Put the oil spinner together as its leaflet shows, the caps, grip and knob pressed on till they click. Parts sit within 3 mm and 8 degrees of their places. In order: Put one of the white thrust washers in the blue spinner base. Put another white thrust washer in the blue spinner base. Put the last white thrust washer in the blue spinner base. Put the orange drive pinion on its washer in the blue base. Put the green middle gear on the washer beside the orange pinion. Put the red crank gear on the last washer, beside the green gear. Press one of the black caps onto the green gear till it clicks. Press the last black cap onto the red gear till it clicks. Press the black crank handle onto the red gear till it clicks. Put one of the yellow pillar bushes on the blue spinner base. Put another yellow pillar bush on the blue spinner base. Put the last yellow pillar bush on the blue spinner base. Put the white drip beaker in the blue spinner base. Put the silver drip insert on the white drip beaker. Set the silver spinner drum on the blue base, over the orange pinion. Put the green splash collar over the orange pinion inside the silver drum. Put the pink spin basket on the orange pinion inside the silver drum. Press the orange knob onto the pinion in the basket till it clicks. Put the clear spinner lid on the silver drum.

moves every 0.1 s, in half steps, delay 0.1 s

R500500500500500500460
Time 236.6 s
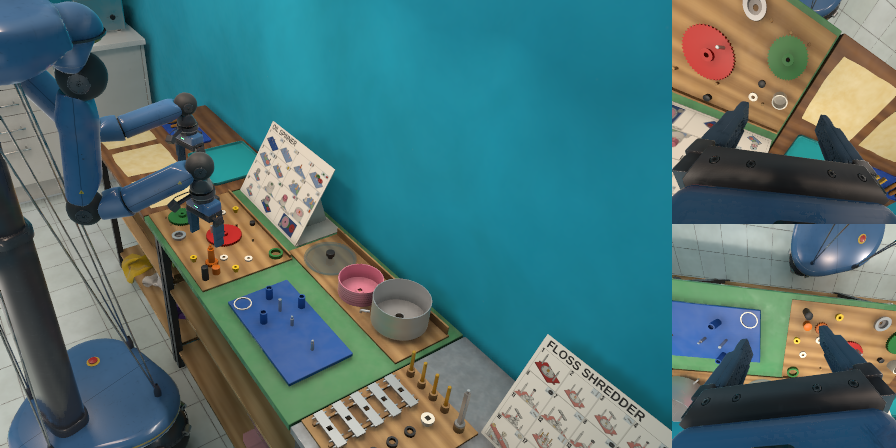C535 R421760594500600500423500563094e347727579 L388766705500600500423500564094e317716670

R521494518502500494460 L472500490500502500500
R554484545505502487460 L428498475500506500500
R571486563504502489500 L402500465500508500500
R575500569501502498460 L394500464500510500500
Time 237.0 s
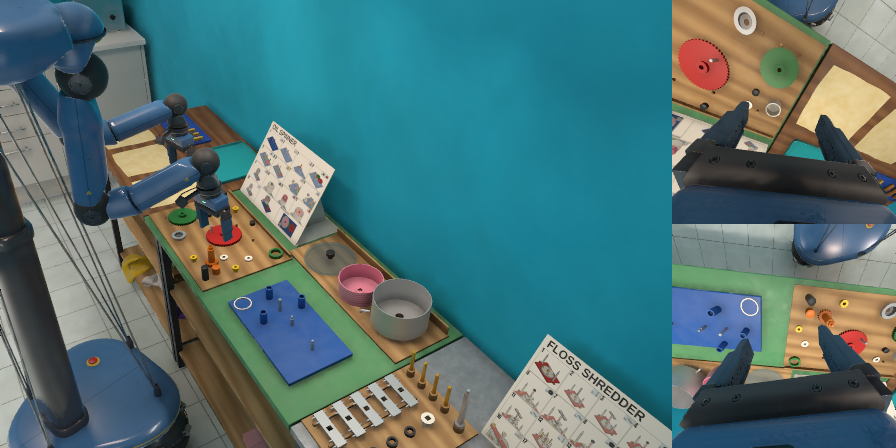C535 R429758601506600502423504564084e351728580 L378766702500600500425500566094e310720667

R577512570501502504463 L394500464499510502500
R577514570499502508500 L396502463499508502500
R576514572497504508500 L396502463499508502500
R576514574498504506500 L394502462499510502500
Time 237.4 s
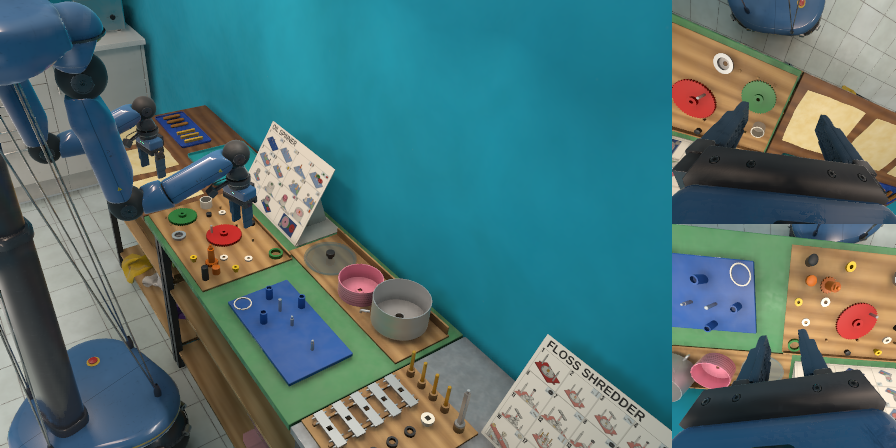C535 R446761617502600500424501566040e372727586 L355766694500600500429500571094e290727657

R573512575 L394500462500510500500
R568512577 L394500464500508500500
R525512568503502499500 L394500464499508502500
R464512549501504498500 L396500463499510502500
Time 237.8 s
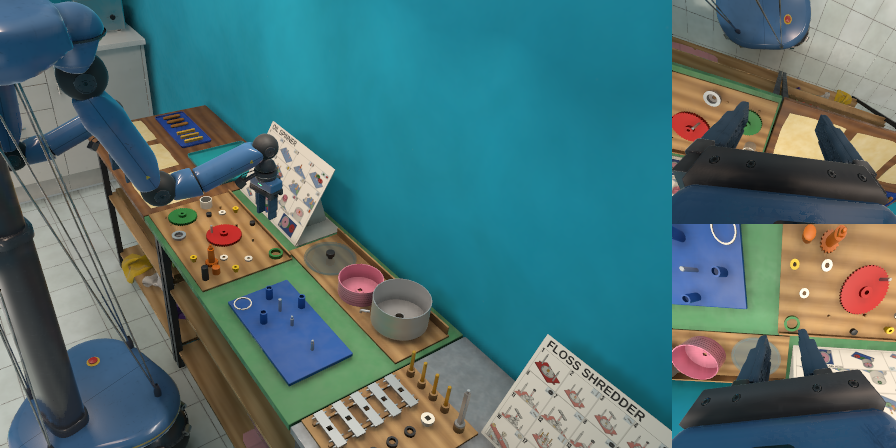C535 R461764634500600500426500567040e391722597 L332766686501600500435500576094e269727645

R420514527 L425500471
R401514505502502501500 L466500488
R394514494502502501500 L492500497
R397518491500502500500
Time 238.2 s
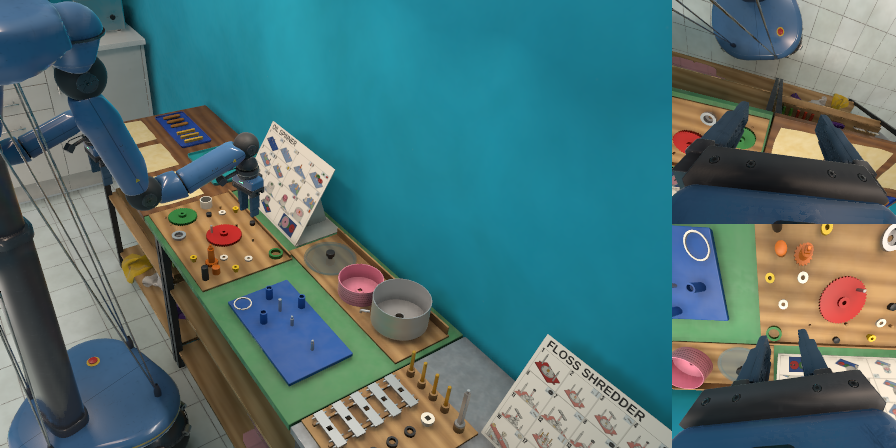C535 R443767638500600500427500568040e381725596 L318766681500600500437500578094e256724635

R410526491500504500500
R428534493
R455528495
R482512498
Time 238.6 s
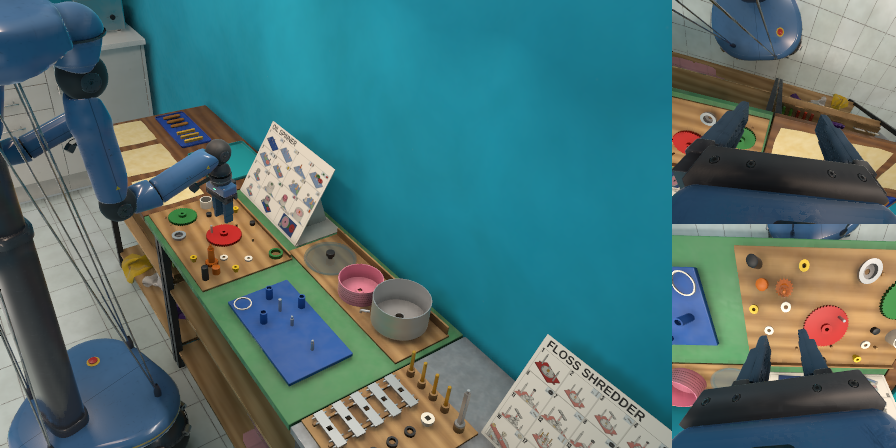C535 R425773637501600500428501570040e366728586 L319766681500600500437500578094e256724635

hold
hold
hold
hold
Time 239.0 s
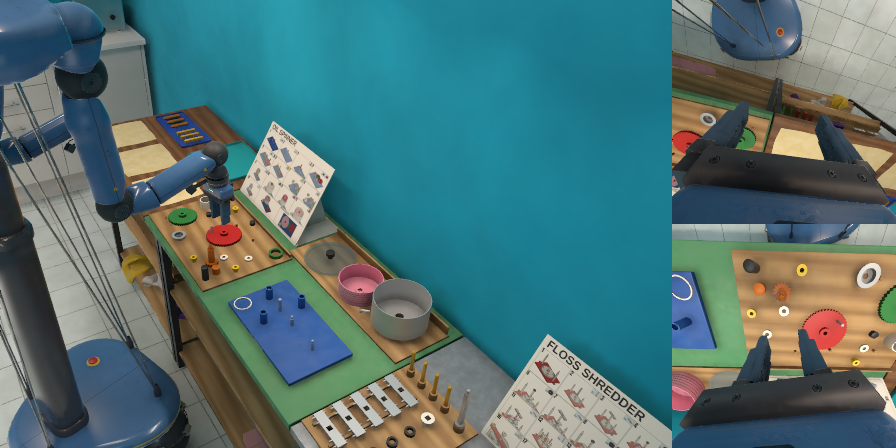C535 R424774637501600500428500570040e364728585 L319766681500600500437500578094e256724635

L462500482500494500500
L425500465500486500500
L411500458500482500500
L411500458500482500500
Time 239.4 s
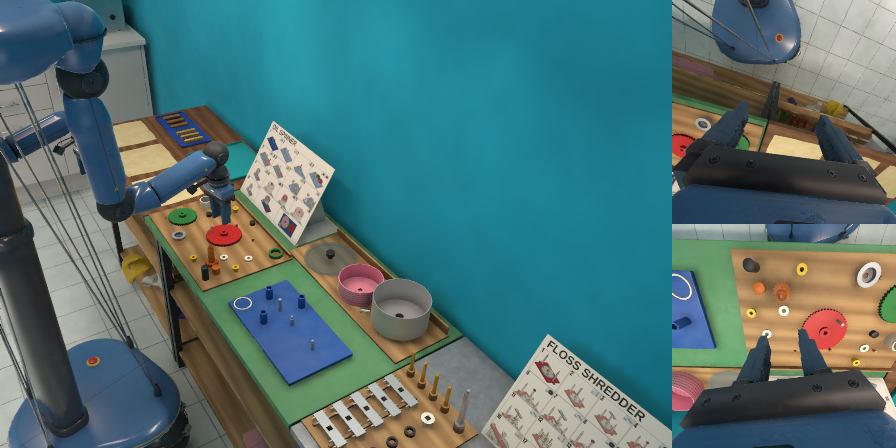C535 R424774637500600500428500570040e364728585 L309766676500600500432500573094e249721628

L413500458500482500500
L422502464500482500500
L455502478
L487500493
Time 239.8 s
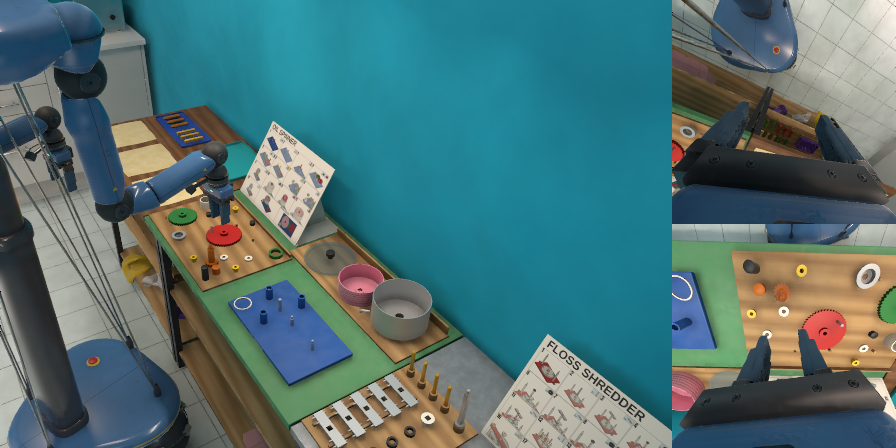C535 R424773637501600500428500570040e364728585 L290767668500600499423501564094e242708606

hold
L499500504
hold
hold
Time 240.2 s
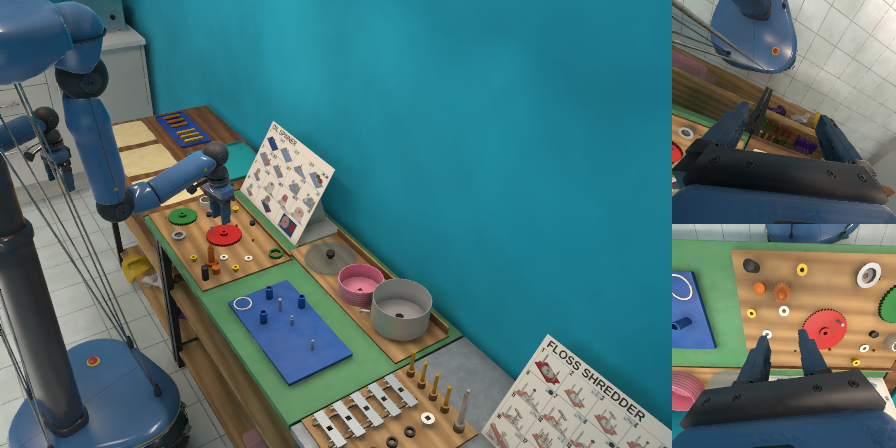C535 R424774637501600500428500570040e364728585 L290767668500600500423500564094e243707603

L501500498
R501508498e500508500 L501506498e495506502
R500520500e500520500 L500518500e497520501
R500532500e502534501 L500532500e500534500
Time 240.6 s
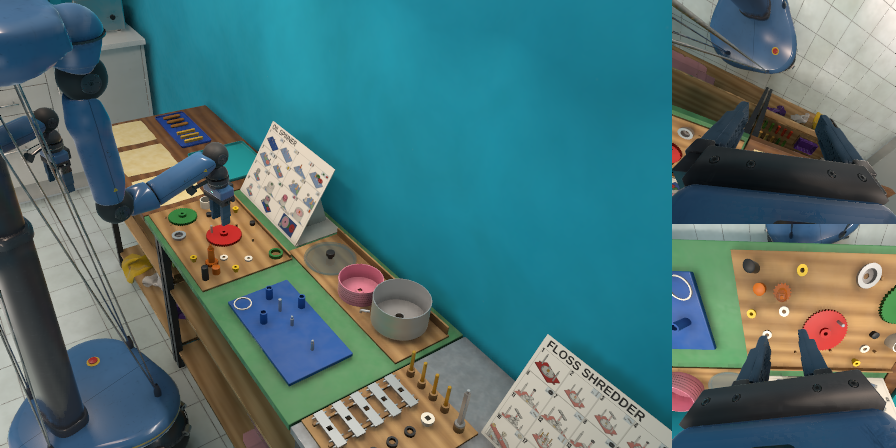C535 R424775637501600500428500570040e364728585 L290768667500600500423500564094e242707603

R500542500e500540500 L499544502e500540500
R500552500e500540500 L500552500e500540500
R500548500e500540500 L500546500e497538501
R500540500e500540500 L500540500e497540501
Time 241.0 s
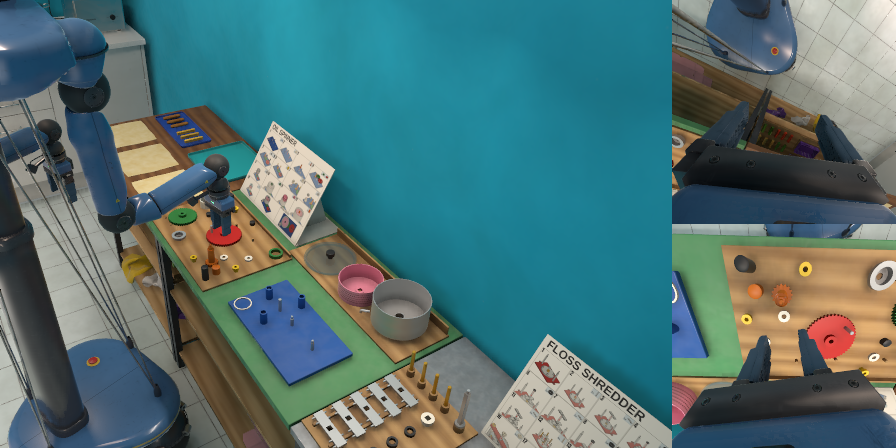C535 R424785637500600500428500570040e364737585 L290778668500600500423500564094e243715603

R500536500e502540501 L500538500e500540500
R500538500e502540501 L500538500e500540500
R500538500e502540501 L500538500e498540499
R500538500e500540500 L500538500e498540499
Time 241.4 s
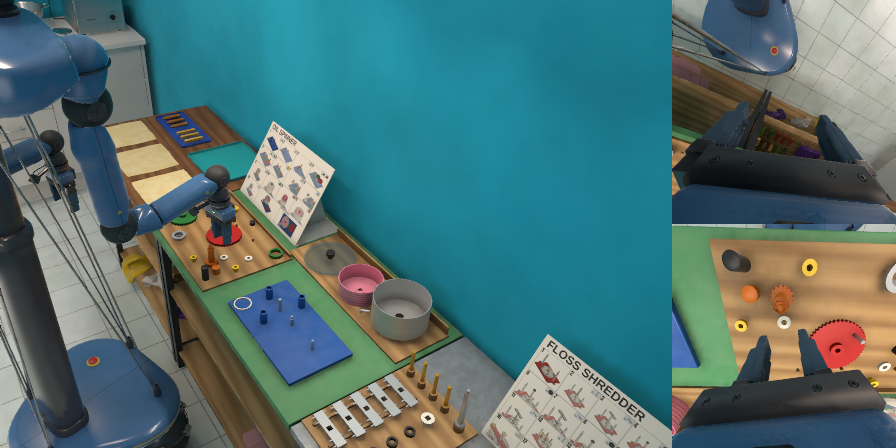C535 R424794637500600500428500570040e364746585 L290787667500600500423500564094e243724603

R500538500e500540500 L500538500e500540500
R500540500e502540501 L500540500e500540500
R500540500e502540501 L500540500e500540500
R500534500e502540501 L500534500e498540499
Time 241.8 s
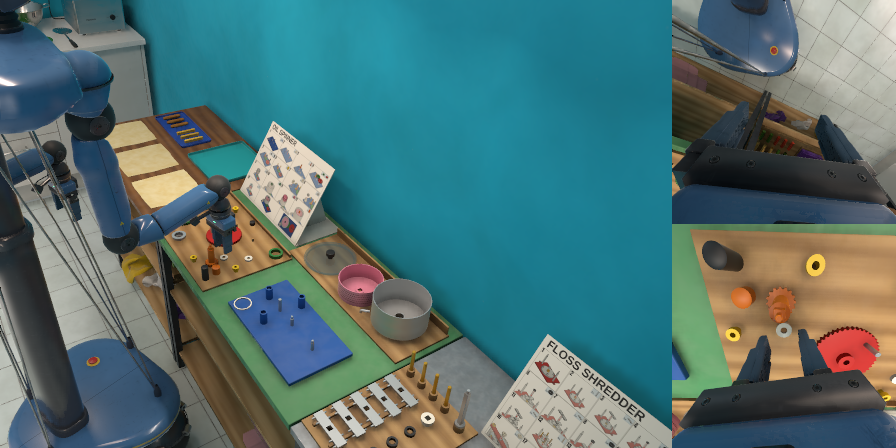C535 R424803637500600500428500570040e364755585 L290796667500600500423500564094e242734603

R500522500e501536503 L500522500e498536499
R500508500
hold
hold
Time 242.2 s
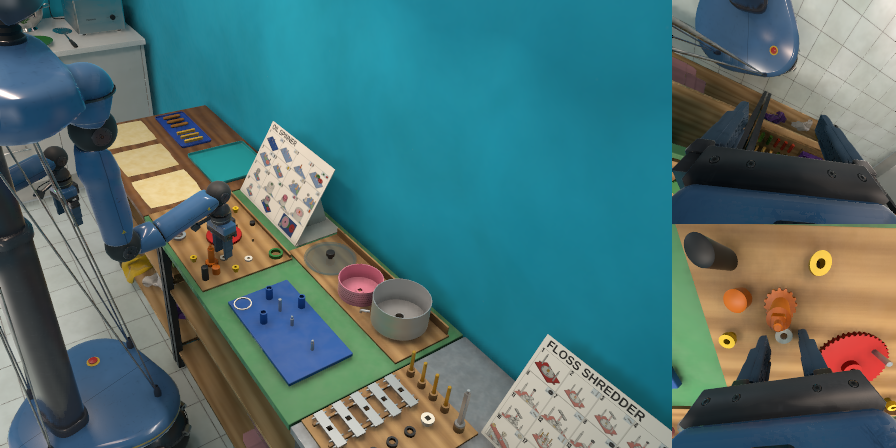C535 R424807637501600500428500570040e364762585 L290800668500600500423500564094e242741603

hold
hold
R500514500499500502500
R500526500
R500522500
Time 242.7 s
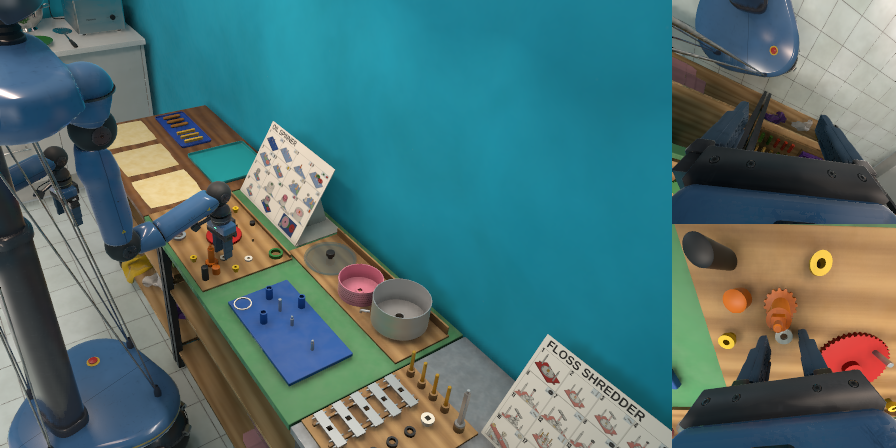C535 R424808637500600500428500570040e364761585 L290800667500600500423500564094e243740603

R501514498
R501508498
R500502500
hold
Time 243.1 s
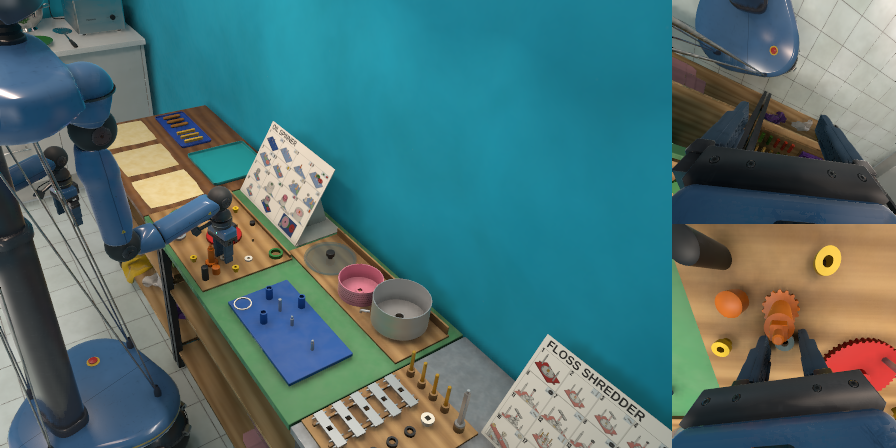C535 R424812636500600500428500570040e364761585 L290800667500600500423500564094e243740603

hold
R500500500500500500460
hold
hold
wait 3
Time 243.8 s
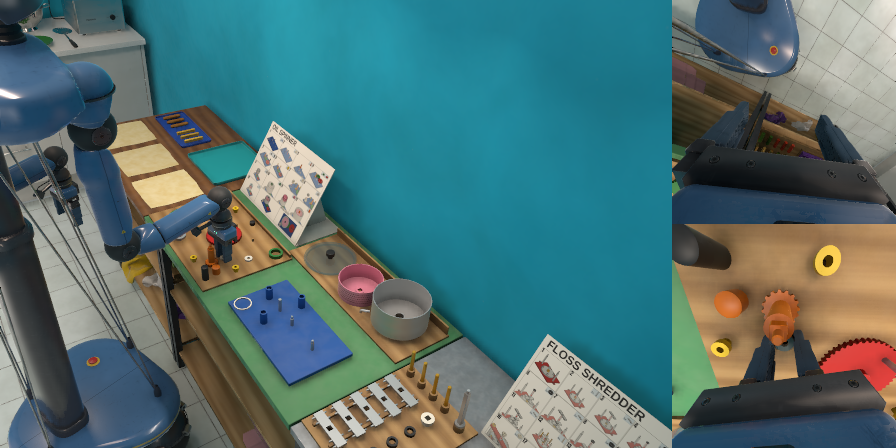C535 R424812637500600500428500570024e364761585 L290800667500600500423500564094e243740603

hold
hold
R500480500
R503458497500502500500
R516442480500506500500
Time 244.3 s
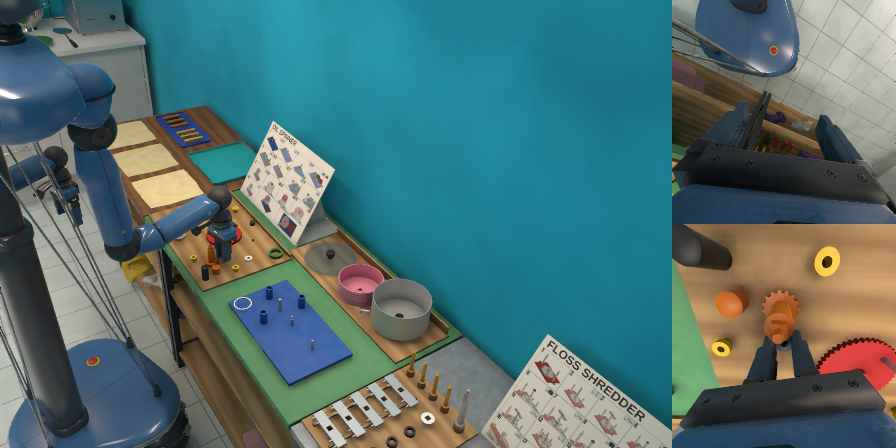C535 R424810637500600500428500570024e364761585 L290800667500600500423500564094e243740603

R534434459500508500500
R549450441500510500500 L500500500
R557476429500512500500
R563488425498512499500
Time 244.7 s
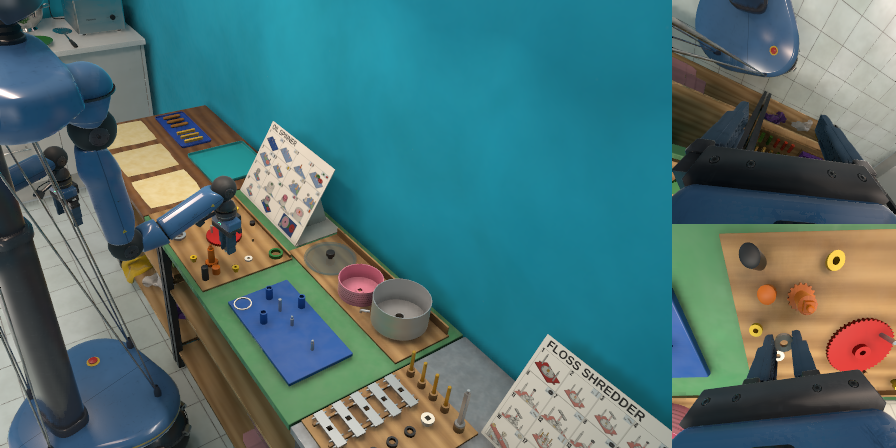C535 R431798628500600501433499574024e367761586 L290800668500600500423500564094e243740603

R564490423498510499500
R564492421499510497500
R564492423499510497500
R564492423499512497500
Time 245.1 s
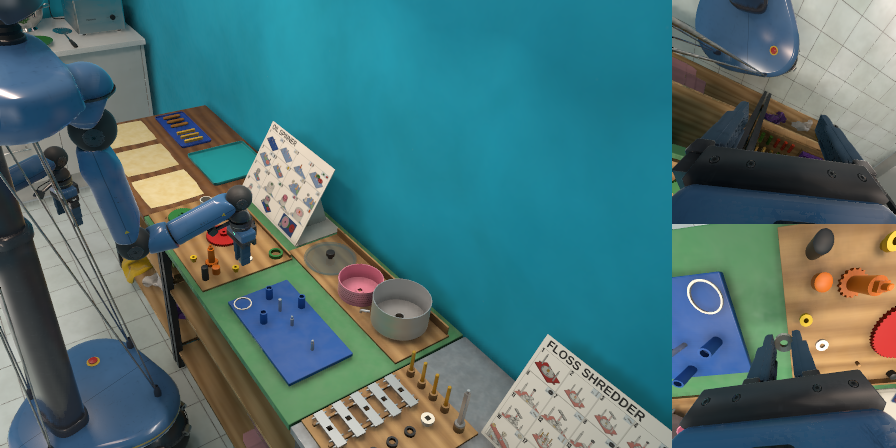C535 R445795611500600501439499579024e372761586 L290800668500600500423500564094e243740603

R564492421498512499500
R564492421497510501500
R564492423497510501500
R562492422497512501500
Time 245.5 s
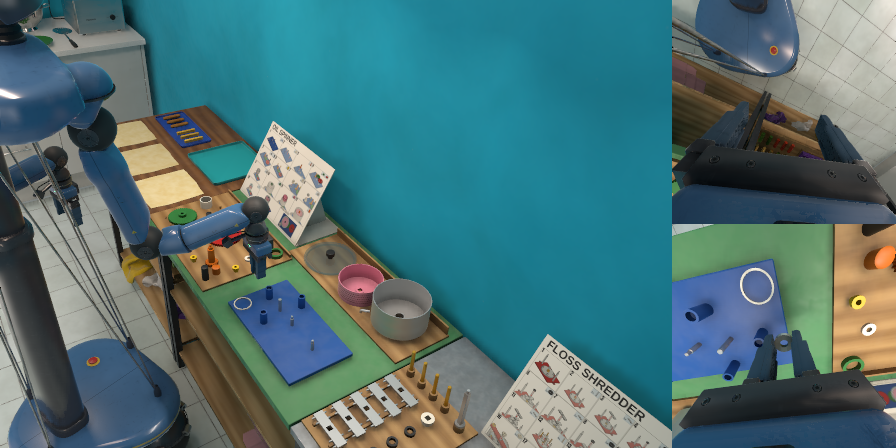C535 R457794596501600501445500584024e383759585 L290800668500600500423500564094e243740603

R560496426499512502500
R553508436500510500500
R539520450498510499500
R520520473
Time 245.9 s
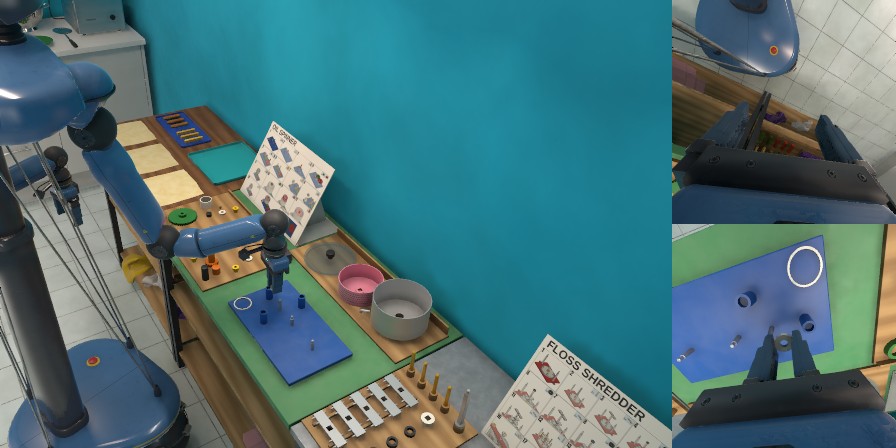C535 R472793578499600500453499588024e395755581 L290800667500600500423500564094e243740603

R506512494
R499506502
hold
hold
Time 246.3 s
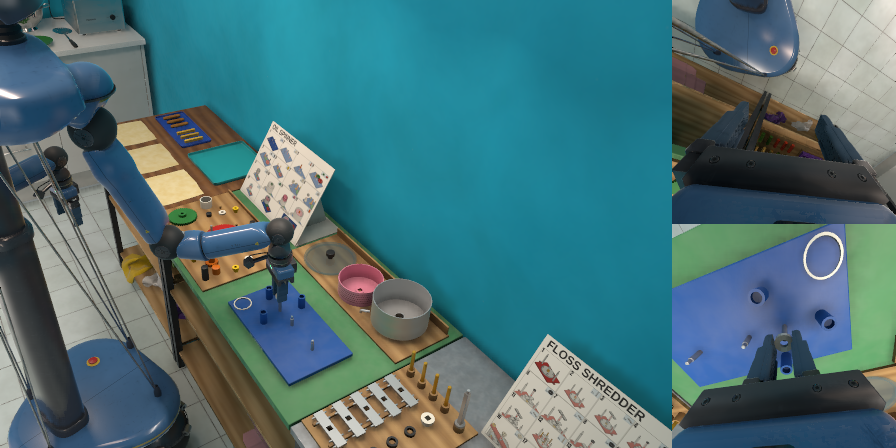C535 R475797575499600500456500590024e397754580 L290800668500600500423500564094e243740603

hold
R500506500
R499510502
R499510502
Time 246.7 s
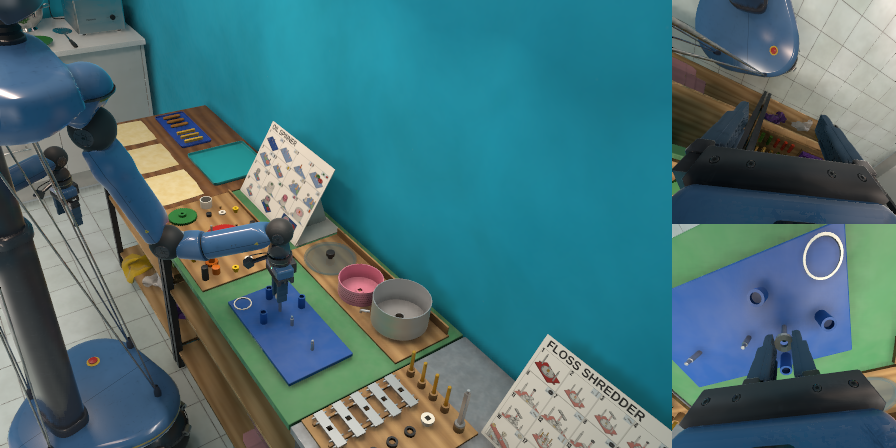C535 R474797575499600500456500590024e397754580 L290800667500600500423500564094e243740603

R500508500
R500508500
R500508500
hold
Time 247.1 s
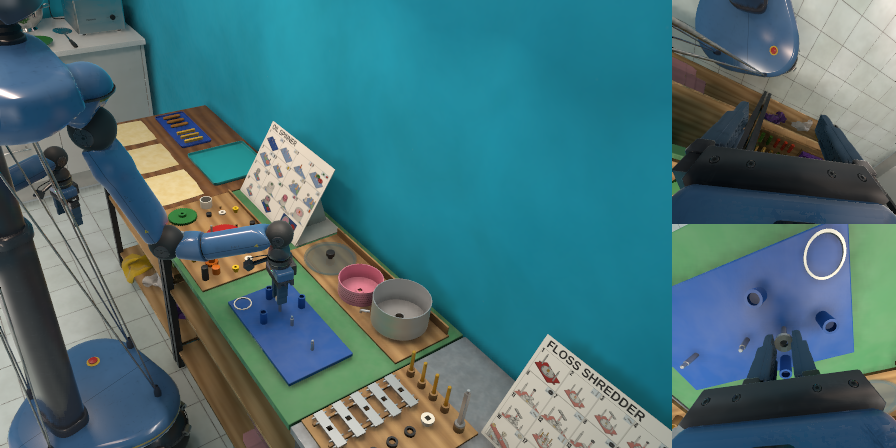C535 R475799575499600500456500590024e396754580 L290800668500600500423500564094e243740603

hold
hold
R500516500
R500534500
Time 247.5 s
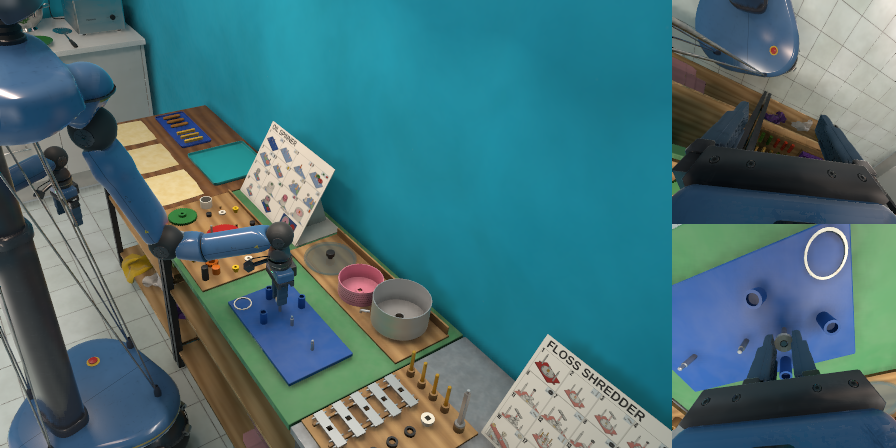C535 R475800575499600500456500590024e396754580 L290800668500600500423500564094e243740603

R500540500
R500538500
R500526500
R500514500
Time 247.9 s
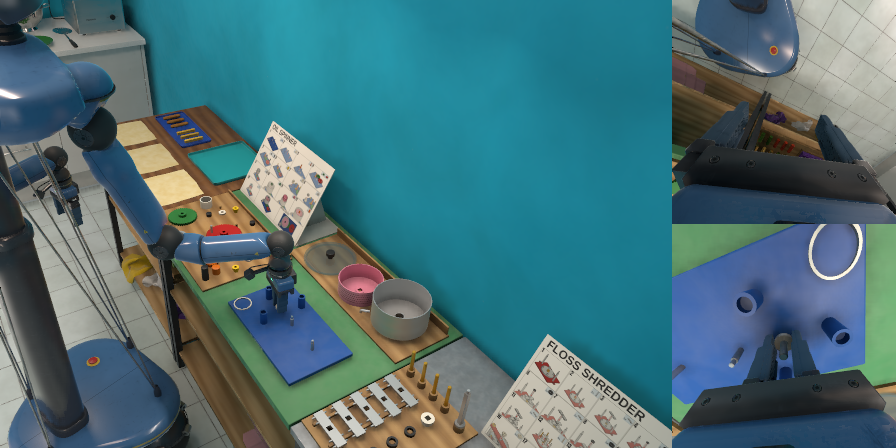C535 R475808575499600500455500590024e396755580 L290800668500600500423500564094e243740603

hold
hold
R498500499500500500516
hold
hold
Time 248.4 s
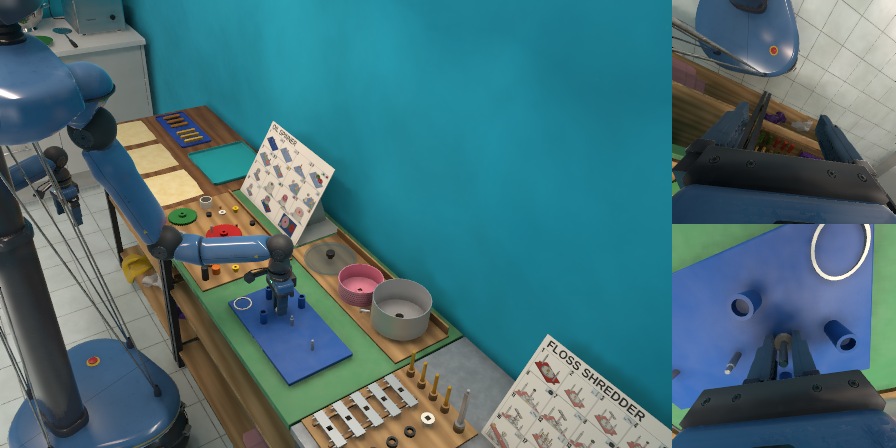C535 R475810575499600500455500590024e395755580 L290800668500600500423500564094e243740603

hold
hold
hold
hold
hold
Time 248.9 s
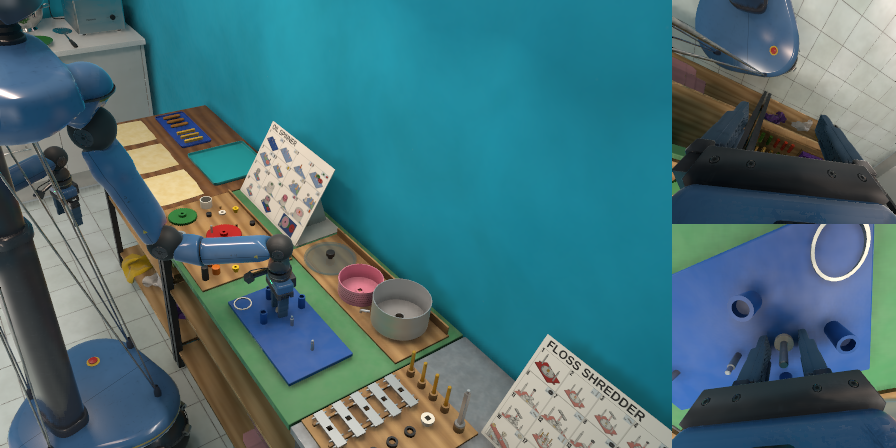C535 R474810575499600500455500590040e395755580 L290800668500600500423500564094e243740603

R502474501
R502448501
R500438500
R496442505
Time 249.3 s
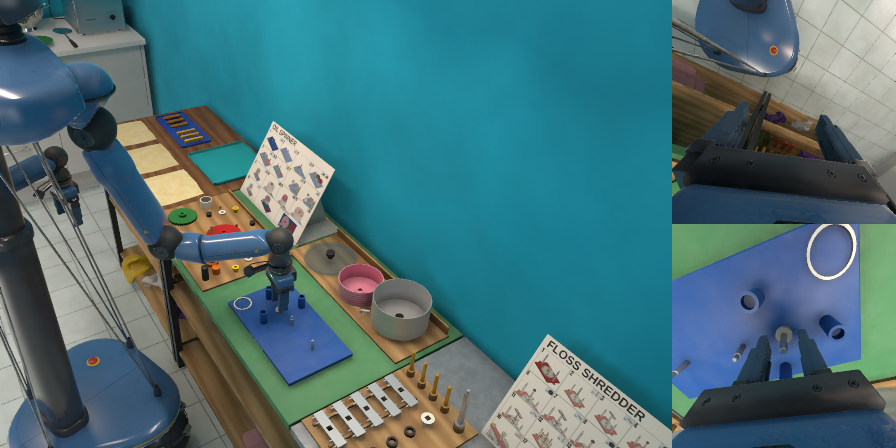C535 R475803575499600500455500590040e396755580 L290800668500600500423500564094e243740603

R484452533502496501500
R469464563502492501500
R460482581500492500500
R456498588500490500500
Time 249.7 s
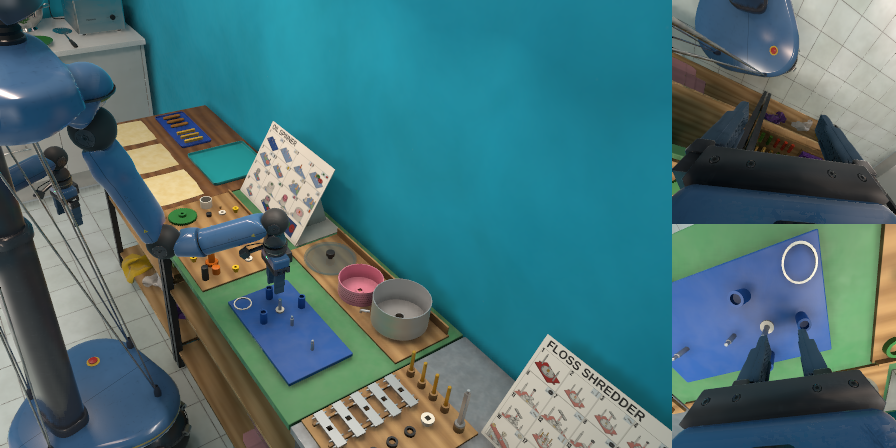C535 R470793584500600500452500588040e394755582 L290800667500600500423500564094e243740603

R456506588500490500500
R457508586500490500500
R457514585502490501500
R459522585502490501500
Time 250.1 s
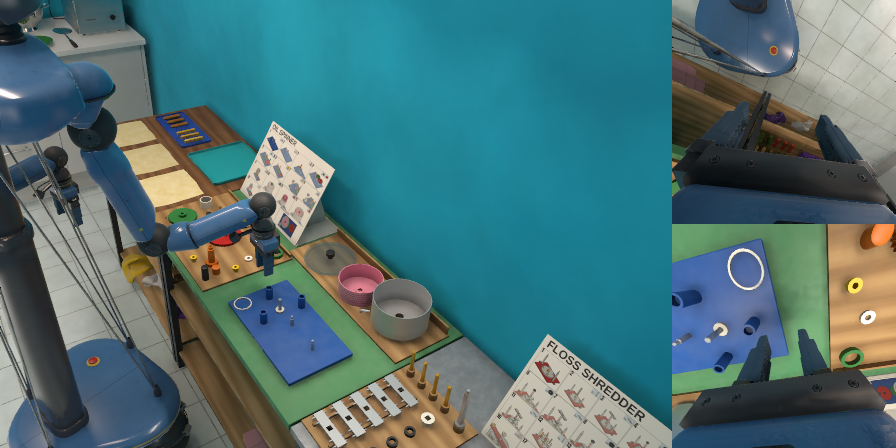C535 R460794604500600499445501584040e386758587 L290800668500600500423500564094e243740603

R459524585502490501500
R457524585502492501500
R457524585500492500500
R460526581500490500500
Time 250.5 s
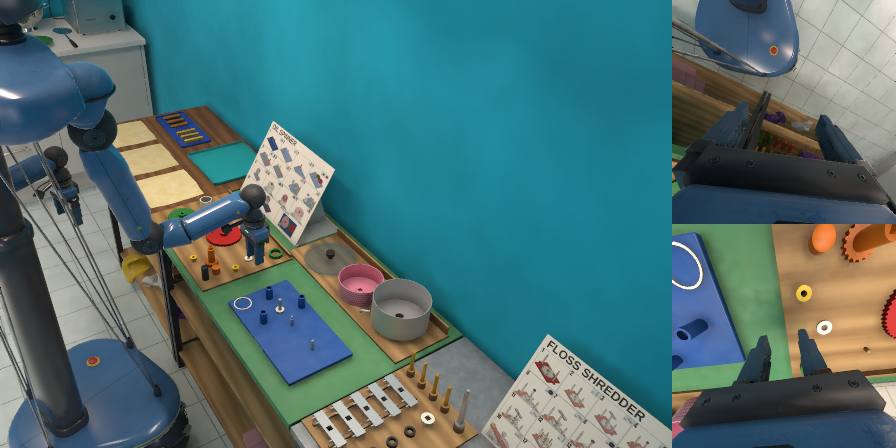C535 R451800623500600500440500580040e380759590 L290800668500600500423500564094e243740603

R468534567502490501500
R476538549502490501500
R487524525
hold
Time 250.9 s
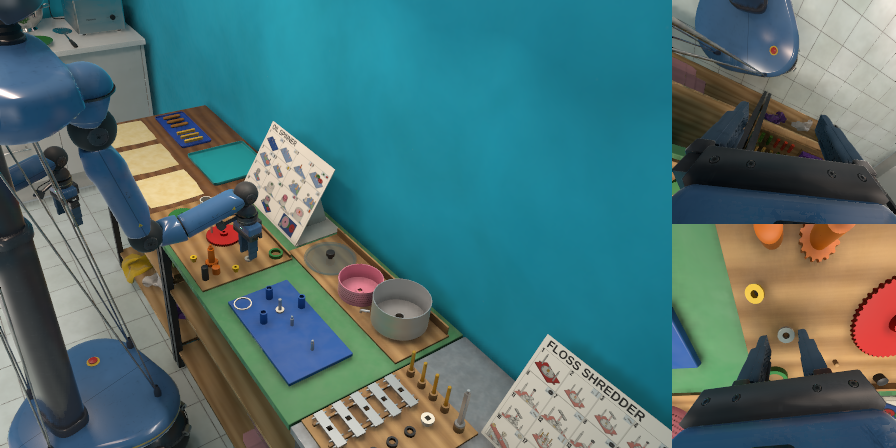C535 R444807636500600499434500575040e378759593 L290800668500600500423500564094e243740603

hold
hold
R500500500
R500506500
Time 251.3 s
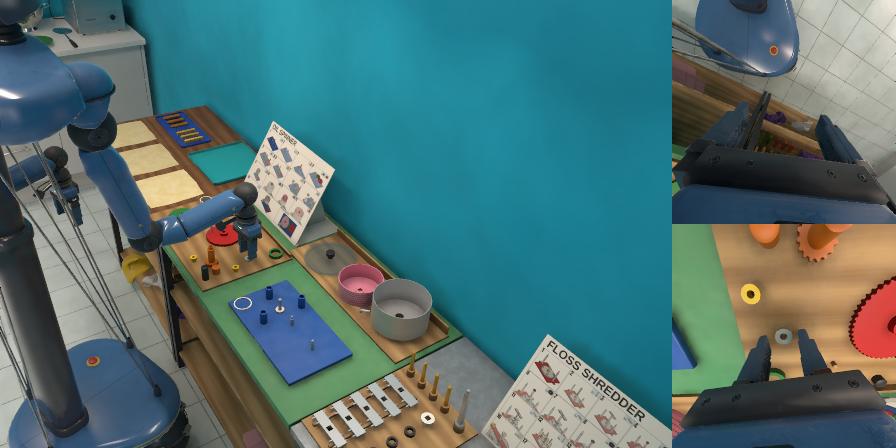C535 R444807636500600500434500575040e378759593 L290800667500600500423500564094e243740603

R503518499
R503522499
R501518498
R500512500
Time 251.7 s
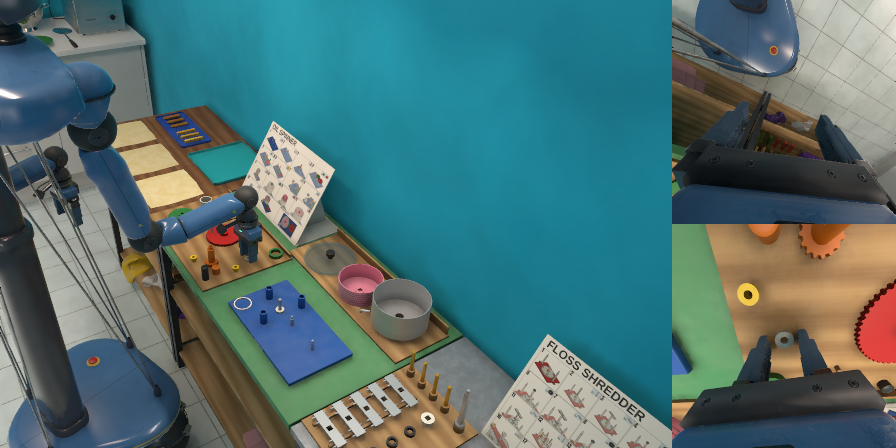C535 R444811636500600500434500575040e378759593 L290800668500600500423500564094e243740603

hold
hold
R500498500
hold
R500500500500500500460
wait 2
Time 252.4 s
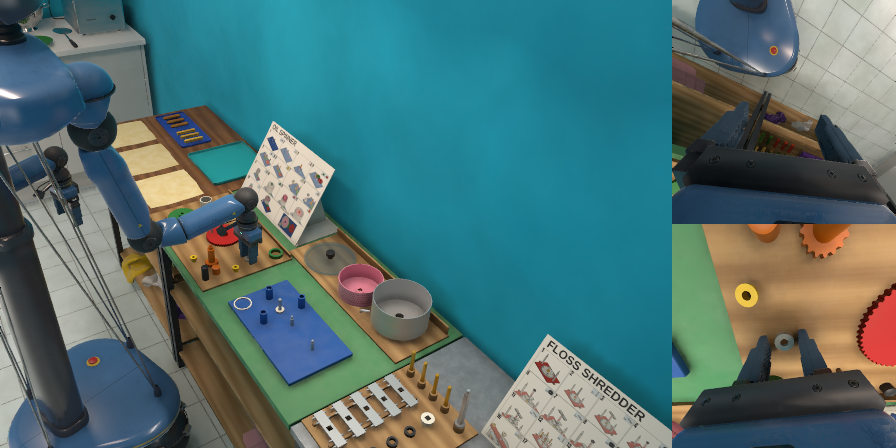C535 R444812636500600500434500575040e378759593 L290800668500600500423500564094e243740603

hold
hold
hold
hold
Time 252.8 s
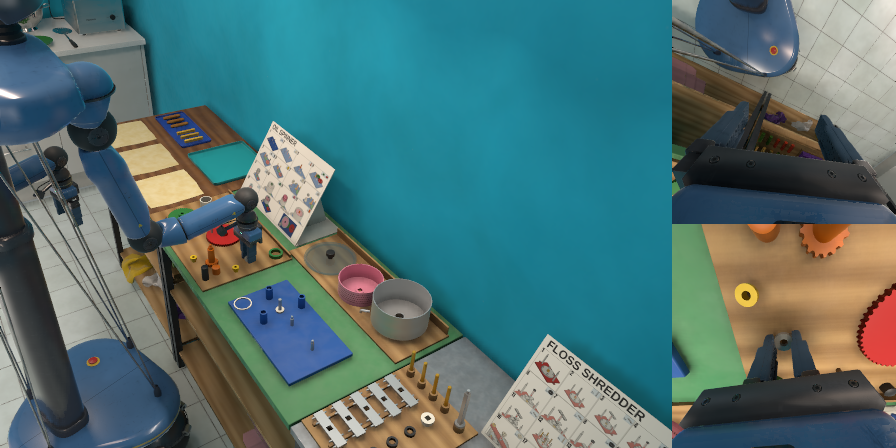C535 R444812636500600500434500575023e378759593 L290800668500600500423500564094e243740603

hold
R500480500
R502460494
R517450466500506500500
R534450436500510500500
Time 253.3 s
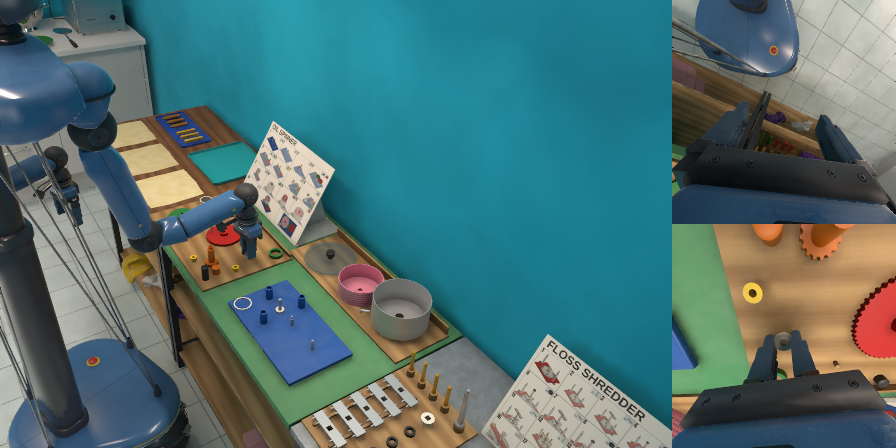C535 R445806635500600500435500576023e378759593 L290800668500600500423500564094e243740603

R542460417500512500500
R547472410500512500500
R549476409498512499500
R549478409498512499500
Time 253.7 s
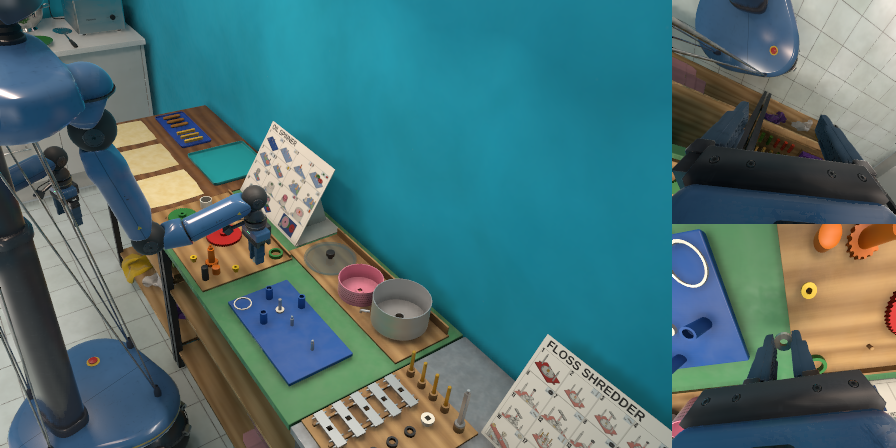C535 R455798617500600501442499581023e381759590 L290800667500600500423500564094e243740603

R549480409497512501500
R549482409497512501500
R547486409498512499500
R548490407500512500500
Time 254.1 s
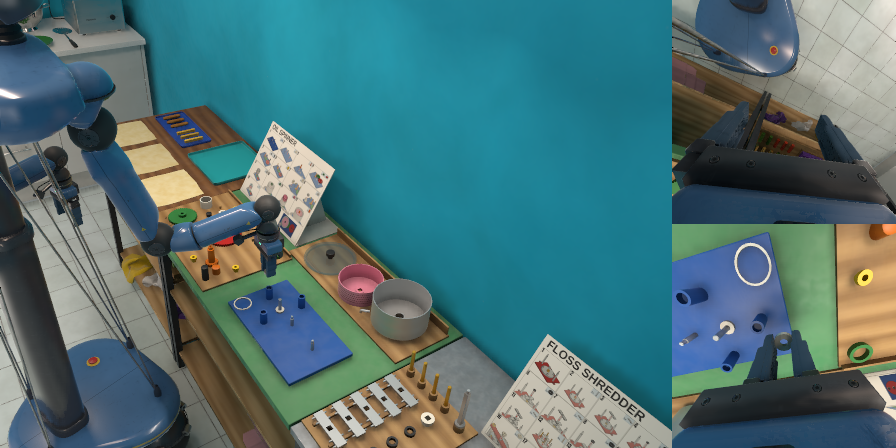C535 R466794596500600500450499586023e389757586 L290800668500600500423500564094e243740603

R550494407500512500500
R550498407498512499500
R550502407498512499500
R547506410498510499500
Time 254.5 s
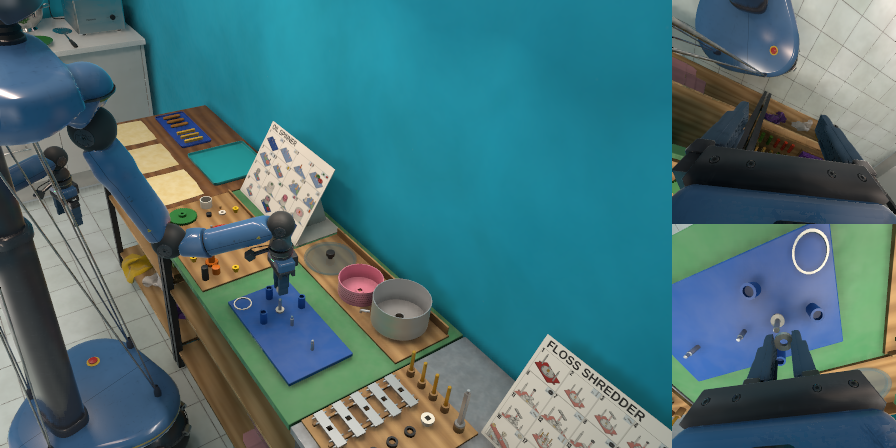C535 R477793575499600501458499591023e398753580 L290800667500600500423500564094e243740603

R539520427499510497500
R530530447499512497500
R516526472
R505514493500502500500
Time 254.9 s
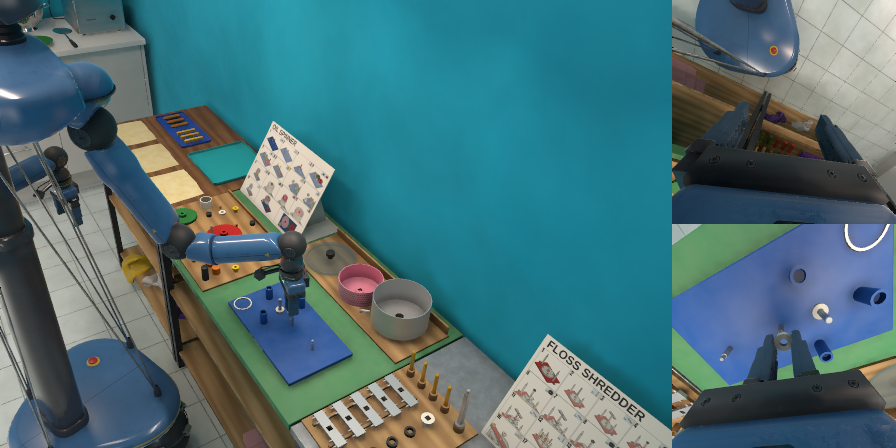C535 R485798561500600500466500594023e406749574 L290800667500600500423500564094e243740603

R497506501
hold
R500500500
hold
hold
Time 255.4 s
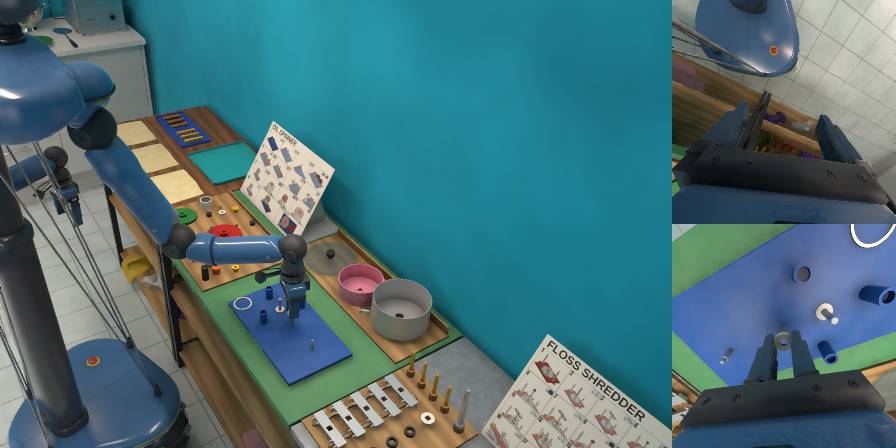C535 R485799560500600500466499594023e407749574 L290800668500600500423500564094e243740603

R500506500
R500510500499500497500
R500510500
R499508502
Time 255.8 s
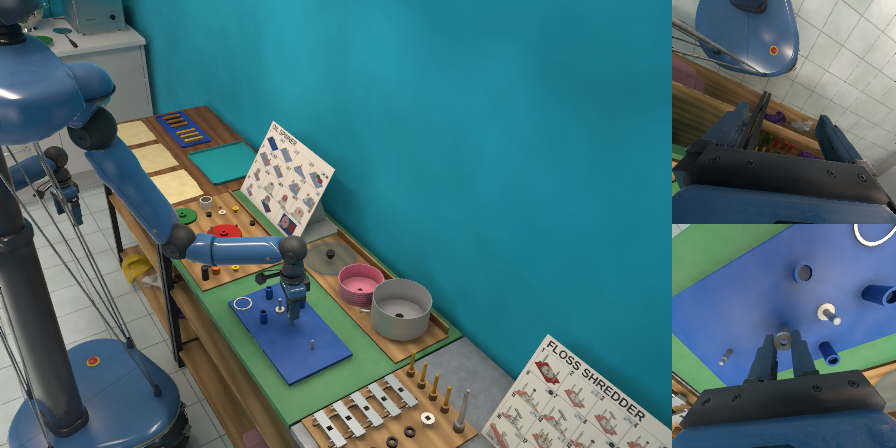C535 R485800560500600500466500594023e406749574 L290800668500600500423500564094e243740603

R500508500
R500508500
R500506500
hold
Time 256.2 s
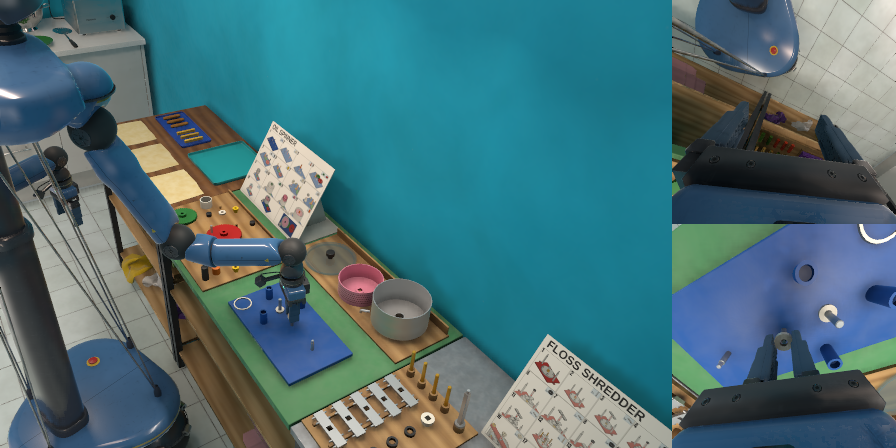C535 R485802560501600500466500594023e406749574 L290800668500600500423500564094e243740603

hold
hold
R500510500
R500524500
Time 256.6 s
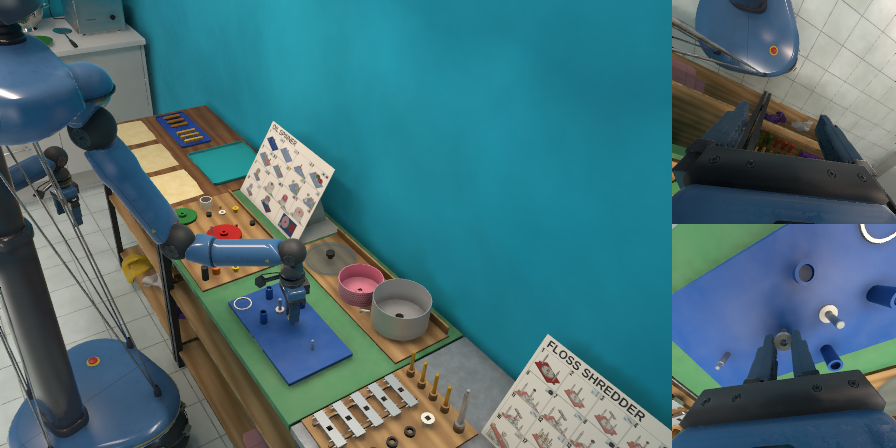C535 R485803560501600500466500594023e406749574 L290800668500600500423500564094e243740603

R500528500
R500526500
R500520500
R500512500
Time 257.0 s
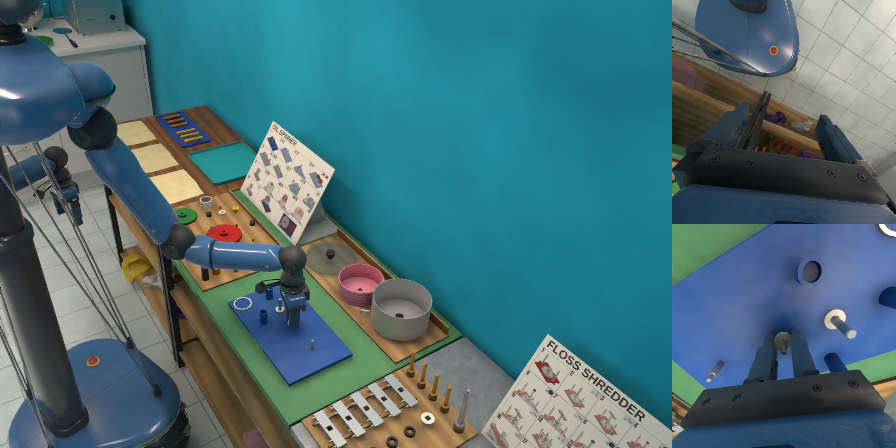C535 R485809560501600500466500594023e406749574 L290800668500600500423500564094e243740603

R498506499
hold
hold
R500500500
R500500500500500500517
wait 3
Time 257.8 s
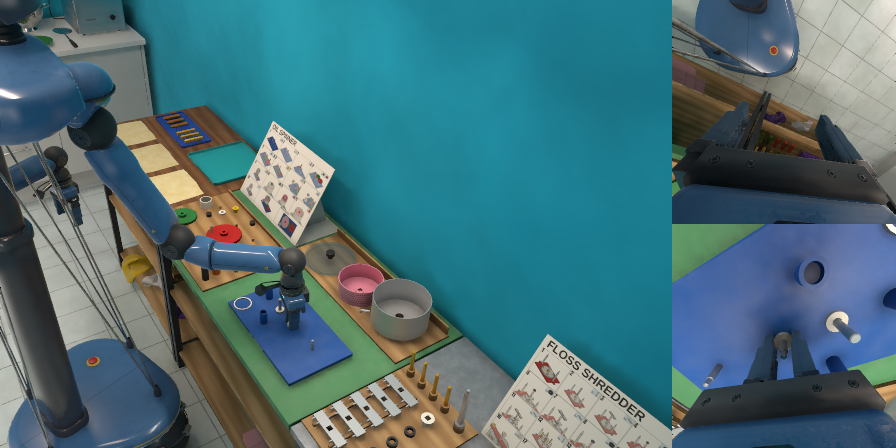C535 R485810560501600500466500594023e405749574 L290800668500600500423500564094e243740603

hold
hold
hold
hold
R500458500
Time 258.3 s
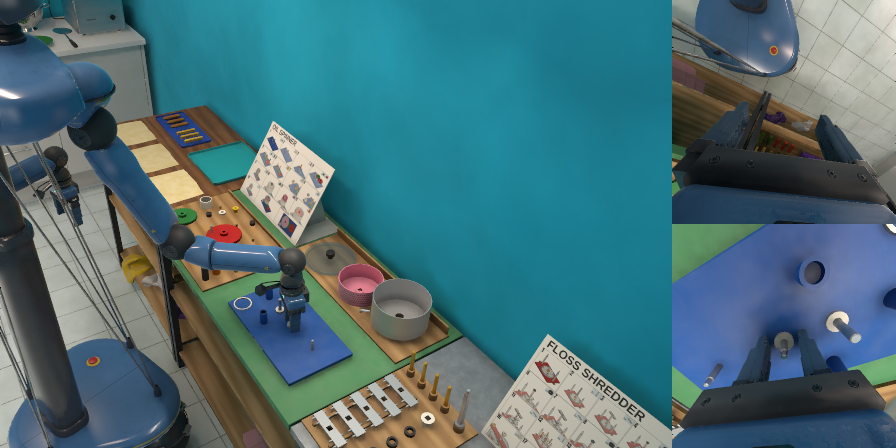C535 R485810560501600500466500594040e405749574 L290800668500600500423500564094e243740603

R498418506
R484418533500494500500
R467438563500488500500
R457466585500486500500
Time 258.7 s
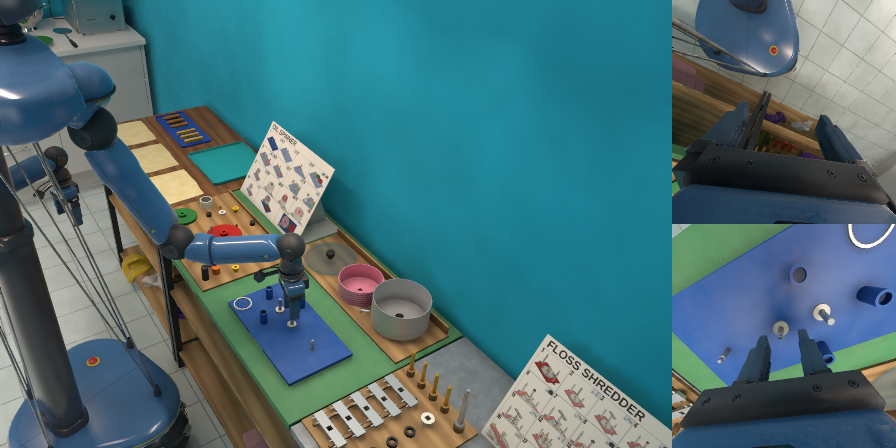C535 R483797563501600500464500593040e404750575 L290800667500600500423500564094e243740603

R454488594499486502500
R452500598501484503500
R453502596502484501500
R451504595500486500500
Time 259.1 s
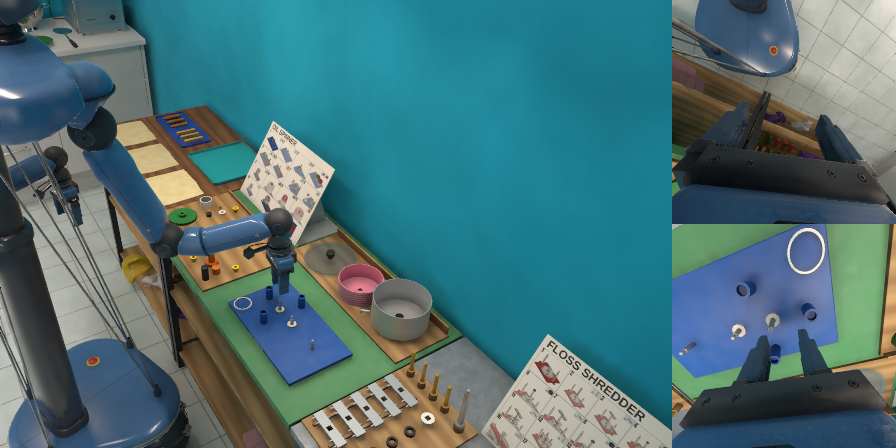C535 R473793583501600500454501589040e396755582 L290800668500600500423500564094e243740603

R451506597500486500500
R451508597502486501500
R451508595502486501500
R451508595502486501500
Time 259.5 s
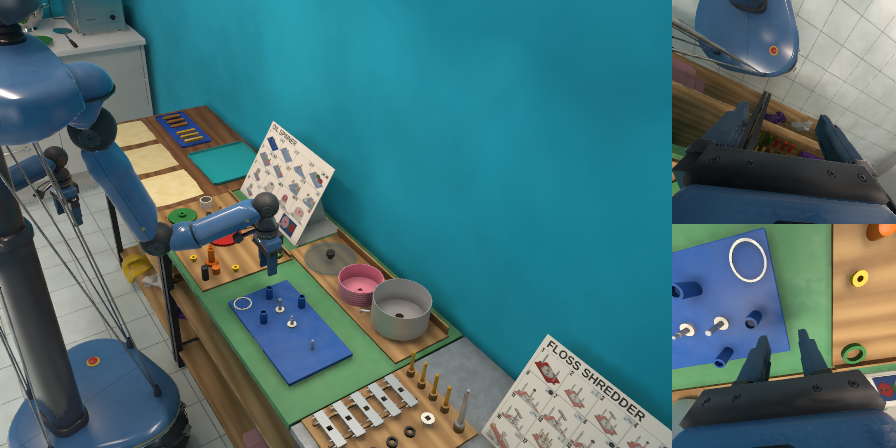C535 R463794604501600500444501583040e387757588 L290800668500600500423500564094e243740603

R451510595501486503500
R453508596500484500500
R453508596500484500500
R451508595502486501500
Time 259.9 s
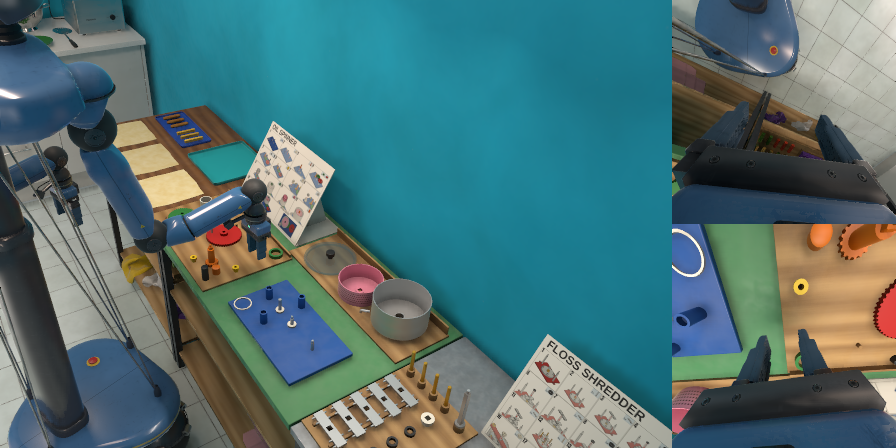C535 R452796626501600500435501576040e382758592 L290800668500600500423500564094e243740603

R451508595502486501500
R451508595502486501500
R453508596502486501500
R453508596502486501500
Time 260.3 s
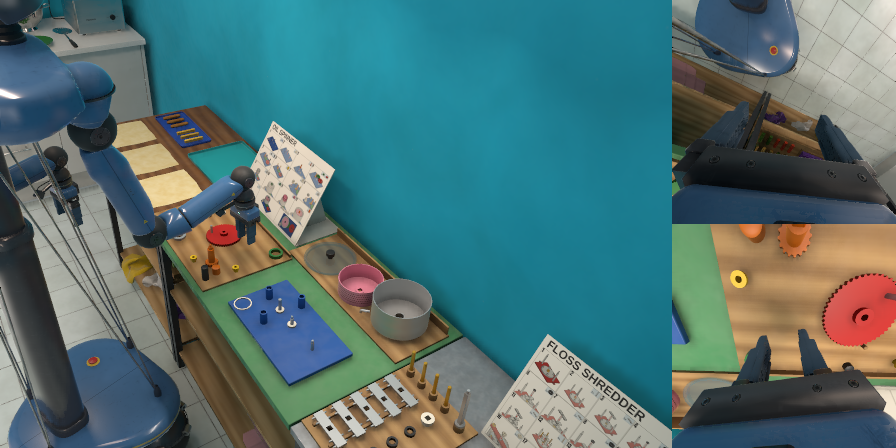C535 R441798647501600500427501569040e380758598 L290800668500600500423500564094e243740603

R453508596502486501500
R453508596500486500500
R454508594500486500500
R452508593502486501500
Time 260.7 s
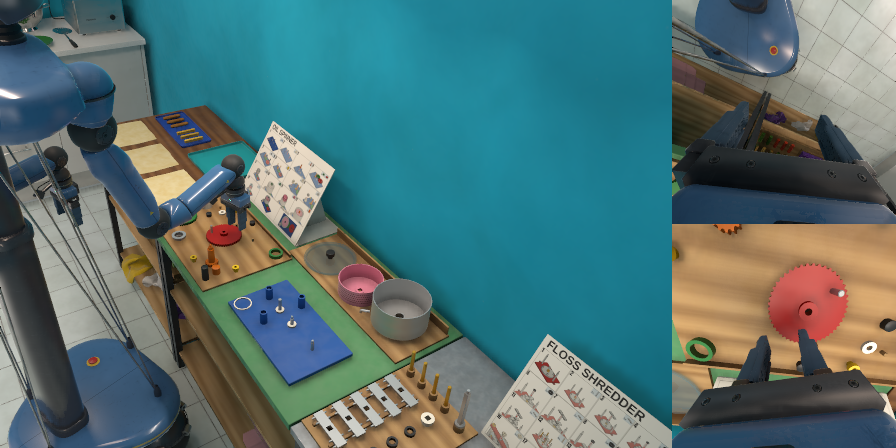C535 R430800668501600500420501560040e381756607 L290800668500600500423500564094e243740603

R451506595502484501500
R453508596502484501500
R454512592502486501500
R462522578502486501500
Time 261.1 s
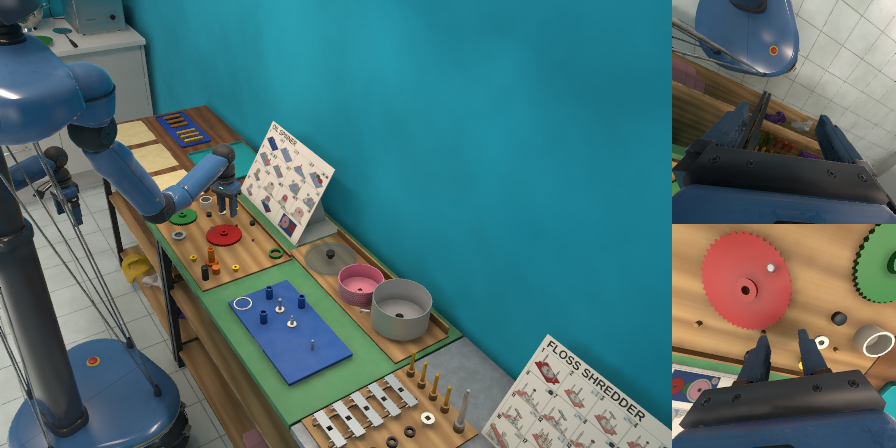C535 R419802690501600500414501550040e381751620 L290800668500600500423500564094e243740603

R471528558502486501500
R485520531
R497508508
R503500499500500500500
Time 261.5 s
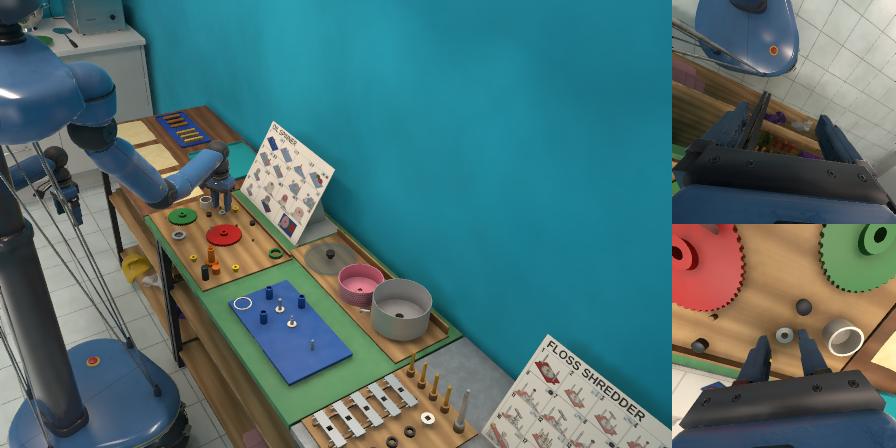C535 R413807703500600500410500543040e381746629 L290800668500600500423500564094e243740603

R501500498
hold
hold
R498512499
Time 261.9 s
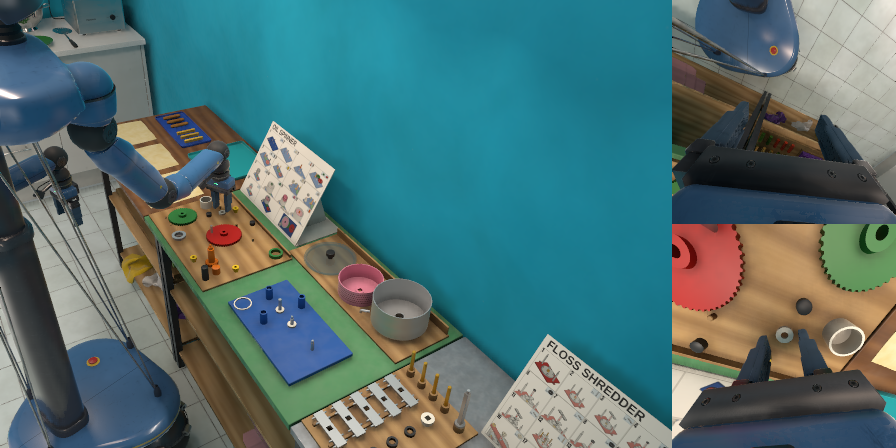C535 R413807702500600500410500543040e381746629 L290800667500600500423500564094e243740603

R497522497
R499520497
R500514500
hold
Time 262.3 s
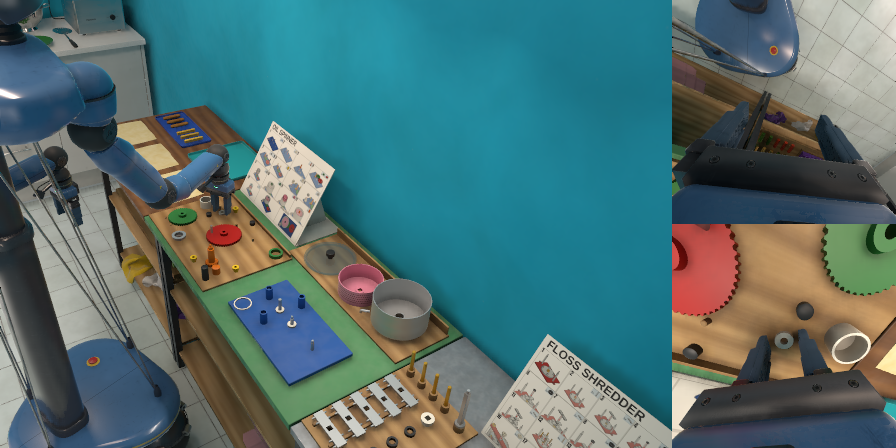C535 R412811702500600500410500543040e381746629 L290800668500600500423500564094e243740603

hold
hold
hold
R500500500500500500460
hold
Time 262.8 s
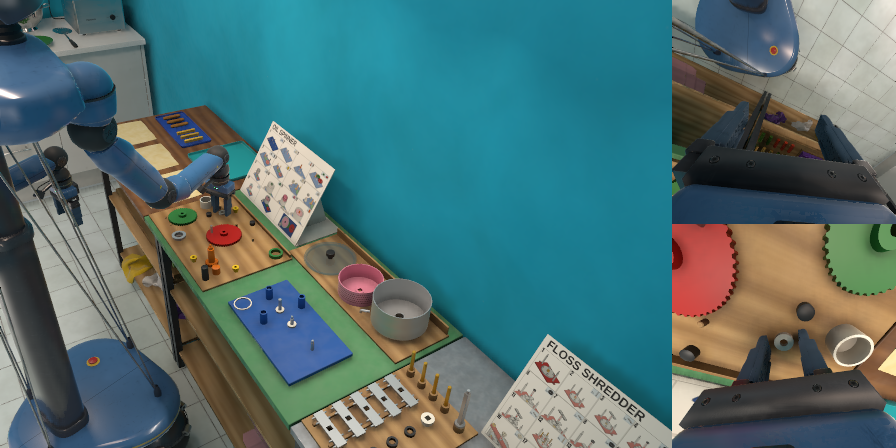C535 R412812702500600500410500543040e381746629 L290800668500600500423500564094e243740603

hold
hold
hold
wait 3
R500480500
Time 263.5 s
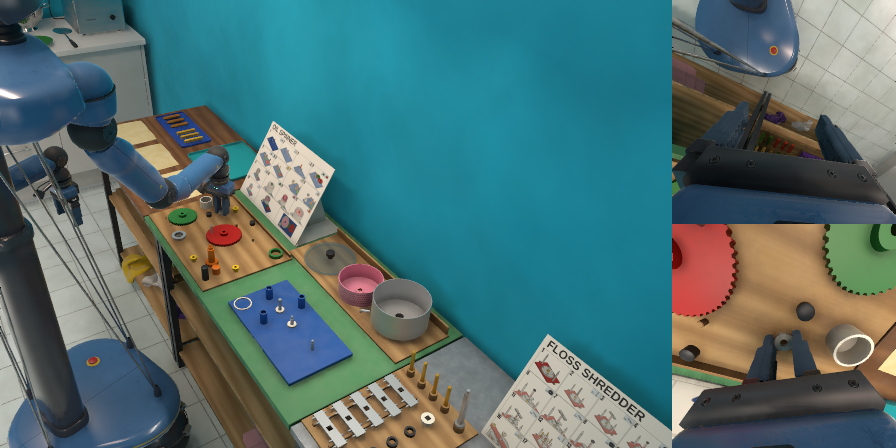C535 R412812702500600500410500543025e381746629 L290800668500600500423500564094e243740603

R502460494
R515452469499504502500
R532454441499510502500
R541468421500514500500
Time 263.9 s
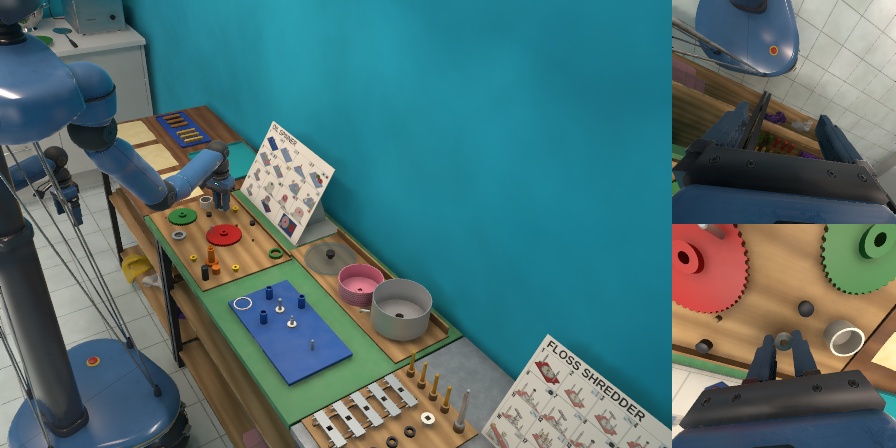C535 R414805700500600500410500544025e381747627 L290800668500600500423500564094e243740603

R547484410500514500500
R548492407500512500500
R549494409498512499500
R549494409498514499500
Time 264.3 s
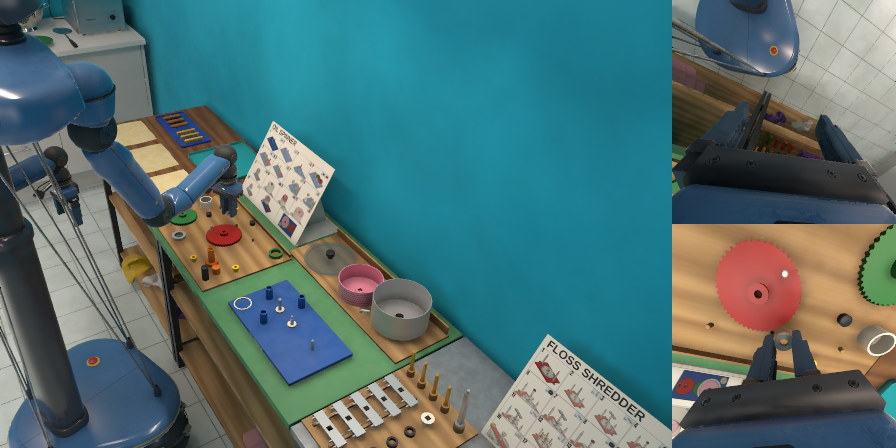C535 R424800681500600501415499552025e381753614 L290800667500600500423500564094e243740603

R547494409498514499500
R547494409498512499500
R547494409498512499500
R549494411500512500500
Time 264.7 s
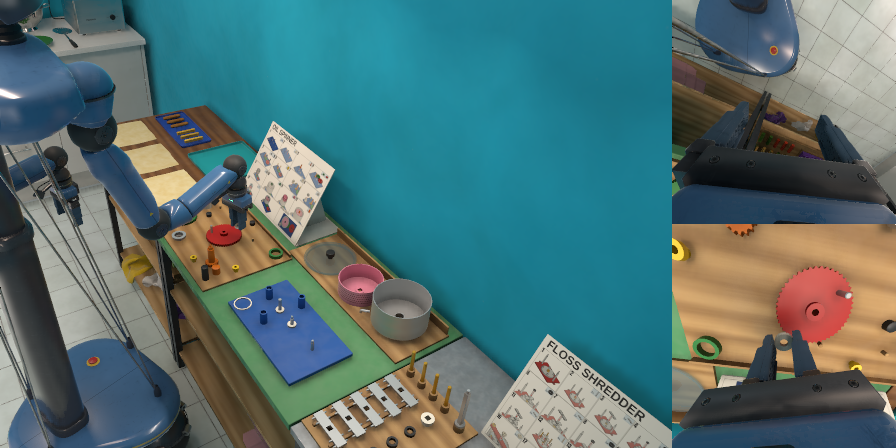C535 R434798661500600501420500561025e381757603 L290800668500600500423500564094e243740603

R547494410500512500500
R547494410498512499500
R547494409498514499500
R549492409498514499500
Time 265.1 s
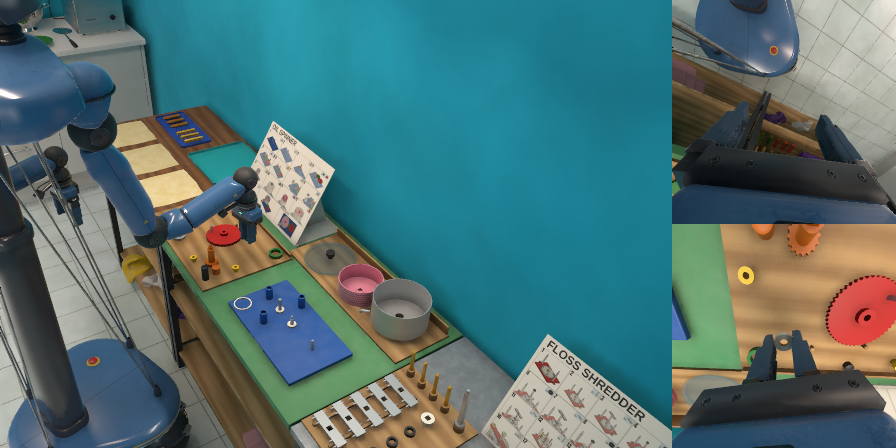C535 R445797640500600501427499568025e381758596 L290800668500600500423500564094e243740603

R549492411498512499500
R549492411498512499500
R549492411498512499500
R549494411498512499500
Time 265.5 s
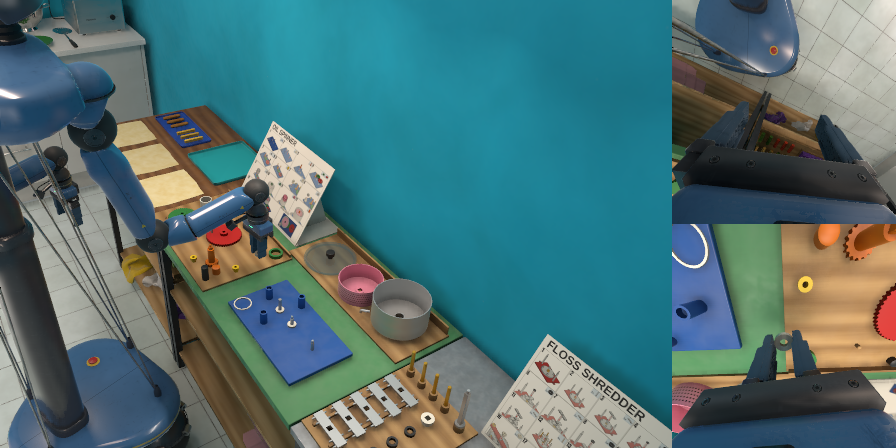C535 R456795620500600501434500575025e384758591 L290800668500600500423500564094e243740603

R547494409500512500500
R547492409500512500500
R547492410498514499500
R549492411498514499500
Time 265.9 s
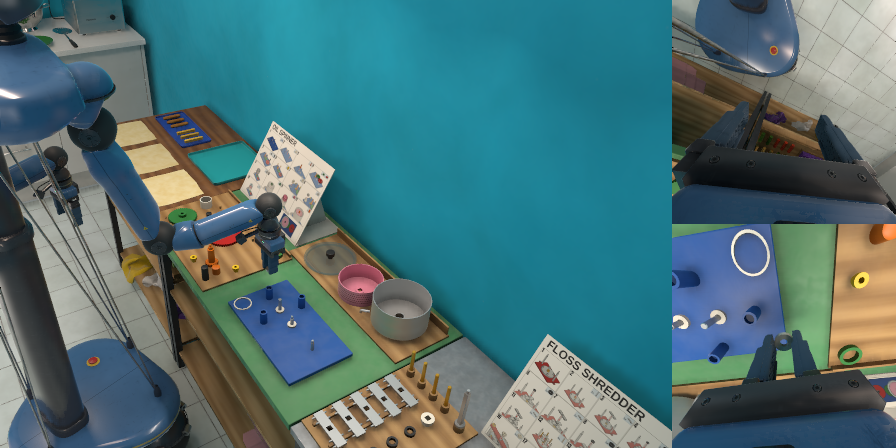C535 R466794600500600501441499581025e391756587 L290800668500600500423500564094e243740603

R549494411498512499500
R549496411498512499500
R547498410498512499500
R547500410500512500500
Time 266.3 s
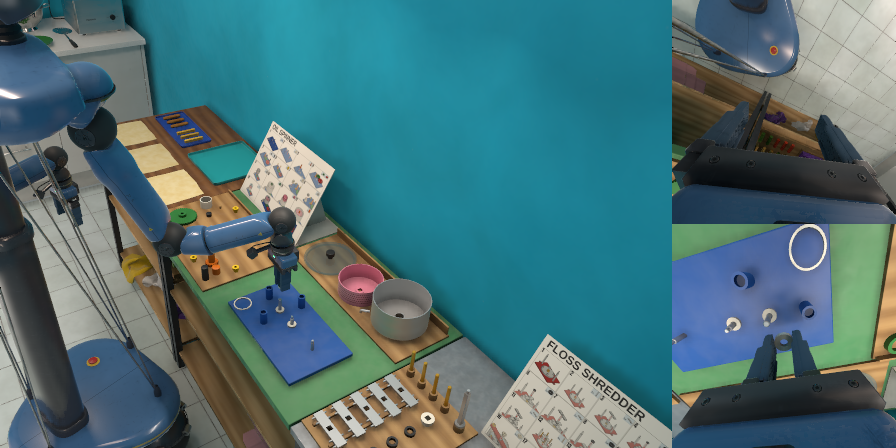C535 R477793580500600500450500586025e400753581 L290800668500600500423500564094e243740603

R549500411501512498500
R549500411499512497500
R547502410498512499500
R547504410498514499500
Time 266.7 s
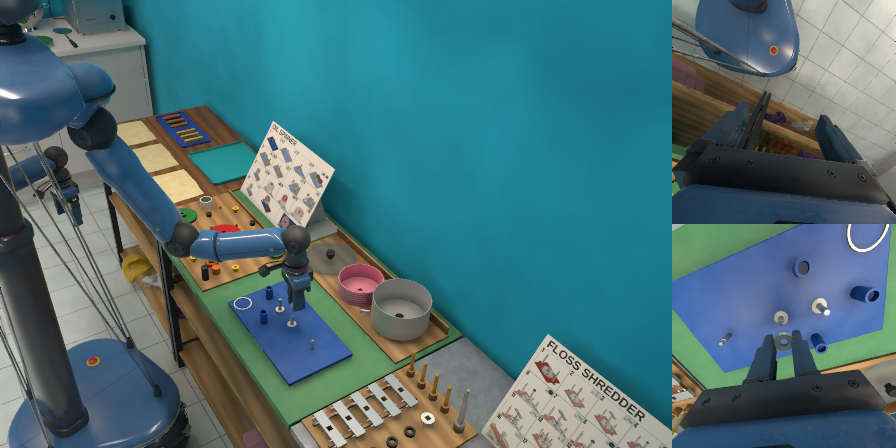C535 R488793560500600501458500591025e410746573 L290800667500600500423500564094e243740603

R545506414498514499500
R539516427501512498500
R530526445501510498500
R516524472498506499500
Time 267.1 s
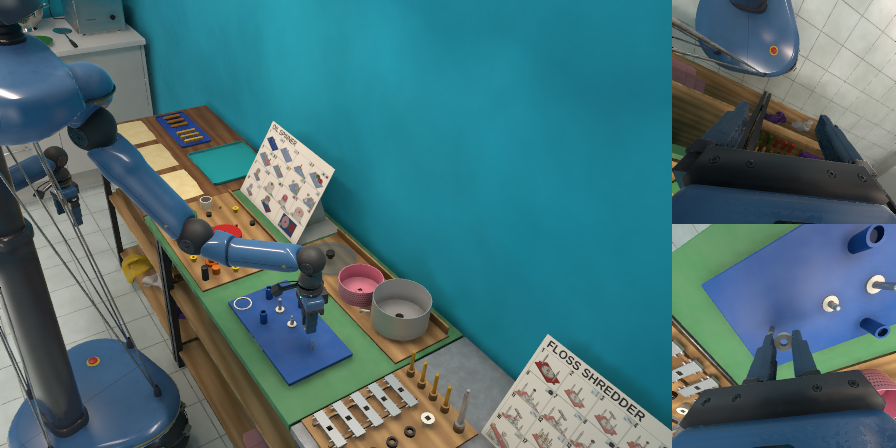C535 R498795541500600501467499595025e421736564 L290800667500600500423500564094e243740603

R505514493
hold
hold
hold
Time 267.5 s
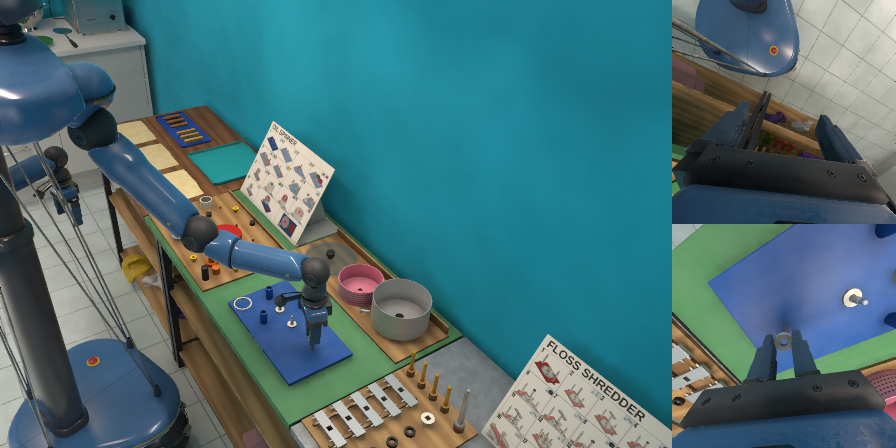C535 R500799537500600500470500595025e424733561 L290800667500600500423500564094e243740603

hold
R501506503
R501512504
R499510502501500498500
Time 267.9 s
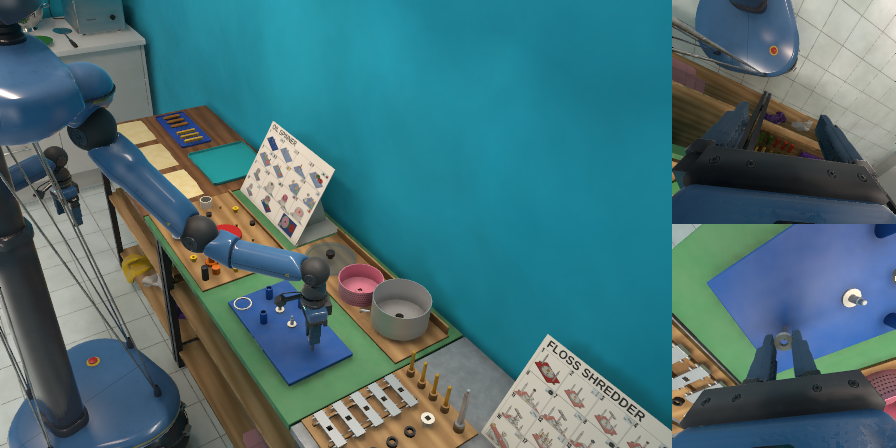C535 R500799537500600500470500595025e424733562 L290800667500600500423500564094e243740603

R500508500
R500508500
R500508500
hold
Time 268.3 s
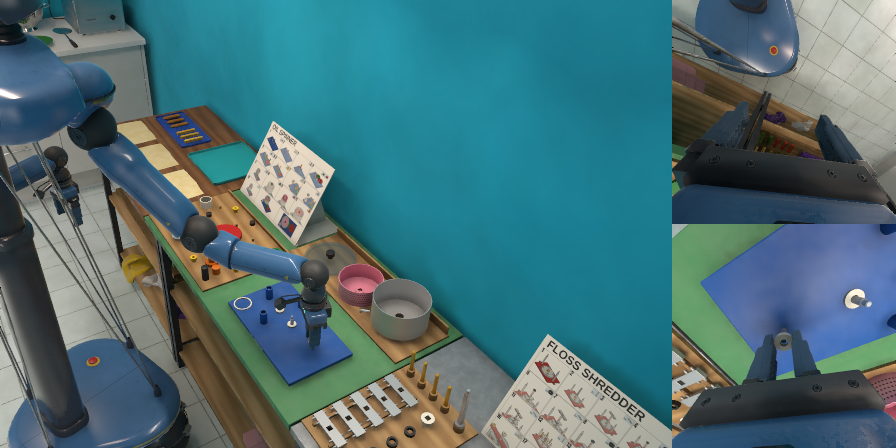C535 R500802538501600500470500595025e424733562 L290800668500600500423500564094e243740603

hold
hold
R500512500
R500524500
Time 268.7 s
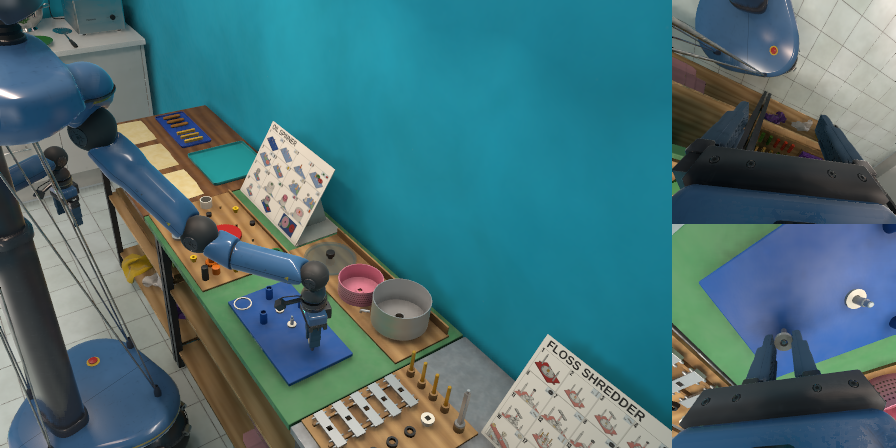C535 R500803537501600500470500595025e424733562 L290800668500600500423500564094e243740603

R500528500
R500526500
R500520500
R500512500
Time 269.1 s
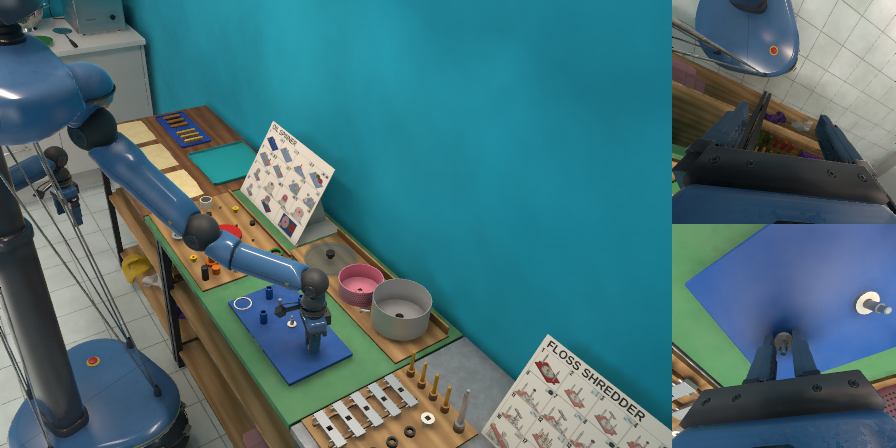C535 R500809537501600500470500595025e425731561 L290800667500600500423500564094e243740603

hold
hold
R500502500500500500511
hold
hold
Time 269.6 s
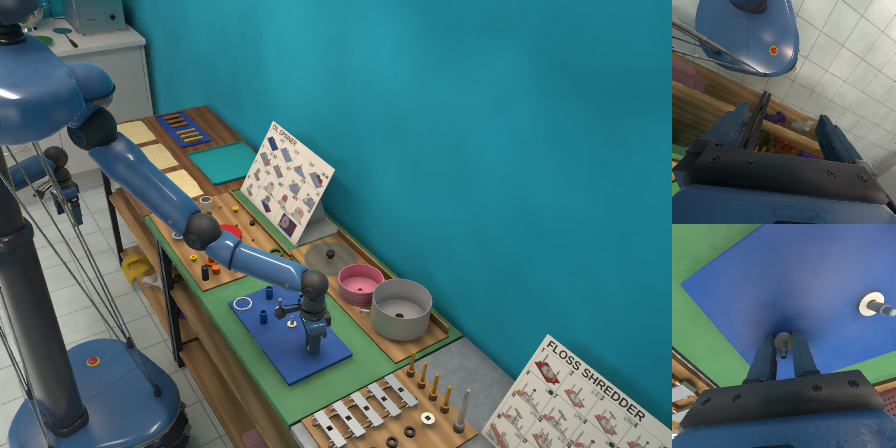C535 R500810537501600500470500595025e426730561 L290800668500600500423500564094e243740603

hold
hold
hold
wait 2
R500458500
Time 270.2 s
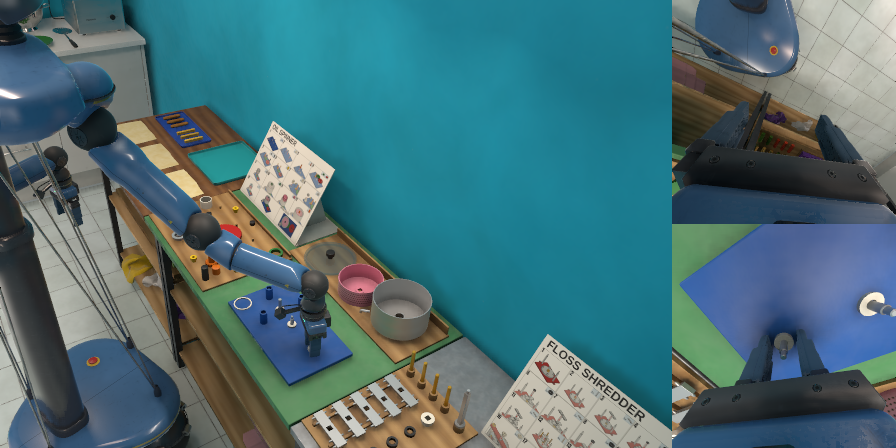C535 R500810538501600500470500595036e426730561 L290800668500600500423500564094e243740603

R496420505
R475426527500496500500
R452450551502492501500
R438470567503490499500
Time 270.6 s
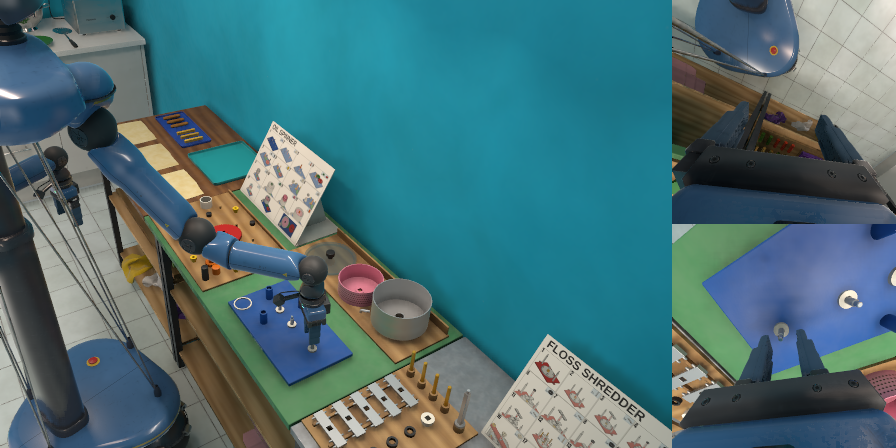C535 R498798540501600500469500595036e421736563 L290800667500600500423500564094e243740603

R430484577503490499500
R427492580502490501500
R427492580502490501500
R427492580502490501500
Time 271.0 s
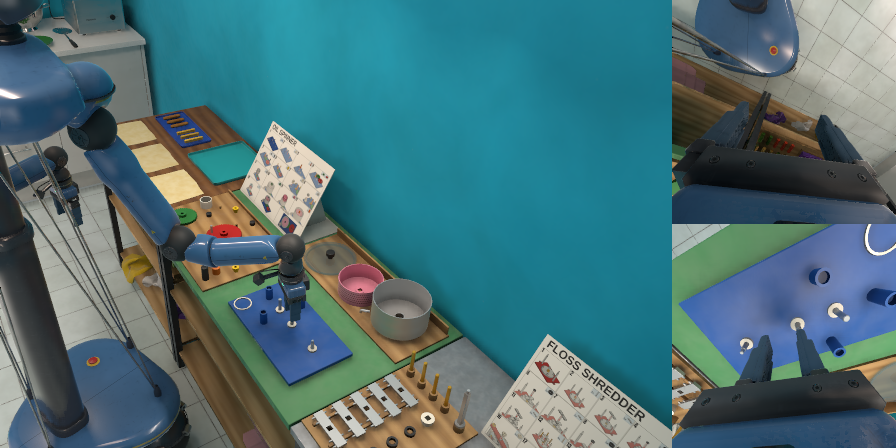C535 R483793556503600501462500592036e405749572 L290800668500600500423500564094e243740603

R427492580503490499500
R427492580501490498500
R427492580501490496500
R427492580502490494500
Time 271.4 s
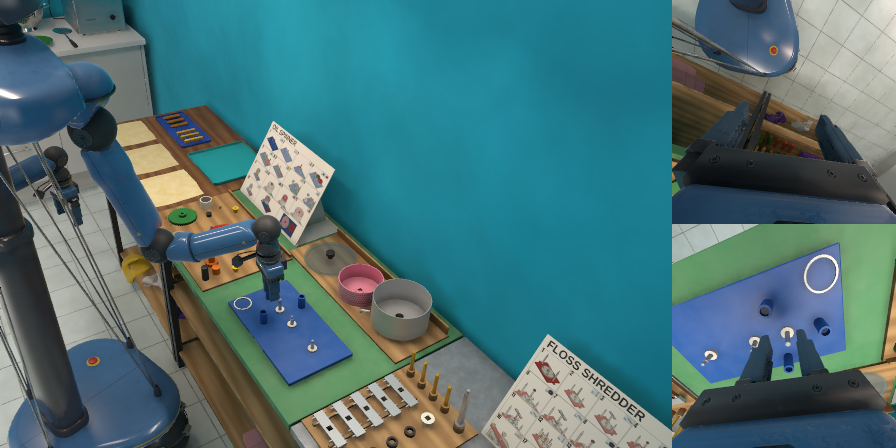C535 R467791574504600502455500589036e389757579 L290800668500600500423500564094e243740603

R427492580502488494500
R429492581504488495500
R429492581504490495500
R429492581503490497500
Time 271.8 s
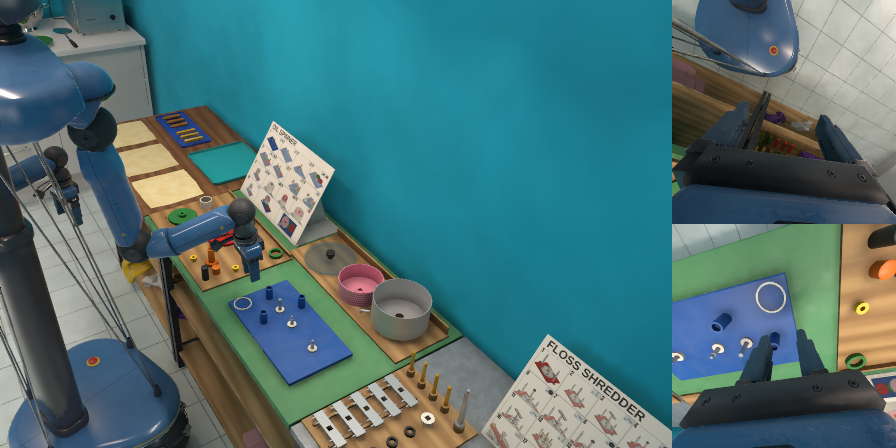C535 R451789591509600504447501585036e372761583 L290800668500600500423500564094e243740603

R427492580503490497500
R427492580505490498500
R427492580504490499500
R427492580504488499500
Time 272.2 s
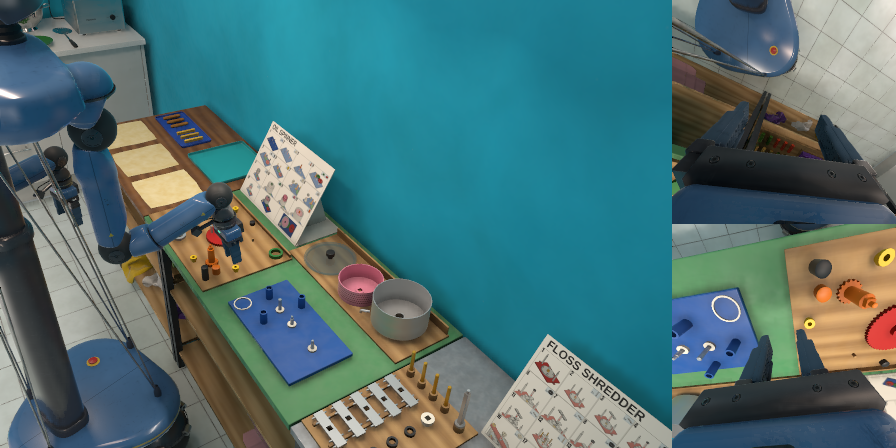C535 R435787609512599506441502581036e359762582 L290800668500600500423500564094e243740603

R428494578504488501500
R437506569501490504500
R449520554495490507500
R468518531495494507500
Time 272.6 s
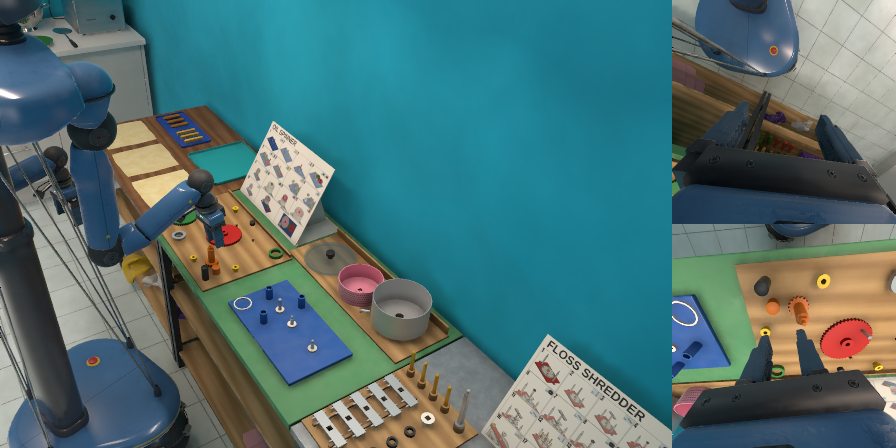C535 R420787626511599508435501576036e355761578 L290800668500600500423500564094e243740603

hold
R499500502
R499500502502498501500
hold
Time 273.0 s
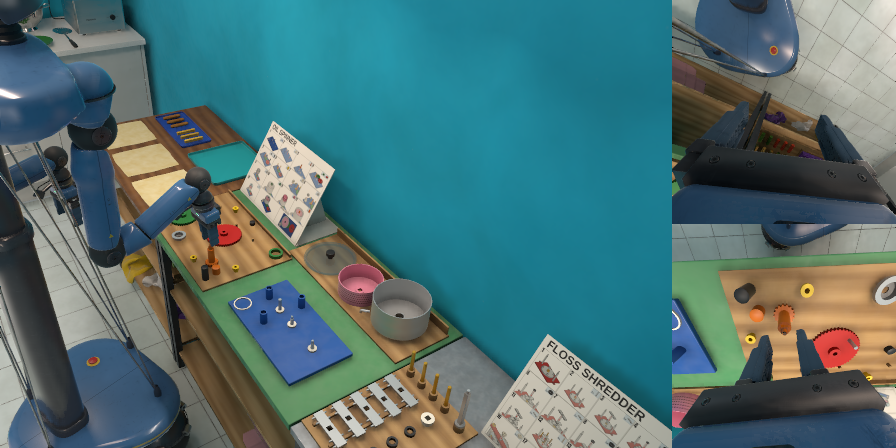C535 R416789630508600506433501574036e356761578 L290800668500600500423500564094e243740603

hold
R500508500499500504500
R498522499495500507500
R498538499493500508500
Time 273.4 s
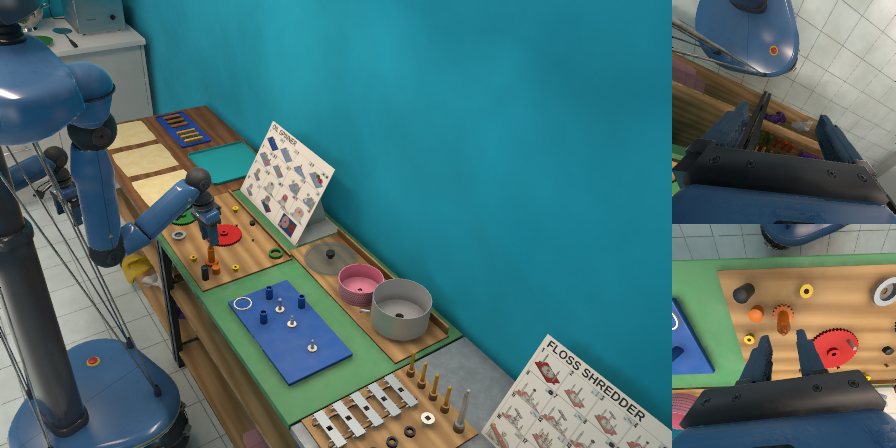C535 R416790630506600506432500574036e356761578 L290800668500600500423500564094e243740603

R496550499490500509500
R496554499493500508500
R498554499
R501540498
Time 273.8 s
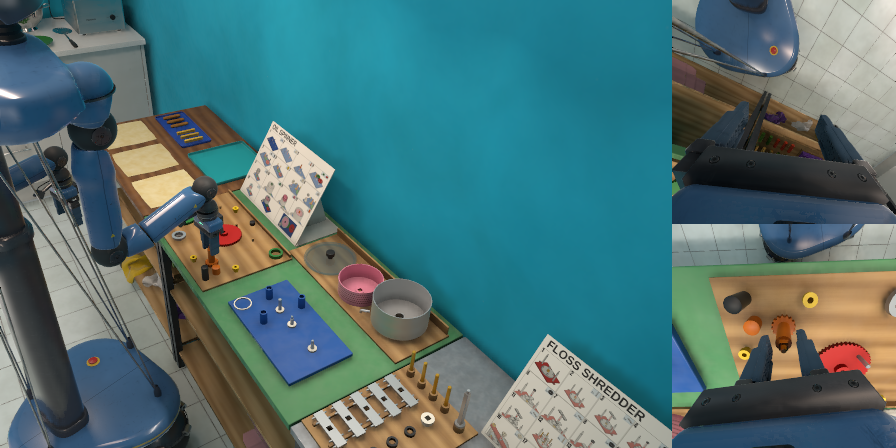C535 R415800630500600500432500574036e357761579 L290800668500600500423500564094e243740603

R501522498
R500508500
hold
hold
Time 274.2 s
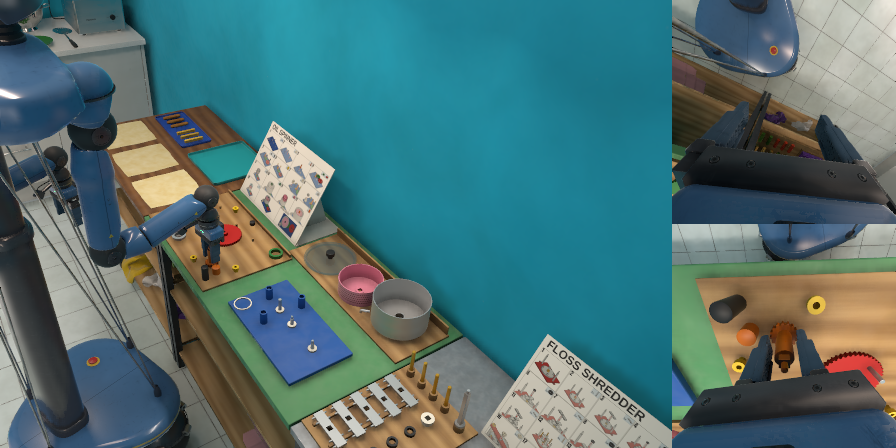C535 R415807629500600500432499574036e356761578 L290800667500600500423500564094e243740603

R500500500500500500464
hold
hold
hold
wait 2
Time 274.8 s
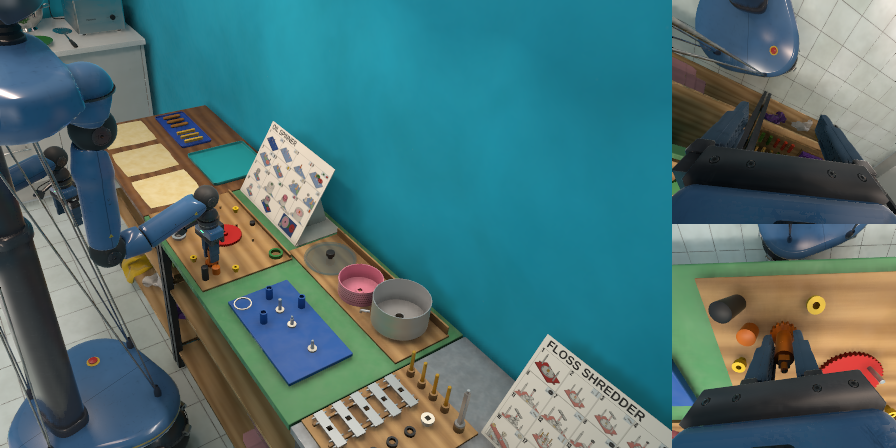C535 R415807629500600500432499574021e356761578 L290800668500600500423500564094e243740603

hold
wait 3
R500478500
R503454497
R521440482502500494500
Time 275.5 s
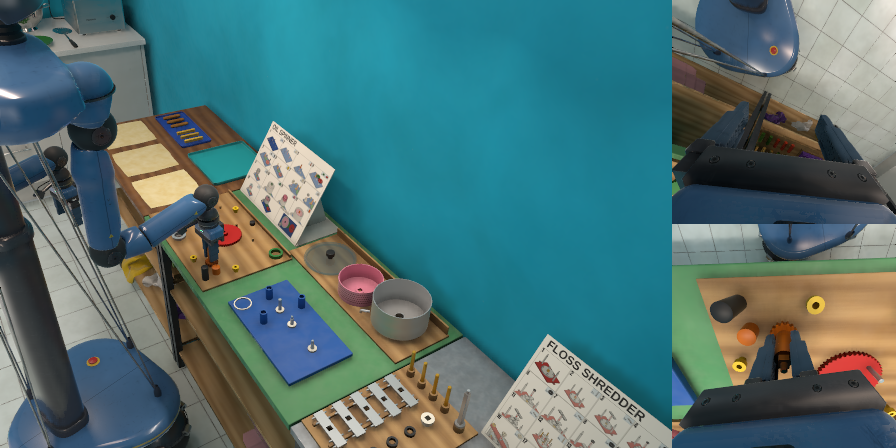C535 R415805629500600501432499574021e356761578 L290800668500600500423500564094e243740603

R542440466505500491500
R559460449505498493500
R569482438499498496500
R575488433498498495500
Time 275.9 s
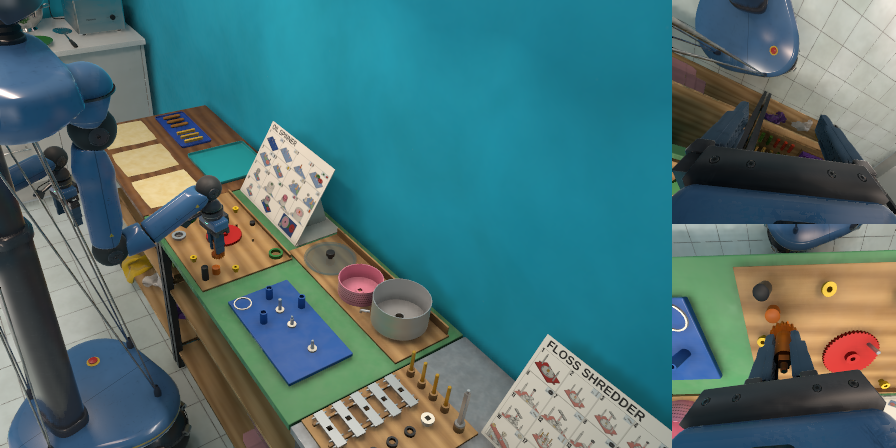C535 R424793622504600504432500573021e358762580 L290800668500600500423500564094e243740603

R575488431498498495500
R575490431498498495500
R575488433498498495500
R575488431
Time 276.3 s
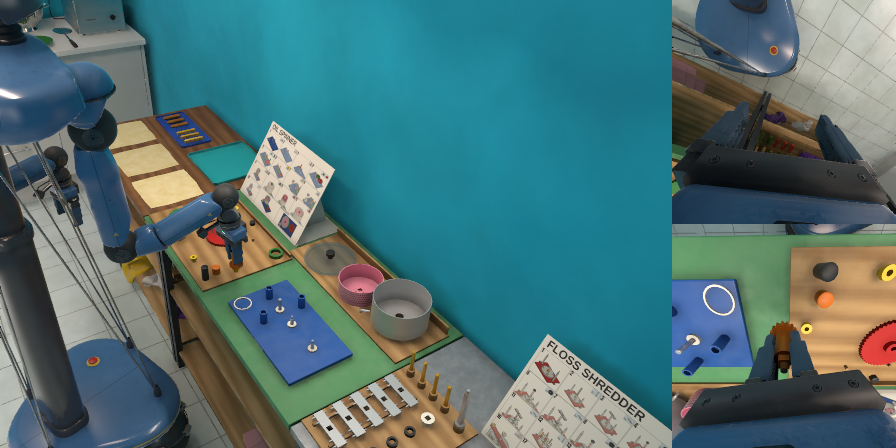C535 R440791607507600504431502572021e365761583 L290800668500600500423500564094e243740603

R575488431497500497500
R575490431494498498500
R573492433496498501500
R573492433497500503500
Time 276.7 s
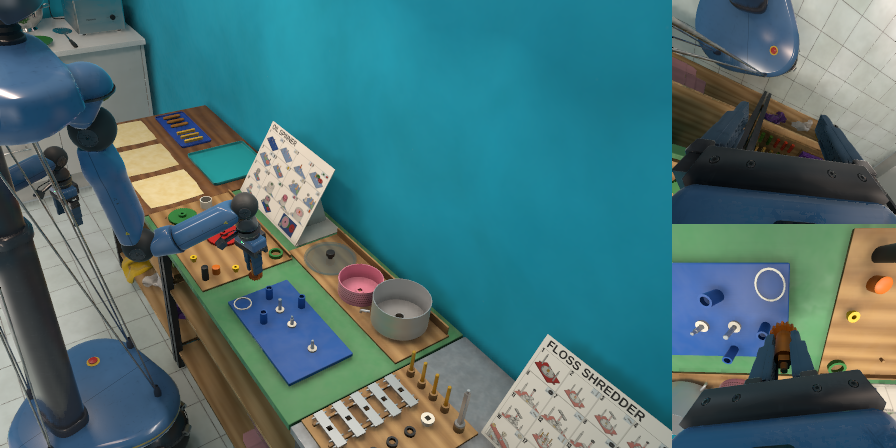C535 R457788592509600502430505571021e378760584 L290800668500600500423500564094e243740603

R570496434498498506500
R559508442499498510500
R543520458498498512500
R524518479
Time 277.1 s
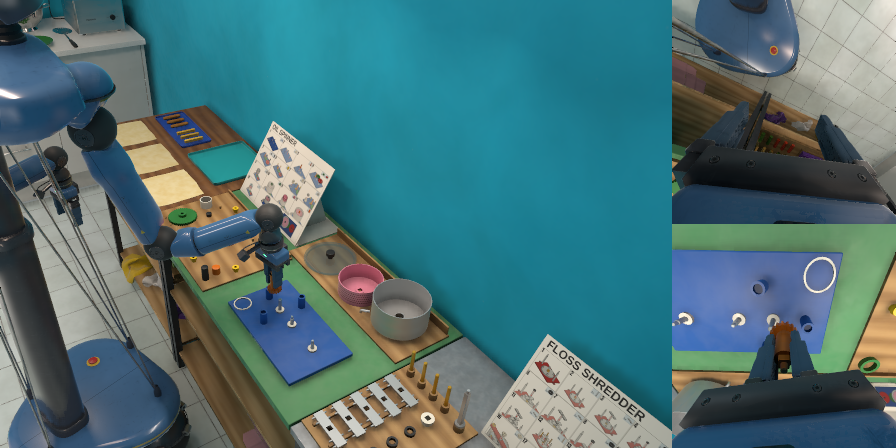C535 R472788578503600501429501570021e394755580 L290800667500600500423500564094e243740603

R508512494499500502500
hold
R497500501
hold
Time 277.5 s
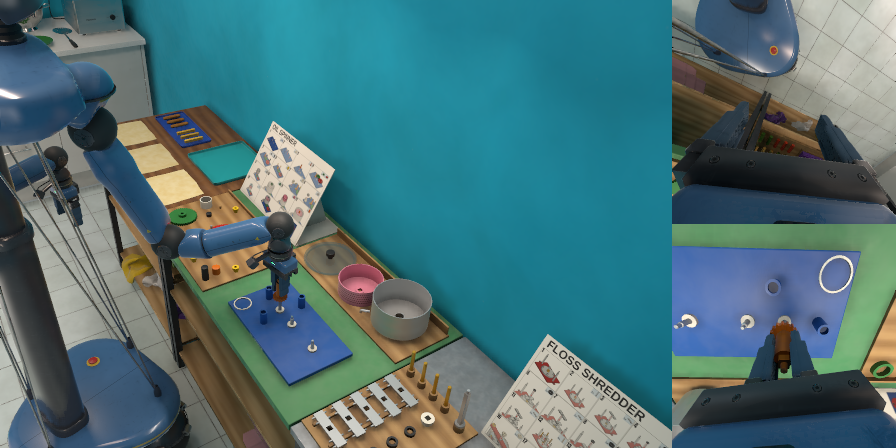C535 R475791575500600500429499570021e398753579 L290800668500600500423500564094e243740603

hold
R500506500
R499510502
R497510501
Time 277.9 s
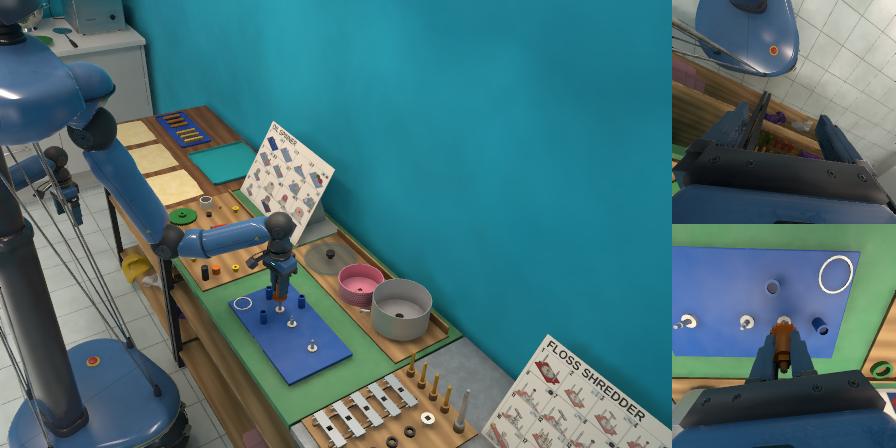C535 R475792575500600500429499570021e398754580 L290800667500600500423500564094e243740603

R498510499
R500508500
R500508500
hold
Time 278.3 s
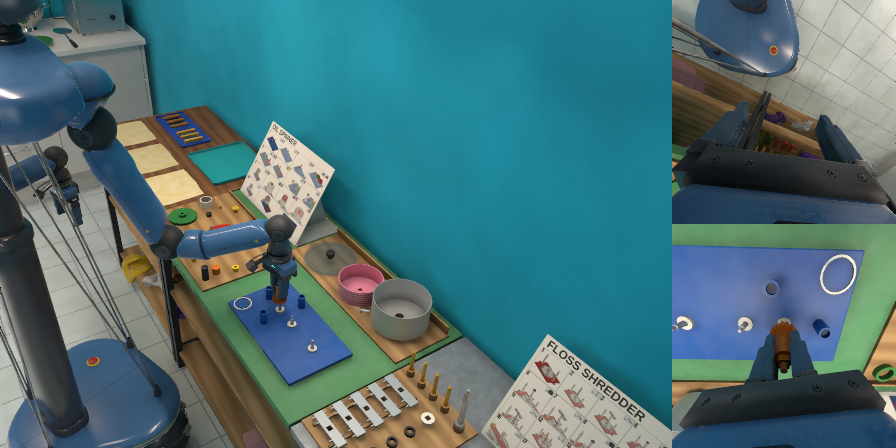C535 R475794575500600500429500570021e397754580 L290800668500600500423500564094e243740603

hold
hold
R500514500
R500528500
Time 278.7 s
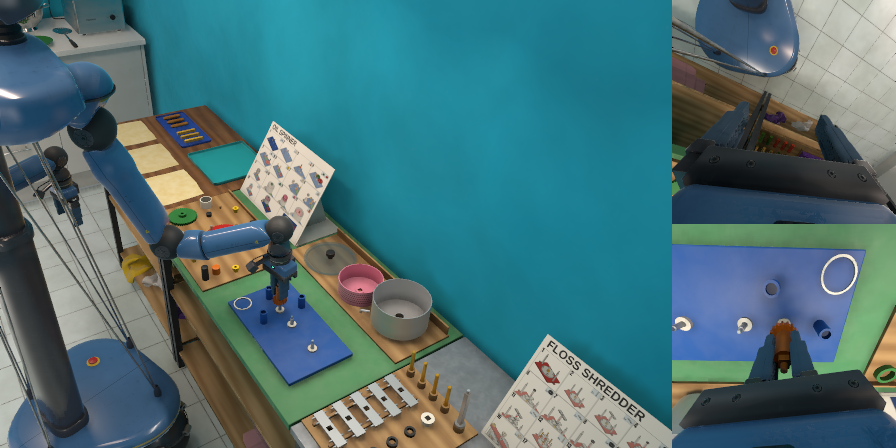C535 R475795575500600500429499570021e397754580 L290800668500600500423500564094e243740603

R498534499
R500530500
R500522500
R500512500
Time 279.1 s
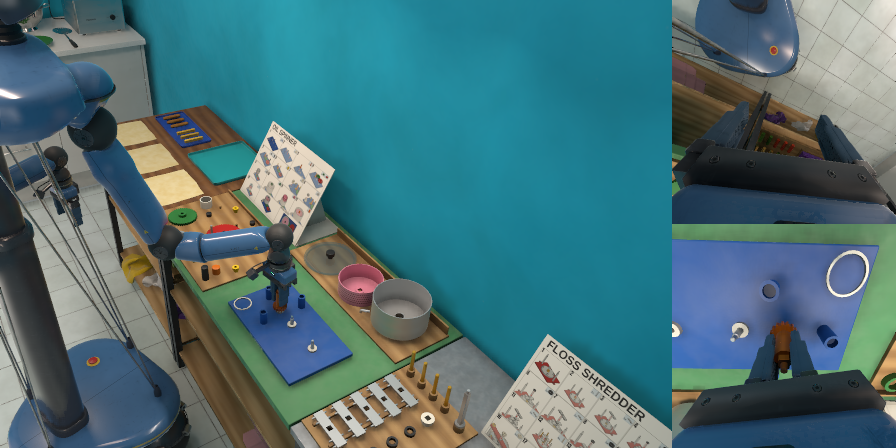C535 R475802575500600501429499570021e396754580 L290800668500600500423500564094e243740603

hold
hold
R500502500500500500521
hold
hold
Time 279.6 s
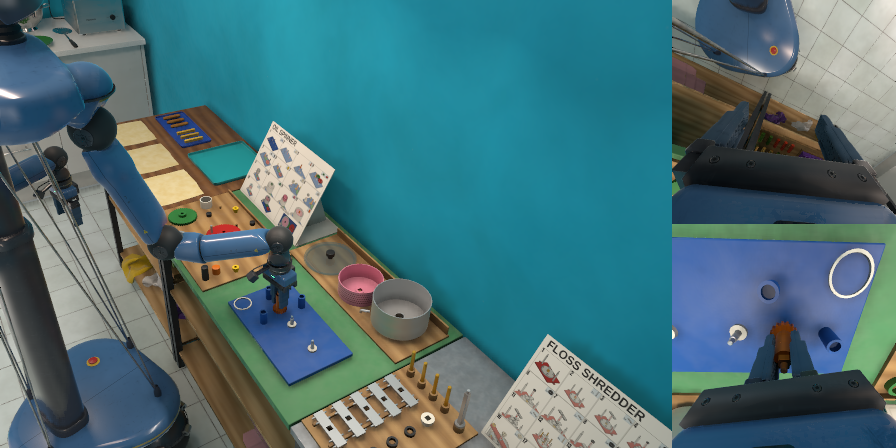C535 R475803575500600500429500570021e396754580 L290800668500600500423500564094e243740603

hold
hold
hold
hold
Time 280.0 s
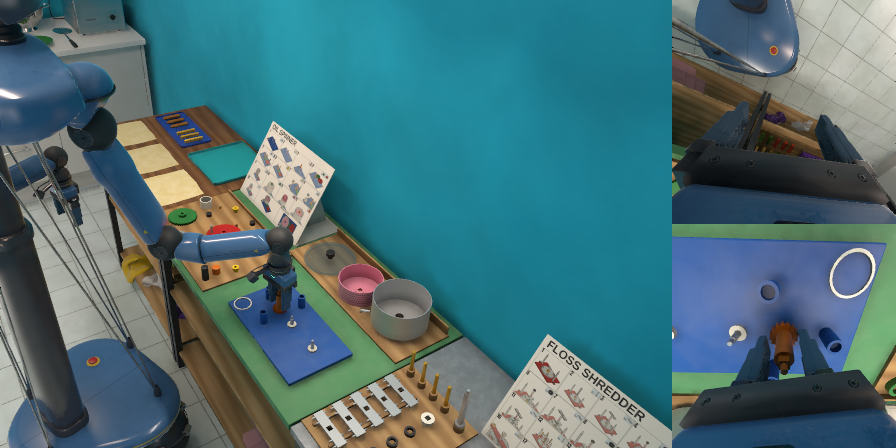C535 R475804575500600500429500570042e396755580 L290800668500600500423500564094e243740603

hold
R500468500
R500436500
R500426500501500496500
R498428506501498492500
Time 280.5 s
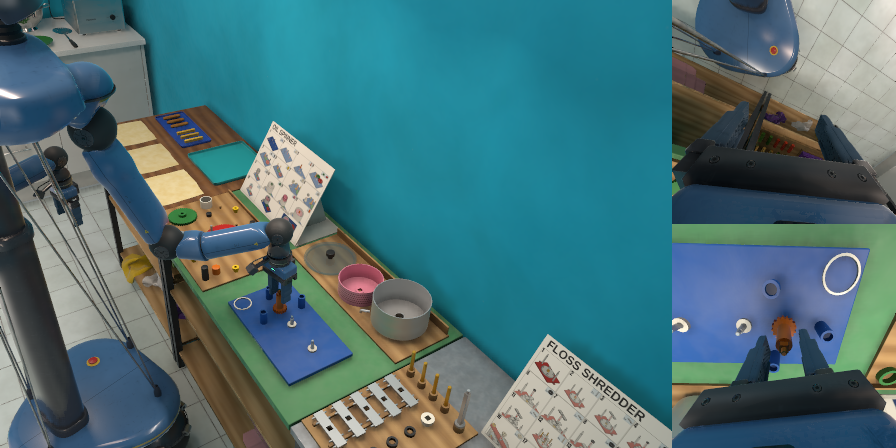C535 R475794575501600501429500570042e397754580 L290800668500600500423500564094e243740603

R479444531499496485500
R458462557500494481500
R444482574501494485500
R438500580502494494500
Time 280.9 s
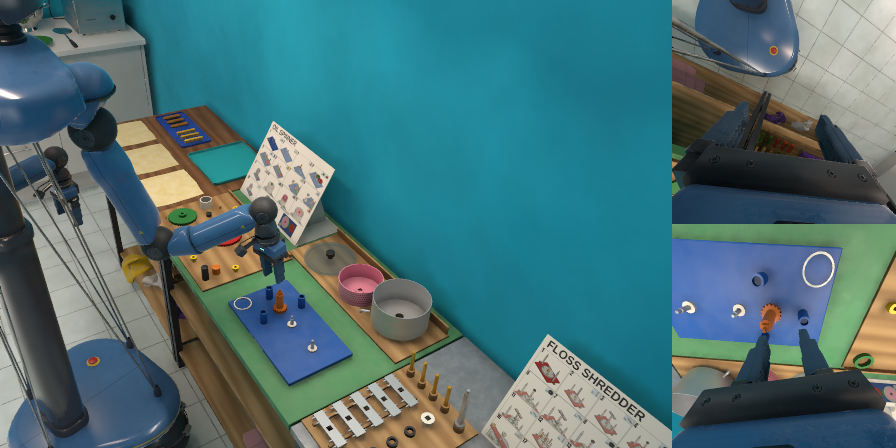C535 R469783583512599501427508567042e390757582 L290800667500600500423500564094e243740603

R436512579503494499500
R436514579504494501500
R436514579503494503500
R433514580502492505500
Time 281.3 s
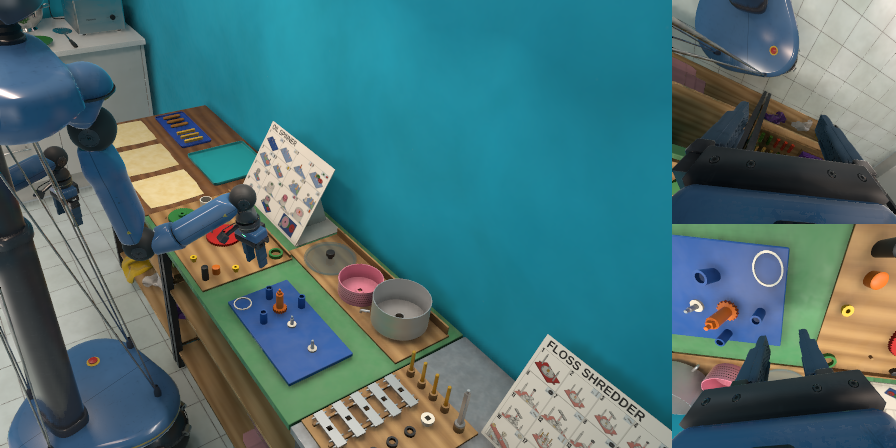C535 R454785601514599503424509564042e376760585 L290800668500600500423500564094e243740603

R433514580502492505500
R433512580502494505500
R435512581502494505500
R436514579502492505500
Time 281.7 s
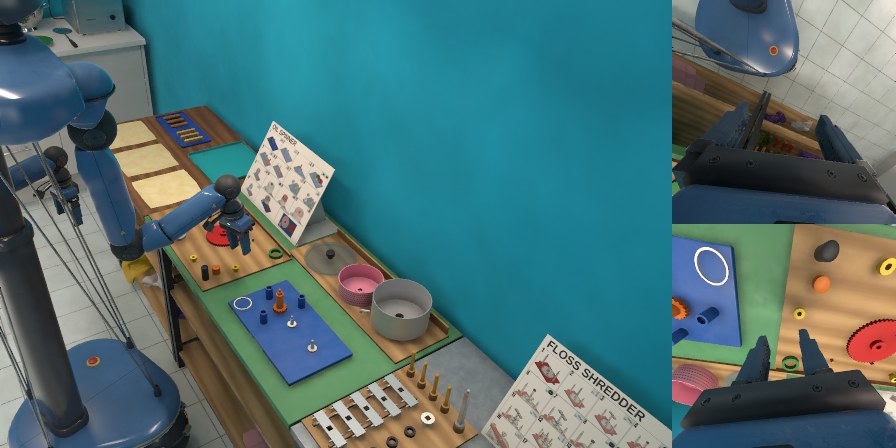C535 R439788619510599504420506560042e368761585 L290800668500600500423500564094e243740603

R434514578502492507500
R433514580502494507500
R433514580500494506500
R433514580500494506500
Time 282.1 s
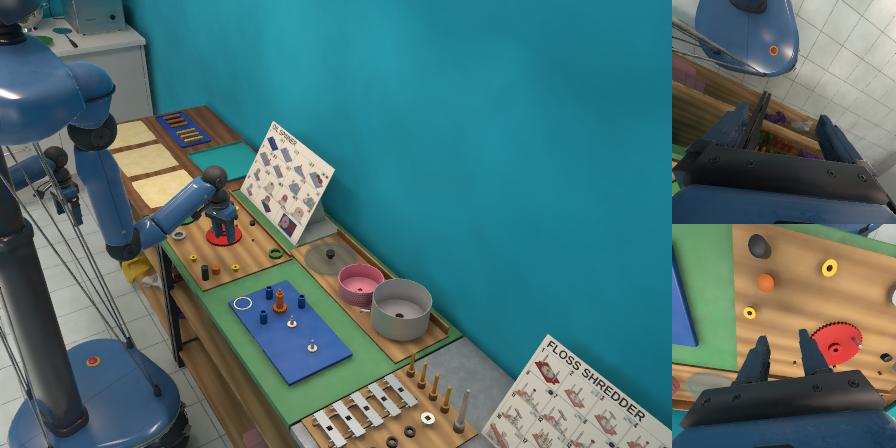C535 R425791636506600505417503556042e365761585 L290800667500600500423500564094e243740603

R436512579500494506500
R436512579498492506500
R434514578498492506500
R434514578496494505500
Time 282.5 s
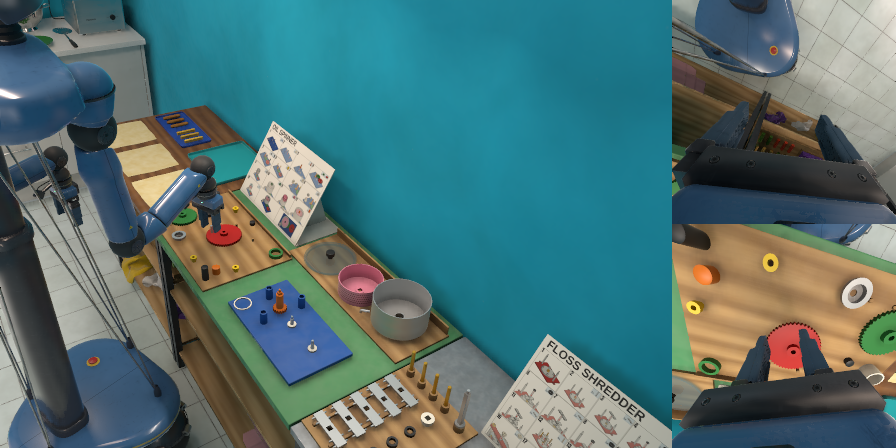C535 R410793654503600503414501552042e366761589 L290800668500600500423500564094e243740603

R435512581496494505500
R435512581497494503500
R436512579499494502500
R436514579499492502500
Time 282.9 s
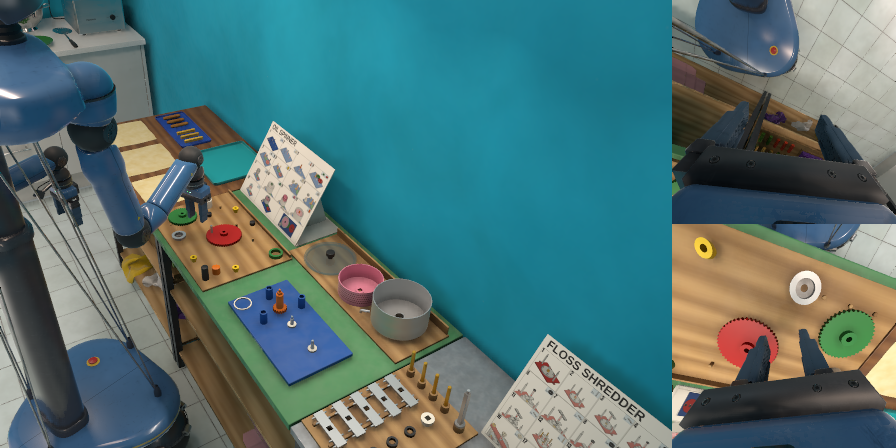C535 R396796671501600500412501548042e367760598 L290800668500600500423500564094e243740603

R436516579499492502500
R436518577502494501500
R447526564502494501500
R462532548502494501500
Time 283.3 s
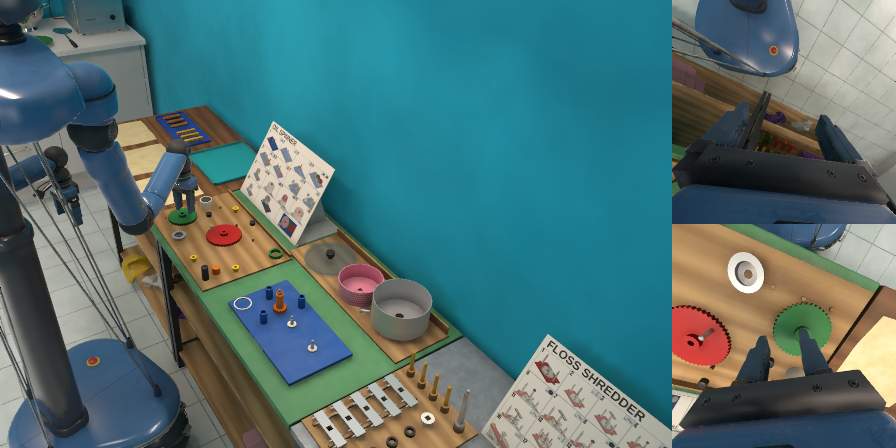C535 R382800688500600500410501543042e367757610 L290800668500600500423500564094e243740603

R480522527
hold
R499500502
hold
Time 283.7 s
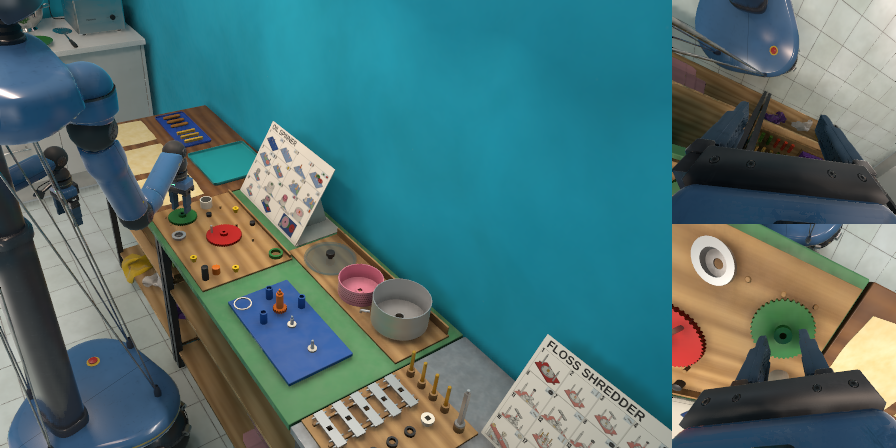C535 R378804693500600500409500541042e366755614 L290800668500600500423500564094e243740603

R500502500
R501516498
R503530499
R502526501
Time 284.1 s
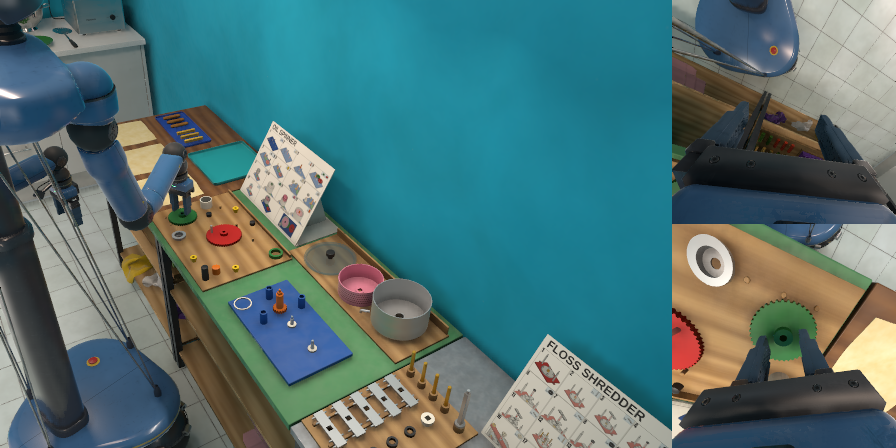C535 R378806693500600500409500541042e366756614 L290800668500600500423500564094e243740603

R500516500
hold
R501502498
hold
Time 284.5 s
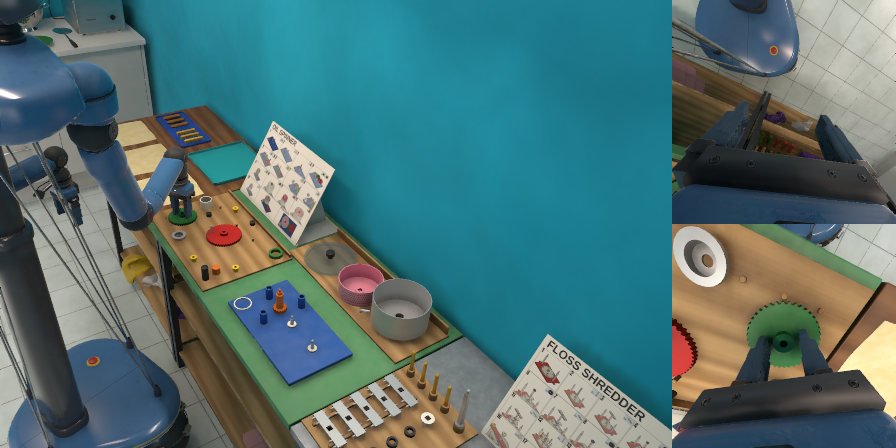C535 R379809693500600501409500541042e366756614 L290800668500600500423500564094e243740603

hold
R500500500499500502460
R500500500499500502460
R500498500500500500460
R500498500500500500462
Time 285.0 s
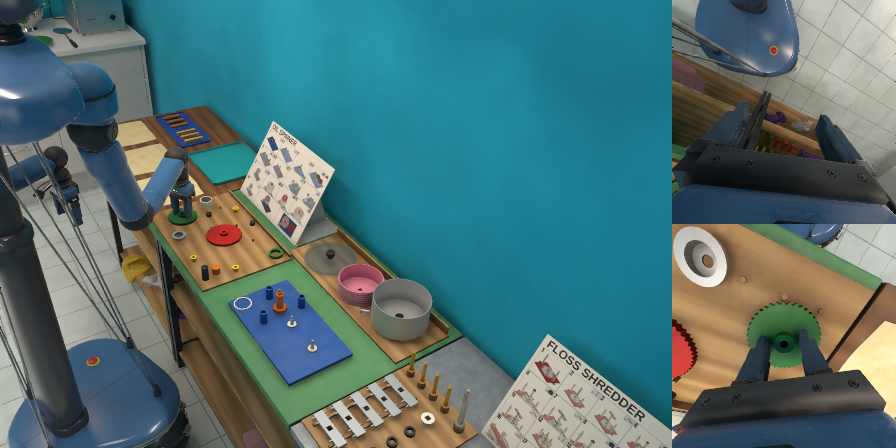C535 R379809693499600500409499541038e366756614 L290800668500600500423500564094e243740603

hold
hold
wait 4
R500480500
R504460495
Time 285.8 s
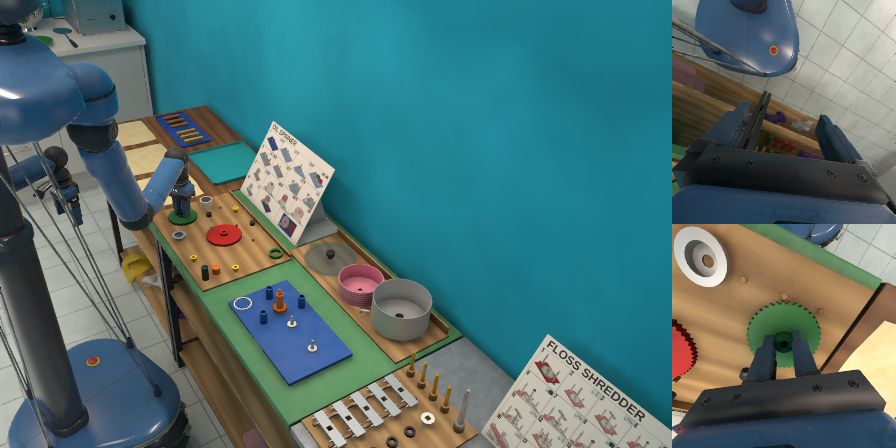C535 R379809693499600500409499541025e366756614 L290800668500600500423500564094e243740603

R520448473500506500500
R540444448500510500500
R554452432500512500500
R560464426501514498500
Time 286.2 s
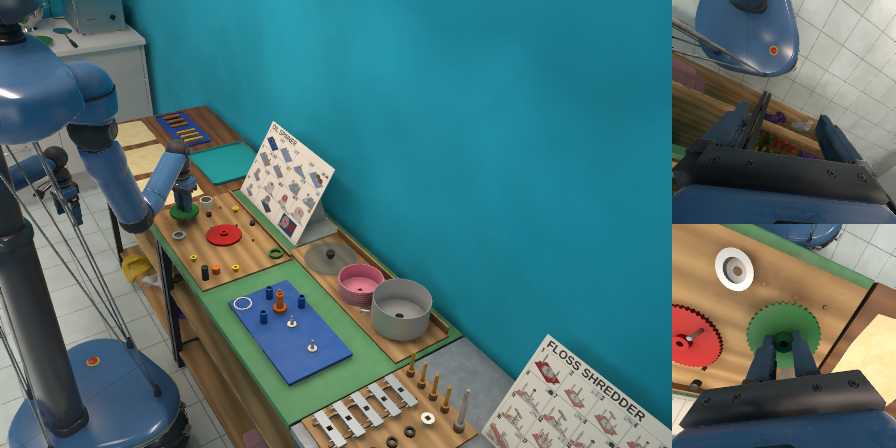C535 R383799687499600501411499545025e367757610 L290800668500600500423500564094e243740603

R564476423503514497500
R564482423506514496500
R564486423506514496500
R564488421506514496500
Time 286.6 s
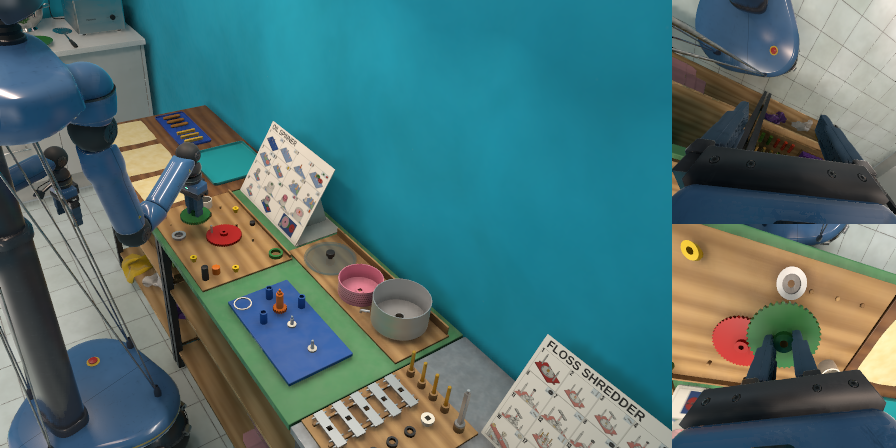C535 R397792670501600504416499554025e367760598 L290800668500600500423500564094e243740603

R566488422504514495500
R566488422502514494500
R566488422502514494500
R566488422502514494500
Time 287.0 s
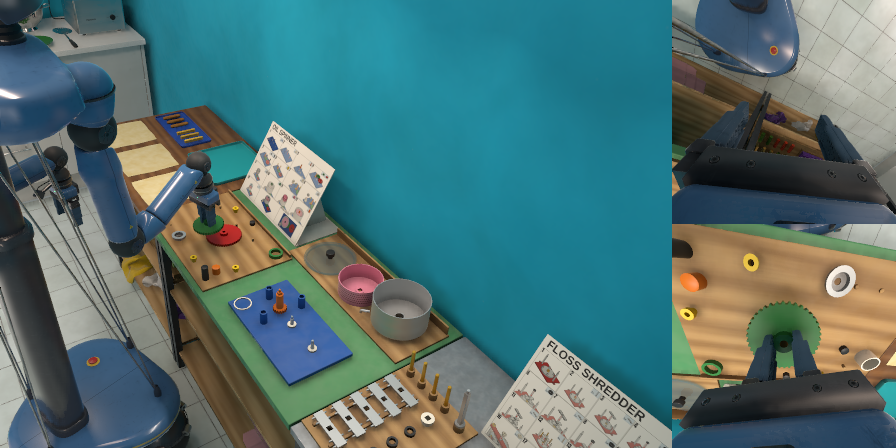C535 R411790653504600508422499562025e365761588 L290800667500600500423500564094e243740603

R564488421500514494500
R565488419500514494500
R567488420500514494500
R567488420498514493500
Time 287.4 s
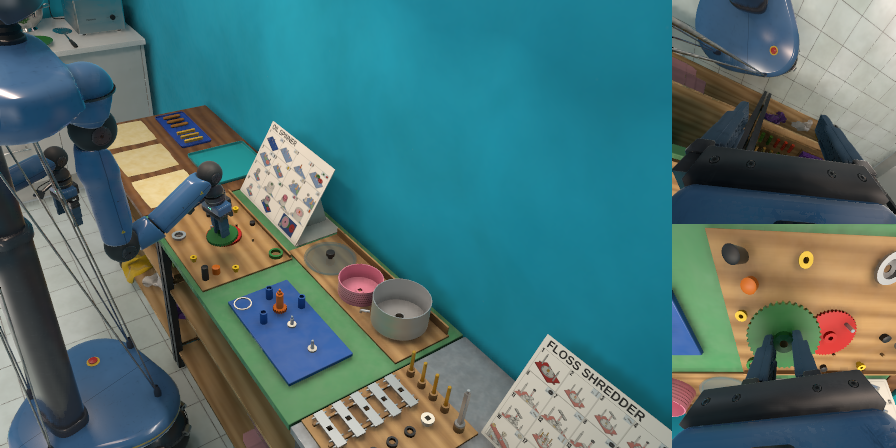C535 R426787635509599509429500570025e364761584 L290800668500600500423500564094e243740603

R567488420498514493500
R567488420498514495500
R567488420498514495500
R567488420498514495500
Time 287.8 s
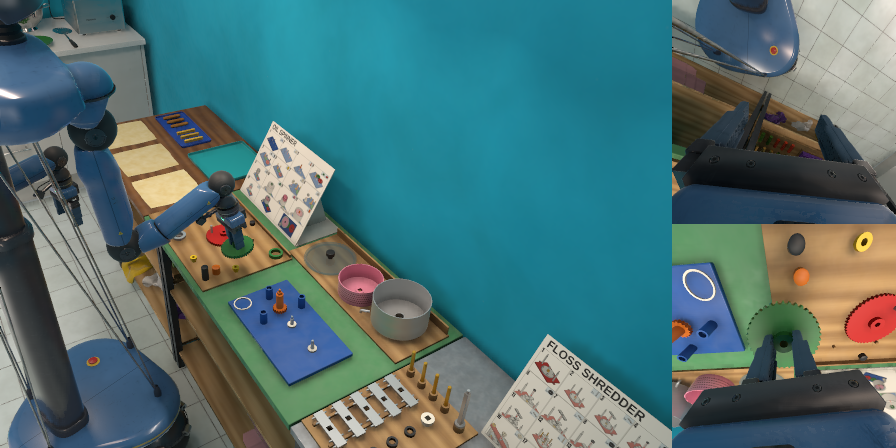C535 R440784617514599507437503577025e366761584 L290800668500600500423500564094e243740603

R567488420498514495500
R565488419497514497500
R565486419497514497500
R567488418496514499500
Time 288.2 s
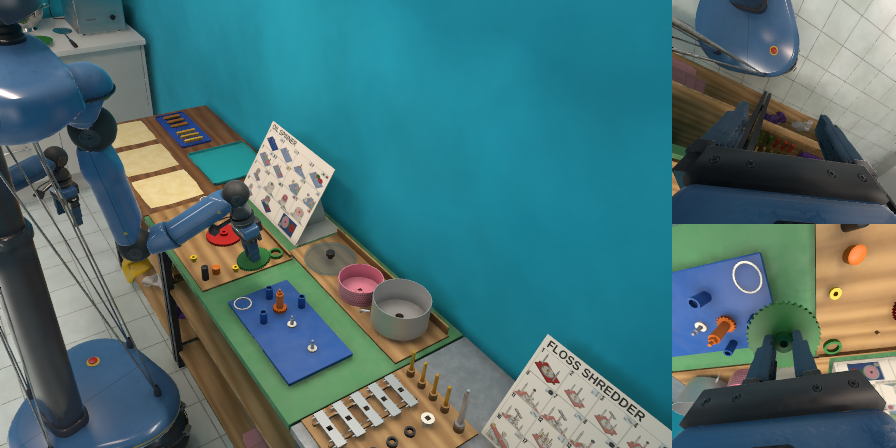C535 R455782600517598505445505584025e375760584 L290800668500600500423500564094e243740603

R566492417496514501500
R565496419496514505500
R565498419497514508500
R563500418499514510500
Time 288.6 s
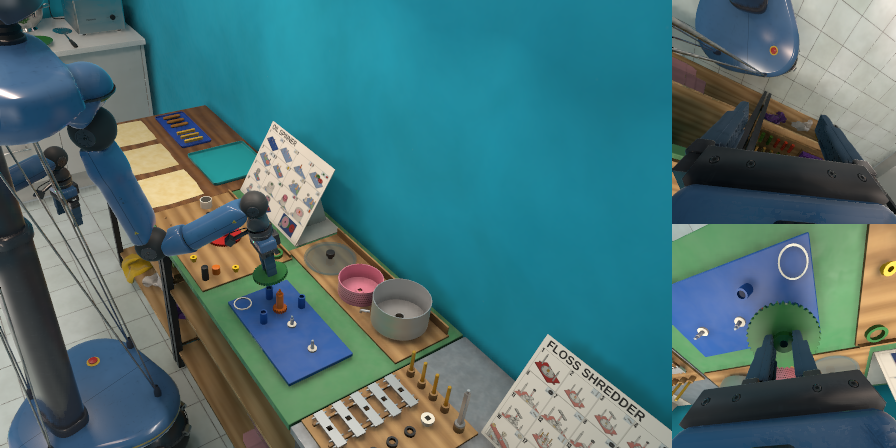C535 R469780582515599501454506589025e388757582 L290800668500600500423500564094e243740603

R558508421501514515500
R553520428502514520500
R538540448501514515500
R523554470502512507500
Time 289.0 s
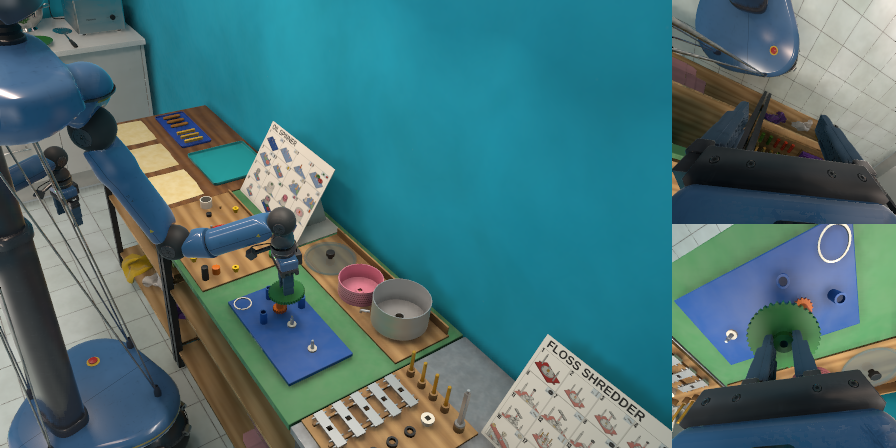C535 R482783564503600501463501593025e405750575 L290800667500600500423500564094e243740603

R508554488499508502500
R501544496
R499530502
R499516502
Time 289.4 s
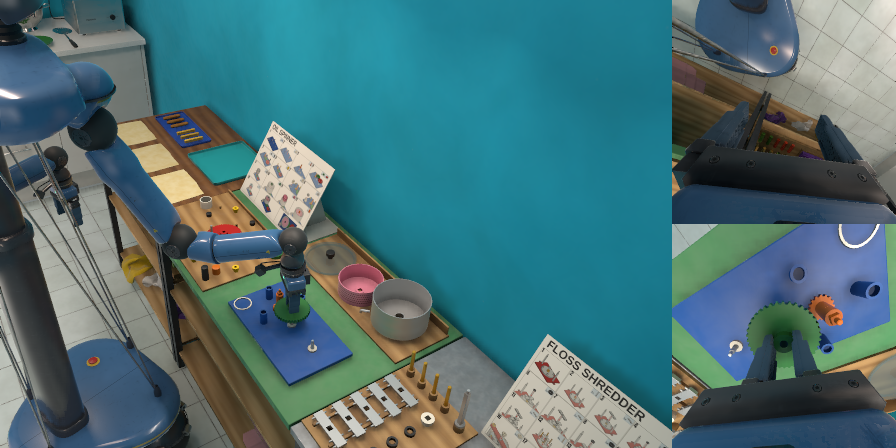C535 R485794560500600501469499595025e407748574 L290800667500600500423500564094e243740603

R500506500
hold
hold
hold
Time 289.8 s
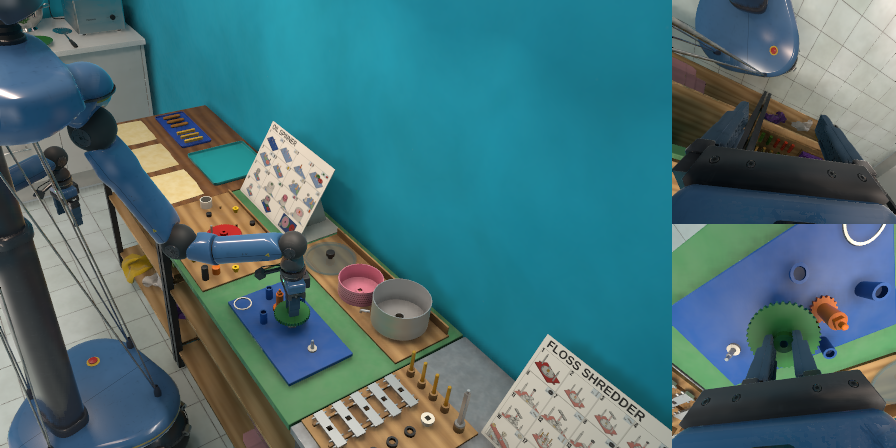C535 R485796560500600501469499595025e407749574 L290800667500600500423500564094e243740603

R500504500
R500510500
R500510500
R500510500
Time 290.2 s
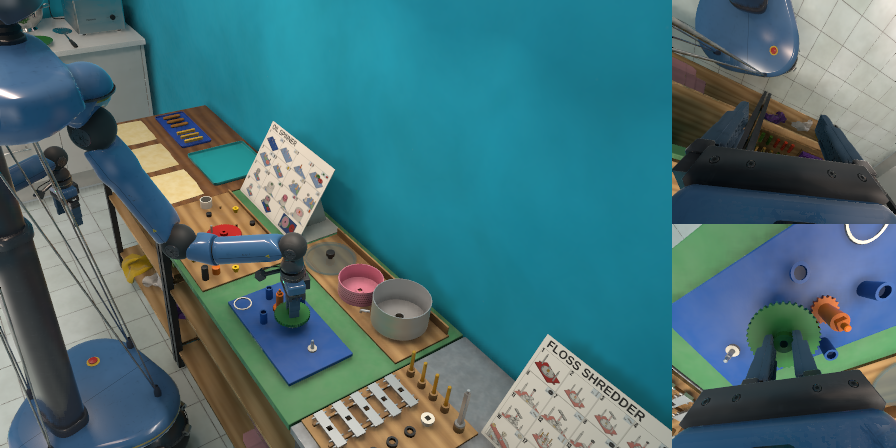C535 R485798560500600501469499595025e407749574 L290800668500600500423500564094e243740603

R498508499
R498506499
R500504500
hold
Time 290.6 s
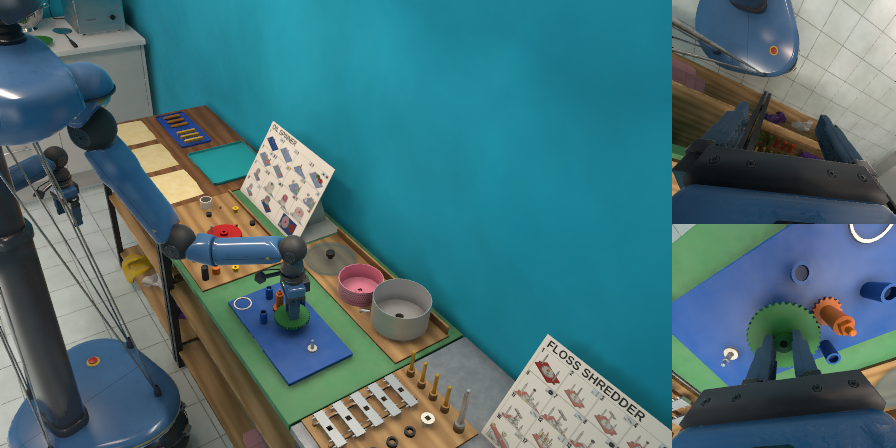C535 R485800560500600501469499595025e406749574 L290800668500600500423500564094e243740603

hold
R499516502
R499534502
R500530500
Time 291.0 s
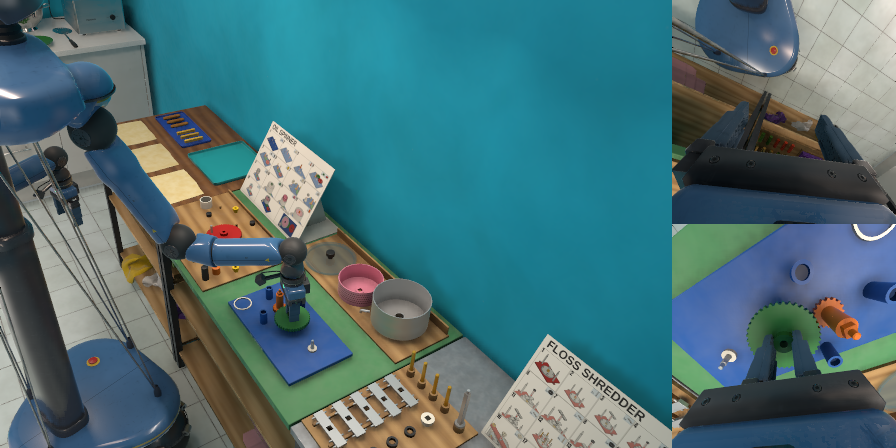C535 R485803560500600501469499595025e406749574 L290800668500600500423500564094e243740603

R500514500
R500504500
hold
hold
R500500500500500500517
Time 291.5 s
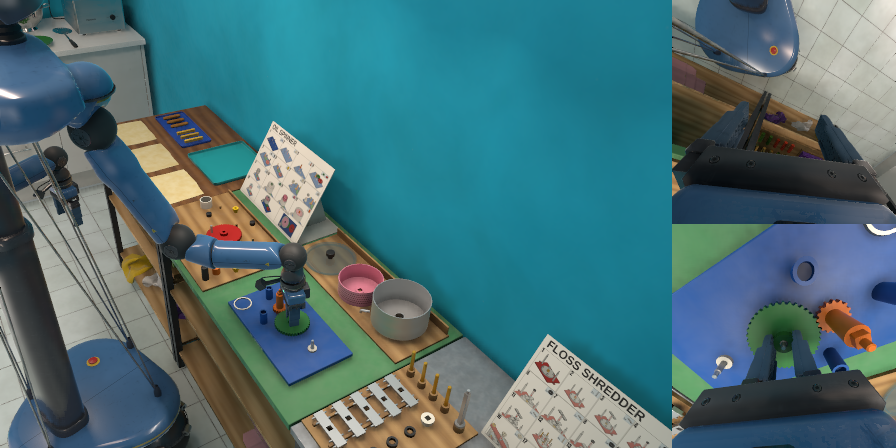C535 R485806560500600501469499595025e406749574 L290800668500600500423500564094e243740603

hold
hold
hold
hold
hold
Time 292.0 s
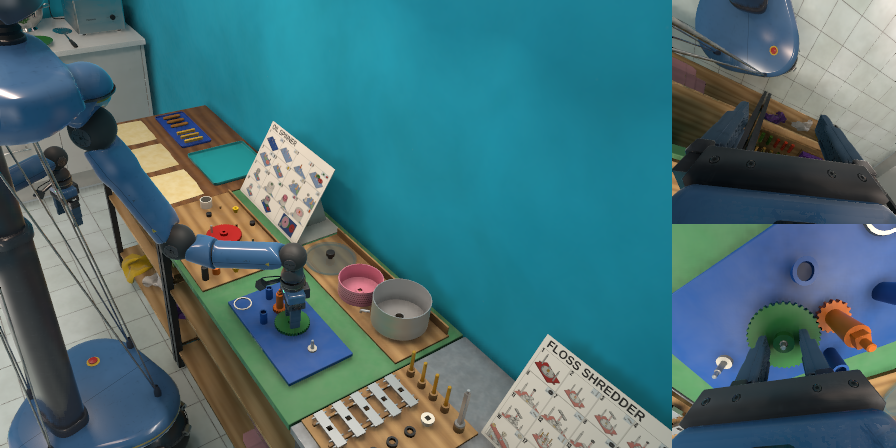C535 R485806560500600501469499595042e406749574 L290800668500600500423500564094e243740603

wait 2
R498474499
R497444501
R493420513500504500500
R484410528501510498500
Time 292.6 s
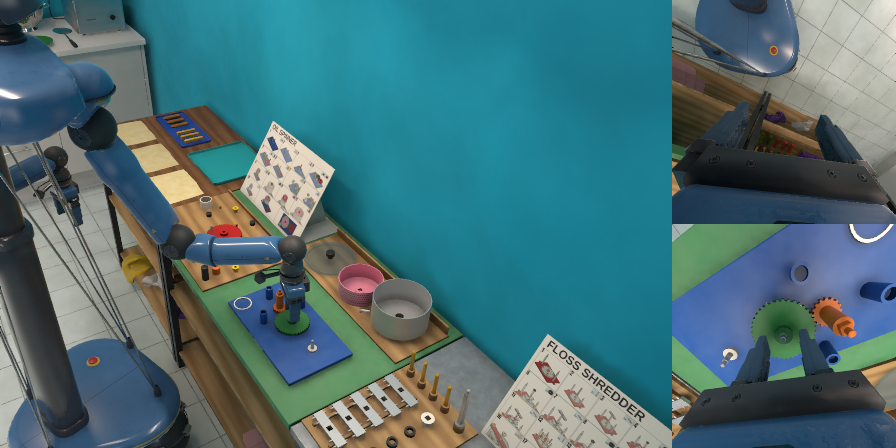C535 R484798561500600501470500595042e406749574 L290800667500600500423500564094e243740603

R472426548500512494500
R464450566500512489500
R455474579500510487500
R450494588501510490500
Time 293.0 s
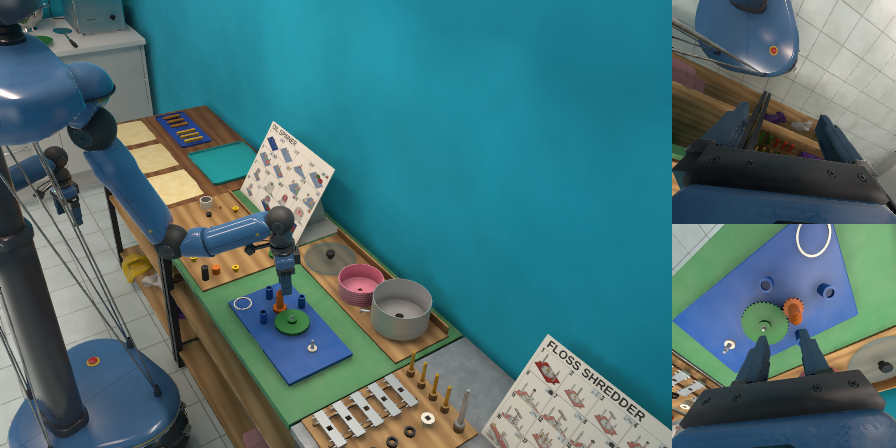C535 R478783573507600500478502598042e401752578 L290800667500600500423500564094e243740603

R446504591505512493500
R446506591506512496500
R444510591504510499500
R444514592506510502500
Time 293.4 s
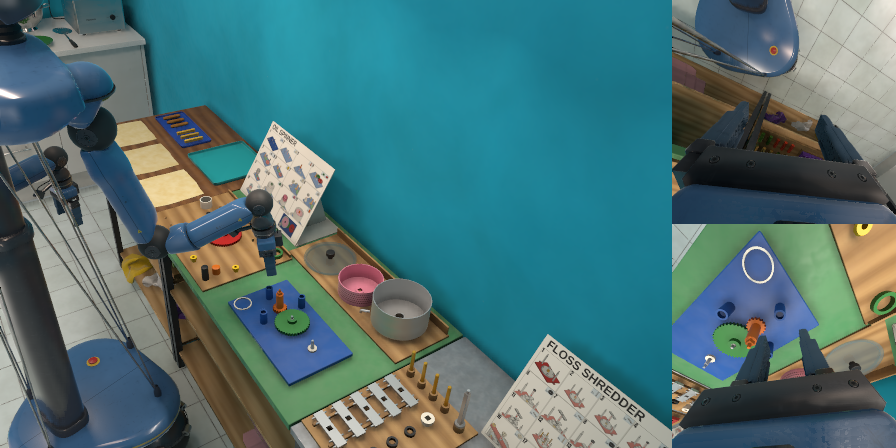C535 R466784593513599501487500599042e387758584 L290800668500600500423500564094e243740603

R444514592506510502500
R444514592505510504500
R444514591504512506500
R444514591504512506500
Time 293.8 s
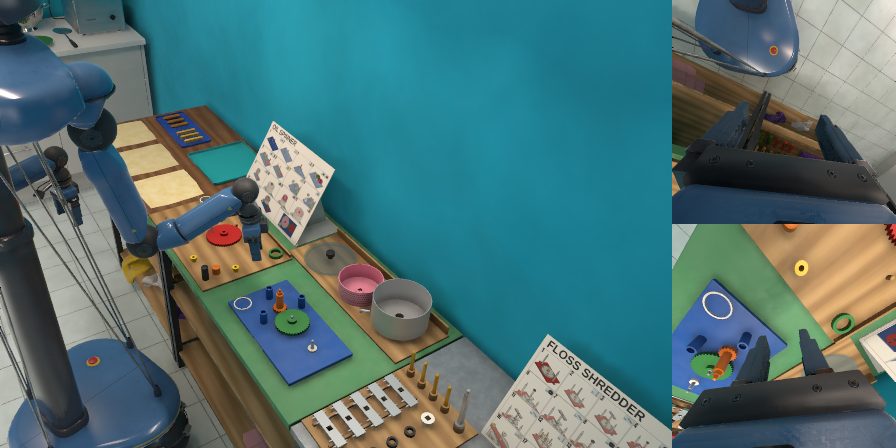C535 R454786613511599503495497600042e378760587 L290800668500600500423500564094e243740603

R444516591504510506500
R444516592502510507500
R442514592502512507500
R443514590502512507500
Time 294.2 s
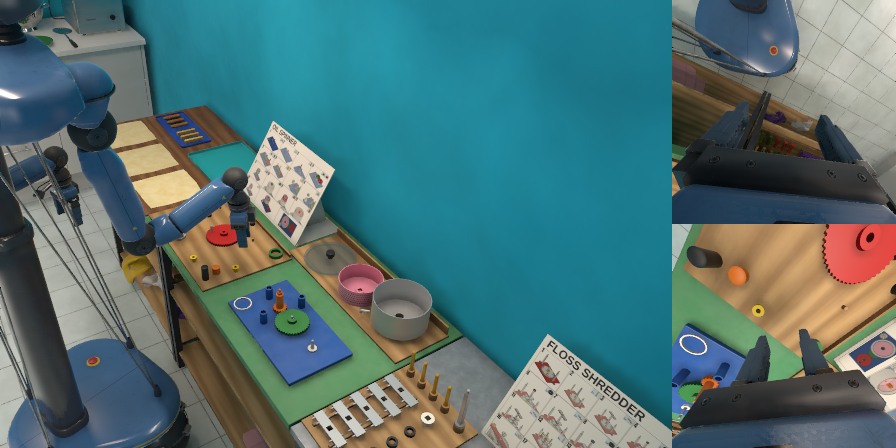C535 R441790633507600504504496600042e374760590 L290800667500600500423500564094e243740603

R444514591500510506500
R444514591497510508500
R443516590497512508500
R445518589498512506500
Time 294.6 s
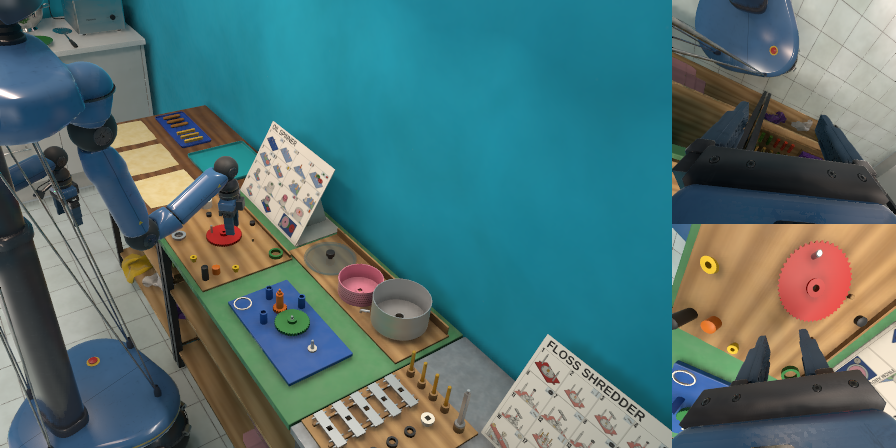C535 R428793653502600501513498599042e375759596 L290800668500600500423500564094e243740603

R455526573499510504500
R466532554499510502500
R481522529
R494508511502502501500
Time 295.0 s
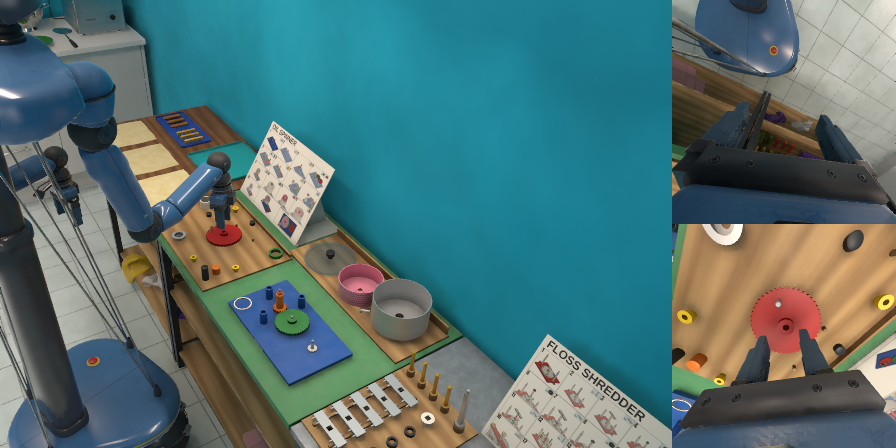C535 R419798667500600499521500598042e375758603 L290800668500600500423500564094e243740603

hold
hold
R501534498
R501564498
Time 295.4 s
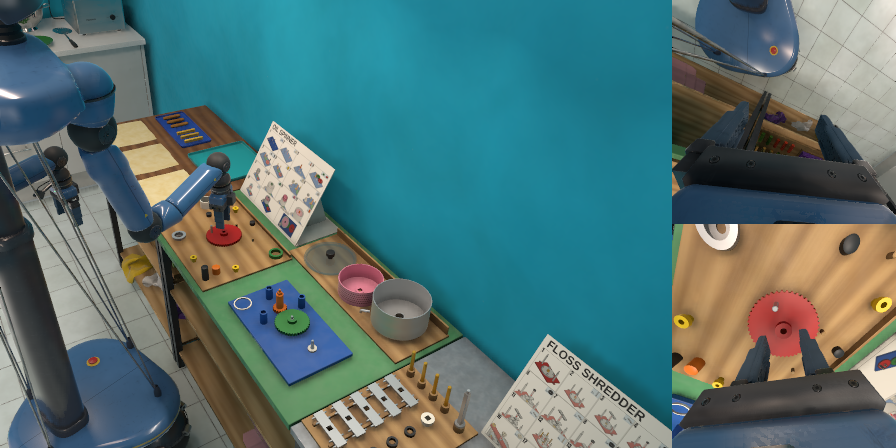C535 R419800667500600501521499598042e375758603 L290800667500600500423500564094e243740603

R500552500
R502522501
R500506500
hold
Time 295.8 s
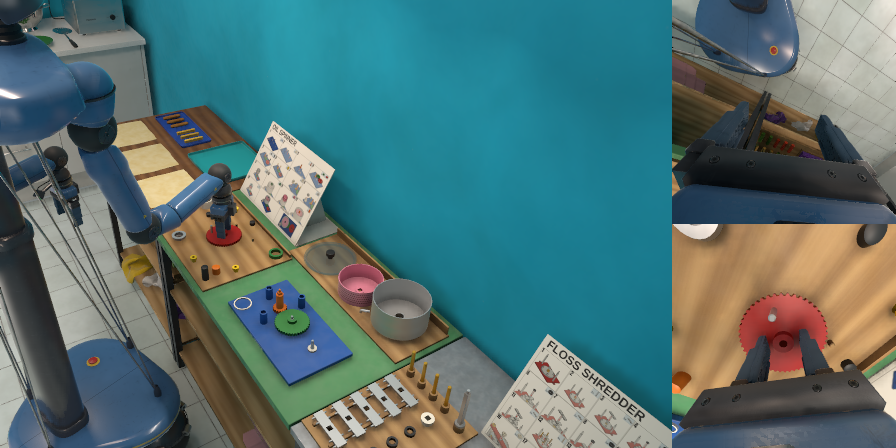C535 R420809667500600500521500598042e374758602 L290800668500600500423500564094e243740603

hold
R500500500
R500500500500500500460
R500500500500500500460
R500500500500500500460
hold
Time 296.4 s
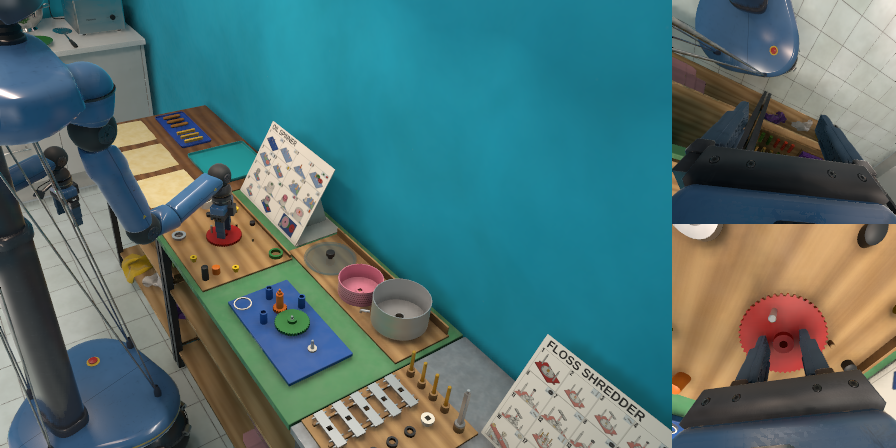C535 R419809667500600500521500598042e374758602 L290800668500600500423500564094e243740603

R500500500500500500470
hold
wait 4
R500480500
R502460494500498500500
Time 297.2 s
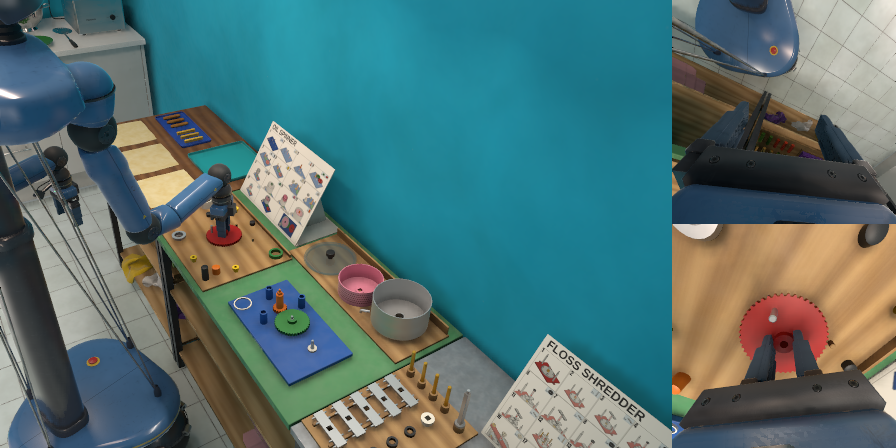C535 R419809667500600500521500598027e374758602 L290800668500600500423500564094e243740603

R515450476500484500500
R530452451500472500500
R539462438500466500500
R542474430500466500500
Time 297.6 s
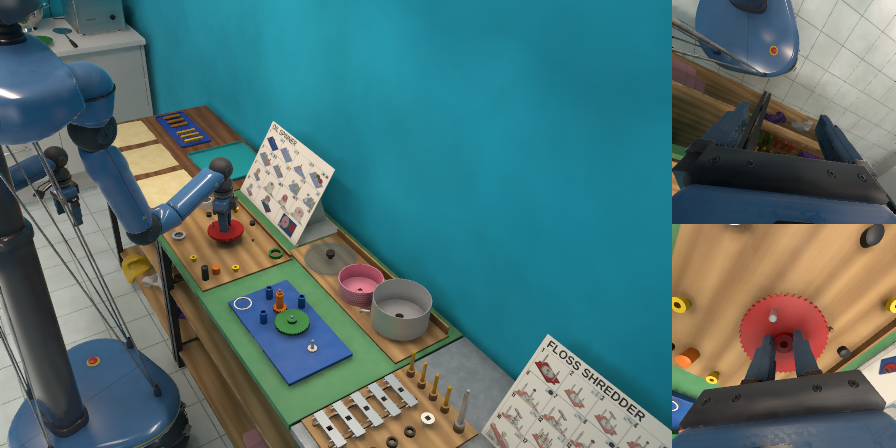C535 R423800662500600501510499600027e375759600 L290800668500600500423500564094e243740603

R544478429498466499500
R546480429499466497500
R546480429502464494500
R544480429503464492500
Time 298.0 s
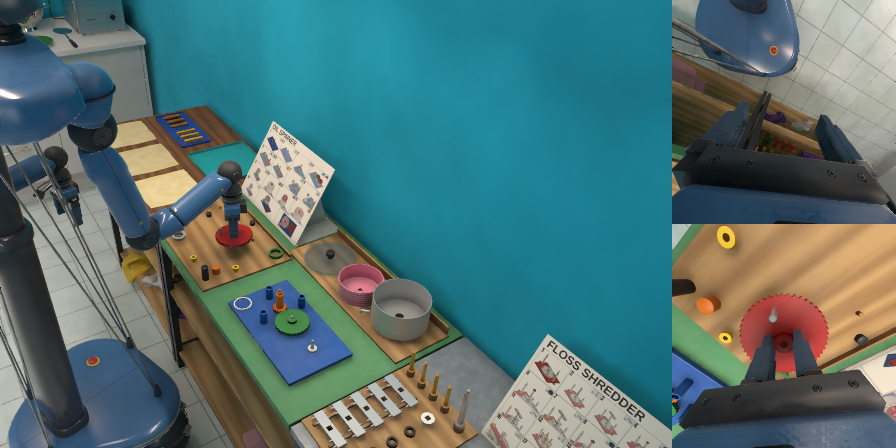C535 R433794646500600501483499599027e375759595 L290800667500600500423500564094e243740603

R544480429501466492500
R547480428499466491500
R547480428499466491500
R546480429499466491500
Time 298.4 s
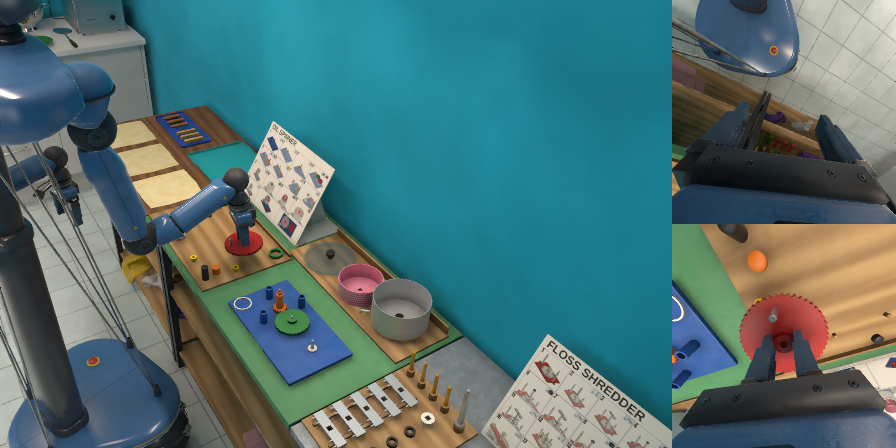C535 R443790630505600504457499590027e375760590 L290800667500600500423500564094e243740603

R546480429497466490500
R549480428495466490500
R547480428494466492500
R547478428492466493500
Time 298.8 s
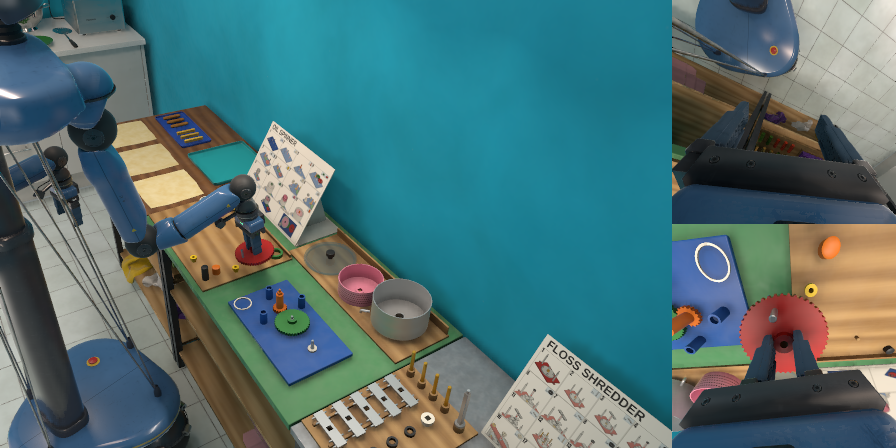C535 R453786614511599505434504575027e378760588 L290800668500600500423500564094e243740603

R547478428492466493500
R544480429492466493500
R544484429491466495500
R545488427490468499500
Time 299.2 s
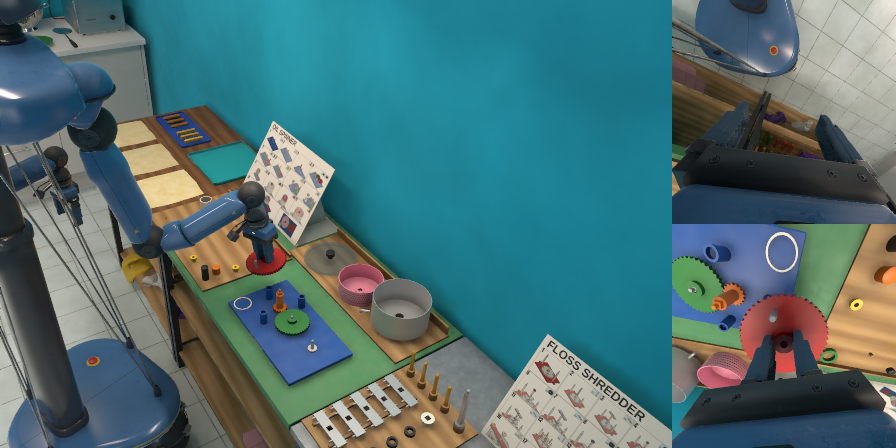C535 R464782598515599503417511555027e384759585 L290800668500600500423500564094e243740603

R545492427491468501500
R543496426492466504500
R543498426492466506500
R543498426493466508500
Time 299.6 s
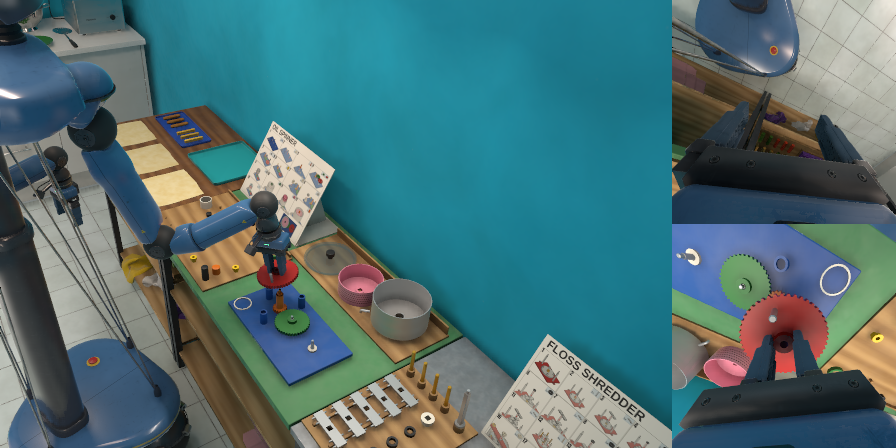C535 R474780581513599501406512531027e393756582 L290800668500600500423500564094e243740603

R543498426494466511500
R543498428496466511500
R540502429498464512500
R540508429500464513500
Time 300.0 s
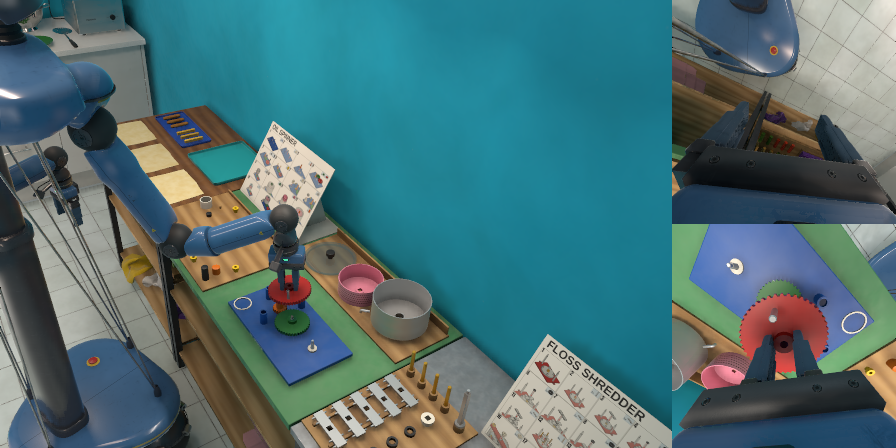C535 R483780565505600500400505505027e406749575 L290800668500600500423500564094e243740603

R542518430500466506500
R541528434500466500500
R538536435500466500500
R537538439498466499500
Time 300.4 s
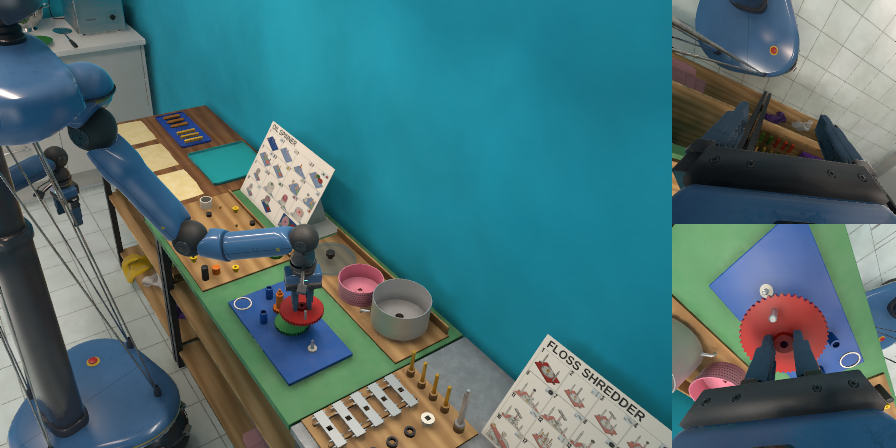C535 R493785549499600500403499477027e417741568 L290800667500600500423500564094e243740603

R532540452499466497500
R523540466501468498500
R510528482501480498500
R503514497
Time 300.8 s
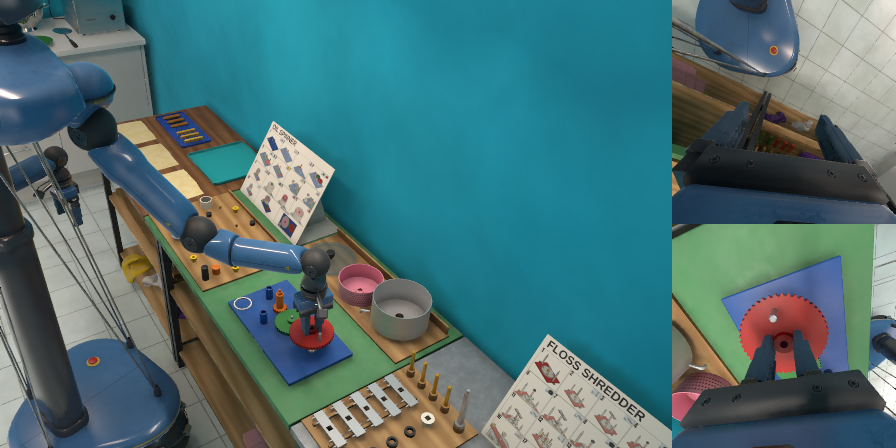C535 R499794538499600500412499453027e424733562 L290800667500600500423500564094e243740603

hold
R499500502
hold
hold
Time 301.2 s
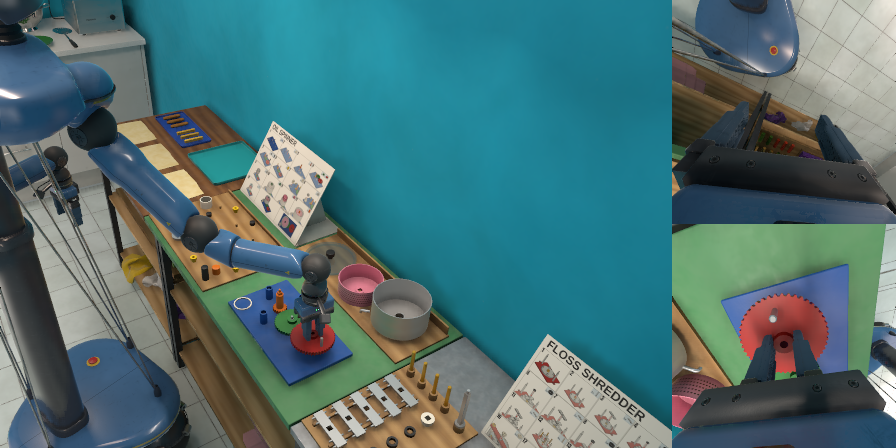C535 R500796537499600500413500451027e424732561 L290800668500600500423500564094e243740603

R502504501
R501510503498500499500
R499510502
R500508500
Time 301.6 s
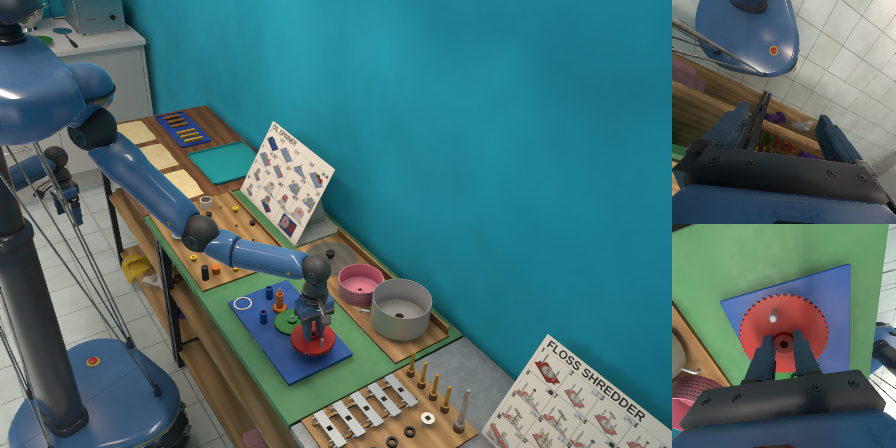C535 R500798537499600500413499451027e424732562 L290800667500600500423500564094e243740603

R500506500
R500506500
hold
hold
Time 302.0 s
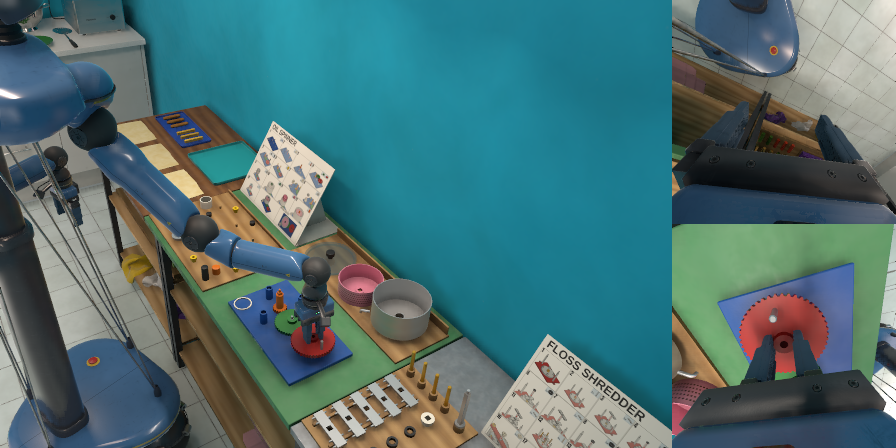C535 R500800537500600500413499451027e424732562 L290800668500600500423500564094e243740603

R500498500
hold
R498502499
R498518499
R500532500
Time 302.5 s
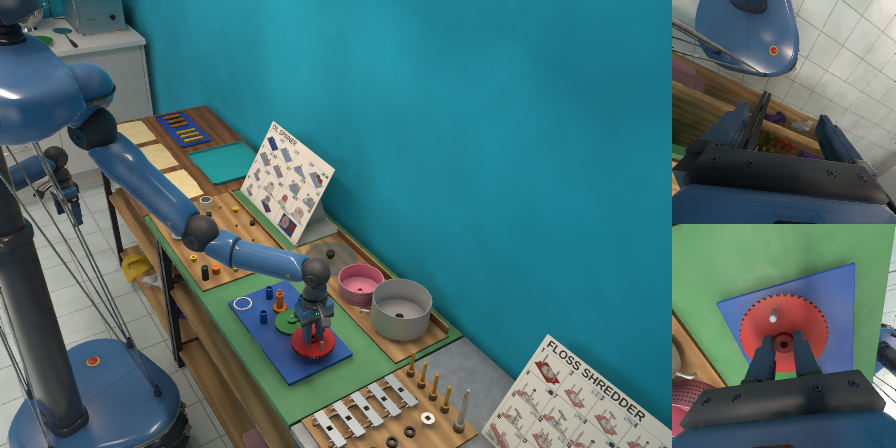C535 R500801537500600499413500451027e424732562 L290800668500600500423500564094e243740603

R500528500
R502514501
hold
hold
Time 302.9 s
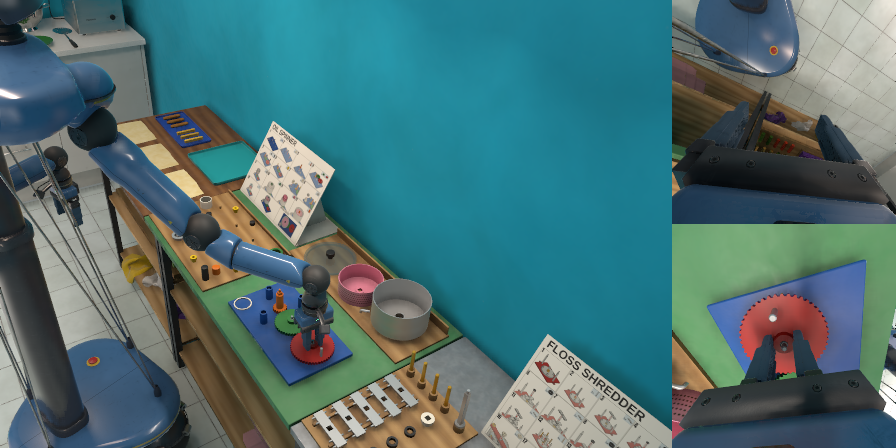C535 R500806537499600499413499451027e426731561 L290800668500600500423500564094e243740603

hold
R500500500500500500511
hold
hold
hold
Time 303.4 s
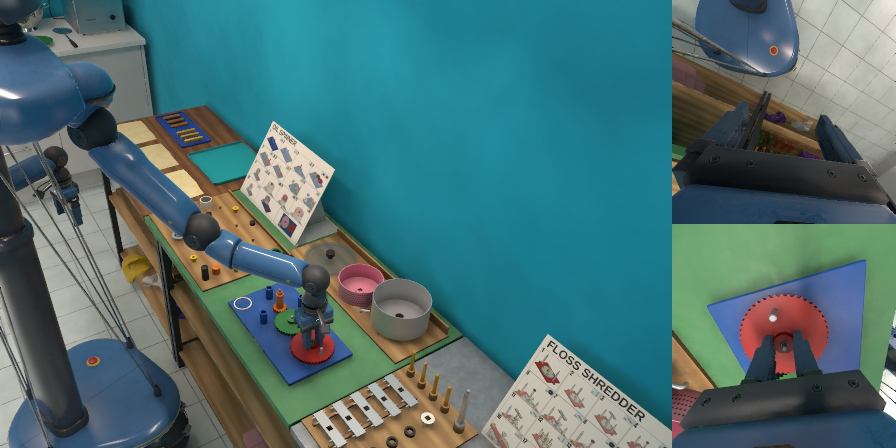C535 R500806537500600499413499451027e425731561 L290800668500600500423500564094e243740603

hold
hold
R500500500
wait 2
R500474500
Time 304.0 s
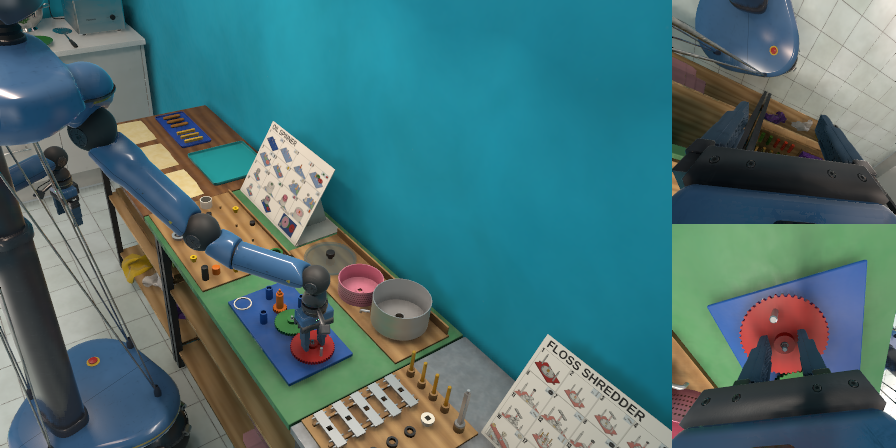C535 R500806537500600499413499451038e426731561 L290800668500600500423500564094e243740603

R499448504500502500500
R487438531500510500500
R473440563500520500500
R467450580500526500500
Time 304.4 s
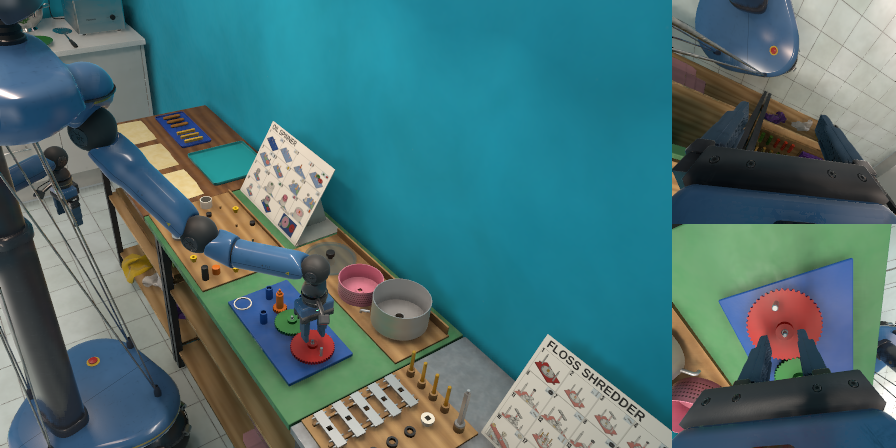C535 R499797540500600499411500454038e422735563 L290800667500600500423500564094e243740603

R464462589501526503500
R463468591501526503500
R465470592502526501500
R465476594502526501500
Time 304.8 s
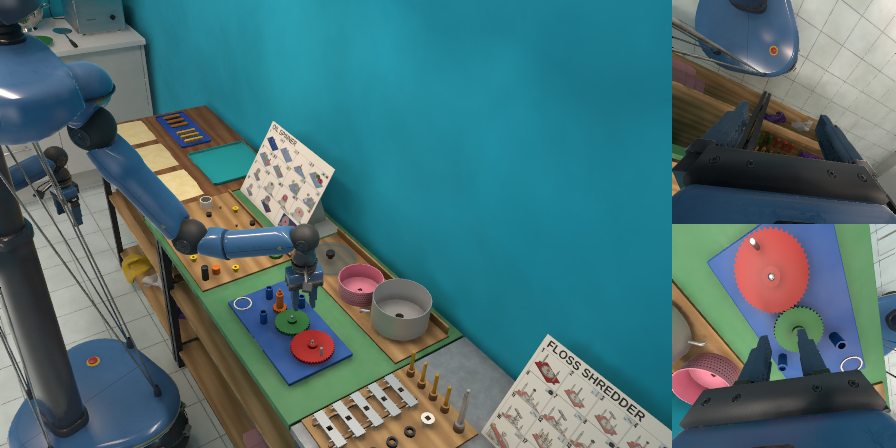C535 R492787559500600499404500472038e414743573 L290800668500600500423500564094e243740603

R462484595500526500500
R462494595501524496500
R464502595502524494500
R464508595503526497500
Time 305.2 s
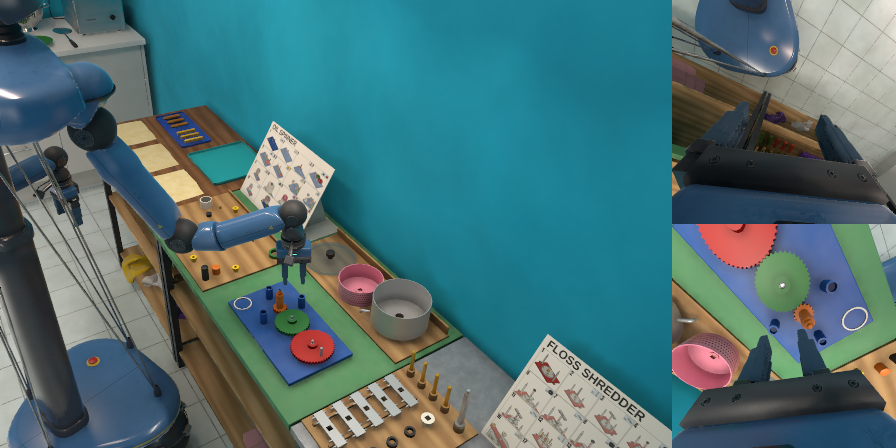C535 R484783579502600499400502491038e406749581 L290800668500600500423500564094e243740603

R464514595502526501500
R463516593503524503500
R463516593503524503500
R463518593501526504500
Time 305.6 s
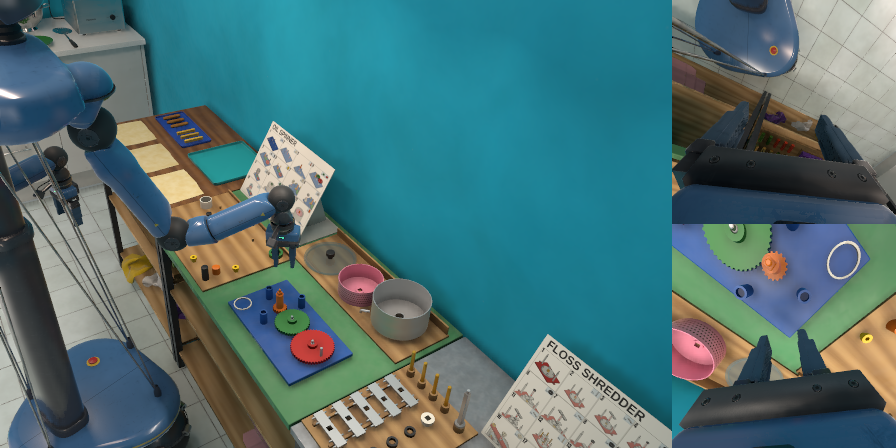C535 R475786601503600500401503511038e399753588 L290800668500600500423500564094e243740603

R463516593501526504500
R463516593501524504500
R463516593501524503500
R465516594502526501500
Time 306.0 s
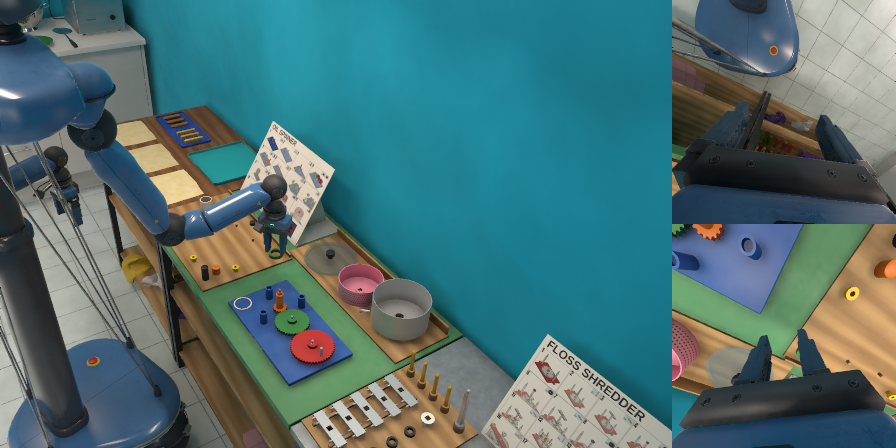C535 R467790622500600499405500530038e395754595 L290800668500600500423500564094e243740603

R463516593502526501500
R463514593502526501500
R463516593500526500500
R465516594500524500500
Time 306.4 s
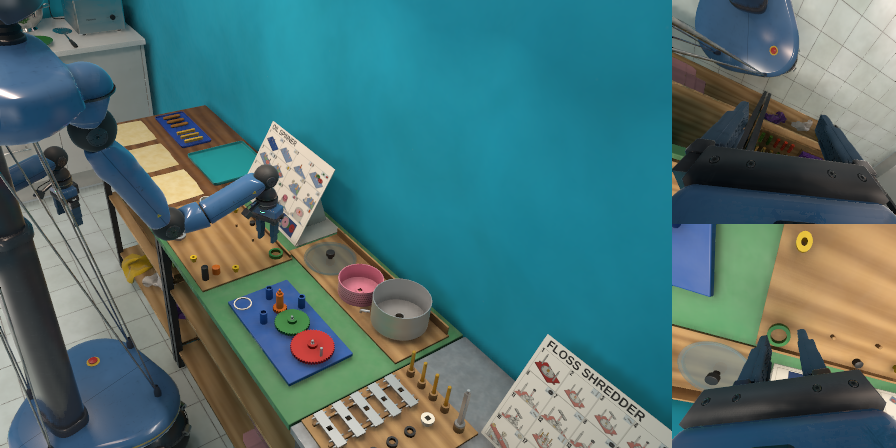C535 R459793643500600500413500549038e393753602 L290800668500600500423500564094e243740603

R465514594502524501500
R465514594502526501500
R465516594502526501500
R463518593502524501500
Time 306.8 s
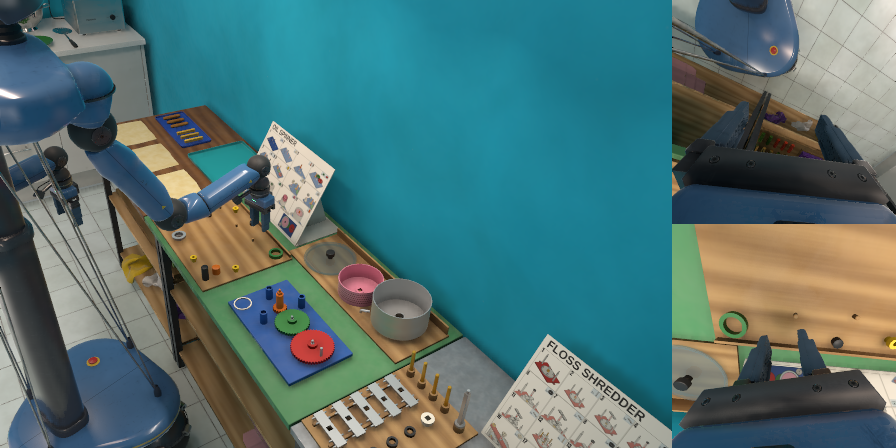C535 R451797664500600499424500565038e392751611 L290800668500600500423500564094e243740603

R464520589501524498500
R471526575501526498500
R481532555502524501500
R490522528502514501500
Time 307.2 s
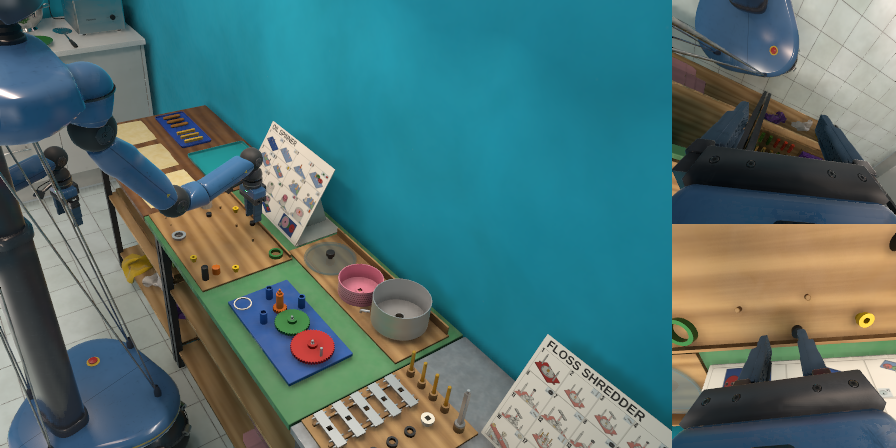C535 R443802683500600499438501578038e393746621 L290800668500600500423500564094e243740603

hold
hold
hold
R500500500
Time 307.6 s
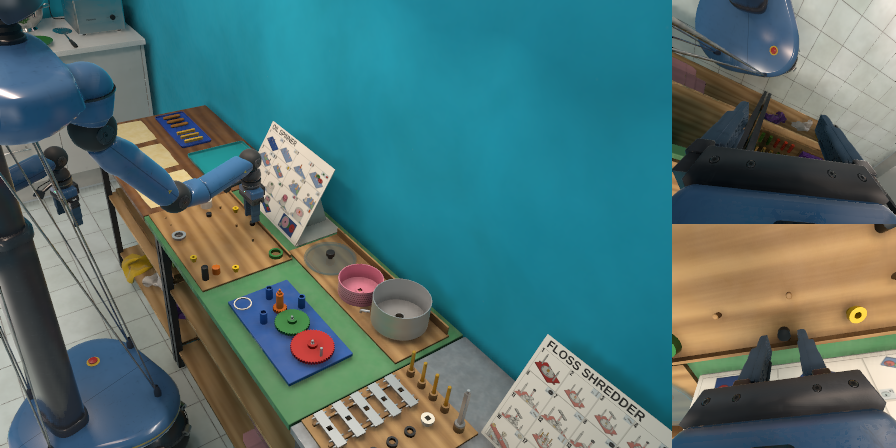C535 R442805686500600500443500582038e393745623 L290800668500600500423500564094e243740603

hold
R500510500
R500528500
R500534500
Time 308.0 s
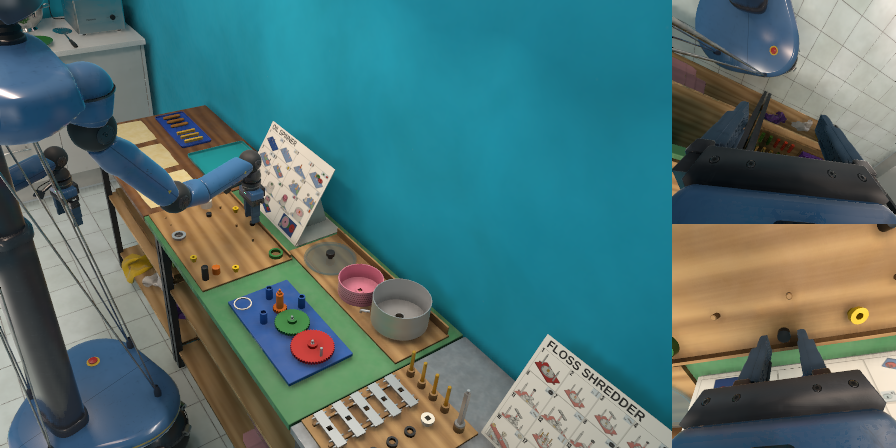C535 R442807687500600500443500582038e393745623 L290800668500600500423500564094e243740603

R502522501
R500510500
R500504500
hold
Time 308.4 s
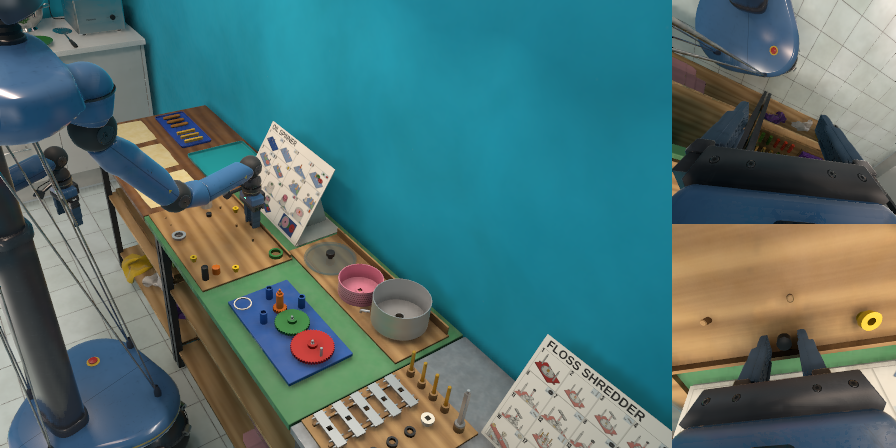C535 R442812687500600500443500582038e393745624 L290800668500600500423500564094e243740603

hold
hold
R500500500500500500462
hold
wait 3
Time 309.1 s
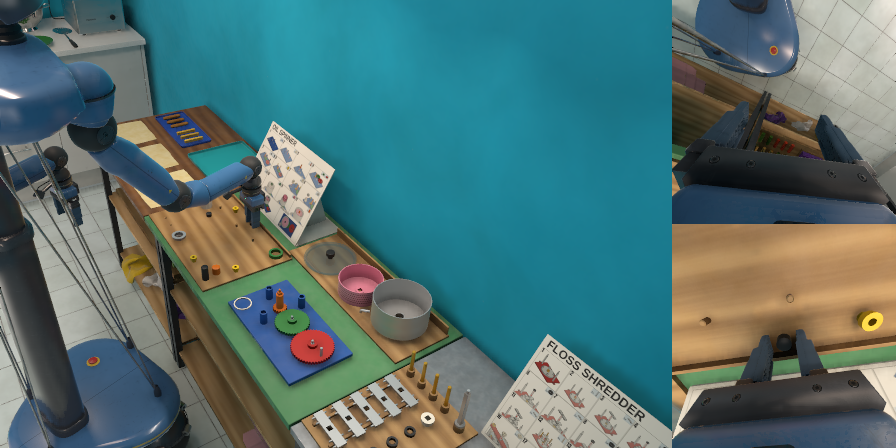C535 R442812687500600500443500582027e393745624 L290800668500600500423500564094e243740603

hold
hold
hold
R498476499
R500456494
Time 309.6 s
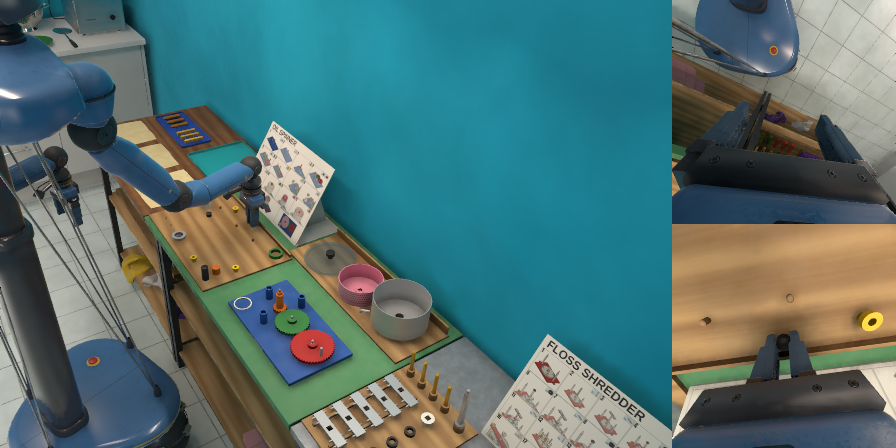C535 R442811687500600500443500582019e393745624 L290800668500600500423500564094e243740603

R513450464500502500500
R524452432500504500500
R529464413500506500500
R532476405497506501500
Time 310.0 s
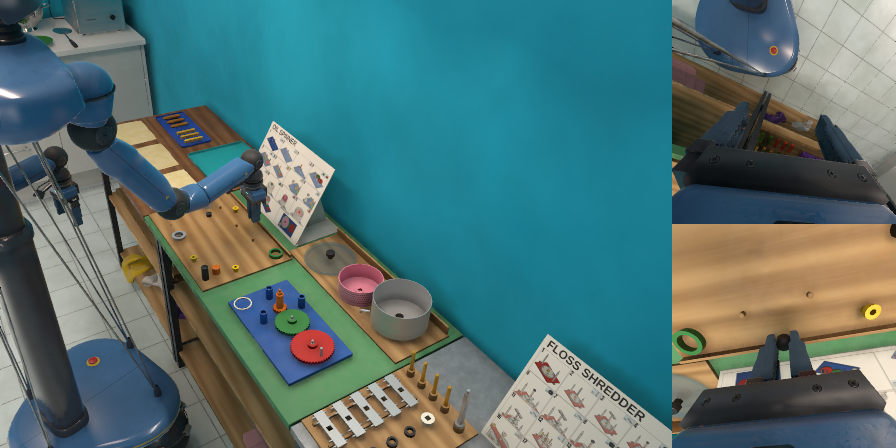C535 R445800677500600501445499583019e392748618 L290800668500600500423500564094e243740603

R532482403497506501500
R532484403
R532484403500504500500
R532482405500506500500
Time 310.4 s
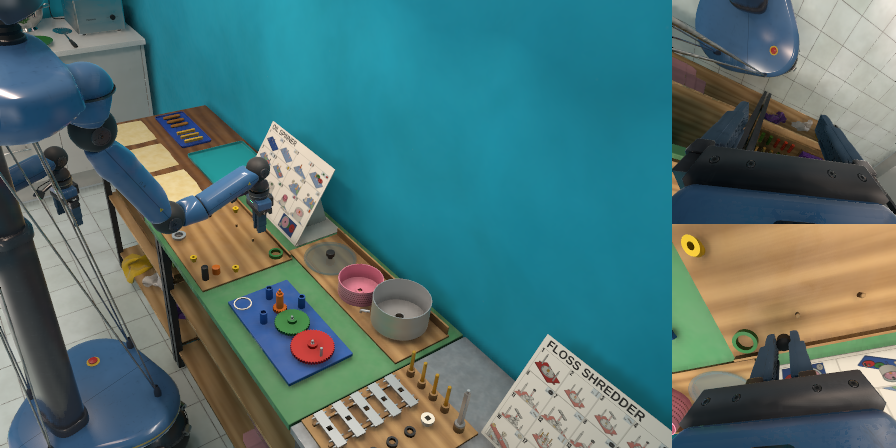C535 R452796655500600501448499585019e391752607 L290800668500600500423500564094e243740603

R532482405498506499500
R532484403498506499500
R532484403498506499500
R534482406498504499500
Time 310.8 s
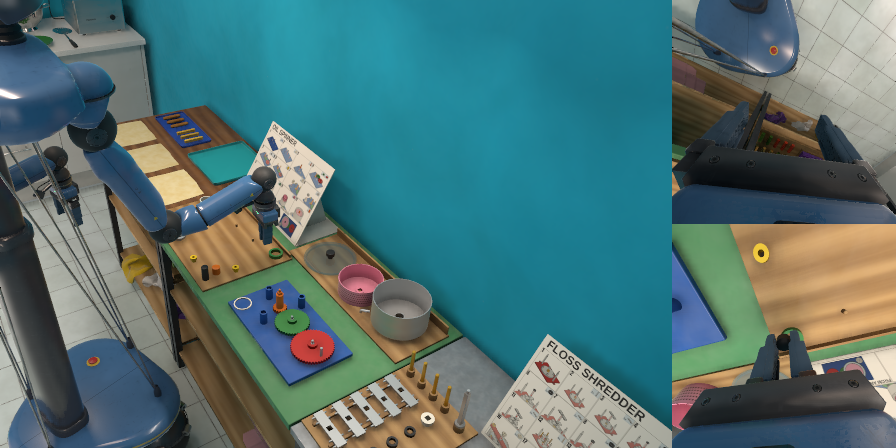C535 R460792634500600501452499588019e391755599 L290800668500600500423500564094e243740603

R534482406499504496500
R534482406500506494500
R534482406500506494500
R534482406500504494500
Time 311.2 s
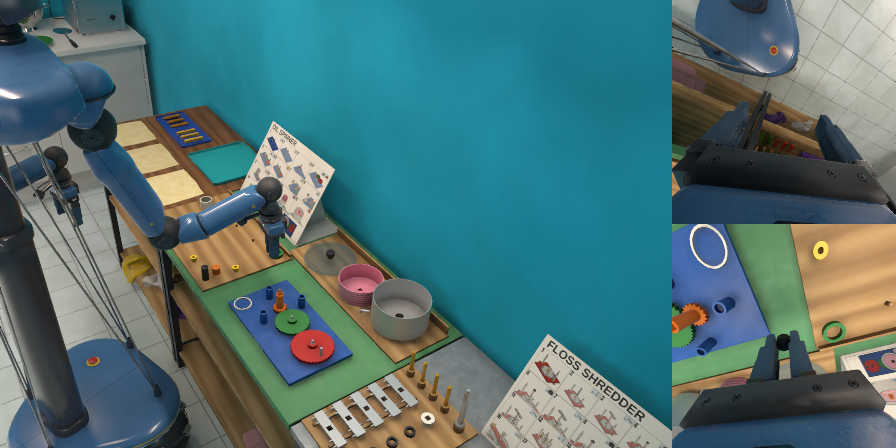C535 R467788613503600501455500589019e392755592 L290800668500600500423500564094e243740603

R534482406500504494500
R534482406498506495500
R534484406497506497500
R534486406498506499500
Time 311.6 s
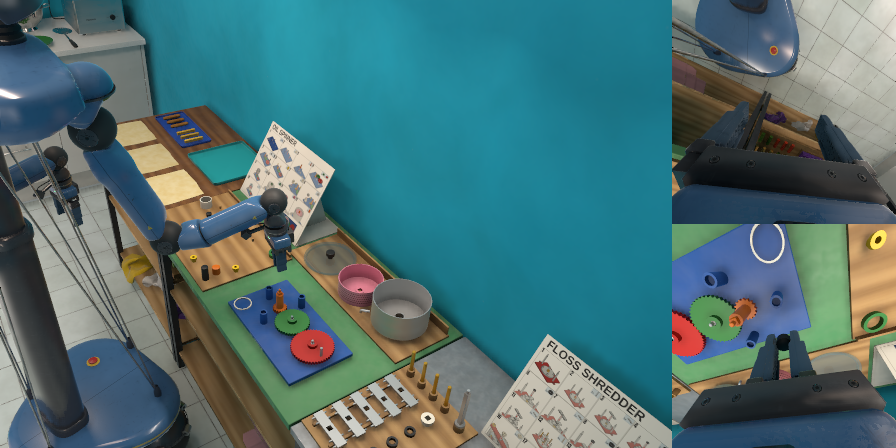C535 R475784591507600501459502591019e395755586 L290800668500600500423500564094e243740603

R532492403499506504500
R530502404498504506500
R525528418499504508500
R519554435500506511500
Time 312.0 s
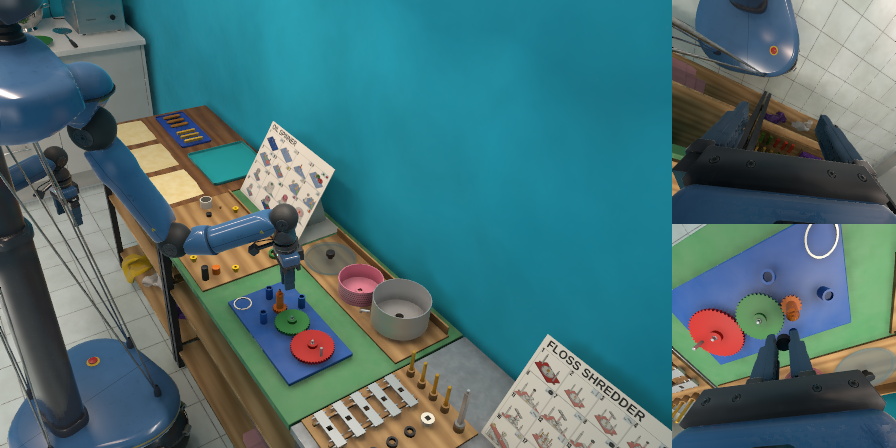C535 R482784570504600500462501592019e403751578 L290800667500600500423500564094e243740603

R515564452500506506500
R511560470497504501500
R505540487498502499500
R499520497
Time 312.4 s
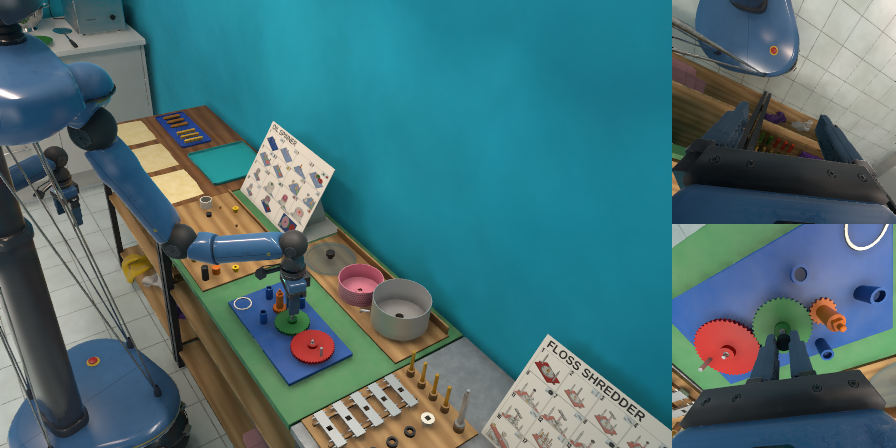C535 R485796561499600500465499594019e407749574 L290800667500600500423500564094e243740603

R497508501
hold
hold
R500506500
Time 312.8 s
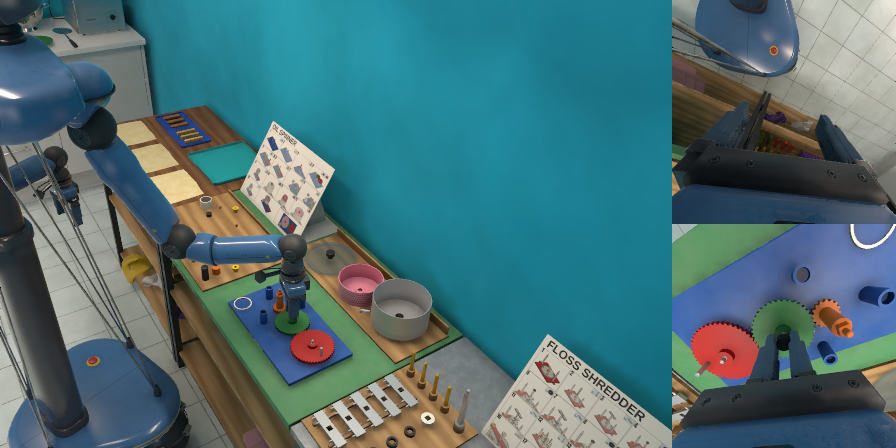C535 R484799561500600500466500594019e406749574 L290800668500600500423500564094e243740603

R501512498
R501512498
R500510500
R499512502
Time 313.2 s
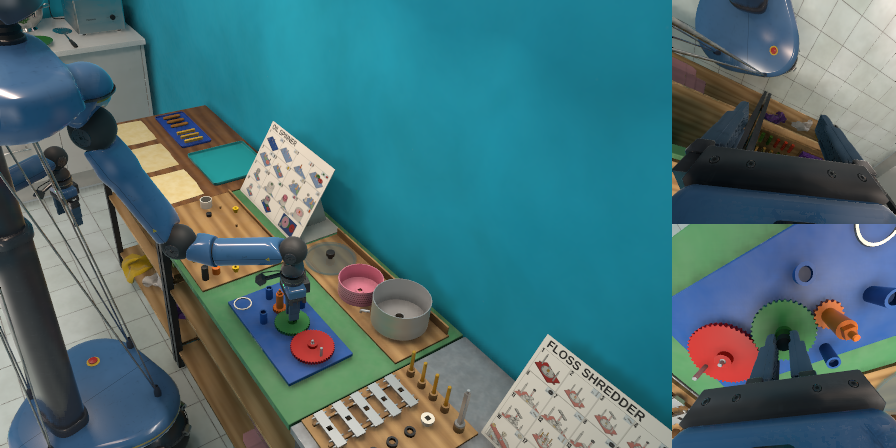C535 R485801560500600500466500594019e406749574 L290800668500600500423500564094e243740603

R499512502
R500506500
hold
hold
R500506500
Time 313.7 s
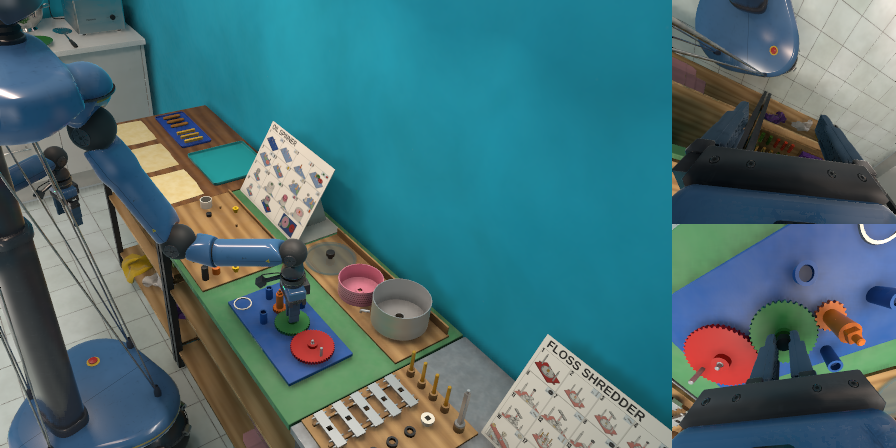C535 R485803560500600500466500594019e406749574 L290800668500600500423500564094e243740603

R500510500
R500514500
R500518500
hold
hold
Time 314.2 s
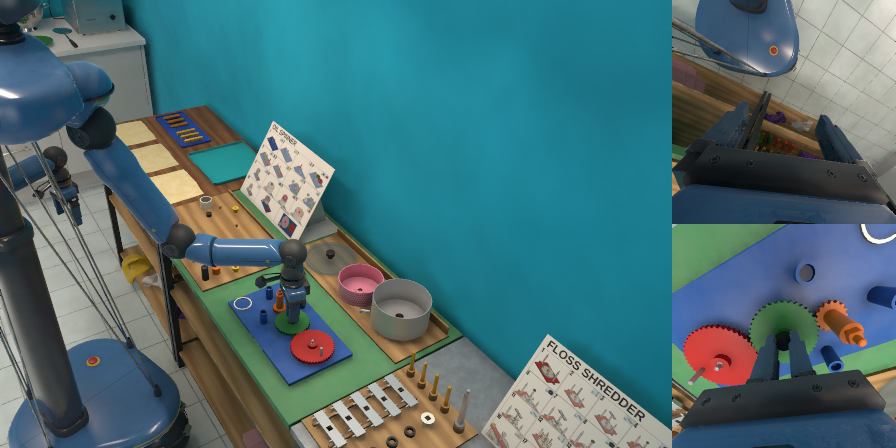C535 R485803560500600500466500594019e407749574 L290800668500600500423500564094e243740603

R497506501
R497496501
hold
R497494501
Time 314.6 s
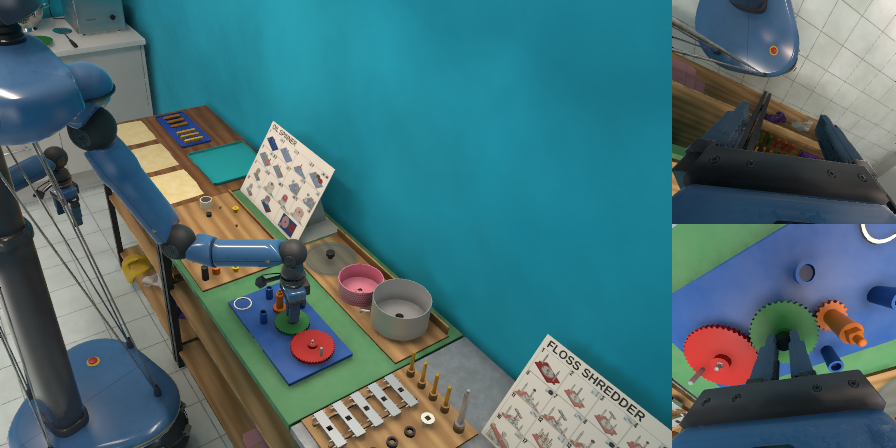C535 R485803560500600500466500594019e406749574 L290800667500600500423500564094e243740603

hold
hold
R497494501500500500515
hold
hold
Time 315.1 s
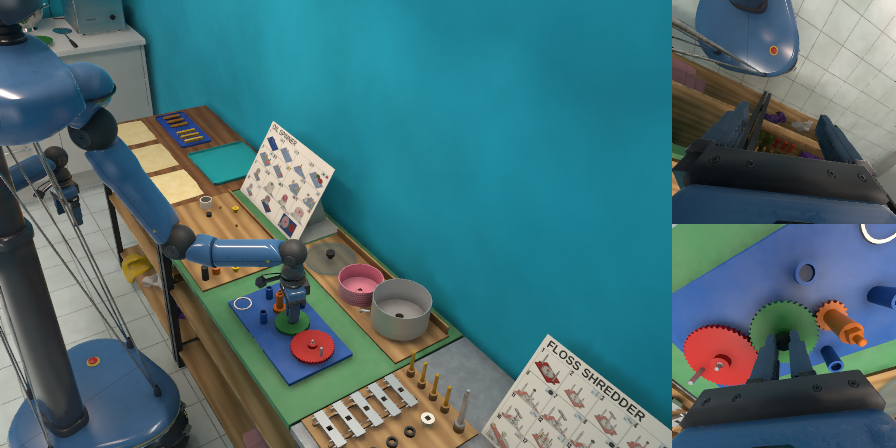C535 R485803560500600500466500594019e406749574 L290800667500600500423500564094e243740603

hold
hold
R500496500
hold
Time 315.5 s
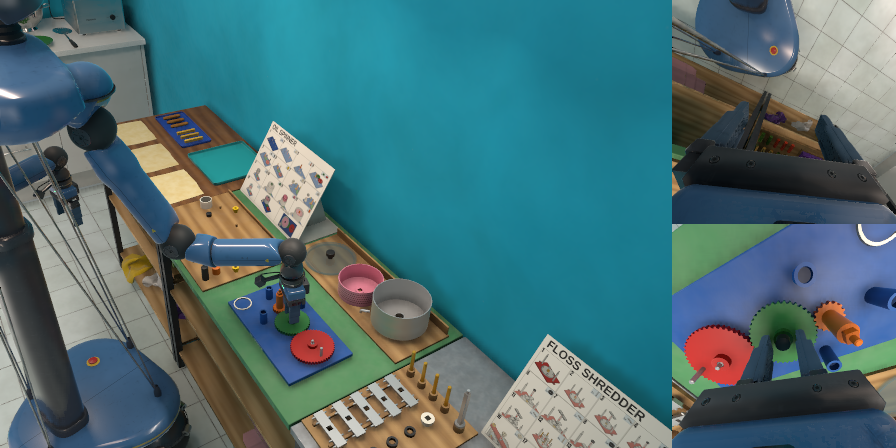C535 R484802561500600500466500594034e406749574 L290800668500600500423500564094e243740603

hold
hold
R500500500
hold
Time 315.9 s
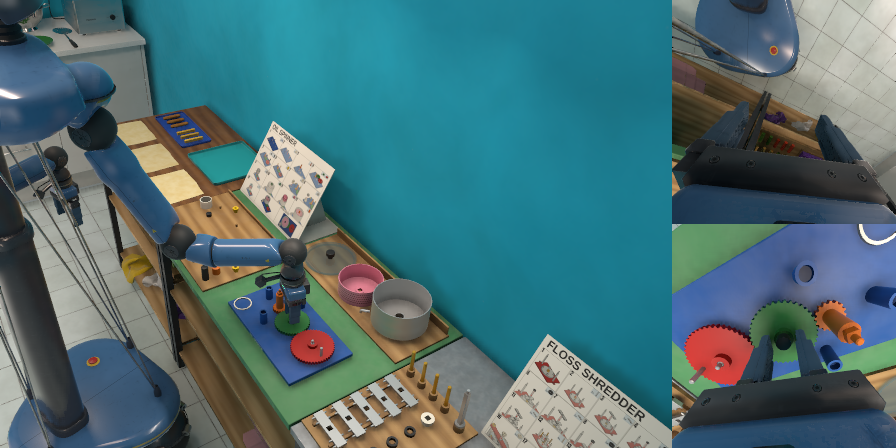C535 R485803560500600500466500594034e406749574 L290800667500600500423500564094e243740603

R500496500
R500480500
R499460502
R491434514500494500500
R480416531500490500500
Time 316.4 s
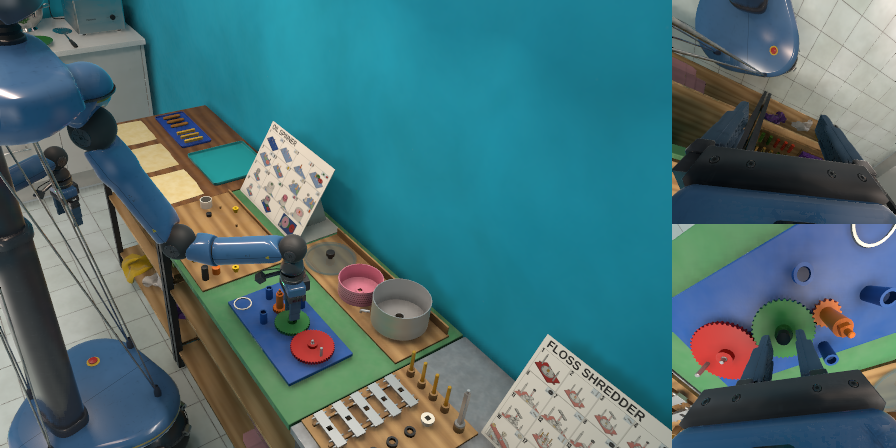C535 R485798561500600500466500594034e406749574 L290800668500600500423500564094e243740603

R470432553498488493500
R462460571498488487500
R452482583500488487500
R448496588501488490500
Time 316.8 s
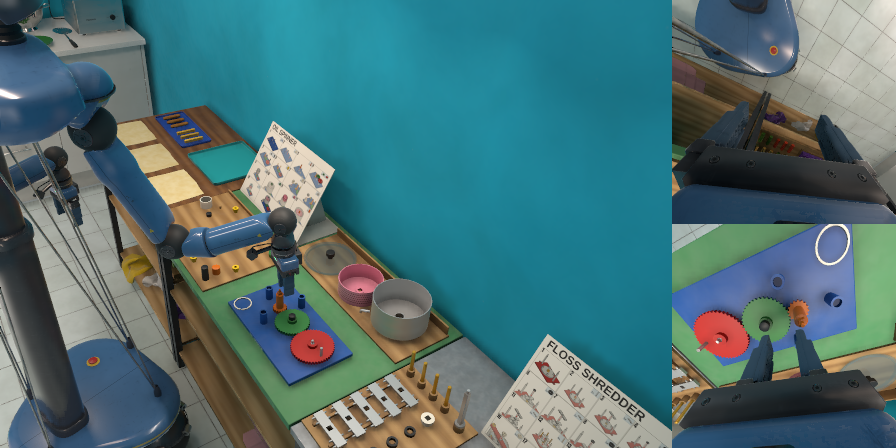C535 R479784571506600499458503591034e400752578 L290800667500600500423500564094e243740603

R446506591503488492500
R446510591501488496500
R446514591502488501500
R446516591503488503500
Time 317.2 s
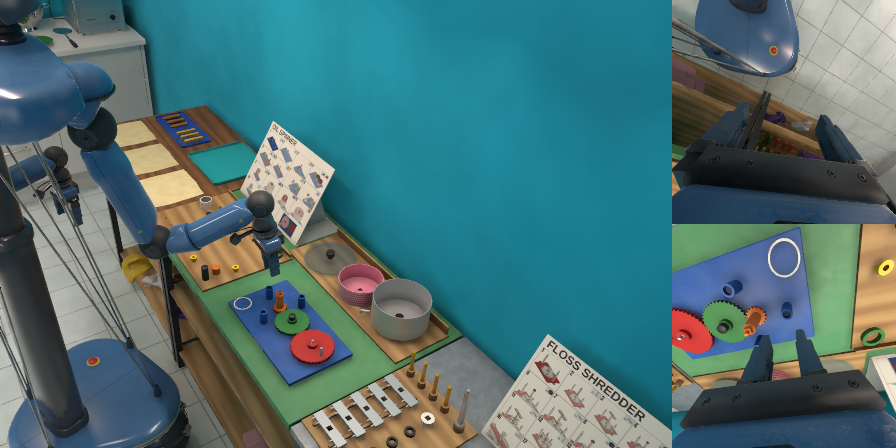C535 R467784591512599501450506586034e387758584 L290800668500600500423500564094e243740603

R444516591503488503500
R444514591503488503500
R445514589501488504500
R445514589500488506500
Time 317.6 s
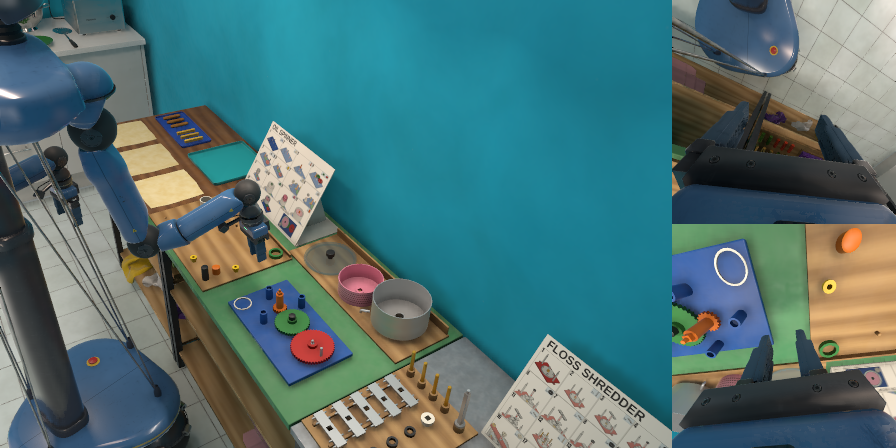C535 R455787611510599503442504581034e378760587 L290800668500600500423500564094e243740603

R445516589502486507500
R445516589500486506500
R445514589500488506500
R444514591500488506500
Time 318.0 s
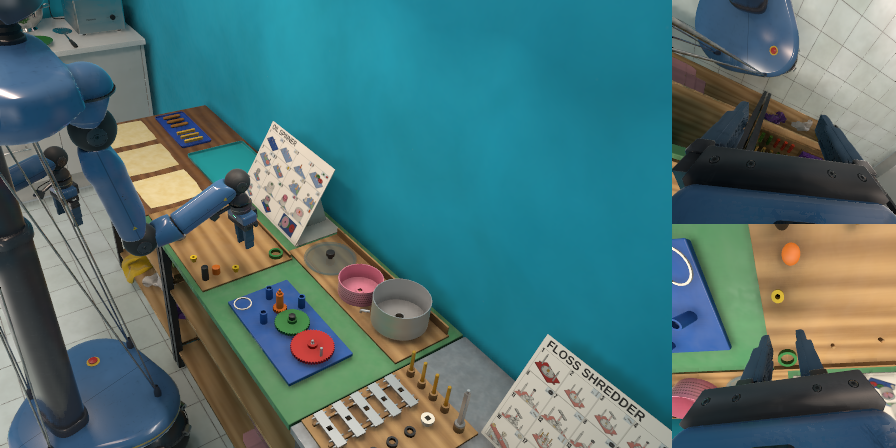C535 R442790631506600503434502575034e375760591 L290800668500600500423500564094e243740603

R444514591498488506500
R443516588496488505500
R445514589498488506500
R445514589499488504500
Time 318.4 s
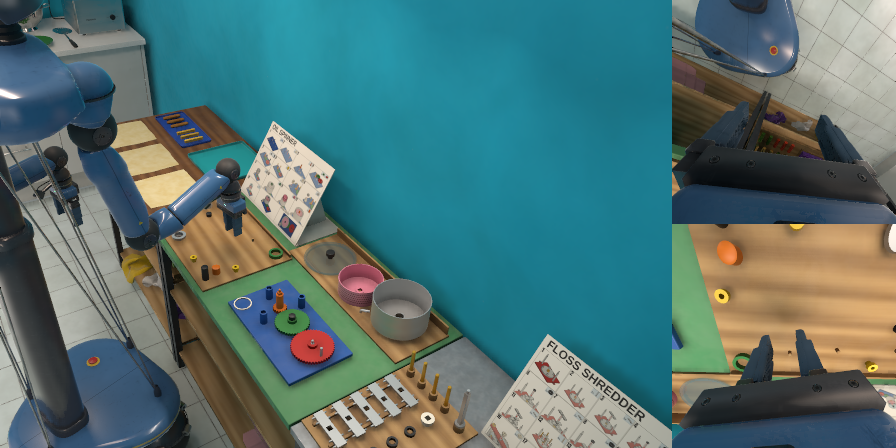C535 R430794651502600501428501569034e375759596 L290800668500600500423500564094e243740603

R447514589499488502500
R447514589501488503500
R447514589502488501500
R445514589502488501500
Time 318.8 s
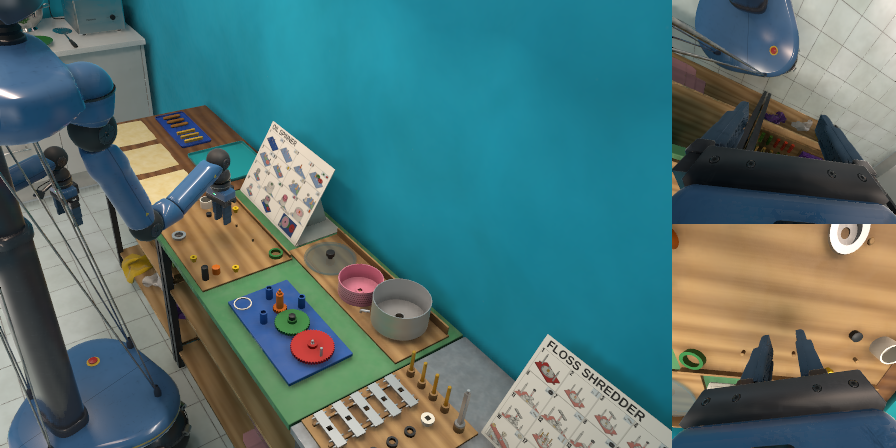C535 R418797670500600500421500562034e376757605 L290800668500600500423500564094e243740603

R444516591502488501500
R448518588500488500500
R457526572500488500500
R468532554502490501500
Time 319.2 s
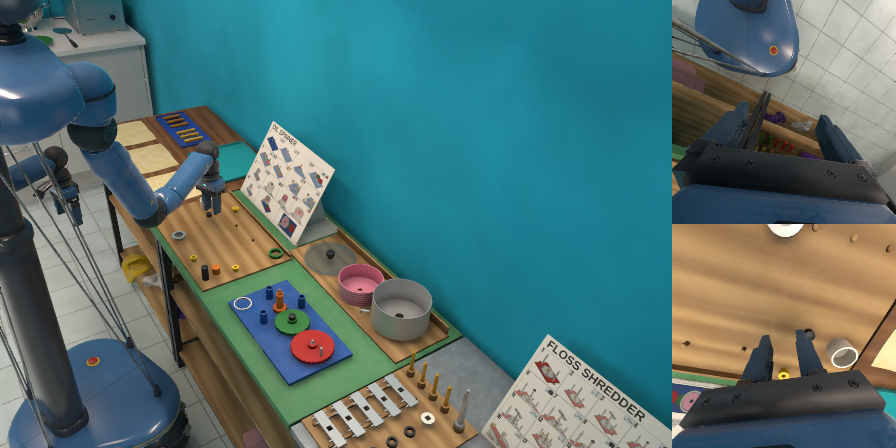C535 R405801690500600499416501554034e375753617 L290800668500600500423500564094e243740603

R484522528502494501500
hold
R500500500
hold
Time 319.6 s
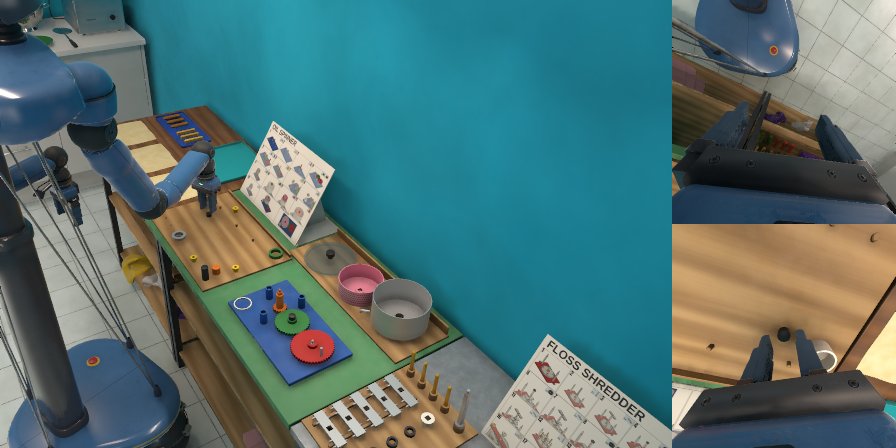C535 R401805697500600499413500550034e375751622 L290800668500600500423500564094e243740603

R500504500
R502518501
R504534501
R502530501
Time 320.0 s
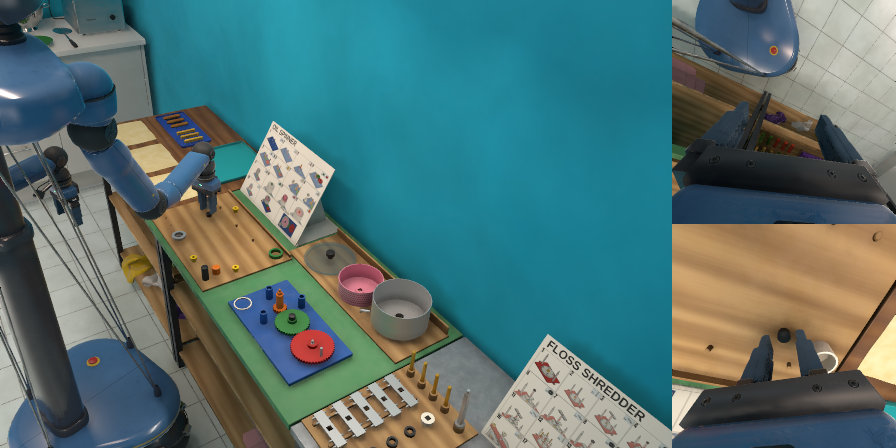C535 R401807697500600500413500550034e375751622 L290800668500600500423500564094e243740603

R500516500
R500506500
hold
hold
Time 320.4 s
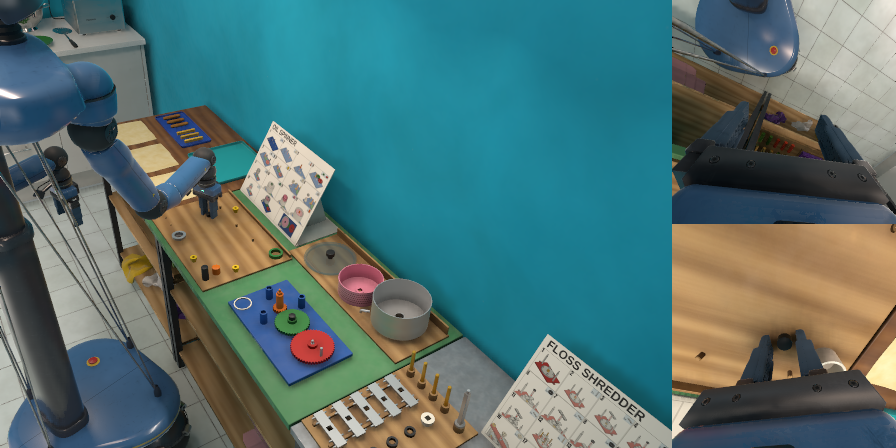C535 R401812697500600500413500550034e375751622 L290800668500600500423500564094e243740603

R500500500500498500466
hold
hold
hold
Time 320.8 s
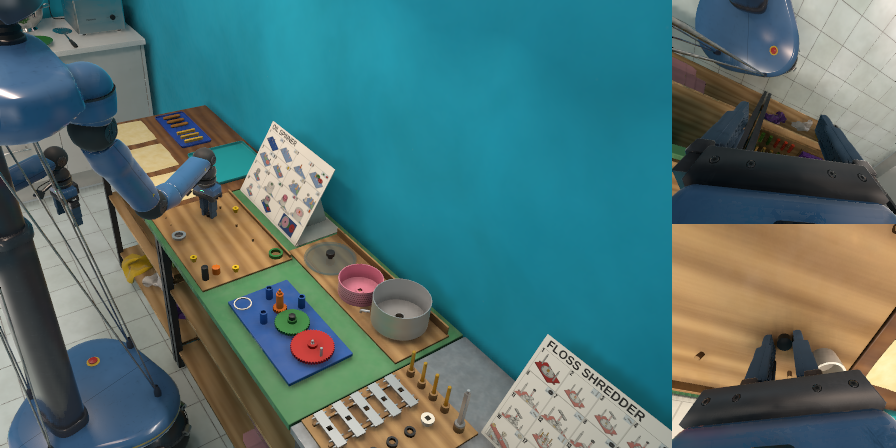C535 R401812697500600500413500549020e375751622 L290800668500600500423500564094e243740603

hold
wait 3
R500480500
R502460494500502500500
R520452469500506500500
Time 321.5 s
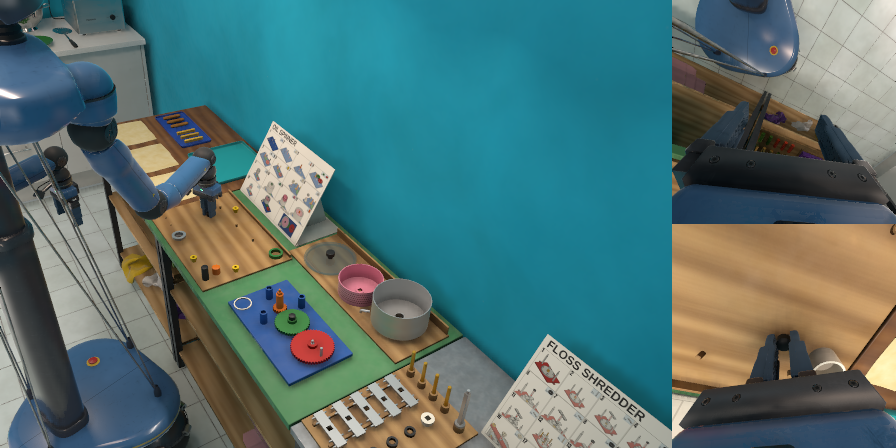C535 R402810697500600500413500549019e375751622 L290800668500600500423500564094e243740603

R537454437500510500500
R548466417499510502500
R555480411499510502500
R555486411498512499500
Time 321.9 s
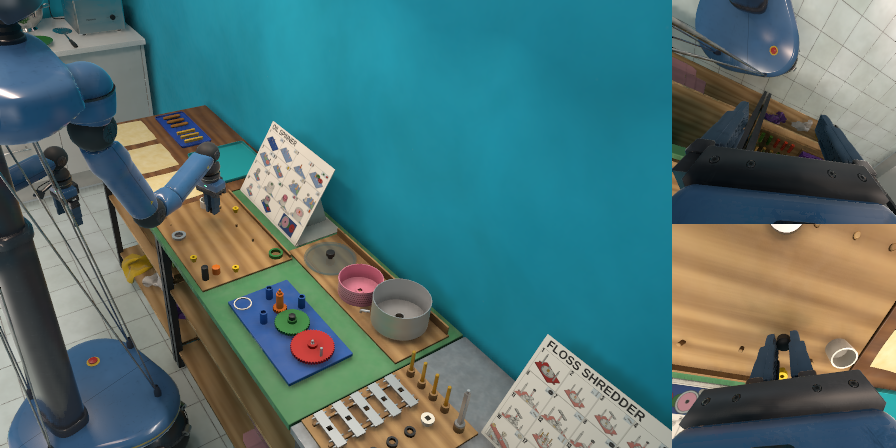C535 R407801688500600501416500554019e375755614 L290800668500600500423500564094e243740603

R555486411498512499500
R555486411498512499500
R553486411498512499500
R555486411498512499500
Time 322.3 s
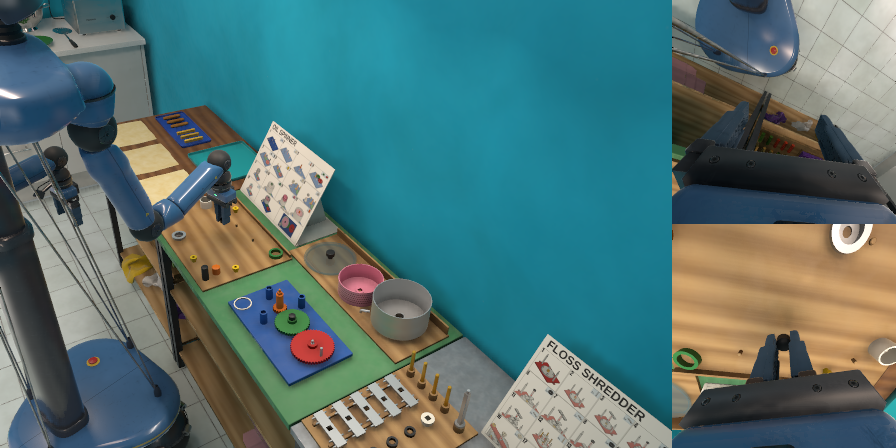C535 R421797666499600501422499562019e376758603 L290800668500600500423500564094e243740603

R557486412501512498500
R555486411501510496500
R555484411502510494500
R557486412503512492500
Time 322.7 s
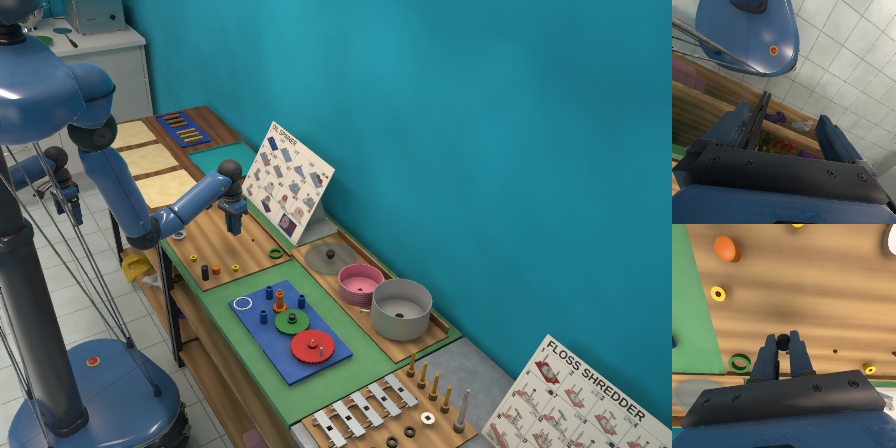C535 R433794647501600502427499568019e375759595 L290800668500600500423500564094e243740603

R557486412503512492500
R557484412500512494500
R557484410499512496500
R557486410499512496500
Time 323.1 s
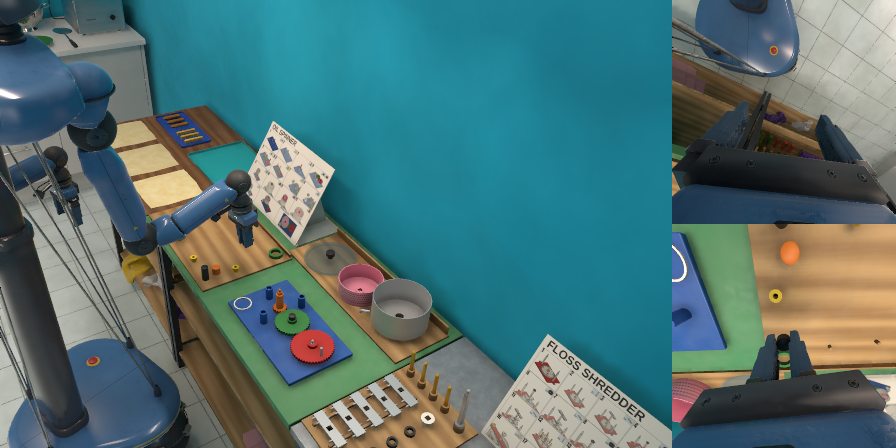C535 R445790627505600504434501575019e376760590 L290800668500600500423500564094e243740603

R557486412498512493500
R557484412498512495500
R557484410498510495500
R556484409497510497500
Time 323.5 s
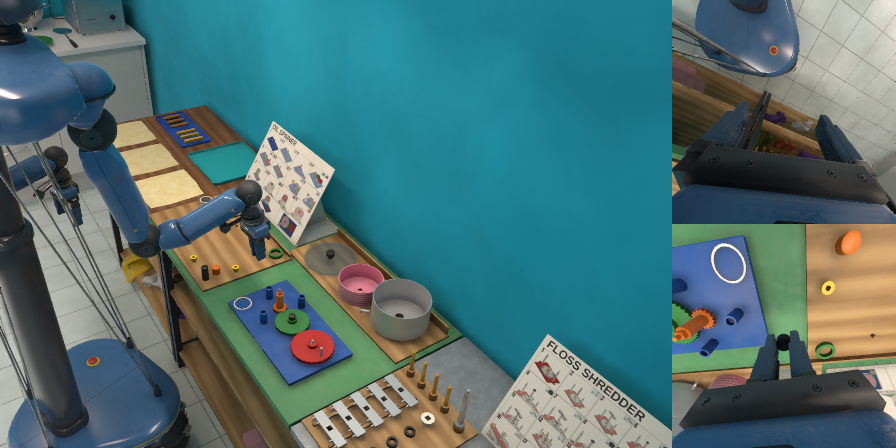C535 R458787607509600503441503581019e381759587 L290800668500600500423500564094e243740603

R556484409496512499500
R555486411498512499500
R555488411497512501500
R553492411498512506500
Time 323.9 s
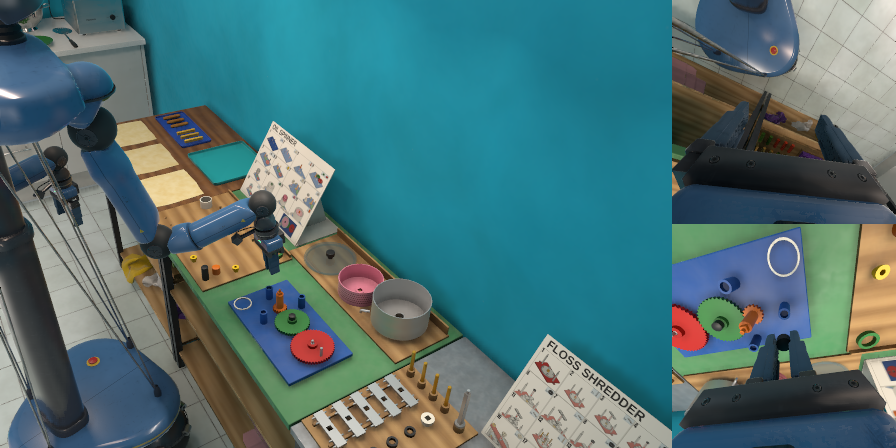C535 R470784587510599501448504585019e390757583 L290800668500600500423500564094e243740603

R553498411499512510500
R552510412498512512500
R550518414500510513500
R552524414500510506500
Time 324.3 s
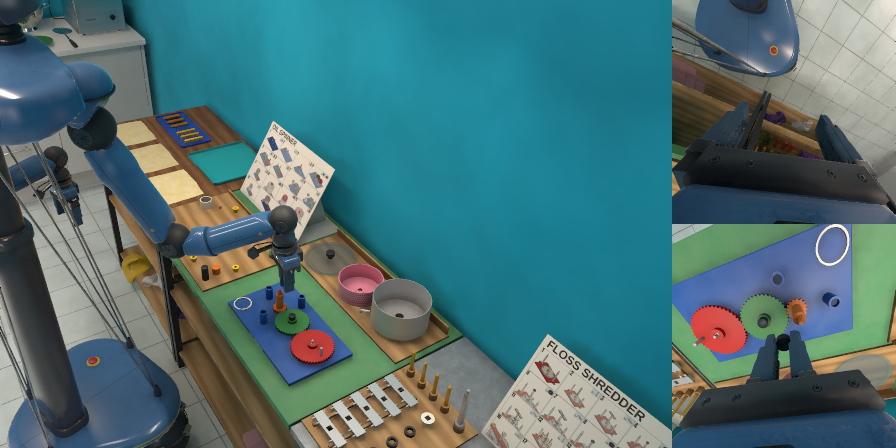C535 R482784568503600500456501590019e405750577 L290800668500600500423500564094e243740603

R552526414499512502500
R552530414500512500500
R550532418499512497500
R542538434499512497500
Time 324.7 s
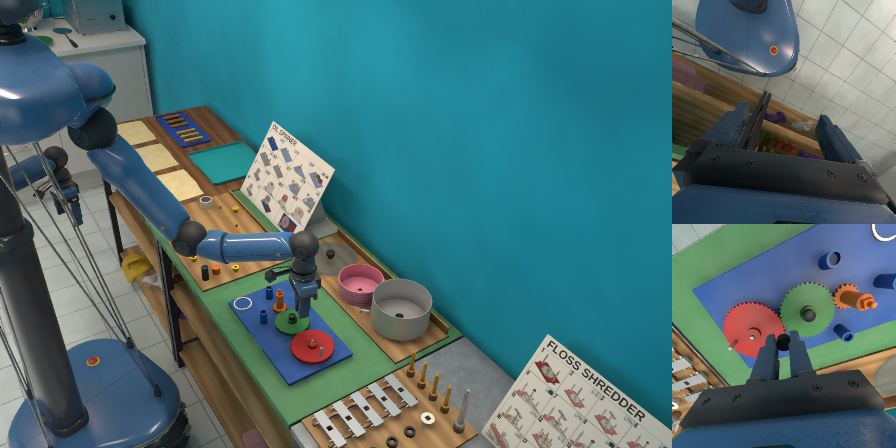C535 R492789551499600500463499593019e417741568 L290800668500600500423500564094e243740603

R532542452499510497500
R517530476
R505516493
hold
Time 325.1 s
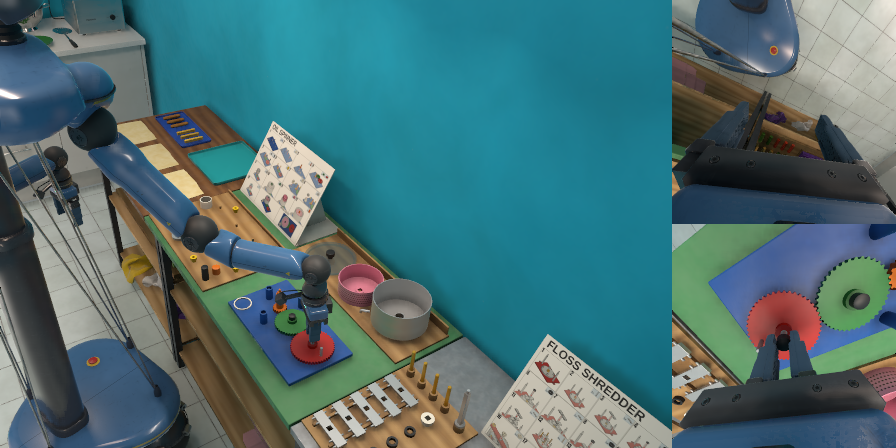C535 R500798537500600500470500595019e424732561 L290800667500600500423500564094e243740603

R499502502
hold
hold
R499506502
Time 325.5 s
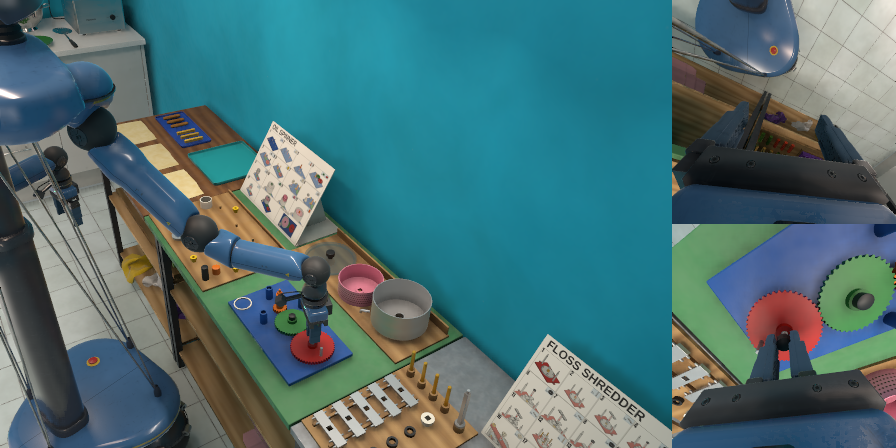C535 R500799537500600500470500595019e424732561 L290800668500600500423500564094e243740603

R499512504
R499512504
R500510500
R500510500
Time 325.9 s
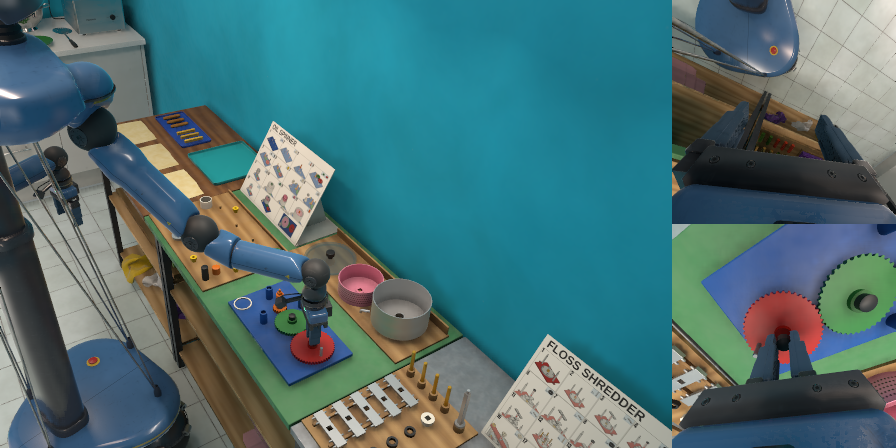C535 R500801538500600500470500595019e424732562 L290800668500600500423500564094e243740603

R498512499
R500508500
hold
hold
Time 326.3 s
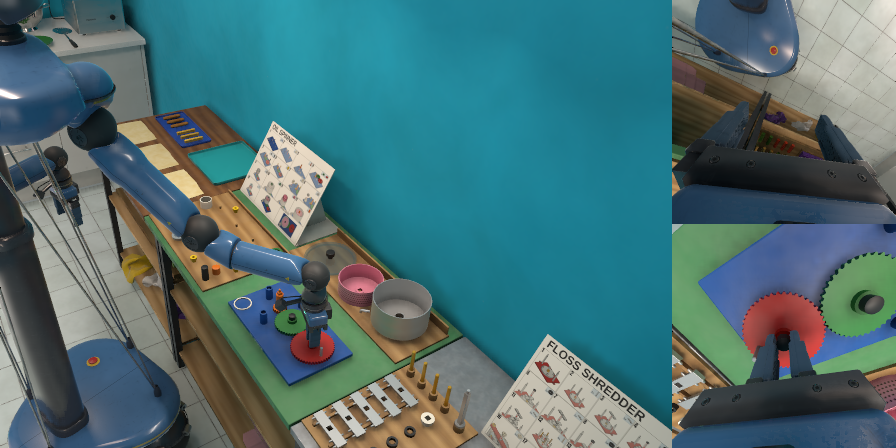C535 R500803538500600500470500595019e425732562 L290800667500600500423500564094e243740603

R500504500
R500508500
R500512500
R500516500
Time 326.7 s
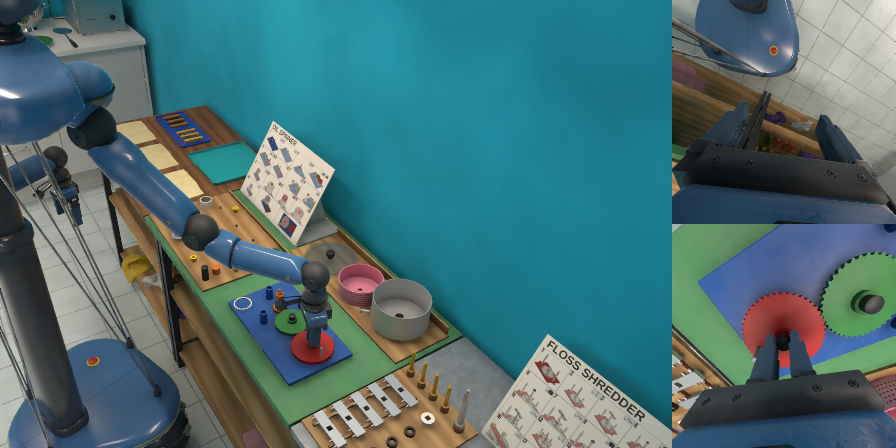C535 R500803538500600500470500595019e425732561 L290800668500600500423500564094e243740603

R499516502
R499514502
R499504502
R499494502
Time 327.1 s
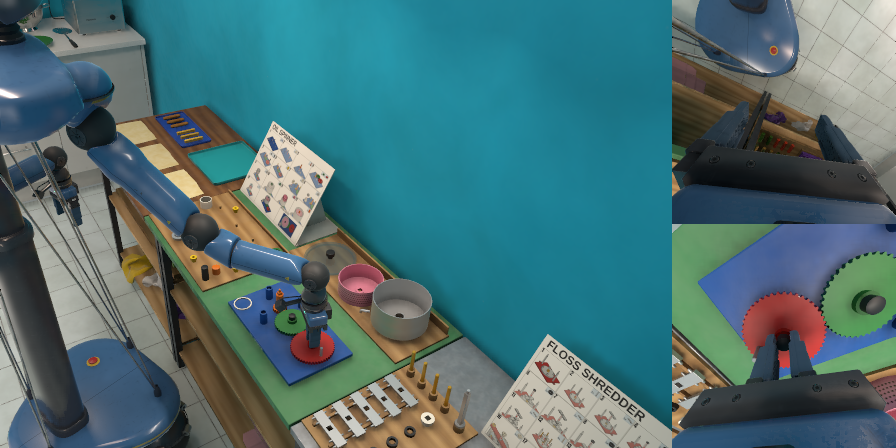C535 R500803537500600500470501595019e425731561 L290800668500600500423500564094e243740603

hold
R499492502
hold
hold
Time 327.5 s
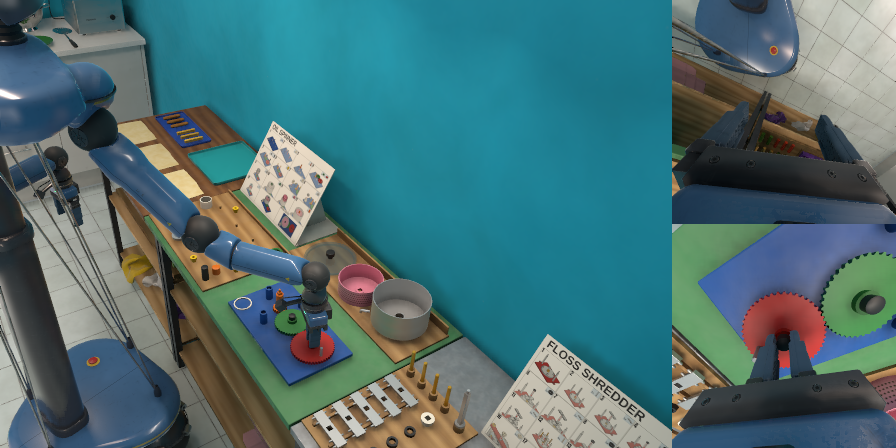C535 R500803537500600500470500595019e424732562 L290800667500600500423500564094e243740603

R499492502500500500517
hold
hold
hold
hold
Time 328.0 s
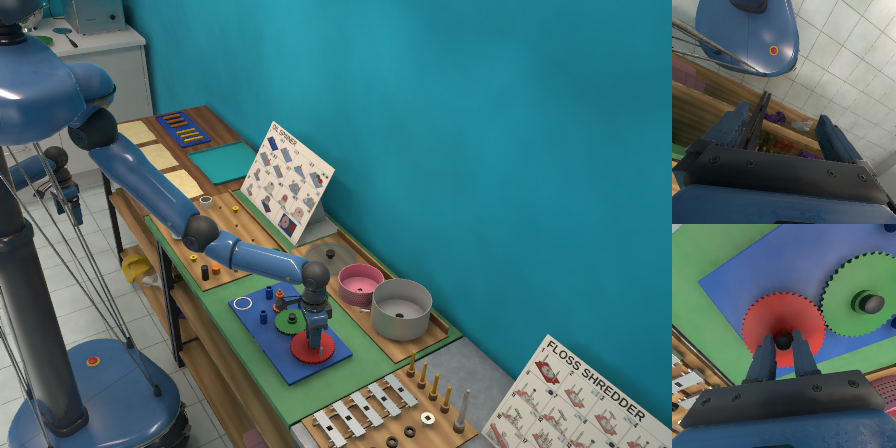C535 R500803538500600500470500595026e424732562 L290800667500600500423500564094e243740603

hold
hold
hold
hold
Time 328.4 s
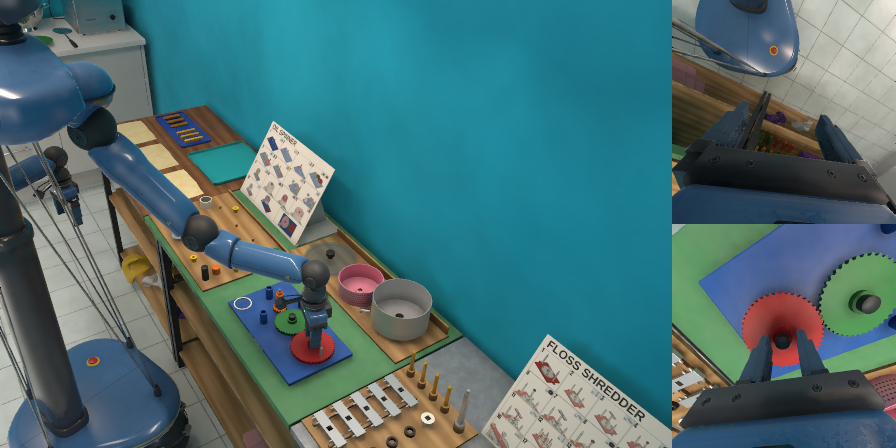C535 R500802538500600500470500595036e424732562 L290800668500600500423500564094e243740603

R500478500
R495456502
R473448522500496500500
R449448543499494502500
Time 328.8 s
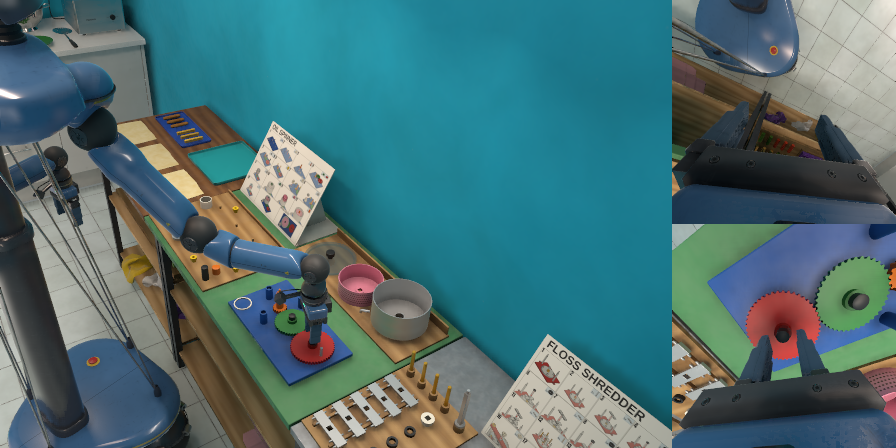C535 R499796538500600500469501595036e423733562 L290800667500600500423500564094e243740603

R433458557501492503500
R427470561502492501500
R427476563501492498500
R427478563498492495500
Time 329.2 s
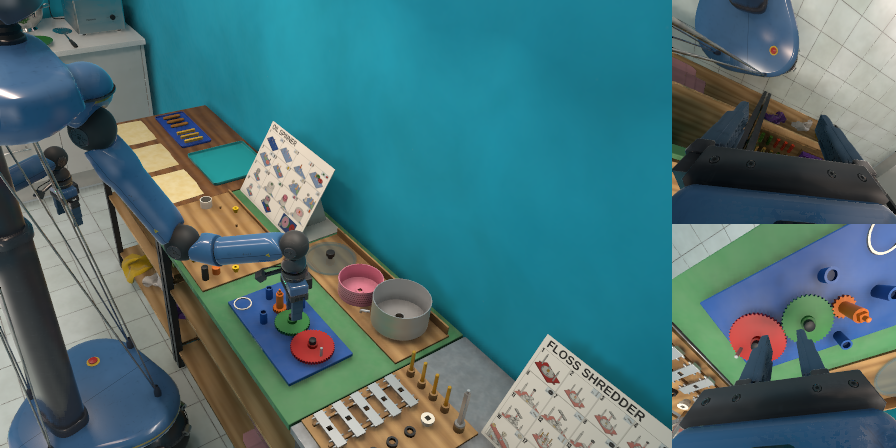C535 R484787551501600500464501593036e410746569 L290800668500600500423500564094e243740603

R429482562498492489500
R428486564499492485500
R426498565500490489500
R426508565500490494500
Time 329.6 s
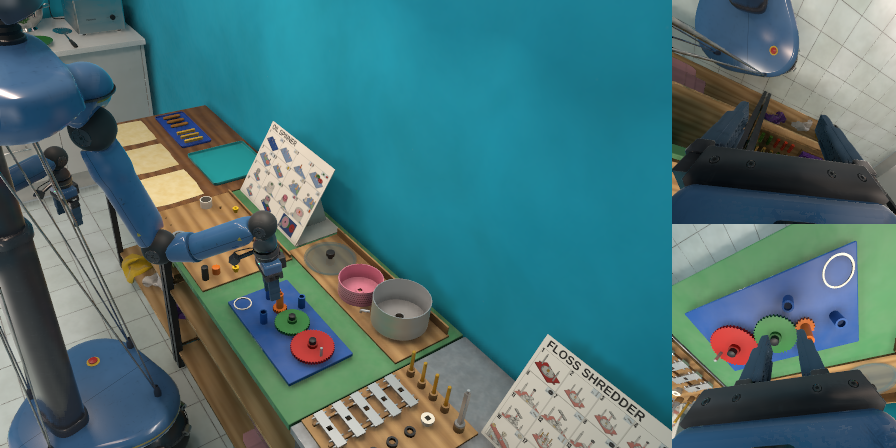C535 R469783565511599498458506591036e392756576 L290800668500600500423500564094e243740603

R426512565501492496500
R426514565503492499500
R424514564501492503500
R423514566501492503500
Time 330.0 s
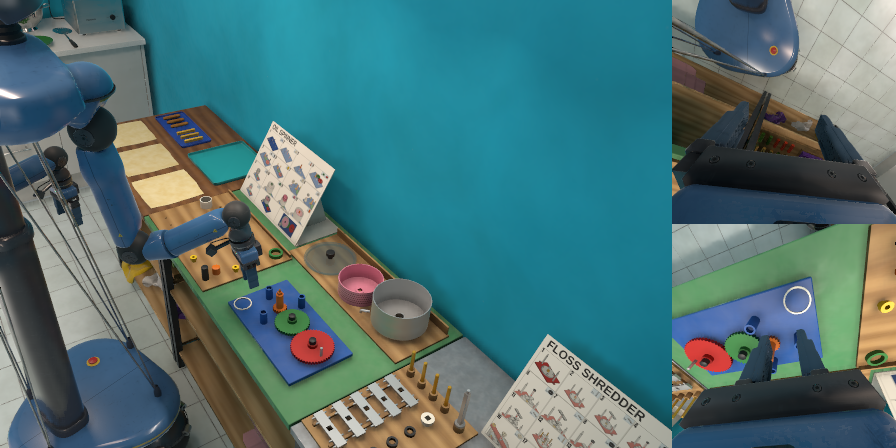C535 R452786579513599499453507588036e373761581 L290800668500600500423500564094e243740603

R423512566503492503500
R422512564502492505500
R424512564502490505500
R424514564504490506500
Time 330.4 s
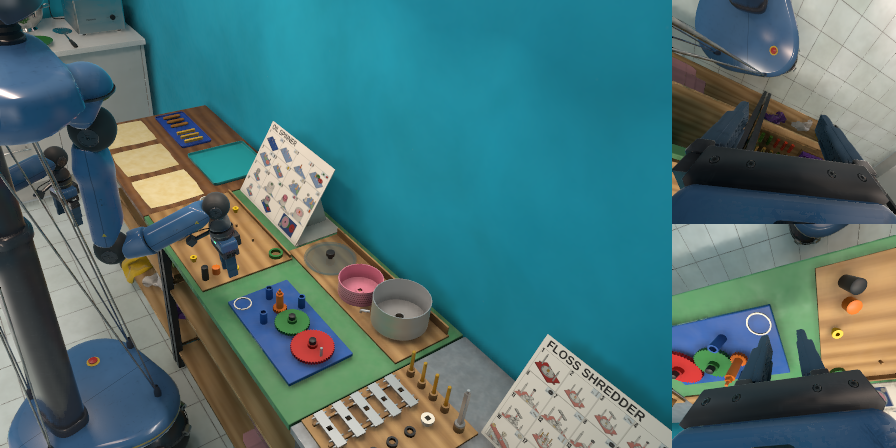C535 R435789593511599501447505585036e357762582 L290800668500600500423500564094e243740603

R422516564501492509500
R425518562500492511500
R437526552498492512500
R451532536497492514500
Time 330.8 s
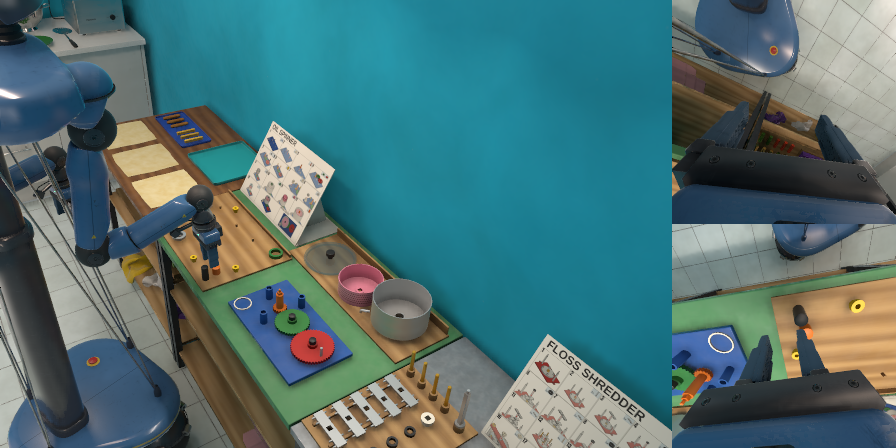C535 R418792607505600501442502581036e347760576 L290800668500600500423500564094e243740603

R474522520
hold
hold
hold
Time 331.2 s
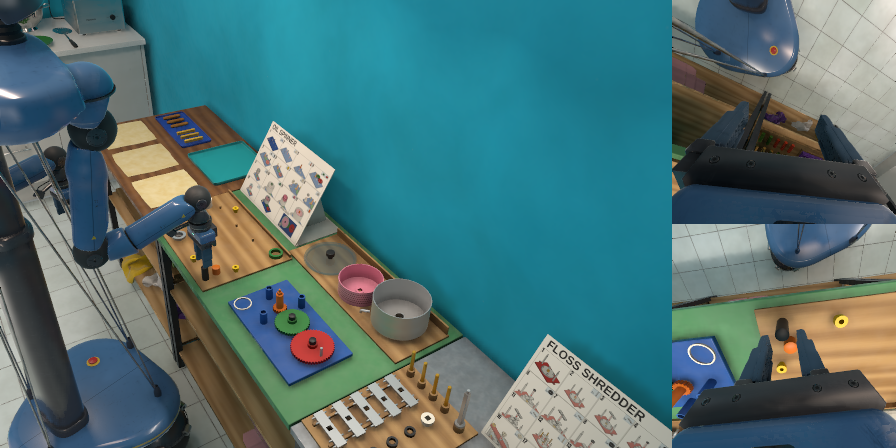C535 R414796611500600500439500580036e346760574 L290800668500600500423500564094e243740603

R499530497
R499554496
R501544498
R502522501
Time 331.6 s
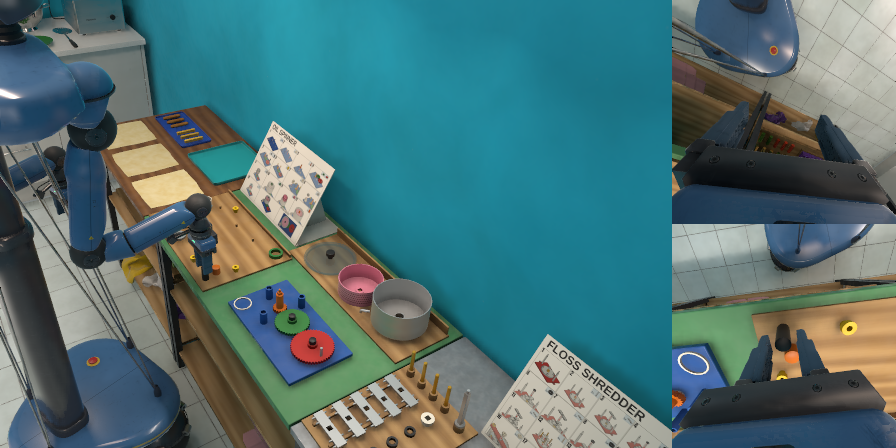C535 R413803610500600500439499579036e344760573 L290800668500600500423500564094e243740603

hold
hold
hold
R500500500498500499464
hold
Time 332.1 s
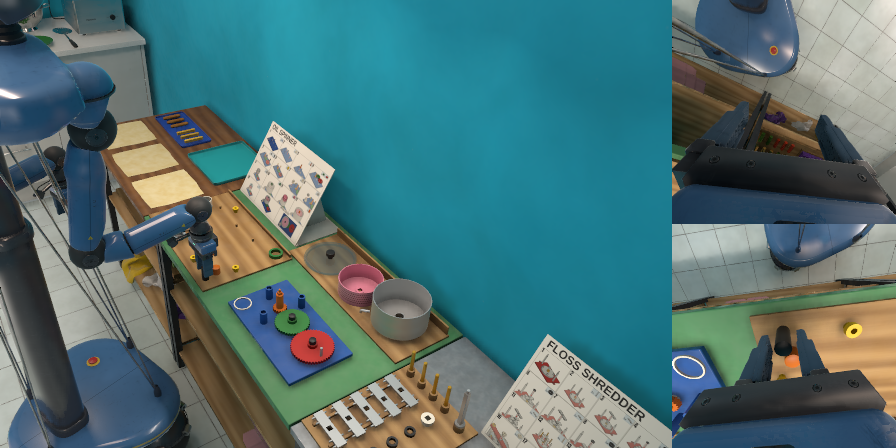C535 R414805610500600500439500579036e344760573 L290800668500600500423500564094e243740603

hold
hold
hold
hold
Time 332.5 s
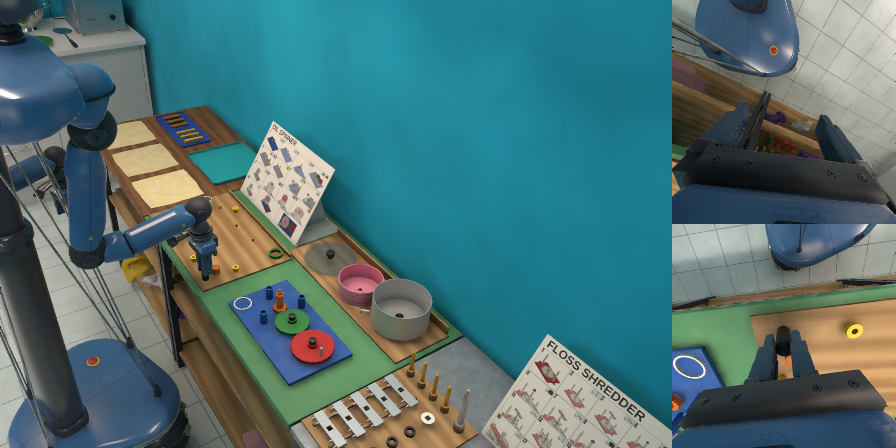C535 R414805610500600500439500579021e344760573 L290800668500600500423500564094e243740603

hold
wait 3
R500480500
R504460495
R528452474501504498500
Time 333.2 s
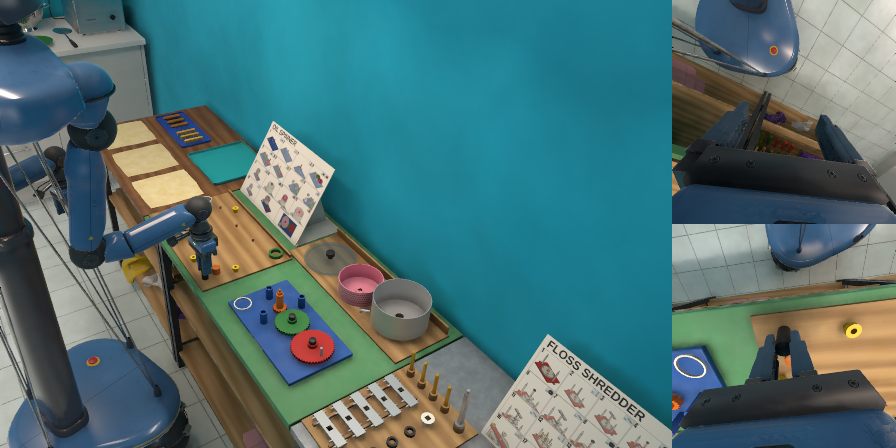C535 R414804610500600500439500579021e344760573 L290800668500600500423500564094e243740603

R558454451501508496500
R573466437502508494500
R579478433501510492500
R582484430499510491500
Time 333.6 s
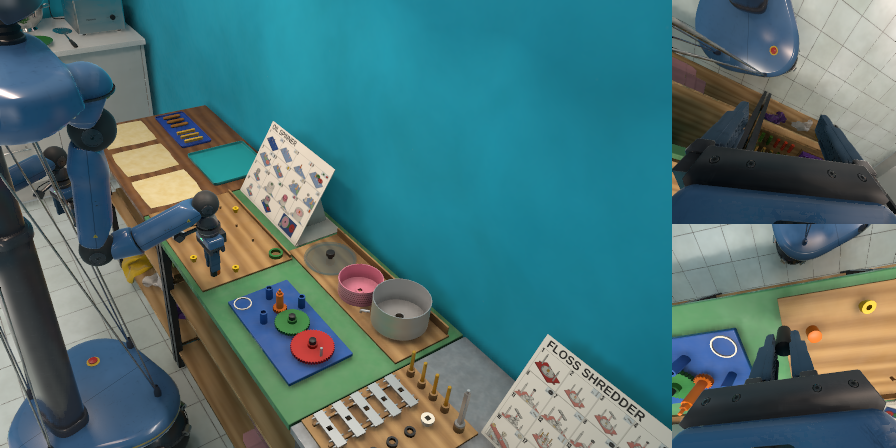C535 R424794601503600502443500582021e350761579 L290800668500600500423500564094e243740603

R583484428496510492500
R581482429496510494500
R581482429498510495500
R581484429498508495500
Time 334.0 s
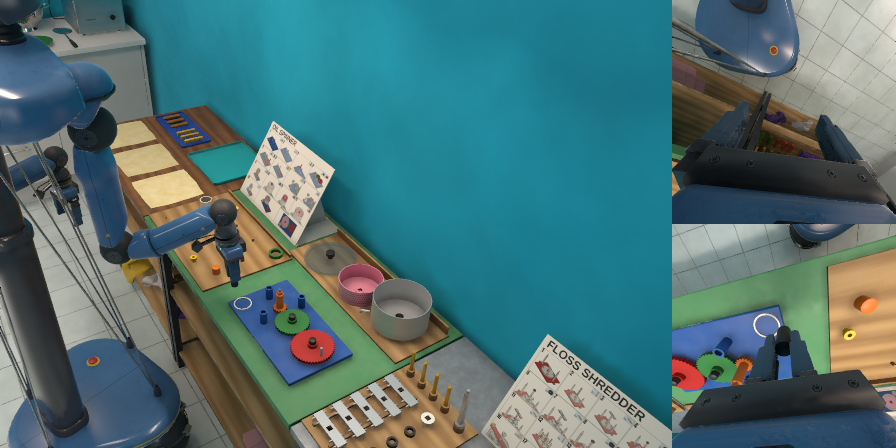C535 R442790586508600501449504586021e363762582 L290800668500600500423500564094e243740603

R581484429497508497500
R581484429498510499500
R581484429499510502500
R579486428499510504500
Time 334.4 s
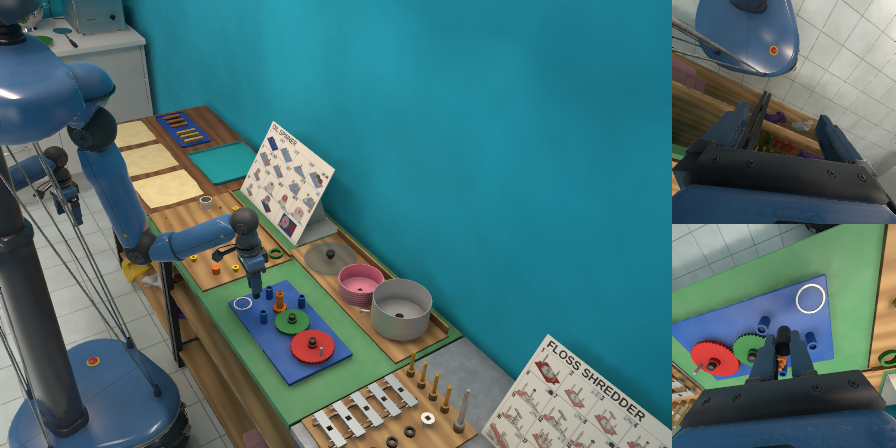C535 R460787570509600499455505589021e381759579 L290800668500600500423500564094e243740603

R578486430499510508500
R578484430500510511500
R576484429502510511500
R575484431502508507500
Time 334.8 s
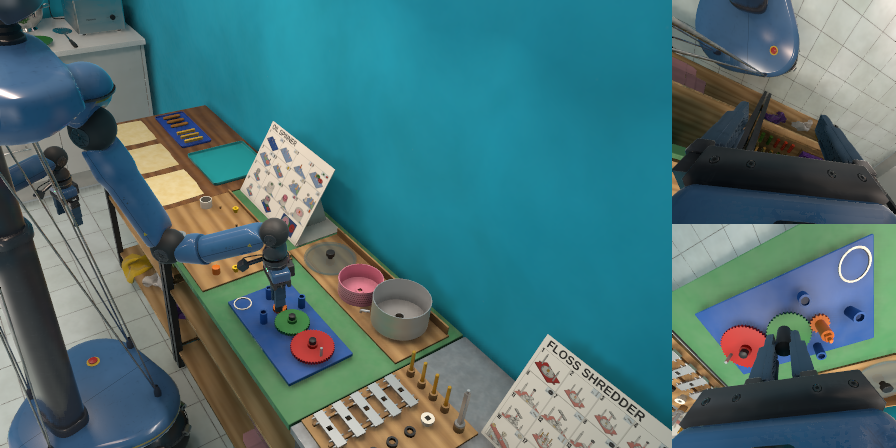C535 R477784554503600499462502593021e402751572 L290800668500600500423500564094e243740603

R580484431499508502500
R580484431498510499500
R577488432499510497500
R568502441499510497500
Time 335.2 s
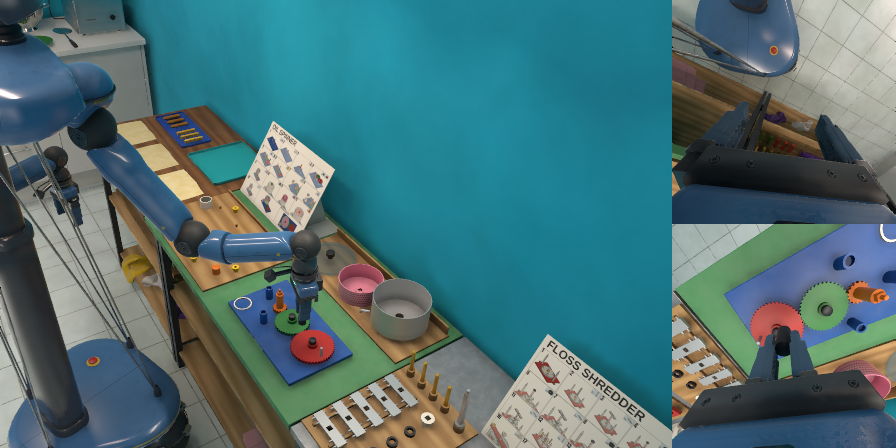C535 R495781538499600500469500595021e421736563 L290800667500600500423500564094e243740603

R552516455499508497500
R528518476
R508512494
hold
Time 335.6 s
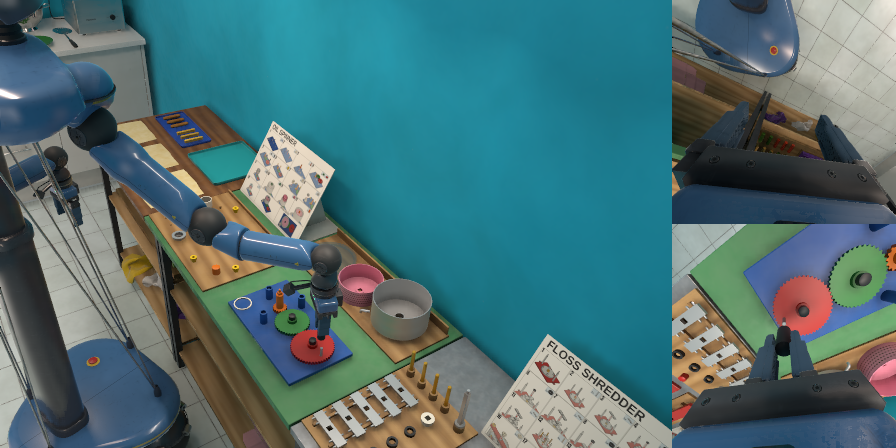C535 R506783528499600500474500597021e431722556 L290800667500600500423500564094e243740603

R499502502500502500500
hold
hold
L500500500
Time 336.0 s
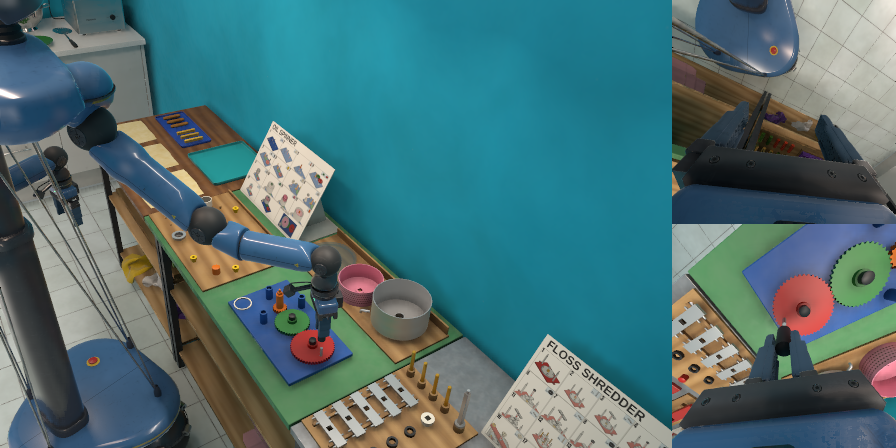C535 R506784528500600500475500597021e431722556 L290800668500600500423500564094e243740603

R500508500e500510500 L500510500e497510501
R499522502e500526500 L500524500e497524501
R499532502e500534500 L500532500e498534499
R500526500e500530500 L500526500e500530500
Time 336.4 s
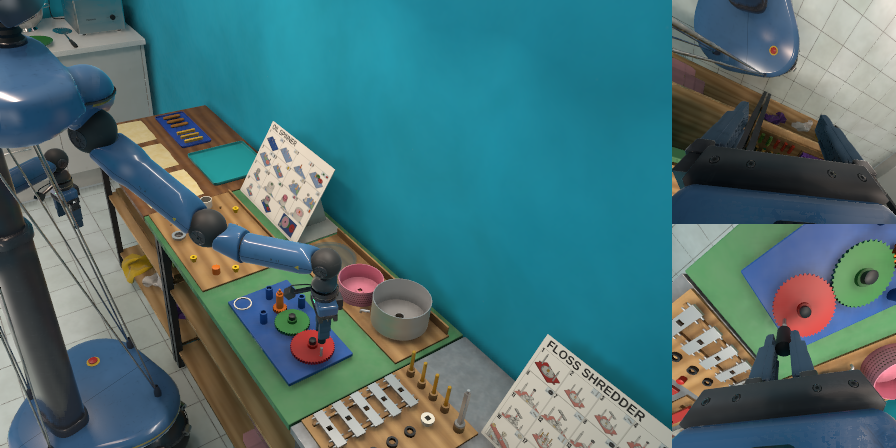C535 R506786528500600500475500597021e431725556 L290803667500600500423500564094e242743603

R500512500e500514500 L500512500e500514500
R500502500e500502500 Le500502500
hold
hold
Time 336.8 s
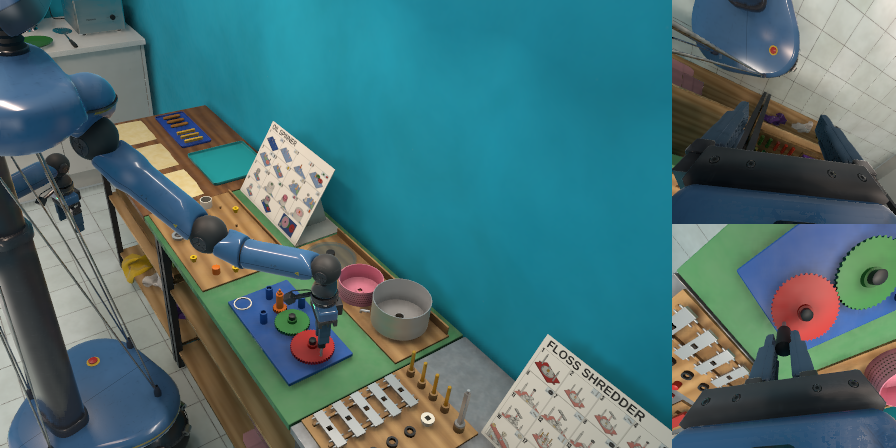C535 R506790528500600500475500597021e431728556 L290806667500600500423500564094e242747603

hold
R500506500
R500510500
R500510500
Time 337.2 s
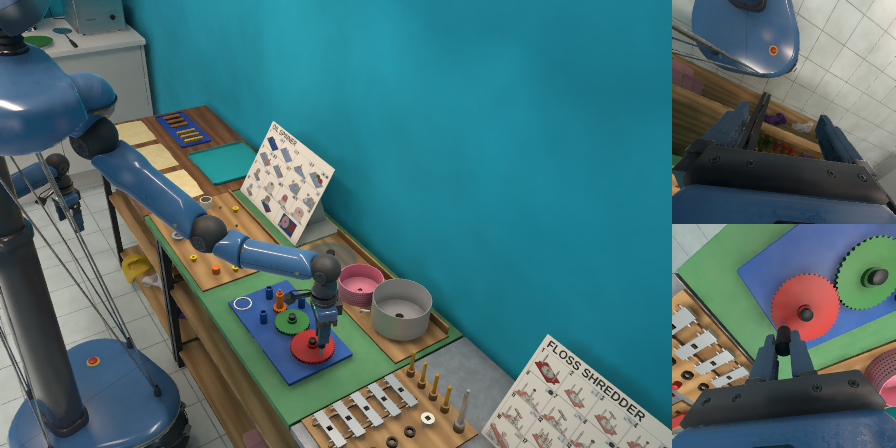C535 R506790529500600500475500597021e431728556 L290806667500600500423500564094e242747603

R500508500
R498508499
R498508499
hold
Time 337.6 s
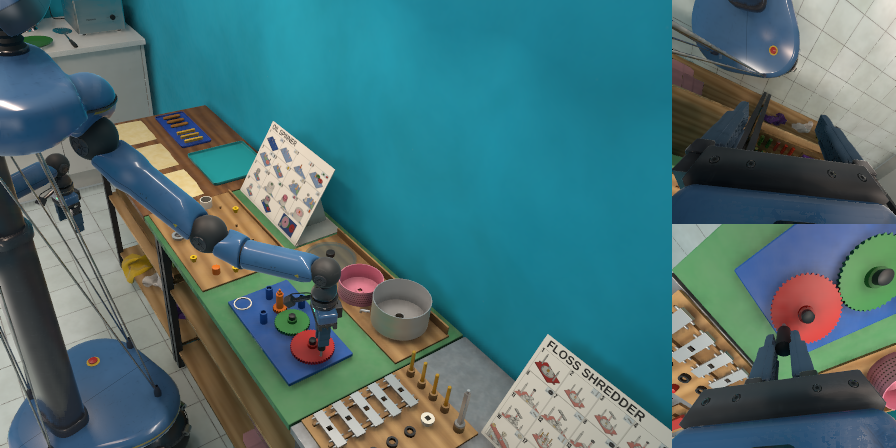C535 R506793528500600500475500597021e431728556 L290806667500600500423500564094e243747603

hold
hold
R499508502
R499520502
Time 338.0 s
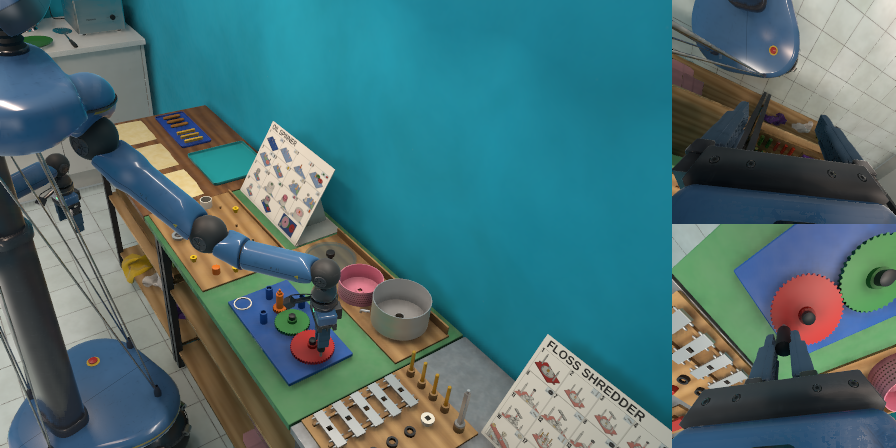C535 R506794528500600500475500597021e431728556 L290806667500600500423500564094e243747603

R500524500
R500520500
R500516500
R500514500
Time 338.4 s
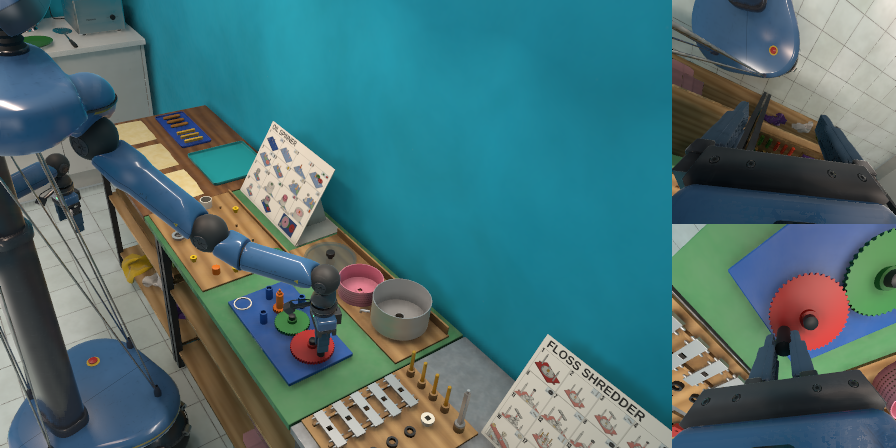C535 R506799529500600500475500597021e432727556 L290806667500600500423500564094e243747603

R498512499
R498514499
R497518501
R499524502
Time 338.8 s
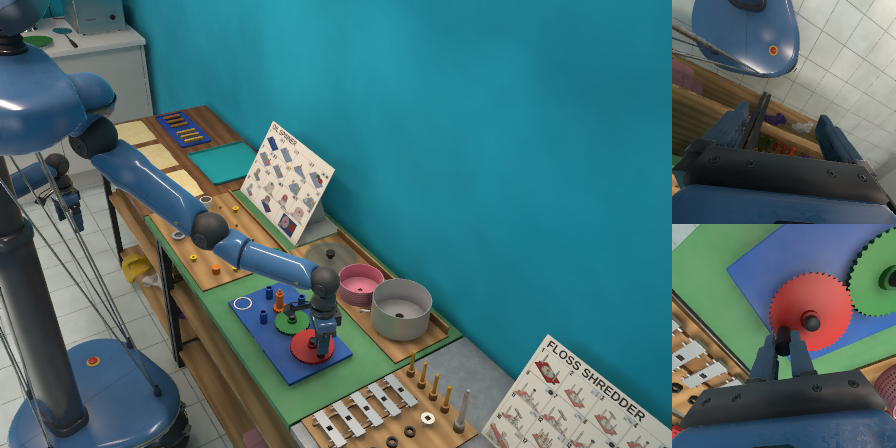C535 R506799528500600500475500597021e433726555 L290807668500600500423500564094e243747603

R499530502
R497532501
R497532501
R497530501
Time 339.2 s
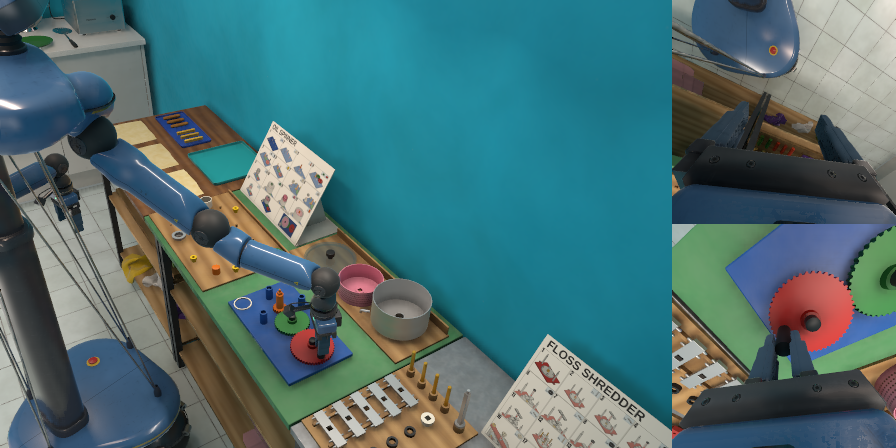C535 R506800528500600500475500597021e434724555 L289807668500600500423501564094e243747603

R497520501
R497510501
R497498501
R496490501
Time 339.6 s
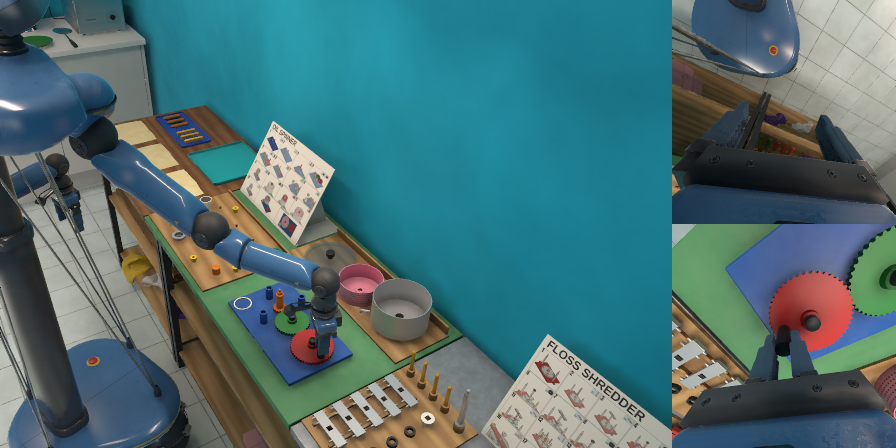C535 R506800528500600500475500597021e433725555 L290807667500600500423500564094e243747603

R496488501
hold
hold
R497494501500500500515
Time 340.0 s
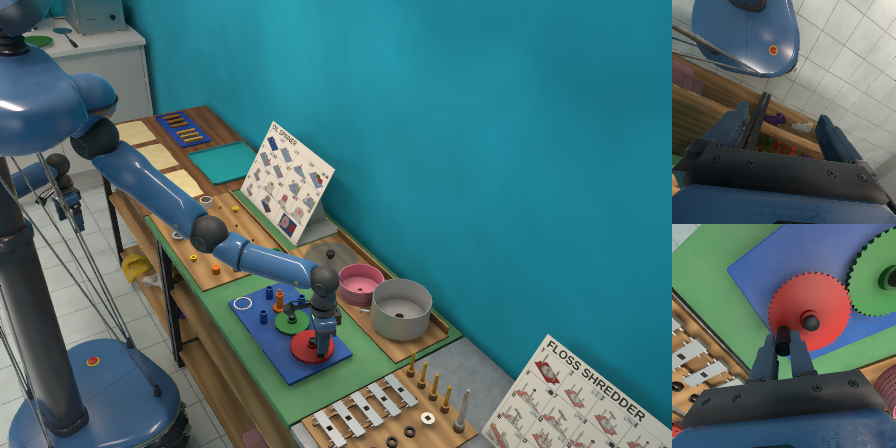C535 R506799529500600499475501597021e431728556 L290806667500600500423500564094e243747603

hold
hold
hold
hold
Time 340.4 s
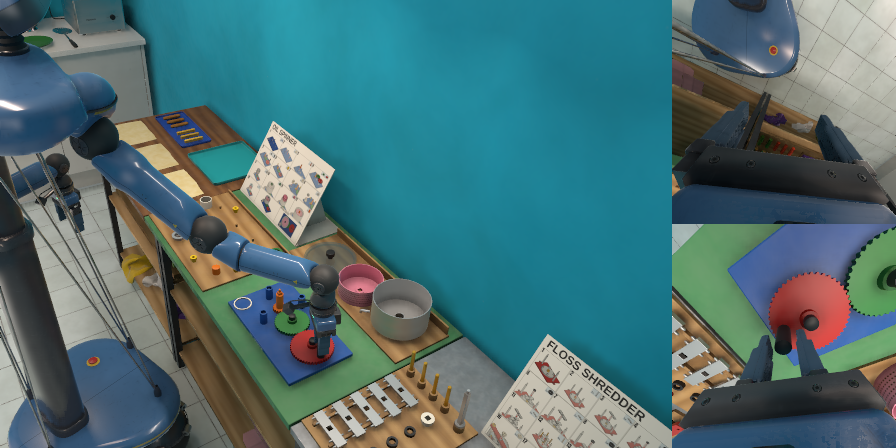C535 R506798529501600499475501597036e431729556 L290806667500600500423500564094e243747603

R500500500
hold
hold
hold
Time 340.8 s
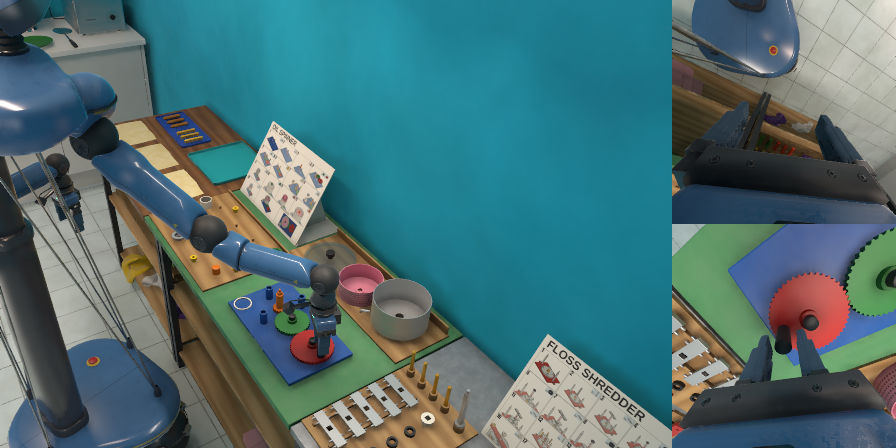C535 R506798529500600499475501597036e431728556 L290806667500600500423500564094e243747603

hold
R500474500
R497452503500498500500
R481452525502496501500
R461460550501492503500
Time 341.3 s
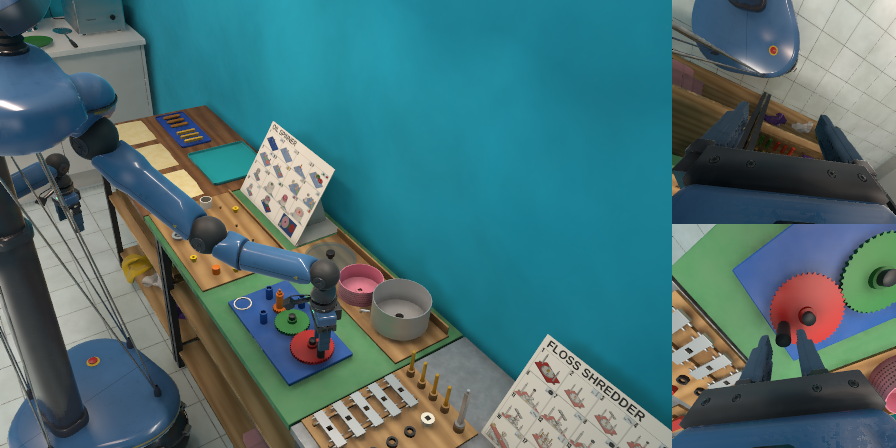C535 R506793529501600499474501597036e430730557 L290806667500600500423500564094e243747603

R448470569499490502500
R440480578500490500500
R439488582499490497500
R439492582498490493500
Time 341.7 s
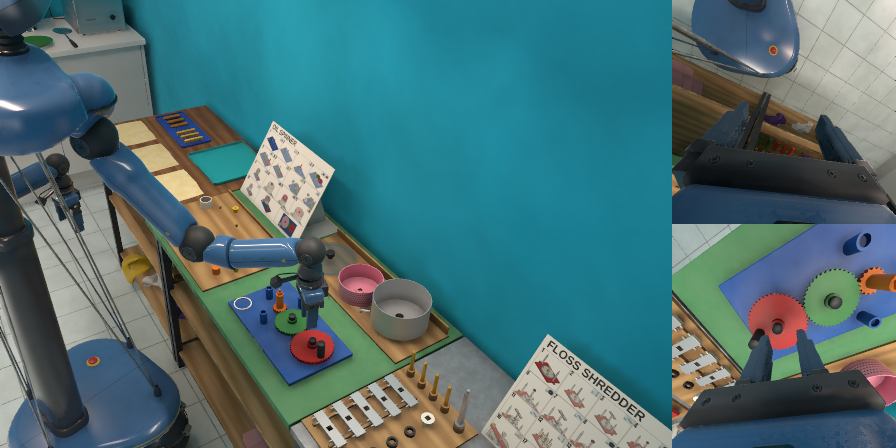C535 R495786542501600499468501595036e420744565 L290806667500600500423500564094e242747603

R439492582498490487500
R441490581498490482500
R441494583498490482500
R441498583501490485500
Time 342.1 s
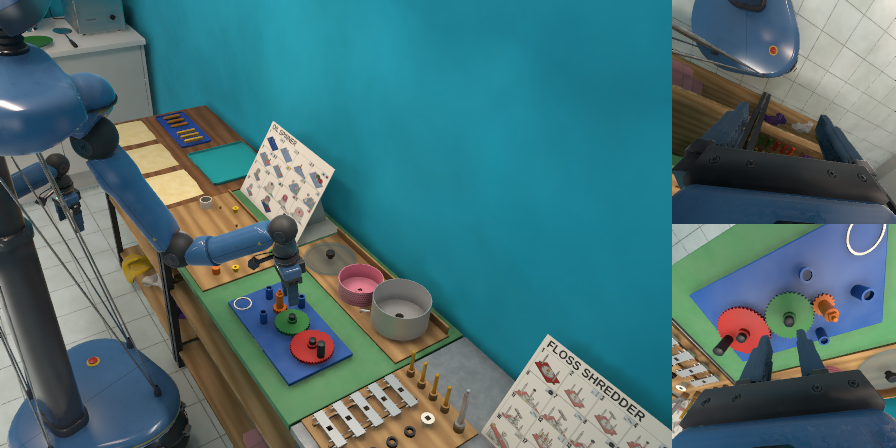C535 R482783560511599497461507592036e403757575 L290806667500600500423500564094e242747603

R441500583501488490500
R440502585503488492500
R439512582503490497500
R438524580503490503500
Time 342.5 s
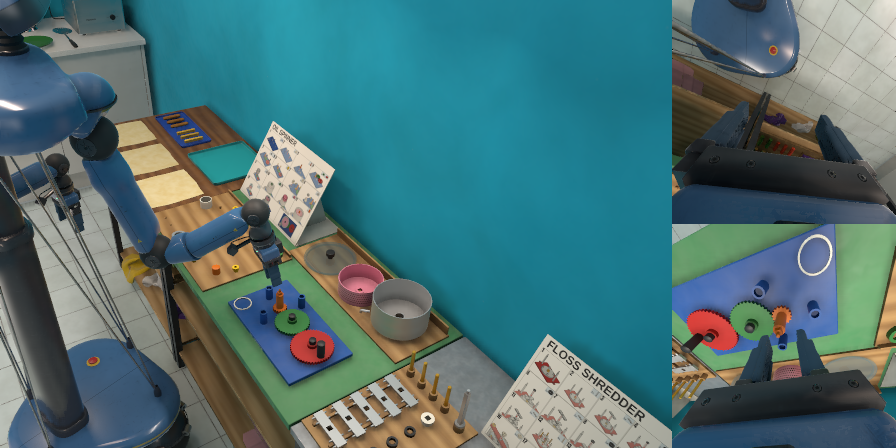C535 R469783579521598499454511588036e387764581 L290807668500600500423500564094e242747603

R438532580504490508500
R440536580503490510500
R440536578502488511500
R438536578502488513500
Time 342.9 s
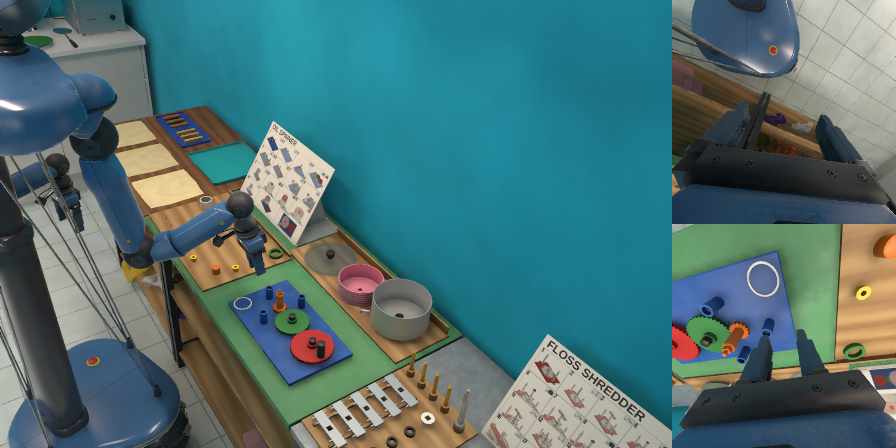C535 R455789597517599502448507585036e375767584 L290807667500600500423500564094e242747603

R436536577500490513500
R437540575500490513500
R447544564497490514500
R460546547495490515500
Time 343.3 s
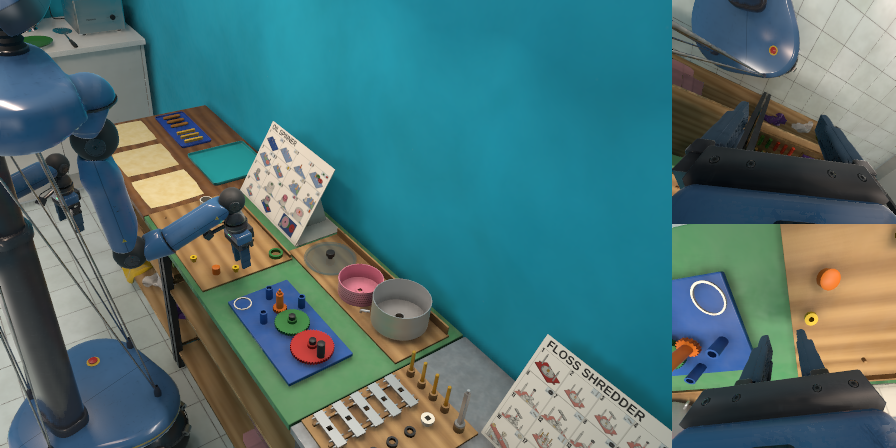C535 R442797614508600502440503580036e368768585 L290807667500600500423500564094e242747603

R475532527496492511500
R492512512
R499502502
R501500498502500501500
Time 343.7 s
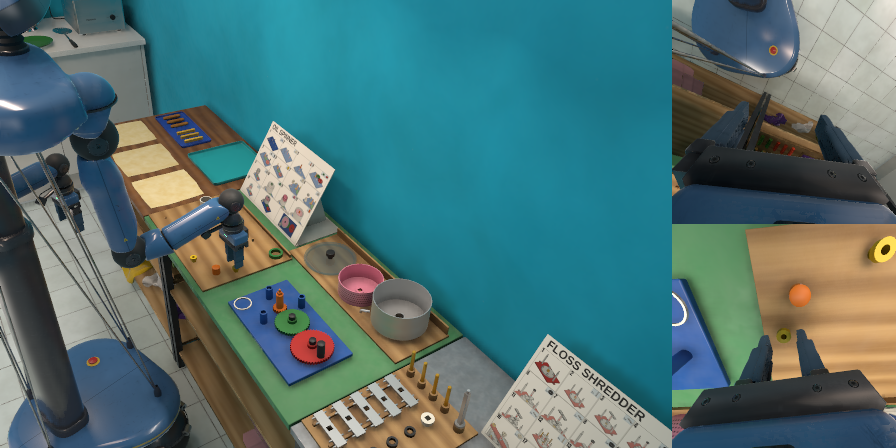C535 R436804621500600499436501577036e368768586 L290807668500600500423500564094e242747603

hold
hold
R500510500
R500522500
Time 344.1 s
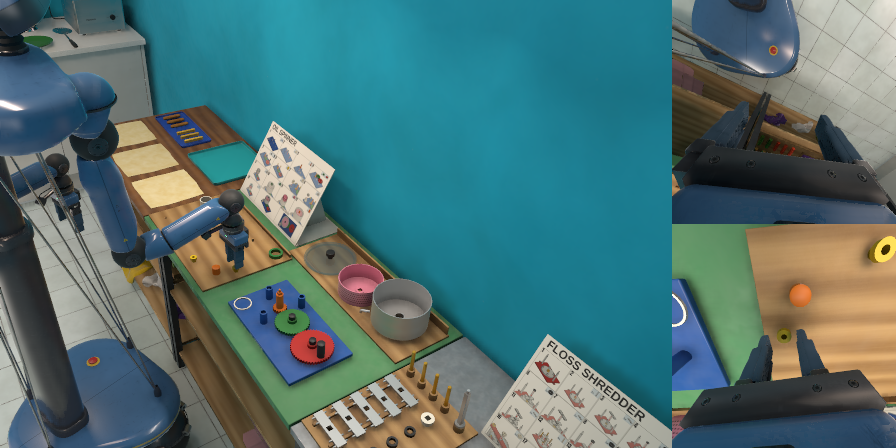C535 R436804621500600500436500577036e368768586 L290807667500600500423500564094e243747603

R500524500
R501518498
hold
R500502500
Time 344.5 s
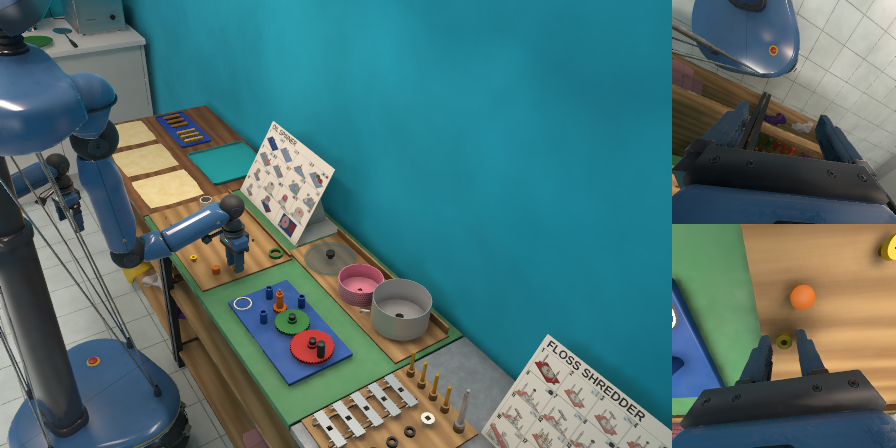C535 R436809620500600500436500577036e367768585 L290807667500600500423500564094e243747603

hold
hold
R500500500500500500464
hold
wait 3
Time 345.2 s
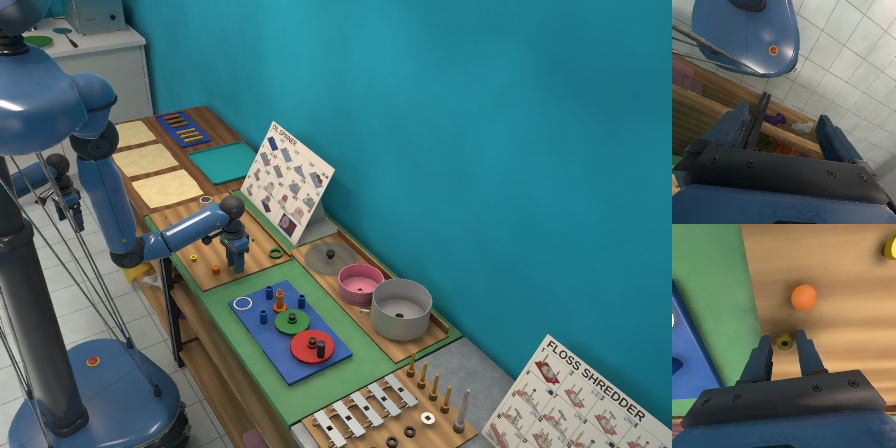C535 R436809620500600500436500577029e367768585 L290807667500600500423500564094e243747603

hold
hold
hold
R500480500
R503460497501500498500
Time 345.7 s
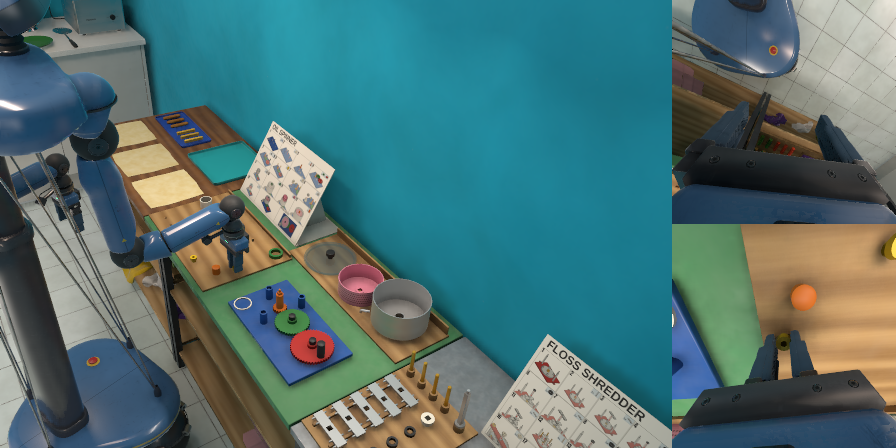C535 R436809620500600500436500577021e367768585 L290807667500600500423500564094e243747603

R528450480503504492500
R554450462506508489500
R569458450505510491500
R575470444503510492500
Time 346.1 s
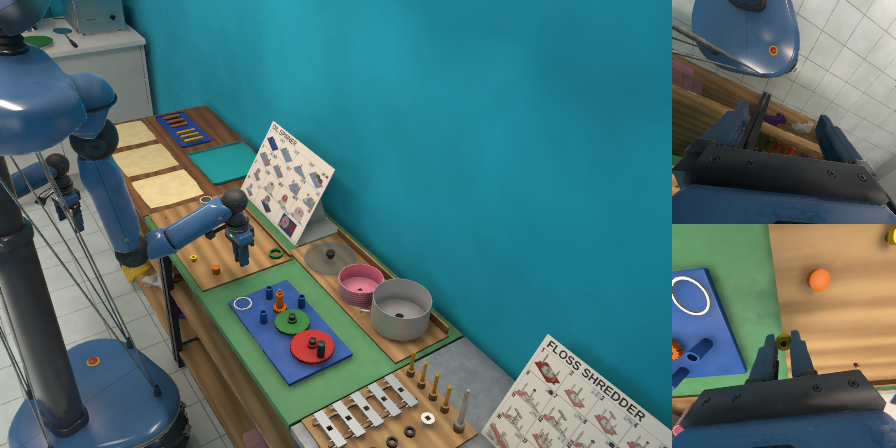C535 R444798615505600503439501579021e370767586 L290807668500600500423500564094e243747603

R578476441502510494500
R576476442502510494500
R575476444503510492500
R576476442503510492500
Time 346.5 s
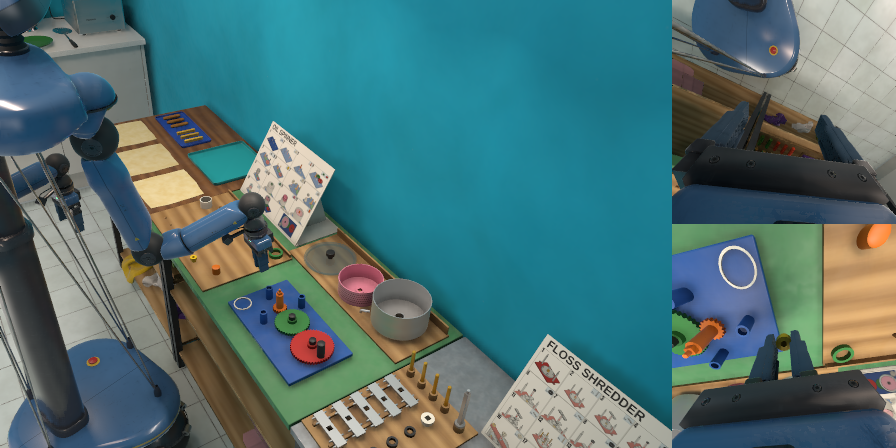C535 R461792602510599505445501584021e381766586 L290807667500600500423500564094e243747603

R576476442505510493500
R576480442505510493500
R576494442505510491500
R573512445503510491500
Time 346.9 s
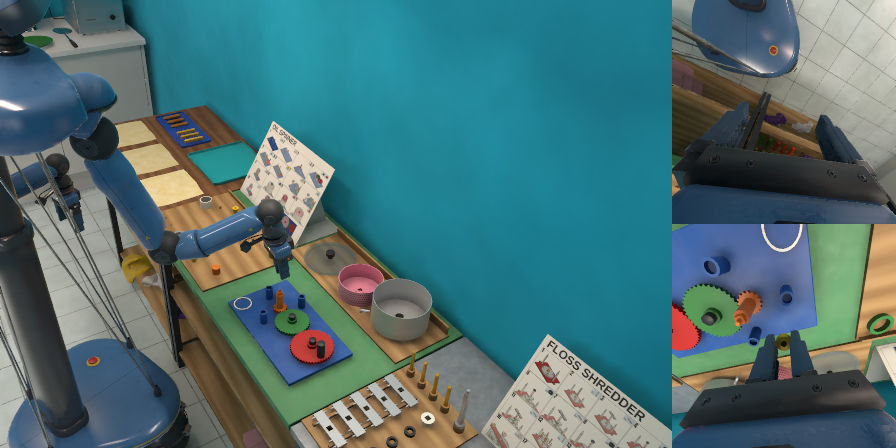C535 R478788589515598508452500588021e394762583 L290807667500600500423500564094e243747603

R560528458505510491500
R542538470505510491500
R521530484
R505516498
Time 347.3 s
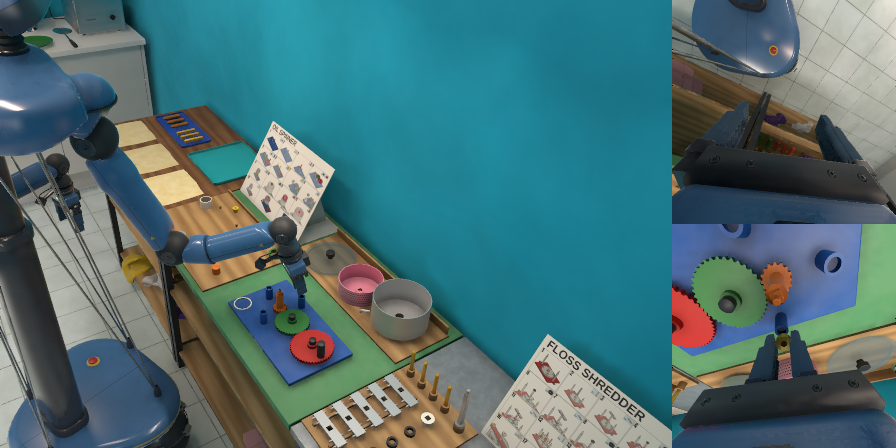C535 R490795580521597510459499591021e401759579 L290806667500600500423500564094e243747603

R499508502
hold
hold
hold
R498506499
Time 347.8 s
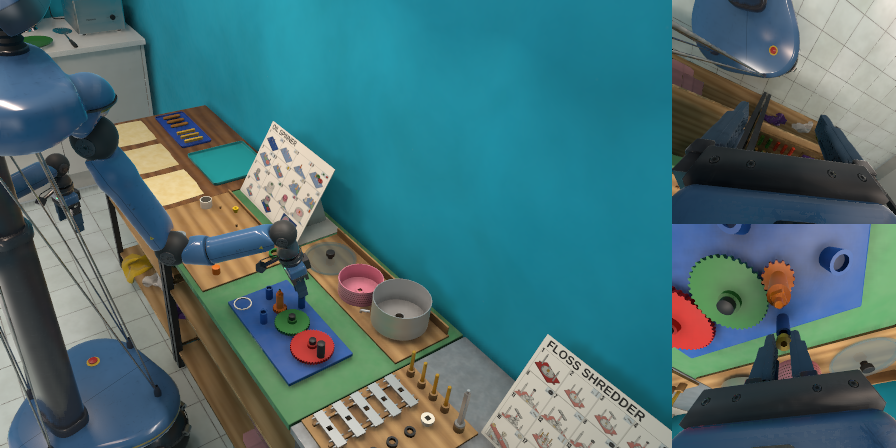C535 R490796580522597510459500591021e400759579 L290807668500600500423500564094e243747603

R497510501
R496508501
R494504498499500502500
R496504499496500511500
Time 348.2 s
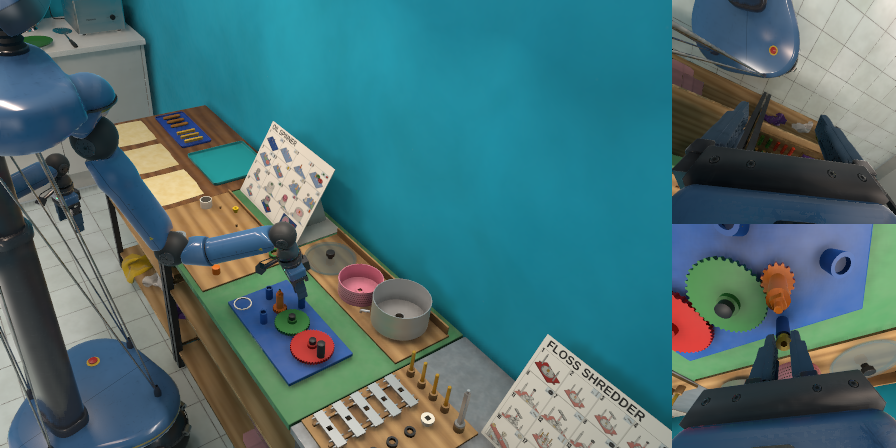C535 R490797580522597510459500591021e399759579 L290807667500600500423500564094e243747603

R500506500490500522500
R502510501487500529500
R502508501487500529500
R499506502491500518500
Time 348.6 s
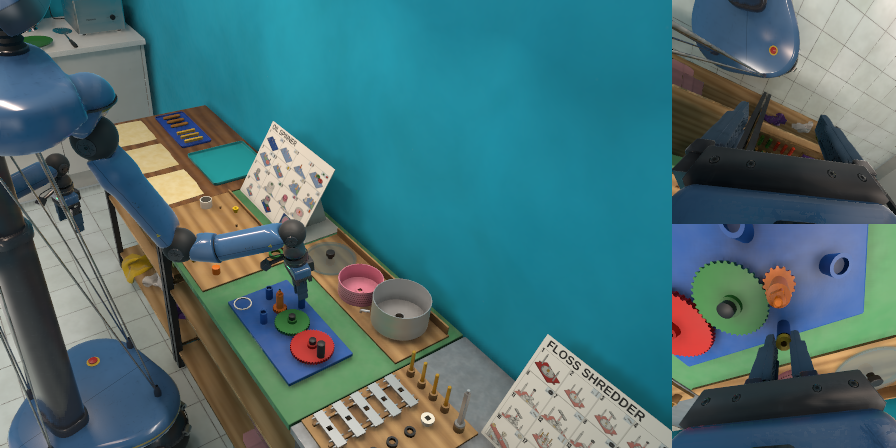C535 R490799580508600504459500591021e407755580 L290807667500600500423500564094e243747603

R500504500
hold
hold
hold
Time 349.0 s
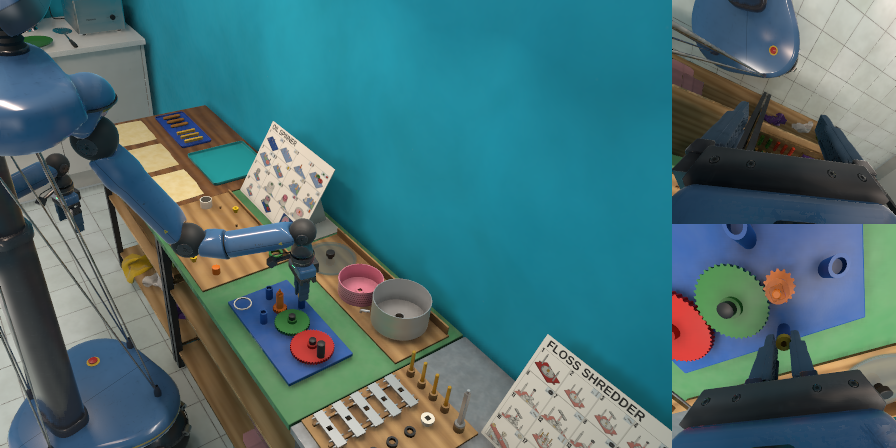C535 R490800580500600500459500591021e411753581 L290807668500600500423500564094e243747603

hold
R500500500500500500515
hold
hold
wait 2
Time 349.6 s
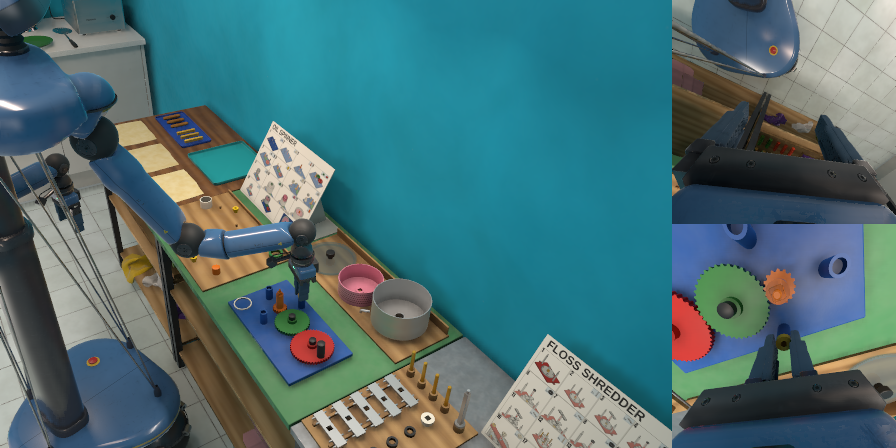C535 R490800580500600500459500591023e411753581 L290807667500600500423500564094e243747603

hold
hold
hold
R500480500
R495458502
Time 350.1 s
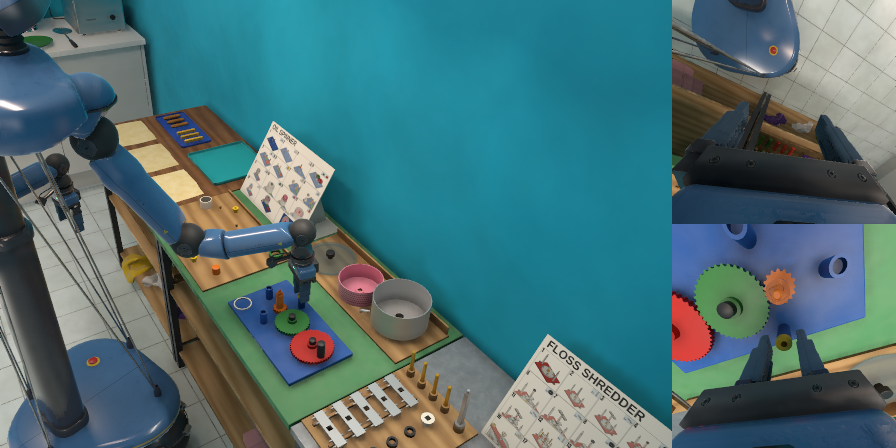C535 R490800580500600500459500591036e411753581 L290807667500600500423500564094e243747603

R476442515500494494500
R451436529499490485500
R435446540499490478500
R426466548502488477500
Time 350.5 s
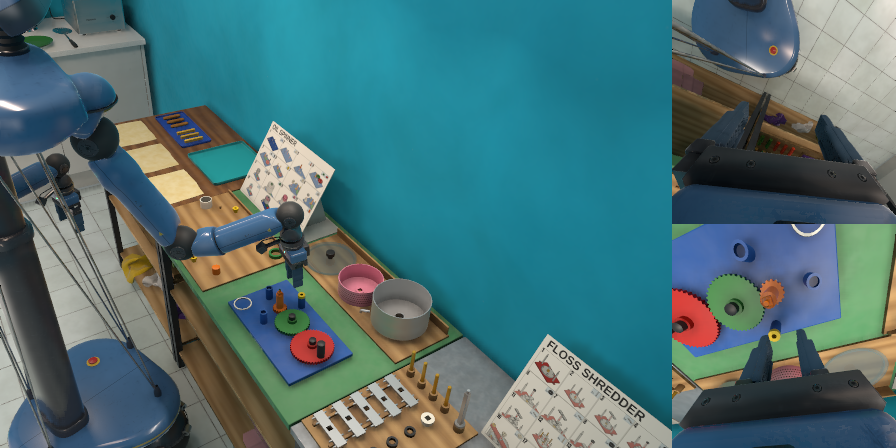C535 R483787584509600500454504589036e406756582 L290806667500600500423500564094e242747603

R419492550501488485500
R414512550500488494500
R412522551503488499500
R412522551502490501500
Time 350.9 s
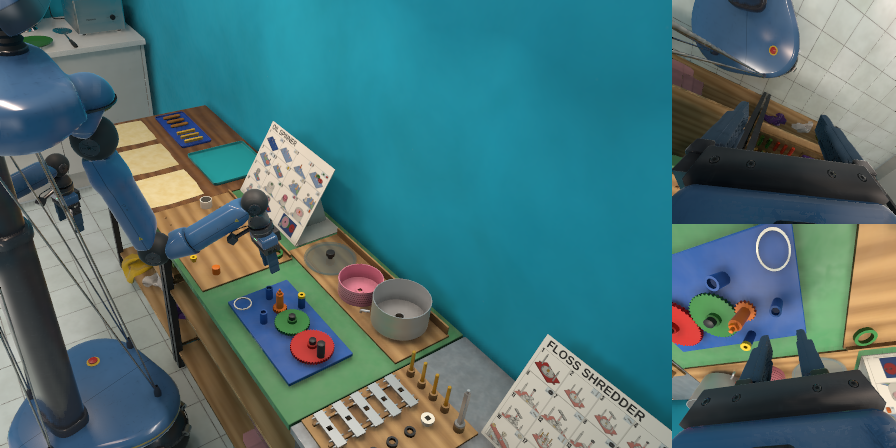C535 R465786595519598502447508585036e386764585 L290807668500600500423500564094e242747603

R412520551501490503500
R409520553502488505500
R409522553502488507500
R410522551502488507500
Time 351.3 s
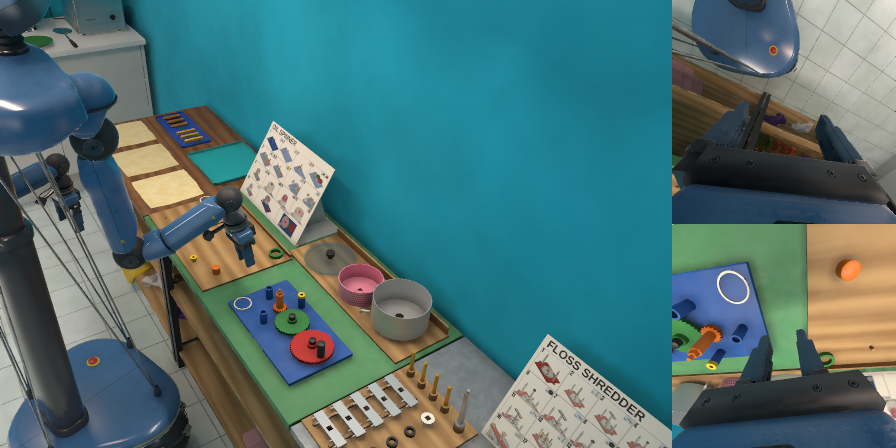C535 R445790607516599505440506580036e369768584 L290807668500600500423500564094e242747603

R410522551501488509500
R410522551501488509500
R408520550499488508500
R408520550499488510500
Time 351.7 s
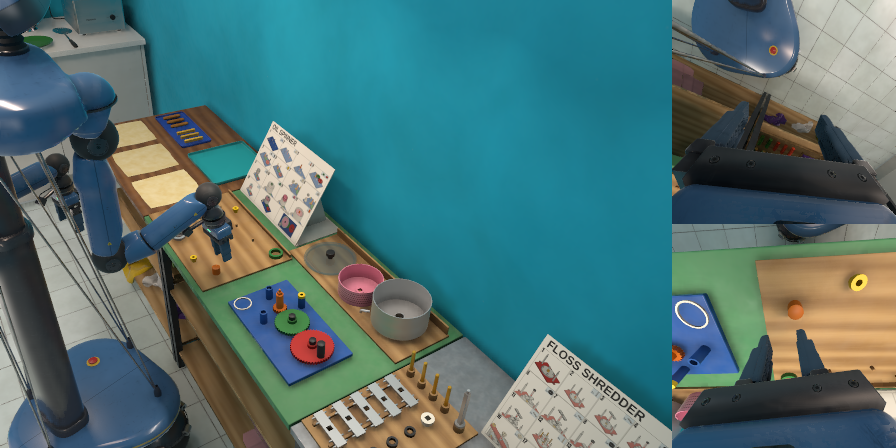C535 R425795618511599506433503574036e356768580 L290807667500600500423500564094e242747603

R408522550499488510500
R410526549496488511500
R426534540494488511500
R446538527492490510500
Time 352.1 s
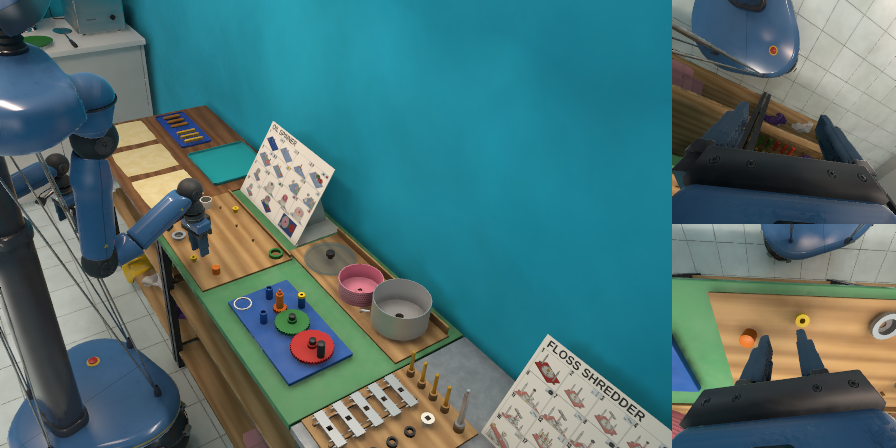C535 R405800629504600503426501568036e351767573 L290807667500600500423500564094e242747603

R469524515495494507500
hold
hold
hold
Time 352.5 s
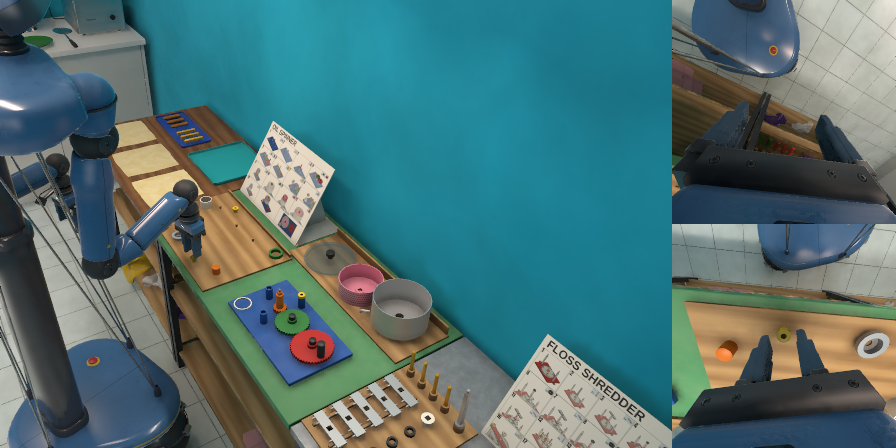C535 R400804631500600500424500565036e352767571 L290807668500600500423500564094e243747603

R500516500
R500528500
R500524500
R500516500
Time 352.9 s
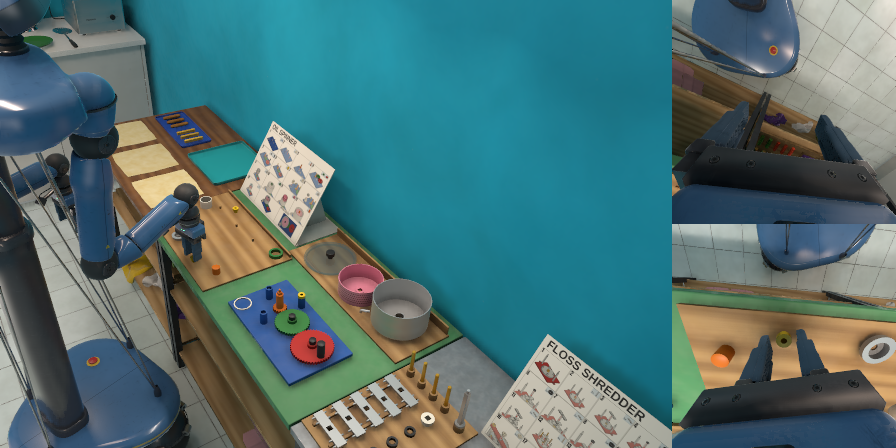C535 R400808631500600500424500565036e351767571 L290807667500600500423500564094e243747603

hold
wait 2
R500500500500500500464
hold
hold
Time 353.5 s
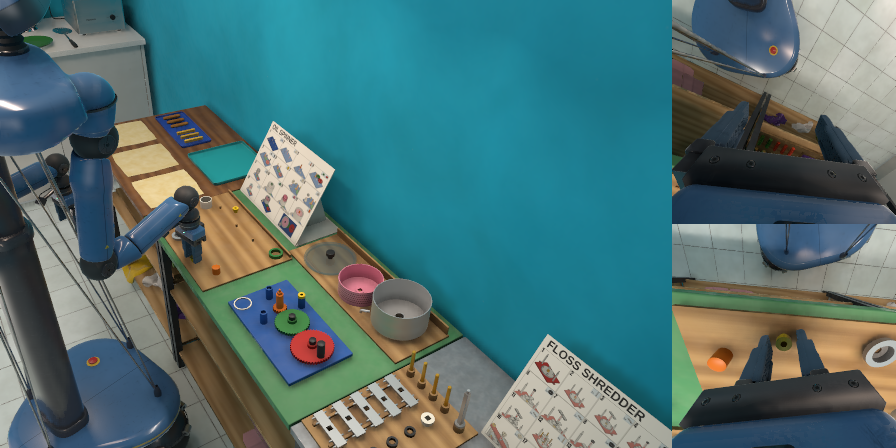C535 R400809631500600500424500565036e351767570 L290807667500600500423500564094e243747603

hold
hold
hold
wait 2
R500480500
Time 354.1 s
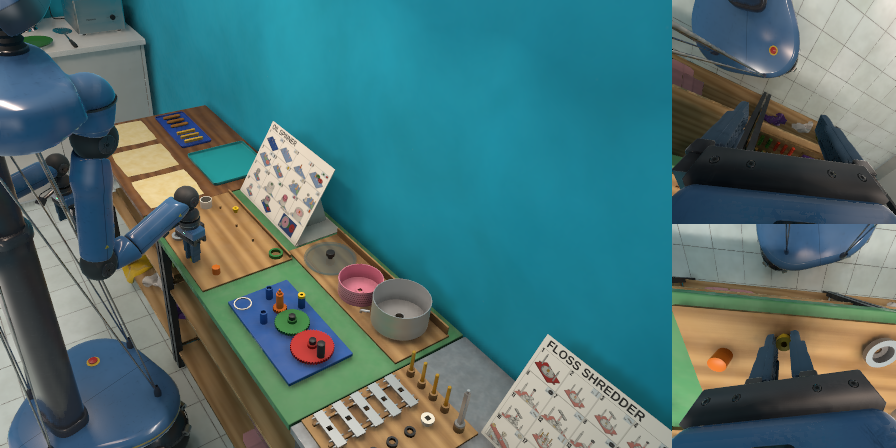C535 R400809631500600500424500565020e351767570 L290807667500600500423500564094e243747603

R505460498
R529452485504506495500
R554452466507510492500
R569464455505512491500
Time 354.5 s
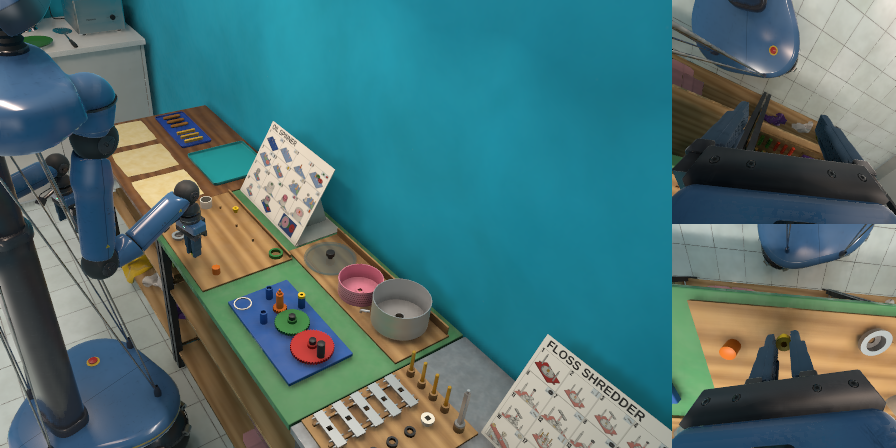C535 R403802630502600502425500566020e351767572 L290807668500600500423500564094e243747603

R576478448503512492500
R578486447501512492500
R578490447500512494500
R578490447501512496500
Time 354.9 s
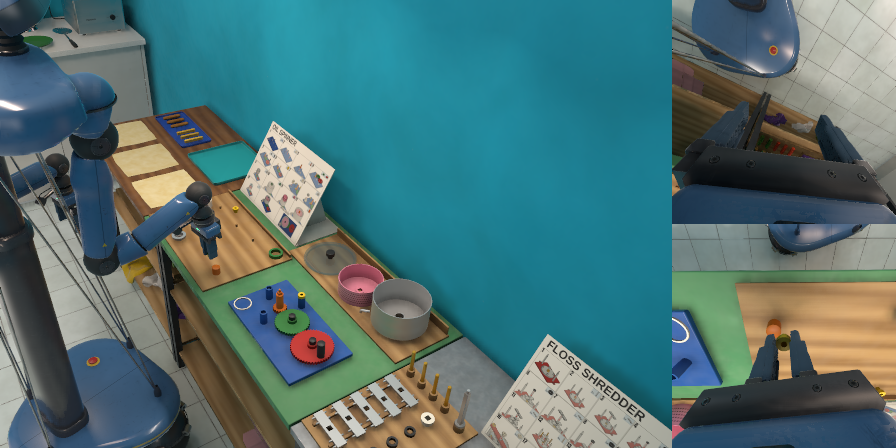C535 R419796619507600505431501573020e352767577 L290807667500600500423500564094e243747603

R580490448502512494500
R581490446503512492500
R581490446505512493500
R580490448505512493500
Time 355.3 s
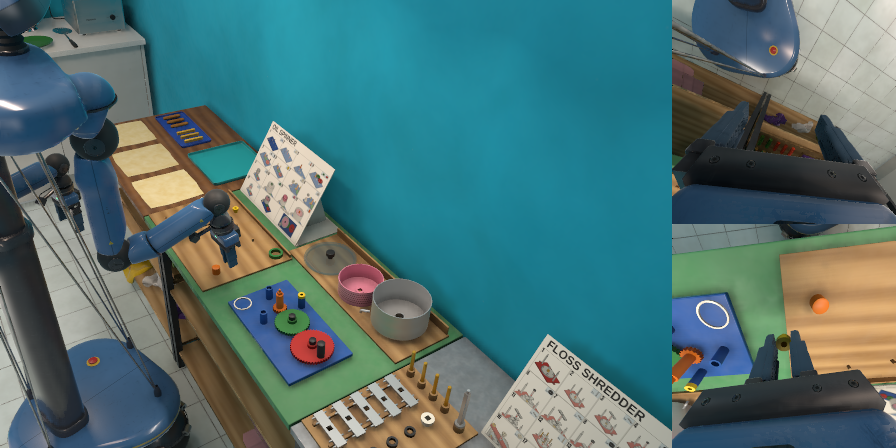C535 R437794607511599507438501579021e360768582 L290807668500600500423500564094e243747603

R580490448505512493500
R580492448505512493500
R578496449505512493500
R564510457505510493500
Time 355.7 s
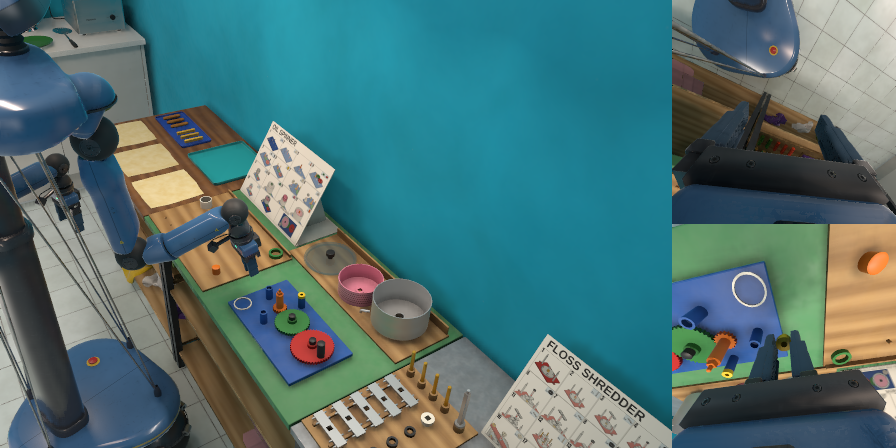C535 R454792595517598510446500584021e372767583 L290807667500600500423500564094e243747603

R549522469505510493500
R527520484
R508512496501502498500
R500506500
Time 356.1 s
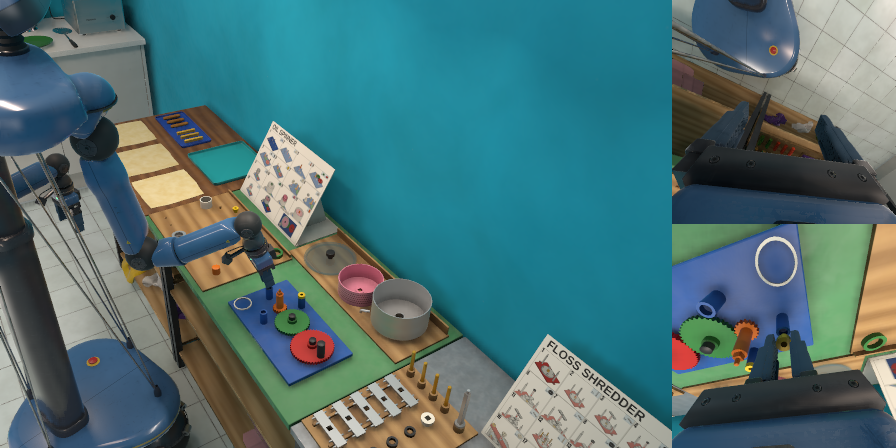C535 R465795588521597512452499588021e378766582 L290806667500600500423500564094e243747603

hold
hold
R497506501
R497512501
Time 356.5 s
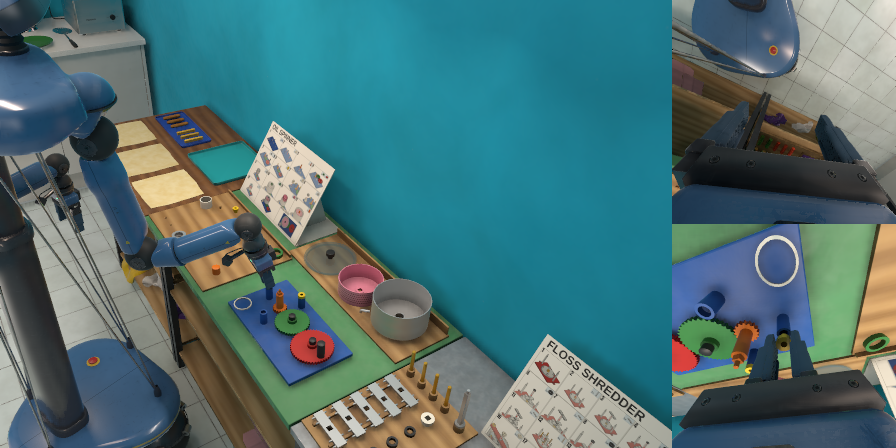C535 R465796588521597512452500588021e378766582 L290807668500600500423500564094e243747603

R496508499
R496504499497498501500
R498502499494498511500
R500506500489500519500
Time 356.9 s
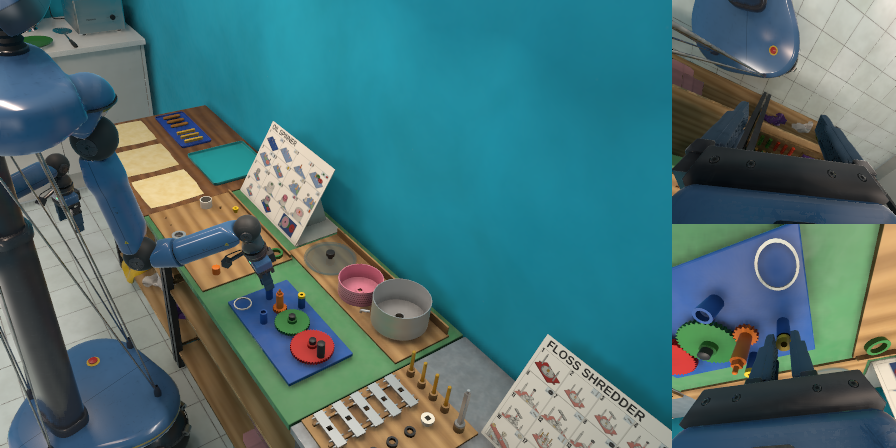C535 R465798588521597512451500587021e377767582 L290807667500600500423500564094e243747603

R502510501486500527500
R501508503486500529500
R499506502490500518500
R500504500
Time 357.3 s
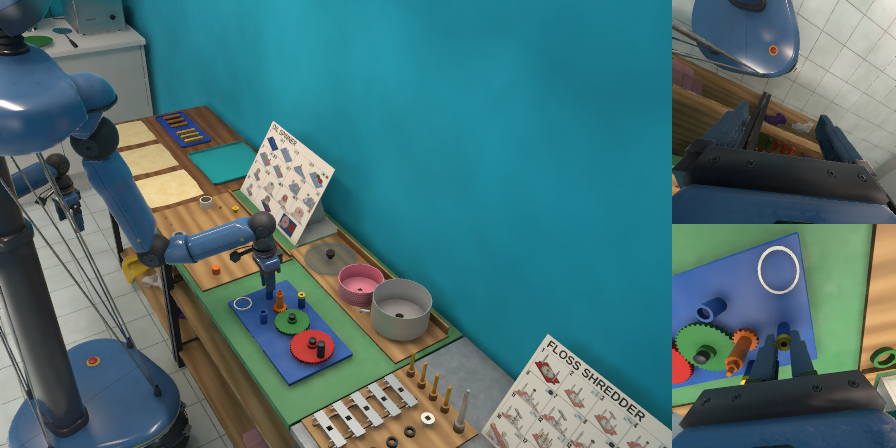C535 R465800588503600502451500587021e387764583 L290807668500600500423500564094e243747603

R500502500
hold
hold
hold
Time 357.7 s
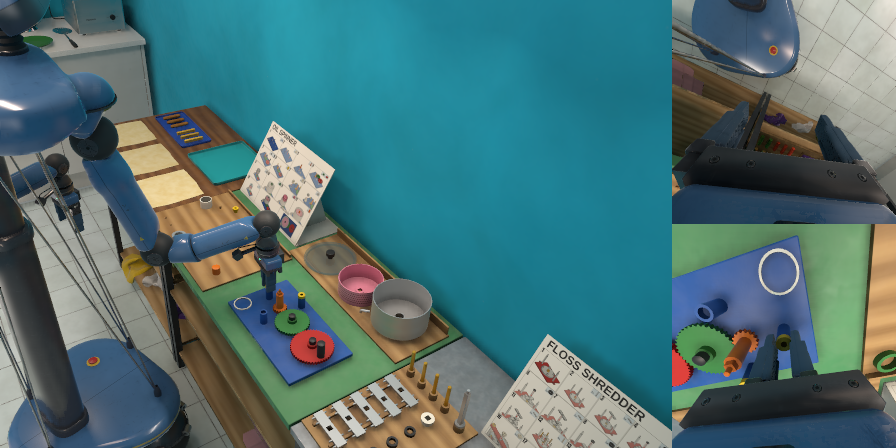C535 R465800588501600500451500587021e388764584 L290807667500600500423500564094e243747603

R500502500500500500516
hold
hold
hold
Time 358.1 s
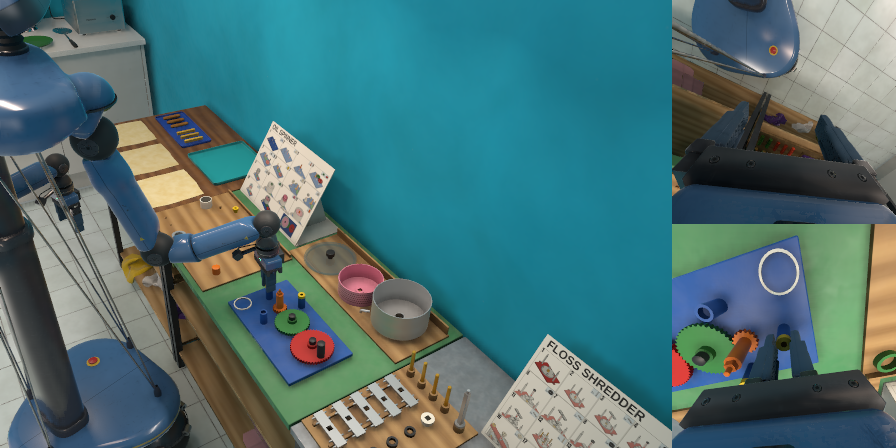C535 R465800588501600500451500587021e389764584 L290807667500600500423500564094e243747603

hold
hold
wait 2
R500480500500500494500
R500462506500500487500
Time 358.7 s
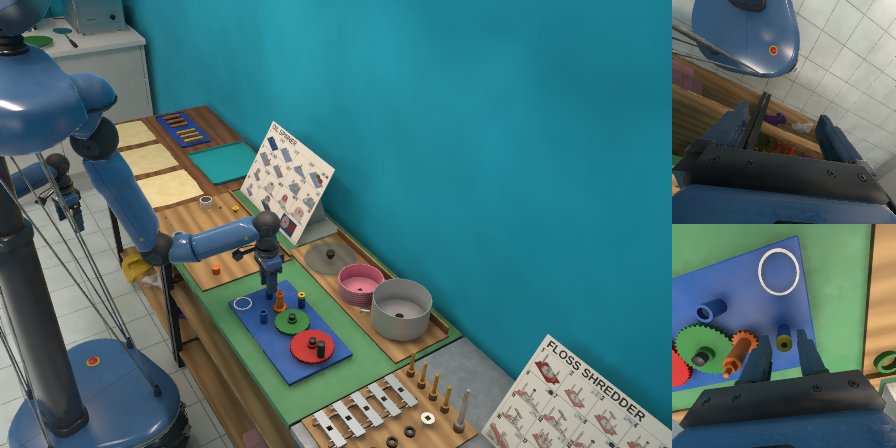C535 R465800588501600500451500587037e388764584 L290806667500600500423500564094e243747603

R490460539503496486500
R478468575502492488500
R468486595502490494500
R466500601503490499500
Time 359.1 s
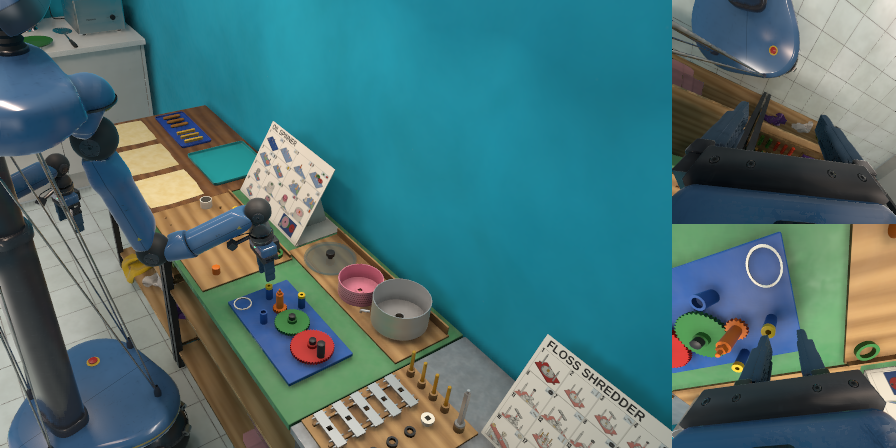C535 R463792597510599501449504586037e384765585 L290806667500600500423500564094e242747603

R464508600501490503500
R464508600502490505500
R464508600502490505500
R464508600501488504500
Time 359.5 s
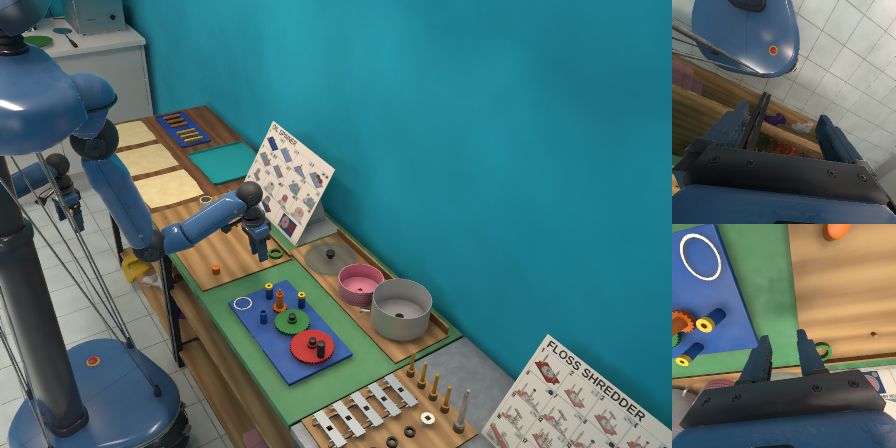C535 R455793619509600503442503582037e381765590 L290807668500600500423500564094e242747603

R464508600500488506500
R464508600500490506500
R464508600498490506500
R463508599497490508500
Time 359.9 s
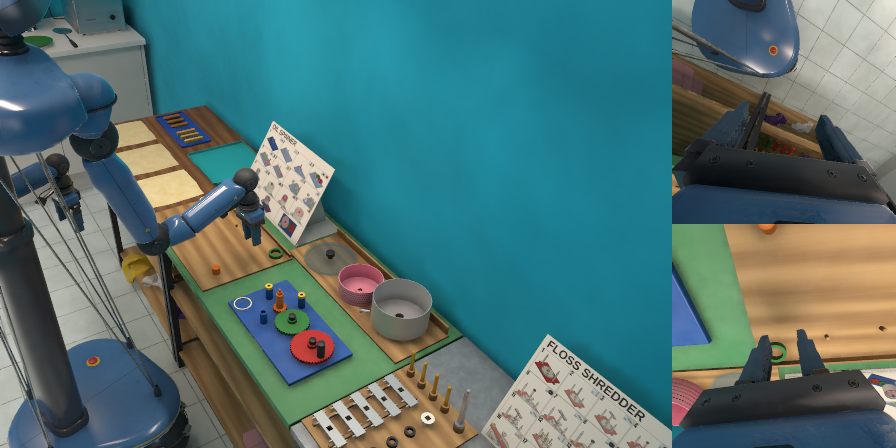C535 R447795642505600503436501576037e382764597 L290807668500600500423500564094e242747603

R464508600497490508500
R465508598496490505500
R464506600499490502500
R466506601502490501500
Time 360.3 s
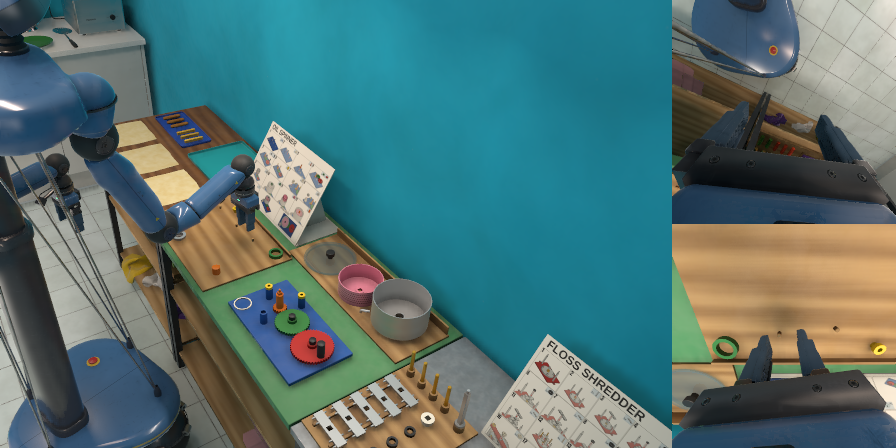C535 R439797664500600499430501571037e386760608 L290806667500600500423500564094e242747603

R466506601502490501500
R465508598500490500500
R465508598500490500500
R468510597502490501500
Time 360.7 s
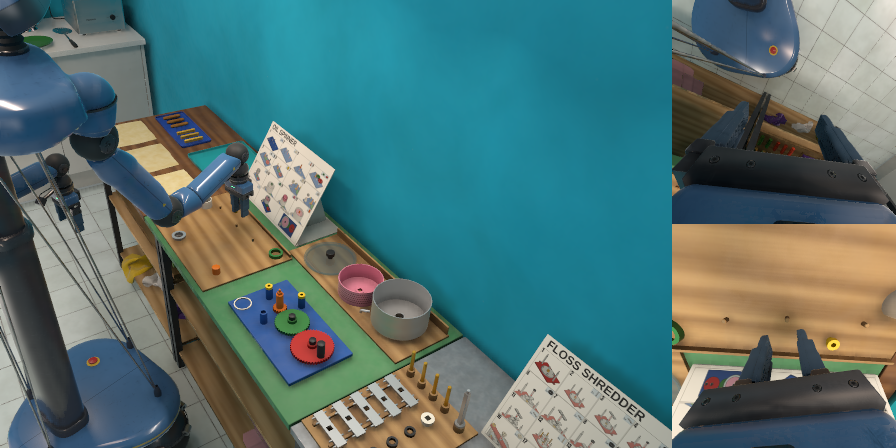C535 R431799686500600499424501565037e387755621 L290806667500600500423500564094e242747603

R473522582502490501500
R480530561502490501500
R490520533
hold
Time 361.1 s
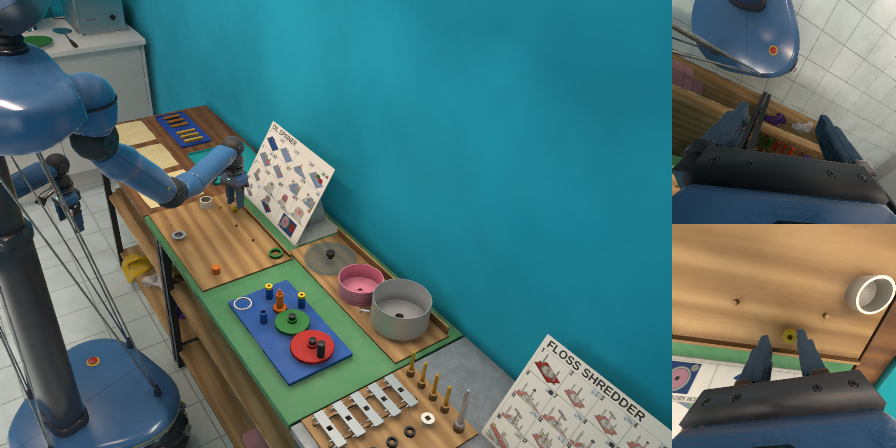C535 R424804704500600499420500559037e388747634 L290807668500600500423500564094e242747603

hold
hold
hold
R500500500
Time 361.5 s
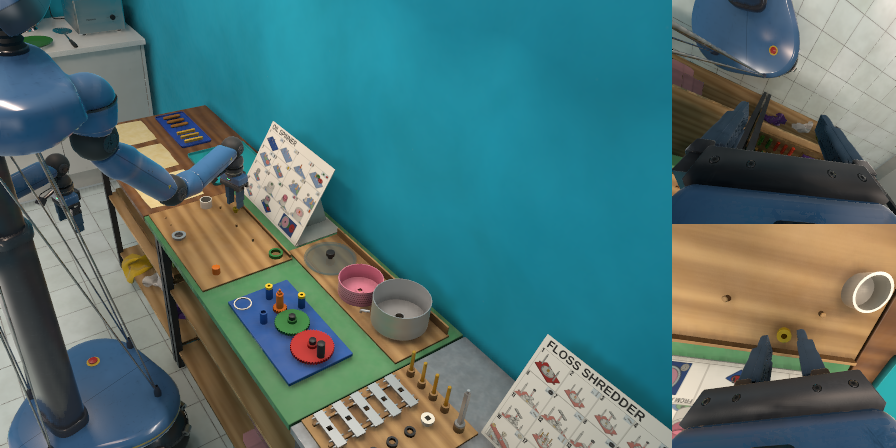C535 R424804705500600500419500559037e388746634 L290806667500600500423500564094e243747603

R500506500
R500520500
R501524498
R500518500
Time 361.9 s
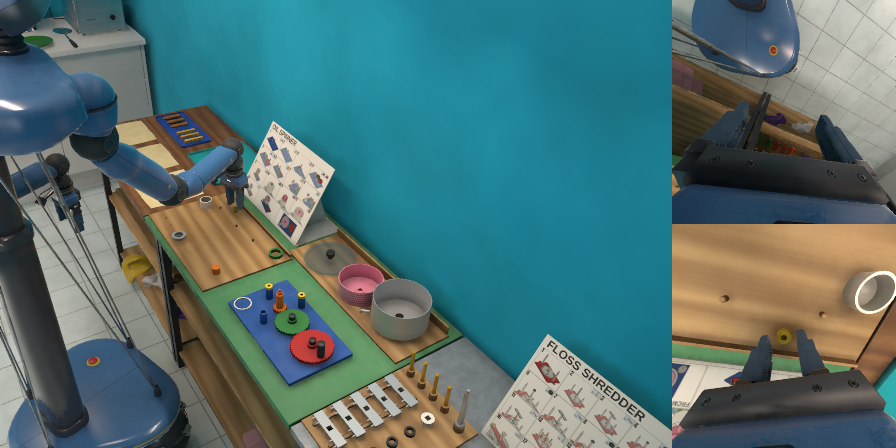C535 R424806705500600500419500559037e388746634 L290807668500600500423500564094e243747603

R500512500
hold
hold
hold
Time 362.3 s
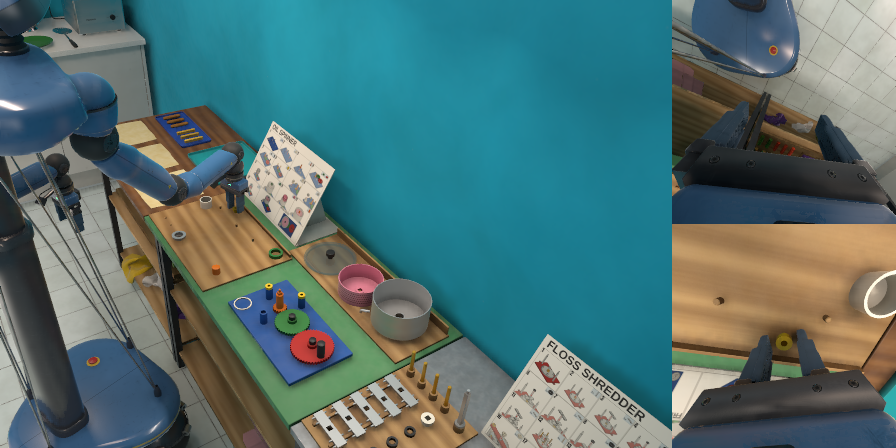C535 R424809705500600500419500559037e388746635 L290807668500600500423500564094e243747603

R500500500500500500463
hold
hold
hold
hold
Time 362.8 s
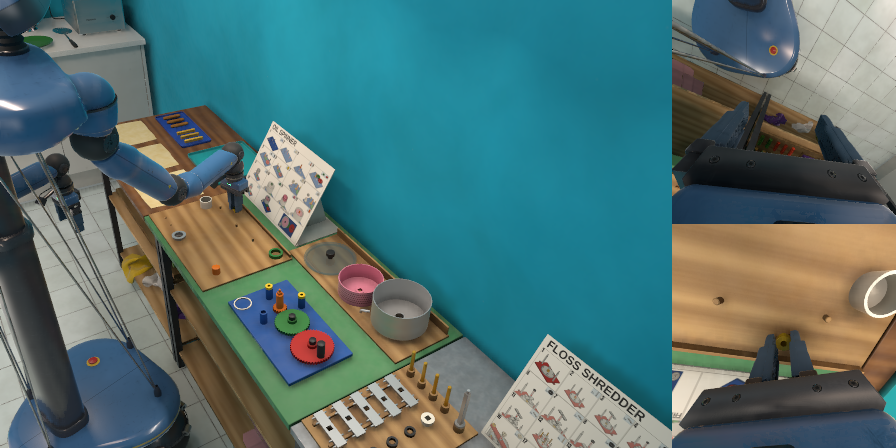C535 R424809705500600500419500559020e388746635 L290807668500600500423500564094e243747603

hold
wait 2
R501480498
R501460492
R510454461501504498500
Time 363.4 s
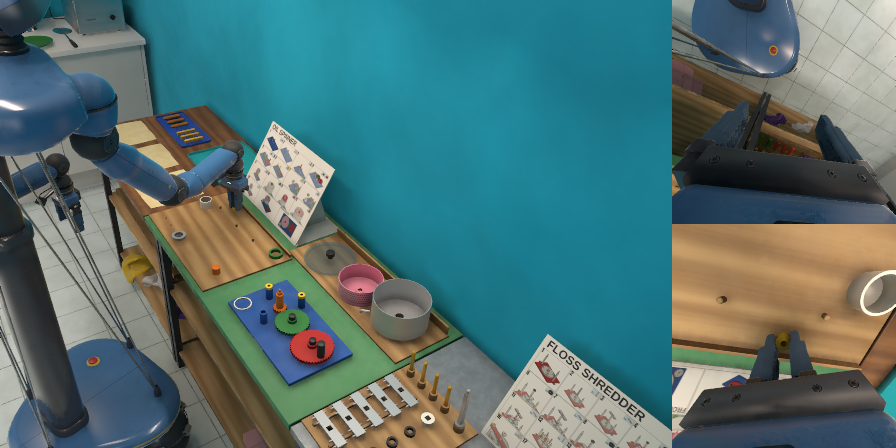C535 R425806705500600500419500559019e388746634 L290807668500600500423500564094e243747603

R520458426501510496500
R527472406501512496500
R529484396499512496500
R529490396499512496500
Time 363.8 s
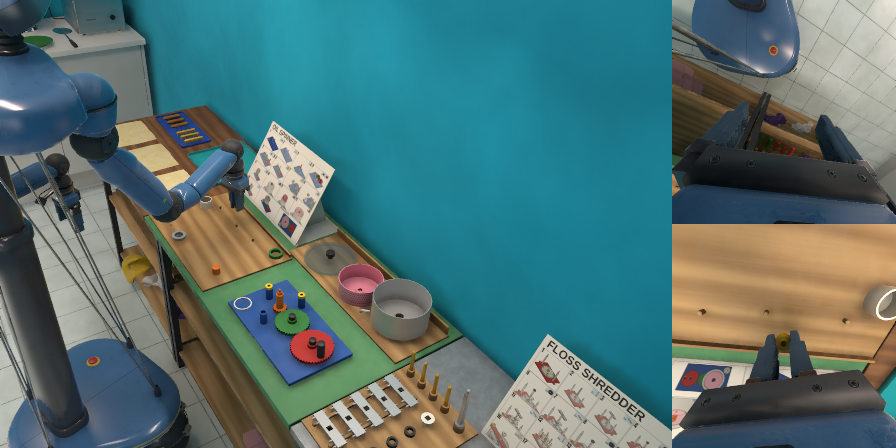C535 R429798689503600502424501564019e386754623 L290807667500600500423500564094e243747603

R528492397501512496500
R529492396501512496500
R529492394499512496500
R529492396499512496500
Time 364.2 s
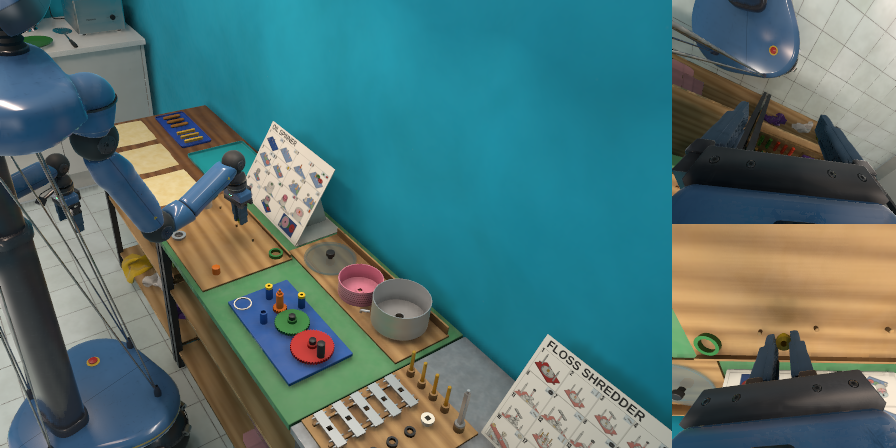C535 R435796666506600503430502571019e382761608 L290807668500600500423500564094e243747603

R529492396501512496500
R531490396502512494500
R528490397502514494500
R528492397501514496500
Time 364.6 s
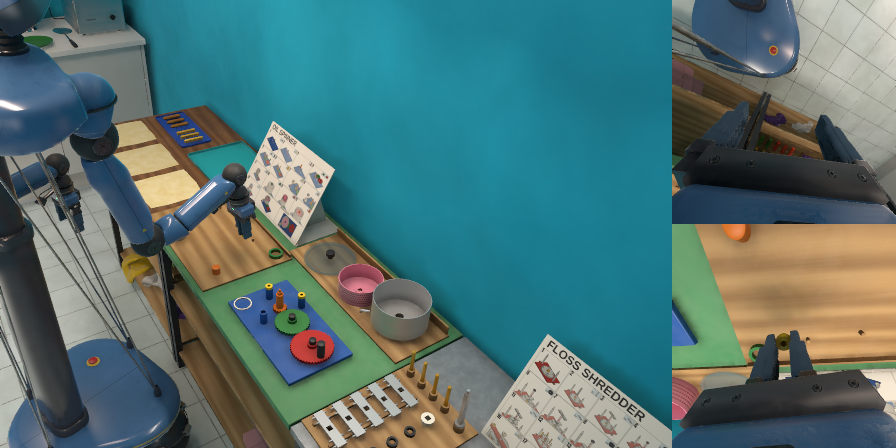C535 R442794643510599504437503577019e378765596 L290807667500600500423500564094e243747603

R529492396501512496500
R529490396501512496500
R529490396501512496500
R529490396501512496500
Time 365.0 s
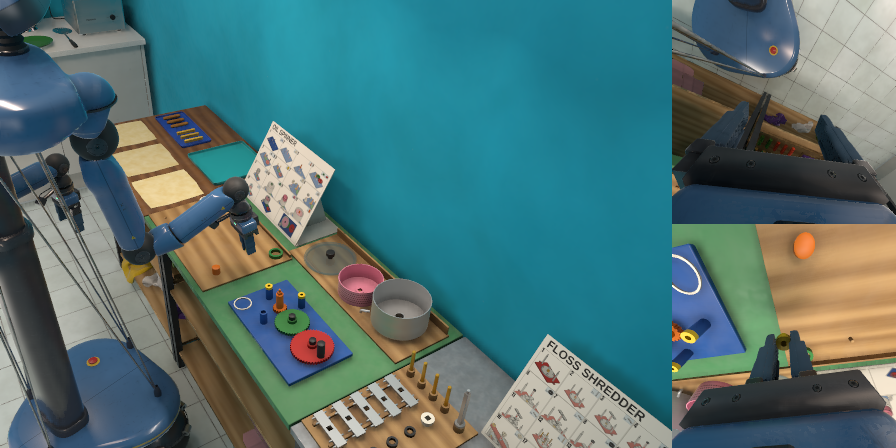C535 R448792620513599506445503583019e374767588 L290807667500600500423500564094e243747603

R531490396502512494500
R531490396502512494500
R528492397501512496500
R529494396501512496500
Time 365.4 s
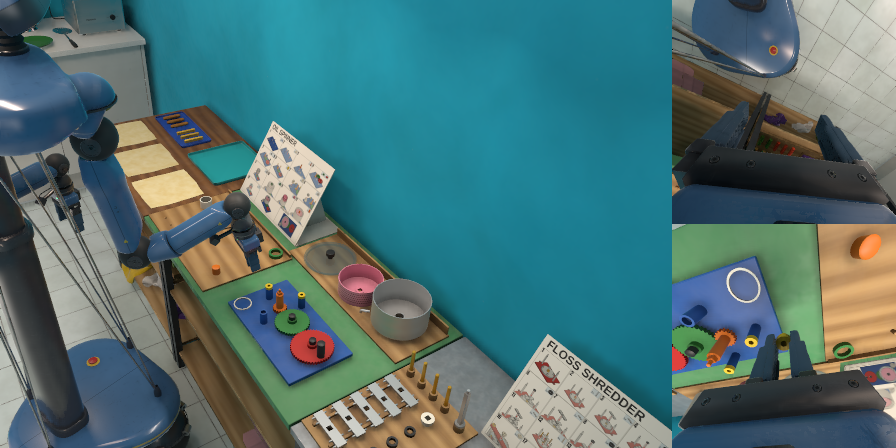C535 R454790597517598507452502588019e373767584 L290807667500600500423500564094e243747603

R531500396501512496500
R531506396501512496500
R530512398504512495500
R525522413504512495500
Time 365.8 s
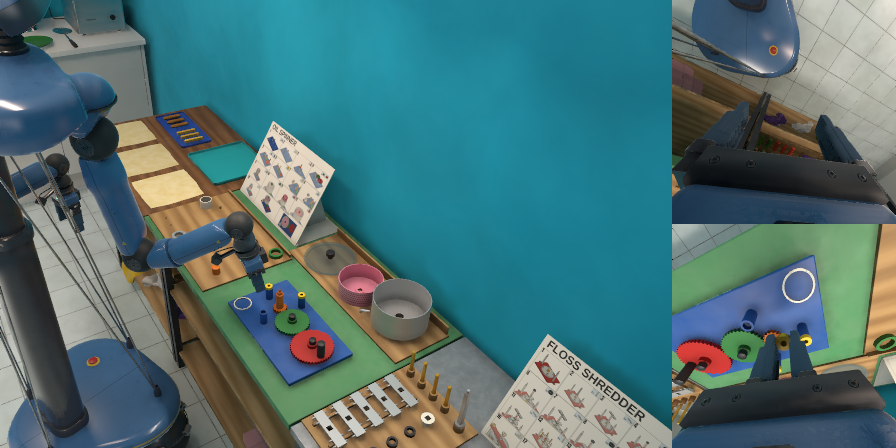C535 R461790574520598508460501592019e377767580 L290807667500600500423500564094e243747603

R518530436501512496500
R510526465501508498500
R504516489
hold
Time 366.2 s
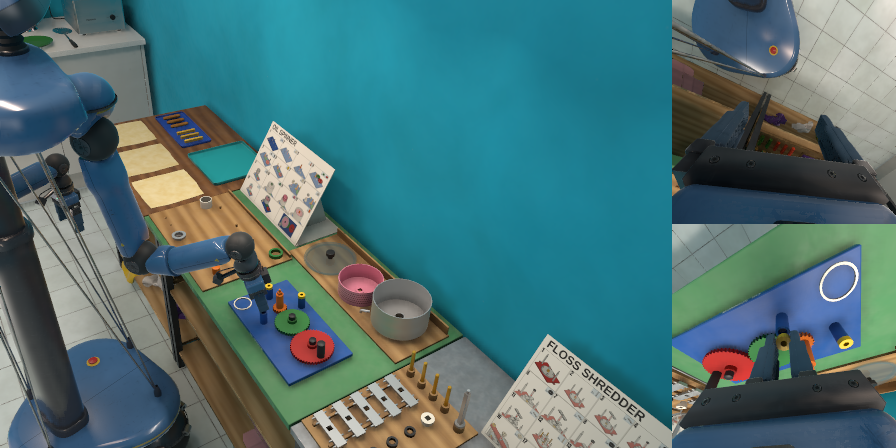C535 R464796562523597509467499594019e378766577 L290806667500600500423500564094e243747603

R499502502
hold
hold
R500506500
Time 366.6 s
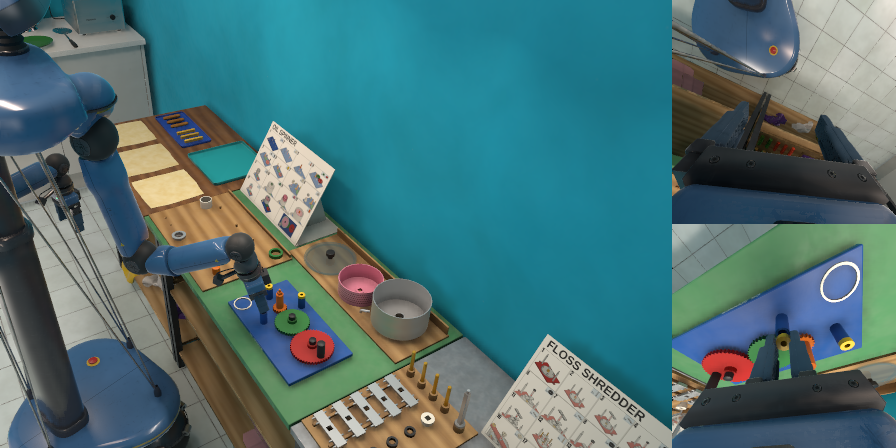C535 R464796563523597508467500594019e378766577 L290807667500600500423500564094e243747603

R498510499500498500500
R496508499
R496504499
R498504499497500509500
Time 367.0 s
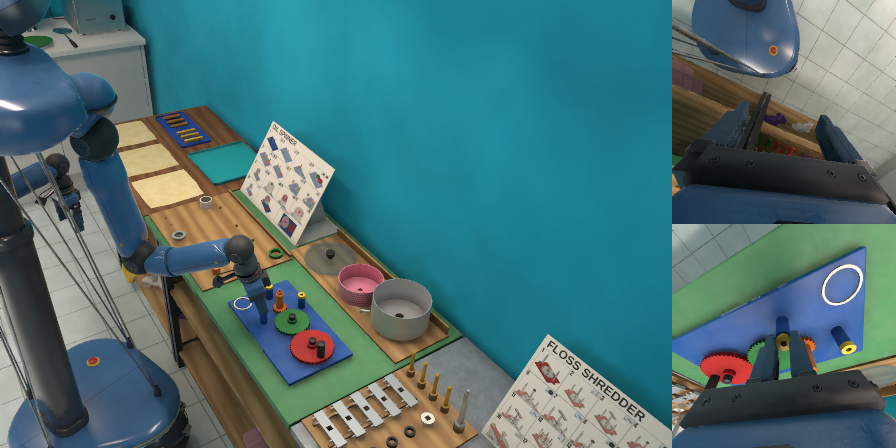C535 R464798562523597508466500594019e377766577 L290807667500600500423500564094e243747603

R500506500492500523500
R502508501489500530500
R501510503489500530500
R501508503493500519500
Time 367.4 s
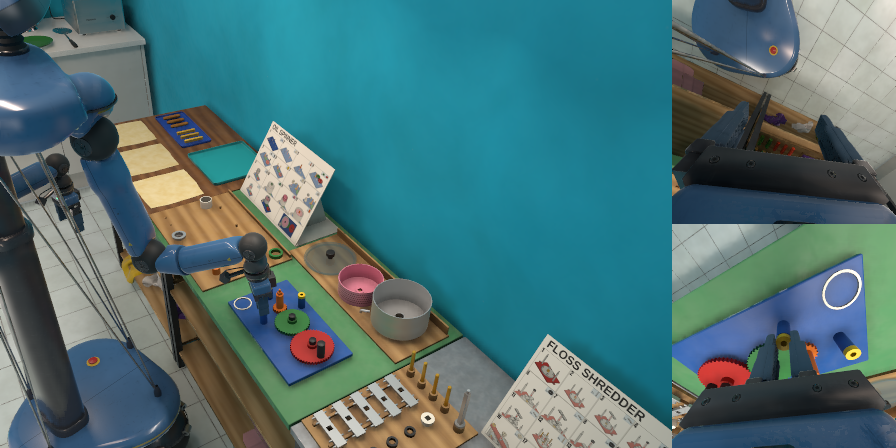C535 R464799562506600502466500594019e384765577 L290807667500600500423500564094e243747603

R500504500
hold
hold
hold
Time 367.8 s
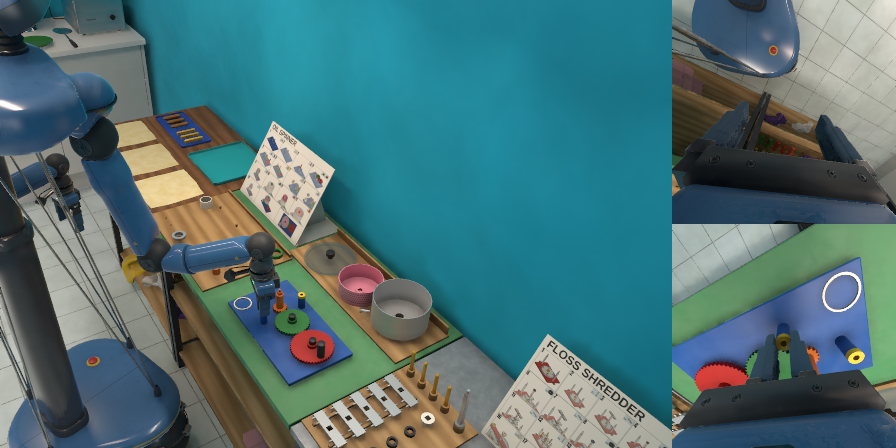C535 R464800562501600500466500594019e388764577 L290807667500600500423500564094e243747603

R500502500500500500538
hold
hold
hold
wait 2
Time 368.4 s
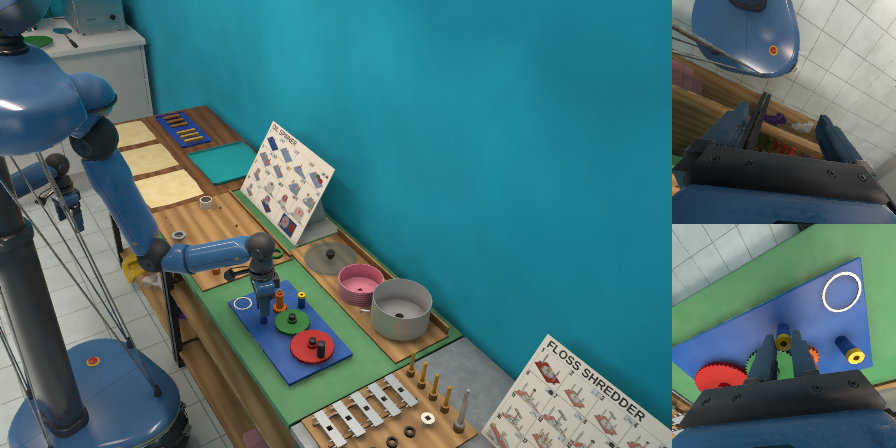C535 R464800562501600500466500594031e388764577 L290807667500600500423500564094e243747603

hold
hold
hold
hold
R502480501498500495500
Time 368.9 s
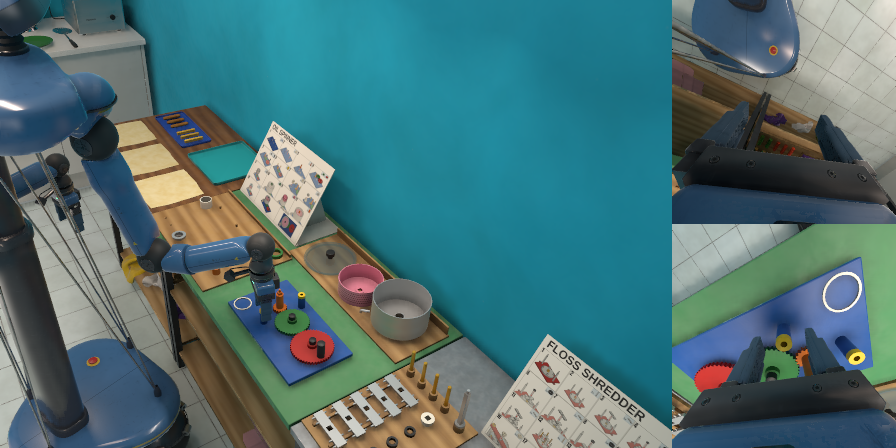C535 R464800562501600500466500594057e388764577 L290806667500600500423500564094e243747603

R500460506498498489500
R487458536499494485500
R473466569499490485500
R463482587500488489500
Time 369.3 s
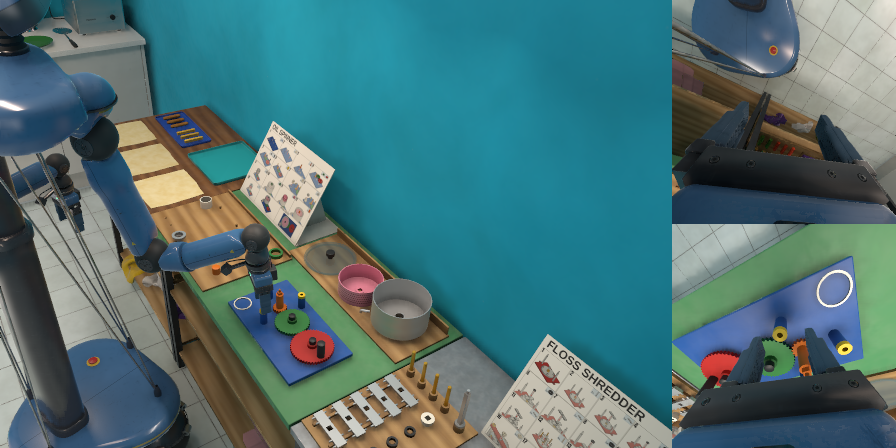C535 R463794566508600499464504593057e385765578 L290806667500600500423500564094e243747603

R461496592500488494500
R460502594503488497500
R458504593504488499500
R458504593504488501500
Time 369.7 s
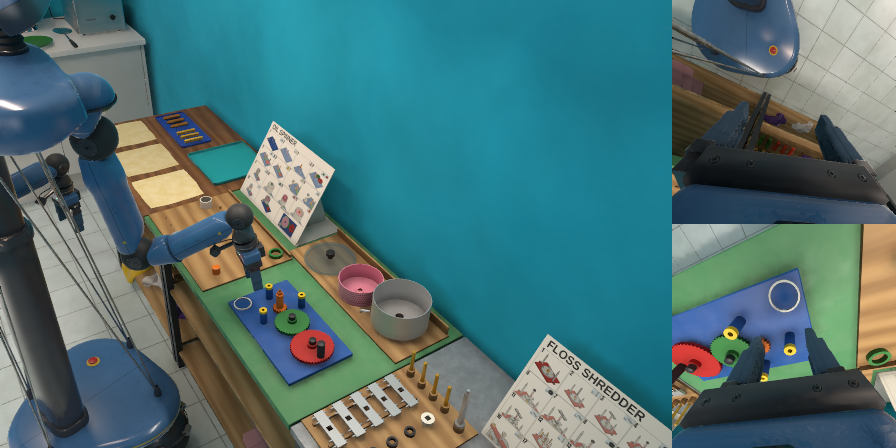C535 R454791586515599500456506590057e374767583 L290807668500600500423500564094e242747603

R458504595504488501500
R458504595504488501500
R458506595503488503500
R458506595503488503500
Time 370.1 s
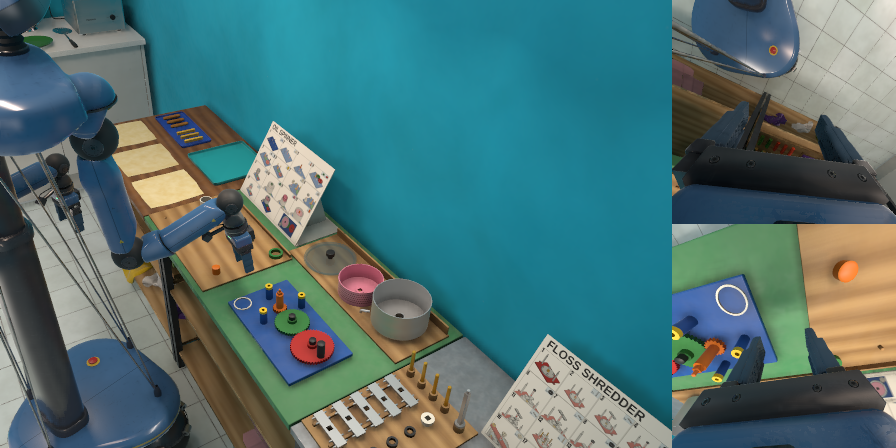C535 R445792607514599503448505585057e367768584 L290806667500600500423500564094e242747603

R458506595503488503500
R458504595502488505500
R458504593502488505500
R458504593503488503500
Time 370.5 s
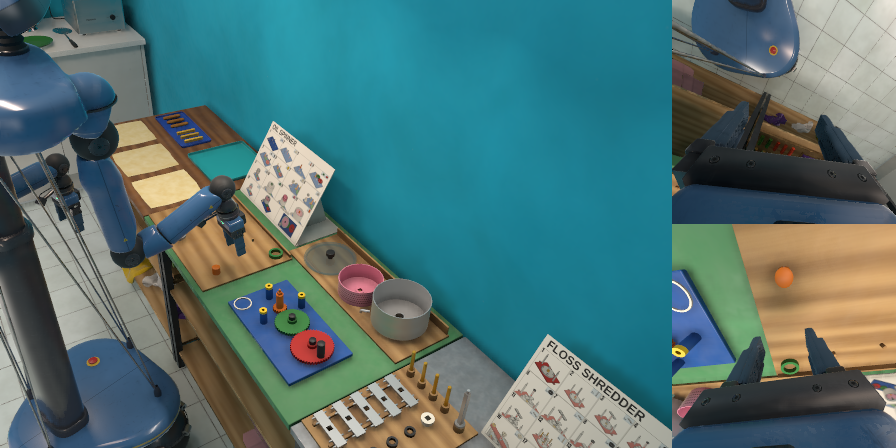C535 R435793628511599505440502580057e367768586 L290806667500600500423500564094e242747603

R458504595502488505500
R456506595501488504500
R458504595501488504500
R458504595498488506500
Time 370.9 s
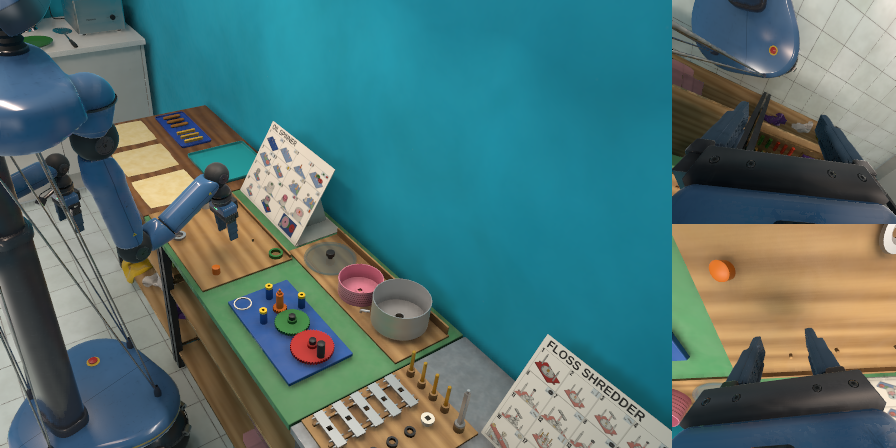C535 R426794649508599507433500574057e370767592 L290806667500600500423500564094e242747603

R458504593498488506500
R458504593496488505500
R456504593494488506500
R456504593494488506500
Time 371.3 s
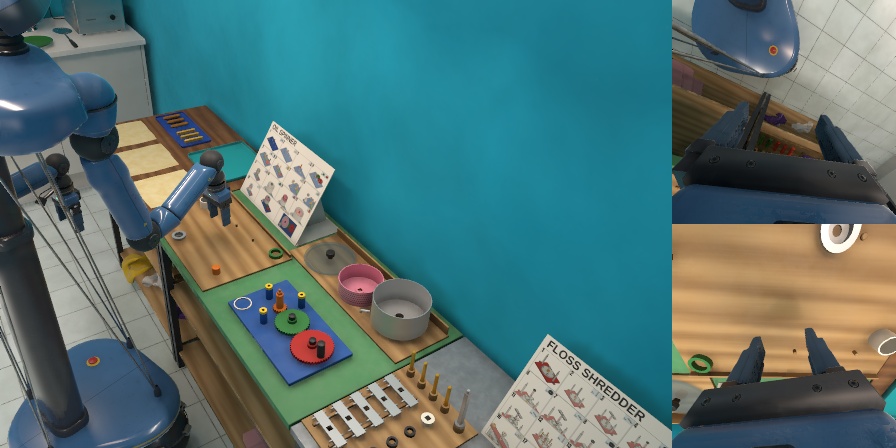C535 R416795670504600505427500568057e374764603 L290807667500600500423500564094e242747603

R458504593494488506500
R458504593497488503500
R458502593499488502500
R458504593500488500500
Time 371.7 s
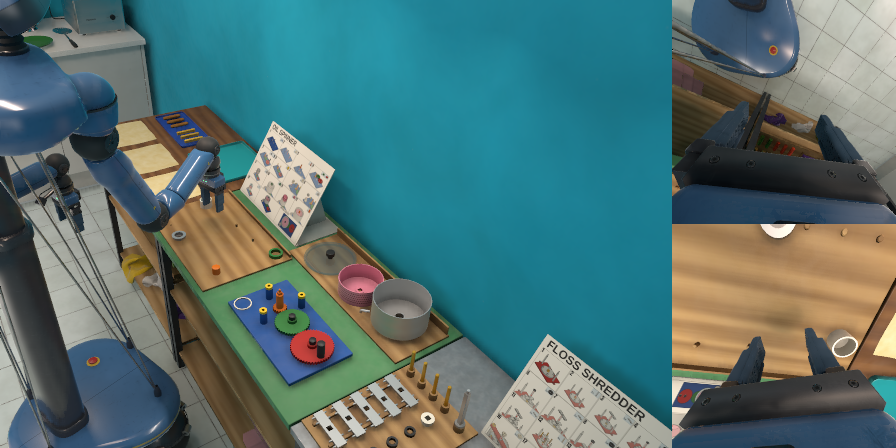C535 R406796690500600500421501561057e376758619 L290807668500600500423500564094e242747603

R460508590502488501500
R465518575502488501500
R474526556502488501500
R487518531
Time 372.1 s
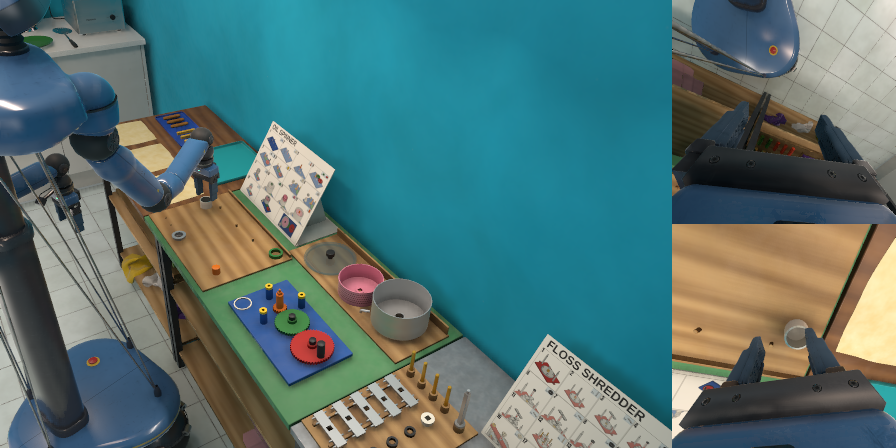C535 R398799709500600499415501553057e376750634 L290807668500600500423500564094e242747603

hold
hold
hold
R502526501
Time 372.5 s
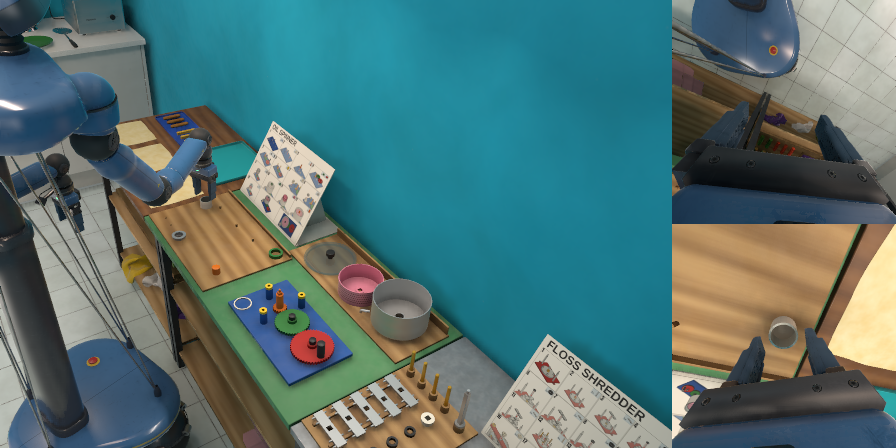C535 R396801713500600500414500550057e375748636 L290807668500600500423500564094e242747603

R502548501
R503540499
R503518499
R501506498
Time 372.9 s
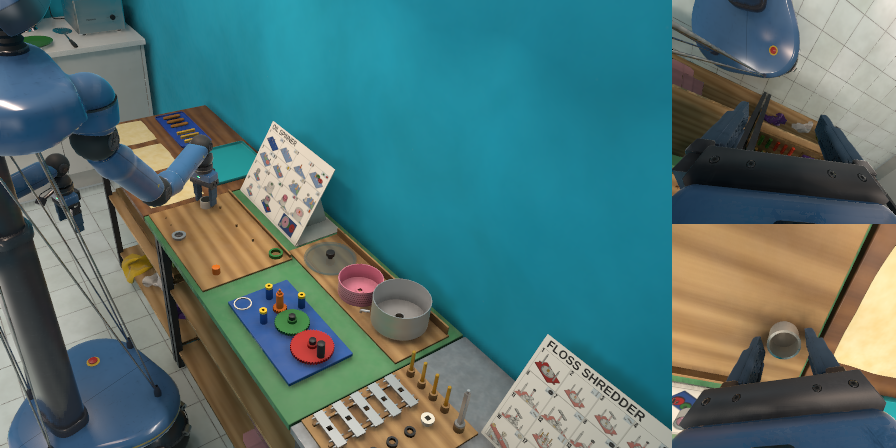C535 R396808713500600500414500550057e375749636 L290807668500600500423500564094e243747603

hold
hold
hold
R499500502500500500460
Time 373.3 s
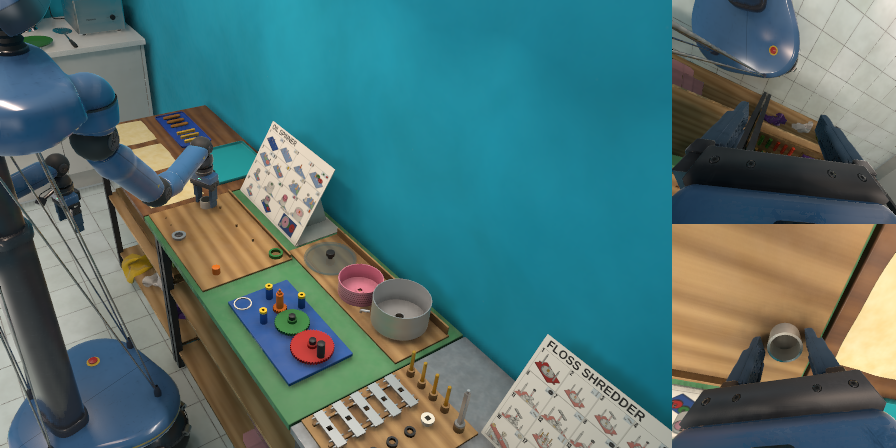C535 R396809713500600500414500550057e375749636 L290807667500600500423500564094e243747603

R500500500500500500460
R500498500500500500460
R500500500500500500460
R500500500500500500490
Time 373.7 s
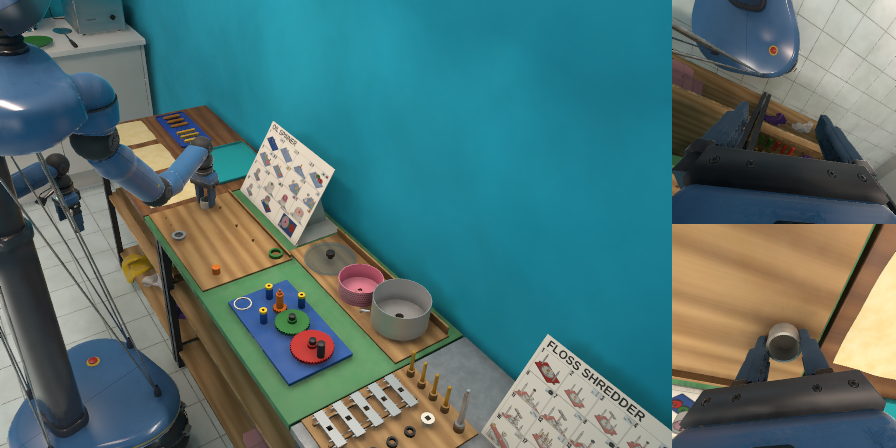C535 R396809713500600500414500550043e375749636 L290807668500600500423500564094e243747603

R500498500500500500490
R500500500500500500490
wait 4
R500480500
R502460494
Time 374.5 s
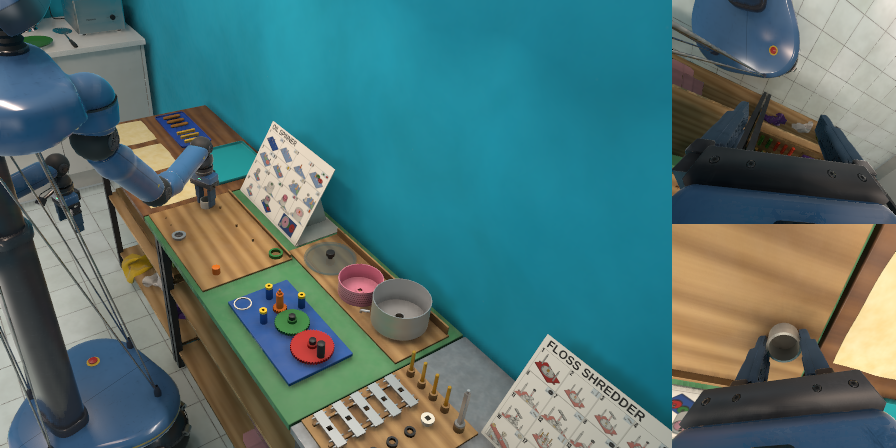C535 R396809713500600500414500550042e375749636 L290807668500600500423500564094e243747603

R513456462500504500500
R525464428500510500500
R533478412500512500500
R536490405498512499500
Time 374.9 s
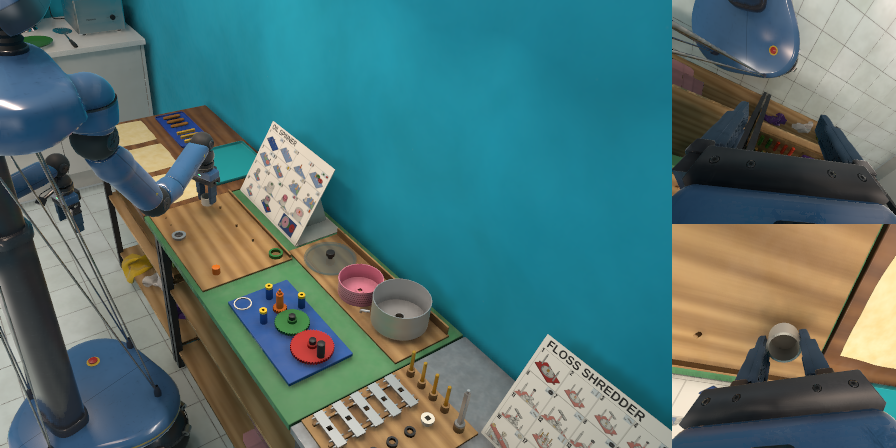C535 R400800703500600501416499555042e375753629 L290807668500600500423500564094e243747603

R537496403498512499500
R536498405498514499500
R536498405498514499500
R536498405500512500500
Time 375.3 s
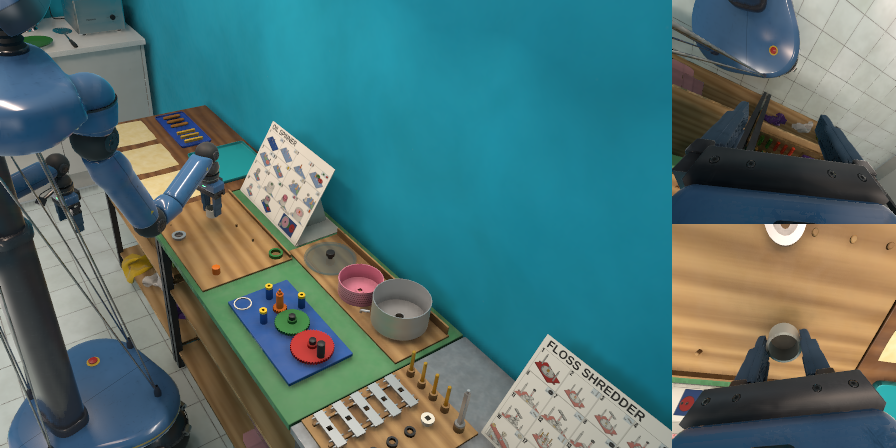C535 R408799682500600501422500563043e375761614 L290807667500600500423500564094e243747603

R538498405503512497500
R538496405506512496500
R538496405504512495500
R538498405501512496500
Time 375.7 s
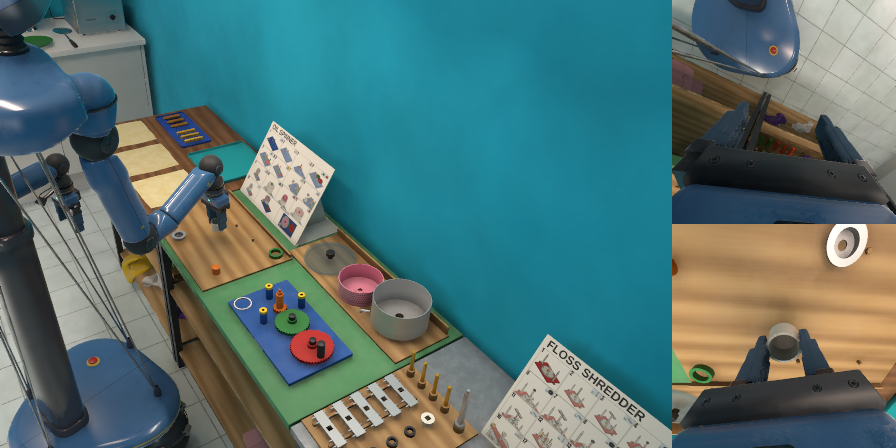C535 R417798661502600504428499569042e372766599 L290807667500600500423500564094e243747603

R538498405501512496500
R538496405501514496500
R537496403499514496500
R537498403497512497500
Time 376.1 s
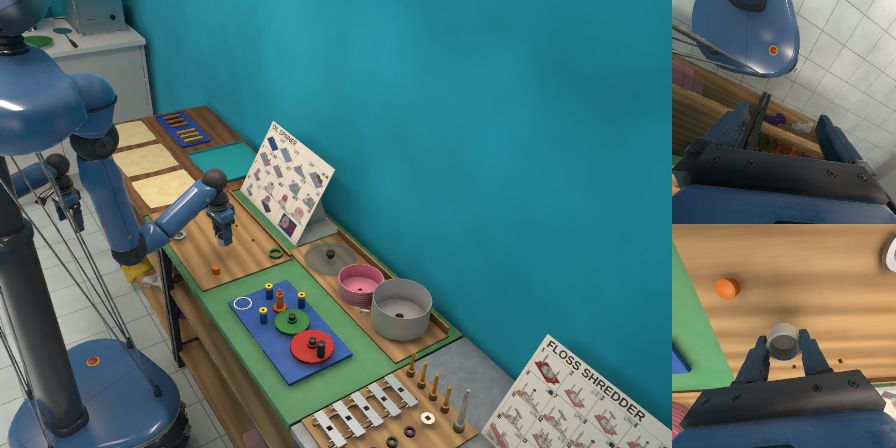C535 R425797640505600506435499576042e367768588 L290807668500600500423500564094e243747603

R539500403497512497500
R539500403499512497500
R537502403496514499500
R539500403496514499500
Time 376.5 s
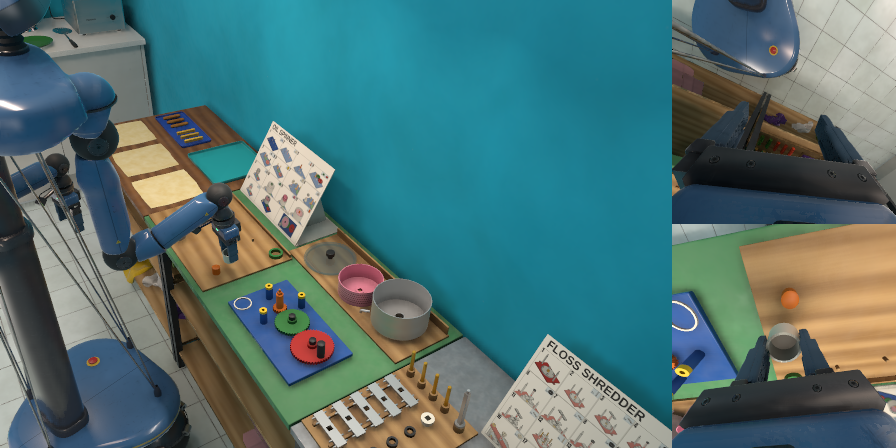C535 R433797618507600505443500582042e362768583 L290807667500600500423500564094e243747603

R539502403496512499500
R539502403496512501500
R537504403496512501500
R535506406496512501500
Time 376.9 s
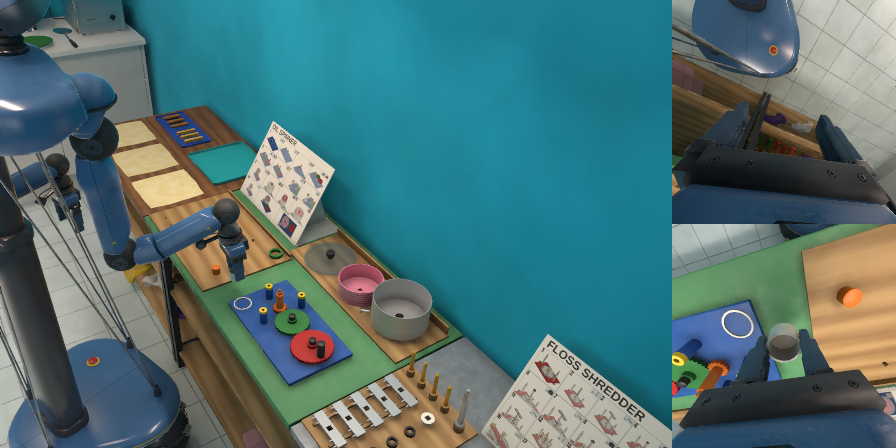C535 R441797597507600502451502587042e363768582 L290807667500600500423500564094e243747603

R531518420498514506500
R521526440499512510500
R511524468497508509500
R503514491498502506500
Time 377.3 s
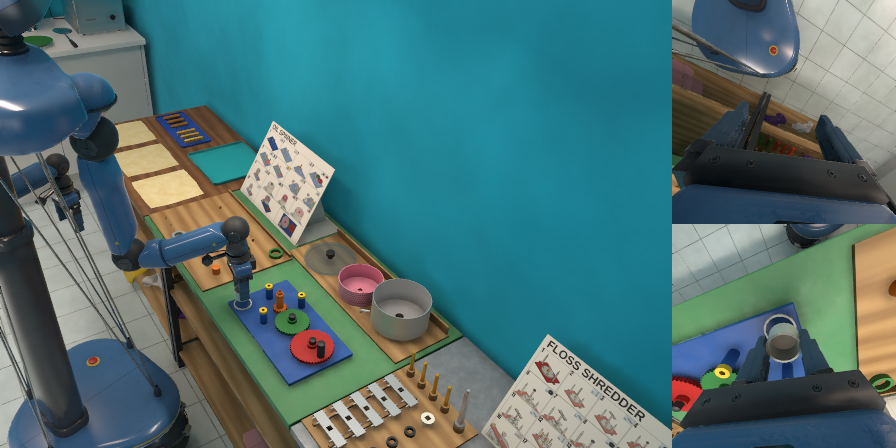C535 R447802581502600501459500591042e369768582 L290806667500600500423500564094e243747603

R501506498
hold
hold
hold
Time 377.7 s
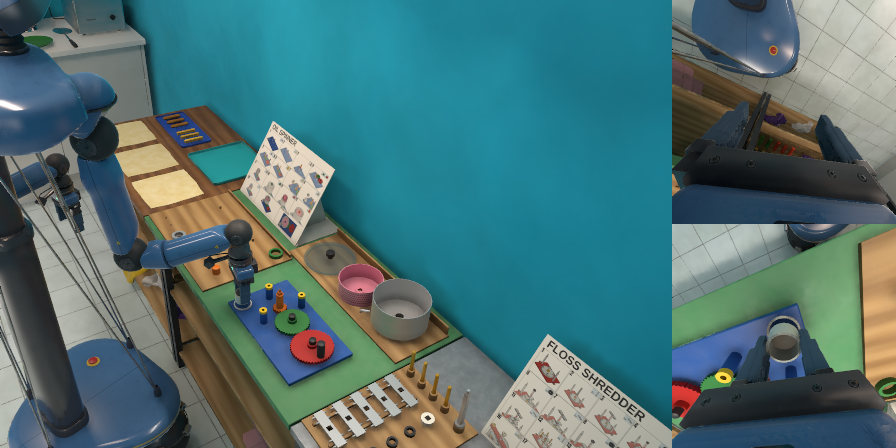C535 R447803580501600500459500591042e370767582 L290807668500600500423500564094e243747603

R500512500
R500522500499500502500
R499522502
R500514500
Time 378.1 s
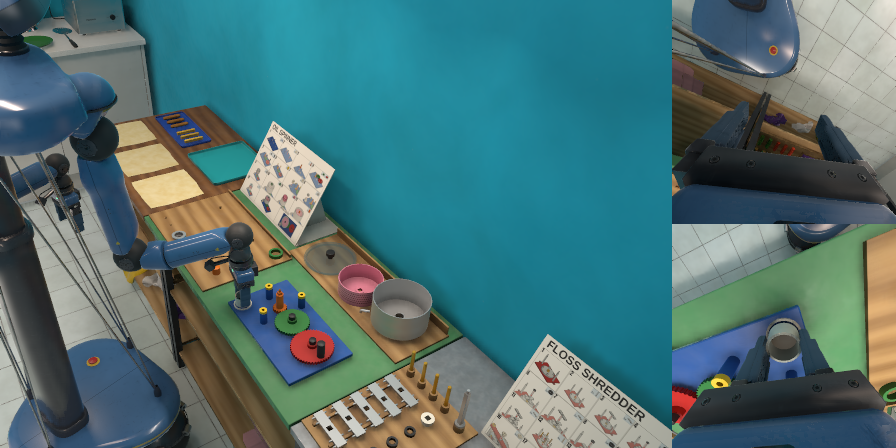C535 R447806580500600500459500591042e370768582 L290807667500600500423500564094e243747603

R498506499
hold
R500502500
hold
R500502500500500500520
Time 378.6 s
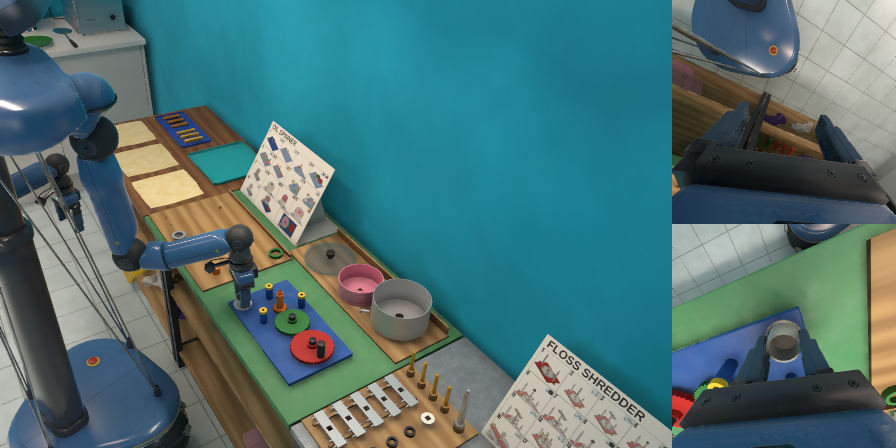C535 R447807581500600500459500591042e369768582 L290807667500600500423500564094e243747603

hold
hold
hold
hold
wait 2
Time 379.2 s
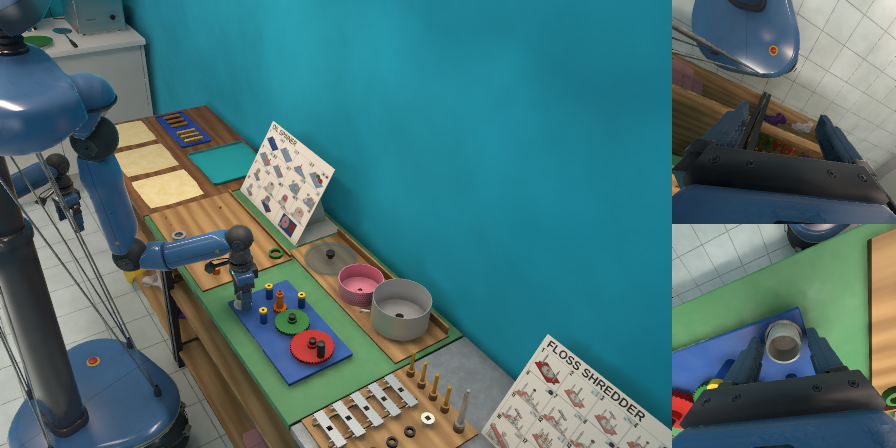C535 R447808580500600500459500591062e369768582 L290807667500600500423500564094e243747603

hold
R502470501499500496500
R499446504501498492500
R479448529500492487500
R458462557500484487500
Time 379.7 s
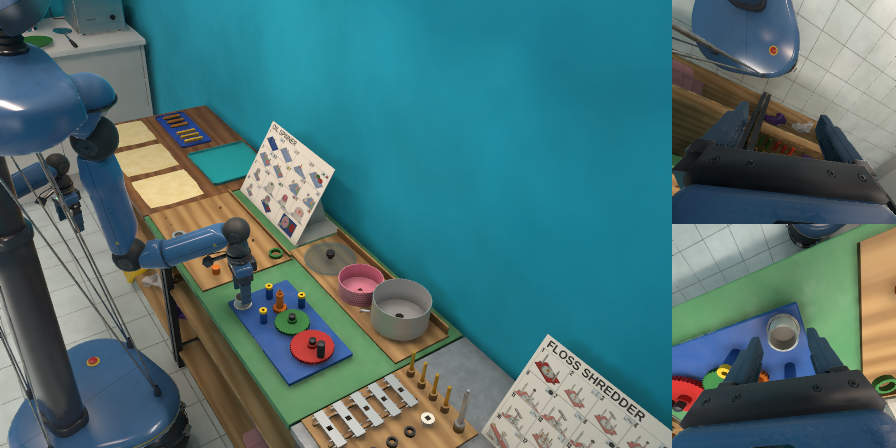C535 R446800582504600500458502591062e369768582 L290806667500600500423500564094e243747603

R444478574501480492500
R438494578501480498500
R438504580502480501500
R438506578503480503500
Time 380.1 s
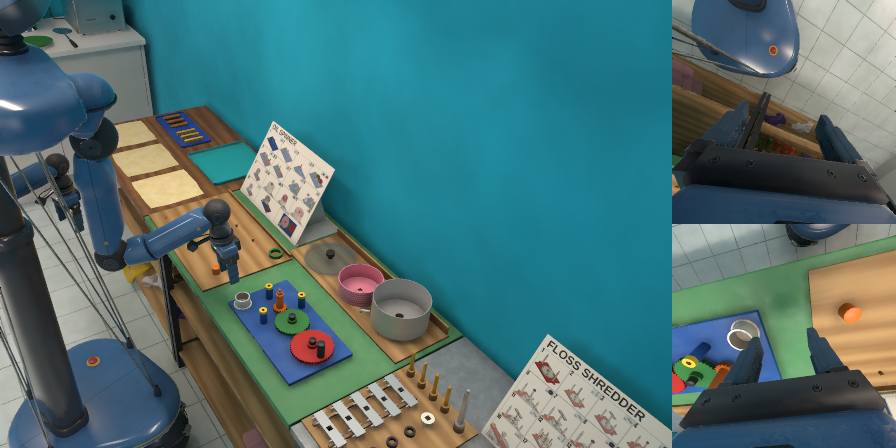C535 R434796598510600501445504583062e357768581 L290807668500600500423500564094e242747603

R438506578502478505500
R438508580501478504500
R438508580501480504500
R436506579502480505500
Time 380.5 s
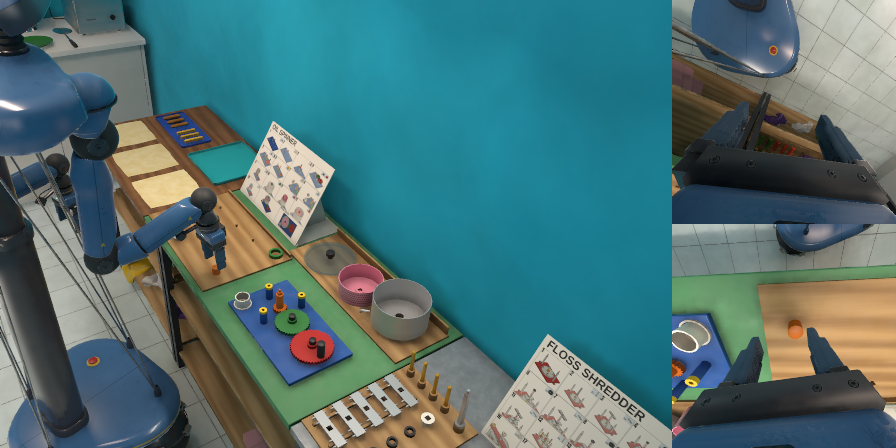C535 R420798615507600503432503573062e351767577 L290806667500600500423500564094e242747603

R436506579502480505500
R438506578501480503500
R438506578501480503500
R438506580501478504500
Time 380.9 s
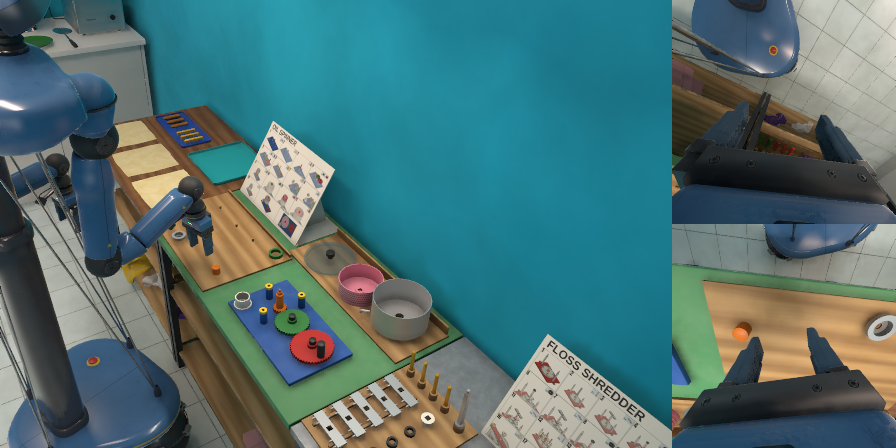C535 R406799633505600504422501562062e353767574 L290806667500600500423500564094e242747603

R438506580501478504500
R438506580501480503500
R436508579499480502500
R439510576497480503500
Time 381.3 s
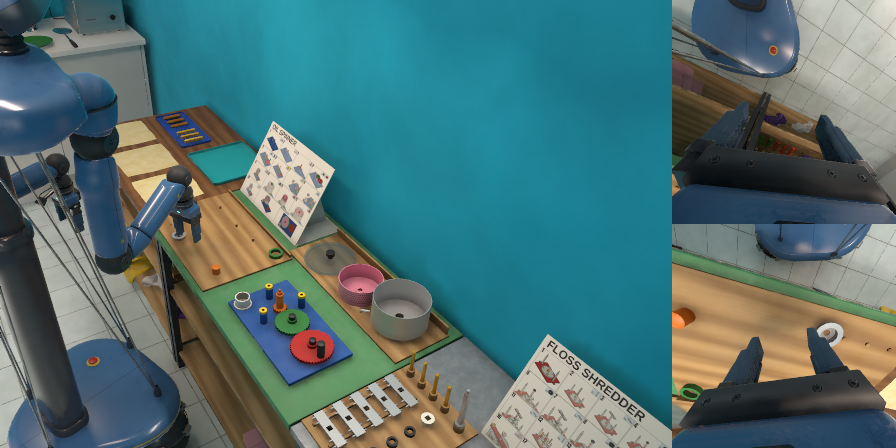C535 R392800650503600504413501549062e359768578 L290807668500600500423500564094e242747603

R450520563496480505500
R462528548494482504500
R478520526497488503500
hold
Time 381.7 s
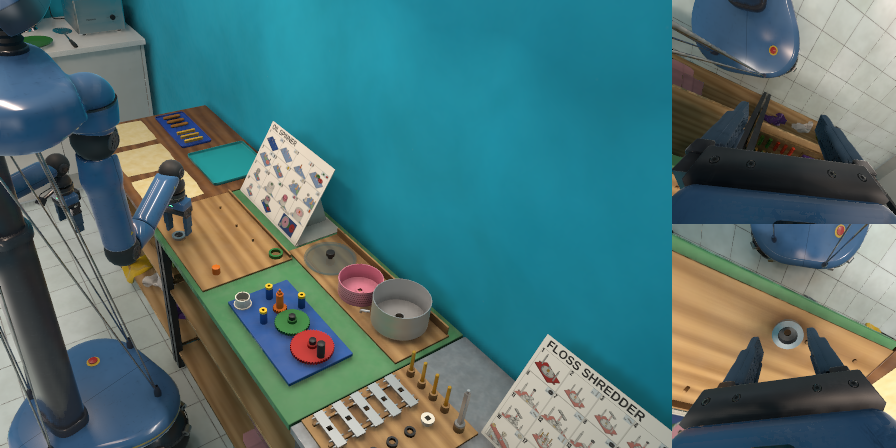C535 R382805662500600499407501536062e362768587 L290807668500600500423500564094e242747603

hold
hold
R500516500
R500532500
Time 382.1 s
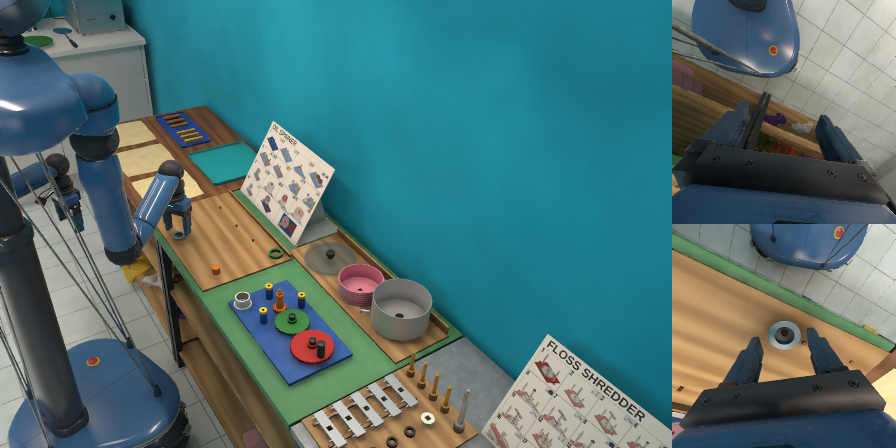C535 R382806662500600500406500535062e362768588 L290806667500600500423500564094e243747603

R500528500
R500516500
hold
hold
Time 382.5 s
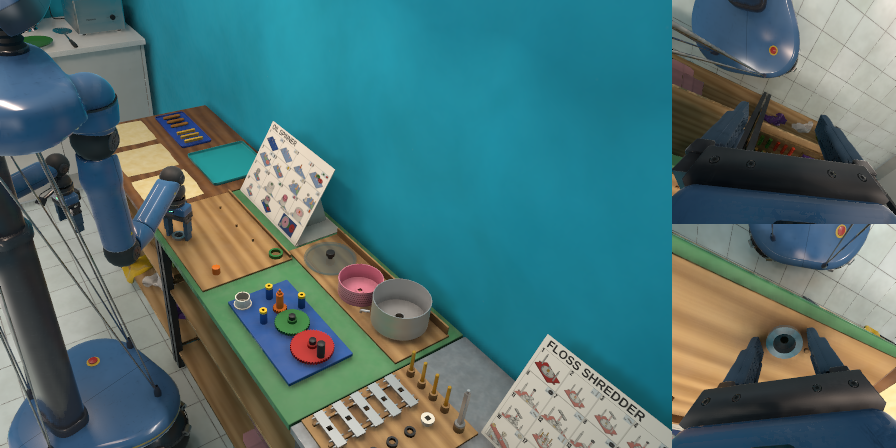C535 R382811662500600500406500535062e362768587 L290807668500600500423500564094e243747603

hold
R499500502501500498460
R500500500501500498460
R500500500500500500460
hold
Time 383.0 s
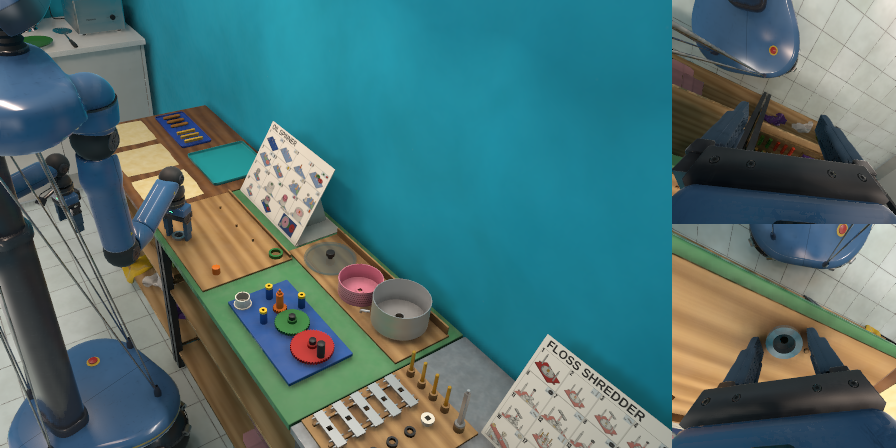C535 R382811662500600500406500535062e362768586 L290807668500600500423500564094e243747603

hold
R500500500500500500460
R500500500500500500490
R500500500500500500490
R500500500500500500490
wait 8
R500480500
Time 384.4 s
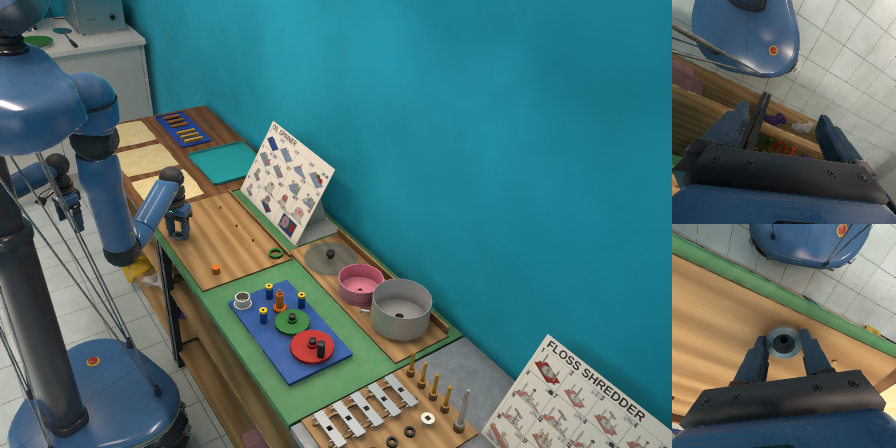C535 R382811662500600500406500535045e362768587 L290807667500600500423500564094e243747603

R504460495500502500500
R523456472503508499500
R545460446505516498500
R557472429505520498500
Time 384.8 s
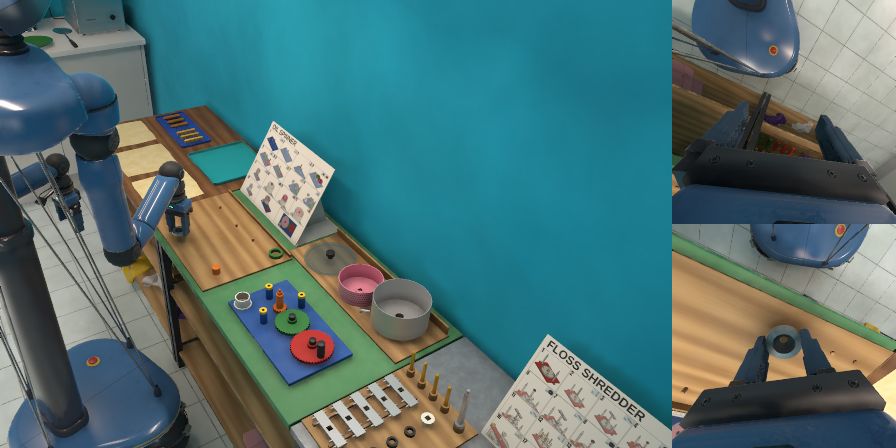C535 R384804660501600501407500538045e362768586 L290807668500600500423500564094e243747603

R561486424503522497500
R562494422501520496500
R562494422499520496500
R562492422499522497500
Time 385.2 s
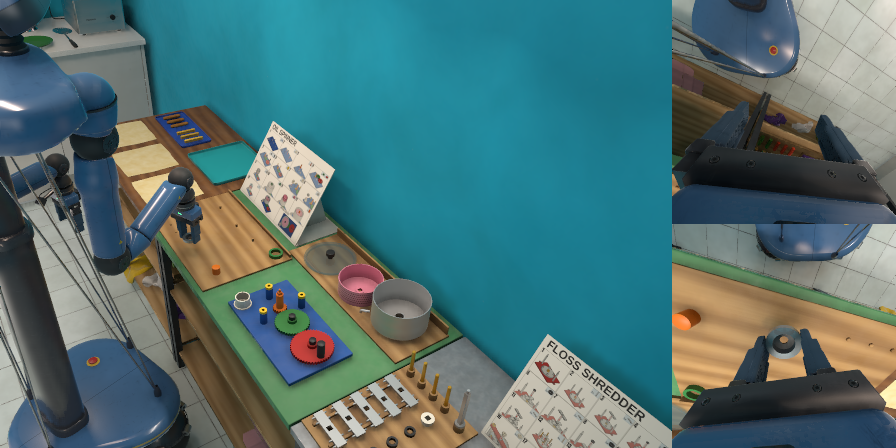C535 R397800644502600505414500552045e357768576 L290806667500600500423500564094e243747603

R562494422499520497500
R564494423499520496500
R564494421499522496500
R564492421499522496500
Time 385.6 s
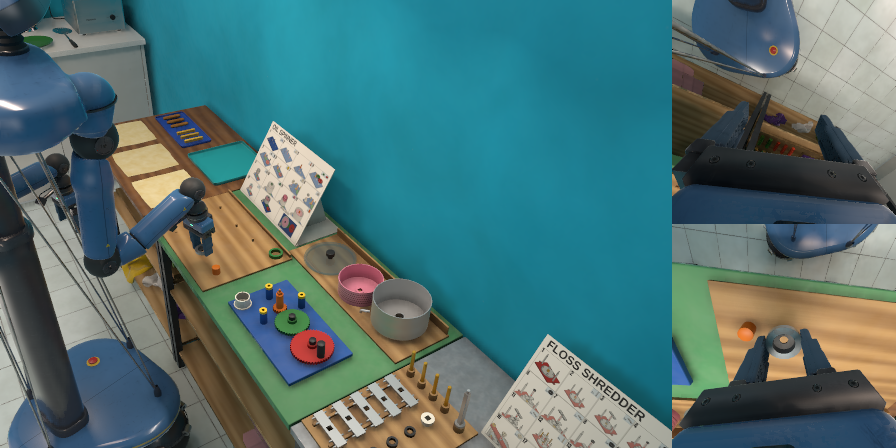C535 R411798626505600505424501565045e352767574 L290807668500600500423500564094e243747603

R564492421499520496500
R564492421498520495500
R562494422497520497500
R564494423499520497500
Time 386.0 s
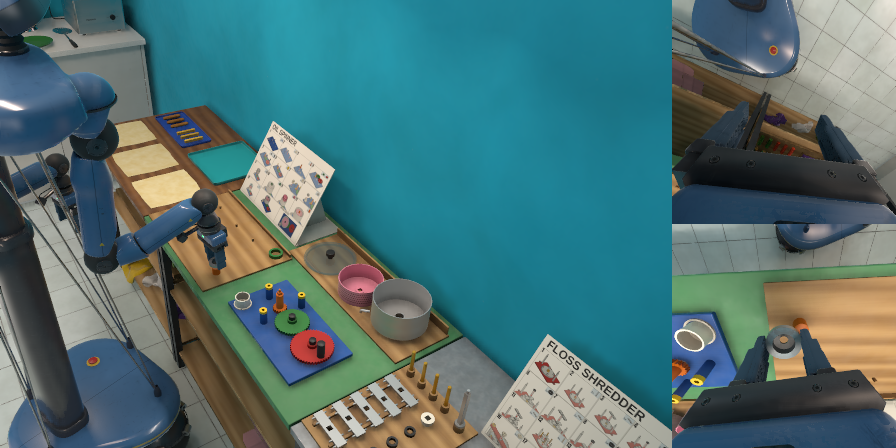C535 R425797609508600504435502576045e352767578 L290807667500600500423500564094e243747603

R564492421499520496500
R564494421499522497500
R562500422498522499500
R551512435499520504500
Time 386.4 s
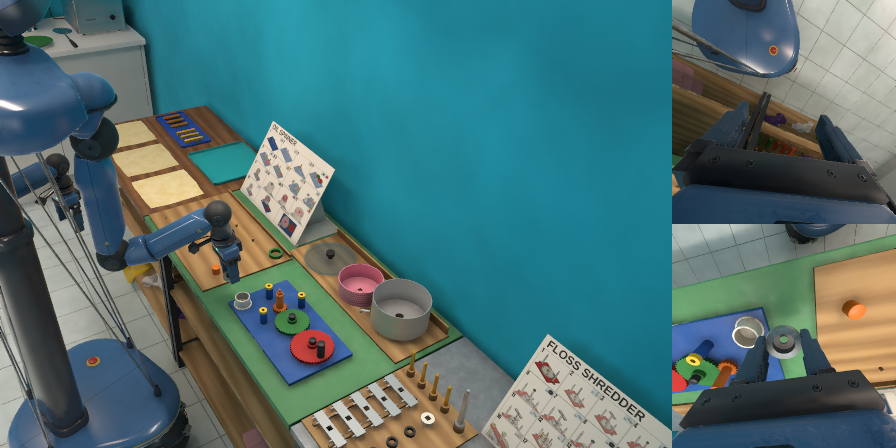C535 R439795592510599503448503585045e360768582 L290807667500600500423500564094e243747603

R538522452499518508500
R520520473500512506500
R505514491501504504500
hold
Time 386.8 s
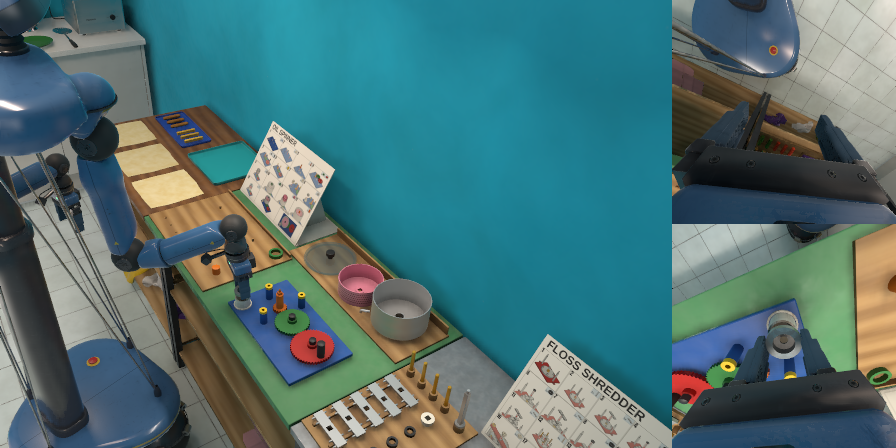C535 R447799581506600502459500591045e368768582 L290806667500600500423500564094e243747603

R500500500
hold
hold
R502506501
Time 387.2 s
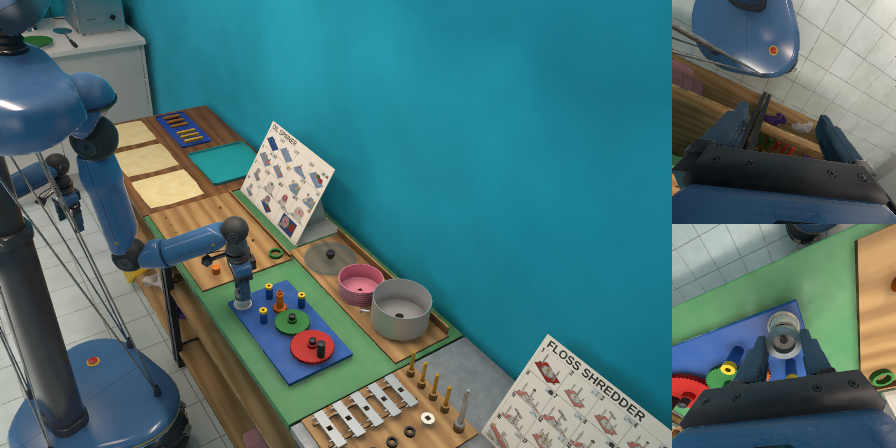C535 R447800581505600502459500591045e369768582 L290807667500600500423500564094e243747603

R499512502
R496510501
R496504499
R498502499496500505500
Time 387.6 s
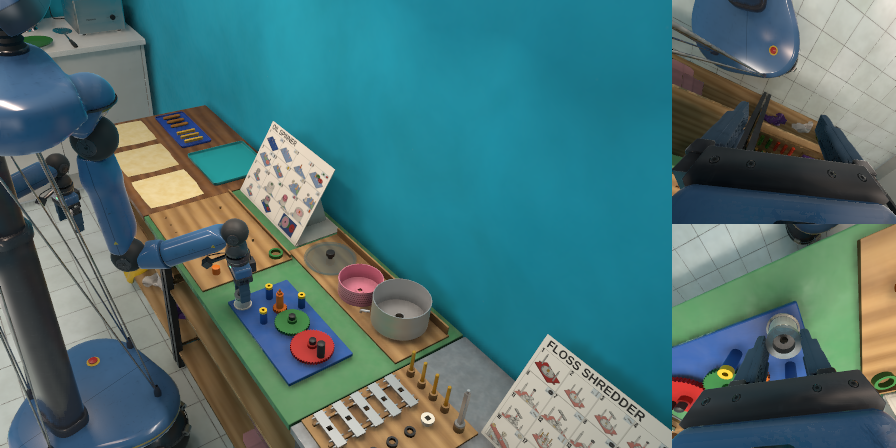C535 R447802581505600502459500591045e368768582 L290807667500600500423500564094e243747603

R500504500495500509500
R503504499497500508500
R501506498
hold
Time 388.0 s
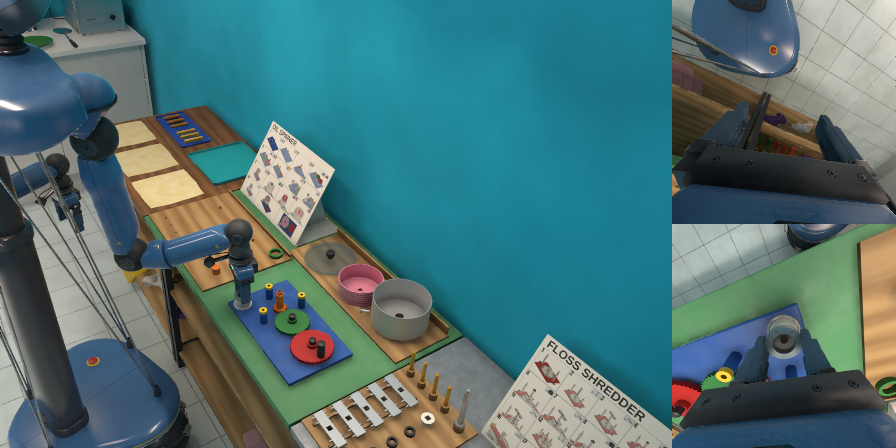C535 R447803580500600500459500591045e370767582 L290807668500600500423500564094e243747603

hold
R498500499500500500513
hold
hold
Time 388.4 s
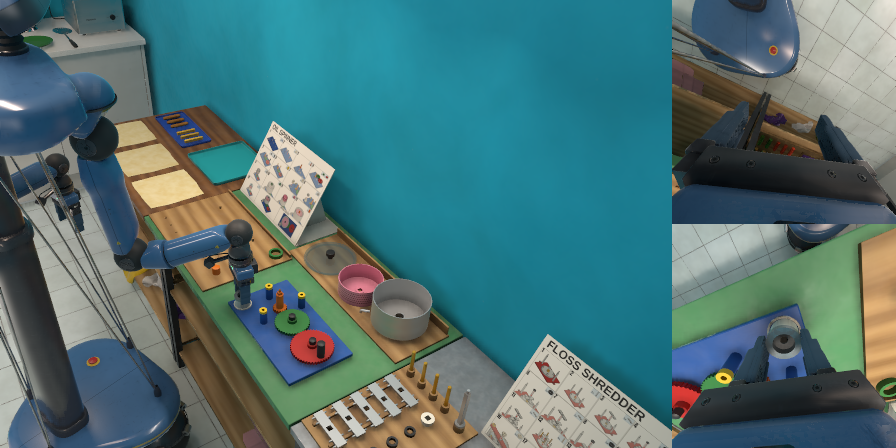C535 R447803580500600500459500591045e370767582 L290807667500600500423500564094e243747603

hold
hold
R499500502
hold
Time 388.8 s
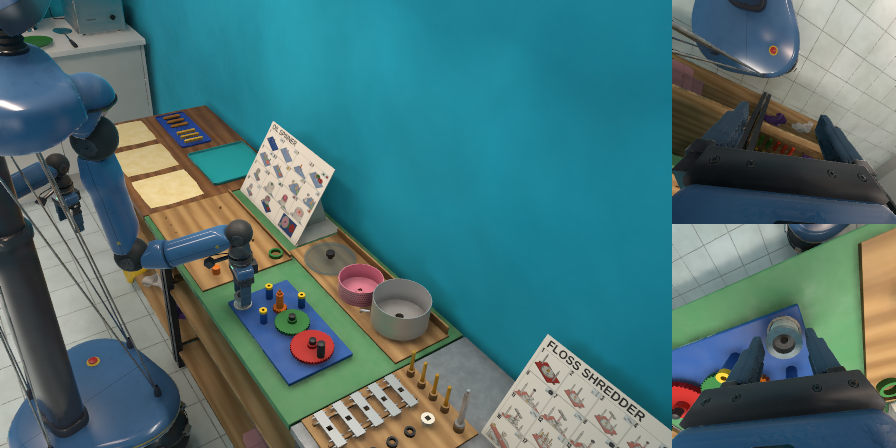C535 R447803580500600500459500591058e370767582 L290807667500600500423500564094e243747603

R500500500
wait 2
R502480501499500491500
R506460506499502485500
R515450535504506482500
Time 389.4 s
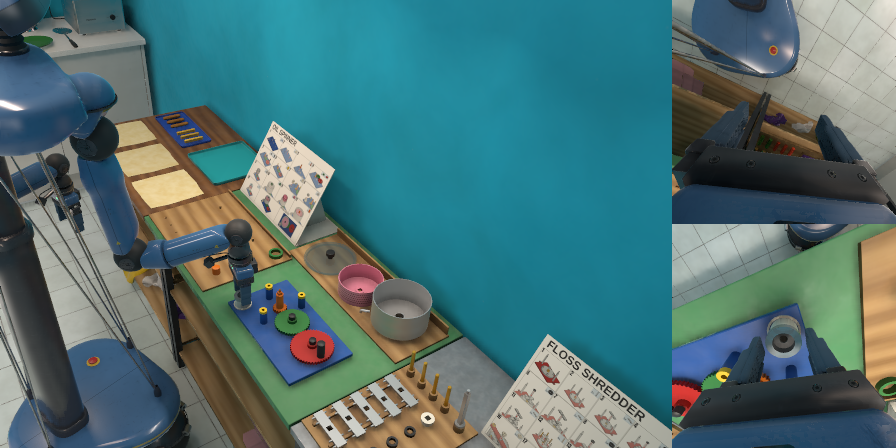C535 R447801581503600500459501591058e369768582 L290806667500600500423500564094e243747603

R527446567507512481500
R533456586507516486500
R534468595509516493500
R533474599510514497500
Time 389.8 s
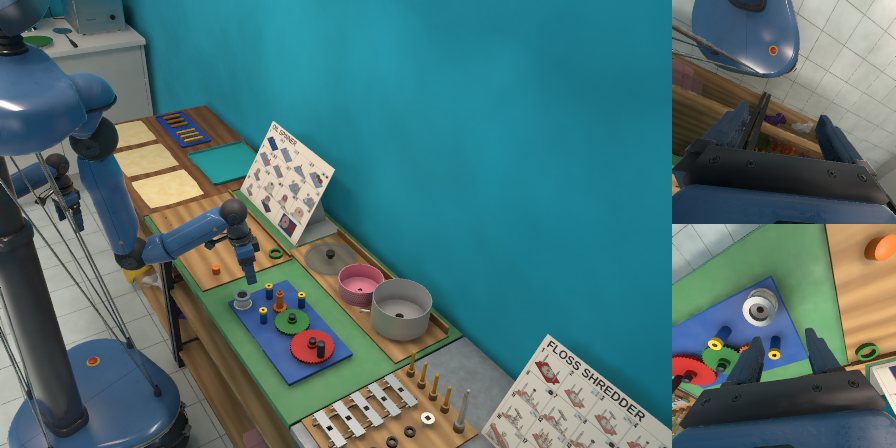C535 R452791593516599502467503594058e371767583 L290807667500600500423500564094e242747603

R533474599510514497500
R533476597510514497500
R530478594508516501500
R524494581504516506500
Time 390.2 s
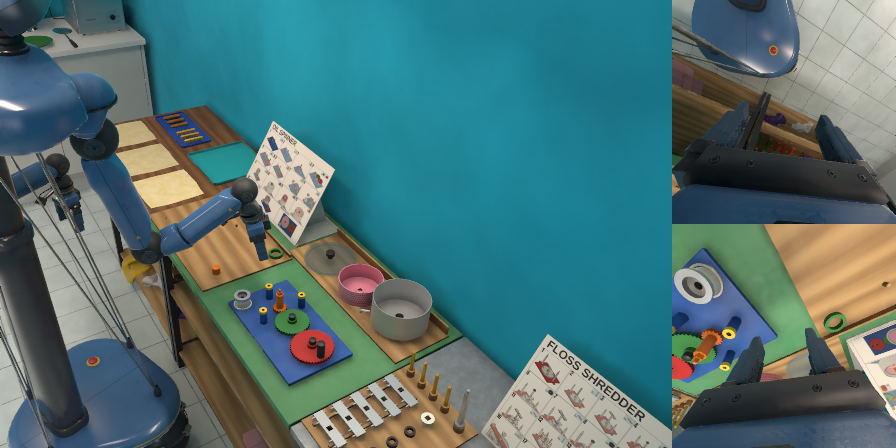C535 R460785615519598507478497598058e382765589 L290806667500600500423500564094e243747603

R520508564501514509500
R511508536500508506500
R503502510
hold
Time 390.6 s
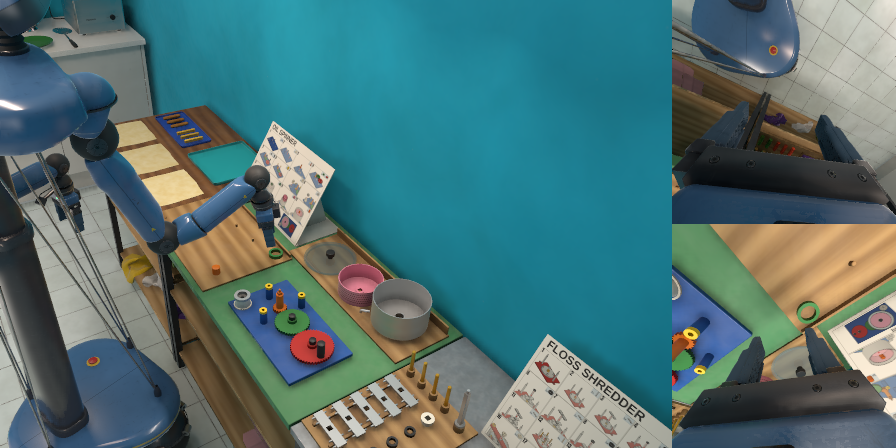C535 R464785629515599506488496599058e390762595 L290807668500600500423500564094e242747603

hold
hold
hold
B500499500
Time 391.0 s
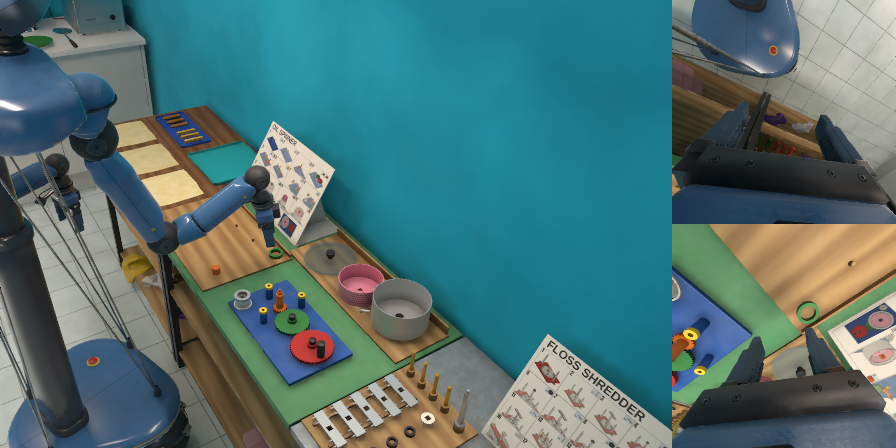C535 R464785629515599506488495599058e390762595 L290806667500600500423500564094e243747603

B499495500
B499489500
B498482500
B497477500
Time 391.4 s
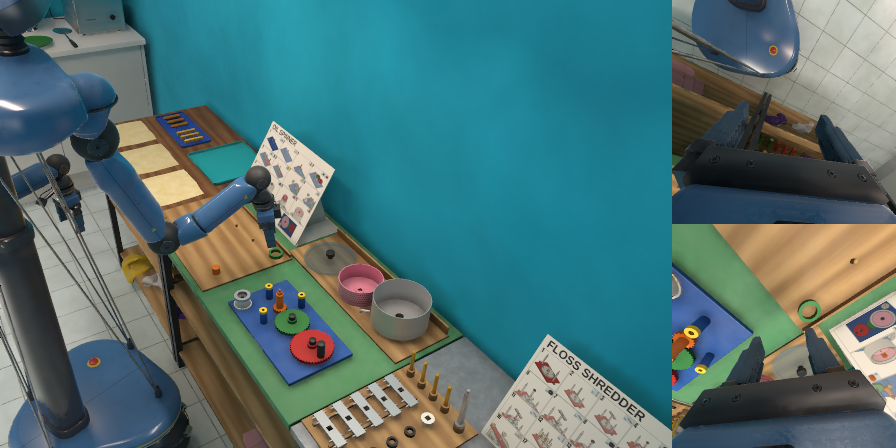C535 R465785628515599506488496599058e391762594 L291807666500600499423501564094e244747602

B496472500
B496467500
B495462500
B495459500
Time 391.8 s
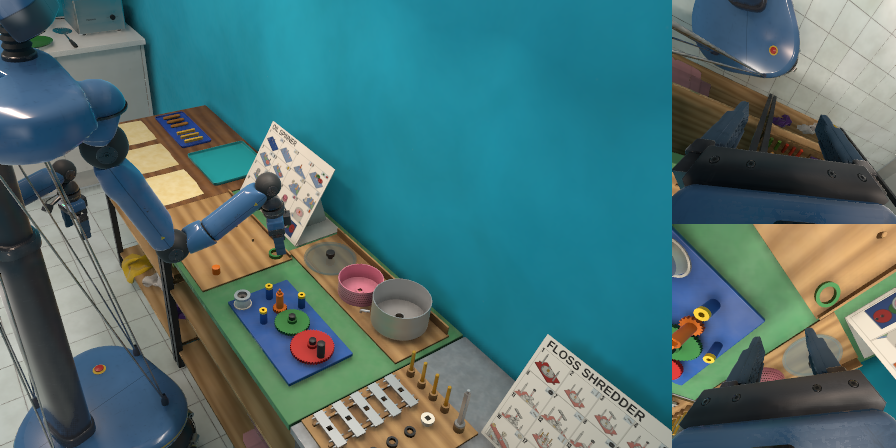C535 R474785618515599506488496599058e400762585 L300807657500600500423500564094e253747593

B494456500
B494453500
B494450500
B493448500
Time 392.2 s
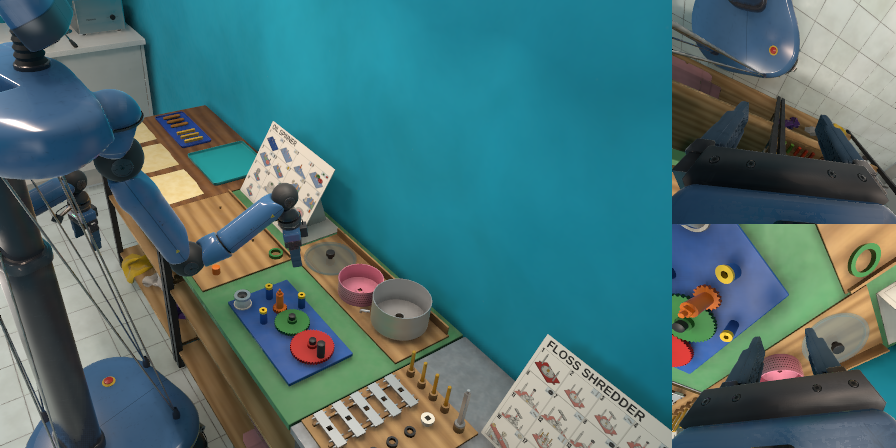C535 R485785606515599506488496599058e413762570 L312807644500600500423500564094e266747578

B493447500
B493447500
B494448500
B493449500
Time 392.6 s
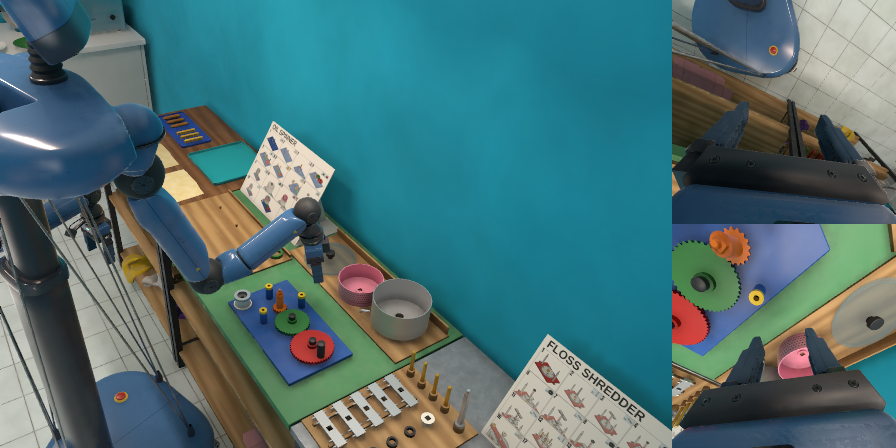C535 R504785586515599506488495599058e430762553 L330806625500600500423500564094e283747561

B494450500
B494452500
B494456500
B494459499
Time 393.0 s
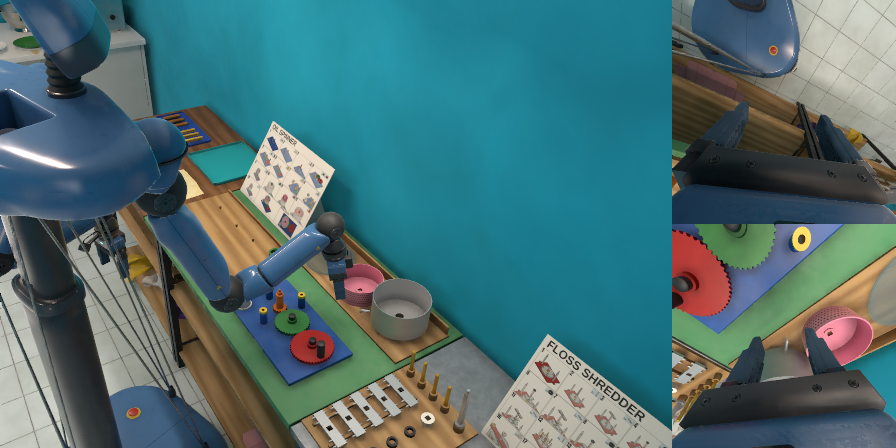C535 R519785570515599506488495599058e445762536 L346806608500600500423500564094e298747544

B496463499
B496468500
B496473500
B497478500
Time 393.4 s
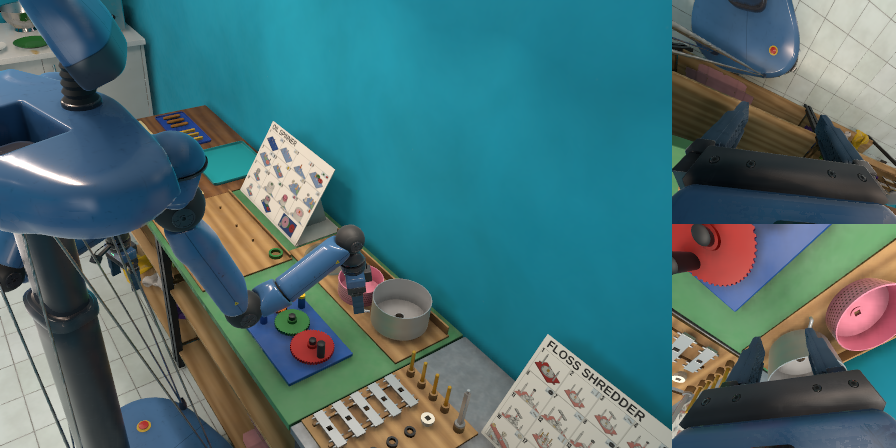C535 R531785557515599506488495599058e457762524 L357806596500600500423500564094e310747532

B498483500
B499489500
B500495500
hold
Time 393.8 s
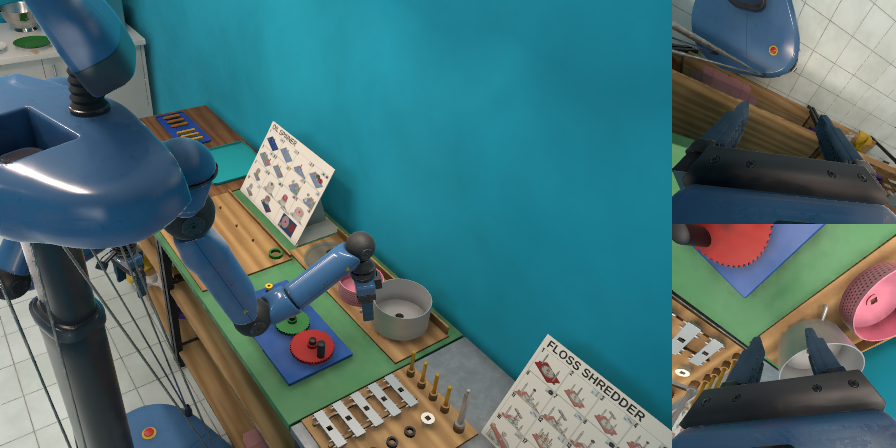C535 R536785551515599506488495599058e462762518 L363806590500600500423500564094e315747526

hold
hold
hold
hold
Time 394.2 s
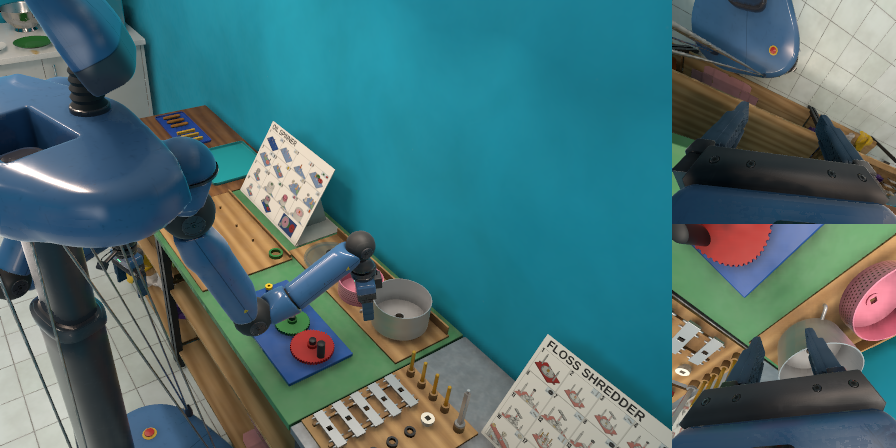C535 R536785552515599506488496599058e462762518 L363807591500600500423500564094e315747526

R518488509499486497500 L501480498500500500468
R533478520499470497500 L505462504
R542482526497466501500 L533460520500502500500
R544490526495466502500 L566468534500504500500
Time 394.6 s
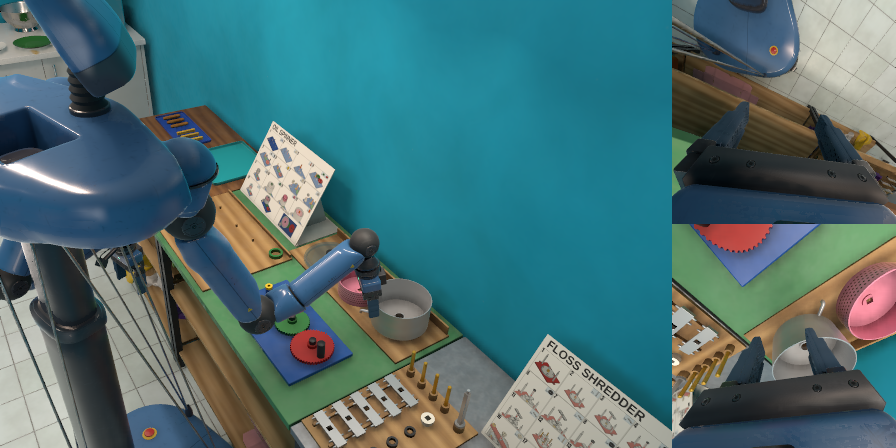C535 R540783554515599507477496597058e466760520 L363802590500600500423500564086e315747527

R546498527495468502500 L583482542500504500500
R546506527496468501500 L588496546500504500500
R538512520496466501500 L590502545501504498500
R525514513497468501500 L590502545504504495500
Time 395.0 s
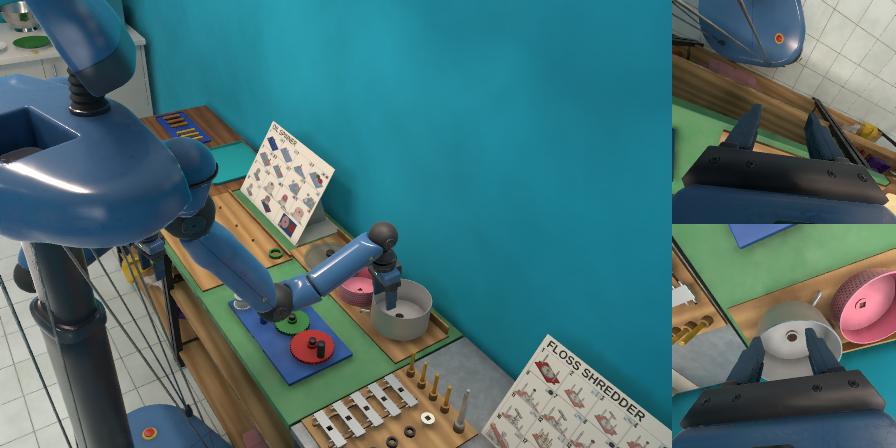C535 R550782560511599507453499588058e476755525 L380798599500600500425500566062e321760549

R513510507500482500500 L588502544504504495500
L588502544502504494500
R500498500500500500500 L588502546502504494500
L588502546501504496500
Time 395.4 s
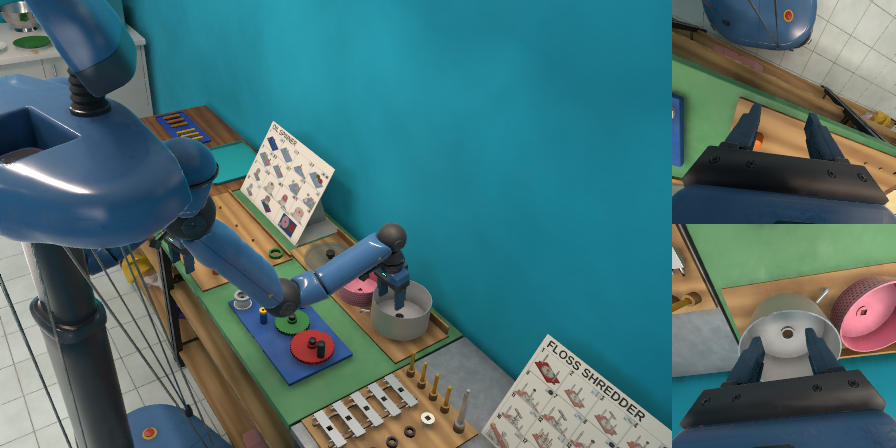C535 R554785562510599508440500580058e479753526 L400799609503600502427501568062e337767564

L588502544501504498500
L588500544500504500500
L586500543499504504500
L586502543499504504500
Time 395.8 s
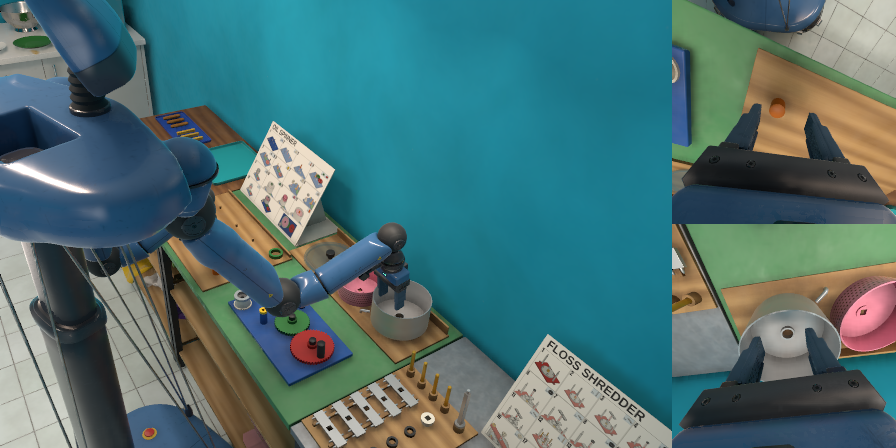C535 R554784562509599507440500580058e479752526 L420799620504600502429501571062e355768577

L586502543497504503500
L586502545497504503500
L586502545499504502500
L586504543500504500500
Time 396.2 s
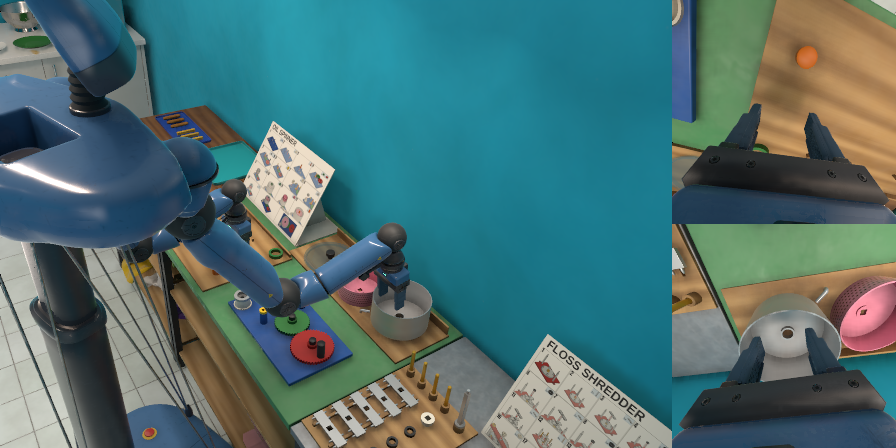C535 R554784562510599507440500580058e479753526 L440800630500600500431500573062e375763589

L586506543500504500500
L585508543501504498500
L572518536501504498500
L552528527501504498500
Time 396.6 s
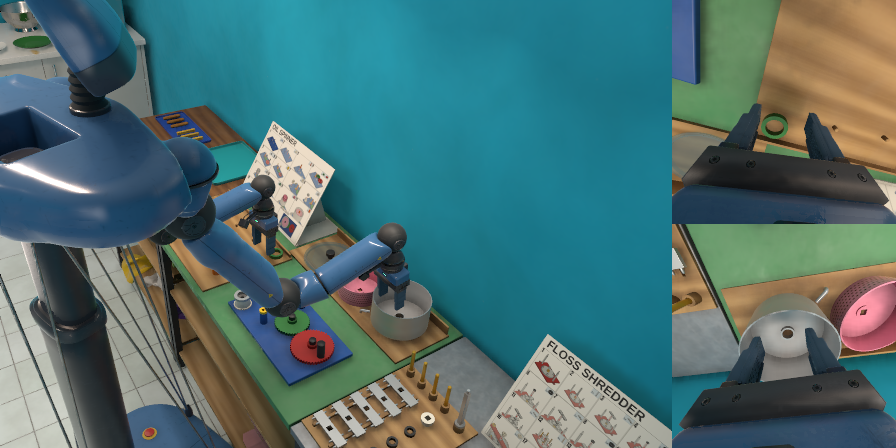C535 R554784562510599507440500580058e479753526 L459802639499600499434500575062e392754599

L527520514
hold
hold
hold
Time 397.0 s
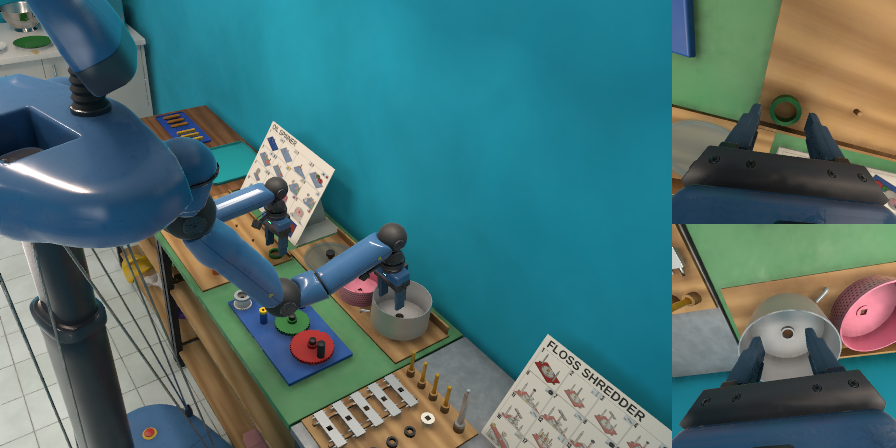C535 R554785562509599507440500580058e479753526 L467805643500600499435500576062e398749602

hold
hold
R525514519 L501518503
R546530538 L501534504
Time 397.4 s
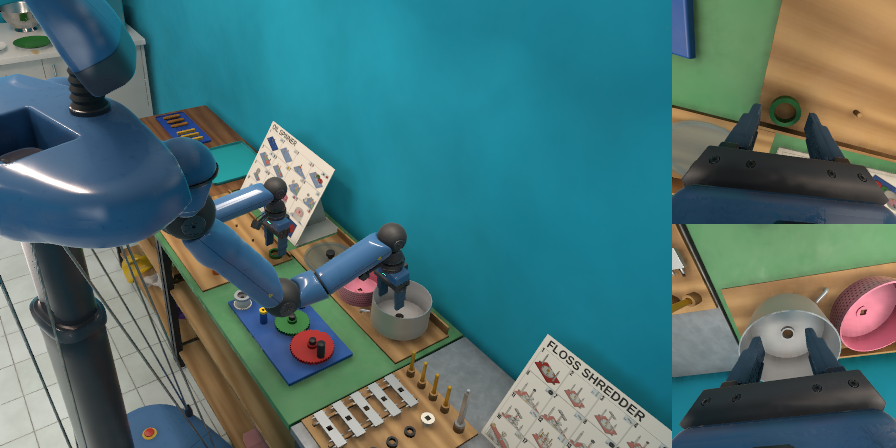C535 R554784562509599507440500580058e479752526 L466806643500600500435500576062e398749602

R542550536 L499530504
R530564523 L499516502
R515560512 L498506499502500501500
R503548503
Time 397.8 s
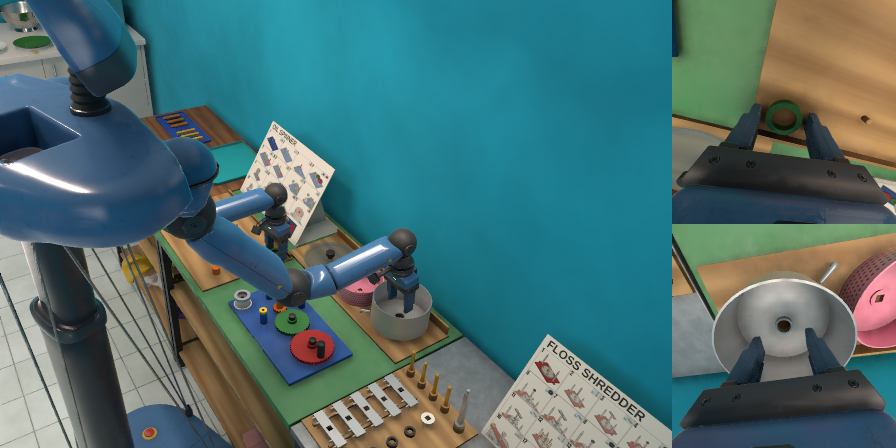C535 R562795569509599507441500580058e485747530 L466812644500600500435500576062e398749602

R499542497
R499540497 L500500500
R500530500
R500516500
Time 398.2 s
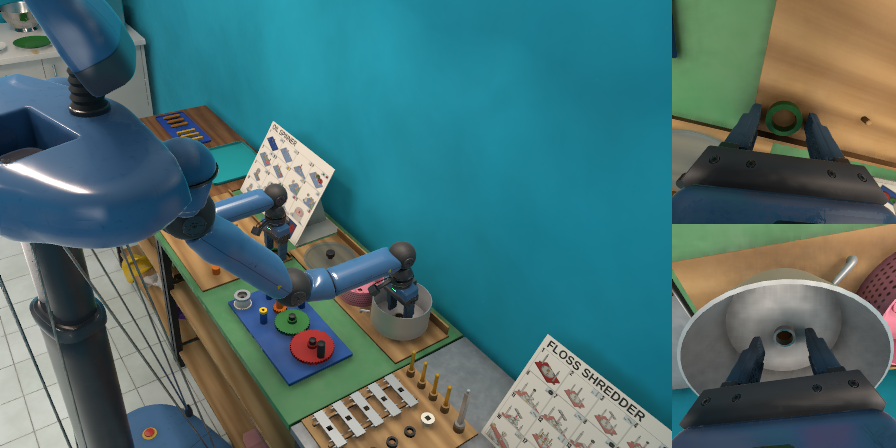C535 R563805569509599507440500580058e485747530 L466812644500600501435499576062e398749602

R500506500
hold
hold
hold
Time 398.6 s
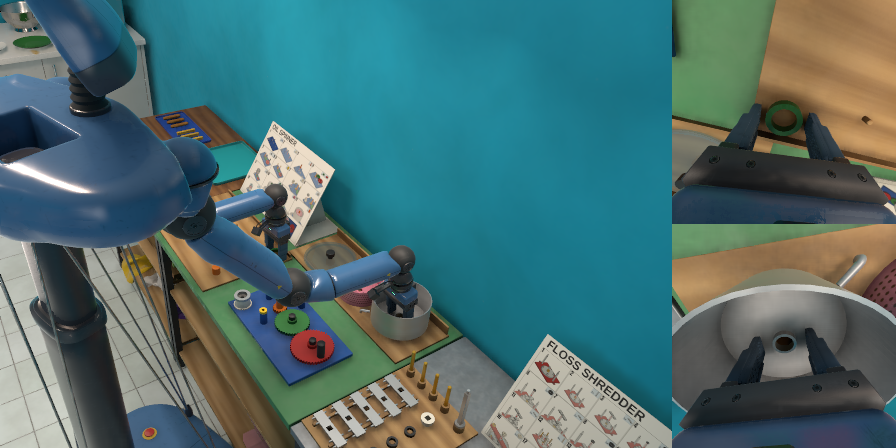C535 R563808569509599507440500580058e485747530 L466812644500600500435499576062e398749602

hold
R500500500500500500460 L500500500500500500460
R500500500500500500460 L500498500500500500460
R500498500501500498460 L500498500500500500460
hold
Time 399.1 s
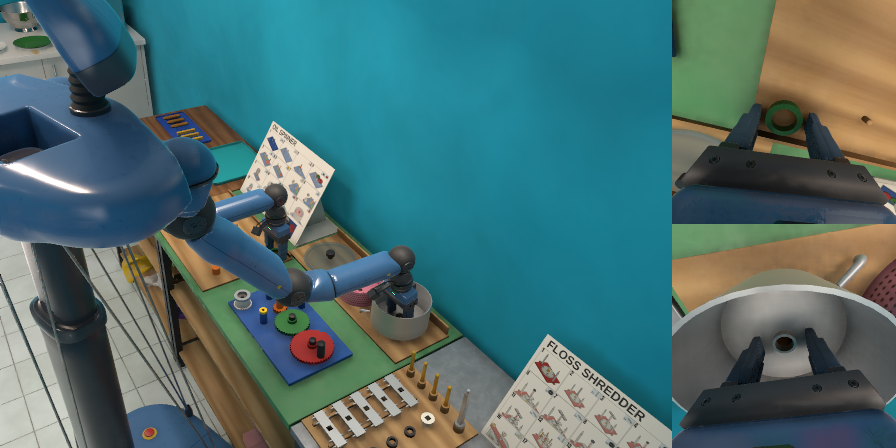C535 R563808569510599507440500580051e485747530 L466812644500600500435499576062e398749602

R500500500500500500460 L498500499500500500460
R500500500500500500468 L498500499500500500490
L500500500500500500490
L500500500500500500490
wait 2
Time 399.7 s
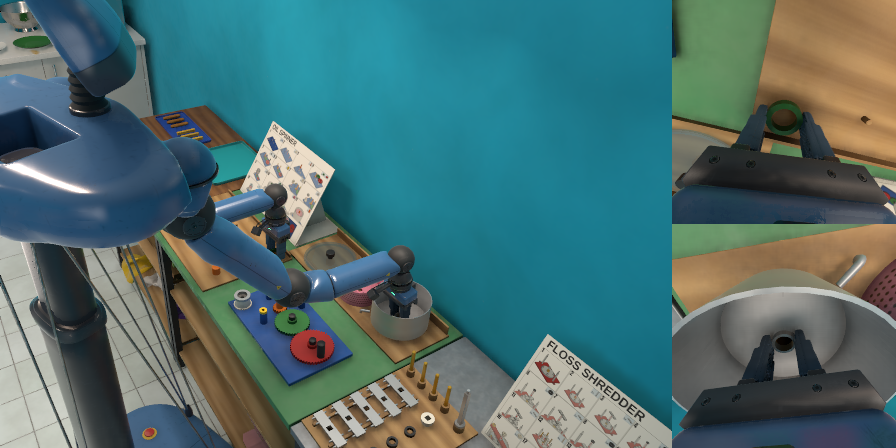C535 R563808569510599508440500580032e485748530 L466812644500600500435499576047e398749602

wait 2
R500496500 L501496498
R500482500e502482501 L500482500e500482500
R500464500e502462501 L500464500e500464500
R500448500e502454501 L500452500e500456500
R496442499e500458500 L498448499e500460500
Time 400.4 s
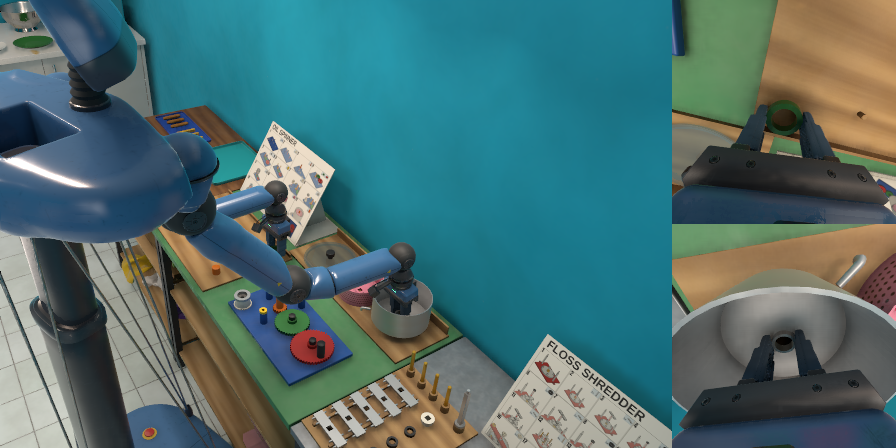C535 R563804569510599508440500580032e485744530 L467807644500600500435499576047e398745602

R498446499e500460500 L498450499e500460500
R500458500e502458501 L498460499e500460500
R500470500e502458501 L500472500e500460500
R500484500e502474501 L500488500e500474500
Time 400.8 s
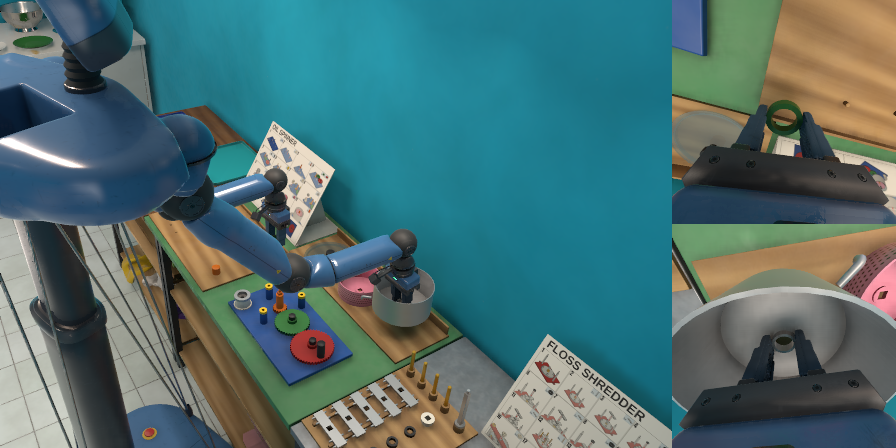C535 R563793569510599508440500580032e485735530 L466797644500600501435499576047e398736602

hold
hold
hold
hold
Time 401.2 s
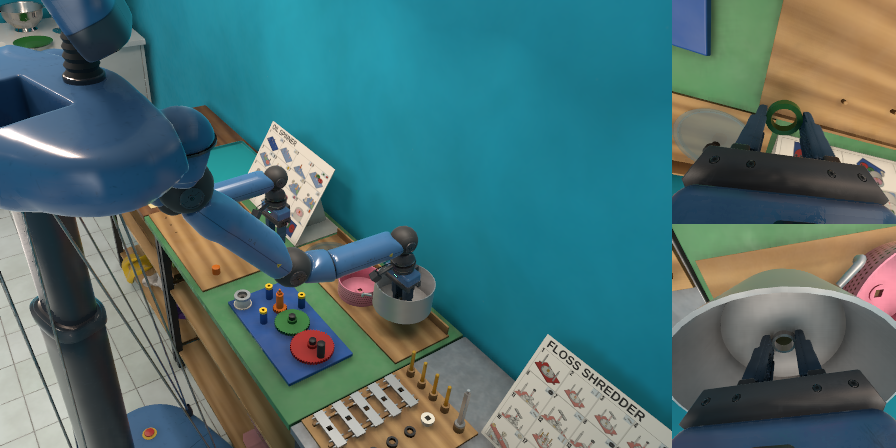C535 R563792569510599508440500580032e485731530 L466796644500600500435499576047e398732602

R459474502
R420456505
R399462504
R392472506
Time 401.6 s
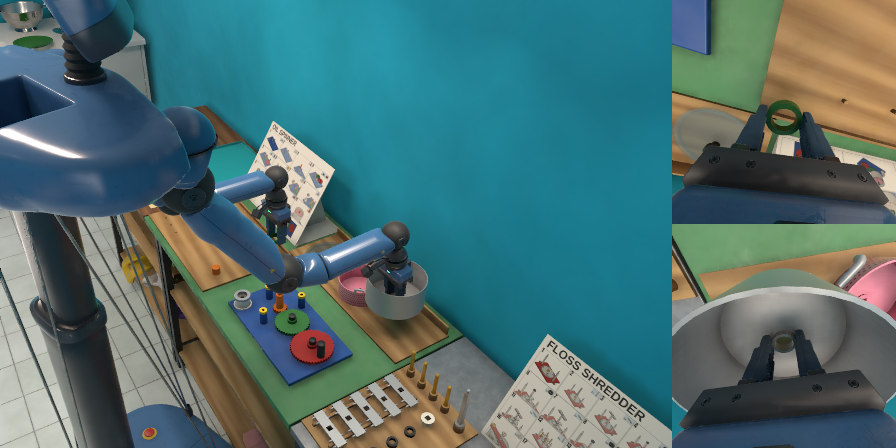C535 R555787570511599508441500580032e478737528 L467796644499600500435499576047e398732602

R391480508
R392482506
R392482506
R392482506
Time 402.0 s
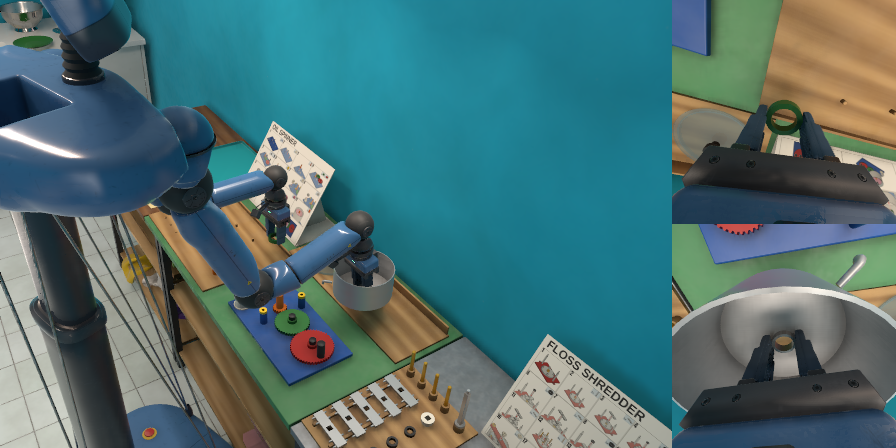C535 R531782571511599508440500580032e461745523 L466796644500600500435499576047e398732602

R392484506
R389488507
R389494507
R392498506
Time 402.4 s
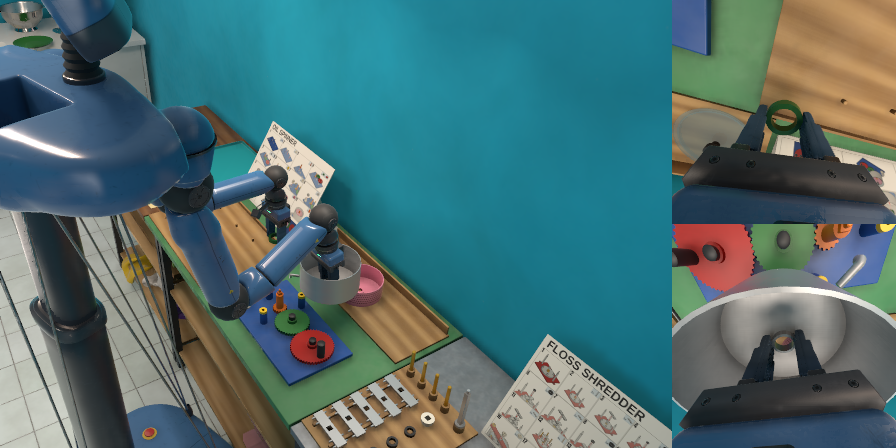C535 R507779573511599508441500580032e447750517 L466796644500600500435499576047e398732602

R392500506
R394504507
R411522505
R435536502
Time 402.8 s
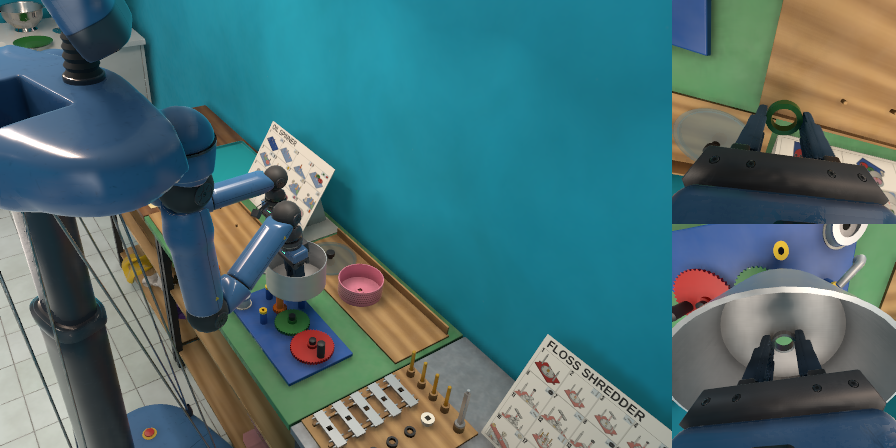C535 R483779574511599508441500580032e436752509 L466796644500600500435499576047e398732602

R465536502
R489528500
R498518499500502500500
R500510500
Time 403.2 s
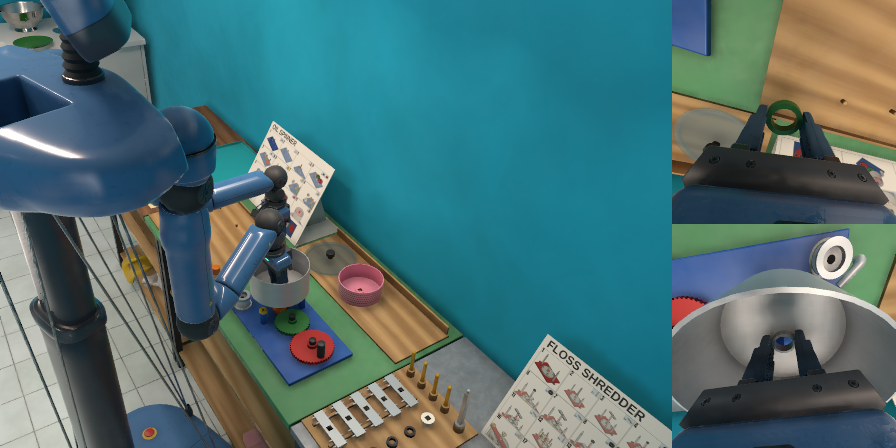C535 R475787575510599508440500580032e432752503 L466795644500600500435499576047e398732602

R498504499500500500500
R498500499
hold
hold
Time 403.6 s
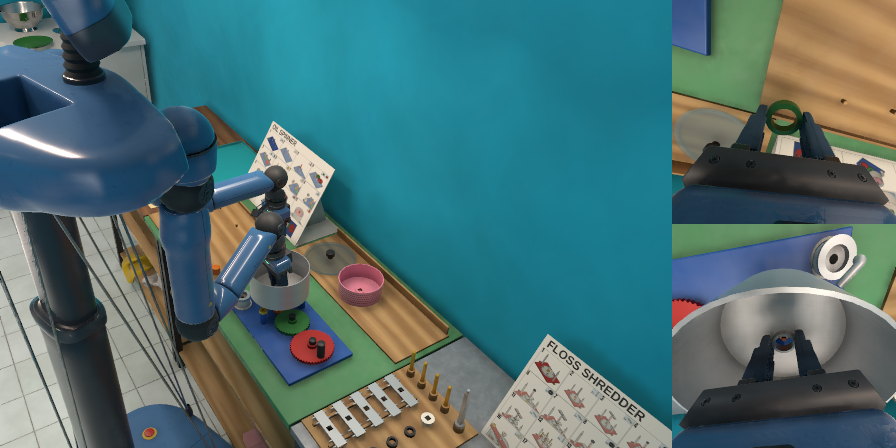C535 R475788575510599507441500581032e432752503 L466796644500600500435499576047e398732602

R501510498
R500522500
R500520500
R498514499
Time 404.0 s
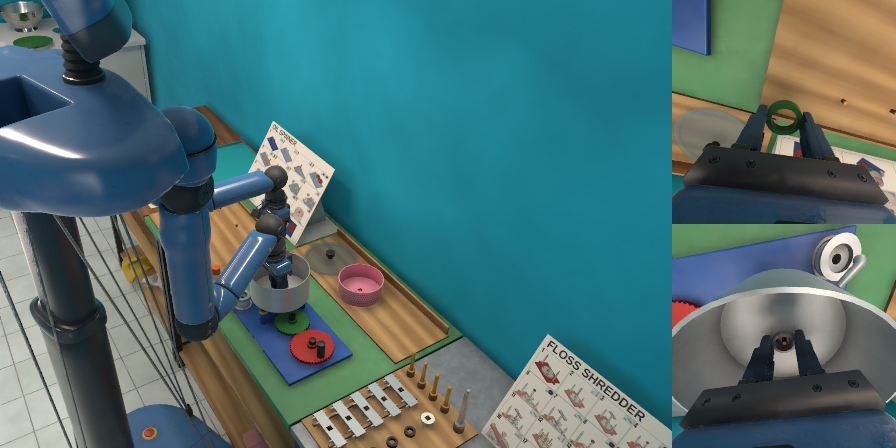C535 R475791575510599507441500581032e432752502 L466796644500600500435499576047e398732602

R498510499
R500510500
R500506500
hold
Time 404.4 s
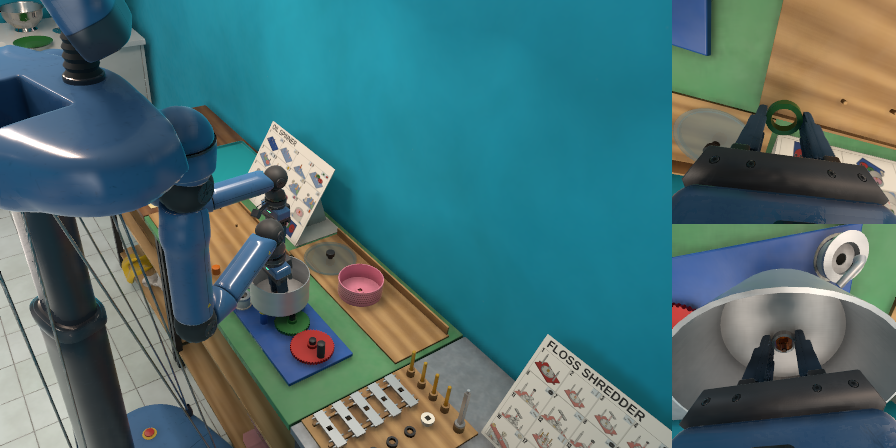C535 R475795575510599507441500581032e431752501 L466795644500600500435499576047e398732602

hold
hold
hold
R500504500
R500510500
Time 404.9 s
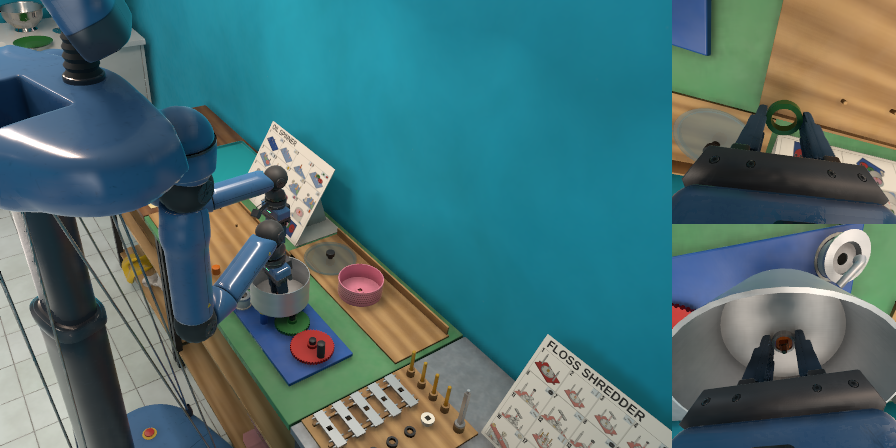C535 R475795575510599507441500581032e431752501 L466795644500600500435499576047e398732602

R499508497
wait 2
R500500500
R500502500500498500530
hold
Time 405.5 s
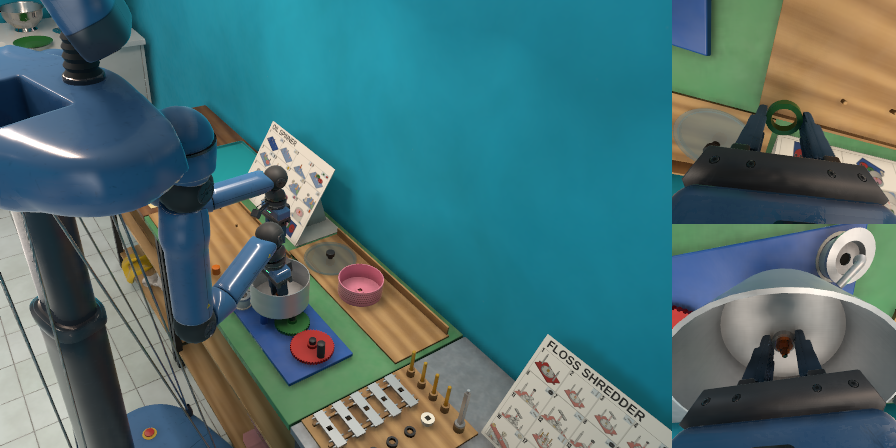C535 R475797575510599508441500581032e431752501 L466795644500600500435499576047e398732602

hold
hold
hold
hold
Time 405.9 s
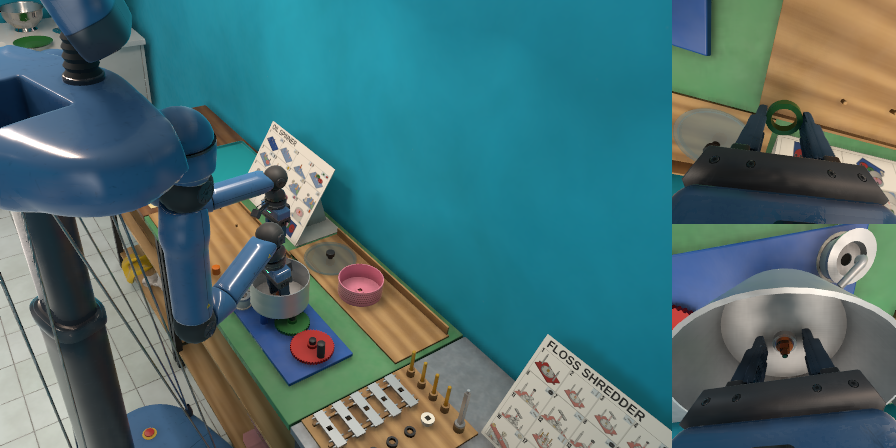C535 R475797575510599508440500580057e431752501 L466795644500600500435499576047e398732602

hold
hold
R500458500 L503464469501506498500
R500414500 L508432437501510496500
R500398500505500498500 L508430418501510496500
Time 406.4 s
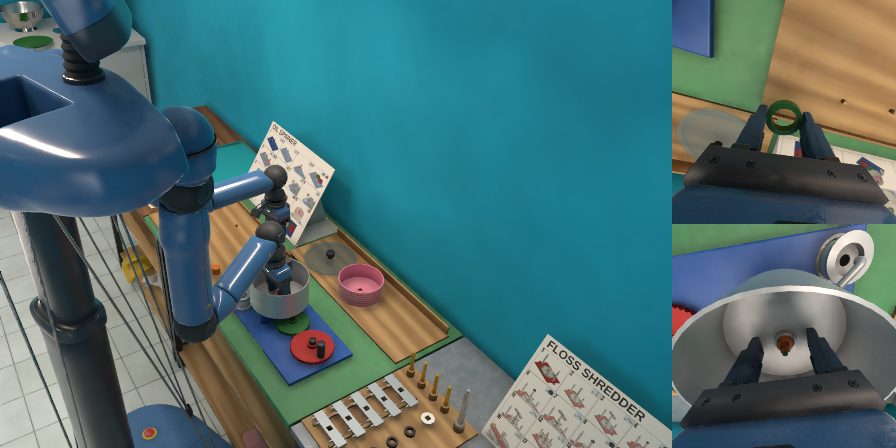C535 R475793575510599508440500580062e431752501 L467792641500600501437500577047e397734601

R505402498508500494500 L509438410501508496500
R534426489509500493500 L509442408503508497500
R564454476507500492500 L509444408503510497500
R582478467502500494500 L512448407501510496500
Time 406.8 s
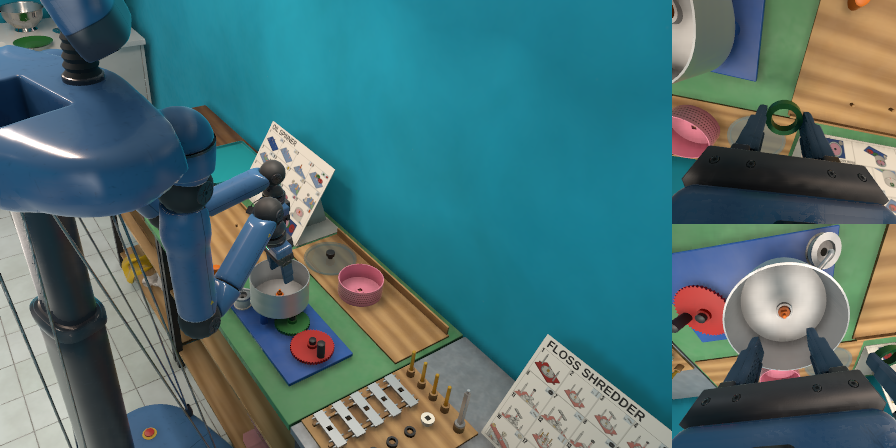C535 R478773574514598513440498580062e433752505 L469778622504600503442500582047e394738591

R587492465499498496500 L513456405501510496500
R587498463497498497500 L512474400501510496500
R586500461494498498500 L510490393501508496500
R586500461494498498500 L511500391501508496500
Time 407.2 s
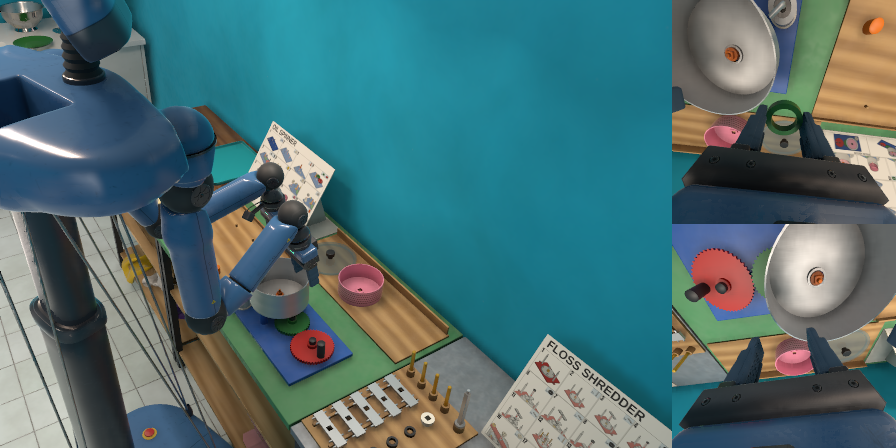C535 R494770567516598514439499580062e437752509 L471769604507600505448500585047e394740583

R586500461494500500500 L511506398503510497500
R586502463494500500500 L509520416503510497500
R583504464493498502500 L507540439501510496500
R568514469494498506500 L505560468
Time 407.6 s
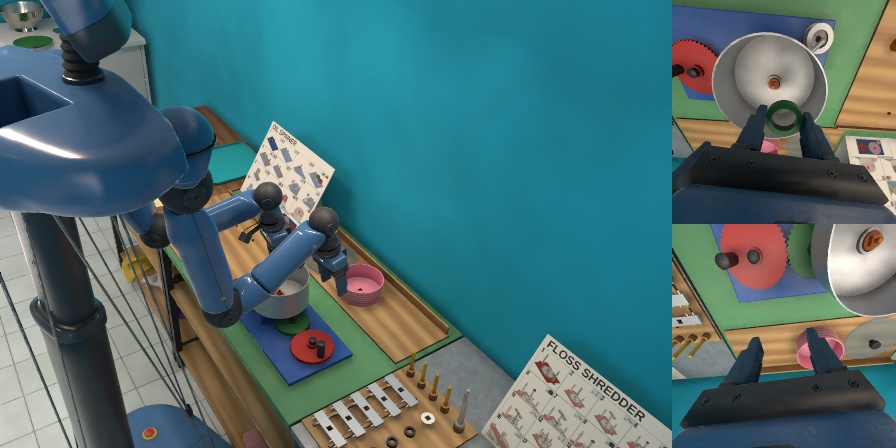C535 R516771558516598510439502579062e447750513 L474771579511599507455499589047e393741574

R549524477492498510500 L501574492
R526518488 L497576501
L497572501
L498548499
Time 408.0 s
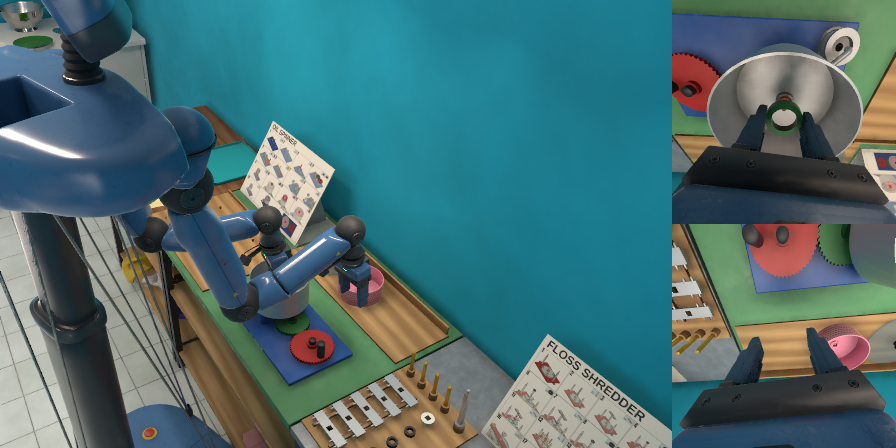C535 R527775552510599506437502578062e455748516 L474786575511599506457499590047e389743573

L498520499
L500504500
hold
hold
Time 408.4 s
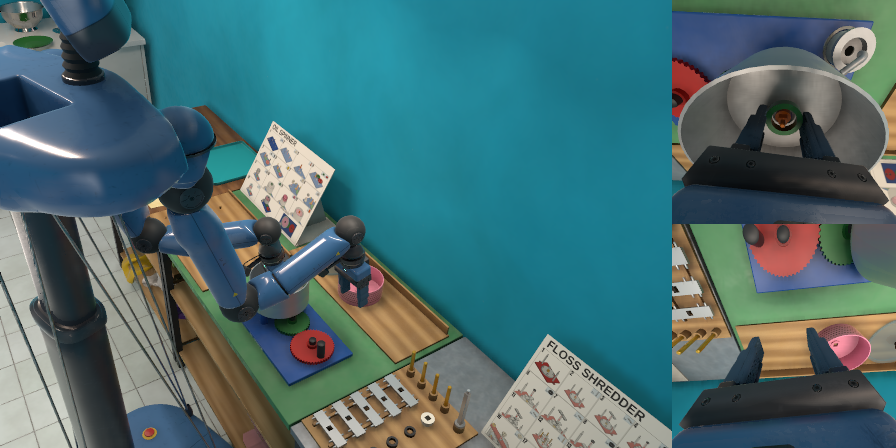C535 R527775552511599506437502578062e455748516 L474793575512599506457499590047e388744573

L500500500
hold
L500504500
L502510501
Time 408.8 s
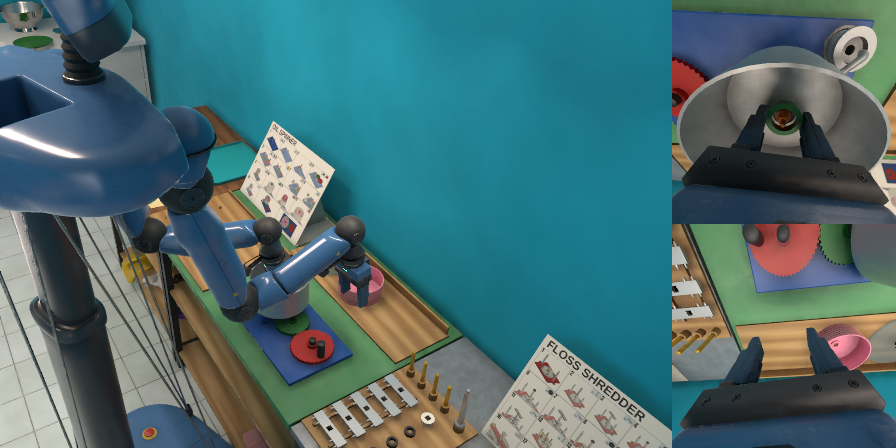C535 R527775552511599506437502578062e455748516 L474793575512599506457499590047e388743573

L503508503
L505502504
L504502501
L500504500
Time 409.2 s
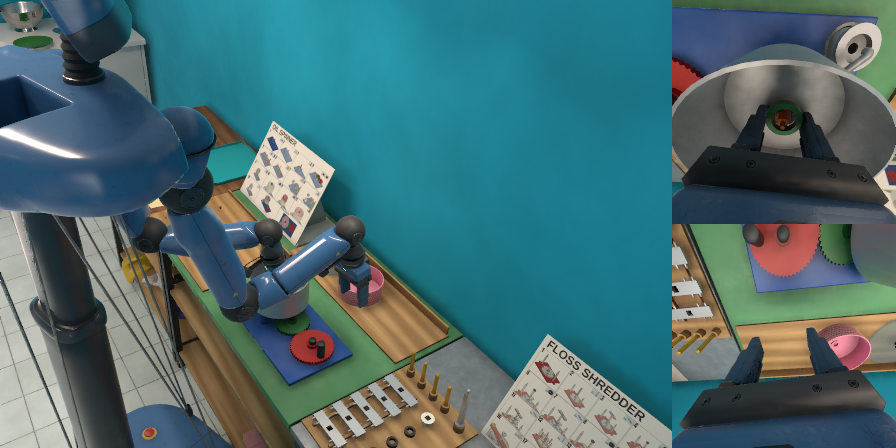C535 R527775552511599506437502578062e455748516 L475795575512599506457499590047e388743573

L500506500497500509500
L498506499491500518500
L500506500491500518500
L500506500494500511500
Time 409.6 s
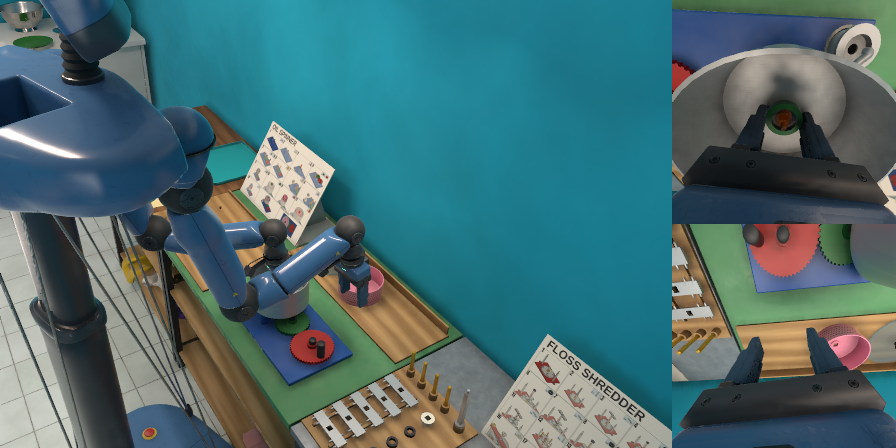C535 R527775552511599506437502578062e455748516 L475796575505600503457499590047e392741573

hold
L498500499499500502500
hold
hold
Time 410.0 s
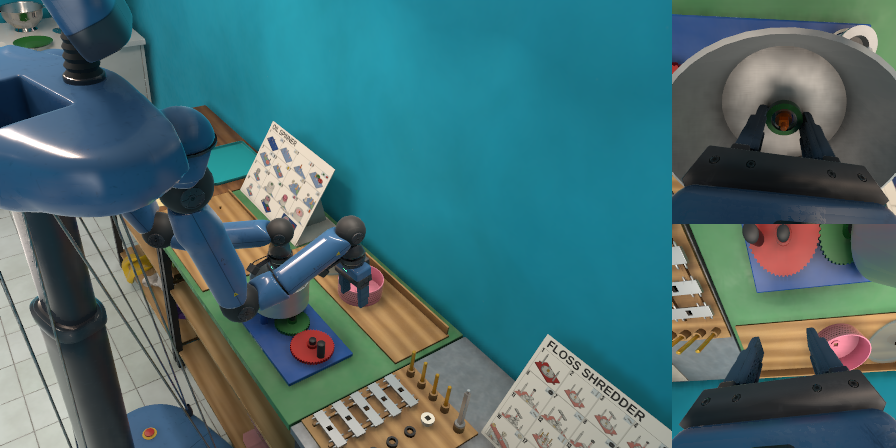C535 R527775552511599506437502578062e455748516 L475797575500600501457499590047e395740574

L500500500500500500511
hold
hold
hold
hold
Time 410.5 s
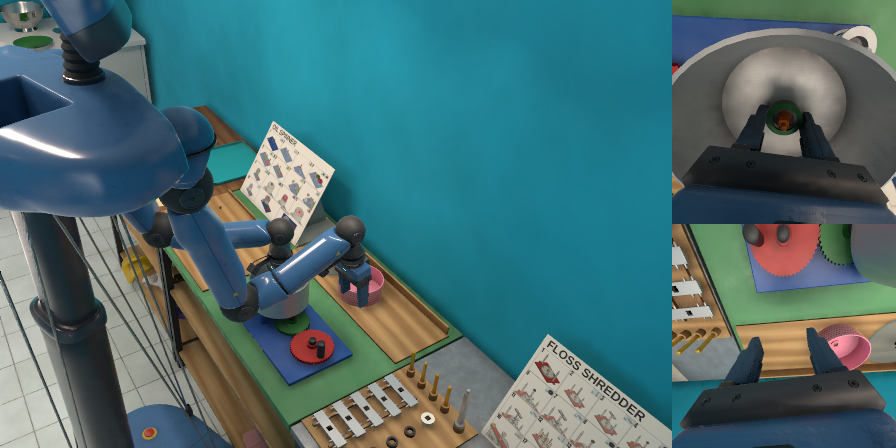C535 R527775552511599506437502578062e455748516 L475797575500600500457499590049e395740574

hold
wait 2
R509500541497496501500 L500456500
R515506582496492505500 L500414500
R516520597496492505500 L502400501
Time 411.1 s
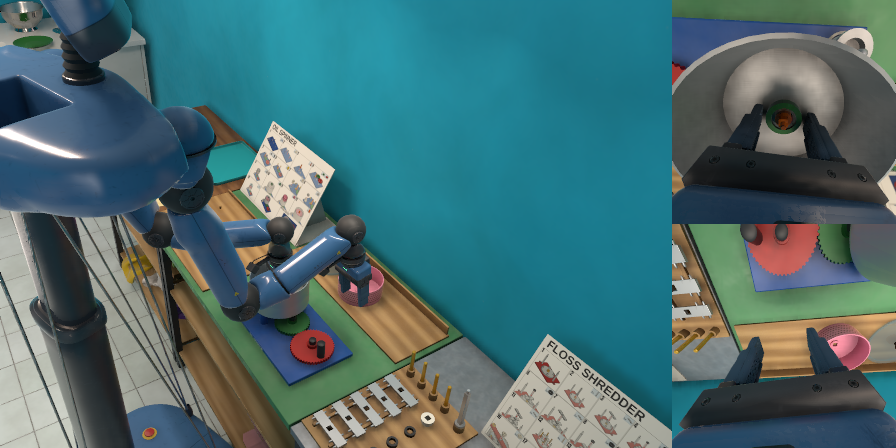C535 R528775556510599505436503577062e457748518 L475793575500600501457499590058e395740574

R518532598496492505500 L496406505501500498500
R518538598498492506500 L475428523501496490500
R516538597498492506500 L449454543500492481500
R515538595499490504500 L433478557500492481500
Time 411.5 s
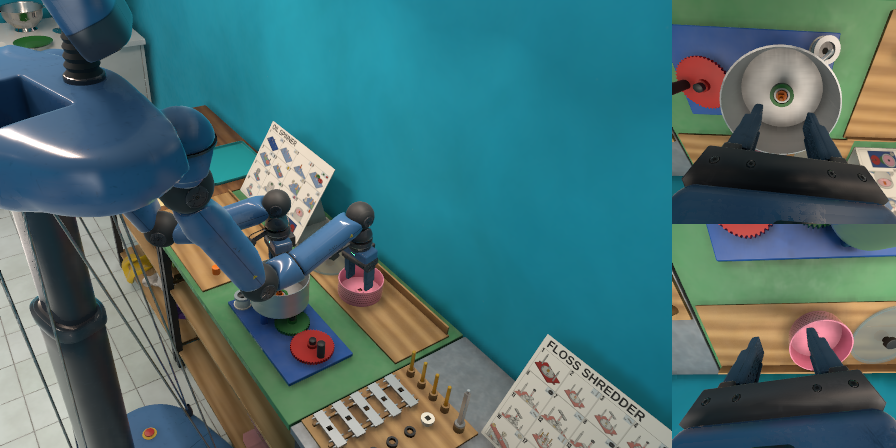C535 R532781578505600502431502573062e466742530 L473773577504600501456501590058e395740575

R514540592499490504500 L425492560503492486500
R511546576499492504500 L425500562503492491500
R510546555499492504500 L425504560503492492500
R507530528 L429514557503490499500
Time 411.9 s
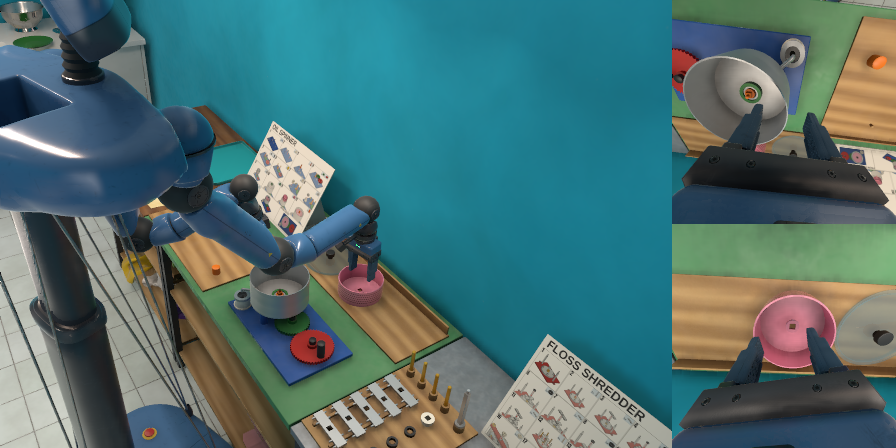C535 R535791597501600500426501568062e475732543 L457770590516599503451505587058e377747578

L430528554502490507500
L432546548499492515500
L433558544495492520500
L437562546495492520500
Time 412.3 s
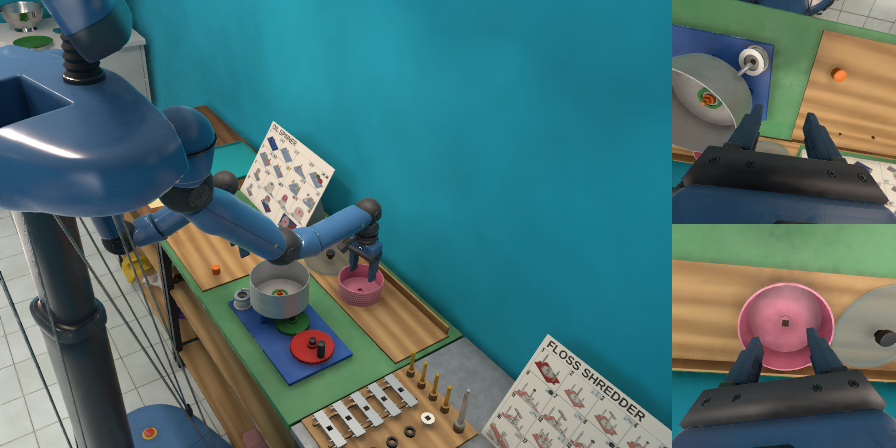C535 R536795601500600500425500566062e477728546 L442777602512599504445503583058e365750578

L440564544495492515500
L442564543497490509500
L445564540501490504500
L454560533502492501500
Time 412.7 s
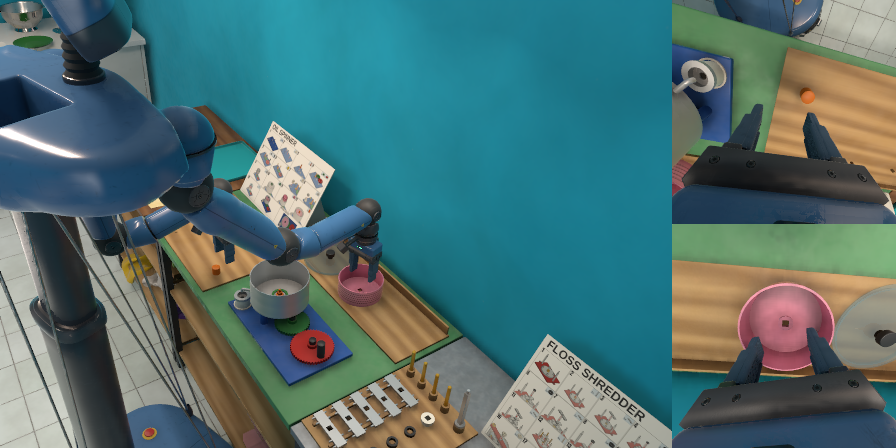C535 R536795601500600500425500566062e477729546 L428791612500600500439500579058e358751578

L469552523500494500500
L485530512500496500500
L497510503
hold
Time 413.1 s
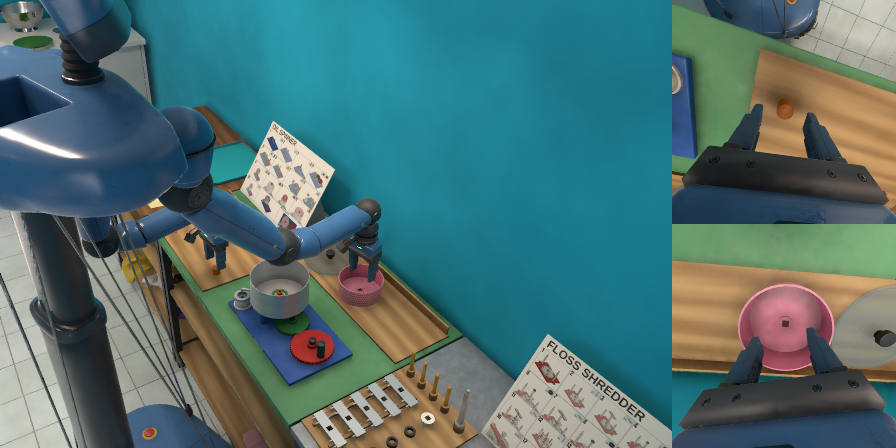C535 R536794601500600500425500566062e477729546 L421802618500600500436500576058e354752576

hold
R497528501 L499524502
R497558501 L499548502
R497566501499500502500 L499540502
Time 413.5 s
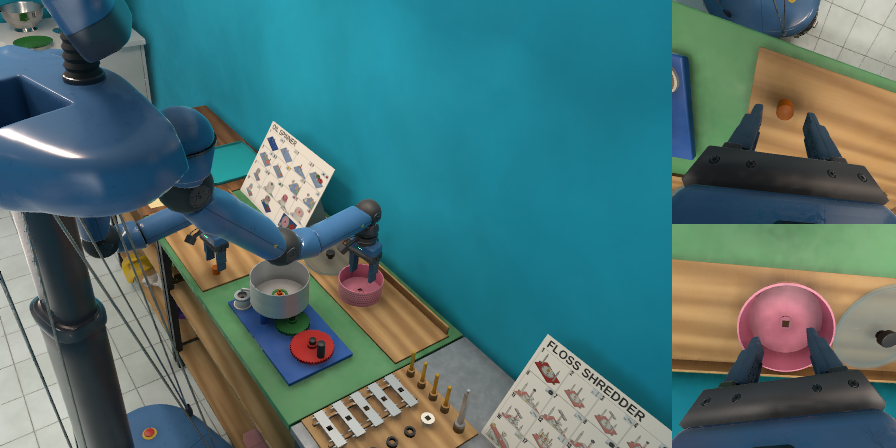C535 R536797601500600500425500566062e478728547 L421805618500600500435500576058e354752576

R499560504 L500520500
R499542502
R500520500
R500506500
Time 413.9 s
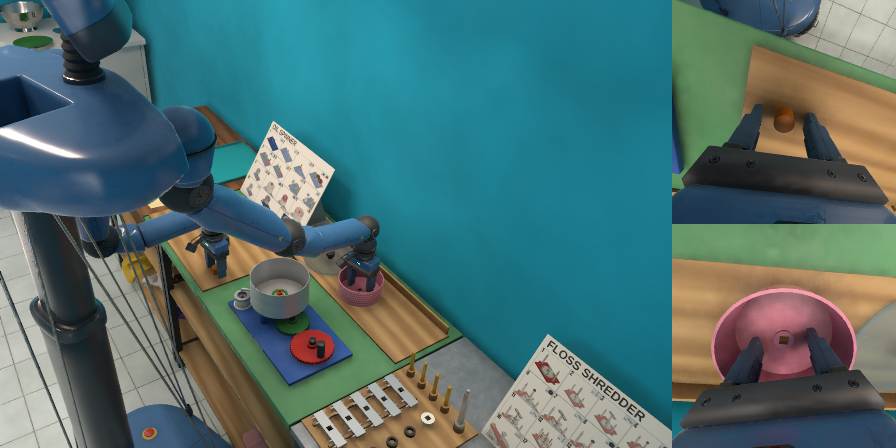C535 R535810601499600500425500566062e481724550 L421811618500600500435500576058e353752575

hold
L500500500
hold
R500500500500500500460 L500500500501500498460
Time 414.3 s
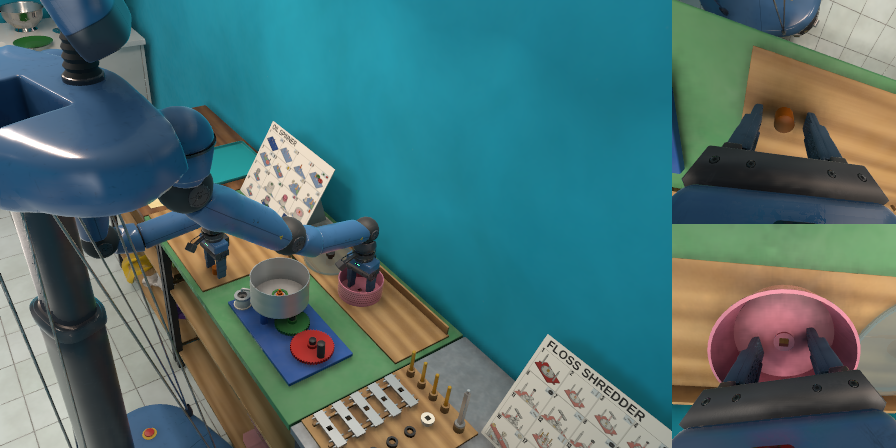C535 R535811601500600500425500566062e481723550 L421810618500600500435500576058e353752575

R500500500500500500460 L500500500501500498460
R500500500500500500460 L500500500500500500460
L500500500500500500460
R500500500500498500460 L500500500500500500464
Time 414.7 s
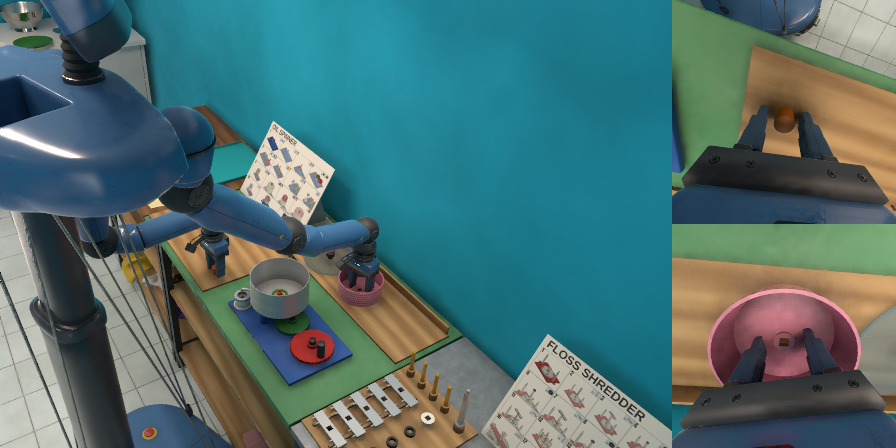C535 R535811601500600500425500566046e481723550 L421811618500600500435500576036e353752575

R501500498500500500468
R501500498500500500500
hold
hold
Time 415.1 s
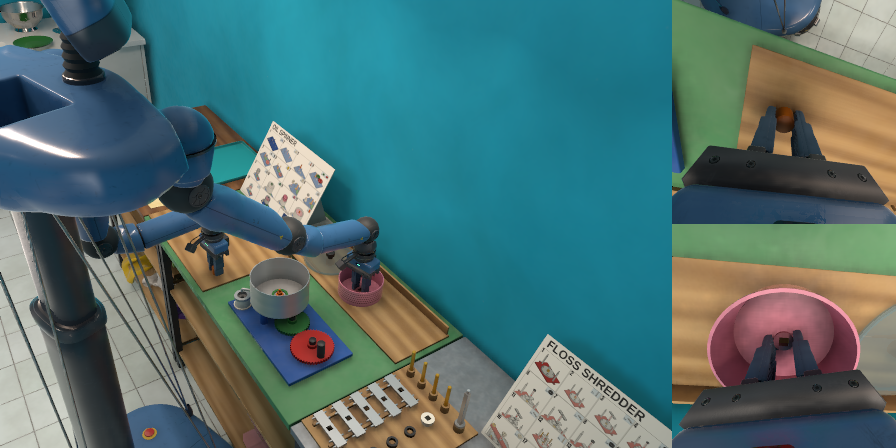C535 R535811601500600500425500566027e481723550 L421811618500600500435500576025e353752575

hold
R500496500 L500494500
R500482500e498484499 L500480500e500482500
R500464500e500466500 L500466500e500464500
R498454499e498460499 L500456500e500458500
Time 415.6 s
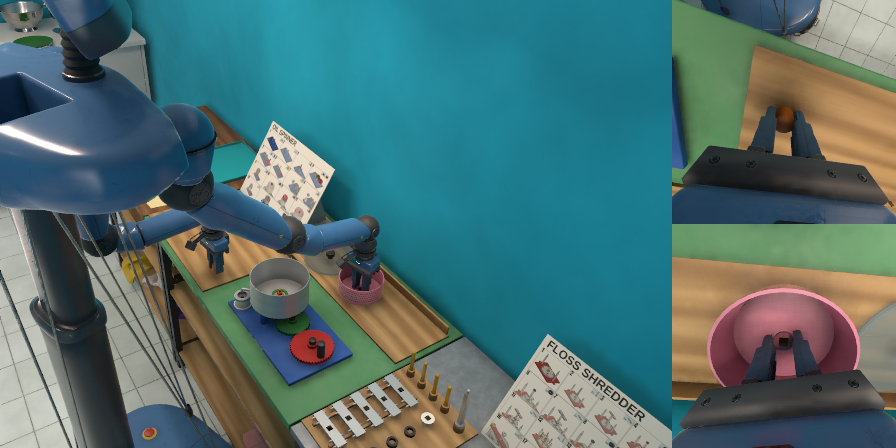C535 R535810601500600500425500566027e481722550 L421809618500600500435500576025e353750575

R498456499e499462497 L498458499e500460500
R500464500e501458503 L498466499e500462500
R500482500e503474503 Le500478500
Re500494500 L500498500
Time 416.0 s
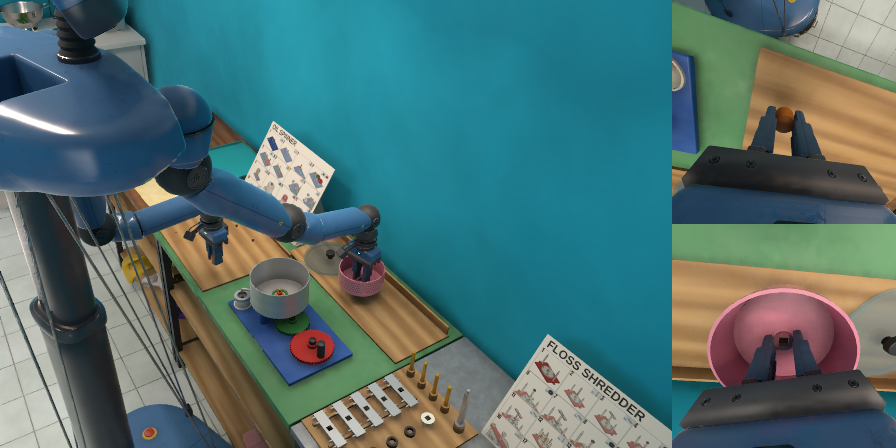C535 R535800601500600500425500566027e481713550 L421799618501600500435500576025e353741575

hold
hold
hold
R487474495
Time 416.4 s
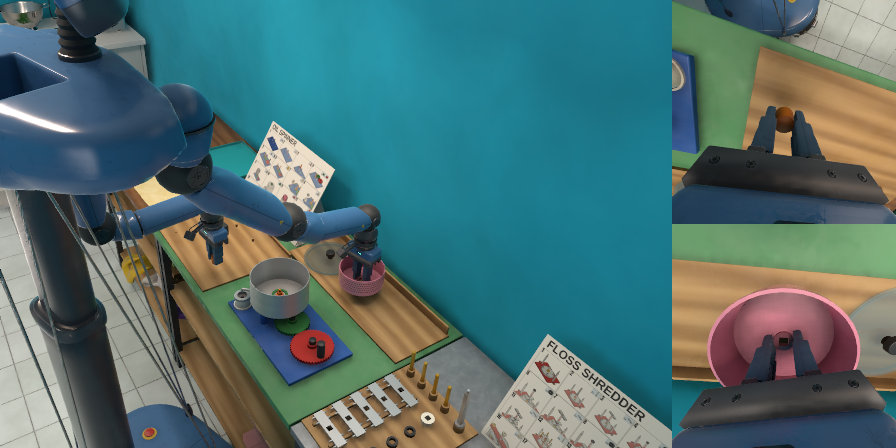C535 R535800601500600500425500566027e481712550 L421800618500600500435500576025e353741575

R476452489
R469444485
R460436481
R447430477
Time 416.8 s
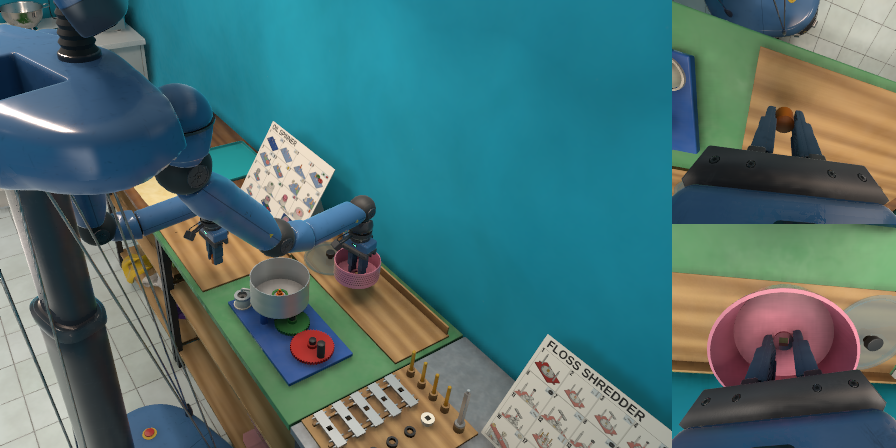C535 R530790599500600500425500566027e474721544 L421799618500600500435500576025e353741575

R442426473
R440428472
R435440473
R430454471
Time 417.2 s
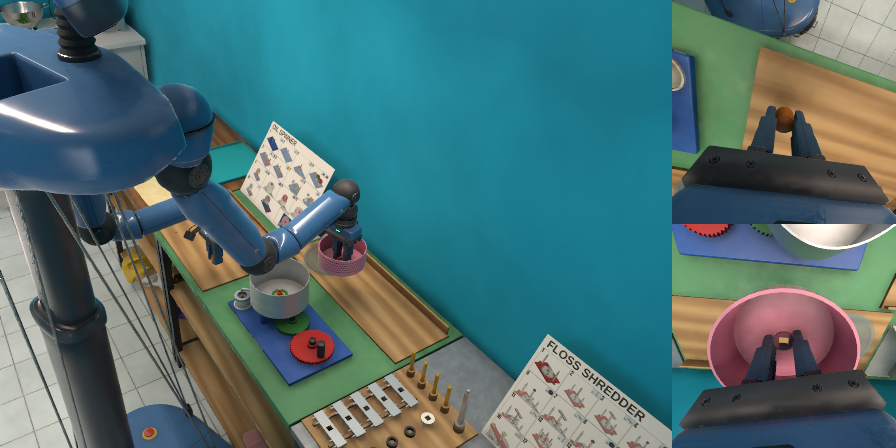C535 R517774593501600500425500566027e464729537 L421799618500600500435500576025e353741575

R421474466503502499500
R413492463505502498500
R410500461506500496500
R412500462506500496500
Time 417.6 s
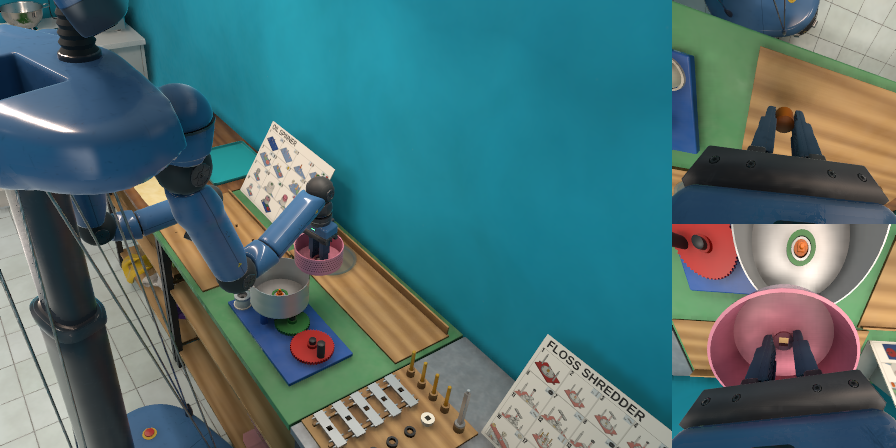C535 R500769586502600503425500566027e452736527 L421800618500600500435500576025e353741575

R412502462504500499500
R413506463
R427522468496500505500
R445540474491500507500
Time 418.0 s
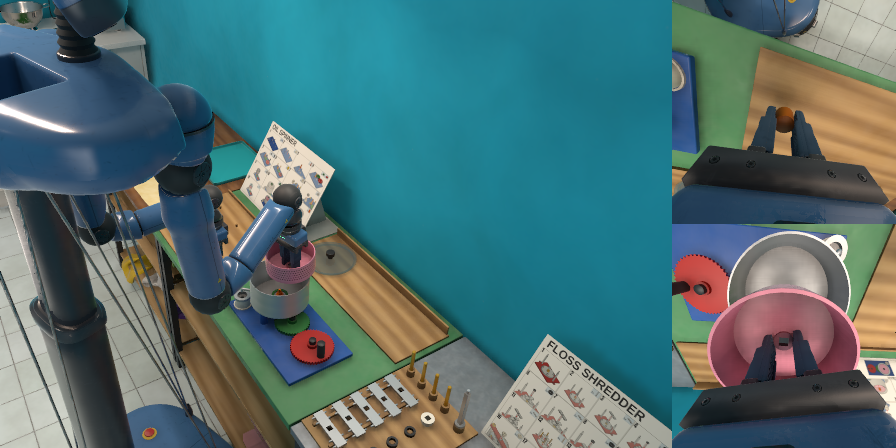C535 R480770578504600505425499566027e439740513 L421799618500600500435500576025e353741575

R471564486491500507500
R491580495494500504500
R498560499497500501500
R500526500
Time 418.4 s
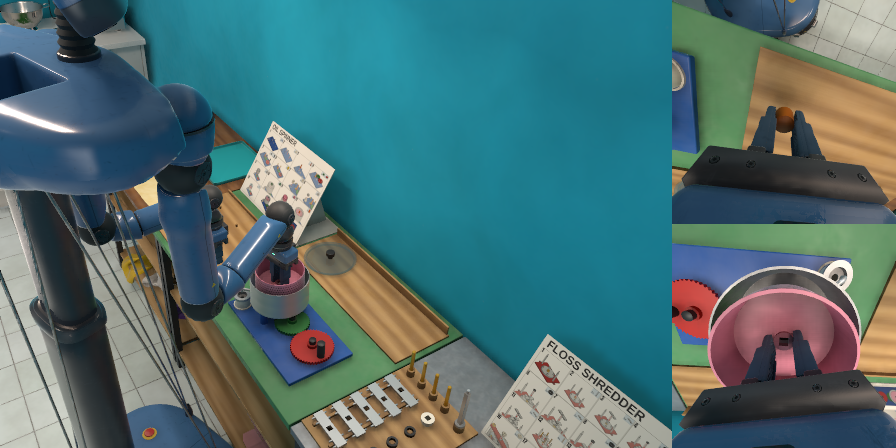C535 R475785575499600499425500566027e435741508 L421799618500600500435500576025e353741575

R500506500
hold
hold
hold
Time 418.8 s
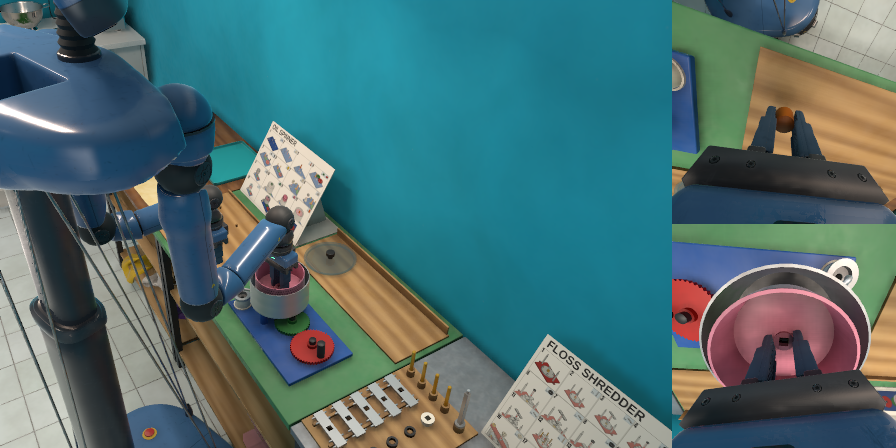C535 R475787575500600500425500567027e435741507 L421799618500600500435500576025e353741575

R498510499
R499522497
R499520497
R500512500
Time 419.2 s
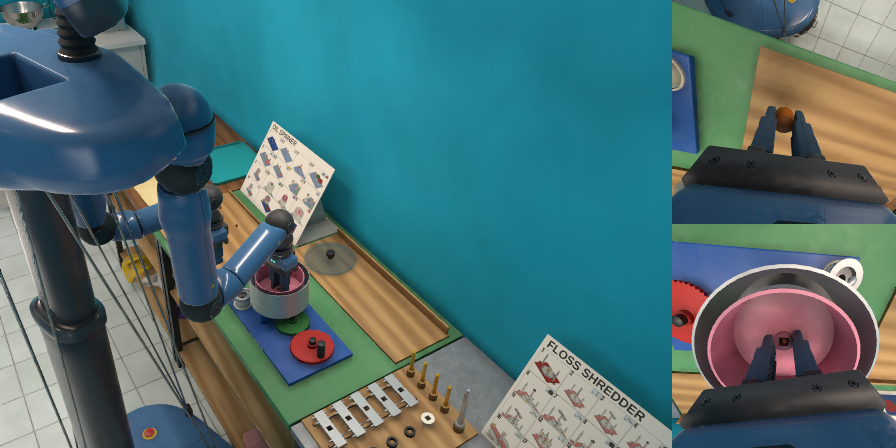C535 R475790575500600500425500566027e434741507 L421799618500600500435500576025e353741575

R500510500
R500510500
R500506500
hold
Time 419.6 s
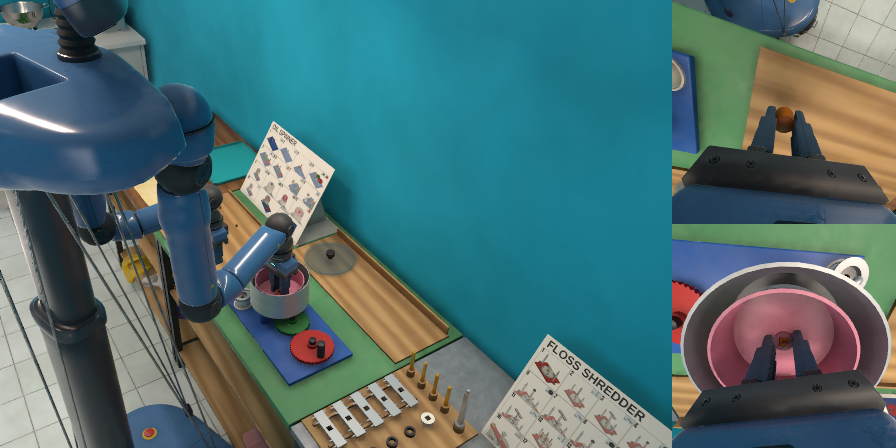C535 R475793575500600500425500566027e434741506 L421799618500600500435500576025e353741575

hold
R500500500500500500513
hold
hold
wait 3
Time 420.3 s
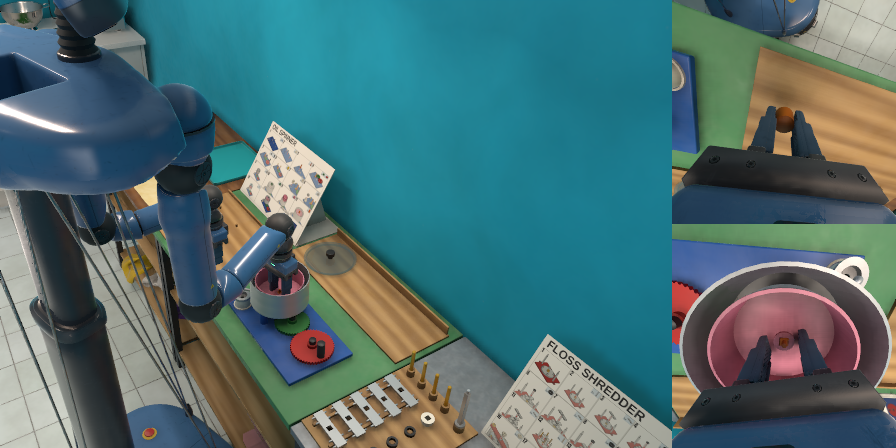C535 R475793575500600500425500566040e434741506 L421799618500600500435500576025e353741575

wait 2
R500496500 L500496500
R500488500e500488500 L500488500e500488500
R500484500e500480500 L500482500e500480500
R498488499e500486500 L500488500e500486500
R498496499
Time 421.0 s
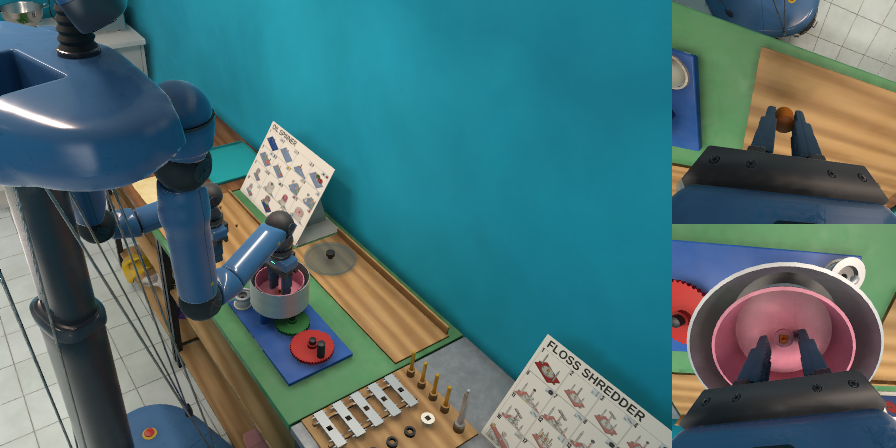C535 R475790575500600500425500566040e434738506 L421797618500600500435500576025e353738575

hold
hold
R500494500 L503494497
R500470500 L519468481500504500500
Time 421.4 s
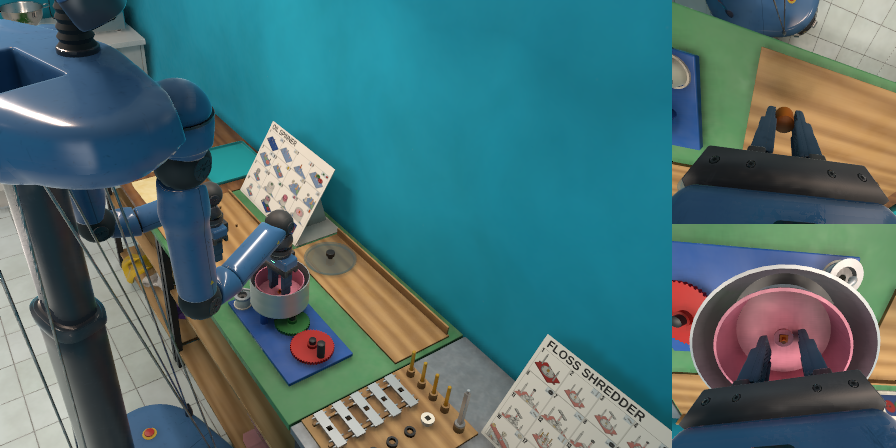C535 R475790575500600500425500566040e434738506 L421797618500600500435500576025e353738575

R500444500 L539442467500506500500
R501432498 L553438457500508500500
R506434496 L559444453500508500500
R533446486503502499500 L562448452500508500500
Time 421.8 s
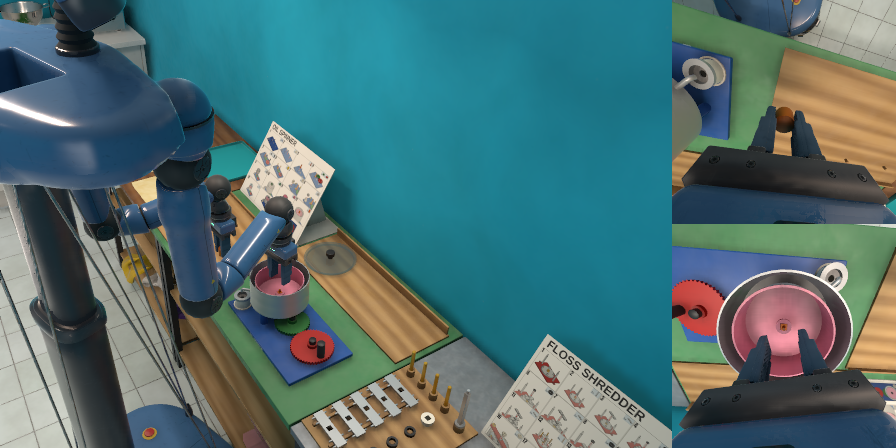C535 R475778575500600500425500566040e435738508 L430785610501600501439500579025e357738577

R562462475506506496500 L562450450498508499500
R578480466503508497500 L562450450498508499500
R583494464501508498500 L562450450500508500500
R586500463498508499500 L565454449500508500500
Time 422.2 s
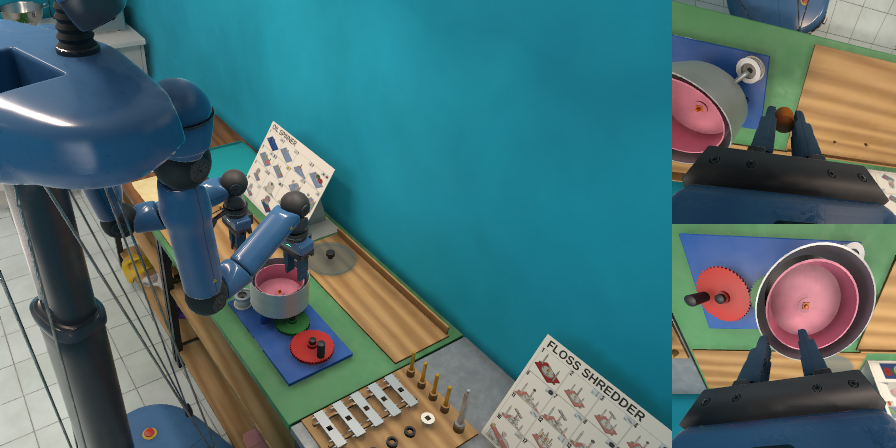C535 R489770569502600503428499570040e437738510 L444774599501600501444500583025e367736578

R586500463496506499500 L567462448499508497500
R584500462496506501500 L568480446498510499500
R584500462497508501500 L569494444499508502500
R584502462497508501500 L571500443500508500500
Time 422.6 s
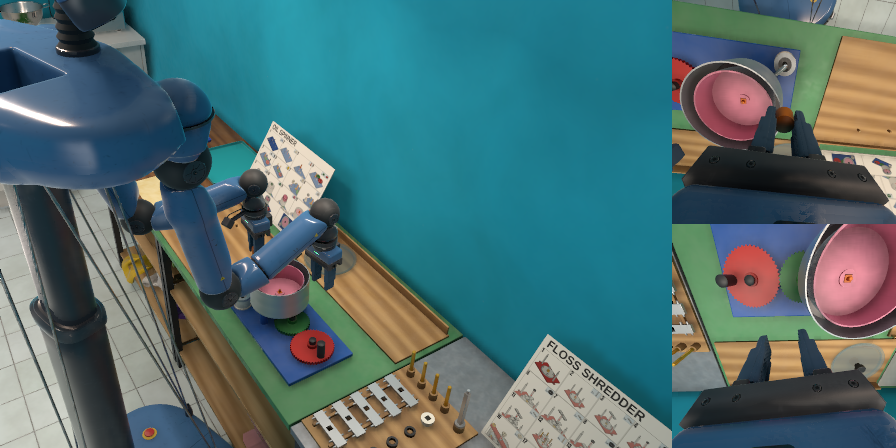C535 R508770560501600501432500573040e445737514 L459768587500600501450500587025e381732578

R581506463497508501500 L571506443501508498500
R568516469497508501500 L557522452499508497500
R551524476500506500500 L539540467498508499500
R526516488 L520566486
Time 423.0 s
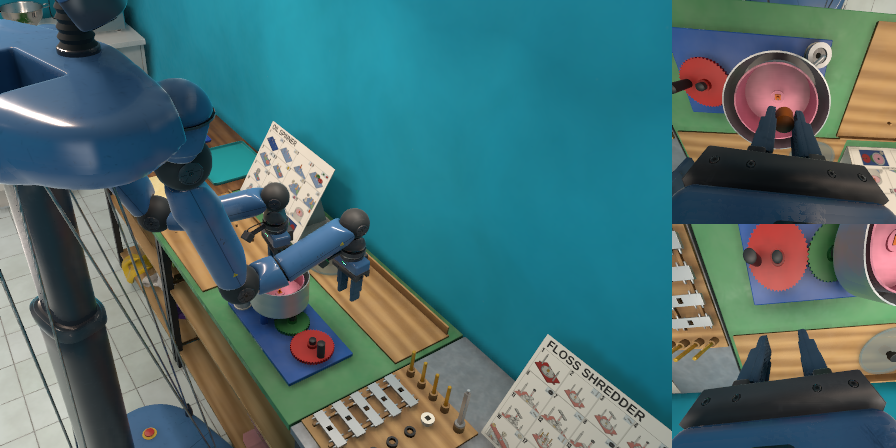C535 R524773553499600500437499577040e455734517 L473771576500600501455499589025e393727574

R505504498 L503582497
L496562501
L497528501
L499508502
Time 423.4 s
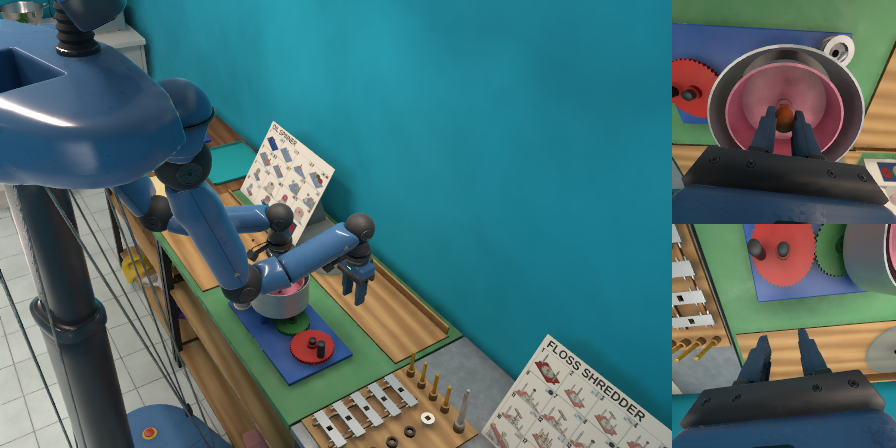C535 R526775552499600500437500578040e457734517 L475785575500600500456500590025e395726574

hold
hold
hold
hold
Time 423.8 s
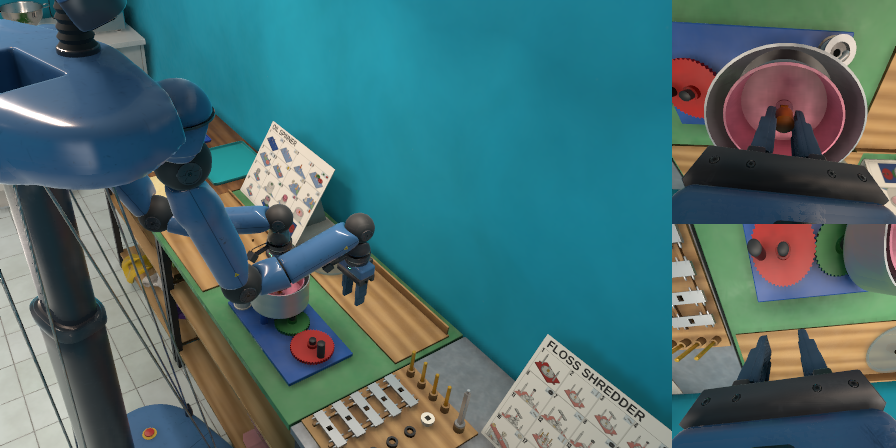C535 R526775552500600500437500578040e457734517 L475785575501600500456500590025e395726574

hold
hold
R497498501 L498500499
hold
hold
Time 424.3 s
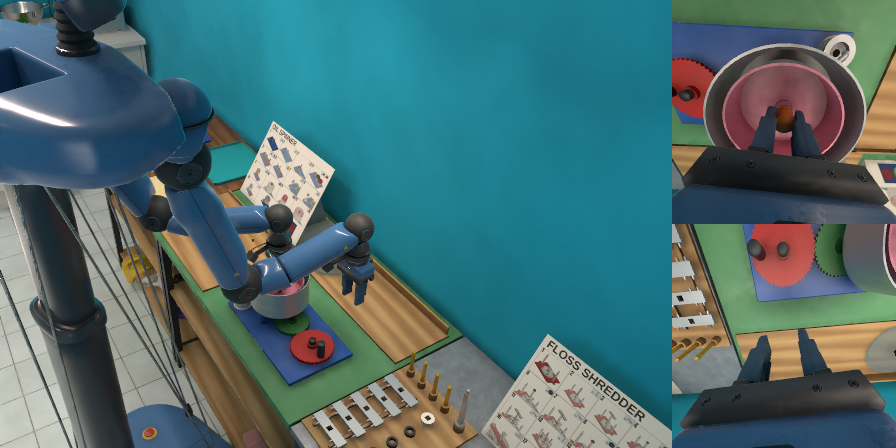C535 R526775552500600500437500578040e457734517 L475785575501600500456500590025e394726574

hold
L500504500
L500510500
L500512500
L500510500
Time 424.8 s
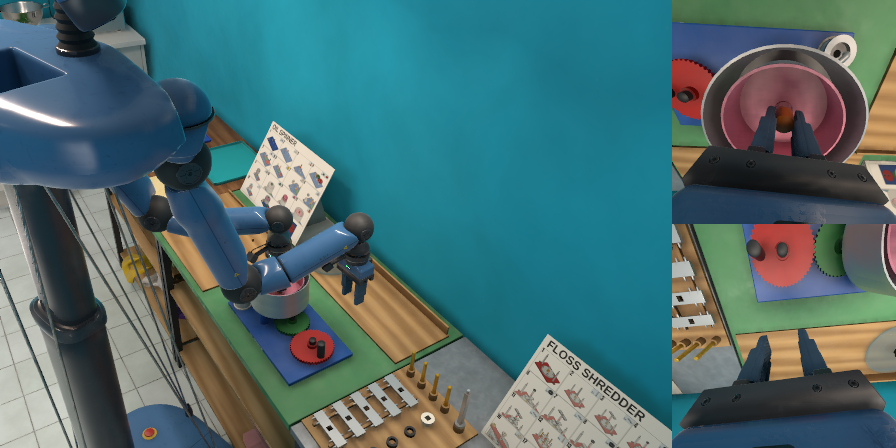C535 R526774552500600500437500578040e457734517 L475787575500600500456500590025e394726574

L500510500
L498510499
L500506500
hold
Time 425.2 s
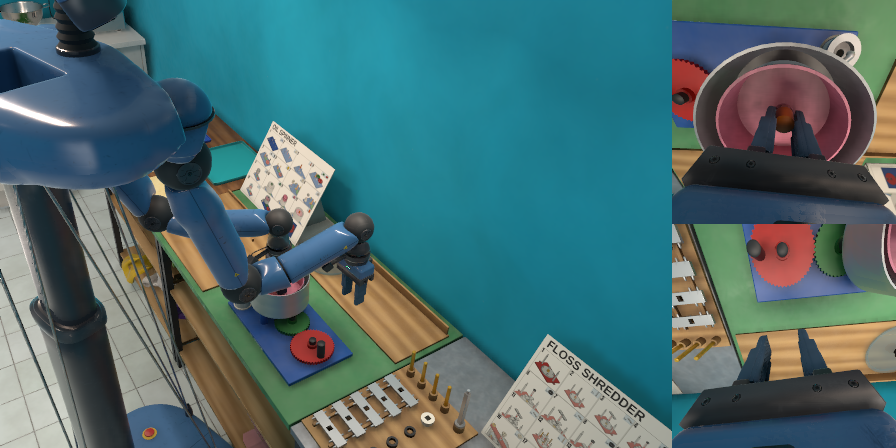C535 R526774552500600500437500578040e457734517 L475789575501600500456500590025e394726574

hold
hold
L498506499
L498512499
L498514499
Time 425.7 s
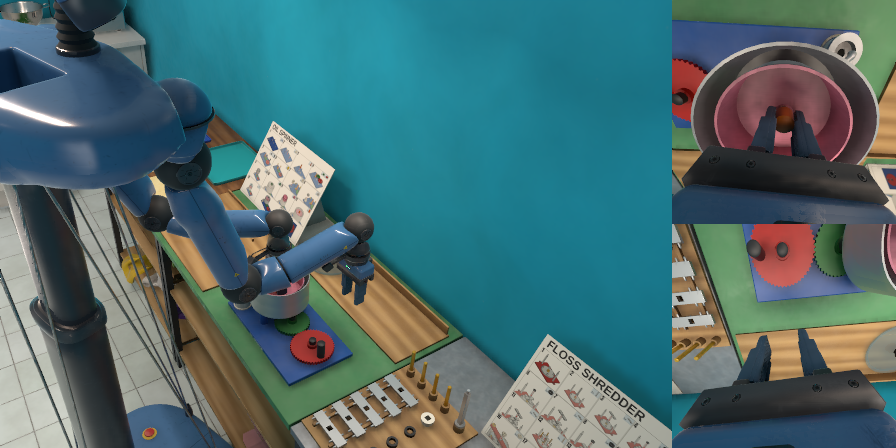C535 R526774552500600500437500578040e457734517 L475790575501600500456500590025e395726574

L498520499
hold
hold
L497512501
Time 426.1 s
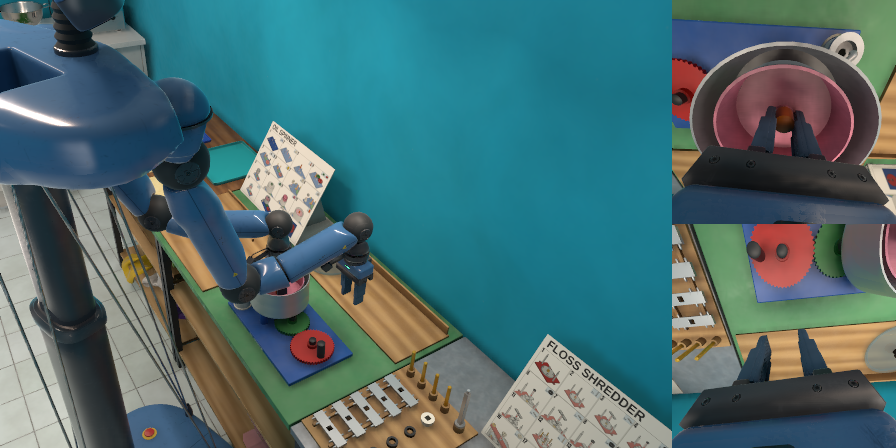C535 R525774552500600500437500578040e457734517 L475790575501600501456500590025e395726574

L497504501
L498496499
L498490499
R500498500 L498488499
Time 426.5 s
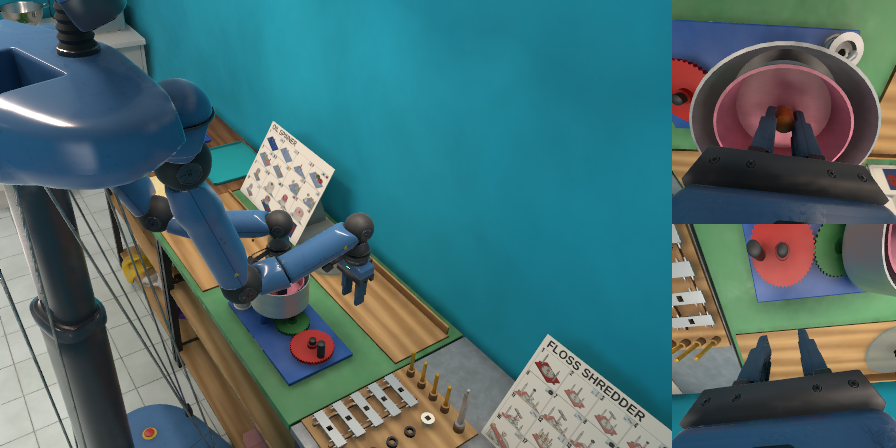C535 R526775552500600500437500578040e457734517 L475790575501600500456500590025e394727574

hold
hold
hold
L498504499
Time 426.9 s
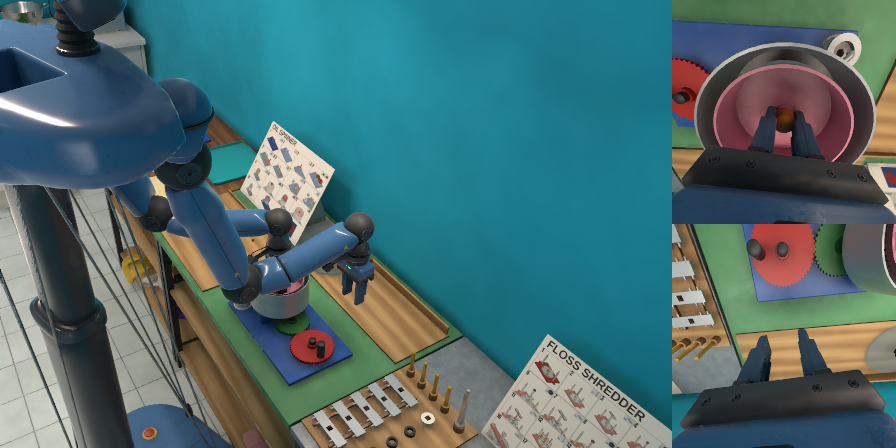C535 R526774552500600500437500578040e457734517 L475789575501600500456500590025e394727574

L498508499
hold
hold
hold
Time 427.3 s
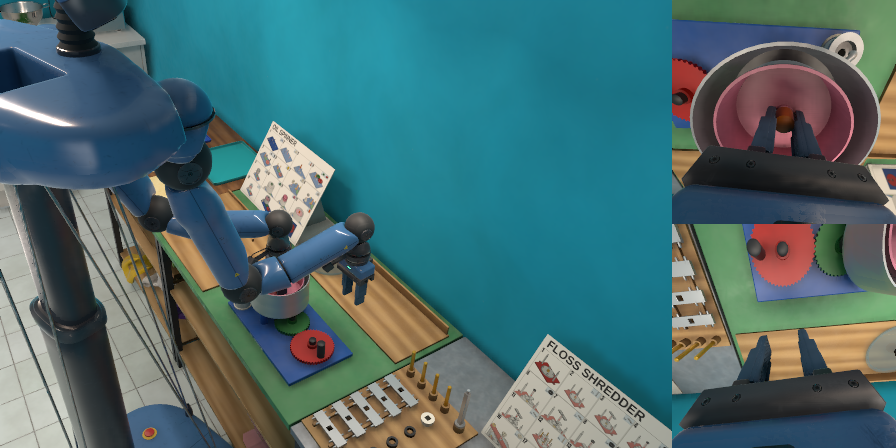C535 R526775552500600500437500578040e457734517 L475790575501600500456500590025e394727574

L498498499500500500519
hold
hold
hold
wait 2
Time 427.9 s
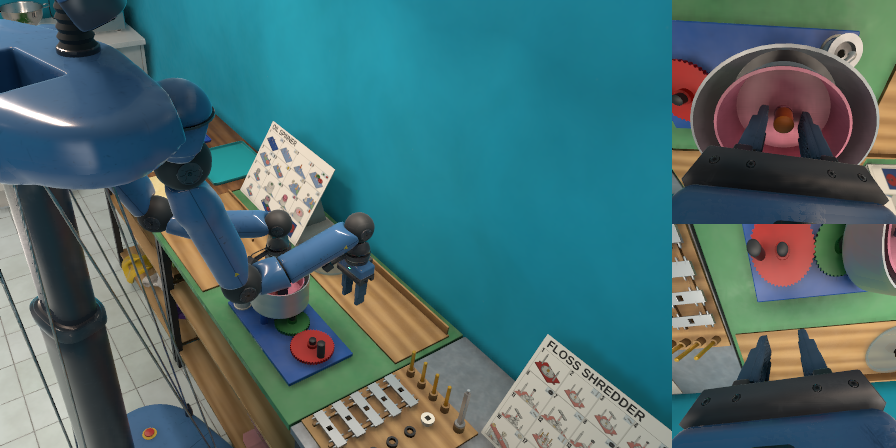C535 R526774552500600500437500578040e457734517 L475790575501600500456500590044e394727574

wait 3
L500500500
L502500501
hold
hold
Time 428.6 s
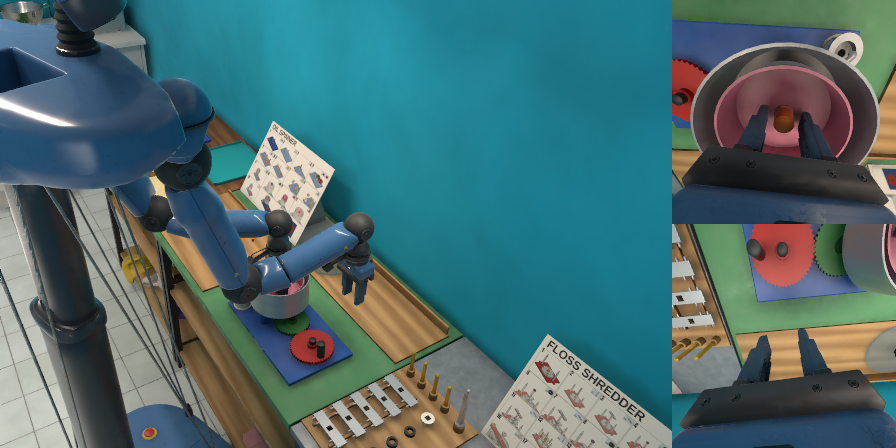C535 R526774552500600500437500578040e457734517 L475790575501600500456500590044e394726574

hold
R493496538506498496504 L498470499
R487494578510494491500 L498440499
R484504592512492489500 L500430500
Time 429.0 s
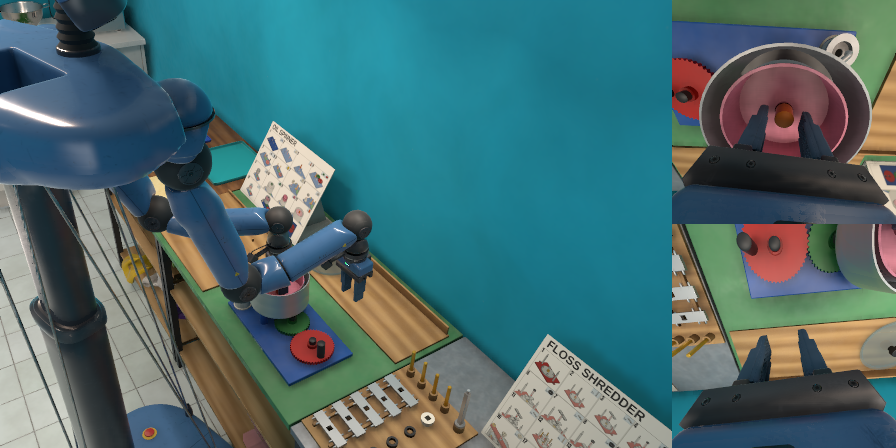C535 R525774558502600503436499577041e456734517 L475785575501600500456500590044e394727574

R485518595512492489500 L493434502
R485526595512494489500 L456456505499496502500
R486526593514494490500 L415482512499490502500
R484524594514492490500 L397496514500488500500
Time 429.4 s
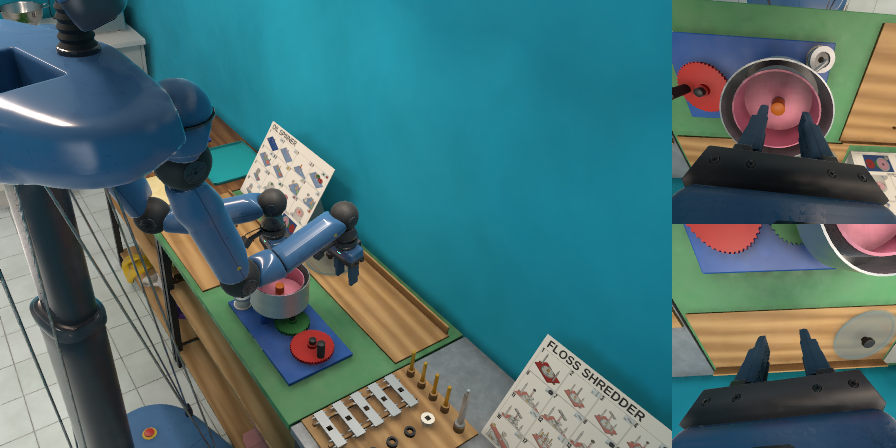C535 R522779579509599512432498573044e455734522 L468773576501600500454500589044e391728574

R484524594514492490500 L393500515500488500500
R484524594513492488500 L393502515501490503500
R485524595513492488500 L395502516501490503500
R486526593513494488500 L397504516499488502500
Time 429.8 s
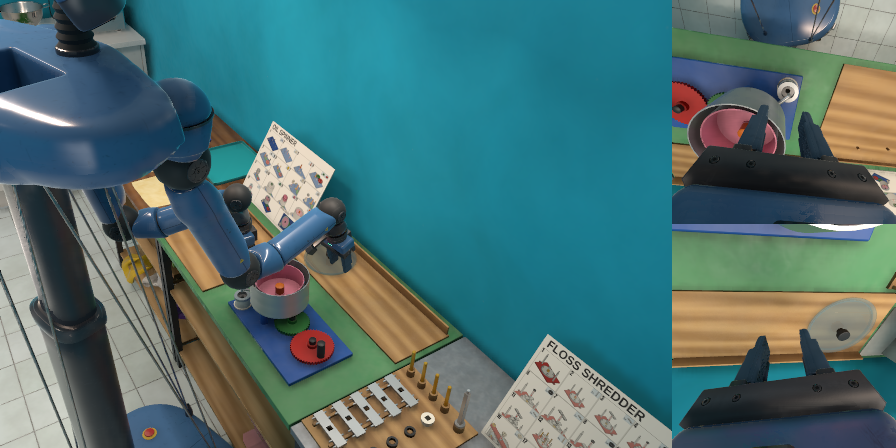C535 R518784600516596522427497568044e455732527 L445773579501600501447500585044e370736574

R486526593513494488500 L395504514499488502500
R486524593513492488500 L395504514500488500500
R486524593513492488500 L395504516500488500500
R484526592512494489500 L395504514501490503500
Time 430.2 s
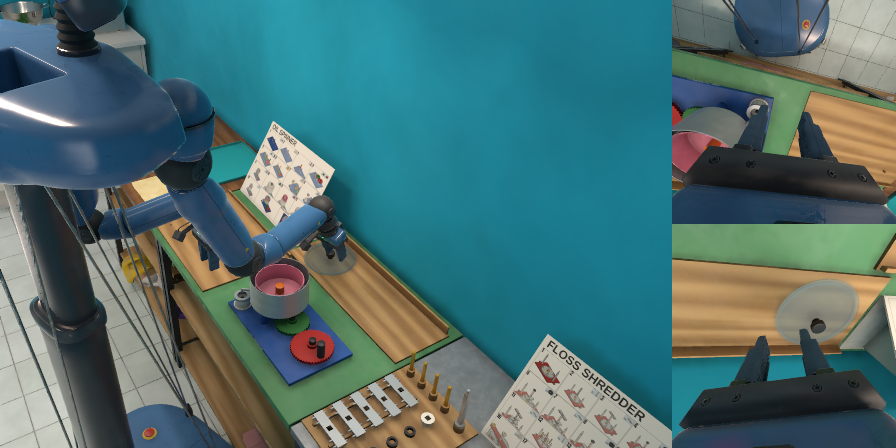C535 R515790621523592531423498564044e456730536 L422774582501600500439501580044e348738573

R485528590513494488500 L397504514501490503500
R489534573511492487500 L397502514499488502500
R494536553510494489500 L397502514500488500500
R497522527507496492500 L397504514500490500500
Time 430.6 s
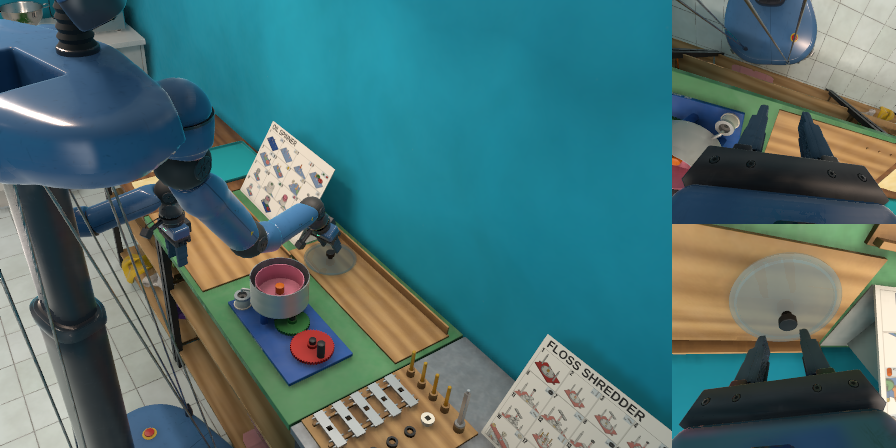C535 R512797639530587540420500560044e457724547 L398774586501600500433500574044e325734568

R498506506503498497500 L397504514501490503500
R501500498 L402502512501490503500
L407502511502490501500
L418504511502490501500
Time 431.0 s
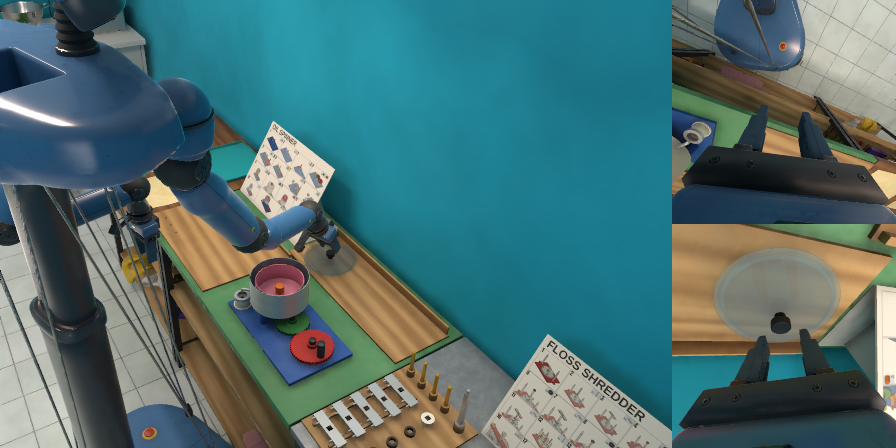C535 R512799641531585543419500559044e458722550 L376775589500600500427500569044e308725551

L432508512500490500500
L452508509500492500500
L480504503
hold
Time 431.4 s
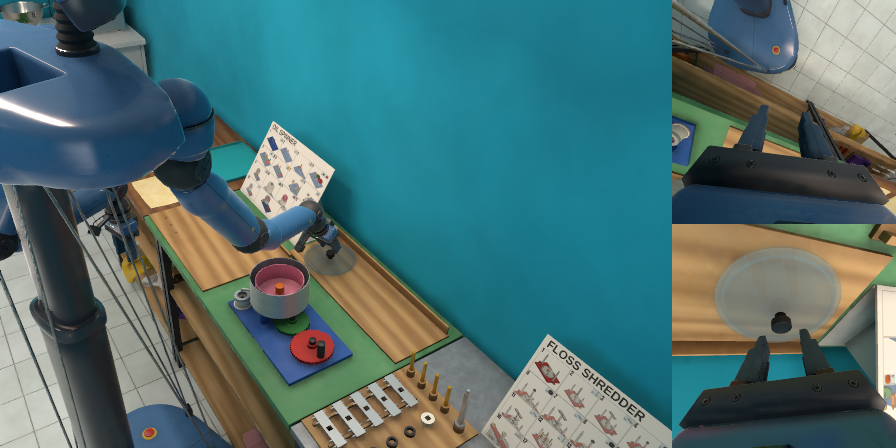C535 R512799641531585543419500559044e458722550 L363776590501600500423501563044e315717526

hold
hold
hold
hold
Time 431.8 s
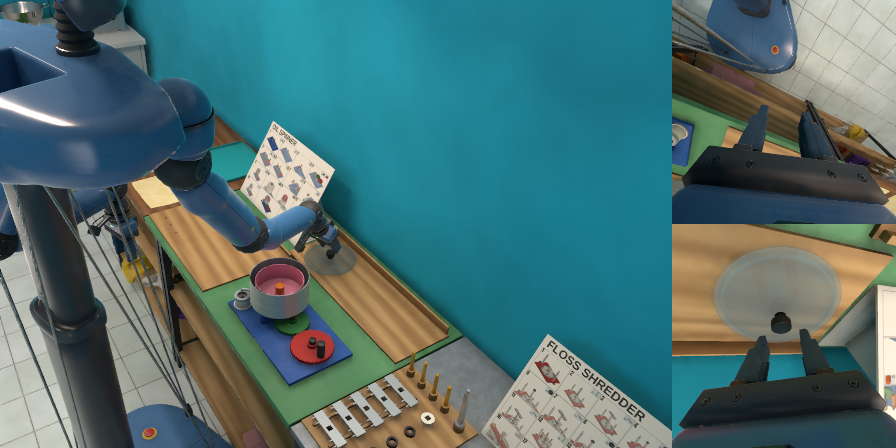C535 R512799641531585543419500559044e458722550 L363776591500600500423500564044e315716526

R503500499
hold
hold
hold
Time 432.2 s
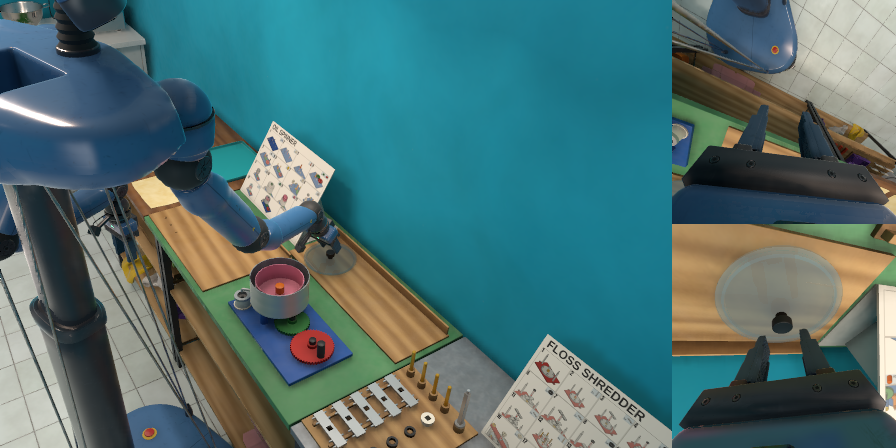C535 R512799641531585543419500559044e458722550 L363776590500600500423500564044e315716526

R500522500
R500542500
R501536498
R500518500
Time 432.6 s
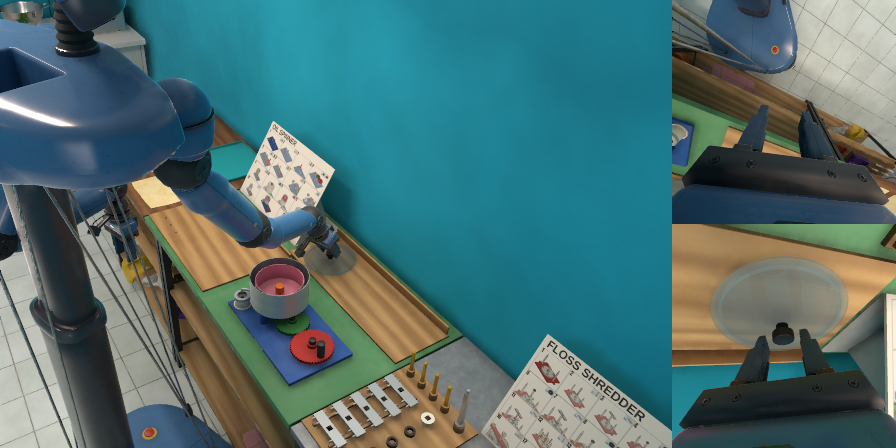C535 R512805641531585543419500559044e459720552 L363776591500600500423500564044e315717526

hold
R498500499
hold
hold
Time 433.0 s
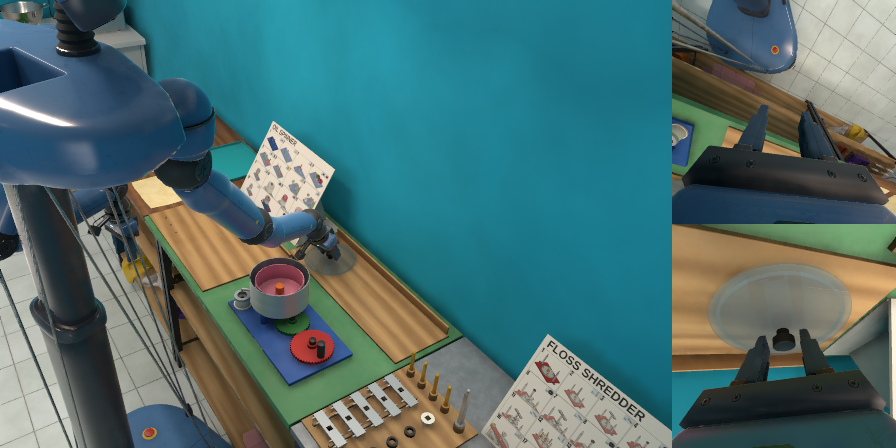C535 R512807641531585543419500559044e460719554 L363776591500600500423500564044e315717526

R500500500500500500460
R501500498500500500460
R500500500500500500460
R500500500
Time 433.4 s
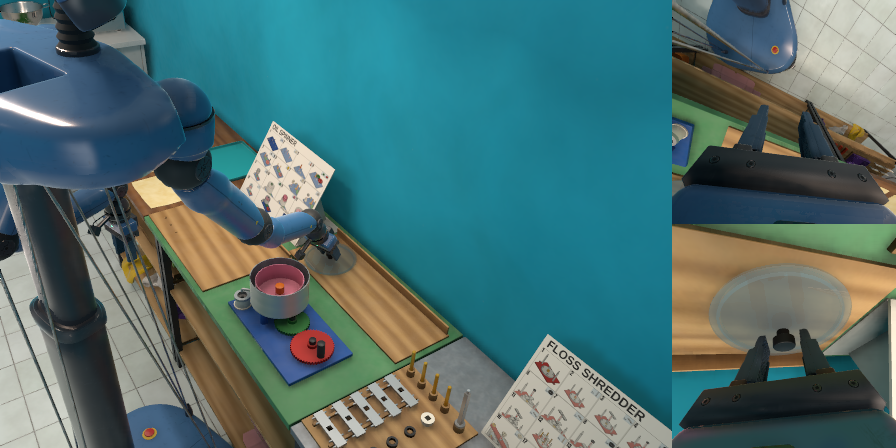C535 R512807640531585543419500559044e460719554 L363776591500600500423500564044e315717526

R500498500500500500462
hold
hold
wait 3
R500480500
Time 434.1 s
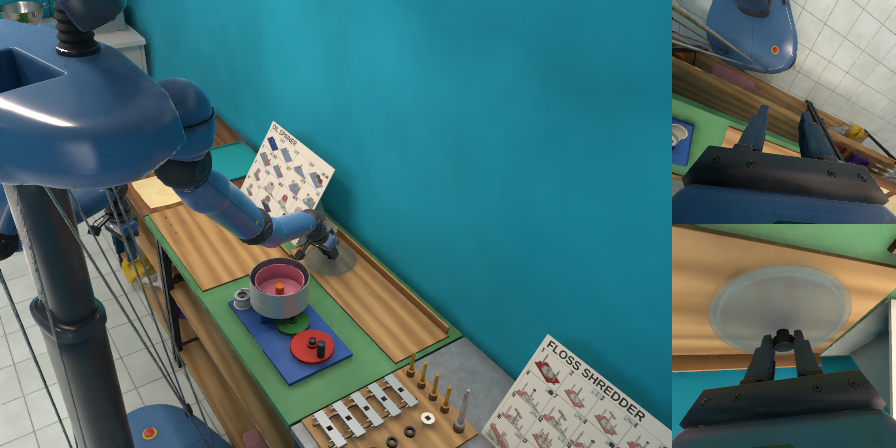C535 R512807641531585543419500559029e460719554 L363776591500600500423500564044e315717526

R500458500
R494440487
R485428476
R480422465
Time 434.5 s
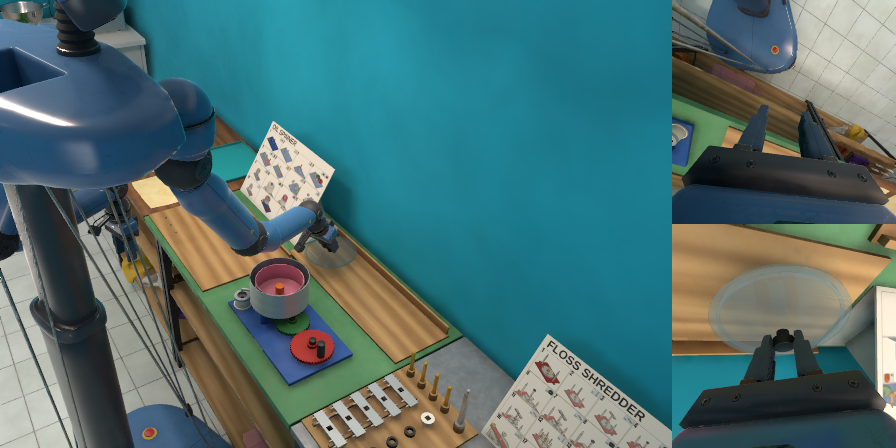C535 R511796639531585542419500559029e457724548 L363776591500600500423500564044e315717526

R476418460
R475416457
R474416455
R473422452
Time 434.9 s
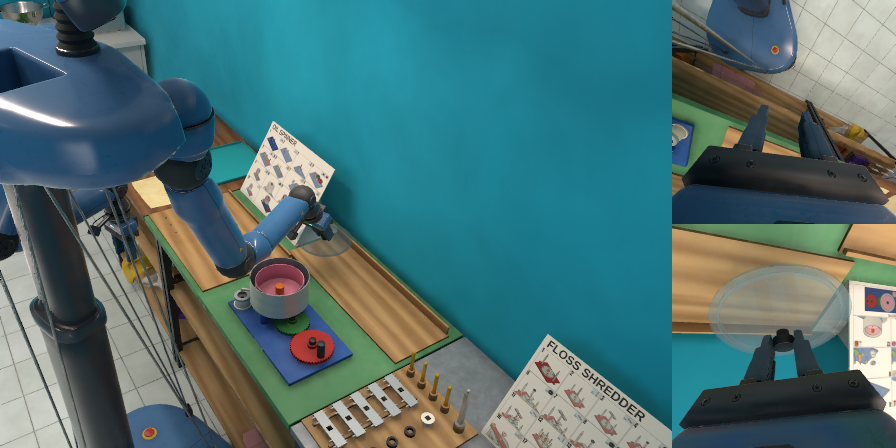C535 R506778630531585543419500559029e450731536 L363776591500600500423500564044e315717526

R471428449
R465450439
R457478423
R452496415
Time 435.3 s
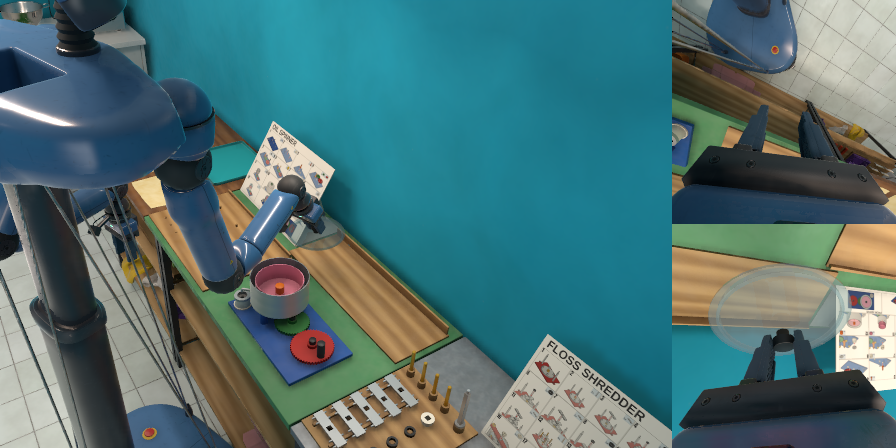C535 R499765617531585543419500559029e445735526 L363776591500600500423500564044e315717526

R451500412
R452500413
R452500415
R450500414
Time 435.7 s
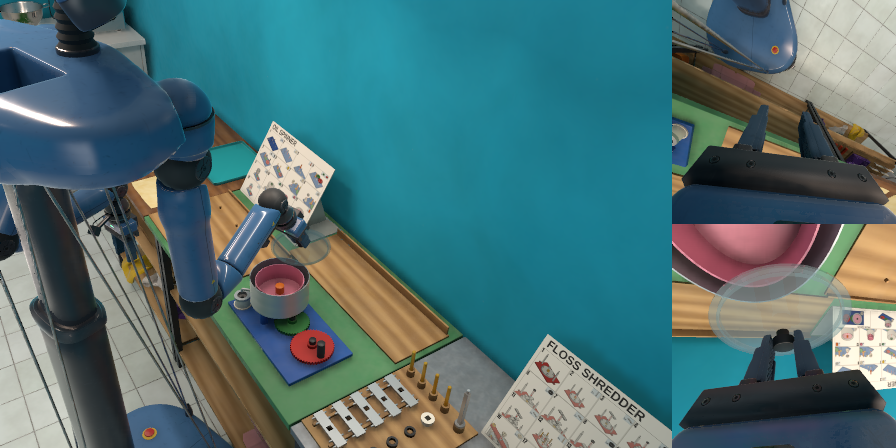C535 R488764597531585543419500559029e435738507 L363776590500600500423500564044e315717526

R450502414500498500500
R457510423
R467522437
R478524460
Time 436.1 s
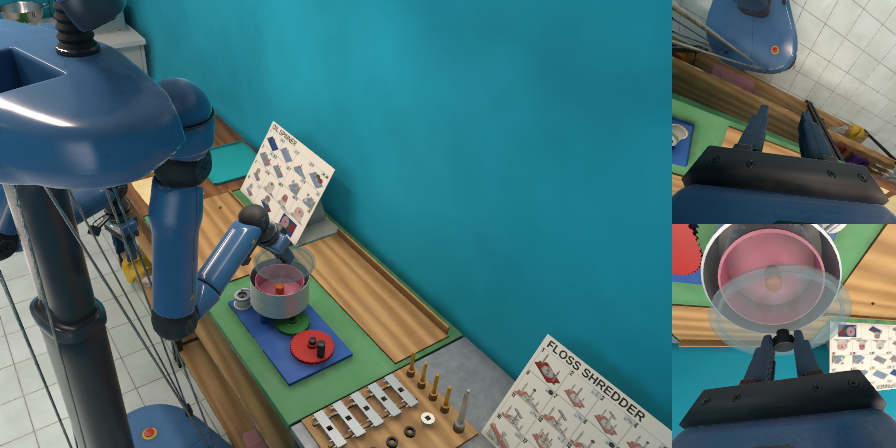C535 R477765579531585543419500558029e424736488 L363776590500600500423500564044e315717526

R490518486
R498510499
R501504503
hold
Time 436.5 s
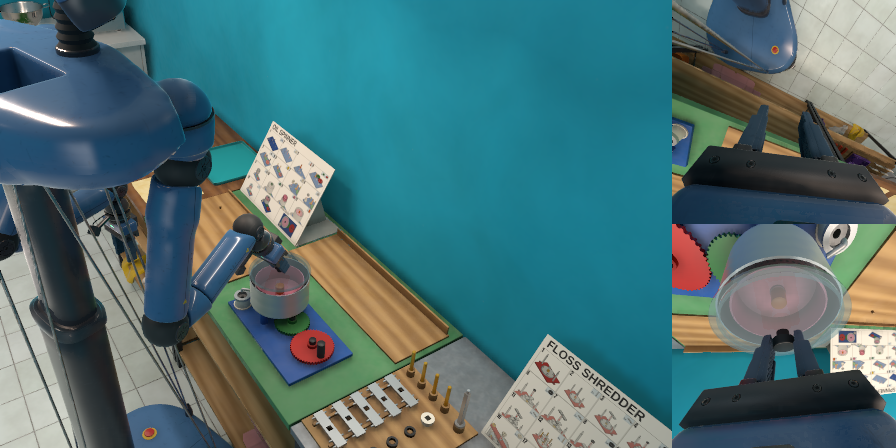C535 R475769576531585543419500558029e421734481 L363776591500600500423500564044e315717526

hold
R501500498
R499506497
R496512499
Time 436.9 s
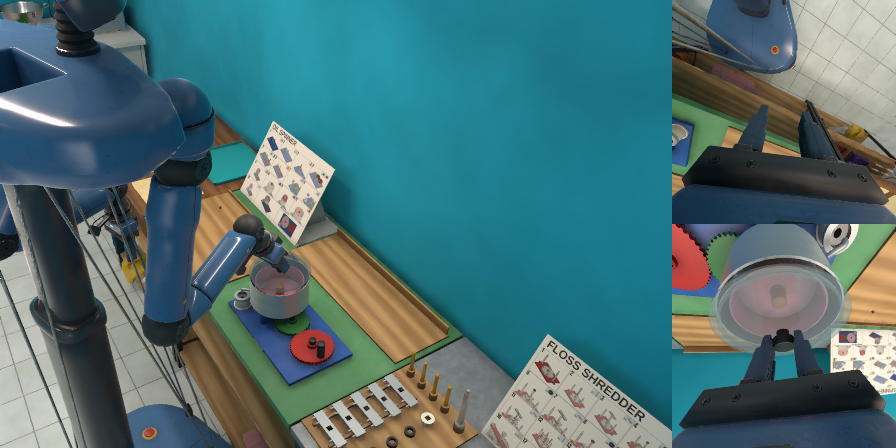C535 R476769576531585543419500558029e421734481 L363776590500600500423500564044e315717526

R498514499
R500512500
R500510500
R498508499
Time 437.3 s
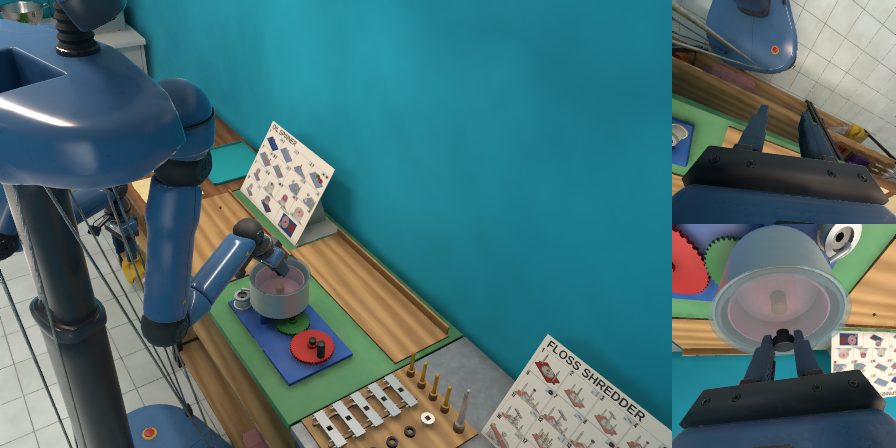C535 R475772576531585543419500558029e421734481 L363776591500600500423500564044e315717526

R499504497
hold
R500502500
hold
R500502500500500500515
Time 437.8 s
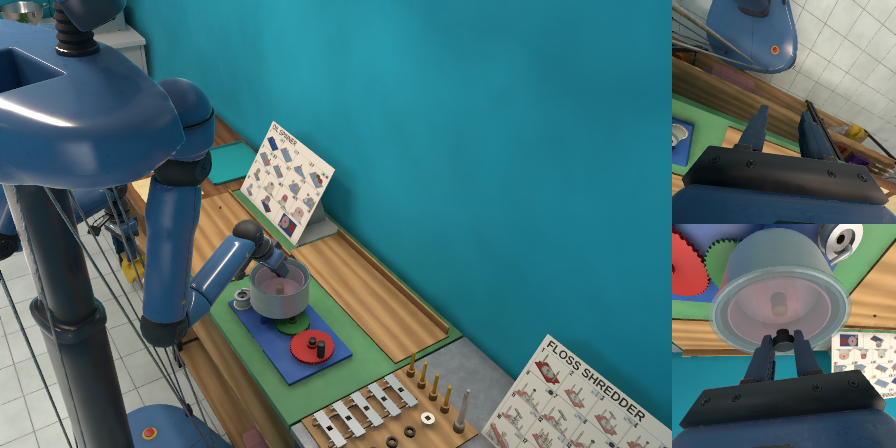C535 R475773576531585543419500558029e420734480 L363776590500600500423500564044e315716526

hold
hold
hold
hold
hold
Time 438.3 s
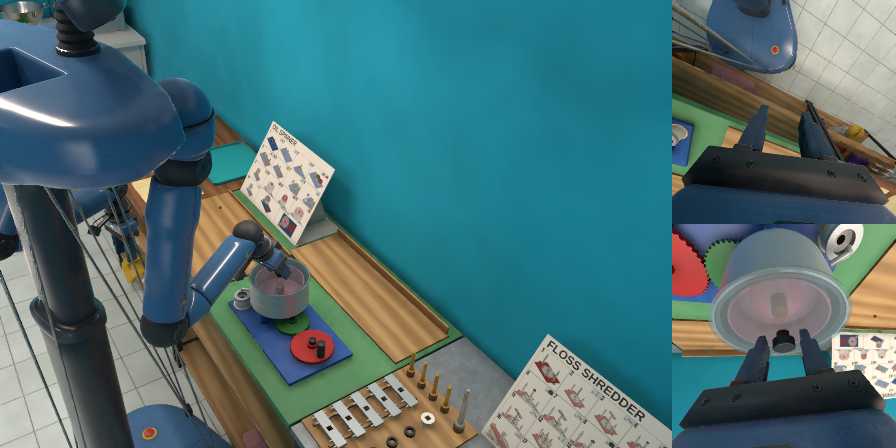C535 R475773576531585543419500558044e420734480 L363776591500600500423500564044e315717526

R496466494
R494436481
R505436455
R520448431
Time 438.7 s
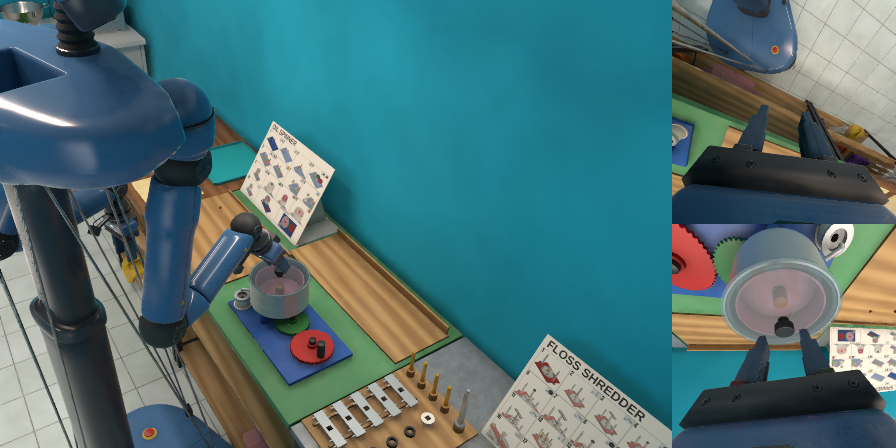C535 R475765573531585543419500558044e420733479 L363776591500600500423500564044e315717526

R530464415
R533480414
R522490444
R509496482
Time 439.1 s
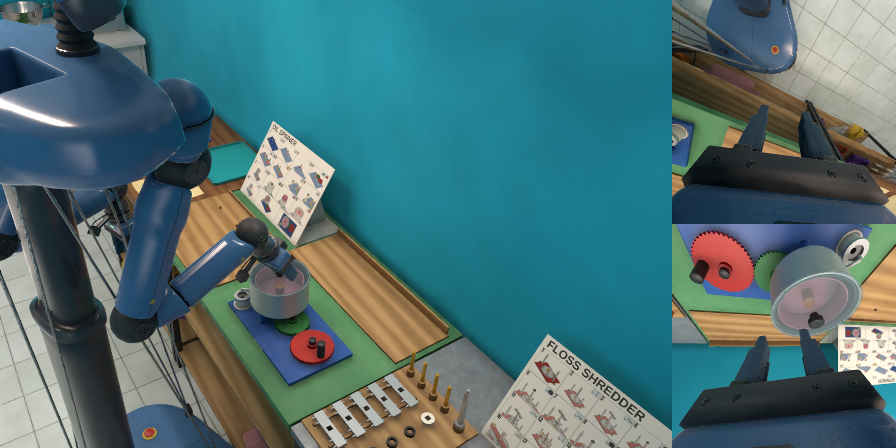C535 R481758555531585543419500558044e405730480 L363776590500600500423500564044e315717526

hold
hold
hold
hold
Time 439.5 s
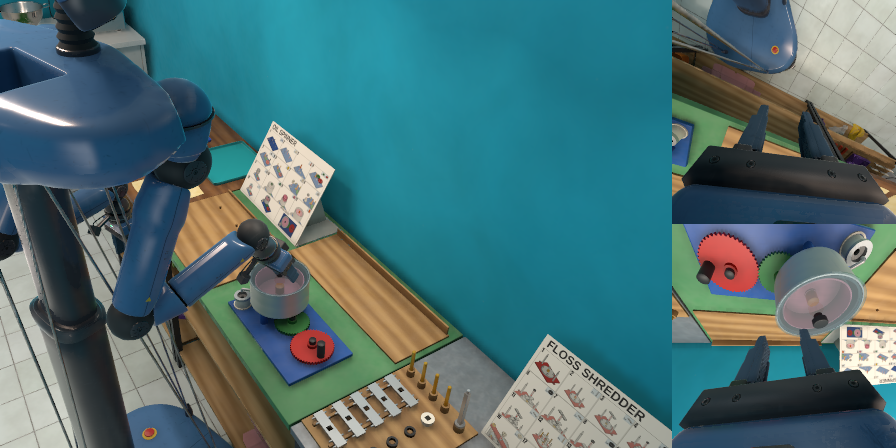C535 R481757554531585543419500558044e403729481 L363776591500600500423500564044e315717526

hold
hold
hold
hold
hold
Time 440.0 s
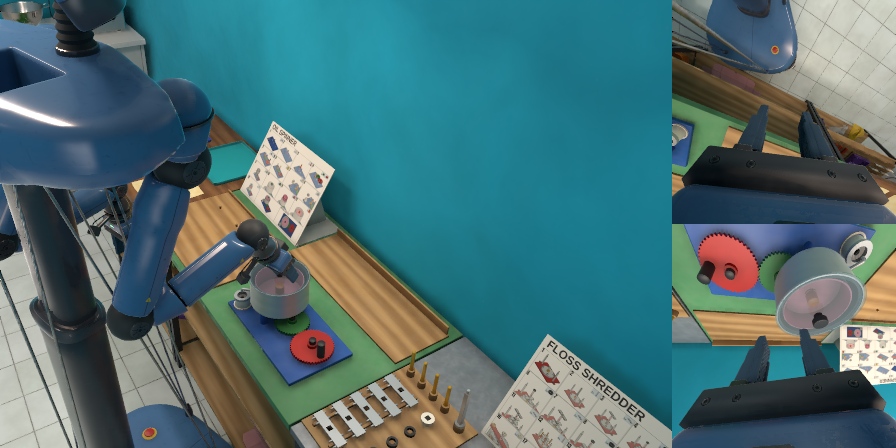C535 R481757554531585543419500558044e403729481 L363776591500600500423500564044e315717526

hold
hold
hold
hold
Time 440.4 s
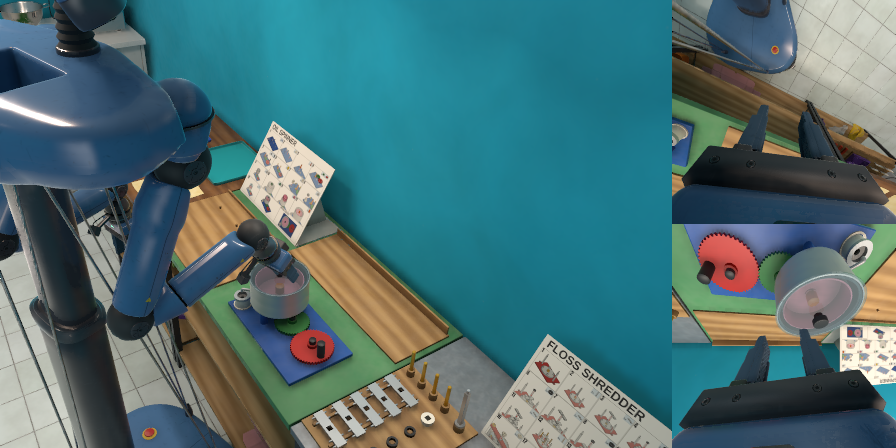C535 R481757554531585543419500558044e403729481 L363776591500600500423500564044e315717526

hold
hold
hold
hold
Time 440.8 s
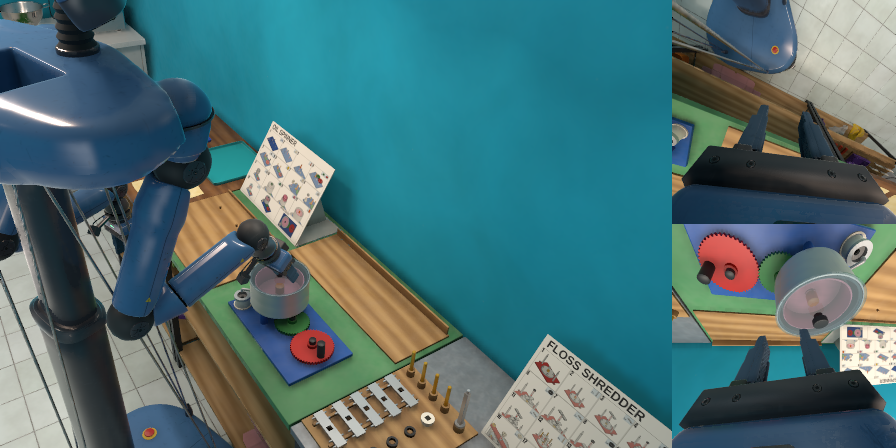C535 R481757554531585543419500558044e403729481 L363776591500600500423500564044e315717526

done
